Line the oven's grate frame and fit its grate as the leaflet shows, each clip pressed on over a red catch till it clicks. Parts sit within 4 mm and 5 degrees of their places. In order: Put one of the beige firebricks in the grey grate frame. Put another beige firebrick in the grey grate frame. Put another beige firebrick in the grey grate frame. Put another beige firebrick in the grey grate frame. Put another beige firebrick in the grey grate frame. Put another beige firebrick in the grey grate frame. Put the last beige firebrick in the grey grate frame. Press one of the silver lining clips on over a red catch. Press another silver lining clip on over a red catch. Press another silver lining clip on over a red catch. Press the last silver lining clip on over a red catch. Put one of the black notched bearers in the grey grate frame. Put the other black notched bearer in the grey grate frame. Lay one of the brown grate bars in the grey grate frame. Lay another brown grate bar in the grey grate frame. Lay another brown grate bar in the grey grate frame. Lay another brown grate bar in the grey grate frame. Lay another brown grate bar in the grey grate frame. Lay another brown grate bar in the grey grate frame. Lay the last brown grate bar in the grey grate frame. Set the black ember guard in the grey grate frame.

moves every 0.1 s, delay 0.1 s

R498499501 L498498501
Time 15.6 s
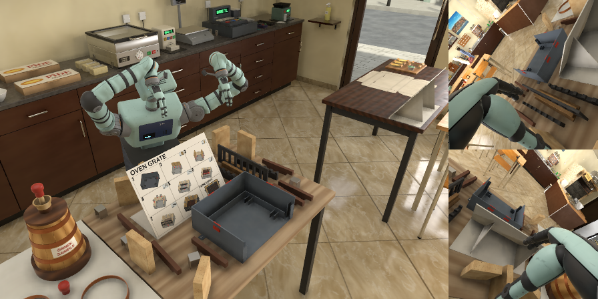C533 R424673598500600500545500411080t513490603i518589604m503590605e355653580 L495680640500600500455500589081t513510603i518411604m503410605e517683708

R498496501 L498496502
R498490502e493487507 L498490503e498491504
R497484504499500499500e488477512 L497483503499500499500e496482509
R496478505e488472513 L496478505e494474512
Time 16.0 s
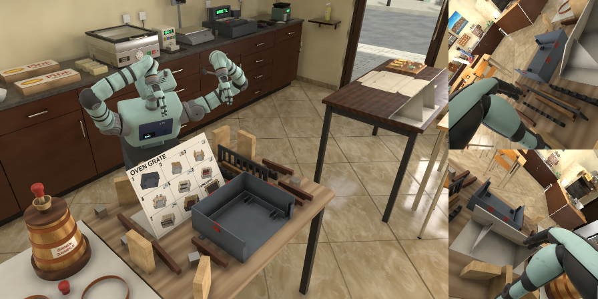C533 R425670598500600500545500411080t513490603i518589604m503590605e353651582 L496677640500600500455500589081t513510603i518411604m503410605e516681709

R497474503e490471513 L497475504e493471512
R498472501e491470513 L498473501e491468512
R499475499e493473511 L499475500e491468512
R499479499e495476508 L499478500e492471512
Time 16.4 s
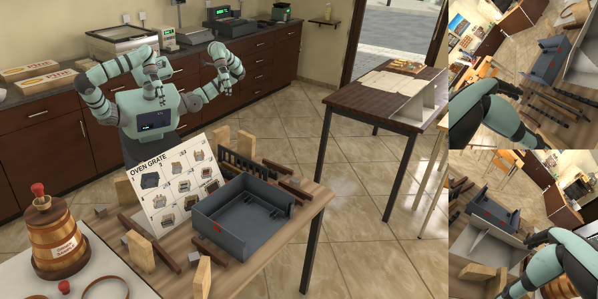C533 R424660600500600499545499411080t513490603i518589604m503590605e348637589 L495667641500600499455501589081t513510603i518411604m503410605e513668714

R499481500e495478506 L499480500499500500500e494473511
R499480500e496477507 L499480501e493473511
R498479500e496477507 L499479501e492471511
R498479501e496477507 L498478501e491469510
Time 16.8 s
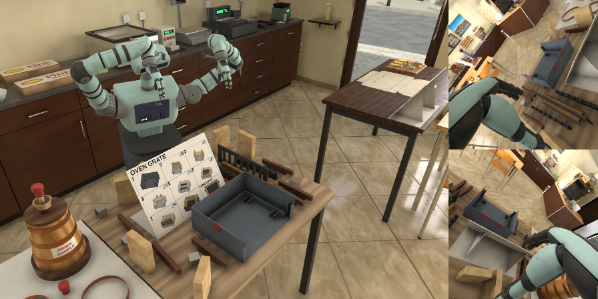C533 R424651600500600500545499411080t513490603i518589604m503590605e346626593 L495658641500600499455501589081t513510603i518411604m503410605e509655719

R499479500e497477507 L498478500e490468510
R499480499e497478507 L499479500e490469510
R499481499e497479506 L499480500e490469509
R499481499e497479505 L499481500e490470509
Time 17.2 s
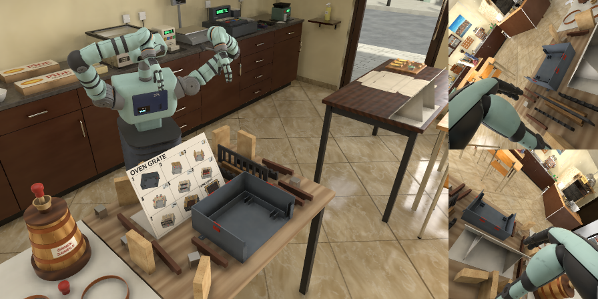C533 R424642599500600499545499411080t513490603i518589604m503590605e344616597 L495648641500600499455501589081t513510603i518411604m503410605e505641724

R499481499e498479506 L499481500500500500500e490469509
R498481500e498479506 L499481500e488468508
R499481499500500500500e498479506 L499480499e487466508
R499483499e498479505 L499482499500500500500e487467507
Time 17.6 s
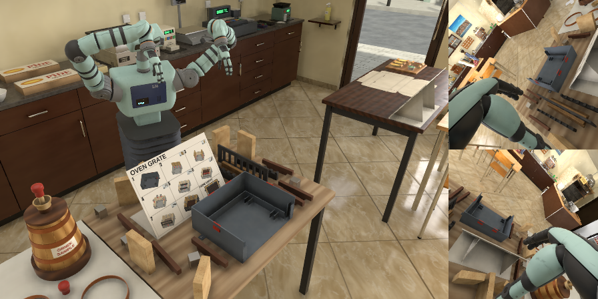C533 R424634599500600500545500411080t513490603i518589604m503590605e342606600 L495640641500600500455500589081t513510603i518411604m503410605e500627728

R499488499e498482503 L499488499e490471506
R499495498e499490501 L499494499e492481504
L499498499500500500500e495492502
R499499499501500500500 Le498500500
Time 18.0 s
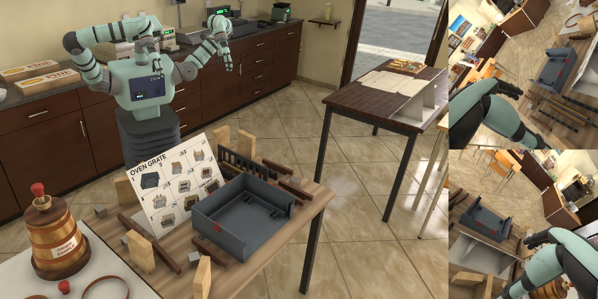C533 R424630598500600500545500411080t513490603i518589604m503590605e342598601 L495636640500600500455500589081t513510603i518411604m503410605e495615731

L499498500
hold
hold
B502497502
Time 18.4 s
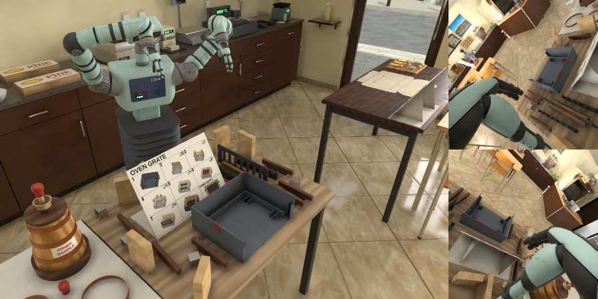C533 R425630598500600501545501411080t513490603i518589604m503590605e342599601 L496637639500600500455500589081t513510603i518411604m503410605e494615731

B507490509
B513480517
B519471525
B526463532
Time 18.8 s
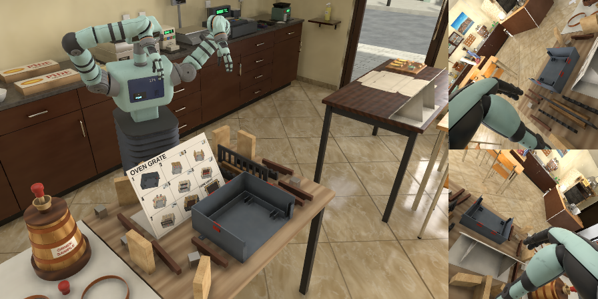C533 R425630595500600500548500412080t513490603i518589604m503590605e341599595 L494637639500600499451500587081t513510603i518411604m503410605e490614729

B531457538
B534452542
B536449545
B537449546
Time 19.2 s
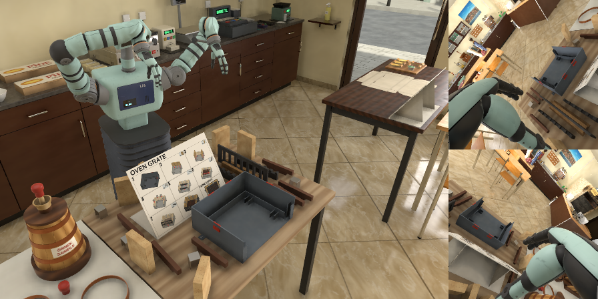C533 R425630577500600501559501419080t513490603i518589604m503590605e342599571 L488637629500600500441500581081t513510603i518411604m503410605e475615721

B536449545
B534452542
B530457538
B525463532
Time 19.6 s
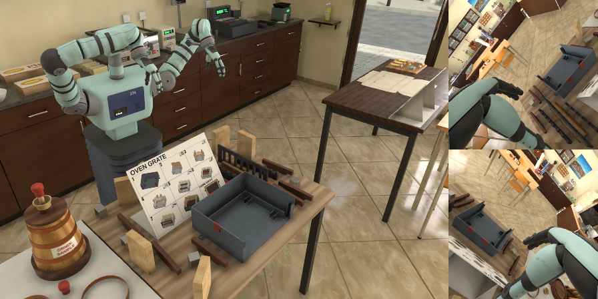C533 R427630561500600501568501427080t513490603i518589604m503590605e347599542 L484637621500600500432500573081t513510603i518411604m503410605e458615709

B520471525
R500497506499500500500 B514480518
B507490509
hold
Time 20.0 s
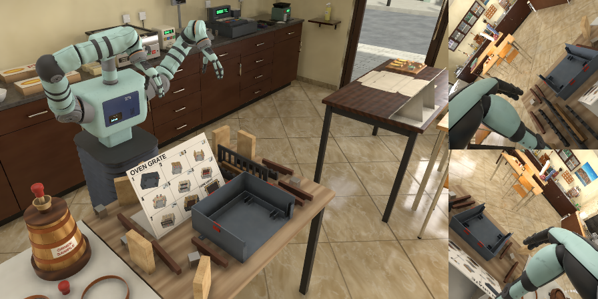C533 R430630550500600501574501433080t513490603i518589604m503590605e352599526 L482636614500600500426500567081t513510603i518411604m503410605e449615701

hold
hold
hold
hold
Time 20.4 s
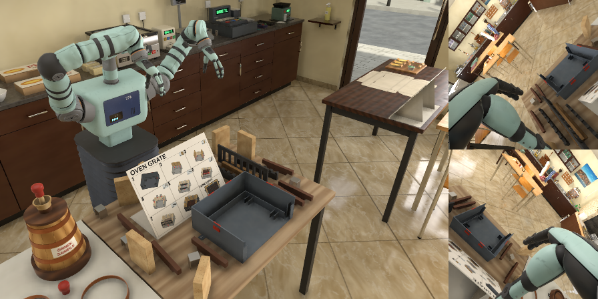C533 R430630552500600500574500433080t513490603i518589604m503590605e352599525 L482637616500600500426500567081t513510603i518411604m503410605e449615700

hold
hold
hold
hold
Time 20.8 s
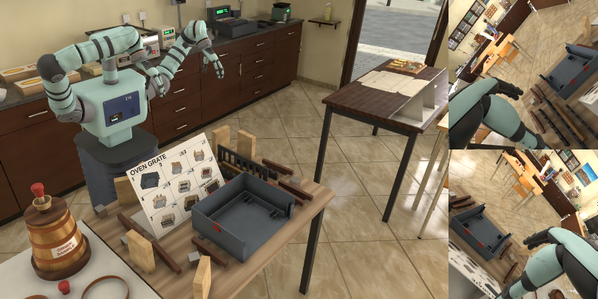C533 R430630551500600500574500433080t513490603i518589604m503590605e352599525 L482637615500600500426500567081t513510603i518411604m503410605e449615700

hold
hold
R498501499503501500500
R499505501507502499500e499502497
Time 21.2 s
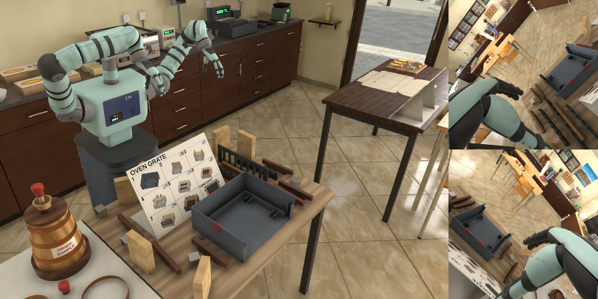C533 R430630551500600501574501432080t513490603i518589604m503590605e352599525 L482637615500600500426500567081t513510603i518411604m503410605e449615700

R499508504512504499500e497502496
R498510506517506499500e495504493
R498512508522508499500e494506491
R499513510527511499500e493507490
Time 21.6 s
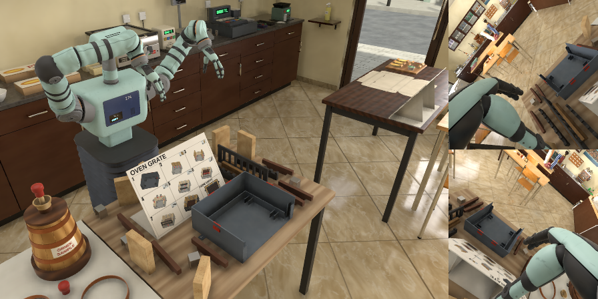C533 R431634553501598517570512429080t513490603i518589604m503590605e351600523 L482637615500600500426500567081t513510603i518411604m503410605e449615700

R500511511533515499500e491508488
R501508512538519499500e490510486
R502503512543524501500e488511486
R505497510549529503500e487512486
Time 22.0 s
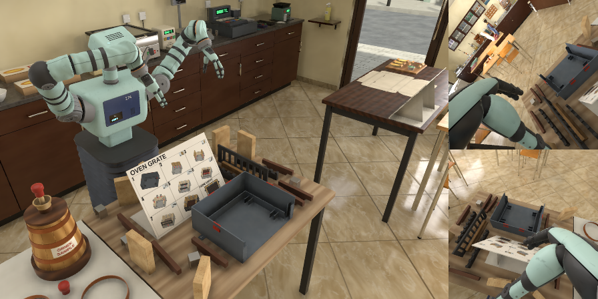C533 R432639561514574566550552431080t513490603i518589604m503590605e347603518 L482637615500600500426500567081t513510603i518411604m503410605e449615700

R509490504553534505500e485513485
R512485494557538508500e484514485
R515483481561542511500e483515485
R518483466564545513500e482516486
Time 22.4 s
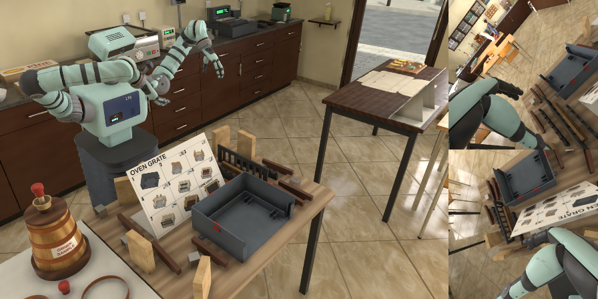C533 R439632562553511584515597478080t513490603i518589604m503590605e341608512 L482637615500600500426500567081t513510603i518411604m503410605e449615700

R517488450567547516500e481516487
R514497435569548518500e480516488
R508510424570549519500e480516489
R499525418570549520500
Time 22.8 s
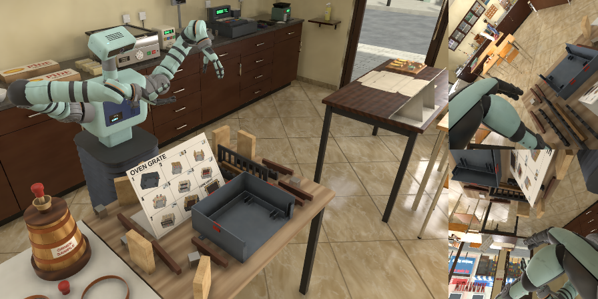C533 R448628535596477513508572569080t513490603i518589604m503590605e332614507 L482637615500600500426500567081t513510603i518411604m503410605e449615700

R487539418569549519500
R476550423567549518500
R466559434563548516500
R459563446559547515500
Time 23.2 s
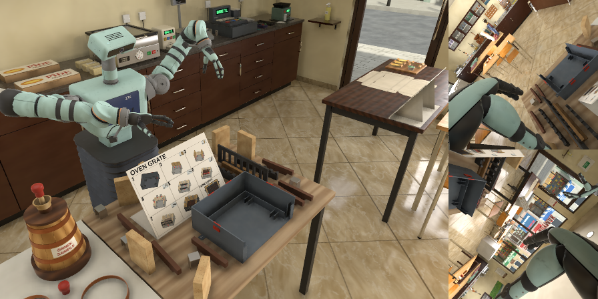C533 R441649498577532445560494580080t513490603i518589604m503590605e323621503 L482637615500600500426500567081t513510603i518411604m503410605e449615700

R454564460554544515500
R451560473548541514500
R452553485542538513500e486511499
R456546494536534512500
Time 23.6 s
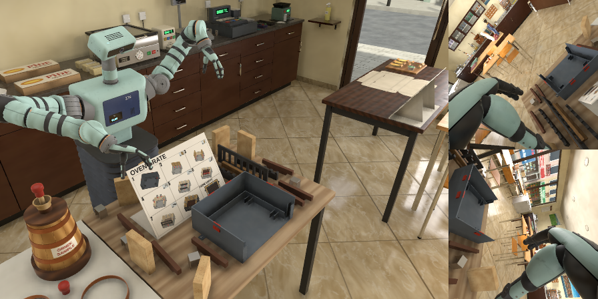C533 R420679482529586458596473510080t513490603i518589604m503590605e315626502 L482637615500600500426500567081t513510603i518411604m503410605e449615700

R461538500530529511500
R468529504523524509500
R475520505517518507500
R483512504512512505500
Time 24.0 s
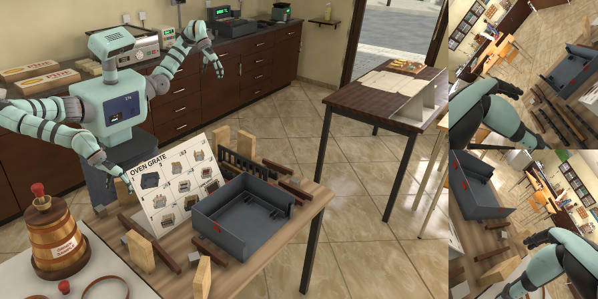C533 R403695483504600492592493462080t513490603i518589604m503590605e310629502 L482636615500600500426500567081t513510603i518411604m503410605e449615700

R491506503506506503500
hold
R499499501
R500498501500500500500
hold
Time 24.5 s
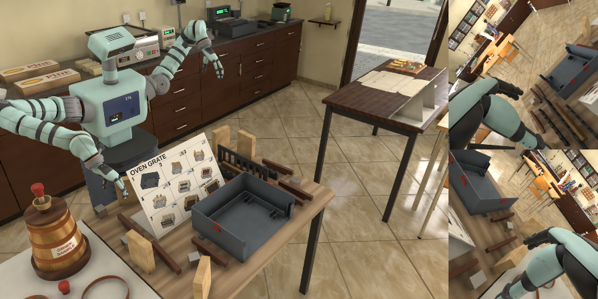C533 R400698484500600500589500454080t513490603i518589604m503590605e309630502 L482637615500600500426500567081t513510603i518411604m503410605e449615700

hold
hold
Ri501500500m501500500
Ri502500500
Rm502500500
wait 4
R502501498500507500500t500503501i500493501m500496500
R505505494500514500500t500509501i500488501m500490500
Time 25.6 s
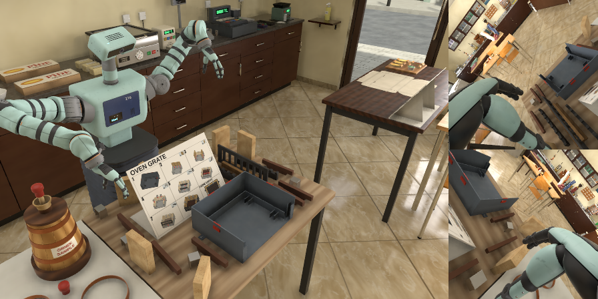C533 R400698484500600500589500454080t513490603i520589604m506590605e309630502 L482637615500600500426500567081t513510603i518411604m503410605e449615700

R508508490500521500500t500511501i500486501m500488500
R510510487500526500500t500512500i500488500m500488500
R512511486499529500500t500511500i500495500m500488500
R512511485499530500500t500506500i500496500m500495500
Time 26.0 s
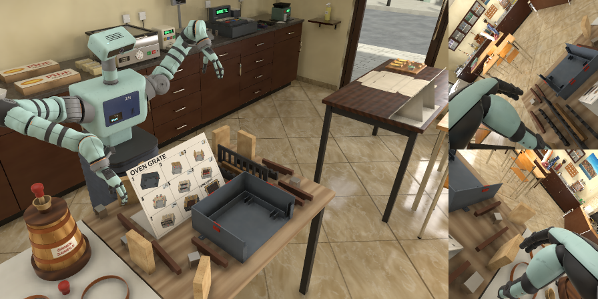C533 R404702480500600501571501430062t513501605i520574606m505578605e318629500 L482636615500600500426500567081t513510603i518411604m503410605e449615700

R512511485499530500500t500506500i500497500m500495500
R512511485499530500500t500505500m500498500
R512512485499531500500t501516499i500493500m500493499
R512512486499531500500t500502500i500499500m500499500e547502504
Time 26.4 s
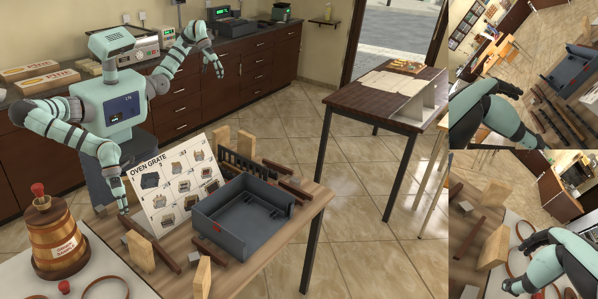C533 R409708473500600501533501406048t513509605i520570606m505570605e335629499 L482637615500600500426500567081t513510603i518411604m503410605e449615700

R512511486499530500500t500498500e543508504
R512511485499530500500m500502500e541519502
R512512485499531500500
R511512485499530500500
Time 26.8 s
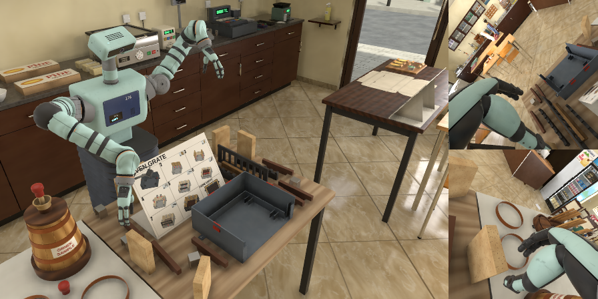C533 R415714466500600500487500401044t513512605i520568606m505569605e353633500 L482637615500600500426500567081t513510603i518411604m503410605e449615700

R510511486499528500500
R510509488500525499500
R507507492500519499500
R504505495499512500500
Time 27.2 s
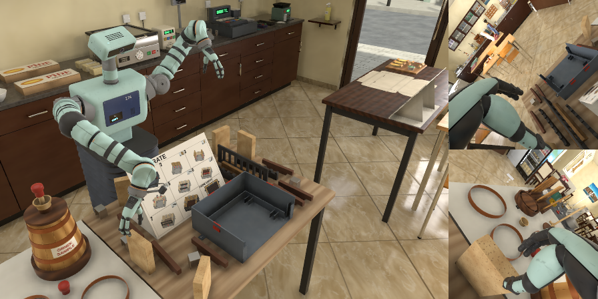C533 R420719460500600500450500413046t513510605i520568605m505569605e370642504 L482637615500600500426500567081t513510603i518411604m503410605e449615700

R501502498499506500500
hold
hold
R499498500
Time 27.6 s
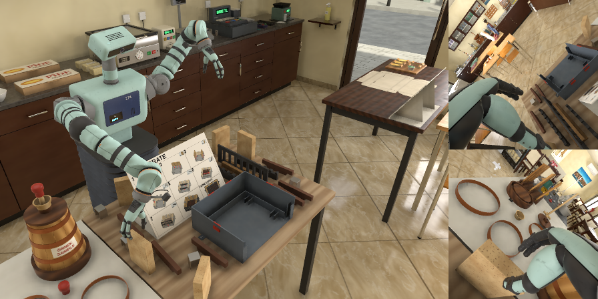C533 R422721458500600500437500423046t513510605i520568605m505569605e374647506 L482637615500600500426500567081t513510603i518411604m503410605e449615700

hold
R499502500t500501500i500499500m500499500
R500509499
R500514498
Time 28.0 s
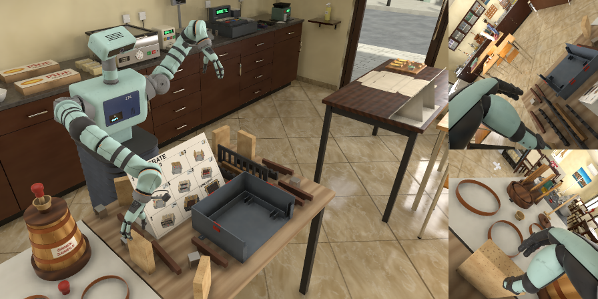C533 R422722458500600500437500423045t513511605i520568606m505569605e374647506 L482637615500600500426500567081t513510603i518411604m503410605e449615700

R500516499
R499515500t500503500i500496500m500496500
R499513500t500507500i500497500m500497500
R499509500t500502500m500499500
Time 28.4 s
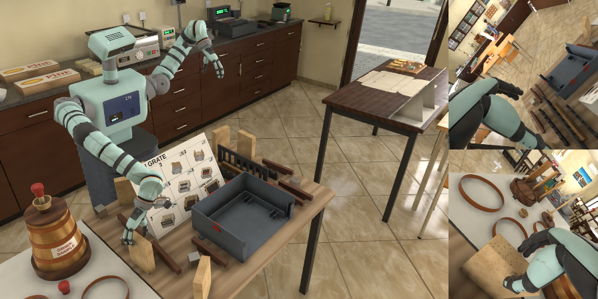C533 R422728457500600500437500422043t513512605i520567606m505567605e376653506 L482637615500600500426500567081t513510603i518411604m503410605e449615700

Rt500504500i500497500m500498500
R498499501t500499500i500499500
Rt500502500i500497500
Rt500507500i500493500m500493501
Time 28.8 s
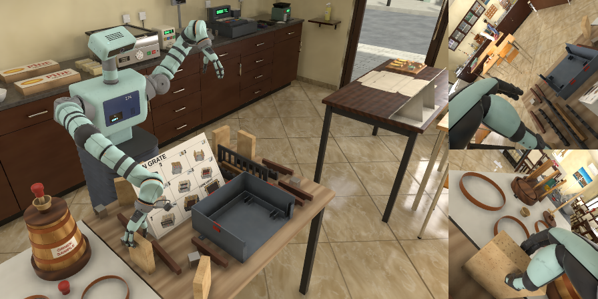C533 R422731457500600500437500422035t513515605i520563606m505564605e377655507 L482637615500600500426500567081t513510603i518411604m503410605e449615700

Rt500512500i500487500m500489501
Rt500512500i500487500m500488500
Rt500504499i500496499m500497499
Rt501516495i499493497m500495497
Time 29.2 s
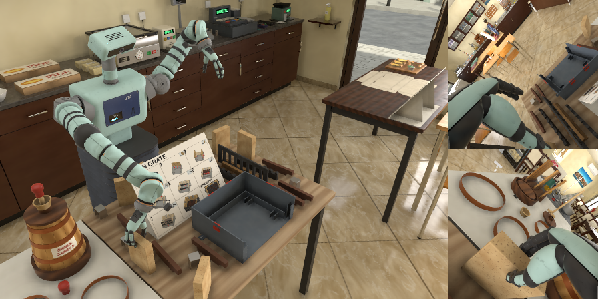C533 R422731457500600500437500422026t513519606i520557607m506558607e376655507 L482637615500600500426500567081t513510603i518411604m503410605e449615700

Rt502527490i498489495m499491495
Rt503529489i498486495m499488495
Rt503529489i498483495m499486494
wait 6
R498497501
hold
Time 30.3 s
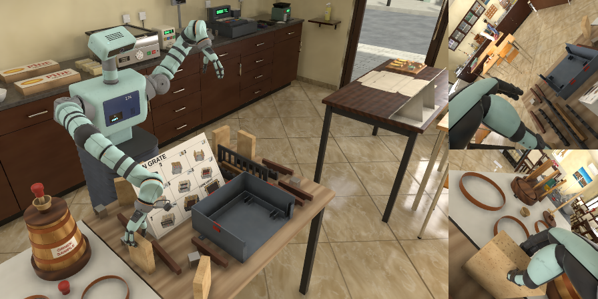C533 R422731457500600500437500422024t513521605i520558606m505558605e376655507 L482637615500600500426500567081t513510603i518411604m503410605e449615700

hold
hold
R498491501
R499484501
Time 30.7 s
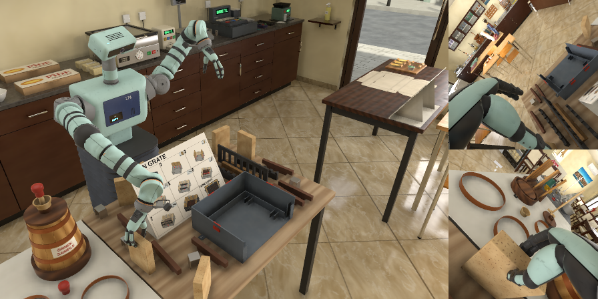C533 R422731457500600500437500422024t513521605i521558606m505558605e376655506 L482637615500600500426500567081t513510603i518411604m503410605e449615700

R501473503500498500500
R505464508500494500500
R515460517499487500500
R525463526500481500500e502474508
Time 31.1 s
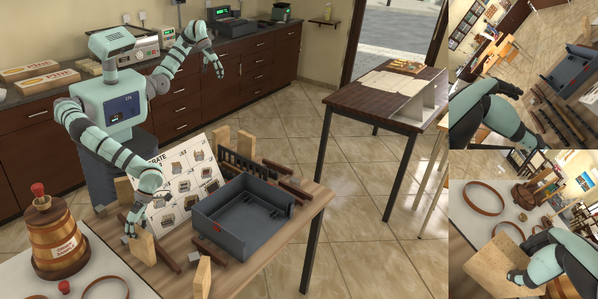C533 R424720459500600500442500418024t513521605i521558606m505558605e374648506 L482636615500600500426500567081t513510603i518411604m503410605e449615700

R530467531500477500500e504477509
R532471532500476500500e504482509
R533474532500475500500
R532475533501475500500
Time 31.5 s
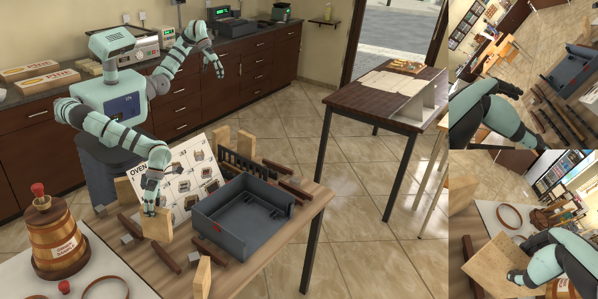C533 R438708473500600499474499403024t513521605i521557606m505558605e375637509 L482637615500600500426500567081t513510603i518411604m503410605e449615700

R531476533501475499500
R531477533500474499500
R531479533500474500500
R532481532501475499500
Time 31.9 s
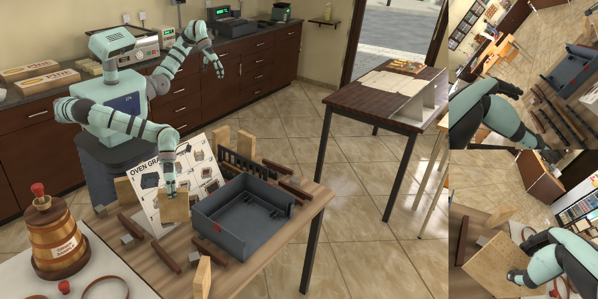C533 R453699487500600499514499401024t513521605i521557606m505558605e377633513 L482637615500600500426500567081t513510603i518411604m503410605e449615700

R533485532501475499500
R532487532500475499500
R531488532500474499500e514505510
R531491531501475499500
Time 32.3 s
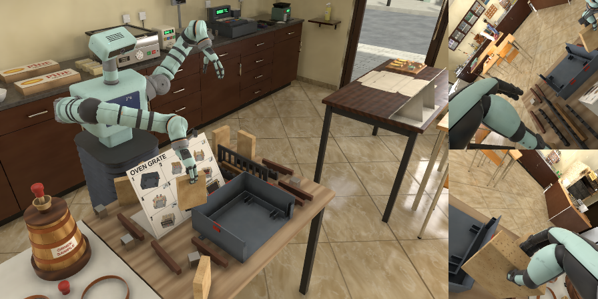C533 R468694501500600500550500413024t513521605i521557606m505558605e381634516 L482637615500600500426500567081t513510603i518411604m503410605e449615700

R527500528501479499500
R520511522500483499500
R510521512500490499500
R502527504
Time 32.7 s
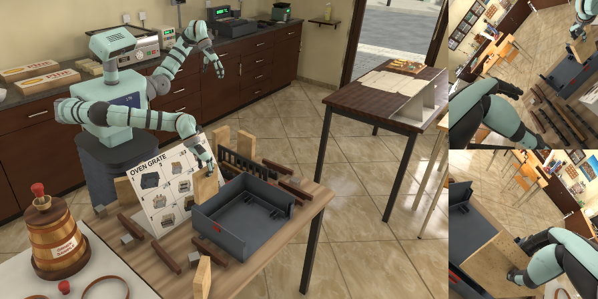C533 R479698513500600500573500432024t513521605i521557606m505558605e387639520 L482637615500600500426500567081t513510603i518411604m503410605e449616700

R498530499
R497530499
R498526501
R498519501
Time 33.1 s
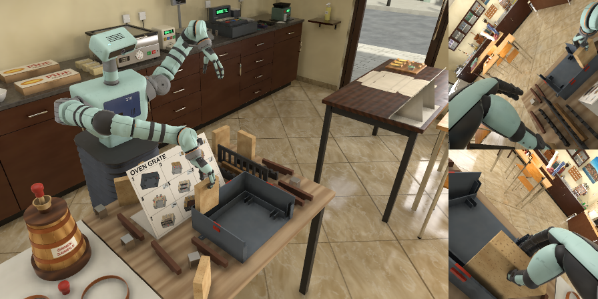C533 R479713513500600500574500433024t513521605i521557606m505558605e390647519 L482637615500600500426500567081t513510603i518411604m503410605e449616700

R498508501
hold
R497495500
hold
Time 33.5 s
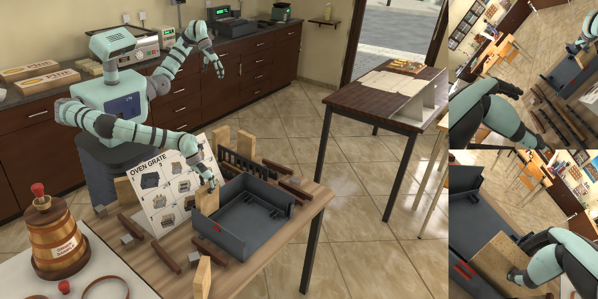C533 R480717513500600500574500433024t513521605i521557606m505558605e390651520 L482637615500600500426500567081t513510603i518411604m503410605e449616700

R498496500500499500500
hold
R496497500501500500500t504529488i497483494m499487495
R493499499502501501500
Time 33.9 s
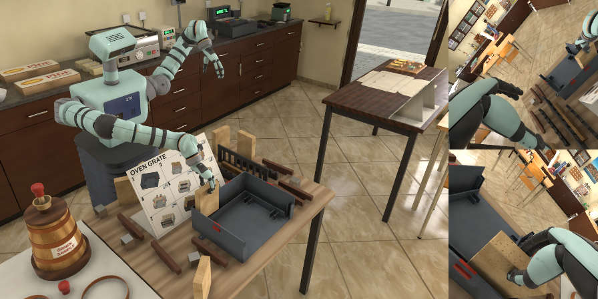C533 R479718513500600500575500433024t513521605i521557606m505558605e390651519 L482637615500600500426500567081t513510603i518411604m503410605e449616700

R492501498e500500500
R493502499501500501500
R495503500
R496506500
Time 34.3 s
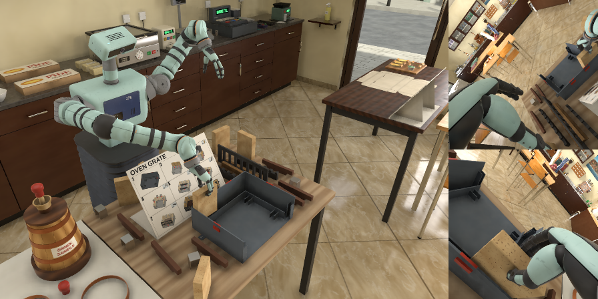C533 R477720512498600502574503433024t514521605i519558606m505558605e389651519 L482637615500600500426500567081t513510603i518411604m503410605e449615700

R497508501
R497511501499500499500
R497512501
R497510501499501499500
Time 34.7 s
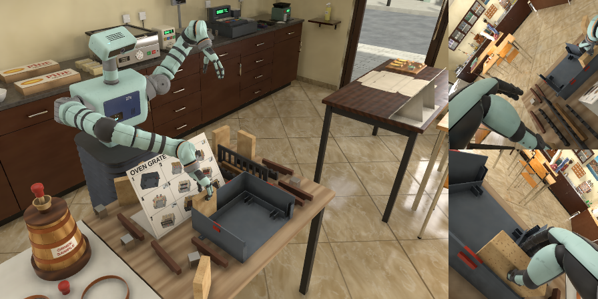C533 R477726512499600502574502433024t513521605i519558606m505558605e390654519 L482637615500600500426500567081t513510603i518411604m503410605e449615700

R498507501
R497504501500500499500
R497501500
hold
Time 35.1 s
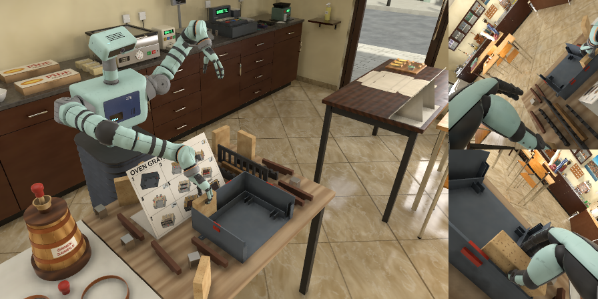C533 R477730512500600501574501433024t513521605i519557606m505558605e390657519 L482637615500600500426500567081t513510603i518411604m503410605e449615700

hold
hold
R498496500
hold
hold
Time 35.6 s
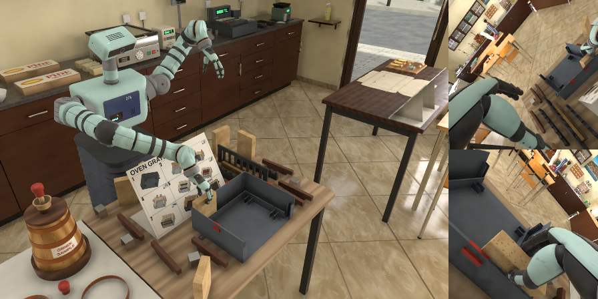C533 R477730512500600501574501433024t513521605i519557606m505558605e390657519 L482637615500600500426500567081t513510603i518411604m503410605e449615700

hold
hold
hold
R498496500t503529489m500487495
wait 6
R498499500t501517496i499490498m500493498
R498500500t500502500i500499500m500499500
R498500500t500499500i500501500m500501500
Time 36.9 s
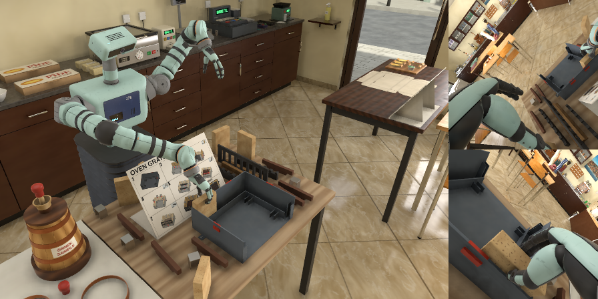C533 R477730512500600501574501433024t513521605i519557606m505558605e390657519 L482637615500600500426500567081t513510603i518411604m503410605e449615700

Rt500499500i500502500m500502500
Rt500499500i500502500m500502500
Rt500498500i500502500m500503500
Rt500492499i500507499m500507499
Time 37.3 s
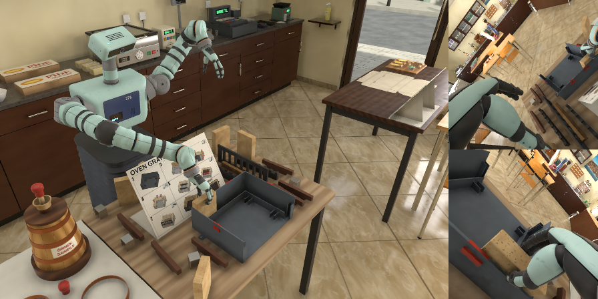C533 R477730512500600501574501433028t513518605i520560606m506560606e390658519 L482637615500600500426500567081t513510603i518411604m503410605e449615700

Rt500493499i500505499m500505499
Rt500496500m500503500
Rt499500500
Rt500502500
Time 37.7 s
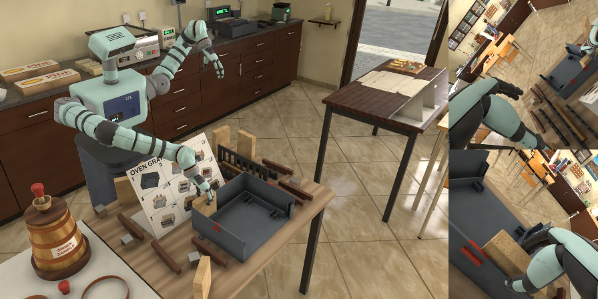C533 R477731512500600501574501433040t513513604i520565605m506566605e390658519 L482637615500600500426500567081t513510603i518411604m503410605e449615700

hold
Rt500501500
hold
hold
hold
hold
Li501500500m501500500
Li502500500
Lm502500500
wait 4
R498487500 L503509503500506500500t500496501i500508501m500505500
R496474500 L510521507501512500500t500490501i500513501m500511500
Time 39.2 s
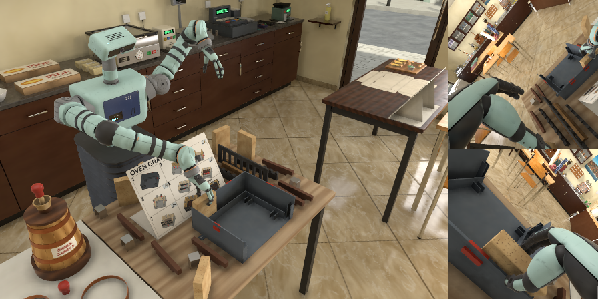C533 R477731512500600501574501433039t513513604i520565605m506566606e390658519 L482637615500600500426500567081t513510603i520411604m506410605e449615700

R487463501500497500500 L517532513501519501500t500489501i500514501m500512500
R475457501500495500500 L521542516501524501500t500487500i500511500m500512500
R460462500500492500500 L523547516502527501500t500489500i500504500m500512500e540584497
R447468498500489501500 L523549516503528500500t500496500i500504500m500505500
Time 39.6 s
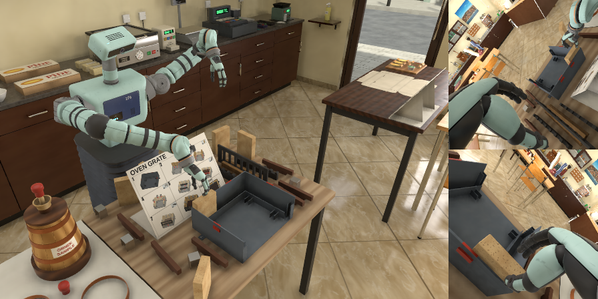C533 R471716512501600501576500435039t513514604i520565605m506566606e383647513 L489651620499600501447499585062t513499605i520426606m505423605e465640704

R440470497500488501500 L522549516503528500500t500495500i500503500m500505500
R440471498501488501500e444475481 L522548516503528500500t500491500i500505500
R441472499501488501500 L523549517503528499500t500499500i500501500
R442473500500488502500 L524550517503528499500t500495500i500503500m500504500
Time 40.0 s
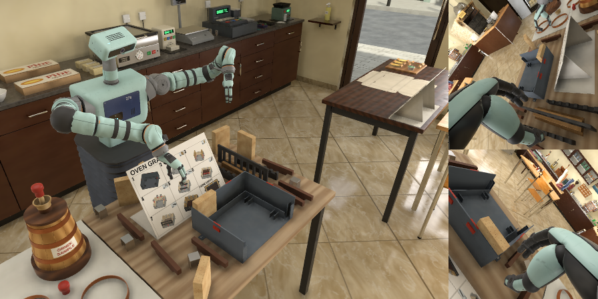C533 R448703511501600500586499450039t513514604i520565605m506566606e359634502 L500673627499600504487496599047t513491605i520431606m505431605e471669702

R442472500500488502500 L525549517503528499500t500502500i501500500m500501500e504531484
R442473499501488501500 L525549517503528499500m500499500e505527481
R445476499501489501500 L524549517503528499500i500499500e505521480
R450479499501490501500 L523547516502528498500m500499500
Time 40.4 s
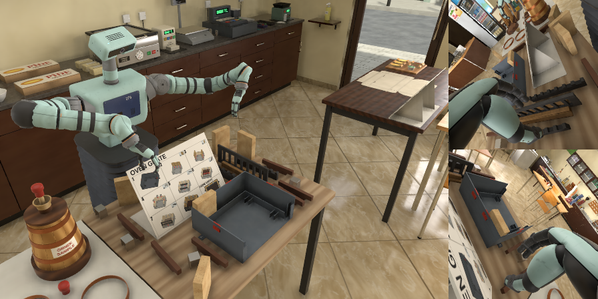C533 R423692511501600499594499466039t513514604i520565605m506566606e330629499 L512695635502600506530494595044t513489605i520432606m505432605e473683696

R461484499501492501500 L522543515502526498500
R474489499500494501500 L519539514503522498500e508503482
R487494499 L514530510502516498500e506499489
R495498500 L509519507501509498500e503499494
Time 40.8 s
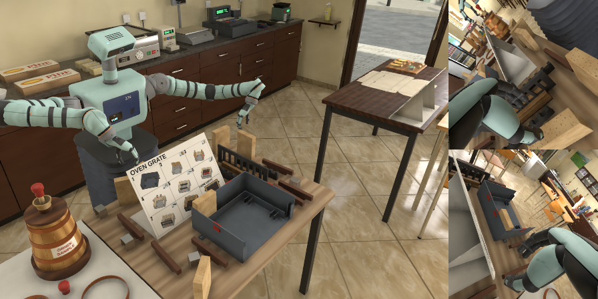C533 R407685510501600499597499477039t513514604i520565605m506566606e311630502 L520713640505600506561492579046t513490605i520432606m505431605e475688687

L504509505501504499500
hold
hold
hold
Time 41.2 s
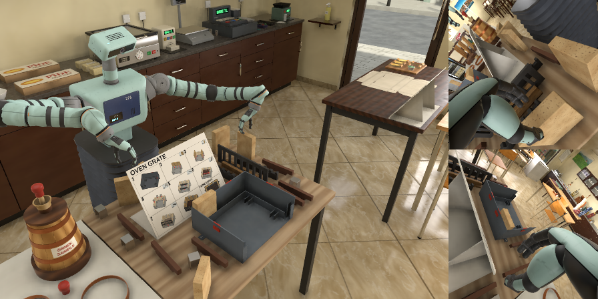C533 R405684510500600499598499479039t513514604i520565605m506566606e309630502 L524722643507600507571490570046t513490605i520432606m505431605e476688686

hold
hold
L498497500
L498496500
hold
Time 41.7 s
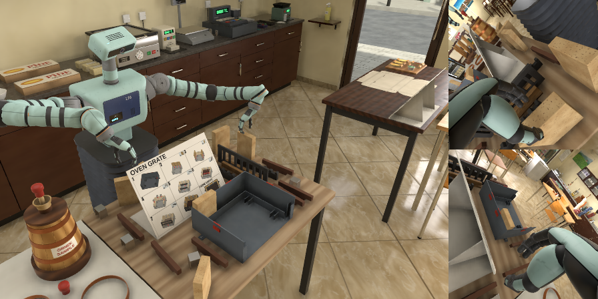C533 R405685510500600499598500478039t513514604i520565605m506566606e310630502 L524721643507599507570490570046t513490605i520432606m505431605e476688686

hold
hold
L500506501t500499500i500501500m500501500
L500513501
L500516500500500499500
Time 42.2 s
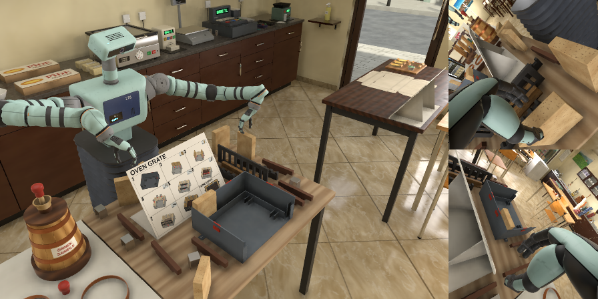C533 R405684510500600499598500478039t513514604i520565605m506566606e310630502 L524722643507599507570490570046t513490605i520432606m505431605e476688686

L500516500t500497500i500502500m500503500
L499514501m500502500
L498511501t501488498i500506499m500506499
L499506500t500499500i500501500m500501500
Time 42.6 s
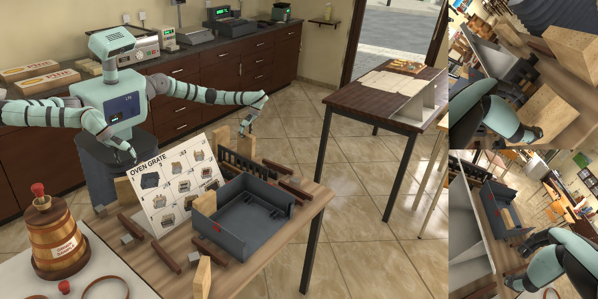C533 R405685510500600499598500478039t513514604i520565605m506566606e310630502 L525729643508599507570489570043t513488605i520433606m505433605e475693684

Lt500490498i500506499m500506499
Lt499503500i500499500m500499500
Lt499500500i500502500m500502500
Lt500503501i500506501m500506501
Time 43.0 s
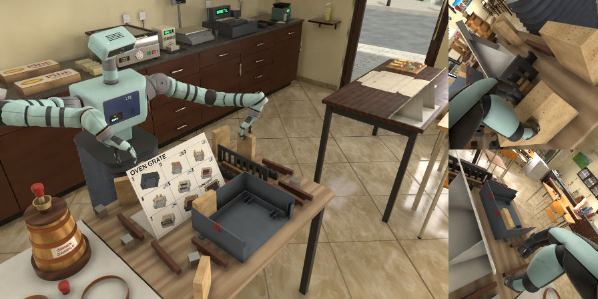C533 R405684510500600499598500478039t513514604i520565605m506566606e310630502 L525732643508599507570489570031t513482604i520438605m505438605e475694683

Li500511500m500511500
Lt500501500i500512500m500509500
Lt501492499i500501499m500501499
Lt502479495i499502498m500502497
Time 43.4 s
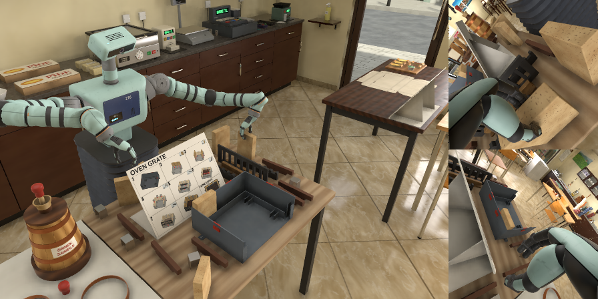C533 R405685510500600499598500478039t513514604i520565605m506566606e310630502 L525732643508599507570489570028t513486605i520446606m506445606e475694683

Lt503469491i498506497m499506496
Lt502474491i498511496m499510495
Lt502476492i498516495m499515494
hold
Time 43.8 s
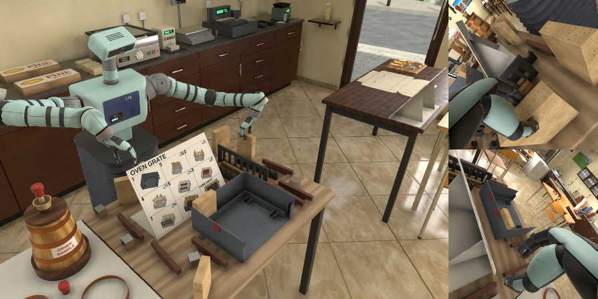C533 R405685510500600499598500478039t513514604i520565605m506566606e310630502 L525732643508599507570489570025t513478604i520441605m505441605e475694683

hold
Lm500514495
hold
L499497501
L499492501
L498485500
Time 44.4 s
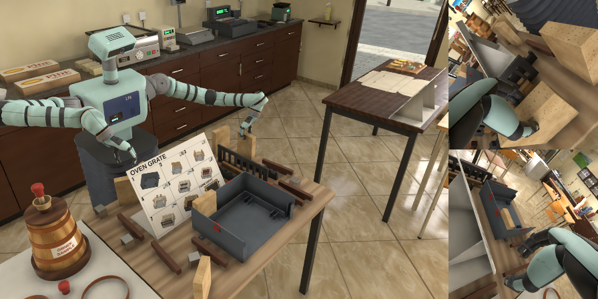C533 R405685510500600499598500478039t513514604i520565605m506566606e310630502 L525732643508599507570489570025t513479604i520442605m506442605e475694683

L494475498500499500500
L487468497500498500500
L474463492500495500500
L461463488500491500500e489494525
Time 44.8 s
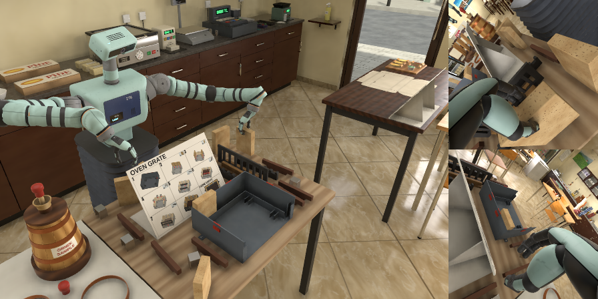C533 R405684510500600499598500478039t513514604i520565605m506566606e309630502 L523724642508599508569489571025t513479604i520442605m506442605e475690687

L453463485499489500500e488495524
L452462483499489501500e490489522
L453460481500488501500
L453460480500488501500
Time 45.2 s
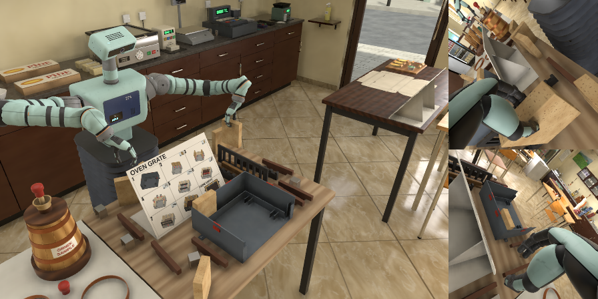C533 R405684510500600499598500478039t513514604i520565605m506566606e309630502 L505709636508599509558488581025t513479604i520442605m506442605e470686698

L454461478499487501500
L455461476499486502500
L459458472499485502500e509473496
L464457469499484501500
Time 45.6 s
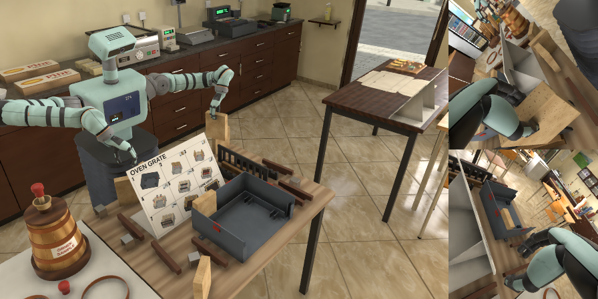C533 R405685510500600499598500478039t513514604i520565605m506566606e310630502 L485693626506599511540488591025t513479604i520442605m506442605e469675703

L468456466499483500500
L470455464499483500500e515455476
Re501499500 L471454464499483501500e517467466
L472456464498482501500e520474455
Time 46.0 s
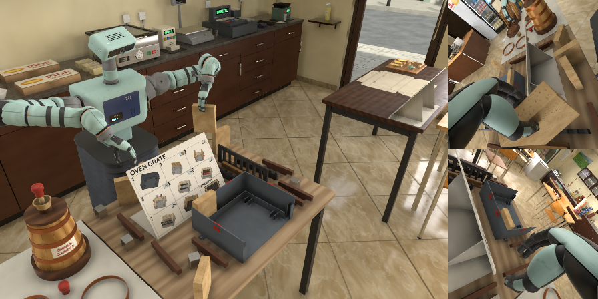C533 R405685510500600499598500478039t513514604i520565605m506566606e310630502 L470674609502599512513487598025t513479604i520442605m506442605e475658695

L478461459498481500500e520476445
Re501499500 L486467453499480500500e516479440
L496479446499479500500t502475491i499514496
L505491442498478500500
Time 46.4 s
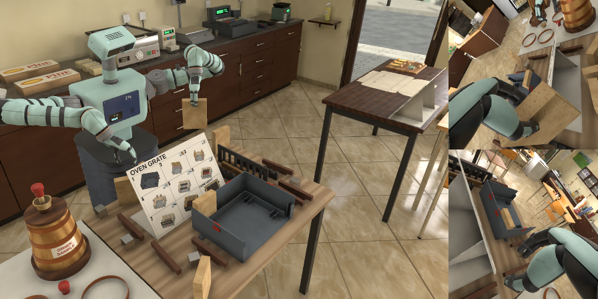C533 R405685510500600499598500478039t513514604i520565605m506566606e310629503 L463660590498599513484487598025t513479604i520442605m506442605e484647673

L515499443498479500500
L523505448499481499500
L528513454499483499500e499512457
L531521458498485499500e499521464
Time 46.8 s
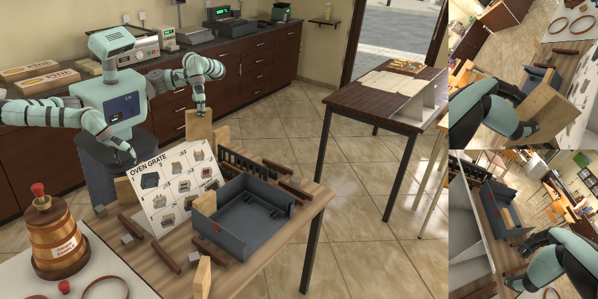C533 R405685510500600500598500478039t513514604i520565605m506566606e310629503 L470662568494599512459487590025t513479604i521442605m506442605e485644649

L532526459498486499500
L532525459499487498500
L532526459499487498500
L531526461499487499500t504474491
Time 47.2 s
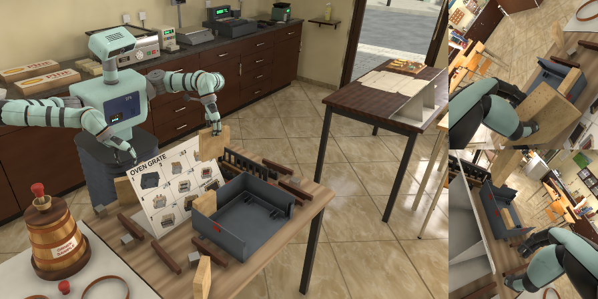C533 R405685510500600499598500478039t513514604i520565605m506566606e309629503 L486675547492599510439487578025t512479604i521443605m506442605e484651634

L527528467499488499500
L521530474499491498500
L512530486498495498500
L504528496
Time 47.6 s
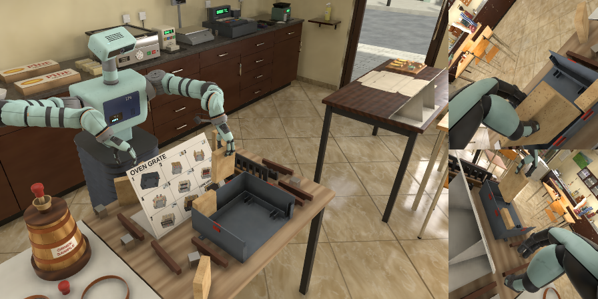C533 R405685510500600500598500478039t513514604i520565605m506566606e309629503 L497690533491599509427487568025t513479604i521442605m506442605e479658619

L500528501499499499500
L499529502
L499533501
L499535501
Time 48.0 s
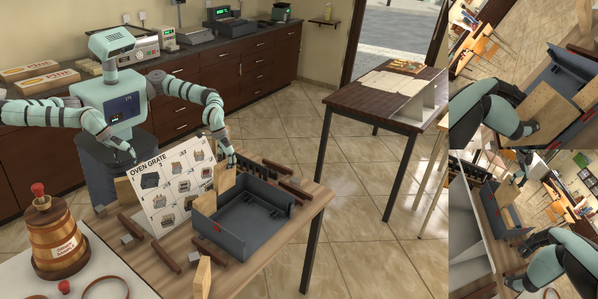C533 R405685510500600499598499478039t513514604i520565605m506566606e309629503 L498704533491599508426488567025t513479604i521442605m506442605e478666619

L499530501
L499520502
L499508502
hold
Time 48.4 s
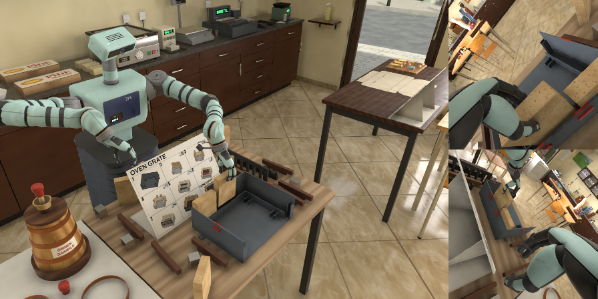C533 R405685510500600500598500478039t513514604i520565605m506566606e309629503 L498718533491599508426488567025t513479604i521442605m506442605e477674620

hold
hold
hold
hold
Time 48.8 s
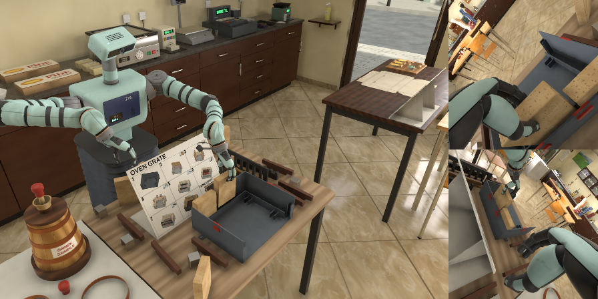C533 R405685510500600500598499478039t513514604i520565605m506566606e309629503 L498718533491599508426488567025t513479604i521442605m506442605e477675620

L499495502
L499495503
hold
hold
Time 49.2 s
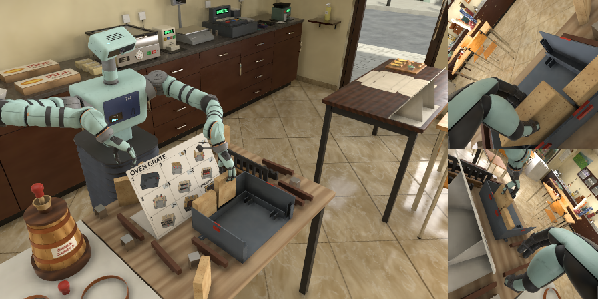C533 R405685510500600500598500478039t513514604i520565605m506566606e309629503 L498718533491599508426488567025t513479604i521442605m506442605e477675620

hold
L495498500
L492501500500499500500
L493502500
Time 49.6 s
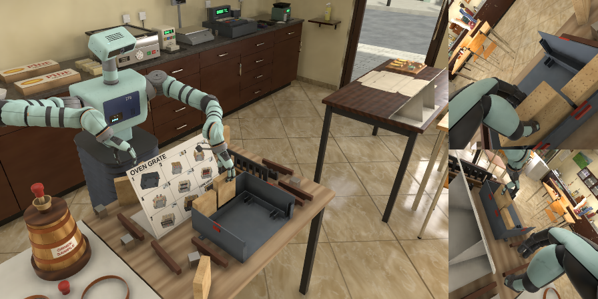C533 R405685510500600500598500478039t513514604i520565605m506566606e309629503 L497719533491599508426488567025t513479604i521442605m506442605e477675620

L496502501
L498504502
L499507502
L499510502500500499500
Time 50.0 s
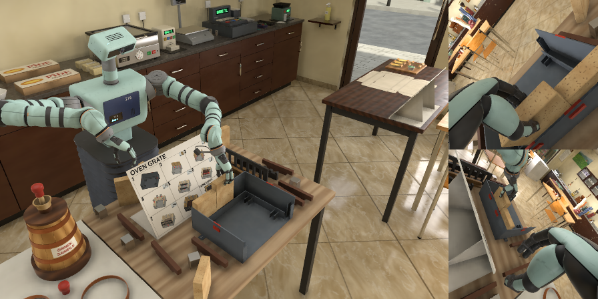C533 R405685510500600500598500478039t513514604i520565605m506566606e309629503 L495722532491599508426488566025t514479604i521442605m506442605e477677620

L499511502
L498510502499500499500
L498508502
L498505502499500499500
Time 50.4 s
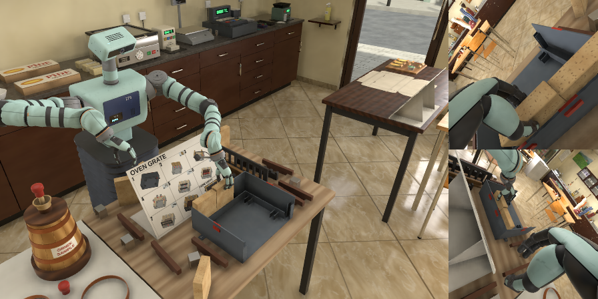C533 R405685510500600500598500478039t513514604i520565605m506566606e309629503 L495728533493599508426489566025t514479604i521442605m506442605e476680620

L499502502
L499499502
hold
hold
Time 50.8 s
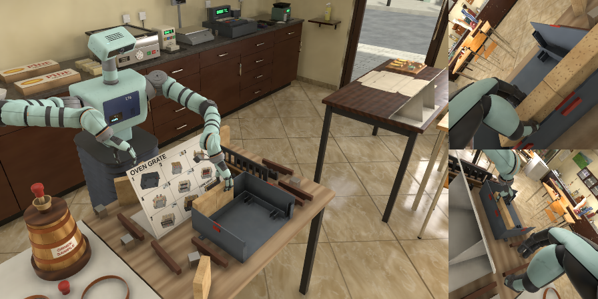C533 R405685510500600500598499478039t513514604i520565605m506566606e309629503 L495731533494600507426491566025t514479604i521442605m506442605e476682620

L500496501
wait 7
Lt502475491i498513496
L499499502t501488497i499506499m499507498
L499500502t500501500i500499500m500500501
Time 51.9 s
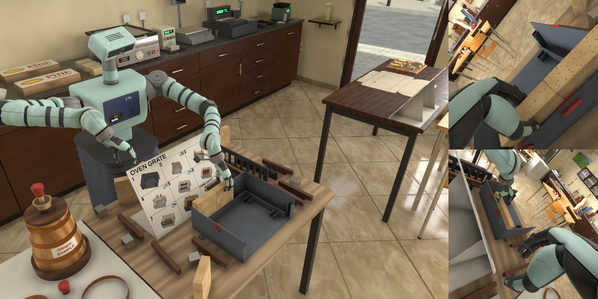C533 R405685510500600500598499478039t513514604i520565605m506566606e309629503 L495731533494600507426491566025t513479604i521442605m506442605e476682620

Lm500499500
Lt500501500i500498500m500498500
Lt500502500i500498500m500498499
Lt500503500i500497500m500497500
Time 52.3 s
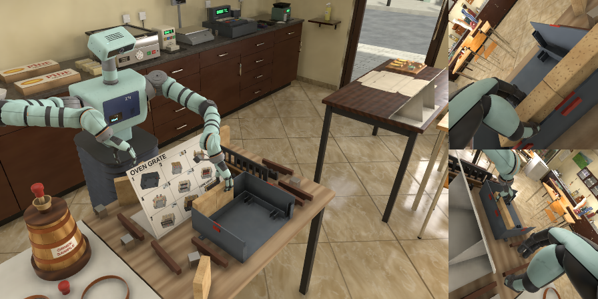C533 R405685510500600500598499478039t513514604i520565605m506566606e309629503 L495731533494600507426491566029t513482604i521440606m506440606e476682620

Lt500507500i500494500m500494500
Lt500505500i499496500m499496500
Lt500503500
hold
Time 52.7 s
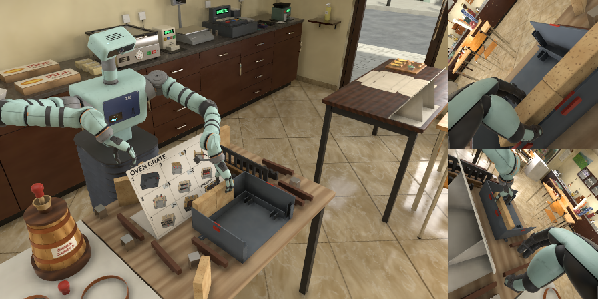C533 R405685510500600500598499478039t513514604i520565605m506566606e309629503 L495731533494600507426491566040t513487604i520435606m506435606e476682620

Lt500499500
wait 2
L499487501
L498474502
L491462505500504500500
L482455509500509500500t499503500i500498500m500498500
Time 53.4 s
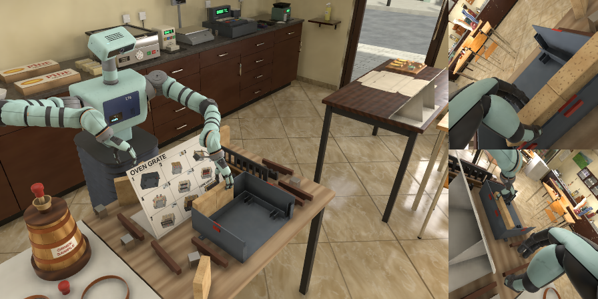C533 R405685510500600500598499478039t513514604i520565605m506566606e309629503 L495726533494600507426491566039t513486604i520435606m505435606e477679621

L469456514499515500500t499504500i500496500m500496500
L457462519499520500500i500497500
L452466522499522500500t500502500
L450467522499523500500
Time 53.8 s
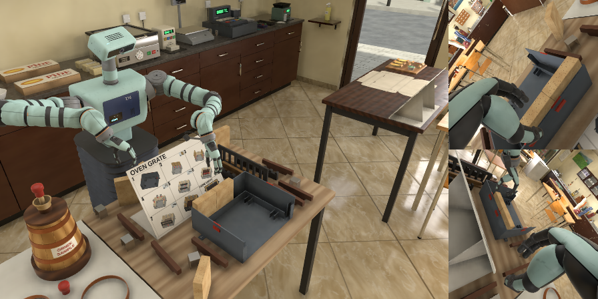C533 R405685510500600500598499478039t513514604i520565605m506566606e309629503 L482708538496600506441493581045t513489604i520432606m505432606e481673628

L450467522499524500500
L450467522500524500500
L448472522500525501500
L446478523499526501500
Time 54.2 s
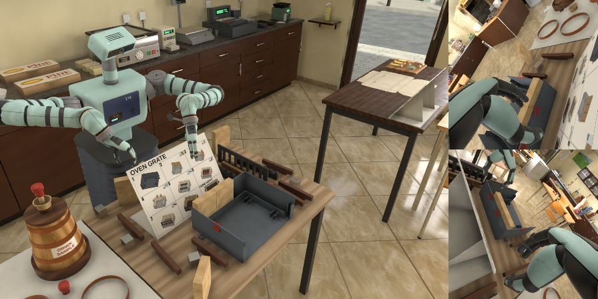C533 R405685510500600500598499478039t513514604i520565605m506566606e309629503 L460694547500600505473496596046t513490604i520432606m505431606e484667633

L444487525499526501500
L444496525499526502500
L449511522500525502500
L455526520500522501500e494531493
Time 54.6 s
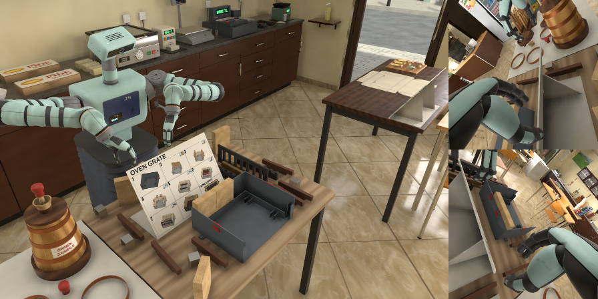C533 R405685510500600500598499478039t513514604i520565605m506566606e309629503 L436689557501600502511498599046t513490604i520432606m505431606e484665633

L461540517499518501500
L467547515499516502500
L471546513500514502500
L474541512500512501500
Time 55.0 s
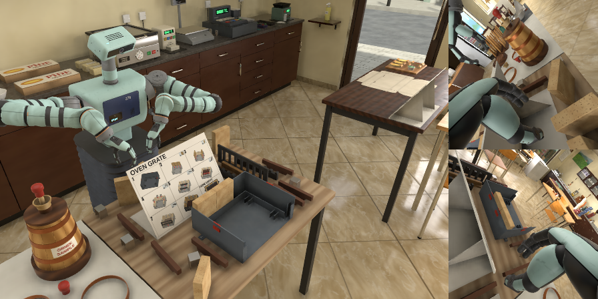C533 R405685510500600500598499478039t513514604i520565605m506566606e310629503 L419705564501600501539499592046t513490604i520432606m505431606e481681632

L481532510499509500500e488533505
L487521507499506500500e491524505
L493510504500503501500
hold
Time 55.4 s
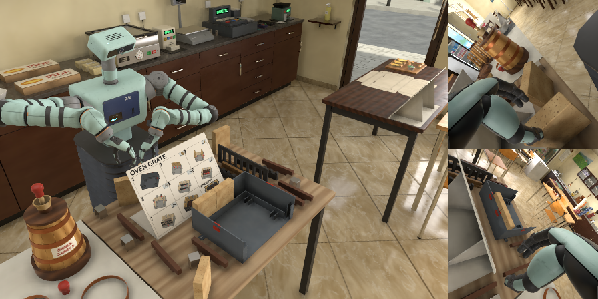C533 R405685510500600500598499478039t513514604i520565605m506566606e310629503 L411719567500600500551500586046t513490604i520432606m505431606e476696633

L500499501500500500500
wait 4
L501499501
hold
hold
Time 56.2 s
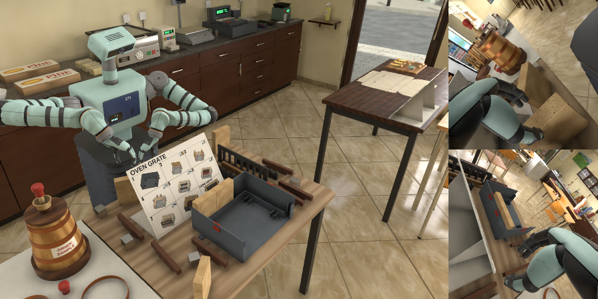C533 R405685510500600500598499478039t513514604i520565605m506566606e310629503 L410721567500600500553500585046t513490604i520432606m505431606e475696634

hold
L500506501t500499500i500501500m500501500
L500513501
L499516501
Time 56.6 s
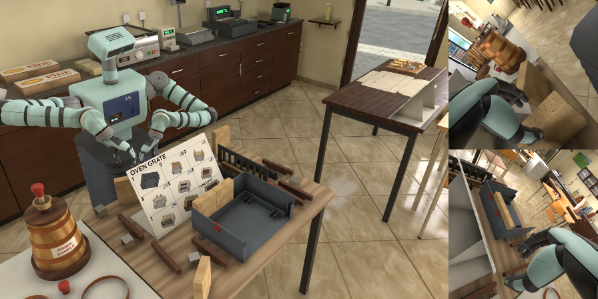C533 R405685510500600500598499478039t513514604i520565605m506566606e310629503 L410723567500600500553500585045t513490604i520432606m505431606e475697634

L499516501t500497500i500502500m500503500
L500515501t500497500m500502500
L500511501t501488498i500506499m500506498
L500506502t500498500i500501500m500501500
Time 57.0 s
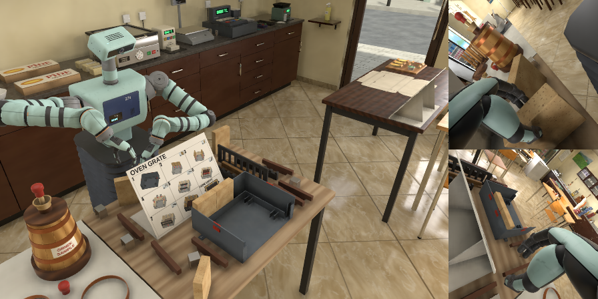C533 R405685510500600500598499478039t513514604i520565605m506566606e310629503 L410730567500600500553500585042t513488605i520434606m505433606e473702637

L500501502500500499500t500490499i500506499m500506499
Lt499504501i500499500m500500501
Lt499500500i500502500m500502500
Lt500503500i500506500m500506500
Lt500501500i500511500m500512500
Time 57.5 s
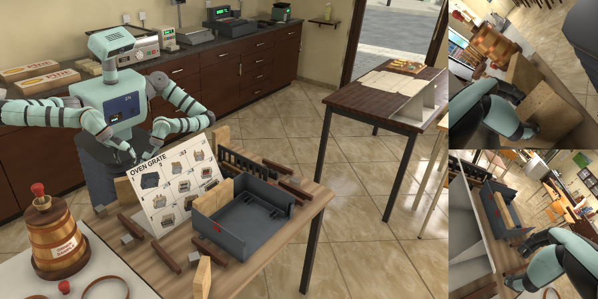C533 R405685510500600500598499478039t513514604i520565605m506566606e310629503 L410731567500600500553500585033t513483604i520437605m505437605e473703638

Li500511500m500512500
Lt500496500i500499500m500499500
Lt501483497i499500499m500499498
Lt502472492i499504497m499503496
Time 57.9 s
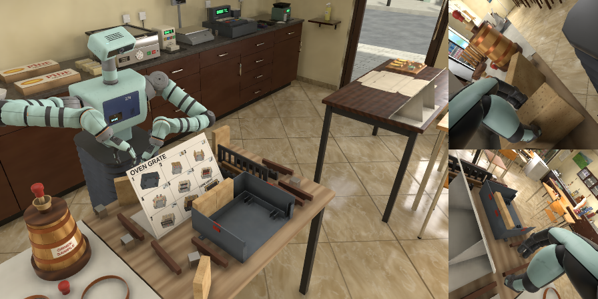C533 R405685510500600500598499478039t513514604i520565605m506566606e310629503 L410731567500600500553500585027t513486605i520446606m506446606e473703638

Lt503473491i498511496m499511495
Lt503475491i498516495m499515494
hold
hold
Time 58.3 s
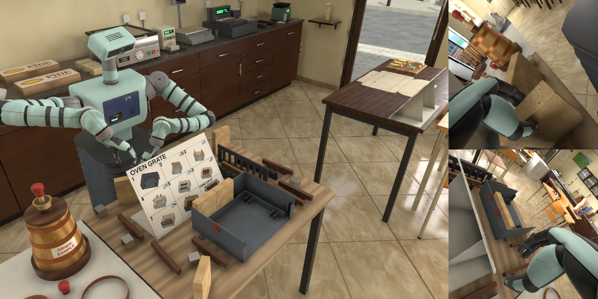C533 R405685510500600500598499478039t513514604i520565605m506566606e310629503 L410732567500600500553500585024t513479604i519442605m505442605e473703638

Li499514496m500514495
hold
L500497501
L499493501
L499486501
L500473501
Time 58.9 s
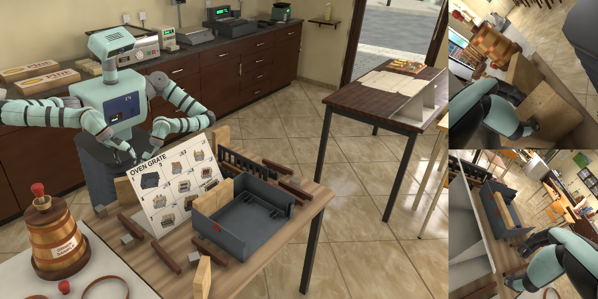C533 R405685510500600500598500478039t513514604i520565605m506566606e310629503 L410731567501600500553499585024t513479604i520442605m506442605e473703637

L501463501e509477489
L505451500500498500500e513470488
L509443499500496500500e516458487
L513439498500495500500e516450490
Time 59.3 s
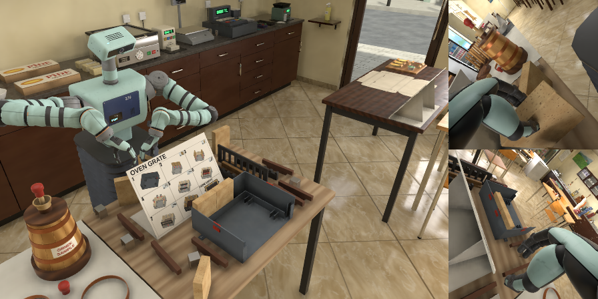C533 R405684510500600500598499478039t513514604i520565605m506566606e309629503 L411720567500600500552500585024t513479604i520443605m506443605e476693633

L516437498500494500500e515447496
L517436498500494500500e512447499
L517436498500493500500e508449501
L517435497500493500500e505449504
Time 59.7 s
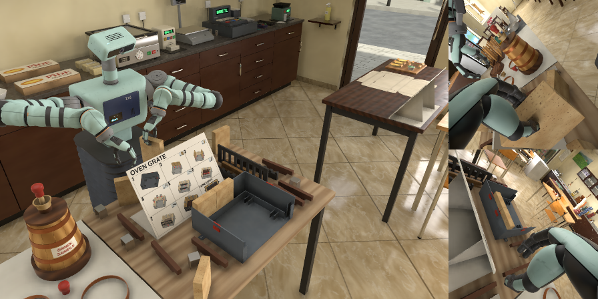C533 R405685510500600500598500478039t513514604i520565605m506566606e309629503 L417694566501600500545500589024t513479604i520443605m506443605e482671630

L518437497500493500500e502453506
L526443495500490500500e501461510
L536453493499486500500e501471514
L548471491499482500500e504485520
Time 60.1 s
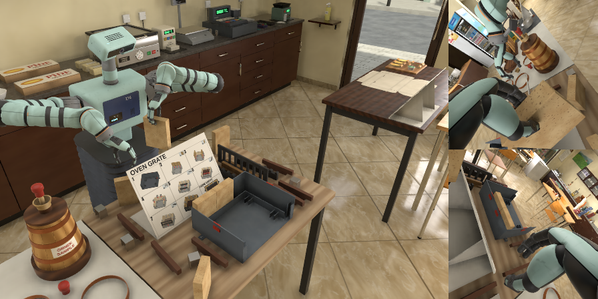C533 R405685510500600500598499478039t513514604i520565605m506566606e309629503 L427666564500600501533499594024t513479604i520443605m506443605e483651633

L557488490500479500500
L561496490500478500500
L560498489499478499500
L558507489499478499500
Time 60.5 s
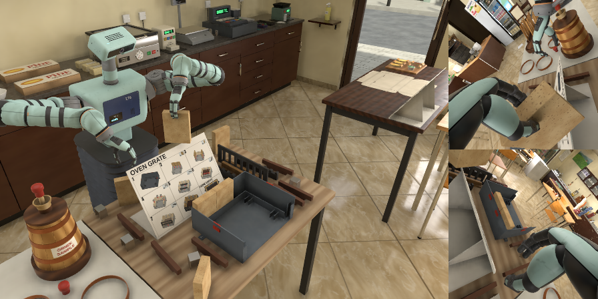C533 R405685510500600500598500478039t513514604i520565605m506566606e309629503 L451659559499600500504500600024t513479604i520443605m506443605e485647641

L556515490500479499500
L555521490500479499500
L555522489499479499500
L554523489499479499500
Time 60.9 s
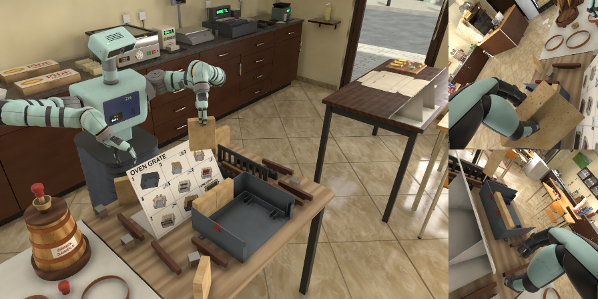C533 R405685510500600500598499478039t513514604i520565605m506566606e309629503 L477666554499600500472499596024t513479604i520443605m506443605e486650643

L554522490500479499500t501474491
L554522490500479499500
L552522490499480498500
L547525491499482498500
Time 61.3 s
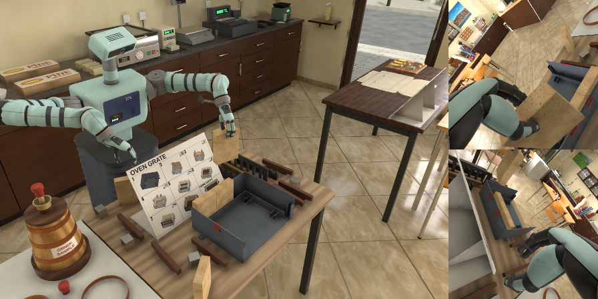C533 R405685510500600499598500478039t513514604i520565605m506566606e309629503 L502677549498600500443499582024t513479604i520443605m506443605e485655639

L539528493500485498500
L523530496500491498500
L508530499499496498500
L500530500
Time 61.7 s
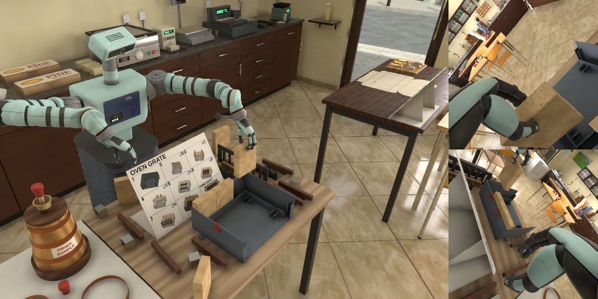C533 R405685510500600499598500478039t513514604i520565605m506566606e309629503 L518689546499600500427499569024t512480604i520443605m506443605e484661633

L498530501
L498534501
L498537501500500500500
L498531501
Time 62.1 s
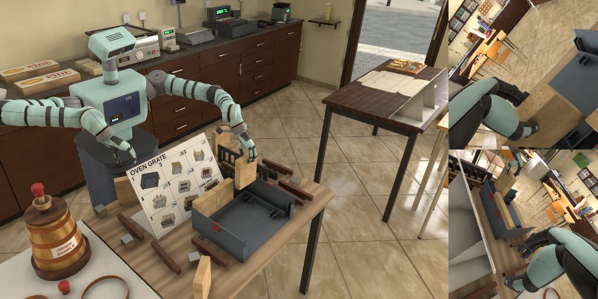C533 R405685510500600499598499478039t513514604i520565605m506566606e309629503 L520706545500600500426500567024t512480604i520443605m506443605e484669634

L498521501
L498508501
R498498502500500500500 L498499502t504474491
hold
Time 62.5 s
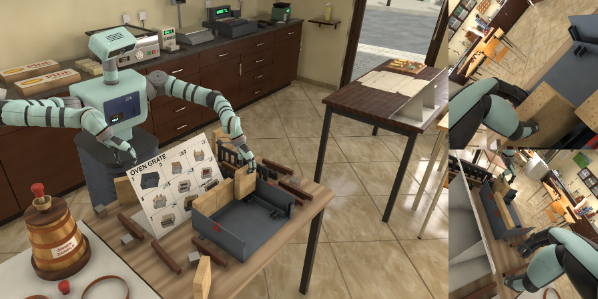C533 R405685510500600500598500478039t513514604i520565605m506566606e309629503 L520718545500600500426500567024t512480604i520443605m506443605e483675634

hold
hold
hold
L498495501
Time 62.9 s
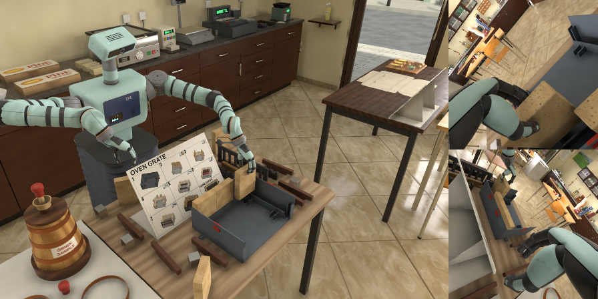C533 R405685510500600500598500478039t513514604i520565605m506566606e309629503 L520718546500600500426500567024t513480604i520443605m506443605e483675634

L497494501
L498494501
hold
hold
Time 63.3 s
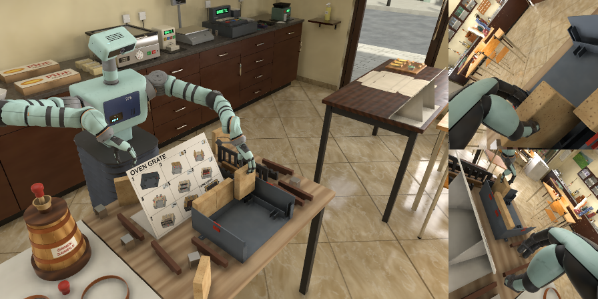C533 R405685510500600500598500478039t513514604i520565605m506566606e309629503 L519718545500600500426500567024t513480604i520443605m506443605e483675634

L499496504501500500500
L499496507503500499500
L498496509503500499500
L495496510503499500500
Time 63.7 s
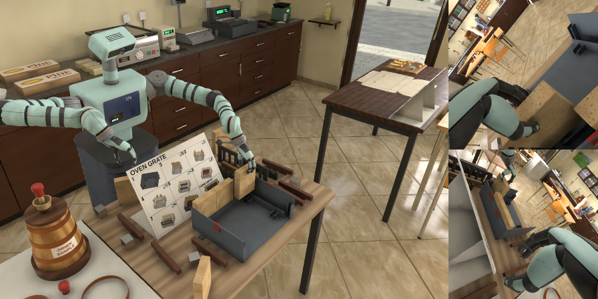C533 R405685510500600500598500478039t513514604i520565605m506566606e309629503 L519718547500600502426499567024t513480604i520443605m506443605e483675634

L491497512
L489498513502500501500
L489500511
L491501508
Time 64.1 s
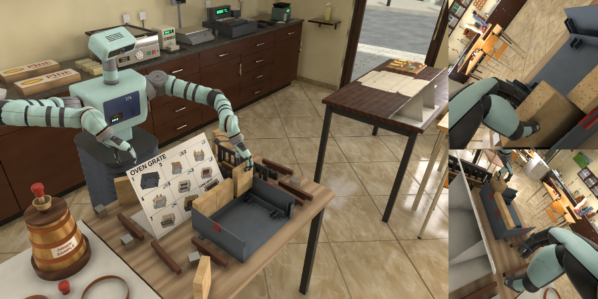C533 R405685510500600500598500478039t513514604i520565605m506566606e309629503 L516719551500600505426496567024t513480604i520443605m506443605e484675638

L494503504500500501500
L497505502
L499509501499500500500
L499512501
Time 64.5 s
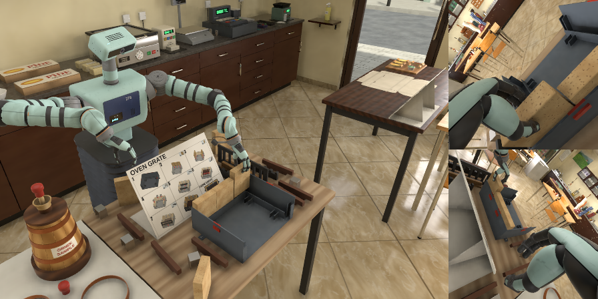C533 R405685510500600500598500478039t513514604i520565605m506566606e309629503 L514721553499600506426495567024t513480604i520443605m506443605e484677640

L498512502499500499500
L498510502499500499500
L498506502
L498504502499500500500
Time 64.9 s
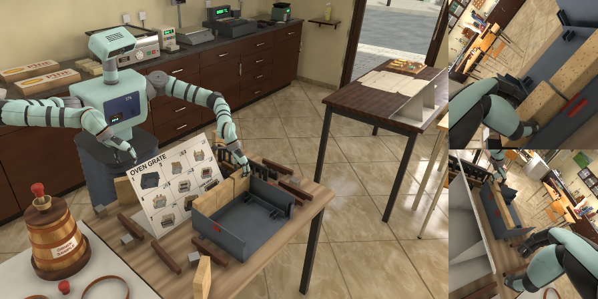C533 R405685510500600500598500478039t513514604i520565605m506566606e309629503 L514729553500600504426497567024t513480604i520443605m506443605e484680641

hold
hold
hold
L499496501
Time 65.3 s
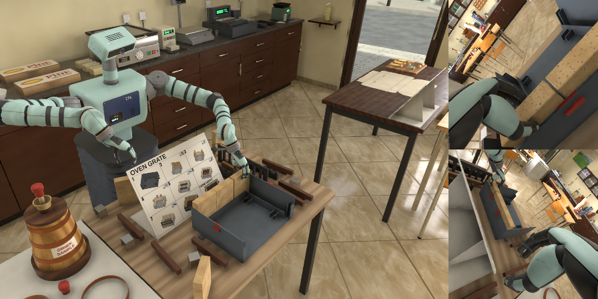C533 R405684510500600500598500478039t513514604i520565605m506566606e309629503 L514730553500600503426498567024t513480604i520443605m506443605e483681641

L499496501
hold
hold
L499496501
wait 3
Lt502475491i498512497m499513495
L499499501t501487497i499506499m499506498
L499500501t500501500i501500500m500500501
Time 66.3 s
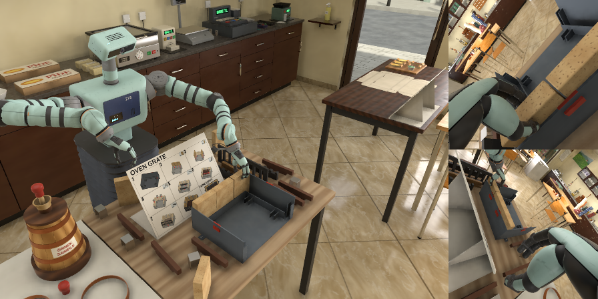C533 R405685510500600500598500478039t513514604i520565605m506566606e309629503 L514730553500600503426497567024t513480604i520443605m506443605e483681641

Li500499500m500499500
Lt500501500i500498500m500498500
Lt500501500i500498500m500498500
Lt500503500i500497500m500497500
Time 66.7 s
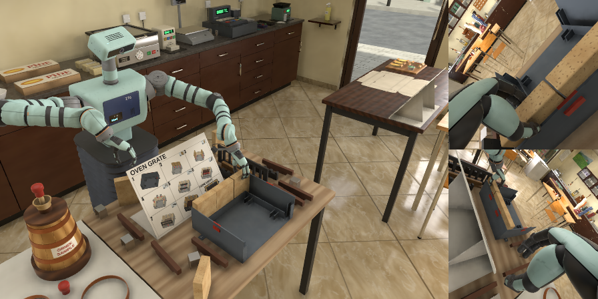C533 R405685510500600500598500478039t513514604i520565605m506566606e310629503 L514731553500600503426498567028t513482605i520441605m506441606e483681641

Lt500507500i500494500m500494500
Lt500505500i500495500
Lt500502500
hold
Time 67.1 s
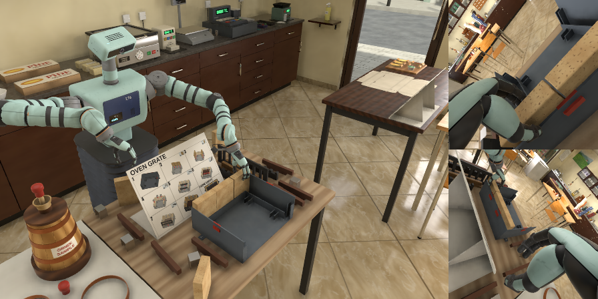C533 R405685510500600500598500478039t513514604i520565605m506566606e310629503 L514731553500600503426497567039t513487605i520436605m506436606e483682641

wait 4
L500499501
hold
hold
R500498503t500499500 L499496501
R504499513500502501500t500496500i500503500m500503500 L499487501
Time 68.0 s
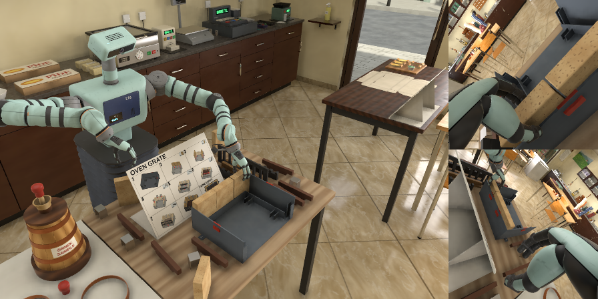C533 R405685510500600500598500478039t513514604i520565605m506566606e310629503 L514731553500600503426497567040t513487605i521435605m506435606e483682641

R508501526500504501500 L498476502
R513502540500506501500 L494464507500502500500
R517502551501508502500t500499500 L486456514499506500500
R519503558501508502500 L476457524499510500500
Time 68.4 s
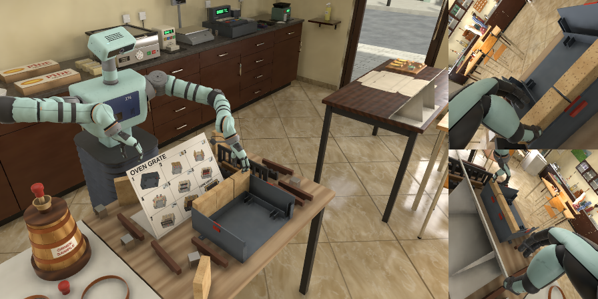C533 R409686523498600500596502471045t513510604i520568605m506568606e318626502 L512719555500600503427498569040t513487605i521435605m506435606e485677643

R519504559501509502500e566474514 L467463532499513500500
R519507558501509502500e569474523 L463465535500515501500
R518512556501508502500 L462465536500516501500
R516523550502508501500 L461466536500516501500
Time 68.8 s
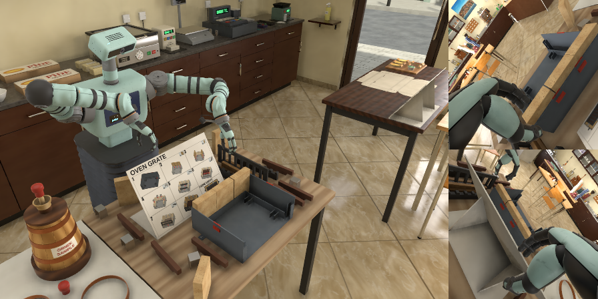C533 R417688546495600501592505460045t513510604i520568605m506568606e346615508 L500705566502600501440500580040t513487605i520435605m506435606e487669659

R514535544502507501500 L462467534500515502500
R513541542502506501500 L464469531500514502500
R512542540502506501500 L468472528500513501500
R511539537502506500500 L475478522500510501500
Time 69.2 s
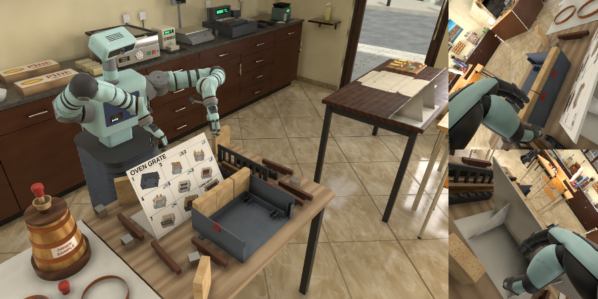C533 R424705569492600504586509450046t513510604i520568605m506568606e375615523 L482690583502600499461501592040t513487605i520435605m506435606e484658675

R510535532501505500500 L482485515501507501500
R507527523501504500500 L489491507501504501500
R503519513
R501509505 L498498499
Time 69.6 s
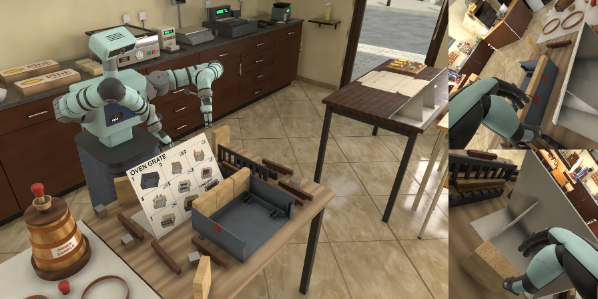C533 R429719582491599505582510444046t513510604i520568605m506568606e393624538 L476684588501600500470501595040t513487605i520435605m506435606e482653682

R499502501
hold
hold
hold
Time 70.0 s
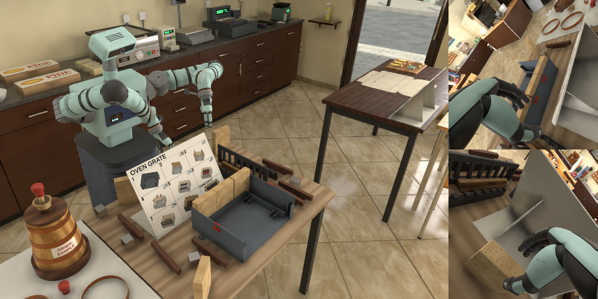C533 R429721582491599506582510444046t513510604i520568605m506568606e395627540 L476685588501600500470500595040t513487605i520435605m506435606e482653682

R499498500
hold
L498499499
hold
hold
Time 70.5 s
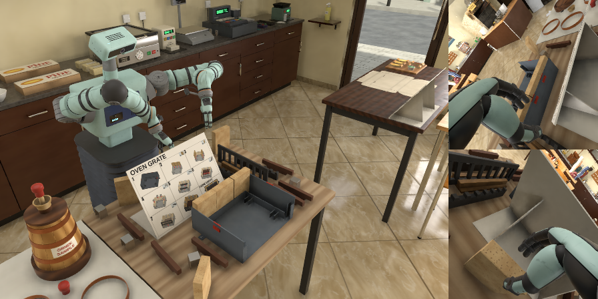C533 R429721582491599506582510444046t513510604i520568605m506568606e395626540 L476685588501600500470500595040t513487605i520435605m506435606e482653682

L498498500
hold
R499502500t500501500i500499500m500499500
R498509500500501500500
R498515499
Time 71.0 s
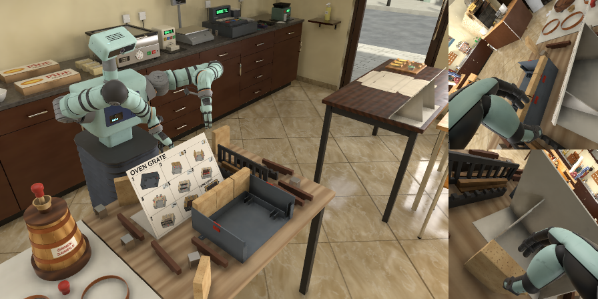C533 R429722582492599506582510444045t513510604i520568605m506568606e395627540 L476685588501600500470500595040t513487605i520435605m506435606e482653682

R498517499
R498515500t500501500m500499500
R498513500t500508499i500496500m500496499
R498509500t500502500i500498500m500497500
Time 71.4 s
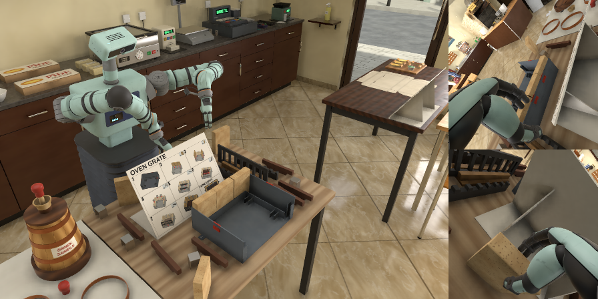C533 R429730582491599506582510443043t513511604i520567605m506567606e398633540 L476685588501600500470500595040t513487605i520435605m506435606e482653682

Rt500506499i500497500m500497499
R499499500t501514497i500492499m500492498
Rt500503500i500498500m500498500
Rt501507499i500496499m500495499
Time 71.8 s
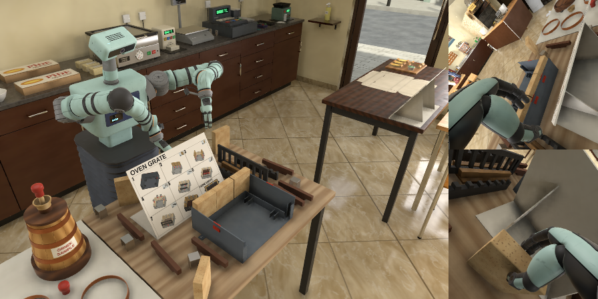C533 R429732582491599506582510443028t513521603i520561605m506561604e399635541 L476685588501600500470500595040t513487605i520435605m506435606e482653682

Rt501515496i499493499m499492498
Rt502524493i499488498m499489497
Rt502522493
Rt502524492i499487497m500487496
Rm500486496
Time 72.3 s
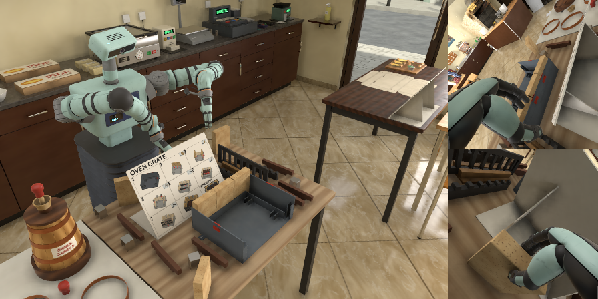C533 R429731582492599506582510443025t513522604i520559605m505559604e399635541 L476685588501600500470500595040t513487605i520435605m506435606e482653682

Rt502525491
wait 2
R498496500
R498491500
R499484500
R499478500
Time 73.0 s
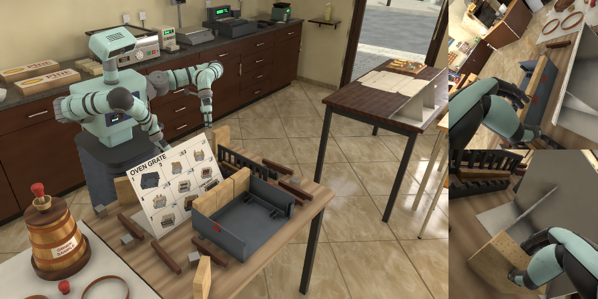C533 R428731582491599506582510443024t513522604i520559605m506559605e399634541 L476685588500600500470500595040t513487605i520435605m506435606e482653682

R498478500
R499479501
R499485500
hold
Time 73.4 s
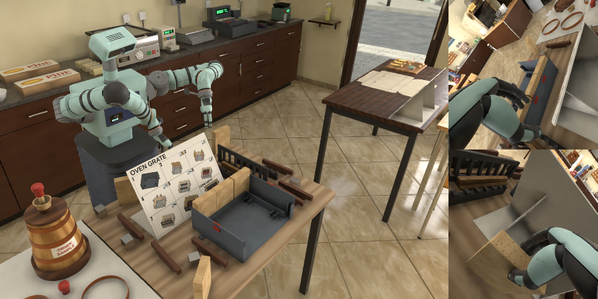C533 R429723582492599506582510443024t513522604i520559605m506559605e396627540 L476685588501600500470500595040t513487605i520435605m506435606e482653682

hold
hold
hold
hold
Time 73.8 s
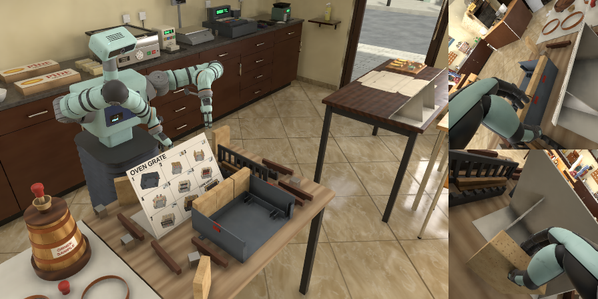C533 R429722582491599506582510443024t513522604i520559605m506559605e395627540 L476685588500600500470500595040t513487605i520435605m506435606e482653682

hold
R498497500
hold
hold
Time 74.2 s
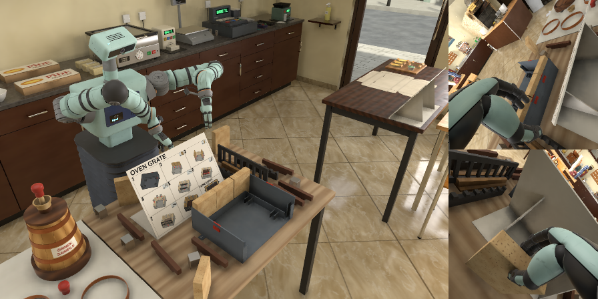C533 R429722582491599506582510443024t513522604i520559605m506559605e395627540 L476685588501600500470500595040t513487605i520435605m506435606e482653682

hold
B500500503
B498498510
B497496521
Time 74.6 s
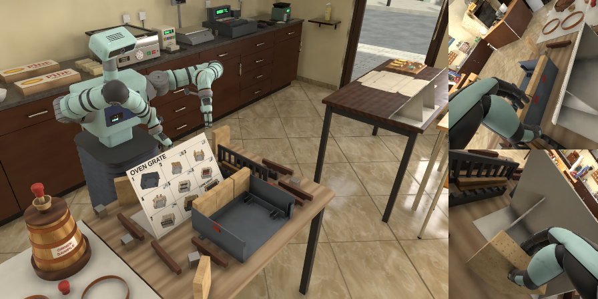C533 R429722582491599506582510444024t513522604i520559605m506559605e396627540 L476685589500600500469500595040t513487605i520435605m506435606e482653682

B495494532
Rt503525491 B494491542
R498496501 B492489551
B491488560
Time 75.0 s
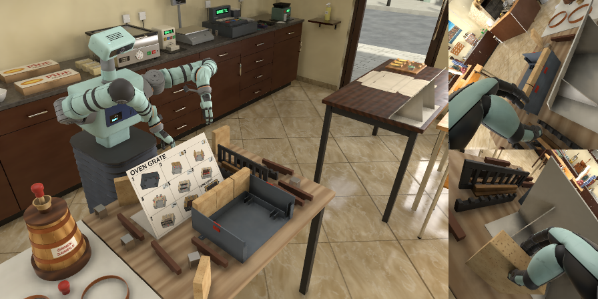C533 R429722588491599505587510451024t513522604i520559605m506559605e400627543 L476685599500600500461500592040t513487605i520435605m506435606e472653693

B491487567
B490486571
B489485575
B489485577
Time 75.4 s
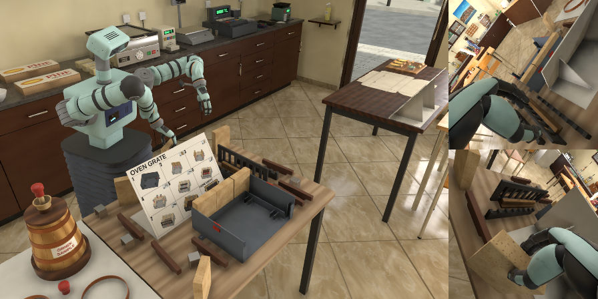C533 R427722603490599503596510472024t513522604i520559605m506559605e408627551 L470685624500600500441500581040t513487605i520435605m506435606e449653712

B489485577
B489485575
B490485571
B490486567
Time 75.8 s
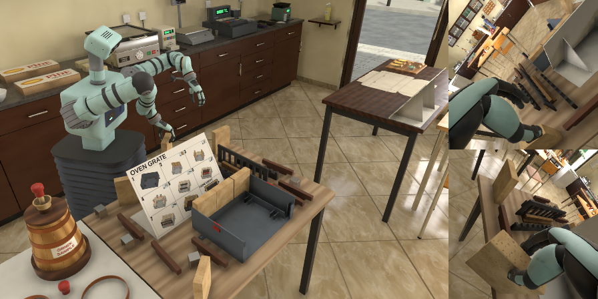C533 R422722617490599500599510495024t513522604i520559605m506559605e416627563 L459685648501600500424500565040t513487605i520435605m506435606e418653729

B491488560
B493490552
Rm499486494 B494491543
B495493534
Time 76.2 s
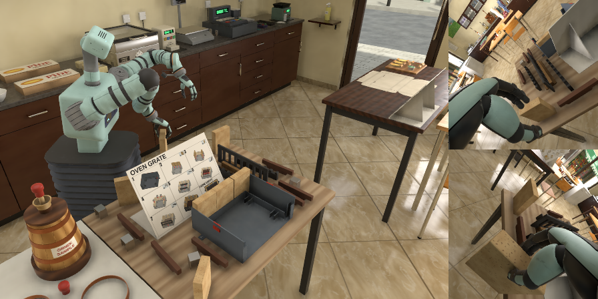C533 R416722627490599498599510513024t513522604i520559605m506559605e420627573 L447685663501600500413500550040t513487605i520435605m506435606e391653736

B496496523
B498498511
hold
hold
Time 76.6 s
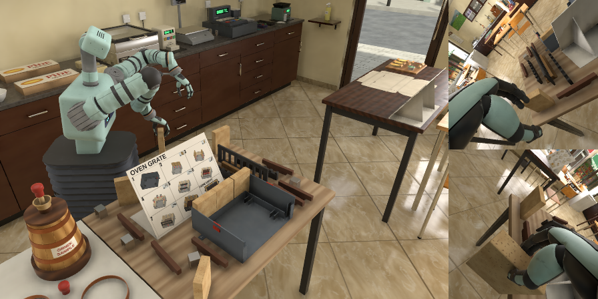C533 R413722630490599498598510519024t513522604i520559605m506559605e421627577 L442685668501600500411500545040t513487605i520435605m506435606e379653738

hold
hold
hold
R502492497
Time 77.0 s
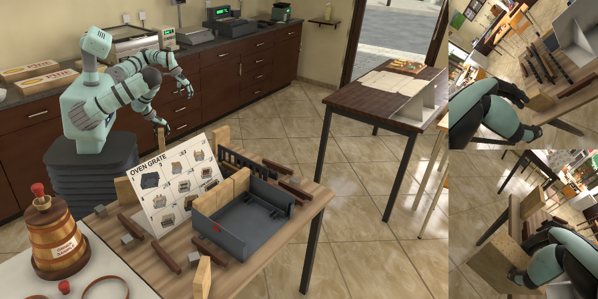C533 R414722630490599498598510519024t513522604i520559605m506559605e420627577 L443685668500600500411500545040t513487605i520435605m506435606e379653738

R508487496500499500500
R515480494
R522474491500498500500
R529467489500497500500
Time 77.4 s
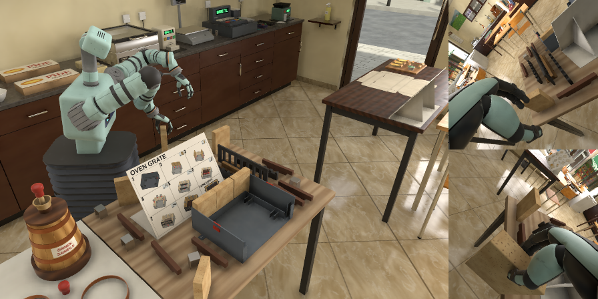C533 R419717628490599498597511520024t513522604i520559605m506559605e421625572 L443685668500600500411500545040t513487605i520435605m506435606e379653738

R535460487500497499500
R539456486500497499500
R541454485500496500500
R541454485500496500500
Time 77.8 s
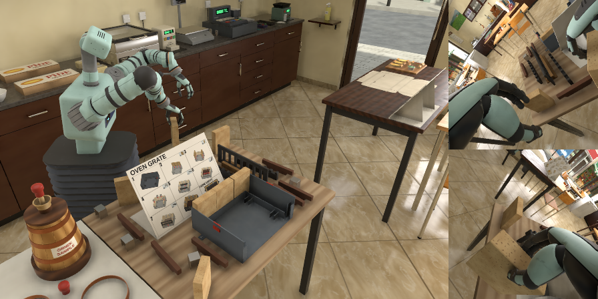C533 R435701623490599497596510525024t513522604i520559605m506559605e421619555 L443685668500600500411500545040t513487605i520435605m506435606e379653738

R541454485500496499500
R541454485500496499500
R541453485500496499500
R540453483500496499500
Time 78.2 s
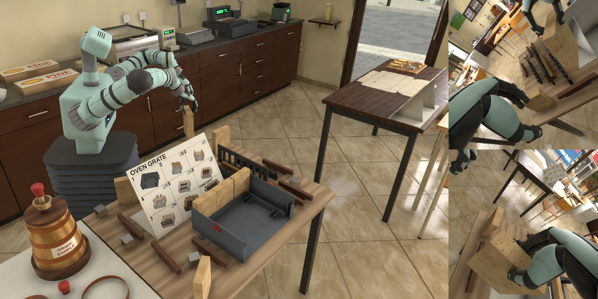C533 R452684617490599497595511530024t513522604i520559605m506559605e419617541 L443685668500600500411500545040t513487605i520435605m506435606e379653738

R539453481501496499500
R538457476501496499500
R538465469500495499500
R538482462500494499500
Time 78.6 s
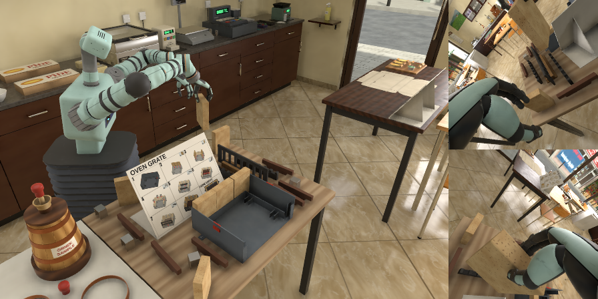C533 R470665609490599497593510536024t514522604i520559605m506559605e418618535 L443685668500600500411500545040t513487605i520435605m506435606e379653738

R538499456500493499500
R536509452500493499500
R532511449500493499500
R523512446500493499500
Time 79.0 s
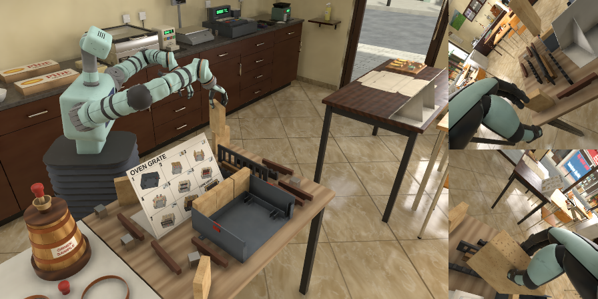C533 R490665588491600496588510546024t514522604i520559605m506559605e421627528 L443685667500600500411500545040t513487605i520435605m506435606e379653738

R514512444500493499500
R509511442500493499500e494516476
R507510441500494499500
R505510441500494500500
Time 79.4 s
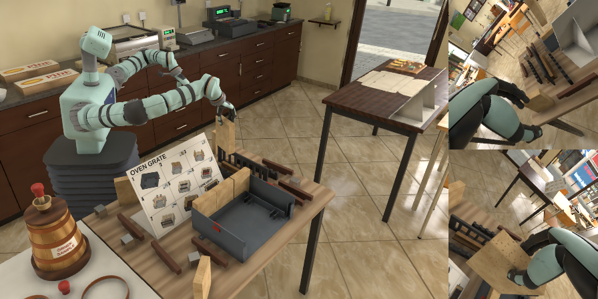C533 R498672563493600495583509556024t514522604i520559605m506559605e419636516 L443684667501600500411500545040t513487605i520435605m506435606e379653738

R502511440500494500500
R495508441500494500500
R487506442499494500500
R482505442499494500500
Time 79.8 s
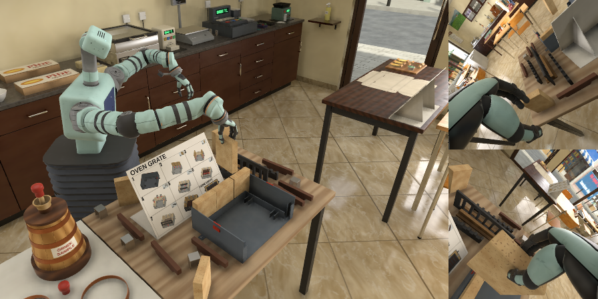C533 R498678536493600495577509563024t514522604i520559605m506559605e415643506 L443685667500600500411500545040t513487605i520435605m506435606e379653738

R480504442500495500500e483506481
R480504443500495500500e484505485
R481506444500495500500e489507489
R483509448500496500500e492509492
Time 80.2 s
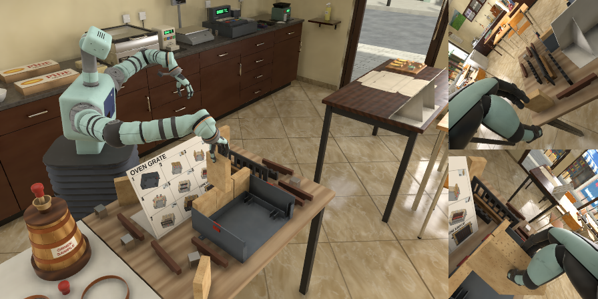C533 R491682513494600494572508569024t514522604i520559605m506559605e406646496 L443685667500600500411500545040t513487605i520435605m506435606e379653738

R484514456500496500500e498513495
R489521473e500516497
R494525491
R497528500
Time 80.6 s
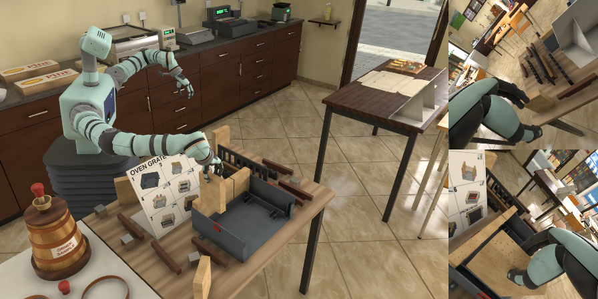C533 R486692493495600495568507573024t514522604i520559605m506559605e403651492 L443684667501600501411500545040t513487605i520435605m506435606e379653738

R498530502
R499533503t501525490i499488497m499486494
R499536502
R498530501
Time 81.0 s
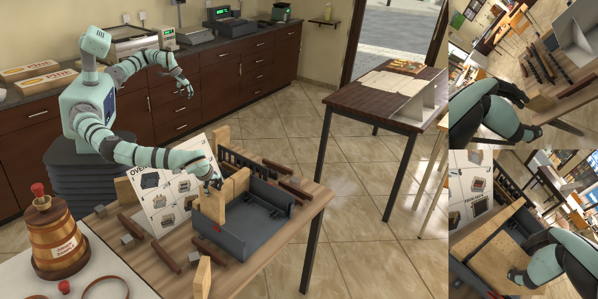C533 R486708493494600495568508573024t513522604i520559605m505559605e403658491 L443685667500600500411500545040t513487605i520435605m506435606e379653738

R497520501
R497507502
hold
hold
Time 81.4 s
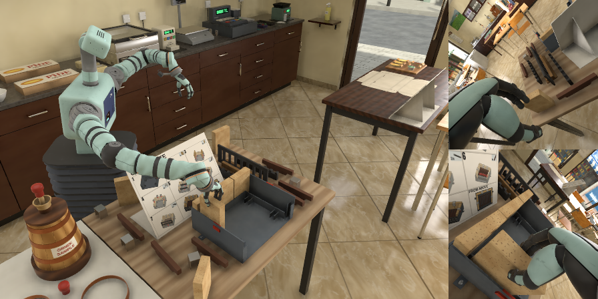C533 R486718493494600495568508573024t513522604i520559605m505559605e403664491 L443685667500600501411500545040t513487605i520435605m506435606e379652738

hold
hold
hold
R498494502
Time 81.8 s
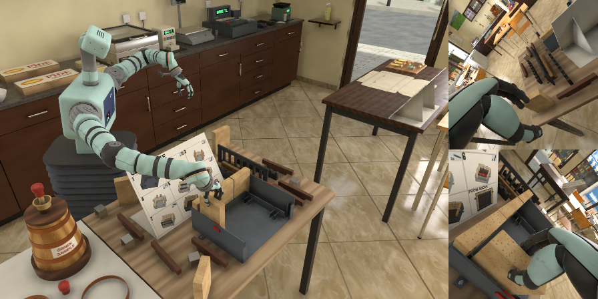C533 R486717493494600495568508573024t513522604i520559605m505559605e403664491 L443685667500600501411500545040t513487605i520435605m506435606e379653738

R498493504
hold
hold
hold
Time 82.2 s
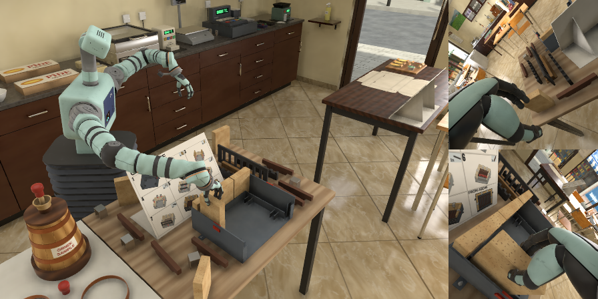C533 R486717493494600494568508573024t513522604i520559605m505559605e403663491 L443685667500600501411500545040t513487605i520435605m506435606e379653738

R496497502499499501500
R494500503499498502500
R494501503499498502500
R495502503
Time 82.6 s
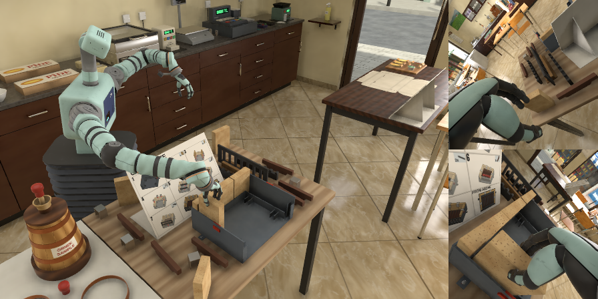C533 R484718494493600493567510574024t513522604i520559605m505559605e403664491 L443685667500600501411500545040t513487605i520435605m506435606e379653738

R496504502
R497505501
R498508501
R498511501501500499500e504507502
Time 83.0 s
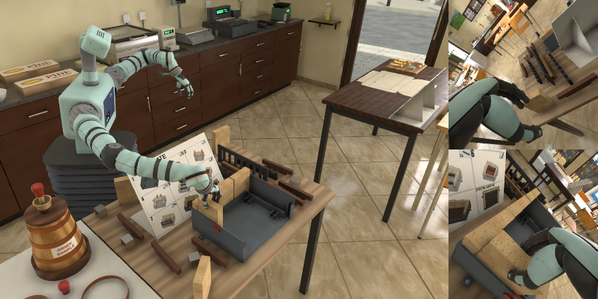C533 R484722494492599493566510574024t513522604i520559605m505559605e402665491 L443685667500600501411500545040t513487605i520435605m506435606e379653738

R497511501e503507501
R497509501e503507502
R498505501500500499500
R498502501
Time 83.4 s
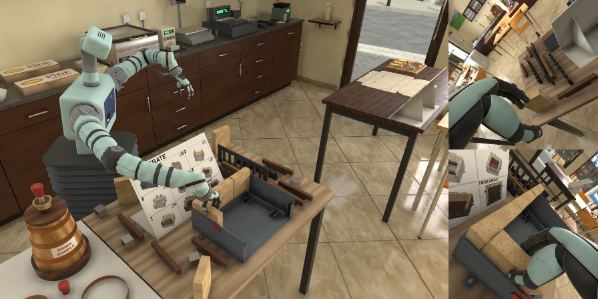C533 R483729494493600494567509574024t513522604i520559605m505559605e403668491 L443684667500600501411500545040t513487605i520435605m506435606e379653738

hold
hold
hold
R498499501t501519493i499491498m500489495
R498499501t500507499i500497500m500496499
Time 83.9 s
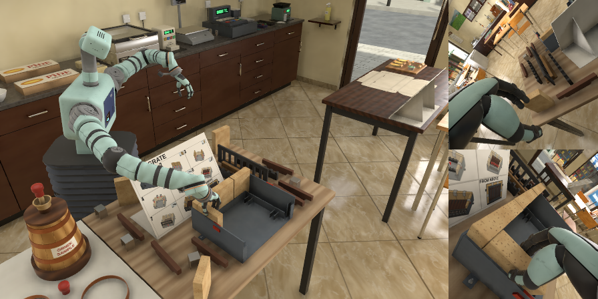C533 R483730494493600495567508574024t513522604i520559605m505559605e403669492 L443685667500600500411500545040t513487605i520435605m506435606e379653738

Rt500499500i500501500m500501500
Rt500499500i500502500m500501500
Rt500499500i500502500m500502500
Rt500499500i500503500m500502500
Rt500494500i500505500m500506500
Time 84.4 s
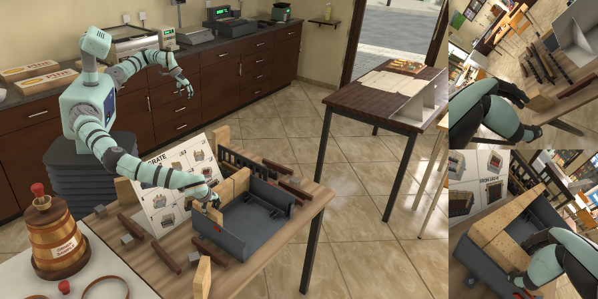C533 R483730494493600494567509574029t512519604i520561605m505561605e403669492 L443685667500600500411500545040t513487605i520435605m506435606e379653738

Rt500493500m500505500
Rt500495500i500502500m500502500
hold
hold
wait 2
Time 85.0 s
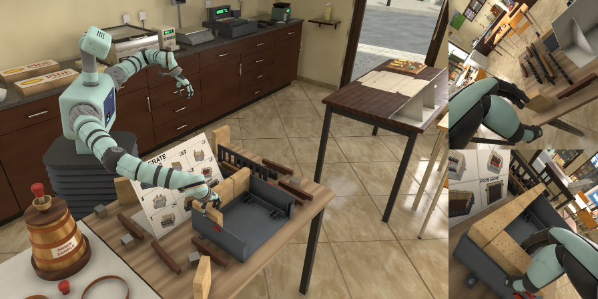C533 R483730494493600494567509574039t512513604i520565605m506565605e403669492 L443685667500600500411500545040t513487605i520435605m506435606e379653738

hold
R499498500
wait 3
R499488501
R499477499
R497470489498505497500
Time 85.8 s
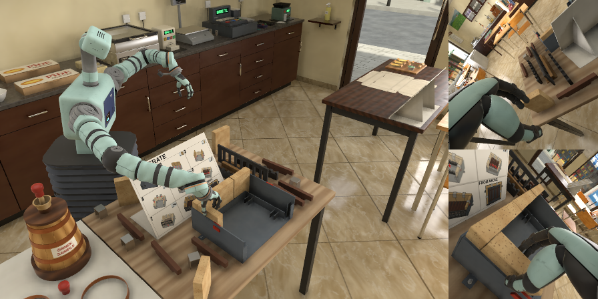C533 R483729494493600494567509574039t512513604i520565605m506565605e403669492 L443685667500600500411500545040t513487605i520435605m506435606e379653738

R496468477496510494500t500498500i500502500m500503500
R495480463493516492500t500497500i500503500m500504500
R494495452490521490500
R495502447488523489500
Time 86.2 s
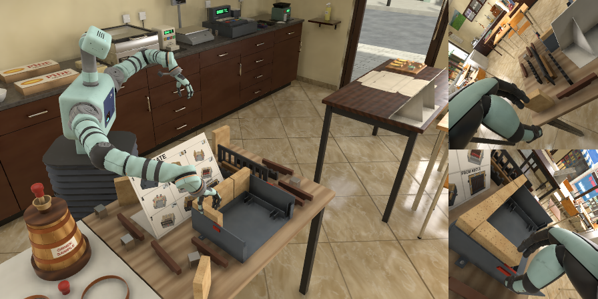C533 R482718480501599486580507559043t512512604i520567605m506568605e396662486 L443685667501600500411500545040t513487605i520435605m506435606e379653738

R496502447487523490500
R496501448486523492500
R495501448484523494500
R496500447484523495500e506496504
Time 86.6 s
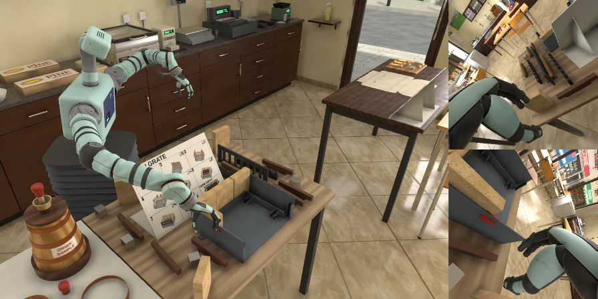C533 R481719456506594466596504527045t512511604i520568605m506569605e389660483 L443685667500600500411500545040t513487605i520435605m506435606e379653738

R497500448484522496500e513502507
R498499452484521497500
R498500458486519498500
R498502470489514499500
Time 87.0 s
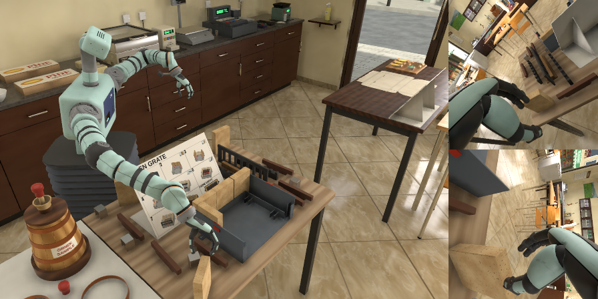C533 R480719433496584446600501494045t512511604i520568605m506569605e393660485 L443685667501600500411500545040t513487605i520435605m506435606e379653738

R498503481492509500500
R499501491
hold
hold
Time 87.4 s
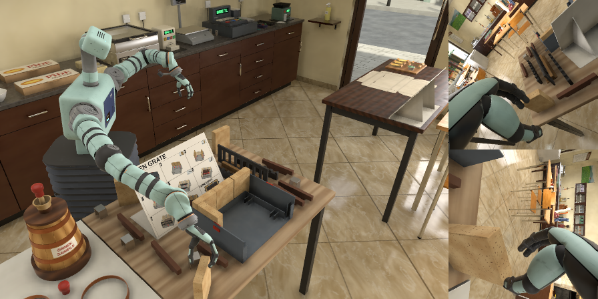C533 R480721426490579440599500483045t512511604i520568605m506569605e399665488 L443685667500600500411500545040t513487605i520435605m506435606e379653738

hold
R499505501i500499500m500499500
R499513501499501500500
R498516501
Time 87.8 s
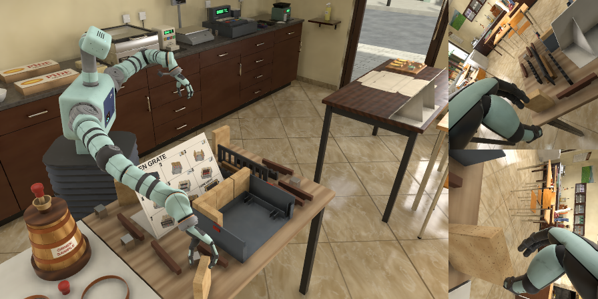C533 R480723426490579439599500483045t512511604i520568605m506569605e399666489 L443684667501600500411500545040t513487605i520435605m506435606e379653738

R498515501t500503500i500497500m500498500
R499513501t501504500i500498500
R498511501t501513499i499494499m500495499
R498505501t500501500i500499500m500499500
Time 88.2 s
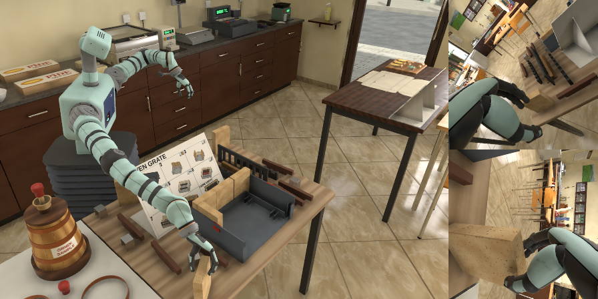C533 R480730426489579439598500482040t513513604i520566605m505567605e401671491 L443685667500600500411500545040t513487605i520435605m506435606e379653738

Rt500509499i500494499m500495499
R499498502t500496501i500501501m500500501
Rt500500501i500498500m500498500
Rt500504500i500494500m500494500
Rt500512500i500488500m500488500
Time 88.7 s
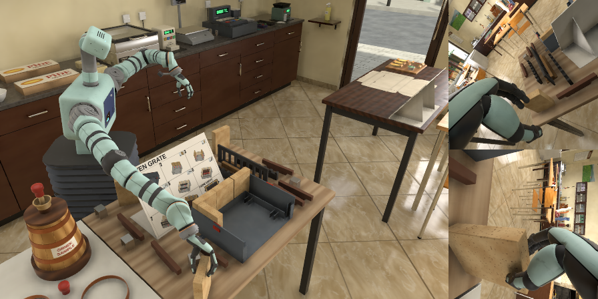C533 R480731425489578439598500482033t513517605i520562605m505563605e402673491 L443685667500600500411500545040t513487605i520435605m506435606e379653738

Rt500512500i500488500m500489500
Rt500505498i499498499m500500499
Rt501517494i499495497m499496497
Rt503527489i498490495m499492495
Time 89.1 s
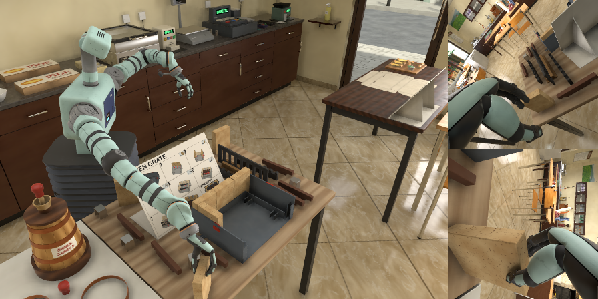C533 R480731426489578439598500482026t513520605i520558606m506559606e402673491 L443685667500600500411500545040t513487605i520435605m506435606e379653738

Rt503527489i498486495m499488495
Rt503527490i498485496m500487495
Rt503526490
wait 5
R499497502
hold
hold
R498492502
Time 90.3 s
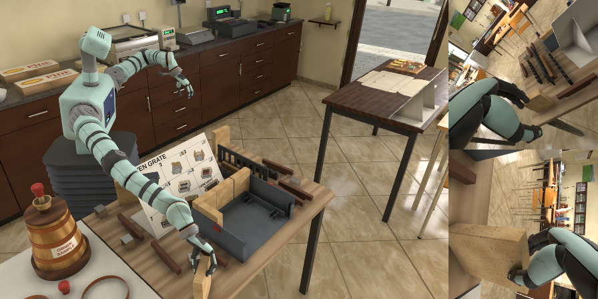C533 R480731425489578439598500482024t513522604i520559605m506559605e402673491 L443685667500600500411500545040t513487605i520435605m506435606e379653738

R498486503
R499477503500500500500
R500470506500498500500
R502463513500494500500
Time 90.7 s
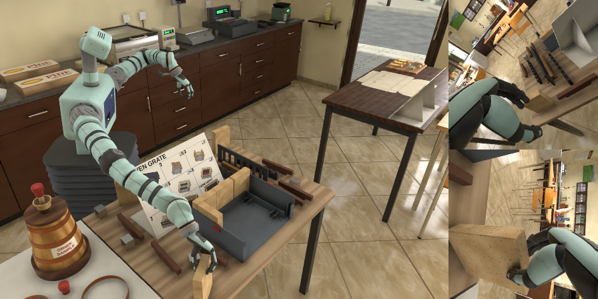C533 R480729426489579439598500482024t515522604i520559605m506559605e400669490 L443685667500600501411500545040t513487605i520435605m506435606e379653738

R506461520500490500500
R509464526500487500500
R512467530500484499500
R513470533500482500500t500526490e493483498
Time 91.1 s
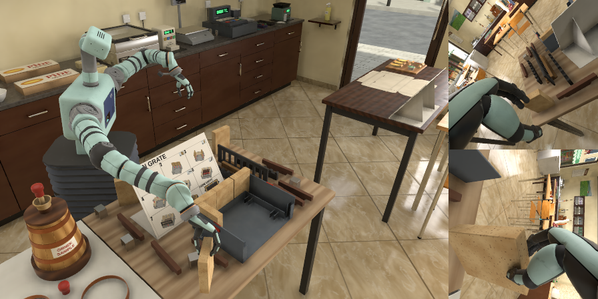C533 R483716431496579438600500493024t515522604i520559605m506558605e395660486 L443684667500600501411500545040t513487605i520435605m506435606e379653738

R514471535500481500500
R515472536500480499500
R515473537500479499500
R516472537500478500500
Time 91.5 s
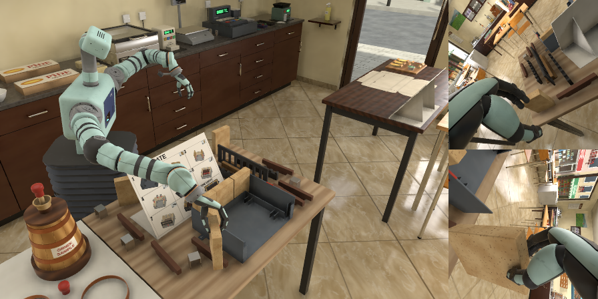C533 R490705445512578439598501521024t515522604i520559605m506558605e392654485 L443685667500600501411500545040t513487605i520435605m506435606e379653738

R517472538500478500500
R517472539501478500500
R517473539501478500500t499526490
R516483537500479499500
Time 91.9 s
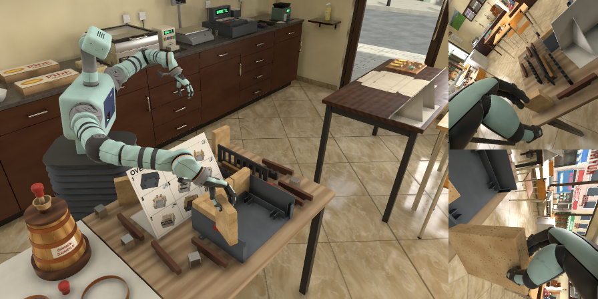C533 R499693463533578448584501554024t515522604i520559605m506559605e394653486 L443685667500600501411500545040t513487605i520435605m506435606e379653738

R513495531500482499500
R507509518500490499500
R501520507
R497526502500499500500
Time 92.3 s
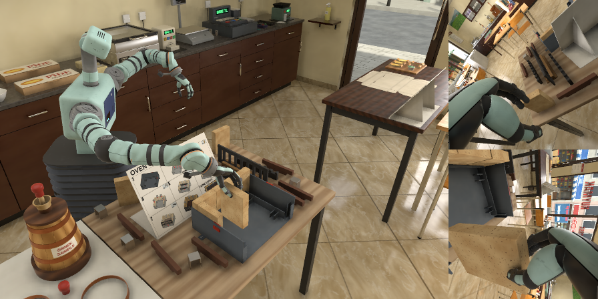C533 R506691475545578457568501573024t514522604i520559605m506559605e400657489 L443685667500600500411500545040t513487605i520435605m506435606e379653738

R497526502
R498522502
R497516502e504508502
R497507503e503504502
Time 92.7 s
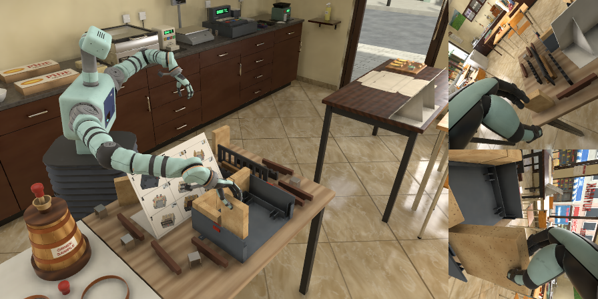C533 R506706475546578458567500574024t514522604i520559605m506559605e400663489 L443684667500600501411500545040t513487605i520435605m506435606e379653738

Re504502501
hold
hold
hold
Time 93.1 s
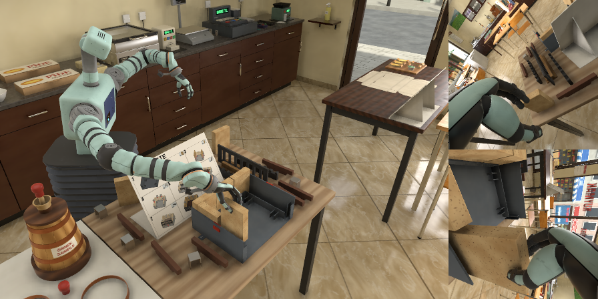C533 R506709475546578458567501574024t514522604i520559605m506559605e400664489 L443685667500600500411500545040t513487605i520435605m506435606e379653738

hold
hold
R497495502
hold
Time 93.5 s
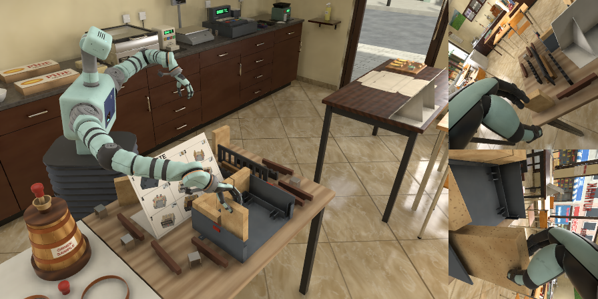C533 R506709475546578458567501574024t514522604i520559605m506559605e400664489 L443685667500600501411500545040t513487605i520435605m506435606e379653738

hold
hold
R496495502501500500500
R494495503502499501500
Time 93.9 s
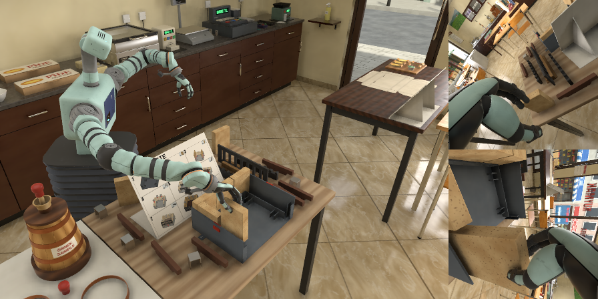C533 R506709475546578458567500574024t514522604i520559605m506559605e400664489 L443685667500600501411500545040t513487605i520435605m506435606e379653738

R494496503502499502500
R494496502502499502500
R495498502502499502500
R496500502
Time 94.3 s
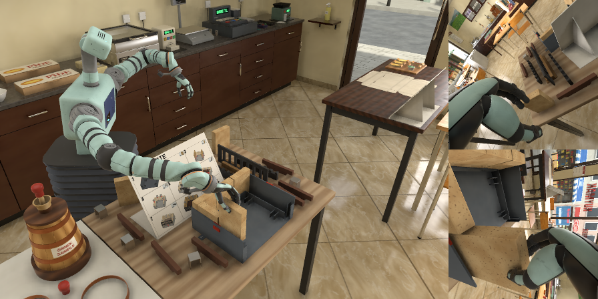C533 R504709476544581461566500575024t514522604i520559605m506559605e400664489 L443685667500600501411500545040t513487605i520435605m506435606e379653738

R496502502500500501500
R497504502
R498508502499500500500
R498512502498500500500
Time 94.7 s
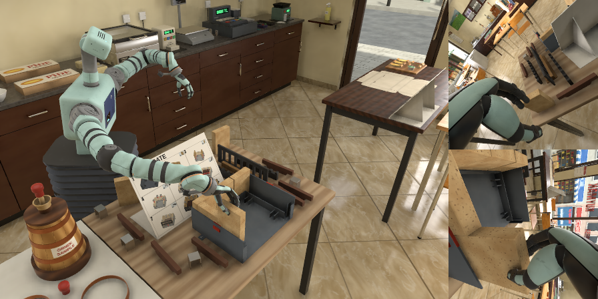C533 R503712476543582462566500575024t513522604i520559605m506559605e400665489 L443685667500600501411500545040t513487605i520435605m506435606e379653738

R497512502t499526490
R497510502499500500500
R497507502
R497505502
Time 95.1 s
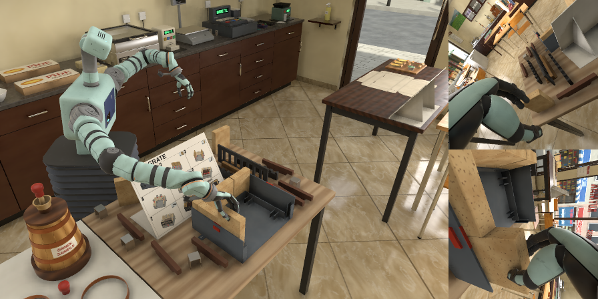C533 R503719476543581461566502575024t513522604i520559605m506559605e400669490 L443685667500600501411500545040t513487605i520435605m506435606e379653738

R497508501500500499500
R497512501
R497512502500500499500
R497510501500500498500
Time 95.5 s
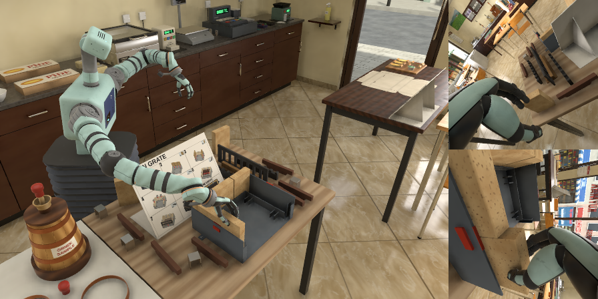C533 R503725476543581461566501575024t513522604i520559605m506559605e401673490 L443685667500600501411500545040t513487605i520435605m506435606e379653738

R498506502e504506504
R497503502e505503504
R497498502500500500500e504502503
Re504502502
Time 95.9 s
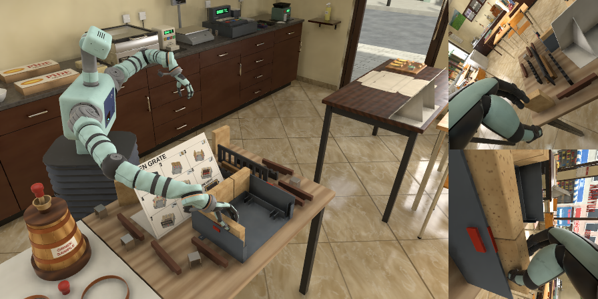C533 R503730475545580461566500575024t512522604i520559605m506559605e401675491 L443684667500600501411500545040t513487605i520435605m506435606e379653738

R498497502
hold
R498496502
hold
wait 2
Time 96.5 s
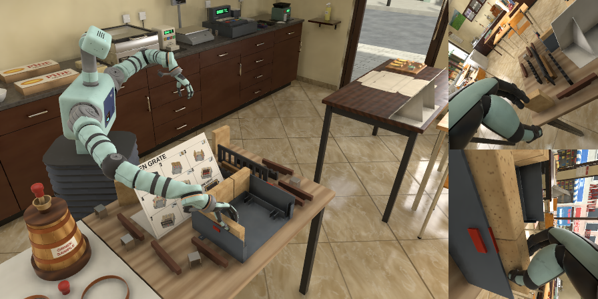C533 R503730476545581461566500575024t512522604i520559605m506559605e401676491 L443685667500600501411500545040t513487605i520435605m506435606e379653738

R498498501t501522492i499487496m499489496
Rt500509498i500495499m499495499
R499498502t500499500i500501500m500501500
Rt500499500
Rt500499500i500502500m501502500
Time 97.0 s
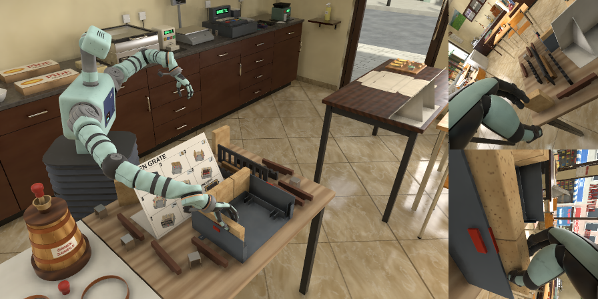C533 R503730476545581461566500575026t512520604i520559605m505559605e401676492 L443685667500600500411500545040t513487605i520435605m506435606e379653738

Rt500499500i500503500m500503500
Rt500496500i500505500m500505500
Rt500493500m500505500
Rt500495500m500502500
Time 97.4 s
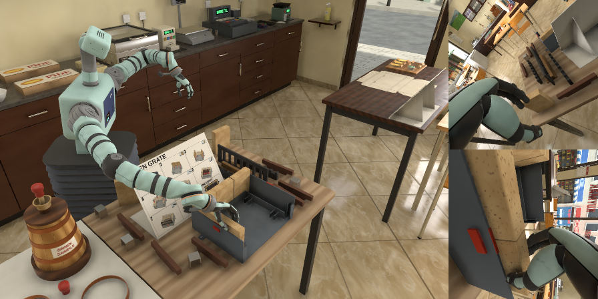C533 R503731476545581461566500575034t512517605i520563605m506563605e401676492 L443685667500600500411500545040t513487605i520435605m506435606e379653738

R498498500m500501500
Rt501500500
hold
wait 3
R499498500
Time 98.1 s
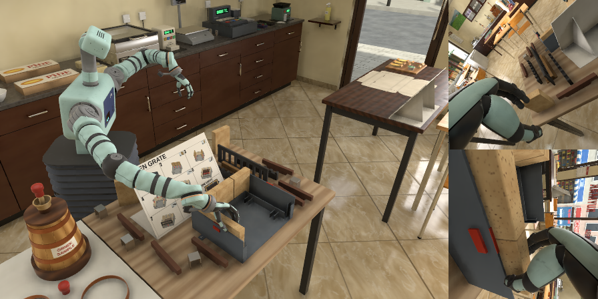C533 R503731476544581461566500575039t513513605i520565605m506565605e401676492 L443685667500600500411500545040t513487605i520435605m506435606e379653738

hold
R499498500
hold
hold
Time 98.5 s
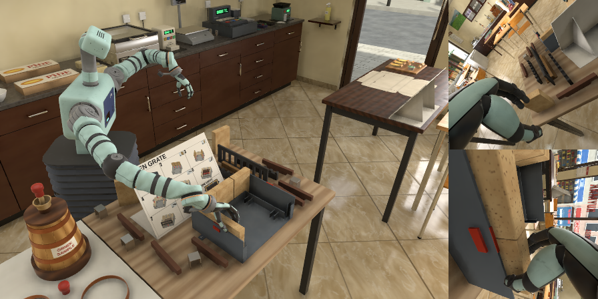C533 R503731475545581461566500575039t513513605i520565605m506565605e402676492 L443685667500600500411500545040t513487605i520435605m506435606e379653738

R499486501 L508506498500502500500t500501500i500499500m500499500
R498473502 L520515496500504500500t500503500i500497500m500497500
R493463511502501501500 L531523494500507500500
R487458523503502503500 L539529491500509500500
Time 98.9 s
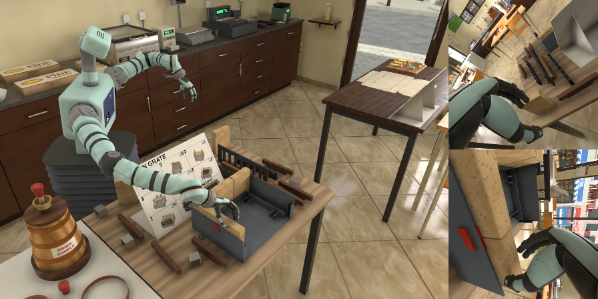C533 R503723476544581461566500575039t513513605i520565605m506565605e400673490 L449689666500600500413500549043t513488605i521433605m506433606e383656736

R478465536505503506500 L543533490500509499500
R470473547507504508500 L545535490500509499500
R467478551508504508500 L546535490499510499500
R468479552509504508500e486475497 L545534489500510498500
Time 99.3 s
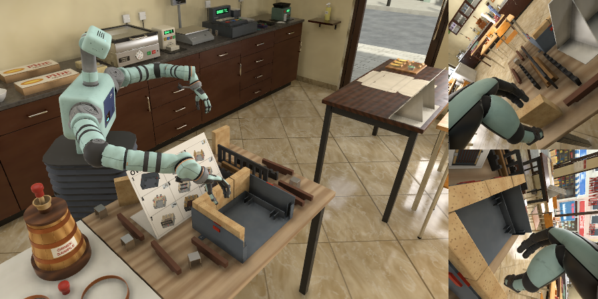C533 R492710493535587465570500571039t513513605i520565605m506565605e392657484 L469704661499600500421499561045t513490605i521432605m506432606e396670727

R469479552509504508500e491478499 L542531490500509498500
R468479552509505508500 L537528491500508499500
R468479552509505508500 L527521494500506499500
R468479552509504508500 L517514496500504498500
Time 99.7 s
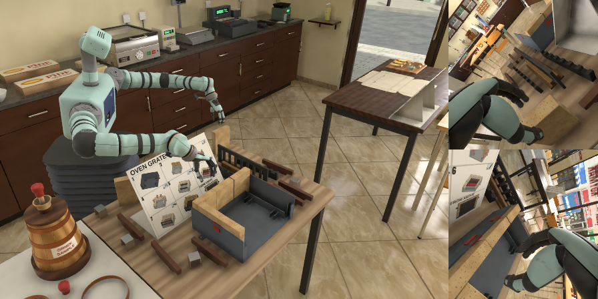C533 R480703513525593473575499567039t513513605i520565605m506565605e386647483 L485717658499600500429499571045t513490605i521432605m506432606e408680713

R468479552509504508500 L508506498
R468479552509504507500 L502501500
R468479552509504507500
R468479551509504507500
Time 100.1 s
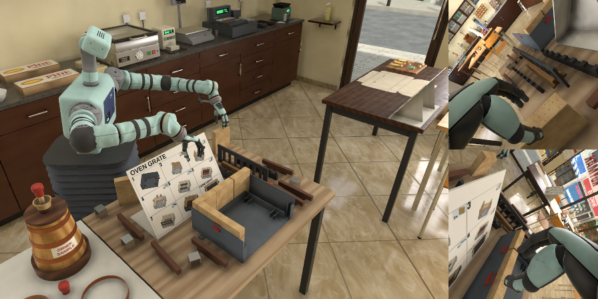C533 R464693538512598486580499560039t513513605i520565605m506565605e384643483 L490721656500600500432500573045t513490605i521432605m506432606e411682708

R471481548509504507500
R474483543508504506500
R479486533506503505500
R485490523504501503500
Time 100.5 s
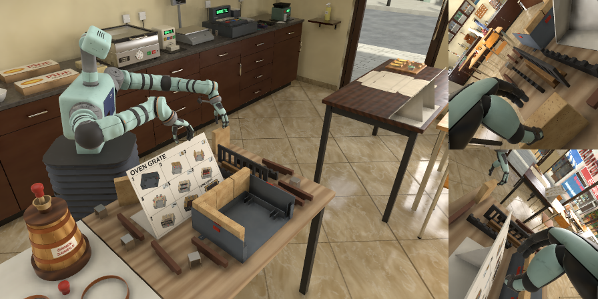C533 R453687556503600496583500556039t513513605i520565605m506565605e388641485 L490721656500600500432500573045t513490605i521432605m506432606e411682708

R492495512
R497498504501500501500
hold
hold
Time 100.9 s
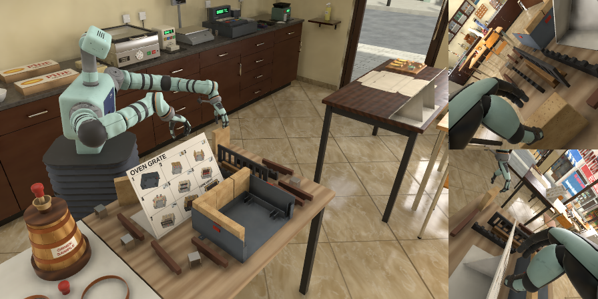C533 R449684562500600499584500554039t513513605i520565605m506565605e390640487 L490721656500600500432500573045t513490605i521432605m506432606e411682708

hold
hold
L498498501
L499498502
hold
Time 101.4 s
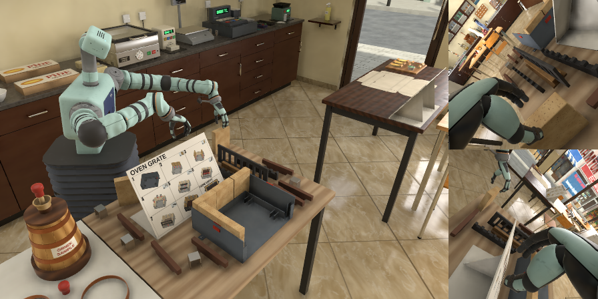C533 R449685562500600499584500555039t513513605i520565605m506565605e390640487 L490721657500600500432500573045t513490605i521432605m506432606e411682708

hold
L498498500
hold
L499502500t500499500i499500500m500501500
L499509500
L499514500
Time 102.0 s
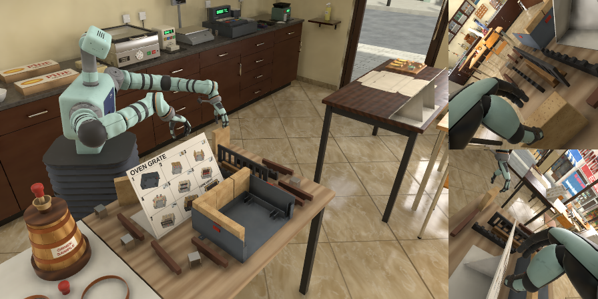C533 R449684562500600499584500555039t513513605i520565605m506565605e390640487 L490722657500600500432500573045t513490605i520432605m506432606e411683708

L499516500
L499514500i500501500m500501500
L498513500t500492499i500504500m500504499
L498509500t500498500i500502500m500503500
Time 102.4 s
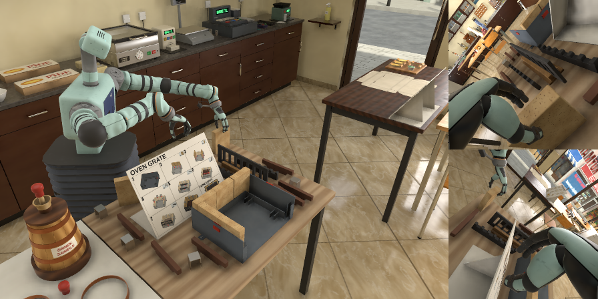C533 R449685562500600499584500555039t513513605i520565605m506565605e390640487 L490728657500600500432500573044t513489605i520432605m506432606e410686707

Lt500495499i500502499m500503499
Lt501487498i500507499m500508498
Lt500499500i500503500m500503500
Lt500496501i500507501m500507501
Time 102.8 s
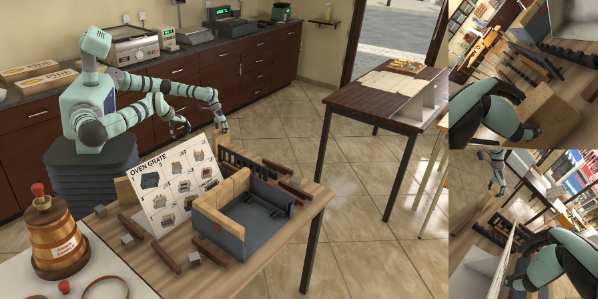C533 R449684562500600499584500555039t513513605i520565605m506565605e390640487 L490731657500600500432500573032t513482604i520436605m506438605e410688706

Lt499505501i500510501m500498501
Li500512500
Lt500495499i500501499m500503499
Lt502480495i499502498m499510497
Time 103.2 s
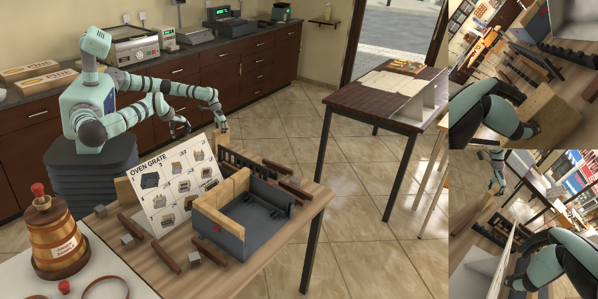C533 R449685562500600499584500555039t513513605i520565605m506565605e390640487 L490731656500600500432500573030t513484605i520444606m506439605e410688706

Lt503469490i499506496m499514495
Li498512496m499513495
Li499514496m499514495
hold
Lm500514495
hold
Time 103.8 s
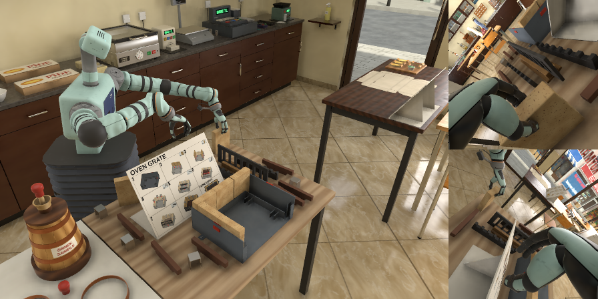C533 R449685562500600499584500555039t513513605i520565605m506565605e390640487 L490731657500600500432500573024t513479604i520442605m505442605e410688706

hold
L499493500
L499486500
R498498500 L499474500500500500500
L498464499
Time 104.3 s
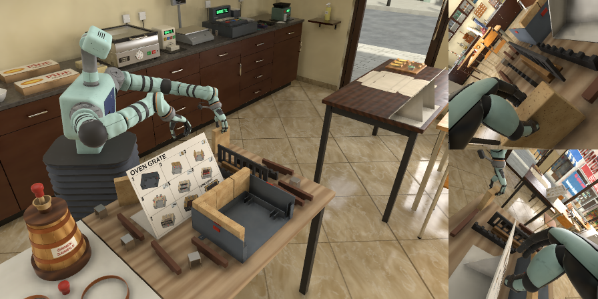C533 R450685562500600499584501555039t513513605i520565605m506565605e390640487 L490729657500600500432500573024t513479604i521442605m506442605e410687707

L497452500
L498443500
L499439500
L499437499
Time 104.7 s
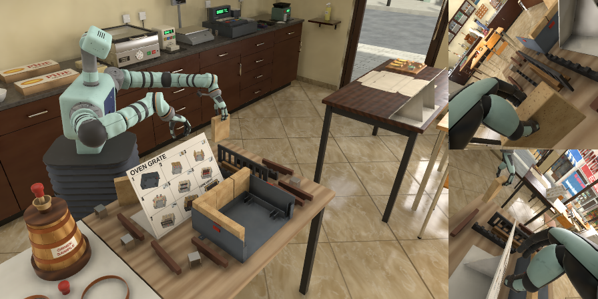C533 R449684562500600499584500555039t513513605i520565605m506565605e390640486 L490712657500600500432500573024t513479604i521442605m506442605e412678709

L499436500
L498435500
L498435500
L498436500
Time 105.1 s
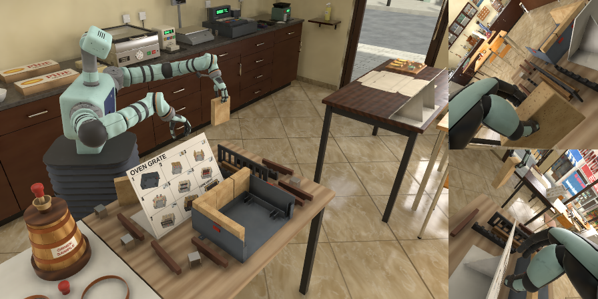C533 R449685562500600499584500555039t513513605i520565605m506565605e390640486 L490686657500600500432500573024t513479604i521442605m506442605e414663708

L498441500
L498448500
L498460499
L498472499
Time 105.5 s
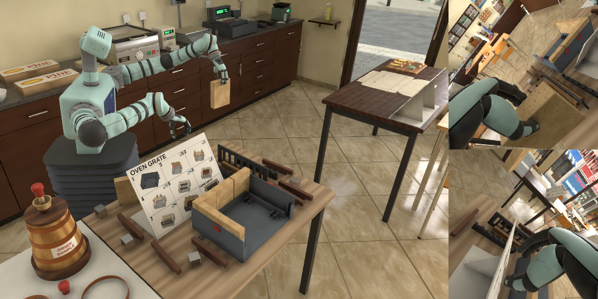C533 R449684562500600499584500555039t513513605i520565605m506565605e390640486 L490662657500600500432500573024t513479604i521442605m506442605e416649703

L498484500
hold
hold
hold
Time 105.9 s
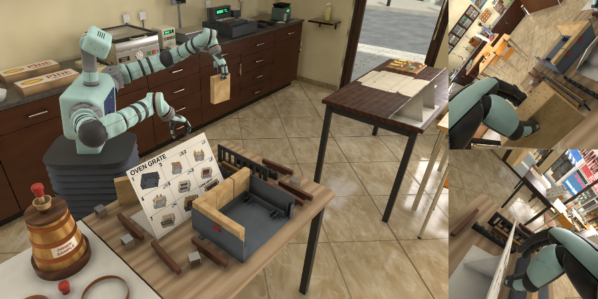C533 R449685562500600499584500555039t513513605i520565605m506565605e390640486 L491655657500600500432500573024t513479604i521442605m506442605e417645700

hold
L497496500
L496496500
Lt503474490i497513496
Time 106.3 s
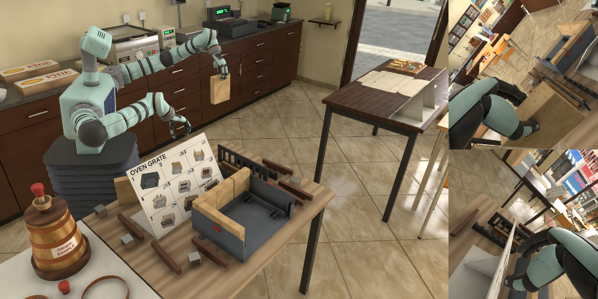C533 R449685562500600499584500555039t513513605i520565605m506565605e390640486 L491655657500600500432500573024t513479604i521442605m506442605e417645700

hold
hold
B500500499
B500501494
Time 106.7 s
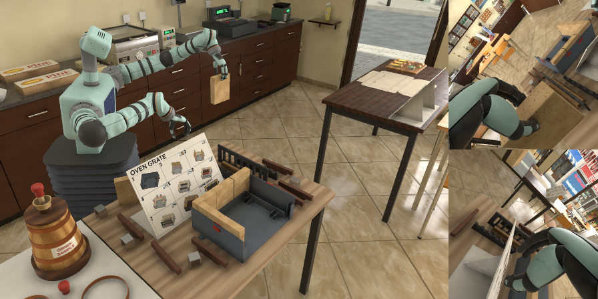C533 R449685562500600499584500555039t513513605i520565605m506565605e390640486 L490655657500600500432500573024t514479604i519442605m506442605e417645701

B500503487
B500505481
B500507475
B500508468
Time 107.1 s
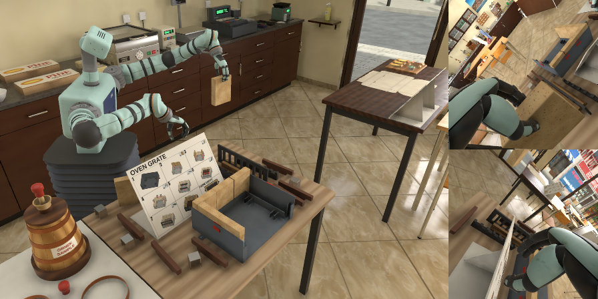C533 R447685558500600499586500551039t513513605i520565605m506565605e385640486 L492655651500600500435500576024t514479604i519442605m506442605e420645699

B500510461
B501511456
B501512451
B500513445
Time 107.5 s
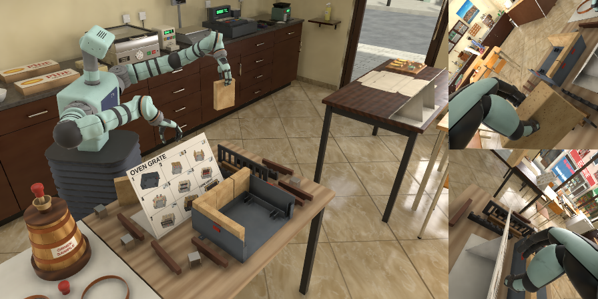C533 R441684551500600499591500541039t513513605i520565605m506565605e371640485 L496655638500600500443500582024t514479604i519442605m506442605e430645693

B500515440
B501516436
B501517432
B501518428
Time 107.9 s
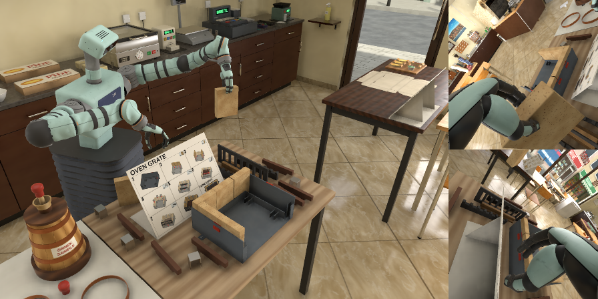C533 R427684538500600499598500522039t513513605i520565605m506565605e348640487 L498655612500600500462500592024t514479604i519442605m506442605e443645681

B501519425
Lt501474490 B502519423
B502520420
B501520418
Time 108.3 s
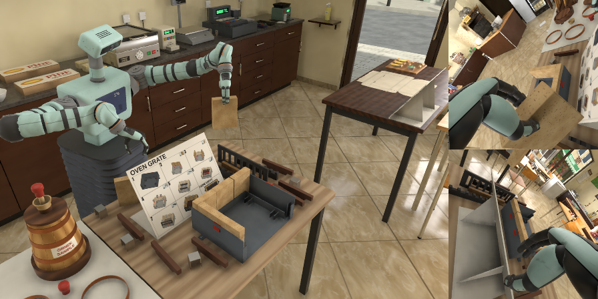C533 R411684528500600500600500501039t513513605i520565605m506565605e321640496 L496655586500600500481500598024t514479604i519442605m506442605e458645662

B501520418
B501521418
B501521417
B502521417
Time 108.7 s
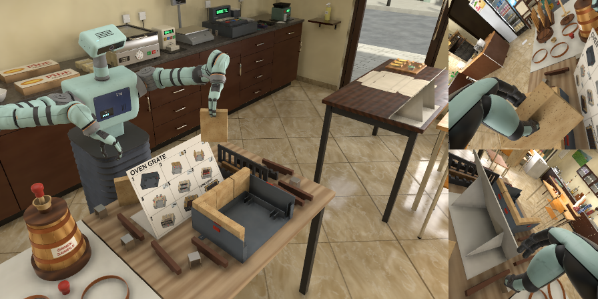C533 R389685521500600500597500476039t513513605i520565605m506565605e293640512 L486655555500600500506500600024t514479604i519442605m506442605e468645639

B502520419
B501520420
B501519422
B501518425
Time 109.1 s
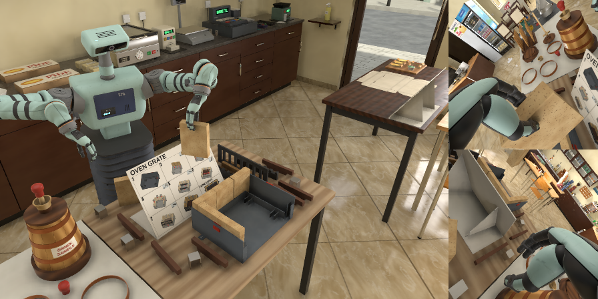C533 R363685519499600500587501450039t513513605i520565605m506565605e271640535 L466655525500600500534500594024t513479604i519442605m506442605e472645614

B501518429
B501517432
B501516436
B501515440
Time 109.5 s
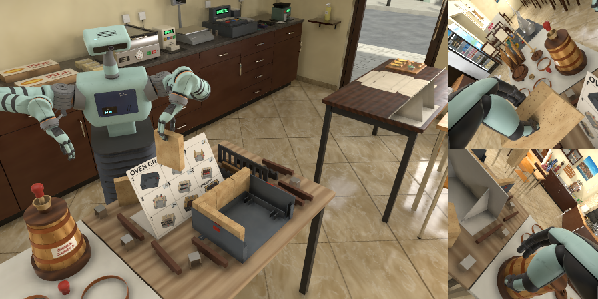C533 R343684523499600500574500432039t513513605i520565605m506565605e257640559 L445655507500600500554500584024t513479604i519442605m506442605e470645592

B501514444
Lt500474490i500513496 B501512450
B500511456
B500510462
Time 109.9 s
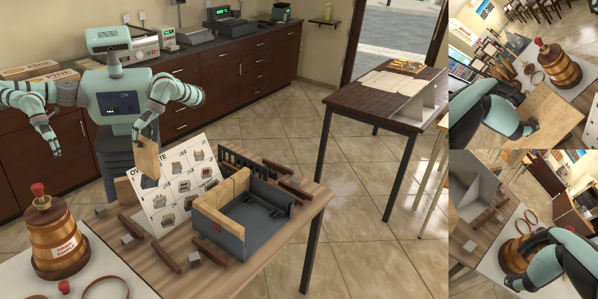C533 R329685529499600500561500421039t513513605i520565605m506565605e249640580 L427655496500600500567500574024t513479604i520442605m506442605e465645575

B500508468
B500506474
B500505480
Lt503474491m499515494 B500504486
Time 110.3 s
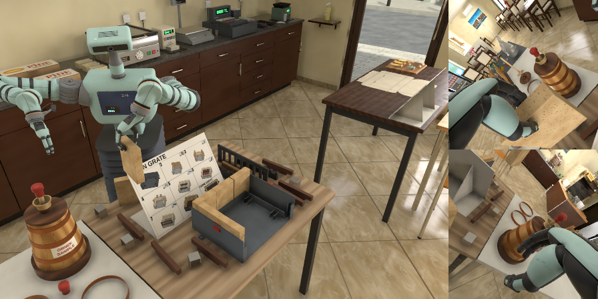C533 R322684533499600500554500416039t513513605i520565605m506565605e247640593 L417655492500600500573500568024t512479604i521442605m506442605e461645565

B500502493
hold
hold
L504497505
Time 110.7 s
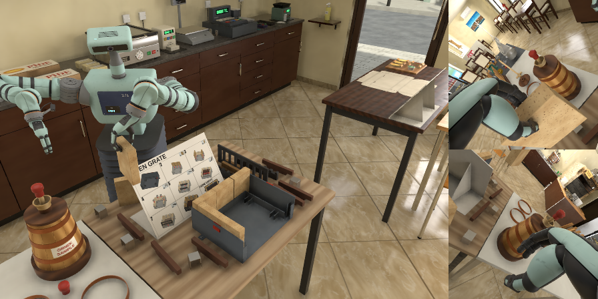C533 R320685534499600500552500415039t513513605i520565605m506565605e246640596 L414655491500600500575500566024t512479604i521442605m506442605e460645563

L511498507
L519500511t504474490i498512497
L527502515500499500500
L537504518
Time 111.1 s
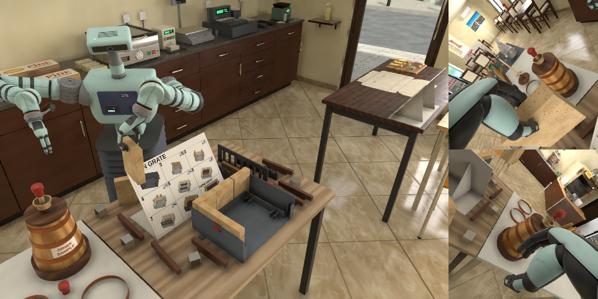C533 R320685534499600500552500415039t513513605i520565605m506565605e246640596 L420657494500600500575500567024t512479604i520442605m506442605e465647565

L544506521500499500500
L549508524500498500500
L552509525
L552509526500499500500
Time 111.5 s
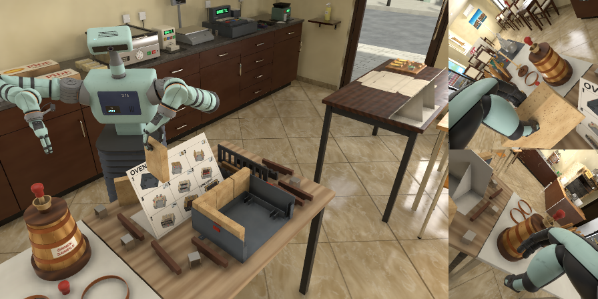C533 R321684534499600500552500415039t513513605i520565605m506565605e246640596 L439662503500600499573501568024t513479604i520442606m506442605e480651575

L552508526500498500500
L552508526
L552509525501499499500
L552509525501498499500
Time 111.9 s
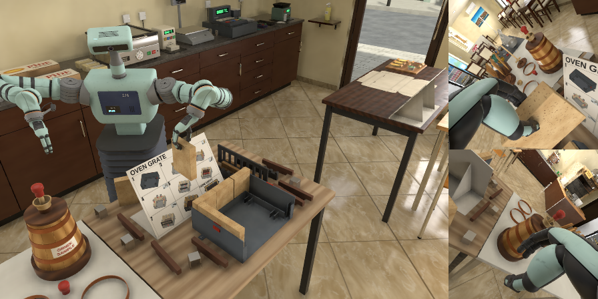C533 R321684534499600500552500415039t513513605i520565605m506565605e246640596 L463667514500600499572501570024t513479604i520442606m506442605e494654591

L552509526
L552508526500499500500
L551508525500498500500
L549508524500498499500
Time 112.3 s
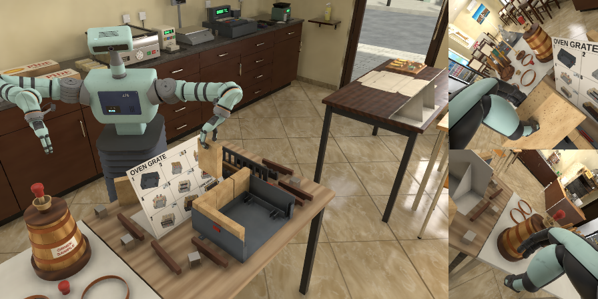C533 R321684534499600500552500415039t513513605i520565605m506565605e246640596 L483672523500600499570501571024t513479604i520442606m506442605e501654607

L547508524
L545507523500499499500
L544506522500498499500
L542506522
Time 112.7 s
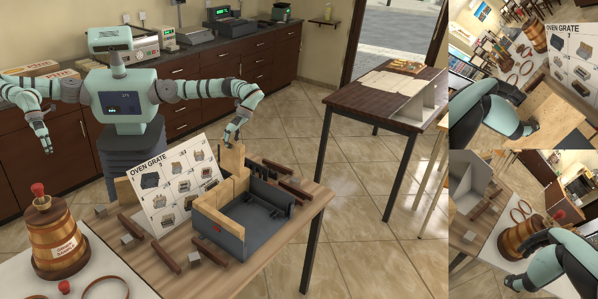C533 R321684534499600500552500415039t513513605i520565605m506565605e246640596 L507678534501600498569501573024t514479604i520442606m506442605e503651617

L541506522500499499500
L538508520500499499500
L534510519e501518493
L528514516501498499500e502523492
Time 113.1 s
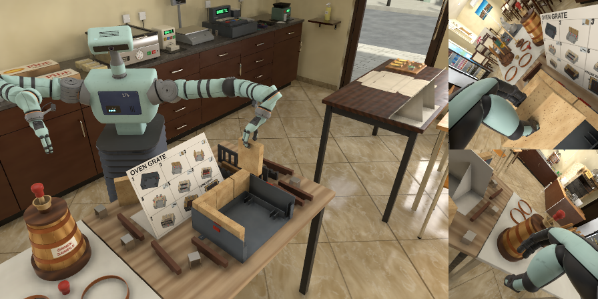C533 R321684534499600500552500415039t513513605i520565605m506565605e246640596 L523683541501600498567501574024t514479604i520442606m506442605e504652619

L523519513e500521491
L512521508e500518494
L502523504500500500500e499522499
L498524502e499522500
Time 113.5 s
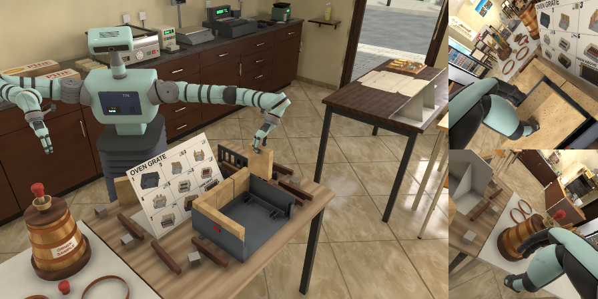C533 R321684534499600500552500415039t513513605i520565605m506565605e246641596 L534694546502600499566500575024t514479604i520442606m506442605e504662617

L498528502
L498531502
L498533502
L498528502
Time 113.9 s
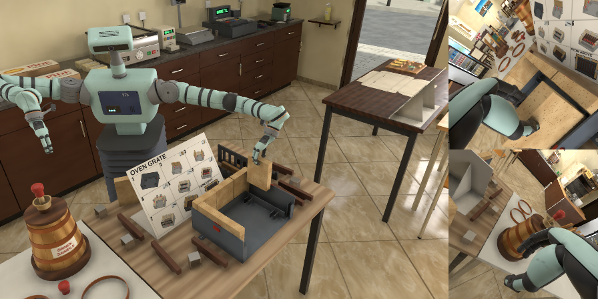C533 R321684534499600500552501415039t513513605i520565605m506565605e246640596 L534709546501600498566500575024t514479604i520442606m506442605e504671617

L498519502
L497507502
hold
L498494502
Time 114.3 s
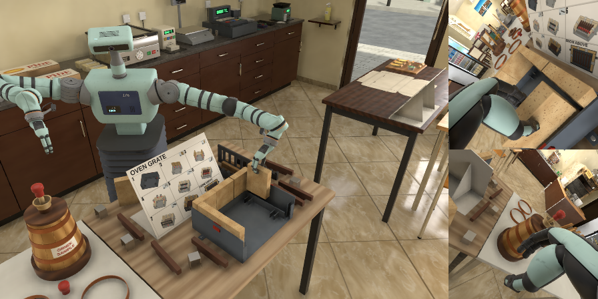C533 R321684534499600500552501415039t513513605i520565605m506565605e246640596 L534718547501600498566500575024t514479604i520442606m506442605e503677618

hold
hold
L497497504501501499500
L495499506
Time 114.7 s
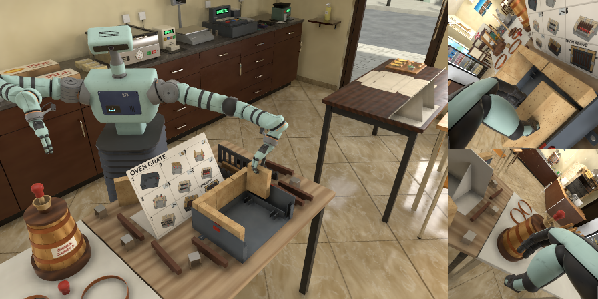C533 R321684534499600500552501415039t513513605i520565605m506565605e246640596 L534718547502600499566500575024t514479604i520442606m506442605e503676618

L495500506501501499500
L496501505
L497504503
L499506502
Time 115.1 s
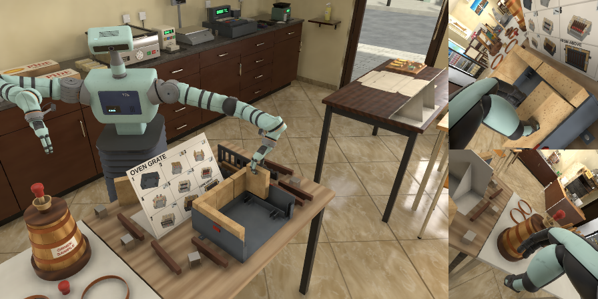C533 R321684534499600500552500415039t513513605i520565605m506565605e246640596 L533720548503600500567498574024t514479604i520442606m506442605e504677620

L499509502
L498511502499500501500
L499510502
L499507502499500500500
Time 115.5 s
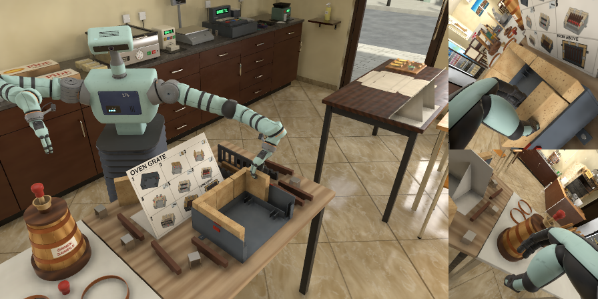C533 R321684534499600500552501415039t513513605i520565605m506565605e247640596 L533727549501600499567499574024t514479604i520442606m506442605e503681619

L498504502
L498501502
L498498502
hold
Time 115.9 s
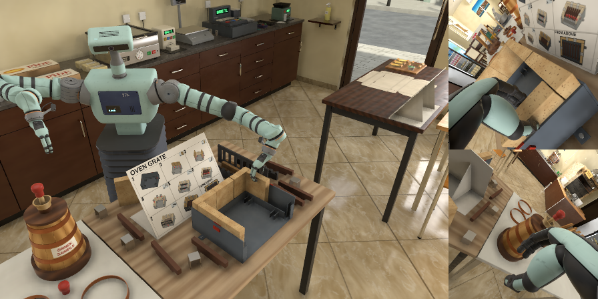C533 R321684534499600500552500415039t513513605i520565605m506565605e246640596 L533730549502600499568500574024t514479604i520442606m506442605e502683619

L499497501
hold
hold
L499495501
hold
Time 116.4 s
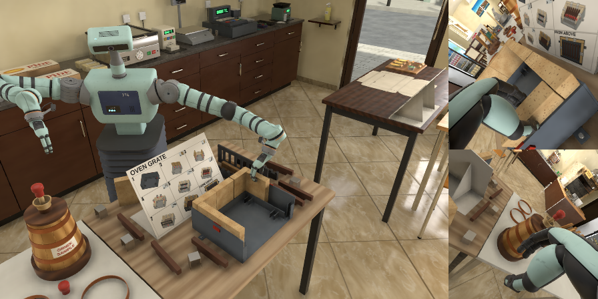C533 R321684534499600500552500415039t513513605i520565605m506565605e247640596 L533730549502600499568500574024t514479604i520442606m506442605e502683619

hold
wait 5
Lt502475491
L498498501t501488497i499506498m499507497
Lt500501500i500499500m500500501
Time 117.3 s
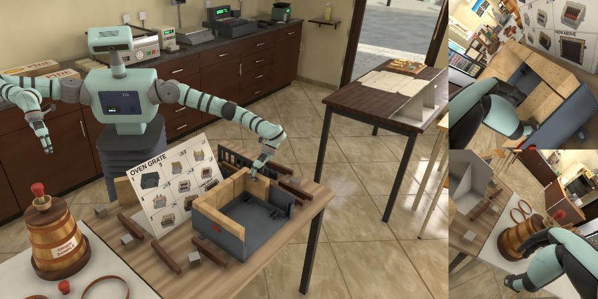C533 R321684534499600500552500415039t513513605i520565605m506565605e247640596 L533730549502600499568500574024t514479604i520442606m506442605e502683619

L498498501m500499500
Lt500501500i500498500m500498500
L499499501t500501500i500498500m500498500
Lt500502500i500496500m500496500
Lt500507500i500494500m500494500
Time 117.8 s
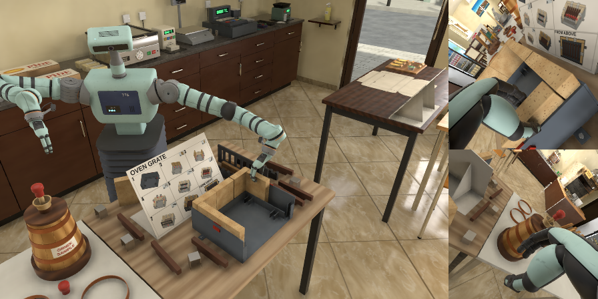C533 R321684535499600500552500415039t513513605i520565605m506565605e247640595 L533730549502600499567500574029t514482605i520440605m506440606e502683618

Lt499505500i500496500m500496500
hold
Lt499500500m499499500
hold
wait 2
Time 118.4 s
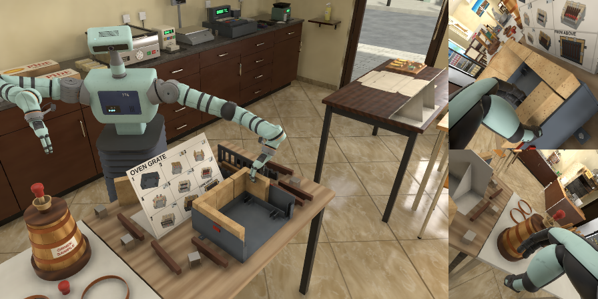C533 R321684534499600500552500415039t513513605i520565605m506565605e247640595 L533730549502600499568500574039t513487605i520435606m505434606e502683618

hold
hold
L497497500
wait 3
Le501496499
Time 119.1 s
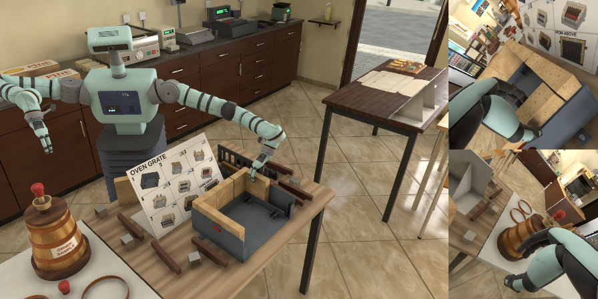C533 R321684534499600500552500415039t513513605i520565605m506565605e247640595 L532730548502600499568500574039t513487605i520435606m505434606e502683619

Le503489500
L499497501e504483500
Le504482499
Le503483498
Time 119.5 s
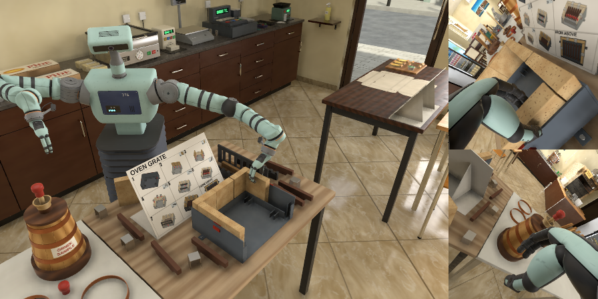C533 R321684535499600500552500415039t513513605i520565605m506565605e247640595 L532730548502600499568500574039t513487605i520435606m505434606e503679619

Le502484497
Le501484496
Le501487495
hold
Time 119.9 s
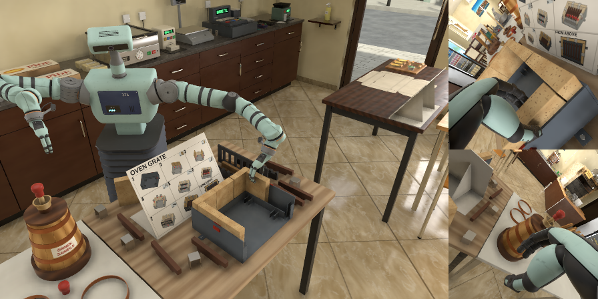C533 R321684534499600500552500415039t513513605i520565605m506565605e247640595 L532730548502600499567500574039t513487605i520435606m505434606e504671619

hold
L499498501
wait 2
L499487501
L497475500499500500500
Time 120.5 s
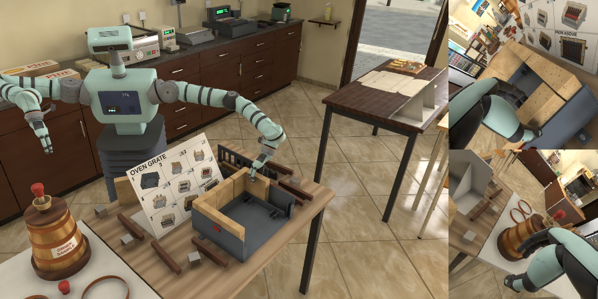C533 R321684535499600500552500415039t513513605i520565605m506565605e247640595 L533730548502600499567500574039t513487605i520435606m505434606e504669618

L489468491499498499500e501488507
L479467480498495498500t500502500i500498500m500498500e501491507
L468475469497493498500t500503500i500497500m500497500e500497502
L461484461497492497500t500503500e499503493
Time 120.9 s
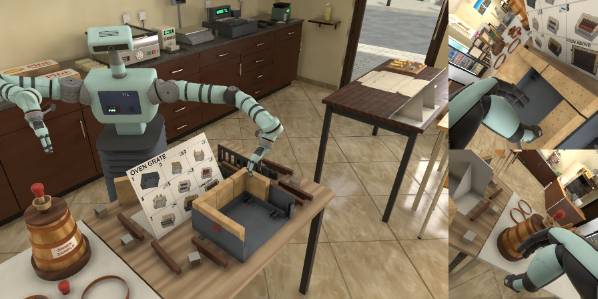C533 R321684535499600500552500415039t513513605i520565605m506565605e247640596 L528718544504600497565500576040t512487605i520434606m505434606e505664621

L459488457496491496500e498503486
L457490456496491496500
L456489457496491495500
L455488460496491495500
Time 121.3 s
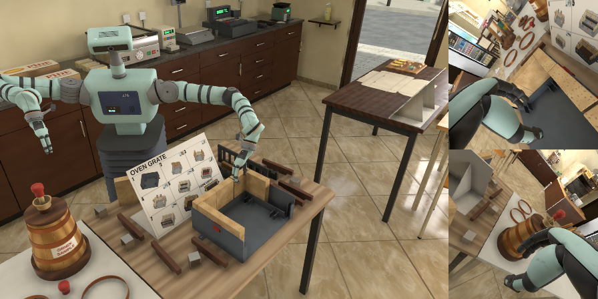C533 R321684534499600500552501415039t513513605i520565605m506565605e247640595 L511713525510599494554499584045t512489605i520432606m505432606e504665616

L452487465496490495500
L448486469496489494500
L445484474496488494500
L444484479497488493500
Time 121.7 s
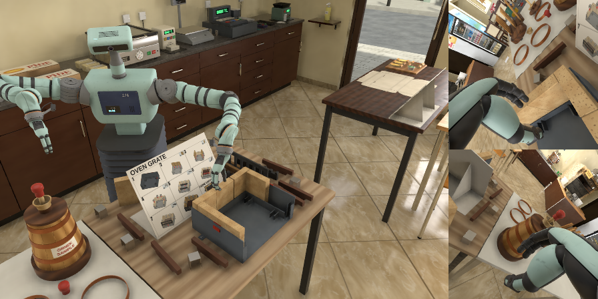C533 R321684534499600500552501415039t513513605i520565605m506565605e247640595 L494709510518598492542499591045t512489605i520432606m505432606e501665605

L443484483497488493500
L442483486497487493500
L441483495498487493500
L440483505498487493500
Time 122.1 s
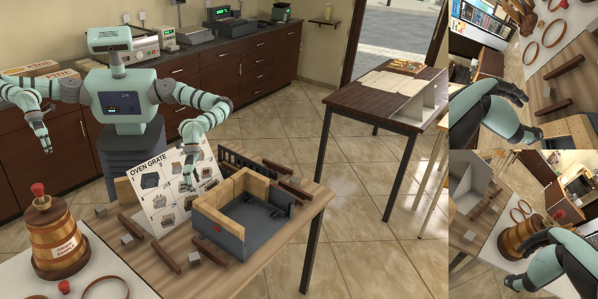C533 R321684534499600500552500415039t513513605i520565605m506565605e247640596 L466702499531595493522500597045t512489605i520432606m505432606e493666590

L442483513498488493500
L443484518499488493500
L443484520500487493500
L444485522501488493500e455474467
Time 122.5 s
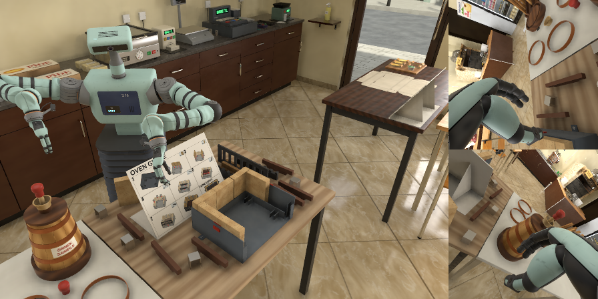C533 R320684535499600500552500415039t513513605i520565605m506565605e247640596 L441695504542591497504501600045t512490605i520432606m505431606e481663575

L447486527502489493500e455465473
L450488533502489494500e453459479
L452491539502489495500
L456496541502490495500
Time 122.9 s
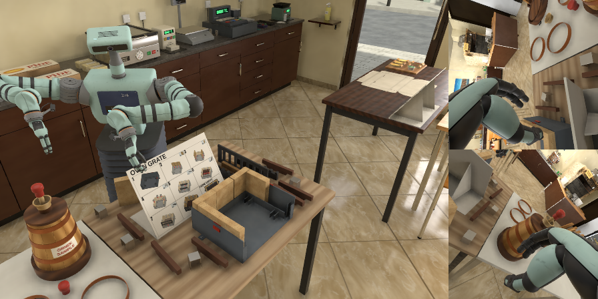C533 R320685534499600500552501415039t513513605i520565605m506565605e247640596 L417689515551586506487501599045t512490605i520432606m505431606e461649563

L464513540502491496500e446461497
L471531536502492497500
L476542531502493498500
L479546528503494498500
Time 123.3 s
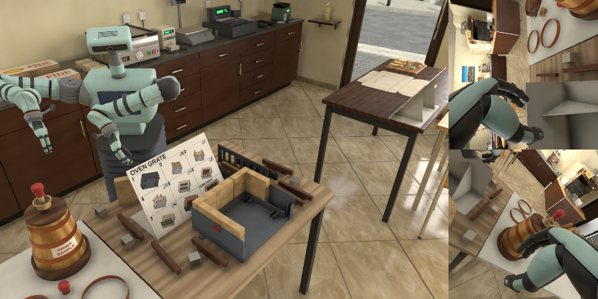C533 R320684535499600500552500415039t513513605i520565605m506565605e247640596 L400695531557581513474502597045t512490605i520432606m505431606e439632561

L481545525502495498500e459513496
L484540522501496499500e465518497
L488529517501497500500
L493520511
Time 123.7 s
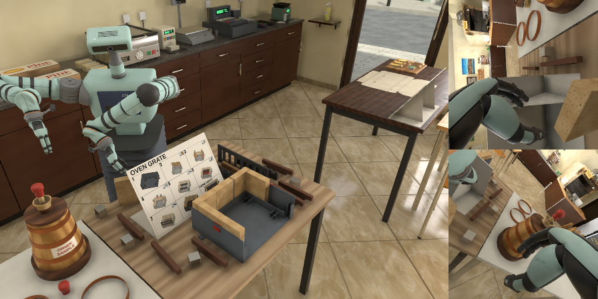C533 R320685534499600500552500415039t513513605i520565605m506565605e247640595 L391715542558579519467501594045t512490605i520432606m505431606e420638559

L498509505
L500502502500500500500
hold
hold
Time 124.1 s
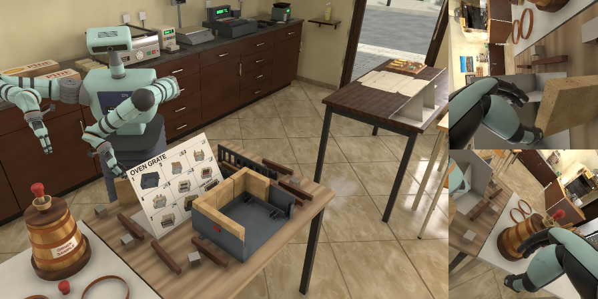C533 R320684534499600500552500415039t513513605i520565605m506565605e247640595 L389721545558579521466501594045t512490605i520432606m505431606e416642558

hold
hold
L503499501
hold
L502499501
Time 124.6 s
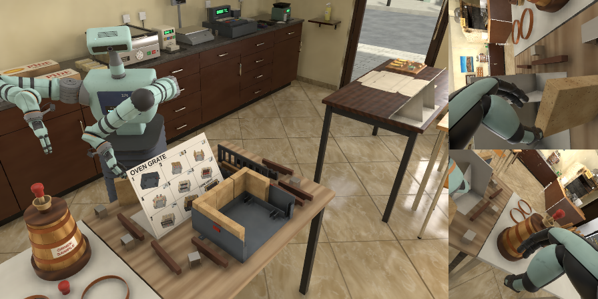C533 R320685534499600500552500415039t513513605i520565605m506565605e247640596 L389721545558579521466501594045t512490605i520432606m505431606e417642558

hold
hold
L501506502t500499500m500501500
L502514502500500501500
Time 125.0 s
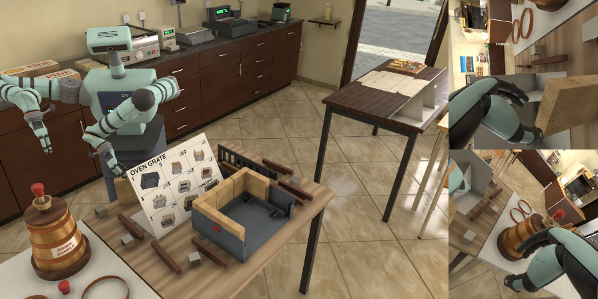C533 R320684534499600500552500415039t513513605i520565605m506565605e247640596 L390721545558579521466501594045t512490605i520432606m505431606e417642558

L502517501
L501516500t500497500i500503500m500503500
L501514501t500496500i500502500m500502500e499516498
L501512502t501487498i499506499m500507498e501515498
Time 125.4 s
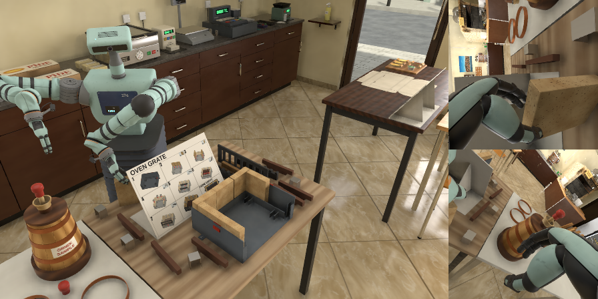C533 R320685534499600500552500415039t513513605i520565605m506565605e247640595 L390729545558579521466500594042t513488605i520433606m505433606e416648557

L501506501t500497500i500502500m500502500
L501501501t500501500
hold
Lt500501500i500506500m500505500
Lt500501500i500511500m500511500
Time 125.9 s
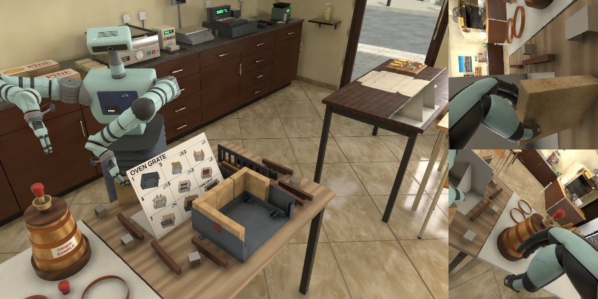C533 R320684534499600500552500415039t513513605i520565605m506565605e247640596 L390732545558579521466500594035t513483604i520436605m505436606e416651557

Li500513500m500513500
Lt500498500i500504500m500503500
Lt501487498i499501499m500500498
Lt502475494i499504497m500503496
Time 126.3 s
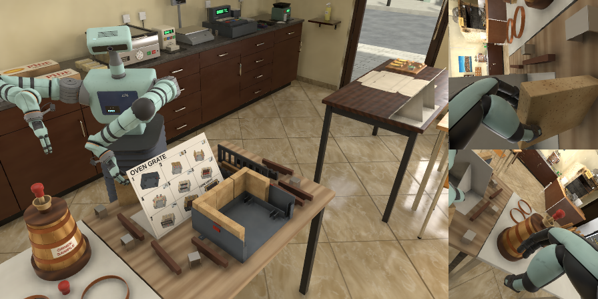C533 R320685534499600500552500415039t513513605i520565605m506565605e247640596 L390732545558579521466500594028t513486604i520445606m505446606e416651557

Lt502472491i498510496m500510495
Lt502477492i498513495m499512494
Lt502476492i498517495m499516494
hold
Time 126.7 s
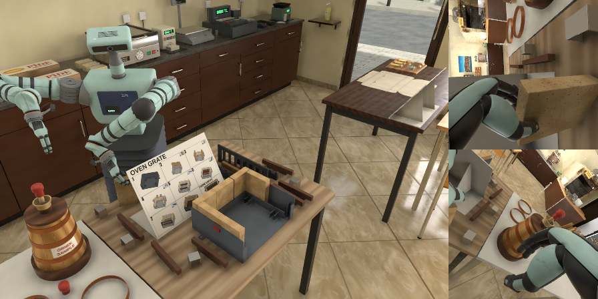C533 R320685534499600500552500415039t513513605i520565605m506565605e247640596 L390732545558579521466500594024t513479604i520442605m505442605e416651557

Li498516496
Lt503474491i498515495
hold
L501495501
L501490501
L500481501
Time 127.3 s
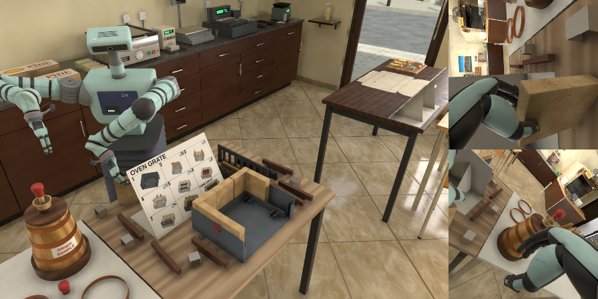C533 R320685534499600500552500415039t513513605i520565605m506565605e247640596 L390732545558579521466500594024t514480604i521443605m506444605e416651557

L500471501t500474491m499513495
L499459501e504472505
L500449501e508466507
L502444498
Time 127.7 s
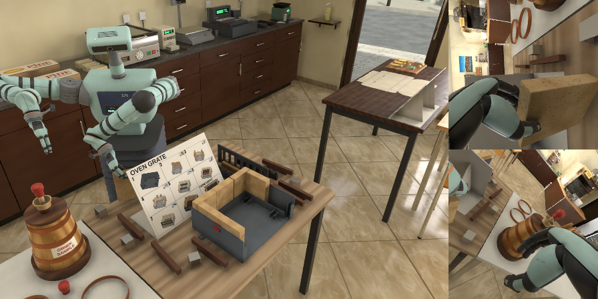C533 R320684534499600500552500415039t513513605i520565605m506565605e247640596 L390721545557579521466500594024t515481604i521443605m505444605e418642558

L505442494
L509440488501502499500e520467512
L513442483501503499500
L516444480500503500500
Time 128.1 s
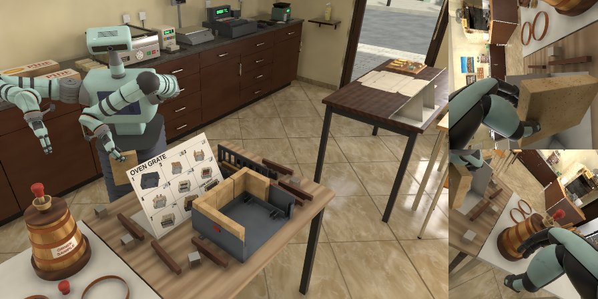C533 R320684534500600500552500415039t513513605i520565605m506565605e247640596 L392697542558579520467500594024t514481604i521444605m505444605e424625563

L516444479499503500500
L517445479499504499500
L518446478500504499500
L523455473500505499500
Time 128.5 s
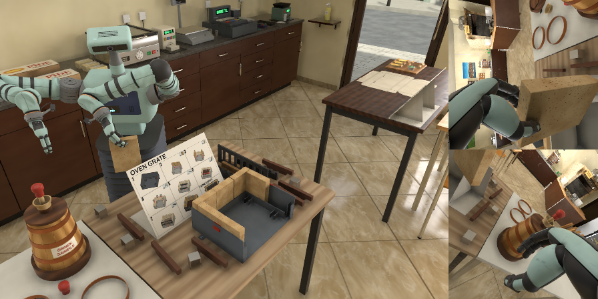C533 R320685534499600500552500415039t513513605i520565605m506565605e247640596 L399673532559579517472500596024t514480604i521444605m505444605e435615569

L529470467500506500500t499473491i498514496
L536484463499507500500
L540495461499508500500
L544501463499509500500
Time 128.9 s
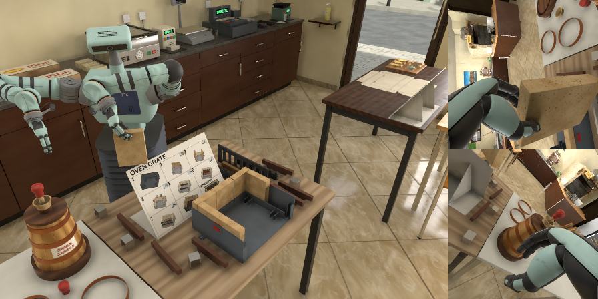C533 R320684535500600500552500415039t513513605i520565605m506565605e247640596 L409660520560579513479499598024t514480604i521443605m505444605e447619569

L547505468499510500500
L549507473499511499500e537543499
L551508476499511499500e534539505
L552509478499510500500
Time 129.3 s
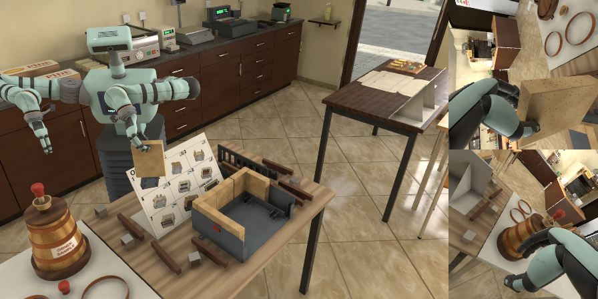C533 R320685534499600500552500415039t513513605i520565605m506565605e246640596 L432663501561579504495499600024t513480605i521444606m505444605e464636568

L552509479499511500500
L553509482499512500500
L554510486499511500500
L555509493499511500500
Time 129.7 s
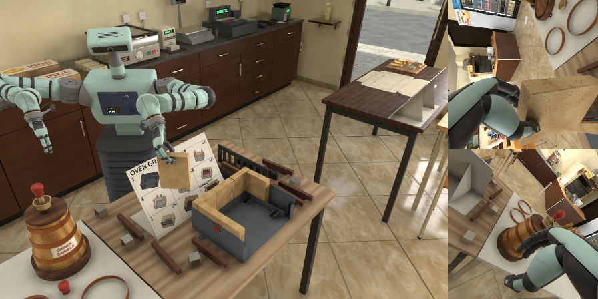C533 R321684534499600500552500415039t513513605i520565605m506565605e246641596 L456668491561579494511499599024t513480605i521444606m505444606e477646574

L556509499499512500500
L556509505499512500500
L555508510500511500500
L554508514500511500500e520502530
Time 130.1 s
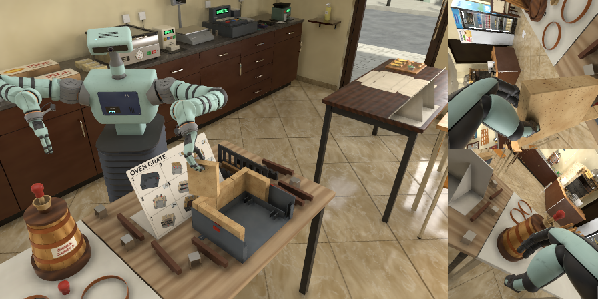C533 R321684534499600500552500415039t513513605i520565605m506565605e246641596 L481674489559579484528499596024t513480605i521444606m505444606e490651586

L554508516499511500500e517499528
L553506520499510500500
L551506525500509500500
L549505529500509500500
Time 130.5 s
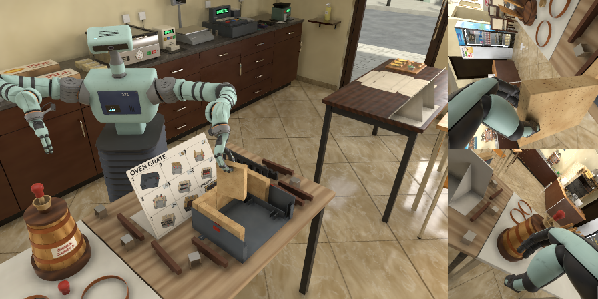C533 R321684534499600500552500415039t513513605i520565605m506565605e246640596 L506679496556579474543499590024t513480605i521444606m505444606e498651600

L548503532500509500500
L546502535500509500500
L545502536500508500500
L544502536500508499500
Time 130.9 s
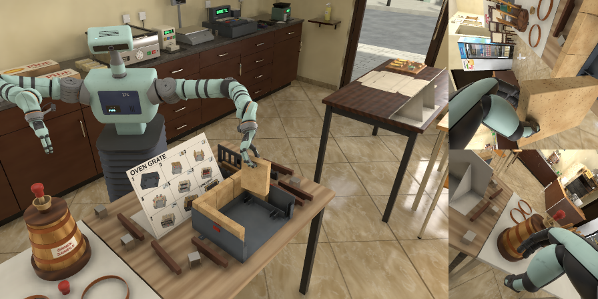C533 R321684534499600500552500415039t513513605i520565605m506565605e246640596 L528683509551579467555500583024t513480605i521444606m505444606e502650613

L542504535501508499500
L537508531501507500500
L531513526500506500500
L521518518500504499500
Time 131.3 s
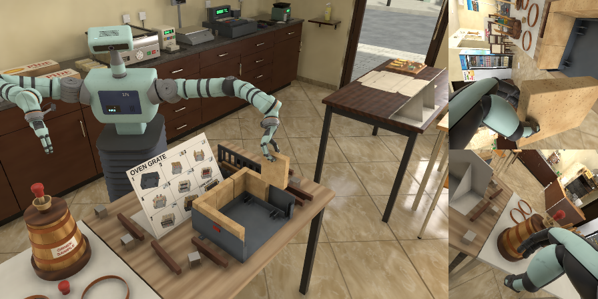C533 R321684535499600500552500415039t513513605i520565605m506565605e246640596 L546686522548579462563499577024t513480605i521444606m505444606e503652617

Re501501498 L509523510e501522497
L500525504e501524500
L497526503e501521500
L496523502e500521499
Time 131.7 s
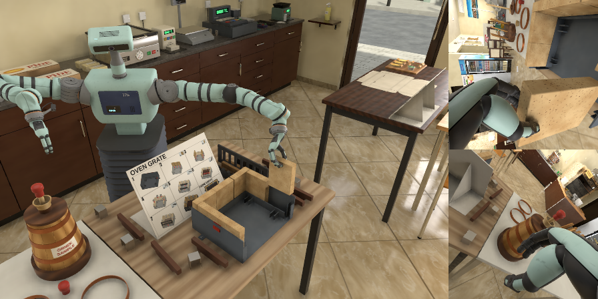C533 R321685534499600500552501415039t513513605i520565605m506565605e246640596 L554698528546579459567499574024t512480605i521444606m505444606e504661617

L497520502
L497514503
L497502502
hold
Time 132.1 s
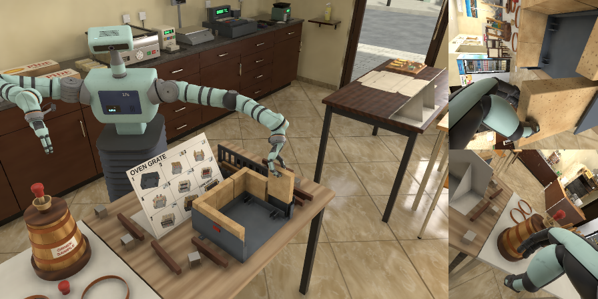C533 R321684534499600500552501415039t513513605i520565605m506565605e246640596 L554709528546579459567499574024t512480605i521444606m505444606e504668617

L497494502
hold
hold
hold
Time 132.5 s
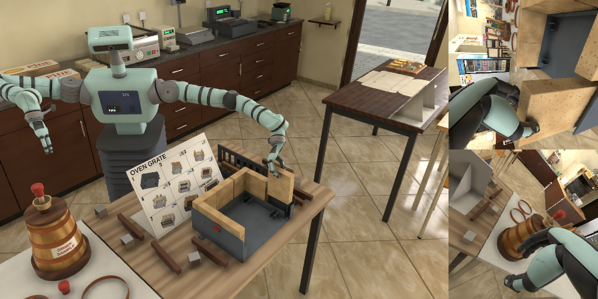C533 R321684534499600500552501415039t513513605i520565605m506565605e246640596 L554709528546579460567499574024t512480605i521444606m505444606e504668617

L496494502
L495494503
L496494503
hold
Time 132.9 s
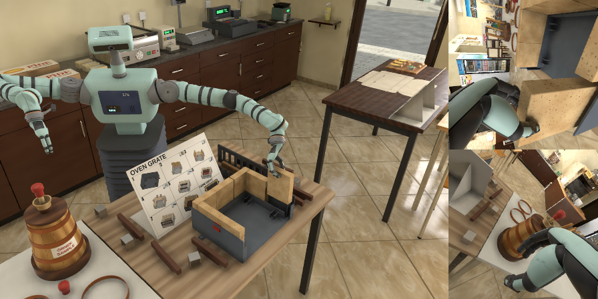C533 R321684534499600500552501415039t513513605i520565605m506565605e247640596 L553709528546579460567499574024t512480605i521444606m505444606e504668618

hold
Lt502473490i497514495m500512495
L497496503
L497496506501500501500
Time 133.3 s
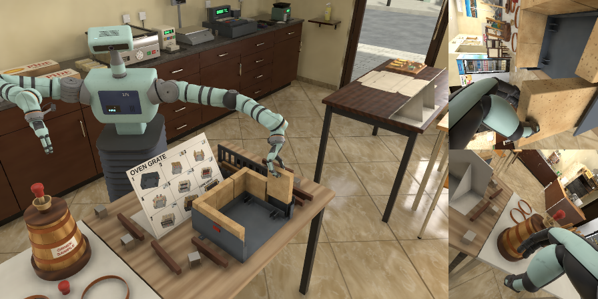C533 R321684534499600500552501415039t513513605i520565605m506565605e247640596 L553709528546579460567499574024t512480604i521444606m505444606e504668618

L496497507502499502500
L496499507501499502500
L497502505501500501500
L498504503
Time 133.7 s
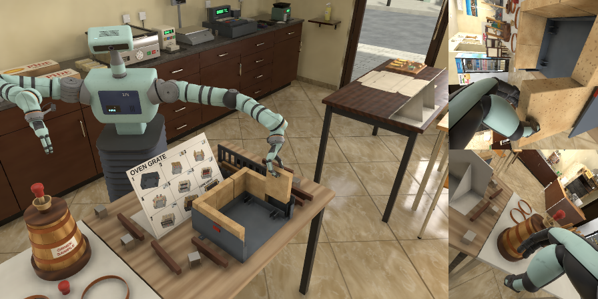C533 R321684534499600500552501415039t513513605i520565605m506565605e246640596 L553710529545581461566499575024t513480604i520443606m506444606e505667619

L497506502
L497509502500500499500
L498511502500500498500
L498511502501500498500
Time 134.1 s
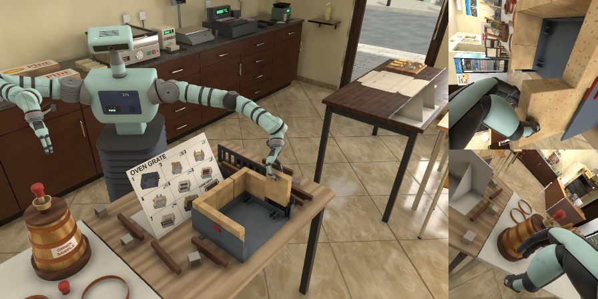C533 R321684534499600500552501415039t513513605i520565605m506565605e247640596 L552715530545581462567498575024t513480604i520443606m506443606e504670619

L497509502
L498506502
L498507503499499499500
L498509503498499500500
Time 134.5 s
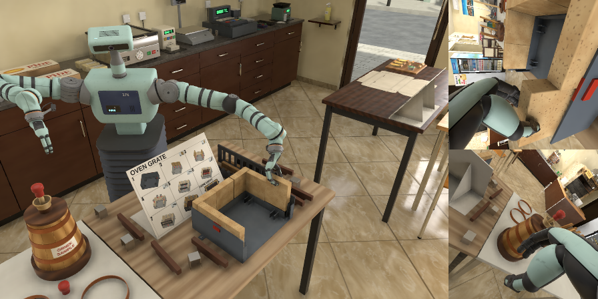C533 R321684534499600500552501415039t513513605i520565605m506565605e247640596 L552721530546581463567497575024t513480604i520443606m506443606e504674618

L498512503
L498512502499500500500
L498509502499500500500
L498505503499500500500
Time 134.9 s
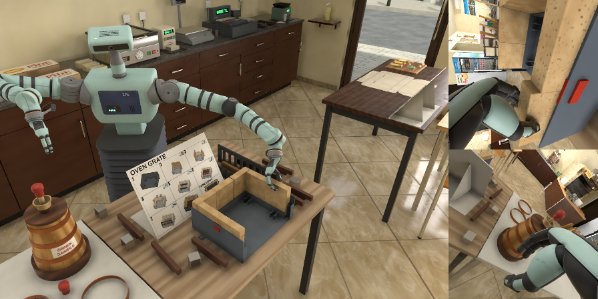C533 R321684534499600500552501415039t513513605i520565605m506565605e247640596 L553728530546580462566498575024t513480604i520443605m506443606e503678618

L498501502
L498499502
hold
hold
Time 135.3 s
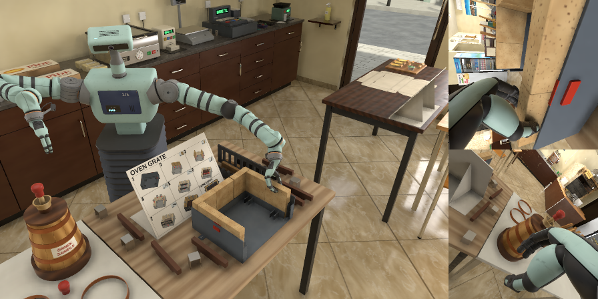C533 R321684535499600500552500415039t513513605i520565605m506565605e247640596 L553731530546580460566499575024t512480604i520444605m506443606e502680617

L499496501
hold
hold
hold
L498496502
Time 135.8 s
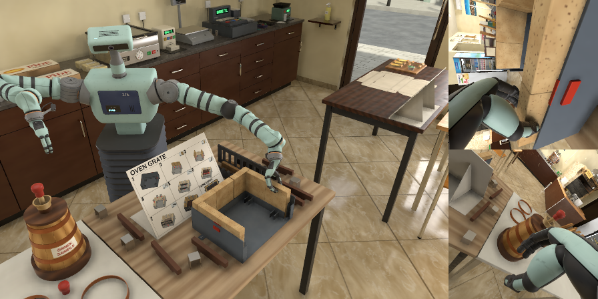C533 R321684534499600500552501415039t513513605i520565605m506565605e247640596 L553731530546580461566499575024t512480604i520444605m506444605e502680617

hold
hold
hold
hold
L499498501t501486496i499507498m499507498
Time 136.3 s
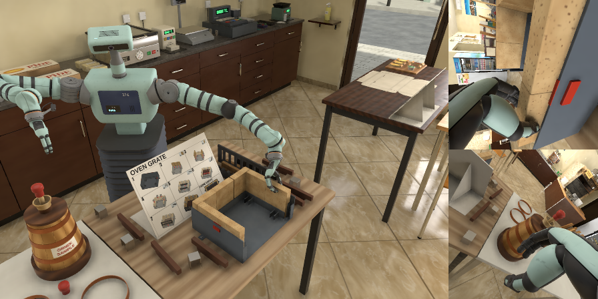C533 R321684534499600500552500415039t513513605i520565605m506565605e247640596 L553731530546580461566499575024t512480604i520444605m506444605e502680617

L498499501t500501500i500501500m500501500
L498500501i500499500m500499500
Lt500501500i500498500m500498500
Lt500501500i500497500m500497500
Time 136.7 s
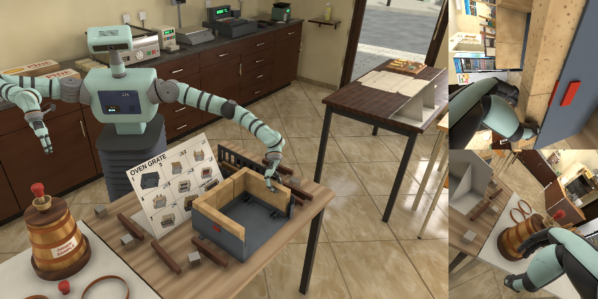C533 R321684535499600500552500415039t513513605i520565605m506565605e247640596 L552731530546580461566499575028t512483605i520443606m506443606e502680617

Lt501502500i500497500m500497500
Lt501506500i500493500m500493500
Lt501504500
Lt500502500i500496500
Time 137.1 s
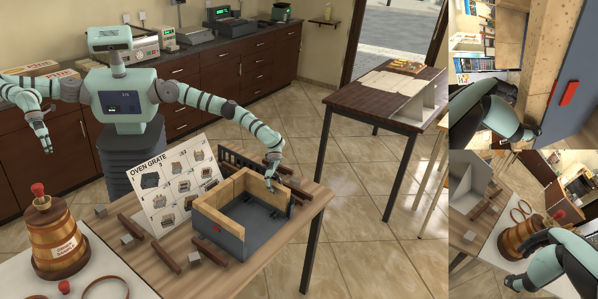C533 R321684534499600500552500415039t513513605i520565605m506565605e247640595 L553731530546580461566499575037t513486605i520437606m506437606e502681617

hold
Lt500499500
Lm499500500
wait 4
L500498501
hold
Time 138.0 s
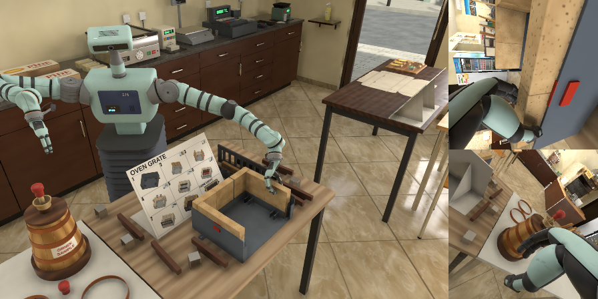C533 R321684535499600500552500415039t513513605i520565605m506565605e247640596 L553731530546580461566499575039t513487604i520435606m505434606e502681617

hold
hold
R506509499500499500500t500495500i500506500m500505500 L499486501
R514520497500497500500t500491500i500509500m500509500 L497474501
R522532495500495500500 L488463502501500501500
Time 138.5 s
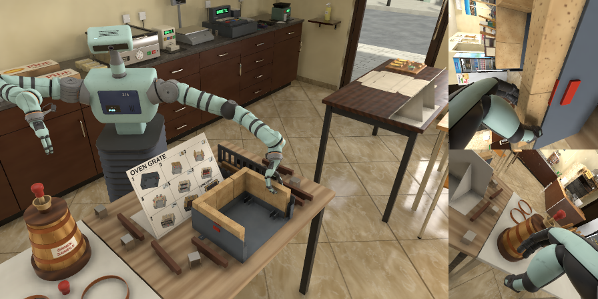C533 R321685534499600500552500415039t513513605i520565605m506565605e247641594 L553731530546580461566499575039t513487604i520435606m505434606e502680617

R528540493500494499500 L477458503502499503500
R531545492499493499500 L460465504503498505500
R533546492499493499500 L446475505505498506500e502450520
R533547492499493500500 L439481505506498507500e497447511
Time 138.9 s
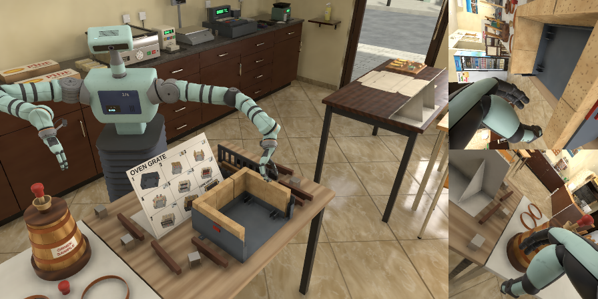C533 R334703531499600501560501420056t513505605i520574605m506574605e253650581 L543714531544582464564499577039t513487604i520435606m505434606e506665626

R533547492499493500500 L438483506506497508500e492449504
R533547492499493499500 L439484506505497508500
R533546491499493499500 L439483506505498509500
R531542492499494499500 L440482506506498509500
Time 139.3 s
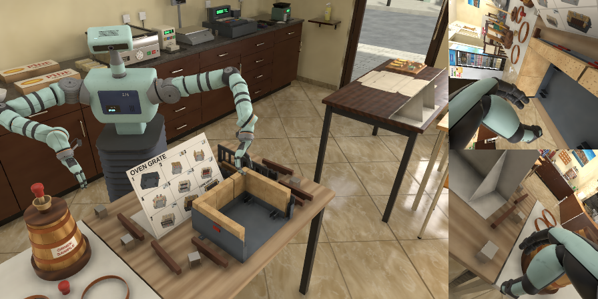C533 R349725527499600501568501427057t513505605i520574605m506574605e265666569 L516707533537589473561499580039t513487604i520435606m505434606e502641629

R527537494499494499500 L440482507506497508500
R520529496499495500500 L439482507505497508500e478463489
R513519497499497500500 L439482506505498508500e477467488
R506509499 L439482506505498508500e480476490
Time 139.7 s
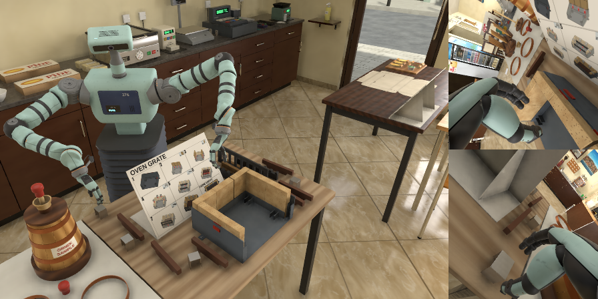C533 R361741523500600501574501433057t513505605i520574605m506574605e276679564 L490701535528594482557499582039t513487604i520435606m505434606e493623625

L439483506505497509500e484484492
L440483506504497509500e487488492
L440483506504497508500e488490491
L440482505505497508500e488492489
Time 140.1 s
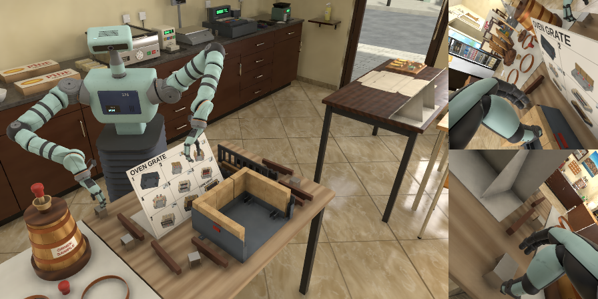C533 R363744523500600500575500434057t513505605i520574605m506574605e278681563 L466695536518598489553500585039t513487604i520435606m505434606e484613621

L440483505505497509500e489495487
L444484505504498508500e490496487
L450485505503498507500e491497487
L462488504502498506500e494499489
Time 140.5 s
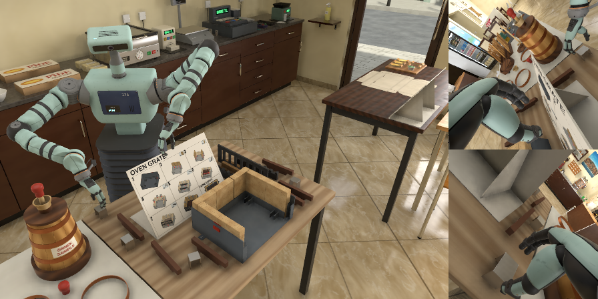C533 R363744523500600500575500434057t513505605i520574605m506574605e278681563 L438688538507600497549499587039t513487604i520435606m505434606e478609616

L474491503501499505500e497501492
L487494502e499502495
L496497501e501502497
hold
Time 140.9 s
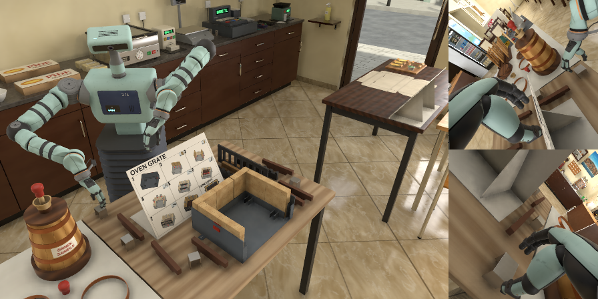C533 R363744523500600500575500434057t513505605i520574605m506574605e278681563 L425685539501600500547500588039t513487604i520435606m505434606e476608613

hold
hold
hold
R499499501 L500499502
hold
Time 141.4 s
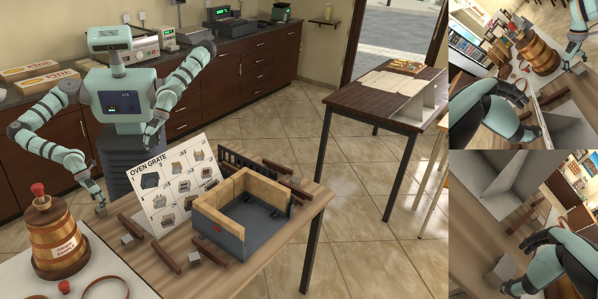C533 R363744523500600500575500434057t513505605i520574605m506574605e278681563 L425685539500600500548500588039t513487604i520435606m505434606e476609613

R499499501 L500499501
hold
hold
R500509501t500501500
R500520501499500499500t500503500i500498500m500497500
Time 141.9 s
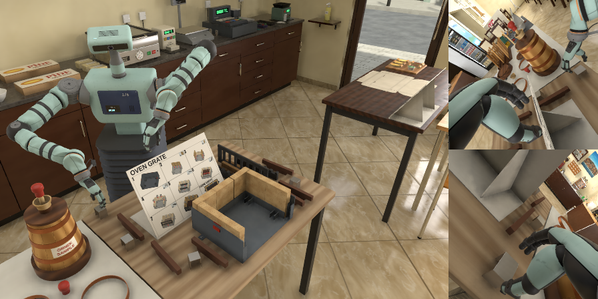C533 R363745523500600500575500434056t513505605i520574605m506574605e278681563 L425685539500600500548500588039t513487604i520435606m505434606e476609613

R500522501t500504500i500499500m500498500
R500518501t500514499i499494500m499493499
R500510501t500501500i500499500m500499500
Rt500511499i500494500m500494500
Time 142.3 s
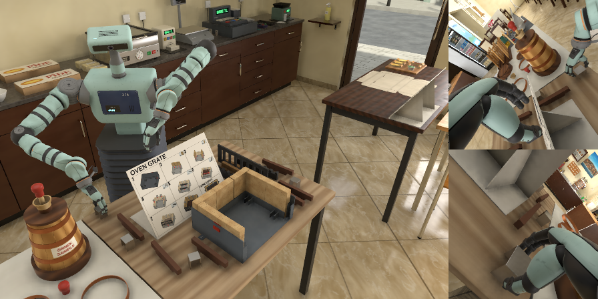C533 R363753523501600499575499434049t513510605i520572605m506571605e279687565 L425685539500600500548500588039t513487604i520435606m505434606e476609613

Rt500495500i501500500m500501501
Rt500501500i500498500m500498500
Rt500498500i500494500m500494500
Rt500499500i500488500m500488500
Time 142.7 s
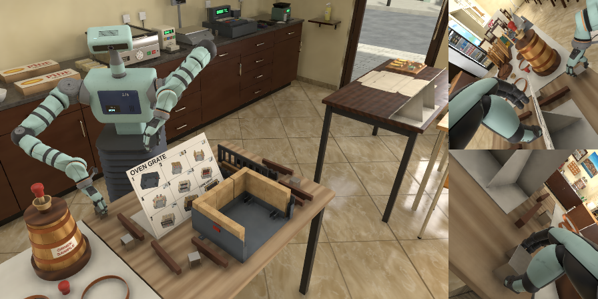C533 R363754523501600499575499434043t513512604i520569606m505569605e280688565 L425685539500600500548500588039t513487604i520435606m505434606e476609613

Rt500499500i500488500m500488500
Rt500507499i500500499m500500499
Rt502523496i499499499m500499498
Rt503534491i499493497m499494496
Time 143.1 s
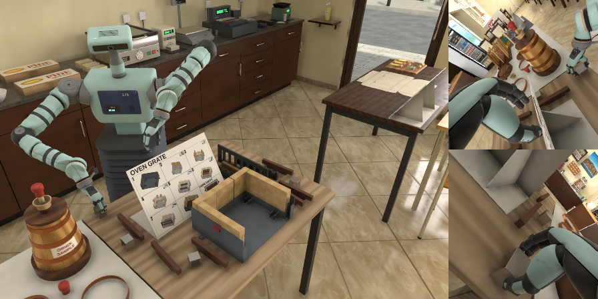C533 R363754523501600499575499434038t513511604i520562606m506562605e280688565 L425685539500600500548500588039t513487604i520435606m505434606e476609613

Rt503531491i498487497m499488496
Rt502529491i498482496m499483495
hold
hold
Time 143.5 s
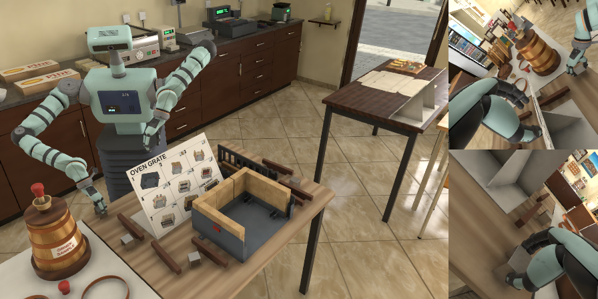C533 R363754523501600499575499434035t513516604i520564605m505564605e280688565 L425685539500600500548500588039t513487604i520435606m505434606e476609613

Rt502530490
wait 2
R500494501
R500487501
R499479501
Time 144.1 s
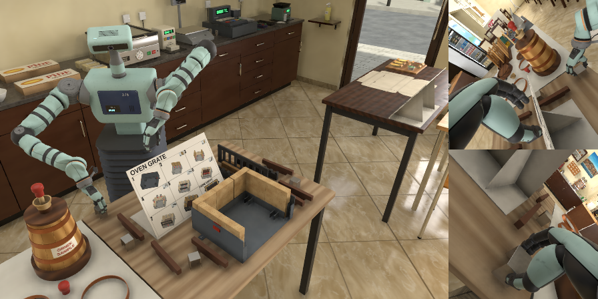C533 R363753523501600499575499434035t513516604i520563605m505563605e279687565 L425685539500600500548500588039t513487604i520435606m505434606e476609613

R499472501e497480494
R500463500
R499455500
R500449501
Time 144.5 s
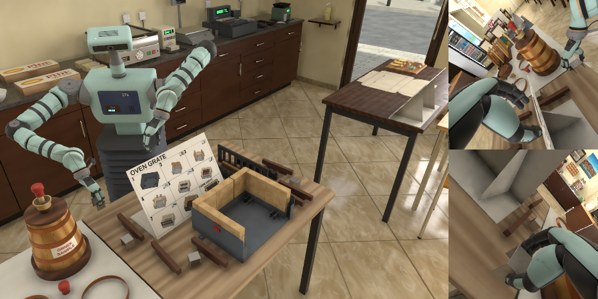C533 R363740523501600499575499434035t513516604i520563605m505563605e277679563 L425685539500600500548500588039t513487604i520435606m505434606e476609613

R500445502
R500448501
R500455501
R500465501
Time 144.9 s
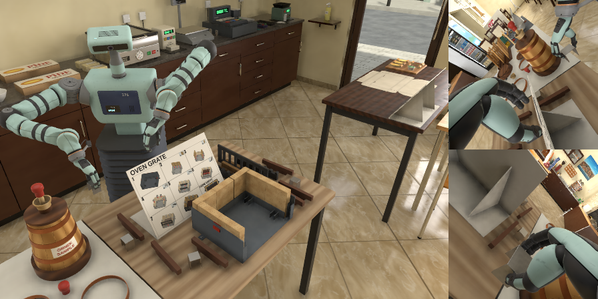C533 R363720523501600499575499434035t513516604i520563605m505563605e275665562 L425685539500600500548500588039t513487604i520435606m505434606e476609613

R499476501
R500487501
hold
hold
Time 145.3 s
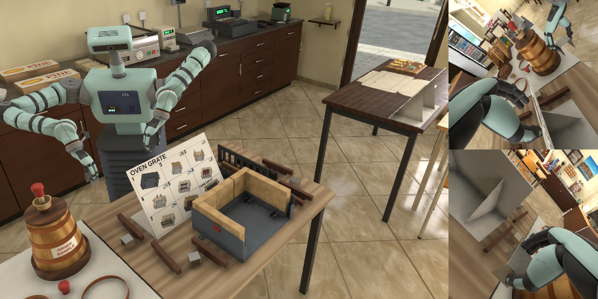C533 R363709523501600499575499434035t513516604i520563605m505563605e275658562 L425685539500600500548500588039t513487604i520435606m505434606e476609613

R499498501
hold
B497501498
B493502493
B488503488
B483504483
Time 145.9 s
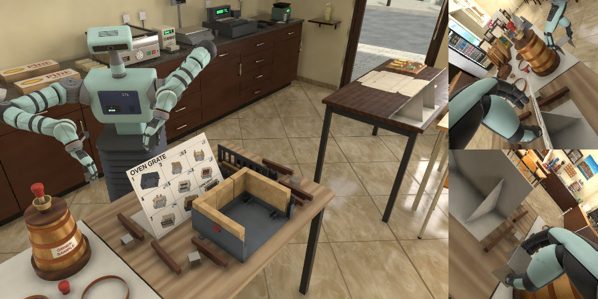C533 R362710524501600500574499433035t513516604i520563605m505563605e274658564 L424685539500600500548500588039t513487604i520435606m505434606e477609614

B478505478
B473507473
B469508469
B465510464
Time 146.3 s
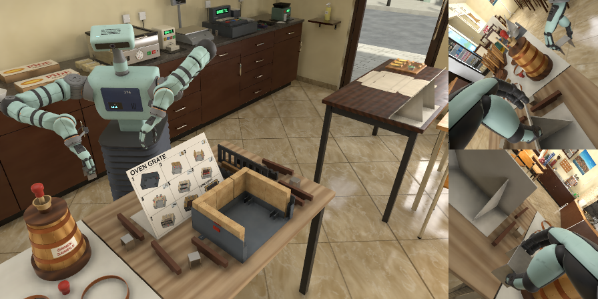C533 R356709534501600499570499428035t513516604i520563605m505563605e271658580 L419685546500600500554500584039t513487604i520435606m505434606e476609617

B460511460
B456512456
B452513452
B449515448
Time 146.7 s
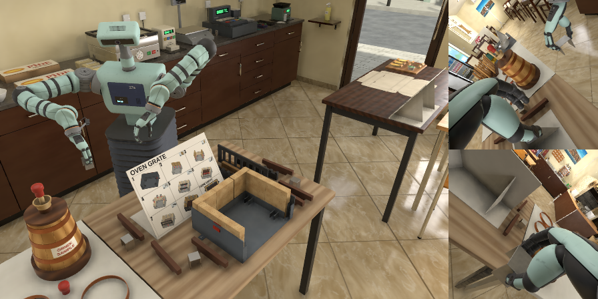C533 R348709551501600499562499422035t513516604i520563605m505563605e269658610 L413685556500600500562500578039t513487604i520435606m505434606e477609621

B446516445
B443517442
B440517440
B437518437
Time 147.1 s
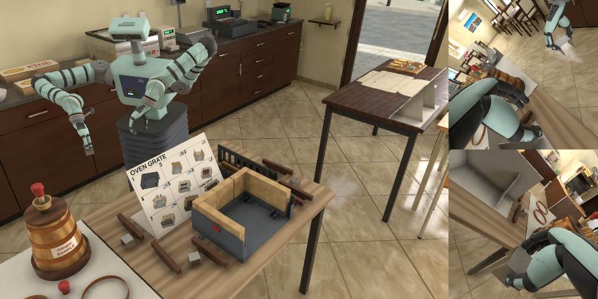C533 R340709579501600499548499413035t513516604i520563605m505563605e271658652 L404685574500600500574500567039t513487604i520435606m505434606e478609627

B435519435
B434520433
B433521431
B431521430
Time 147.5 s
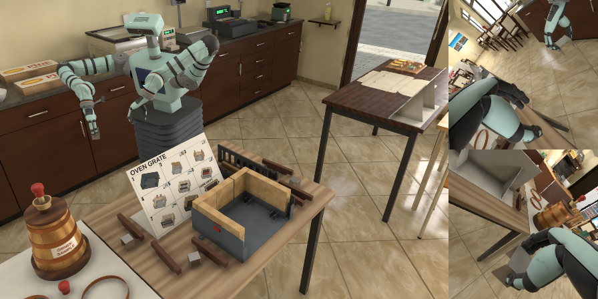C533 R336709620501600499528499404035t513516604i520563605m505563605e283658700 L397685600500600499587500549039t513487604i520435606m505434606e481609635

R502499499 B430521430
B430521430
B430521429
B431521429
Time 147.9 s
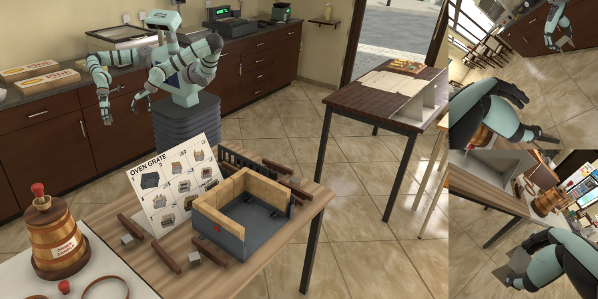C533 R341709658500600499506499400035t513516604i520563605m505563605e306658748 L396685626500600500596500529039t513487604i520435606m505434606e485609642

B431521430
B431521431
B433521432
B435520434
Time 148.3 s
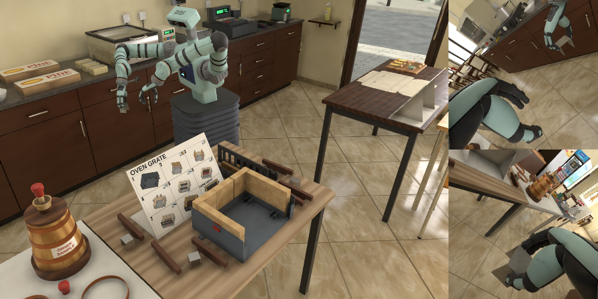C533 R354709695500600499485499401035t513516604i520563605m505563605e340658790 L401685651500600500600500507039t513487604i520435606m505434606e491609647

B437519436
B439518438
Rt501530490i499484496m500485495 B442517441
B444516444
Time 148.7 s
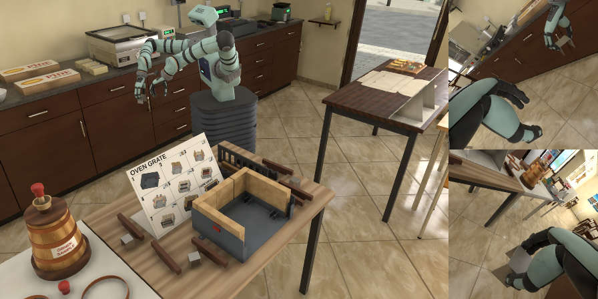C533 R372709725500600499465499406035t513516604i520563605m505563605e377658821 L410685673500600500599500487039t513487604i520435606m505434606e497609651

B448515447
B451514451
B455513455
B459512458
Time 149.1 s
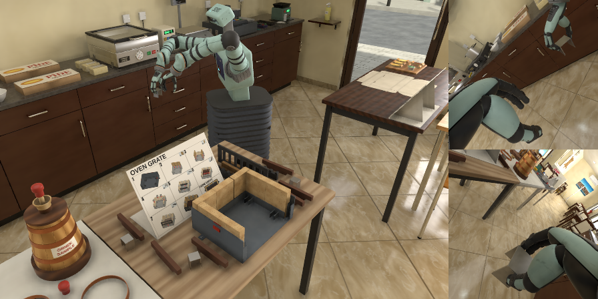C533 R392709747499600499450499413034t511516604i520563605m506563605e413658841 L421685689499600500596500471039t513487604i520435606m505434606e503609654

B463510463
B467508467
Rt504530490 B472507472
B476506477
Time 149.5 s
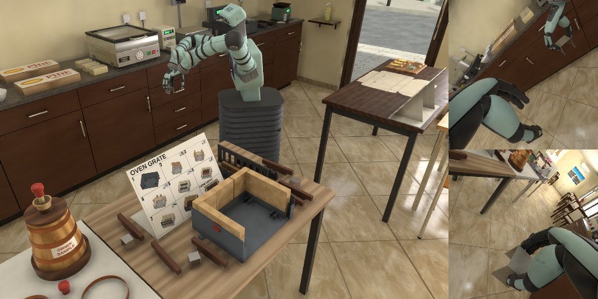C533 R407709759499600499441499419034t511516604i520563605m506563605e440658851 L429685699500600500592500461039t513487604i520435606m505434606e508609655

B481505481
B486504486
B491503491
hold
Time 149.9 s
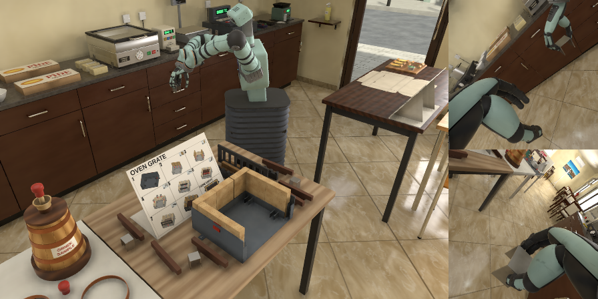C533 R418709767499600499436499423034t511516604i520563605m506563605e454658855 L436685705499600500589501455039t513487604i520435606m505434606e510609655

B498501499
Rt505531490 B496503500
B493507500
B490511500
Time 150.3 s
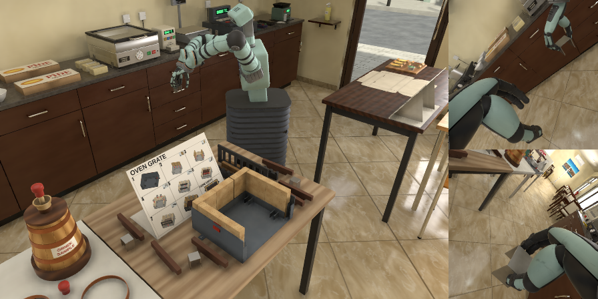C533 R418710767500600499435499424034t512516604i520563605m506563605e457658855 L436685705500600500589500454039t513487604i520435606m505434606e511609655

B487514500
B483517500
B480520500
B477523499
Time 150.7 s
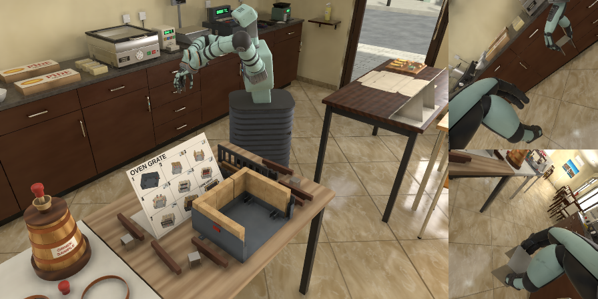C533 R425709761499600499435499424035t513516604i520563605m506563605e463658850 L443685699500600500589500454039t513487604i520435606m505434606e518609649

B474526499
B471529500
B468532500
B466534499
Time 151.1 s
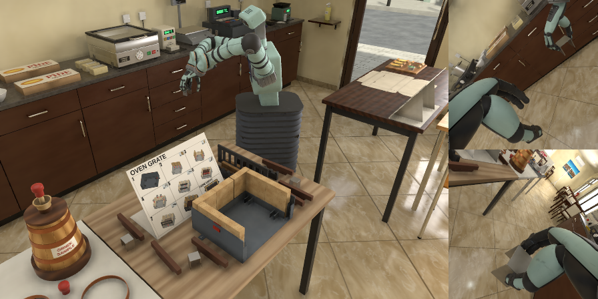C533 R435709752499600499435499424035t513516604i520563605m506563605e475658839 L452685690500600500589500454039t513487604i520435606m505434606e529609638

B464536499
B461539500
B459541500
B457543499
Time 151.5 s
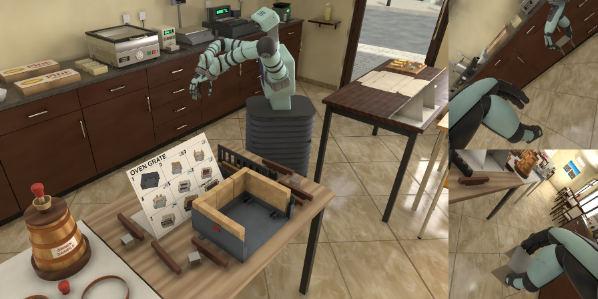C533 R454709736499600499435499424035t513516604i520563605m506563605e492658824 L471685673500600500589500454039t513487604i520435606m505434606e546609623

B455545499
B454547499
B452548499
B451549500
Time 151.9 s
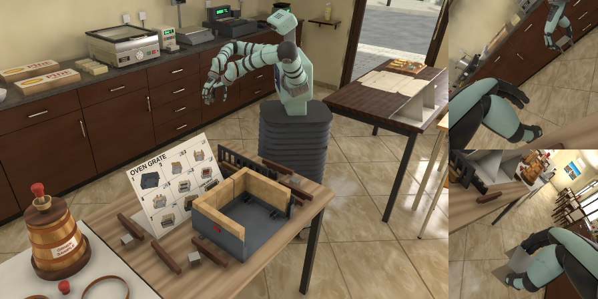C533 R474709717499600499435499424035t513516604i520563605m506563605e512658805 L491685655500600500588500453039t513487604i520435606m505434606e566609604

B450550500
B449551499
B449551499
B448552499
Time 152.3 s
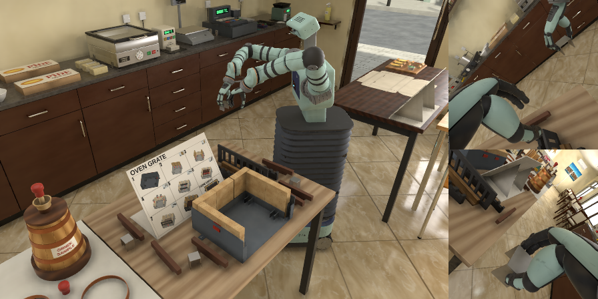C533 R494709698499600499435499424035t513516604i520563605m506563605e536658784 L511685636500600500588500453039t513487604i520435606m505434606e589609583

B448552499
B448553499
B448553499
B448552499
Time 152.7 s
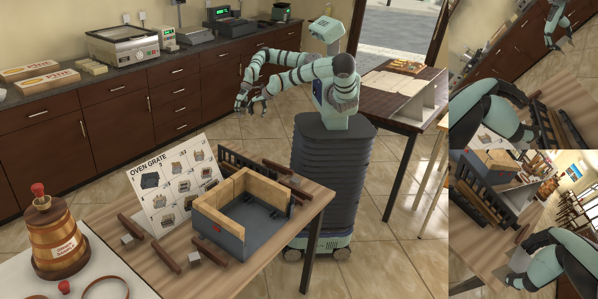C533 R518709676499600499434499425035t513516604i520563605m506563605e560658762 L535685614500600500588500453039t513487604i520435606m505434606e612609560

B449551500
B450550500
B451549499
B452548499
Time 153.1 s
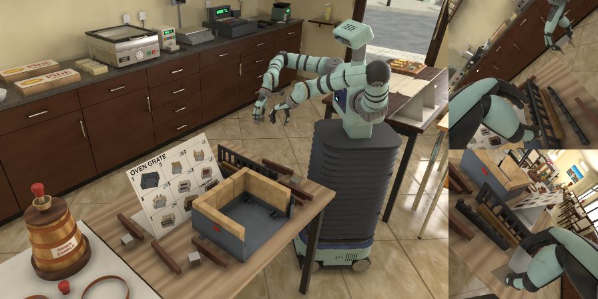C533 R545709651499600499434499425035t513516604i520563605m506563605e583658740 L562685589499600500588501453039t513487604i520435606m505434606e636609538

B453547499
B455545499
B457543499
L501498501 B459541500
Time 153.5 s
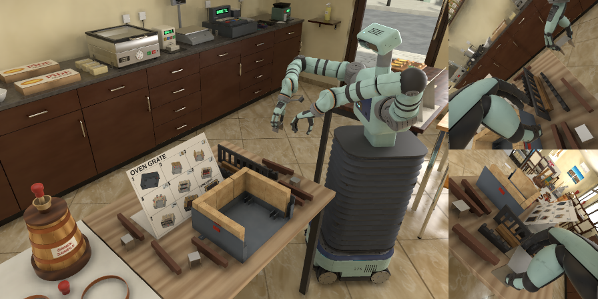C533 R566709632499600499434499425035t513516604i520563605m506563605e605658720 L583685569499600500588500452039t513487604i520435606m505434606e657609518

B461539500
B463537499
B465535499
B468532500
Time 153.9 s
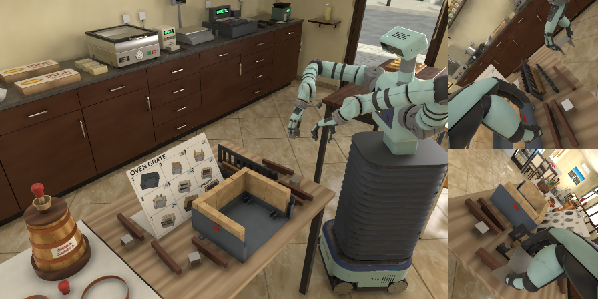C533 R582709617499600499434499425035t513516604i520563605m506563605e623658703 L599685554500600500588500452039t513487604i520435606m505434606e675609501

B471529500
B473527499
B476524499
B480520500
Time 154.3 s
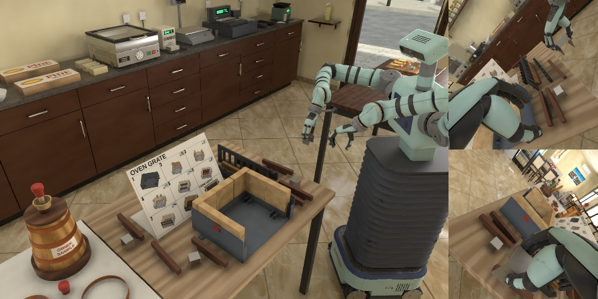C533 R598709602499600499434499425035t513516604i520563605m506563605e637658690 L614685539499600500588501452039t513487604i520435606m505434606e688609488

B483517500
B486514500
B489511500
B492508500
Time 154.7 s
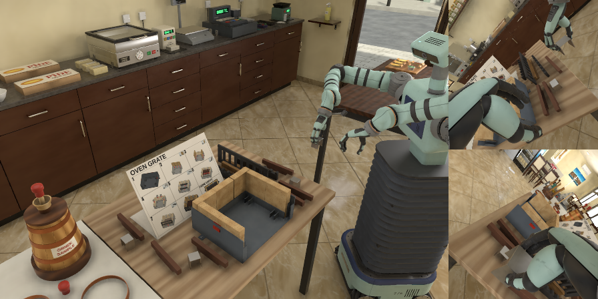C533 R606709594499600499434499425035t513516604i520563605m506563605e645658682 L622685532499600500588501452039t513487604i520435606m505434606e696609481

B495505500
hold
hold
hold
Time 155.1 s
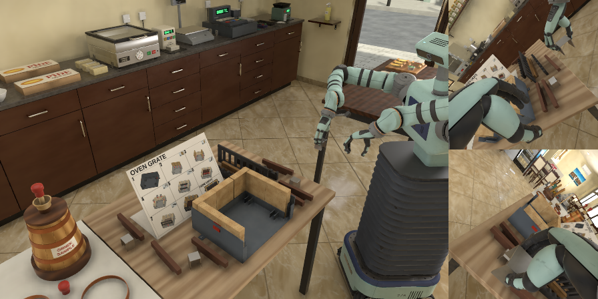C533 R609709592499600499434499425035t513516604i520563605m506563605e648658680 L625685529499600500588501452039t513487604i520435606m505434606e699609478

hold
hold
hold
hold
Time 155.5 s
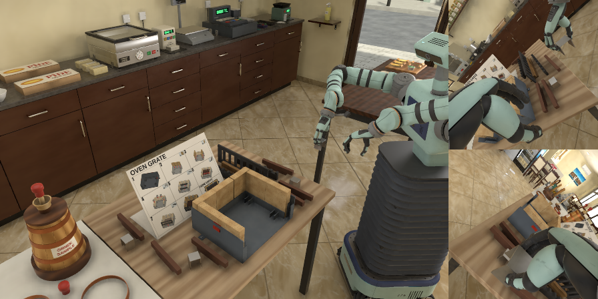C533 R608709592499600499434499425035t513516604i520563605m506563605e648658680 L625685530500600500588500452039t513487604i520435606m505434606e699609478

B502503498
B504509495
B507514492
B509519489
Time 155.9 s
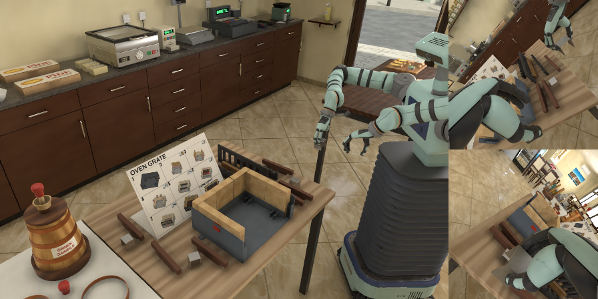C533 R608709592499600499433499425035t513516604i520563605m506563605e648658679 L624684530499600500588500452039t513487604i520435606m505434606e697609477

B512524486
B515529483
B517533481
B519537478
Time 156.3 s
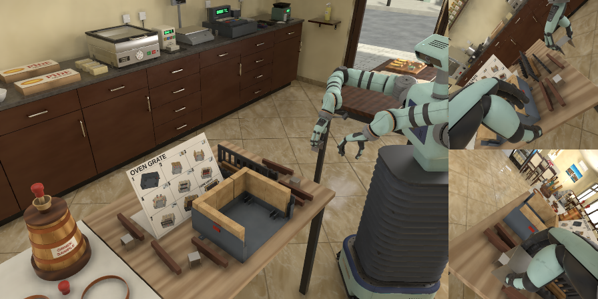C533 R604709587499600499431499428035t513516604i520563605m506563605e647658672 L618684524499600500586500449039t513487604i520435606m505434606e687609468

B521542475
B524546473
B526549472
B527552470
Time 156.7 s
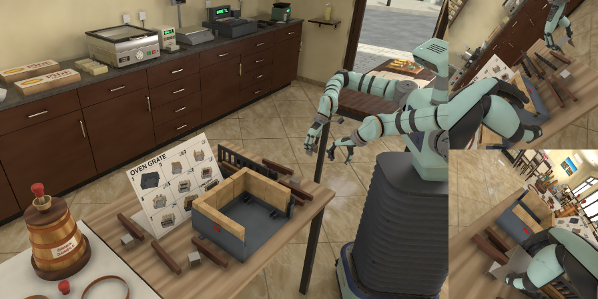C533 R595709578499600499425499434035t513516604i520563605m506563605e644658660 L603684514499600500581500442039t513487604i520435606m505434606e670609453

B529555467
B530558466
B531560465
B533561464
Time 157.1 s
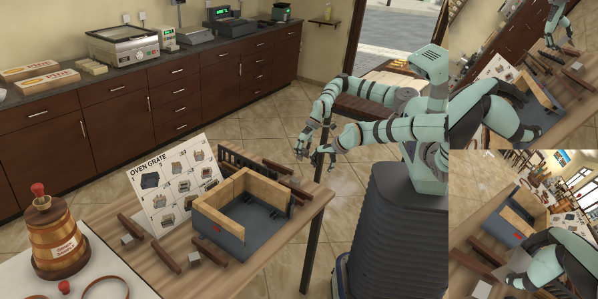C533 R582709567499600499419499442035t513516604i520563605m506563605e640658644 L584685503500600500575500434039t513487604i520435606m505434606e644609436

B534562463
B533563463
B534564462
B534564462
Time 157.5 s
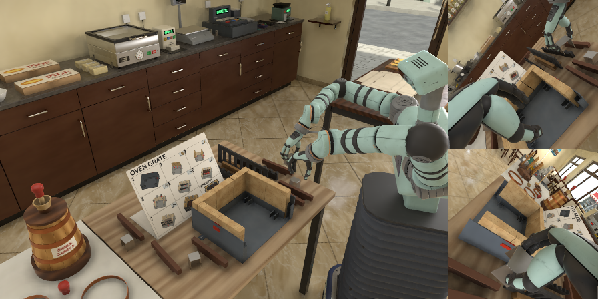C533 R566709557499600499413499451035t513516604i520563605m506563605e632658626 L561685492500600500567500426039t513487604i520435606m505434606e613609419

B534563463
B533563463
B533562463
B532560465
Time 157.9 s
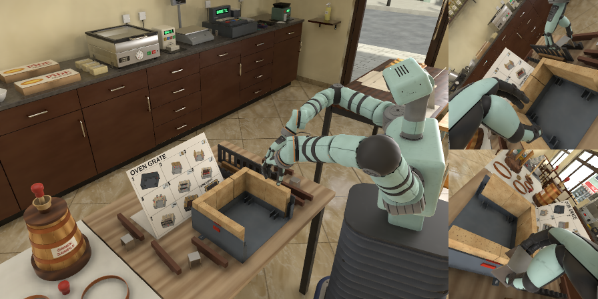C533 R549709548499600500408499462035t513516604i520563605m506563605e623658610 L536685484500600500558500419039t513487604i520435606m505434606e580609406

B530558466
B529555467
B528552469
B526549471
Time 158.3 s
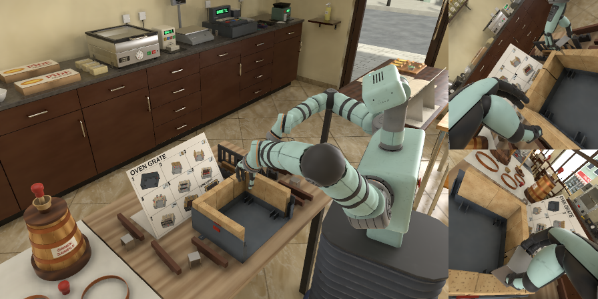C533 R534709542499600500404499471035t513516604i520563605m506563605e613658595 L516685480500600500550500413039t513487604i520435606m505434606e548609397

B524546473
Rt504531489i498485497 B522543475
B519538478
B517534480
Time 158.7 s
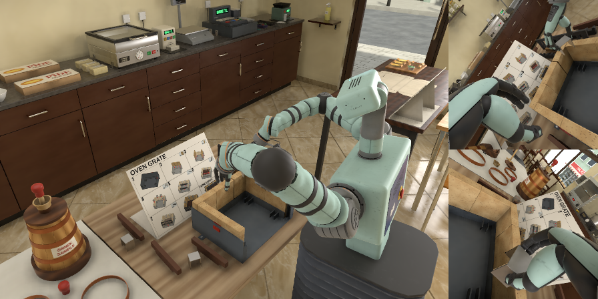C533 R519709538499600500402499480035t513516604i520563605m506563605e603658585 L494685478500600500541500409039t513487604i520435606m505434606e523609393

B515529483
B513524486
B510520488
B507515491
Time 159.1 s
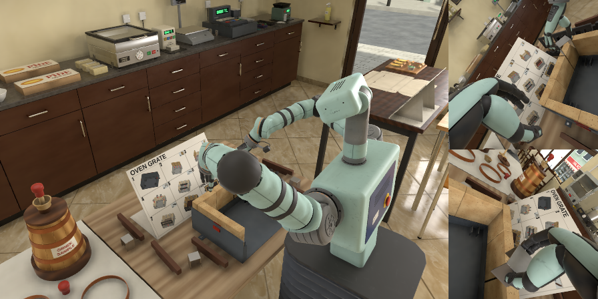C533 R511709536499600500401499485035t514516604i520564605m506563605e597658578 L483685478500600500537500407039t513487604i520435606m505434606e506609391

B505509495
B502504498
hold
hold
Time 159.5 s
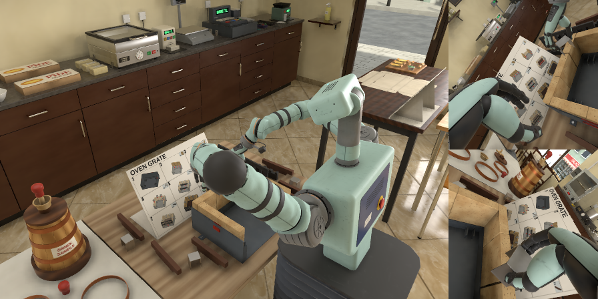C533 R507709535499600500401499487035t514516604i520564605m506563605e595658576 L478685478500600500535500406039t513487604i520435606m505434606e500609390

hold
hold
hold
hold
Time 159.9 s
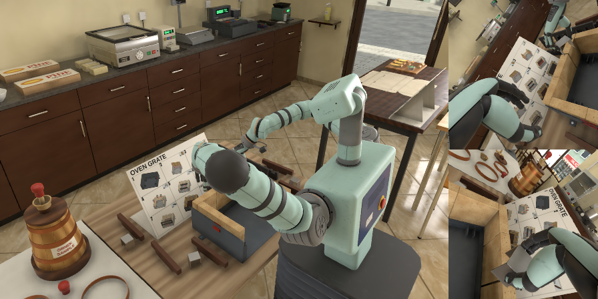C533 R508709536499600500401499487035t514516604i520564605m506563605e595658576 L479685478500600500535500406039t513487604i520435606m505434606e500609390

hold
Rt501530489i498484496
hold
hold
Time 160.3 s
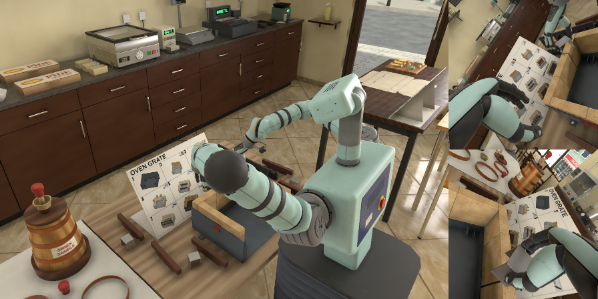C533 R507709536499600500401499487035t514516604i520564605m506563605e595658576 L478685478500600500535500406039t513487604i520435606m505434606e500609390

R500499496500498500500
R498499490500496500500
R496498483500494500500
R494498475500490500500
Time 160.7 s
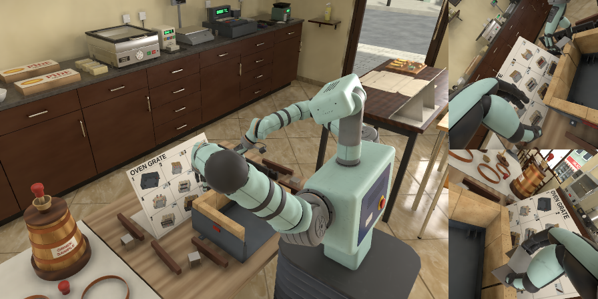C533 R507709534499600500401499484035t513516604i519564605m506563605e594659576 L479685478500600500535500406039t513487604i520435606m505434606e500609391

R492498466500486501500
R489498459499484501500
R487499453499481501500
R486499448499479501500
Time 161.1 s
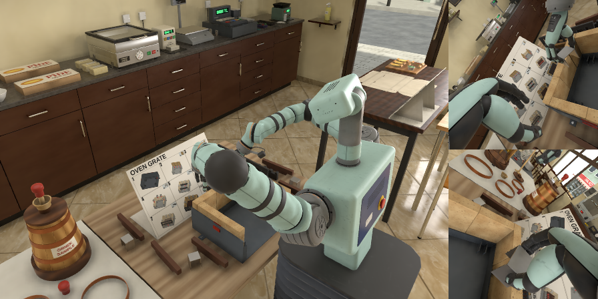C533 R504709522499600500405499468035t513516604i519564605m506563605e585660572 L479685478500600500535500406039t513487604i520435606m505434606e500609391

R486499446499479500500
R486499446499478501500
R488501451499480501500
R490504459499483501500
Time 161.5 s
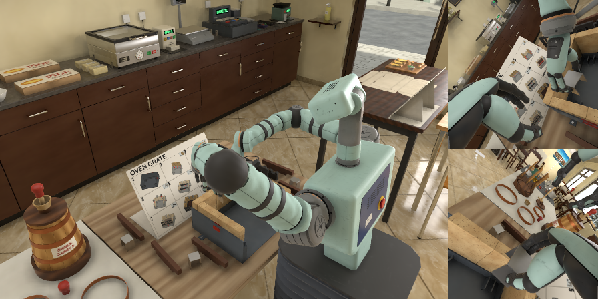C533 R496710496499600498422498437035t513516604i519564605m506563605e569664561 L478685478500600500535500406039t513487604i520435606m505434606e500609391

R494509474500489501500
R498514490
R501510498
R502503501
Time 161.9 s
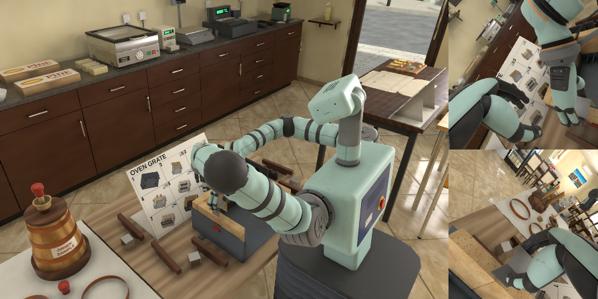C533 R493714484499600498434498425035t513516604i519564605m506563605e562668552 L478685478500600500535500406039t513487604i520435606m505434606e500609391

hold
hold
R501503500500499500500
R501508500500498501500
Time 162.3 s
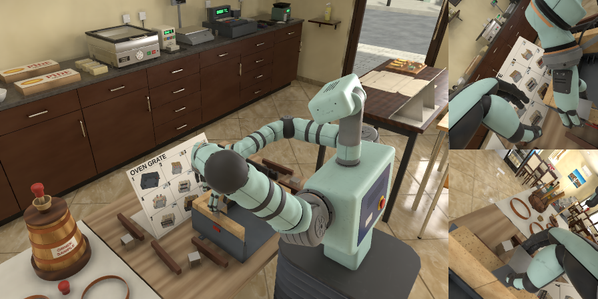C533 R493716484499600497434497425035t513516604i519564605m506563605e562669552 L478685478500600500535500406039t513487604i520435606m505434606e500609390

R502512501
R502514501
R501516500
R501517499
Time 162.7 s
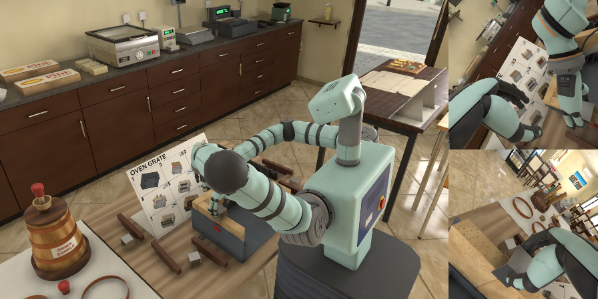C533 R493720484498600497436497424035t513516604i519564605m506563605e562673552 L478685478500600500535500406039t513487604i520435606m505434606e500609391

R502514500
R502511500
R501508500
R501506500
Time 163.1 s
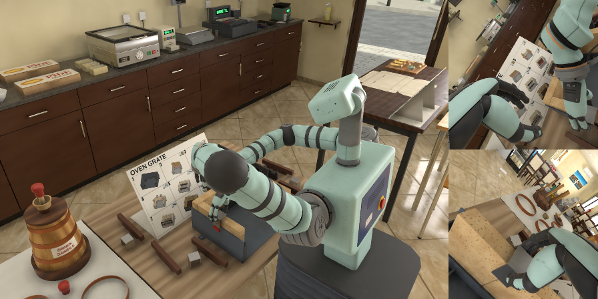C533 R493728484498600497436497424035t513516604i519563605m506563605e563678551 L478685478500600500535500406039t513487604i520435606m505434606e500609390

R502507500
R501509500t501531490i500485497
hold
Rt503531490i499485496
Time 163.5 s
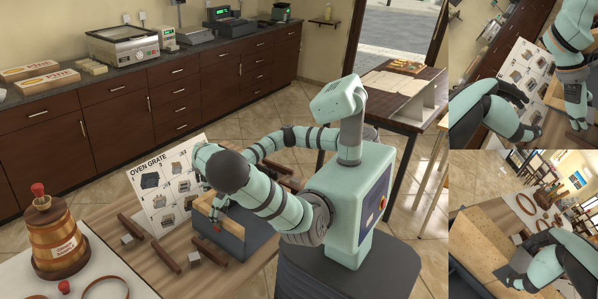C533 R493729484498600497435496424034t513516604i520563605m505563605e563679551 L479684478500600500535501406039t513487604i520435606m505434606e500609391

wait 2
R501504500
R501501500
R501498500
R502496500
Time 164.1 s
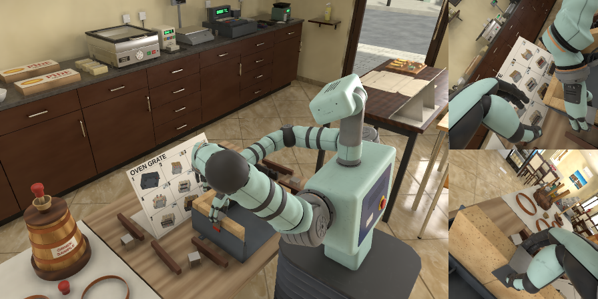C533 R493729484498600498435497424035t513516604i520563605m506563605e563679551 L479685478500600500535500406039t513487604i520435606m505434606e500609391

R502496499
hold
hold
Rt501516497i499492499m500493498
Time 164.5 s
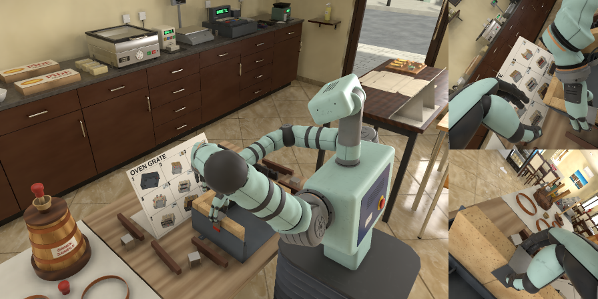C533 R493729484498600498435497424035t513515604i520563605m506563605e563678551 L478685478500600500535500406039t513487604i520435606m505434606e500609390

Rt500499500i500499500m500499500
Ri500501500m500501500
Rt500499500i500502500m500502500
Rt500499500i500502500m500502500
Rt500498500i500503500m500503500
Rt500493500i500506500m500506500
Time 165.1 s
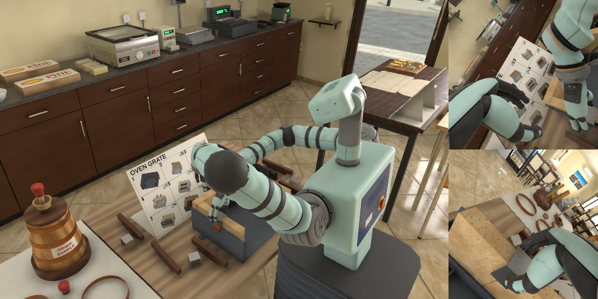C533 R493728484498600497436497424040t513512604i520565605m506565605e563678551 L478685478500600500535500406039t513487604i520435606m505434606e500609390

Rt500495500i500505500m500505500
Rt500497500i500503500
hold
hold
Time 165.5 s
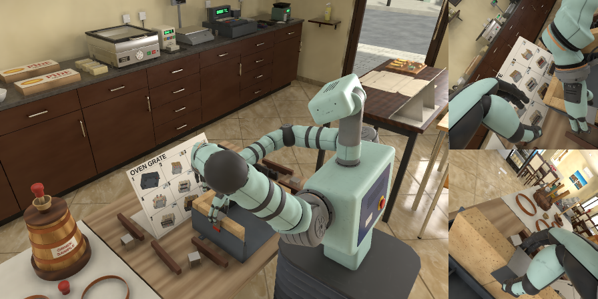C533 R493728484498600497436497424050t513508604i520570605m506570605e563678551 L478685478500600500535500406039t513487604i520435606m505434606e500609391

Rt500501500
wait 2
R501487500
R502477503500501500500t500498500i500502500m500502500
R506473516500505500500t500496500i500504500m500504500
R511475530500510500500
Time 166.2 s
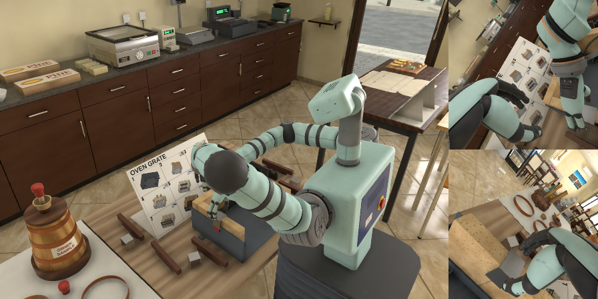C533 R493722486498600498434497425051t513507604i520571605m506571605e563675552 L478685478500600500535500406039t513487604i520435606m505434606e500609391

R515486544501514500500i500502500
R518497554501518499500
R520502557500519499500
R521503556500519499500
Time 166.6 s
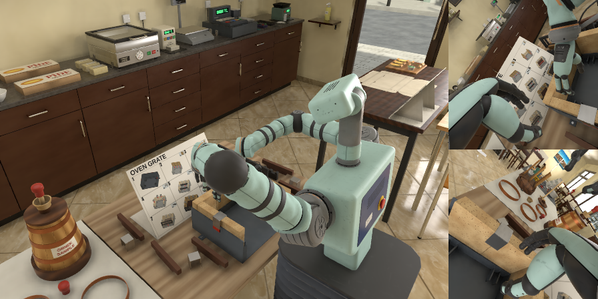C533 R499718506498600499418497442057t513504604i520574605m506574605e574669564 L478685478500600500535500406039t513487604i520435606m505434606e500609391

R525502553500520499500
R529501551500521499500
R533500550501521500500
R535499548501521499500
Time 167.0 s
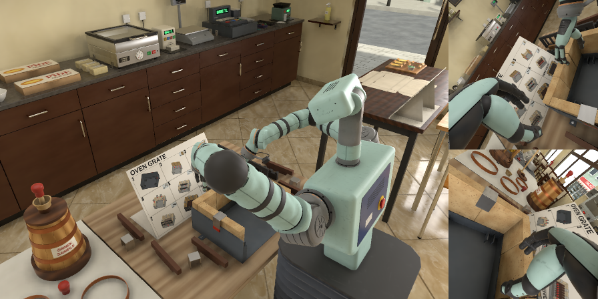C533 R508719527498600499406498466057t513504604i520574605m506574605e593667575 L478685478500600500535500406039t513487604i520435606m505434606e500609390

R537499546500521499500
R540500544500522499500
R543500541501522499500
R546500537501521499500
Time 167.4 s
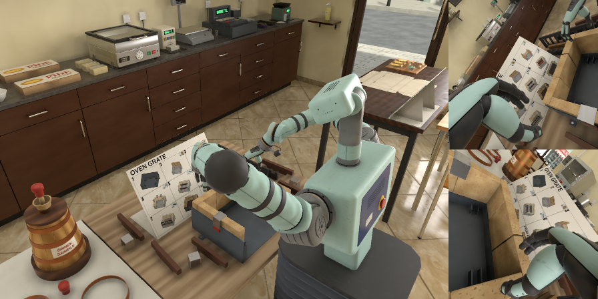C533 R527719550498600500400498503057t513504604i520574605m506574605e615664580 L479685478500600500535500406039t513487604i520435606m505434606e500609390

R549505532500521499500
R551511529500520499500
R551516524500519499500
R552520520500519499500
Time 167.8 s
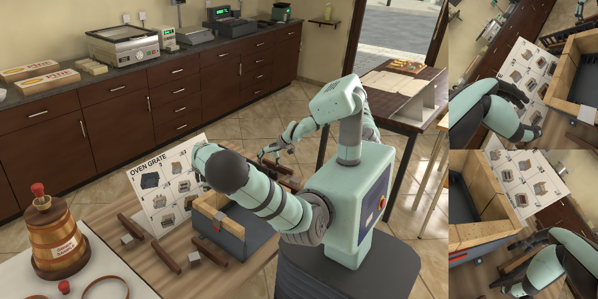C533 R548723565498600500406498533057t513504604i520574605m506574605e637659578 L479685478500600500535500406039t513487604i520435606m505434606e500609390

R550525517500517499500
R548529514500516499500
R543529511500514499500
R537527508500512499500
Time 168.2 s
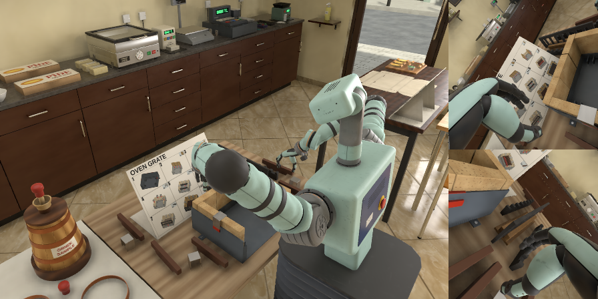C533 R568733572499600500416499554057t513504604i520574605m506574605e653656573 L479685478500600500535500406039t513487604i520435606m505434606e500609391

R529520506500509499500
R520513504500506499500
R510506502
R503501500501501500500
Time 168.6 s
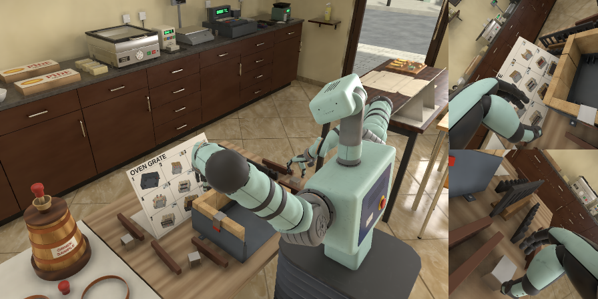C533 R581743575500600500425500566057t513504604i520574605m506574605e658655570 L479685478500600500535500406039t513487604i520435606m505434606e500609391

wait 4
R500498499
hold
hold
R500506498t500501500i500499500m500499500
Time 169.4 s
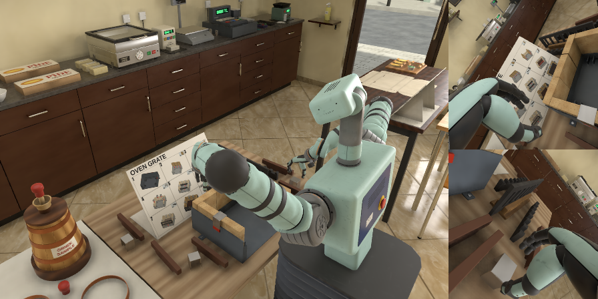C533 R581744575500600500425500566057t513504604i520574605m506574605e658656570 L479685478500600500535500406039t513487604i520435606m505434606e500609391

R500513498500501500500e494510505
R501516498
R501517498t500504500i500497500m500497500
R501515499t500505500m500498500
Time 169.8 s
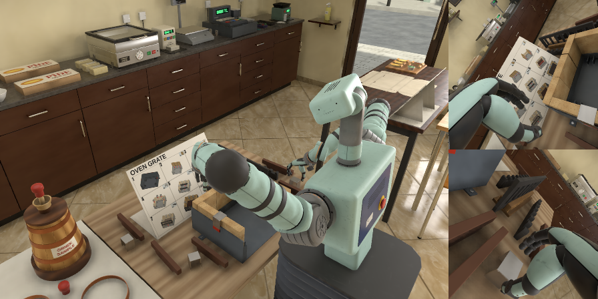C533 R581749575500600500426500567056t513505604i520573605m506574605e656659571 L479685478500600500535500406039t513487604i520435606m505434606e500609391

R501511499t501513499i499494500m499494499
R500506499t500503500i500498500m500499500
Rt500498500m500499500
Ri500502500
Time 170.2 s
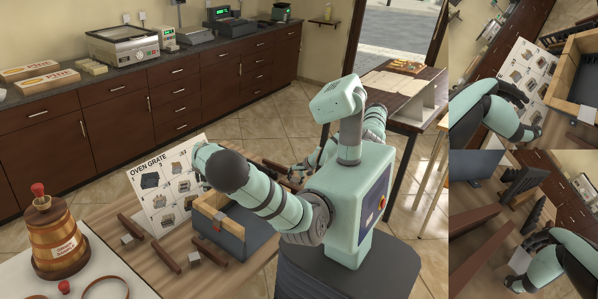C533 R581754575500600500426500567042t513514604i520569605m505569605e655664572 L479685478500600500535500406039t513487604i520435606m505434606e500609391

Rt500502500i500497500m500497500
Rt500510500i500491500m500492500
Rt500512500i500488500m500488500
Rt500511500i500488500m500488500
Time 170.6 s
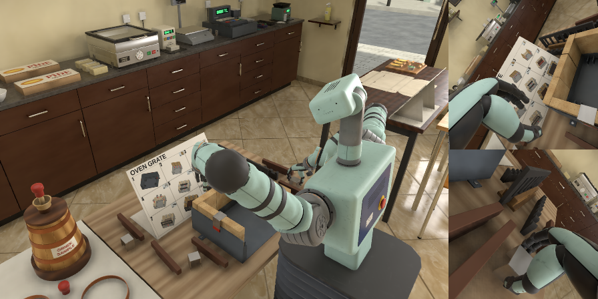C533 R581754575500600500426500567044t513511604i520568605m506568605e655664572 L479685478500600500535500406039t513487604i520435606m505434606e500609391

Rt500506499i500498499m500499499
R501499499t502519495i499494498m499495497
Rt503531491i498489497m499490496
Rt503531490i498486497m499487496
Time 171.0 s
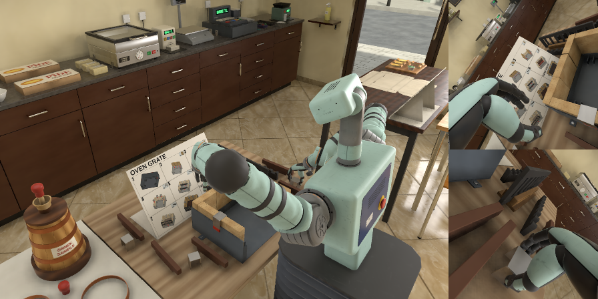C533 R581754575500600500426500567036t513515605i520564605m506564605e655664572 L479685478500600500535500406039t513487604i520435606m505434606e500609391

Rt503530490i498483496m500484495
hold
Ri499482496
hold
hold
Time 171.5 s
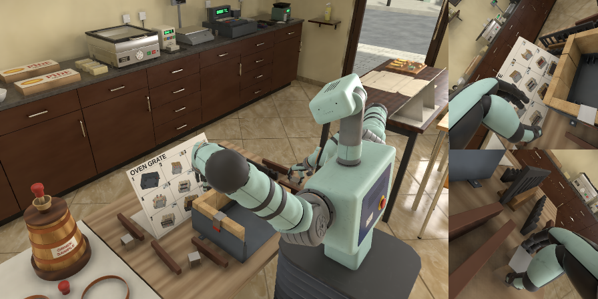C533 R581754575500600500426500567035t513517604i520564605m506564605e655664572 L479685478500600500535500406039t513487604i520435606m505434606e500609391

R501493499
R500486499
R499476499
R497467498
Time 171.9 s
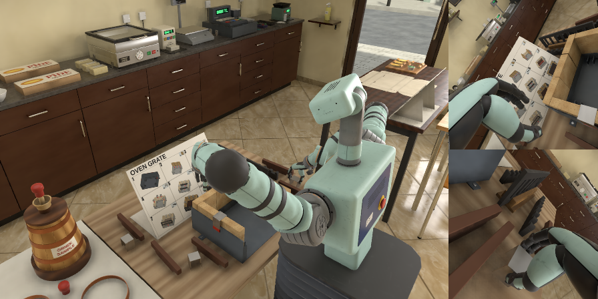C533 R581752575500600500426500567035t513516604i521564605m506564605e656662572 L479685478500600500535500406039t513487604i520435606m505434606e500609391

R489460493
R478457487
R466461481
R457466476
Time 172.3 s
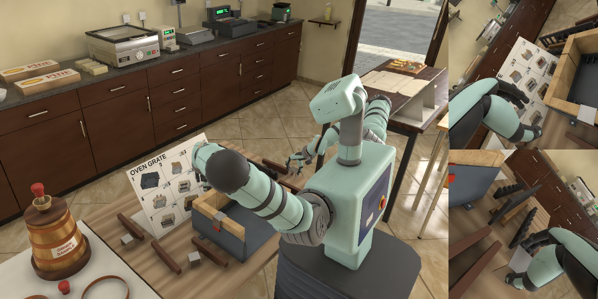C533 R576736572500600500426500567035t513516604i521563605m506564605e656654571 L479684478500600500535500406039t513487604i520435606m505434606e500609391

R453469475e456517518
R452470474e450513518
R452471474e443510514
R452472473
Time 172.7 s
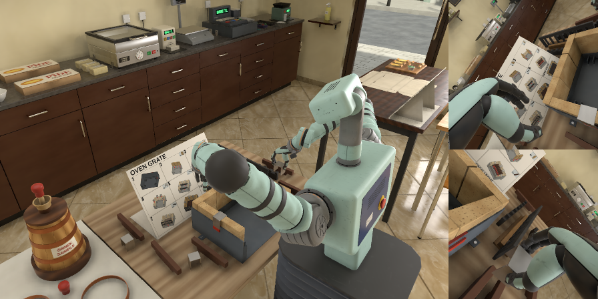C533 R558724563500600500426500567035t513516604i521563605m506564605e638660578 L479685478500600500535500406039t513487604i520435606m505434606e500609391

R450479472
R448486471501499501500
R448491471
R447494471
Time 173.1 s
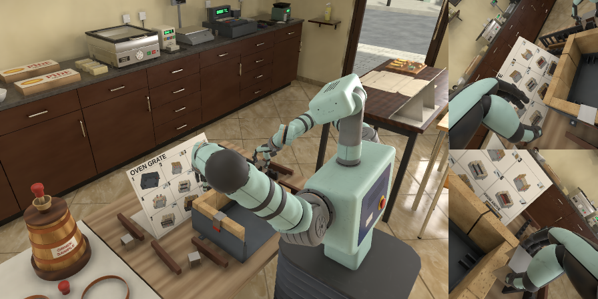C533 R533713549500600501425500567035t513516604i521563605m506564605e610663580 L479685478500600500535500406039t513487604i520435606m505434606e500609391

R447496471
R447496471
R448496471t504531489
R449496472
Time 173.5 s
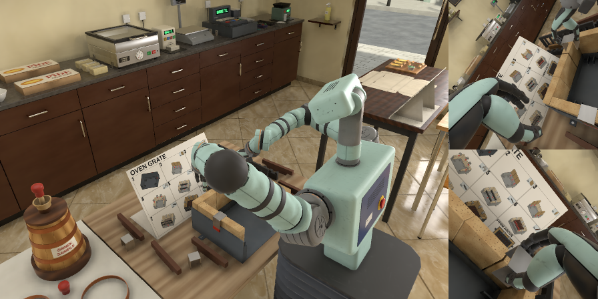C533 R509712536501600501425500566035t513516604i521563605m506564605e583665570 L478685478500600500535500406039t513487604i520435606m505434606e500609391

R452498474
R459502478
R475509488
R491515496
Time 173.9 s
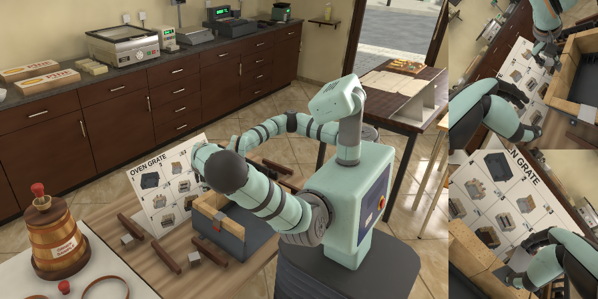C533 R488712524501600501425500566035t514516604i521564605m506564605e564666556 L478685478500600500535500406039t513487604i520435606m505434606e500609391

R500511501
hold
hold
R501499500
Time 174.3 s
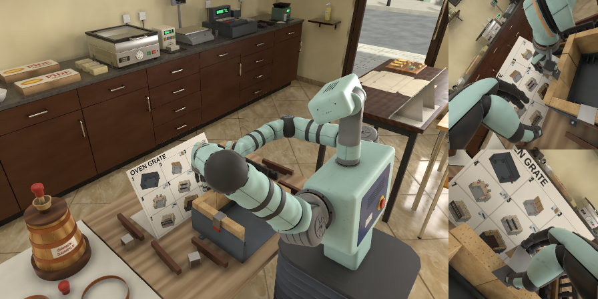C533 R485716523500600501425499566035t514516604i521564605m506564605e562669553 L478685478500600500535500406039t513487604i520435606m505434606e500609391

R501500500
R502503501501500500500
R502507501
R502512501501500499500
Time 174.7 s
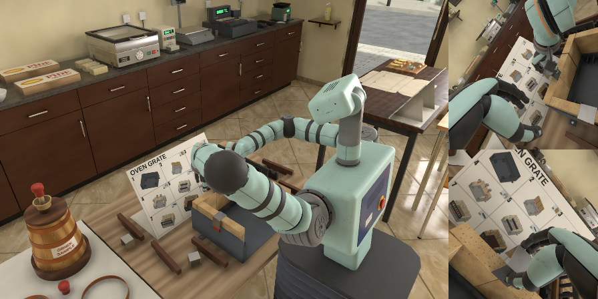C533 R485717523500600501425499566035t514516604i521564605m506564605e563669553 L478685478500600500535500406039t513487604i520435606m505434606e500609390

R502515501
R502516501
R502516500
R501513500
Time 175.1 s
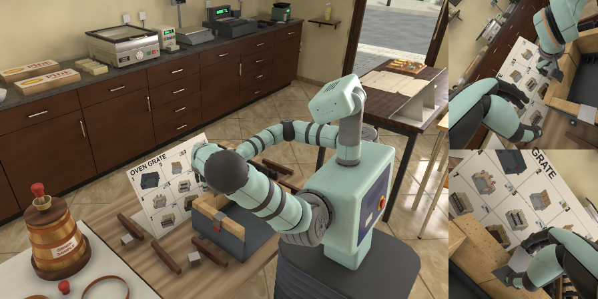C533 R486724523501600502425499566035t514516604i521564605m506564605e563673552 L478685478500600500535500406039t513487604i520435606m505434606e500609391

R501510500
R501507500
R502506500
R501508500
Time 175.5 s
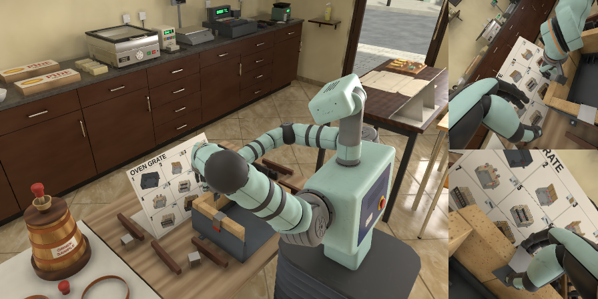C533 R486729523501600503425499566034t514516604i521563605m506564605e563676552 L479684478500600500535501406039t513487604i520435606m505434606e500609391

R501510500
Rt502531489i498484496
hold
hold
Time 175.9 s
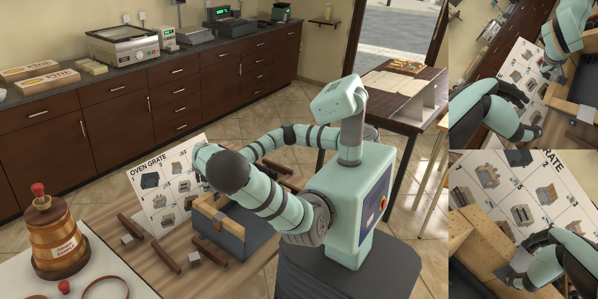C533 R486729523500600503425498566034t513516604i520563605m506563605e563677551 L479684478500600500535501406039t513487604i520435606m505434606e500609391

R501505500
R502502500
R502499500
R501497500
R502496500
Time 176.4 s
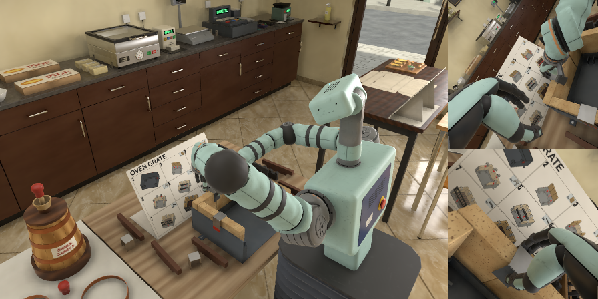C533 R486729523501600502425499566035t513516604i520563605m506563605e563676552 L478685478500600500535500406039t513487604i520435606m505434606e500609391

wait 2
Rt502524494i499488498m499489497
Rt500508499i499496500m500496499
Rt500499500i500501500m500501500
Rt500499500i500501500m500501500
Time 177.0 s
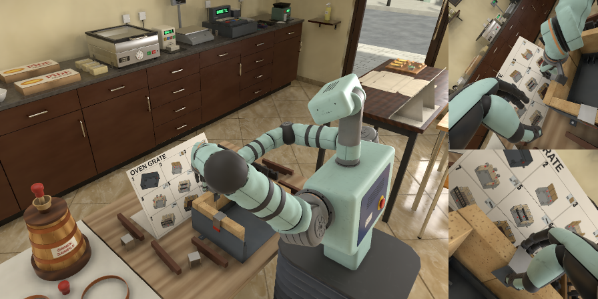C533 R486729523501600502425499566036t513515604i520564605m506564605e563676552 L478685478500600500535500406039t513487604i520435606m505434606e500609390

Rt500498500i500502500m500502500
Rt500498500i500502500m500502500
Rt500494500i500505500m500505500
Rt500494500i500506500m500506500
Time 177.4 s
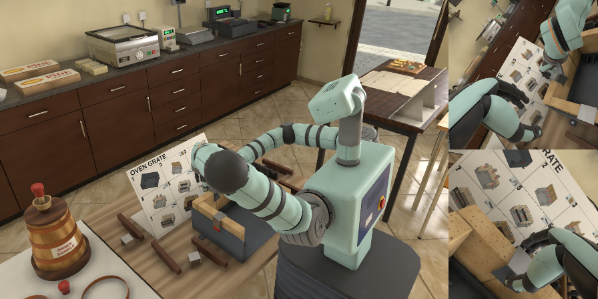C533 R486728523501600503425499566041t513513604i520567605m506567605e563676552 L478685478500600500535500406039t513487604i520435606m505434606e500609390

Ri500504500m500503500
Rt500498500i500501500
hold
Rm499500500
Rt500501500
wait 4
R502498501
hold
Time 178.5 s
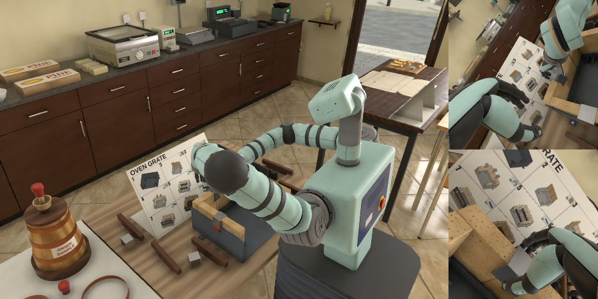C533 R486728523501600503425499566050t513508604i520571605m505571605e563676552 L478685478500600500535500406039t513487604i520435606m505434606e500609391

hold
R502499500
hold
R501497500
R501487500
R505476501500499500500
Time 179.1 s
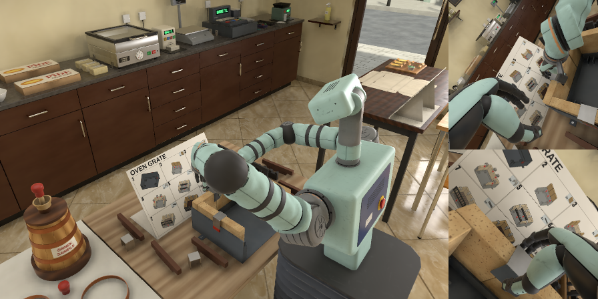C533 R486728524501600503425499566050t513508604i520571605m505571605e563676552 L478685478500600500535500406039t513487604i520435606m505434606e500609390

R518472509500496500500
R532474519500492500500
R545483526499488500500
R553493531499486500500e557495540
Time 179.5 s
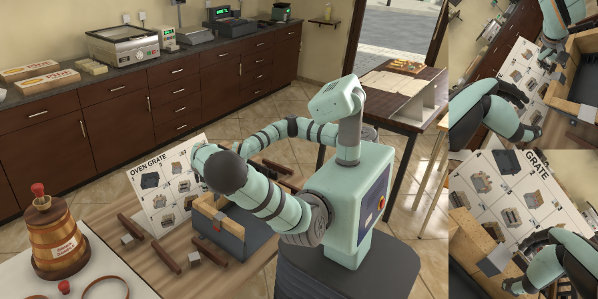C533 R491719526500600503422499563050t513508604i520571605m505571605e569670560 L478685478500600500535501406039t513487604i520435606m505434606e500609391

R556498533499485500500
R556498532499485499500
R555498531499485499500
R554499531499485499500
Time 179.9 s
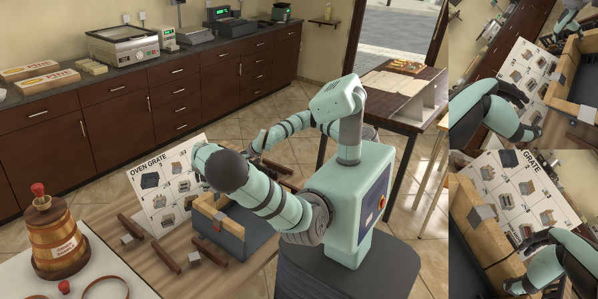C533 R516716541499600501409498542050t513508604i520571605m505571605e597669576 L479685478500600500535500406039t513487604i520435606m505434606e500609391

R552499530500486499500
R547498526500488499500
R536498520499491499500
R524499514499493499500
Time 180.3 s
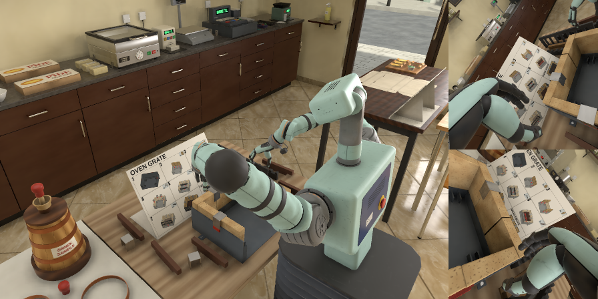C533 R538716554499600501403499523050t513508604i520571605m505571605e628663580 L479685478500600500535500406039t513487604i520435606m505434606e500609391

R512499507
hold
hold
hold
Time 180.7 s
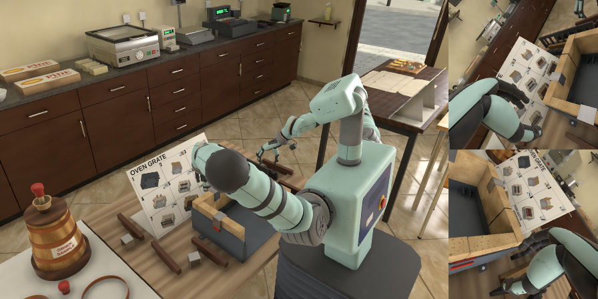C533 R544716558500600500401500517050t513508604i520571605m505571605e637659579 L479685478500600500535500406039t513487604i520435606m505434606e500609391

hold
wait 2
R500499499
hold
hold
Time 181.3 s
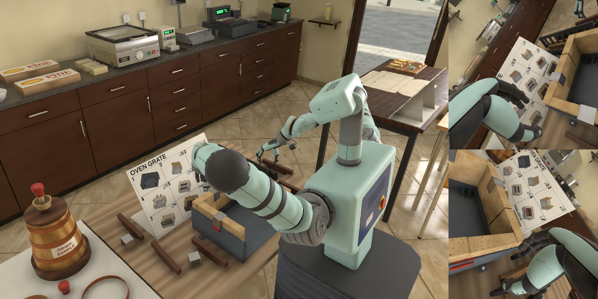C533 R544716558500600500401500517050t513508604i520571605m505571605e636659579 L479685478500600500535500406039t513487604i520435606m505434606e500609391

hold
L500498498
L493494493501498501500
L482489485502494503500
L471484475502491504500
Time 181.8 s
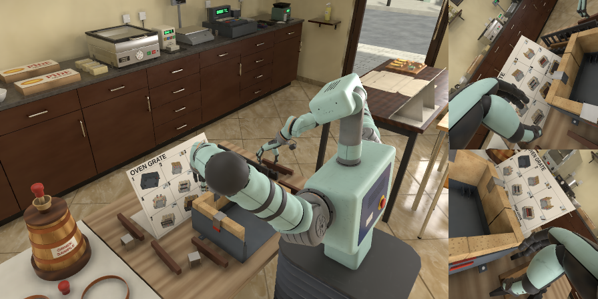C533 R544716558500600500401500517050t513508604i520571605m505571605e636659579 L477684477499600501536501407039t513487604i520435606m505434606e500609389

L463482465503488504500e500519463
L460486459504486503500e498529458
L461494458504485502500e495537461
L465504463503486500500e490545467
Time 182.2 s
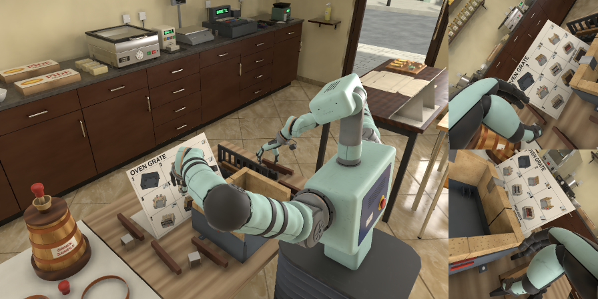C533 R544716558500600500401500517050t513508604i520571605m505571605e636659579 L460677461493600506553509416039t513487604i520435606m505434606e500618373

L472515474502489497500e483552477
L480524488500493495500e478555490
L489529504498497495500e473554505
L498529520497501497500e470551518
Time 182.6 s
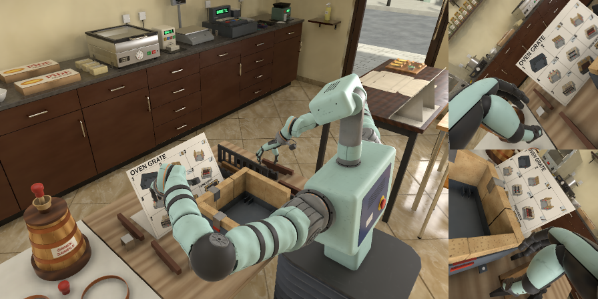C533 R544716558500600500401500517050t513508604i520571605m505571605e636659579 L449684452497600509565509424039t513487604i520435606m505434606e494641362

L504525529496504498500e471542525
L507519532496505499500e475531531
L509512529496505501500e481523527
R502499499 L509507521497504502500e487515522
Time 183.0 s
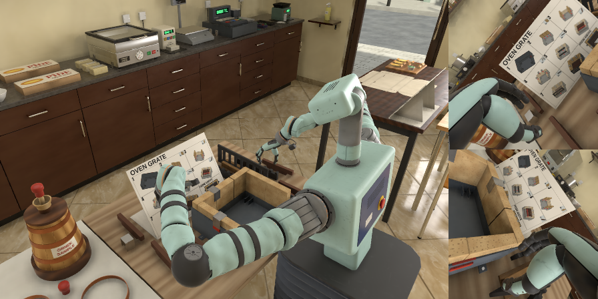C533 R544716558500600500401500517050t513508604i520571605m505571605e636659579 L449695464502600503561502421039t513487604i520435606m505434606e482659372

L506503512498503501500e492508514
hold
L501499500
hold
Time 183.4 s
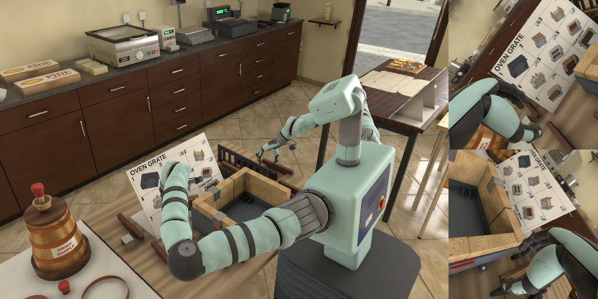C533 R544716558500600500401500517050t513508604i520571605m505571605e636660579 L451698470500600500558499418039t513487604i520435606m505434606e478663378

hold
L493506501500499500500t500503500i500497500m500497500
L484515503500498500500t500509500i500491500m500492500
L475524505501498500500
L468530506501497501500
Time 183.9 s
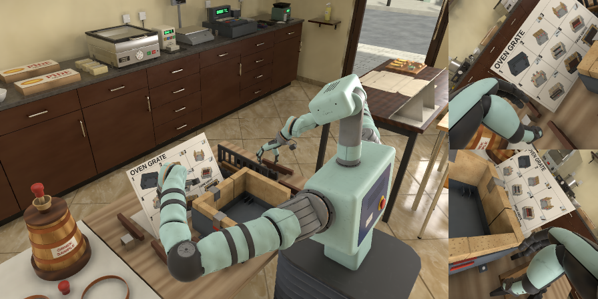C533 R544716558500600500401500517050t513508604i520571605m505571605e636660579 L447701471501600499559499419045t513489605i520432606m505432606e477665380

L464534507500497501500
L462536508500497501500
L462537508501496501500
L462537508501496501500
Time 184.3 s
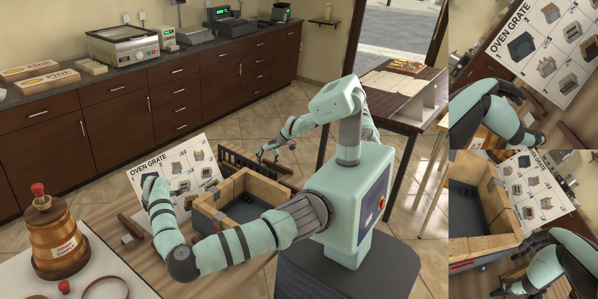C533 R544716558500600500401500517050t513508604i520571605m505571605e636660579 L434714473501600500561499421056t513495605i520426606m505427606e475676388

L462536508500496502500
L463535508500496502500
L466532507500496502500
L471528506
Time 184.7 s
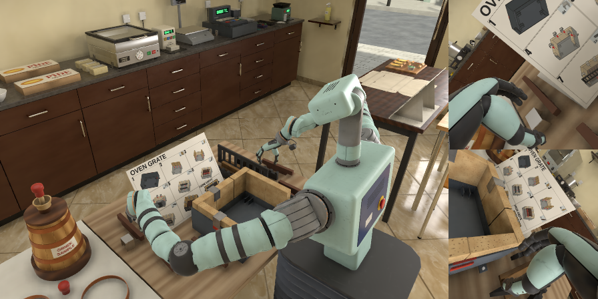C533 R544716558500600500401500517050t513508604i520571605m505571605e636659579 L416731477501600500566500425057t513495605i520426606m505427606e474686401

L478521505500498501500
L485513503501498501500
L493505501
hold
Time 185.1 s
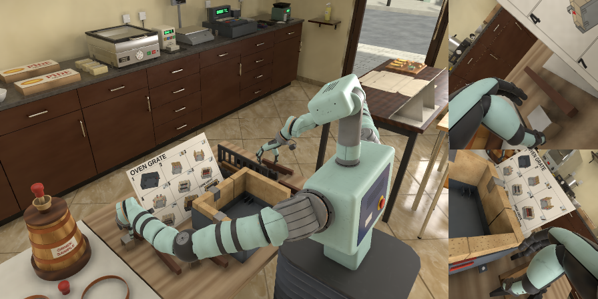C533 R544716558500600500401500517050t513508604i520571605m505571605e636659579 L404744480501600501569500427057t513495605i520426606m505427606e474690415

hold
hold
L501505499499499501500t500499500i500499500
L501512499i500501500
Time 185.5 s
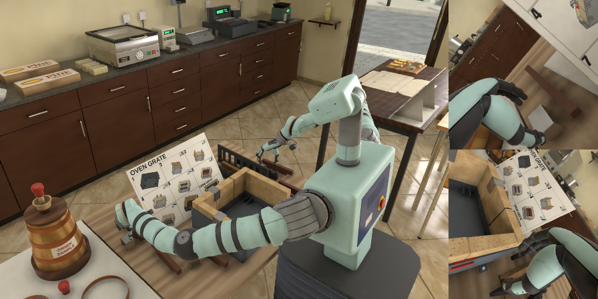C533 R544716558500600500401500517050t513508604i520571605m505571605e637659579 L403744480500600501569501427057t513495605i520426606m505427606e474690415

L501515499
L501515499t500497500i500502500m500503500
L501514499t500496500i500501500m500502499
L501510499t501486499i500505500m500507499
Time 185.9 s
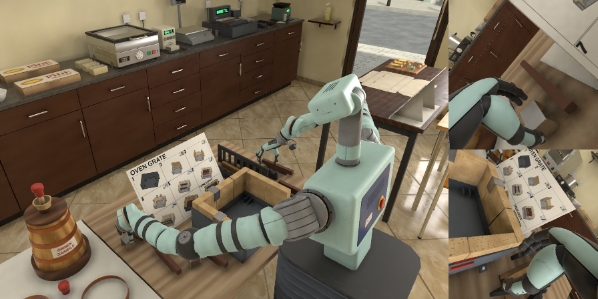C533 R544716558500600500401500517050t513508604i520571605m505571605e636659579 L403751480500600500569500428055t513494604i520427606m505427606e476693418

L502505500t500499500i500499500m500501500
Lt500490499i500505499m500505499
Lt499505500i500501500m500498500
Lt500499500m500503500
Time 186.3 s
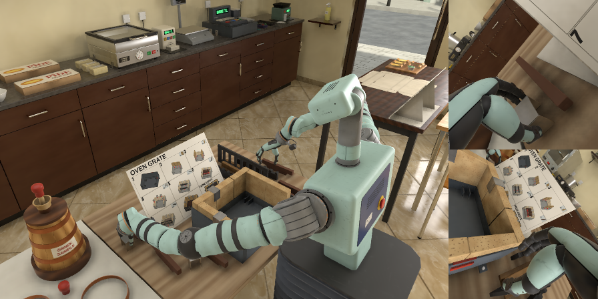C533 R544716558500600500401500517050t513508604i520571605m505571605e637659579 L403754480500600500569500428042t513486604i520430605m505432605e476694420

Lt500502500i500505500m500507500
Li500511500m500512500
Lt500501500i500512500m500511500
Lt500495500i500502500m500501500
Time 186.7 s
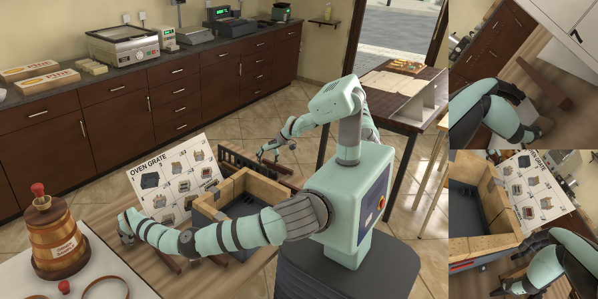C533 R544716558500600500401500517050t513508604i520571605m505571605e637659579 L403754480500600500569500428038t513489604i520437605m505438605e476694420

Lt501480497i499502499m500503498
Lt502467492i499506498m500507496
Lt503467490i499512497m500513495
Li499517496m499517494
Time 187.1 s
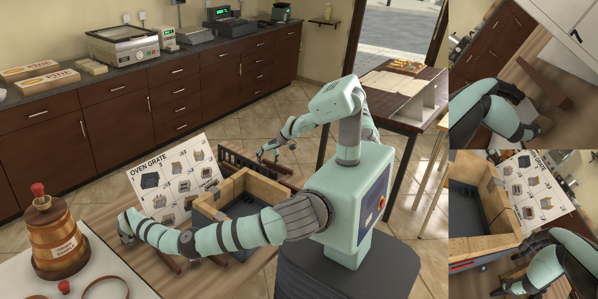C533 R544716558500600500401500517050t513508604i520571605m505571605e637659579 L403754480500600500569500428035t513484604i520436605m505436605e476694420

Lm499518494
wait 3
L502492499
L502485499
L501476499
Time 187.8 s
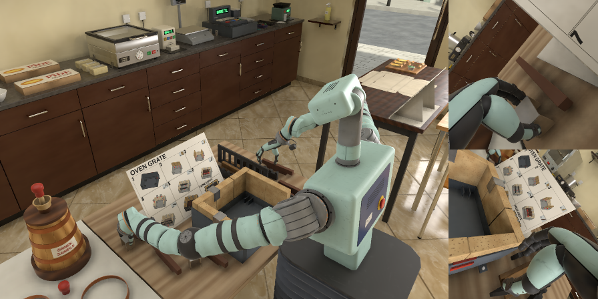C533 R544716558500600500401500517050t513508604i520571605m505571605e637659579 L403753480500600500569500428035t513484604i520437605m505437605e476693419

L503467500
L509457504
L517452509
L526451515
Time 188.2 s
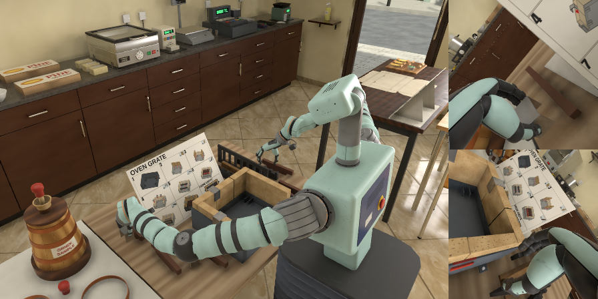C533 R544716558500600500401500517050t513508604i520571605m505571605e637659579 L405740480499600500569501428035t513484604i520437605m505437605e474689413

L535453520
L542461525500499499500e496484498
L546470528
L549480530
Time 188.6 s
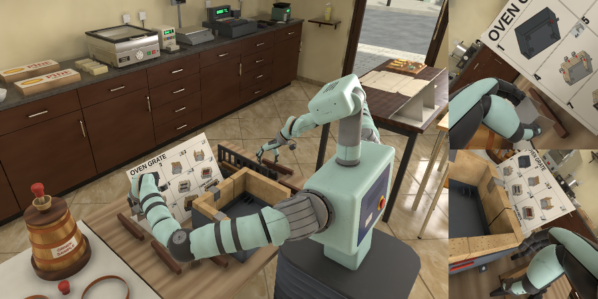C533 R544716558500600500401500517050t513508604i520571605m505571605e637659579 L416723487499600500570501428035t513485604i520437605m505437605e472682408

L552488532500500499500
L553492532
L554493532500499499500
L553492532
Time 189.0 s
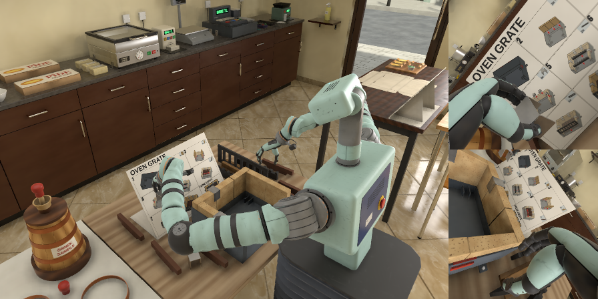C533 R544716558500600500401500517050t513508604i520571605m505571605e636659579 L438716501499600500571500429035t513485604i520437605m505437605e472681414

L553493532
L553493532
L552493531500499500500
L552494531
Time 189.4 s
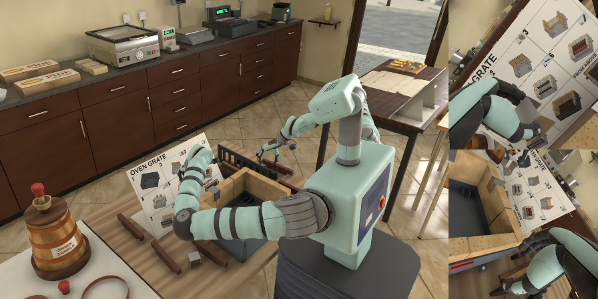C533 R544716558500600500401500517050t513508604i520571605m505571605e636659579 L464713518500600500571500430035t513485604i520437605m505437605e473681428

L552494531
L553494531500500499500
L552495530
L548497528
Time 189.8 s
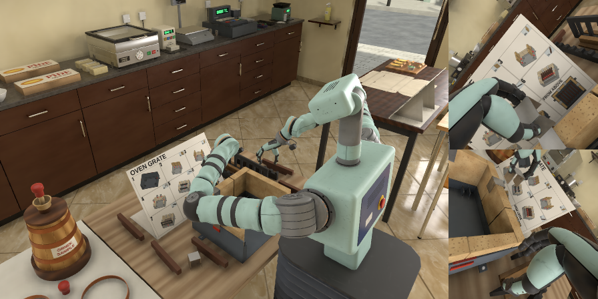C533 R544716558500600500401500517050t513508604i520571605m505571605e636659579 L484712530500600499572500431035t513485604i520437605m505437605e479681446

L541500523501500500500
L525508513
L510514504
L502510499
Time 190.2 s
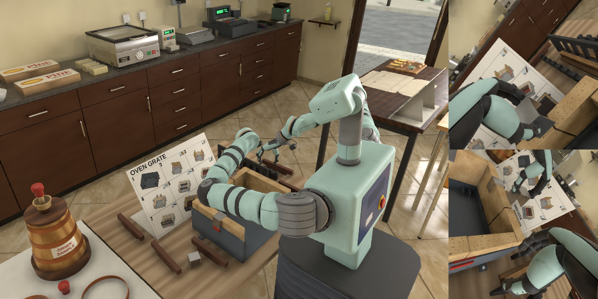C533 R544716558500600500401500517050t513508604i520571605m505571605e636659579 L503712543500600499572500431035t513485604i520437605m505437605e488680460

hold
hold
hold
hold
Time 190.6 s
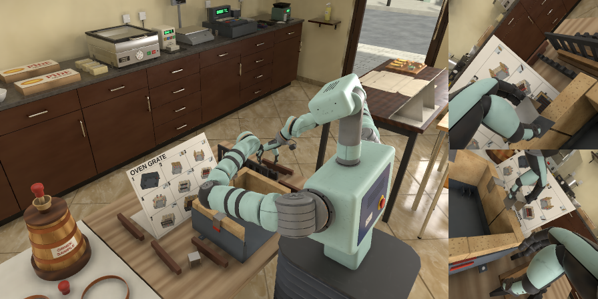C533 R544716558500600500401500517050t513508604i520571605m505571605e636659579 L504716543500600500572500431035t513485604i520437605m505437605e488682460

hold
L499498498500499500500
hold
hold
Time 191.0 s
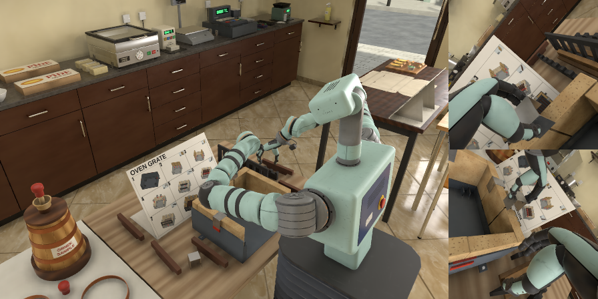C533 R544716558500600500401500517050t513508604i520571605m505571605e636659579 L504716543500600500573500431035t513485604i520437605m505437605e488682460

L500498498
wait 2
L500503498501501500500
L500508498502502501500
L500512498
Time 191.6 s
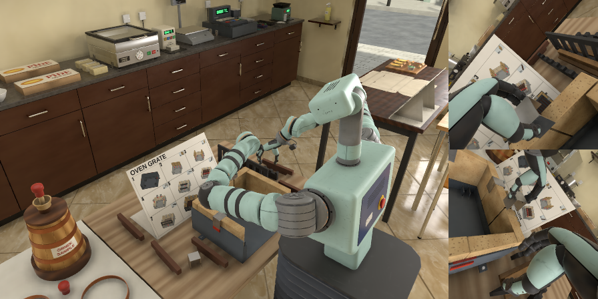C533 R544716558500600500401500517050t513508604i520571605m505571605e636659579 L504717543500600500573500431035t513485604i520437605m505437605e488683459

L500515499
L500516499
L500517499
L500514498
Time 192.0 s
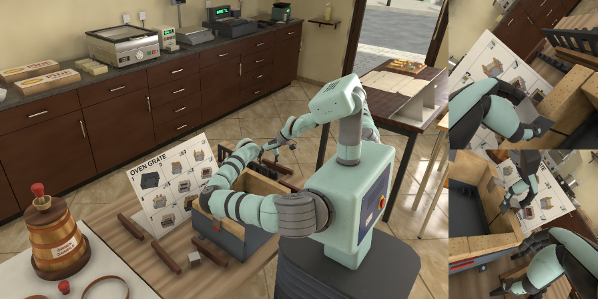C533 R544716558500600500401500517050t513508604i520571605m505571605e636659579 L504724543499600501572501430035t513485604i520437605m505437605e489687458

L500510498
L500507498
L500505498
L500507498
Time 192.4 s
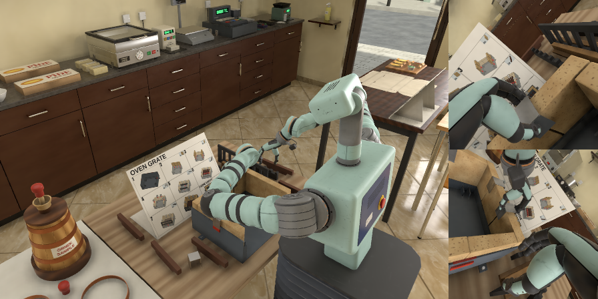C533 R544716558500600500401500517050t513508604i520571605m505571605e636659579 L504729543499600502572502430035t513485604i520437605m505437605e490689457

L499509498
L499509498
hold
hold
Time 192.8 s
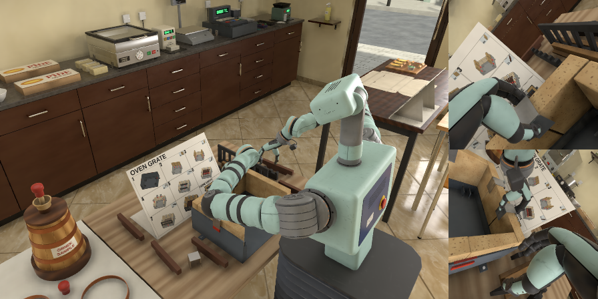C533 R544716558500600500401500517050t513508604i520571605m505571605e636660579 L504729543499600502572502430035t513485604i520437605m505438605e490690457

L499506498
L499504498
L499502498
L500500498
L500498497
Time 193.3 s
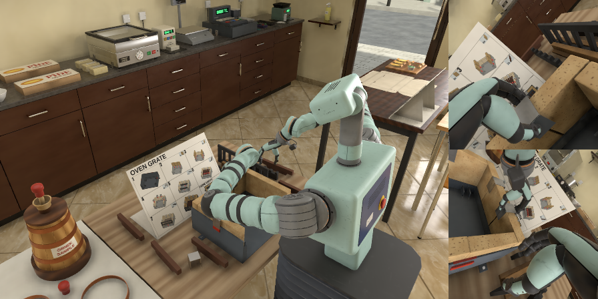C533 R544716558500600500401500517050t513508604i520571605m505571605e636660579 L504729543499600501572501430035t514485604i520437605m505438605e490690458

L500496497
L500496498
hold
hold
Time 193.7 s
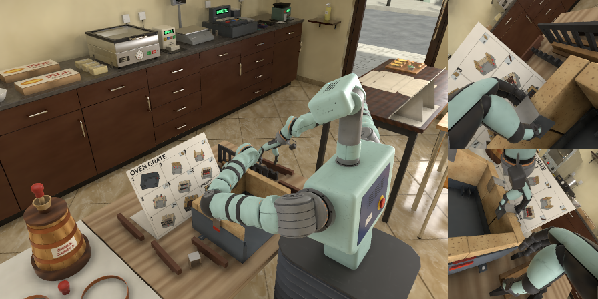C533 R544716558500600500401500517050t513508604i520571605m505571605e636659579 L504729543499600501572501430035t514485604i520437605m505438605e490690458

hold
L500495498
hold
L500494498
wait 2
L501498498
hold
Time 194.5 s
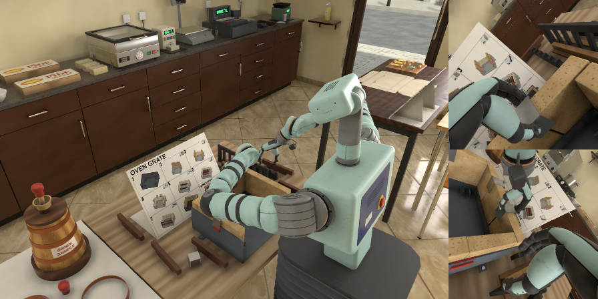C533 R544716558500600500401500517050t513508604i520571605m505571605e636659579 L504729543499600501572501430035t514485604i520437605m505438605e490689458

hold
hold
L500498498
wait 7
Lt501474493i498512497m500513496
L500496498t500490499i499505500m500505499
L500494498t500501500i500499500m500499500
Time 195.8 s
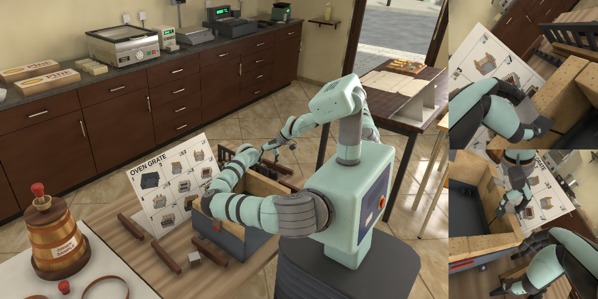C533 R544716558500600500401500517050t513508604i520571605m505571605e636659579 L504729543499600501572501430035t514485604i520437605m506437605e490690458

Lt500501500
L500495497t500501500i500498500m500499500
Lt500501500i500498500m500498500
Lt500505500i500495500m500495500
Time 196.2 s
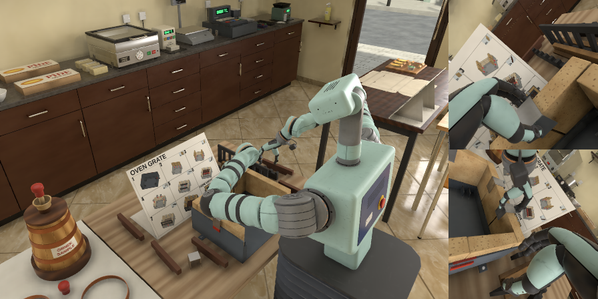C533 R544716558500600500401500517050t513508604i520571605m505571605e636659579 L503728543499600501572502430040t514487605i520435606m506435606e489689457

L500499499t500506500i500493500m500492500
Lt499504500i500495500m500495500
Li500499500
hold
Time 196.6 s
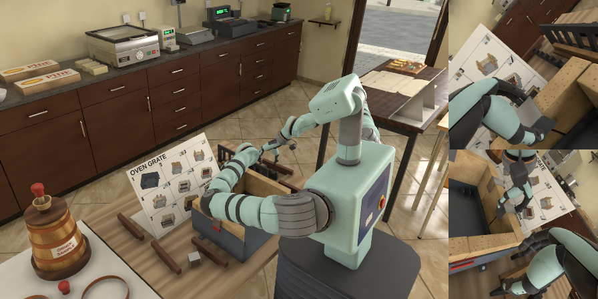C533 R544716558500600500401500517050t513508604i520571605m505571605e636659579 L503728543499600501572501430051t513492605i520429606m506429606e489689457

hold
R500487498 L501487498
R500475498 L500476496500501500500t500503500i500497500m500498500
R501462499 L495477485500509500500m500497500
R500453498 L489483473500518500500i500497500
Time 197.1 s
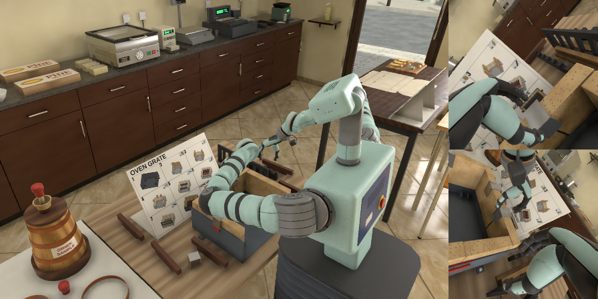C533 R544709558500600500401500517050t513508604i520571605m505571605e637657578 L503722542499600501570502428053t513494605i520428606m506428606e488687458

R499453497 L484491462500524500500
R499457498 L482497456500529499500
R500467499 L482499454499531499500
R501477499 L482499454499531500500
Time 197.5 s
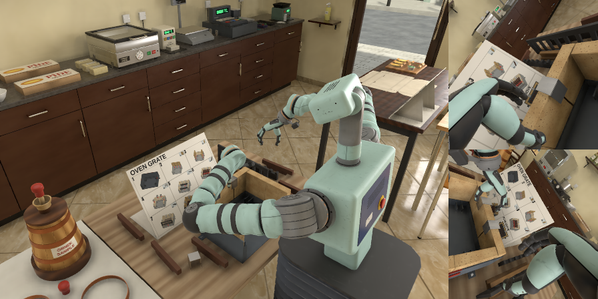C533 R544690558500600500401500517050t513508604i520571605m505571605e638648577 L496719525500600502538502407057t513495605i520426606m506426606e478687438

R501487500 L481500454499531500500
L481500454499531499500
L482499454500531499500
L481499454500531499500
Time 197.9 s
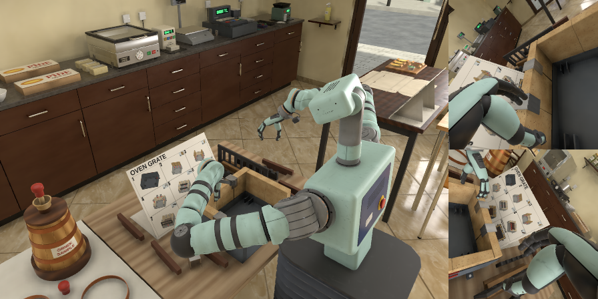C533 R544686558500600500401500517050t513508604i520571605m505571605e638645576 L489719506500600501492501400057t513495605i520426606m506426606e473684413

L481500454499531499500
L482500454499531500500
L482503454499531500500
L482509455499531499500
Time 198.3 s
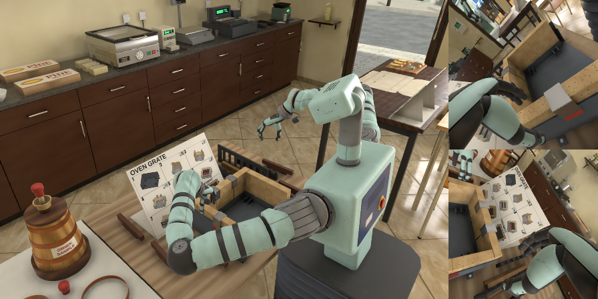C533 R544686558500600500401500517050t513508604i520571605m505571605e638645576 L481719488500600501453501412057t513495605i520426606m506426606e474680396

L482522457499530499500
L483534459499528500500
L486540464499524500500
L489540470499520500500
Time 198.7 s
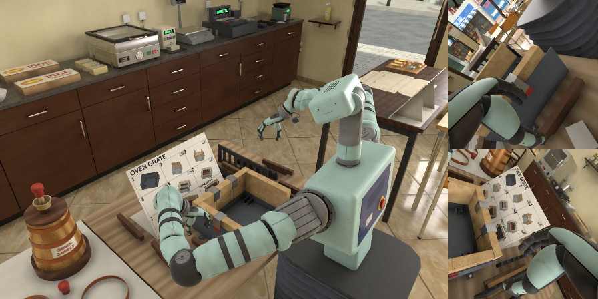C533 R544686558500600500401500517050t513508604i520571605m505571605e638645577 L473731467501600501416501445057t513495605i520426606m506426606e476682389

L492533478499515501500
L496523485499510501500
L498511492499505501500
L500502497
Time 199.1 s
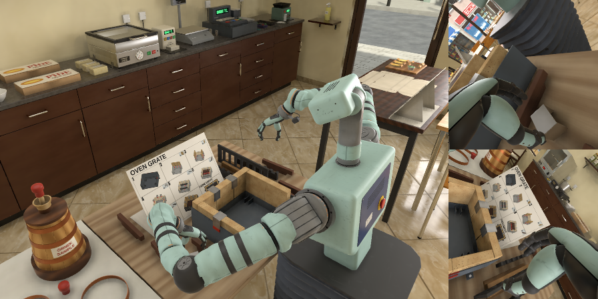C533 R544686558500600500401500517050t513508604i520571605m505571605e638645577 L470744459501600500407501463057t513495605i520426606m506426606e478688389

hold
L501499499500500500500
hold
L501500500t500499500i500501500m500501500
L501505500t500496500m500502499
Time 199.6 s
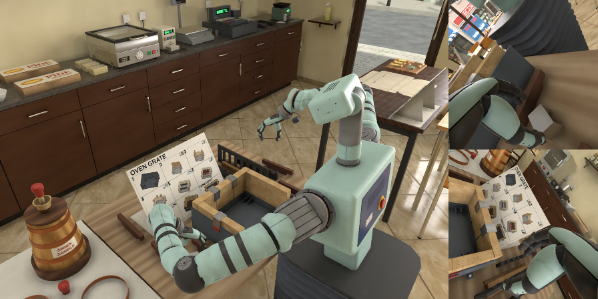C533 R544686558500600500401500517050t513508604i520571605m505571605e638645577 L470744458501600500407500463057t513495605i520426606m506426606e478688389

L502512500t500499500m500501500
L502515500
L501515499t500498500i500501500m500503500
L501514499t500497500m500502500
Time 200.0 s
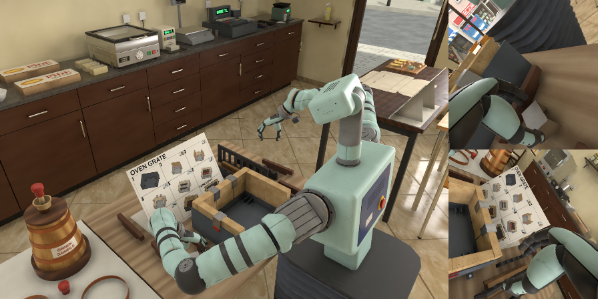C533 R544686558500600500401500517050t513508604i520571605m505571605e638645577 L470750459501600500407501463054t513494605i520427606m506427606e479691390

L501511499500499501500t500487499i499505500m500506499
L501506500t500499500i500499500m500501500
Li500501500
Lt500506500
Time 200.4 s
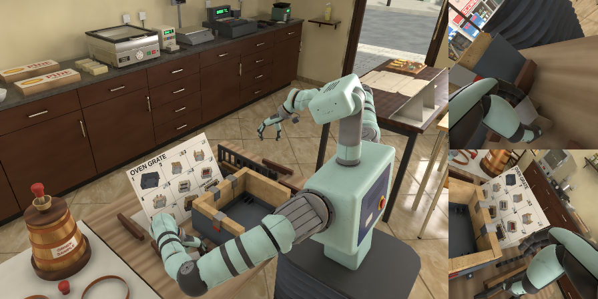C533 R544686558500600500401500517050t513508604i520571605m505571605e638645577 L470754459500600500407500463043t513486604i520430606m506431605e480694391

Lt500498500i500502500m500503500
Lt500490500i500507500m500509500
Lt500488500i500511500m500512500
Lt500489500i500511500m500512500
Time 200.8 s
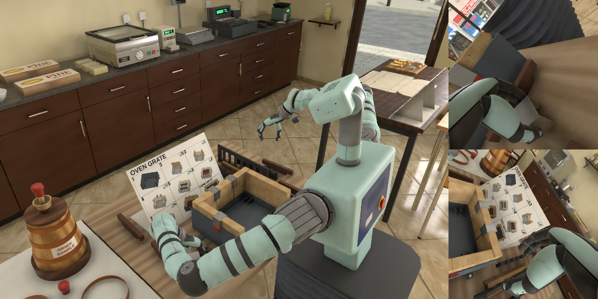C533 R544686558500600500401500517050t513508604i520571605m505571605e638645577 L470754459500600500407500463039t513486605i520433606m506435606e480694391

Lt500499500i500503500m500502499
Lt501487497i499504499m499505497
Lt502474492i499509497m499510495
Lt503467488i499514496m499515494
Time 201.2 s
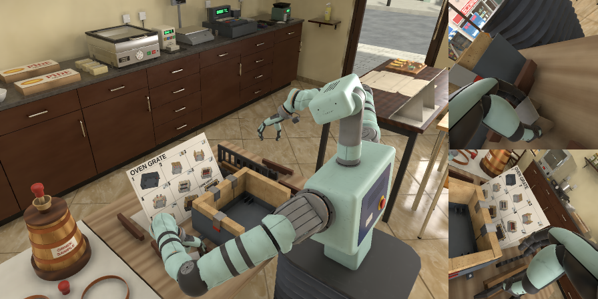C533 R544686558500600500401500517050t513508604i520571605m505571605e638645577 L470754459500600500407500463037t513485605i520436606m506436605e480694391

Lt503469490
L501498499t502469490i498516497m499517495
hold
Li498516496
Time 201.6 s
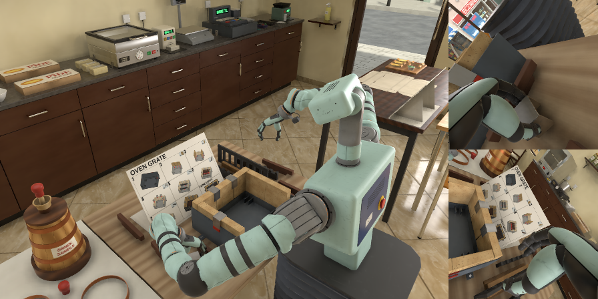C533 R544686558500600500401500517050t513508604i520571605m505571605e638645577 L470754458500600500407500463035t513484604i520436605m505436605e480694390

hold
hold
hold
L501498500
L501498501
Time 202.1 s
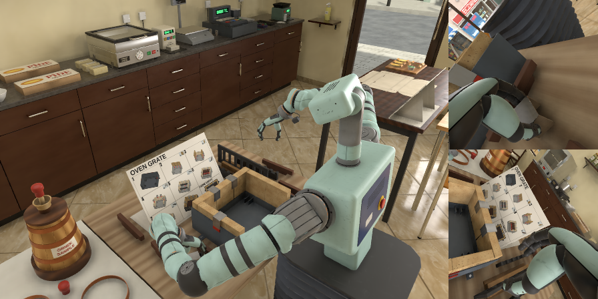C533 R544686558500600500401500517050t513508604i520571605m505571605e638645577 L470754458500600500407500463035t513484604i519437605m505437605e480694390

hold
hold
hold
L501493499
L501487499
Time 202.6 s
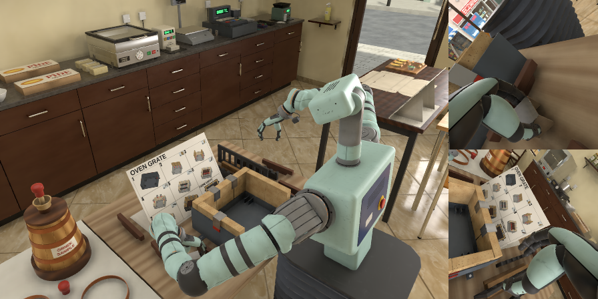C533 R544686558500600500401500517050t513508604i520571605m505571605e638645577 L470754459500600500407500463035t513484604i519437605m505437605e480694391

L502478501
L504470503
L509463508500499500500
L514457514500498500500
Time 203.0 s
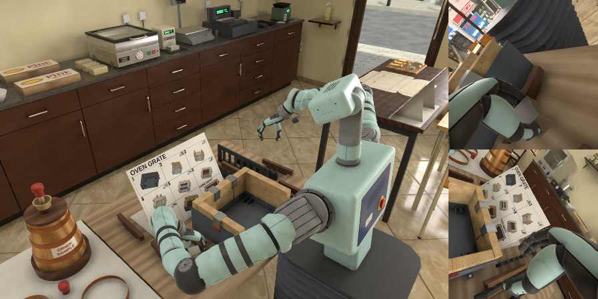C533 R544686558500600500401500517050t513508604i520571605m505571605e638645577 L471746460500600500407500462035t513484605i519437605m505437605e478689389

L519453519500497499500
L522452522500496499500
L525453526500496499500
L527458529501496499500t501469489
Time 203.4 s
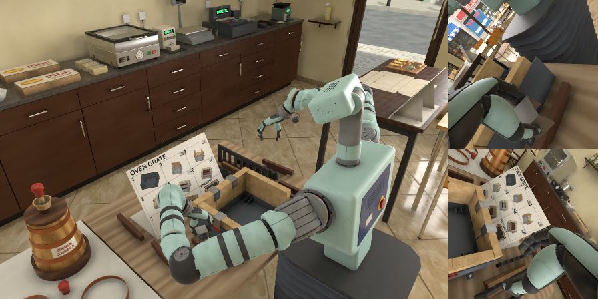C533 R544686558500600500401500517050t513508604i520571605m505571605e638645577 L478726468499600500409499458035t513484605i519437605m505437605e475681391

L532470534501495500500
L537482539500493500500
L540490541500493499500
L541495543501493499500e500512542
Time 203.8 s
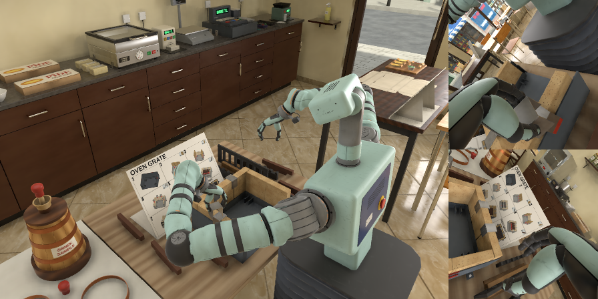C533 R544686558500600500401500517050t513508604i520571605m505571605e638645577 L489714480499600500412499452035t512484604i519437605m505437605e472677402

L541497543501493500500
L541497542501493500500
L541497542502493500500
L541497543502494500500
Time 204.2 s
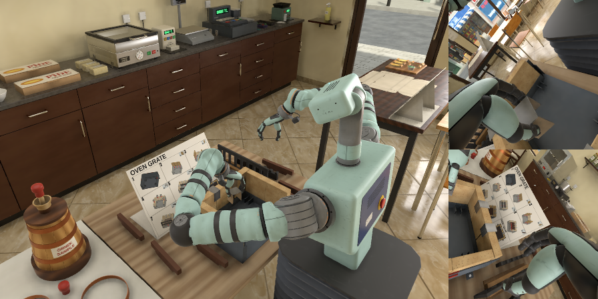C533 R544686558500600500401500517050t513508604i520571605m505571605e638645577 L509712502500600499418499442035t511484604i519437605m505437605e472680422

L541498543501494500500
L541498542501493500500
L540497542502493500500
L540497541502493500500e525501545
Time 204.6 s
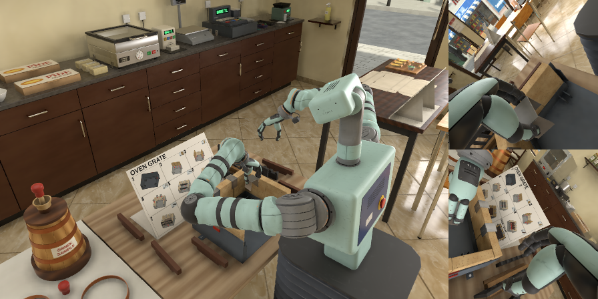C533 R544686558500600500401500517050t513508604i520571605m505571605e638645576 L527711521500600499424499435035t511484604i519437605m505437605e478680443

L537500537501493500500e527502540
L530504531501494500500
L518510519
L507514506
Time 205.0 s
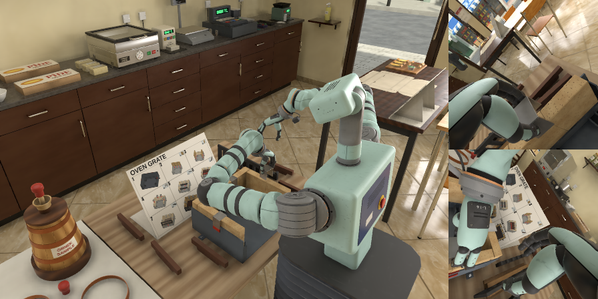C533 R544686558500600500401500517050t513508604i520571605m505571605e638645576 L542712538500600499431499428035t511484604i519437605m505437605e488679461

L501510500
L500503499
hold
hold
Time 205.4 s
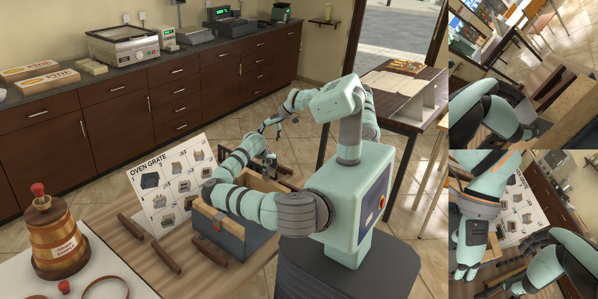C533 R544686558500600500401500517050t513508604i520571605m505571605e638645577 L544716540500600500431500427035t511484604i519437605m505437605e491682462

Lt504469489m500517494
hold
L499498497
hold
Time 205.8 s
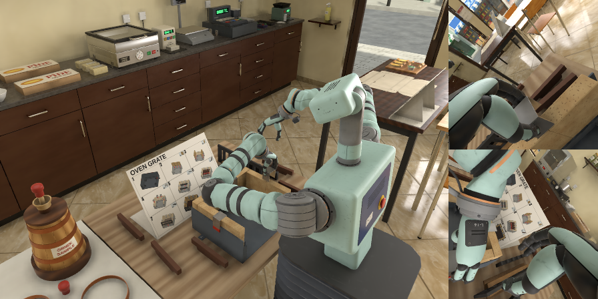C533 R544686558500600500401500517050t513508604i520571605m505571605e638645576 L544716540500600500431500427035t512484604i519437605m505437605e491682462

hold
hold
L501503499501499501500
L501507499501497501500
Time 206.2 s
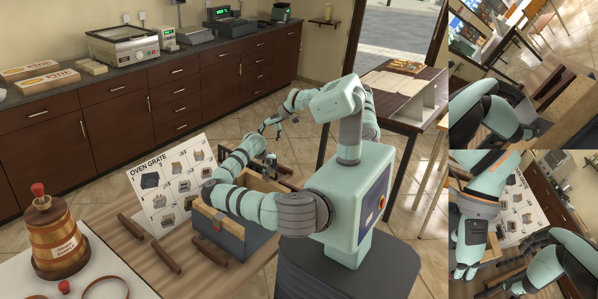C533 R544686558500600500401500517050t513508604i520571605m505571605e638645576 L544716540500600500431500427035t512484604i519437605m505437605e490682462

L500511498
L500515498500499500500
L500517498
L500517499
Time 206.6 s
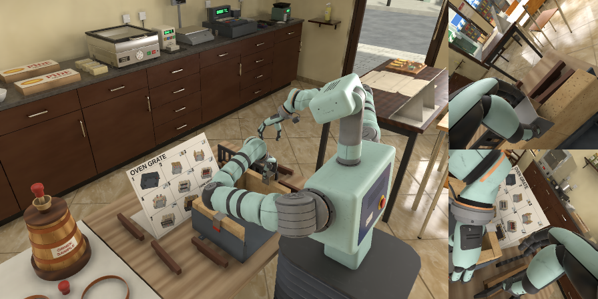C533 R544686558500600500401500517050t513508604i520571605m505571605e638645577 L544722540499600500433500425035t512484604i519437605m505437605e491686461

L501514499
L501510499
L500508498
L500506498
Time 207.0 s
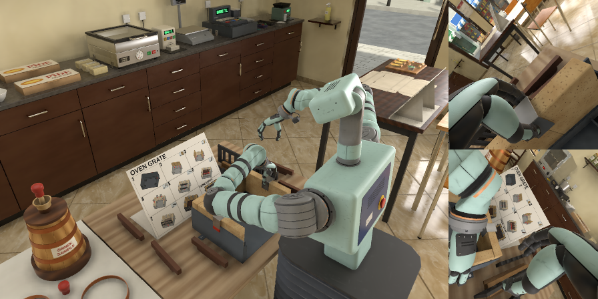C533 R544686558500600500401500517050t513508604i520571605m505571605e638645576 L544729540499600500434500425035t512484604i519437605m505437605e492690460

L500508499
L500510499
hold
hold
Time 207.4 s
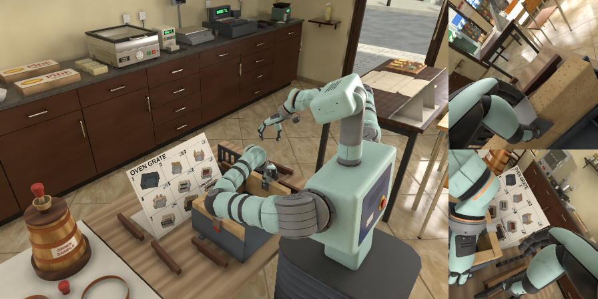C533 R544686558500600500401500517050t513508604i520571605m505571605e638645577 L544730540499600501434500425035t511485604i519438605m505438604e493690460

L500506499
L500504499
L500501499
L500499499
L500498498
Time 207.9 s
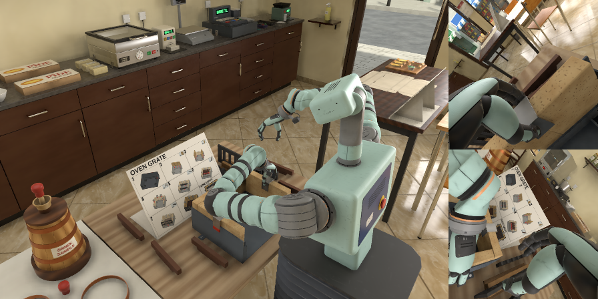C533 R544686558500600500401500517050t513508604i520571605m505571605e638645577 L544729540499600501434500425035t512485604i519438605m505438604e492690460

L500496498
hold
L500496498
hold
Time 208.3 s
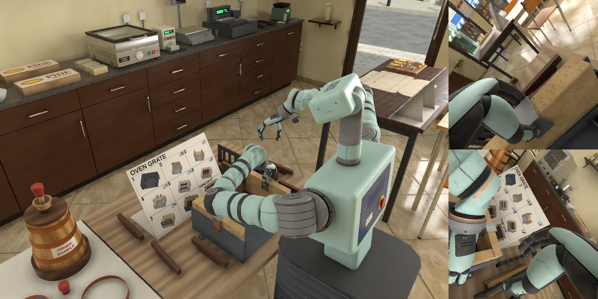C533 R544686558500600500401500517050t513508604i520571605m505571605e638645576 L544729540499600500433500425035t512485604i519438605m505438605e492690460

hold
L500498498
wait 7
Lt502477495i499511498m500512497
L500497499t500493499i500503499m500504499
L500496499t500501500i500499500m500499500
Lt500501500i500499500m500499500
Lt500501500i500498500m500498500
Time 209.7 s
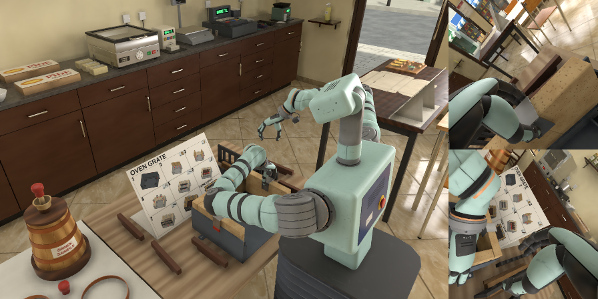C533 R544686558500600500401500517050t513508604i520571605m505571605e638645577 L544729540499600500434500425038t512486604i520436605m505436605e492690460

Lt500502500i500498500m500498500
Lt500506500i500494500m500494500
Li500494500m500494500
Lt501504500i500496500m500496500
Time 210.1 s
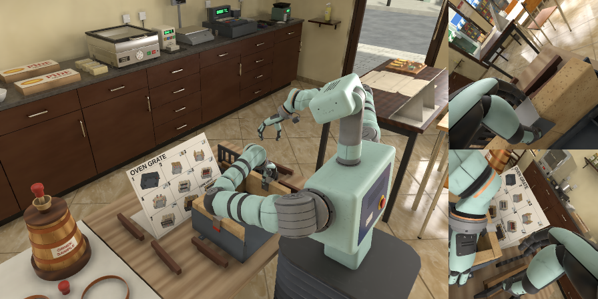C533 R544686558500600500401500517050t513508604i520571605m505571605e638645576 L544728540499600501434500425043t512489604i520433605m505433605e492689460

Lt501501500
hold
Lt500499500
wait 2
R499504503500506500500t500504500i500497500m500497500 L500487498
R498510509500513500500t500505500i500495500m500495500 L498476496500499500500
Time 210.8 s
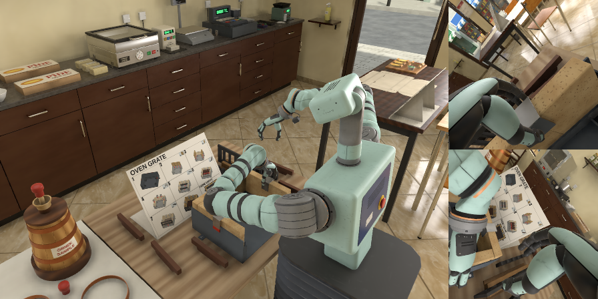C533 R544686558500600500401500517050t513508604i520571605m505571605e638645577 L544728540499600501434500425050t513492604i520430605m506429605e492689460

R498516515500519499500t499505500m500495500 L488473487500494500500
R497522519500524499500t499504500i500495500m500495500 L476474477500489500500
R496524520500528499500t500504500i500495500m500495500 L465483466500484500500
R496524521500529498500t500504500 L458493460500481499500
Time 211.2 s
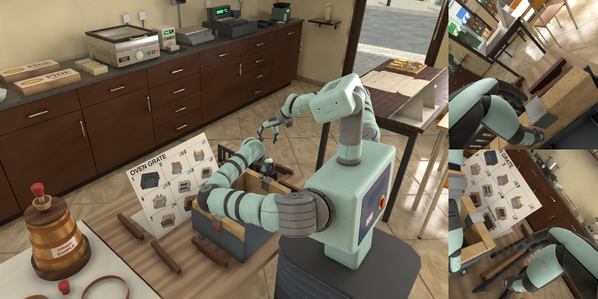C533 R543693565501600499410501543040t513513604i520566605m505566605e635648578 L538718535499600501440500420050t513492604i520430605m506429605e485683455

R496525523500529499500t501507499i499496499m500496499 L455498457500480499500
R497525523500529499500t500501500i500499500m500499500 L455498457499479500500e480497446
R498525523500529499500t500505499i499497499m500497499 L456498458499479500500
R498525524500529499500t500498500i500501500m500501500 L456499457499480500500
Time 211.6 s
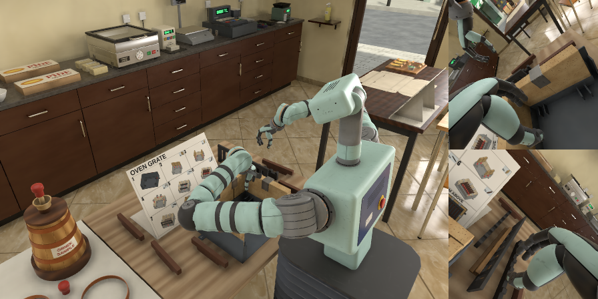C533 R541704574502600497433504574030t513518604i520561605m505561605e627653580 L522716520499600501463501407050t513492604i520430605m506429605e474681432

R497525524500529499500 L455499457499480500500
R497525523500529499500 L455498457499479500500
R497526523500529500500 L455499457499479500500
R497526523499529500500 L456499458499479500500
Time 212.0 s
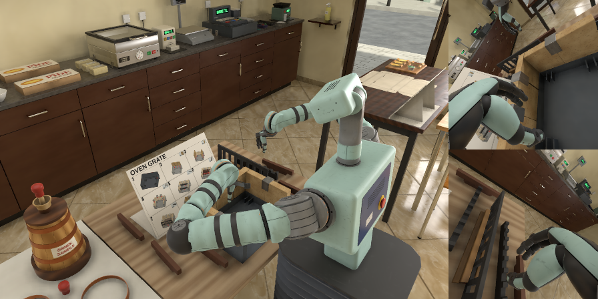C533 R540717586502600494476506597032t513517604i520562605m505562605e618658580 L500716499500600501498501400050t513492604i520430605m506429605e471677407

R498525523499529500500 L459499461500481500500
R498526523500529500500 L464498465500483500500
R498526524500529500500 L473498473499487500500
R498526524499529501500 L482499482499491500500
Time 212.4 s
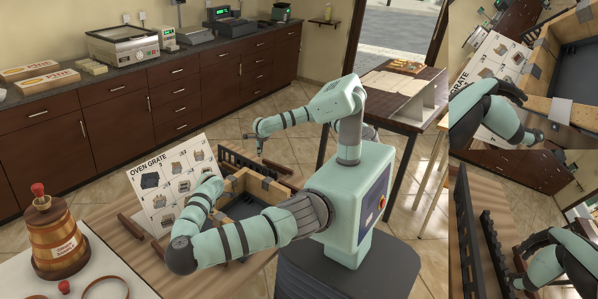C533 R538729597499600492520508598032t513517604i520562605m505562605e607665579 L482716482500600501527501404050t513492604i520430605m506429605e475669386

R498526522499527501500 L490499491
R499524518500523501500
R500522511501514501500
R500519504501506501500
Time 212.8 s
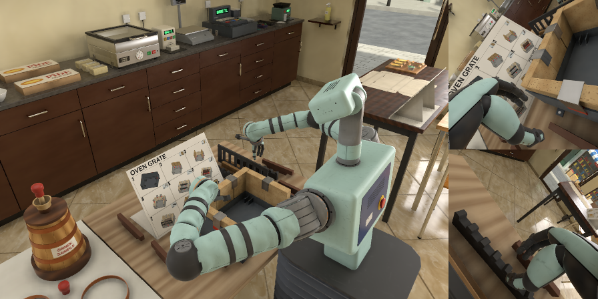C533 R537741606495599491557510582032t513517604i520562605m505562605e596672575 L477716477500600500534500406050t513492604i520430605m506429605e477666381

R501510501
hold
R501499499500500500500
hold
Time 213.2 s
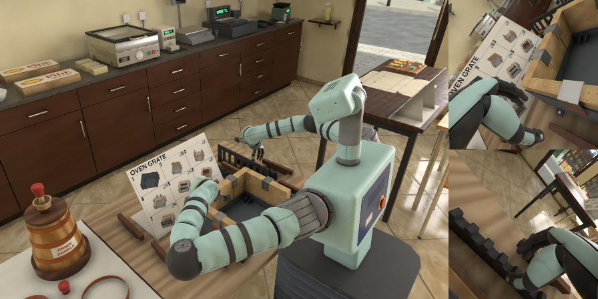C533 R536746608494600492561510579032t513517604i520562605m505562605e594675574 L477716477500600500534500406050t513492604i520430605m506429605e477666381

hold
hold
hold
L502498500
L503498501
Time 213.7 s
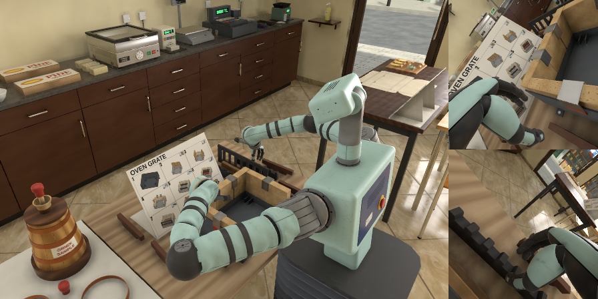C533 R536746608494600492561510579032t513517604i520562605m505562605e593676574 L477716477500600500534500406050t513492604i520430605m506429605e477666381

hold
L501499500
hold
R501498499
R501502499t500501500
R501509500t500508499i500497500m500497499
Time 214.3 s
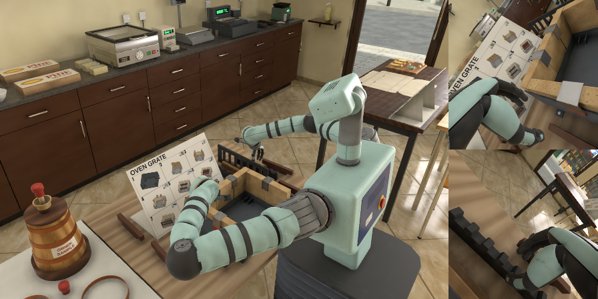C533 R536746607494600492561510579032t513517604i520562605m505562605e593676574 L477716477500600500534500406050t513492604i520430605m506429605e476666382

R501514500t500501500i500500501m501500500
R501516500500500501500t500508499i500496500m500496500
R501515500t500499501i500499500m500499501
R501513500t500501500i500497499
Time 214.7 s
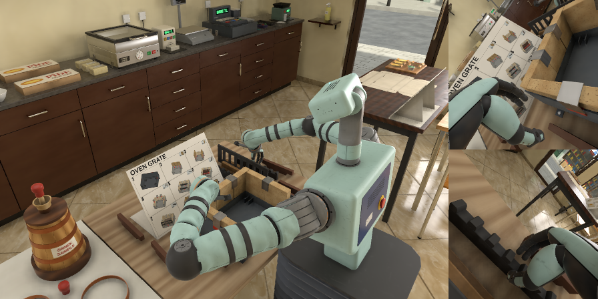C533 R536751608494599492561510579027t513521604i520561605m505561604e592679572 L477716477500600500534500406050t513492604i520430605m506429605e476666382

R501509499500500500500t501510498i499493499m500495499
Rt500501500i500499500m500499500
Rt500509498i500496499m500495498
Rt501511497i500495499m500494498
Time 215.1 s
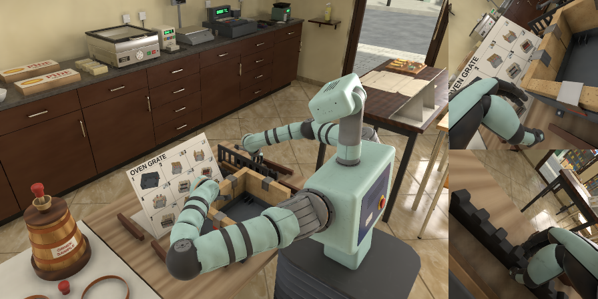C533 R536757608494599492561511579018t513526603i519556605m505557605e591682571 L477716477500600500534500406050t513492604i520430605m506429605e476666382

Rt502519493i499490497m500490496
Rt502521491i499490497m499490496
Rm499491497
Rt502521491i498489497m499490497
hold
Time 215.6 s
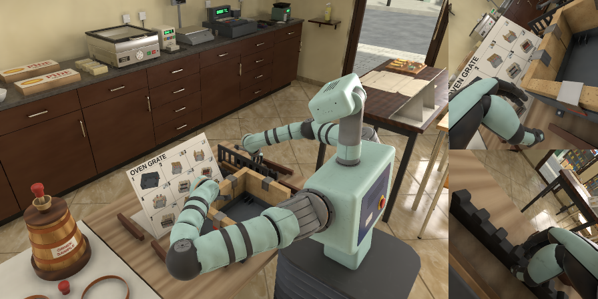C533 R536757608494599492561510579011t513530603i520553604m505553603e591682571 L477716477500600500534500406050t513492604i520430605m506429605e476666382

Rt502522490m500489496
R502499499i499489496m500490496
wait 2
R502497499
R501495499
R501494500
R501492500
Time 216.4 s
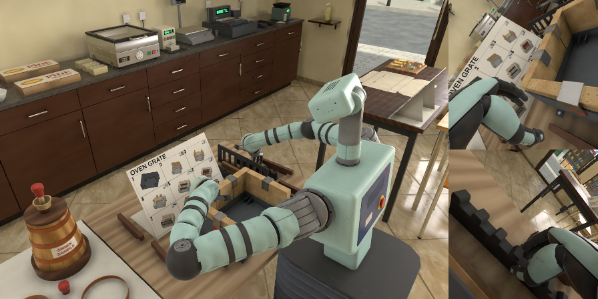C533 R536757608494599492561510579010t513529603i520552604m505553604e591682571 L477716477500600500534500406050t513492604i520430605m506429605e476666382

R501487499
R501481498t503523490i498487496m499487495
R500472497
R499460495500498500500
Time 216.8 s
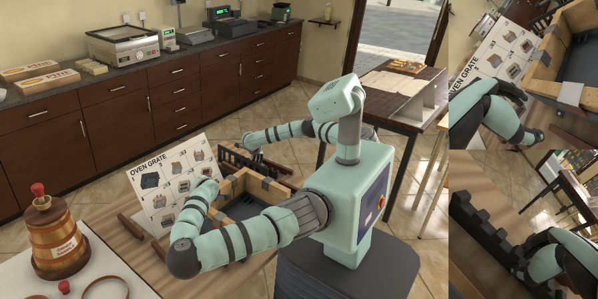C533 R536754608494599492561511579010t513530603i520553605m505553605e592680572 L477716478500600500534500406050t513492604i520430605m506429605e476666382

R497450490501495499500
R496446484501493499500e504471507
R492446476501489499500e502470505
R488448468502484498500e499473502
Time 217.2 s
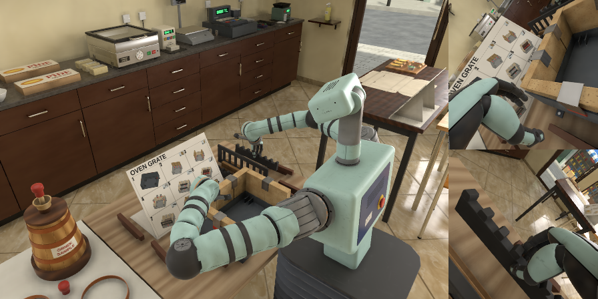C533 R535736604494600492556509583010t514530603i519554605m504552605e596669576 L477716478500600500534500406050t513492604i520430605m506429605e477666381

R485459459503479498500e495480499
R483472453503477498500e491487497
R482480450504476499500e487492496
R483484450504475499500t500523489i498485494m500488493e485495495
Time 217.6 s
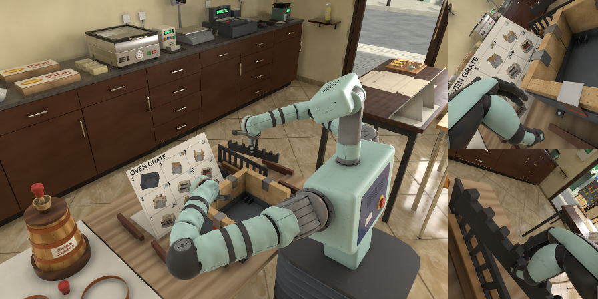C533 R529720587499600496529504595010t515530603i519553605m504552605e596660576 L477716477500600500534500406050t513492604i520430605m506429605e477666382

R483486451504475499500e482497493
R483486451504476500500e481498492
R483488450503476500500e480501491
R484489450503476501500e481503491
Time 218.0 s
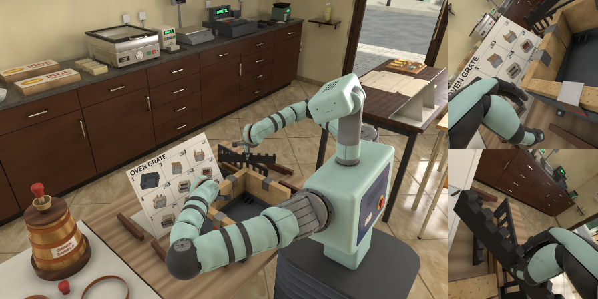C533 R521716566500600503492497600010t514530603i519553605m505552605e589658574 L477716477500600500534500406050t513492604i520430605m506429605e476666382

R484489451504475502500e481503490
R484489452504475502500e480505489
R484490452503476502500e480506488
R484491452502476502500e481508487
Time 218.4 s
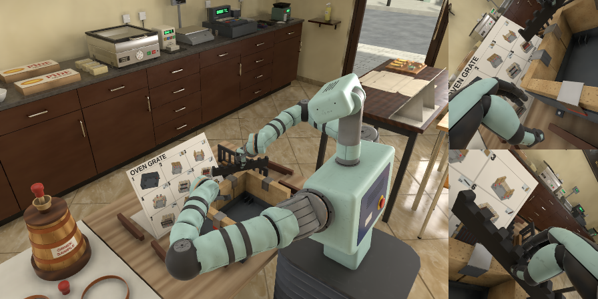C533 R513713545496600508456491589010t513530603i519553605m505552605e581660569 L477716477500600500534500406050t513492604i520430605m506429605e476666382

R486496455502478502500e483512488
R489505461502481503500e486516489
R494516477501488502500e492520492
R499523492500495501500t501523490i499487495e499521496
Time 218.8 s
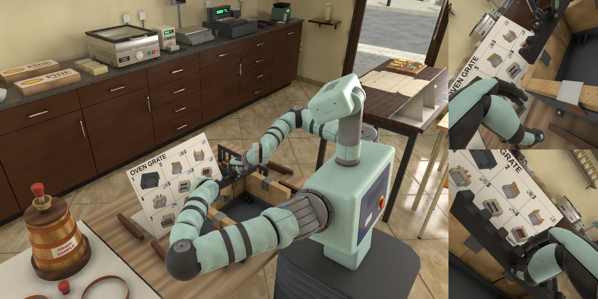C533 R506714525490599510430486570010t513530603i519553605m505552605e573665564 L477716477500600500534500406050t513492604i520430605m506429605e476666382

R502528499e501521497
R502529501e502521497
R502533500e502523496
R502534500e502522495
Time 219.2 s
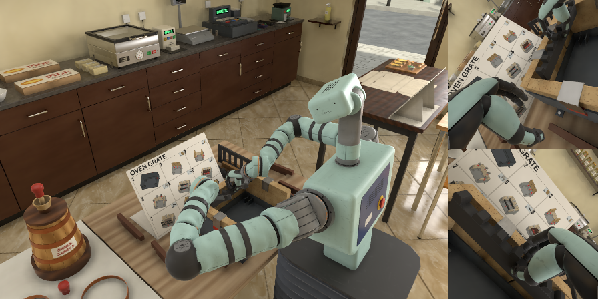C533 R505727523490599510427486566010t512529604i520552605m505552605e572675562 L477716477500600500534500406050t513492604i520430605m506429605e476666382

R503528499e502518496
R503519500t503525488i498489496e502513497
R502508501e501506498
R502499500e500500499
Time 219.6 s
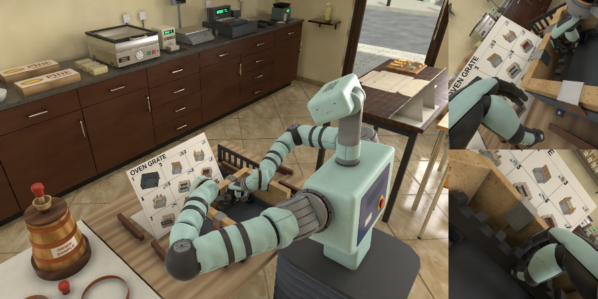C533 R505742523489599510427486567010t512529604i520551605m505552605e573683560 L477716477500600500534500406050t513492604i520430605m506429605e476666382

Re499498500
hold
R502495500501500501500
R501497499503500504500
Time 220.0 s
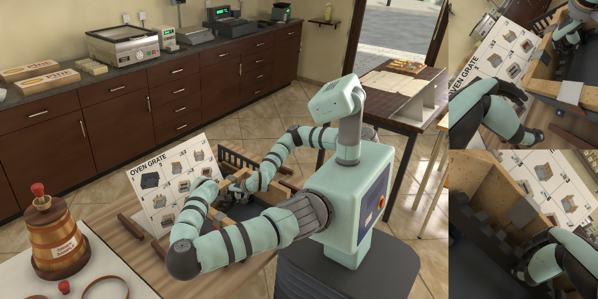C533 R505743523489599510427486567010t512529604i520552605m505552605e573684560 L477716477500600500534500406050t513492604i520430605m506429605e476666382

R501500499504501506500
R502503499504501506500
R503505499503500505500
R504502501
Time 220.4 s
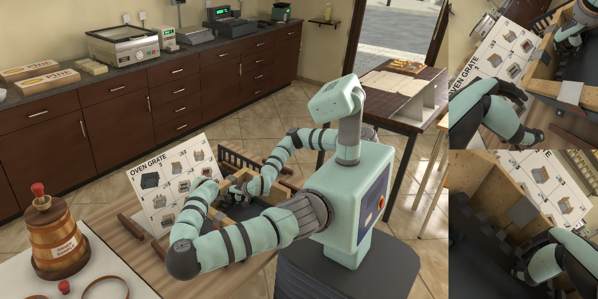C533 R505745523483597514429477566010t512529604i520552605m505552605e573687558 L477716477500600500534500406050t513492604i520430605m506429605e476666382

R505498503
R504498502
R502501500t504525488
R501502499501501499500
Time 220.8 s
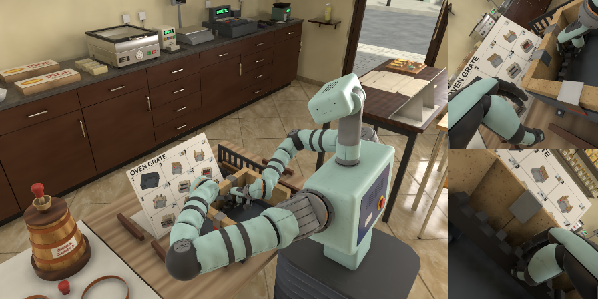C533 R506747524480597516429475566010t512529604i520552605m505552605e575688559 L477716477500600500534500406050t513492604i520430605m506429605e476666382

R501501499502501498500e494500495
R502500498e495499496
R502498498e498500498
R504498497e499501499
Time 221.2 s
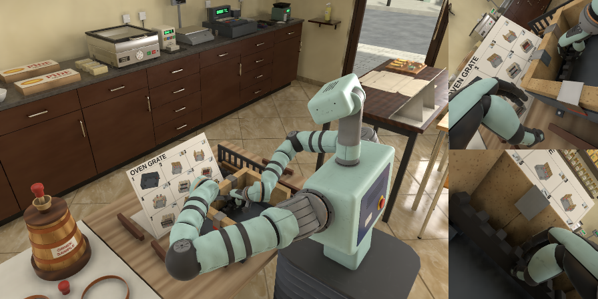C533 R505749524482597518429475566010t513529604i520552605m505552604e573689557 L477716477500600500534500406050t513492604i520430605m506429605e476666382

R504498497e500502499
R504498497e500502499
R504498497e500501499
R503499499499500498500e499499500
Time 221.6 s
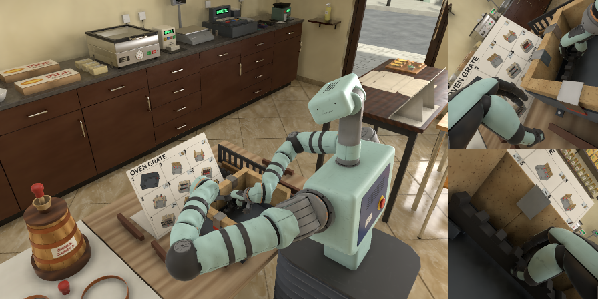C533 R506750523482597518429475566010t513529604i520552605m505552604e573690557 L477716477500600500534500406050t513492604i520430605m506429605e476666382

R502498499497500497500e499496501
R502497499
hold
hold
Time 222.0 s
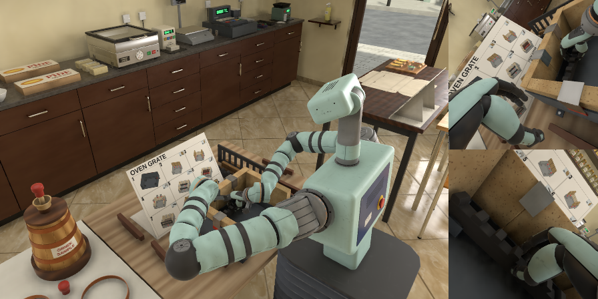C533 R506751523485598515429479567010t513529604i520552605m505552604e573690557 L477716477500600500534500406050t513492604i520430605m506429605e476666382

hold
R501500500497500497500
R500504501494500494500
R500507501496500495500
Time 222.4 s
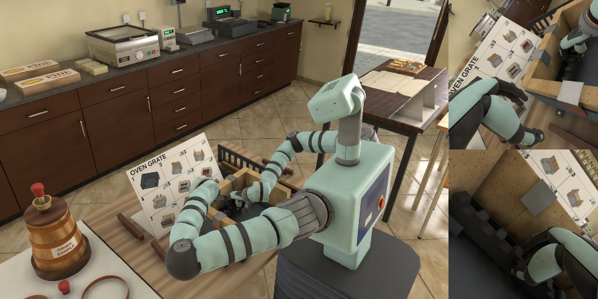C533 R506752523488598512428483567010t513530604i520552605m505553604e573690557 L477716477500600500534500406050t513492604i520430605m506429605e476666382

R502507500t504523489i497487495
R502502499
hold
hold
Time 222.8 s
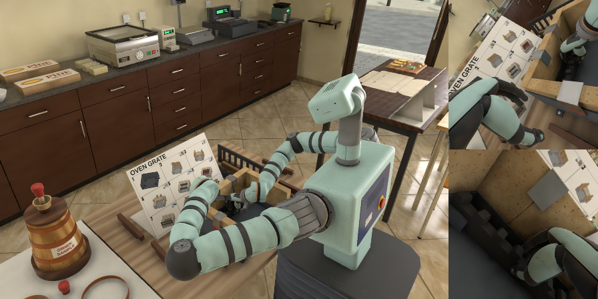C533 R506755523491599511427486567010t513530603i519553605m505553605e573690556 L477716477500600500534500406050t513492604i520430605m506429605e476666382

hold
R501495500
hold
hold
hold
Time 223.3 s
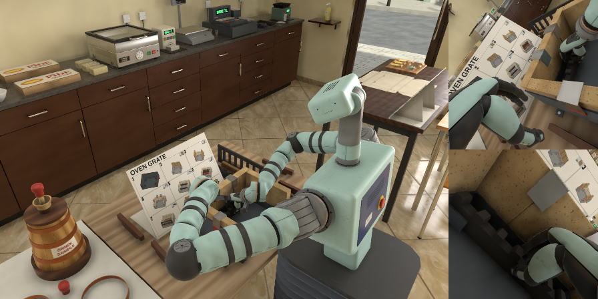C533 R506755523491599510427487567010t513530603i518553605m505553605e573690557 L477716477500600500534500406050t513492604i520430605m506429605e476666382

hold
hold
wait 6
R502498500t503519492i500489496m500489495
R502500500t501507498i500496499m500496499
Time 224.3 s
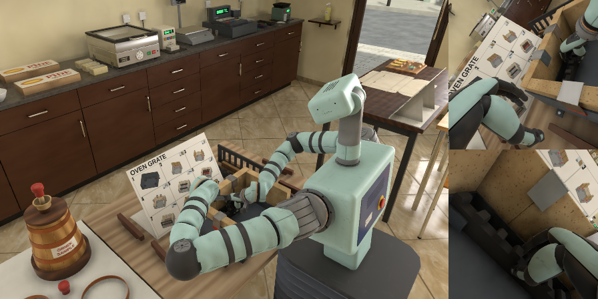C533 R506755523491599510427487567010t513530603i518553605m505553605e573690556 L477716477500600500534500406050t513492604i520430605m506429605e476666382

R503501499t500499500i499500500m500501500
Rt500499500i499501500
R502501499t500498500i499501500m500501500
Rt500497500i500501499m500501499
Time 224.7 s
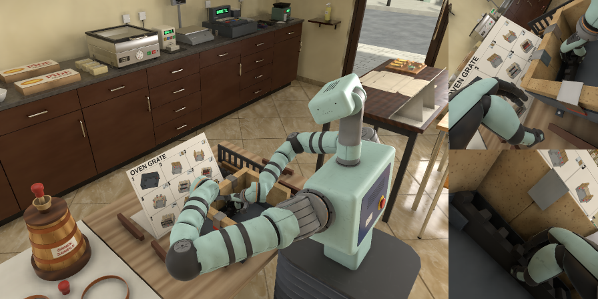C533 R506755523491599510427486567014t513529603i519555606m505556605e573690556 L477716477500600500534500406050t513492604i520430605m506429605e476666382

Rt500496500i500503499m500503499
hold
hold
Ri500500501
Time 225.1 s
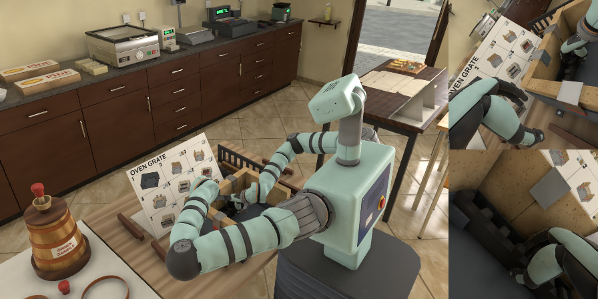C533 R506756523491599510427486567019t512525603i519558605m505558604e573691556 L477716477500600500534500406050t513492604i520430605m506429605e476666382

Ri500498501
hold
Rm499500501
hold
Ri500499499
R502498501m500499500
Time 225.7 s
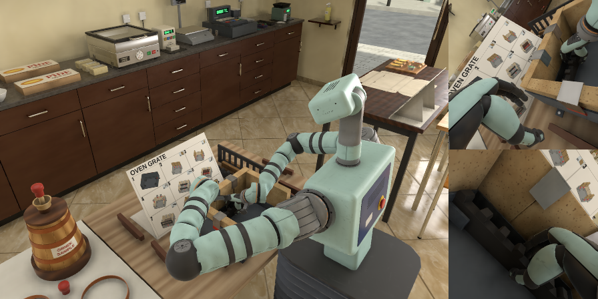C533 R506756523491599510427486567020t512525603i519557606m504558605e573691556 L477716477500600500534500406050t513492604i520430605m506429605e476666382

Ri499500499m501498499
hold
Rm500499500
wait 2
R501489500
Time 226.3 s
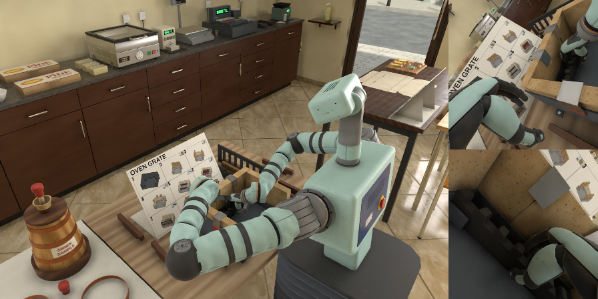C533 R506756523491599510427486567019t512525603i518557605m504557605e574691556 L477716477500600500534500406050t513492604i520430605m506429605e476666382

R501478500
R502466500i501500501e499482508
R502457500t500498501e498476509
R501450500t500497501m501500500e497473508
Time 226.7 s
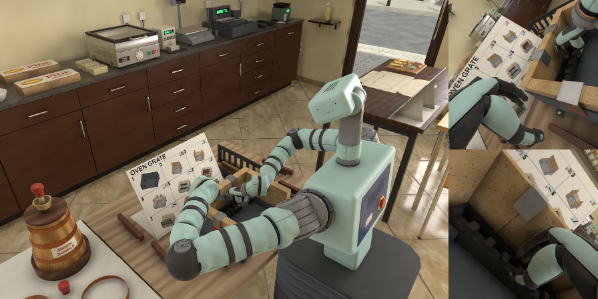C533 R506745523491599510427486567019t512525603i518557605m504557605e573686559 L477716477500600500534500406050t513492604i520430605m506429605e476666382

R501447500i501500500m501501500e497471508
R501450500e497471506
R501456500t500499500e497473504
R501466500i501501500
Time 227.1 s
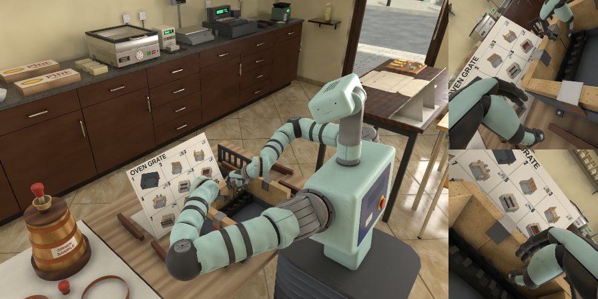C533 R506726523491599510427486567022t512522604i519557605m505557605e572674562 L477716477500600500534500406050t513492604i520430605m506429605e476666382

R501477500
R501487500
hold
hold
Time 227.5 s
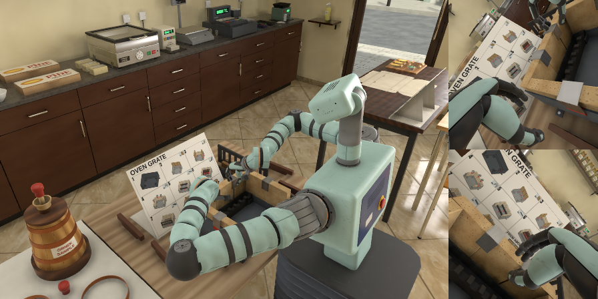C533 R506715523491599510427486567023t512521604i520558605m505558605e572667563 L477716477500600500534500406050t513492604i520430605m506429605e476666382

hold
B500500503
B499498511
B497496522
B496494533
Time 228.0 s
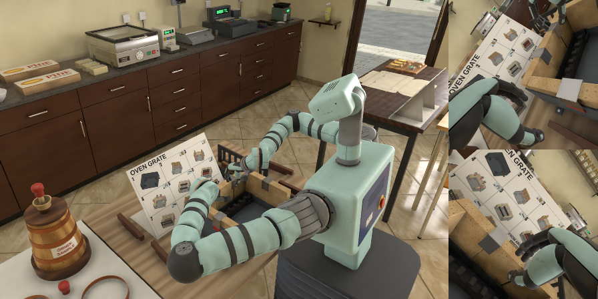C533 R505716522491599510426487566023t512521604i520558605m505558605e570667562 L477716476500600500535500407050t513492604i520430605m506429605e478666380

B495492544
B493491553
B492489561
B492488568
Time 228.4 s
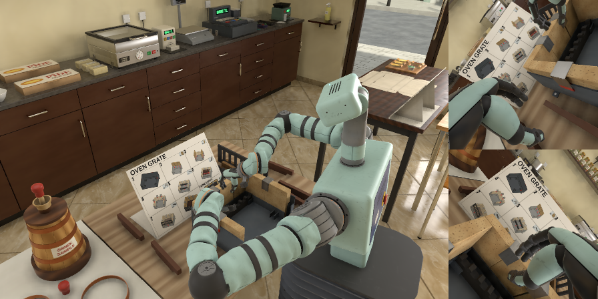C533 R500716509489599509417486554023t512521604i520558605m505558605e560667559 L479716459500600500549500413050t513492604i520430605m506429605e491666367

B492487573
B491487575
B491486577
B491486576
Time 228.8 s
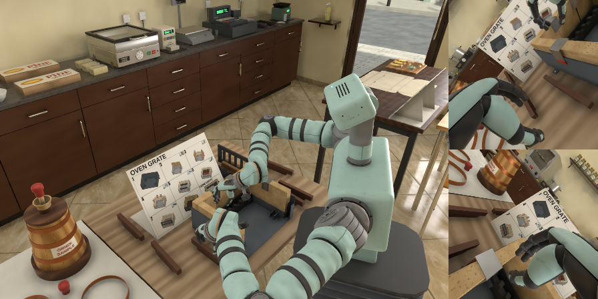C533 R495716488488599506407487534023t512521604i520558605m505558605e543667551 L486716434500600500568500426050t513492604i520430605m506429605e518666348

B492487573
B492488568
B493489562
B494491554
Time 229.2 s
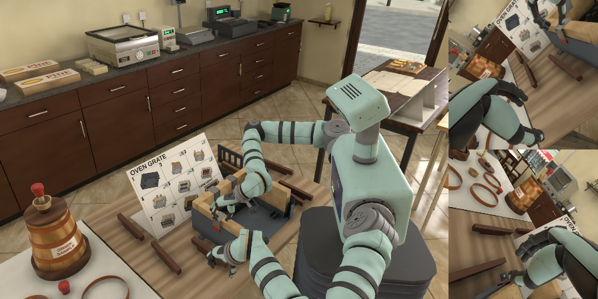C533 R495715470487599504402486516023t512521604i520558605m505558605e527667539 L497716415500600500581500441050t513492604i520430605m506429605e549666336

B495492545
B496494535
B497496524
B498498512
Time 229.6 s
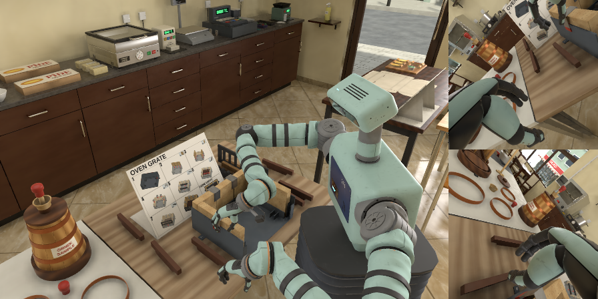C533 R497716455486599502401486501023t512521604i520558605m505558605e519667530 L507716402500600500589500454050t513492604i520430605m506429605e570666331

hold
hold
R500498503t500499500 B500500500
R495496513500498500500t500495500i500504500m500504500
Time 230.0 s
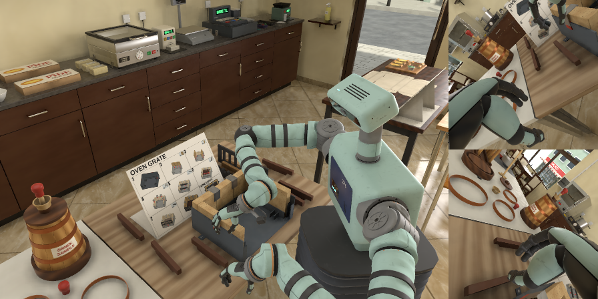C533 R497716454486599501401486499023t512521604i520558605m505558605e518667528 L508716401500600500589500455050t513492604i520430605m506429605e573666331

R489494525500496499500
R482492539500494498500
R476490550500492498500
R474490555500491497500
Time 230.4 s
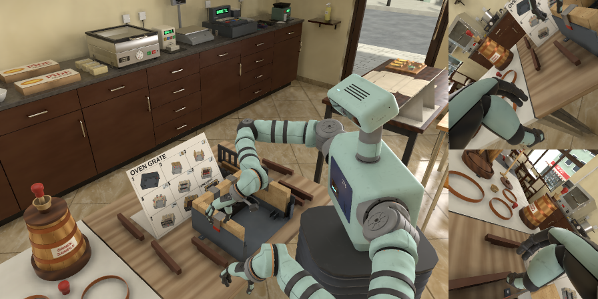C533 R491713467488599501401489492032t512517604i520562605m505561605e521667541 L508716401500600500589500455050t513492604i520430605m506429605e573666331

R474489556500491497500
R477488557500491497500
R481488558500491497500
R484488560500490498500
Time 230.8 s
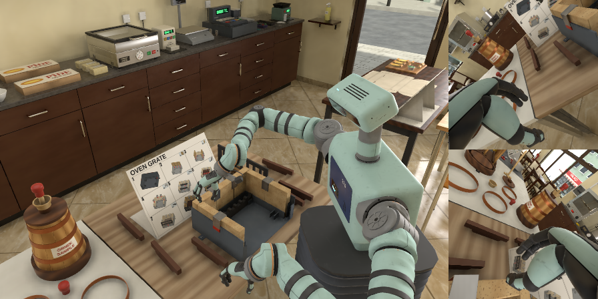C533 R480709492493600499403493478032t512517604i520562605m505562605e532663564 L508716401500600500589500455050t513492604i520430605m506429605e573666331

R487488560501490498500
R490488561501490497500
R492488561501490497500
R496488561501490498500
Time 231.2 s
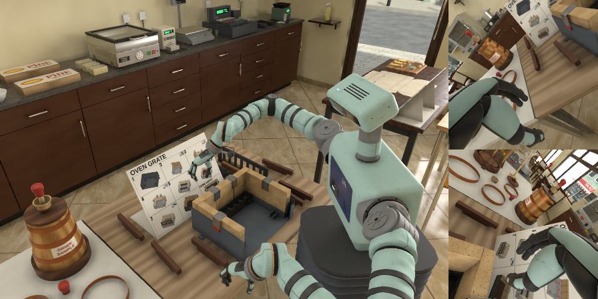C533 R474704519498600499407497464032t512517604i520562605m505562605e547657579 L508716401500600500589500455050t513492604i520430605m506429605e573666331

R501488561502490498500
R505488561502490497500
R507488560502490497500
R510488560502490497500
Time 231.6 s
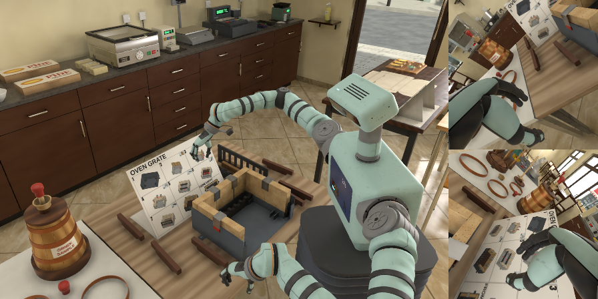C533 R474700542501600501412501452032t512517604i520562605m505562605e559653586 L508716401500600500589500455050t513492604i520430605m506429605e573666331

R512489559502490497500
R516488558501490497500
R519489557502490497500
R522492557502491498500
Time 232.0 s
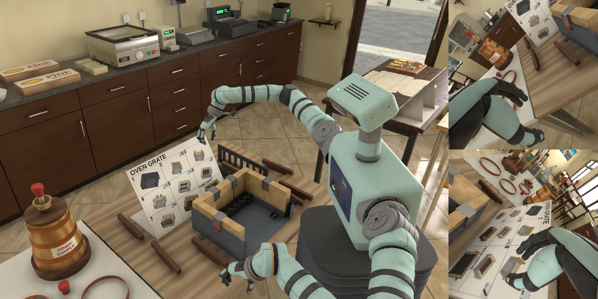C533 R479695572505600503422505438032t512517604i520562605m505562605e566650589 L508716401500600500589500455050t513492604i520430605m506429605e573666331

R524498555502491498500
R524515547503492497500e501502501
R520533537502494497500
R512548521
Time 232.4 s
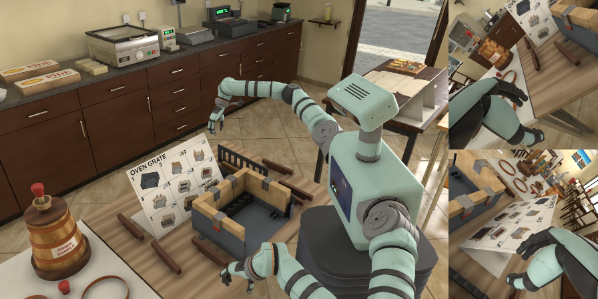C533 R488696593506600506430508429032t512517604i520562605m505562605e570650590 L508716401500600500589500455050t513492604i520430605m506429605e573666331

R506558507501499499500
R503561501502499500500
R501559499e492535499
R501555498e493540497
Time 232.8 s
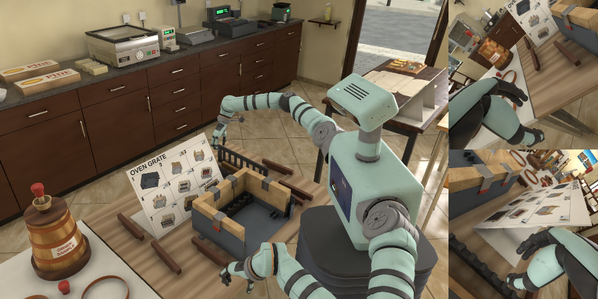C533 R491721599507599507432510427032t512517604i520562605m505562605e568659591 L508716401500600500589500455050t513492604i520430605m506429605e573666331

R502550499e493539495
R502538499e494530494
R501525499
R501512499
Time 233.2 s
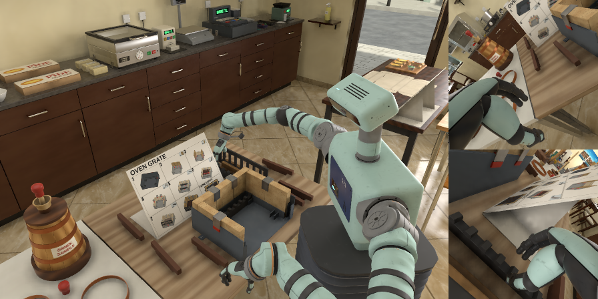C533 R491744599508599507432510427032t512517604i520562605m505562605e566675589 L508716401500600500589500455050t513492604i520430605m506429605e573666331

hold
hold
R501497499500500500500
hold
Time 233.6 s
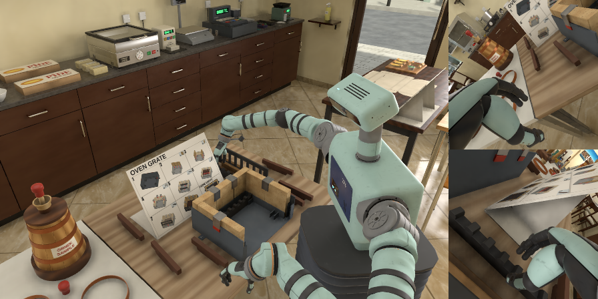C533 R491747599507599508432511427032t512517604i520562605m505562605e565677588 L508716401500600500589500455050t513492604i520430605m506429605e573666331

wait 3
R501498498
hold
hold
R501497499
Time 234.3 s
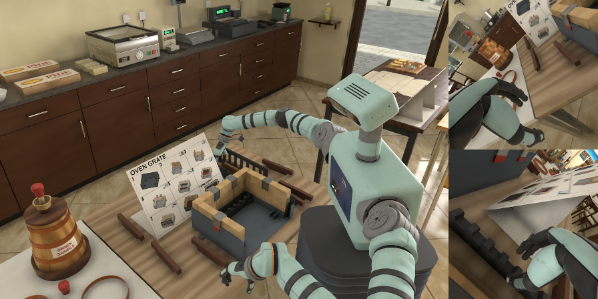C533 R491746599507599507432511427032t512517604i520562605m505562605e565677588 L508716401500600500589500455050t513492604i520430605m506429605e573666331

hold
R501498499
R501502499t501503500i500498500m500499500
R501509499t501507499i500496499m500497499
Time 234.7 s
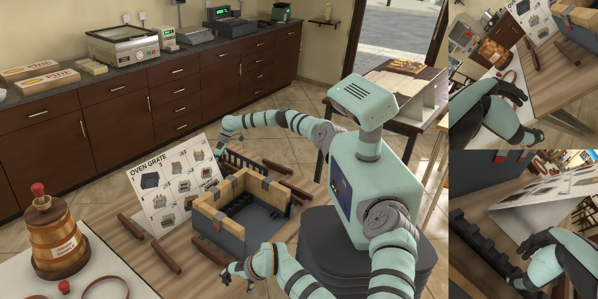C533 R491746599507599507432511427032t512517604i520562605m505562605e565677588 L508716401500600500589500455050t513492604i520430605m506429605e573666331

R501514499t500501500i500499500m500499500
R500516499500500501500t500499500
R500515499t500498501i500500501m500500501
R501513499t501506499i500497499m500498499
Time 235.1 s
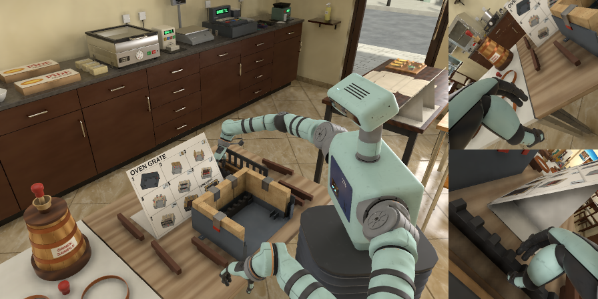C533 R491753599507600507432510427028t513519604i520560605m505560605e563681586 L508716401500600500589500455050t513492604i520430605m506429605e573666331

R502508499t500501500i500497500m500498500
Rt500505499i500496499m500497499
R501499499t501512497i499493499m500494499
Rt500501500i500499500m500500501
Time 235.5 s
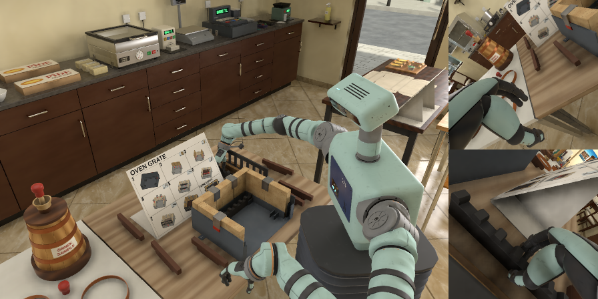C533 R491757599507600507432510427023t513522604i520557605m505558605e562684585 L508716401500600500589500455050t513492604i520430605m506429605e573666331

Rt500506499i500497500m500497500
Rt501513496i499493498m500494498
Rt502523491i498488496m499489495
hold
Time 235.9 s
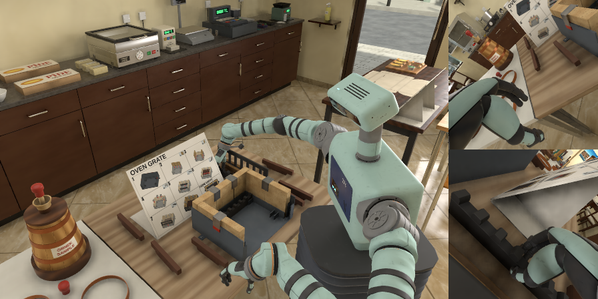C533 R491757599507600507432510427013t513528603i520553605m505554604e562684585 L508716401500600500589500455050t513492604i520430605m506429605e573666331

Rt502522491i499488496m499491497
Rm500491497
Ri499487496m500490497
Rt503523490
hold
R501497499
R501496499
R501494499
R501492499
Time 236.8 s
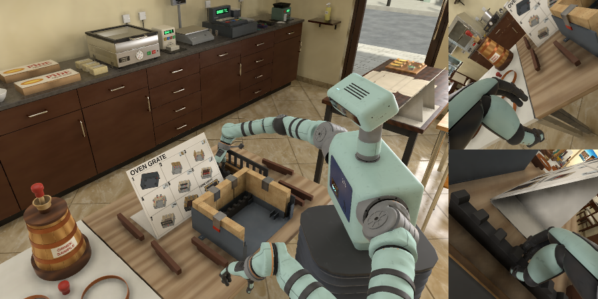C533 R491757599507600507432510427010t513528604i521551605m505552604e562684585 L508716401500600500589500455050t513492604i520430605m506429605e573666331

R501489499
R501483499
R501474499
R502461498
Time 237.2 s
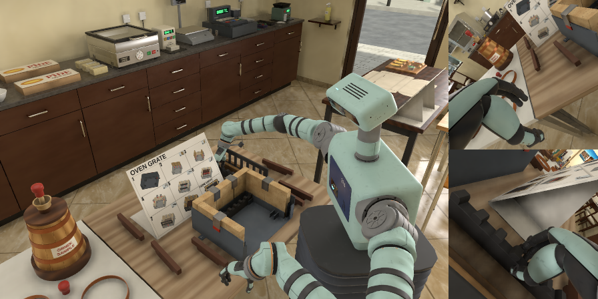C533 R491753599507599507432510427010t513529603i521552605m505553605e564682586 L508716402500600500589500455050t513492604i520430605m506429605e573666331

R502451498
R501444499e506469507
R500438499e505466505
R501434498e504467504
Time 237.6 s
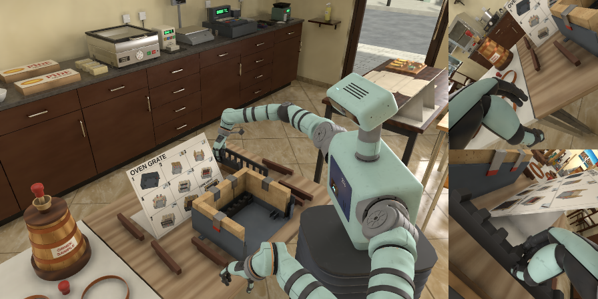C533 R491734599507599508432510427010t513529603i521552605m505553605e568671590 L508716402500600500589500455050t513492604i520430605m506429605e573666331

R501433498e503472502
R501432498e500475500
R500433493500498500500e497479498
R498434484500495500500e494479495
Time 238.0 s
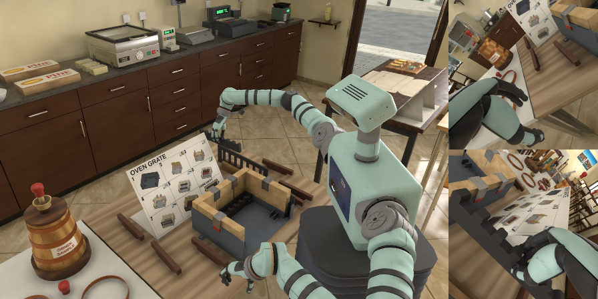C533 R490711599507599508432510427010t513529603i521552605m505553605e570658591 L508716402500600500589500455050t513492604i520430605m506429605e573666331

R495443472500492500500
R491451460500487500500i497487495m500489494
R491465450499483500500
R493482442499479500500
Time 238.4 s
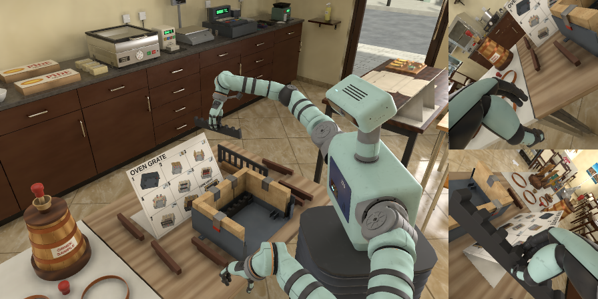C533 R488688588506599509442511419010t513529603i521552605m505553605e567651589 L508716402500600500589500455050t513492604i520430605m506429605e573666331

R497492439500477500500
R501496438500476500500
R507502438499475500500
R513510440499475500500
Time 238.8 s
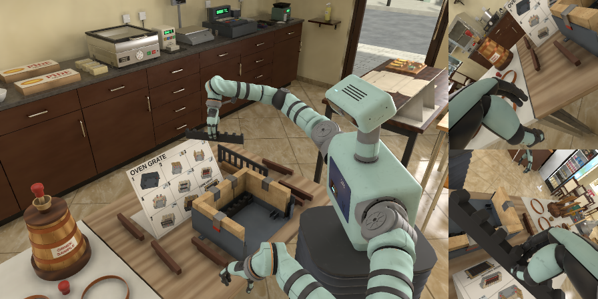C533 R486685559503599511477511403010t513529603i520552605m506553605e559653586 L508716402500600500589500455050t513492604i520430605m506429605e573666331

R519515444499475500500
R524517446499476500500
R529518448499476500500
R533517451499476500500
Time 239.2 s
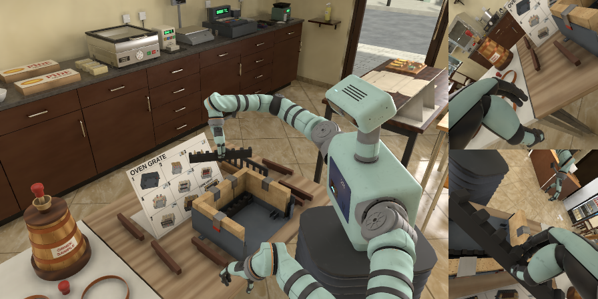C533 R494694535498599511514511402010t513529603i520552605m506553605e554659584 L508716401500600500589500455050t513492604i520430605m506429605e573666331

R537517453499476500500
R540516456500476500500
R544514459500477500500
R548512462499478499500
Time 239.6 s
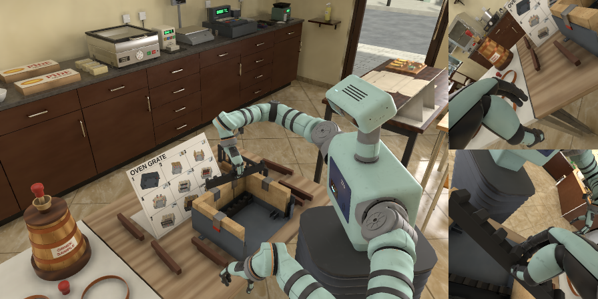C533 R510703516494599511548512413010t513529603i520552605m506553605e550666582 L508716401500600500589500455050t513492604i520430605m506429605e573666331

R547514465499479499500
R543518470499482499500
R532522478499487499500
R517526489499493499500
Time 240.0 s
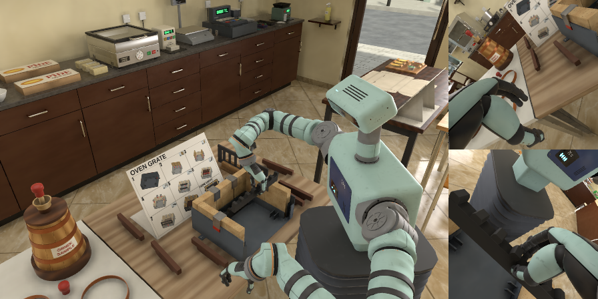C533 R527711503491599509569512429010t513529603i520552605m506553605e546673578 L508716401500600500589500455050t513492604i520430605m506429605e573666331

R506528496
R502528499
R502530500t504522490
R502534500
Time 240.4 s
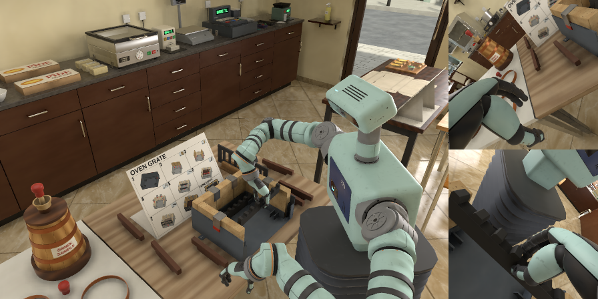C533 R531725500492599507573511433010t513529603i520552605m506553605e547683576 L508716401500600500589500455050t513492604i520430605m506429605e573666331

R502532500
R502524499
R502514499
hold
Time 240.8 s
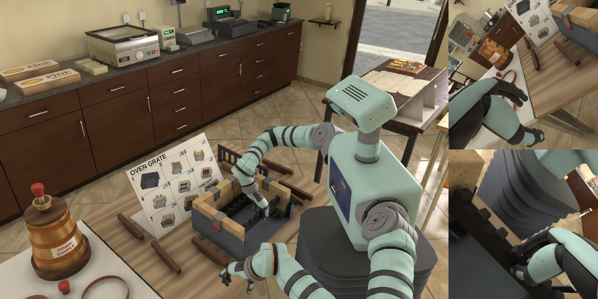C533 R531740501492599507573511433010t514529603i520552605m506553605e550693574 L508716401500600500589500455050t513492604i520430605m506429605e573666331

R502496500
hold
hold
R502498500501499504500
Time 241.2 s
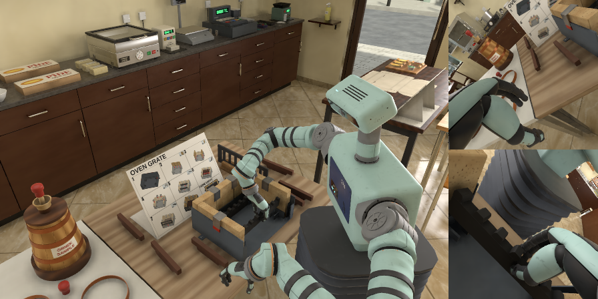C533 R531742501492599507573511433010t514529603i520552605m506553605e551694574 L508716401500600500589500455050t513492604i520430605m506429605e573666331

R502502500502499507500
R502504500503500506500
R502504500503500504500
R500501498502500502500
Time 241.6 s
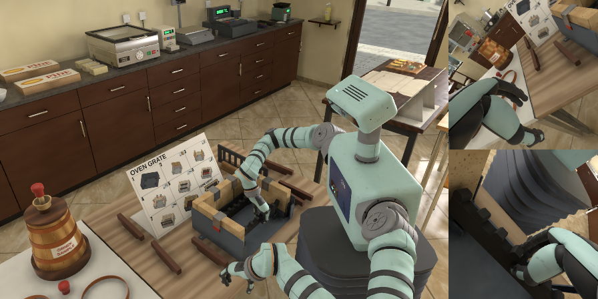C533 R531746501484598511573519434010t514529603i520552605m506553605e552695574 L508716401500600500589500455050t513492604i520430605m506429605e573666331

R499499496
R499499497
R501500499
R502501500499500502500
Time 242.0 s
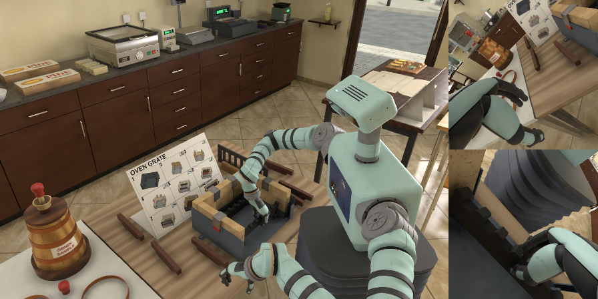C533 R531748500483598512573520434010t514529603i521552605m507553605e551696573 L508716401500600500589500455050t513492604i520430605m506429605e573666331

R503501501498500502500
R503500501
R503499500
R503497498
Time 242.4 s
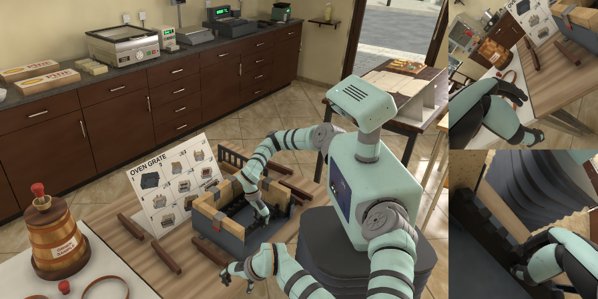C533 R531750500482598510572520434010t514529603i520552605m507552605e553698573 L508716401500600500589500455050t513492604i520430605m506429605e573666331

R504498497
R504498497
R504498498
R503498499498500499500
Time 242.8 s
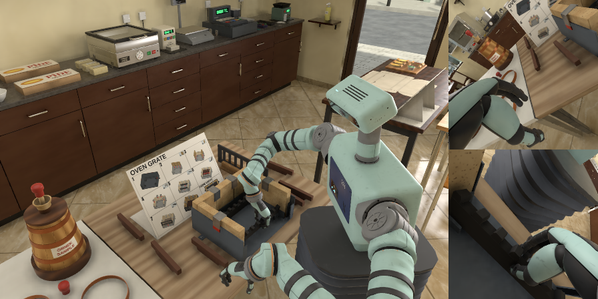C533 R532750499482598510572520434010t514529603i520552605m507552605e553699573 L508716401500600500589500455050t513492604i520430605m506429605e573666331

R502498499496500497500
hold
R503497499
hold
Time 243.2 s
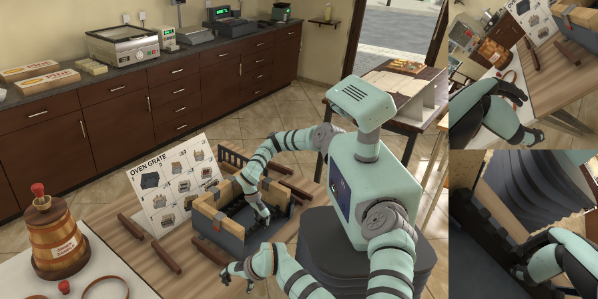C533 R532751500484599507573516433010t514529604i520552605m506552604e554699573 L508716401500600500589500455050t513492604i520430605m506429605e573666331

hold
R500500501493499492500
R498504503488499486500
R499507502491500490500
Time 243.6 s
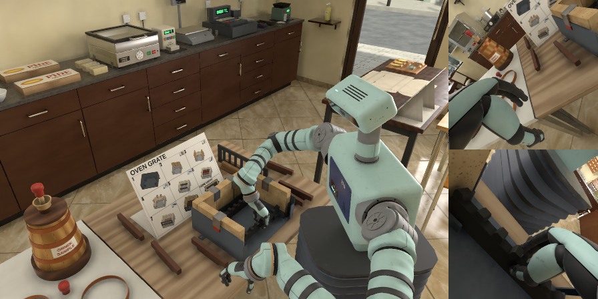C533 R532752500492600500574506433010t514528604i520551605m506552604e555700573 L508716401500600500589500455050t513492604i520430605m506429605e573666331

R501507500497500496500
R502502499
hold
R502499499
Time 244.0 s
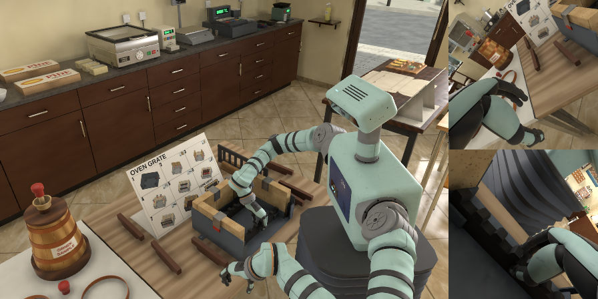C533 R531755500499600495574498433010t514528604i520551605m506551604e556702573 L508716401500600500589500455050t513492604i520430605m506429605e573666331

Rt503524489i498489496m498492496
R501495500
hold
hold
hold
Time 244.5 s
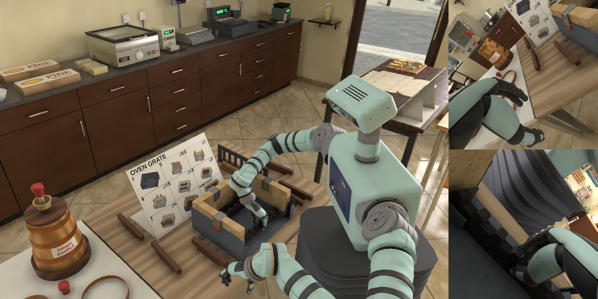C533 R531755500499600495574498433010t514528604i520551605m505551604e556702573 L508716401500600500589500455050t513492604i520430605m506429605e573666331

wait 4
Rt502523490
R501499499t501511496i499495498m500496498
R502501499t500499500i500501500m500501500
R502501499
Rt500499500i500502500m500502500
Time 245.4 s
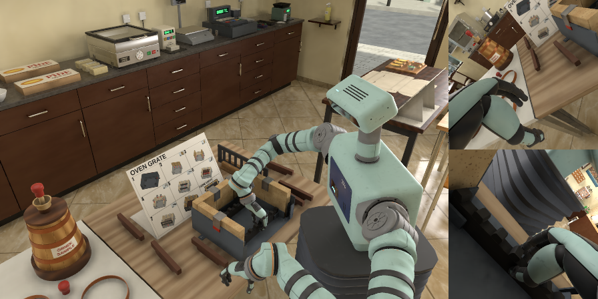C533 R532755500498600495574498433012t514527604i520551605m505552604e556702573 L508716401500600500589500455050t513492604i520430605m506429605e573666331

Rt500499499i500503500m500503500
Rt500498499i500504500m500504500
Rm500502500
Rt500498500i500502500
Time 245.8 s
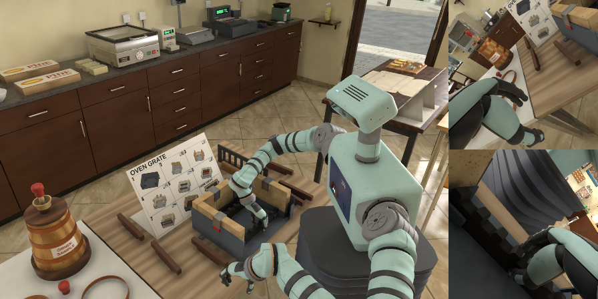C533 R532756500499600495574498433019t514524603i520555605m505555604e556702572 L508716401500600500589500455050t513492604i520430605m506429605e573667331

Rt500499500
Rt500498501i500501500m500501501
hold
Rt499499501i500501500m501502501
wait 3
R501499501
hold
hold
R501497501
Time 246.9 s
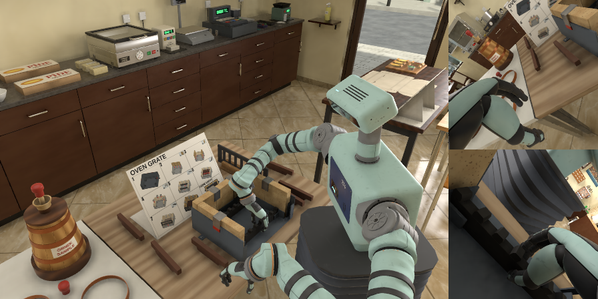C533 R532756500499600495574498433023t513521604i520557605m506557605e556702572 L508716401500600500589500455050t513492604i520430605m506429605e573666331

R501489500
R501479500
R501470500
R501466500
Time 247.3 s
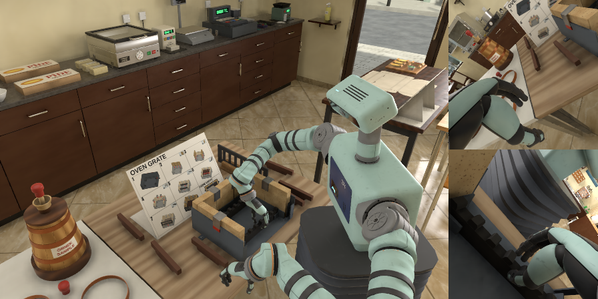C533 R532751500498600495574498433023t513521604i520557605m506557605e555700574 L508716401500600500589500455050t513492604i520430605m506429605e573666331

R501470501
R501478501
R501488500
R500495500
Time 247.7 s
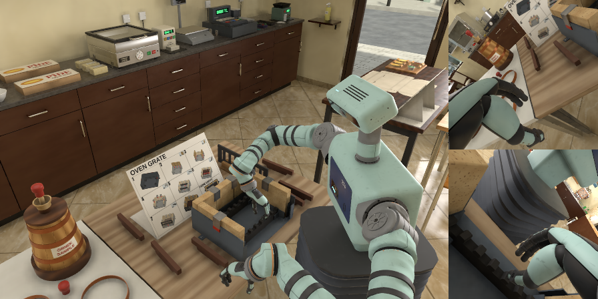C533 R532739500498600496574499433023t513521604i520557605m506557605e553692576 L508716401500600500589500455050t513492604i520430605m506429605e573666331

hold
R501499500
hold
B500503494
B501507484
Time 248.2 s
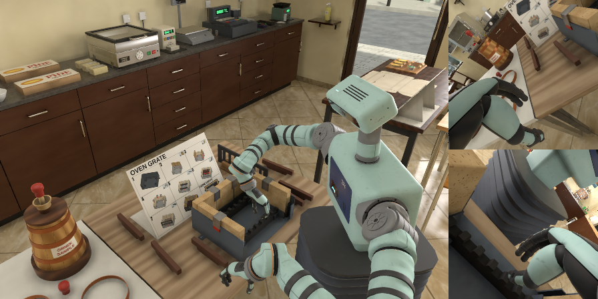C533 R532738500498600495574498433023t513521604i520557605m506557605e552692576 L508716401500600500589500455050t513492604i520430605m506429605e573666331

B502512473
B503517463
B504521454
B505525445
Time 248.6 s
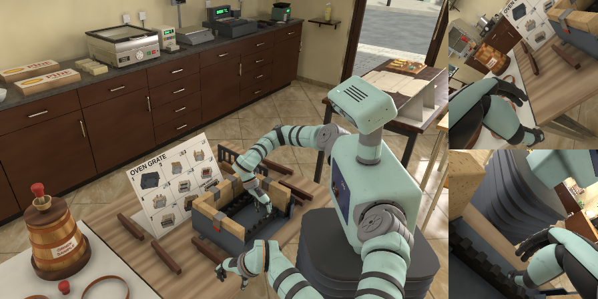C533 R535738502498600495569498428023t513521604i520557605m506557605e561692575 L503716405500600500586500448050t513492604i520430605m506429605e562667330

B506529437
B507531431
B508533427
B508534424
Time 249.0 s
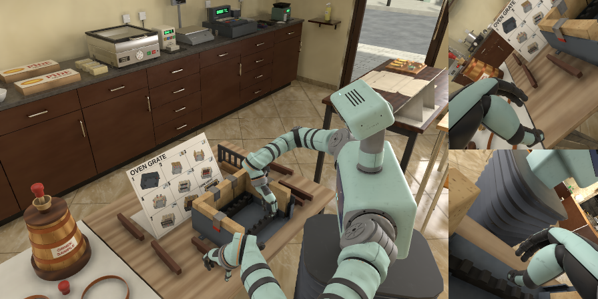C533 R540738503497600496556498417023t513521604i520557605m506557605e581692571 L494716413500600500576500435050t513492604i520430605m506429605e536667329

B508535423
B507535424
B507533426
B507531430
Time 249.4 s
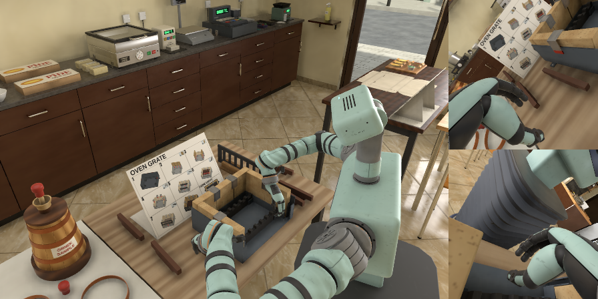C533 R550738504496600497533498406023t513521604i520557605m506557605e604692560 L481716428500600500557500418050t513492604i520430605m506429605e504667336

B507529435
B506526442
B504523451
B503519460
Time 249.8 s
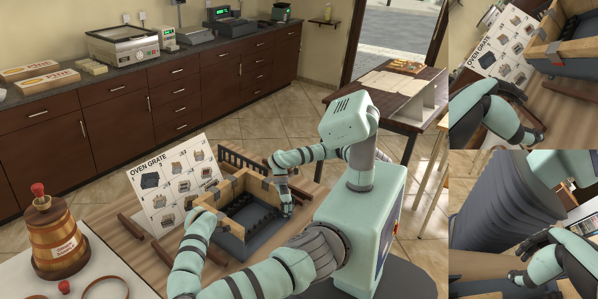C533 R557738503496600498513498401023t513521604i520557605m506557605e622692547 L475716443500600500539500408050t513492604i520430605m506429605e479667348

B503514470
B502508481
B500503492
hold
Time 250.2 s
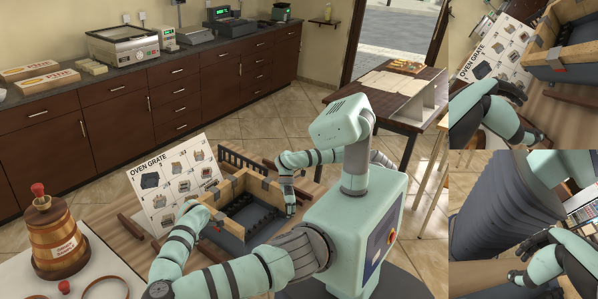C533 R560738501496600498504498400023t513521604i520557605m506557605e629692540 L472716450500600500530500405050t513492604i520430605m506429605e467666355

hold
hold
hold
hold
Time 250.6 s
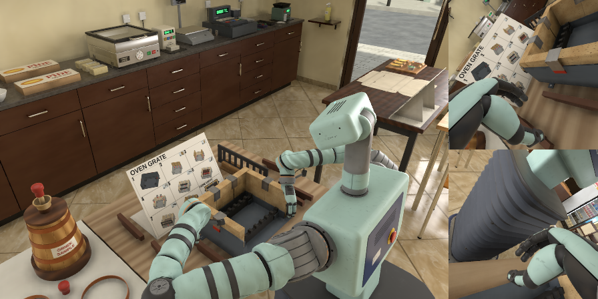C533 R561738502496600498503498400023t513521604i520557605m506557605e630692539 L473716450500600500529500404050t513492604i520430605m506429605e467666355

hold
hold
L504500503500506500500t500497500i500503500m500502500
L506501508500514500500t500495500i500506500m500505500
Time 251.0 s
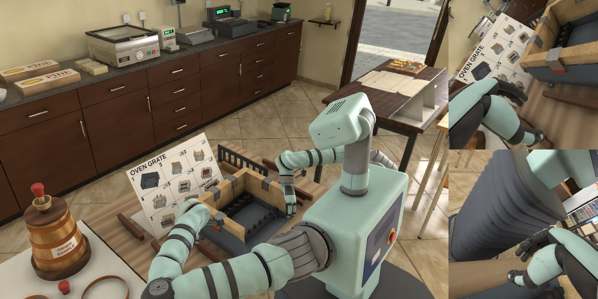C533 R560738502496600498503498400023t513521604i520557605m506557605e630692539 L473716450500600500530500404050t513492604i520430605m506429605e467666355

L508502512500521500500t500495500m500505500
L510504515500526500500t500495500i500505500m500505500
L511504517500529500500t500496500i500504500m500505500
L511504518501530500500t500498500i500501500m500502500
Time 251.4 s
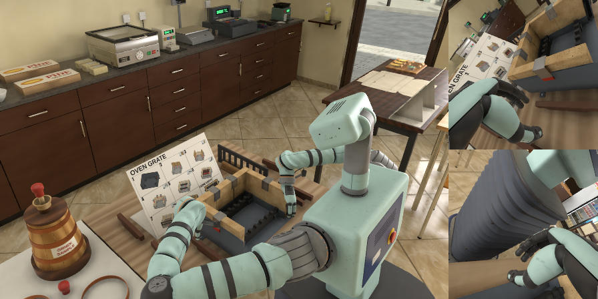C533 R561738502496600498503498400023t513521604i520557605m506557605e630692539 L475717454500600500505500400041t513488604i520435605m505434605e466670360

L511504517501530500500t501489498i500505499m500506498
L511506516500529500500t500499500i501500500m500501500
L511509516500527500500t500490499i500505500m500506499
L510514514501524500500t499503501i500499501m500498501
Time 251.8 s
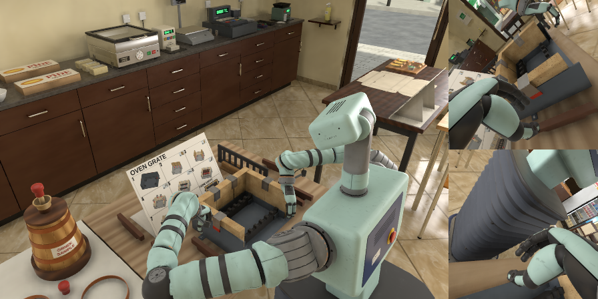C533 R561738502496600498503498400023t513521604i520557605m506557605e630692539 L480721463500600500456500410028t513480604i520439605m505440604e464676371

L507522509501517501500
L504528504500509501500
L502531501500504500500t500503500
L501531499i500499500
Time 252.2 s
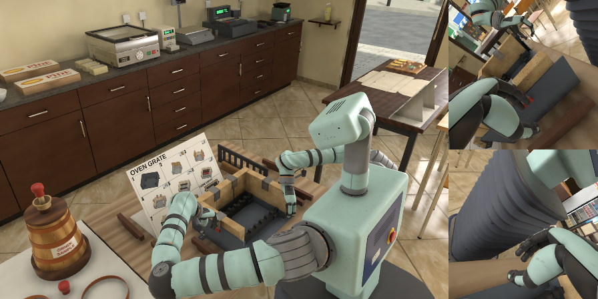C533 R561738502496600498503498400023t513521604i520557605m506557605e630692540 L483729468500600500434500425030t512482604i520439605m506438605e465684380

L500527499
L500521499
L500512499
hold
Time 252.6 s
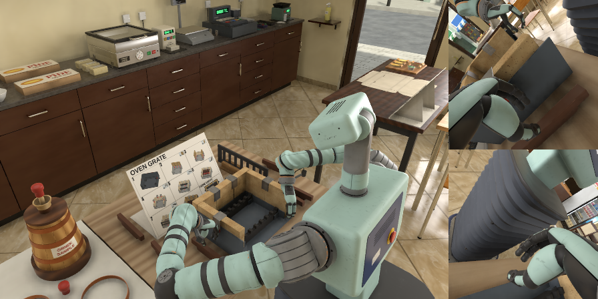C533 R561738502496600498503498400023t513521604i520557605m506557605e630692539 L483743468501600500433500426033t512484604i520438606m506438605e467691380

L501499499
hold
hold
hold
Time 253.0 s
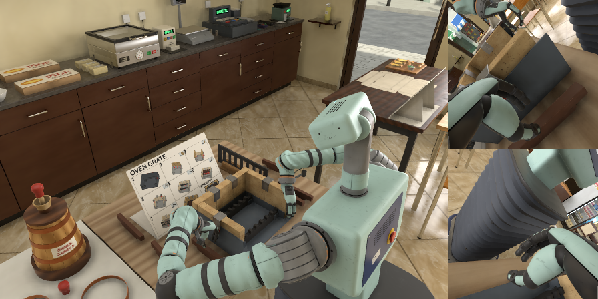C533 R561738502496600498503498400023t513521604i520557605m506557605e630692539 L483744468500600500433500426033t512484604i520438606m506438605e467692380

hold
L500498499
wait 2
L500506499t500499500i500501500m500501500
L500513499
L500516500
L500516500500500501500t500497500i500503500m500503500
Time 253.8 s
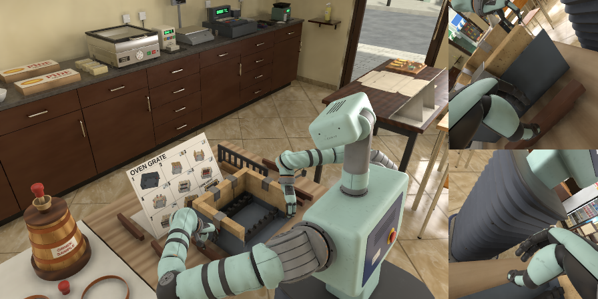C533 R561738502496600498503498400023t513521604i520557605m506557605e630692539 L483747468501600500433500426032t512483604i520438606m505438605e468693380

L501514499i500502500m500502500
L501511499t501490498i500505499m500505499
L501506499t500499500i500501500m500501500
Lt501493499i500505499m500504499
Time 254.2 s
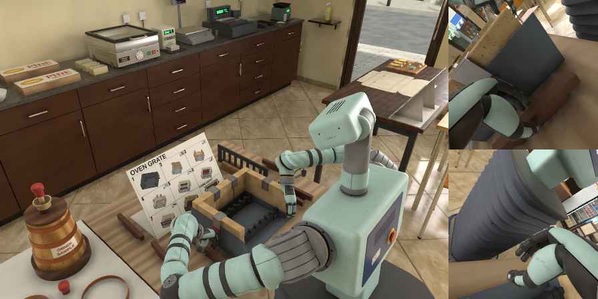C533 R561738502496600498503498400023t513521604i520557605m506557605e630692539 L483754468500600500433500426026t513479604i520441605m505441605e470697381

Lt500503501i500499500m500499500
Lt500500501i500502500m500502500
Lt500498501i500503501m500504501
Lt500496500
Lt500495500i500505500m500505500
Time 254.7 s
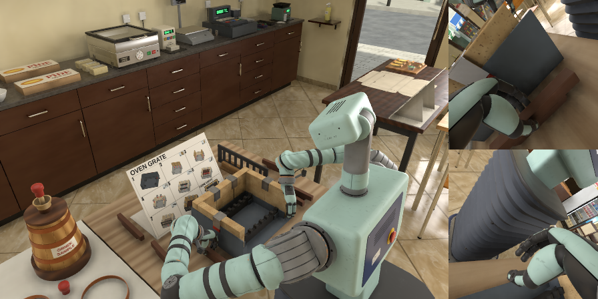C533 R561738502496600498503498400023t513521604i520557605m506557605e630692539 L483755468500600500433500426020t513477605i520444605m505444605e470697381

Li500507500m500506500
Lt500496499i500503499m500503499
Lt501488496i499506498m499506497
Lt502479492i498509496m499509495
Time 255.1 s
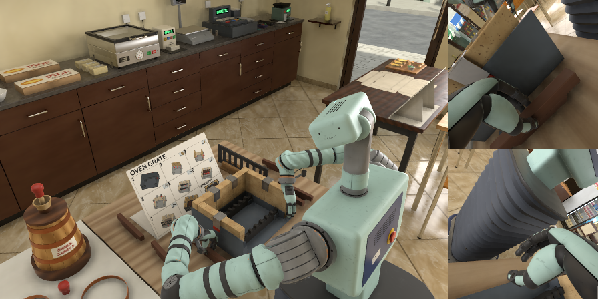C533 R561738502496600498503498400023t513521604i520557605m506557605e630692539 L483754468500600500433500426015t513475605i521448606m506447606e470697381

Lt502478491i498511496m499510495
Lt502478491i498512495m500511495
Lt502479492i498512496
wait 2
L500493499
L500486499
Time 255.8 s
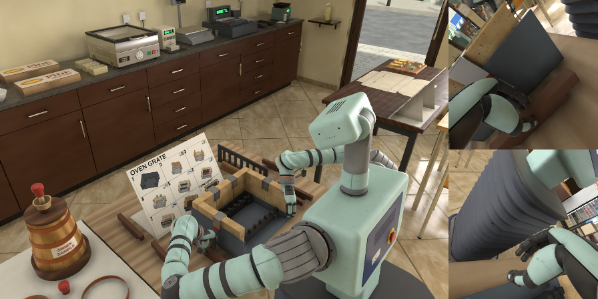C533 R561738502496600498503498400023t513521604i520557605m506557605e630692539 L483755468500600500433500426013t513473604i520448606m506448605e470697381

L501474500
L501464500
L501452500
L502444501
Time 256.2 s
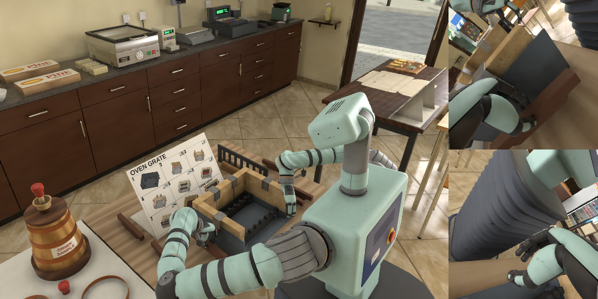C533 R560738502496600498503498400023t513521604i520557605m506557605e630692540 L483743468500600500433500426013t513473604i520448606m506448605e468693380

L506441505499500501500
L510441512497500502500
L519449524495500504500
L527462534493500506500
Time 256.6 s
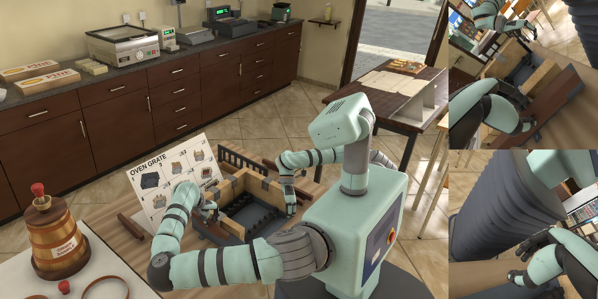C533 R560738502496600498503498400023t513521604i520557605m506557605e630692539 L485720472497600497433496426013t513473604i520448606m506448605e463679383

L533478543492500508500
L536493546492500508500
L530512536494499507500
L520528523496499505500
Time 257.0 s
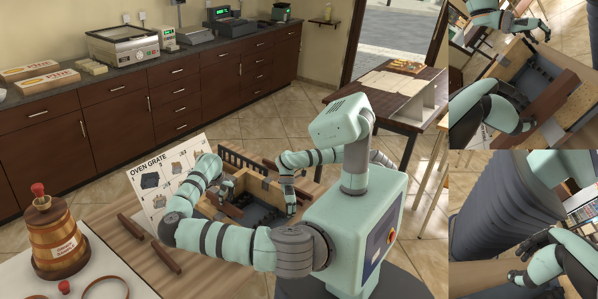C533 R561738502496600498503498400023t513521604i520557605m506557605e630692540 L499714490486598485434479427013t513473604i520448606m506448605e466670409

L510532510
L503530501
L500529498
L500528498
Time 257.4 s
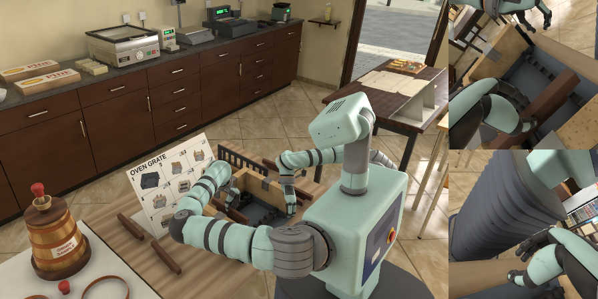C533 R561738502496600498503498400023t513521604i520557605m506557605e630692540 L502727495483597481436475428013t513473604i520448606m506448605e471676418

L501524498
L501519499
L501509499
hold
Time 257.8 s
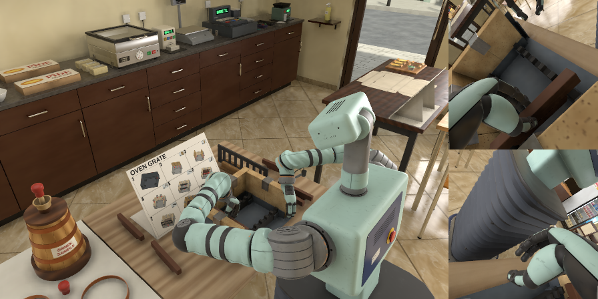C533 R561738502496600498503498400023t513521604i520557605m506557605e630692539 L502740495483597482436475428013t513473604i520448606m506448605e473684418

hold
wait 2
L500497498
L500498497500500501500t503478492
L500499496
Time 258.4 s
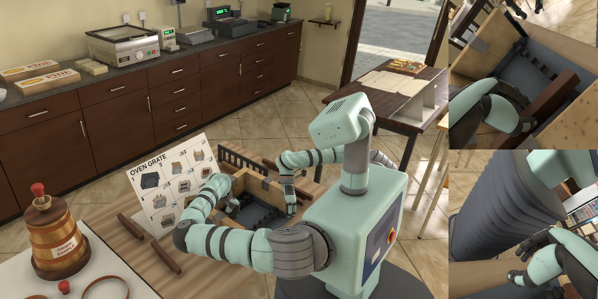C533 R561738502496600498503498400023t513521604i520557605m506557605e630692539 L502741495483597482436475428013t513473604i520448606m506448605e473685417

L499500496
L499501496501499501500
L499501497
L500501497
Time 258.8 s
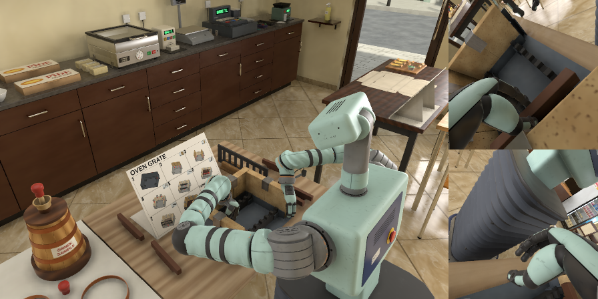C533 R561738502496600498503498400023t513521604i520557605m506557605e630692539 L502742494482597482436475427013t514473605i520448606m506448605e473686416

L500502498
L500502498
L501502499
L501501499
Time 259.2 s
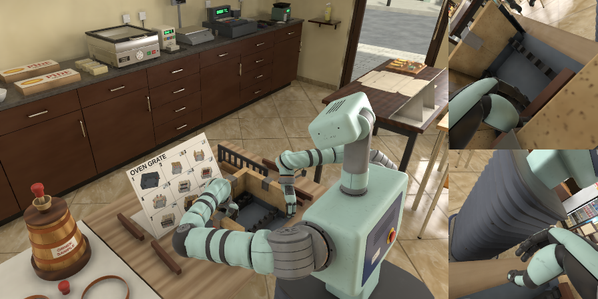C533 R561738502496600498503498400023t513521604i520557605m506557605e630692539 L501745493482597483437475427013t514473605i520448606m506448605e473687415

L501501499
L501502499
L501502499
L501502498
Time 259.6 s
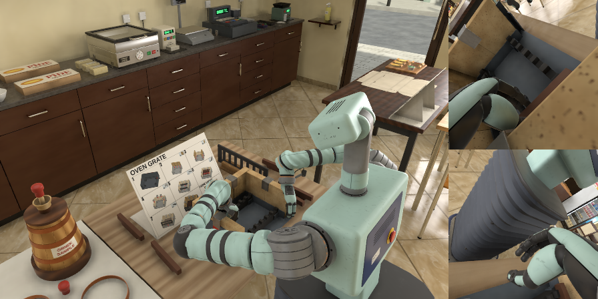C533 R561738502496600498503498400023t513521604i520557605m506557605e630692539 L501747493482597483437475427013t514473605i520448606m506448605e474688416

L500500498
hold
hold
L500496499
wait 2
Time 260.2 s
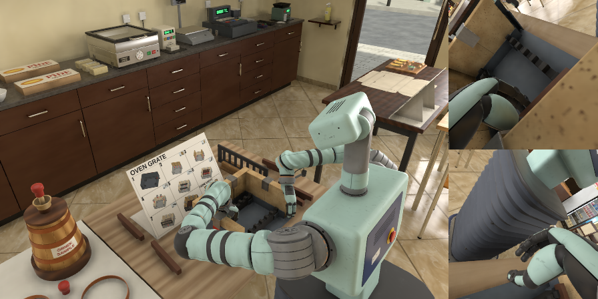C533 R561738502496600498503498400023t513521604i520557605m506557605e630692539 L501748493482597483437475427013t513473605i520448606m506448605e474689416

hold
L501499498t502484494i499508497m499508496
L501500498t501495499i500502499m500502499
L500500497t500501500i500499500m500499500
Lt500501500i500498500m500498500
L500500498t500502500i500498500m500498500
Lt500502500i500498500m500498500
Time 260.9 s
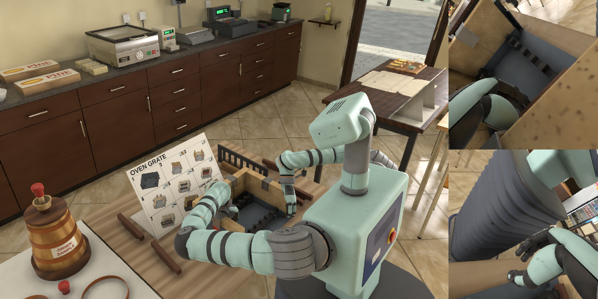C533 R561738502496600498503498400023t513521604i520557605m506557605e630692539 L501748493482597483437475427016t513475605i520446606m506446606e474689416

Lt500505500i499496500m500496500
Lt500504500i499497500m499497500
Lm499499500
hold
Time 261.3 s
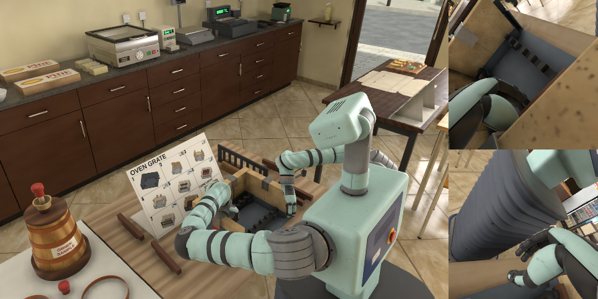C533 R561738502496600498503498400023t513521604i520557605m506557605e630692539 L501749493482597482437475427022t513477605i520443606m506442606e474689416

Li500501500
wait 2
L500497498t500503500
L500497498500500500500t500503499
L499497497497500502500
L498496497495500505500
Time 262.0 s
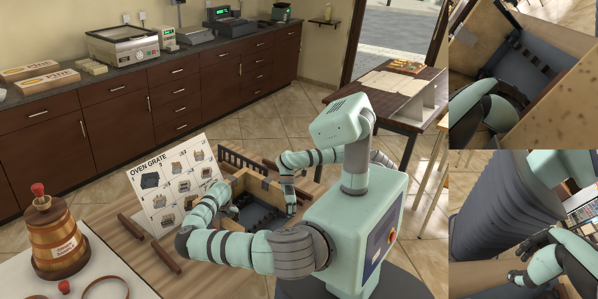C533 R561738502496600498503498400023t513521604i520557605m506557605e630692539 L502749493481596481437474427022t513478604i520443606m505443606e474689416

L497495497494500506500
L498496496494500506500
L498497496495500504500
L498498496497500503500t499503501i500501499
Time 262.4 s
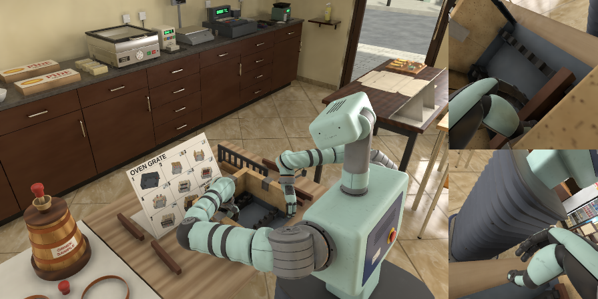C533 R561738502496600498503498400023t513521604i520557605m506557605e630692540 L501748492473592473439462430025t513479604i520441606m505441606e475685420

L498497497i500502499m500503499
L499496498m500502499
L501493500502500498500i500502500
L502491501503500497500
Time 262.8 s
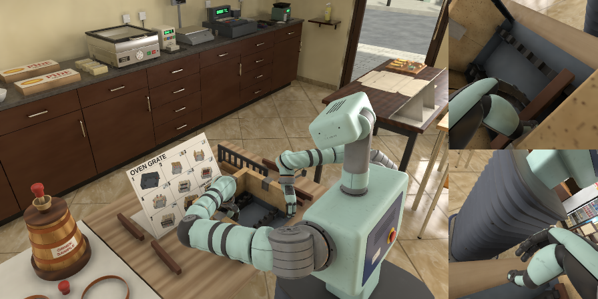C533 R561738502496600498503498400023t513521604i520557605m506557605e630692539 L501747492472591471440460431024t512478604i520442605m505442605e476684422

hold
hold
R500497500t500499500i500501500m500501500 L500496499i500499500
R501487504500502500500t500495500i500505500m500505500 L500488499m500499500
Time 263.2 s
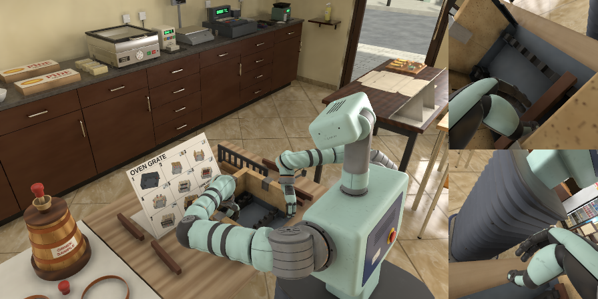C533 R561738502496600498503498400023t513521604i520557605m506558605e630692539 L501745493474593473439462430024t512480604i520444605m505443605e475684421

R502474509500505500500 L500478499t501501501
R503460514500508500500 L500465498
R504453521500512499500 L500456498
R506467536500519498500 L500454498
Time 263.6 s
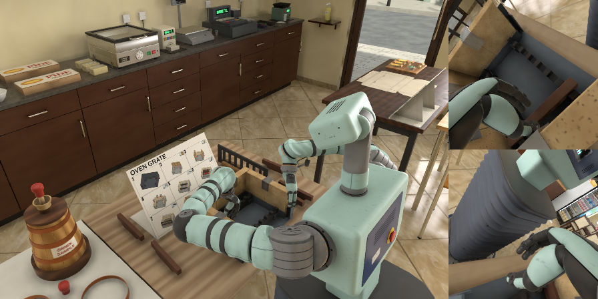C533 R562725508495600498494498400032t513517604i520562605m506562605e633684542 L501734493474593473439463430025t513480605i520443605m505442605e474679421

R509487551500525498500 L501457499t500500499
R510497558500528498500 L500466499t500499499
R510503558501529498500 L500476499
R508520550501525499500 L500487499
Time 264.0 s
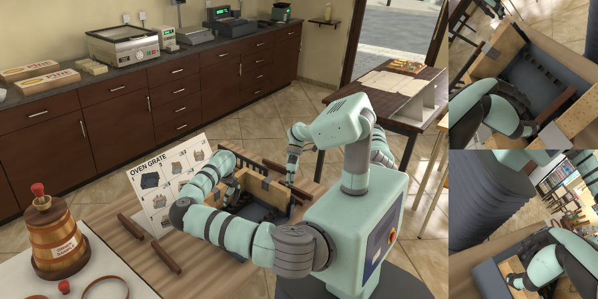C533 R565720527498600499462498408033t513516604i520562605m506562605e643673541 L501719493474593473439463430024t513479605i520443605m505442605e472668421

R507536541501521499500
R506542532501517499500
R505541525501513499500
R504533518501509499500
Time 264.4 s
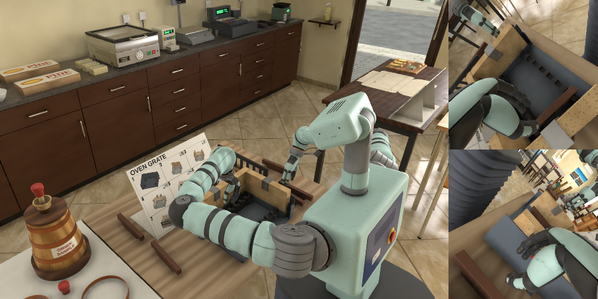C533 R568735548499600499432499426033t513516604i520562605m506562605e647677539 L501716493474593473439462430024t513479604i520443605m505442605e471666421

R503522511501506500500
R501511504501503500500
hold
hold
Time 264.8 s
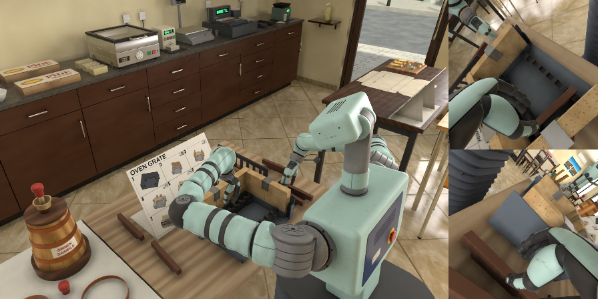C533 R569744553500600499427499432033t513516604i520562605m506562605e646683538 L501716493474593473439462430024t513479604i520443605m505442605e471666421

hold
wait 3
R499498498
hold
hold
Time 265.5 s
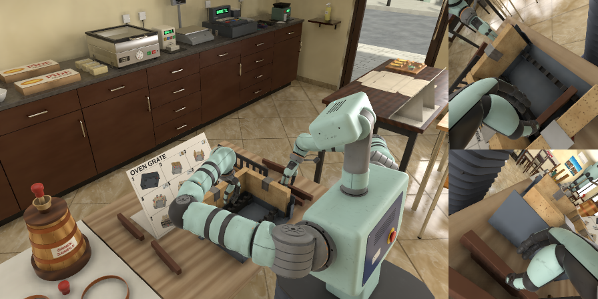C533 R569744552500600500427500432033t513516604i520562605m506562605e646683538 L501716493474593473439462430024t513479604i520443605m505442605e472666421

hold
R501505499500501500500t500502500
R501512499t500507499i499498500m500497500
R501516499t500502500i499500500m500499500
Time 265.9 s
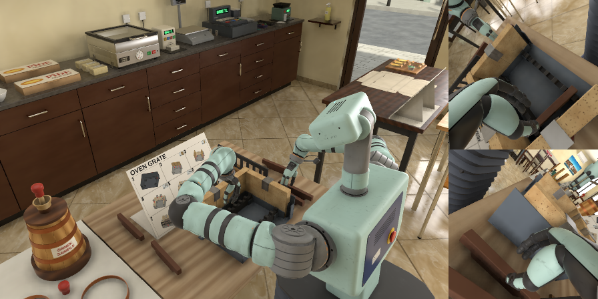C533 R569746552500600500426500432032t513517604i520562605m506562605e646684538 L501716493474593473439462430024t513479604i520443605m505442605e471666421

R501516499501501500500t500506499i500497500m500497500
R500514498t500500501i500497500m500497500
R500510499t500505499i500498500
R500505498t500499500
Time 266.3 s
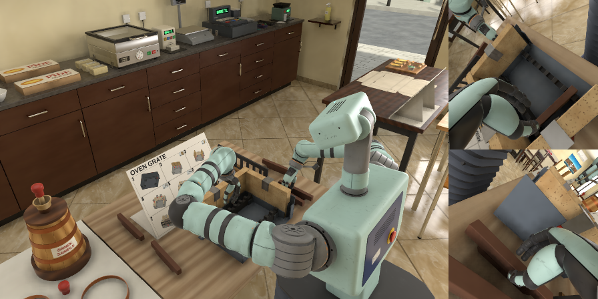C533 R569753553500600500426500433025t513522604i520560605m506559605e645688536 L501716493474593473439462430024t513479604i520443605m505442605e471666421

Rt500499500i500499500
hold
R501498499t500501500m500498500
Rt500504500i500496500m500496500
Rm500496500
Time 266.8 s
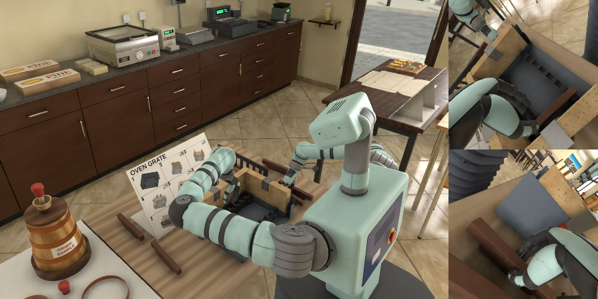C533 R569754552500600500426500433024t513521604i520558605m506558605e645689536 L501716493474593473439462430024t513479604i520443605m505442605e471666421

Ri500496500m500496500
Rt500503500i500496500m500496500
Rt500503500i500496500m500501500
Rt500499500i501500500m500499500
Rt501507498i500498499m499496498
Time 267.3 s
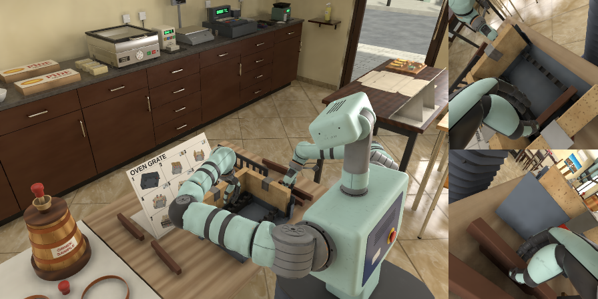C533 R569754552500600500426500433016t513525604i520554605m506553605e645689536 L501716493474593473439462430024t513479604i520443605m505442605e471666421

Rt501515495i499494498m499492497
Rt502520493i498490497m499490496
R500498499t502519493
Rt502519493i499490497m500489496
Ri499490497
hold
Rm499490496
hold
R500493499
R500487499
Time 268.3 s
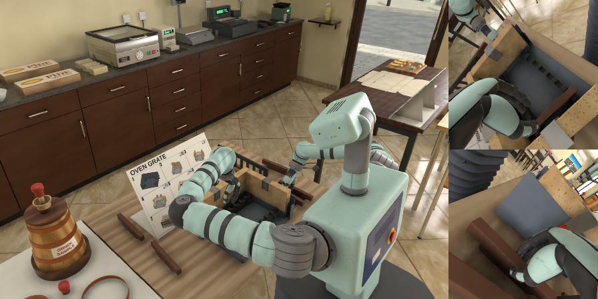C533 R569754552500600500426500433012t513527604i520552605m505552605e645689536 L501716493474593473439462430024t513479604i520443605m505442605e472666421

R499476498
R497467496
R492456493501499499500
R487450490502498497500
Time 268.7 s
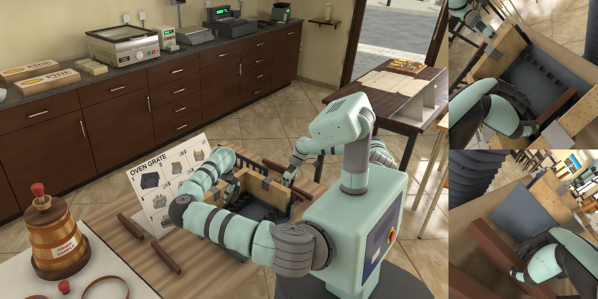C533 R568747552500600500426500433013t513527604i520552605m505552605e646685537 L501716493474593473439462430024t513479604i520443605m505442605e471666421

R482447487502498497500
R478446485502499497500
R474448482503498496500
R469453479504497495500
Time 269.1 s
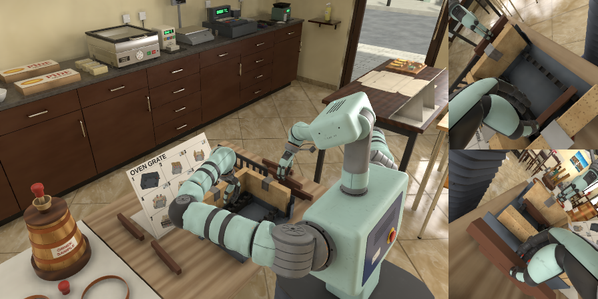C533 R561725547504600504427506431013t513527604i520552605m505552605e643674541 L501716493474593473439462430024t513479604i520443605m505442605e471666421

R461468473505497494500 L500498498
R455484469506497494500
R456497470507497494500
R462506473506497495500
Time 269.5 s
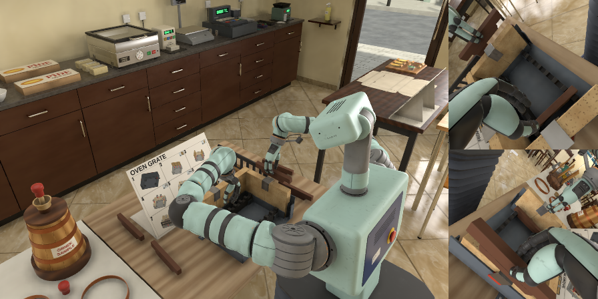C533 R545713537513598512432518429013t513527604i520552605m505552605e625671545 L501716493474593473439462430024t513479604i520443605m505442605e471666421

R477517483503498497500
R492526492
R500528497
R502527499
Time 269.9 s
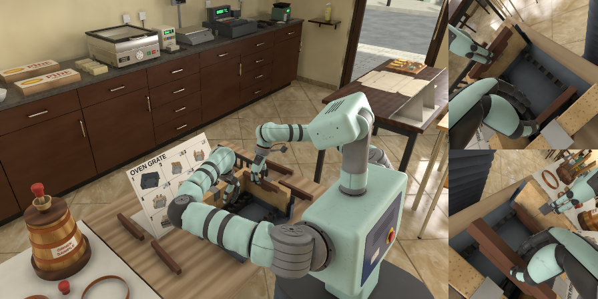C533 R534719530519597518435526428012t513527604i520552605m505552605e611676545 L501716493474593473439463430024t513479604i520443605m505442605e471666422

R501527499
R501526498
R500522498
R500516498
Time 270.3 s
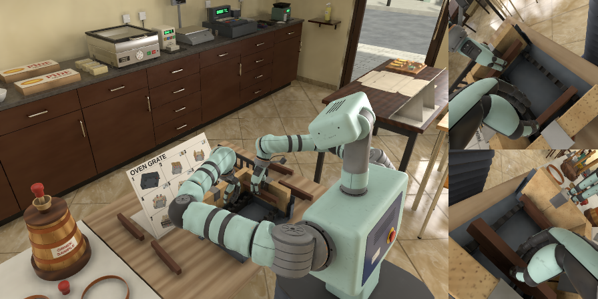C533 R534735530518597517435525428012t513527604i520552605m505552606e612684543 L501716493474593473439462430024t513479604i520443605m505442605e471666421

R501507498
R501500498
R500496498501500500500
hold
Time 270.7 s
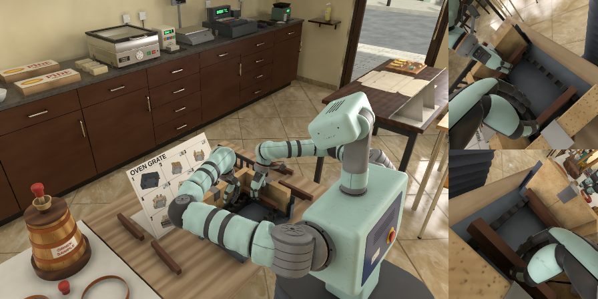C533 R534740530518597517435525428012t513527604i520552605m505552606e612687542 L501716493474593473439462430024t513479604i520443605m505442605e471666421

R500496499
R501498499
R503500500501499501500
R503500500
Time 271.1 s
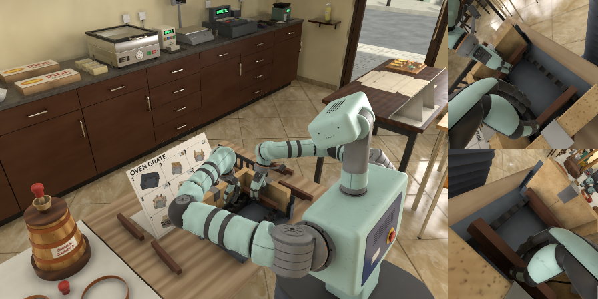C533 R534740530518597518435525428012t513527604i520552605m505552606e612687542 L501716493474593473439462430024t513479604i520443605m505442605e471666421

R503500500501500501500
R502501499
R501502498
R500502498
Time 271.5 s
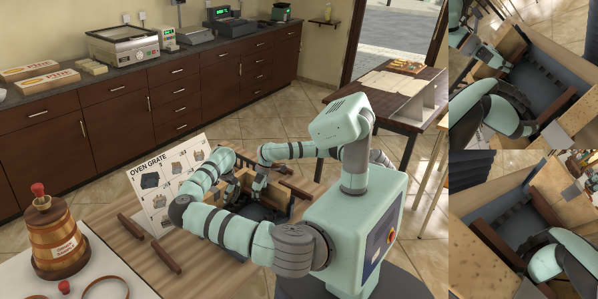C533 R535742531516597519435525428012t513527604i520552605m505552606e614688542 L501716493474593473439462430024t513479604i520443605m505442605e471666421

R500501498
R500501499
R500502499
R501502498
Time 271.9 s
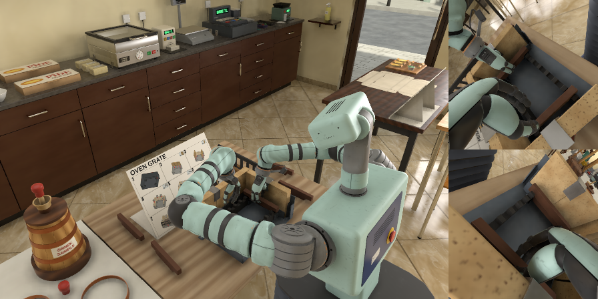C533 R535745531516597519435525428012t513527604i520552605m505552606e613690541 L501716493474593473439462430024t513479604i520443605m505442605e471666421

R501501498
R500501498
R500501499
Rt501519493i498489496m500490495
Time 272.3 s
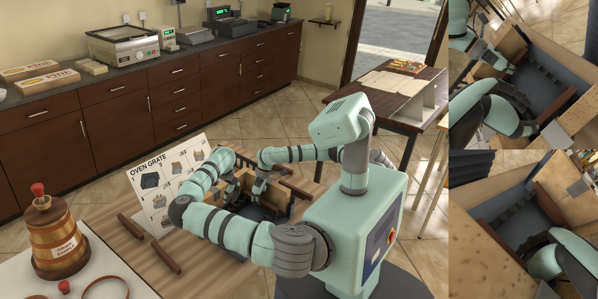C533 R535747531516597519435525428012t513527604i520553605m505552606e613691541 L501716493474593473439462430024t513479604i520443605m505442605e471666421

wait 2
R501499499t501513496i498493498m499493497
Rt500504499i500498499m499498499
Rt500499500i500501500m500501500
Rt500499500i501501500m500501500
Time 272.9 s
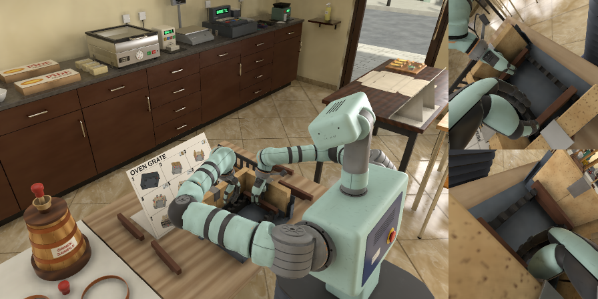C533 R535748531516597519435525428013t513527604i520553605m505553605e613691540 L501716493474593473439462430024t513479604i520443605m505442605e472666421

Rt500498500i500502500m500502500
Rt500498500i500502500m500502500
Rt500497500i500503500m500503500
hold
Ri500501500
hold
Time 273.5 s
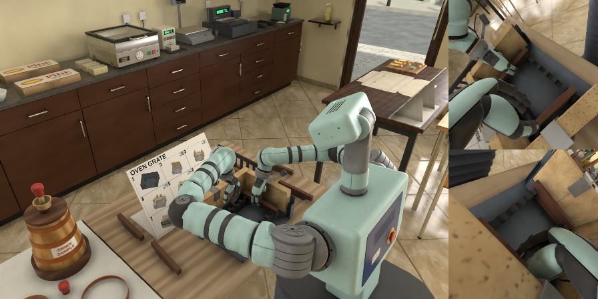C533 R535748531517597519435525428021t513523604i520557605m506557606e613691540 L501716493474593473439462430024t513479604i520443605m505442605e472666422

Rt501498500
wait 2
R501497499
hold
R501497500503500498500t500498500
R502497501505500496500
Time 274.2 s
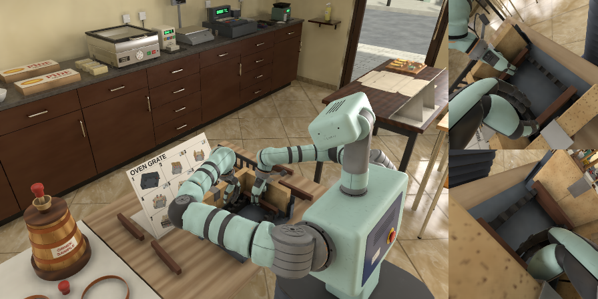C533 R535748531517597519435526428022t513523604i520557605m506557606e613691541 L501716493474593473439462430024t513479604i520443605m505442605e472666421

R503497501506500494500
R503497501506500494500
R502497501505500496500
R502498501504500498500m500498499
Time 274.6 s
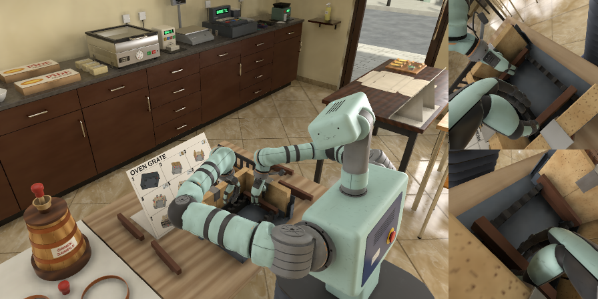C533 R536747532524593528438537431024t513522604i520559606m506559606e610689541 L501716493474593473439463430024t513479604i520443605m505442605e472666421

R502498500502500499500t499499499i500497499m500497499
R501497499
R500494498498500501500
R499492497497500502500
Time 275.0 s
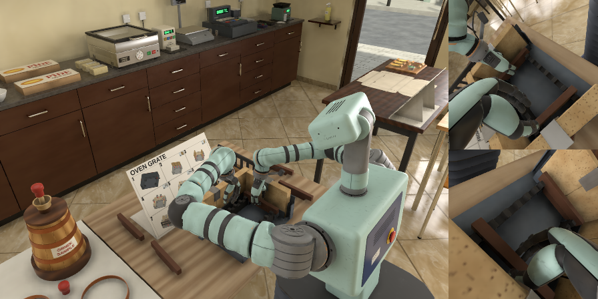C533 R536747532526592531438540432022t513523603i520557605m506558605e609688541 L501716493474593473439462430024t513479604i520443605m505442605e471666421

R499494497t500498501
Rm500501500
Ri500500501
Rt500501500
R500496499t500501500i500501500 L498499497t500504500i500496500m500496500
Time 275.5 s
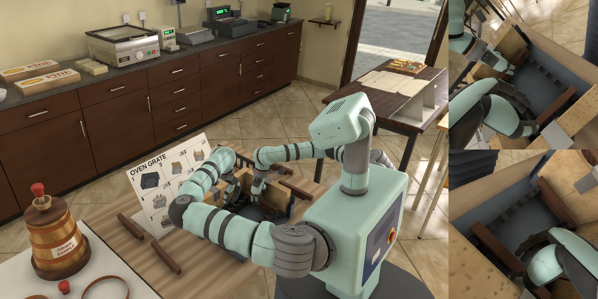C533 R535745531524593528438537431023t512521604i520557605m506557605e609688542 L501716493474593473439462430024t513479604i520443605m505442605e472666422

R501488499 L488499492502500499500t500505500i500495500m500495500
R501477499 L476500486503501498500i500496500
R500464499t500499501 L463501479504502496500
R500456499 L454503474504503495500
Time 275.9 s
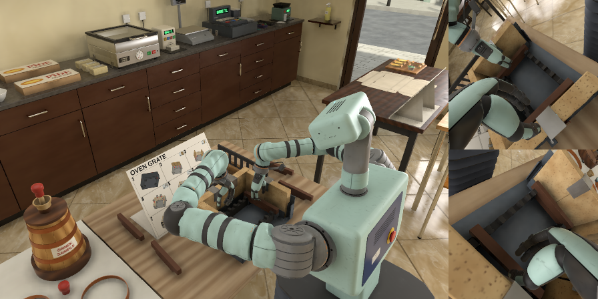C533 R536738531524593528438537431022t513522604i520557605m506558605e610685543 L494717489476594476438466430032t513483604i520438605m505438605e469667416

R500455498 L451508471504503495500
R500459498 L450515472504503495500
R500468500 L453523474504503495500
R501478500 L455529475504502496500
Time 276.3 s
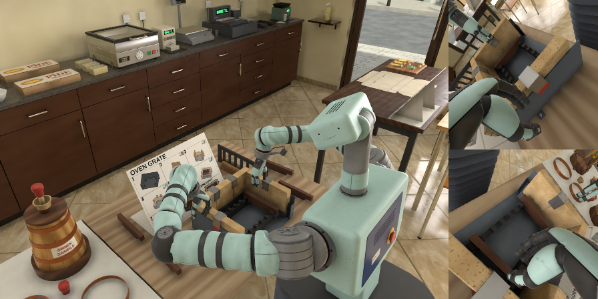C533 R535720531524593529438537431023t512521605i520557605m506558605e609674545 L472722477483597484432476431033t513483604i520438605m505438605e464673399

R501488500 L456532476504502496500
L458531477504503496500
R501499499 L462529478503503497500
L468525481503502497500
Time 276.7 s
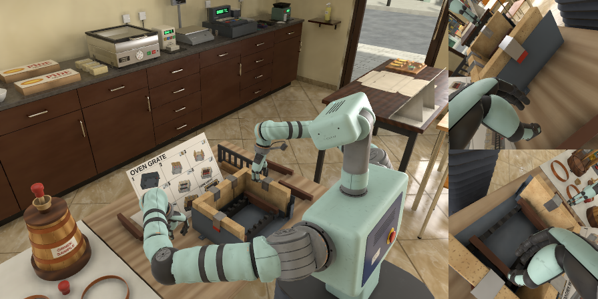C533 R535716531524593528438537431023t512521605i520557605m506558605e609670546 L453737467490599490428486432033t513483604i520438605m505438605e464682390

L476518486502501498500
L484511491501501500500
L494505496
hold
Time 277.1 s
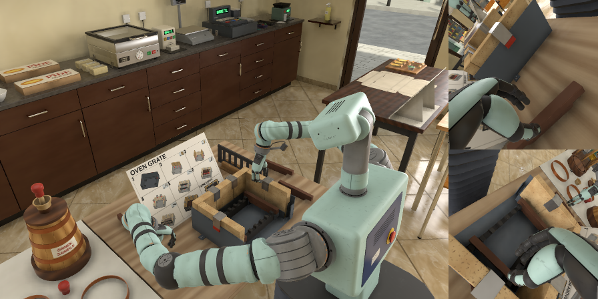C533 R535716531524593528438537431023t512521605i520557605m506558605e609670546 L443745461493600493426490433033t513483604i520438605m505438605e466687390

L501498499500500500500
hold
L501498500
hold
hold
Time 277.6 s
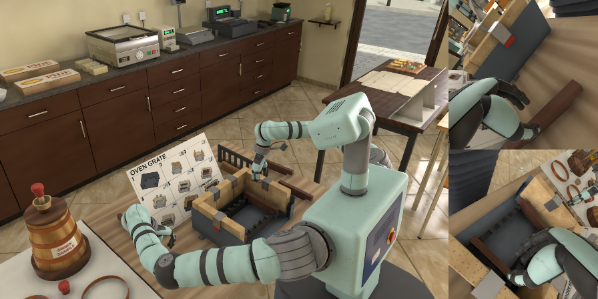C533 R535716531524593528438537431023t512521605i520557605m506558605e609670546 L443745461493600493426490433033t513483604i520438605m505438605e466687391

hold
R502499500 L501498500
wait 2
L501499499t500499500i500501500
L501505499t500497500i500502500m500501500
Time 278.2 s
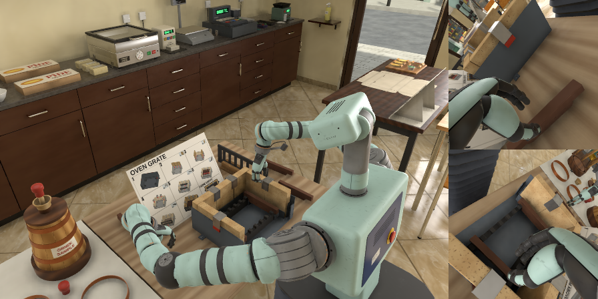C533 R536716531524593528438537431023t512521605i520557605m506558605e609670546 L443745462493600493426490433033t513483604i520438605m505438605e466687391

L501512499t500493499i500504499m500503499
L501515500t499500500i500501500m500501500
L502515500t500499500i500502500m500502500
L502514499500500501500t500499500i500500501m500500501
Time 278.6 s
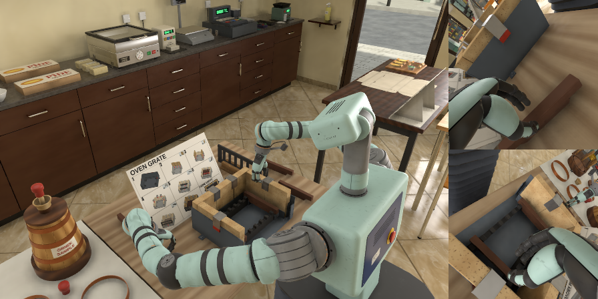C533 R535716531524593528438537431023t512521605i520557605m506558605e609670546 L443751462493600493426490433028t513480604i520440605m505439605e467689392

L501511499t501492498i500504499m500503499
L501505499t500499500i500501500m500501500
Lt500494499i500505499m500504499
Lt499504501i500499500m500501501
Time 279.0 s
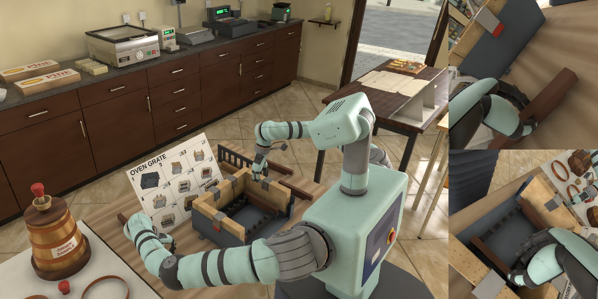C533 R535716531524593528438537431023t512521605i520557605m506558605e609670546 L443755461492599493426490433022t513476604i520443605m505441605e468692393

Lt500499500i500501500m500501500
Lt501492498i499504499m500504499
Lt502483495i499509498m500508497
Lt500503501i500500501m500501501
Lt499503501m500498501
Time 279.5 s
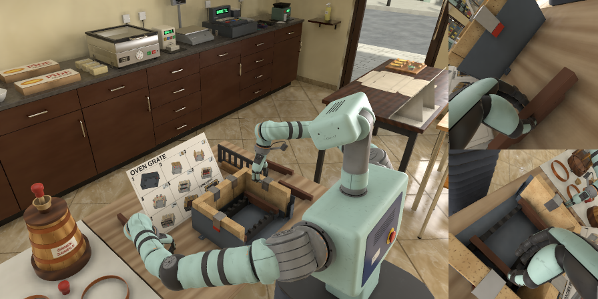C533 R535716531524593528438537431023t512521605i520557605m506558605e609670546 L443755461492599493426490433015t513473603i519446604m505446604e468692393

Lt500495499i500502499m500501500
Lt501484495i499508497m500507497
Lt502480493i499510497m499510497
hold
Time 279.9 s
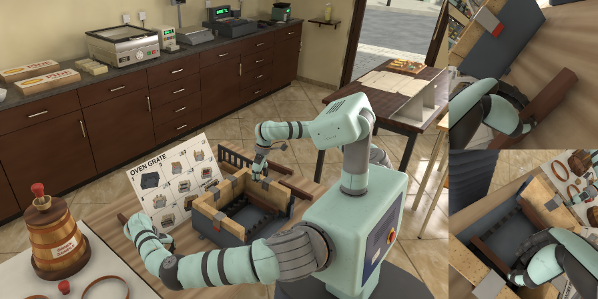C533 R536716531524593528438537431023t512521605i520557605m506558605e609670546 L443755461492599493426490433015t513474604i520447605m506446604e468692393

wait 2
Lm500507497
hold
L501497500
L501493500
L502486500
L504476501t502481493i498511496m500509496
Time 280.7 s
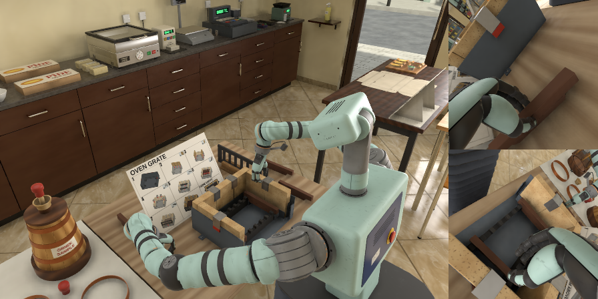C533 R535716531524593528438537431023t512521605i520557605m506558605e609670546 L443755461492599493426490433013t513473604i520447605m505447605e468692393

L508467503
R502498499 L518460509
L529458515500499500500
L536460520500498500500e495483503
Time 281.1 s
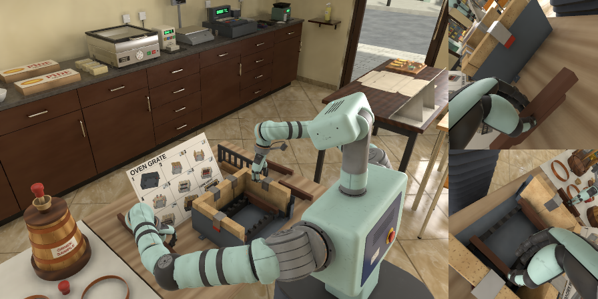C533 R535716531525593528438537431023t512521605i520557605m506558605e610670546 L447743464492599493426489433013t513472604i519447605m506447605e466687390

L541461523500498500500e496483508
L543461524500498499500e497484513
L544463524500498499500e499484517
L545464524500498500500e500484520
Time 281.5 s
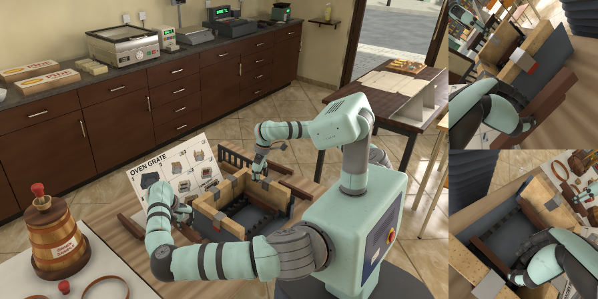C533 R535716531525593528438537431023t512521605i520557605m506558605e609670546 L461729472491599493428489432013t513472604i519447605m506447605e464679392

L545465525500498500500e502486524
L547474526500497500500e504489528
L550484528501497500500e507493531
L551493528501498499500e510498534
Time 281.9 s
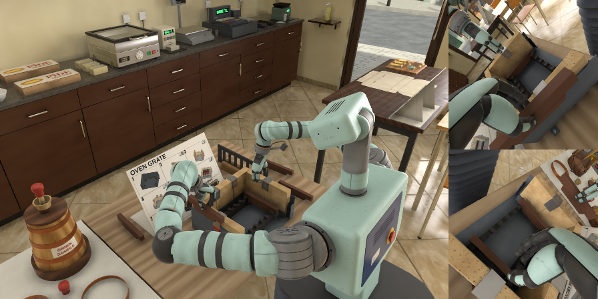C533 R535716531524593528438537431023t512521605i520557605m506558605e609670546 L483714485491599492431488429013t513472604i519447605m506447605e464673401

L549502527501498499500e513503534
L538522520501498500500
L526541513
L515547506
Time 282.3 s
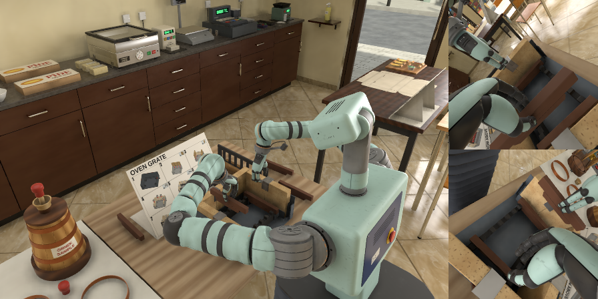C533 R535716531524593528438537431023t512521605i520557605m506558605e609670546 L501716496491599492433488427013t513472604i519447605m506447605e469675415

L508543502
L503533500
L501522499
L500510498
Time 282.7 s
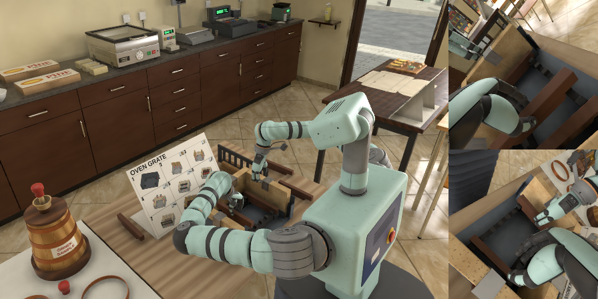C533 R535716531524593528438537431023t512521605i520557605m506558605e609670546 L507738500492599492434489426013t513472604i519447605m506447605e474687417

L500501498500499500500
hold
hold
hold
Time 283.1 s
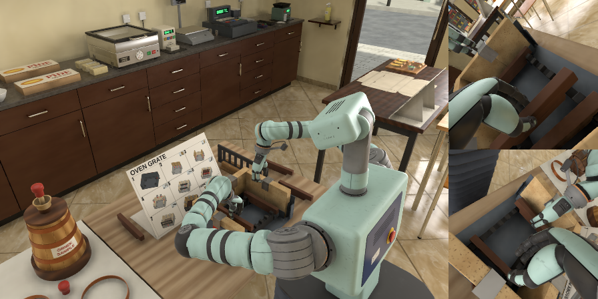C533 R536716531524593528438537431023t512521605i520557605m506558605e609670546 L507741499492599492434489426013t513472604i519447605m506447605e475689417

hold
L501496498
L500496497
hold
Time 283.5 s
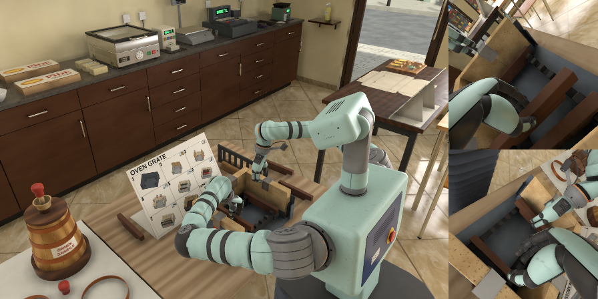C533 R535716531524593528438537431023t512521605i520557605m506558605e609670546 L507741499492599492434489426013t513472604i519447605m506447605e475689417

Lt501482493i499510497m499510496
L501496499
hold
L501497499
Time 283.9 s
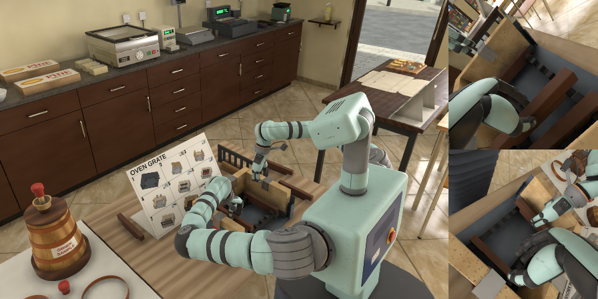C533 R535716531524593528438537431023t512521605i520557605m506558605e609670546 L507741499492599492434489426013t513472604i519447605m506447605e474689416

L501500499500501501500
L501501499
L502501499500501501500
L502501499500501501500
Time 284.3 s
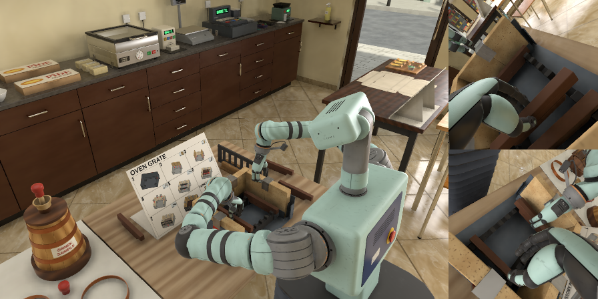C533 R535716531524593528438537431023t512521605i520557605m506558605e609670546 L507743499491599492434488426013t513472604i519447605m506447605e475689417

L501502499
L501502499500500501500
L501501499
L500501499
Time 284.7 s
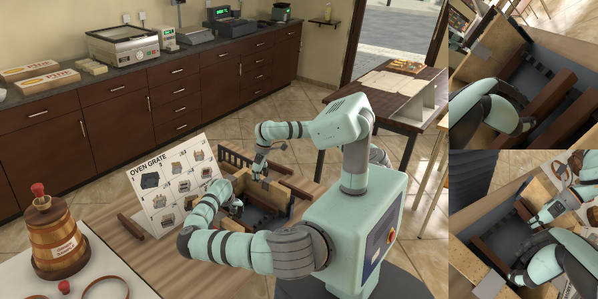C533 R535716531524593528438537431023t512521605i520557605m506558605e609670546 L507745499490599492433487427013t513472604i519447605m506447605e476691417

L500501498
L501501498
L501502499
L501502499
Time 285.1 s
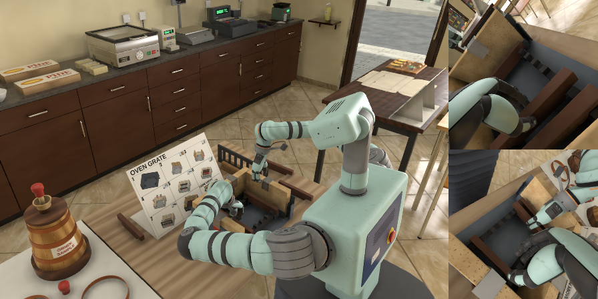C533 R535716531524593528438537431023t512521605i520557605m506558605e609670546 L507747499489599491433487427013t513472604i519447605m506447605e476692417

L501501499
L501500499
hold
hold
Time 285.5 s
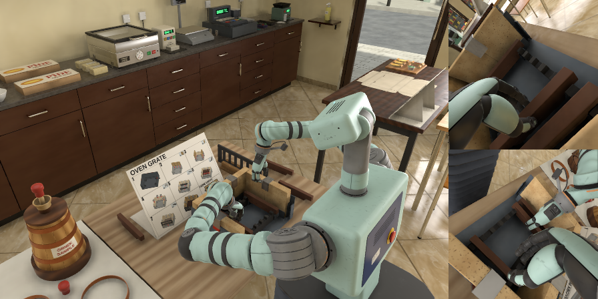C533 R536716531524593528438537431023t512521605i520557605m506558605e609670546 L507749499489599492433487427013t513473604i519447605m506447605e477693417

L501501499t500490497i500505499m500505498
L501500499t500499500i500499500m500499500
Lt500500499
Lt500500499i500497500m500497500
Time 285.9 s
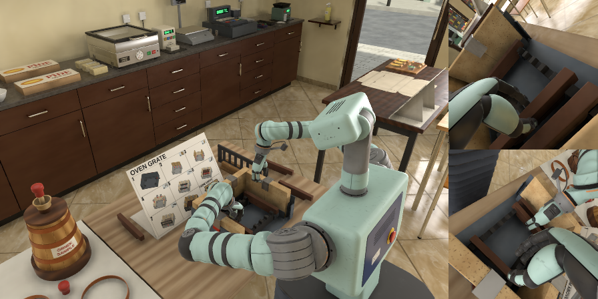C533 R535716531524593528438537431023t512521605i520557605m506558605e609670546 L507749499490599492433487427014t513475604i520448605m506448604e477693417

L500498499t500500499i500497500m500497500
L500497499t500501500
L501495499
L501495499
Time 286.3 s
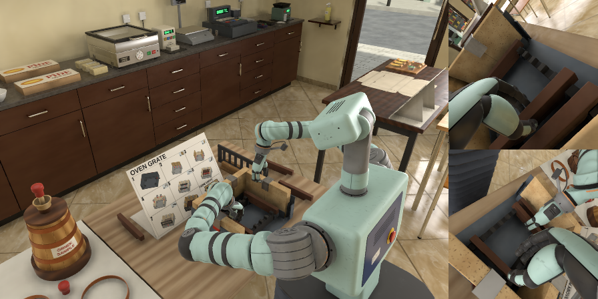C533 R536716531524593528438537431023t512521605i520557605m506558605e609670546 L507749499489599492433487427020t512477604i519445605m506445604e477693417

L500496499t501500500
Lt501499500
hold
hold
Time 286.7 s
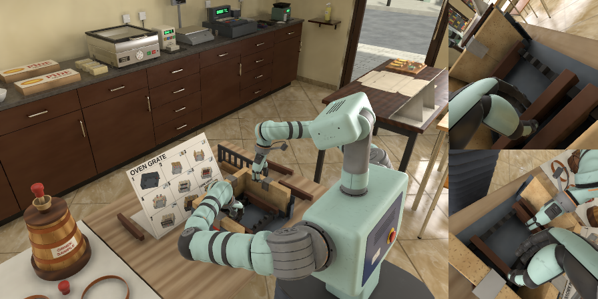C533 R536716531524593528438537431023t512521605i520557605m506558605e609670546 L507748499489599492433487427021t513477604i519444605m506444604e477692417

R511499506498500502500t500495500i500505500m500505500 L501487498
R524500514496500504500 L501474498
R537500523493500506500 L501459499t500501500
R546503529491499508500 L501448499i500499500m500499500
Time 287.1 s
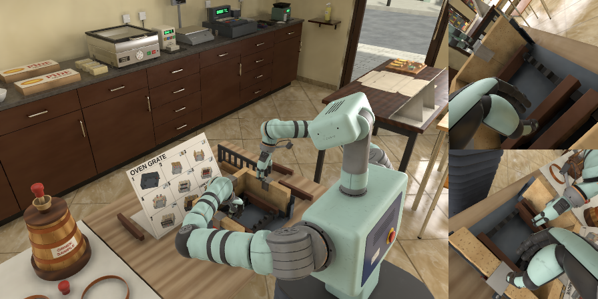C533 R540717534522594525437533430030t512518605i520561605m506561605e616671546 L507743499489599492433487427020t513477604i519444605m506444604e475689417

R548511531491499508500 L501441499
R547520530492500507500 L500438499
R542530527493500506500 L499437499t500501500m500499500
R537537523493500506500 L499437499m500500501
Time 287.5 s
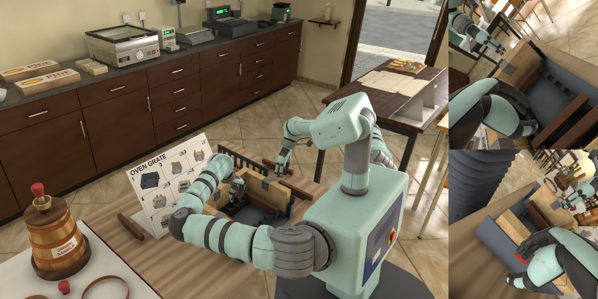C533 R560722548510599512434515426033t512517605i520562605m506563605e639671543 L507718499489599492433487427022t513478604i519443605m506443604e471675418

R533537520494500505500 L500441499
R529534518495500504500 L500448498i501500500
R522526513497499503500 L500460498
R515516508498500502500 L500472498
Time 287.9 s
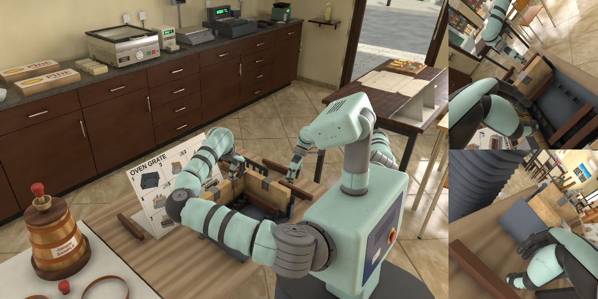C533 R576741558501600501434501425033t512517605i520562605m506563605e647678539 L507691499489599492433487427023t513478604i520443605m506443605e470659420

R507507503 L499485498
R502501500
L500498499
hold
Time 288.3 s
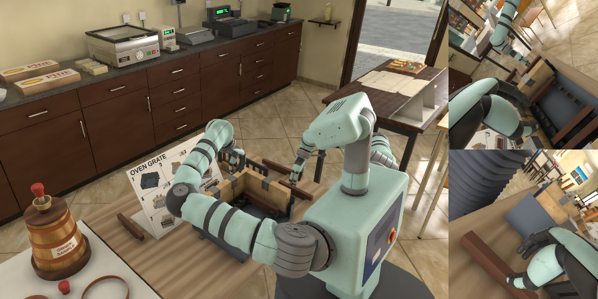C533 R579744560499600499434499425033t512517605i520562605m506563605e648681538 L507686499489599492433487427023t513478604i520443605m506443605e471654420

hold
hold
R499498498 L500499498
hold
hold
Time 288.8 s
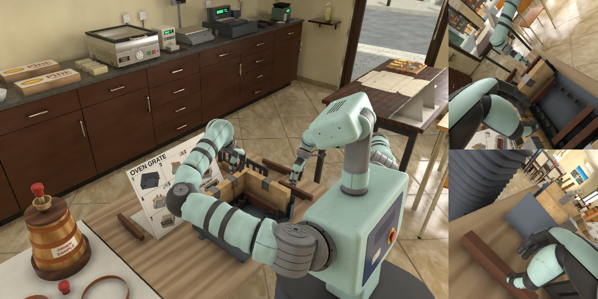C533 R579744560499600500434499425033t512517605i520562605m506563605e648681538 L507686499489599491433487427023t513478604i520443605m506443605e471654420

hold
R500505499t500501500i500499500m500499500
R500512499
R500515499
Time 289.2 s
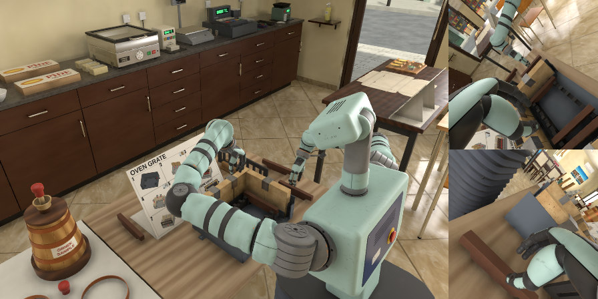C533 R578745560499600500434499425033t512517605i520562605m506562605e648681538 L507686499489599492433487427023t513478604i520443605m506443605e471654420

R500515498501500499500t500503500i500498500m500498500
R501514498t500504499i499500500m500499500
R500511498t501510498i499496500m500496499
R500505499t500501500i500499500m500499500
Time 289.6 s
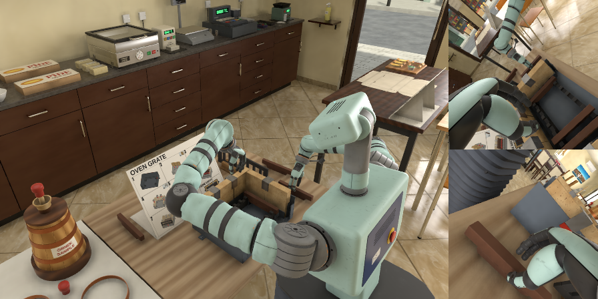C533 R579752560500600500434500425029t512519605i520561605m506561605e646686537 L507686499489599491433487427023t513478604i520443605m506443605e471654420

Rt501507499i500497500m500497499
Rt500497501i500499501m500499501
Rt500503500i500498500m500498500
Rt500509498i499495499m499495499
Rt501518494i499490497m499491497
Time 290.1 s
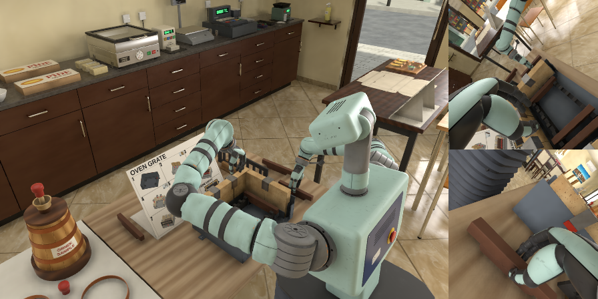C533 R579754560500600500434500425021t513524604i520558606m506558605e646687537 L507686499489599492433487427023t513478604i520443605m506443605e471654420

Rt502519493i499490497m499491497
Rm500492497
Ri499492498
Rt502517494
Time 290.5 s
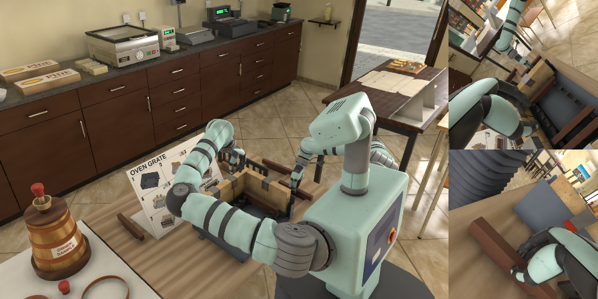C533 R579755560500600500434500425013t513528603i520554604m505554604e646687537 L507686499489599491433487427023t513478604i520443605m506443605e471654420

hold
hold
R500492498
R499485498
R497474497t502518493i499490497m499490497
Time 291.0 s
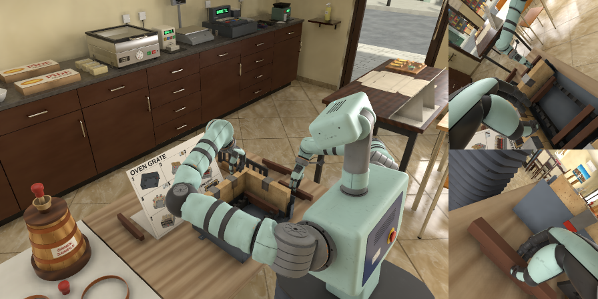C533 R579754560500600500434500425013t513529603i519554605m505554604e646687537 L507686499489599491433487427023t513478604i520443605m506443605e471654420

R494466493
R485457486
R476454479
R471453475499500501500
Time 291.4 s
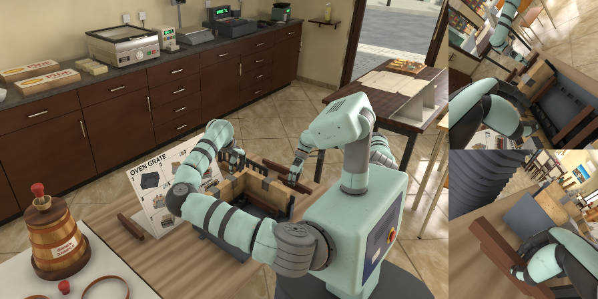C533 R575741557500600501434501425012t514529604i520554605m505554605e648680538 L507686499489599491433487427023t513478604i520443605m506443605e471654420

R469451474
R469450474
R468453472
R463466468
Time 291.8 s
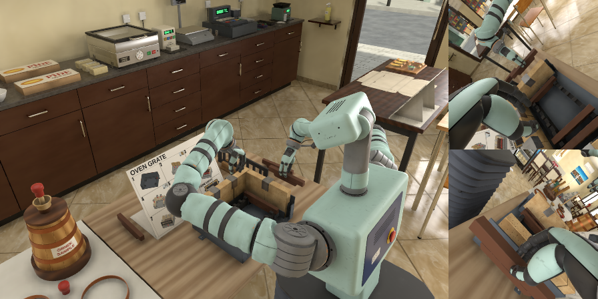C533 R562722547500600500434500425013t514528604i520554605m505554605e644673541 L507686499489599491433487427023t513478604i520443605m506443605e471654420

R458480464
R455495463
R455507462
R457517463500501502500
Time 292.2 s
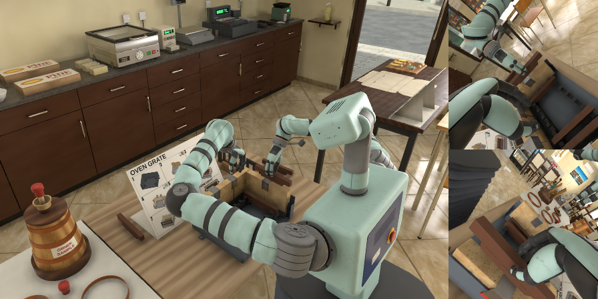C533 R547713534500600500434500425012t514528604i520554605m505554605e630674544 L507686499489599491433487427023t513478604i520443605m506443605e471654420

R458524464t500518493
R459527465499500502500
R460527465
R464526469
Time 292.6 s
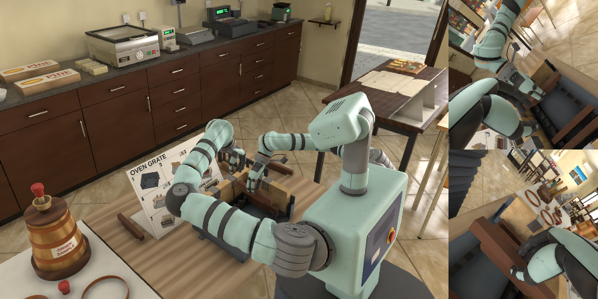C533 R525725517499600499433499425013t513528604i520554605m505554605e611685543 L507686499489599491433487427023t513478604i520443605m506443605e471654420

R470525474
R483523483
R495519493
R500509498
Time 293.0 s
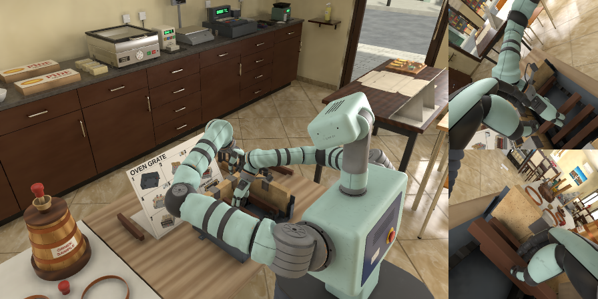C533 R513736506499600499434498425013t513528604i520554605m505554605e599694537 L507686499489599491433487427023t513478604i520443605m506443605e471654420

R501501499
R501497499
hold
hold
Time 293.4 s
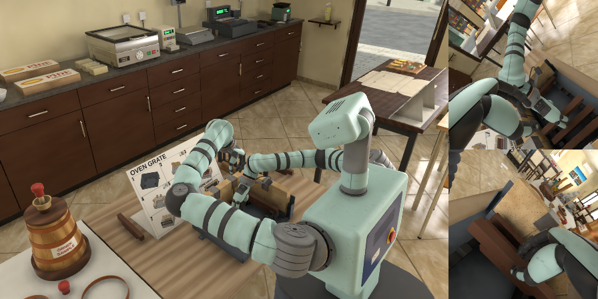C533 R512741506498600499433498425013t513528604i520554605m505554605e599696536 L507686499489599492433487427023t513478604i520443605m506443605e471654420

R501498499499500501500
R501499499498500502500m500490495
R501499499498500502500
R502499499498500502500
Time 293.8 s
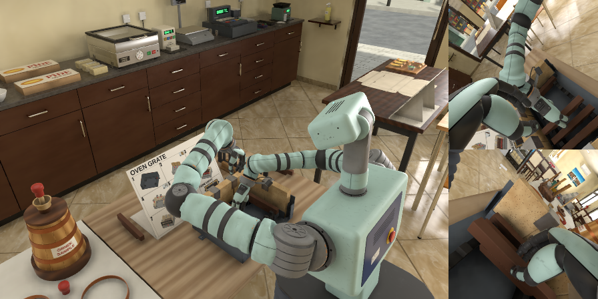C533 R512741506497600497433496426013t513528604i520554605m505554605e599697536 L507686499490599492433487427023t513478604i520443605m506443605e471654420

R502500499498499502500
R501500499498499502500
R501501499
R501502499
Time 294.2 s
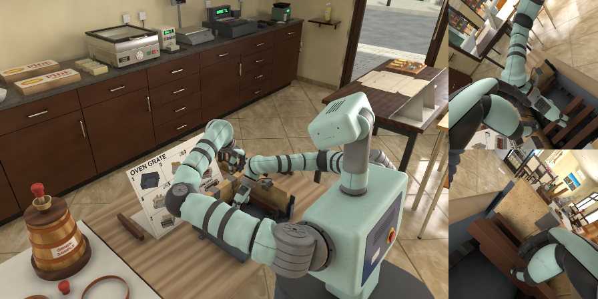C533 R512743506494600494434492425012t513528604i520554605m505553605e601699535 L507686499489599492433487427023t513478604i520443605m506443605e471654420

R501502499
R501501499
R501501499
R501501499
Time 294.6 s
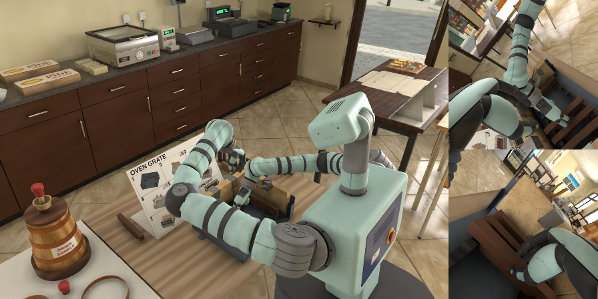C533 R513745506494600494434491425012t513528604i520554605m505553605e601701534 L507686499489599492433487427023t513478604i520443605m506443605e471654420

R500501499
R500502499
R501501498
R501499498
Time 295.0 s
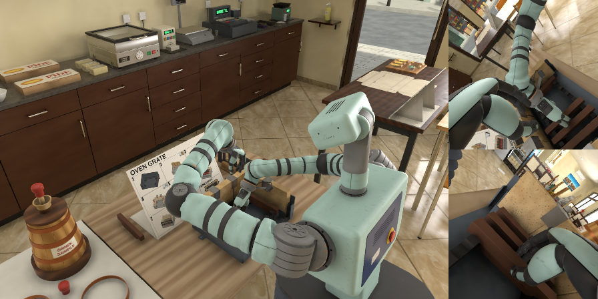C533 R512747506494600494434491425012t513528604i520553605m505553605e601702533 L507686499489599492433487427023t513478604i520443605m506443605e471654420

R501499498500500500500
hold
hold
R500496499500500500500
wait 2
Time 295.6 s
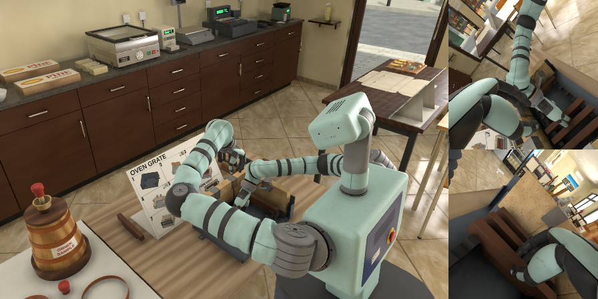C533 R513748506493600493434490425012t513528604i520553605m505553605e601702533 L507686499489599491433487427023t513478604i520443605m506443605e471654420

hold
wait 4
R501498499t501517494i499492498m500492496
R501499498t501508498i499496499m500496498
R501500498t500499500i500501500m500501500
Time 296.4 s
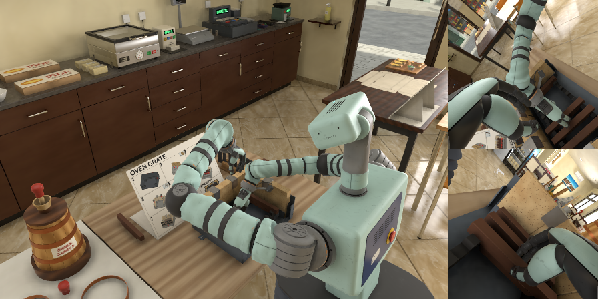C533 R512748506493600493434490425013t513528604i520553605m505553605e601702533 L507686499489599492433487427023t513478604i520443605m506443605e471654420

hold
Rt500499500i500502500m500502501
Rt500499500i500502500m500503500
Rt500499500i500502500
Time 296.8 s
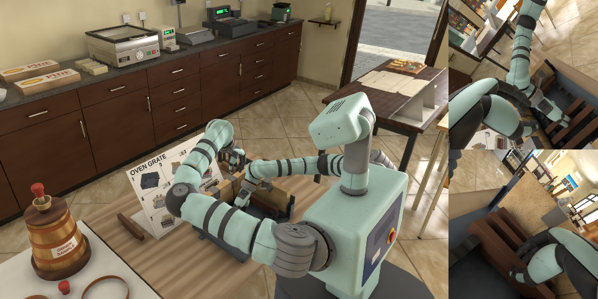C533 R513748506493599493434490425016t513525604i520555605m505554605e601702533 L507686499489599492433487427023t513478604i520443605m506443605e471654420

Ri500501500m500504500
Ri500499500
Ri500499500m500504501
Rm500505502
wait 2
R500498498m500505501
R500496498500500499500
R500496499
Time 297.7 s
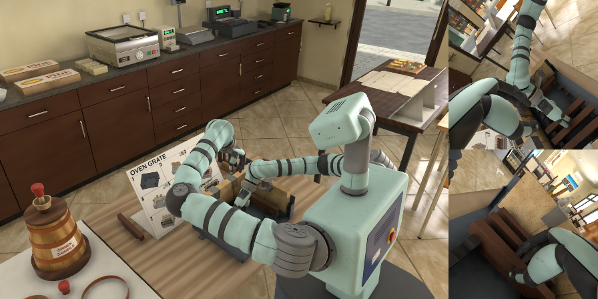C533 R513748506493600493434490425019t513525604i520556605m505556605e601702533 L507686499489599491433487427023t513478604i520443605m506443605e471654420

hold
hold
Rm501502501
Rm501501501
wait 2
Rm499500500
hold
Rm500499500
hold
R500495499m500499500
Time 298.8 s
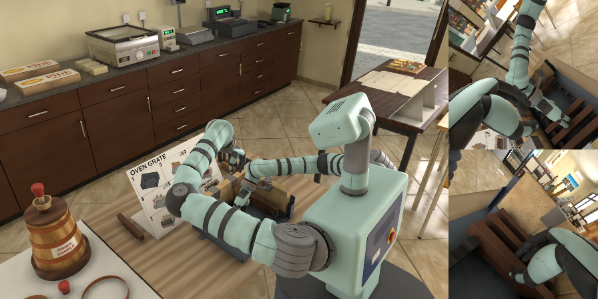C533 R513747506494600493434491425019t513524604i520556605m505558605e601702534 L507686499489599492433487427023t513478604i520443605m506443605e471654420

R501483500
R503472504501504500500t500495500i500503500m500502500
R509467515501515500500t500492500i500506500m500504500
R515468526500524500500
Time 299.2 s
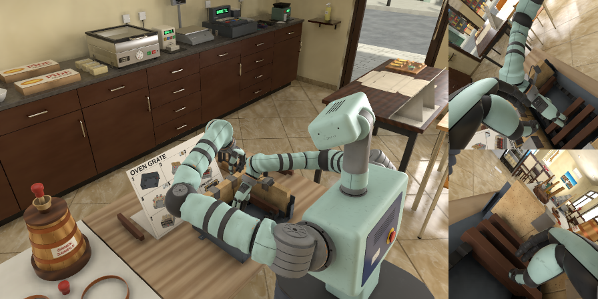C533 R513739508493600494430491429022t512522604i520557605m505558605e602698536 L507686499490599492433487427023t513478604i520443605m506443605e471654420

R518473532500528499500m500503500
R519477534500530499500
R518478533500530499500
R518478533500530499500
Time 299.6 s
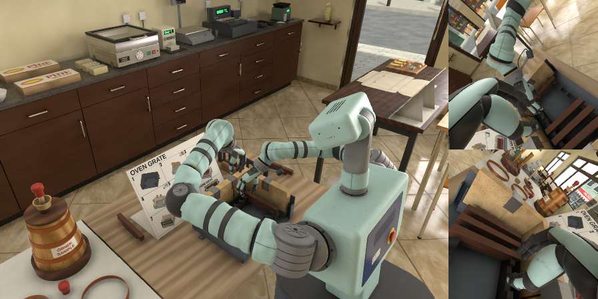C533 R521728523492600498406492466032t512517604i520561605m505562605e616689542 L507686499489599492433487427023t513478604i520443605m506443605e471654420

R518479533500530499500
R518482533500530499500
R517487533500531499500
R517493533500531499500
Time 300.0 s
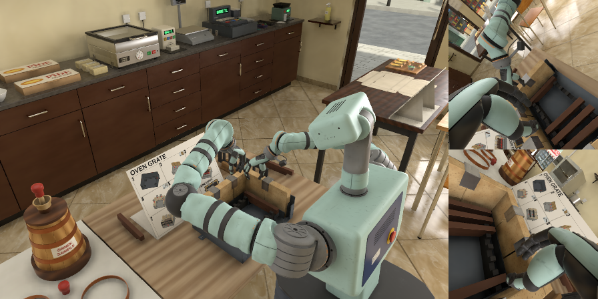C533 R529720538493600501401493511032t512517604i520562605m505562605e627680544 L507686499489599492433487427023t513478604i520443605m506443605e471654420

R518496533500530499500
R518499533500530498500
R518503533500531498500
R517506533500531499500
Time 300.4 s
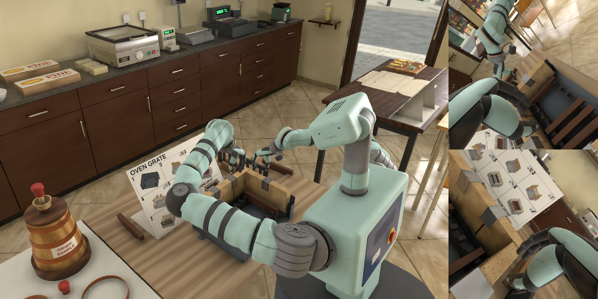C533 R537719554496600502417495555032t512517604i520562605m505562605e633676544 L507686499489599492433487427023t513478604i520443605m506443605e471654420

R517508533500531499500
R518510534500531499500
R518511534500530499500
R518512533500530499500
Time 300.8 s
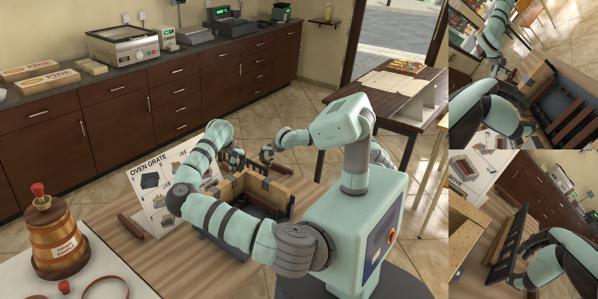C533 R544723569498600503451496587032t512517604i520562605m505562605e633677543 L507686499489599492433487427023t513478604i520443605m506443605e471654420

R518513533500531499500
R518515533499531499500
R517518533499530499500
R517520532500530499500
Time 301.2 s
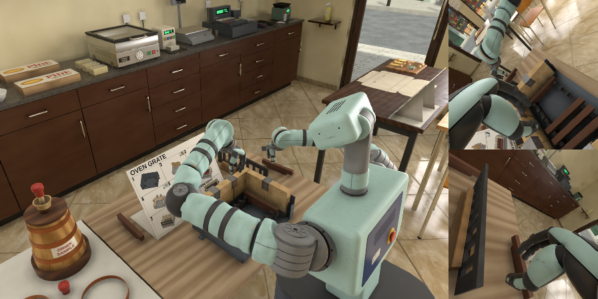C533 R552730585499600502495498600032t512517604i520562605m505562605e628680543 L507686499489599492433487427023t513478604i520443605m506443605e471654420

R518520532500531499500
R517520532499530499500
R515518530499528500500
R514516525500524500500
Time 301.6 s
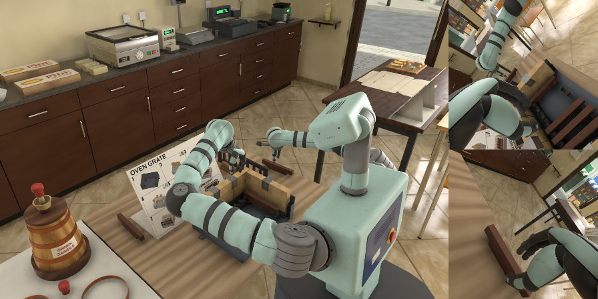C533 R560739600500600500540500592032t512517604i520562605m505562605e618685543 L507686499489599492433487427023t513478604i520443605m506443605e471654420

R511512518501518500500
R507507510501512500500
R503503503
R500500499500501499500
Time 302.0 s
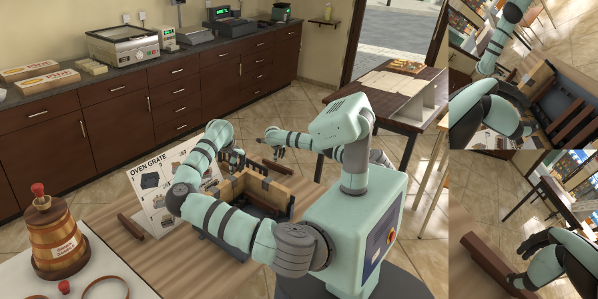C533 R564744608500600500561500579032t512517604i520562605m505562605e608687542 L507686499489599491433487427023t513478604i520443605m506443605e471654420

hold
hold
hold
hold
R500497497
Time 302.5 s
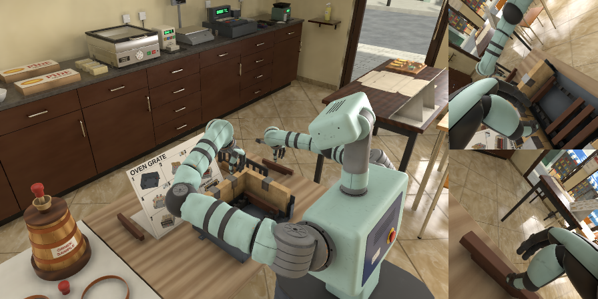C533 R564744608501600500562500579032t512517604i520562605m505562605e606687541 L507686499489599492433487427023t513478604i520443605m506443605e471654420

hold
hold
R501505497t500501500m500499500
R501512497
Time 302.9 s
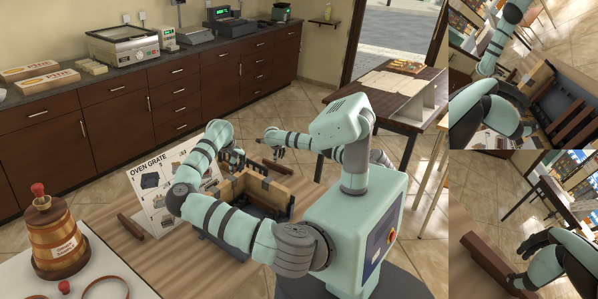C533 R564744608501600500562500579032t512517604i520562605m505562605e606687541 L507686499489599492433487427023t513478604i520443605m506443605e471654420

R501515498
R501515498t500503500i500498500m500497500
R501513497501500501500i500499500m500498500
R500510497t501510498i500496499m500495498
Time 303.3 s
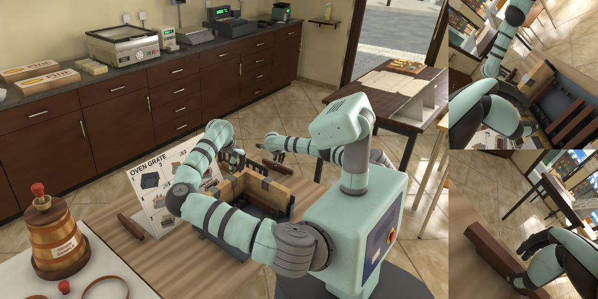C533 R564752608500600500562500579029t513519604i520561605m505560605e605690540 L507686499489599491433487427023t513478604i520443605m506443605e471654420

R500505498t500501500i501500500m500499500
Rt501507499i500496500m500496499
Rt500497501i500500501m501501501
Rt500502500i500499500m500499500
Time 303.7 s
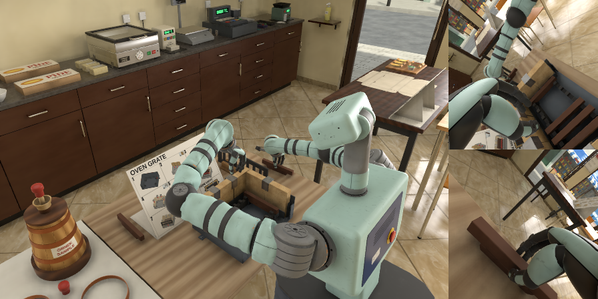C533 R564755608500600500562500579020t513524604i520558605m505557605e604692539 L507686499489599492433487427023t513478604i520443605m506443605e471654420

Rt500508498i500496499m500495499
Rt500503500i500495500m500496500
Rt500499501m500496501
Rt500496501i500497501m500502501
Rt500503499i500499499m500499499
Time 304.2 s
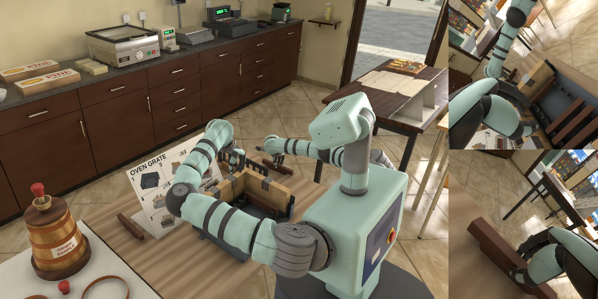C533 R564755608500600500562500579016t513525604i520554605m505554606e604691539 L507686499489599492433487427023t513478604i520443605m506443605e471654420

Rt501512496i499495498m500495497
Rt502519493i499492497m500491496
Rt502519493i499491497m500491496
Ri499491497
Rm499491497
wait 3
R501491498
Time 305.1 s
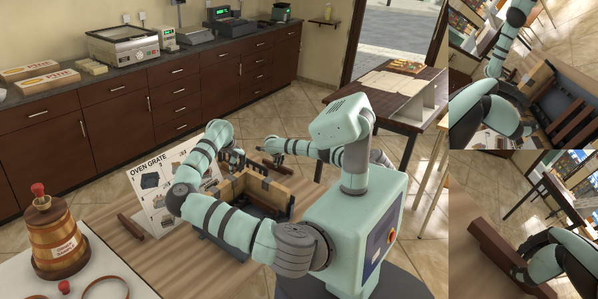C533 R564755608500600500562500579013t513527603i520553605m505553605e604692539 L507686499489599491433487427023t513478604i520443605m506443605e471654420

R500484497
R499473495500498500500
R497464491500493500500t502519493i498490497m500490496
R493457483500486500500
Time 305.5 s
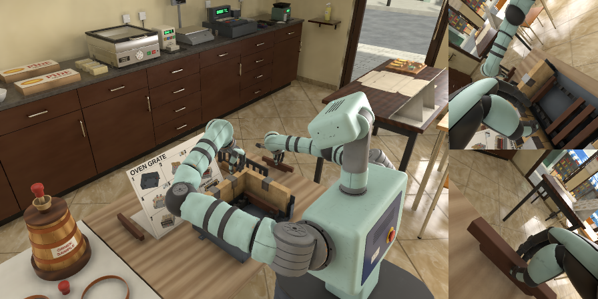C533 R564748607500600500559500580013t513527604i520553605m505553605e607690540 L507686500489599491433486427023t513478604i520443605m506443605e471654420

R490456476500480500500e526484507
R488456472500476500500e526481506
R486457470499474500500e522482504
R486461470499474500500e518484503
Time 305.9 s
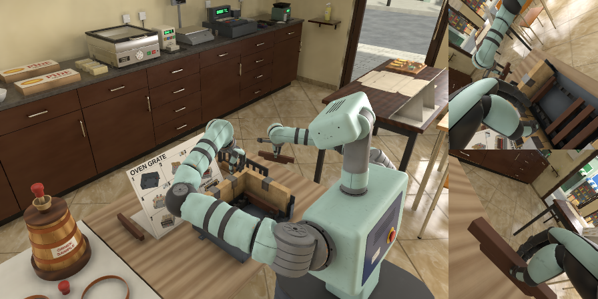C533 R559731597500600501531499595012t514527604i519553605m506553605e620683543 L507686499489599491433487427023t513478604i520443605m506443605e471654420

R486466471500474500500e515486502
R486472471499474500500e513489501
R486477470499474500500e511492500
R486481470499474500500e510495499
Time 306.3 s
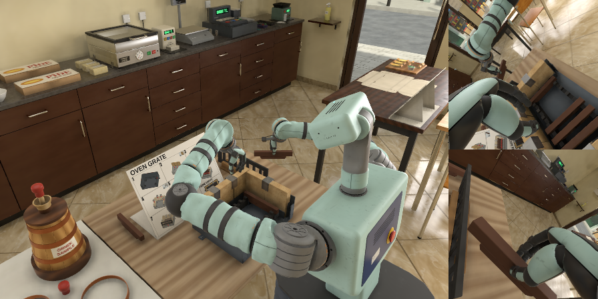C533 R553719584500600500493500600012t514527604i519553605m506553605e628677544 L507686499489599491433487427023t513478604i520443605m506443605e471654420

R486484470500474500500e508496499
R486487470500473500500e506497499
R486489470499473500500e506500499
R486490470499474501500e502499500
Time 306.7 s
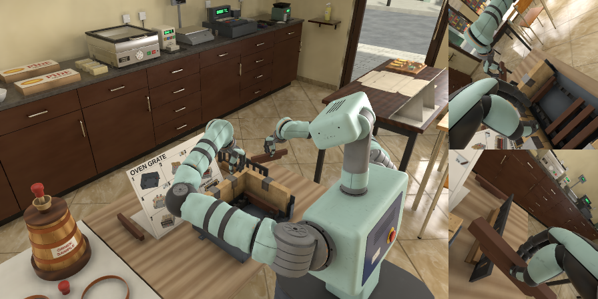C533 R547715572501600500454500589012t514527604i519553605m506553605e632675544 L507686499489599491433487427023t513478604i520443605m506443605e471654420

R486492471500474501500
R486493471500474500500
R486494470499474500500
R486494470499473501500
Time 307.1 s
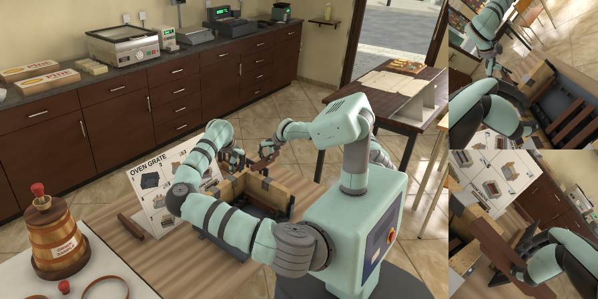C533 R541714560501600500424501564012t514527604i519553605m506553605e634675543 L507686499489599491433487427023t513478604i520443605m506443605e471654420

R486494470500473501500
R486494470500474500500
R486495470500474500500t500518493i499490497m499489495
R485495470499474501500
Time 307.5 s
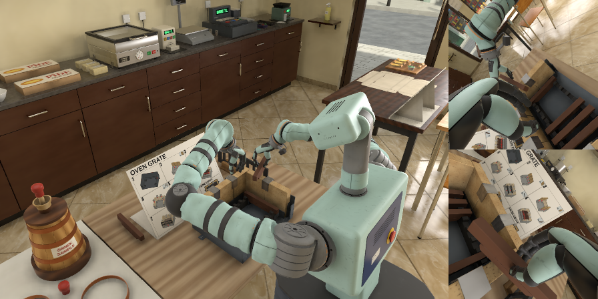C533 R536713549501600500406501534012t514527604i519553605m506553605e631677544 L507686499489599491433487427023t513478604i520443605m506443605e471654420

R486495471499474501500
R486495470500473500500
R486495470500474500500
R486496470500474500500
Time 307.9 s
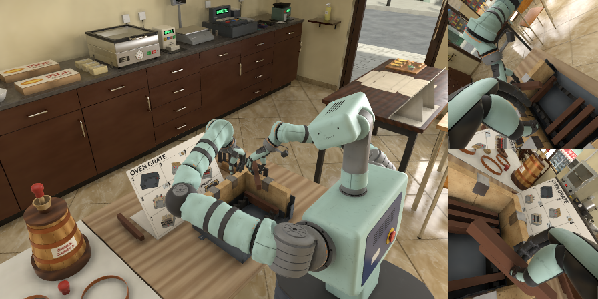C533 R529713535501600501401501489012t513527604i520553605m506553605e625680544 L507686499489599491433487427023t513478604i520443605m506443605e471654420

R486496470500474500500
R486496471499474500500
R487500472499475500500
R489518473500477500500
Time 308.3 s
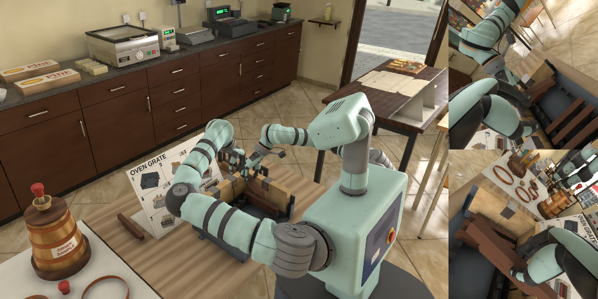C533 R524713524501600500410501456012t513527604i520553605m506553605e614683543 L507686499489599491433487427023t513478604i520443605m506443605e471654420

R490538476500480500500
R492546481500484501500
R494544486500488501500e488532483
R498535491500493500500
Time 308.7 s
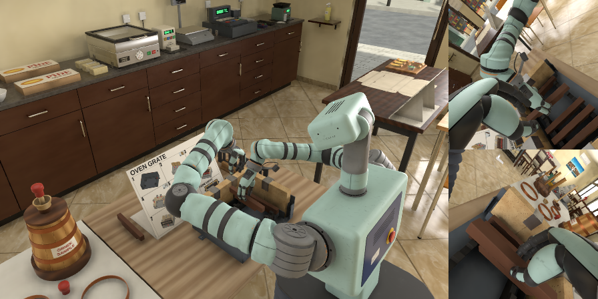C533 R519731513501600500430500429012t513527604i520553605m506553605e605694539 L507686499489599491433487427023t513478604i520443605m506443605e471654420

R500522495
R501509498
hold
R501496499t502519493i499491497
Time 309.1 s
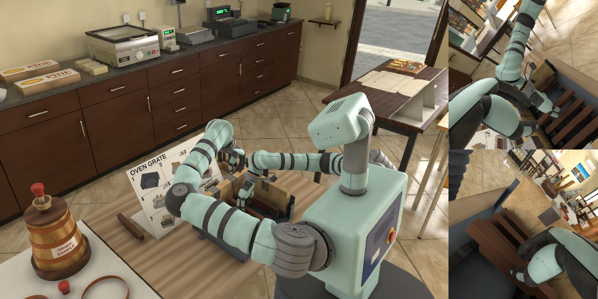C533 R518741512501600500433501426012t513527604i520553605m506553605e604701534 L507686499489599492433487427023t513478604i520443605m506443605e471654420

hold
hold
hold
hold
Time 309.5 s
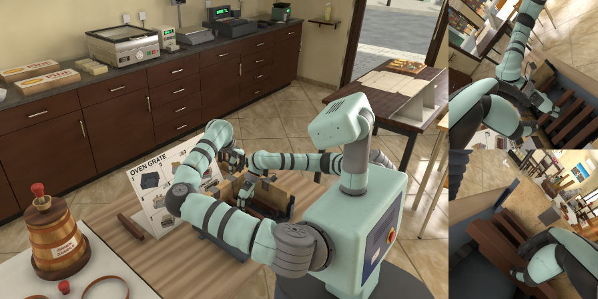C533 R518741512501600500433501426012t513527604i520553605m506553605e604701534 L507686499489599491433487427023t513478604i520443605m506443605e471654420

R501496500
hold
hold
hold
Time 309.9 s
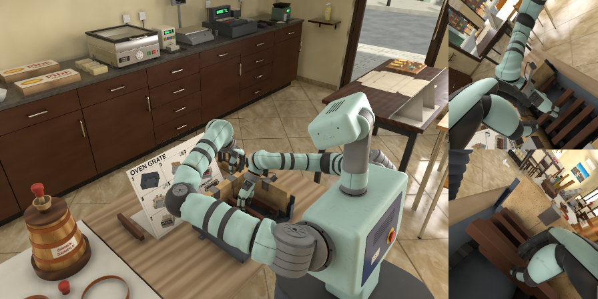C533 R518741512501600500433501426012t513527604i520553605m506553605e604701534 L507686499489599491433487427023t513478604i520443605m506443605e471654420

hold
R501497499499500501500
R501498499498500502500
R501498499497500502500
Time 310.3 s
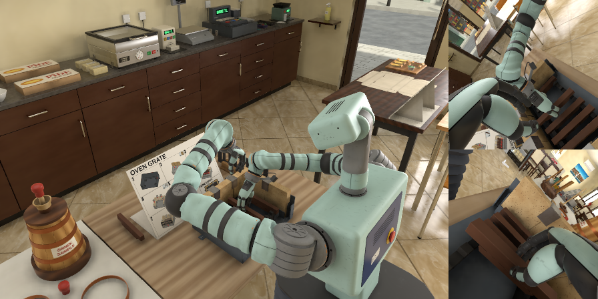C533 R518741512500600499433499426012t513527604i520553605m506553605e605702534 L507686499489599492433487427023t513478604i520443605m506443605e471654420

R500498500497500502500
R500498500498500502500
R501498499498500502500
R501498499498500502500
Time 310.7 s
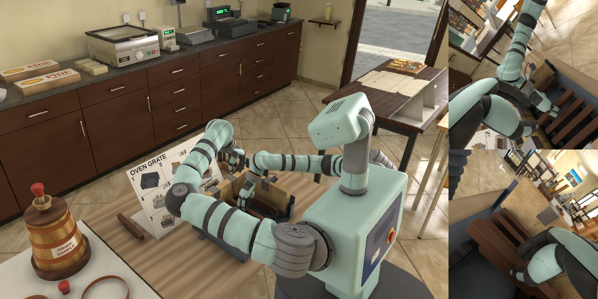C533 R518742513497600495433495426012t513527604i520552605m506552605e606703534 L507686499489599491433487427023t513478604i520443605m506443605e471654420

R501499499498500501500
R501501499
R501502499499500501500t503519493m498489494
R501502499
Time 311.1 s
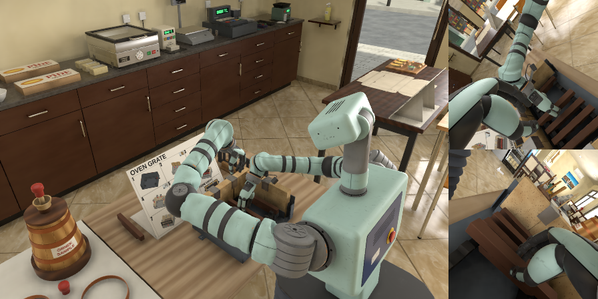C533 R518744513495600492433491426013t513527604i520552605m506552605e607705533 L507686499489599492433487427023t513478604i520443605m506443605e471654420

R500501498
R500501498
R501502499m501491496
R501504499
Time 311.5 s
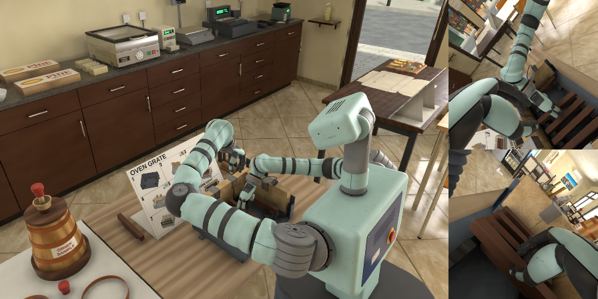C533 R518746512495600492433490426012t514527604i520552605m504551604e607706532 L507686499489599492433487427023t513478604i520443605m506443605e471654420

R501506499
R501496499
hold
hold
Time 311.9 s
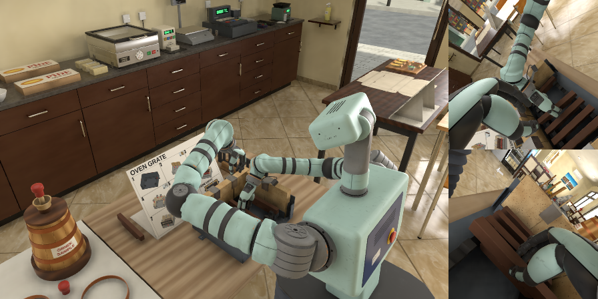C533 R518745512495600492433490426012t515527604i520552605m505552604e607706532 L507686499490599491433487427023t513478604i520443605m506443605e471654420

hold
Rt500519493
hold
R501494499
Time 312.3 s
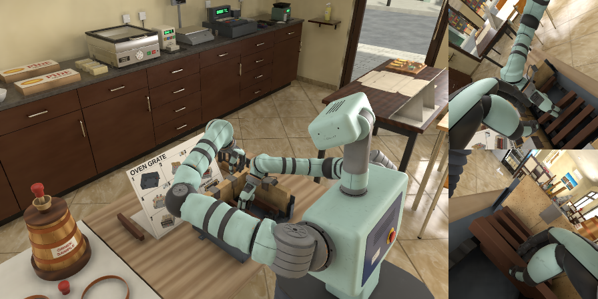C533 R518745512495600492433490426012t514527604i520552605m506552604e607706532 L507686499489599492433487427023t513478604i520443605m506443605e471654420

R501489499
R500487499
hold
hold
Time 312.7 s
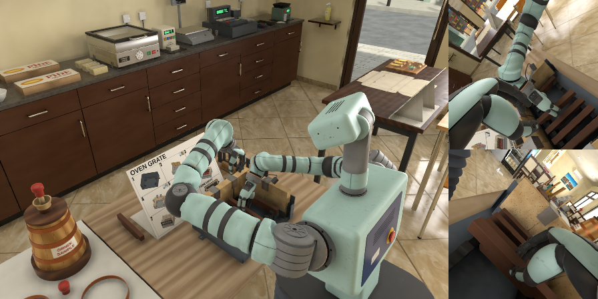C533 R518743513495600492433490426013t514527604i520552605m506552605e607705533 L507686499489599491433487427023t513478604i520443605m506443605e471654420

hold
hold
R501496499500499500500
R501496499499498501500
R500497499498498501500
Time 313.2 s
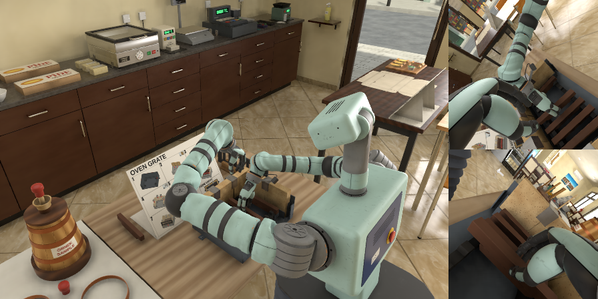C533 R518743513495599492434490426013t514527604i520552605m506552605e607705533 L507686499489599491433487427023t513478604i520443605m506443605e471654420

R500498499498498501500
R501499499499498501500
R501500499499498501500
R501500499499499501500
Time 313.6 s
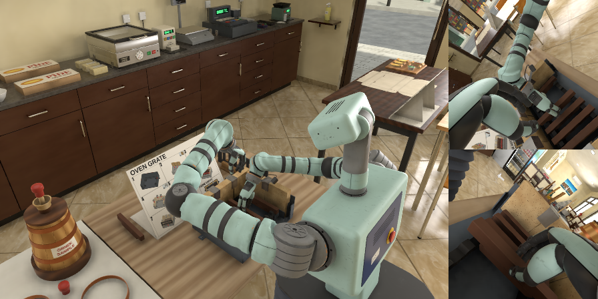C533 R518744513493599489436487424013t514527604i520552605m506552605e606706532 L507686499489599492433487427023t513478604i520443605m506443605e471654420

R501501499
R501502499
R500502499t500519493i499492497
R500501499
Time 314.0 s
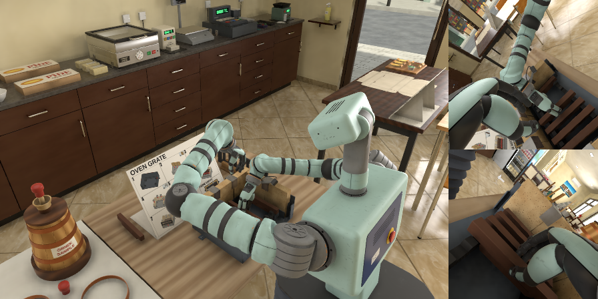C533 R518746513493599488437486424013t514527604i520552605m506552605e607707531 L507686499489599492433487427023t513478604i520443605m506443605e471654420

R501501498
R501500498
hold
hold
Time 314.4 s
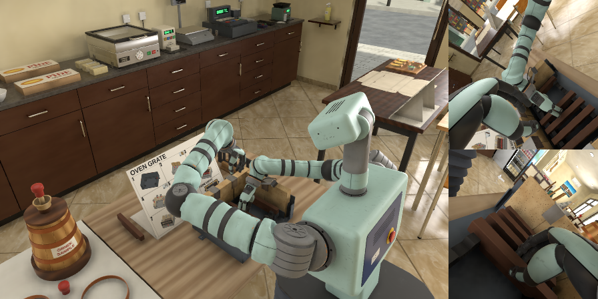C533 R518748513493599488437486424013t514527604i521552605m506552605e606708531 L507686499489599491433487427023t513478604i520443605m506443605e471654420

Rt500519493
R500499499t500509497i499496499m499496498
Rt500499500i500501500m500501500
hold
Rt500499500i500502500m500502500
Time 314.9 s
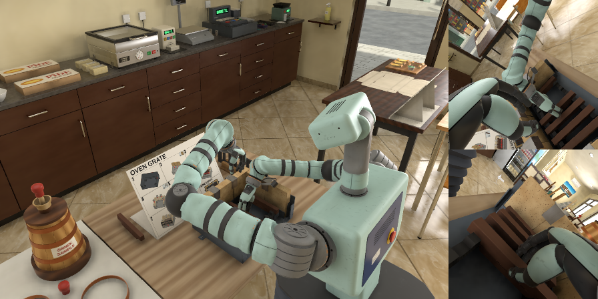C533 R518748513492599488437486424015t514525604i521553605m505552605e606708531 L507686499489599492433487427023t513478604i520443605m506443605e471654420

Rt500498500i500502500m500502500
Rt500498500i500503500m500503500
Ri500502500m500503500
Rm500504500
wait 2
R500498498m500504501
R500497498
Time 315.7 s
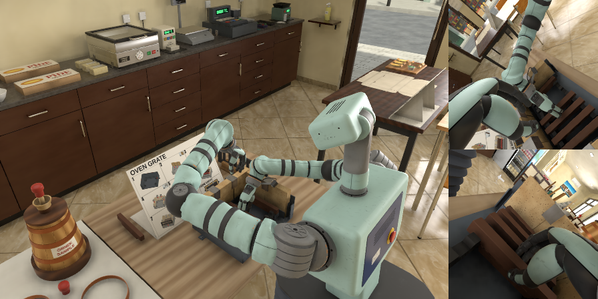C533 R518748513493599488437486424020t514523604i521557605m505555604e606708531 L507686499489599492433487427023t513478604i520443605m506443605e471654420

R500496499m501504502
R500496499
R500496499
hold
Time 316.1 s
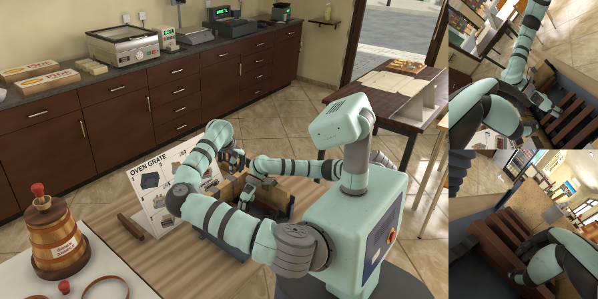C533 R518747513493599488437486424022t514523604i521557605m506558605e606707531 L507686499489599492433487427023t513478604i520443605m506443605e471654420

Rm500499500
Rt500499500m499498499
hold
R501491498
R501481498t499499500
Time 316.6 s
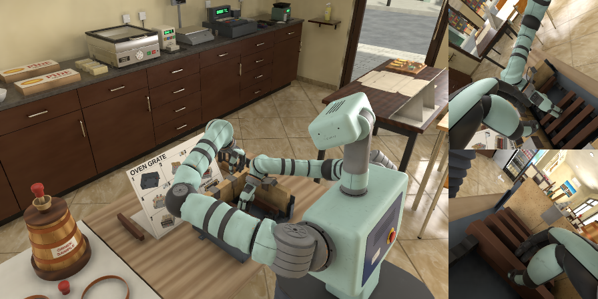C533 R518747513493599488437486424022t514522604i521557605m505557605e606707531 L507686499489599492433487427023t513478604i520443605m506443605e471654420

R500468499
R500456500
R500453499m500500501
R501456499
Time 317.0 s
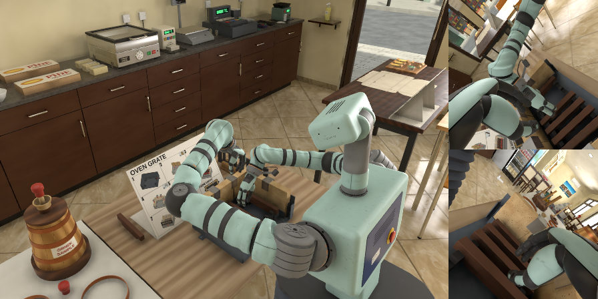C533 R518731513493599488437486424022t513521604i521557605m505557605e606701535 L507686499489599492433487427023t513478604i520443605m506443605e471654420

R501463499
R500473499
R500484499
R500492499
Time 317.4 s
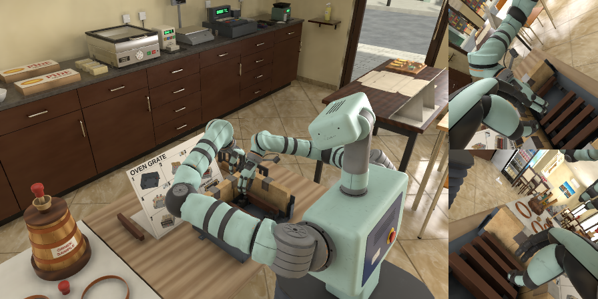C533 R518718513493599488437486424023t513521604i521557605m505557606e605692539 L507686499489599492433487427023t513478604i520443605m506443605e471654420

hold
R501499499
hold
B501500495
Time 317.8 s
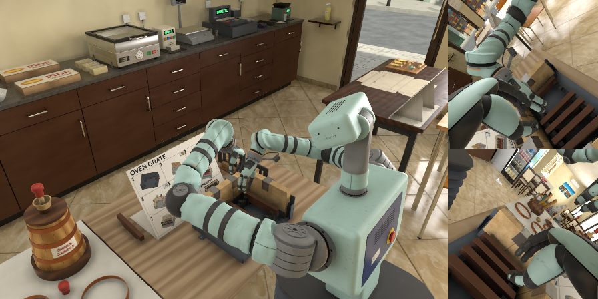C533 R518717513493599488437486424022t513521604i521557605m505557606e605692540 L507686499489599492433487427023t513478604i520443605m506443605e471654420

B504501483
B508502467
B511502453
B513502442
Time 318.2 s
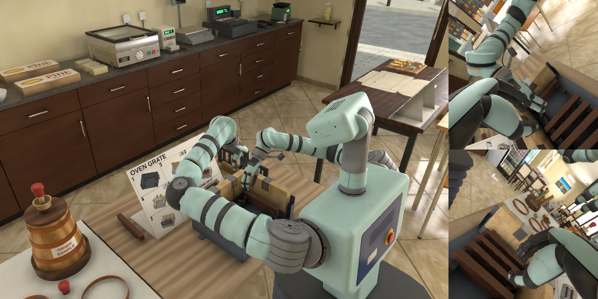C533 R523717518492599489431486429023t513521604i521557605m505557606e610692539 L511686506489599493428487432023t513478604i520443605m506443605e470654428

B515502435
B516502432
B515502435
B513502443
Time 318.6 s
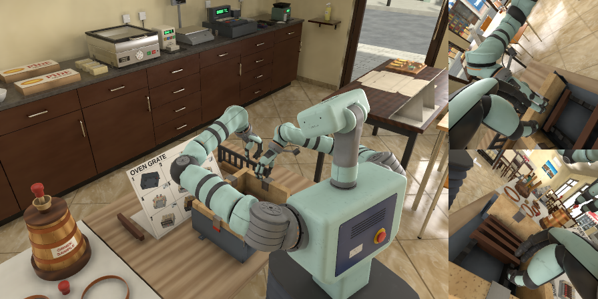C533 R540717534490599490419486443022t513521604i521557605m505557606e628692537 L525686524488599495416487447023t513478604i520443605m506443605e469654454

B510502455
B507502469
B503501485
hold
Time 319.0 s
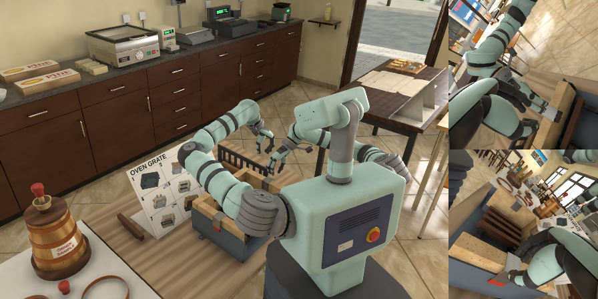C533 R551717541489599491412486454023t513521604i521557605m505557606e641692533 L536686533487599496410486458023t513478604i520443605m506443605e472654473

hold
hold
hold
L488502495501499500500t500502501i500498501m500497500
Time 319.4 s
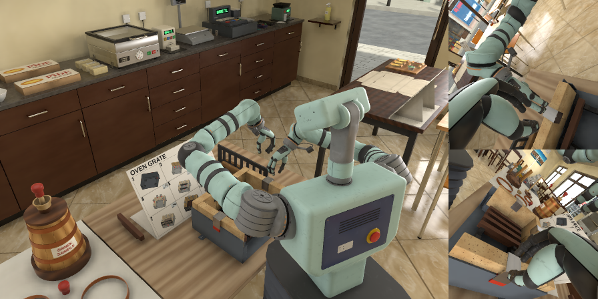C533 R551717541489599492412486454023t513521604i521557605m505557606e642692533 L536686533487599496410487458023t513478604i520443605m506443605e472654474

L475506490503498500500t500505501i500495501m500495500
L461510484505497499500t500505500i500495500
L450512480505497499500
L446513478505496500500
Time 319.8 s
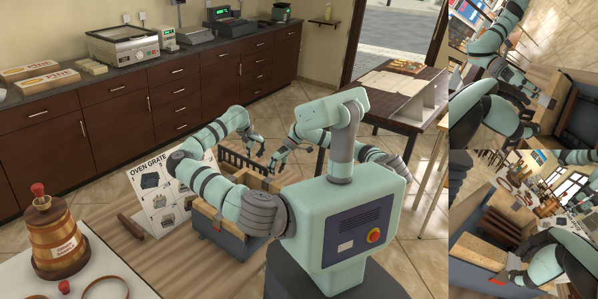C533 R551717541489599491412486454023t513521604i521557605m505557606e642692533 L523690528488599502412490454031t513483605i520439606m506439605e463657466

L445514478506496500500
L445515479506496500500
L445515479505496500500
L445515479505496500500
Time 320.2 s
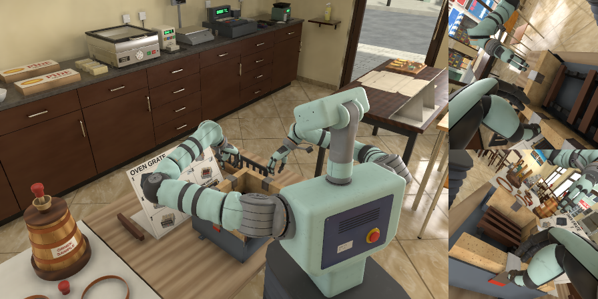C533 R551717541489599491412486454023t513521604i521557605m505557606e642692533 L501695520488599509414494449033t513484604i520438605m506438605e450664445

L445515479506496500500
L446515479506496501500
L445515479506496501500
L446514479506495501500
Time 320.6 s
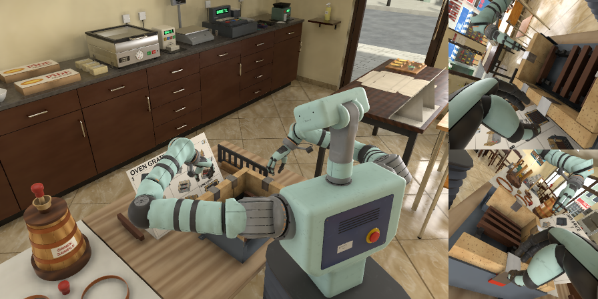C533 R551717541489599491412486454023t513521604i521557605m505557606e642692533 L477703511487598518418500443033t513484604i520438605m506438605e444666422

L446514479506495501500
L446515479506496501500
L446515479506496501500
L446515479506496502500
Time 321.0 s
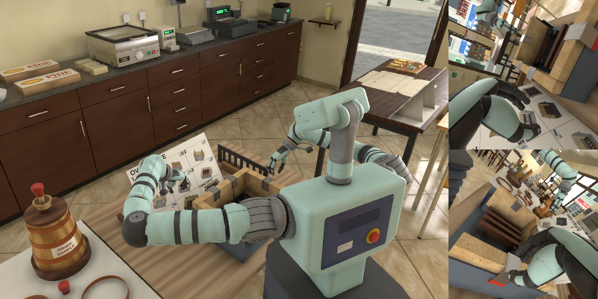C533 R551717541489599492412486454023t513521604i521557605m505557606e642692533 L449710501485595527422506438033t513484604i520438605m506438605e444666406

L446514479506496502500
L447514480506495502500
L449516481505495502500e502512496
L457521483504497502500
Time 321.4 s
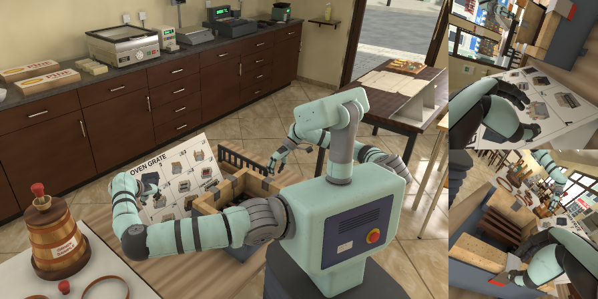C533 R551717541489599492412486454023t513521604i521557605m505557606e642692533 L424718492481592535426510433033t513484604i520438605m506438605e445670398

L469527488504498502500
L484529494502498501500
L496530498
L502531500
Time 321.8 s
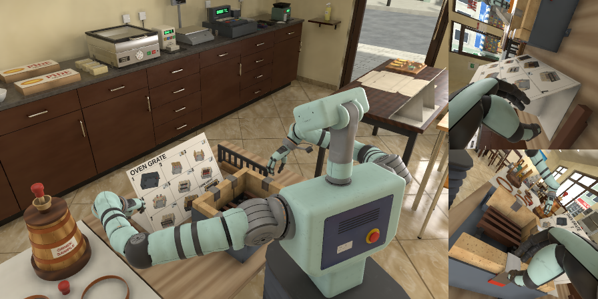C533 R551717541489599492412486454023t513521604i521557605m505557606e642692533 L412728488479590539428513432033t513484604i520438605m506438605e446679400

L503532501
L503528500
L502521500
L502511499
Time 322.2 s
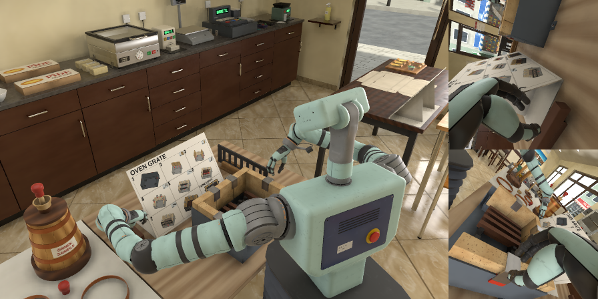C533 R551717541489599492412486454023t513521604i521557605m505557606e642692533 L412742488479590538428513432033t513484604i520438605m506438605e448688402

hold
hold
L501498500
hold
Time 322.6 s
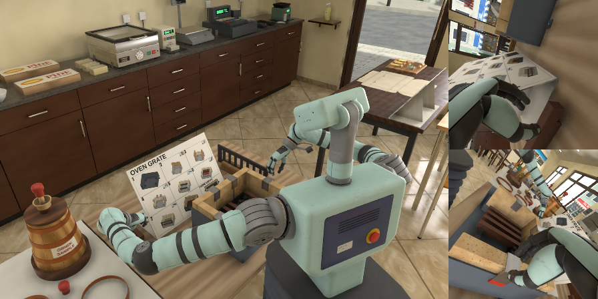C533 R551717541489599492412486454023t513521604i521557605m505557606e642692533 L413746488479590538428512431033t513484604i520438605m506438605e449690403

hold
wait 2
L502497500
L503497500
hold
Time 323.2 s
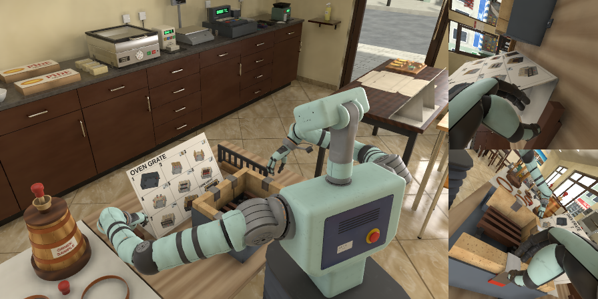C533 R551717541489599492412486454023t513521604i521557605m505557606e642692533 L413745488479590538428512431033t513484604i520438605m506438605e449690403

hold
hold
L502505500t500499500i500501500
L502512500
L501515499
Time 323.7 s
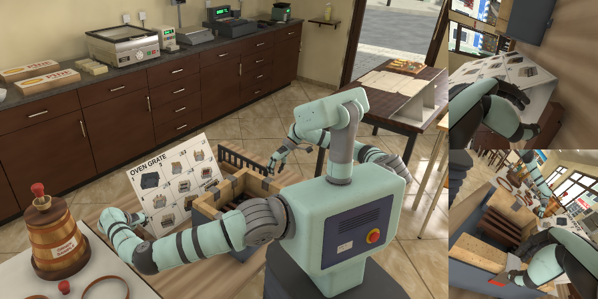C533 R551717541489599492412486454023t513521604i521557605m505557606e642692533 L413747488479590538428512431033t513483604i520438605m506438605e449690404

L501516499t500498500i500503500m500503500e503508507
L501514499500500501500t500498500i499502500m500502500
L502510500t501491498i499505499m500505498
L502504500t500499500i500502500m500502500
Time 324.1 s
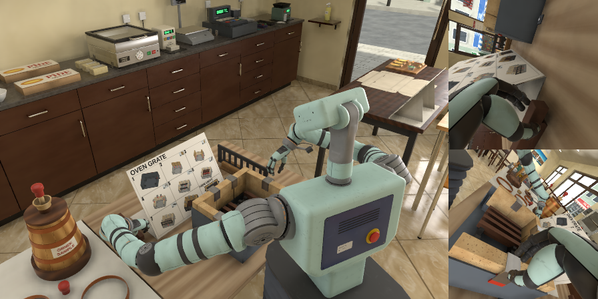C533 R551717541489599492412486454023t513521604i521557605m505557606e642692533 L413754488479590538428512432029t513482604i520440605m506440605e450694406

L501500499t500497500i500502500m500503500
Lt500491498i500505499m499505499
Lt499498501i500502500m500502500
Lt499499501i500504500m500504500
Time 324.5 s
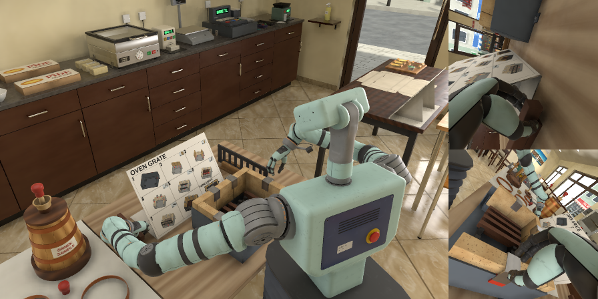C533 R551717541489599492412486454023t513521604i521557605m505557606e642692533 L413756488478590538428512432020t513476604i520444605m505444605e450695406

Lt500505501m500498501
Li500504500
Lt501500500i500501500m499500500
Lt501490498i499503499m500505498
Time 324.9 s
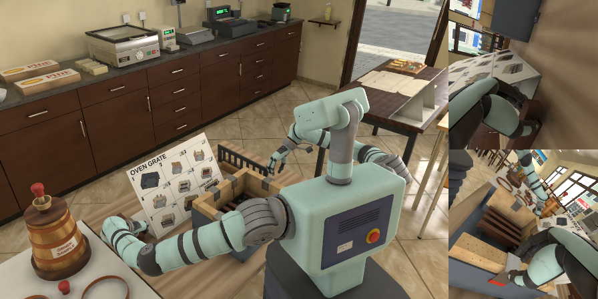C533 R551717541489599492412486454023t513521604i521557605m505557606e642692533 L413756488478590538428512432020t513479604i520447605m505444605e450695406

Lt501481495i499506498m500509497
Lt502478493i499509497m500510496
Lt502481493
Li498510496m499510496
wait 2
L508497492i499510497
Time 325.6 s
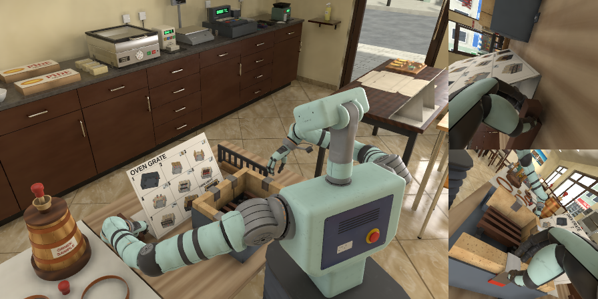C533 R551717541489599492412486454023t513521604i521557605m505557606e642692533 L413756488478590538428512432013t513473604i520448605m505447604e450695406

L516497485
L520497481
L521497479
L521497479
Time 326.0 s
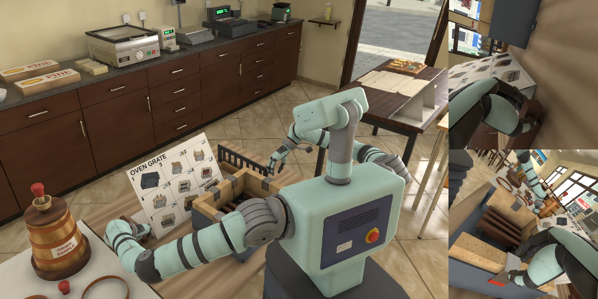C533 R551717541489599491412486454023t513521604i521557605m505557606e642692533 L418756483478590538428511431013t513473604i520448605m504447605e451694398

L520497480e503490477
L520497481e503490479
L520497481e504491479
L520497481e505491480
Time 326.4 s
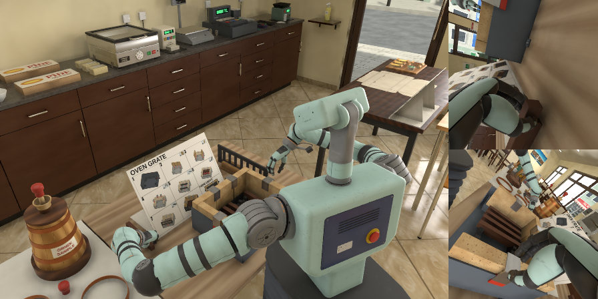C533 R551717541489599491412486454023t513521604i521557605m505557606e642692533 L427756474478590538428511431013t513473604i520448605m504447605e453689386

L520497481e505491481
L519497481e505492483
L516497484t501486495i499507497m500507497e504493487
L509497491t500495499i500503499m500502499
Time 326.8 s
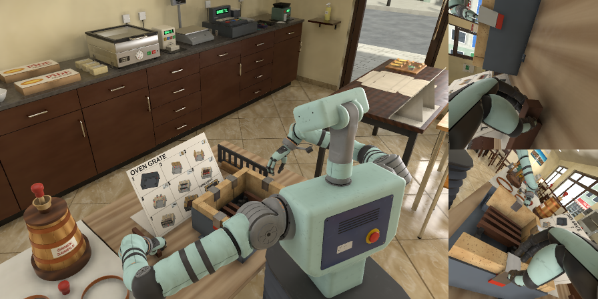C533 R551717541489599491412486454023t513521604i521557605m505557606e642692533 L434756467478590538428511431013t513473604i520448605m504447605e455685377

L504498497t500501500i500499500m500499500
Lt500501500i500499500m500499500
Lt500501500i500498500m500498500
Lt500501500i500497500m500497500
Lt500505500i500494500m500494500
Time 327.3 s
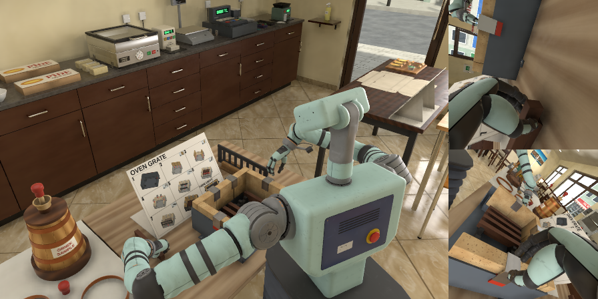C533 R551717541489599492412486454023t513521604i521557605m505557606e641692533 L437756464478590538428512431017t513476604i520446605m505446605e456684375

Lt500507500i500494500
Lt500505500
Lm501498500
hold
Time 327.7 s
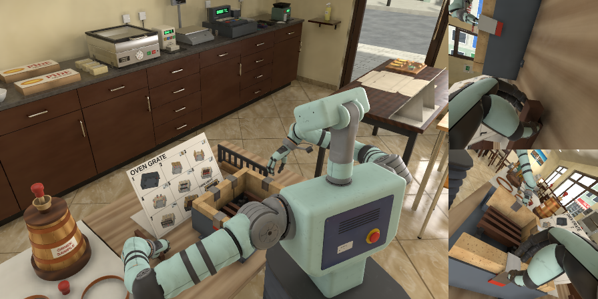C533 R551717541489599492412486454023t513521604i521557605m505557606e641692533 L437756464478590538428512432029t513481604i520440605m505440605e456684375

hold
L501489499
L501480500
L499474503498500499500
L494472507494500496500t500502500i500498500m500499500e490483513
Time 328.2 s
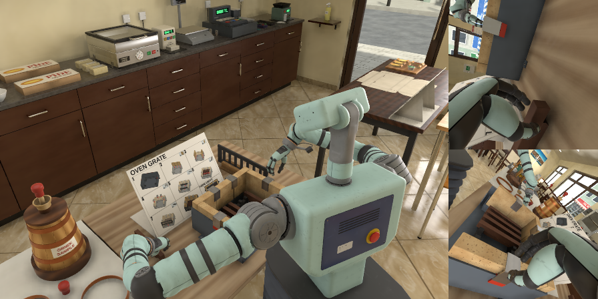C533 R551717541489599492412486454023t513521604i521557605m505557606e641692533 L437752464478590538428512432030t513482604i520440605m506439605e455681375

L487481515487500492500e485491530
L480493521481500490500
L478496522481500490500
L482496519484500491500
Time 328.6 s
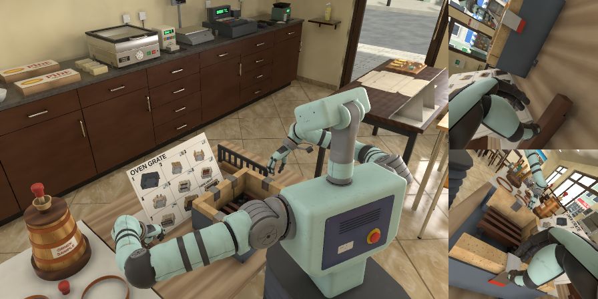C533 R551717541489599492412486454023t513521604i521557605m505557606e641692533 L433745469486596525429508430033t513483604i520438605m506438605e449677387

L488496514488500494500
L493496509491500496500
L497496504
hold
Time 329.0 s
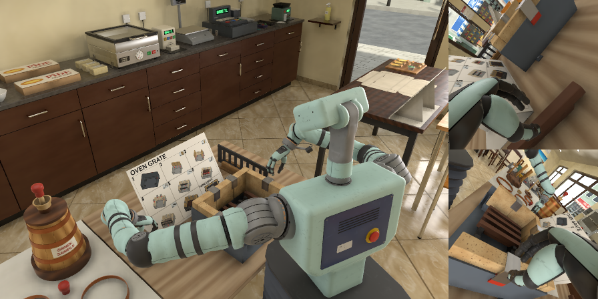C533 R551717541489599492412486454023t513521604i521557605m505557606e642692533 L425745475499600503429502429033t513484604i520438605m506438605e446681403

hold
L501506500t500499500i500501500
L501513501499500501500t500495500m500501500
L501515501t500499500
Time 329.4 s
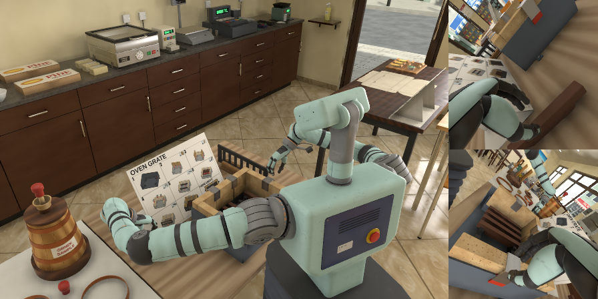C533 R551717541489599492412486454023t513521604i521557605m505557606e642692533 L425745476500600501429501429033t513484604i520438605m506438605e446682404

L502515500t500496500i500501500m500502500
L502514500t500499500
L502511499t500497500i500501500
L501505499t501489498i499505500m500505499
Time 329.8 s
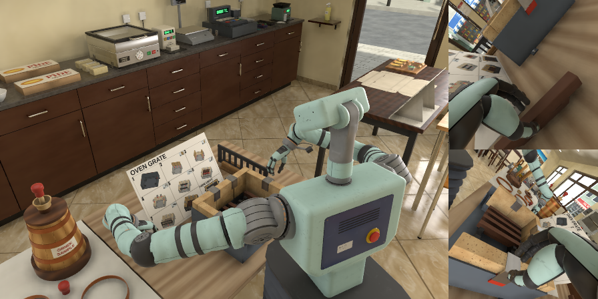C533 R551717541489599492412486454023t513521604i521557605m505557606e642692533 L425753477500600500429500429028t513480604i520439605m506440605e447686407

Lt500501500i500501500m500499500
Lt500493498i500503499m500504499
Lt499504501i501501500m500501501
Lt500503501i500503501m500504501
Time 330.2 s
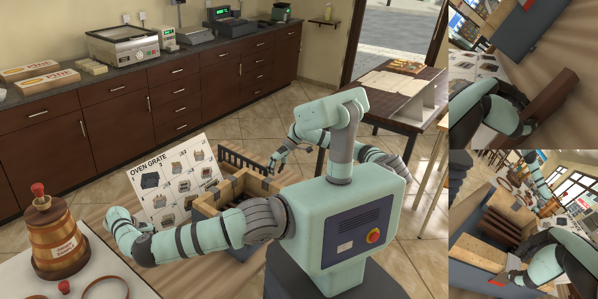C533 R551717541489599492412486454023t513521604i521557605m505557606e642692533 L425755476500600500429500429022t513476604i520442605m506442604e447687407

Lm500503501
Li500504500m500505500
Li500506500m500505500
Li500506500m500503500
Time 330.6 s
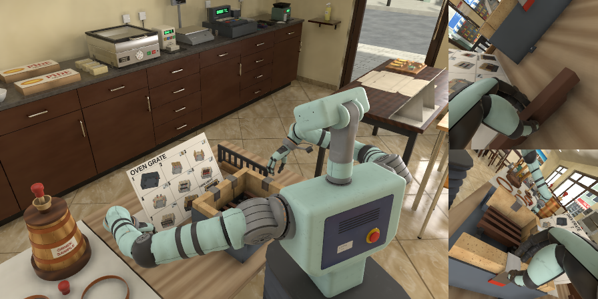C533 R551717541489599492412486454023t513521604i521557605m505557606e642692533 L425755476500600500429500429021t513479605i520444606m506446605e447687407

Li500504500m500500499
Lt500493499i499502499m500503499
L501499499t501486496i499505497m499507497
Lt502479493i498509496m499510496
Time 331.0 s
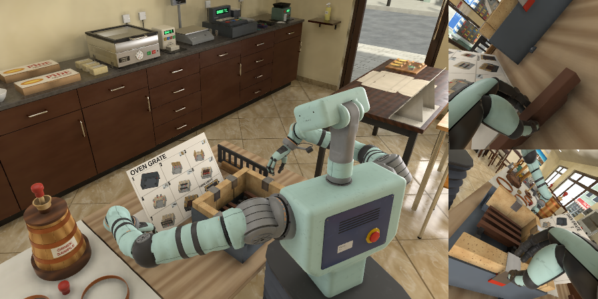C533 R551717541489599491412486454023t513521604i521557605m505557606e642692533 L425755477500600500429500429019t513479605i520448606m506447605e447687407

Lt502481493i499510496m499510495
Lt502481493i499511496m500511495
hold
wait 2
L501492499
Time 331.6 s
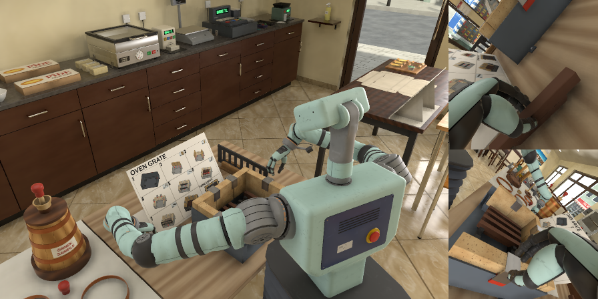C533 R551717541489599492412486454023t513521604i521557605m505557606e642692533 L425755477500600500429500429013t513474604i521449605m506449605e447687407

L501485499
L502473500
L505463501
L508450502
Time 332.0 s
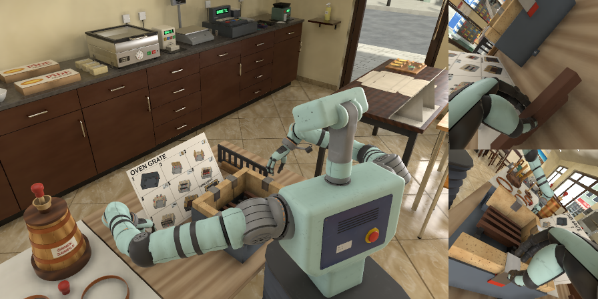C533 R550717541489599492412486454023t513521604i521557605m505557606e642692533 L425748477499600500430499429013t513474604i521449605m507449605e447684405

L511442503e495468492
L514439505e496466494
L518440507e498469496
L530450513500499499500e499476499
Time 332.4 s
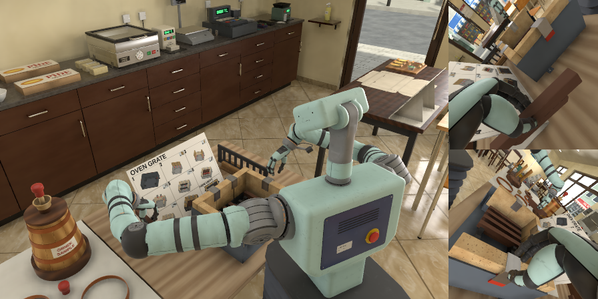C533 R551717541489599491412486454023t513521604i521557605m505557606e642692533 L429725479499600500429499429013t513474604i521449605m507449605e445671401

L544464519e499485504
L553480523e499496507
L556490525e498504514
L557495525501499500500i497509497m498511495
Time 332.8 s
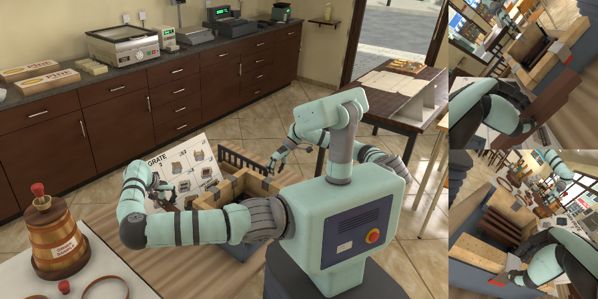C533 R551717541489599492412486454023t513521604i521557605m505557606e642692533 L448713488499600499430499428013t513474604i521449605m507449605e444663401

L558496525
L559495525
L559494525500499499500
L558495525
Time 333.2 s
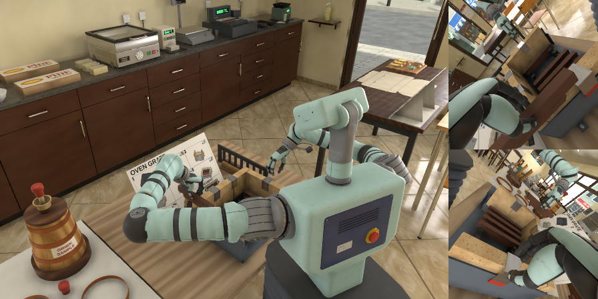C533 R551717541489599492412486454023t513521604i521557605m505557606e642692533 L473713499499600499431498428013t513474604i519449605m505449605e444667410

L559495525501499500500
L559495525
L558495525
L558495525501499500500
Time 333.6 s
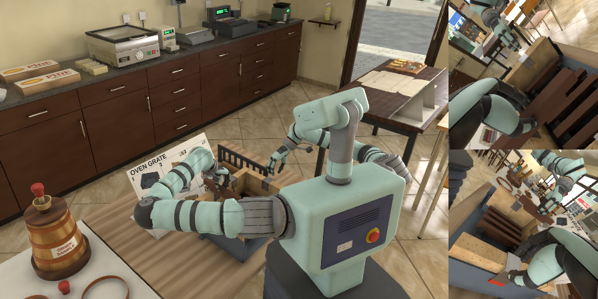C533 R551717541489599492412486454023t513521604i521557605m505557606e642692533 L498713510499600499432498427013t514474604i519449605m505449605e445673429

L559495525
L559493525
L555496524501499499500
L538518516
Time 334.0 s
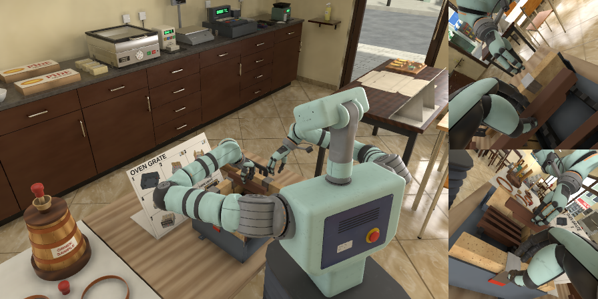C533 R551717541489599491412486454023t513521604i521557605m505557606e642692533 L522713522498600499433498426013t514474604i519449605m505449605e454676451

L520541507
L508549502
L502546499
L501536498
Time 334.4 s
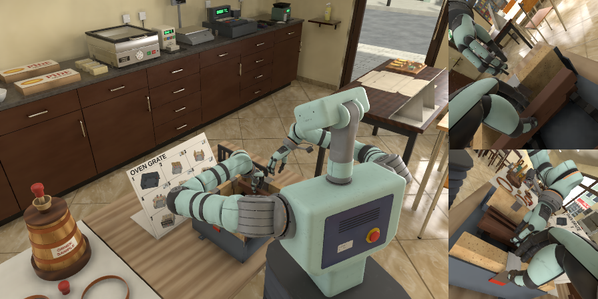C533 R551717541489599491412486454023t513521604i521557605m505557606e642692533 L530731526499600499433499425013t514474604i519448605m505449605e462687458

L501524499t500481493
L501510499
hold
hold
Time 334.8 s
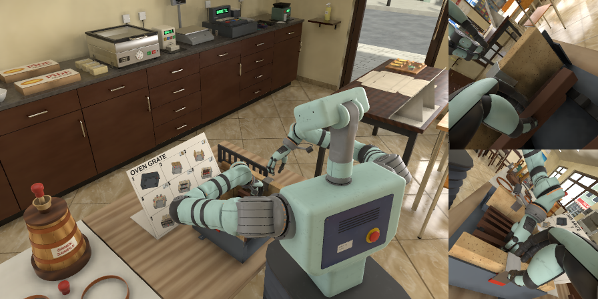C533 R551717541489599491412486454023t513521604i521557605m505557606e642692533 L530741525499600499433499425013t513474604i519449605m505449605e464695456

hold
hold
hold
hold
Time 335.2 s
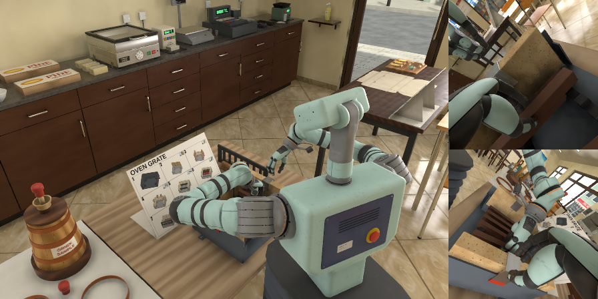C533 R551717541489599491412486454023t513521604i521557605m505557606e642692533 L530741525499600500433499425013t513474604i519449605m505449605e464695456

hold
L500499499500502500500t499481493
L500502499499504499500
L500502498499504499500
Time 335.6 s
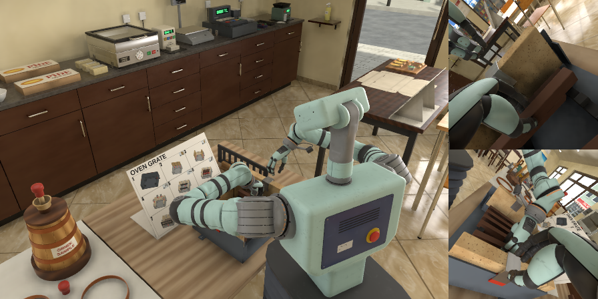C533 R551717541489599491412486454023t513521604i521557605m505557606e642692533 L530741525499600499432499426013t513474604i519448605m505449605e464695456

L501501498499503499500
L501499499499502499500
hold
hold
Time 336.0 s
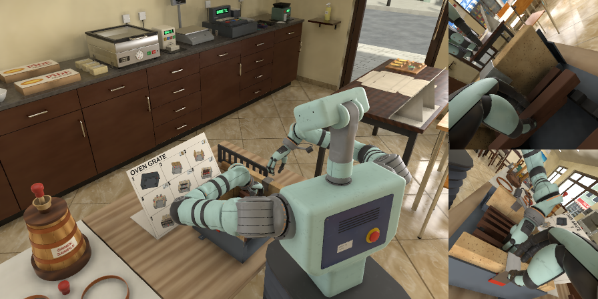C533 R551717541489599491412486454023t513521604i521557605m505557606e642692533 L530744525501600498429499430013t512474604i519449605m505449605e465696456

hold
L500496498501500500500
L500497498502499499500
L500497498502499498500
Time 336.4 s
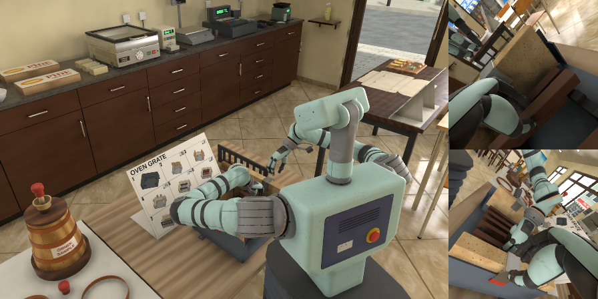C533 R551717541489599491412486454023t513521604i521557605m505557606e642692533 L530744525501600498429500430013t512474604i519449605m505449605e465696455

L500497498502499498500
L501496498502499498500
L500496498502499499500
L500497498502499499500
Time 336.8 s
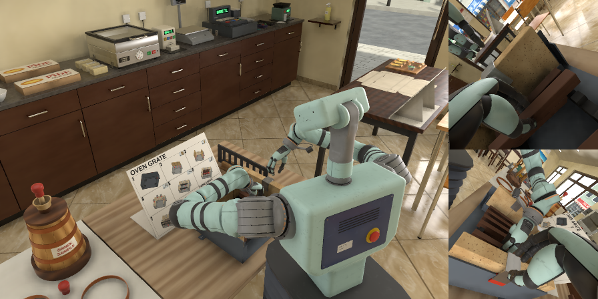C533 R551717541489599491412486454023t513521604i521557605m505557606e642692533 L530744525504600501430504429013t512474604i519449605m505449605e464697453

L500497498502499498500
L500497498502499498500
L500497498502499498500
L500497498502499498500
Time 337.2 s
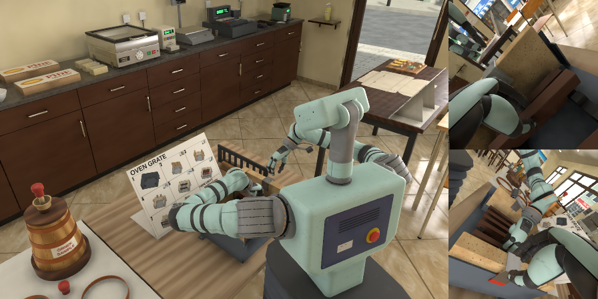C533 R551717541489599491412486454023t513521604i521557605m505557606e642692533 L530744525507600504431508428013t512474604i519449605m505449605e464699451

L500497498503499498500
L501497498
L501499498501499499500
L500501499501499499500
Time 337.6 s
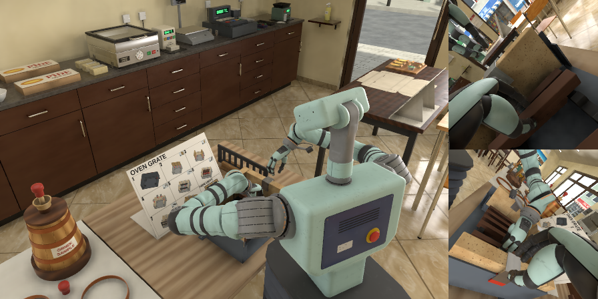C533 R551717541489599491412486454023t513521604i521557605m505557606e642692533 L530744525509599507432511427013t512474604i519449605m505449605e463700449

L500502499
L501502498
L501502498
L500502499t501481493i500508497m500511494
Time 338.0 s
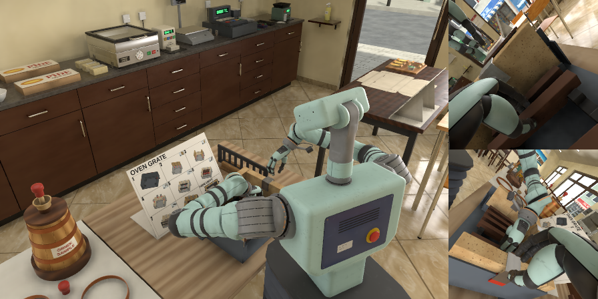C533 R551717541489599491412486454023t513521604i521557605m505557606e642692533 L530747525510599508433513427013t512474604i519449605m505449605e464702448

L500501499
L501501499
hold
hold
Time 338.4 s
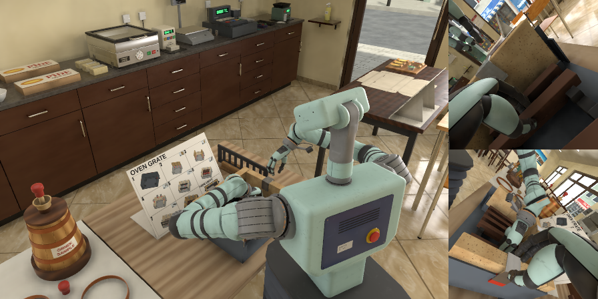C533 R551717541489599492412486454023t513521604i521557605m505557606e642692533 L530748525510599509433513427013t512475604i520450605m506450605e464703448

hold
L501501499t500487496i499504499m499506497
L501500499t500498500i500501500m500501500
L501499499t500501500i500499500m500499500
Lt500501500i500499500m500498500
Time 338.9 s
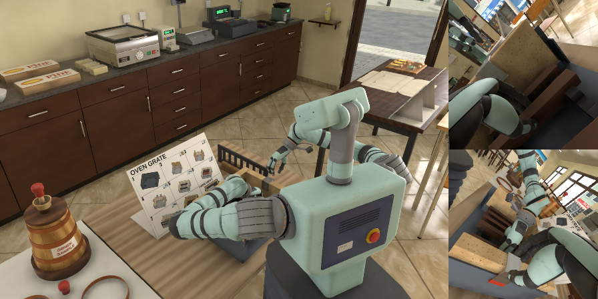C533 R551717541489599492412486454023t513521604i521557605m505557606e642692533 L530748525510599509433513427014t512476604i520449605m506450605e464703448

Lt500501500i500498500m500497500
L501498499t500502500i500497500m500496500
L501496499t500503500i500497500m500495500
L500496500m501495500
L500497500t500500499i500498500m500496500
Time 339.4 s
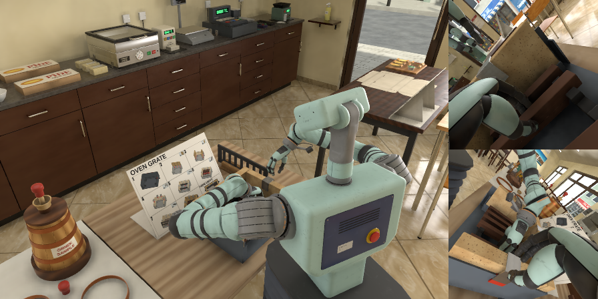C533 R551717541489599492412486454023t513521604i521557605m505557606e642692533 L531748525510599508433513427020t512479604i520446605m506447605e464703448

Lt500499500
hold
hold
R500487499 L500489499
R501474499 L500477499
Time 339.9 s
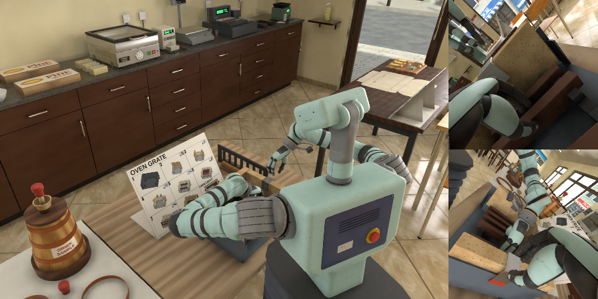C533 R551717541489599492412486454023t513521604i521557605m505557606e642692533 L530747525510599508433513427023t512479604i520444605m506444604e464702448

R501461499 L501464498i500499500
R500452498 L501455498
R500451498 L500452499
R500456499 L500455499e495477509
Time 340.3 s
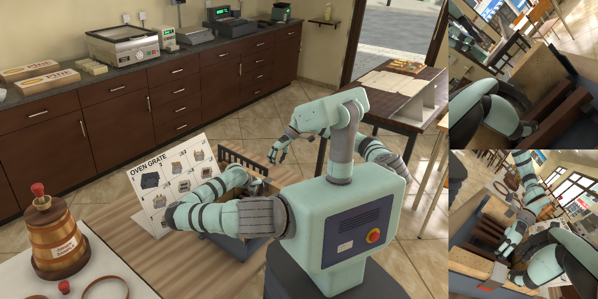C533 R551702541489599492412486454023t513521604i521557605m505557606e641682536 L530733525510599508433513427023t512479604i520443605m506443605e461695451

R500466499 L501465499
R500476499 L500476499
R500487499 L500487499
hold
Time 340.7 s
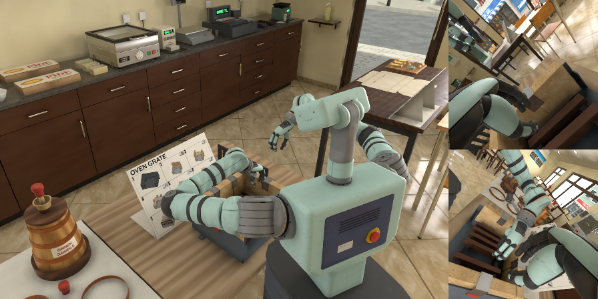C533 R551688541489599492412486454023t513521604i521557605m505557606e640673538 L530719525510599508433513427023t512479604i520443605m506443605e459686453

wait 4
R501499499
hold
hold
hold
B500497500
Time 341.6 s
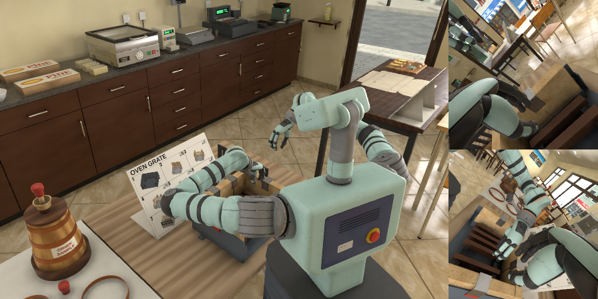C533 R551686541489599491412486454023t513521604i521557605m505557606e640672538 L530717525510599508433513427023t512479604i520443605m506443605e458686453

B501492502
B502487504
B503481505
B504475507
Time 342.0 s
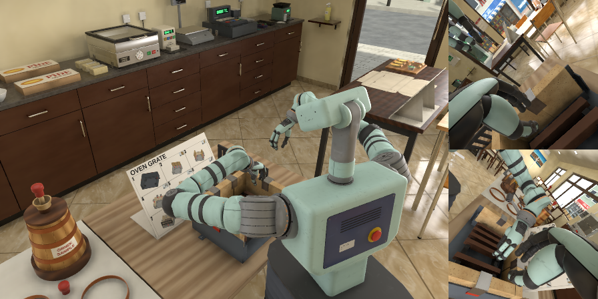C533 R553686542489599492413486453023t513521604i521557605m505557606e642672540 L532717526510599508434513426023t512479604i520443605m506443605e461686454

B504470509
B505465510
B506460511
B507455513
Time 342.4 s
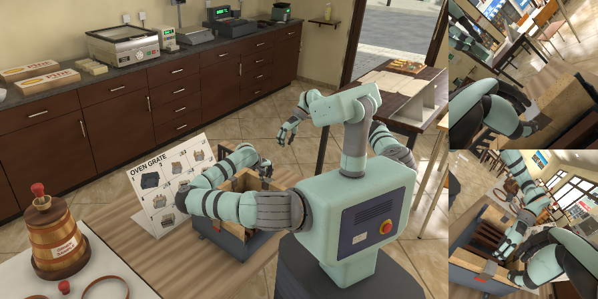C533 R561686549489599491414486451023t513521604i521557605m505557606e650672549 L541717532510599509436513425023t512479604i520443605m506443605e471686459

B507451514
B508447515
B508443516
R502499500 B509440517
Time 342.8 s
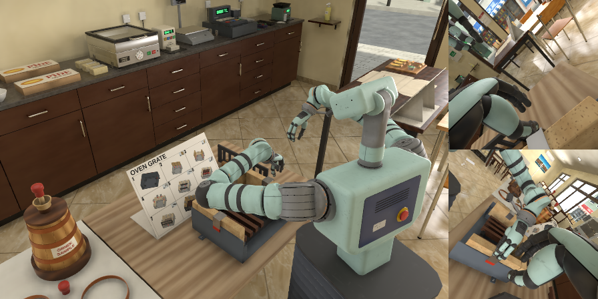C533 R573686560490599491416486447023t513521604i521557605m505557606e662672564 L554717542509599509439513422023t512479604i520443605m506443605e488686466

B510437518
B510435518
B510433519
B510431520
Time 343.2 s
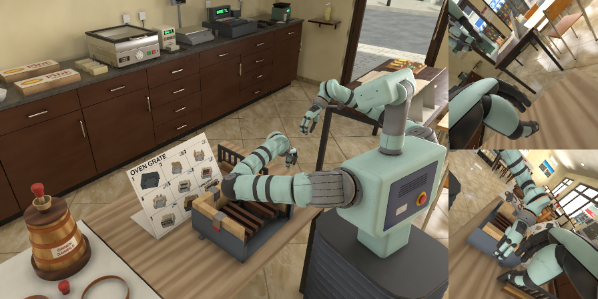C533 R587686573490599490419486444023t513521604i521557605m505557606e678673584 L569717555509599509443513419023t512479604i520443605m506443605e509686477

B511429520
B511429520
B511428520
B511428521
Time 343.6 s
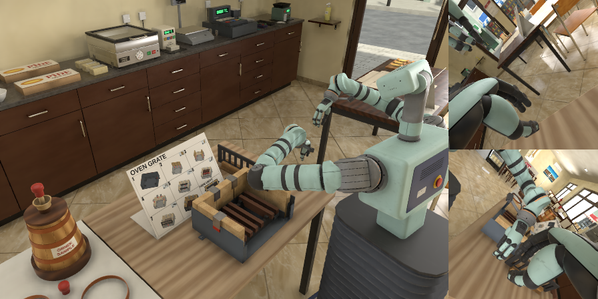C533 R606686594490599490423486438023t513521604i521557605m505557606e694672608 L589717574508599510448513415023t512479604i520443605m506443605e532686490

B511429521
B511430520
B511431519
B510433519
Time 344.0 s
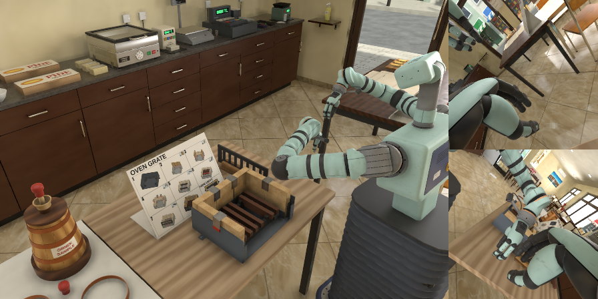C533 R622686613491599489427486433023t513521604i521557605m505557606e708673633 L606717592507599510454513412023t512479604i520443605m506443605e554686505

B510436518
B510438518
B509441517
B508445516
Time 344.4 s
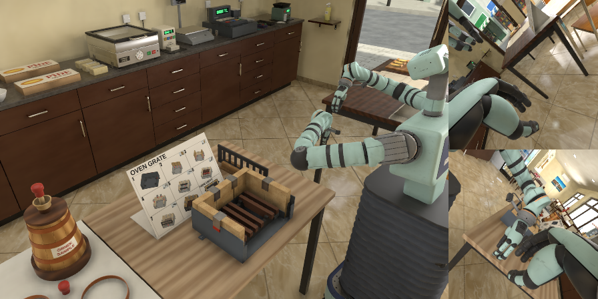C533 R634686630492599488430486430023t513521604i521557605m505557606e720673656 L619717608507599511458512410023t512479604i520443605m506443605e574686520

B507448514
B507452513
B507457513
B506462511
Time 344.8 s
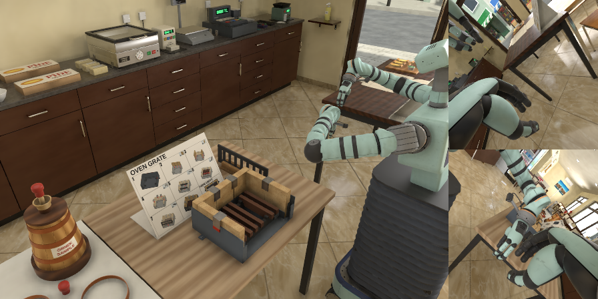C533 R644686646492599488434486426023t513521604i521557605m505557606e729673676 L630717623506599511463512408023t512479604i520443605m506443605e589686533

B504467509
B504472508
B503477507
B502482505
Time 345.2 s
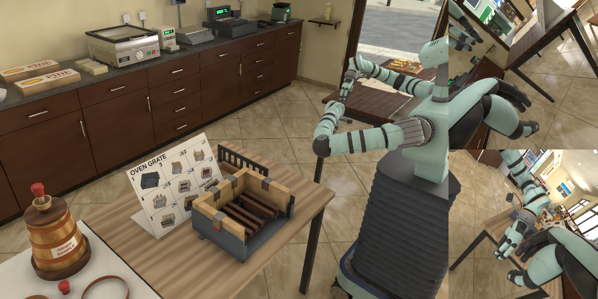C533 R651686658493599488436486424023t513521604i521557605m505557606e734672688 L638717635506599511466512407023t512479604i520443605m506443605e598686541

B502488503
B501494502
hold
hold
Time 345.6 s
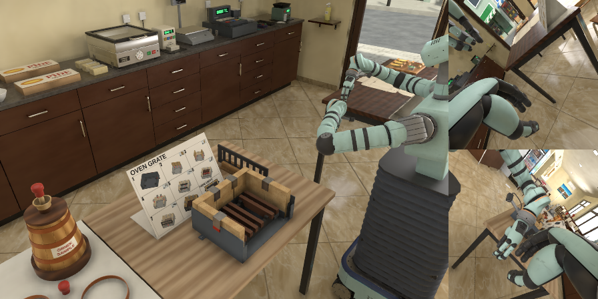C533 R653686662493599488437486423023t513521604i521557605m505557606e736672693 L641717639506599511467512406023t512479604i520443605m506443605e602685544

hold
hold
hold
hold
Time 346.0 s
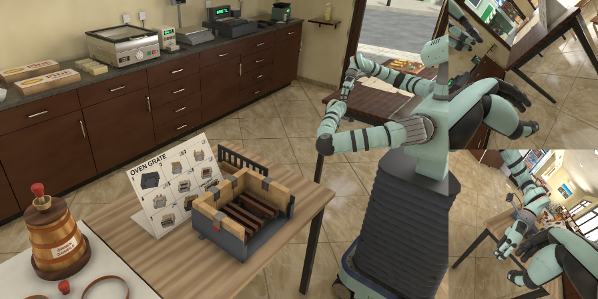C533 R653686661493599488437486423023t513521604i521557605m505557606e736672693 L640717638506599511467513406023t512479604i520443605m506443605e602686544

B502498502
B507496506
B512493511
B516490516
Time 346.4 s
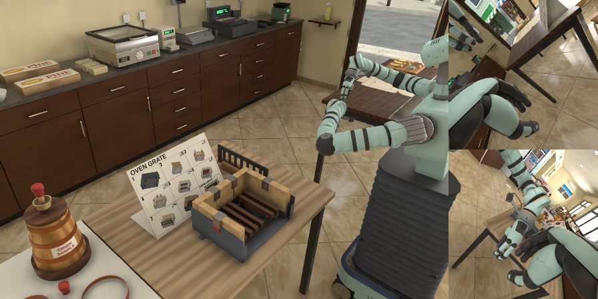C533 R653686661493599488438486423023t513521604i521557605m505557606e734673695 L640717638506599512467513406023t512479604i520443605m506443605e601686545

B521487520
B526485524
B531483528
B535480532
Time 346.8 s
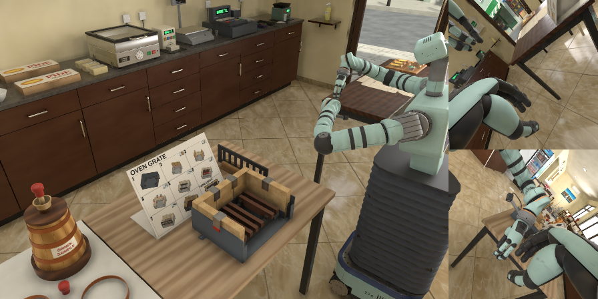C533 R643686668494599487443486419023t513521604i521557605m505557606e723673705 L632717644505599512473513404023t512479604i520443605m506443605e600686548

B539477536
B542476540
B546474543
B550472546
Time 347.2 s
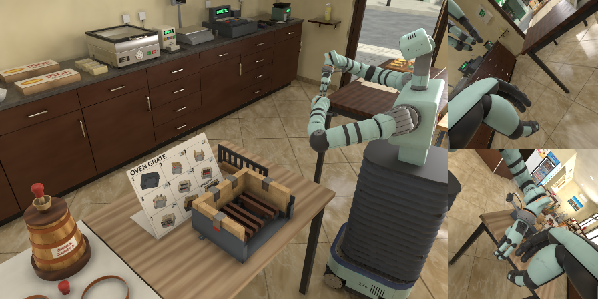C533 R628686675495599487450486414023t513521604i521557605m505557606e701673722 L619717650504599512482513402023t512479604i520443605m506443605e596686552

B553471549
B555469551
B558468553
B560467555
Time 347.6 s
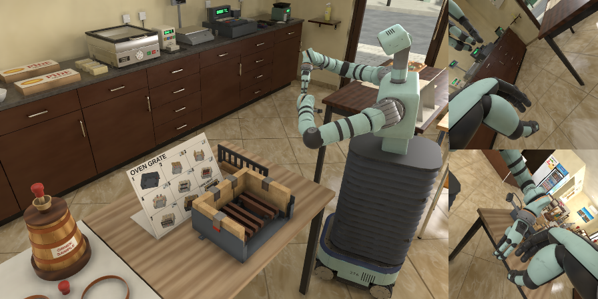C533 R601686685497599486465486407023t513521604i521557605m505557606e669673742 L596717659502599513499513401023t512479604i520443605m506443605e590686558

B561466556
B562466557
B563465558
B564465559
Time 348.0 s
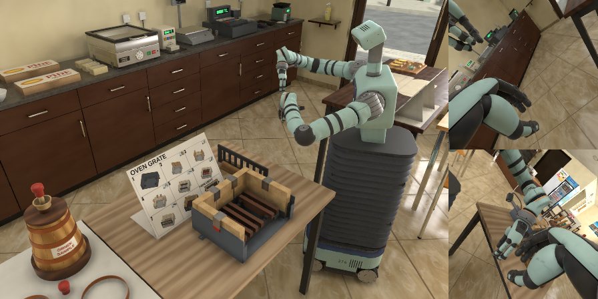C533 R571686691500599486482486403023t513521604i521557605m505557606e628673758 L571717665500599513516512402023t512479604i520443605m506443605e582686564

B564465559
B563466558
B563466557
B562466556
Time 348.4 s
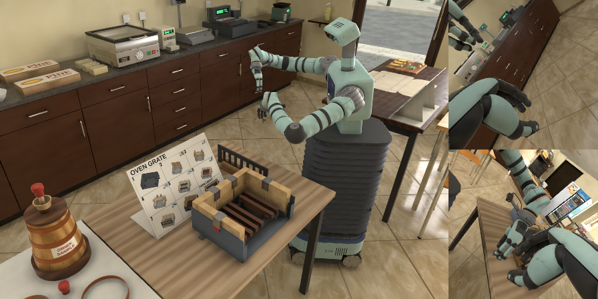C533 R539686691502599486500486401023t513521604i521557605m505557606e583673768 L543717665497599512533512407023t512479604i520443605m506443605e573686568

B560467555
B557468553
B555469551
B553471549
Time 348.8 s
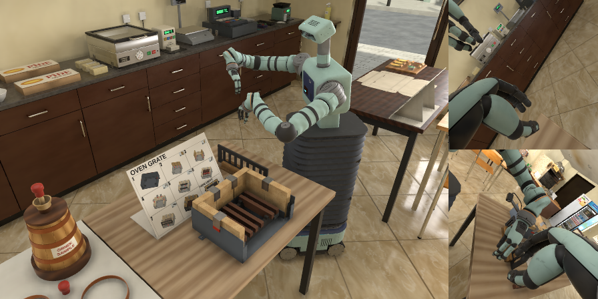C533 R509686686505599486517486402023t513521604i521557605m505557606e539672769 L518717661495599512549512414023t512479604i520443605m506443605e563686570

B550472547
B546474543
B543476539
B539478536
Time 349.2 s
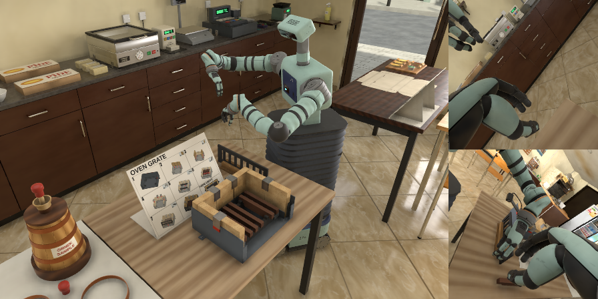C533 R485686678507599487530486406023t513521604i521557605m505557606e503672764 L497717654494599511561512422023t512479604i520443605m506443605e556686571

B535480533
B531482529
B526484524
B522487520
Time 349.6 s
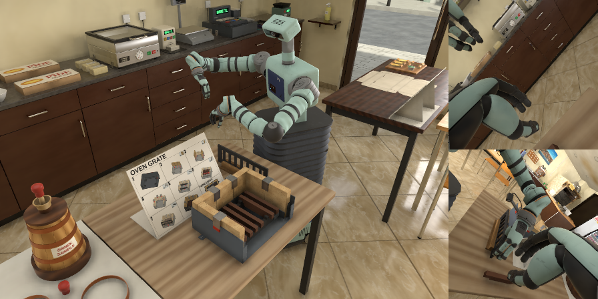C533 R468686670508599488540486409023t513521604i521557605m505557606e478672758 L483717648493599510568512428023t512479604i520443605m506443605e550685571

B517490516
B512493512
B507496507
hold
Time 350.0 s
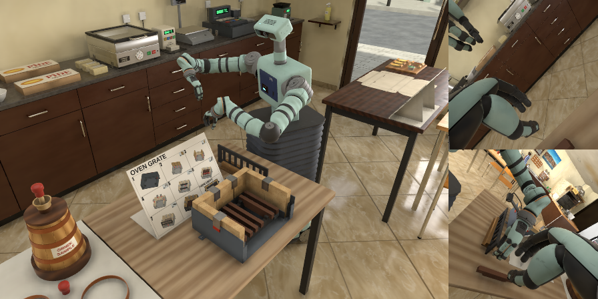C533 R461686665508599488544486411023t513521604i521557605m505557606e465672754 L477717644492599510572512432023t512479604i520443605m506443605e547685570

hold
hold
hold
hold
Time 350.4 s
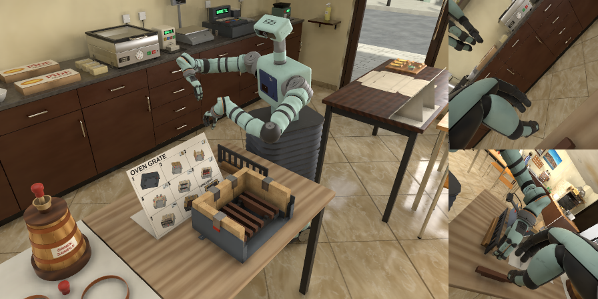C533 R461686664508599489545486412023t513521604i521557605m505557606e464672753 L477717643492599510572513432023t512479604i520443605m506443605e547685570

L491499491497500498500t501503500i500496500m499496500
L482499481494499495500t501505500i500495500m499495500
L473499471492498492500
L468501465490498491500
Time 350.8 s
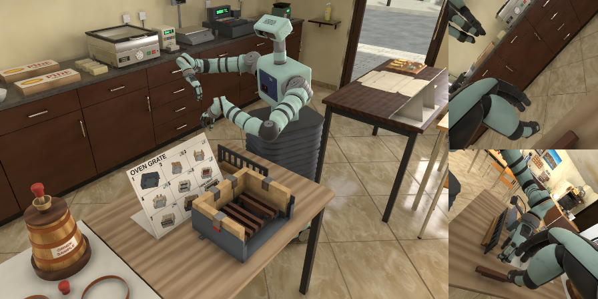C533 R460686664508599489545486412023t513521604i521557605m505557606e464673753 L474717640494600507573509432026t513480605i520441605m505441605e544683571

L473511471492499493500t500501500
L482522481494499495500
L492528490
L499529497
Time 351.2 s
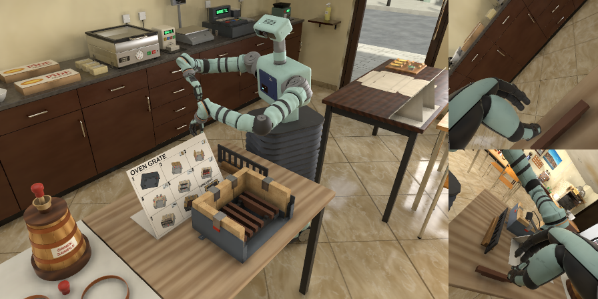C533 R460686664508599489545486412023t513521604i521557605m505557606e464673753 L461723626508600495574490434033t513484604i520438605m505438605e537679576

L502533500
L502534500
L501530501
L501522500
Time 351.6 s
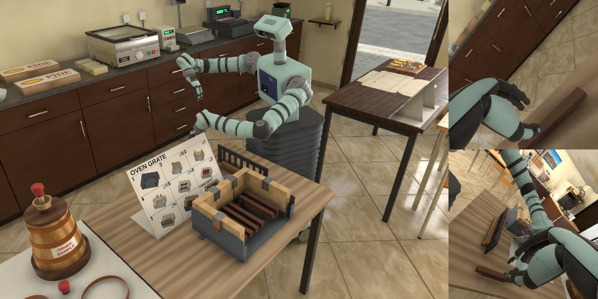C533 R460686664508599489545486412023t513521604i521557605m505557606e464672753 L461736625508599494574490434033t513484605i520438605m505438605e538687578

L501512500
hold
hold
L502498500
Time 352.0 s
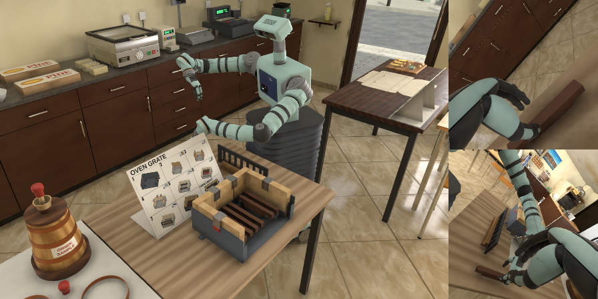C533 R460686664508599489545486412023t513521604i521557605m505557606e464672753 L460744625508599493574490434033t513484605i520438605m505438605e538691580

L502499500t500499500m500499500
L501505500t500495499i500502500m500501500
L501512500t500499500i500501500
L502516500500501499500t500497500i500501500
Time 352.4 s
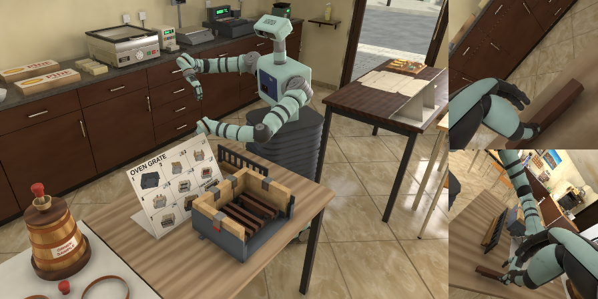C533 R460686664508599489545486412023t513521604i521557605m505557606e464672753 L460746625508599493574490434030t513482604i520439605m505438605e539692580

L502516501i500502500m500501500
L501514500t500499500i500501500
L501511500t500492498i499504499m500504499
L502506501t499500500i499500500m500500501
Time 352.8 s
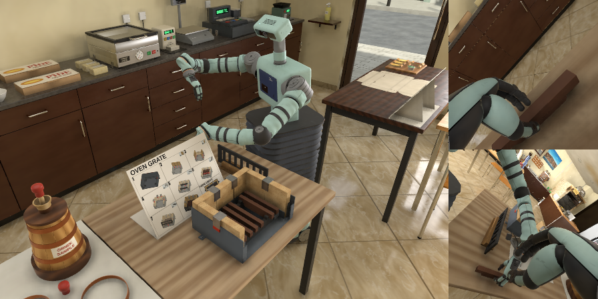C533 R460686664508599489545486412023t513521604i521557605m505557606e464673753 L461754625509599494574489433028t513480604i520441605m505439605e539696582

Lt500493499i500503500m500502500
L501498500t500503501i501500501m500500501
Lt500498500i500501500m500502500
Lt501492498i499505499m500506499
Lt500497500i500505500m500504500
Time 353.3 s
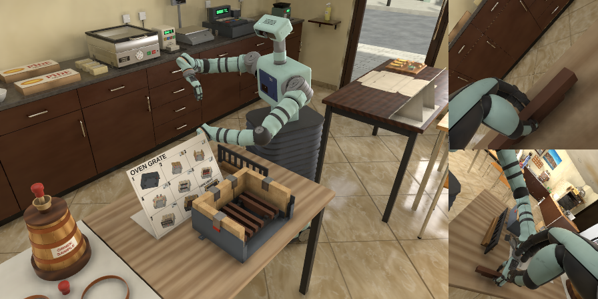C533 R460686664508599489545486412023t513521604i521557605m505557606e464672753 L461755625509599493574489433022t513477604i520442605m505441605e539697582

Lt500498501m500504500
Lt499503501i501499501m500499501
Lt500494498i499502499m500503499
Lt501485494i499506497m500506497
Lt502481493i499509497m500509496
Li499509497
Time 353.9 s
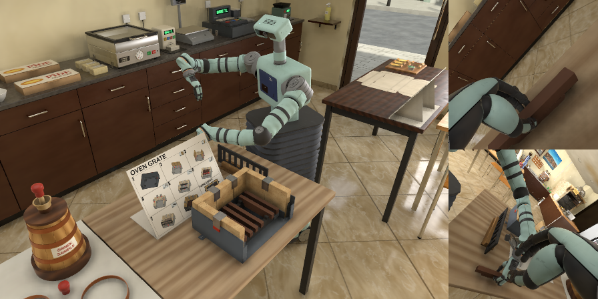C533 R460686664508599489545486412023t513521604i521557605m505557606e464673753 L461755625509599493574489433014t513473603i520446605m505446604e539697582

Lt502483494m500509497
Lt502482494i498510497
hold
Lt502482493
L501497500
L501493500
L501486500
L501474501
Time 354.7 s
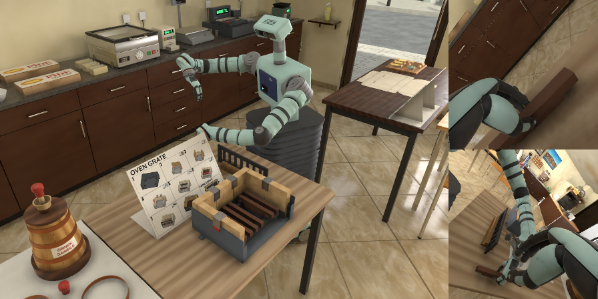C533 R460686664508599489545486412023t513521604i521557605m505557606e464673753 L461754625509599493574489433013t513472604i519446605m506446605e539696582

L501465501
L501453501i499510497m499510496
L501444501
L502439499500499500500
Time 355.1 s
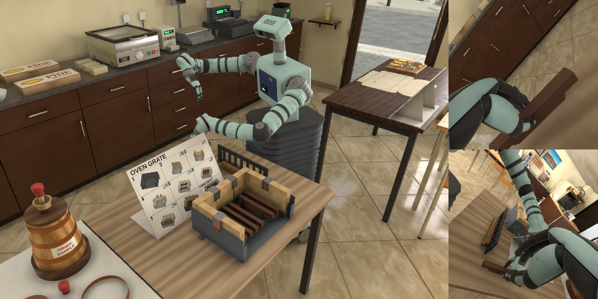C533 R460686664508599489545486412023t513521604i521557605m505557606e464672753 L461738625508599493574489433013t513472604i519446605m505446605e538689579

L503437496500498500500
L507438489500495500500
L512441481500492500500
L516443475500490500500
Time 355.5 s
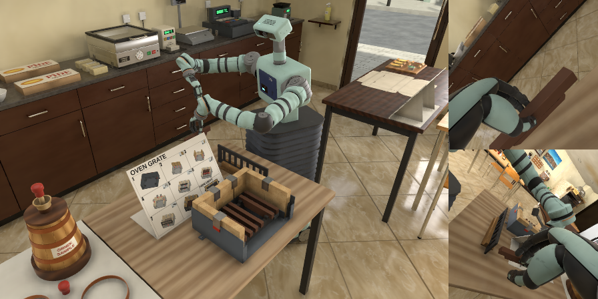C533 R460686664509599489545486412023t513521604i521557605m505557606e464672753 L463713622508599493577489438013t513472604i519446605m505447605e538675573

L518445471500488499500
L518446470500488499500
L518448470500487500500
L522461464500484500500t500483494m500510495
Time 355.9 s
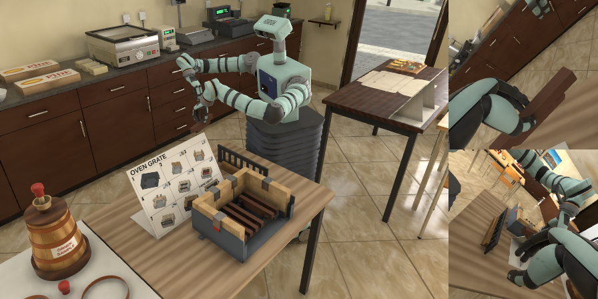C533 R460686664508599489545486412023t513521604i521557605m505557606e464672753 L470691609509599495587489452013t513472604i519446605m505447605e547660565

L527477456500482499500
L529494451500480499500
L530506449500479500500
L530513449500479500500
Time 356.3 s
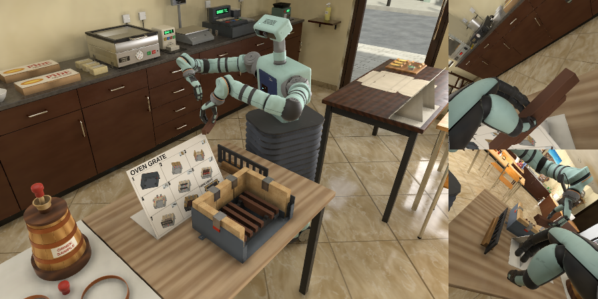C533 R460686664508599489545486412023t513521604i521557605m505557606e464673753 L482685590510599498597489478013t512472604i519447605m506447605e564652559

L530514451500479499500
L530514452500479499500
L529514452499479500500
L529514452499479500500
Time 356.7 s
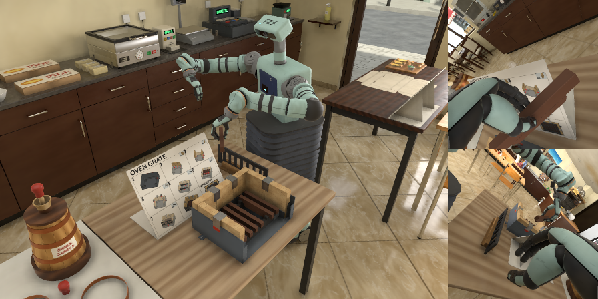C533 R460686664508599489545486412023t513521604i521557605m505557606e464673753 L495693568511599502599489510013t512472604i519447605m506447605e584651556

L530514452499479499500
L530514452499479499500
L529514452499479500500
L529513452500479500500
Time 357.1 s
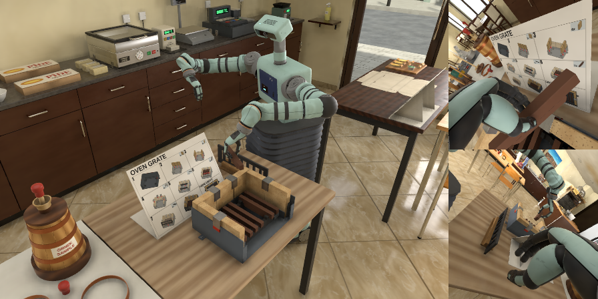C533 R460686664508599489545486412023t513521604i521557605m505557606e464673753 L508701546510599505590489541013t512473604i519447605m506447605e597648557

L529514453500480500500
L528518455499480500500t502482493i499508497
L526524459499482500500
L519536471499487499500
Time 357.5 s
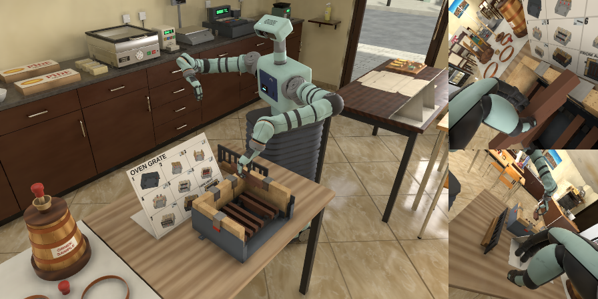C533 R460686664508599489545486412023t513521604i521557605m505557606e464673753 L519709527508599508576489564013t512473604i519447605m506447605e603647558

L510547485499493499500
L504549495499497500500
L501544501
L500533503
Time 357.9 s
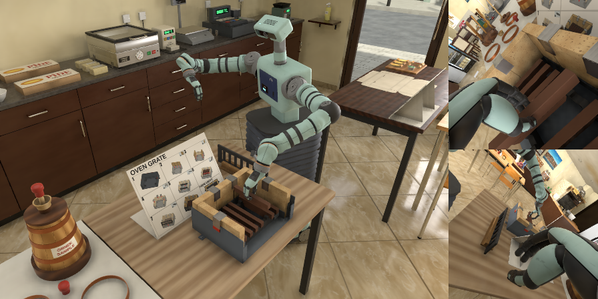C533 R460686664508599489545486412023t513521604i521557605m505557606e464673753 L525732518508599509566488574013t513472604i519447605m506447605e601654557

L499521503e491512498
L499508504
L500499503
hold
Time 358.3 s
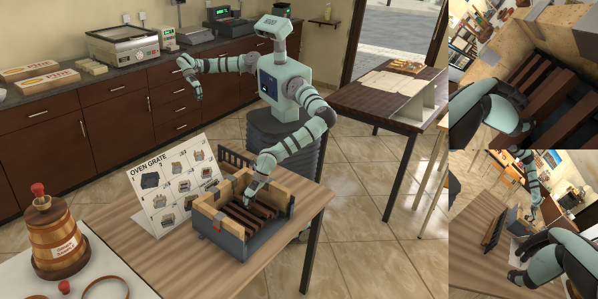C533 R460686664508599489545486412023t513521604i521557605m505557606e465672753 L524741518507599509567488574013t513472604i519447605m506447605e598660556

hold
hold
hold
L500494502
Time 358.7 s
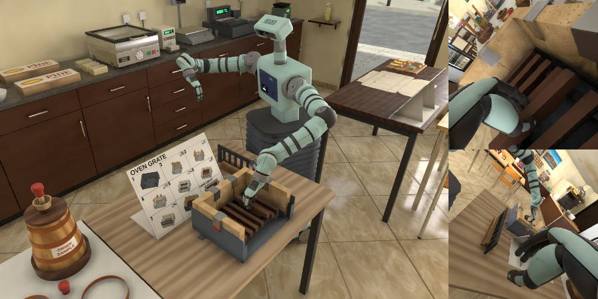C533 R460686664508599489545486412023t513521604i521557605m505557606e465672753 L524742518508599509567489574013t513472604i519447605m506447605e598660556

L500494503
hold
hold
hold
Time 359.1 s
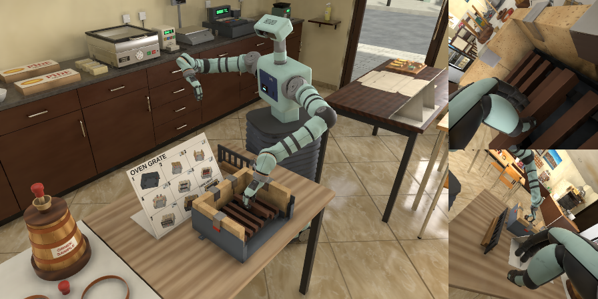C533 R460686664508599489545486412023t513521604i521557605m505557606e465672753 L524741518508599509567489574013t513472604i519447605m506447605e598660556

hold
L501496502498500501500
L501496502497500502500
L501496502498500503500t503482493i500508498m498511495
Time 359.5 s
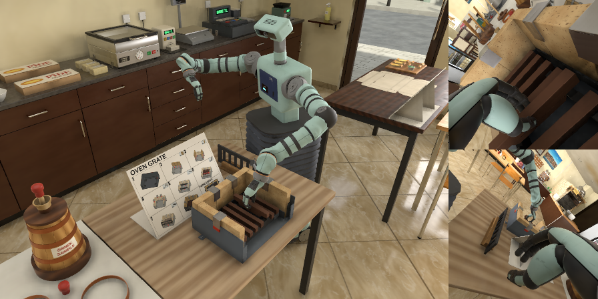C533 R460686664508599489545486412023t513521604i521557605m505557606e465672753 L524741518507600507567490574013t513472604i519447605m506447605e599660556

L501497503498500503500
L501497503497500502500
L501496502498500502500
L501496502498499502500t501482493m501509495
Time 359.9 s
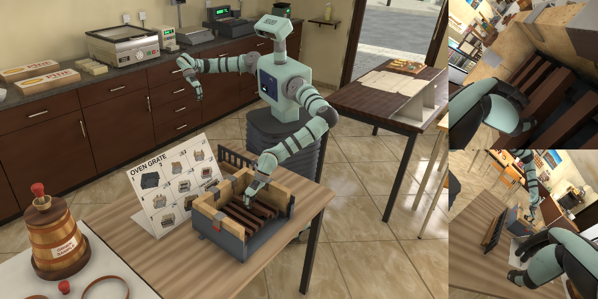C533 R460686664508599489545486412023t513521604i521557605m505557606e465672753 L524742519503600504567495574013t514472604i521446605m504448605e600660556

L501497502497499502500
L501497502497500502500
L502496502498500502500
L502496503498500502500
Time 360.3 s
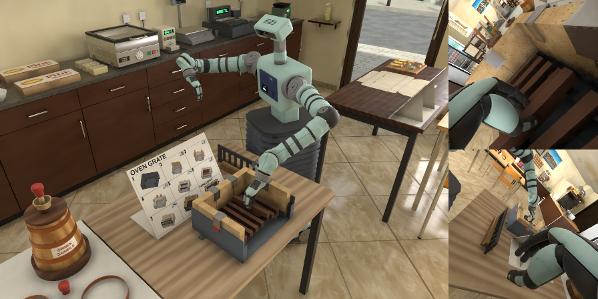C533 R460686664508599489545486412023t513521604i521557605m505557606e465672753 L524742518500600500567500575013t514472604i521447605m505447605e601660556

L501497503498500503500
L501497502498500503500
L501497502498500502500t500482493
L501497502497500502500
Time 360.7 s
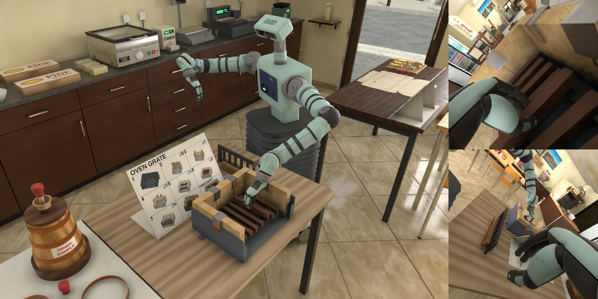C533 R460686664508599489545486412023t513521604i521557605m505557606e465672753 L524743519496600497566504575013t514472604i521447605m505447605e602660556

L501498502
L502500503499499501500
L501501502499499501500
L501501502
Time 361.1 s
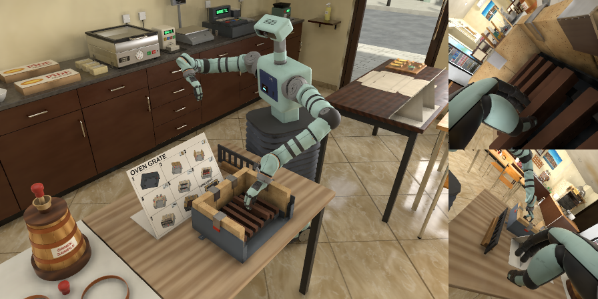C533 R460686664508599489545486412023t513521604i521557605m505557606e465672753 L525744519495600495566507575013t514472604i521447605m505447605e602661556

L501501502
L501501502
L501501502
L501501502
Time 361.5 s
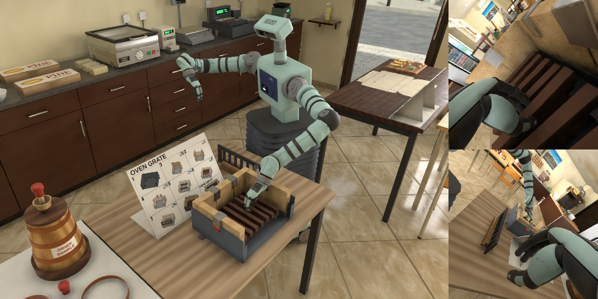C533 R460686664508599489545486412023t513521604i521557605m505557606e465672753 L525747519494600495566508575013t513472604i521447605m505447605e602663556

L501500501
L501500501
hold
hold
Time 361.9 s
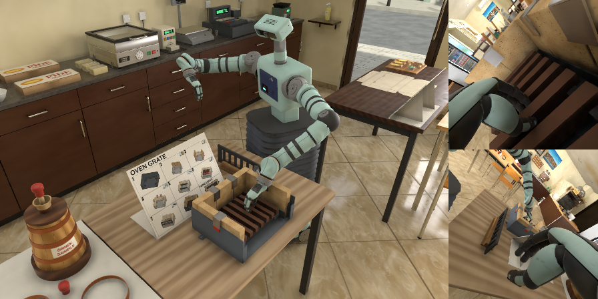C533 R461686664508599489545486412023t513521604i521557605m505557606e465672753 L525748519494600494566509575013t513472604i521447605m505447604e602664556

L501500501t500487495i499505498m499507497
Lt500496499i500501500m500502500
L501499501t500501500i500499500m500499500
L501499501t500501500i500498500m500498500
Lt500501500i500498500m500497500
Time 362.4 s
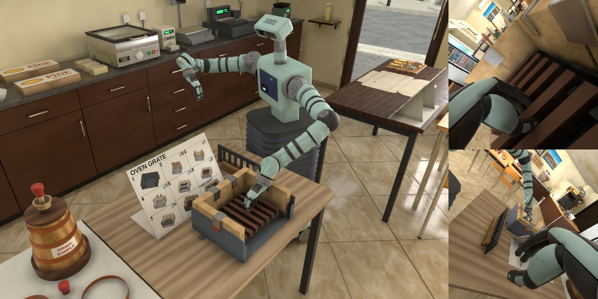C533 R460686664508599489545486412023t513521604i521557605m505557606e465672753 L525748519494600494566509575015t513474604i521446606m505447605e602664556

L501498501t500502500i500497500m500497500
L501496501m500496500
L500495501t500503500m500496500
hold
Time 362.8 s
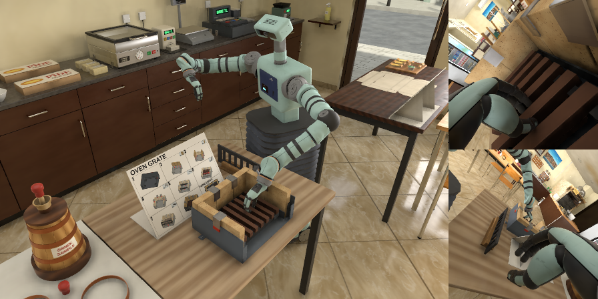C533 R460686664508599489545486412023t513521604i521557605m505557606e464672753 L525747519494600494566508575019t513475604i521443605m505444604e602664556

L501497502m500499500
hold
Lm500502500
hold
Lm500502500
L501499501
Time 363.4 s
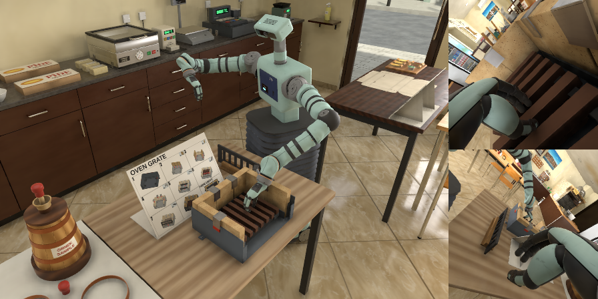C533 R460686664508599489545486412023t513521604i521557605m505557606e465672753 L525747519494600495566508575021t513476604i521443605m505443604e602663556

hold
hold
L501491501
L501483501t501502500
L501477501t500502500
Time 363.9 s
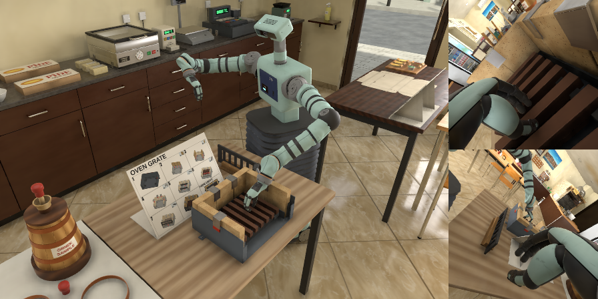C533 R460686664508599489545486412023t513521604i521557605m505557606e464672753 L525745519494600495566508575021t513477604i521443605m505444604e602663556

L501475502i499500500m500499501
L500478502
L500484501
L501491501
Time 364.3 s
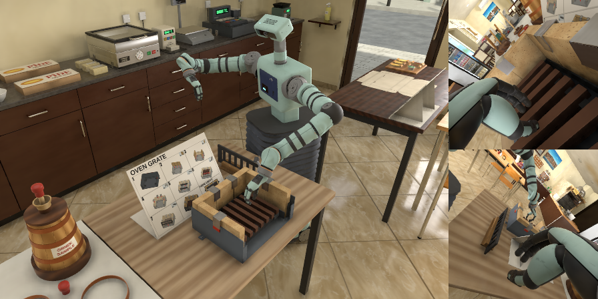C533 R460686664508599489545486412023t513521604i521557605m505557606e465672753 L525736519494600494566508575023t513478604i520443605m505443605e604656557

hold
hold
hold
B498502499
B491509495
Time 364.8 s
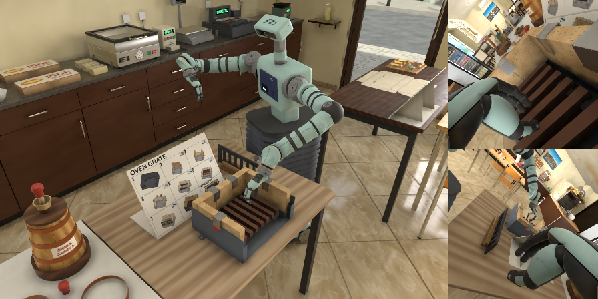C533 R460686664508599489545486412023t513521604i521557605m505557606e465672753 L525735519494600495566508575023t513478604i520443605m505443605e605655557

B481518489
B472527483
B465534479
B459539476
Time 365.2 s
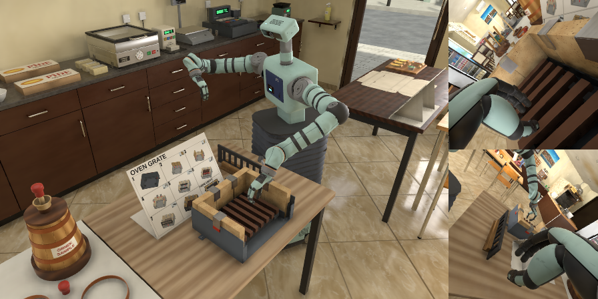C533 R471686665508599488541486410023t513521604i521557605m505557606e477672753 L530734517494600495569508572023t513478604i520443605m505443605e611655553

B457542474
B457542474
B460539476
B465534479
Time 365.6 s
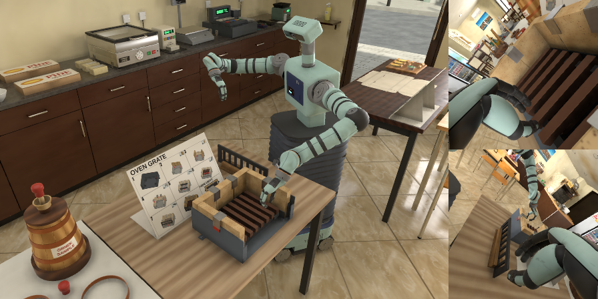C533 R492686664507599488535486407023t513521604i521557605m505557606e506672751 L541735512493600495573508567023t513478604i520443605m505443605e624655542

B471528483
B480519488
B490509494
hold
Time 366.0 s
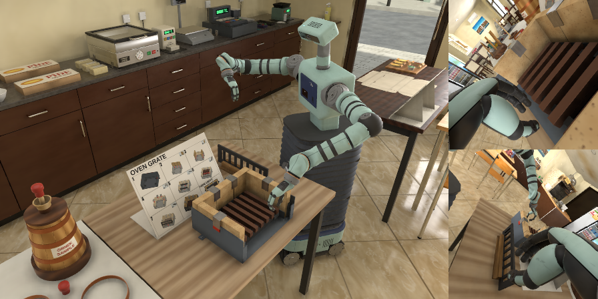C533 R509685661506599488530486406023t513521604i521557605m505557606e525673749 L548735508493600496577508563023t513478604i520443605m505443605e632656533

hold
hold
hold
hold
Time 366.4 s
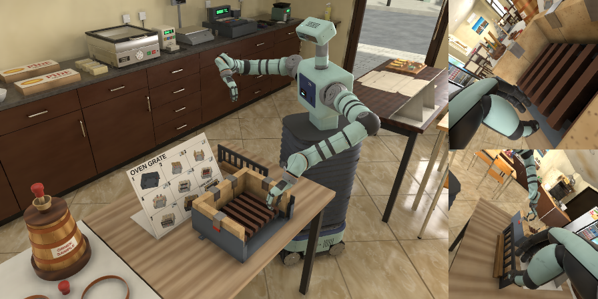C533 R507686662507599487530486406023t513521604i521557605m505557606e527673749 L547735508494600496577508563023t513478604i520443605m505443605e632655533

hold
hold
hold
hold
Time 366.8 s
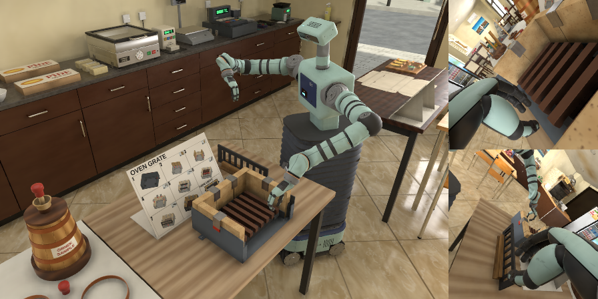C533 R508686662506599488530486406023t513521604i521557605m505557606e526672749 L548735508493600496577508563023t513478604i520443605m505443605e633655533

R499507492501506500500t500499500i499501500m500501500 L500489508t500502500i500499500m500498500
R498516481502513501500t500498500i499503500m500503500 L499478516500499500500i500498500m500497500
R496525470502521502500 L497469525
R494532462503527501500i500502500 L496464534501498499500
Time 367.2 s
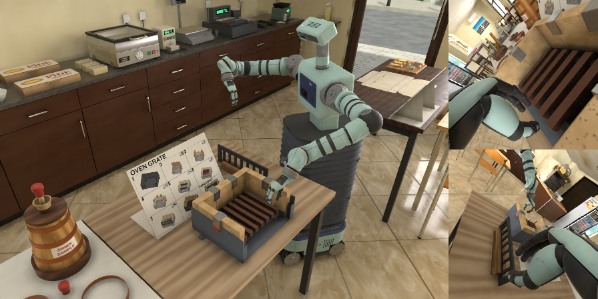C533 R507691656504599489517489402025t513520604i520558605m505558606e526674747 L547729513493600496576508564026t513480604i520442605m505441605e633653533

R492536458503529501500t500499500 L494471544501498498500
R492537456503530501500 L492483551501498498500
R492537455503530501500e497515458 L491492555501497498500
R492537455503530501500e499515452 L491497557502497498500
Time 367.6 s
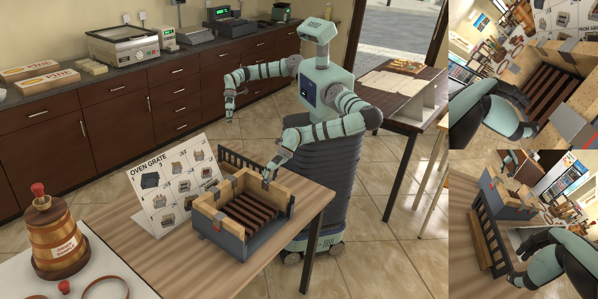C533 R503708637501600495473495404028t513519604i520560605m505560606e524678735 L544719532495600496574506567027t513480604i520441605m505440605e633650534

R493534459503528501500e502514451 L491499558502498499500
R494530464502525501500 L492501558501498499500
R496522472501519501500 L492504557501497498500
R498514482501513501500 L492507556501497498500
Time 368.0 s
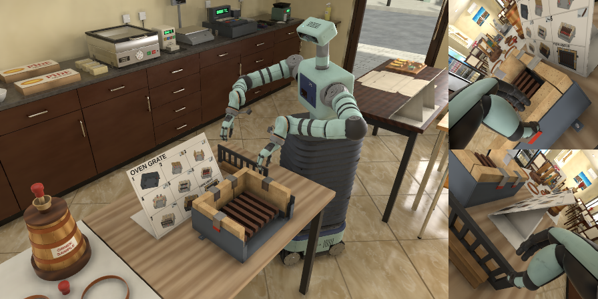C533 R500723620500600500439500421028t513519604i520560605m505560606e525684714 L539720557497600498571503570027t513480604i520441605m505440605e621659533

R499507492500507501500 L493509551500498499500e455524512
L494510544500498499500
R501499501500501500500 L495508533
L497505522
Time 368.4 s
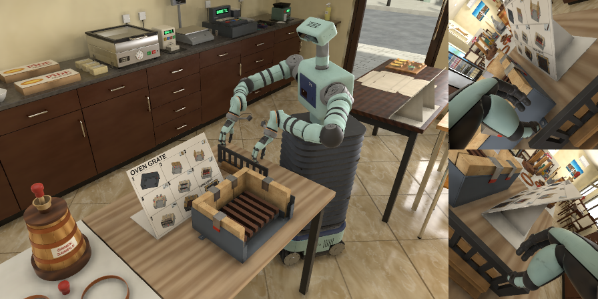C533 R499726616500600500432500427028t513519604i520560605m505560606e526686707 L536724578499600499569501572027t513480604i520441605m505440605e601670537

L500502511
L501500504501500500500
hold
hold
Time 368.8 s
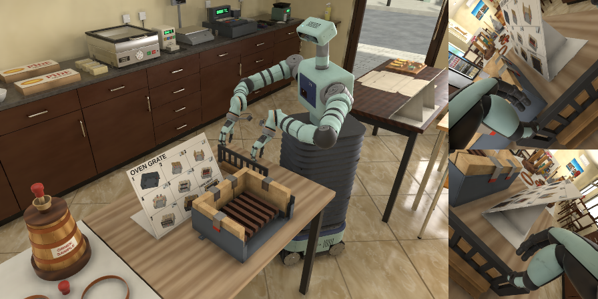C533 R499726616500600501431500427028t513519604i520560605m505560606e526686707 L535726582500600500569500573027t513480604i520441605m505440605e596673540

hold
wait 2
R500498502 L501498501
hold
hold
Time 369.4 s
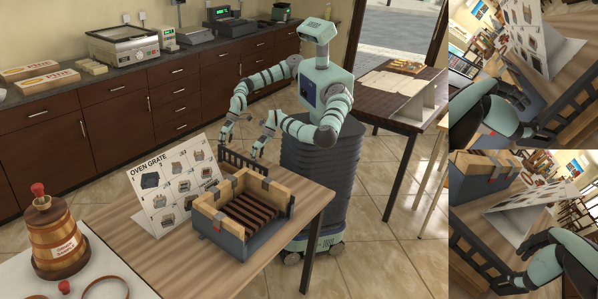C533 R499726616500600501431500427028t513519604i520560605m505560606e526686707 L535726582500600500569500573027t513480604i520441605m505440605e597673539

hold
R502505501t500501500i500499500m500499500 L501505501i500501500m500501500
R502512500 L501512501500499500500
R502516500499500500500 L501516501
R501516500t500502500i500498500m500497500 L501516501t500498500i500503500m500502500
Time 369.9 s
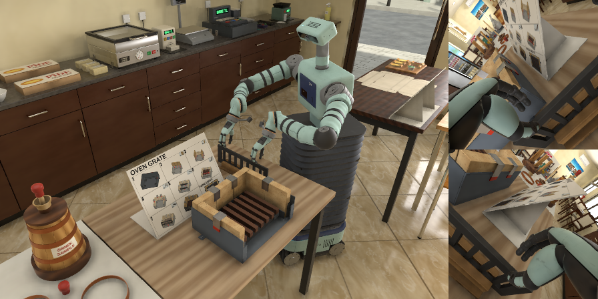C533 R499729616500600501431500427027t513520604i520559605m505559606e527687707 L535729582500600500568500573027t513480604i520441605m505441605e597675540

R501514501t500503500i500499500m500498499 L501514501i500502500m500501500
R501510501t501511498i500495499m500494498 L501510501t500490499i499505499m500505499
R501505501t500501500i500499500m500499500 L501505501t500497500i500502500m500503500
R501501502t501508498i500496499m500495499 Lt500494499i500505499m500504499
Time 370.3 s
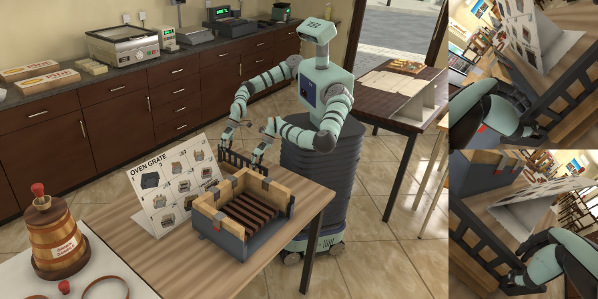C533 R499736616500600500431500427020t513523604i520557605m505556605e528691707 L535736582500600500568500573021t513477604i520444605m505443605e597679541

R501499502t499497501i500500501m500501501 Lt500502501i500499501m500500501
Rt500503500i500499500m500498500 L501498502t500497500i500502500m500502500
Rt499497501 Lt500502501m500501501
Rt500502500i500495500m500496500 Lt500497500i500506500m500505500
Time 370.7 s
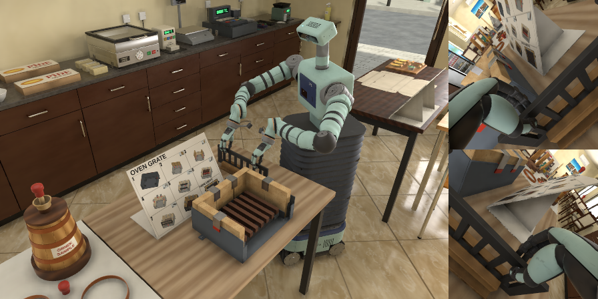C533 R499736616500600500431500427015t513526604i520555605m505554605e529691707 L535736582500600500568500573016t513474604i520446606m505446605e597680541

Rt500503500i500496500m500496500 Lt500497500
Ri500496500m500496500 Li500505500m500505500
Ri500495500m500496500 Lt500497500i500506500m500505500
Rt500503500m500496500 Lt499501500i500501499m500505500
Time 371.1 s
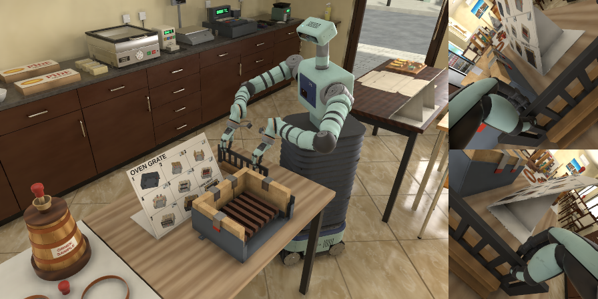C533 R499736616500600500431500427009t513529604i520551605m505550605e529691707 L535736582500600500568500573008t513472604i520451606m505450605e597680541

Rt500498500i500495500m500501500 Lt500495499i499504499m500502499
Rt500504499i500498499m500498499 Lt501485495i498507497m499505497
Rt501514495i499494497m499494497 Lt503476489i498511495m499509494
Rt502523491i498490496m499489495 Lt503475489i498512495m499510494
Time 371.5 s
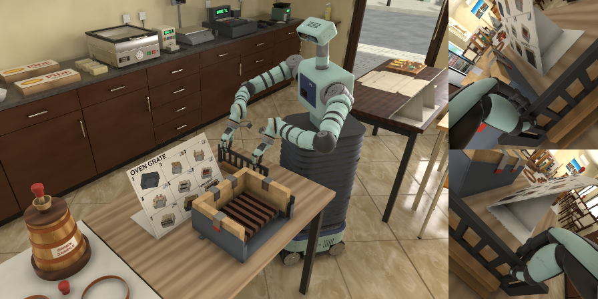C533 R499736616500600500431500427008t513528604i520548606m505549605e529691707 L535736582500600500568500573007t513472604i520453606m505453606e597680541

Rt503524489i497489495m499489494 Li497513494m499511494
Rt503523490i497488495m500489494 L501498501
Rm500488494
hold
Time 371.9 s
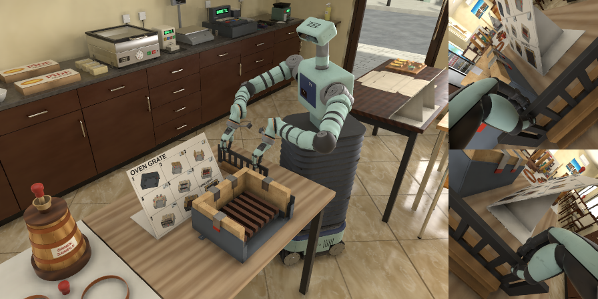C533 R499736616500600500431500427004t513531604i520547605m505547605e529691707 L535736582500600500568500573004t513470604i520453605m504453605e597680541

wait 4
R502498501
hold
hold
R502492500 L501493501
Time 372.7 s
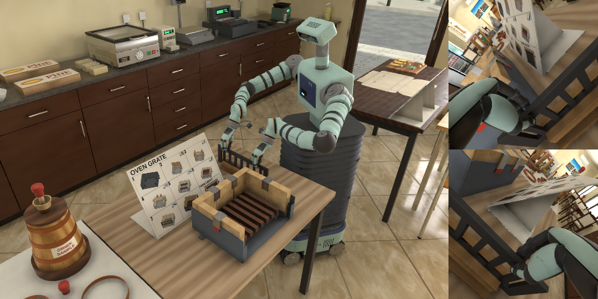C533 R499736616500600500431500427004t514531604i520547605m508547605e529691707 L535736582500600500568500573004t513470604i519453605m503453605e597680541

R502486500 L501486501
R501476501 L501476501
R502467505500501501500 L500468503499501500500
R503459515500506501500 L494460508499507500500
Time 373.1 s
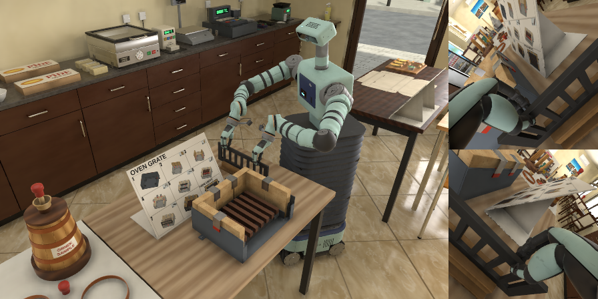C533 R499730616500600500431500427004t514530604i520547605m508547605e528689707 L535730581500600500568500573004t512470604i519453605m503453605e597677540

R503459526500512500500 L487459512500512500500
R503464534500517500500 L480464516500517500500
R504470538500520499500 L475469518500520500500
R505472538500521499500e494482521 L474472520500521500500
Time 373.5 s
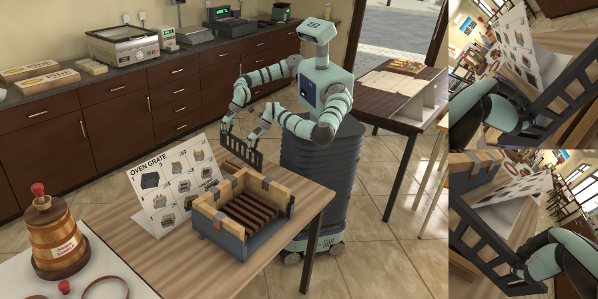C533 R500716627499600500418499443004t514530604i520547605m508547605e524683714 L528716586500600500582500557004t512470604i519453605m503453605e594670540

R506472537500522500500e494478519 L474472522500521500500
R507471536501522500500e495476516 L473472523500521501500t503476489
R508471535501521500500t503523489i498490496m496488493e496474514 L473472524500521501500
R508471533501521500500e497469513 L473471526500521501500
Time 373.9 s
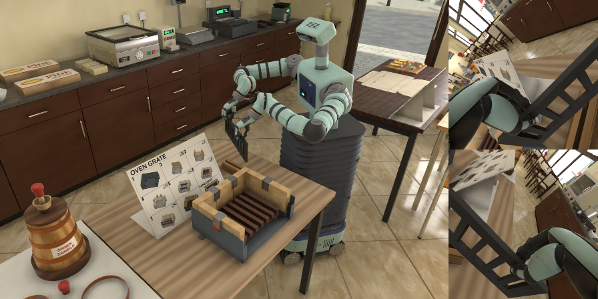C533 R501706641499600499405499468004t514530604i520547605m508547605e522674724 L517706594501600500595500532004t512470604i519453605m503453605e587669544

R508473531501522499500e498465511 L474472527500521501500
R507474528501520499500m499488494e500464509 L476474526500519501500
R507476524501517500500e501466508 L479478523500516501500
R506481518501513500500e502471504 L484482518501512501500
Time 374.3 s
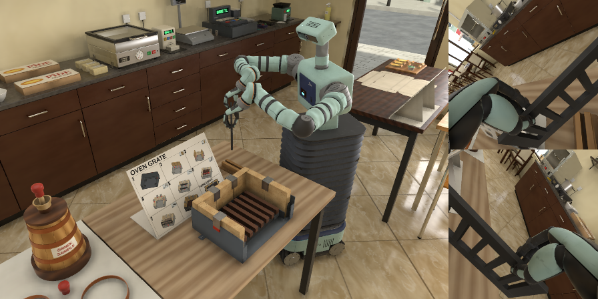C533 R504695656499600500400499501004t513531604i520547605m505547605e521660730 L503695606500600499600500498004t512470604i519453605m503453605e577667551

R504486512501510500500 L490487512500509500500
R503490506 L496491506
R502494502 L501495501500501501500
hold
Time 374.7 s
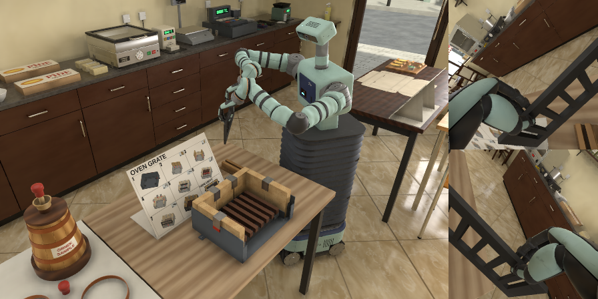C533 R505691660499600500401499513004t514531604i520548605m505547605e522650731 L498691611501600499599499487004t512470604i519453605m503453605e572666556

hold
hold
B497503499
B491509497
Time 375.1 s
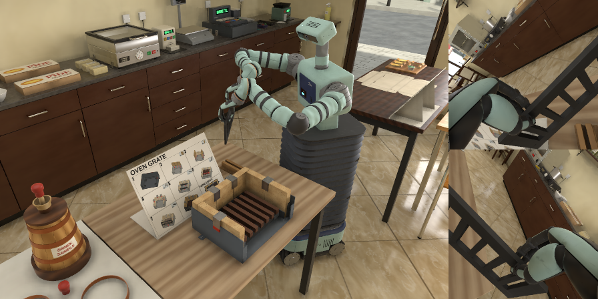C533 R505691660499600501401499513004t514531604i520548605m505547605e522650731 L499692611500600500599500487004t512470604i519453605m503453605e572667556

B485515495
B480520493
B474525492
R504495499500501500500 B468531490
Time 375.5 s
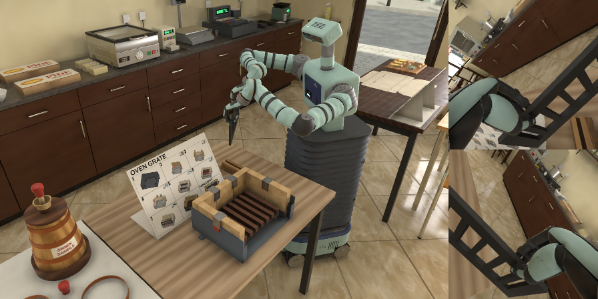C533 R514691657499600500401499515004t514531604i520548605m505547605e530650728 L506692608500600499599500485004t512470604i519453605m503453605e578667552

R503496500 B464536488
B461539487
Lt502476489i498514494m501512494 B458542486
L502496499 B454546485
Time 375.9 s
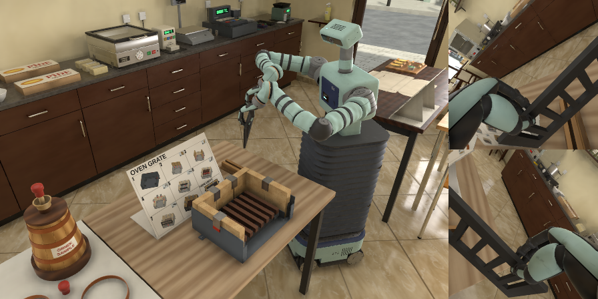C533 R534691650500600500402499519004t514531604i520547605m505547605e551650721 L524691601500600500598500481004t512470604i519453605m503453605e593667543

B452547484
B452548484
B452549484
B451549484
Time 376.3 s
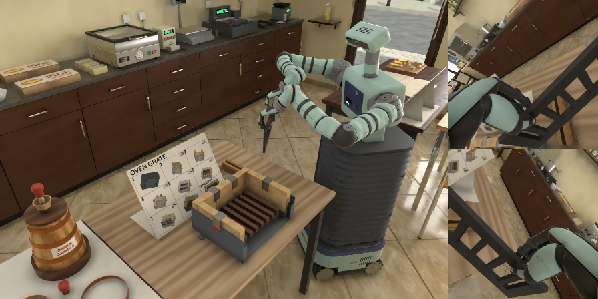C533 R556691640499600500403499523004t514531604i520547605m505547605e579650710 L544691592500600500597500477004t512470604i521454605m503453605e612667530

B452548484
B454546484
B457543485
B461539487
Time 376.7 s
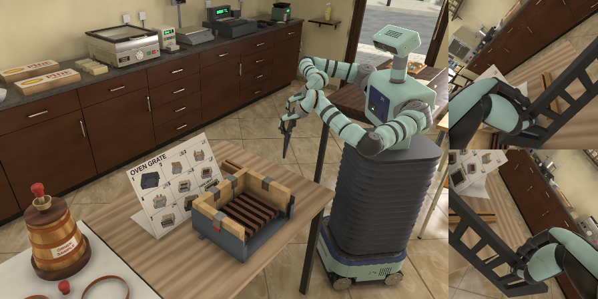C533 R580691628500600501404499528004t514531604i520547605m505547605e607650697 L566692581500600500596500472004t512470604i521454605m503453605e630667516

B464536488
B468531490
B474526492
B480521493
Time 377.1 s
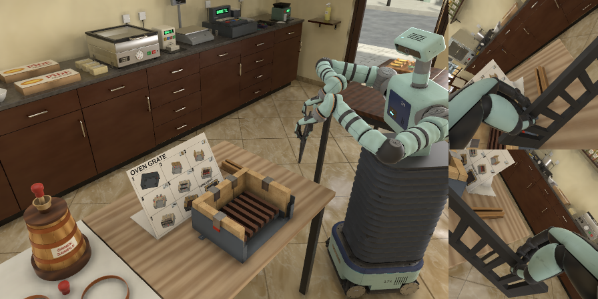C533 R598691618500600501405499532004t514531604i520547605m505547605e627650686 L582692571500600500595500469004t512470604i521454605m503453605e644667504

B485515495
B490509497
hold
B501504498
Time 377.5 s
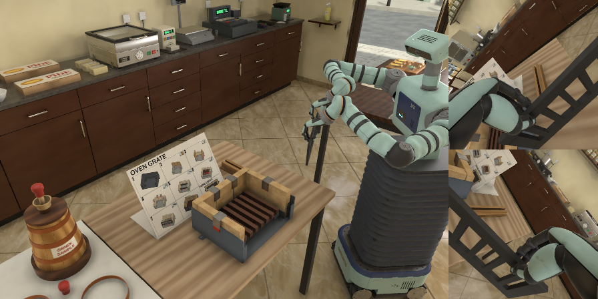C533 R606691614500600501406499533004t514531604i520547605m505547605e636651681 L590692567500600500595500467004t512470604i521454605m503453605e650667499

Rt502522490m499487493 Li496515494 B504511495
B505519492
B507526489
B508533486
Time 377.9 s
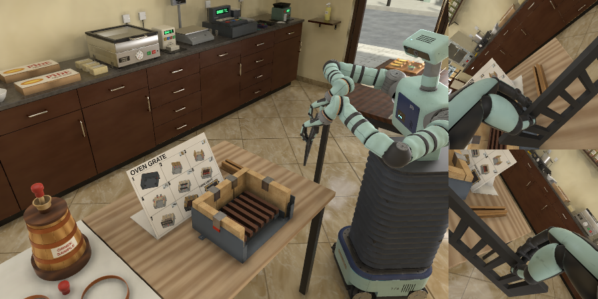C533 R604692612500600500406500535004t513531604i520547605m506547605e636650677 L587692565500600499594500466004t513470604i522454606m503454605e648667495

Li495515493 B510540484
B512545481
Li493516492 B514550479
Li491516491m501510494 B515555477
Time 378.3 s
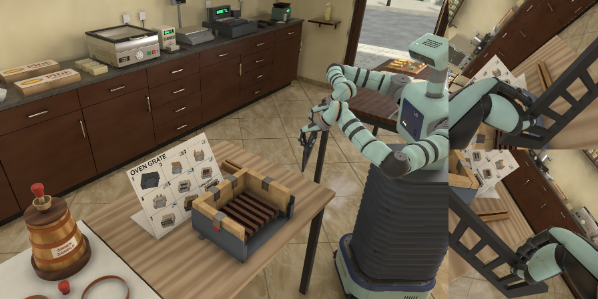C533 R602691599500600500408499540004t513531604i520547605m506547605e637650664 L582691553500600499592500461004t513471604i525455605m503454605e639667482

B516560475
B516563474
Li494515492m501509495 B517565473
B518567472
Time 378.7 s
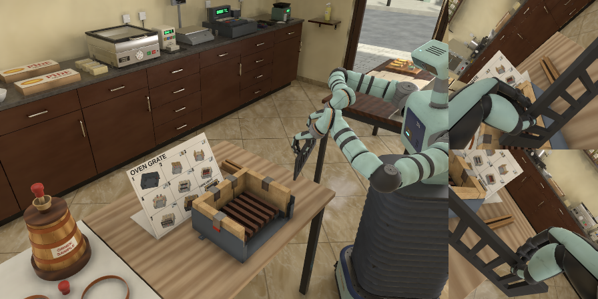C533 R596691581500600501412500547004t513531604i520547605m506547605e636650645 L573692537500600500589500454004t513471604i522455605m504454605e625667463

Lm500508496 B518568471
Li493516492m499506497 B518567471
B518567472
B518565473
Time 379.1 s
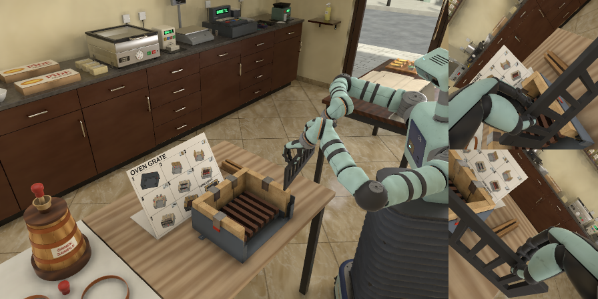C533 R588691562500600501416500555004t513531604i520547605m506547605e634650623 L561692521500600500584500446004t513471604i522455605m506454605e606667442

B517562474
Lt502474488i495516492 B516559476
B514555477
Li496515493 B513550479
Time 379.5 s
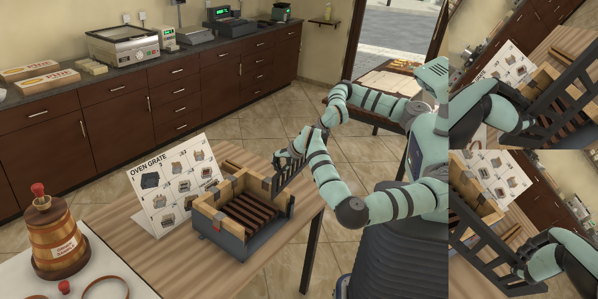C533 R579691546500600501421499561004t513531604i520547605m506547605e629650602 L549692506500600500580500440004t513470604i519454605m506453605e588667425

Lt503475488i500513495 B512545481
B510539484
B508532487
Li497515493m498508496 B506525489
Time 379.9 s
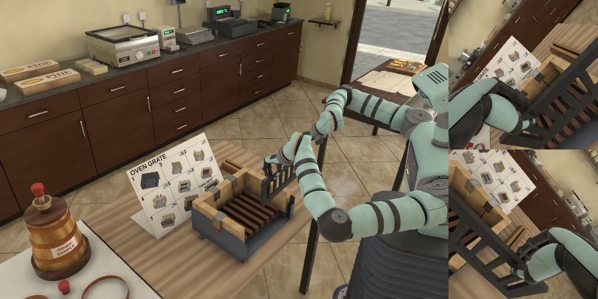C533 R573691536500600501424500565004t513531604i520547605m506547605e626650588 L541692498500600500576500436004t513470604i520453606m507453605e573667413

Li496516492 B504518492
B503511496
Lm499509495
Li501512495m499510495
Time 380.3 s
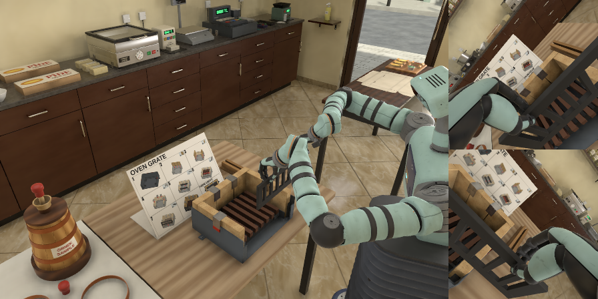C533 R570691531500600501426499567004t513531604i520547605m506547605e624650582 L537692494500600500575500434004t512470604i515454605m505453605e567667408

Rt503522490m498486492 Li503511496
hold
Li499514494m500510494
Rm502489494
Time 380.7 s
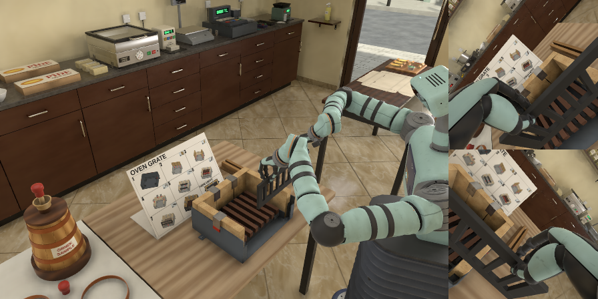C533 R570691532500600501425500567004t513530604i520547605m501547605e623650581 L537691495499600500575500434004t513470604i520453606m504453605e567667408

hold
hold
hold
R500496495 L500496495
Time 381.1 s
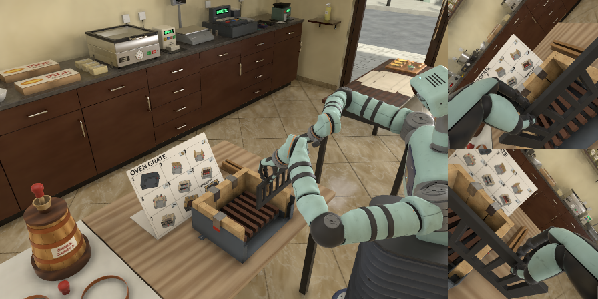C533 R570691531500600501425500567004t513530604i520547605m503547605e623650581 L536692494500600500575500434004t513470604i519454606m505453605e567667408

R496497489t502522490m501488493 L496497490m499509495
R491499482 L491499482
R487500475 L487501475
R482502467e478510470 L482503467
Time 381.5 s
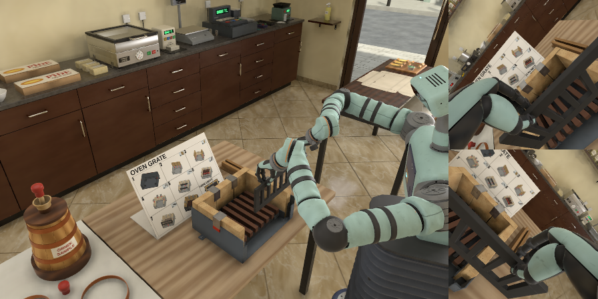C533 R566692526500600501426500567004t513530604i520547605m503547605e620650577 L533693489500600500575500434004t513470604i519453606m505453605e568667404

R480506463e477514465 L479506463
R484515469 L483515470500501500500
R491523479 L490522480
R498523491 L497522492
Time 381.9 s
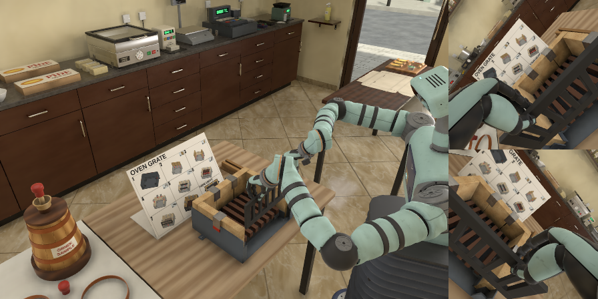C533 R558699512501600501426500567004t513530604i520547605m503547605e611654564 L525699475500600500574500433004t513470604i519453606m505453605e571671394

R502517500 L501516500
R503508502 L503507502
hold
L503496499
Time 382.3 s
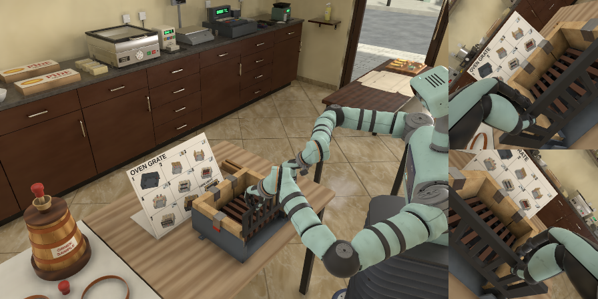C533 R557707511500600501426500567004t513530604i520547605m503547605e610661561 L524707474500600500574500433004t513470604i519454606m505453605e573676392

hold
R502495500500501500500
L502495501
R502497502 L502496502t501476488m500510495
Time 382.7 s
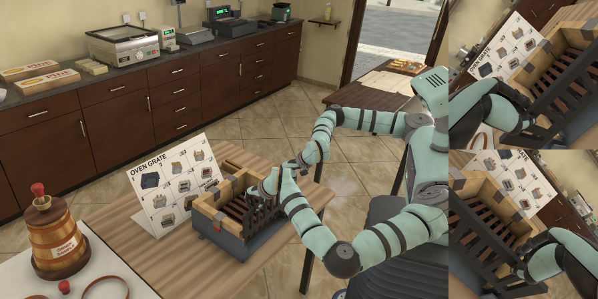C533 R557707510500600501426500567004t513530604i520547605m503547605e610661561 L524707473500600500574500433004t513470604i519453606m505453605e573676392

R501498503 L501497503
R499498504t501522490 L500498503
R499498504 L500498503
R501498502 L501499502500499500500m499509496
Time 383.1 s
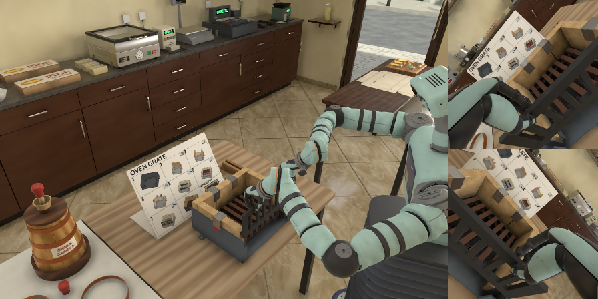C533 R556708512500600501426500567004t513530604i520547605m503547605e610662561 L523708475500600500574500433004t513470604i519453606m506453605e573676393

R502499500501499500500 L502500500
R503500500 L502501500
R502500500500500500500 L502501500
R501499499 L501499499
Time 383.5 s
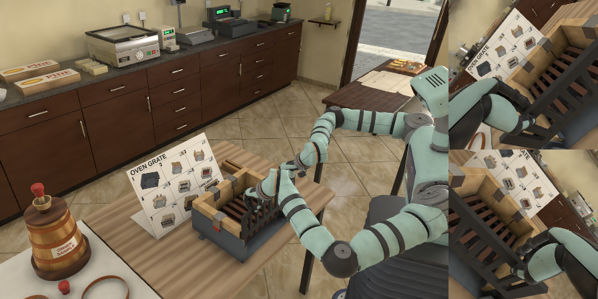C533 R556709512501600502425499567004t513530604i520547605m503547605e610663561 L523710475500600500575500434004t513470604i519453606m506453605e573678393

R500498497 L500497497
R501499498 L501498498
R502500500 L502499500
R503501501499500501500 L503499501
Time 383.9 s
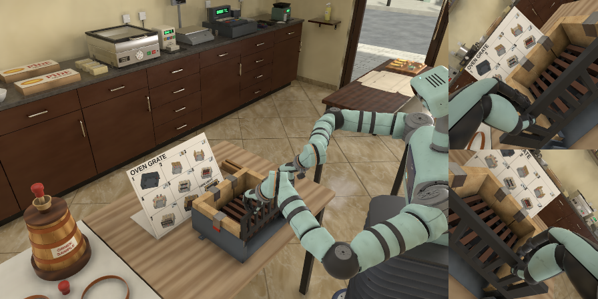C533 R555710511501600502426500567004t513530604i520547605m503547605e610664560 L522711474500600500575500434004t513470604i519453606m506453605e573678393

R504501502 L503499501
R504501502499500501500 L504499502499501501500
R504501502t500522490i497489495 L504499502
R503501501 L503499501
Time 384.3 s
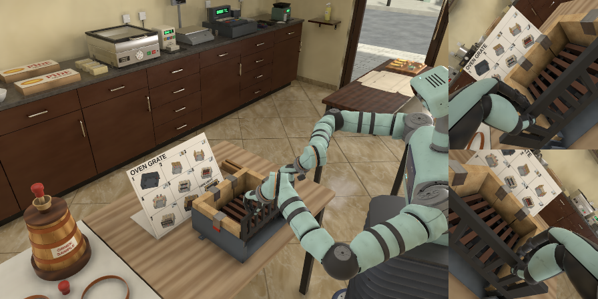C533 R556713512500600500425500567004t513530604i520547605m503547605e610666561 L523713475499600499574500433004t513470604i519453606m506453605e573679393

R503501501500500501500 L503500501
R503501501 L502501500
R502501501 L502501500
R502501500 L502501500
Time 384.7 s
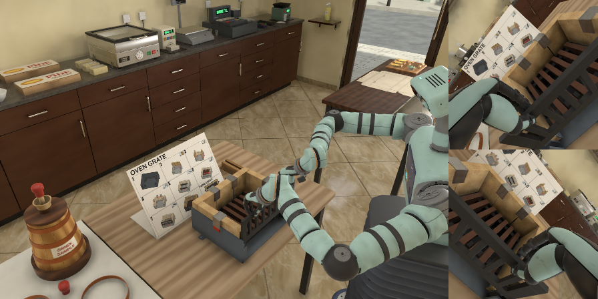C533 R556715512499600500425499567004t512531604i518547605m503547605e611667562 L523715475499600499574500433004t513470604i519453606m506453605e573680393

R503501500 L502501500
R503500501 L502500500
Re501508499
hold
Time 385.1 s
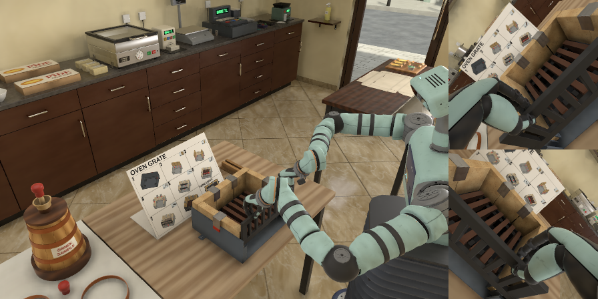C533 R556717512499600500425499567004t512531604i518547605m503547605e611669562 L523717475499600499574500433004t513470604i519453606m506453605e574682393

R502496501
hold
L502496500
R502497501
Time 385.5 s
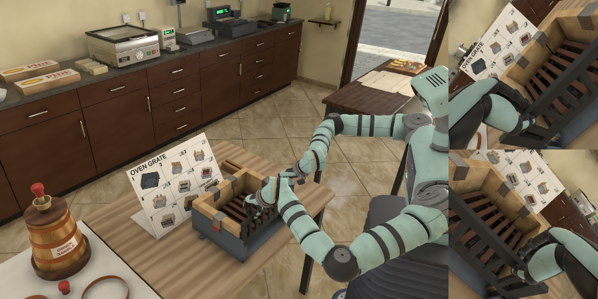C533 R556718512499600500425499567004t512531604i518547605m503547605e611671562 L523717475499600499574500433004t513470604i519453606m506453605e574681393

R502499501 L502497500499499501500
R502500501 L502499500t501476489m499510495
R502500501 L502500500500500500500
R502500500 L502501500
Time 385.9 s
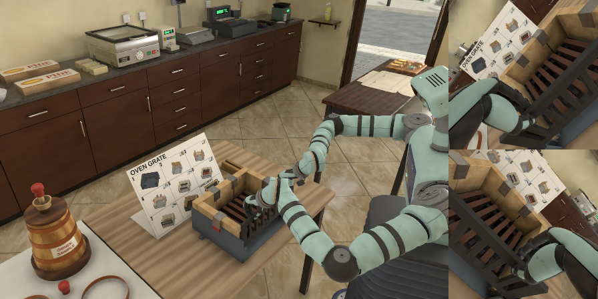C533 R556719512499600500425499567004t512531604i518547605m503547605e611672561 L523719475499600499575500434004t513470604i519453606m506453605e574682393

R502500500 L502500500
hold
R503496501
hold
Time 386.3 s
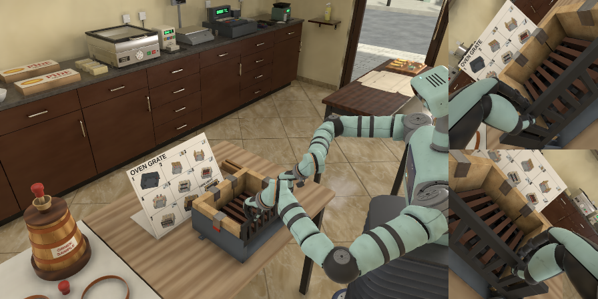C533 R556720512499600500425499567004t512531604i518547605m503547605e611673561 L523720475499600499575500434004t513470604i519453606m506453605e574683393

hold
R503501500 L503501500
R504508499t499522490m501487492 L503507500
R504514499 L503514499
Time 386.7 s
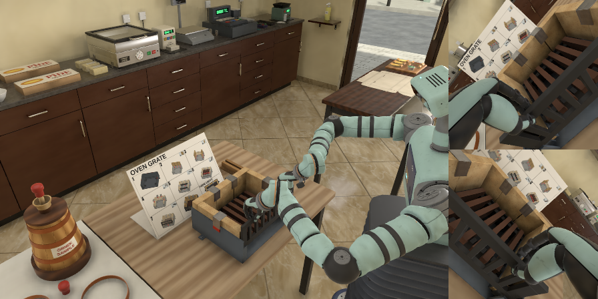C533 R556722512499600500425499567004t512531604i518547605m503547605e611673561 L523722475499600499575500434004t513470604i519453606m506453605e574683393

R504518499 L504518498
R504520500 L504520499
R503520500 L503519500
R502515501 L502514500
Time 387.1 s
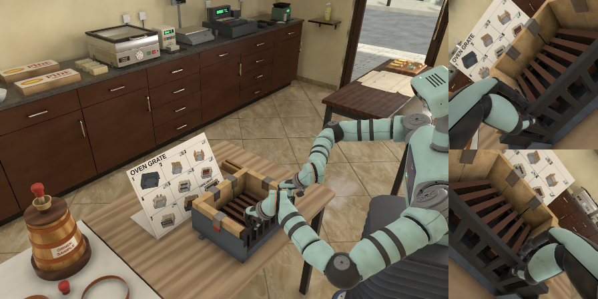C533 R557731511499600500426499567004t512530604i518547605m503547605e612679560 L523730474499600499575500434004t513470604i519453606m506453605e576688393

R502509501 L502509500
R503505501 L503505500
R503503501 L502503500
L502499500
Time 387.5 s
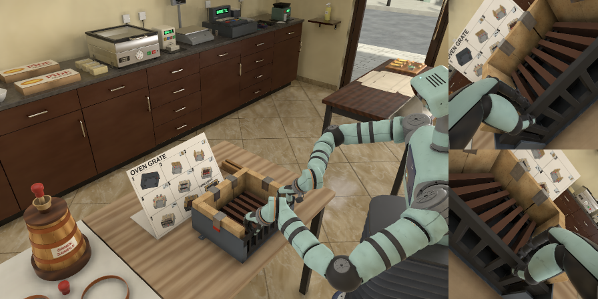C533 R557738511499600500426499567004t512530604i518547605m503547604e613683559 L523737474499600499575500434004t513470604i519454606m506453605e577692394

hold
hold
hold
R502501501t499512496i500495498m501493497 L501500501t500487495i499507497m499505497
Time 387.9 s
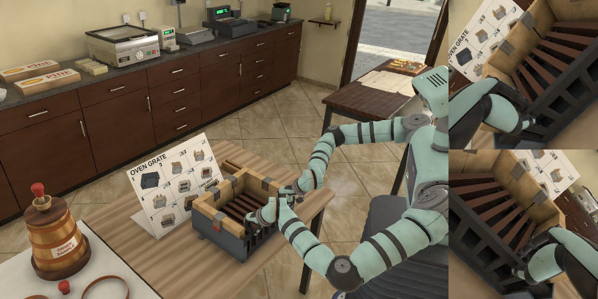C533 R557738511499600500426499567004t512530604i518547605m503547604e613683559 L524737474499600499575500434004t513470604i519454606m506453605e577692394

R502500501t500499500i500500501m500499500 Lt501500500i500501500m500501500
Ri500501500m500501500 L502499500t500501500i500499500m500499500
R501499501t500499500i499502500m499502500 L501498500t500501500i500498500m500498500
Rt500499500i500503500m499503500 Lt500501500i500497500m500497500
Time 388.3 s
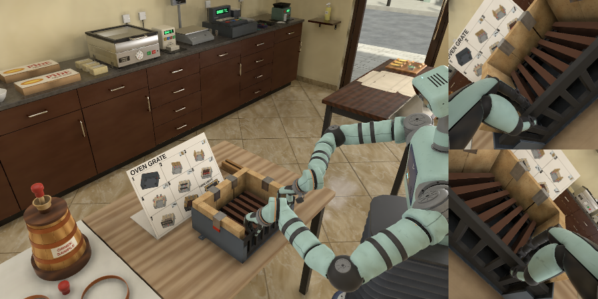C533 R557738511499600500426499567007t512528604i519548606m503547605e613684559 L524737474499600499575500434007t513472604i519453606m506453605e577692394

Rt500498500i500503500m499503500 L501497501t500502500i500497500m500497500
R502497500t500493499i500507500m501507500 Lt500508500i500491500m500491500
R502497500t500493500i501506500 Lt500507500m500493500
Rt501496500i501505500m502505501 Lt500504500
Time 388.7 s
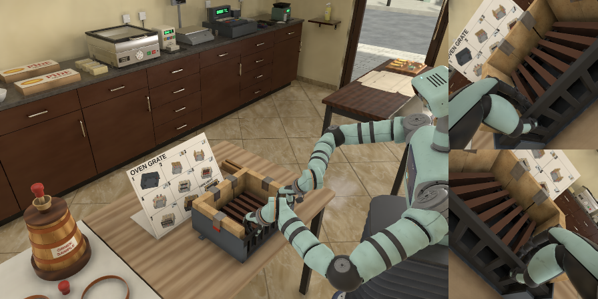C533 R557738511499600500426499567016t512524604i518553605m503553605e613684559 L524737474499600499575500434018t513477604i519447606m506446605e577692394

Ri501503500 Li501498500
R501497500m501502500 L501497500t500499500m499499500
R501489500m501501500 L501489500
R502478501 L502478500
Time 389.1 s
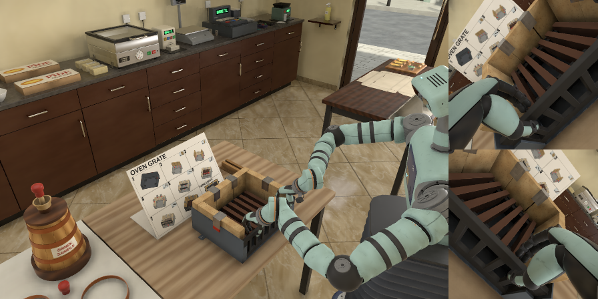C533 R557738511499600500426499567023t513521604i519557605m505556605e613683559 L523737474499600499575500434024t513479604i520443606m506443605e577692394

R503466502 L502467498
R505458505t500497500i501503500m500504500 L501459493t500503500i500498500m500498500
R513457514t500492500i501509500m500509500 L501458481t500508500i500492500m500492500
R521459524t500487500i500513500m500513500 L501459469t500513500i500487500m500487500
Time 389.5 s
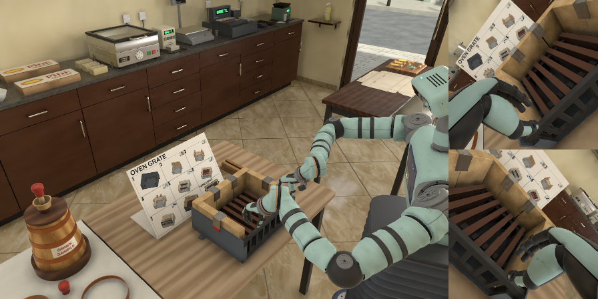C533 R558722513499600500425499567026t513520604i520559605m505559605e612676562 L523722471498600499575501434025t513480604i520442606m505442605e576685392

R526462531 L502462461500500499500t500511500
R528465533 L502465459
R527469530i500502500 L501469463
R523474526500500498500 L501473468
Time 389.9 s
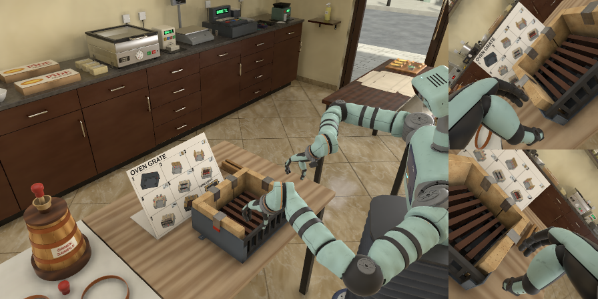C533 R569706526498600500425499566049t513508604i520570605m505570605e619663576 L524707455499600499575501434049t513491604i520430606m505430605e580674379

R517480521 L501480475500500499500
R512486515 L501486483
R507493508 L500492492500500500500
hold
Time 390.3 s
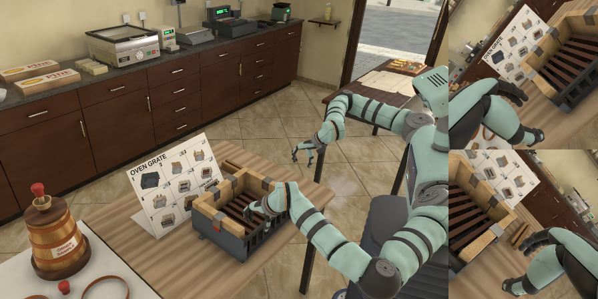C533 R575699534499600499425500566050t513508604i520570605m505570605e626655585 L524699445499600500575500434050t513492604i520430606m505429605e585667371

hold
R501498500
L502498500
hold
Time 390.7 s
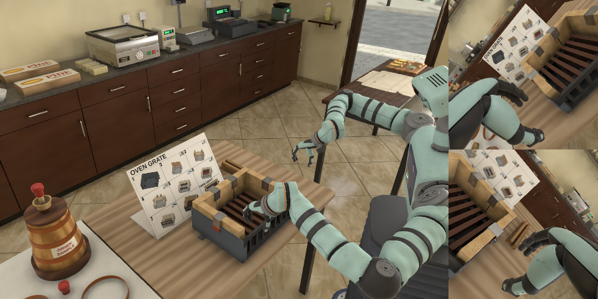C533 R575699534500600500425500566050t513508604i520570605m505570605e627655585 L524699445499600500575500434050t513492604i520430606m505429605e585667371

hold
hold
hold
hold
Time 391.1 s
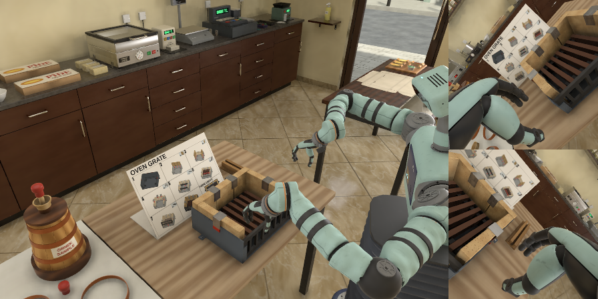C533 R575699534500600500425500566050t513508604i520570605m505570605e627654585 L524699445499600500575500434050t513492604i520430606m505429605e585667371

hold
hold
hold
hold
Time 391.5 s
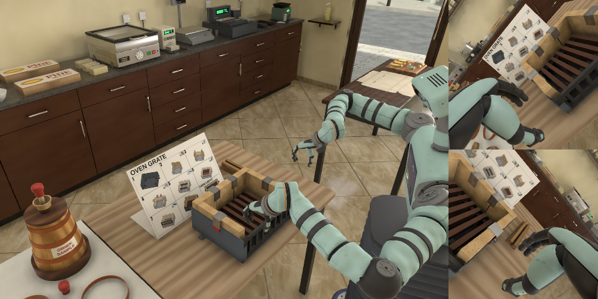C533 R575699534500600500425500566050t513508604i520570605m505570605e627654585 L524699445499600500575500434050t513492604i520430606m505429605e585667371

done
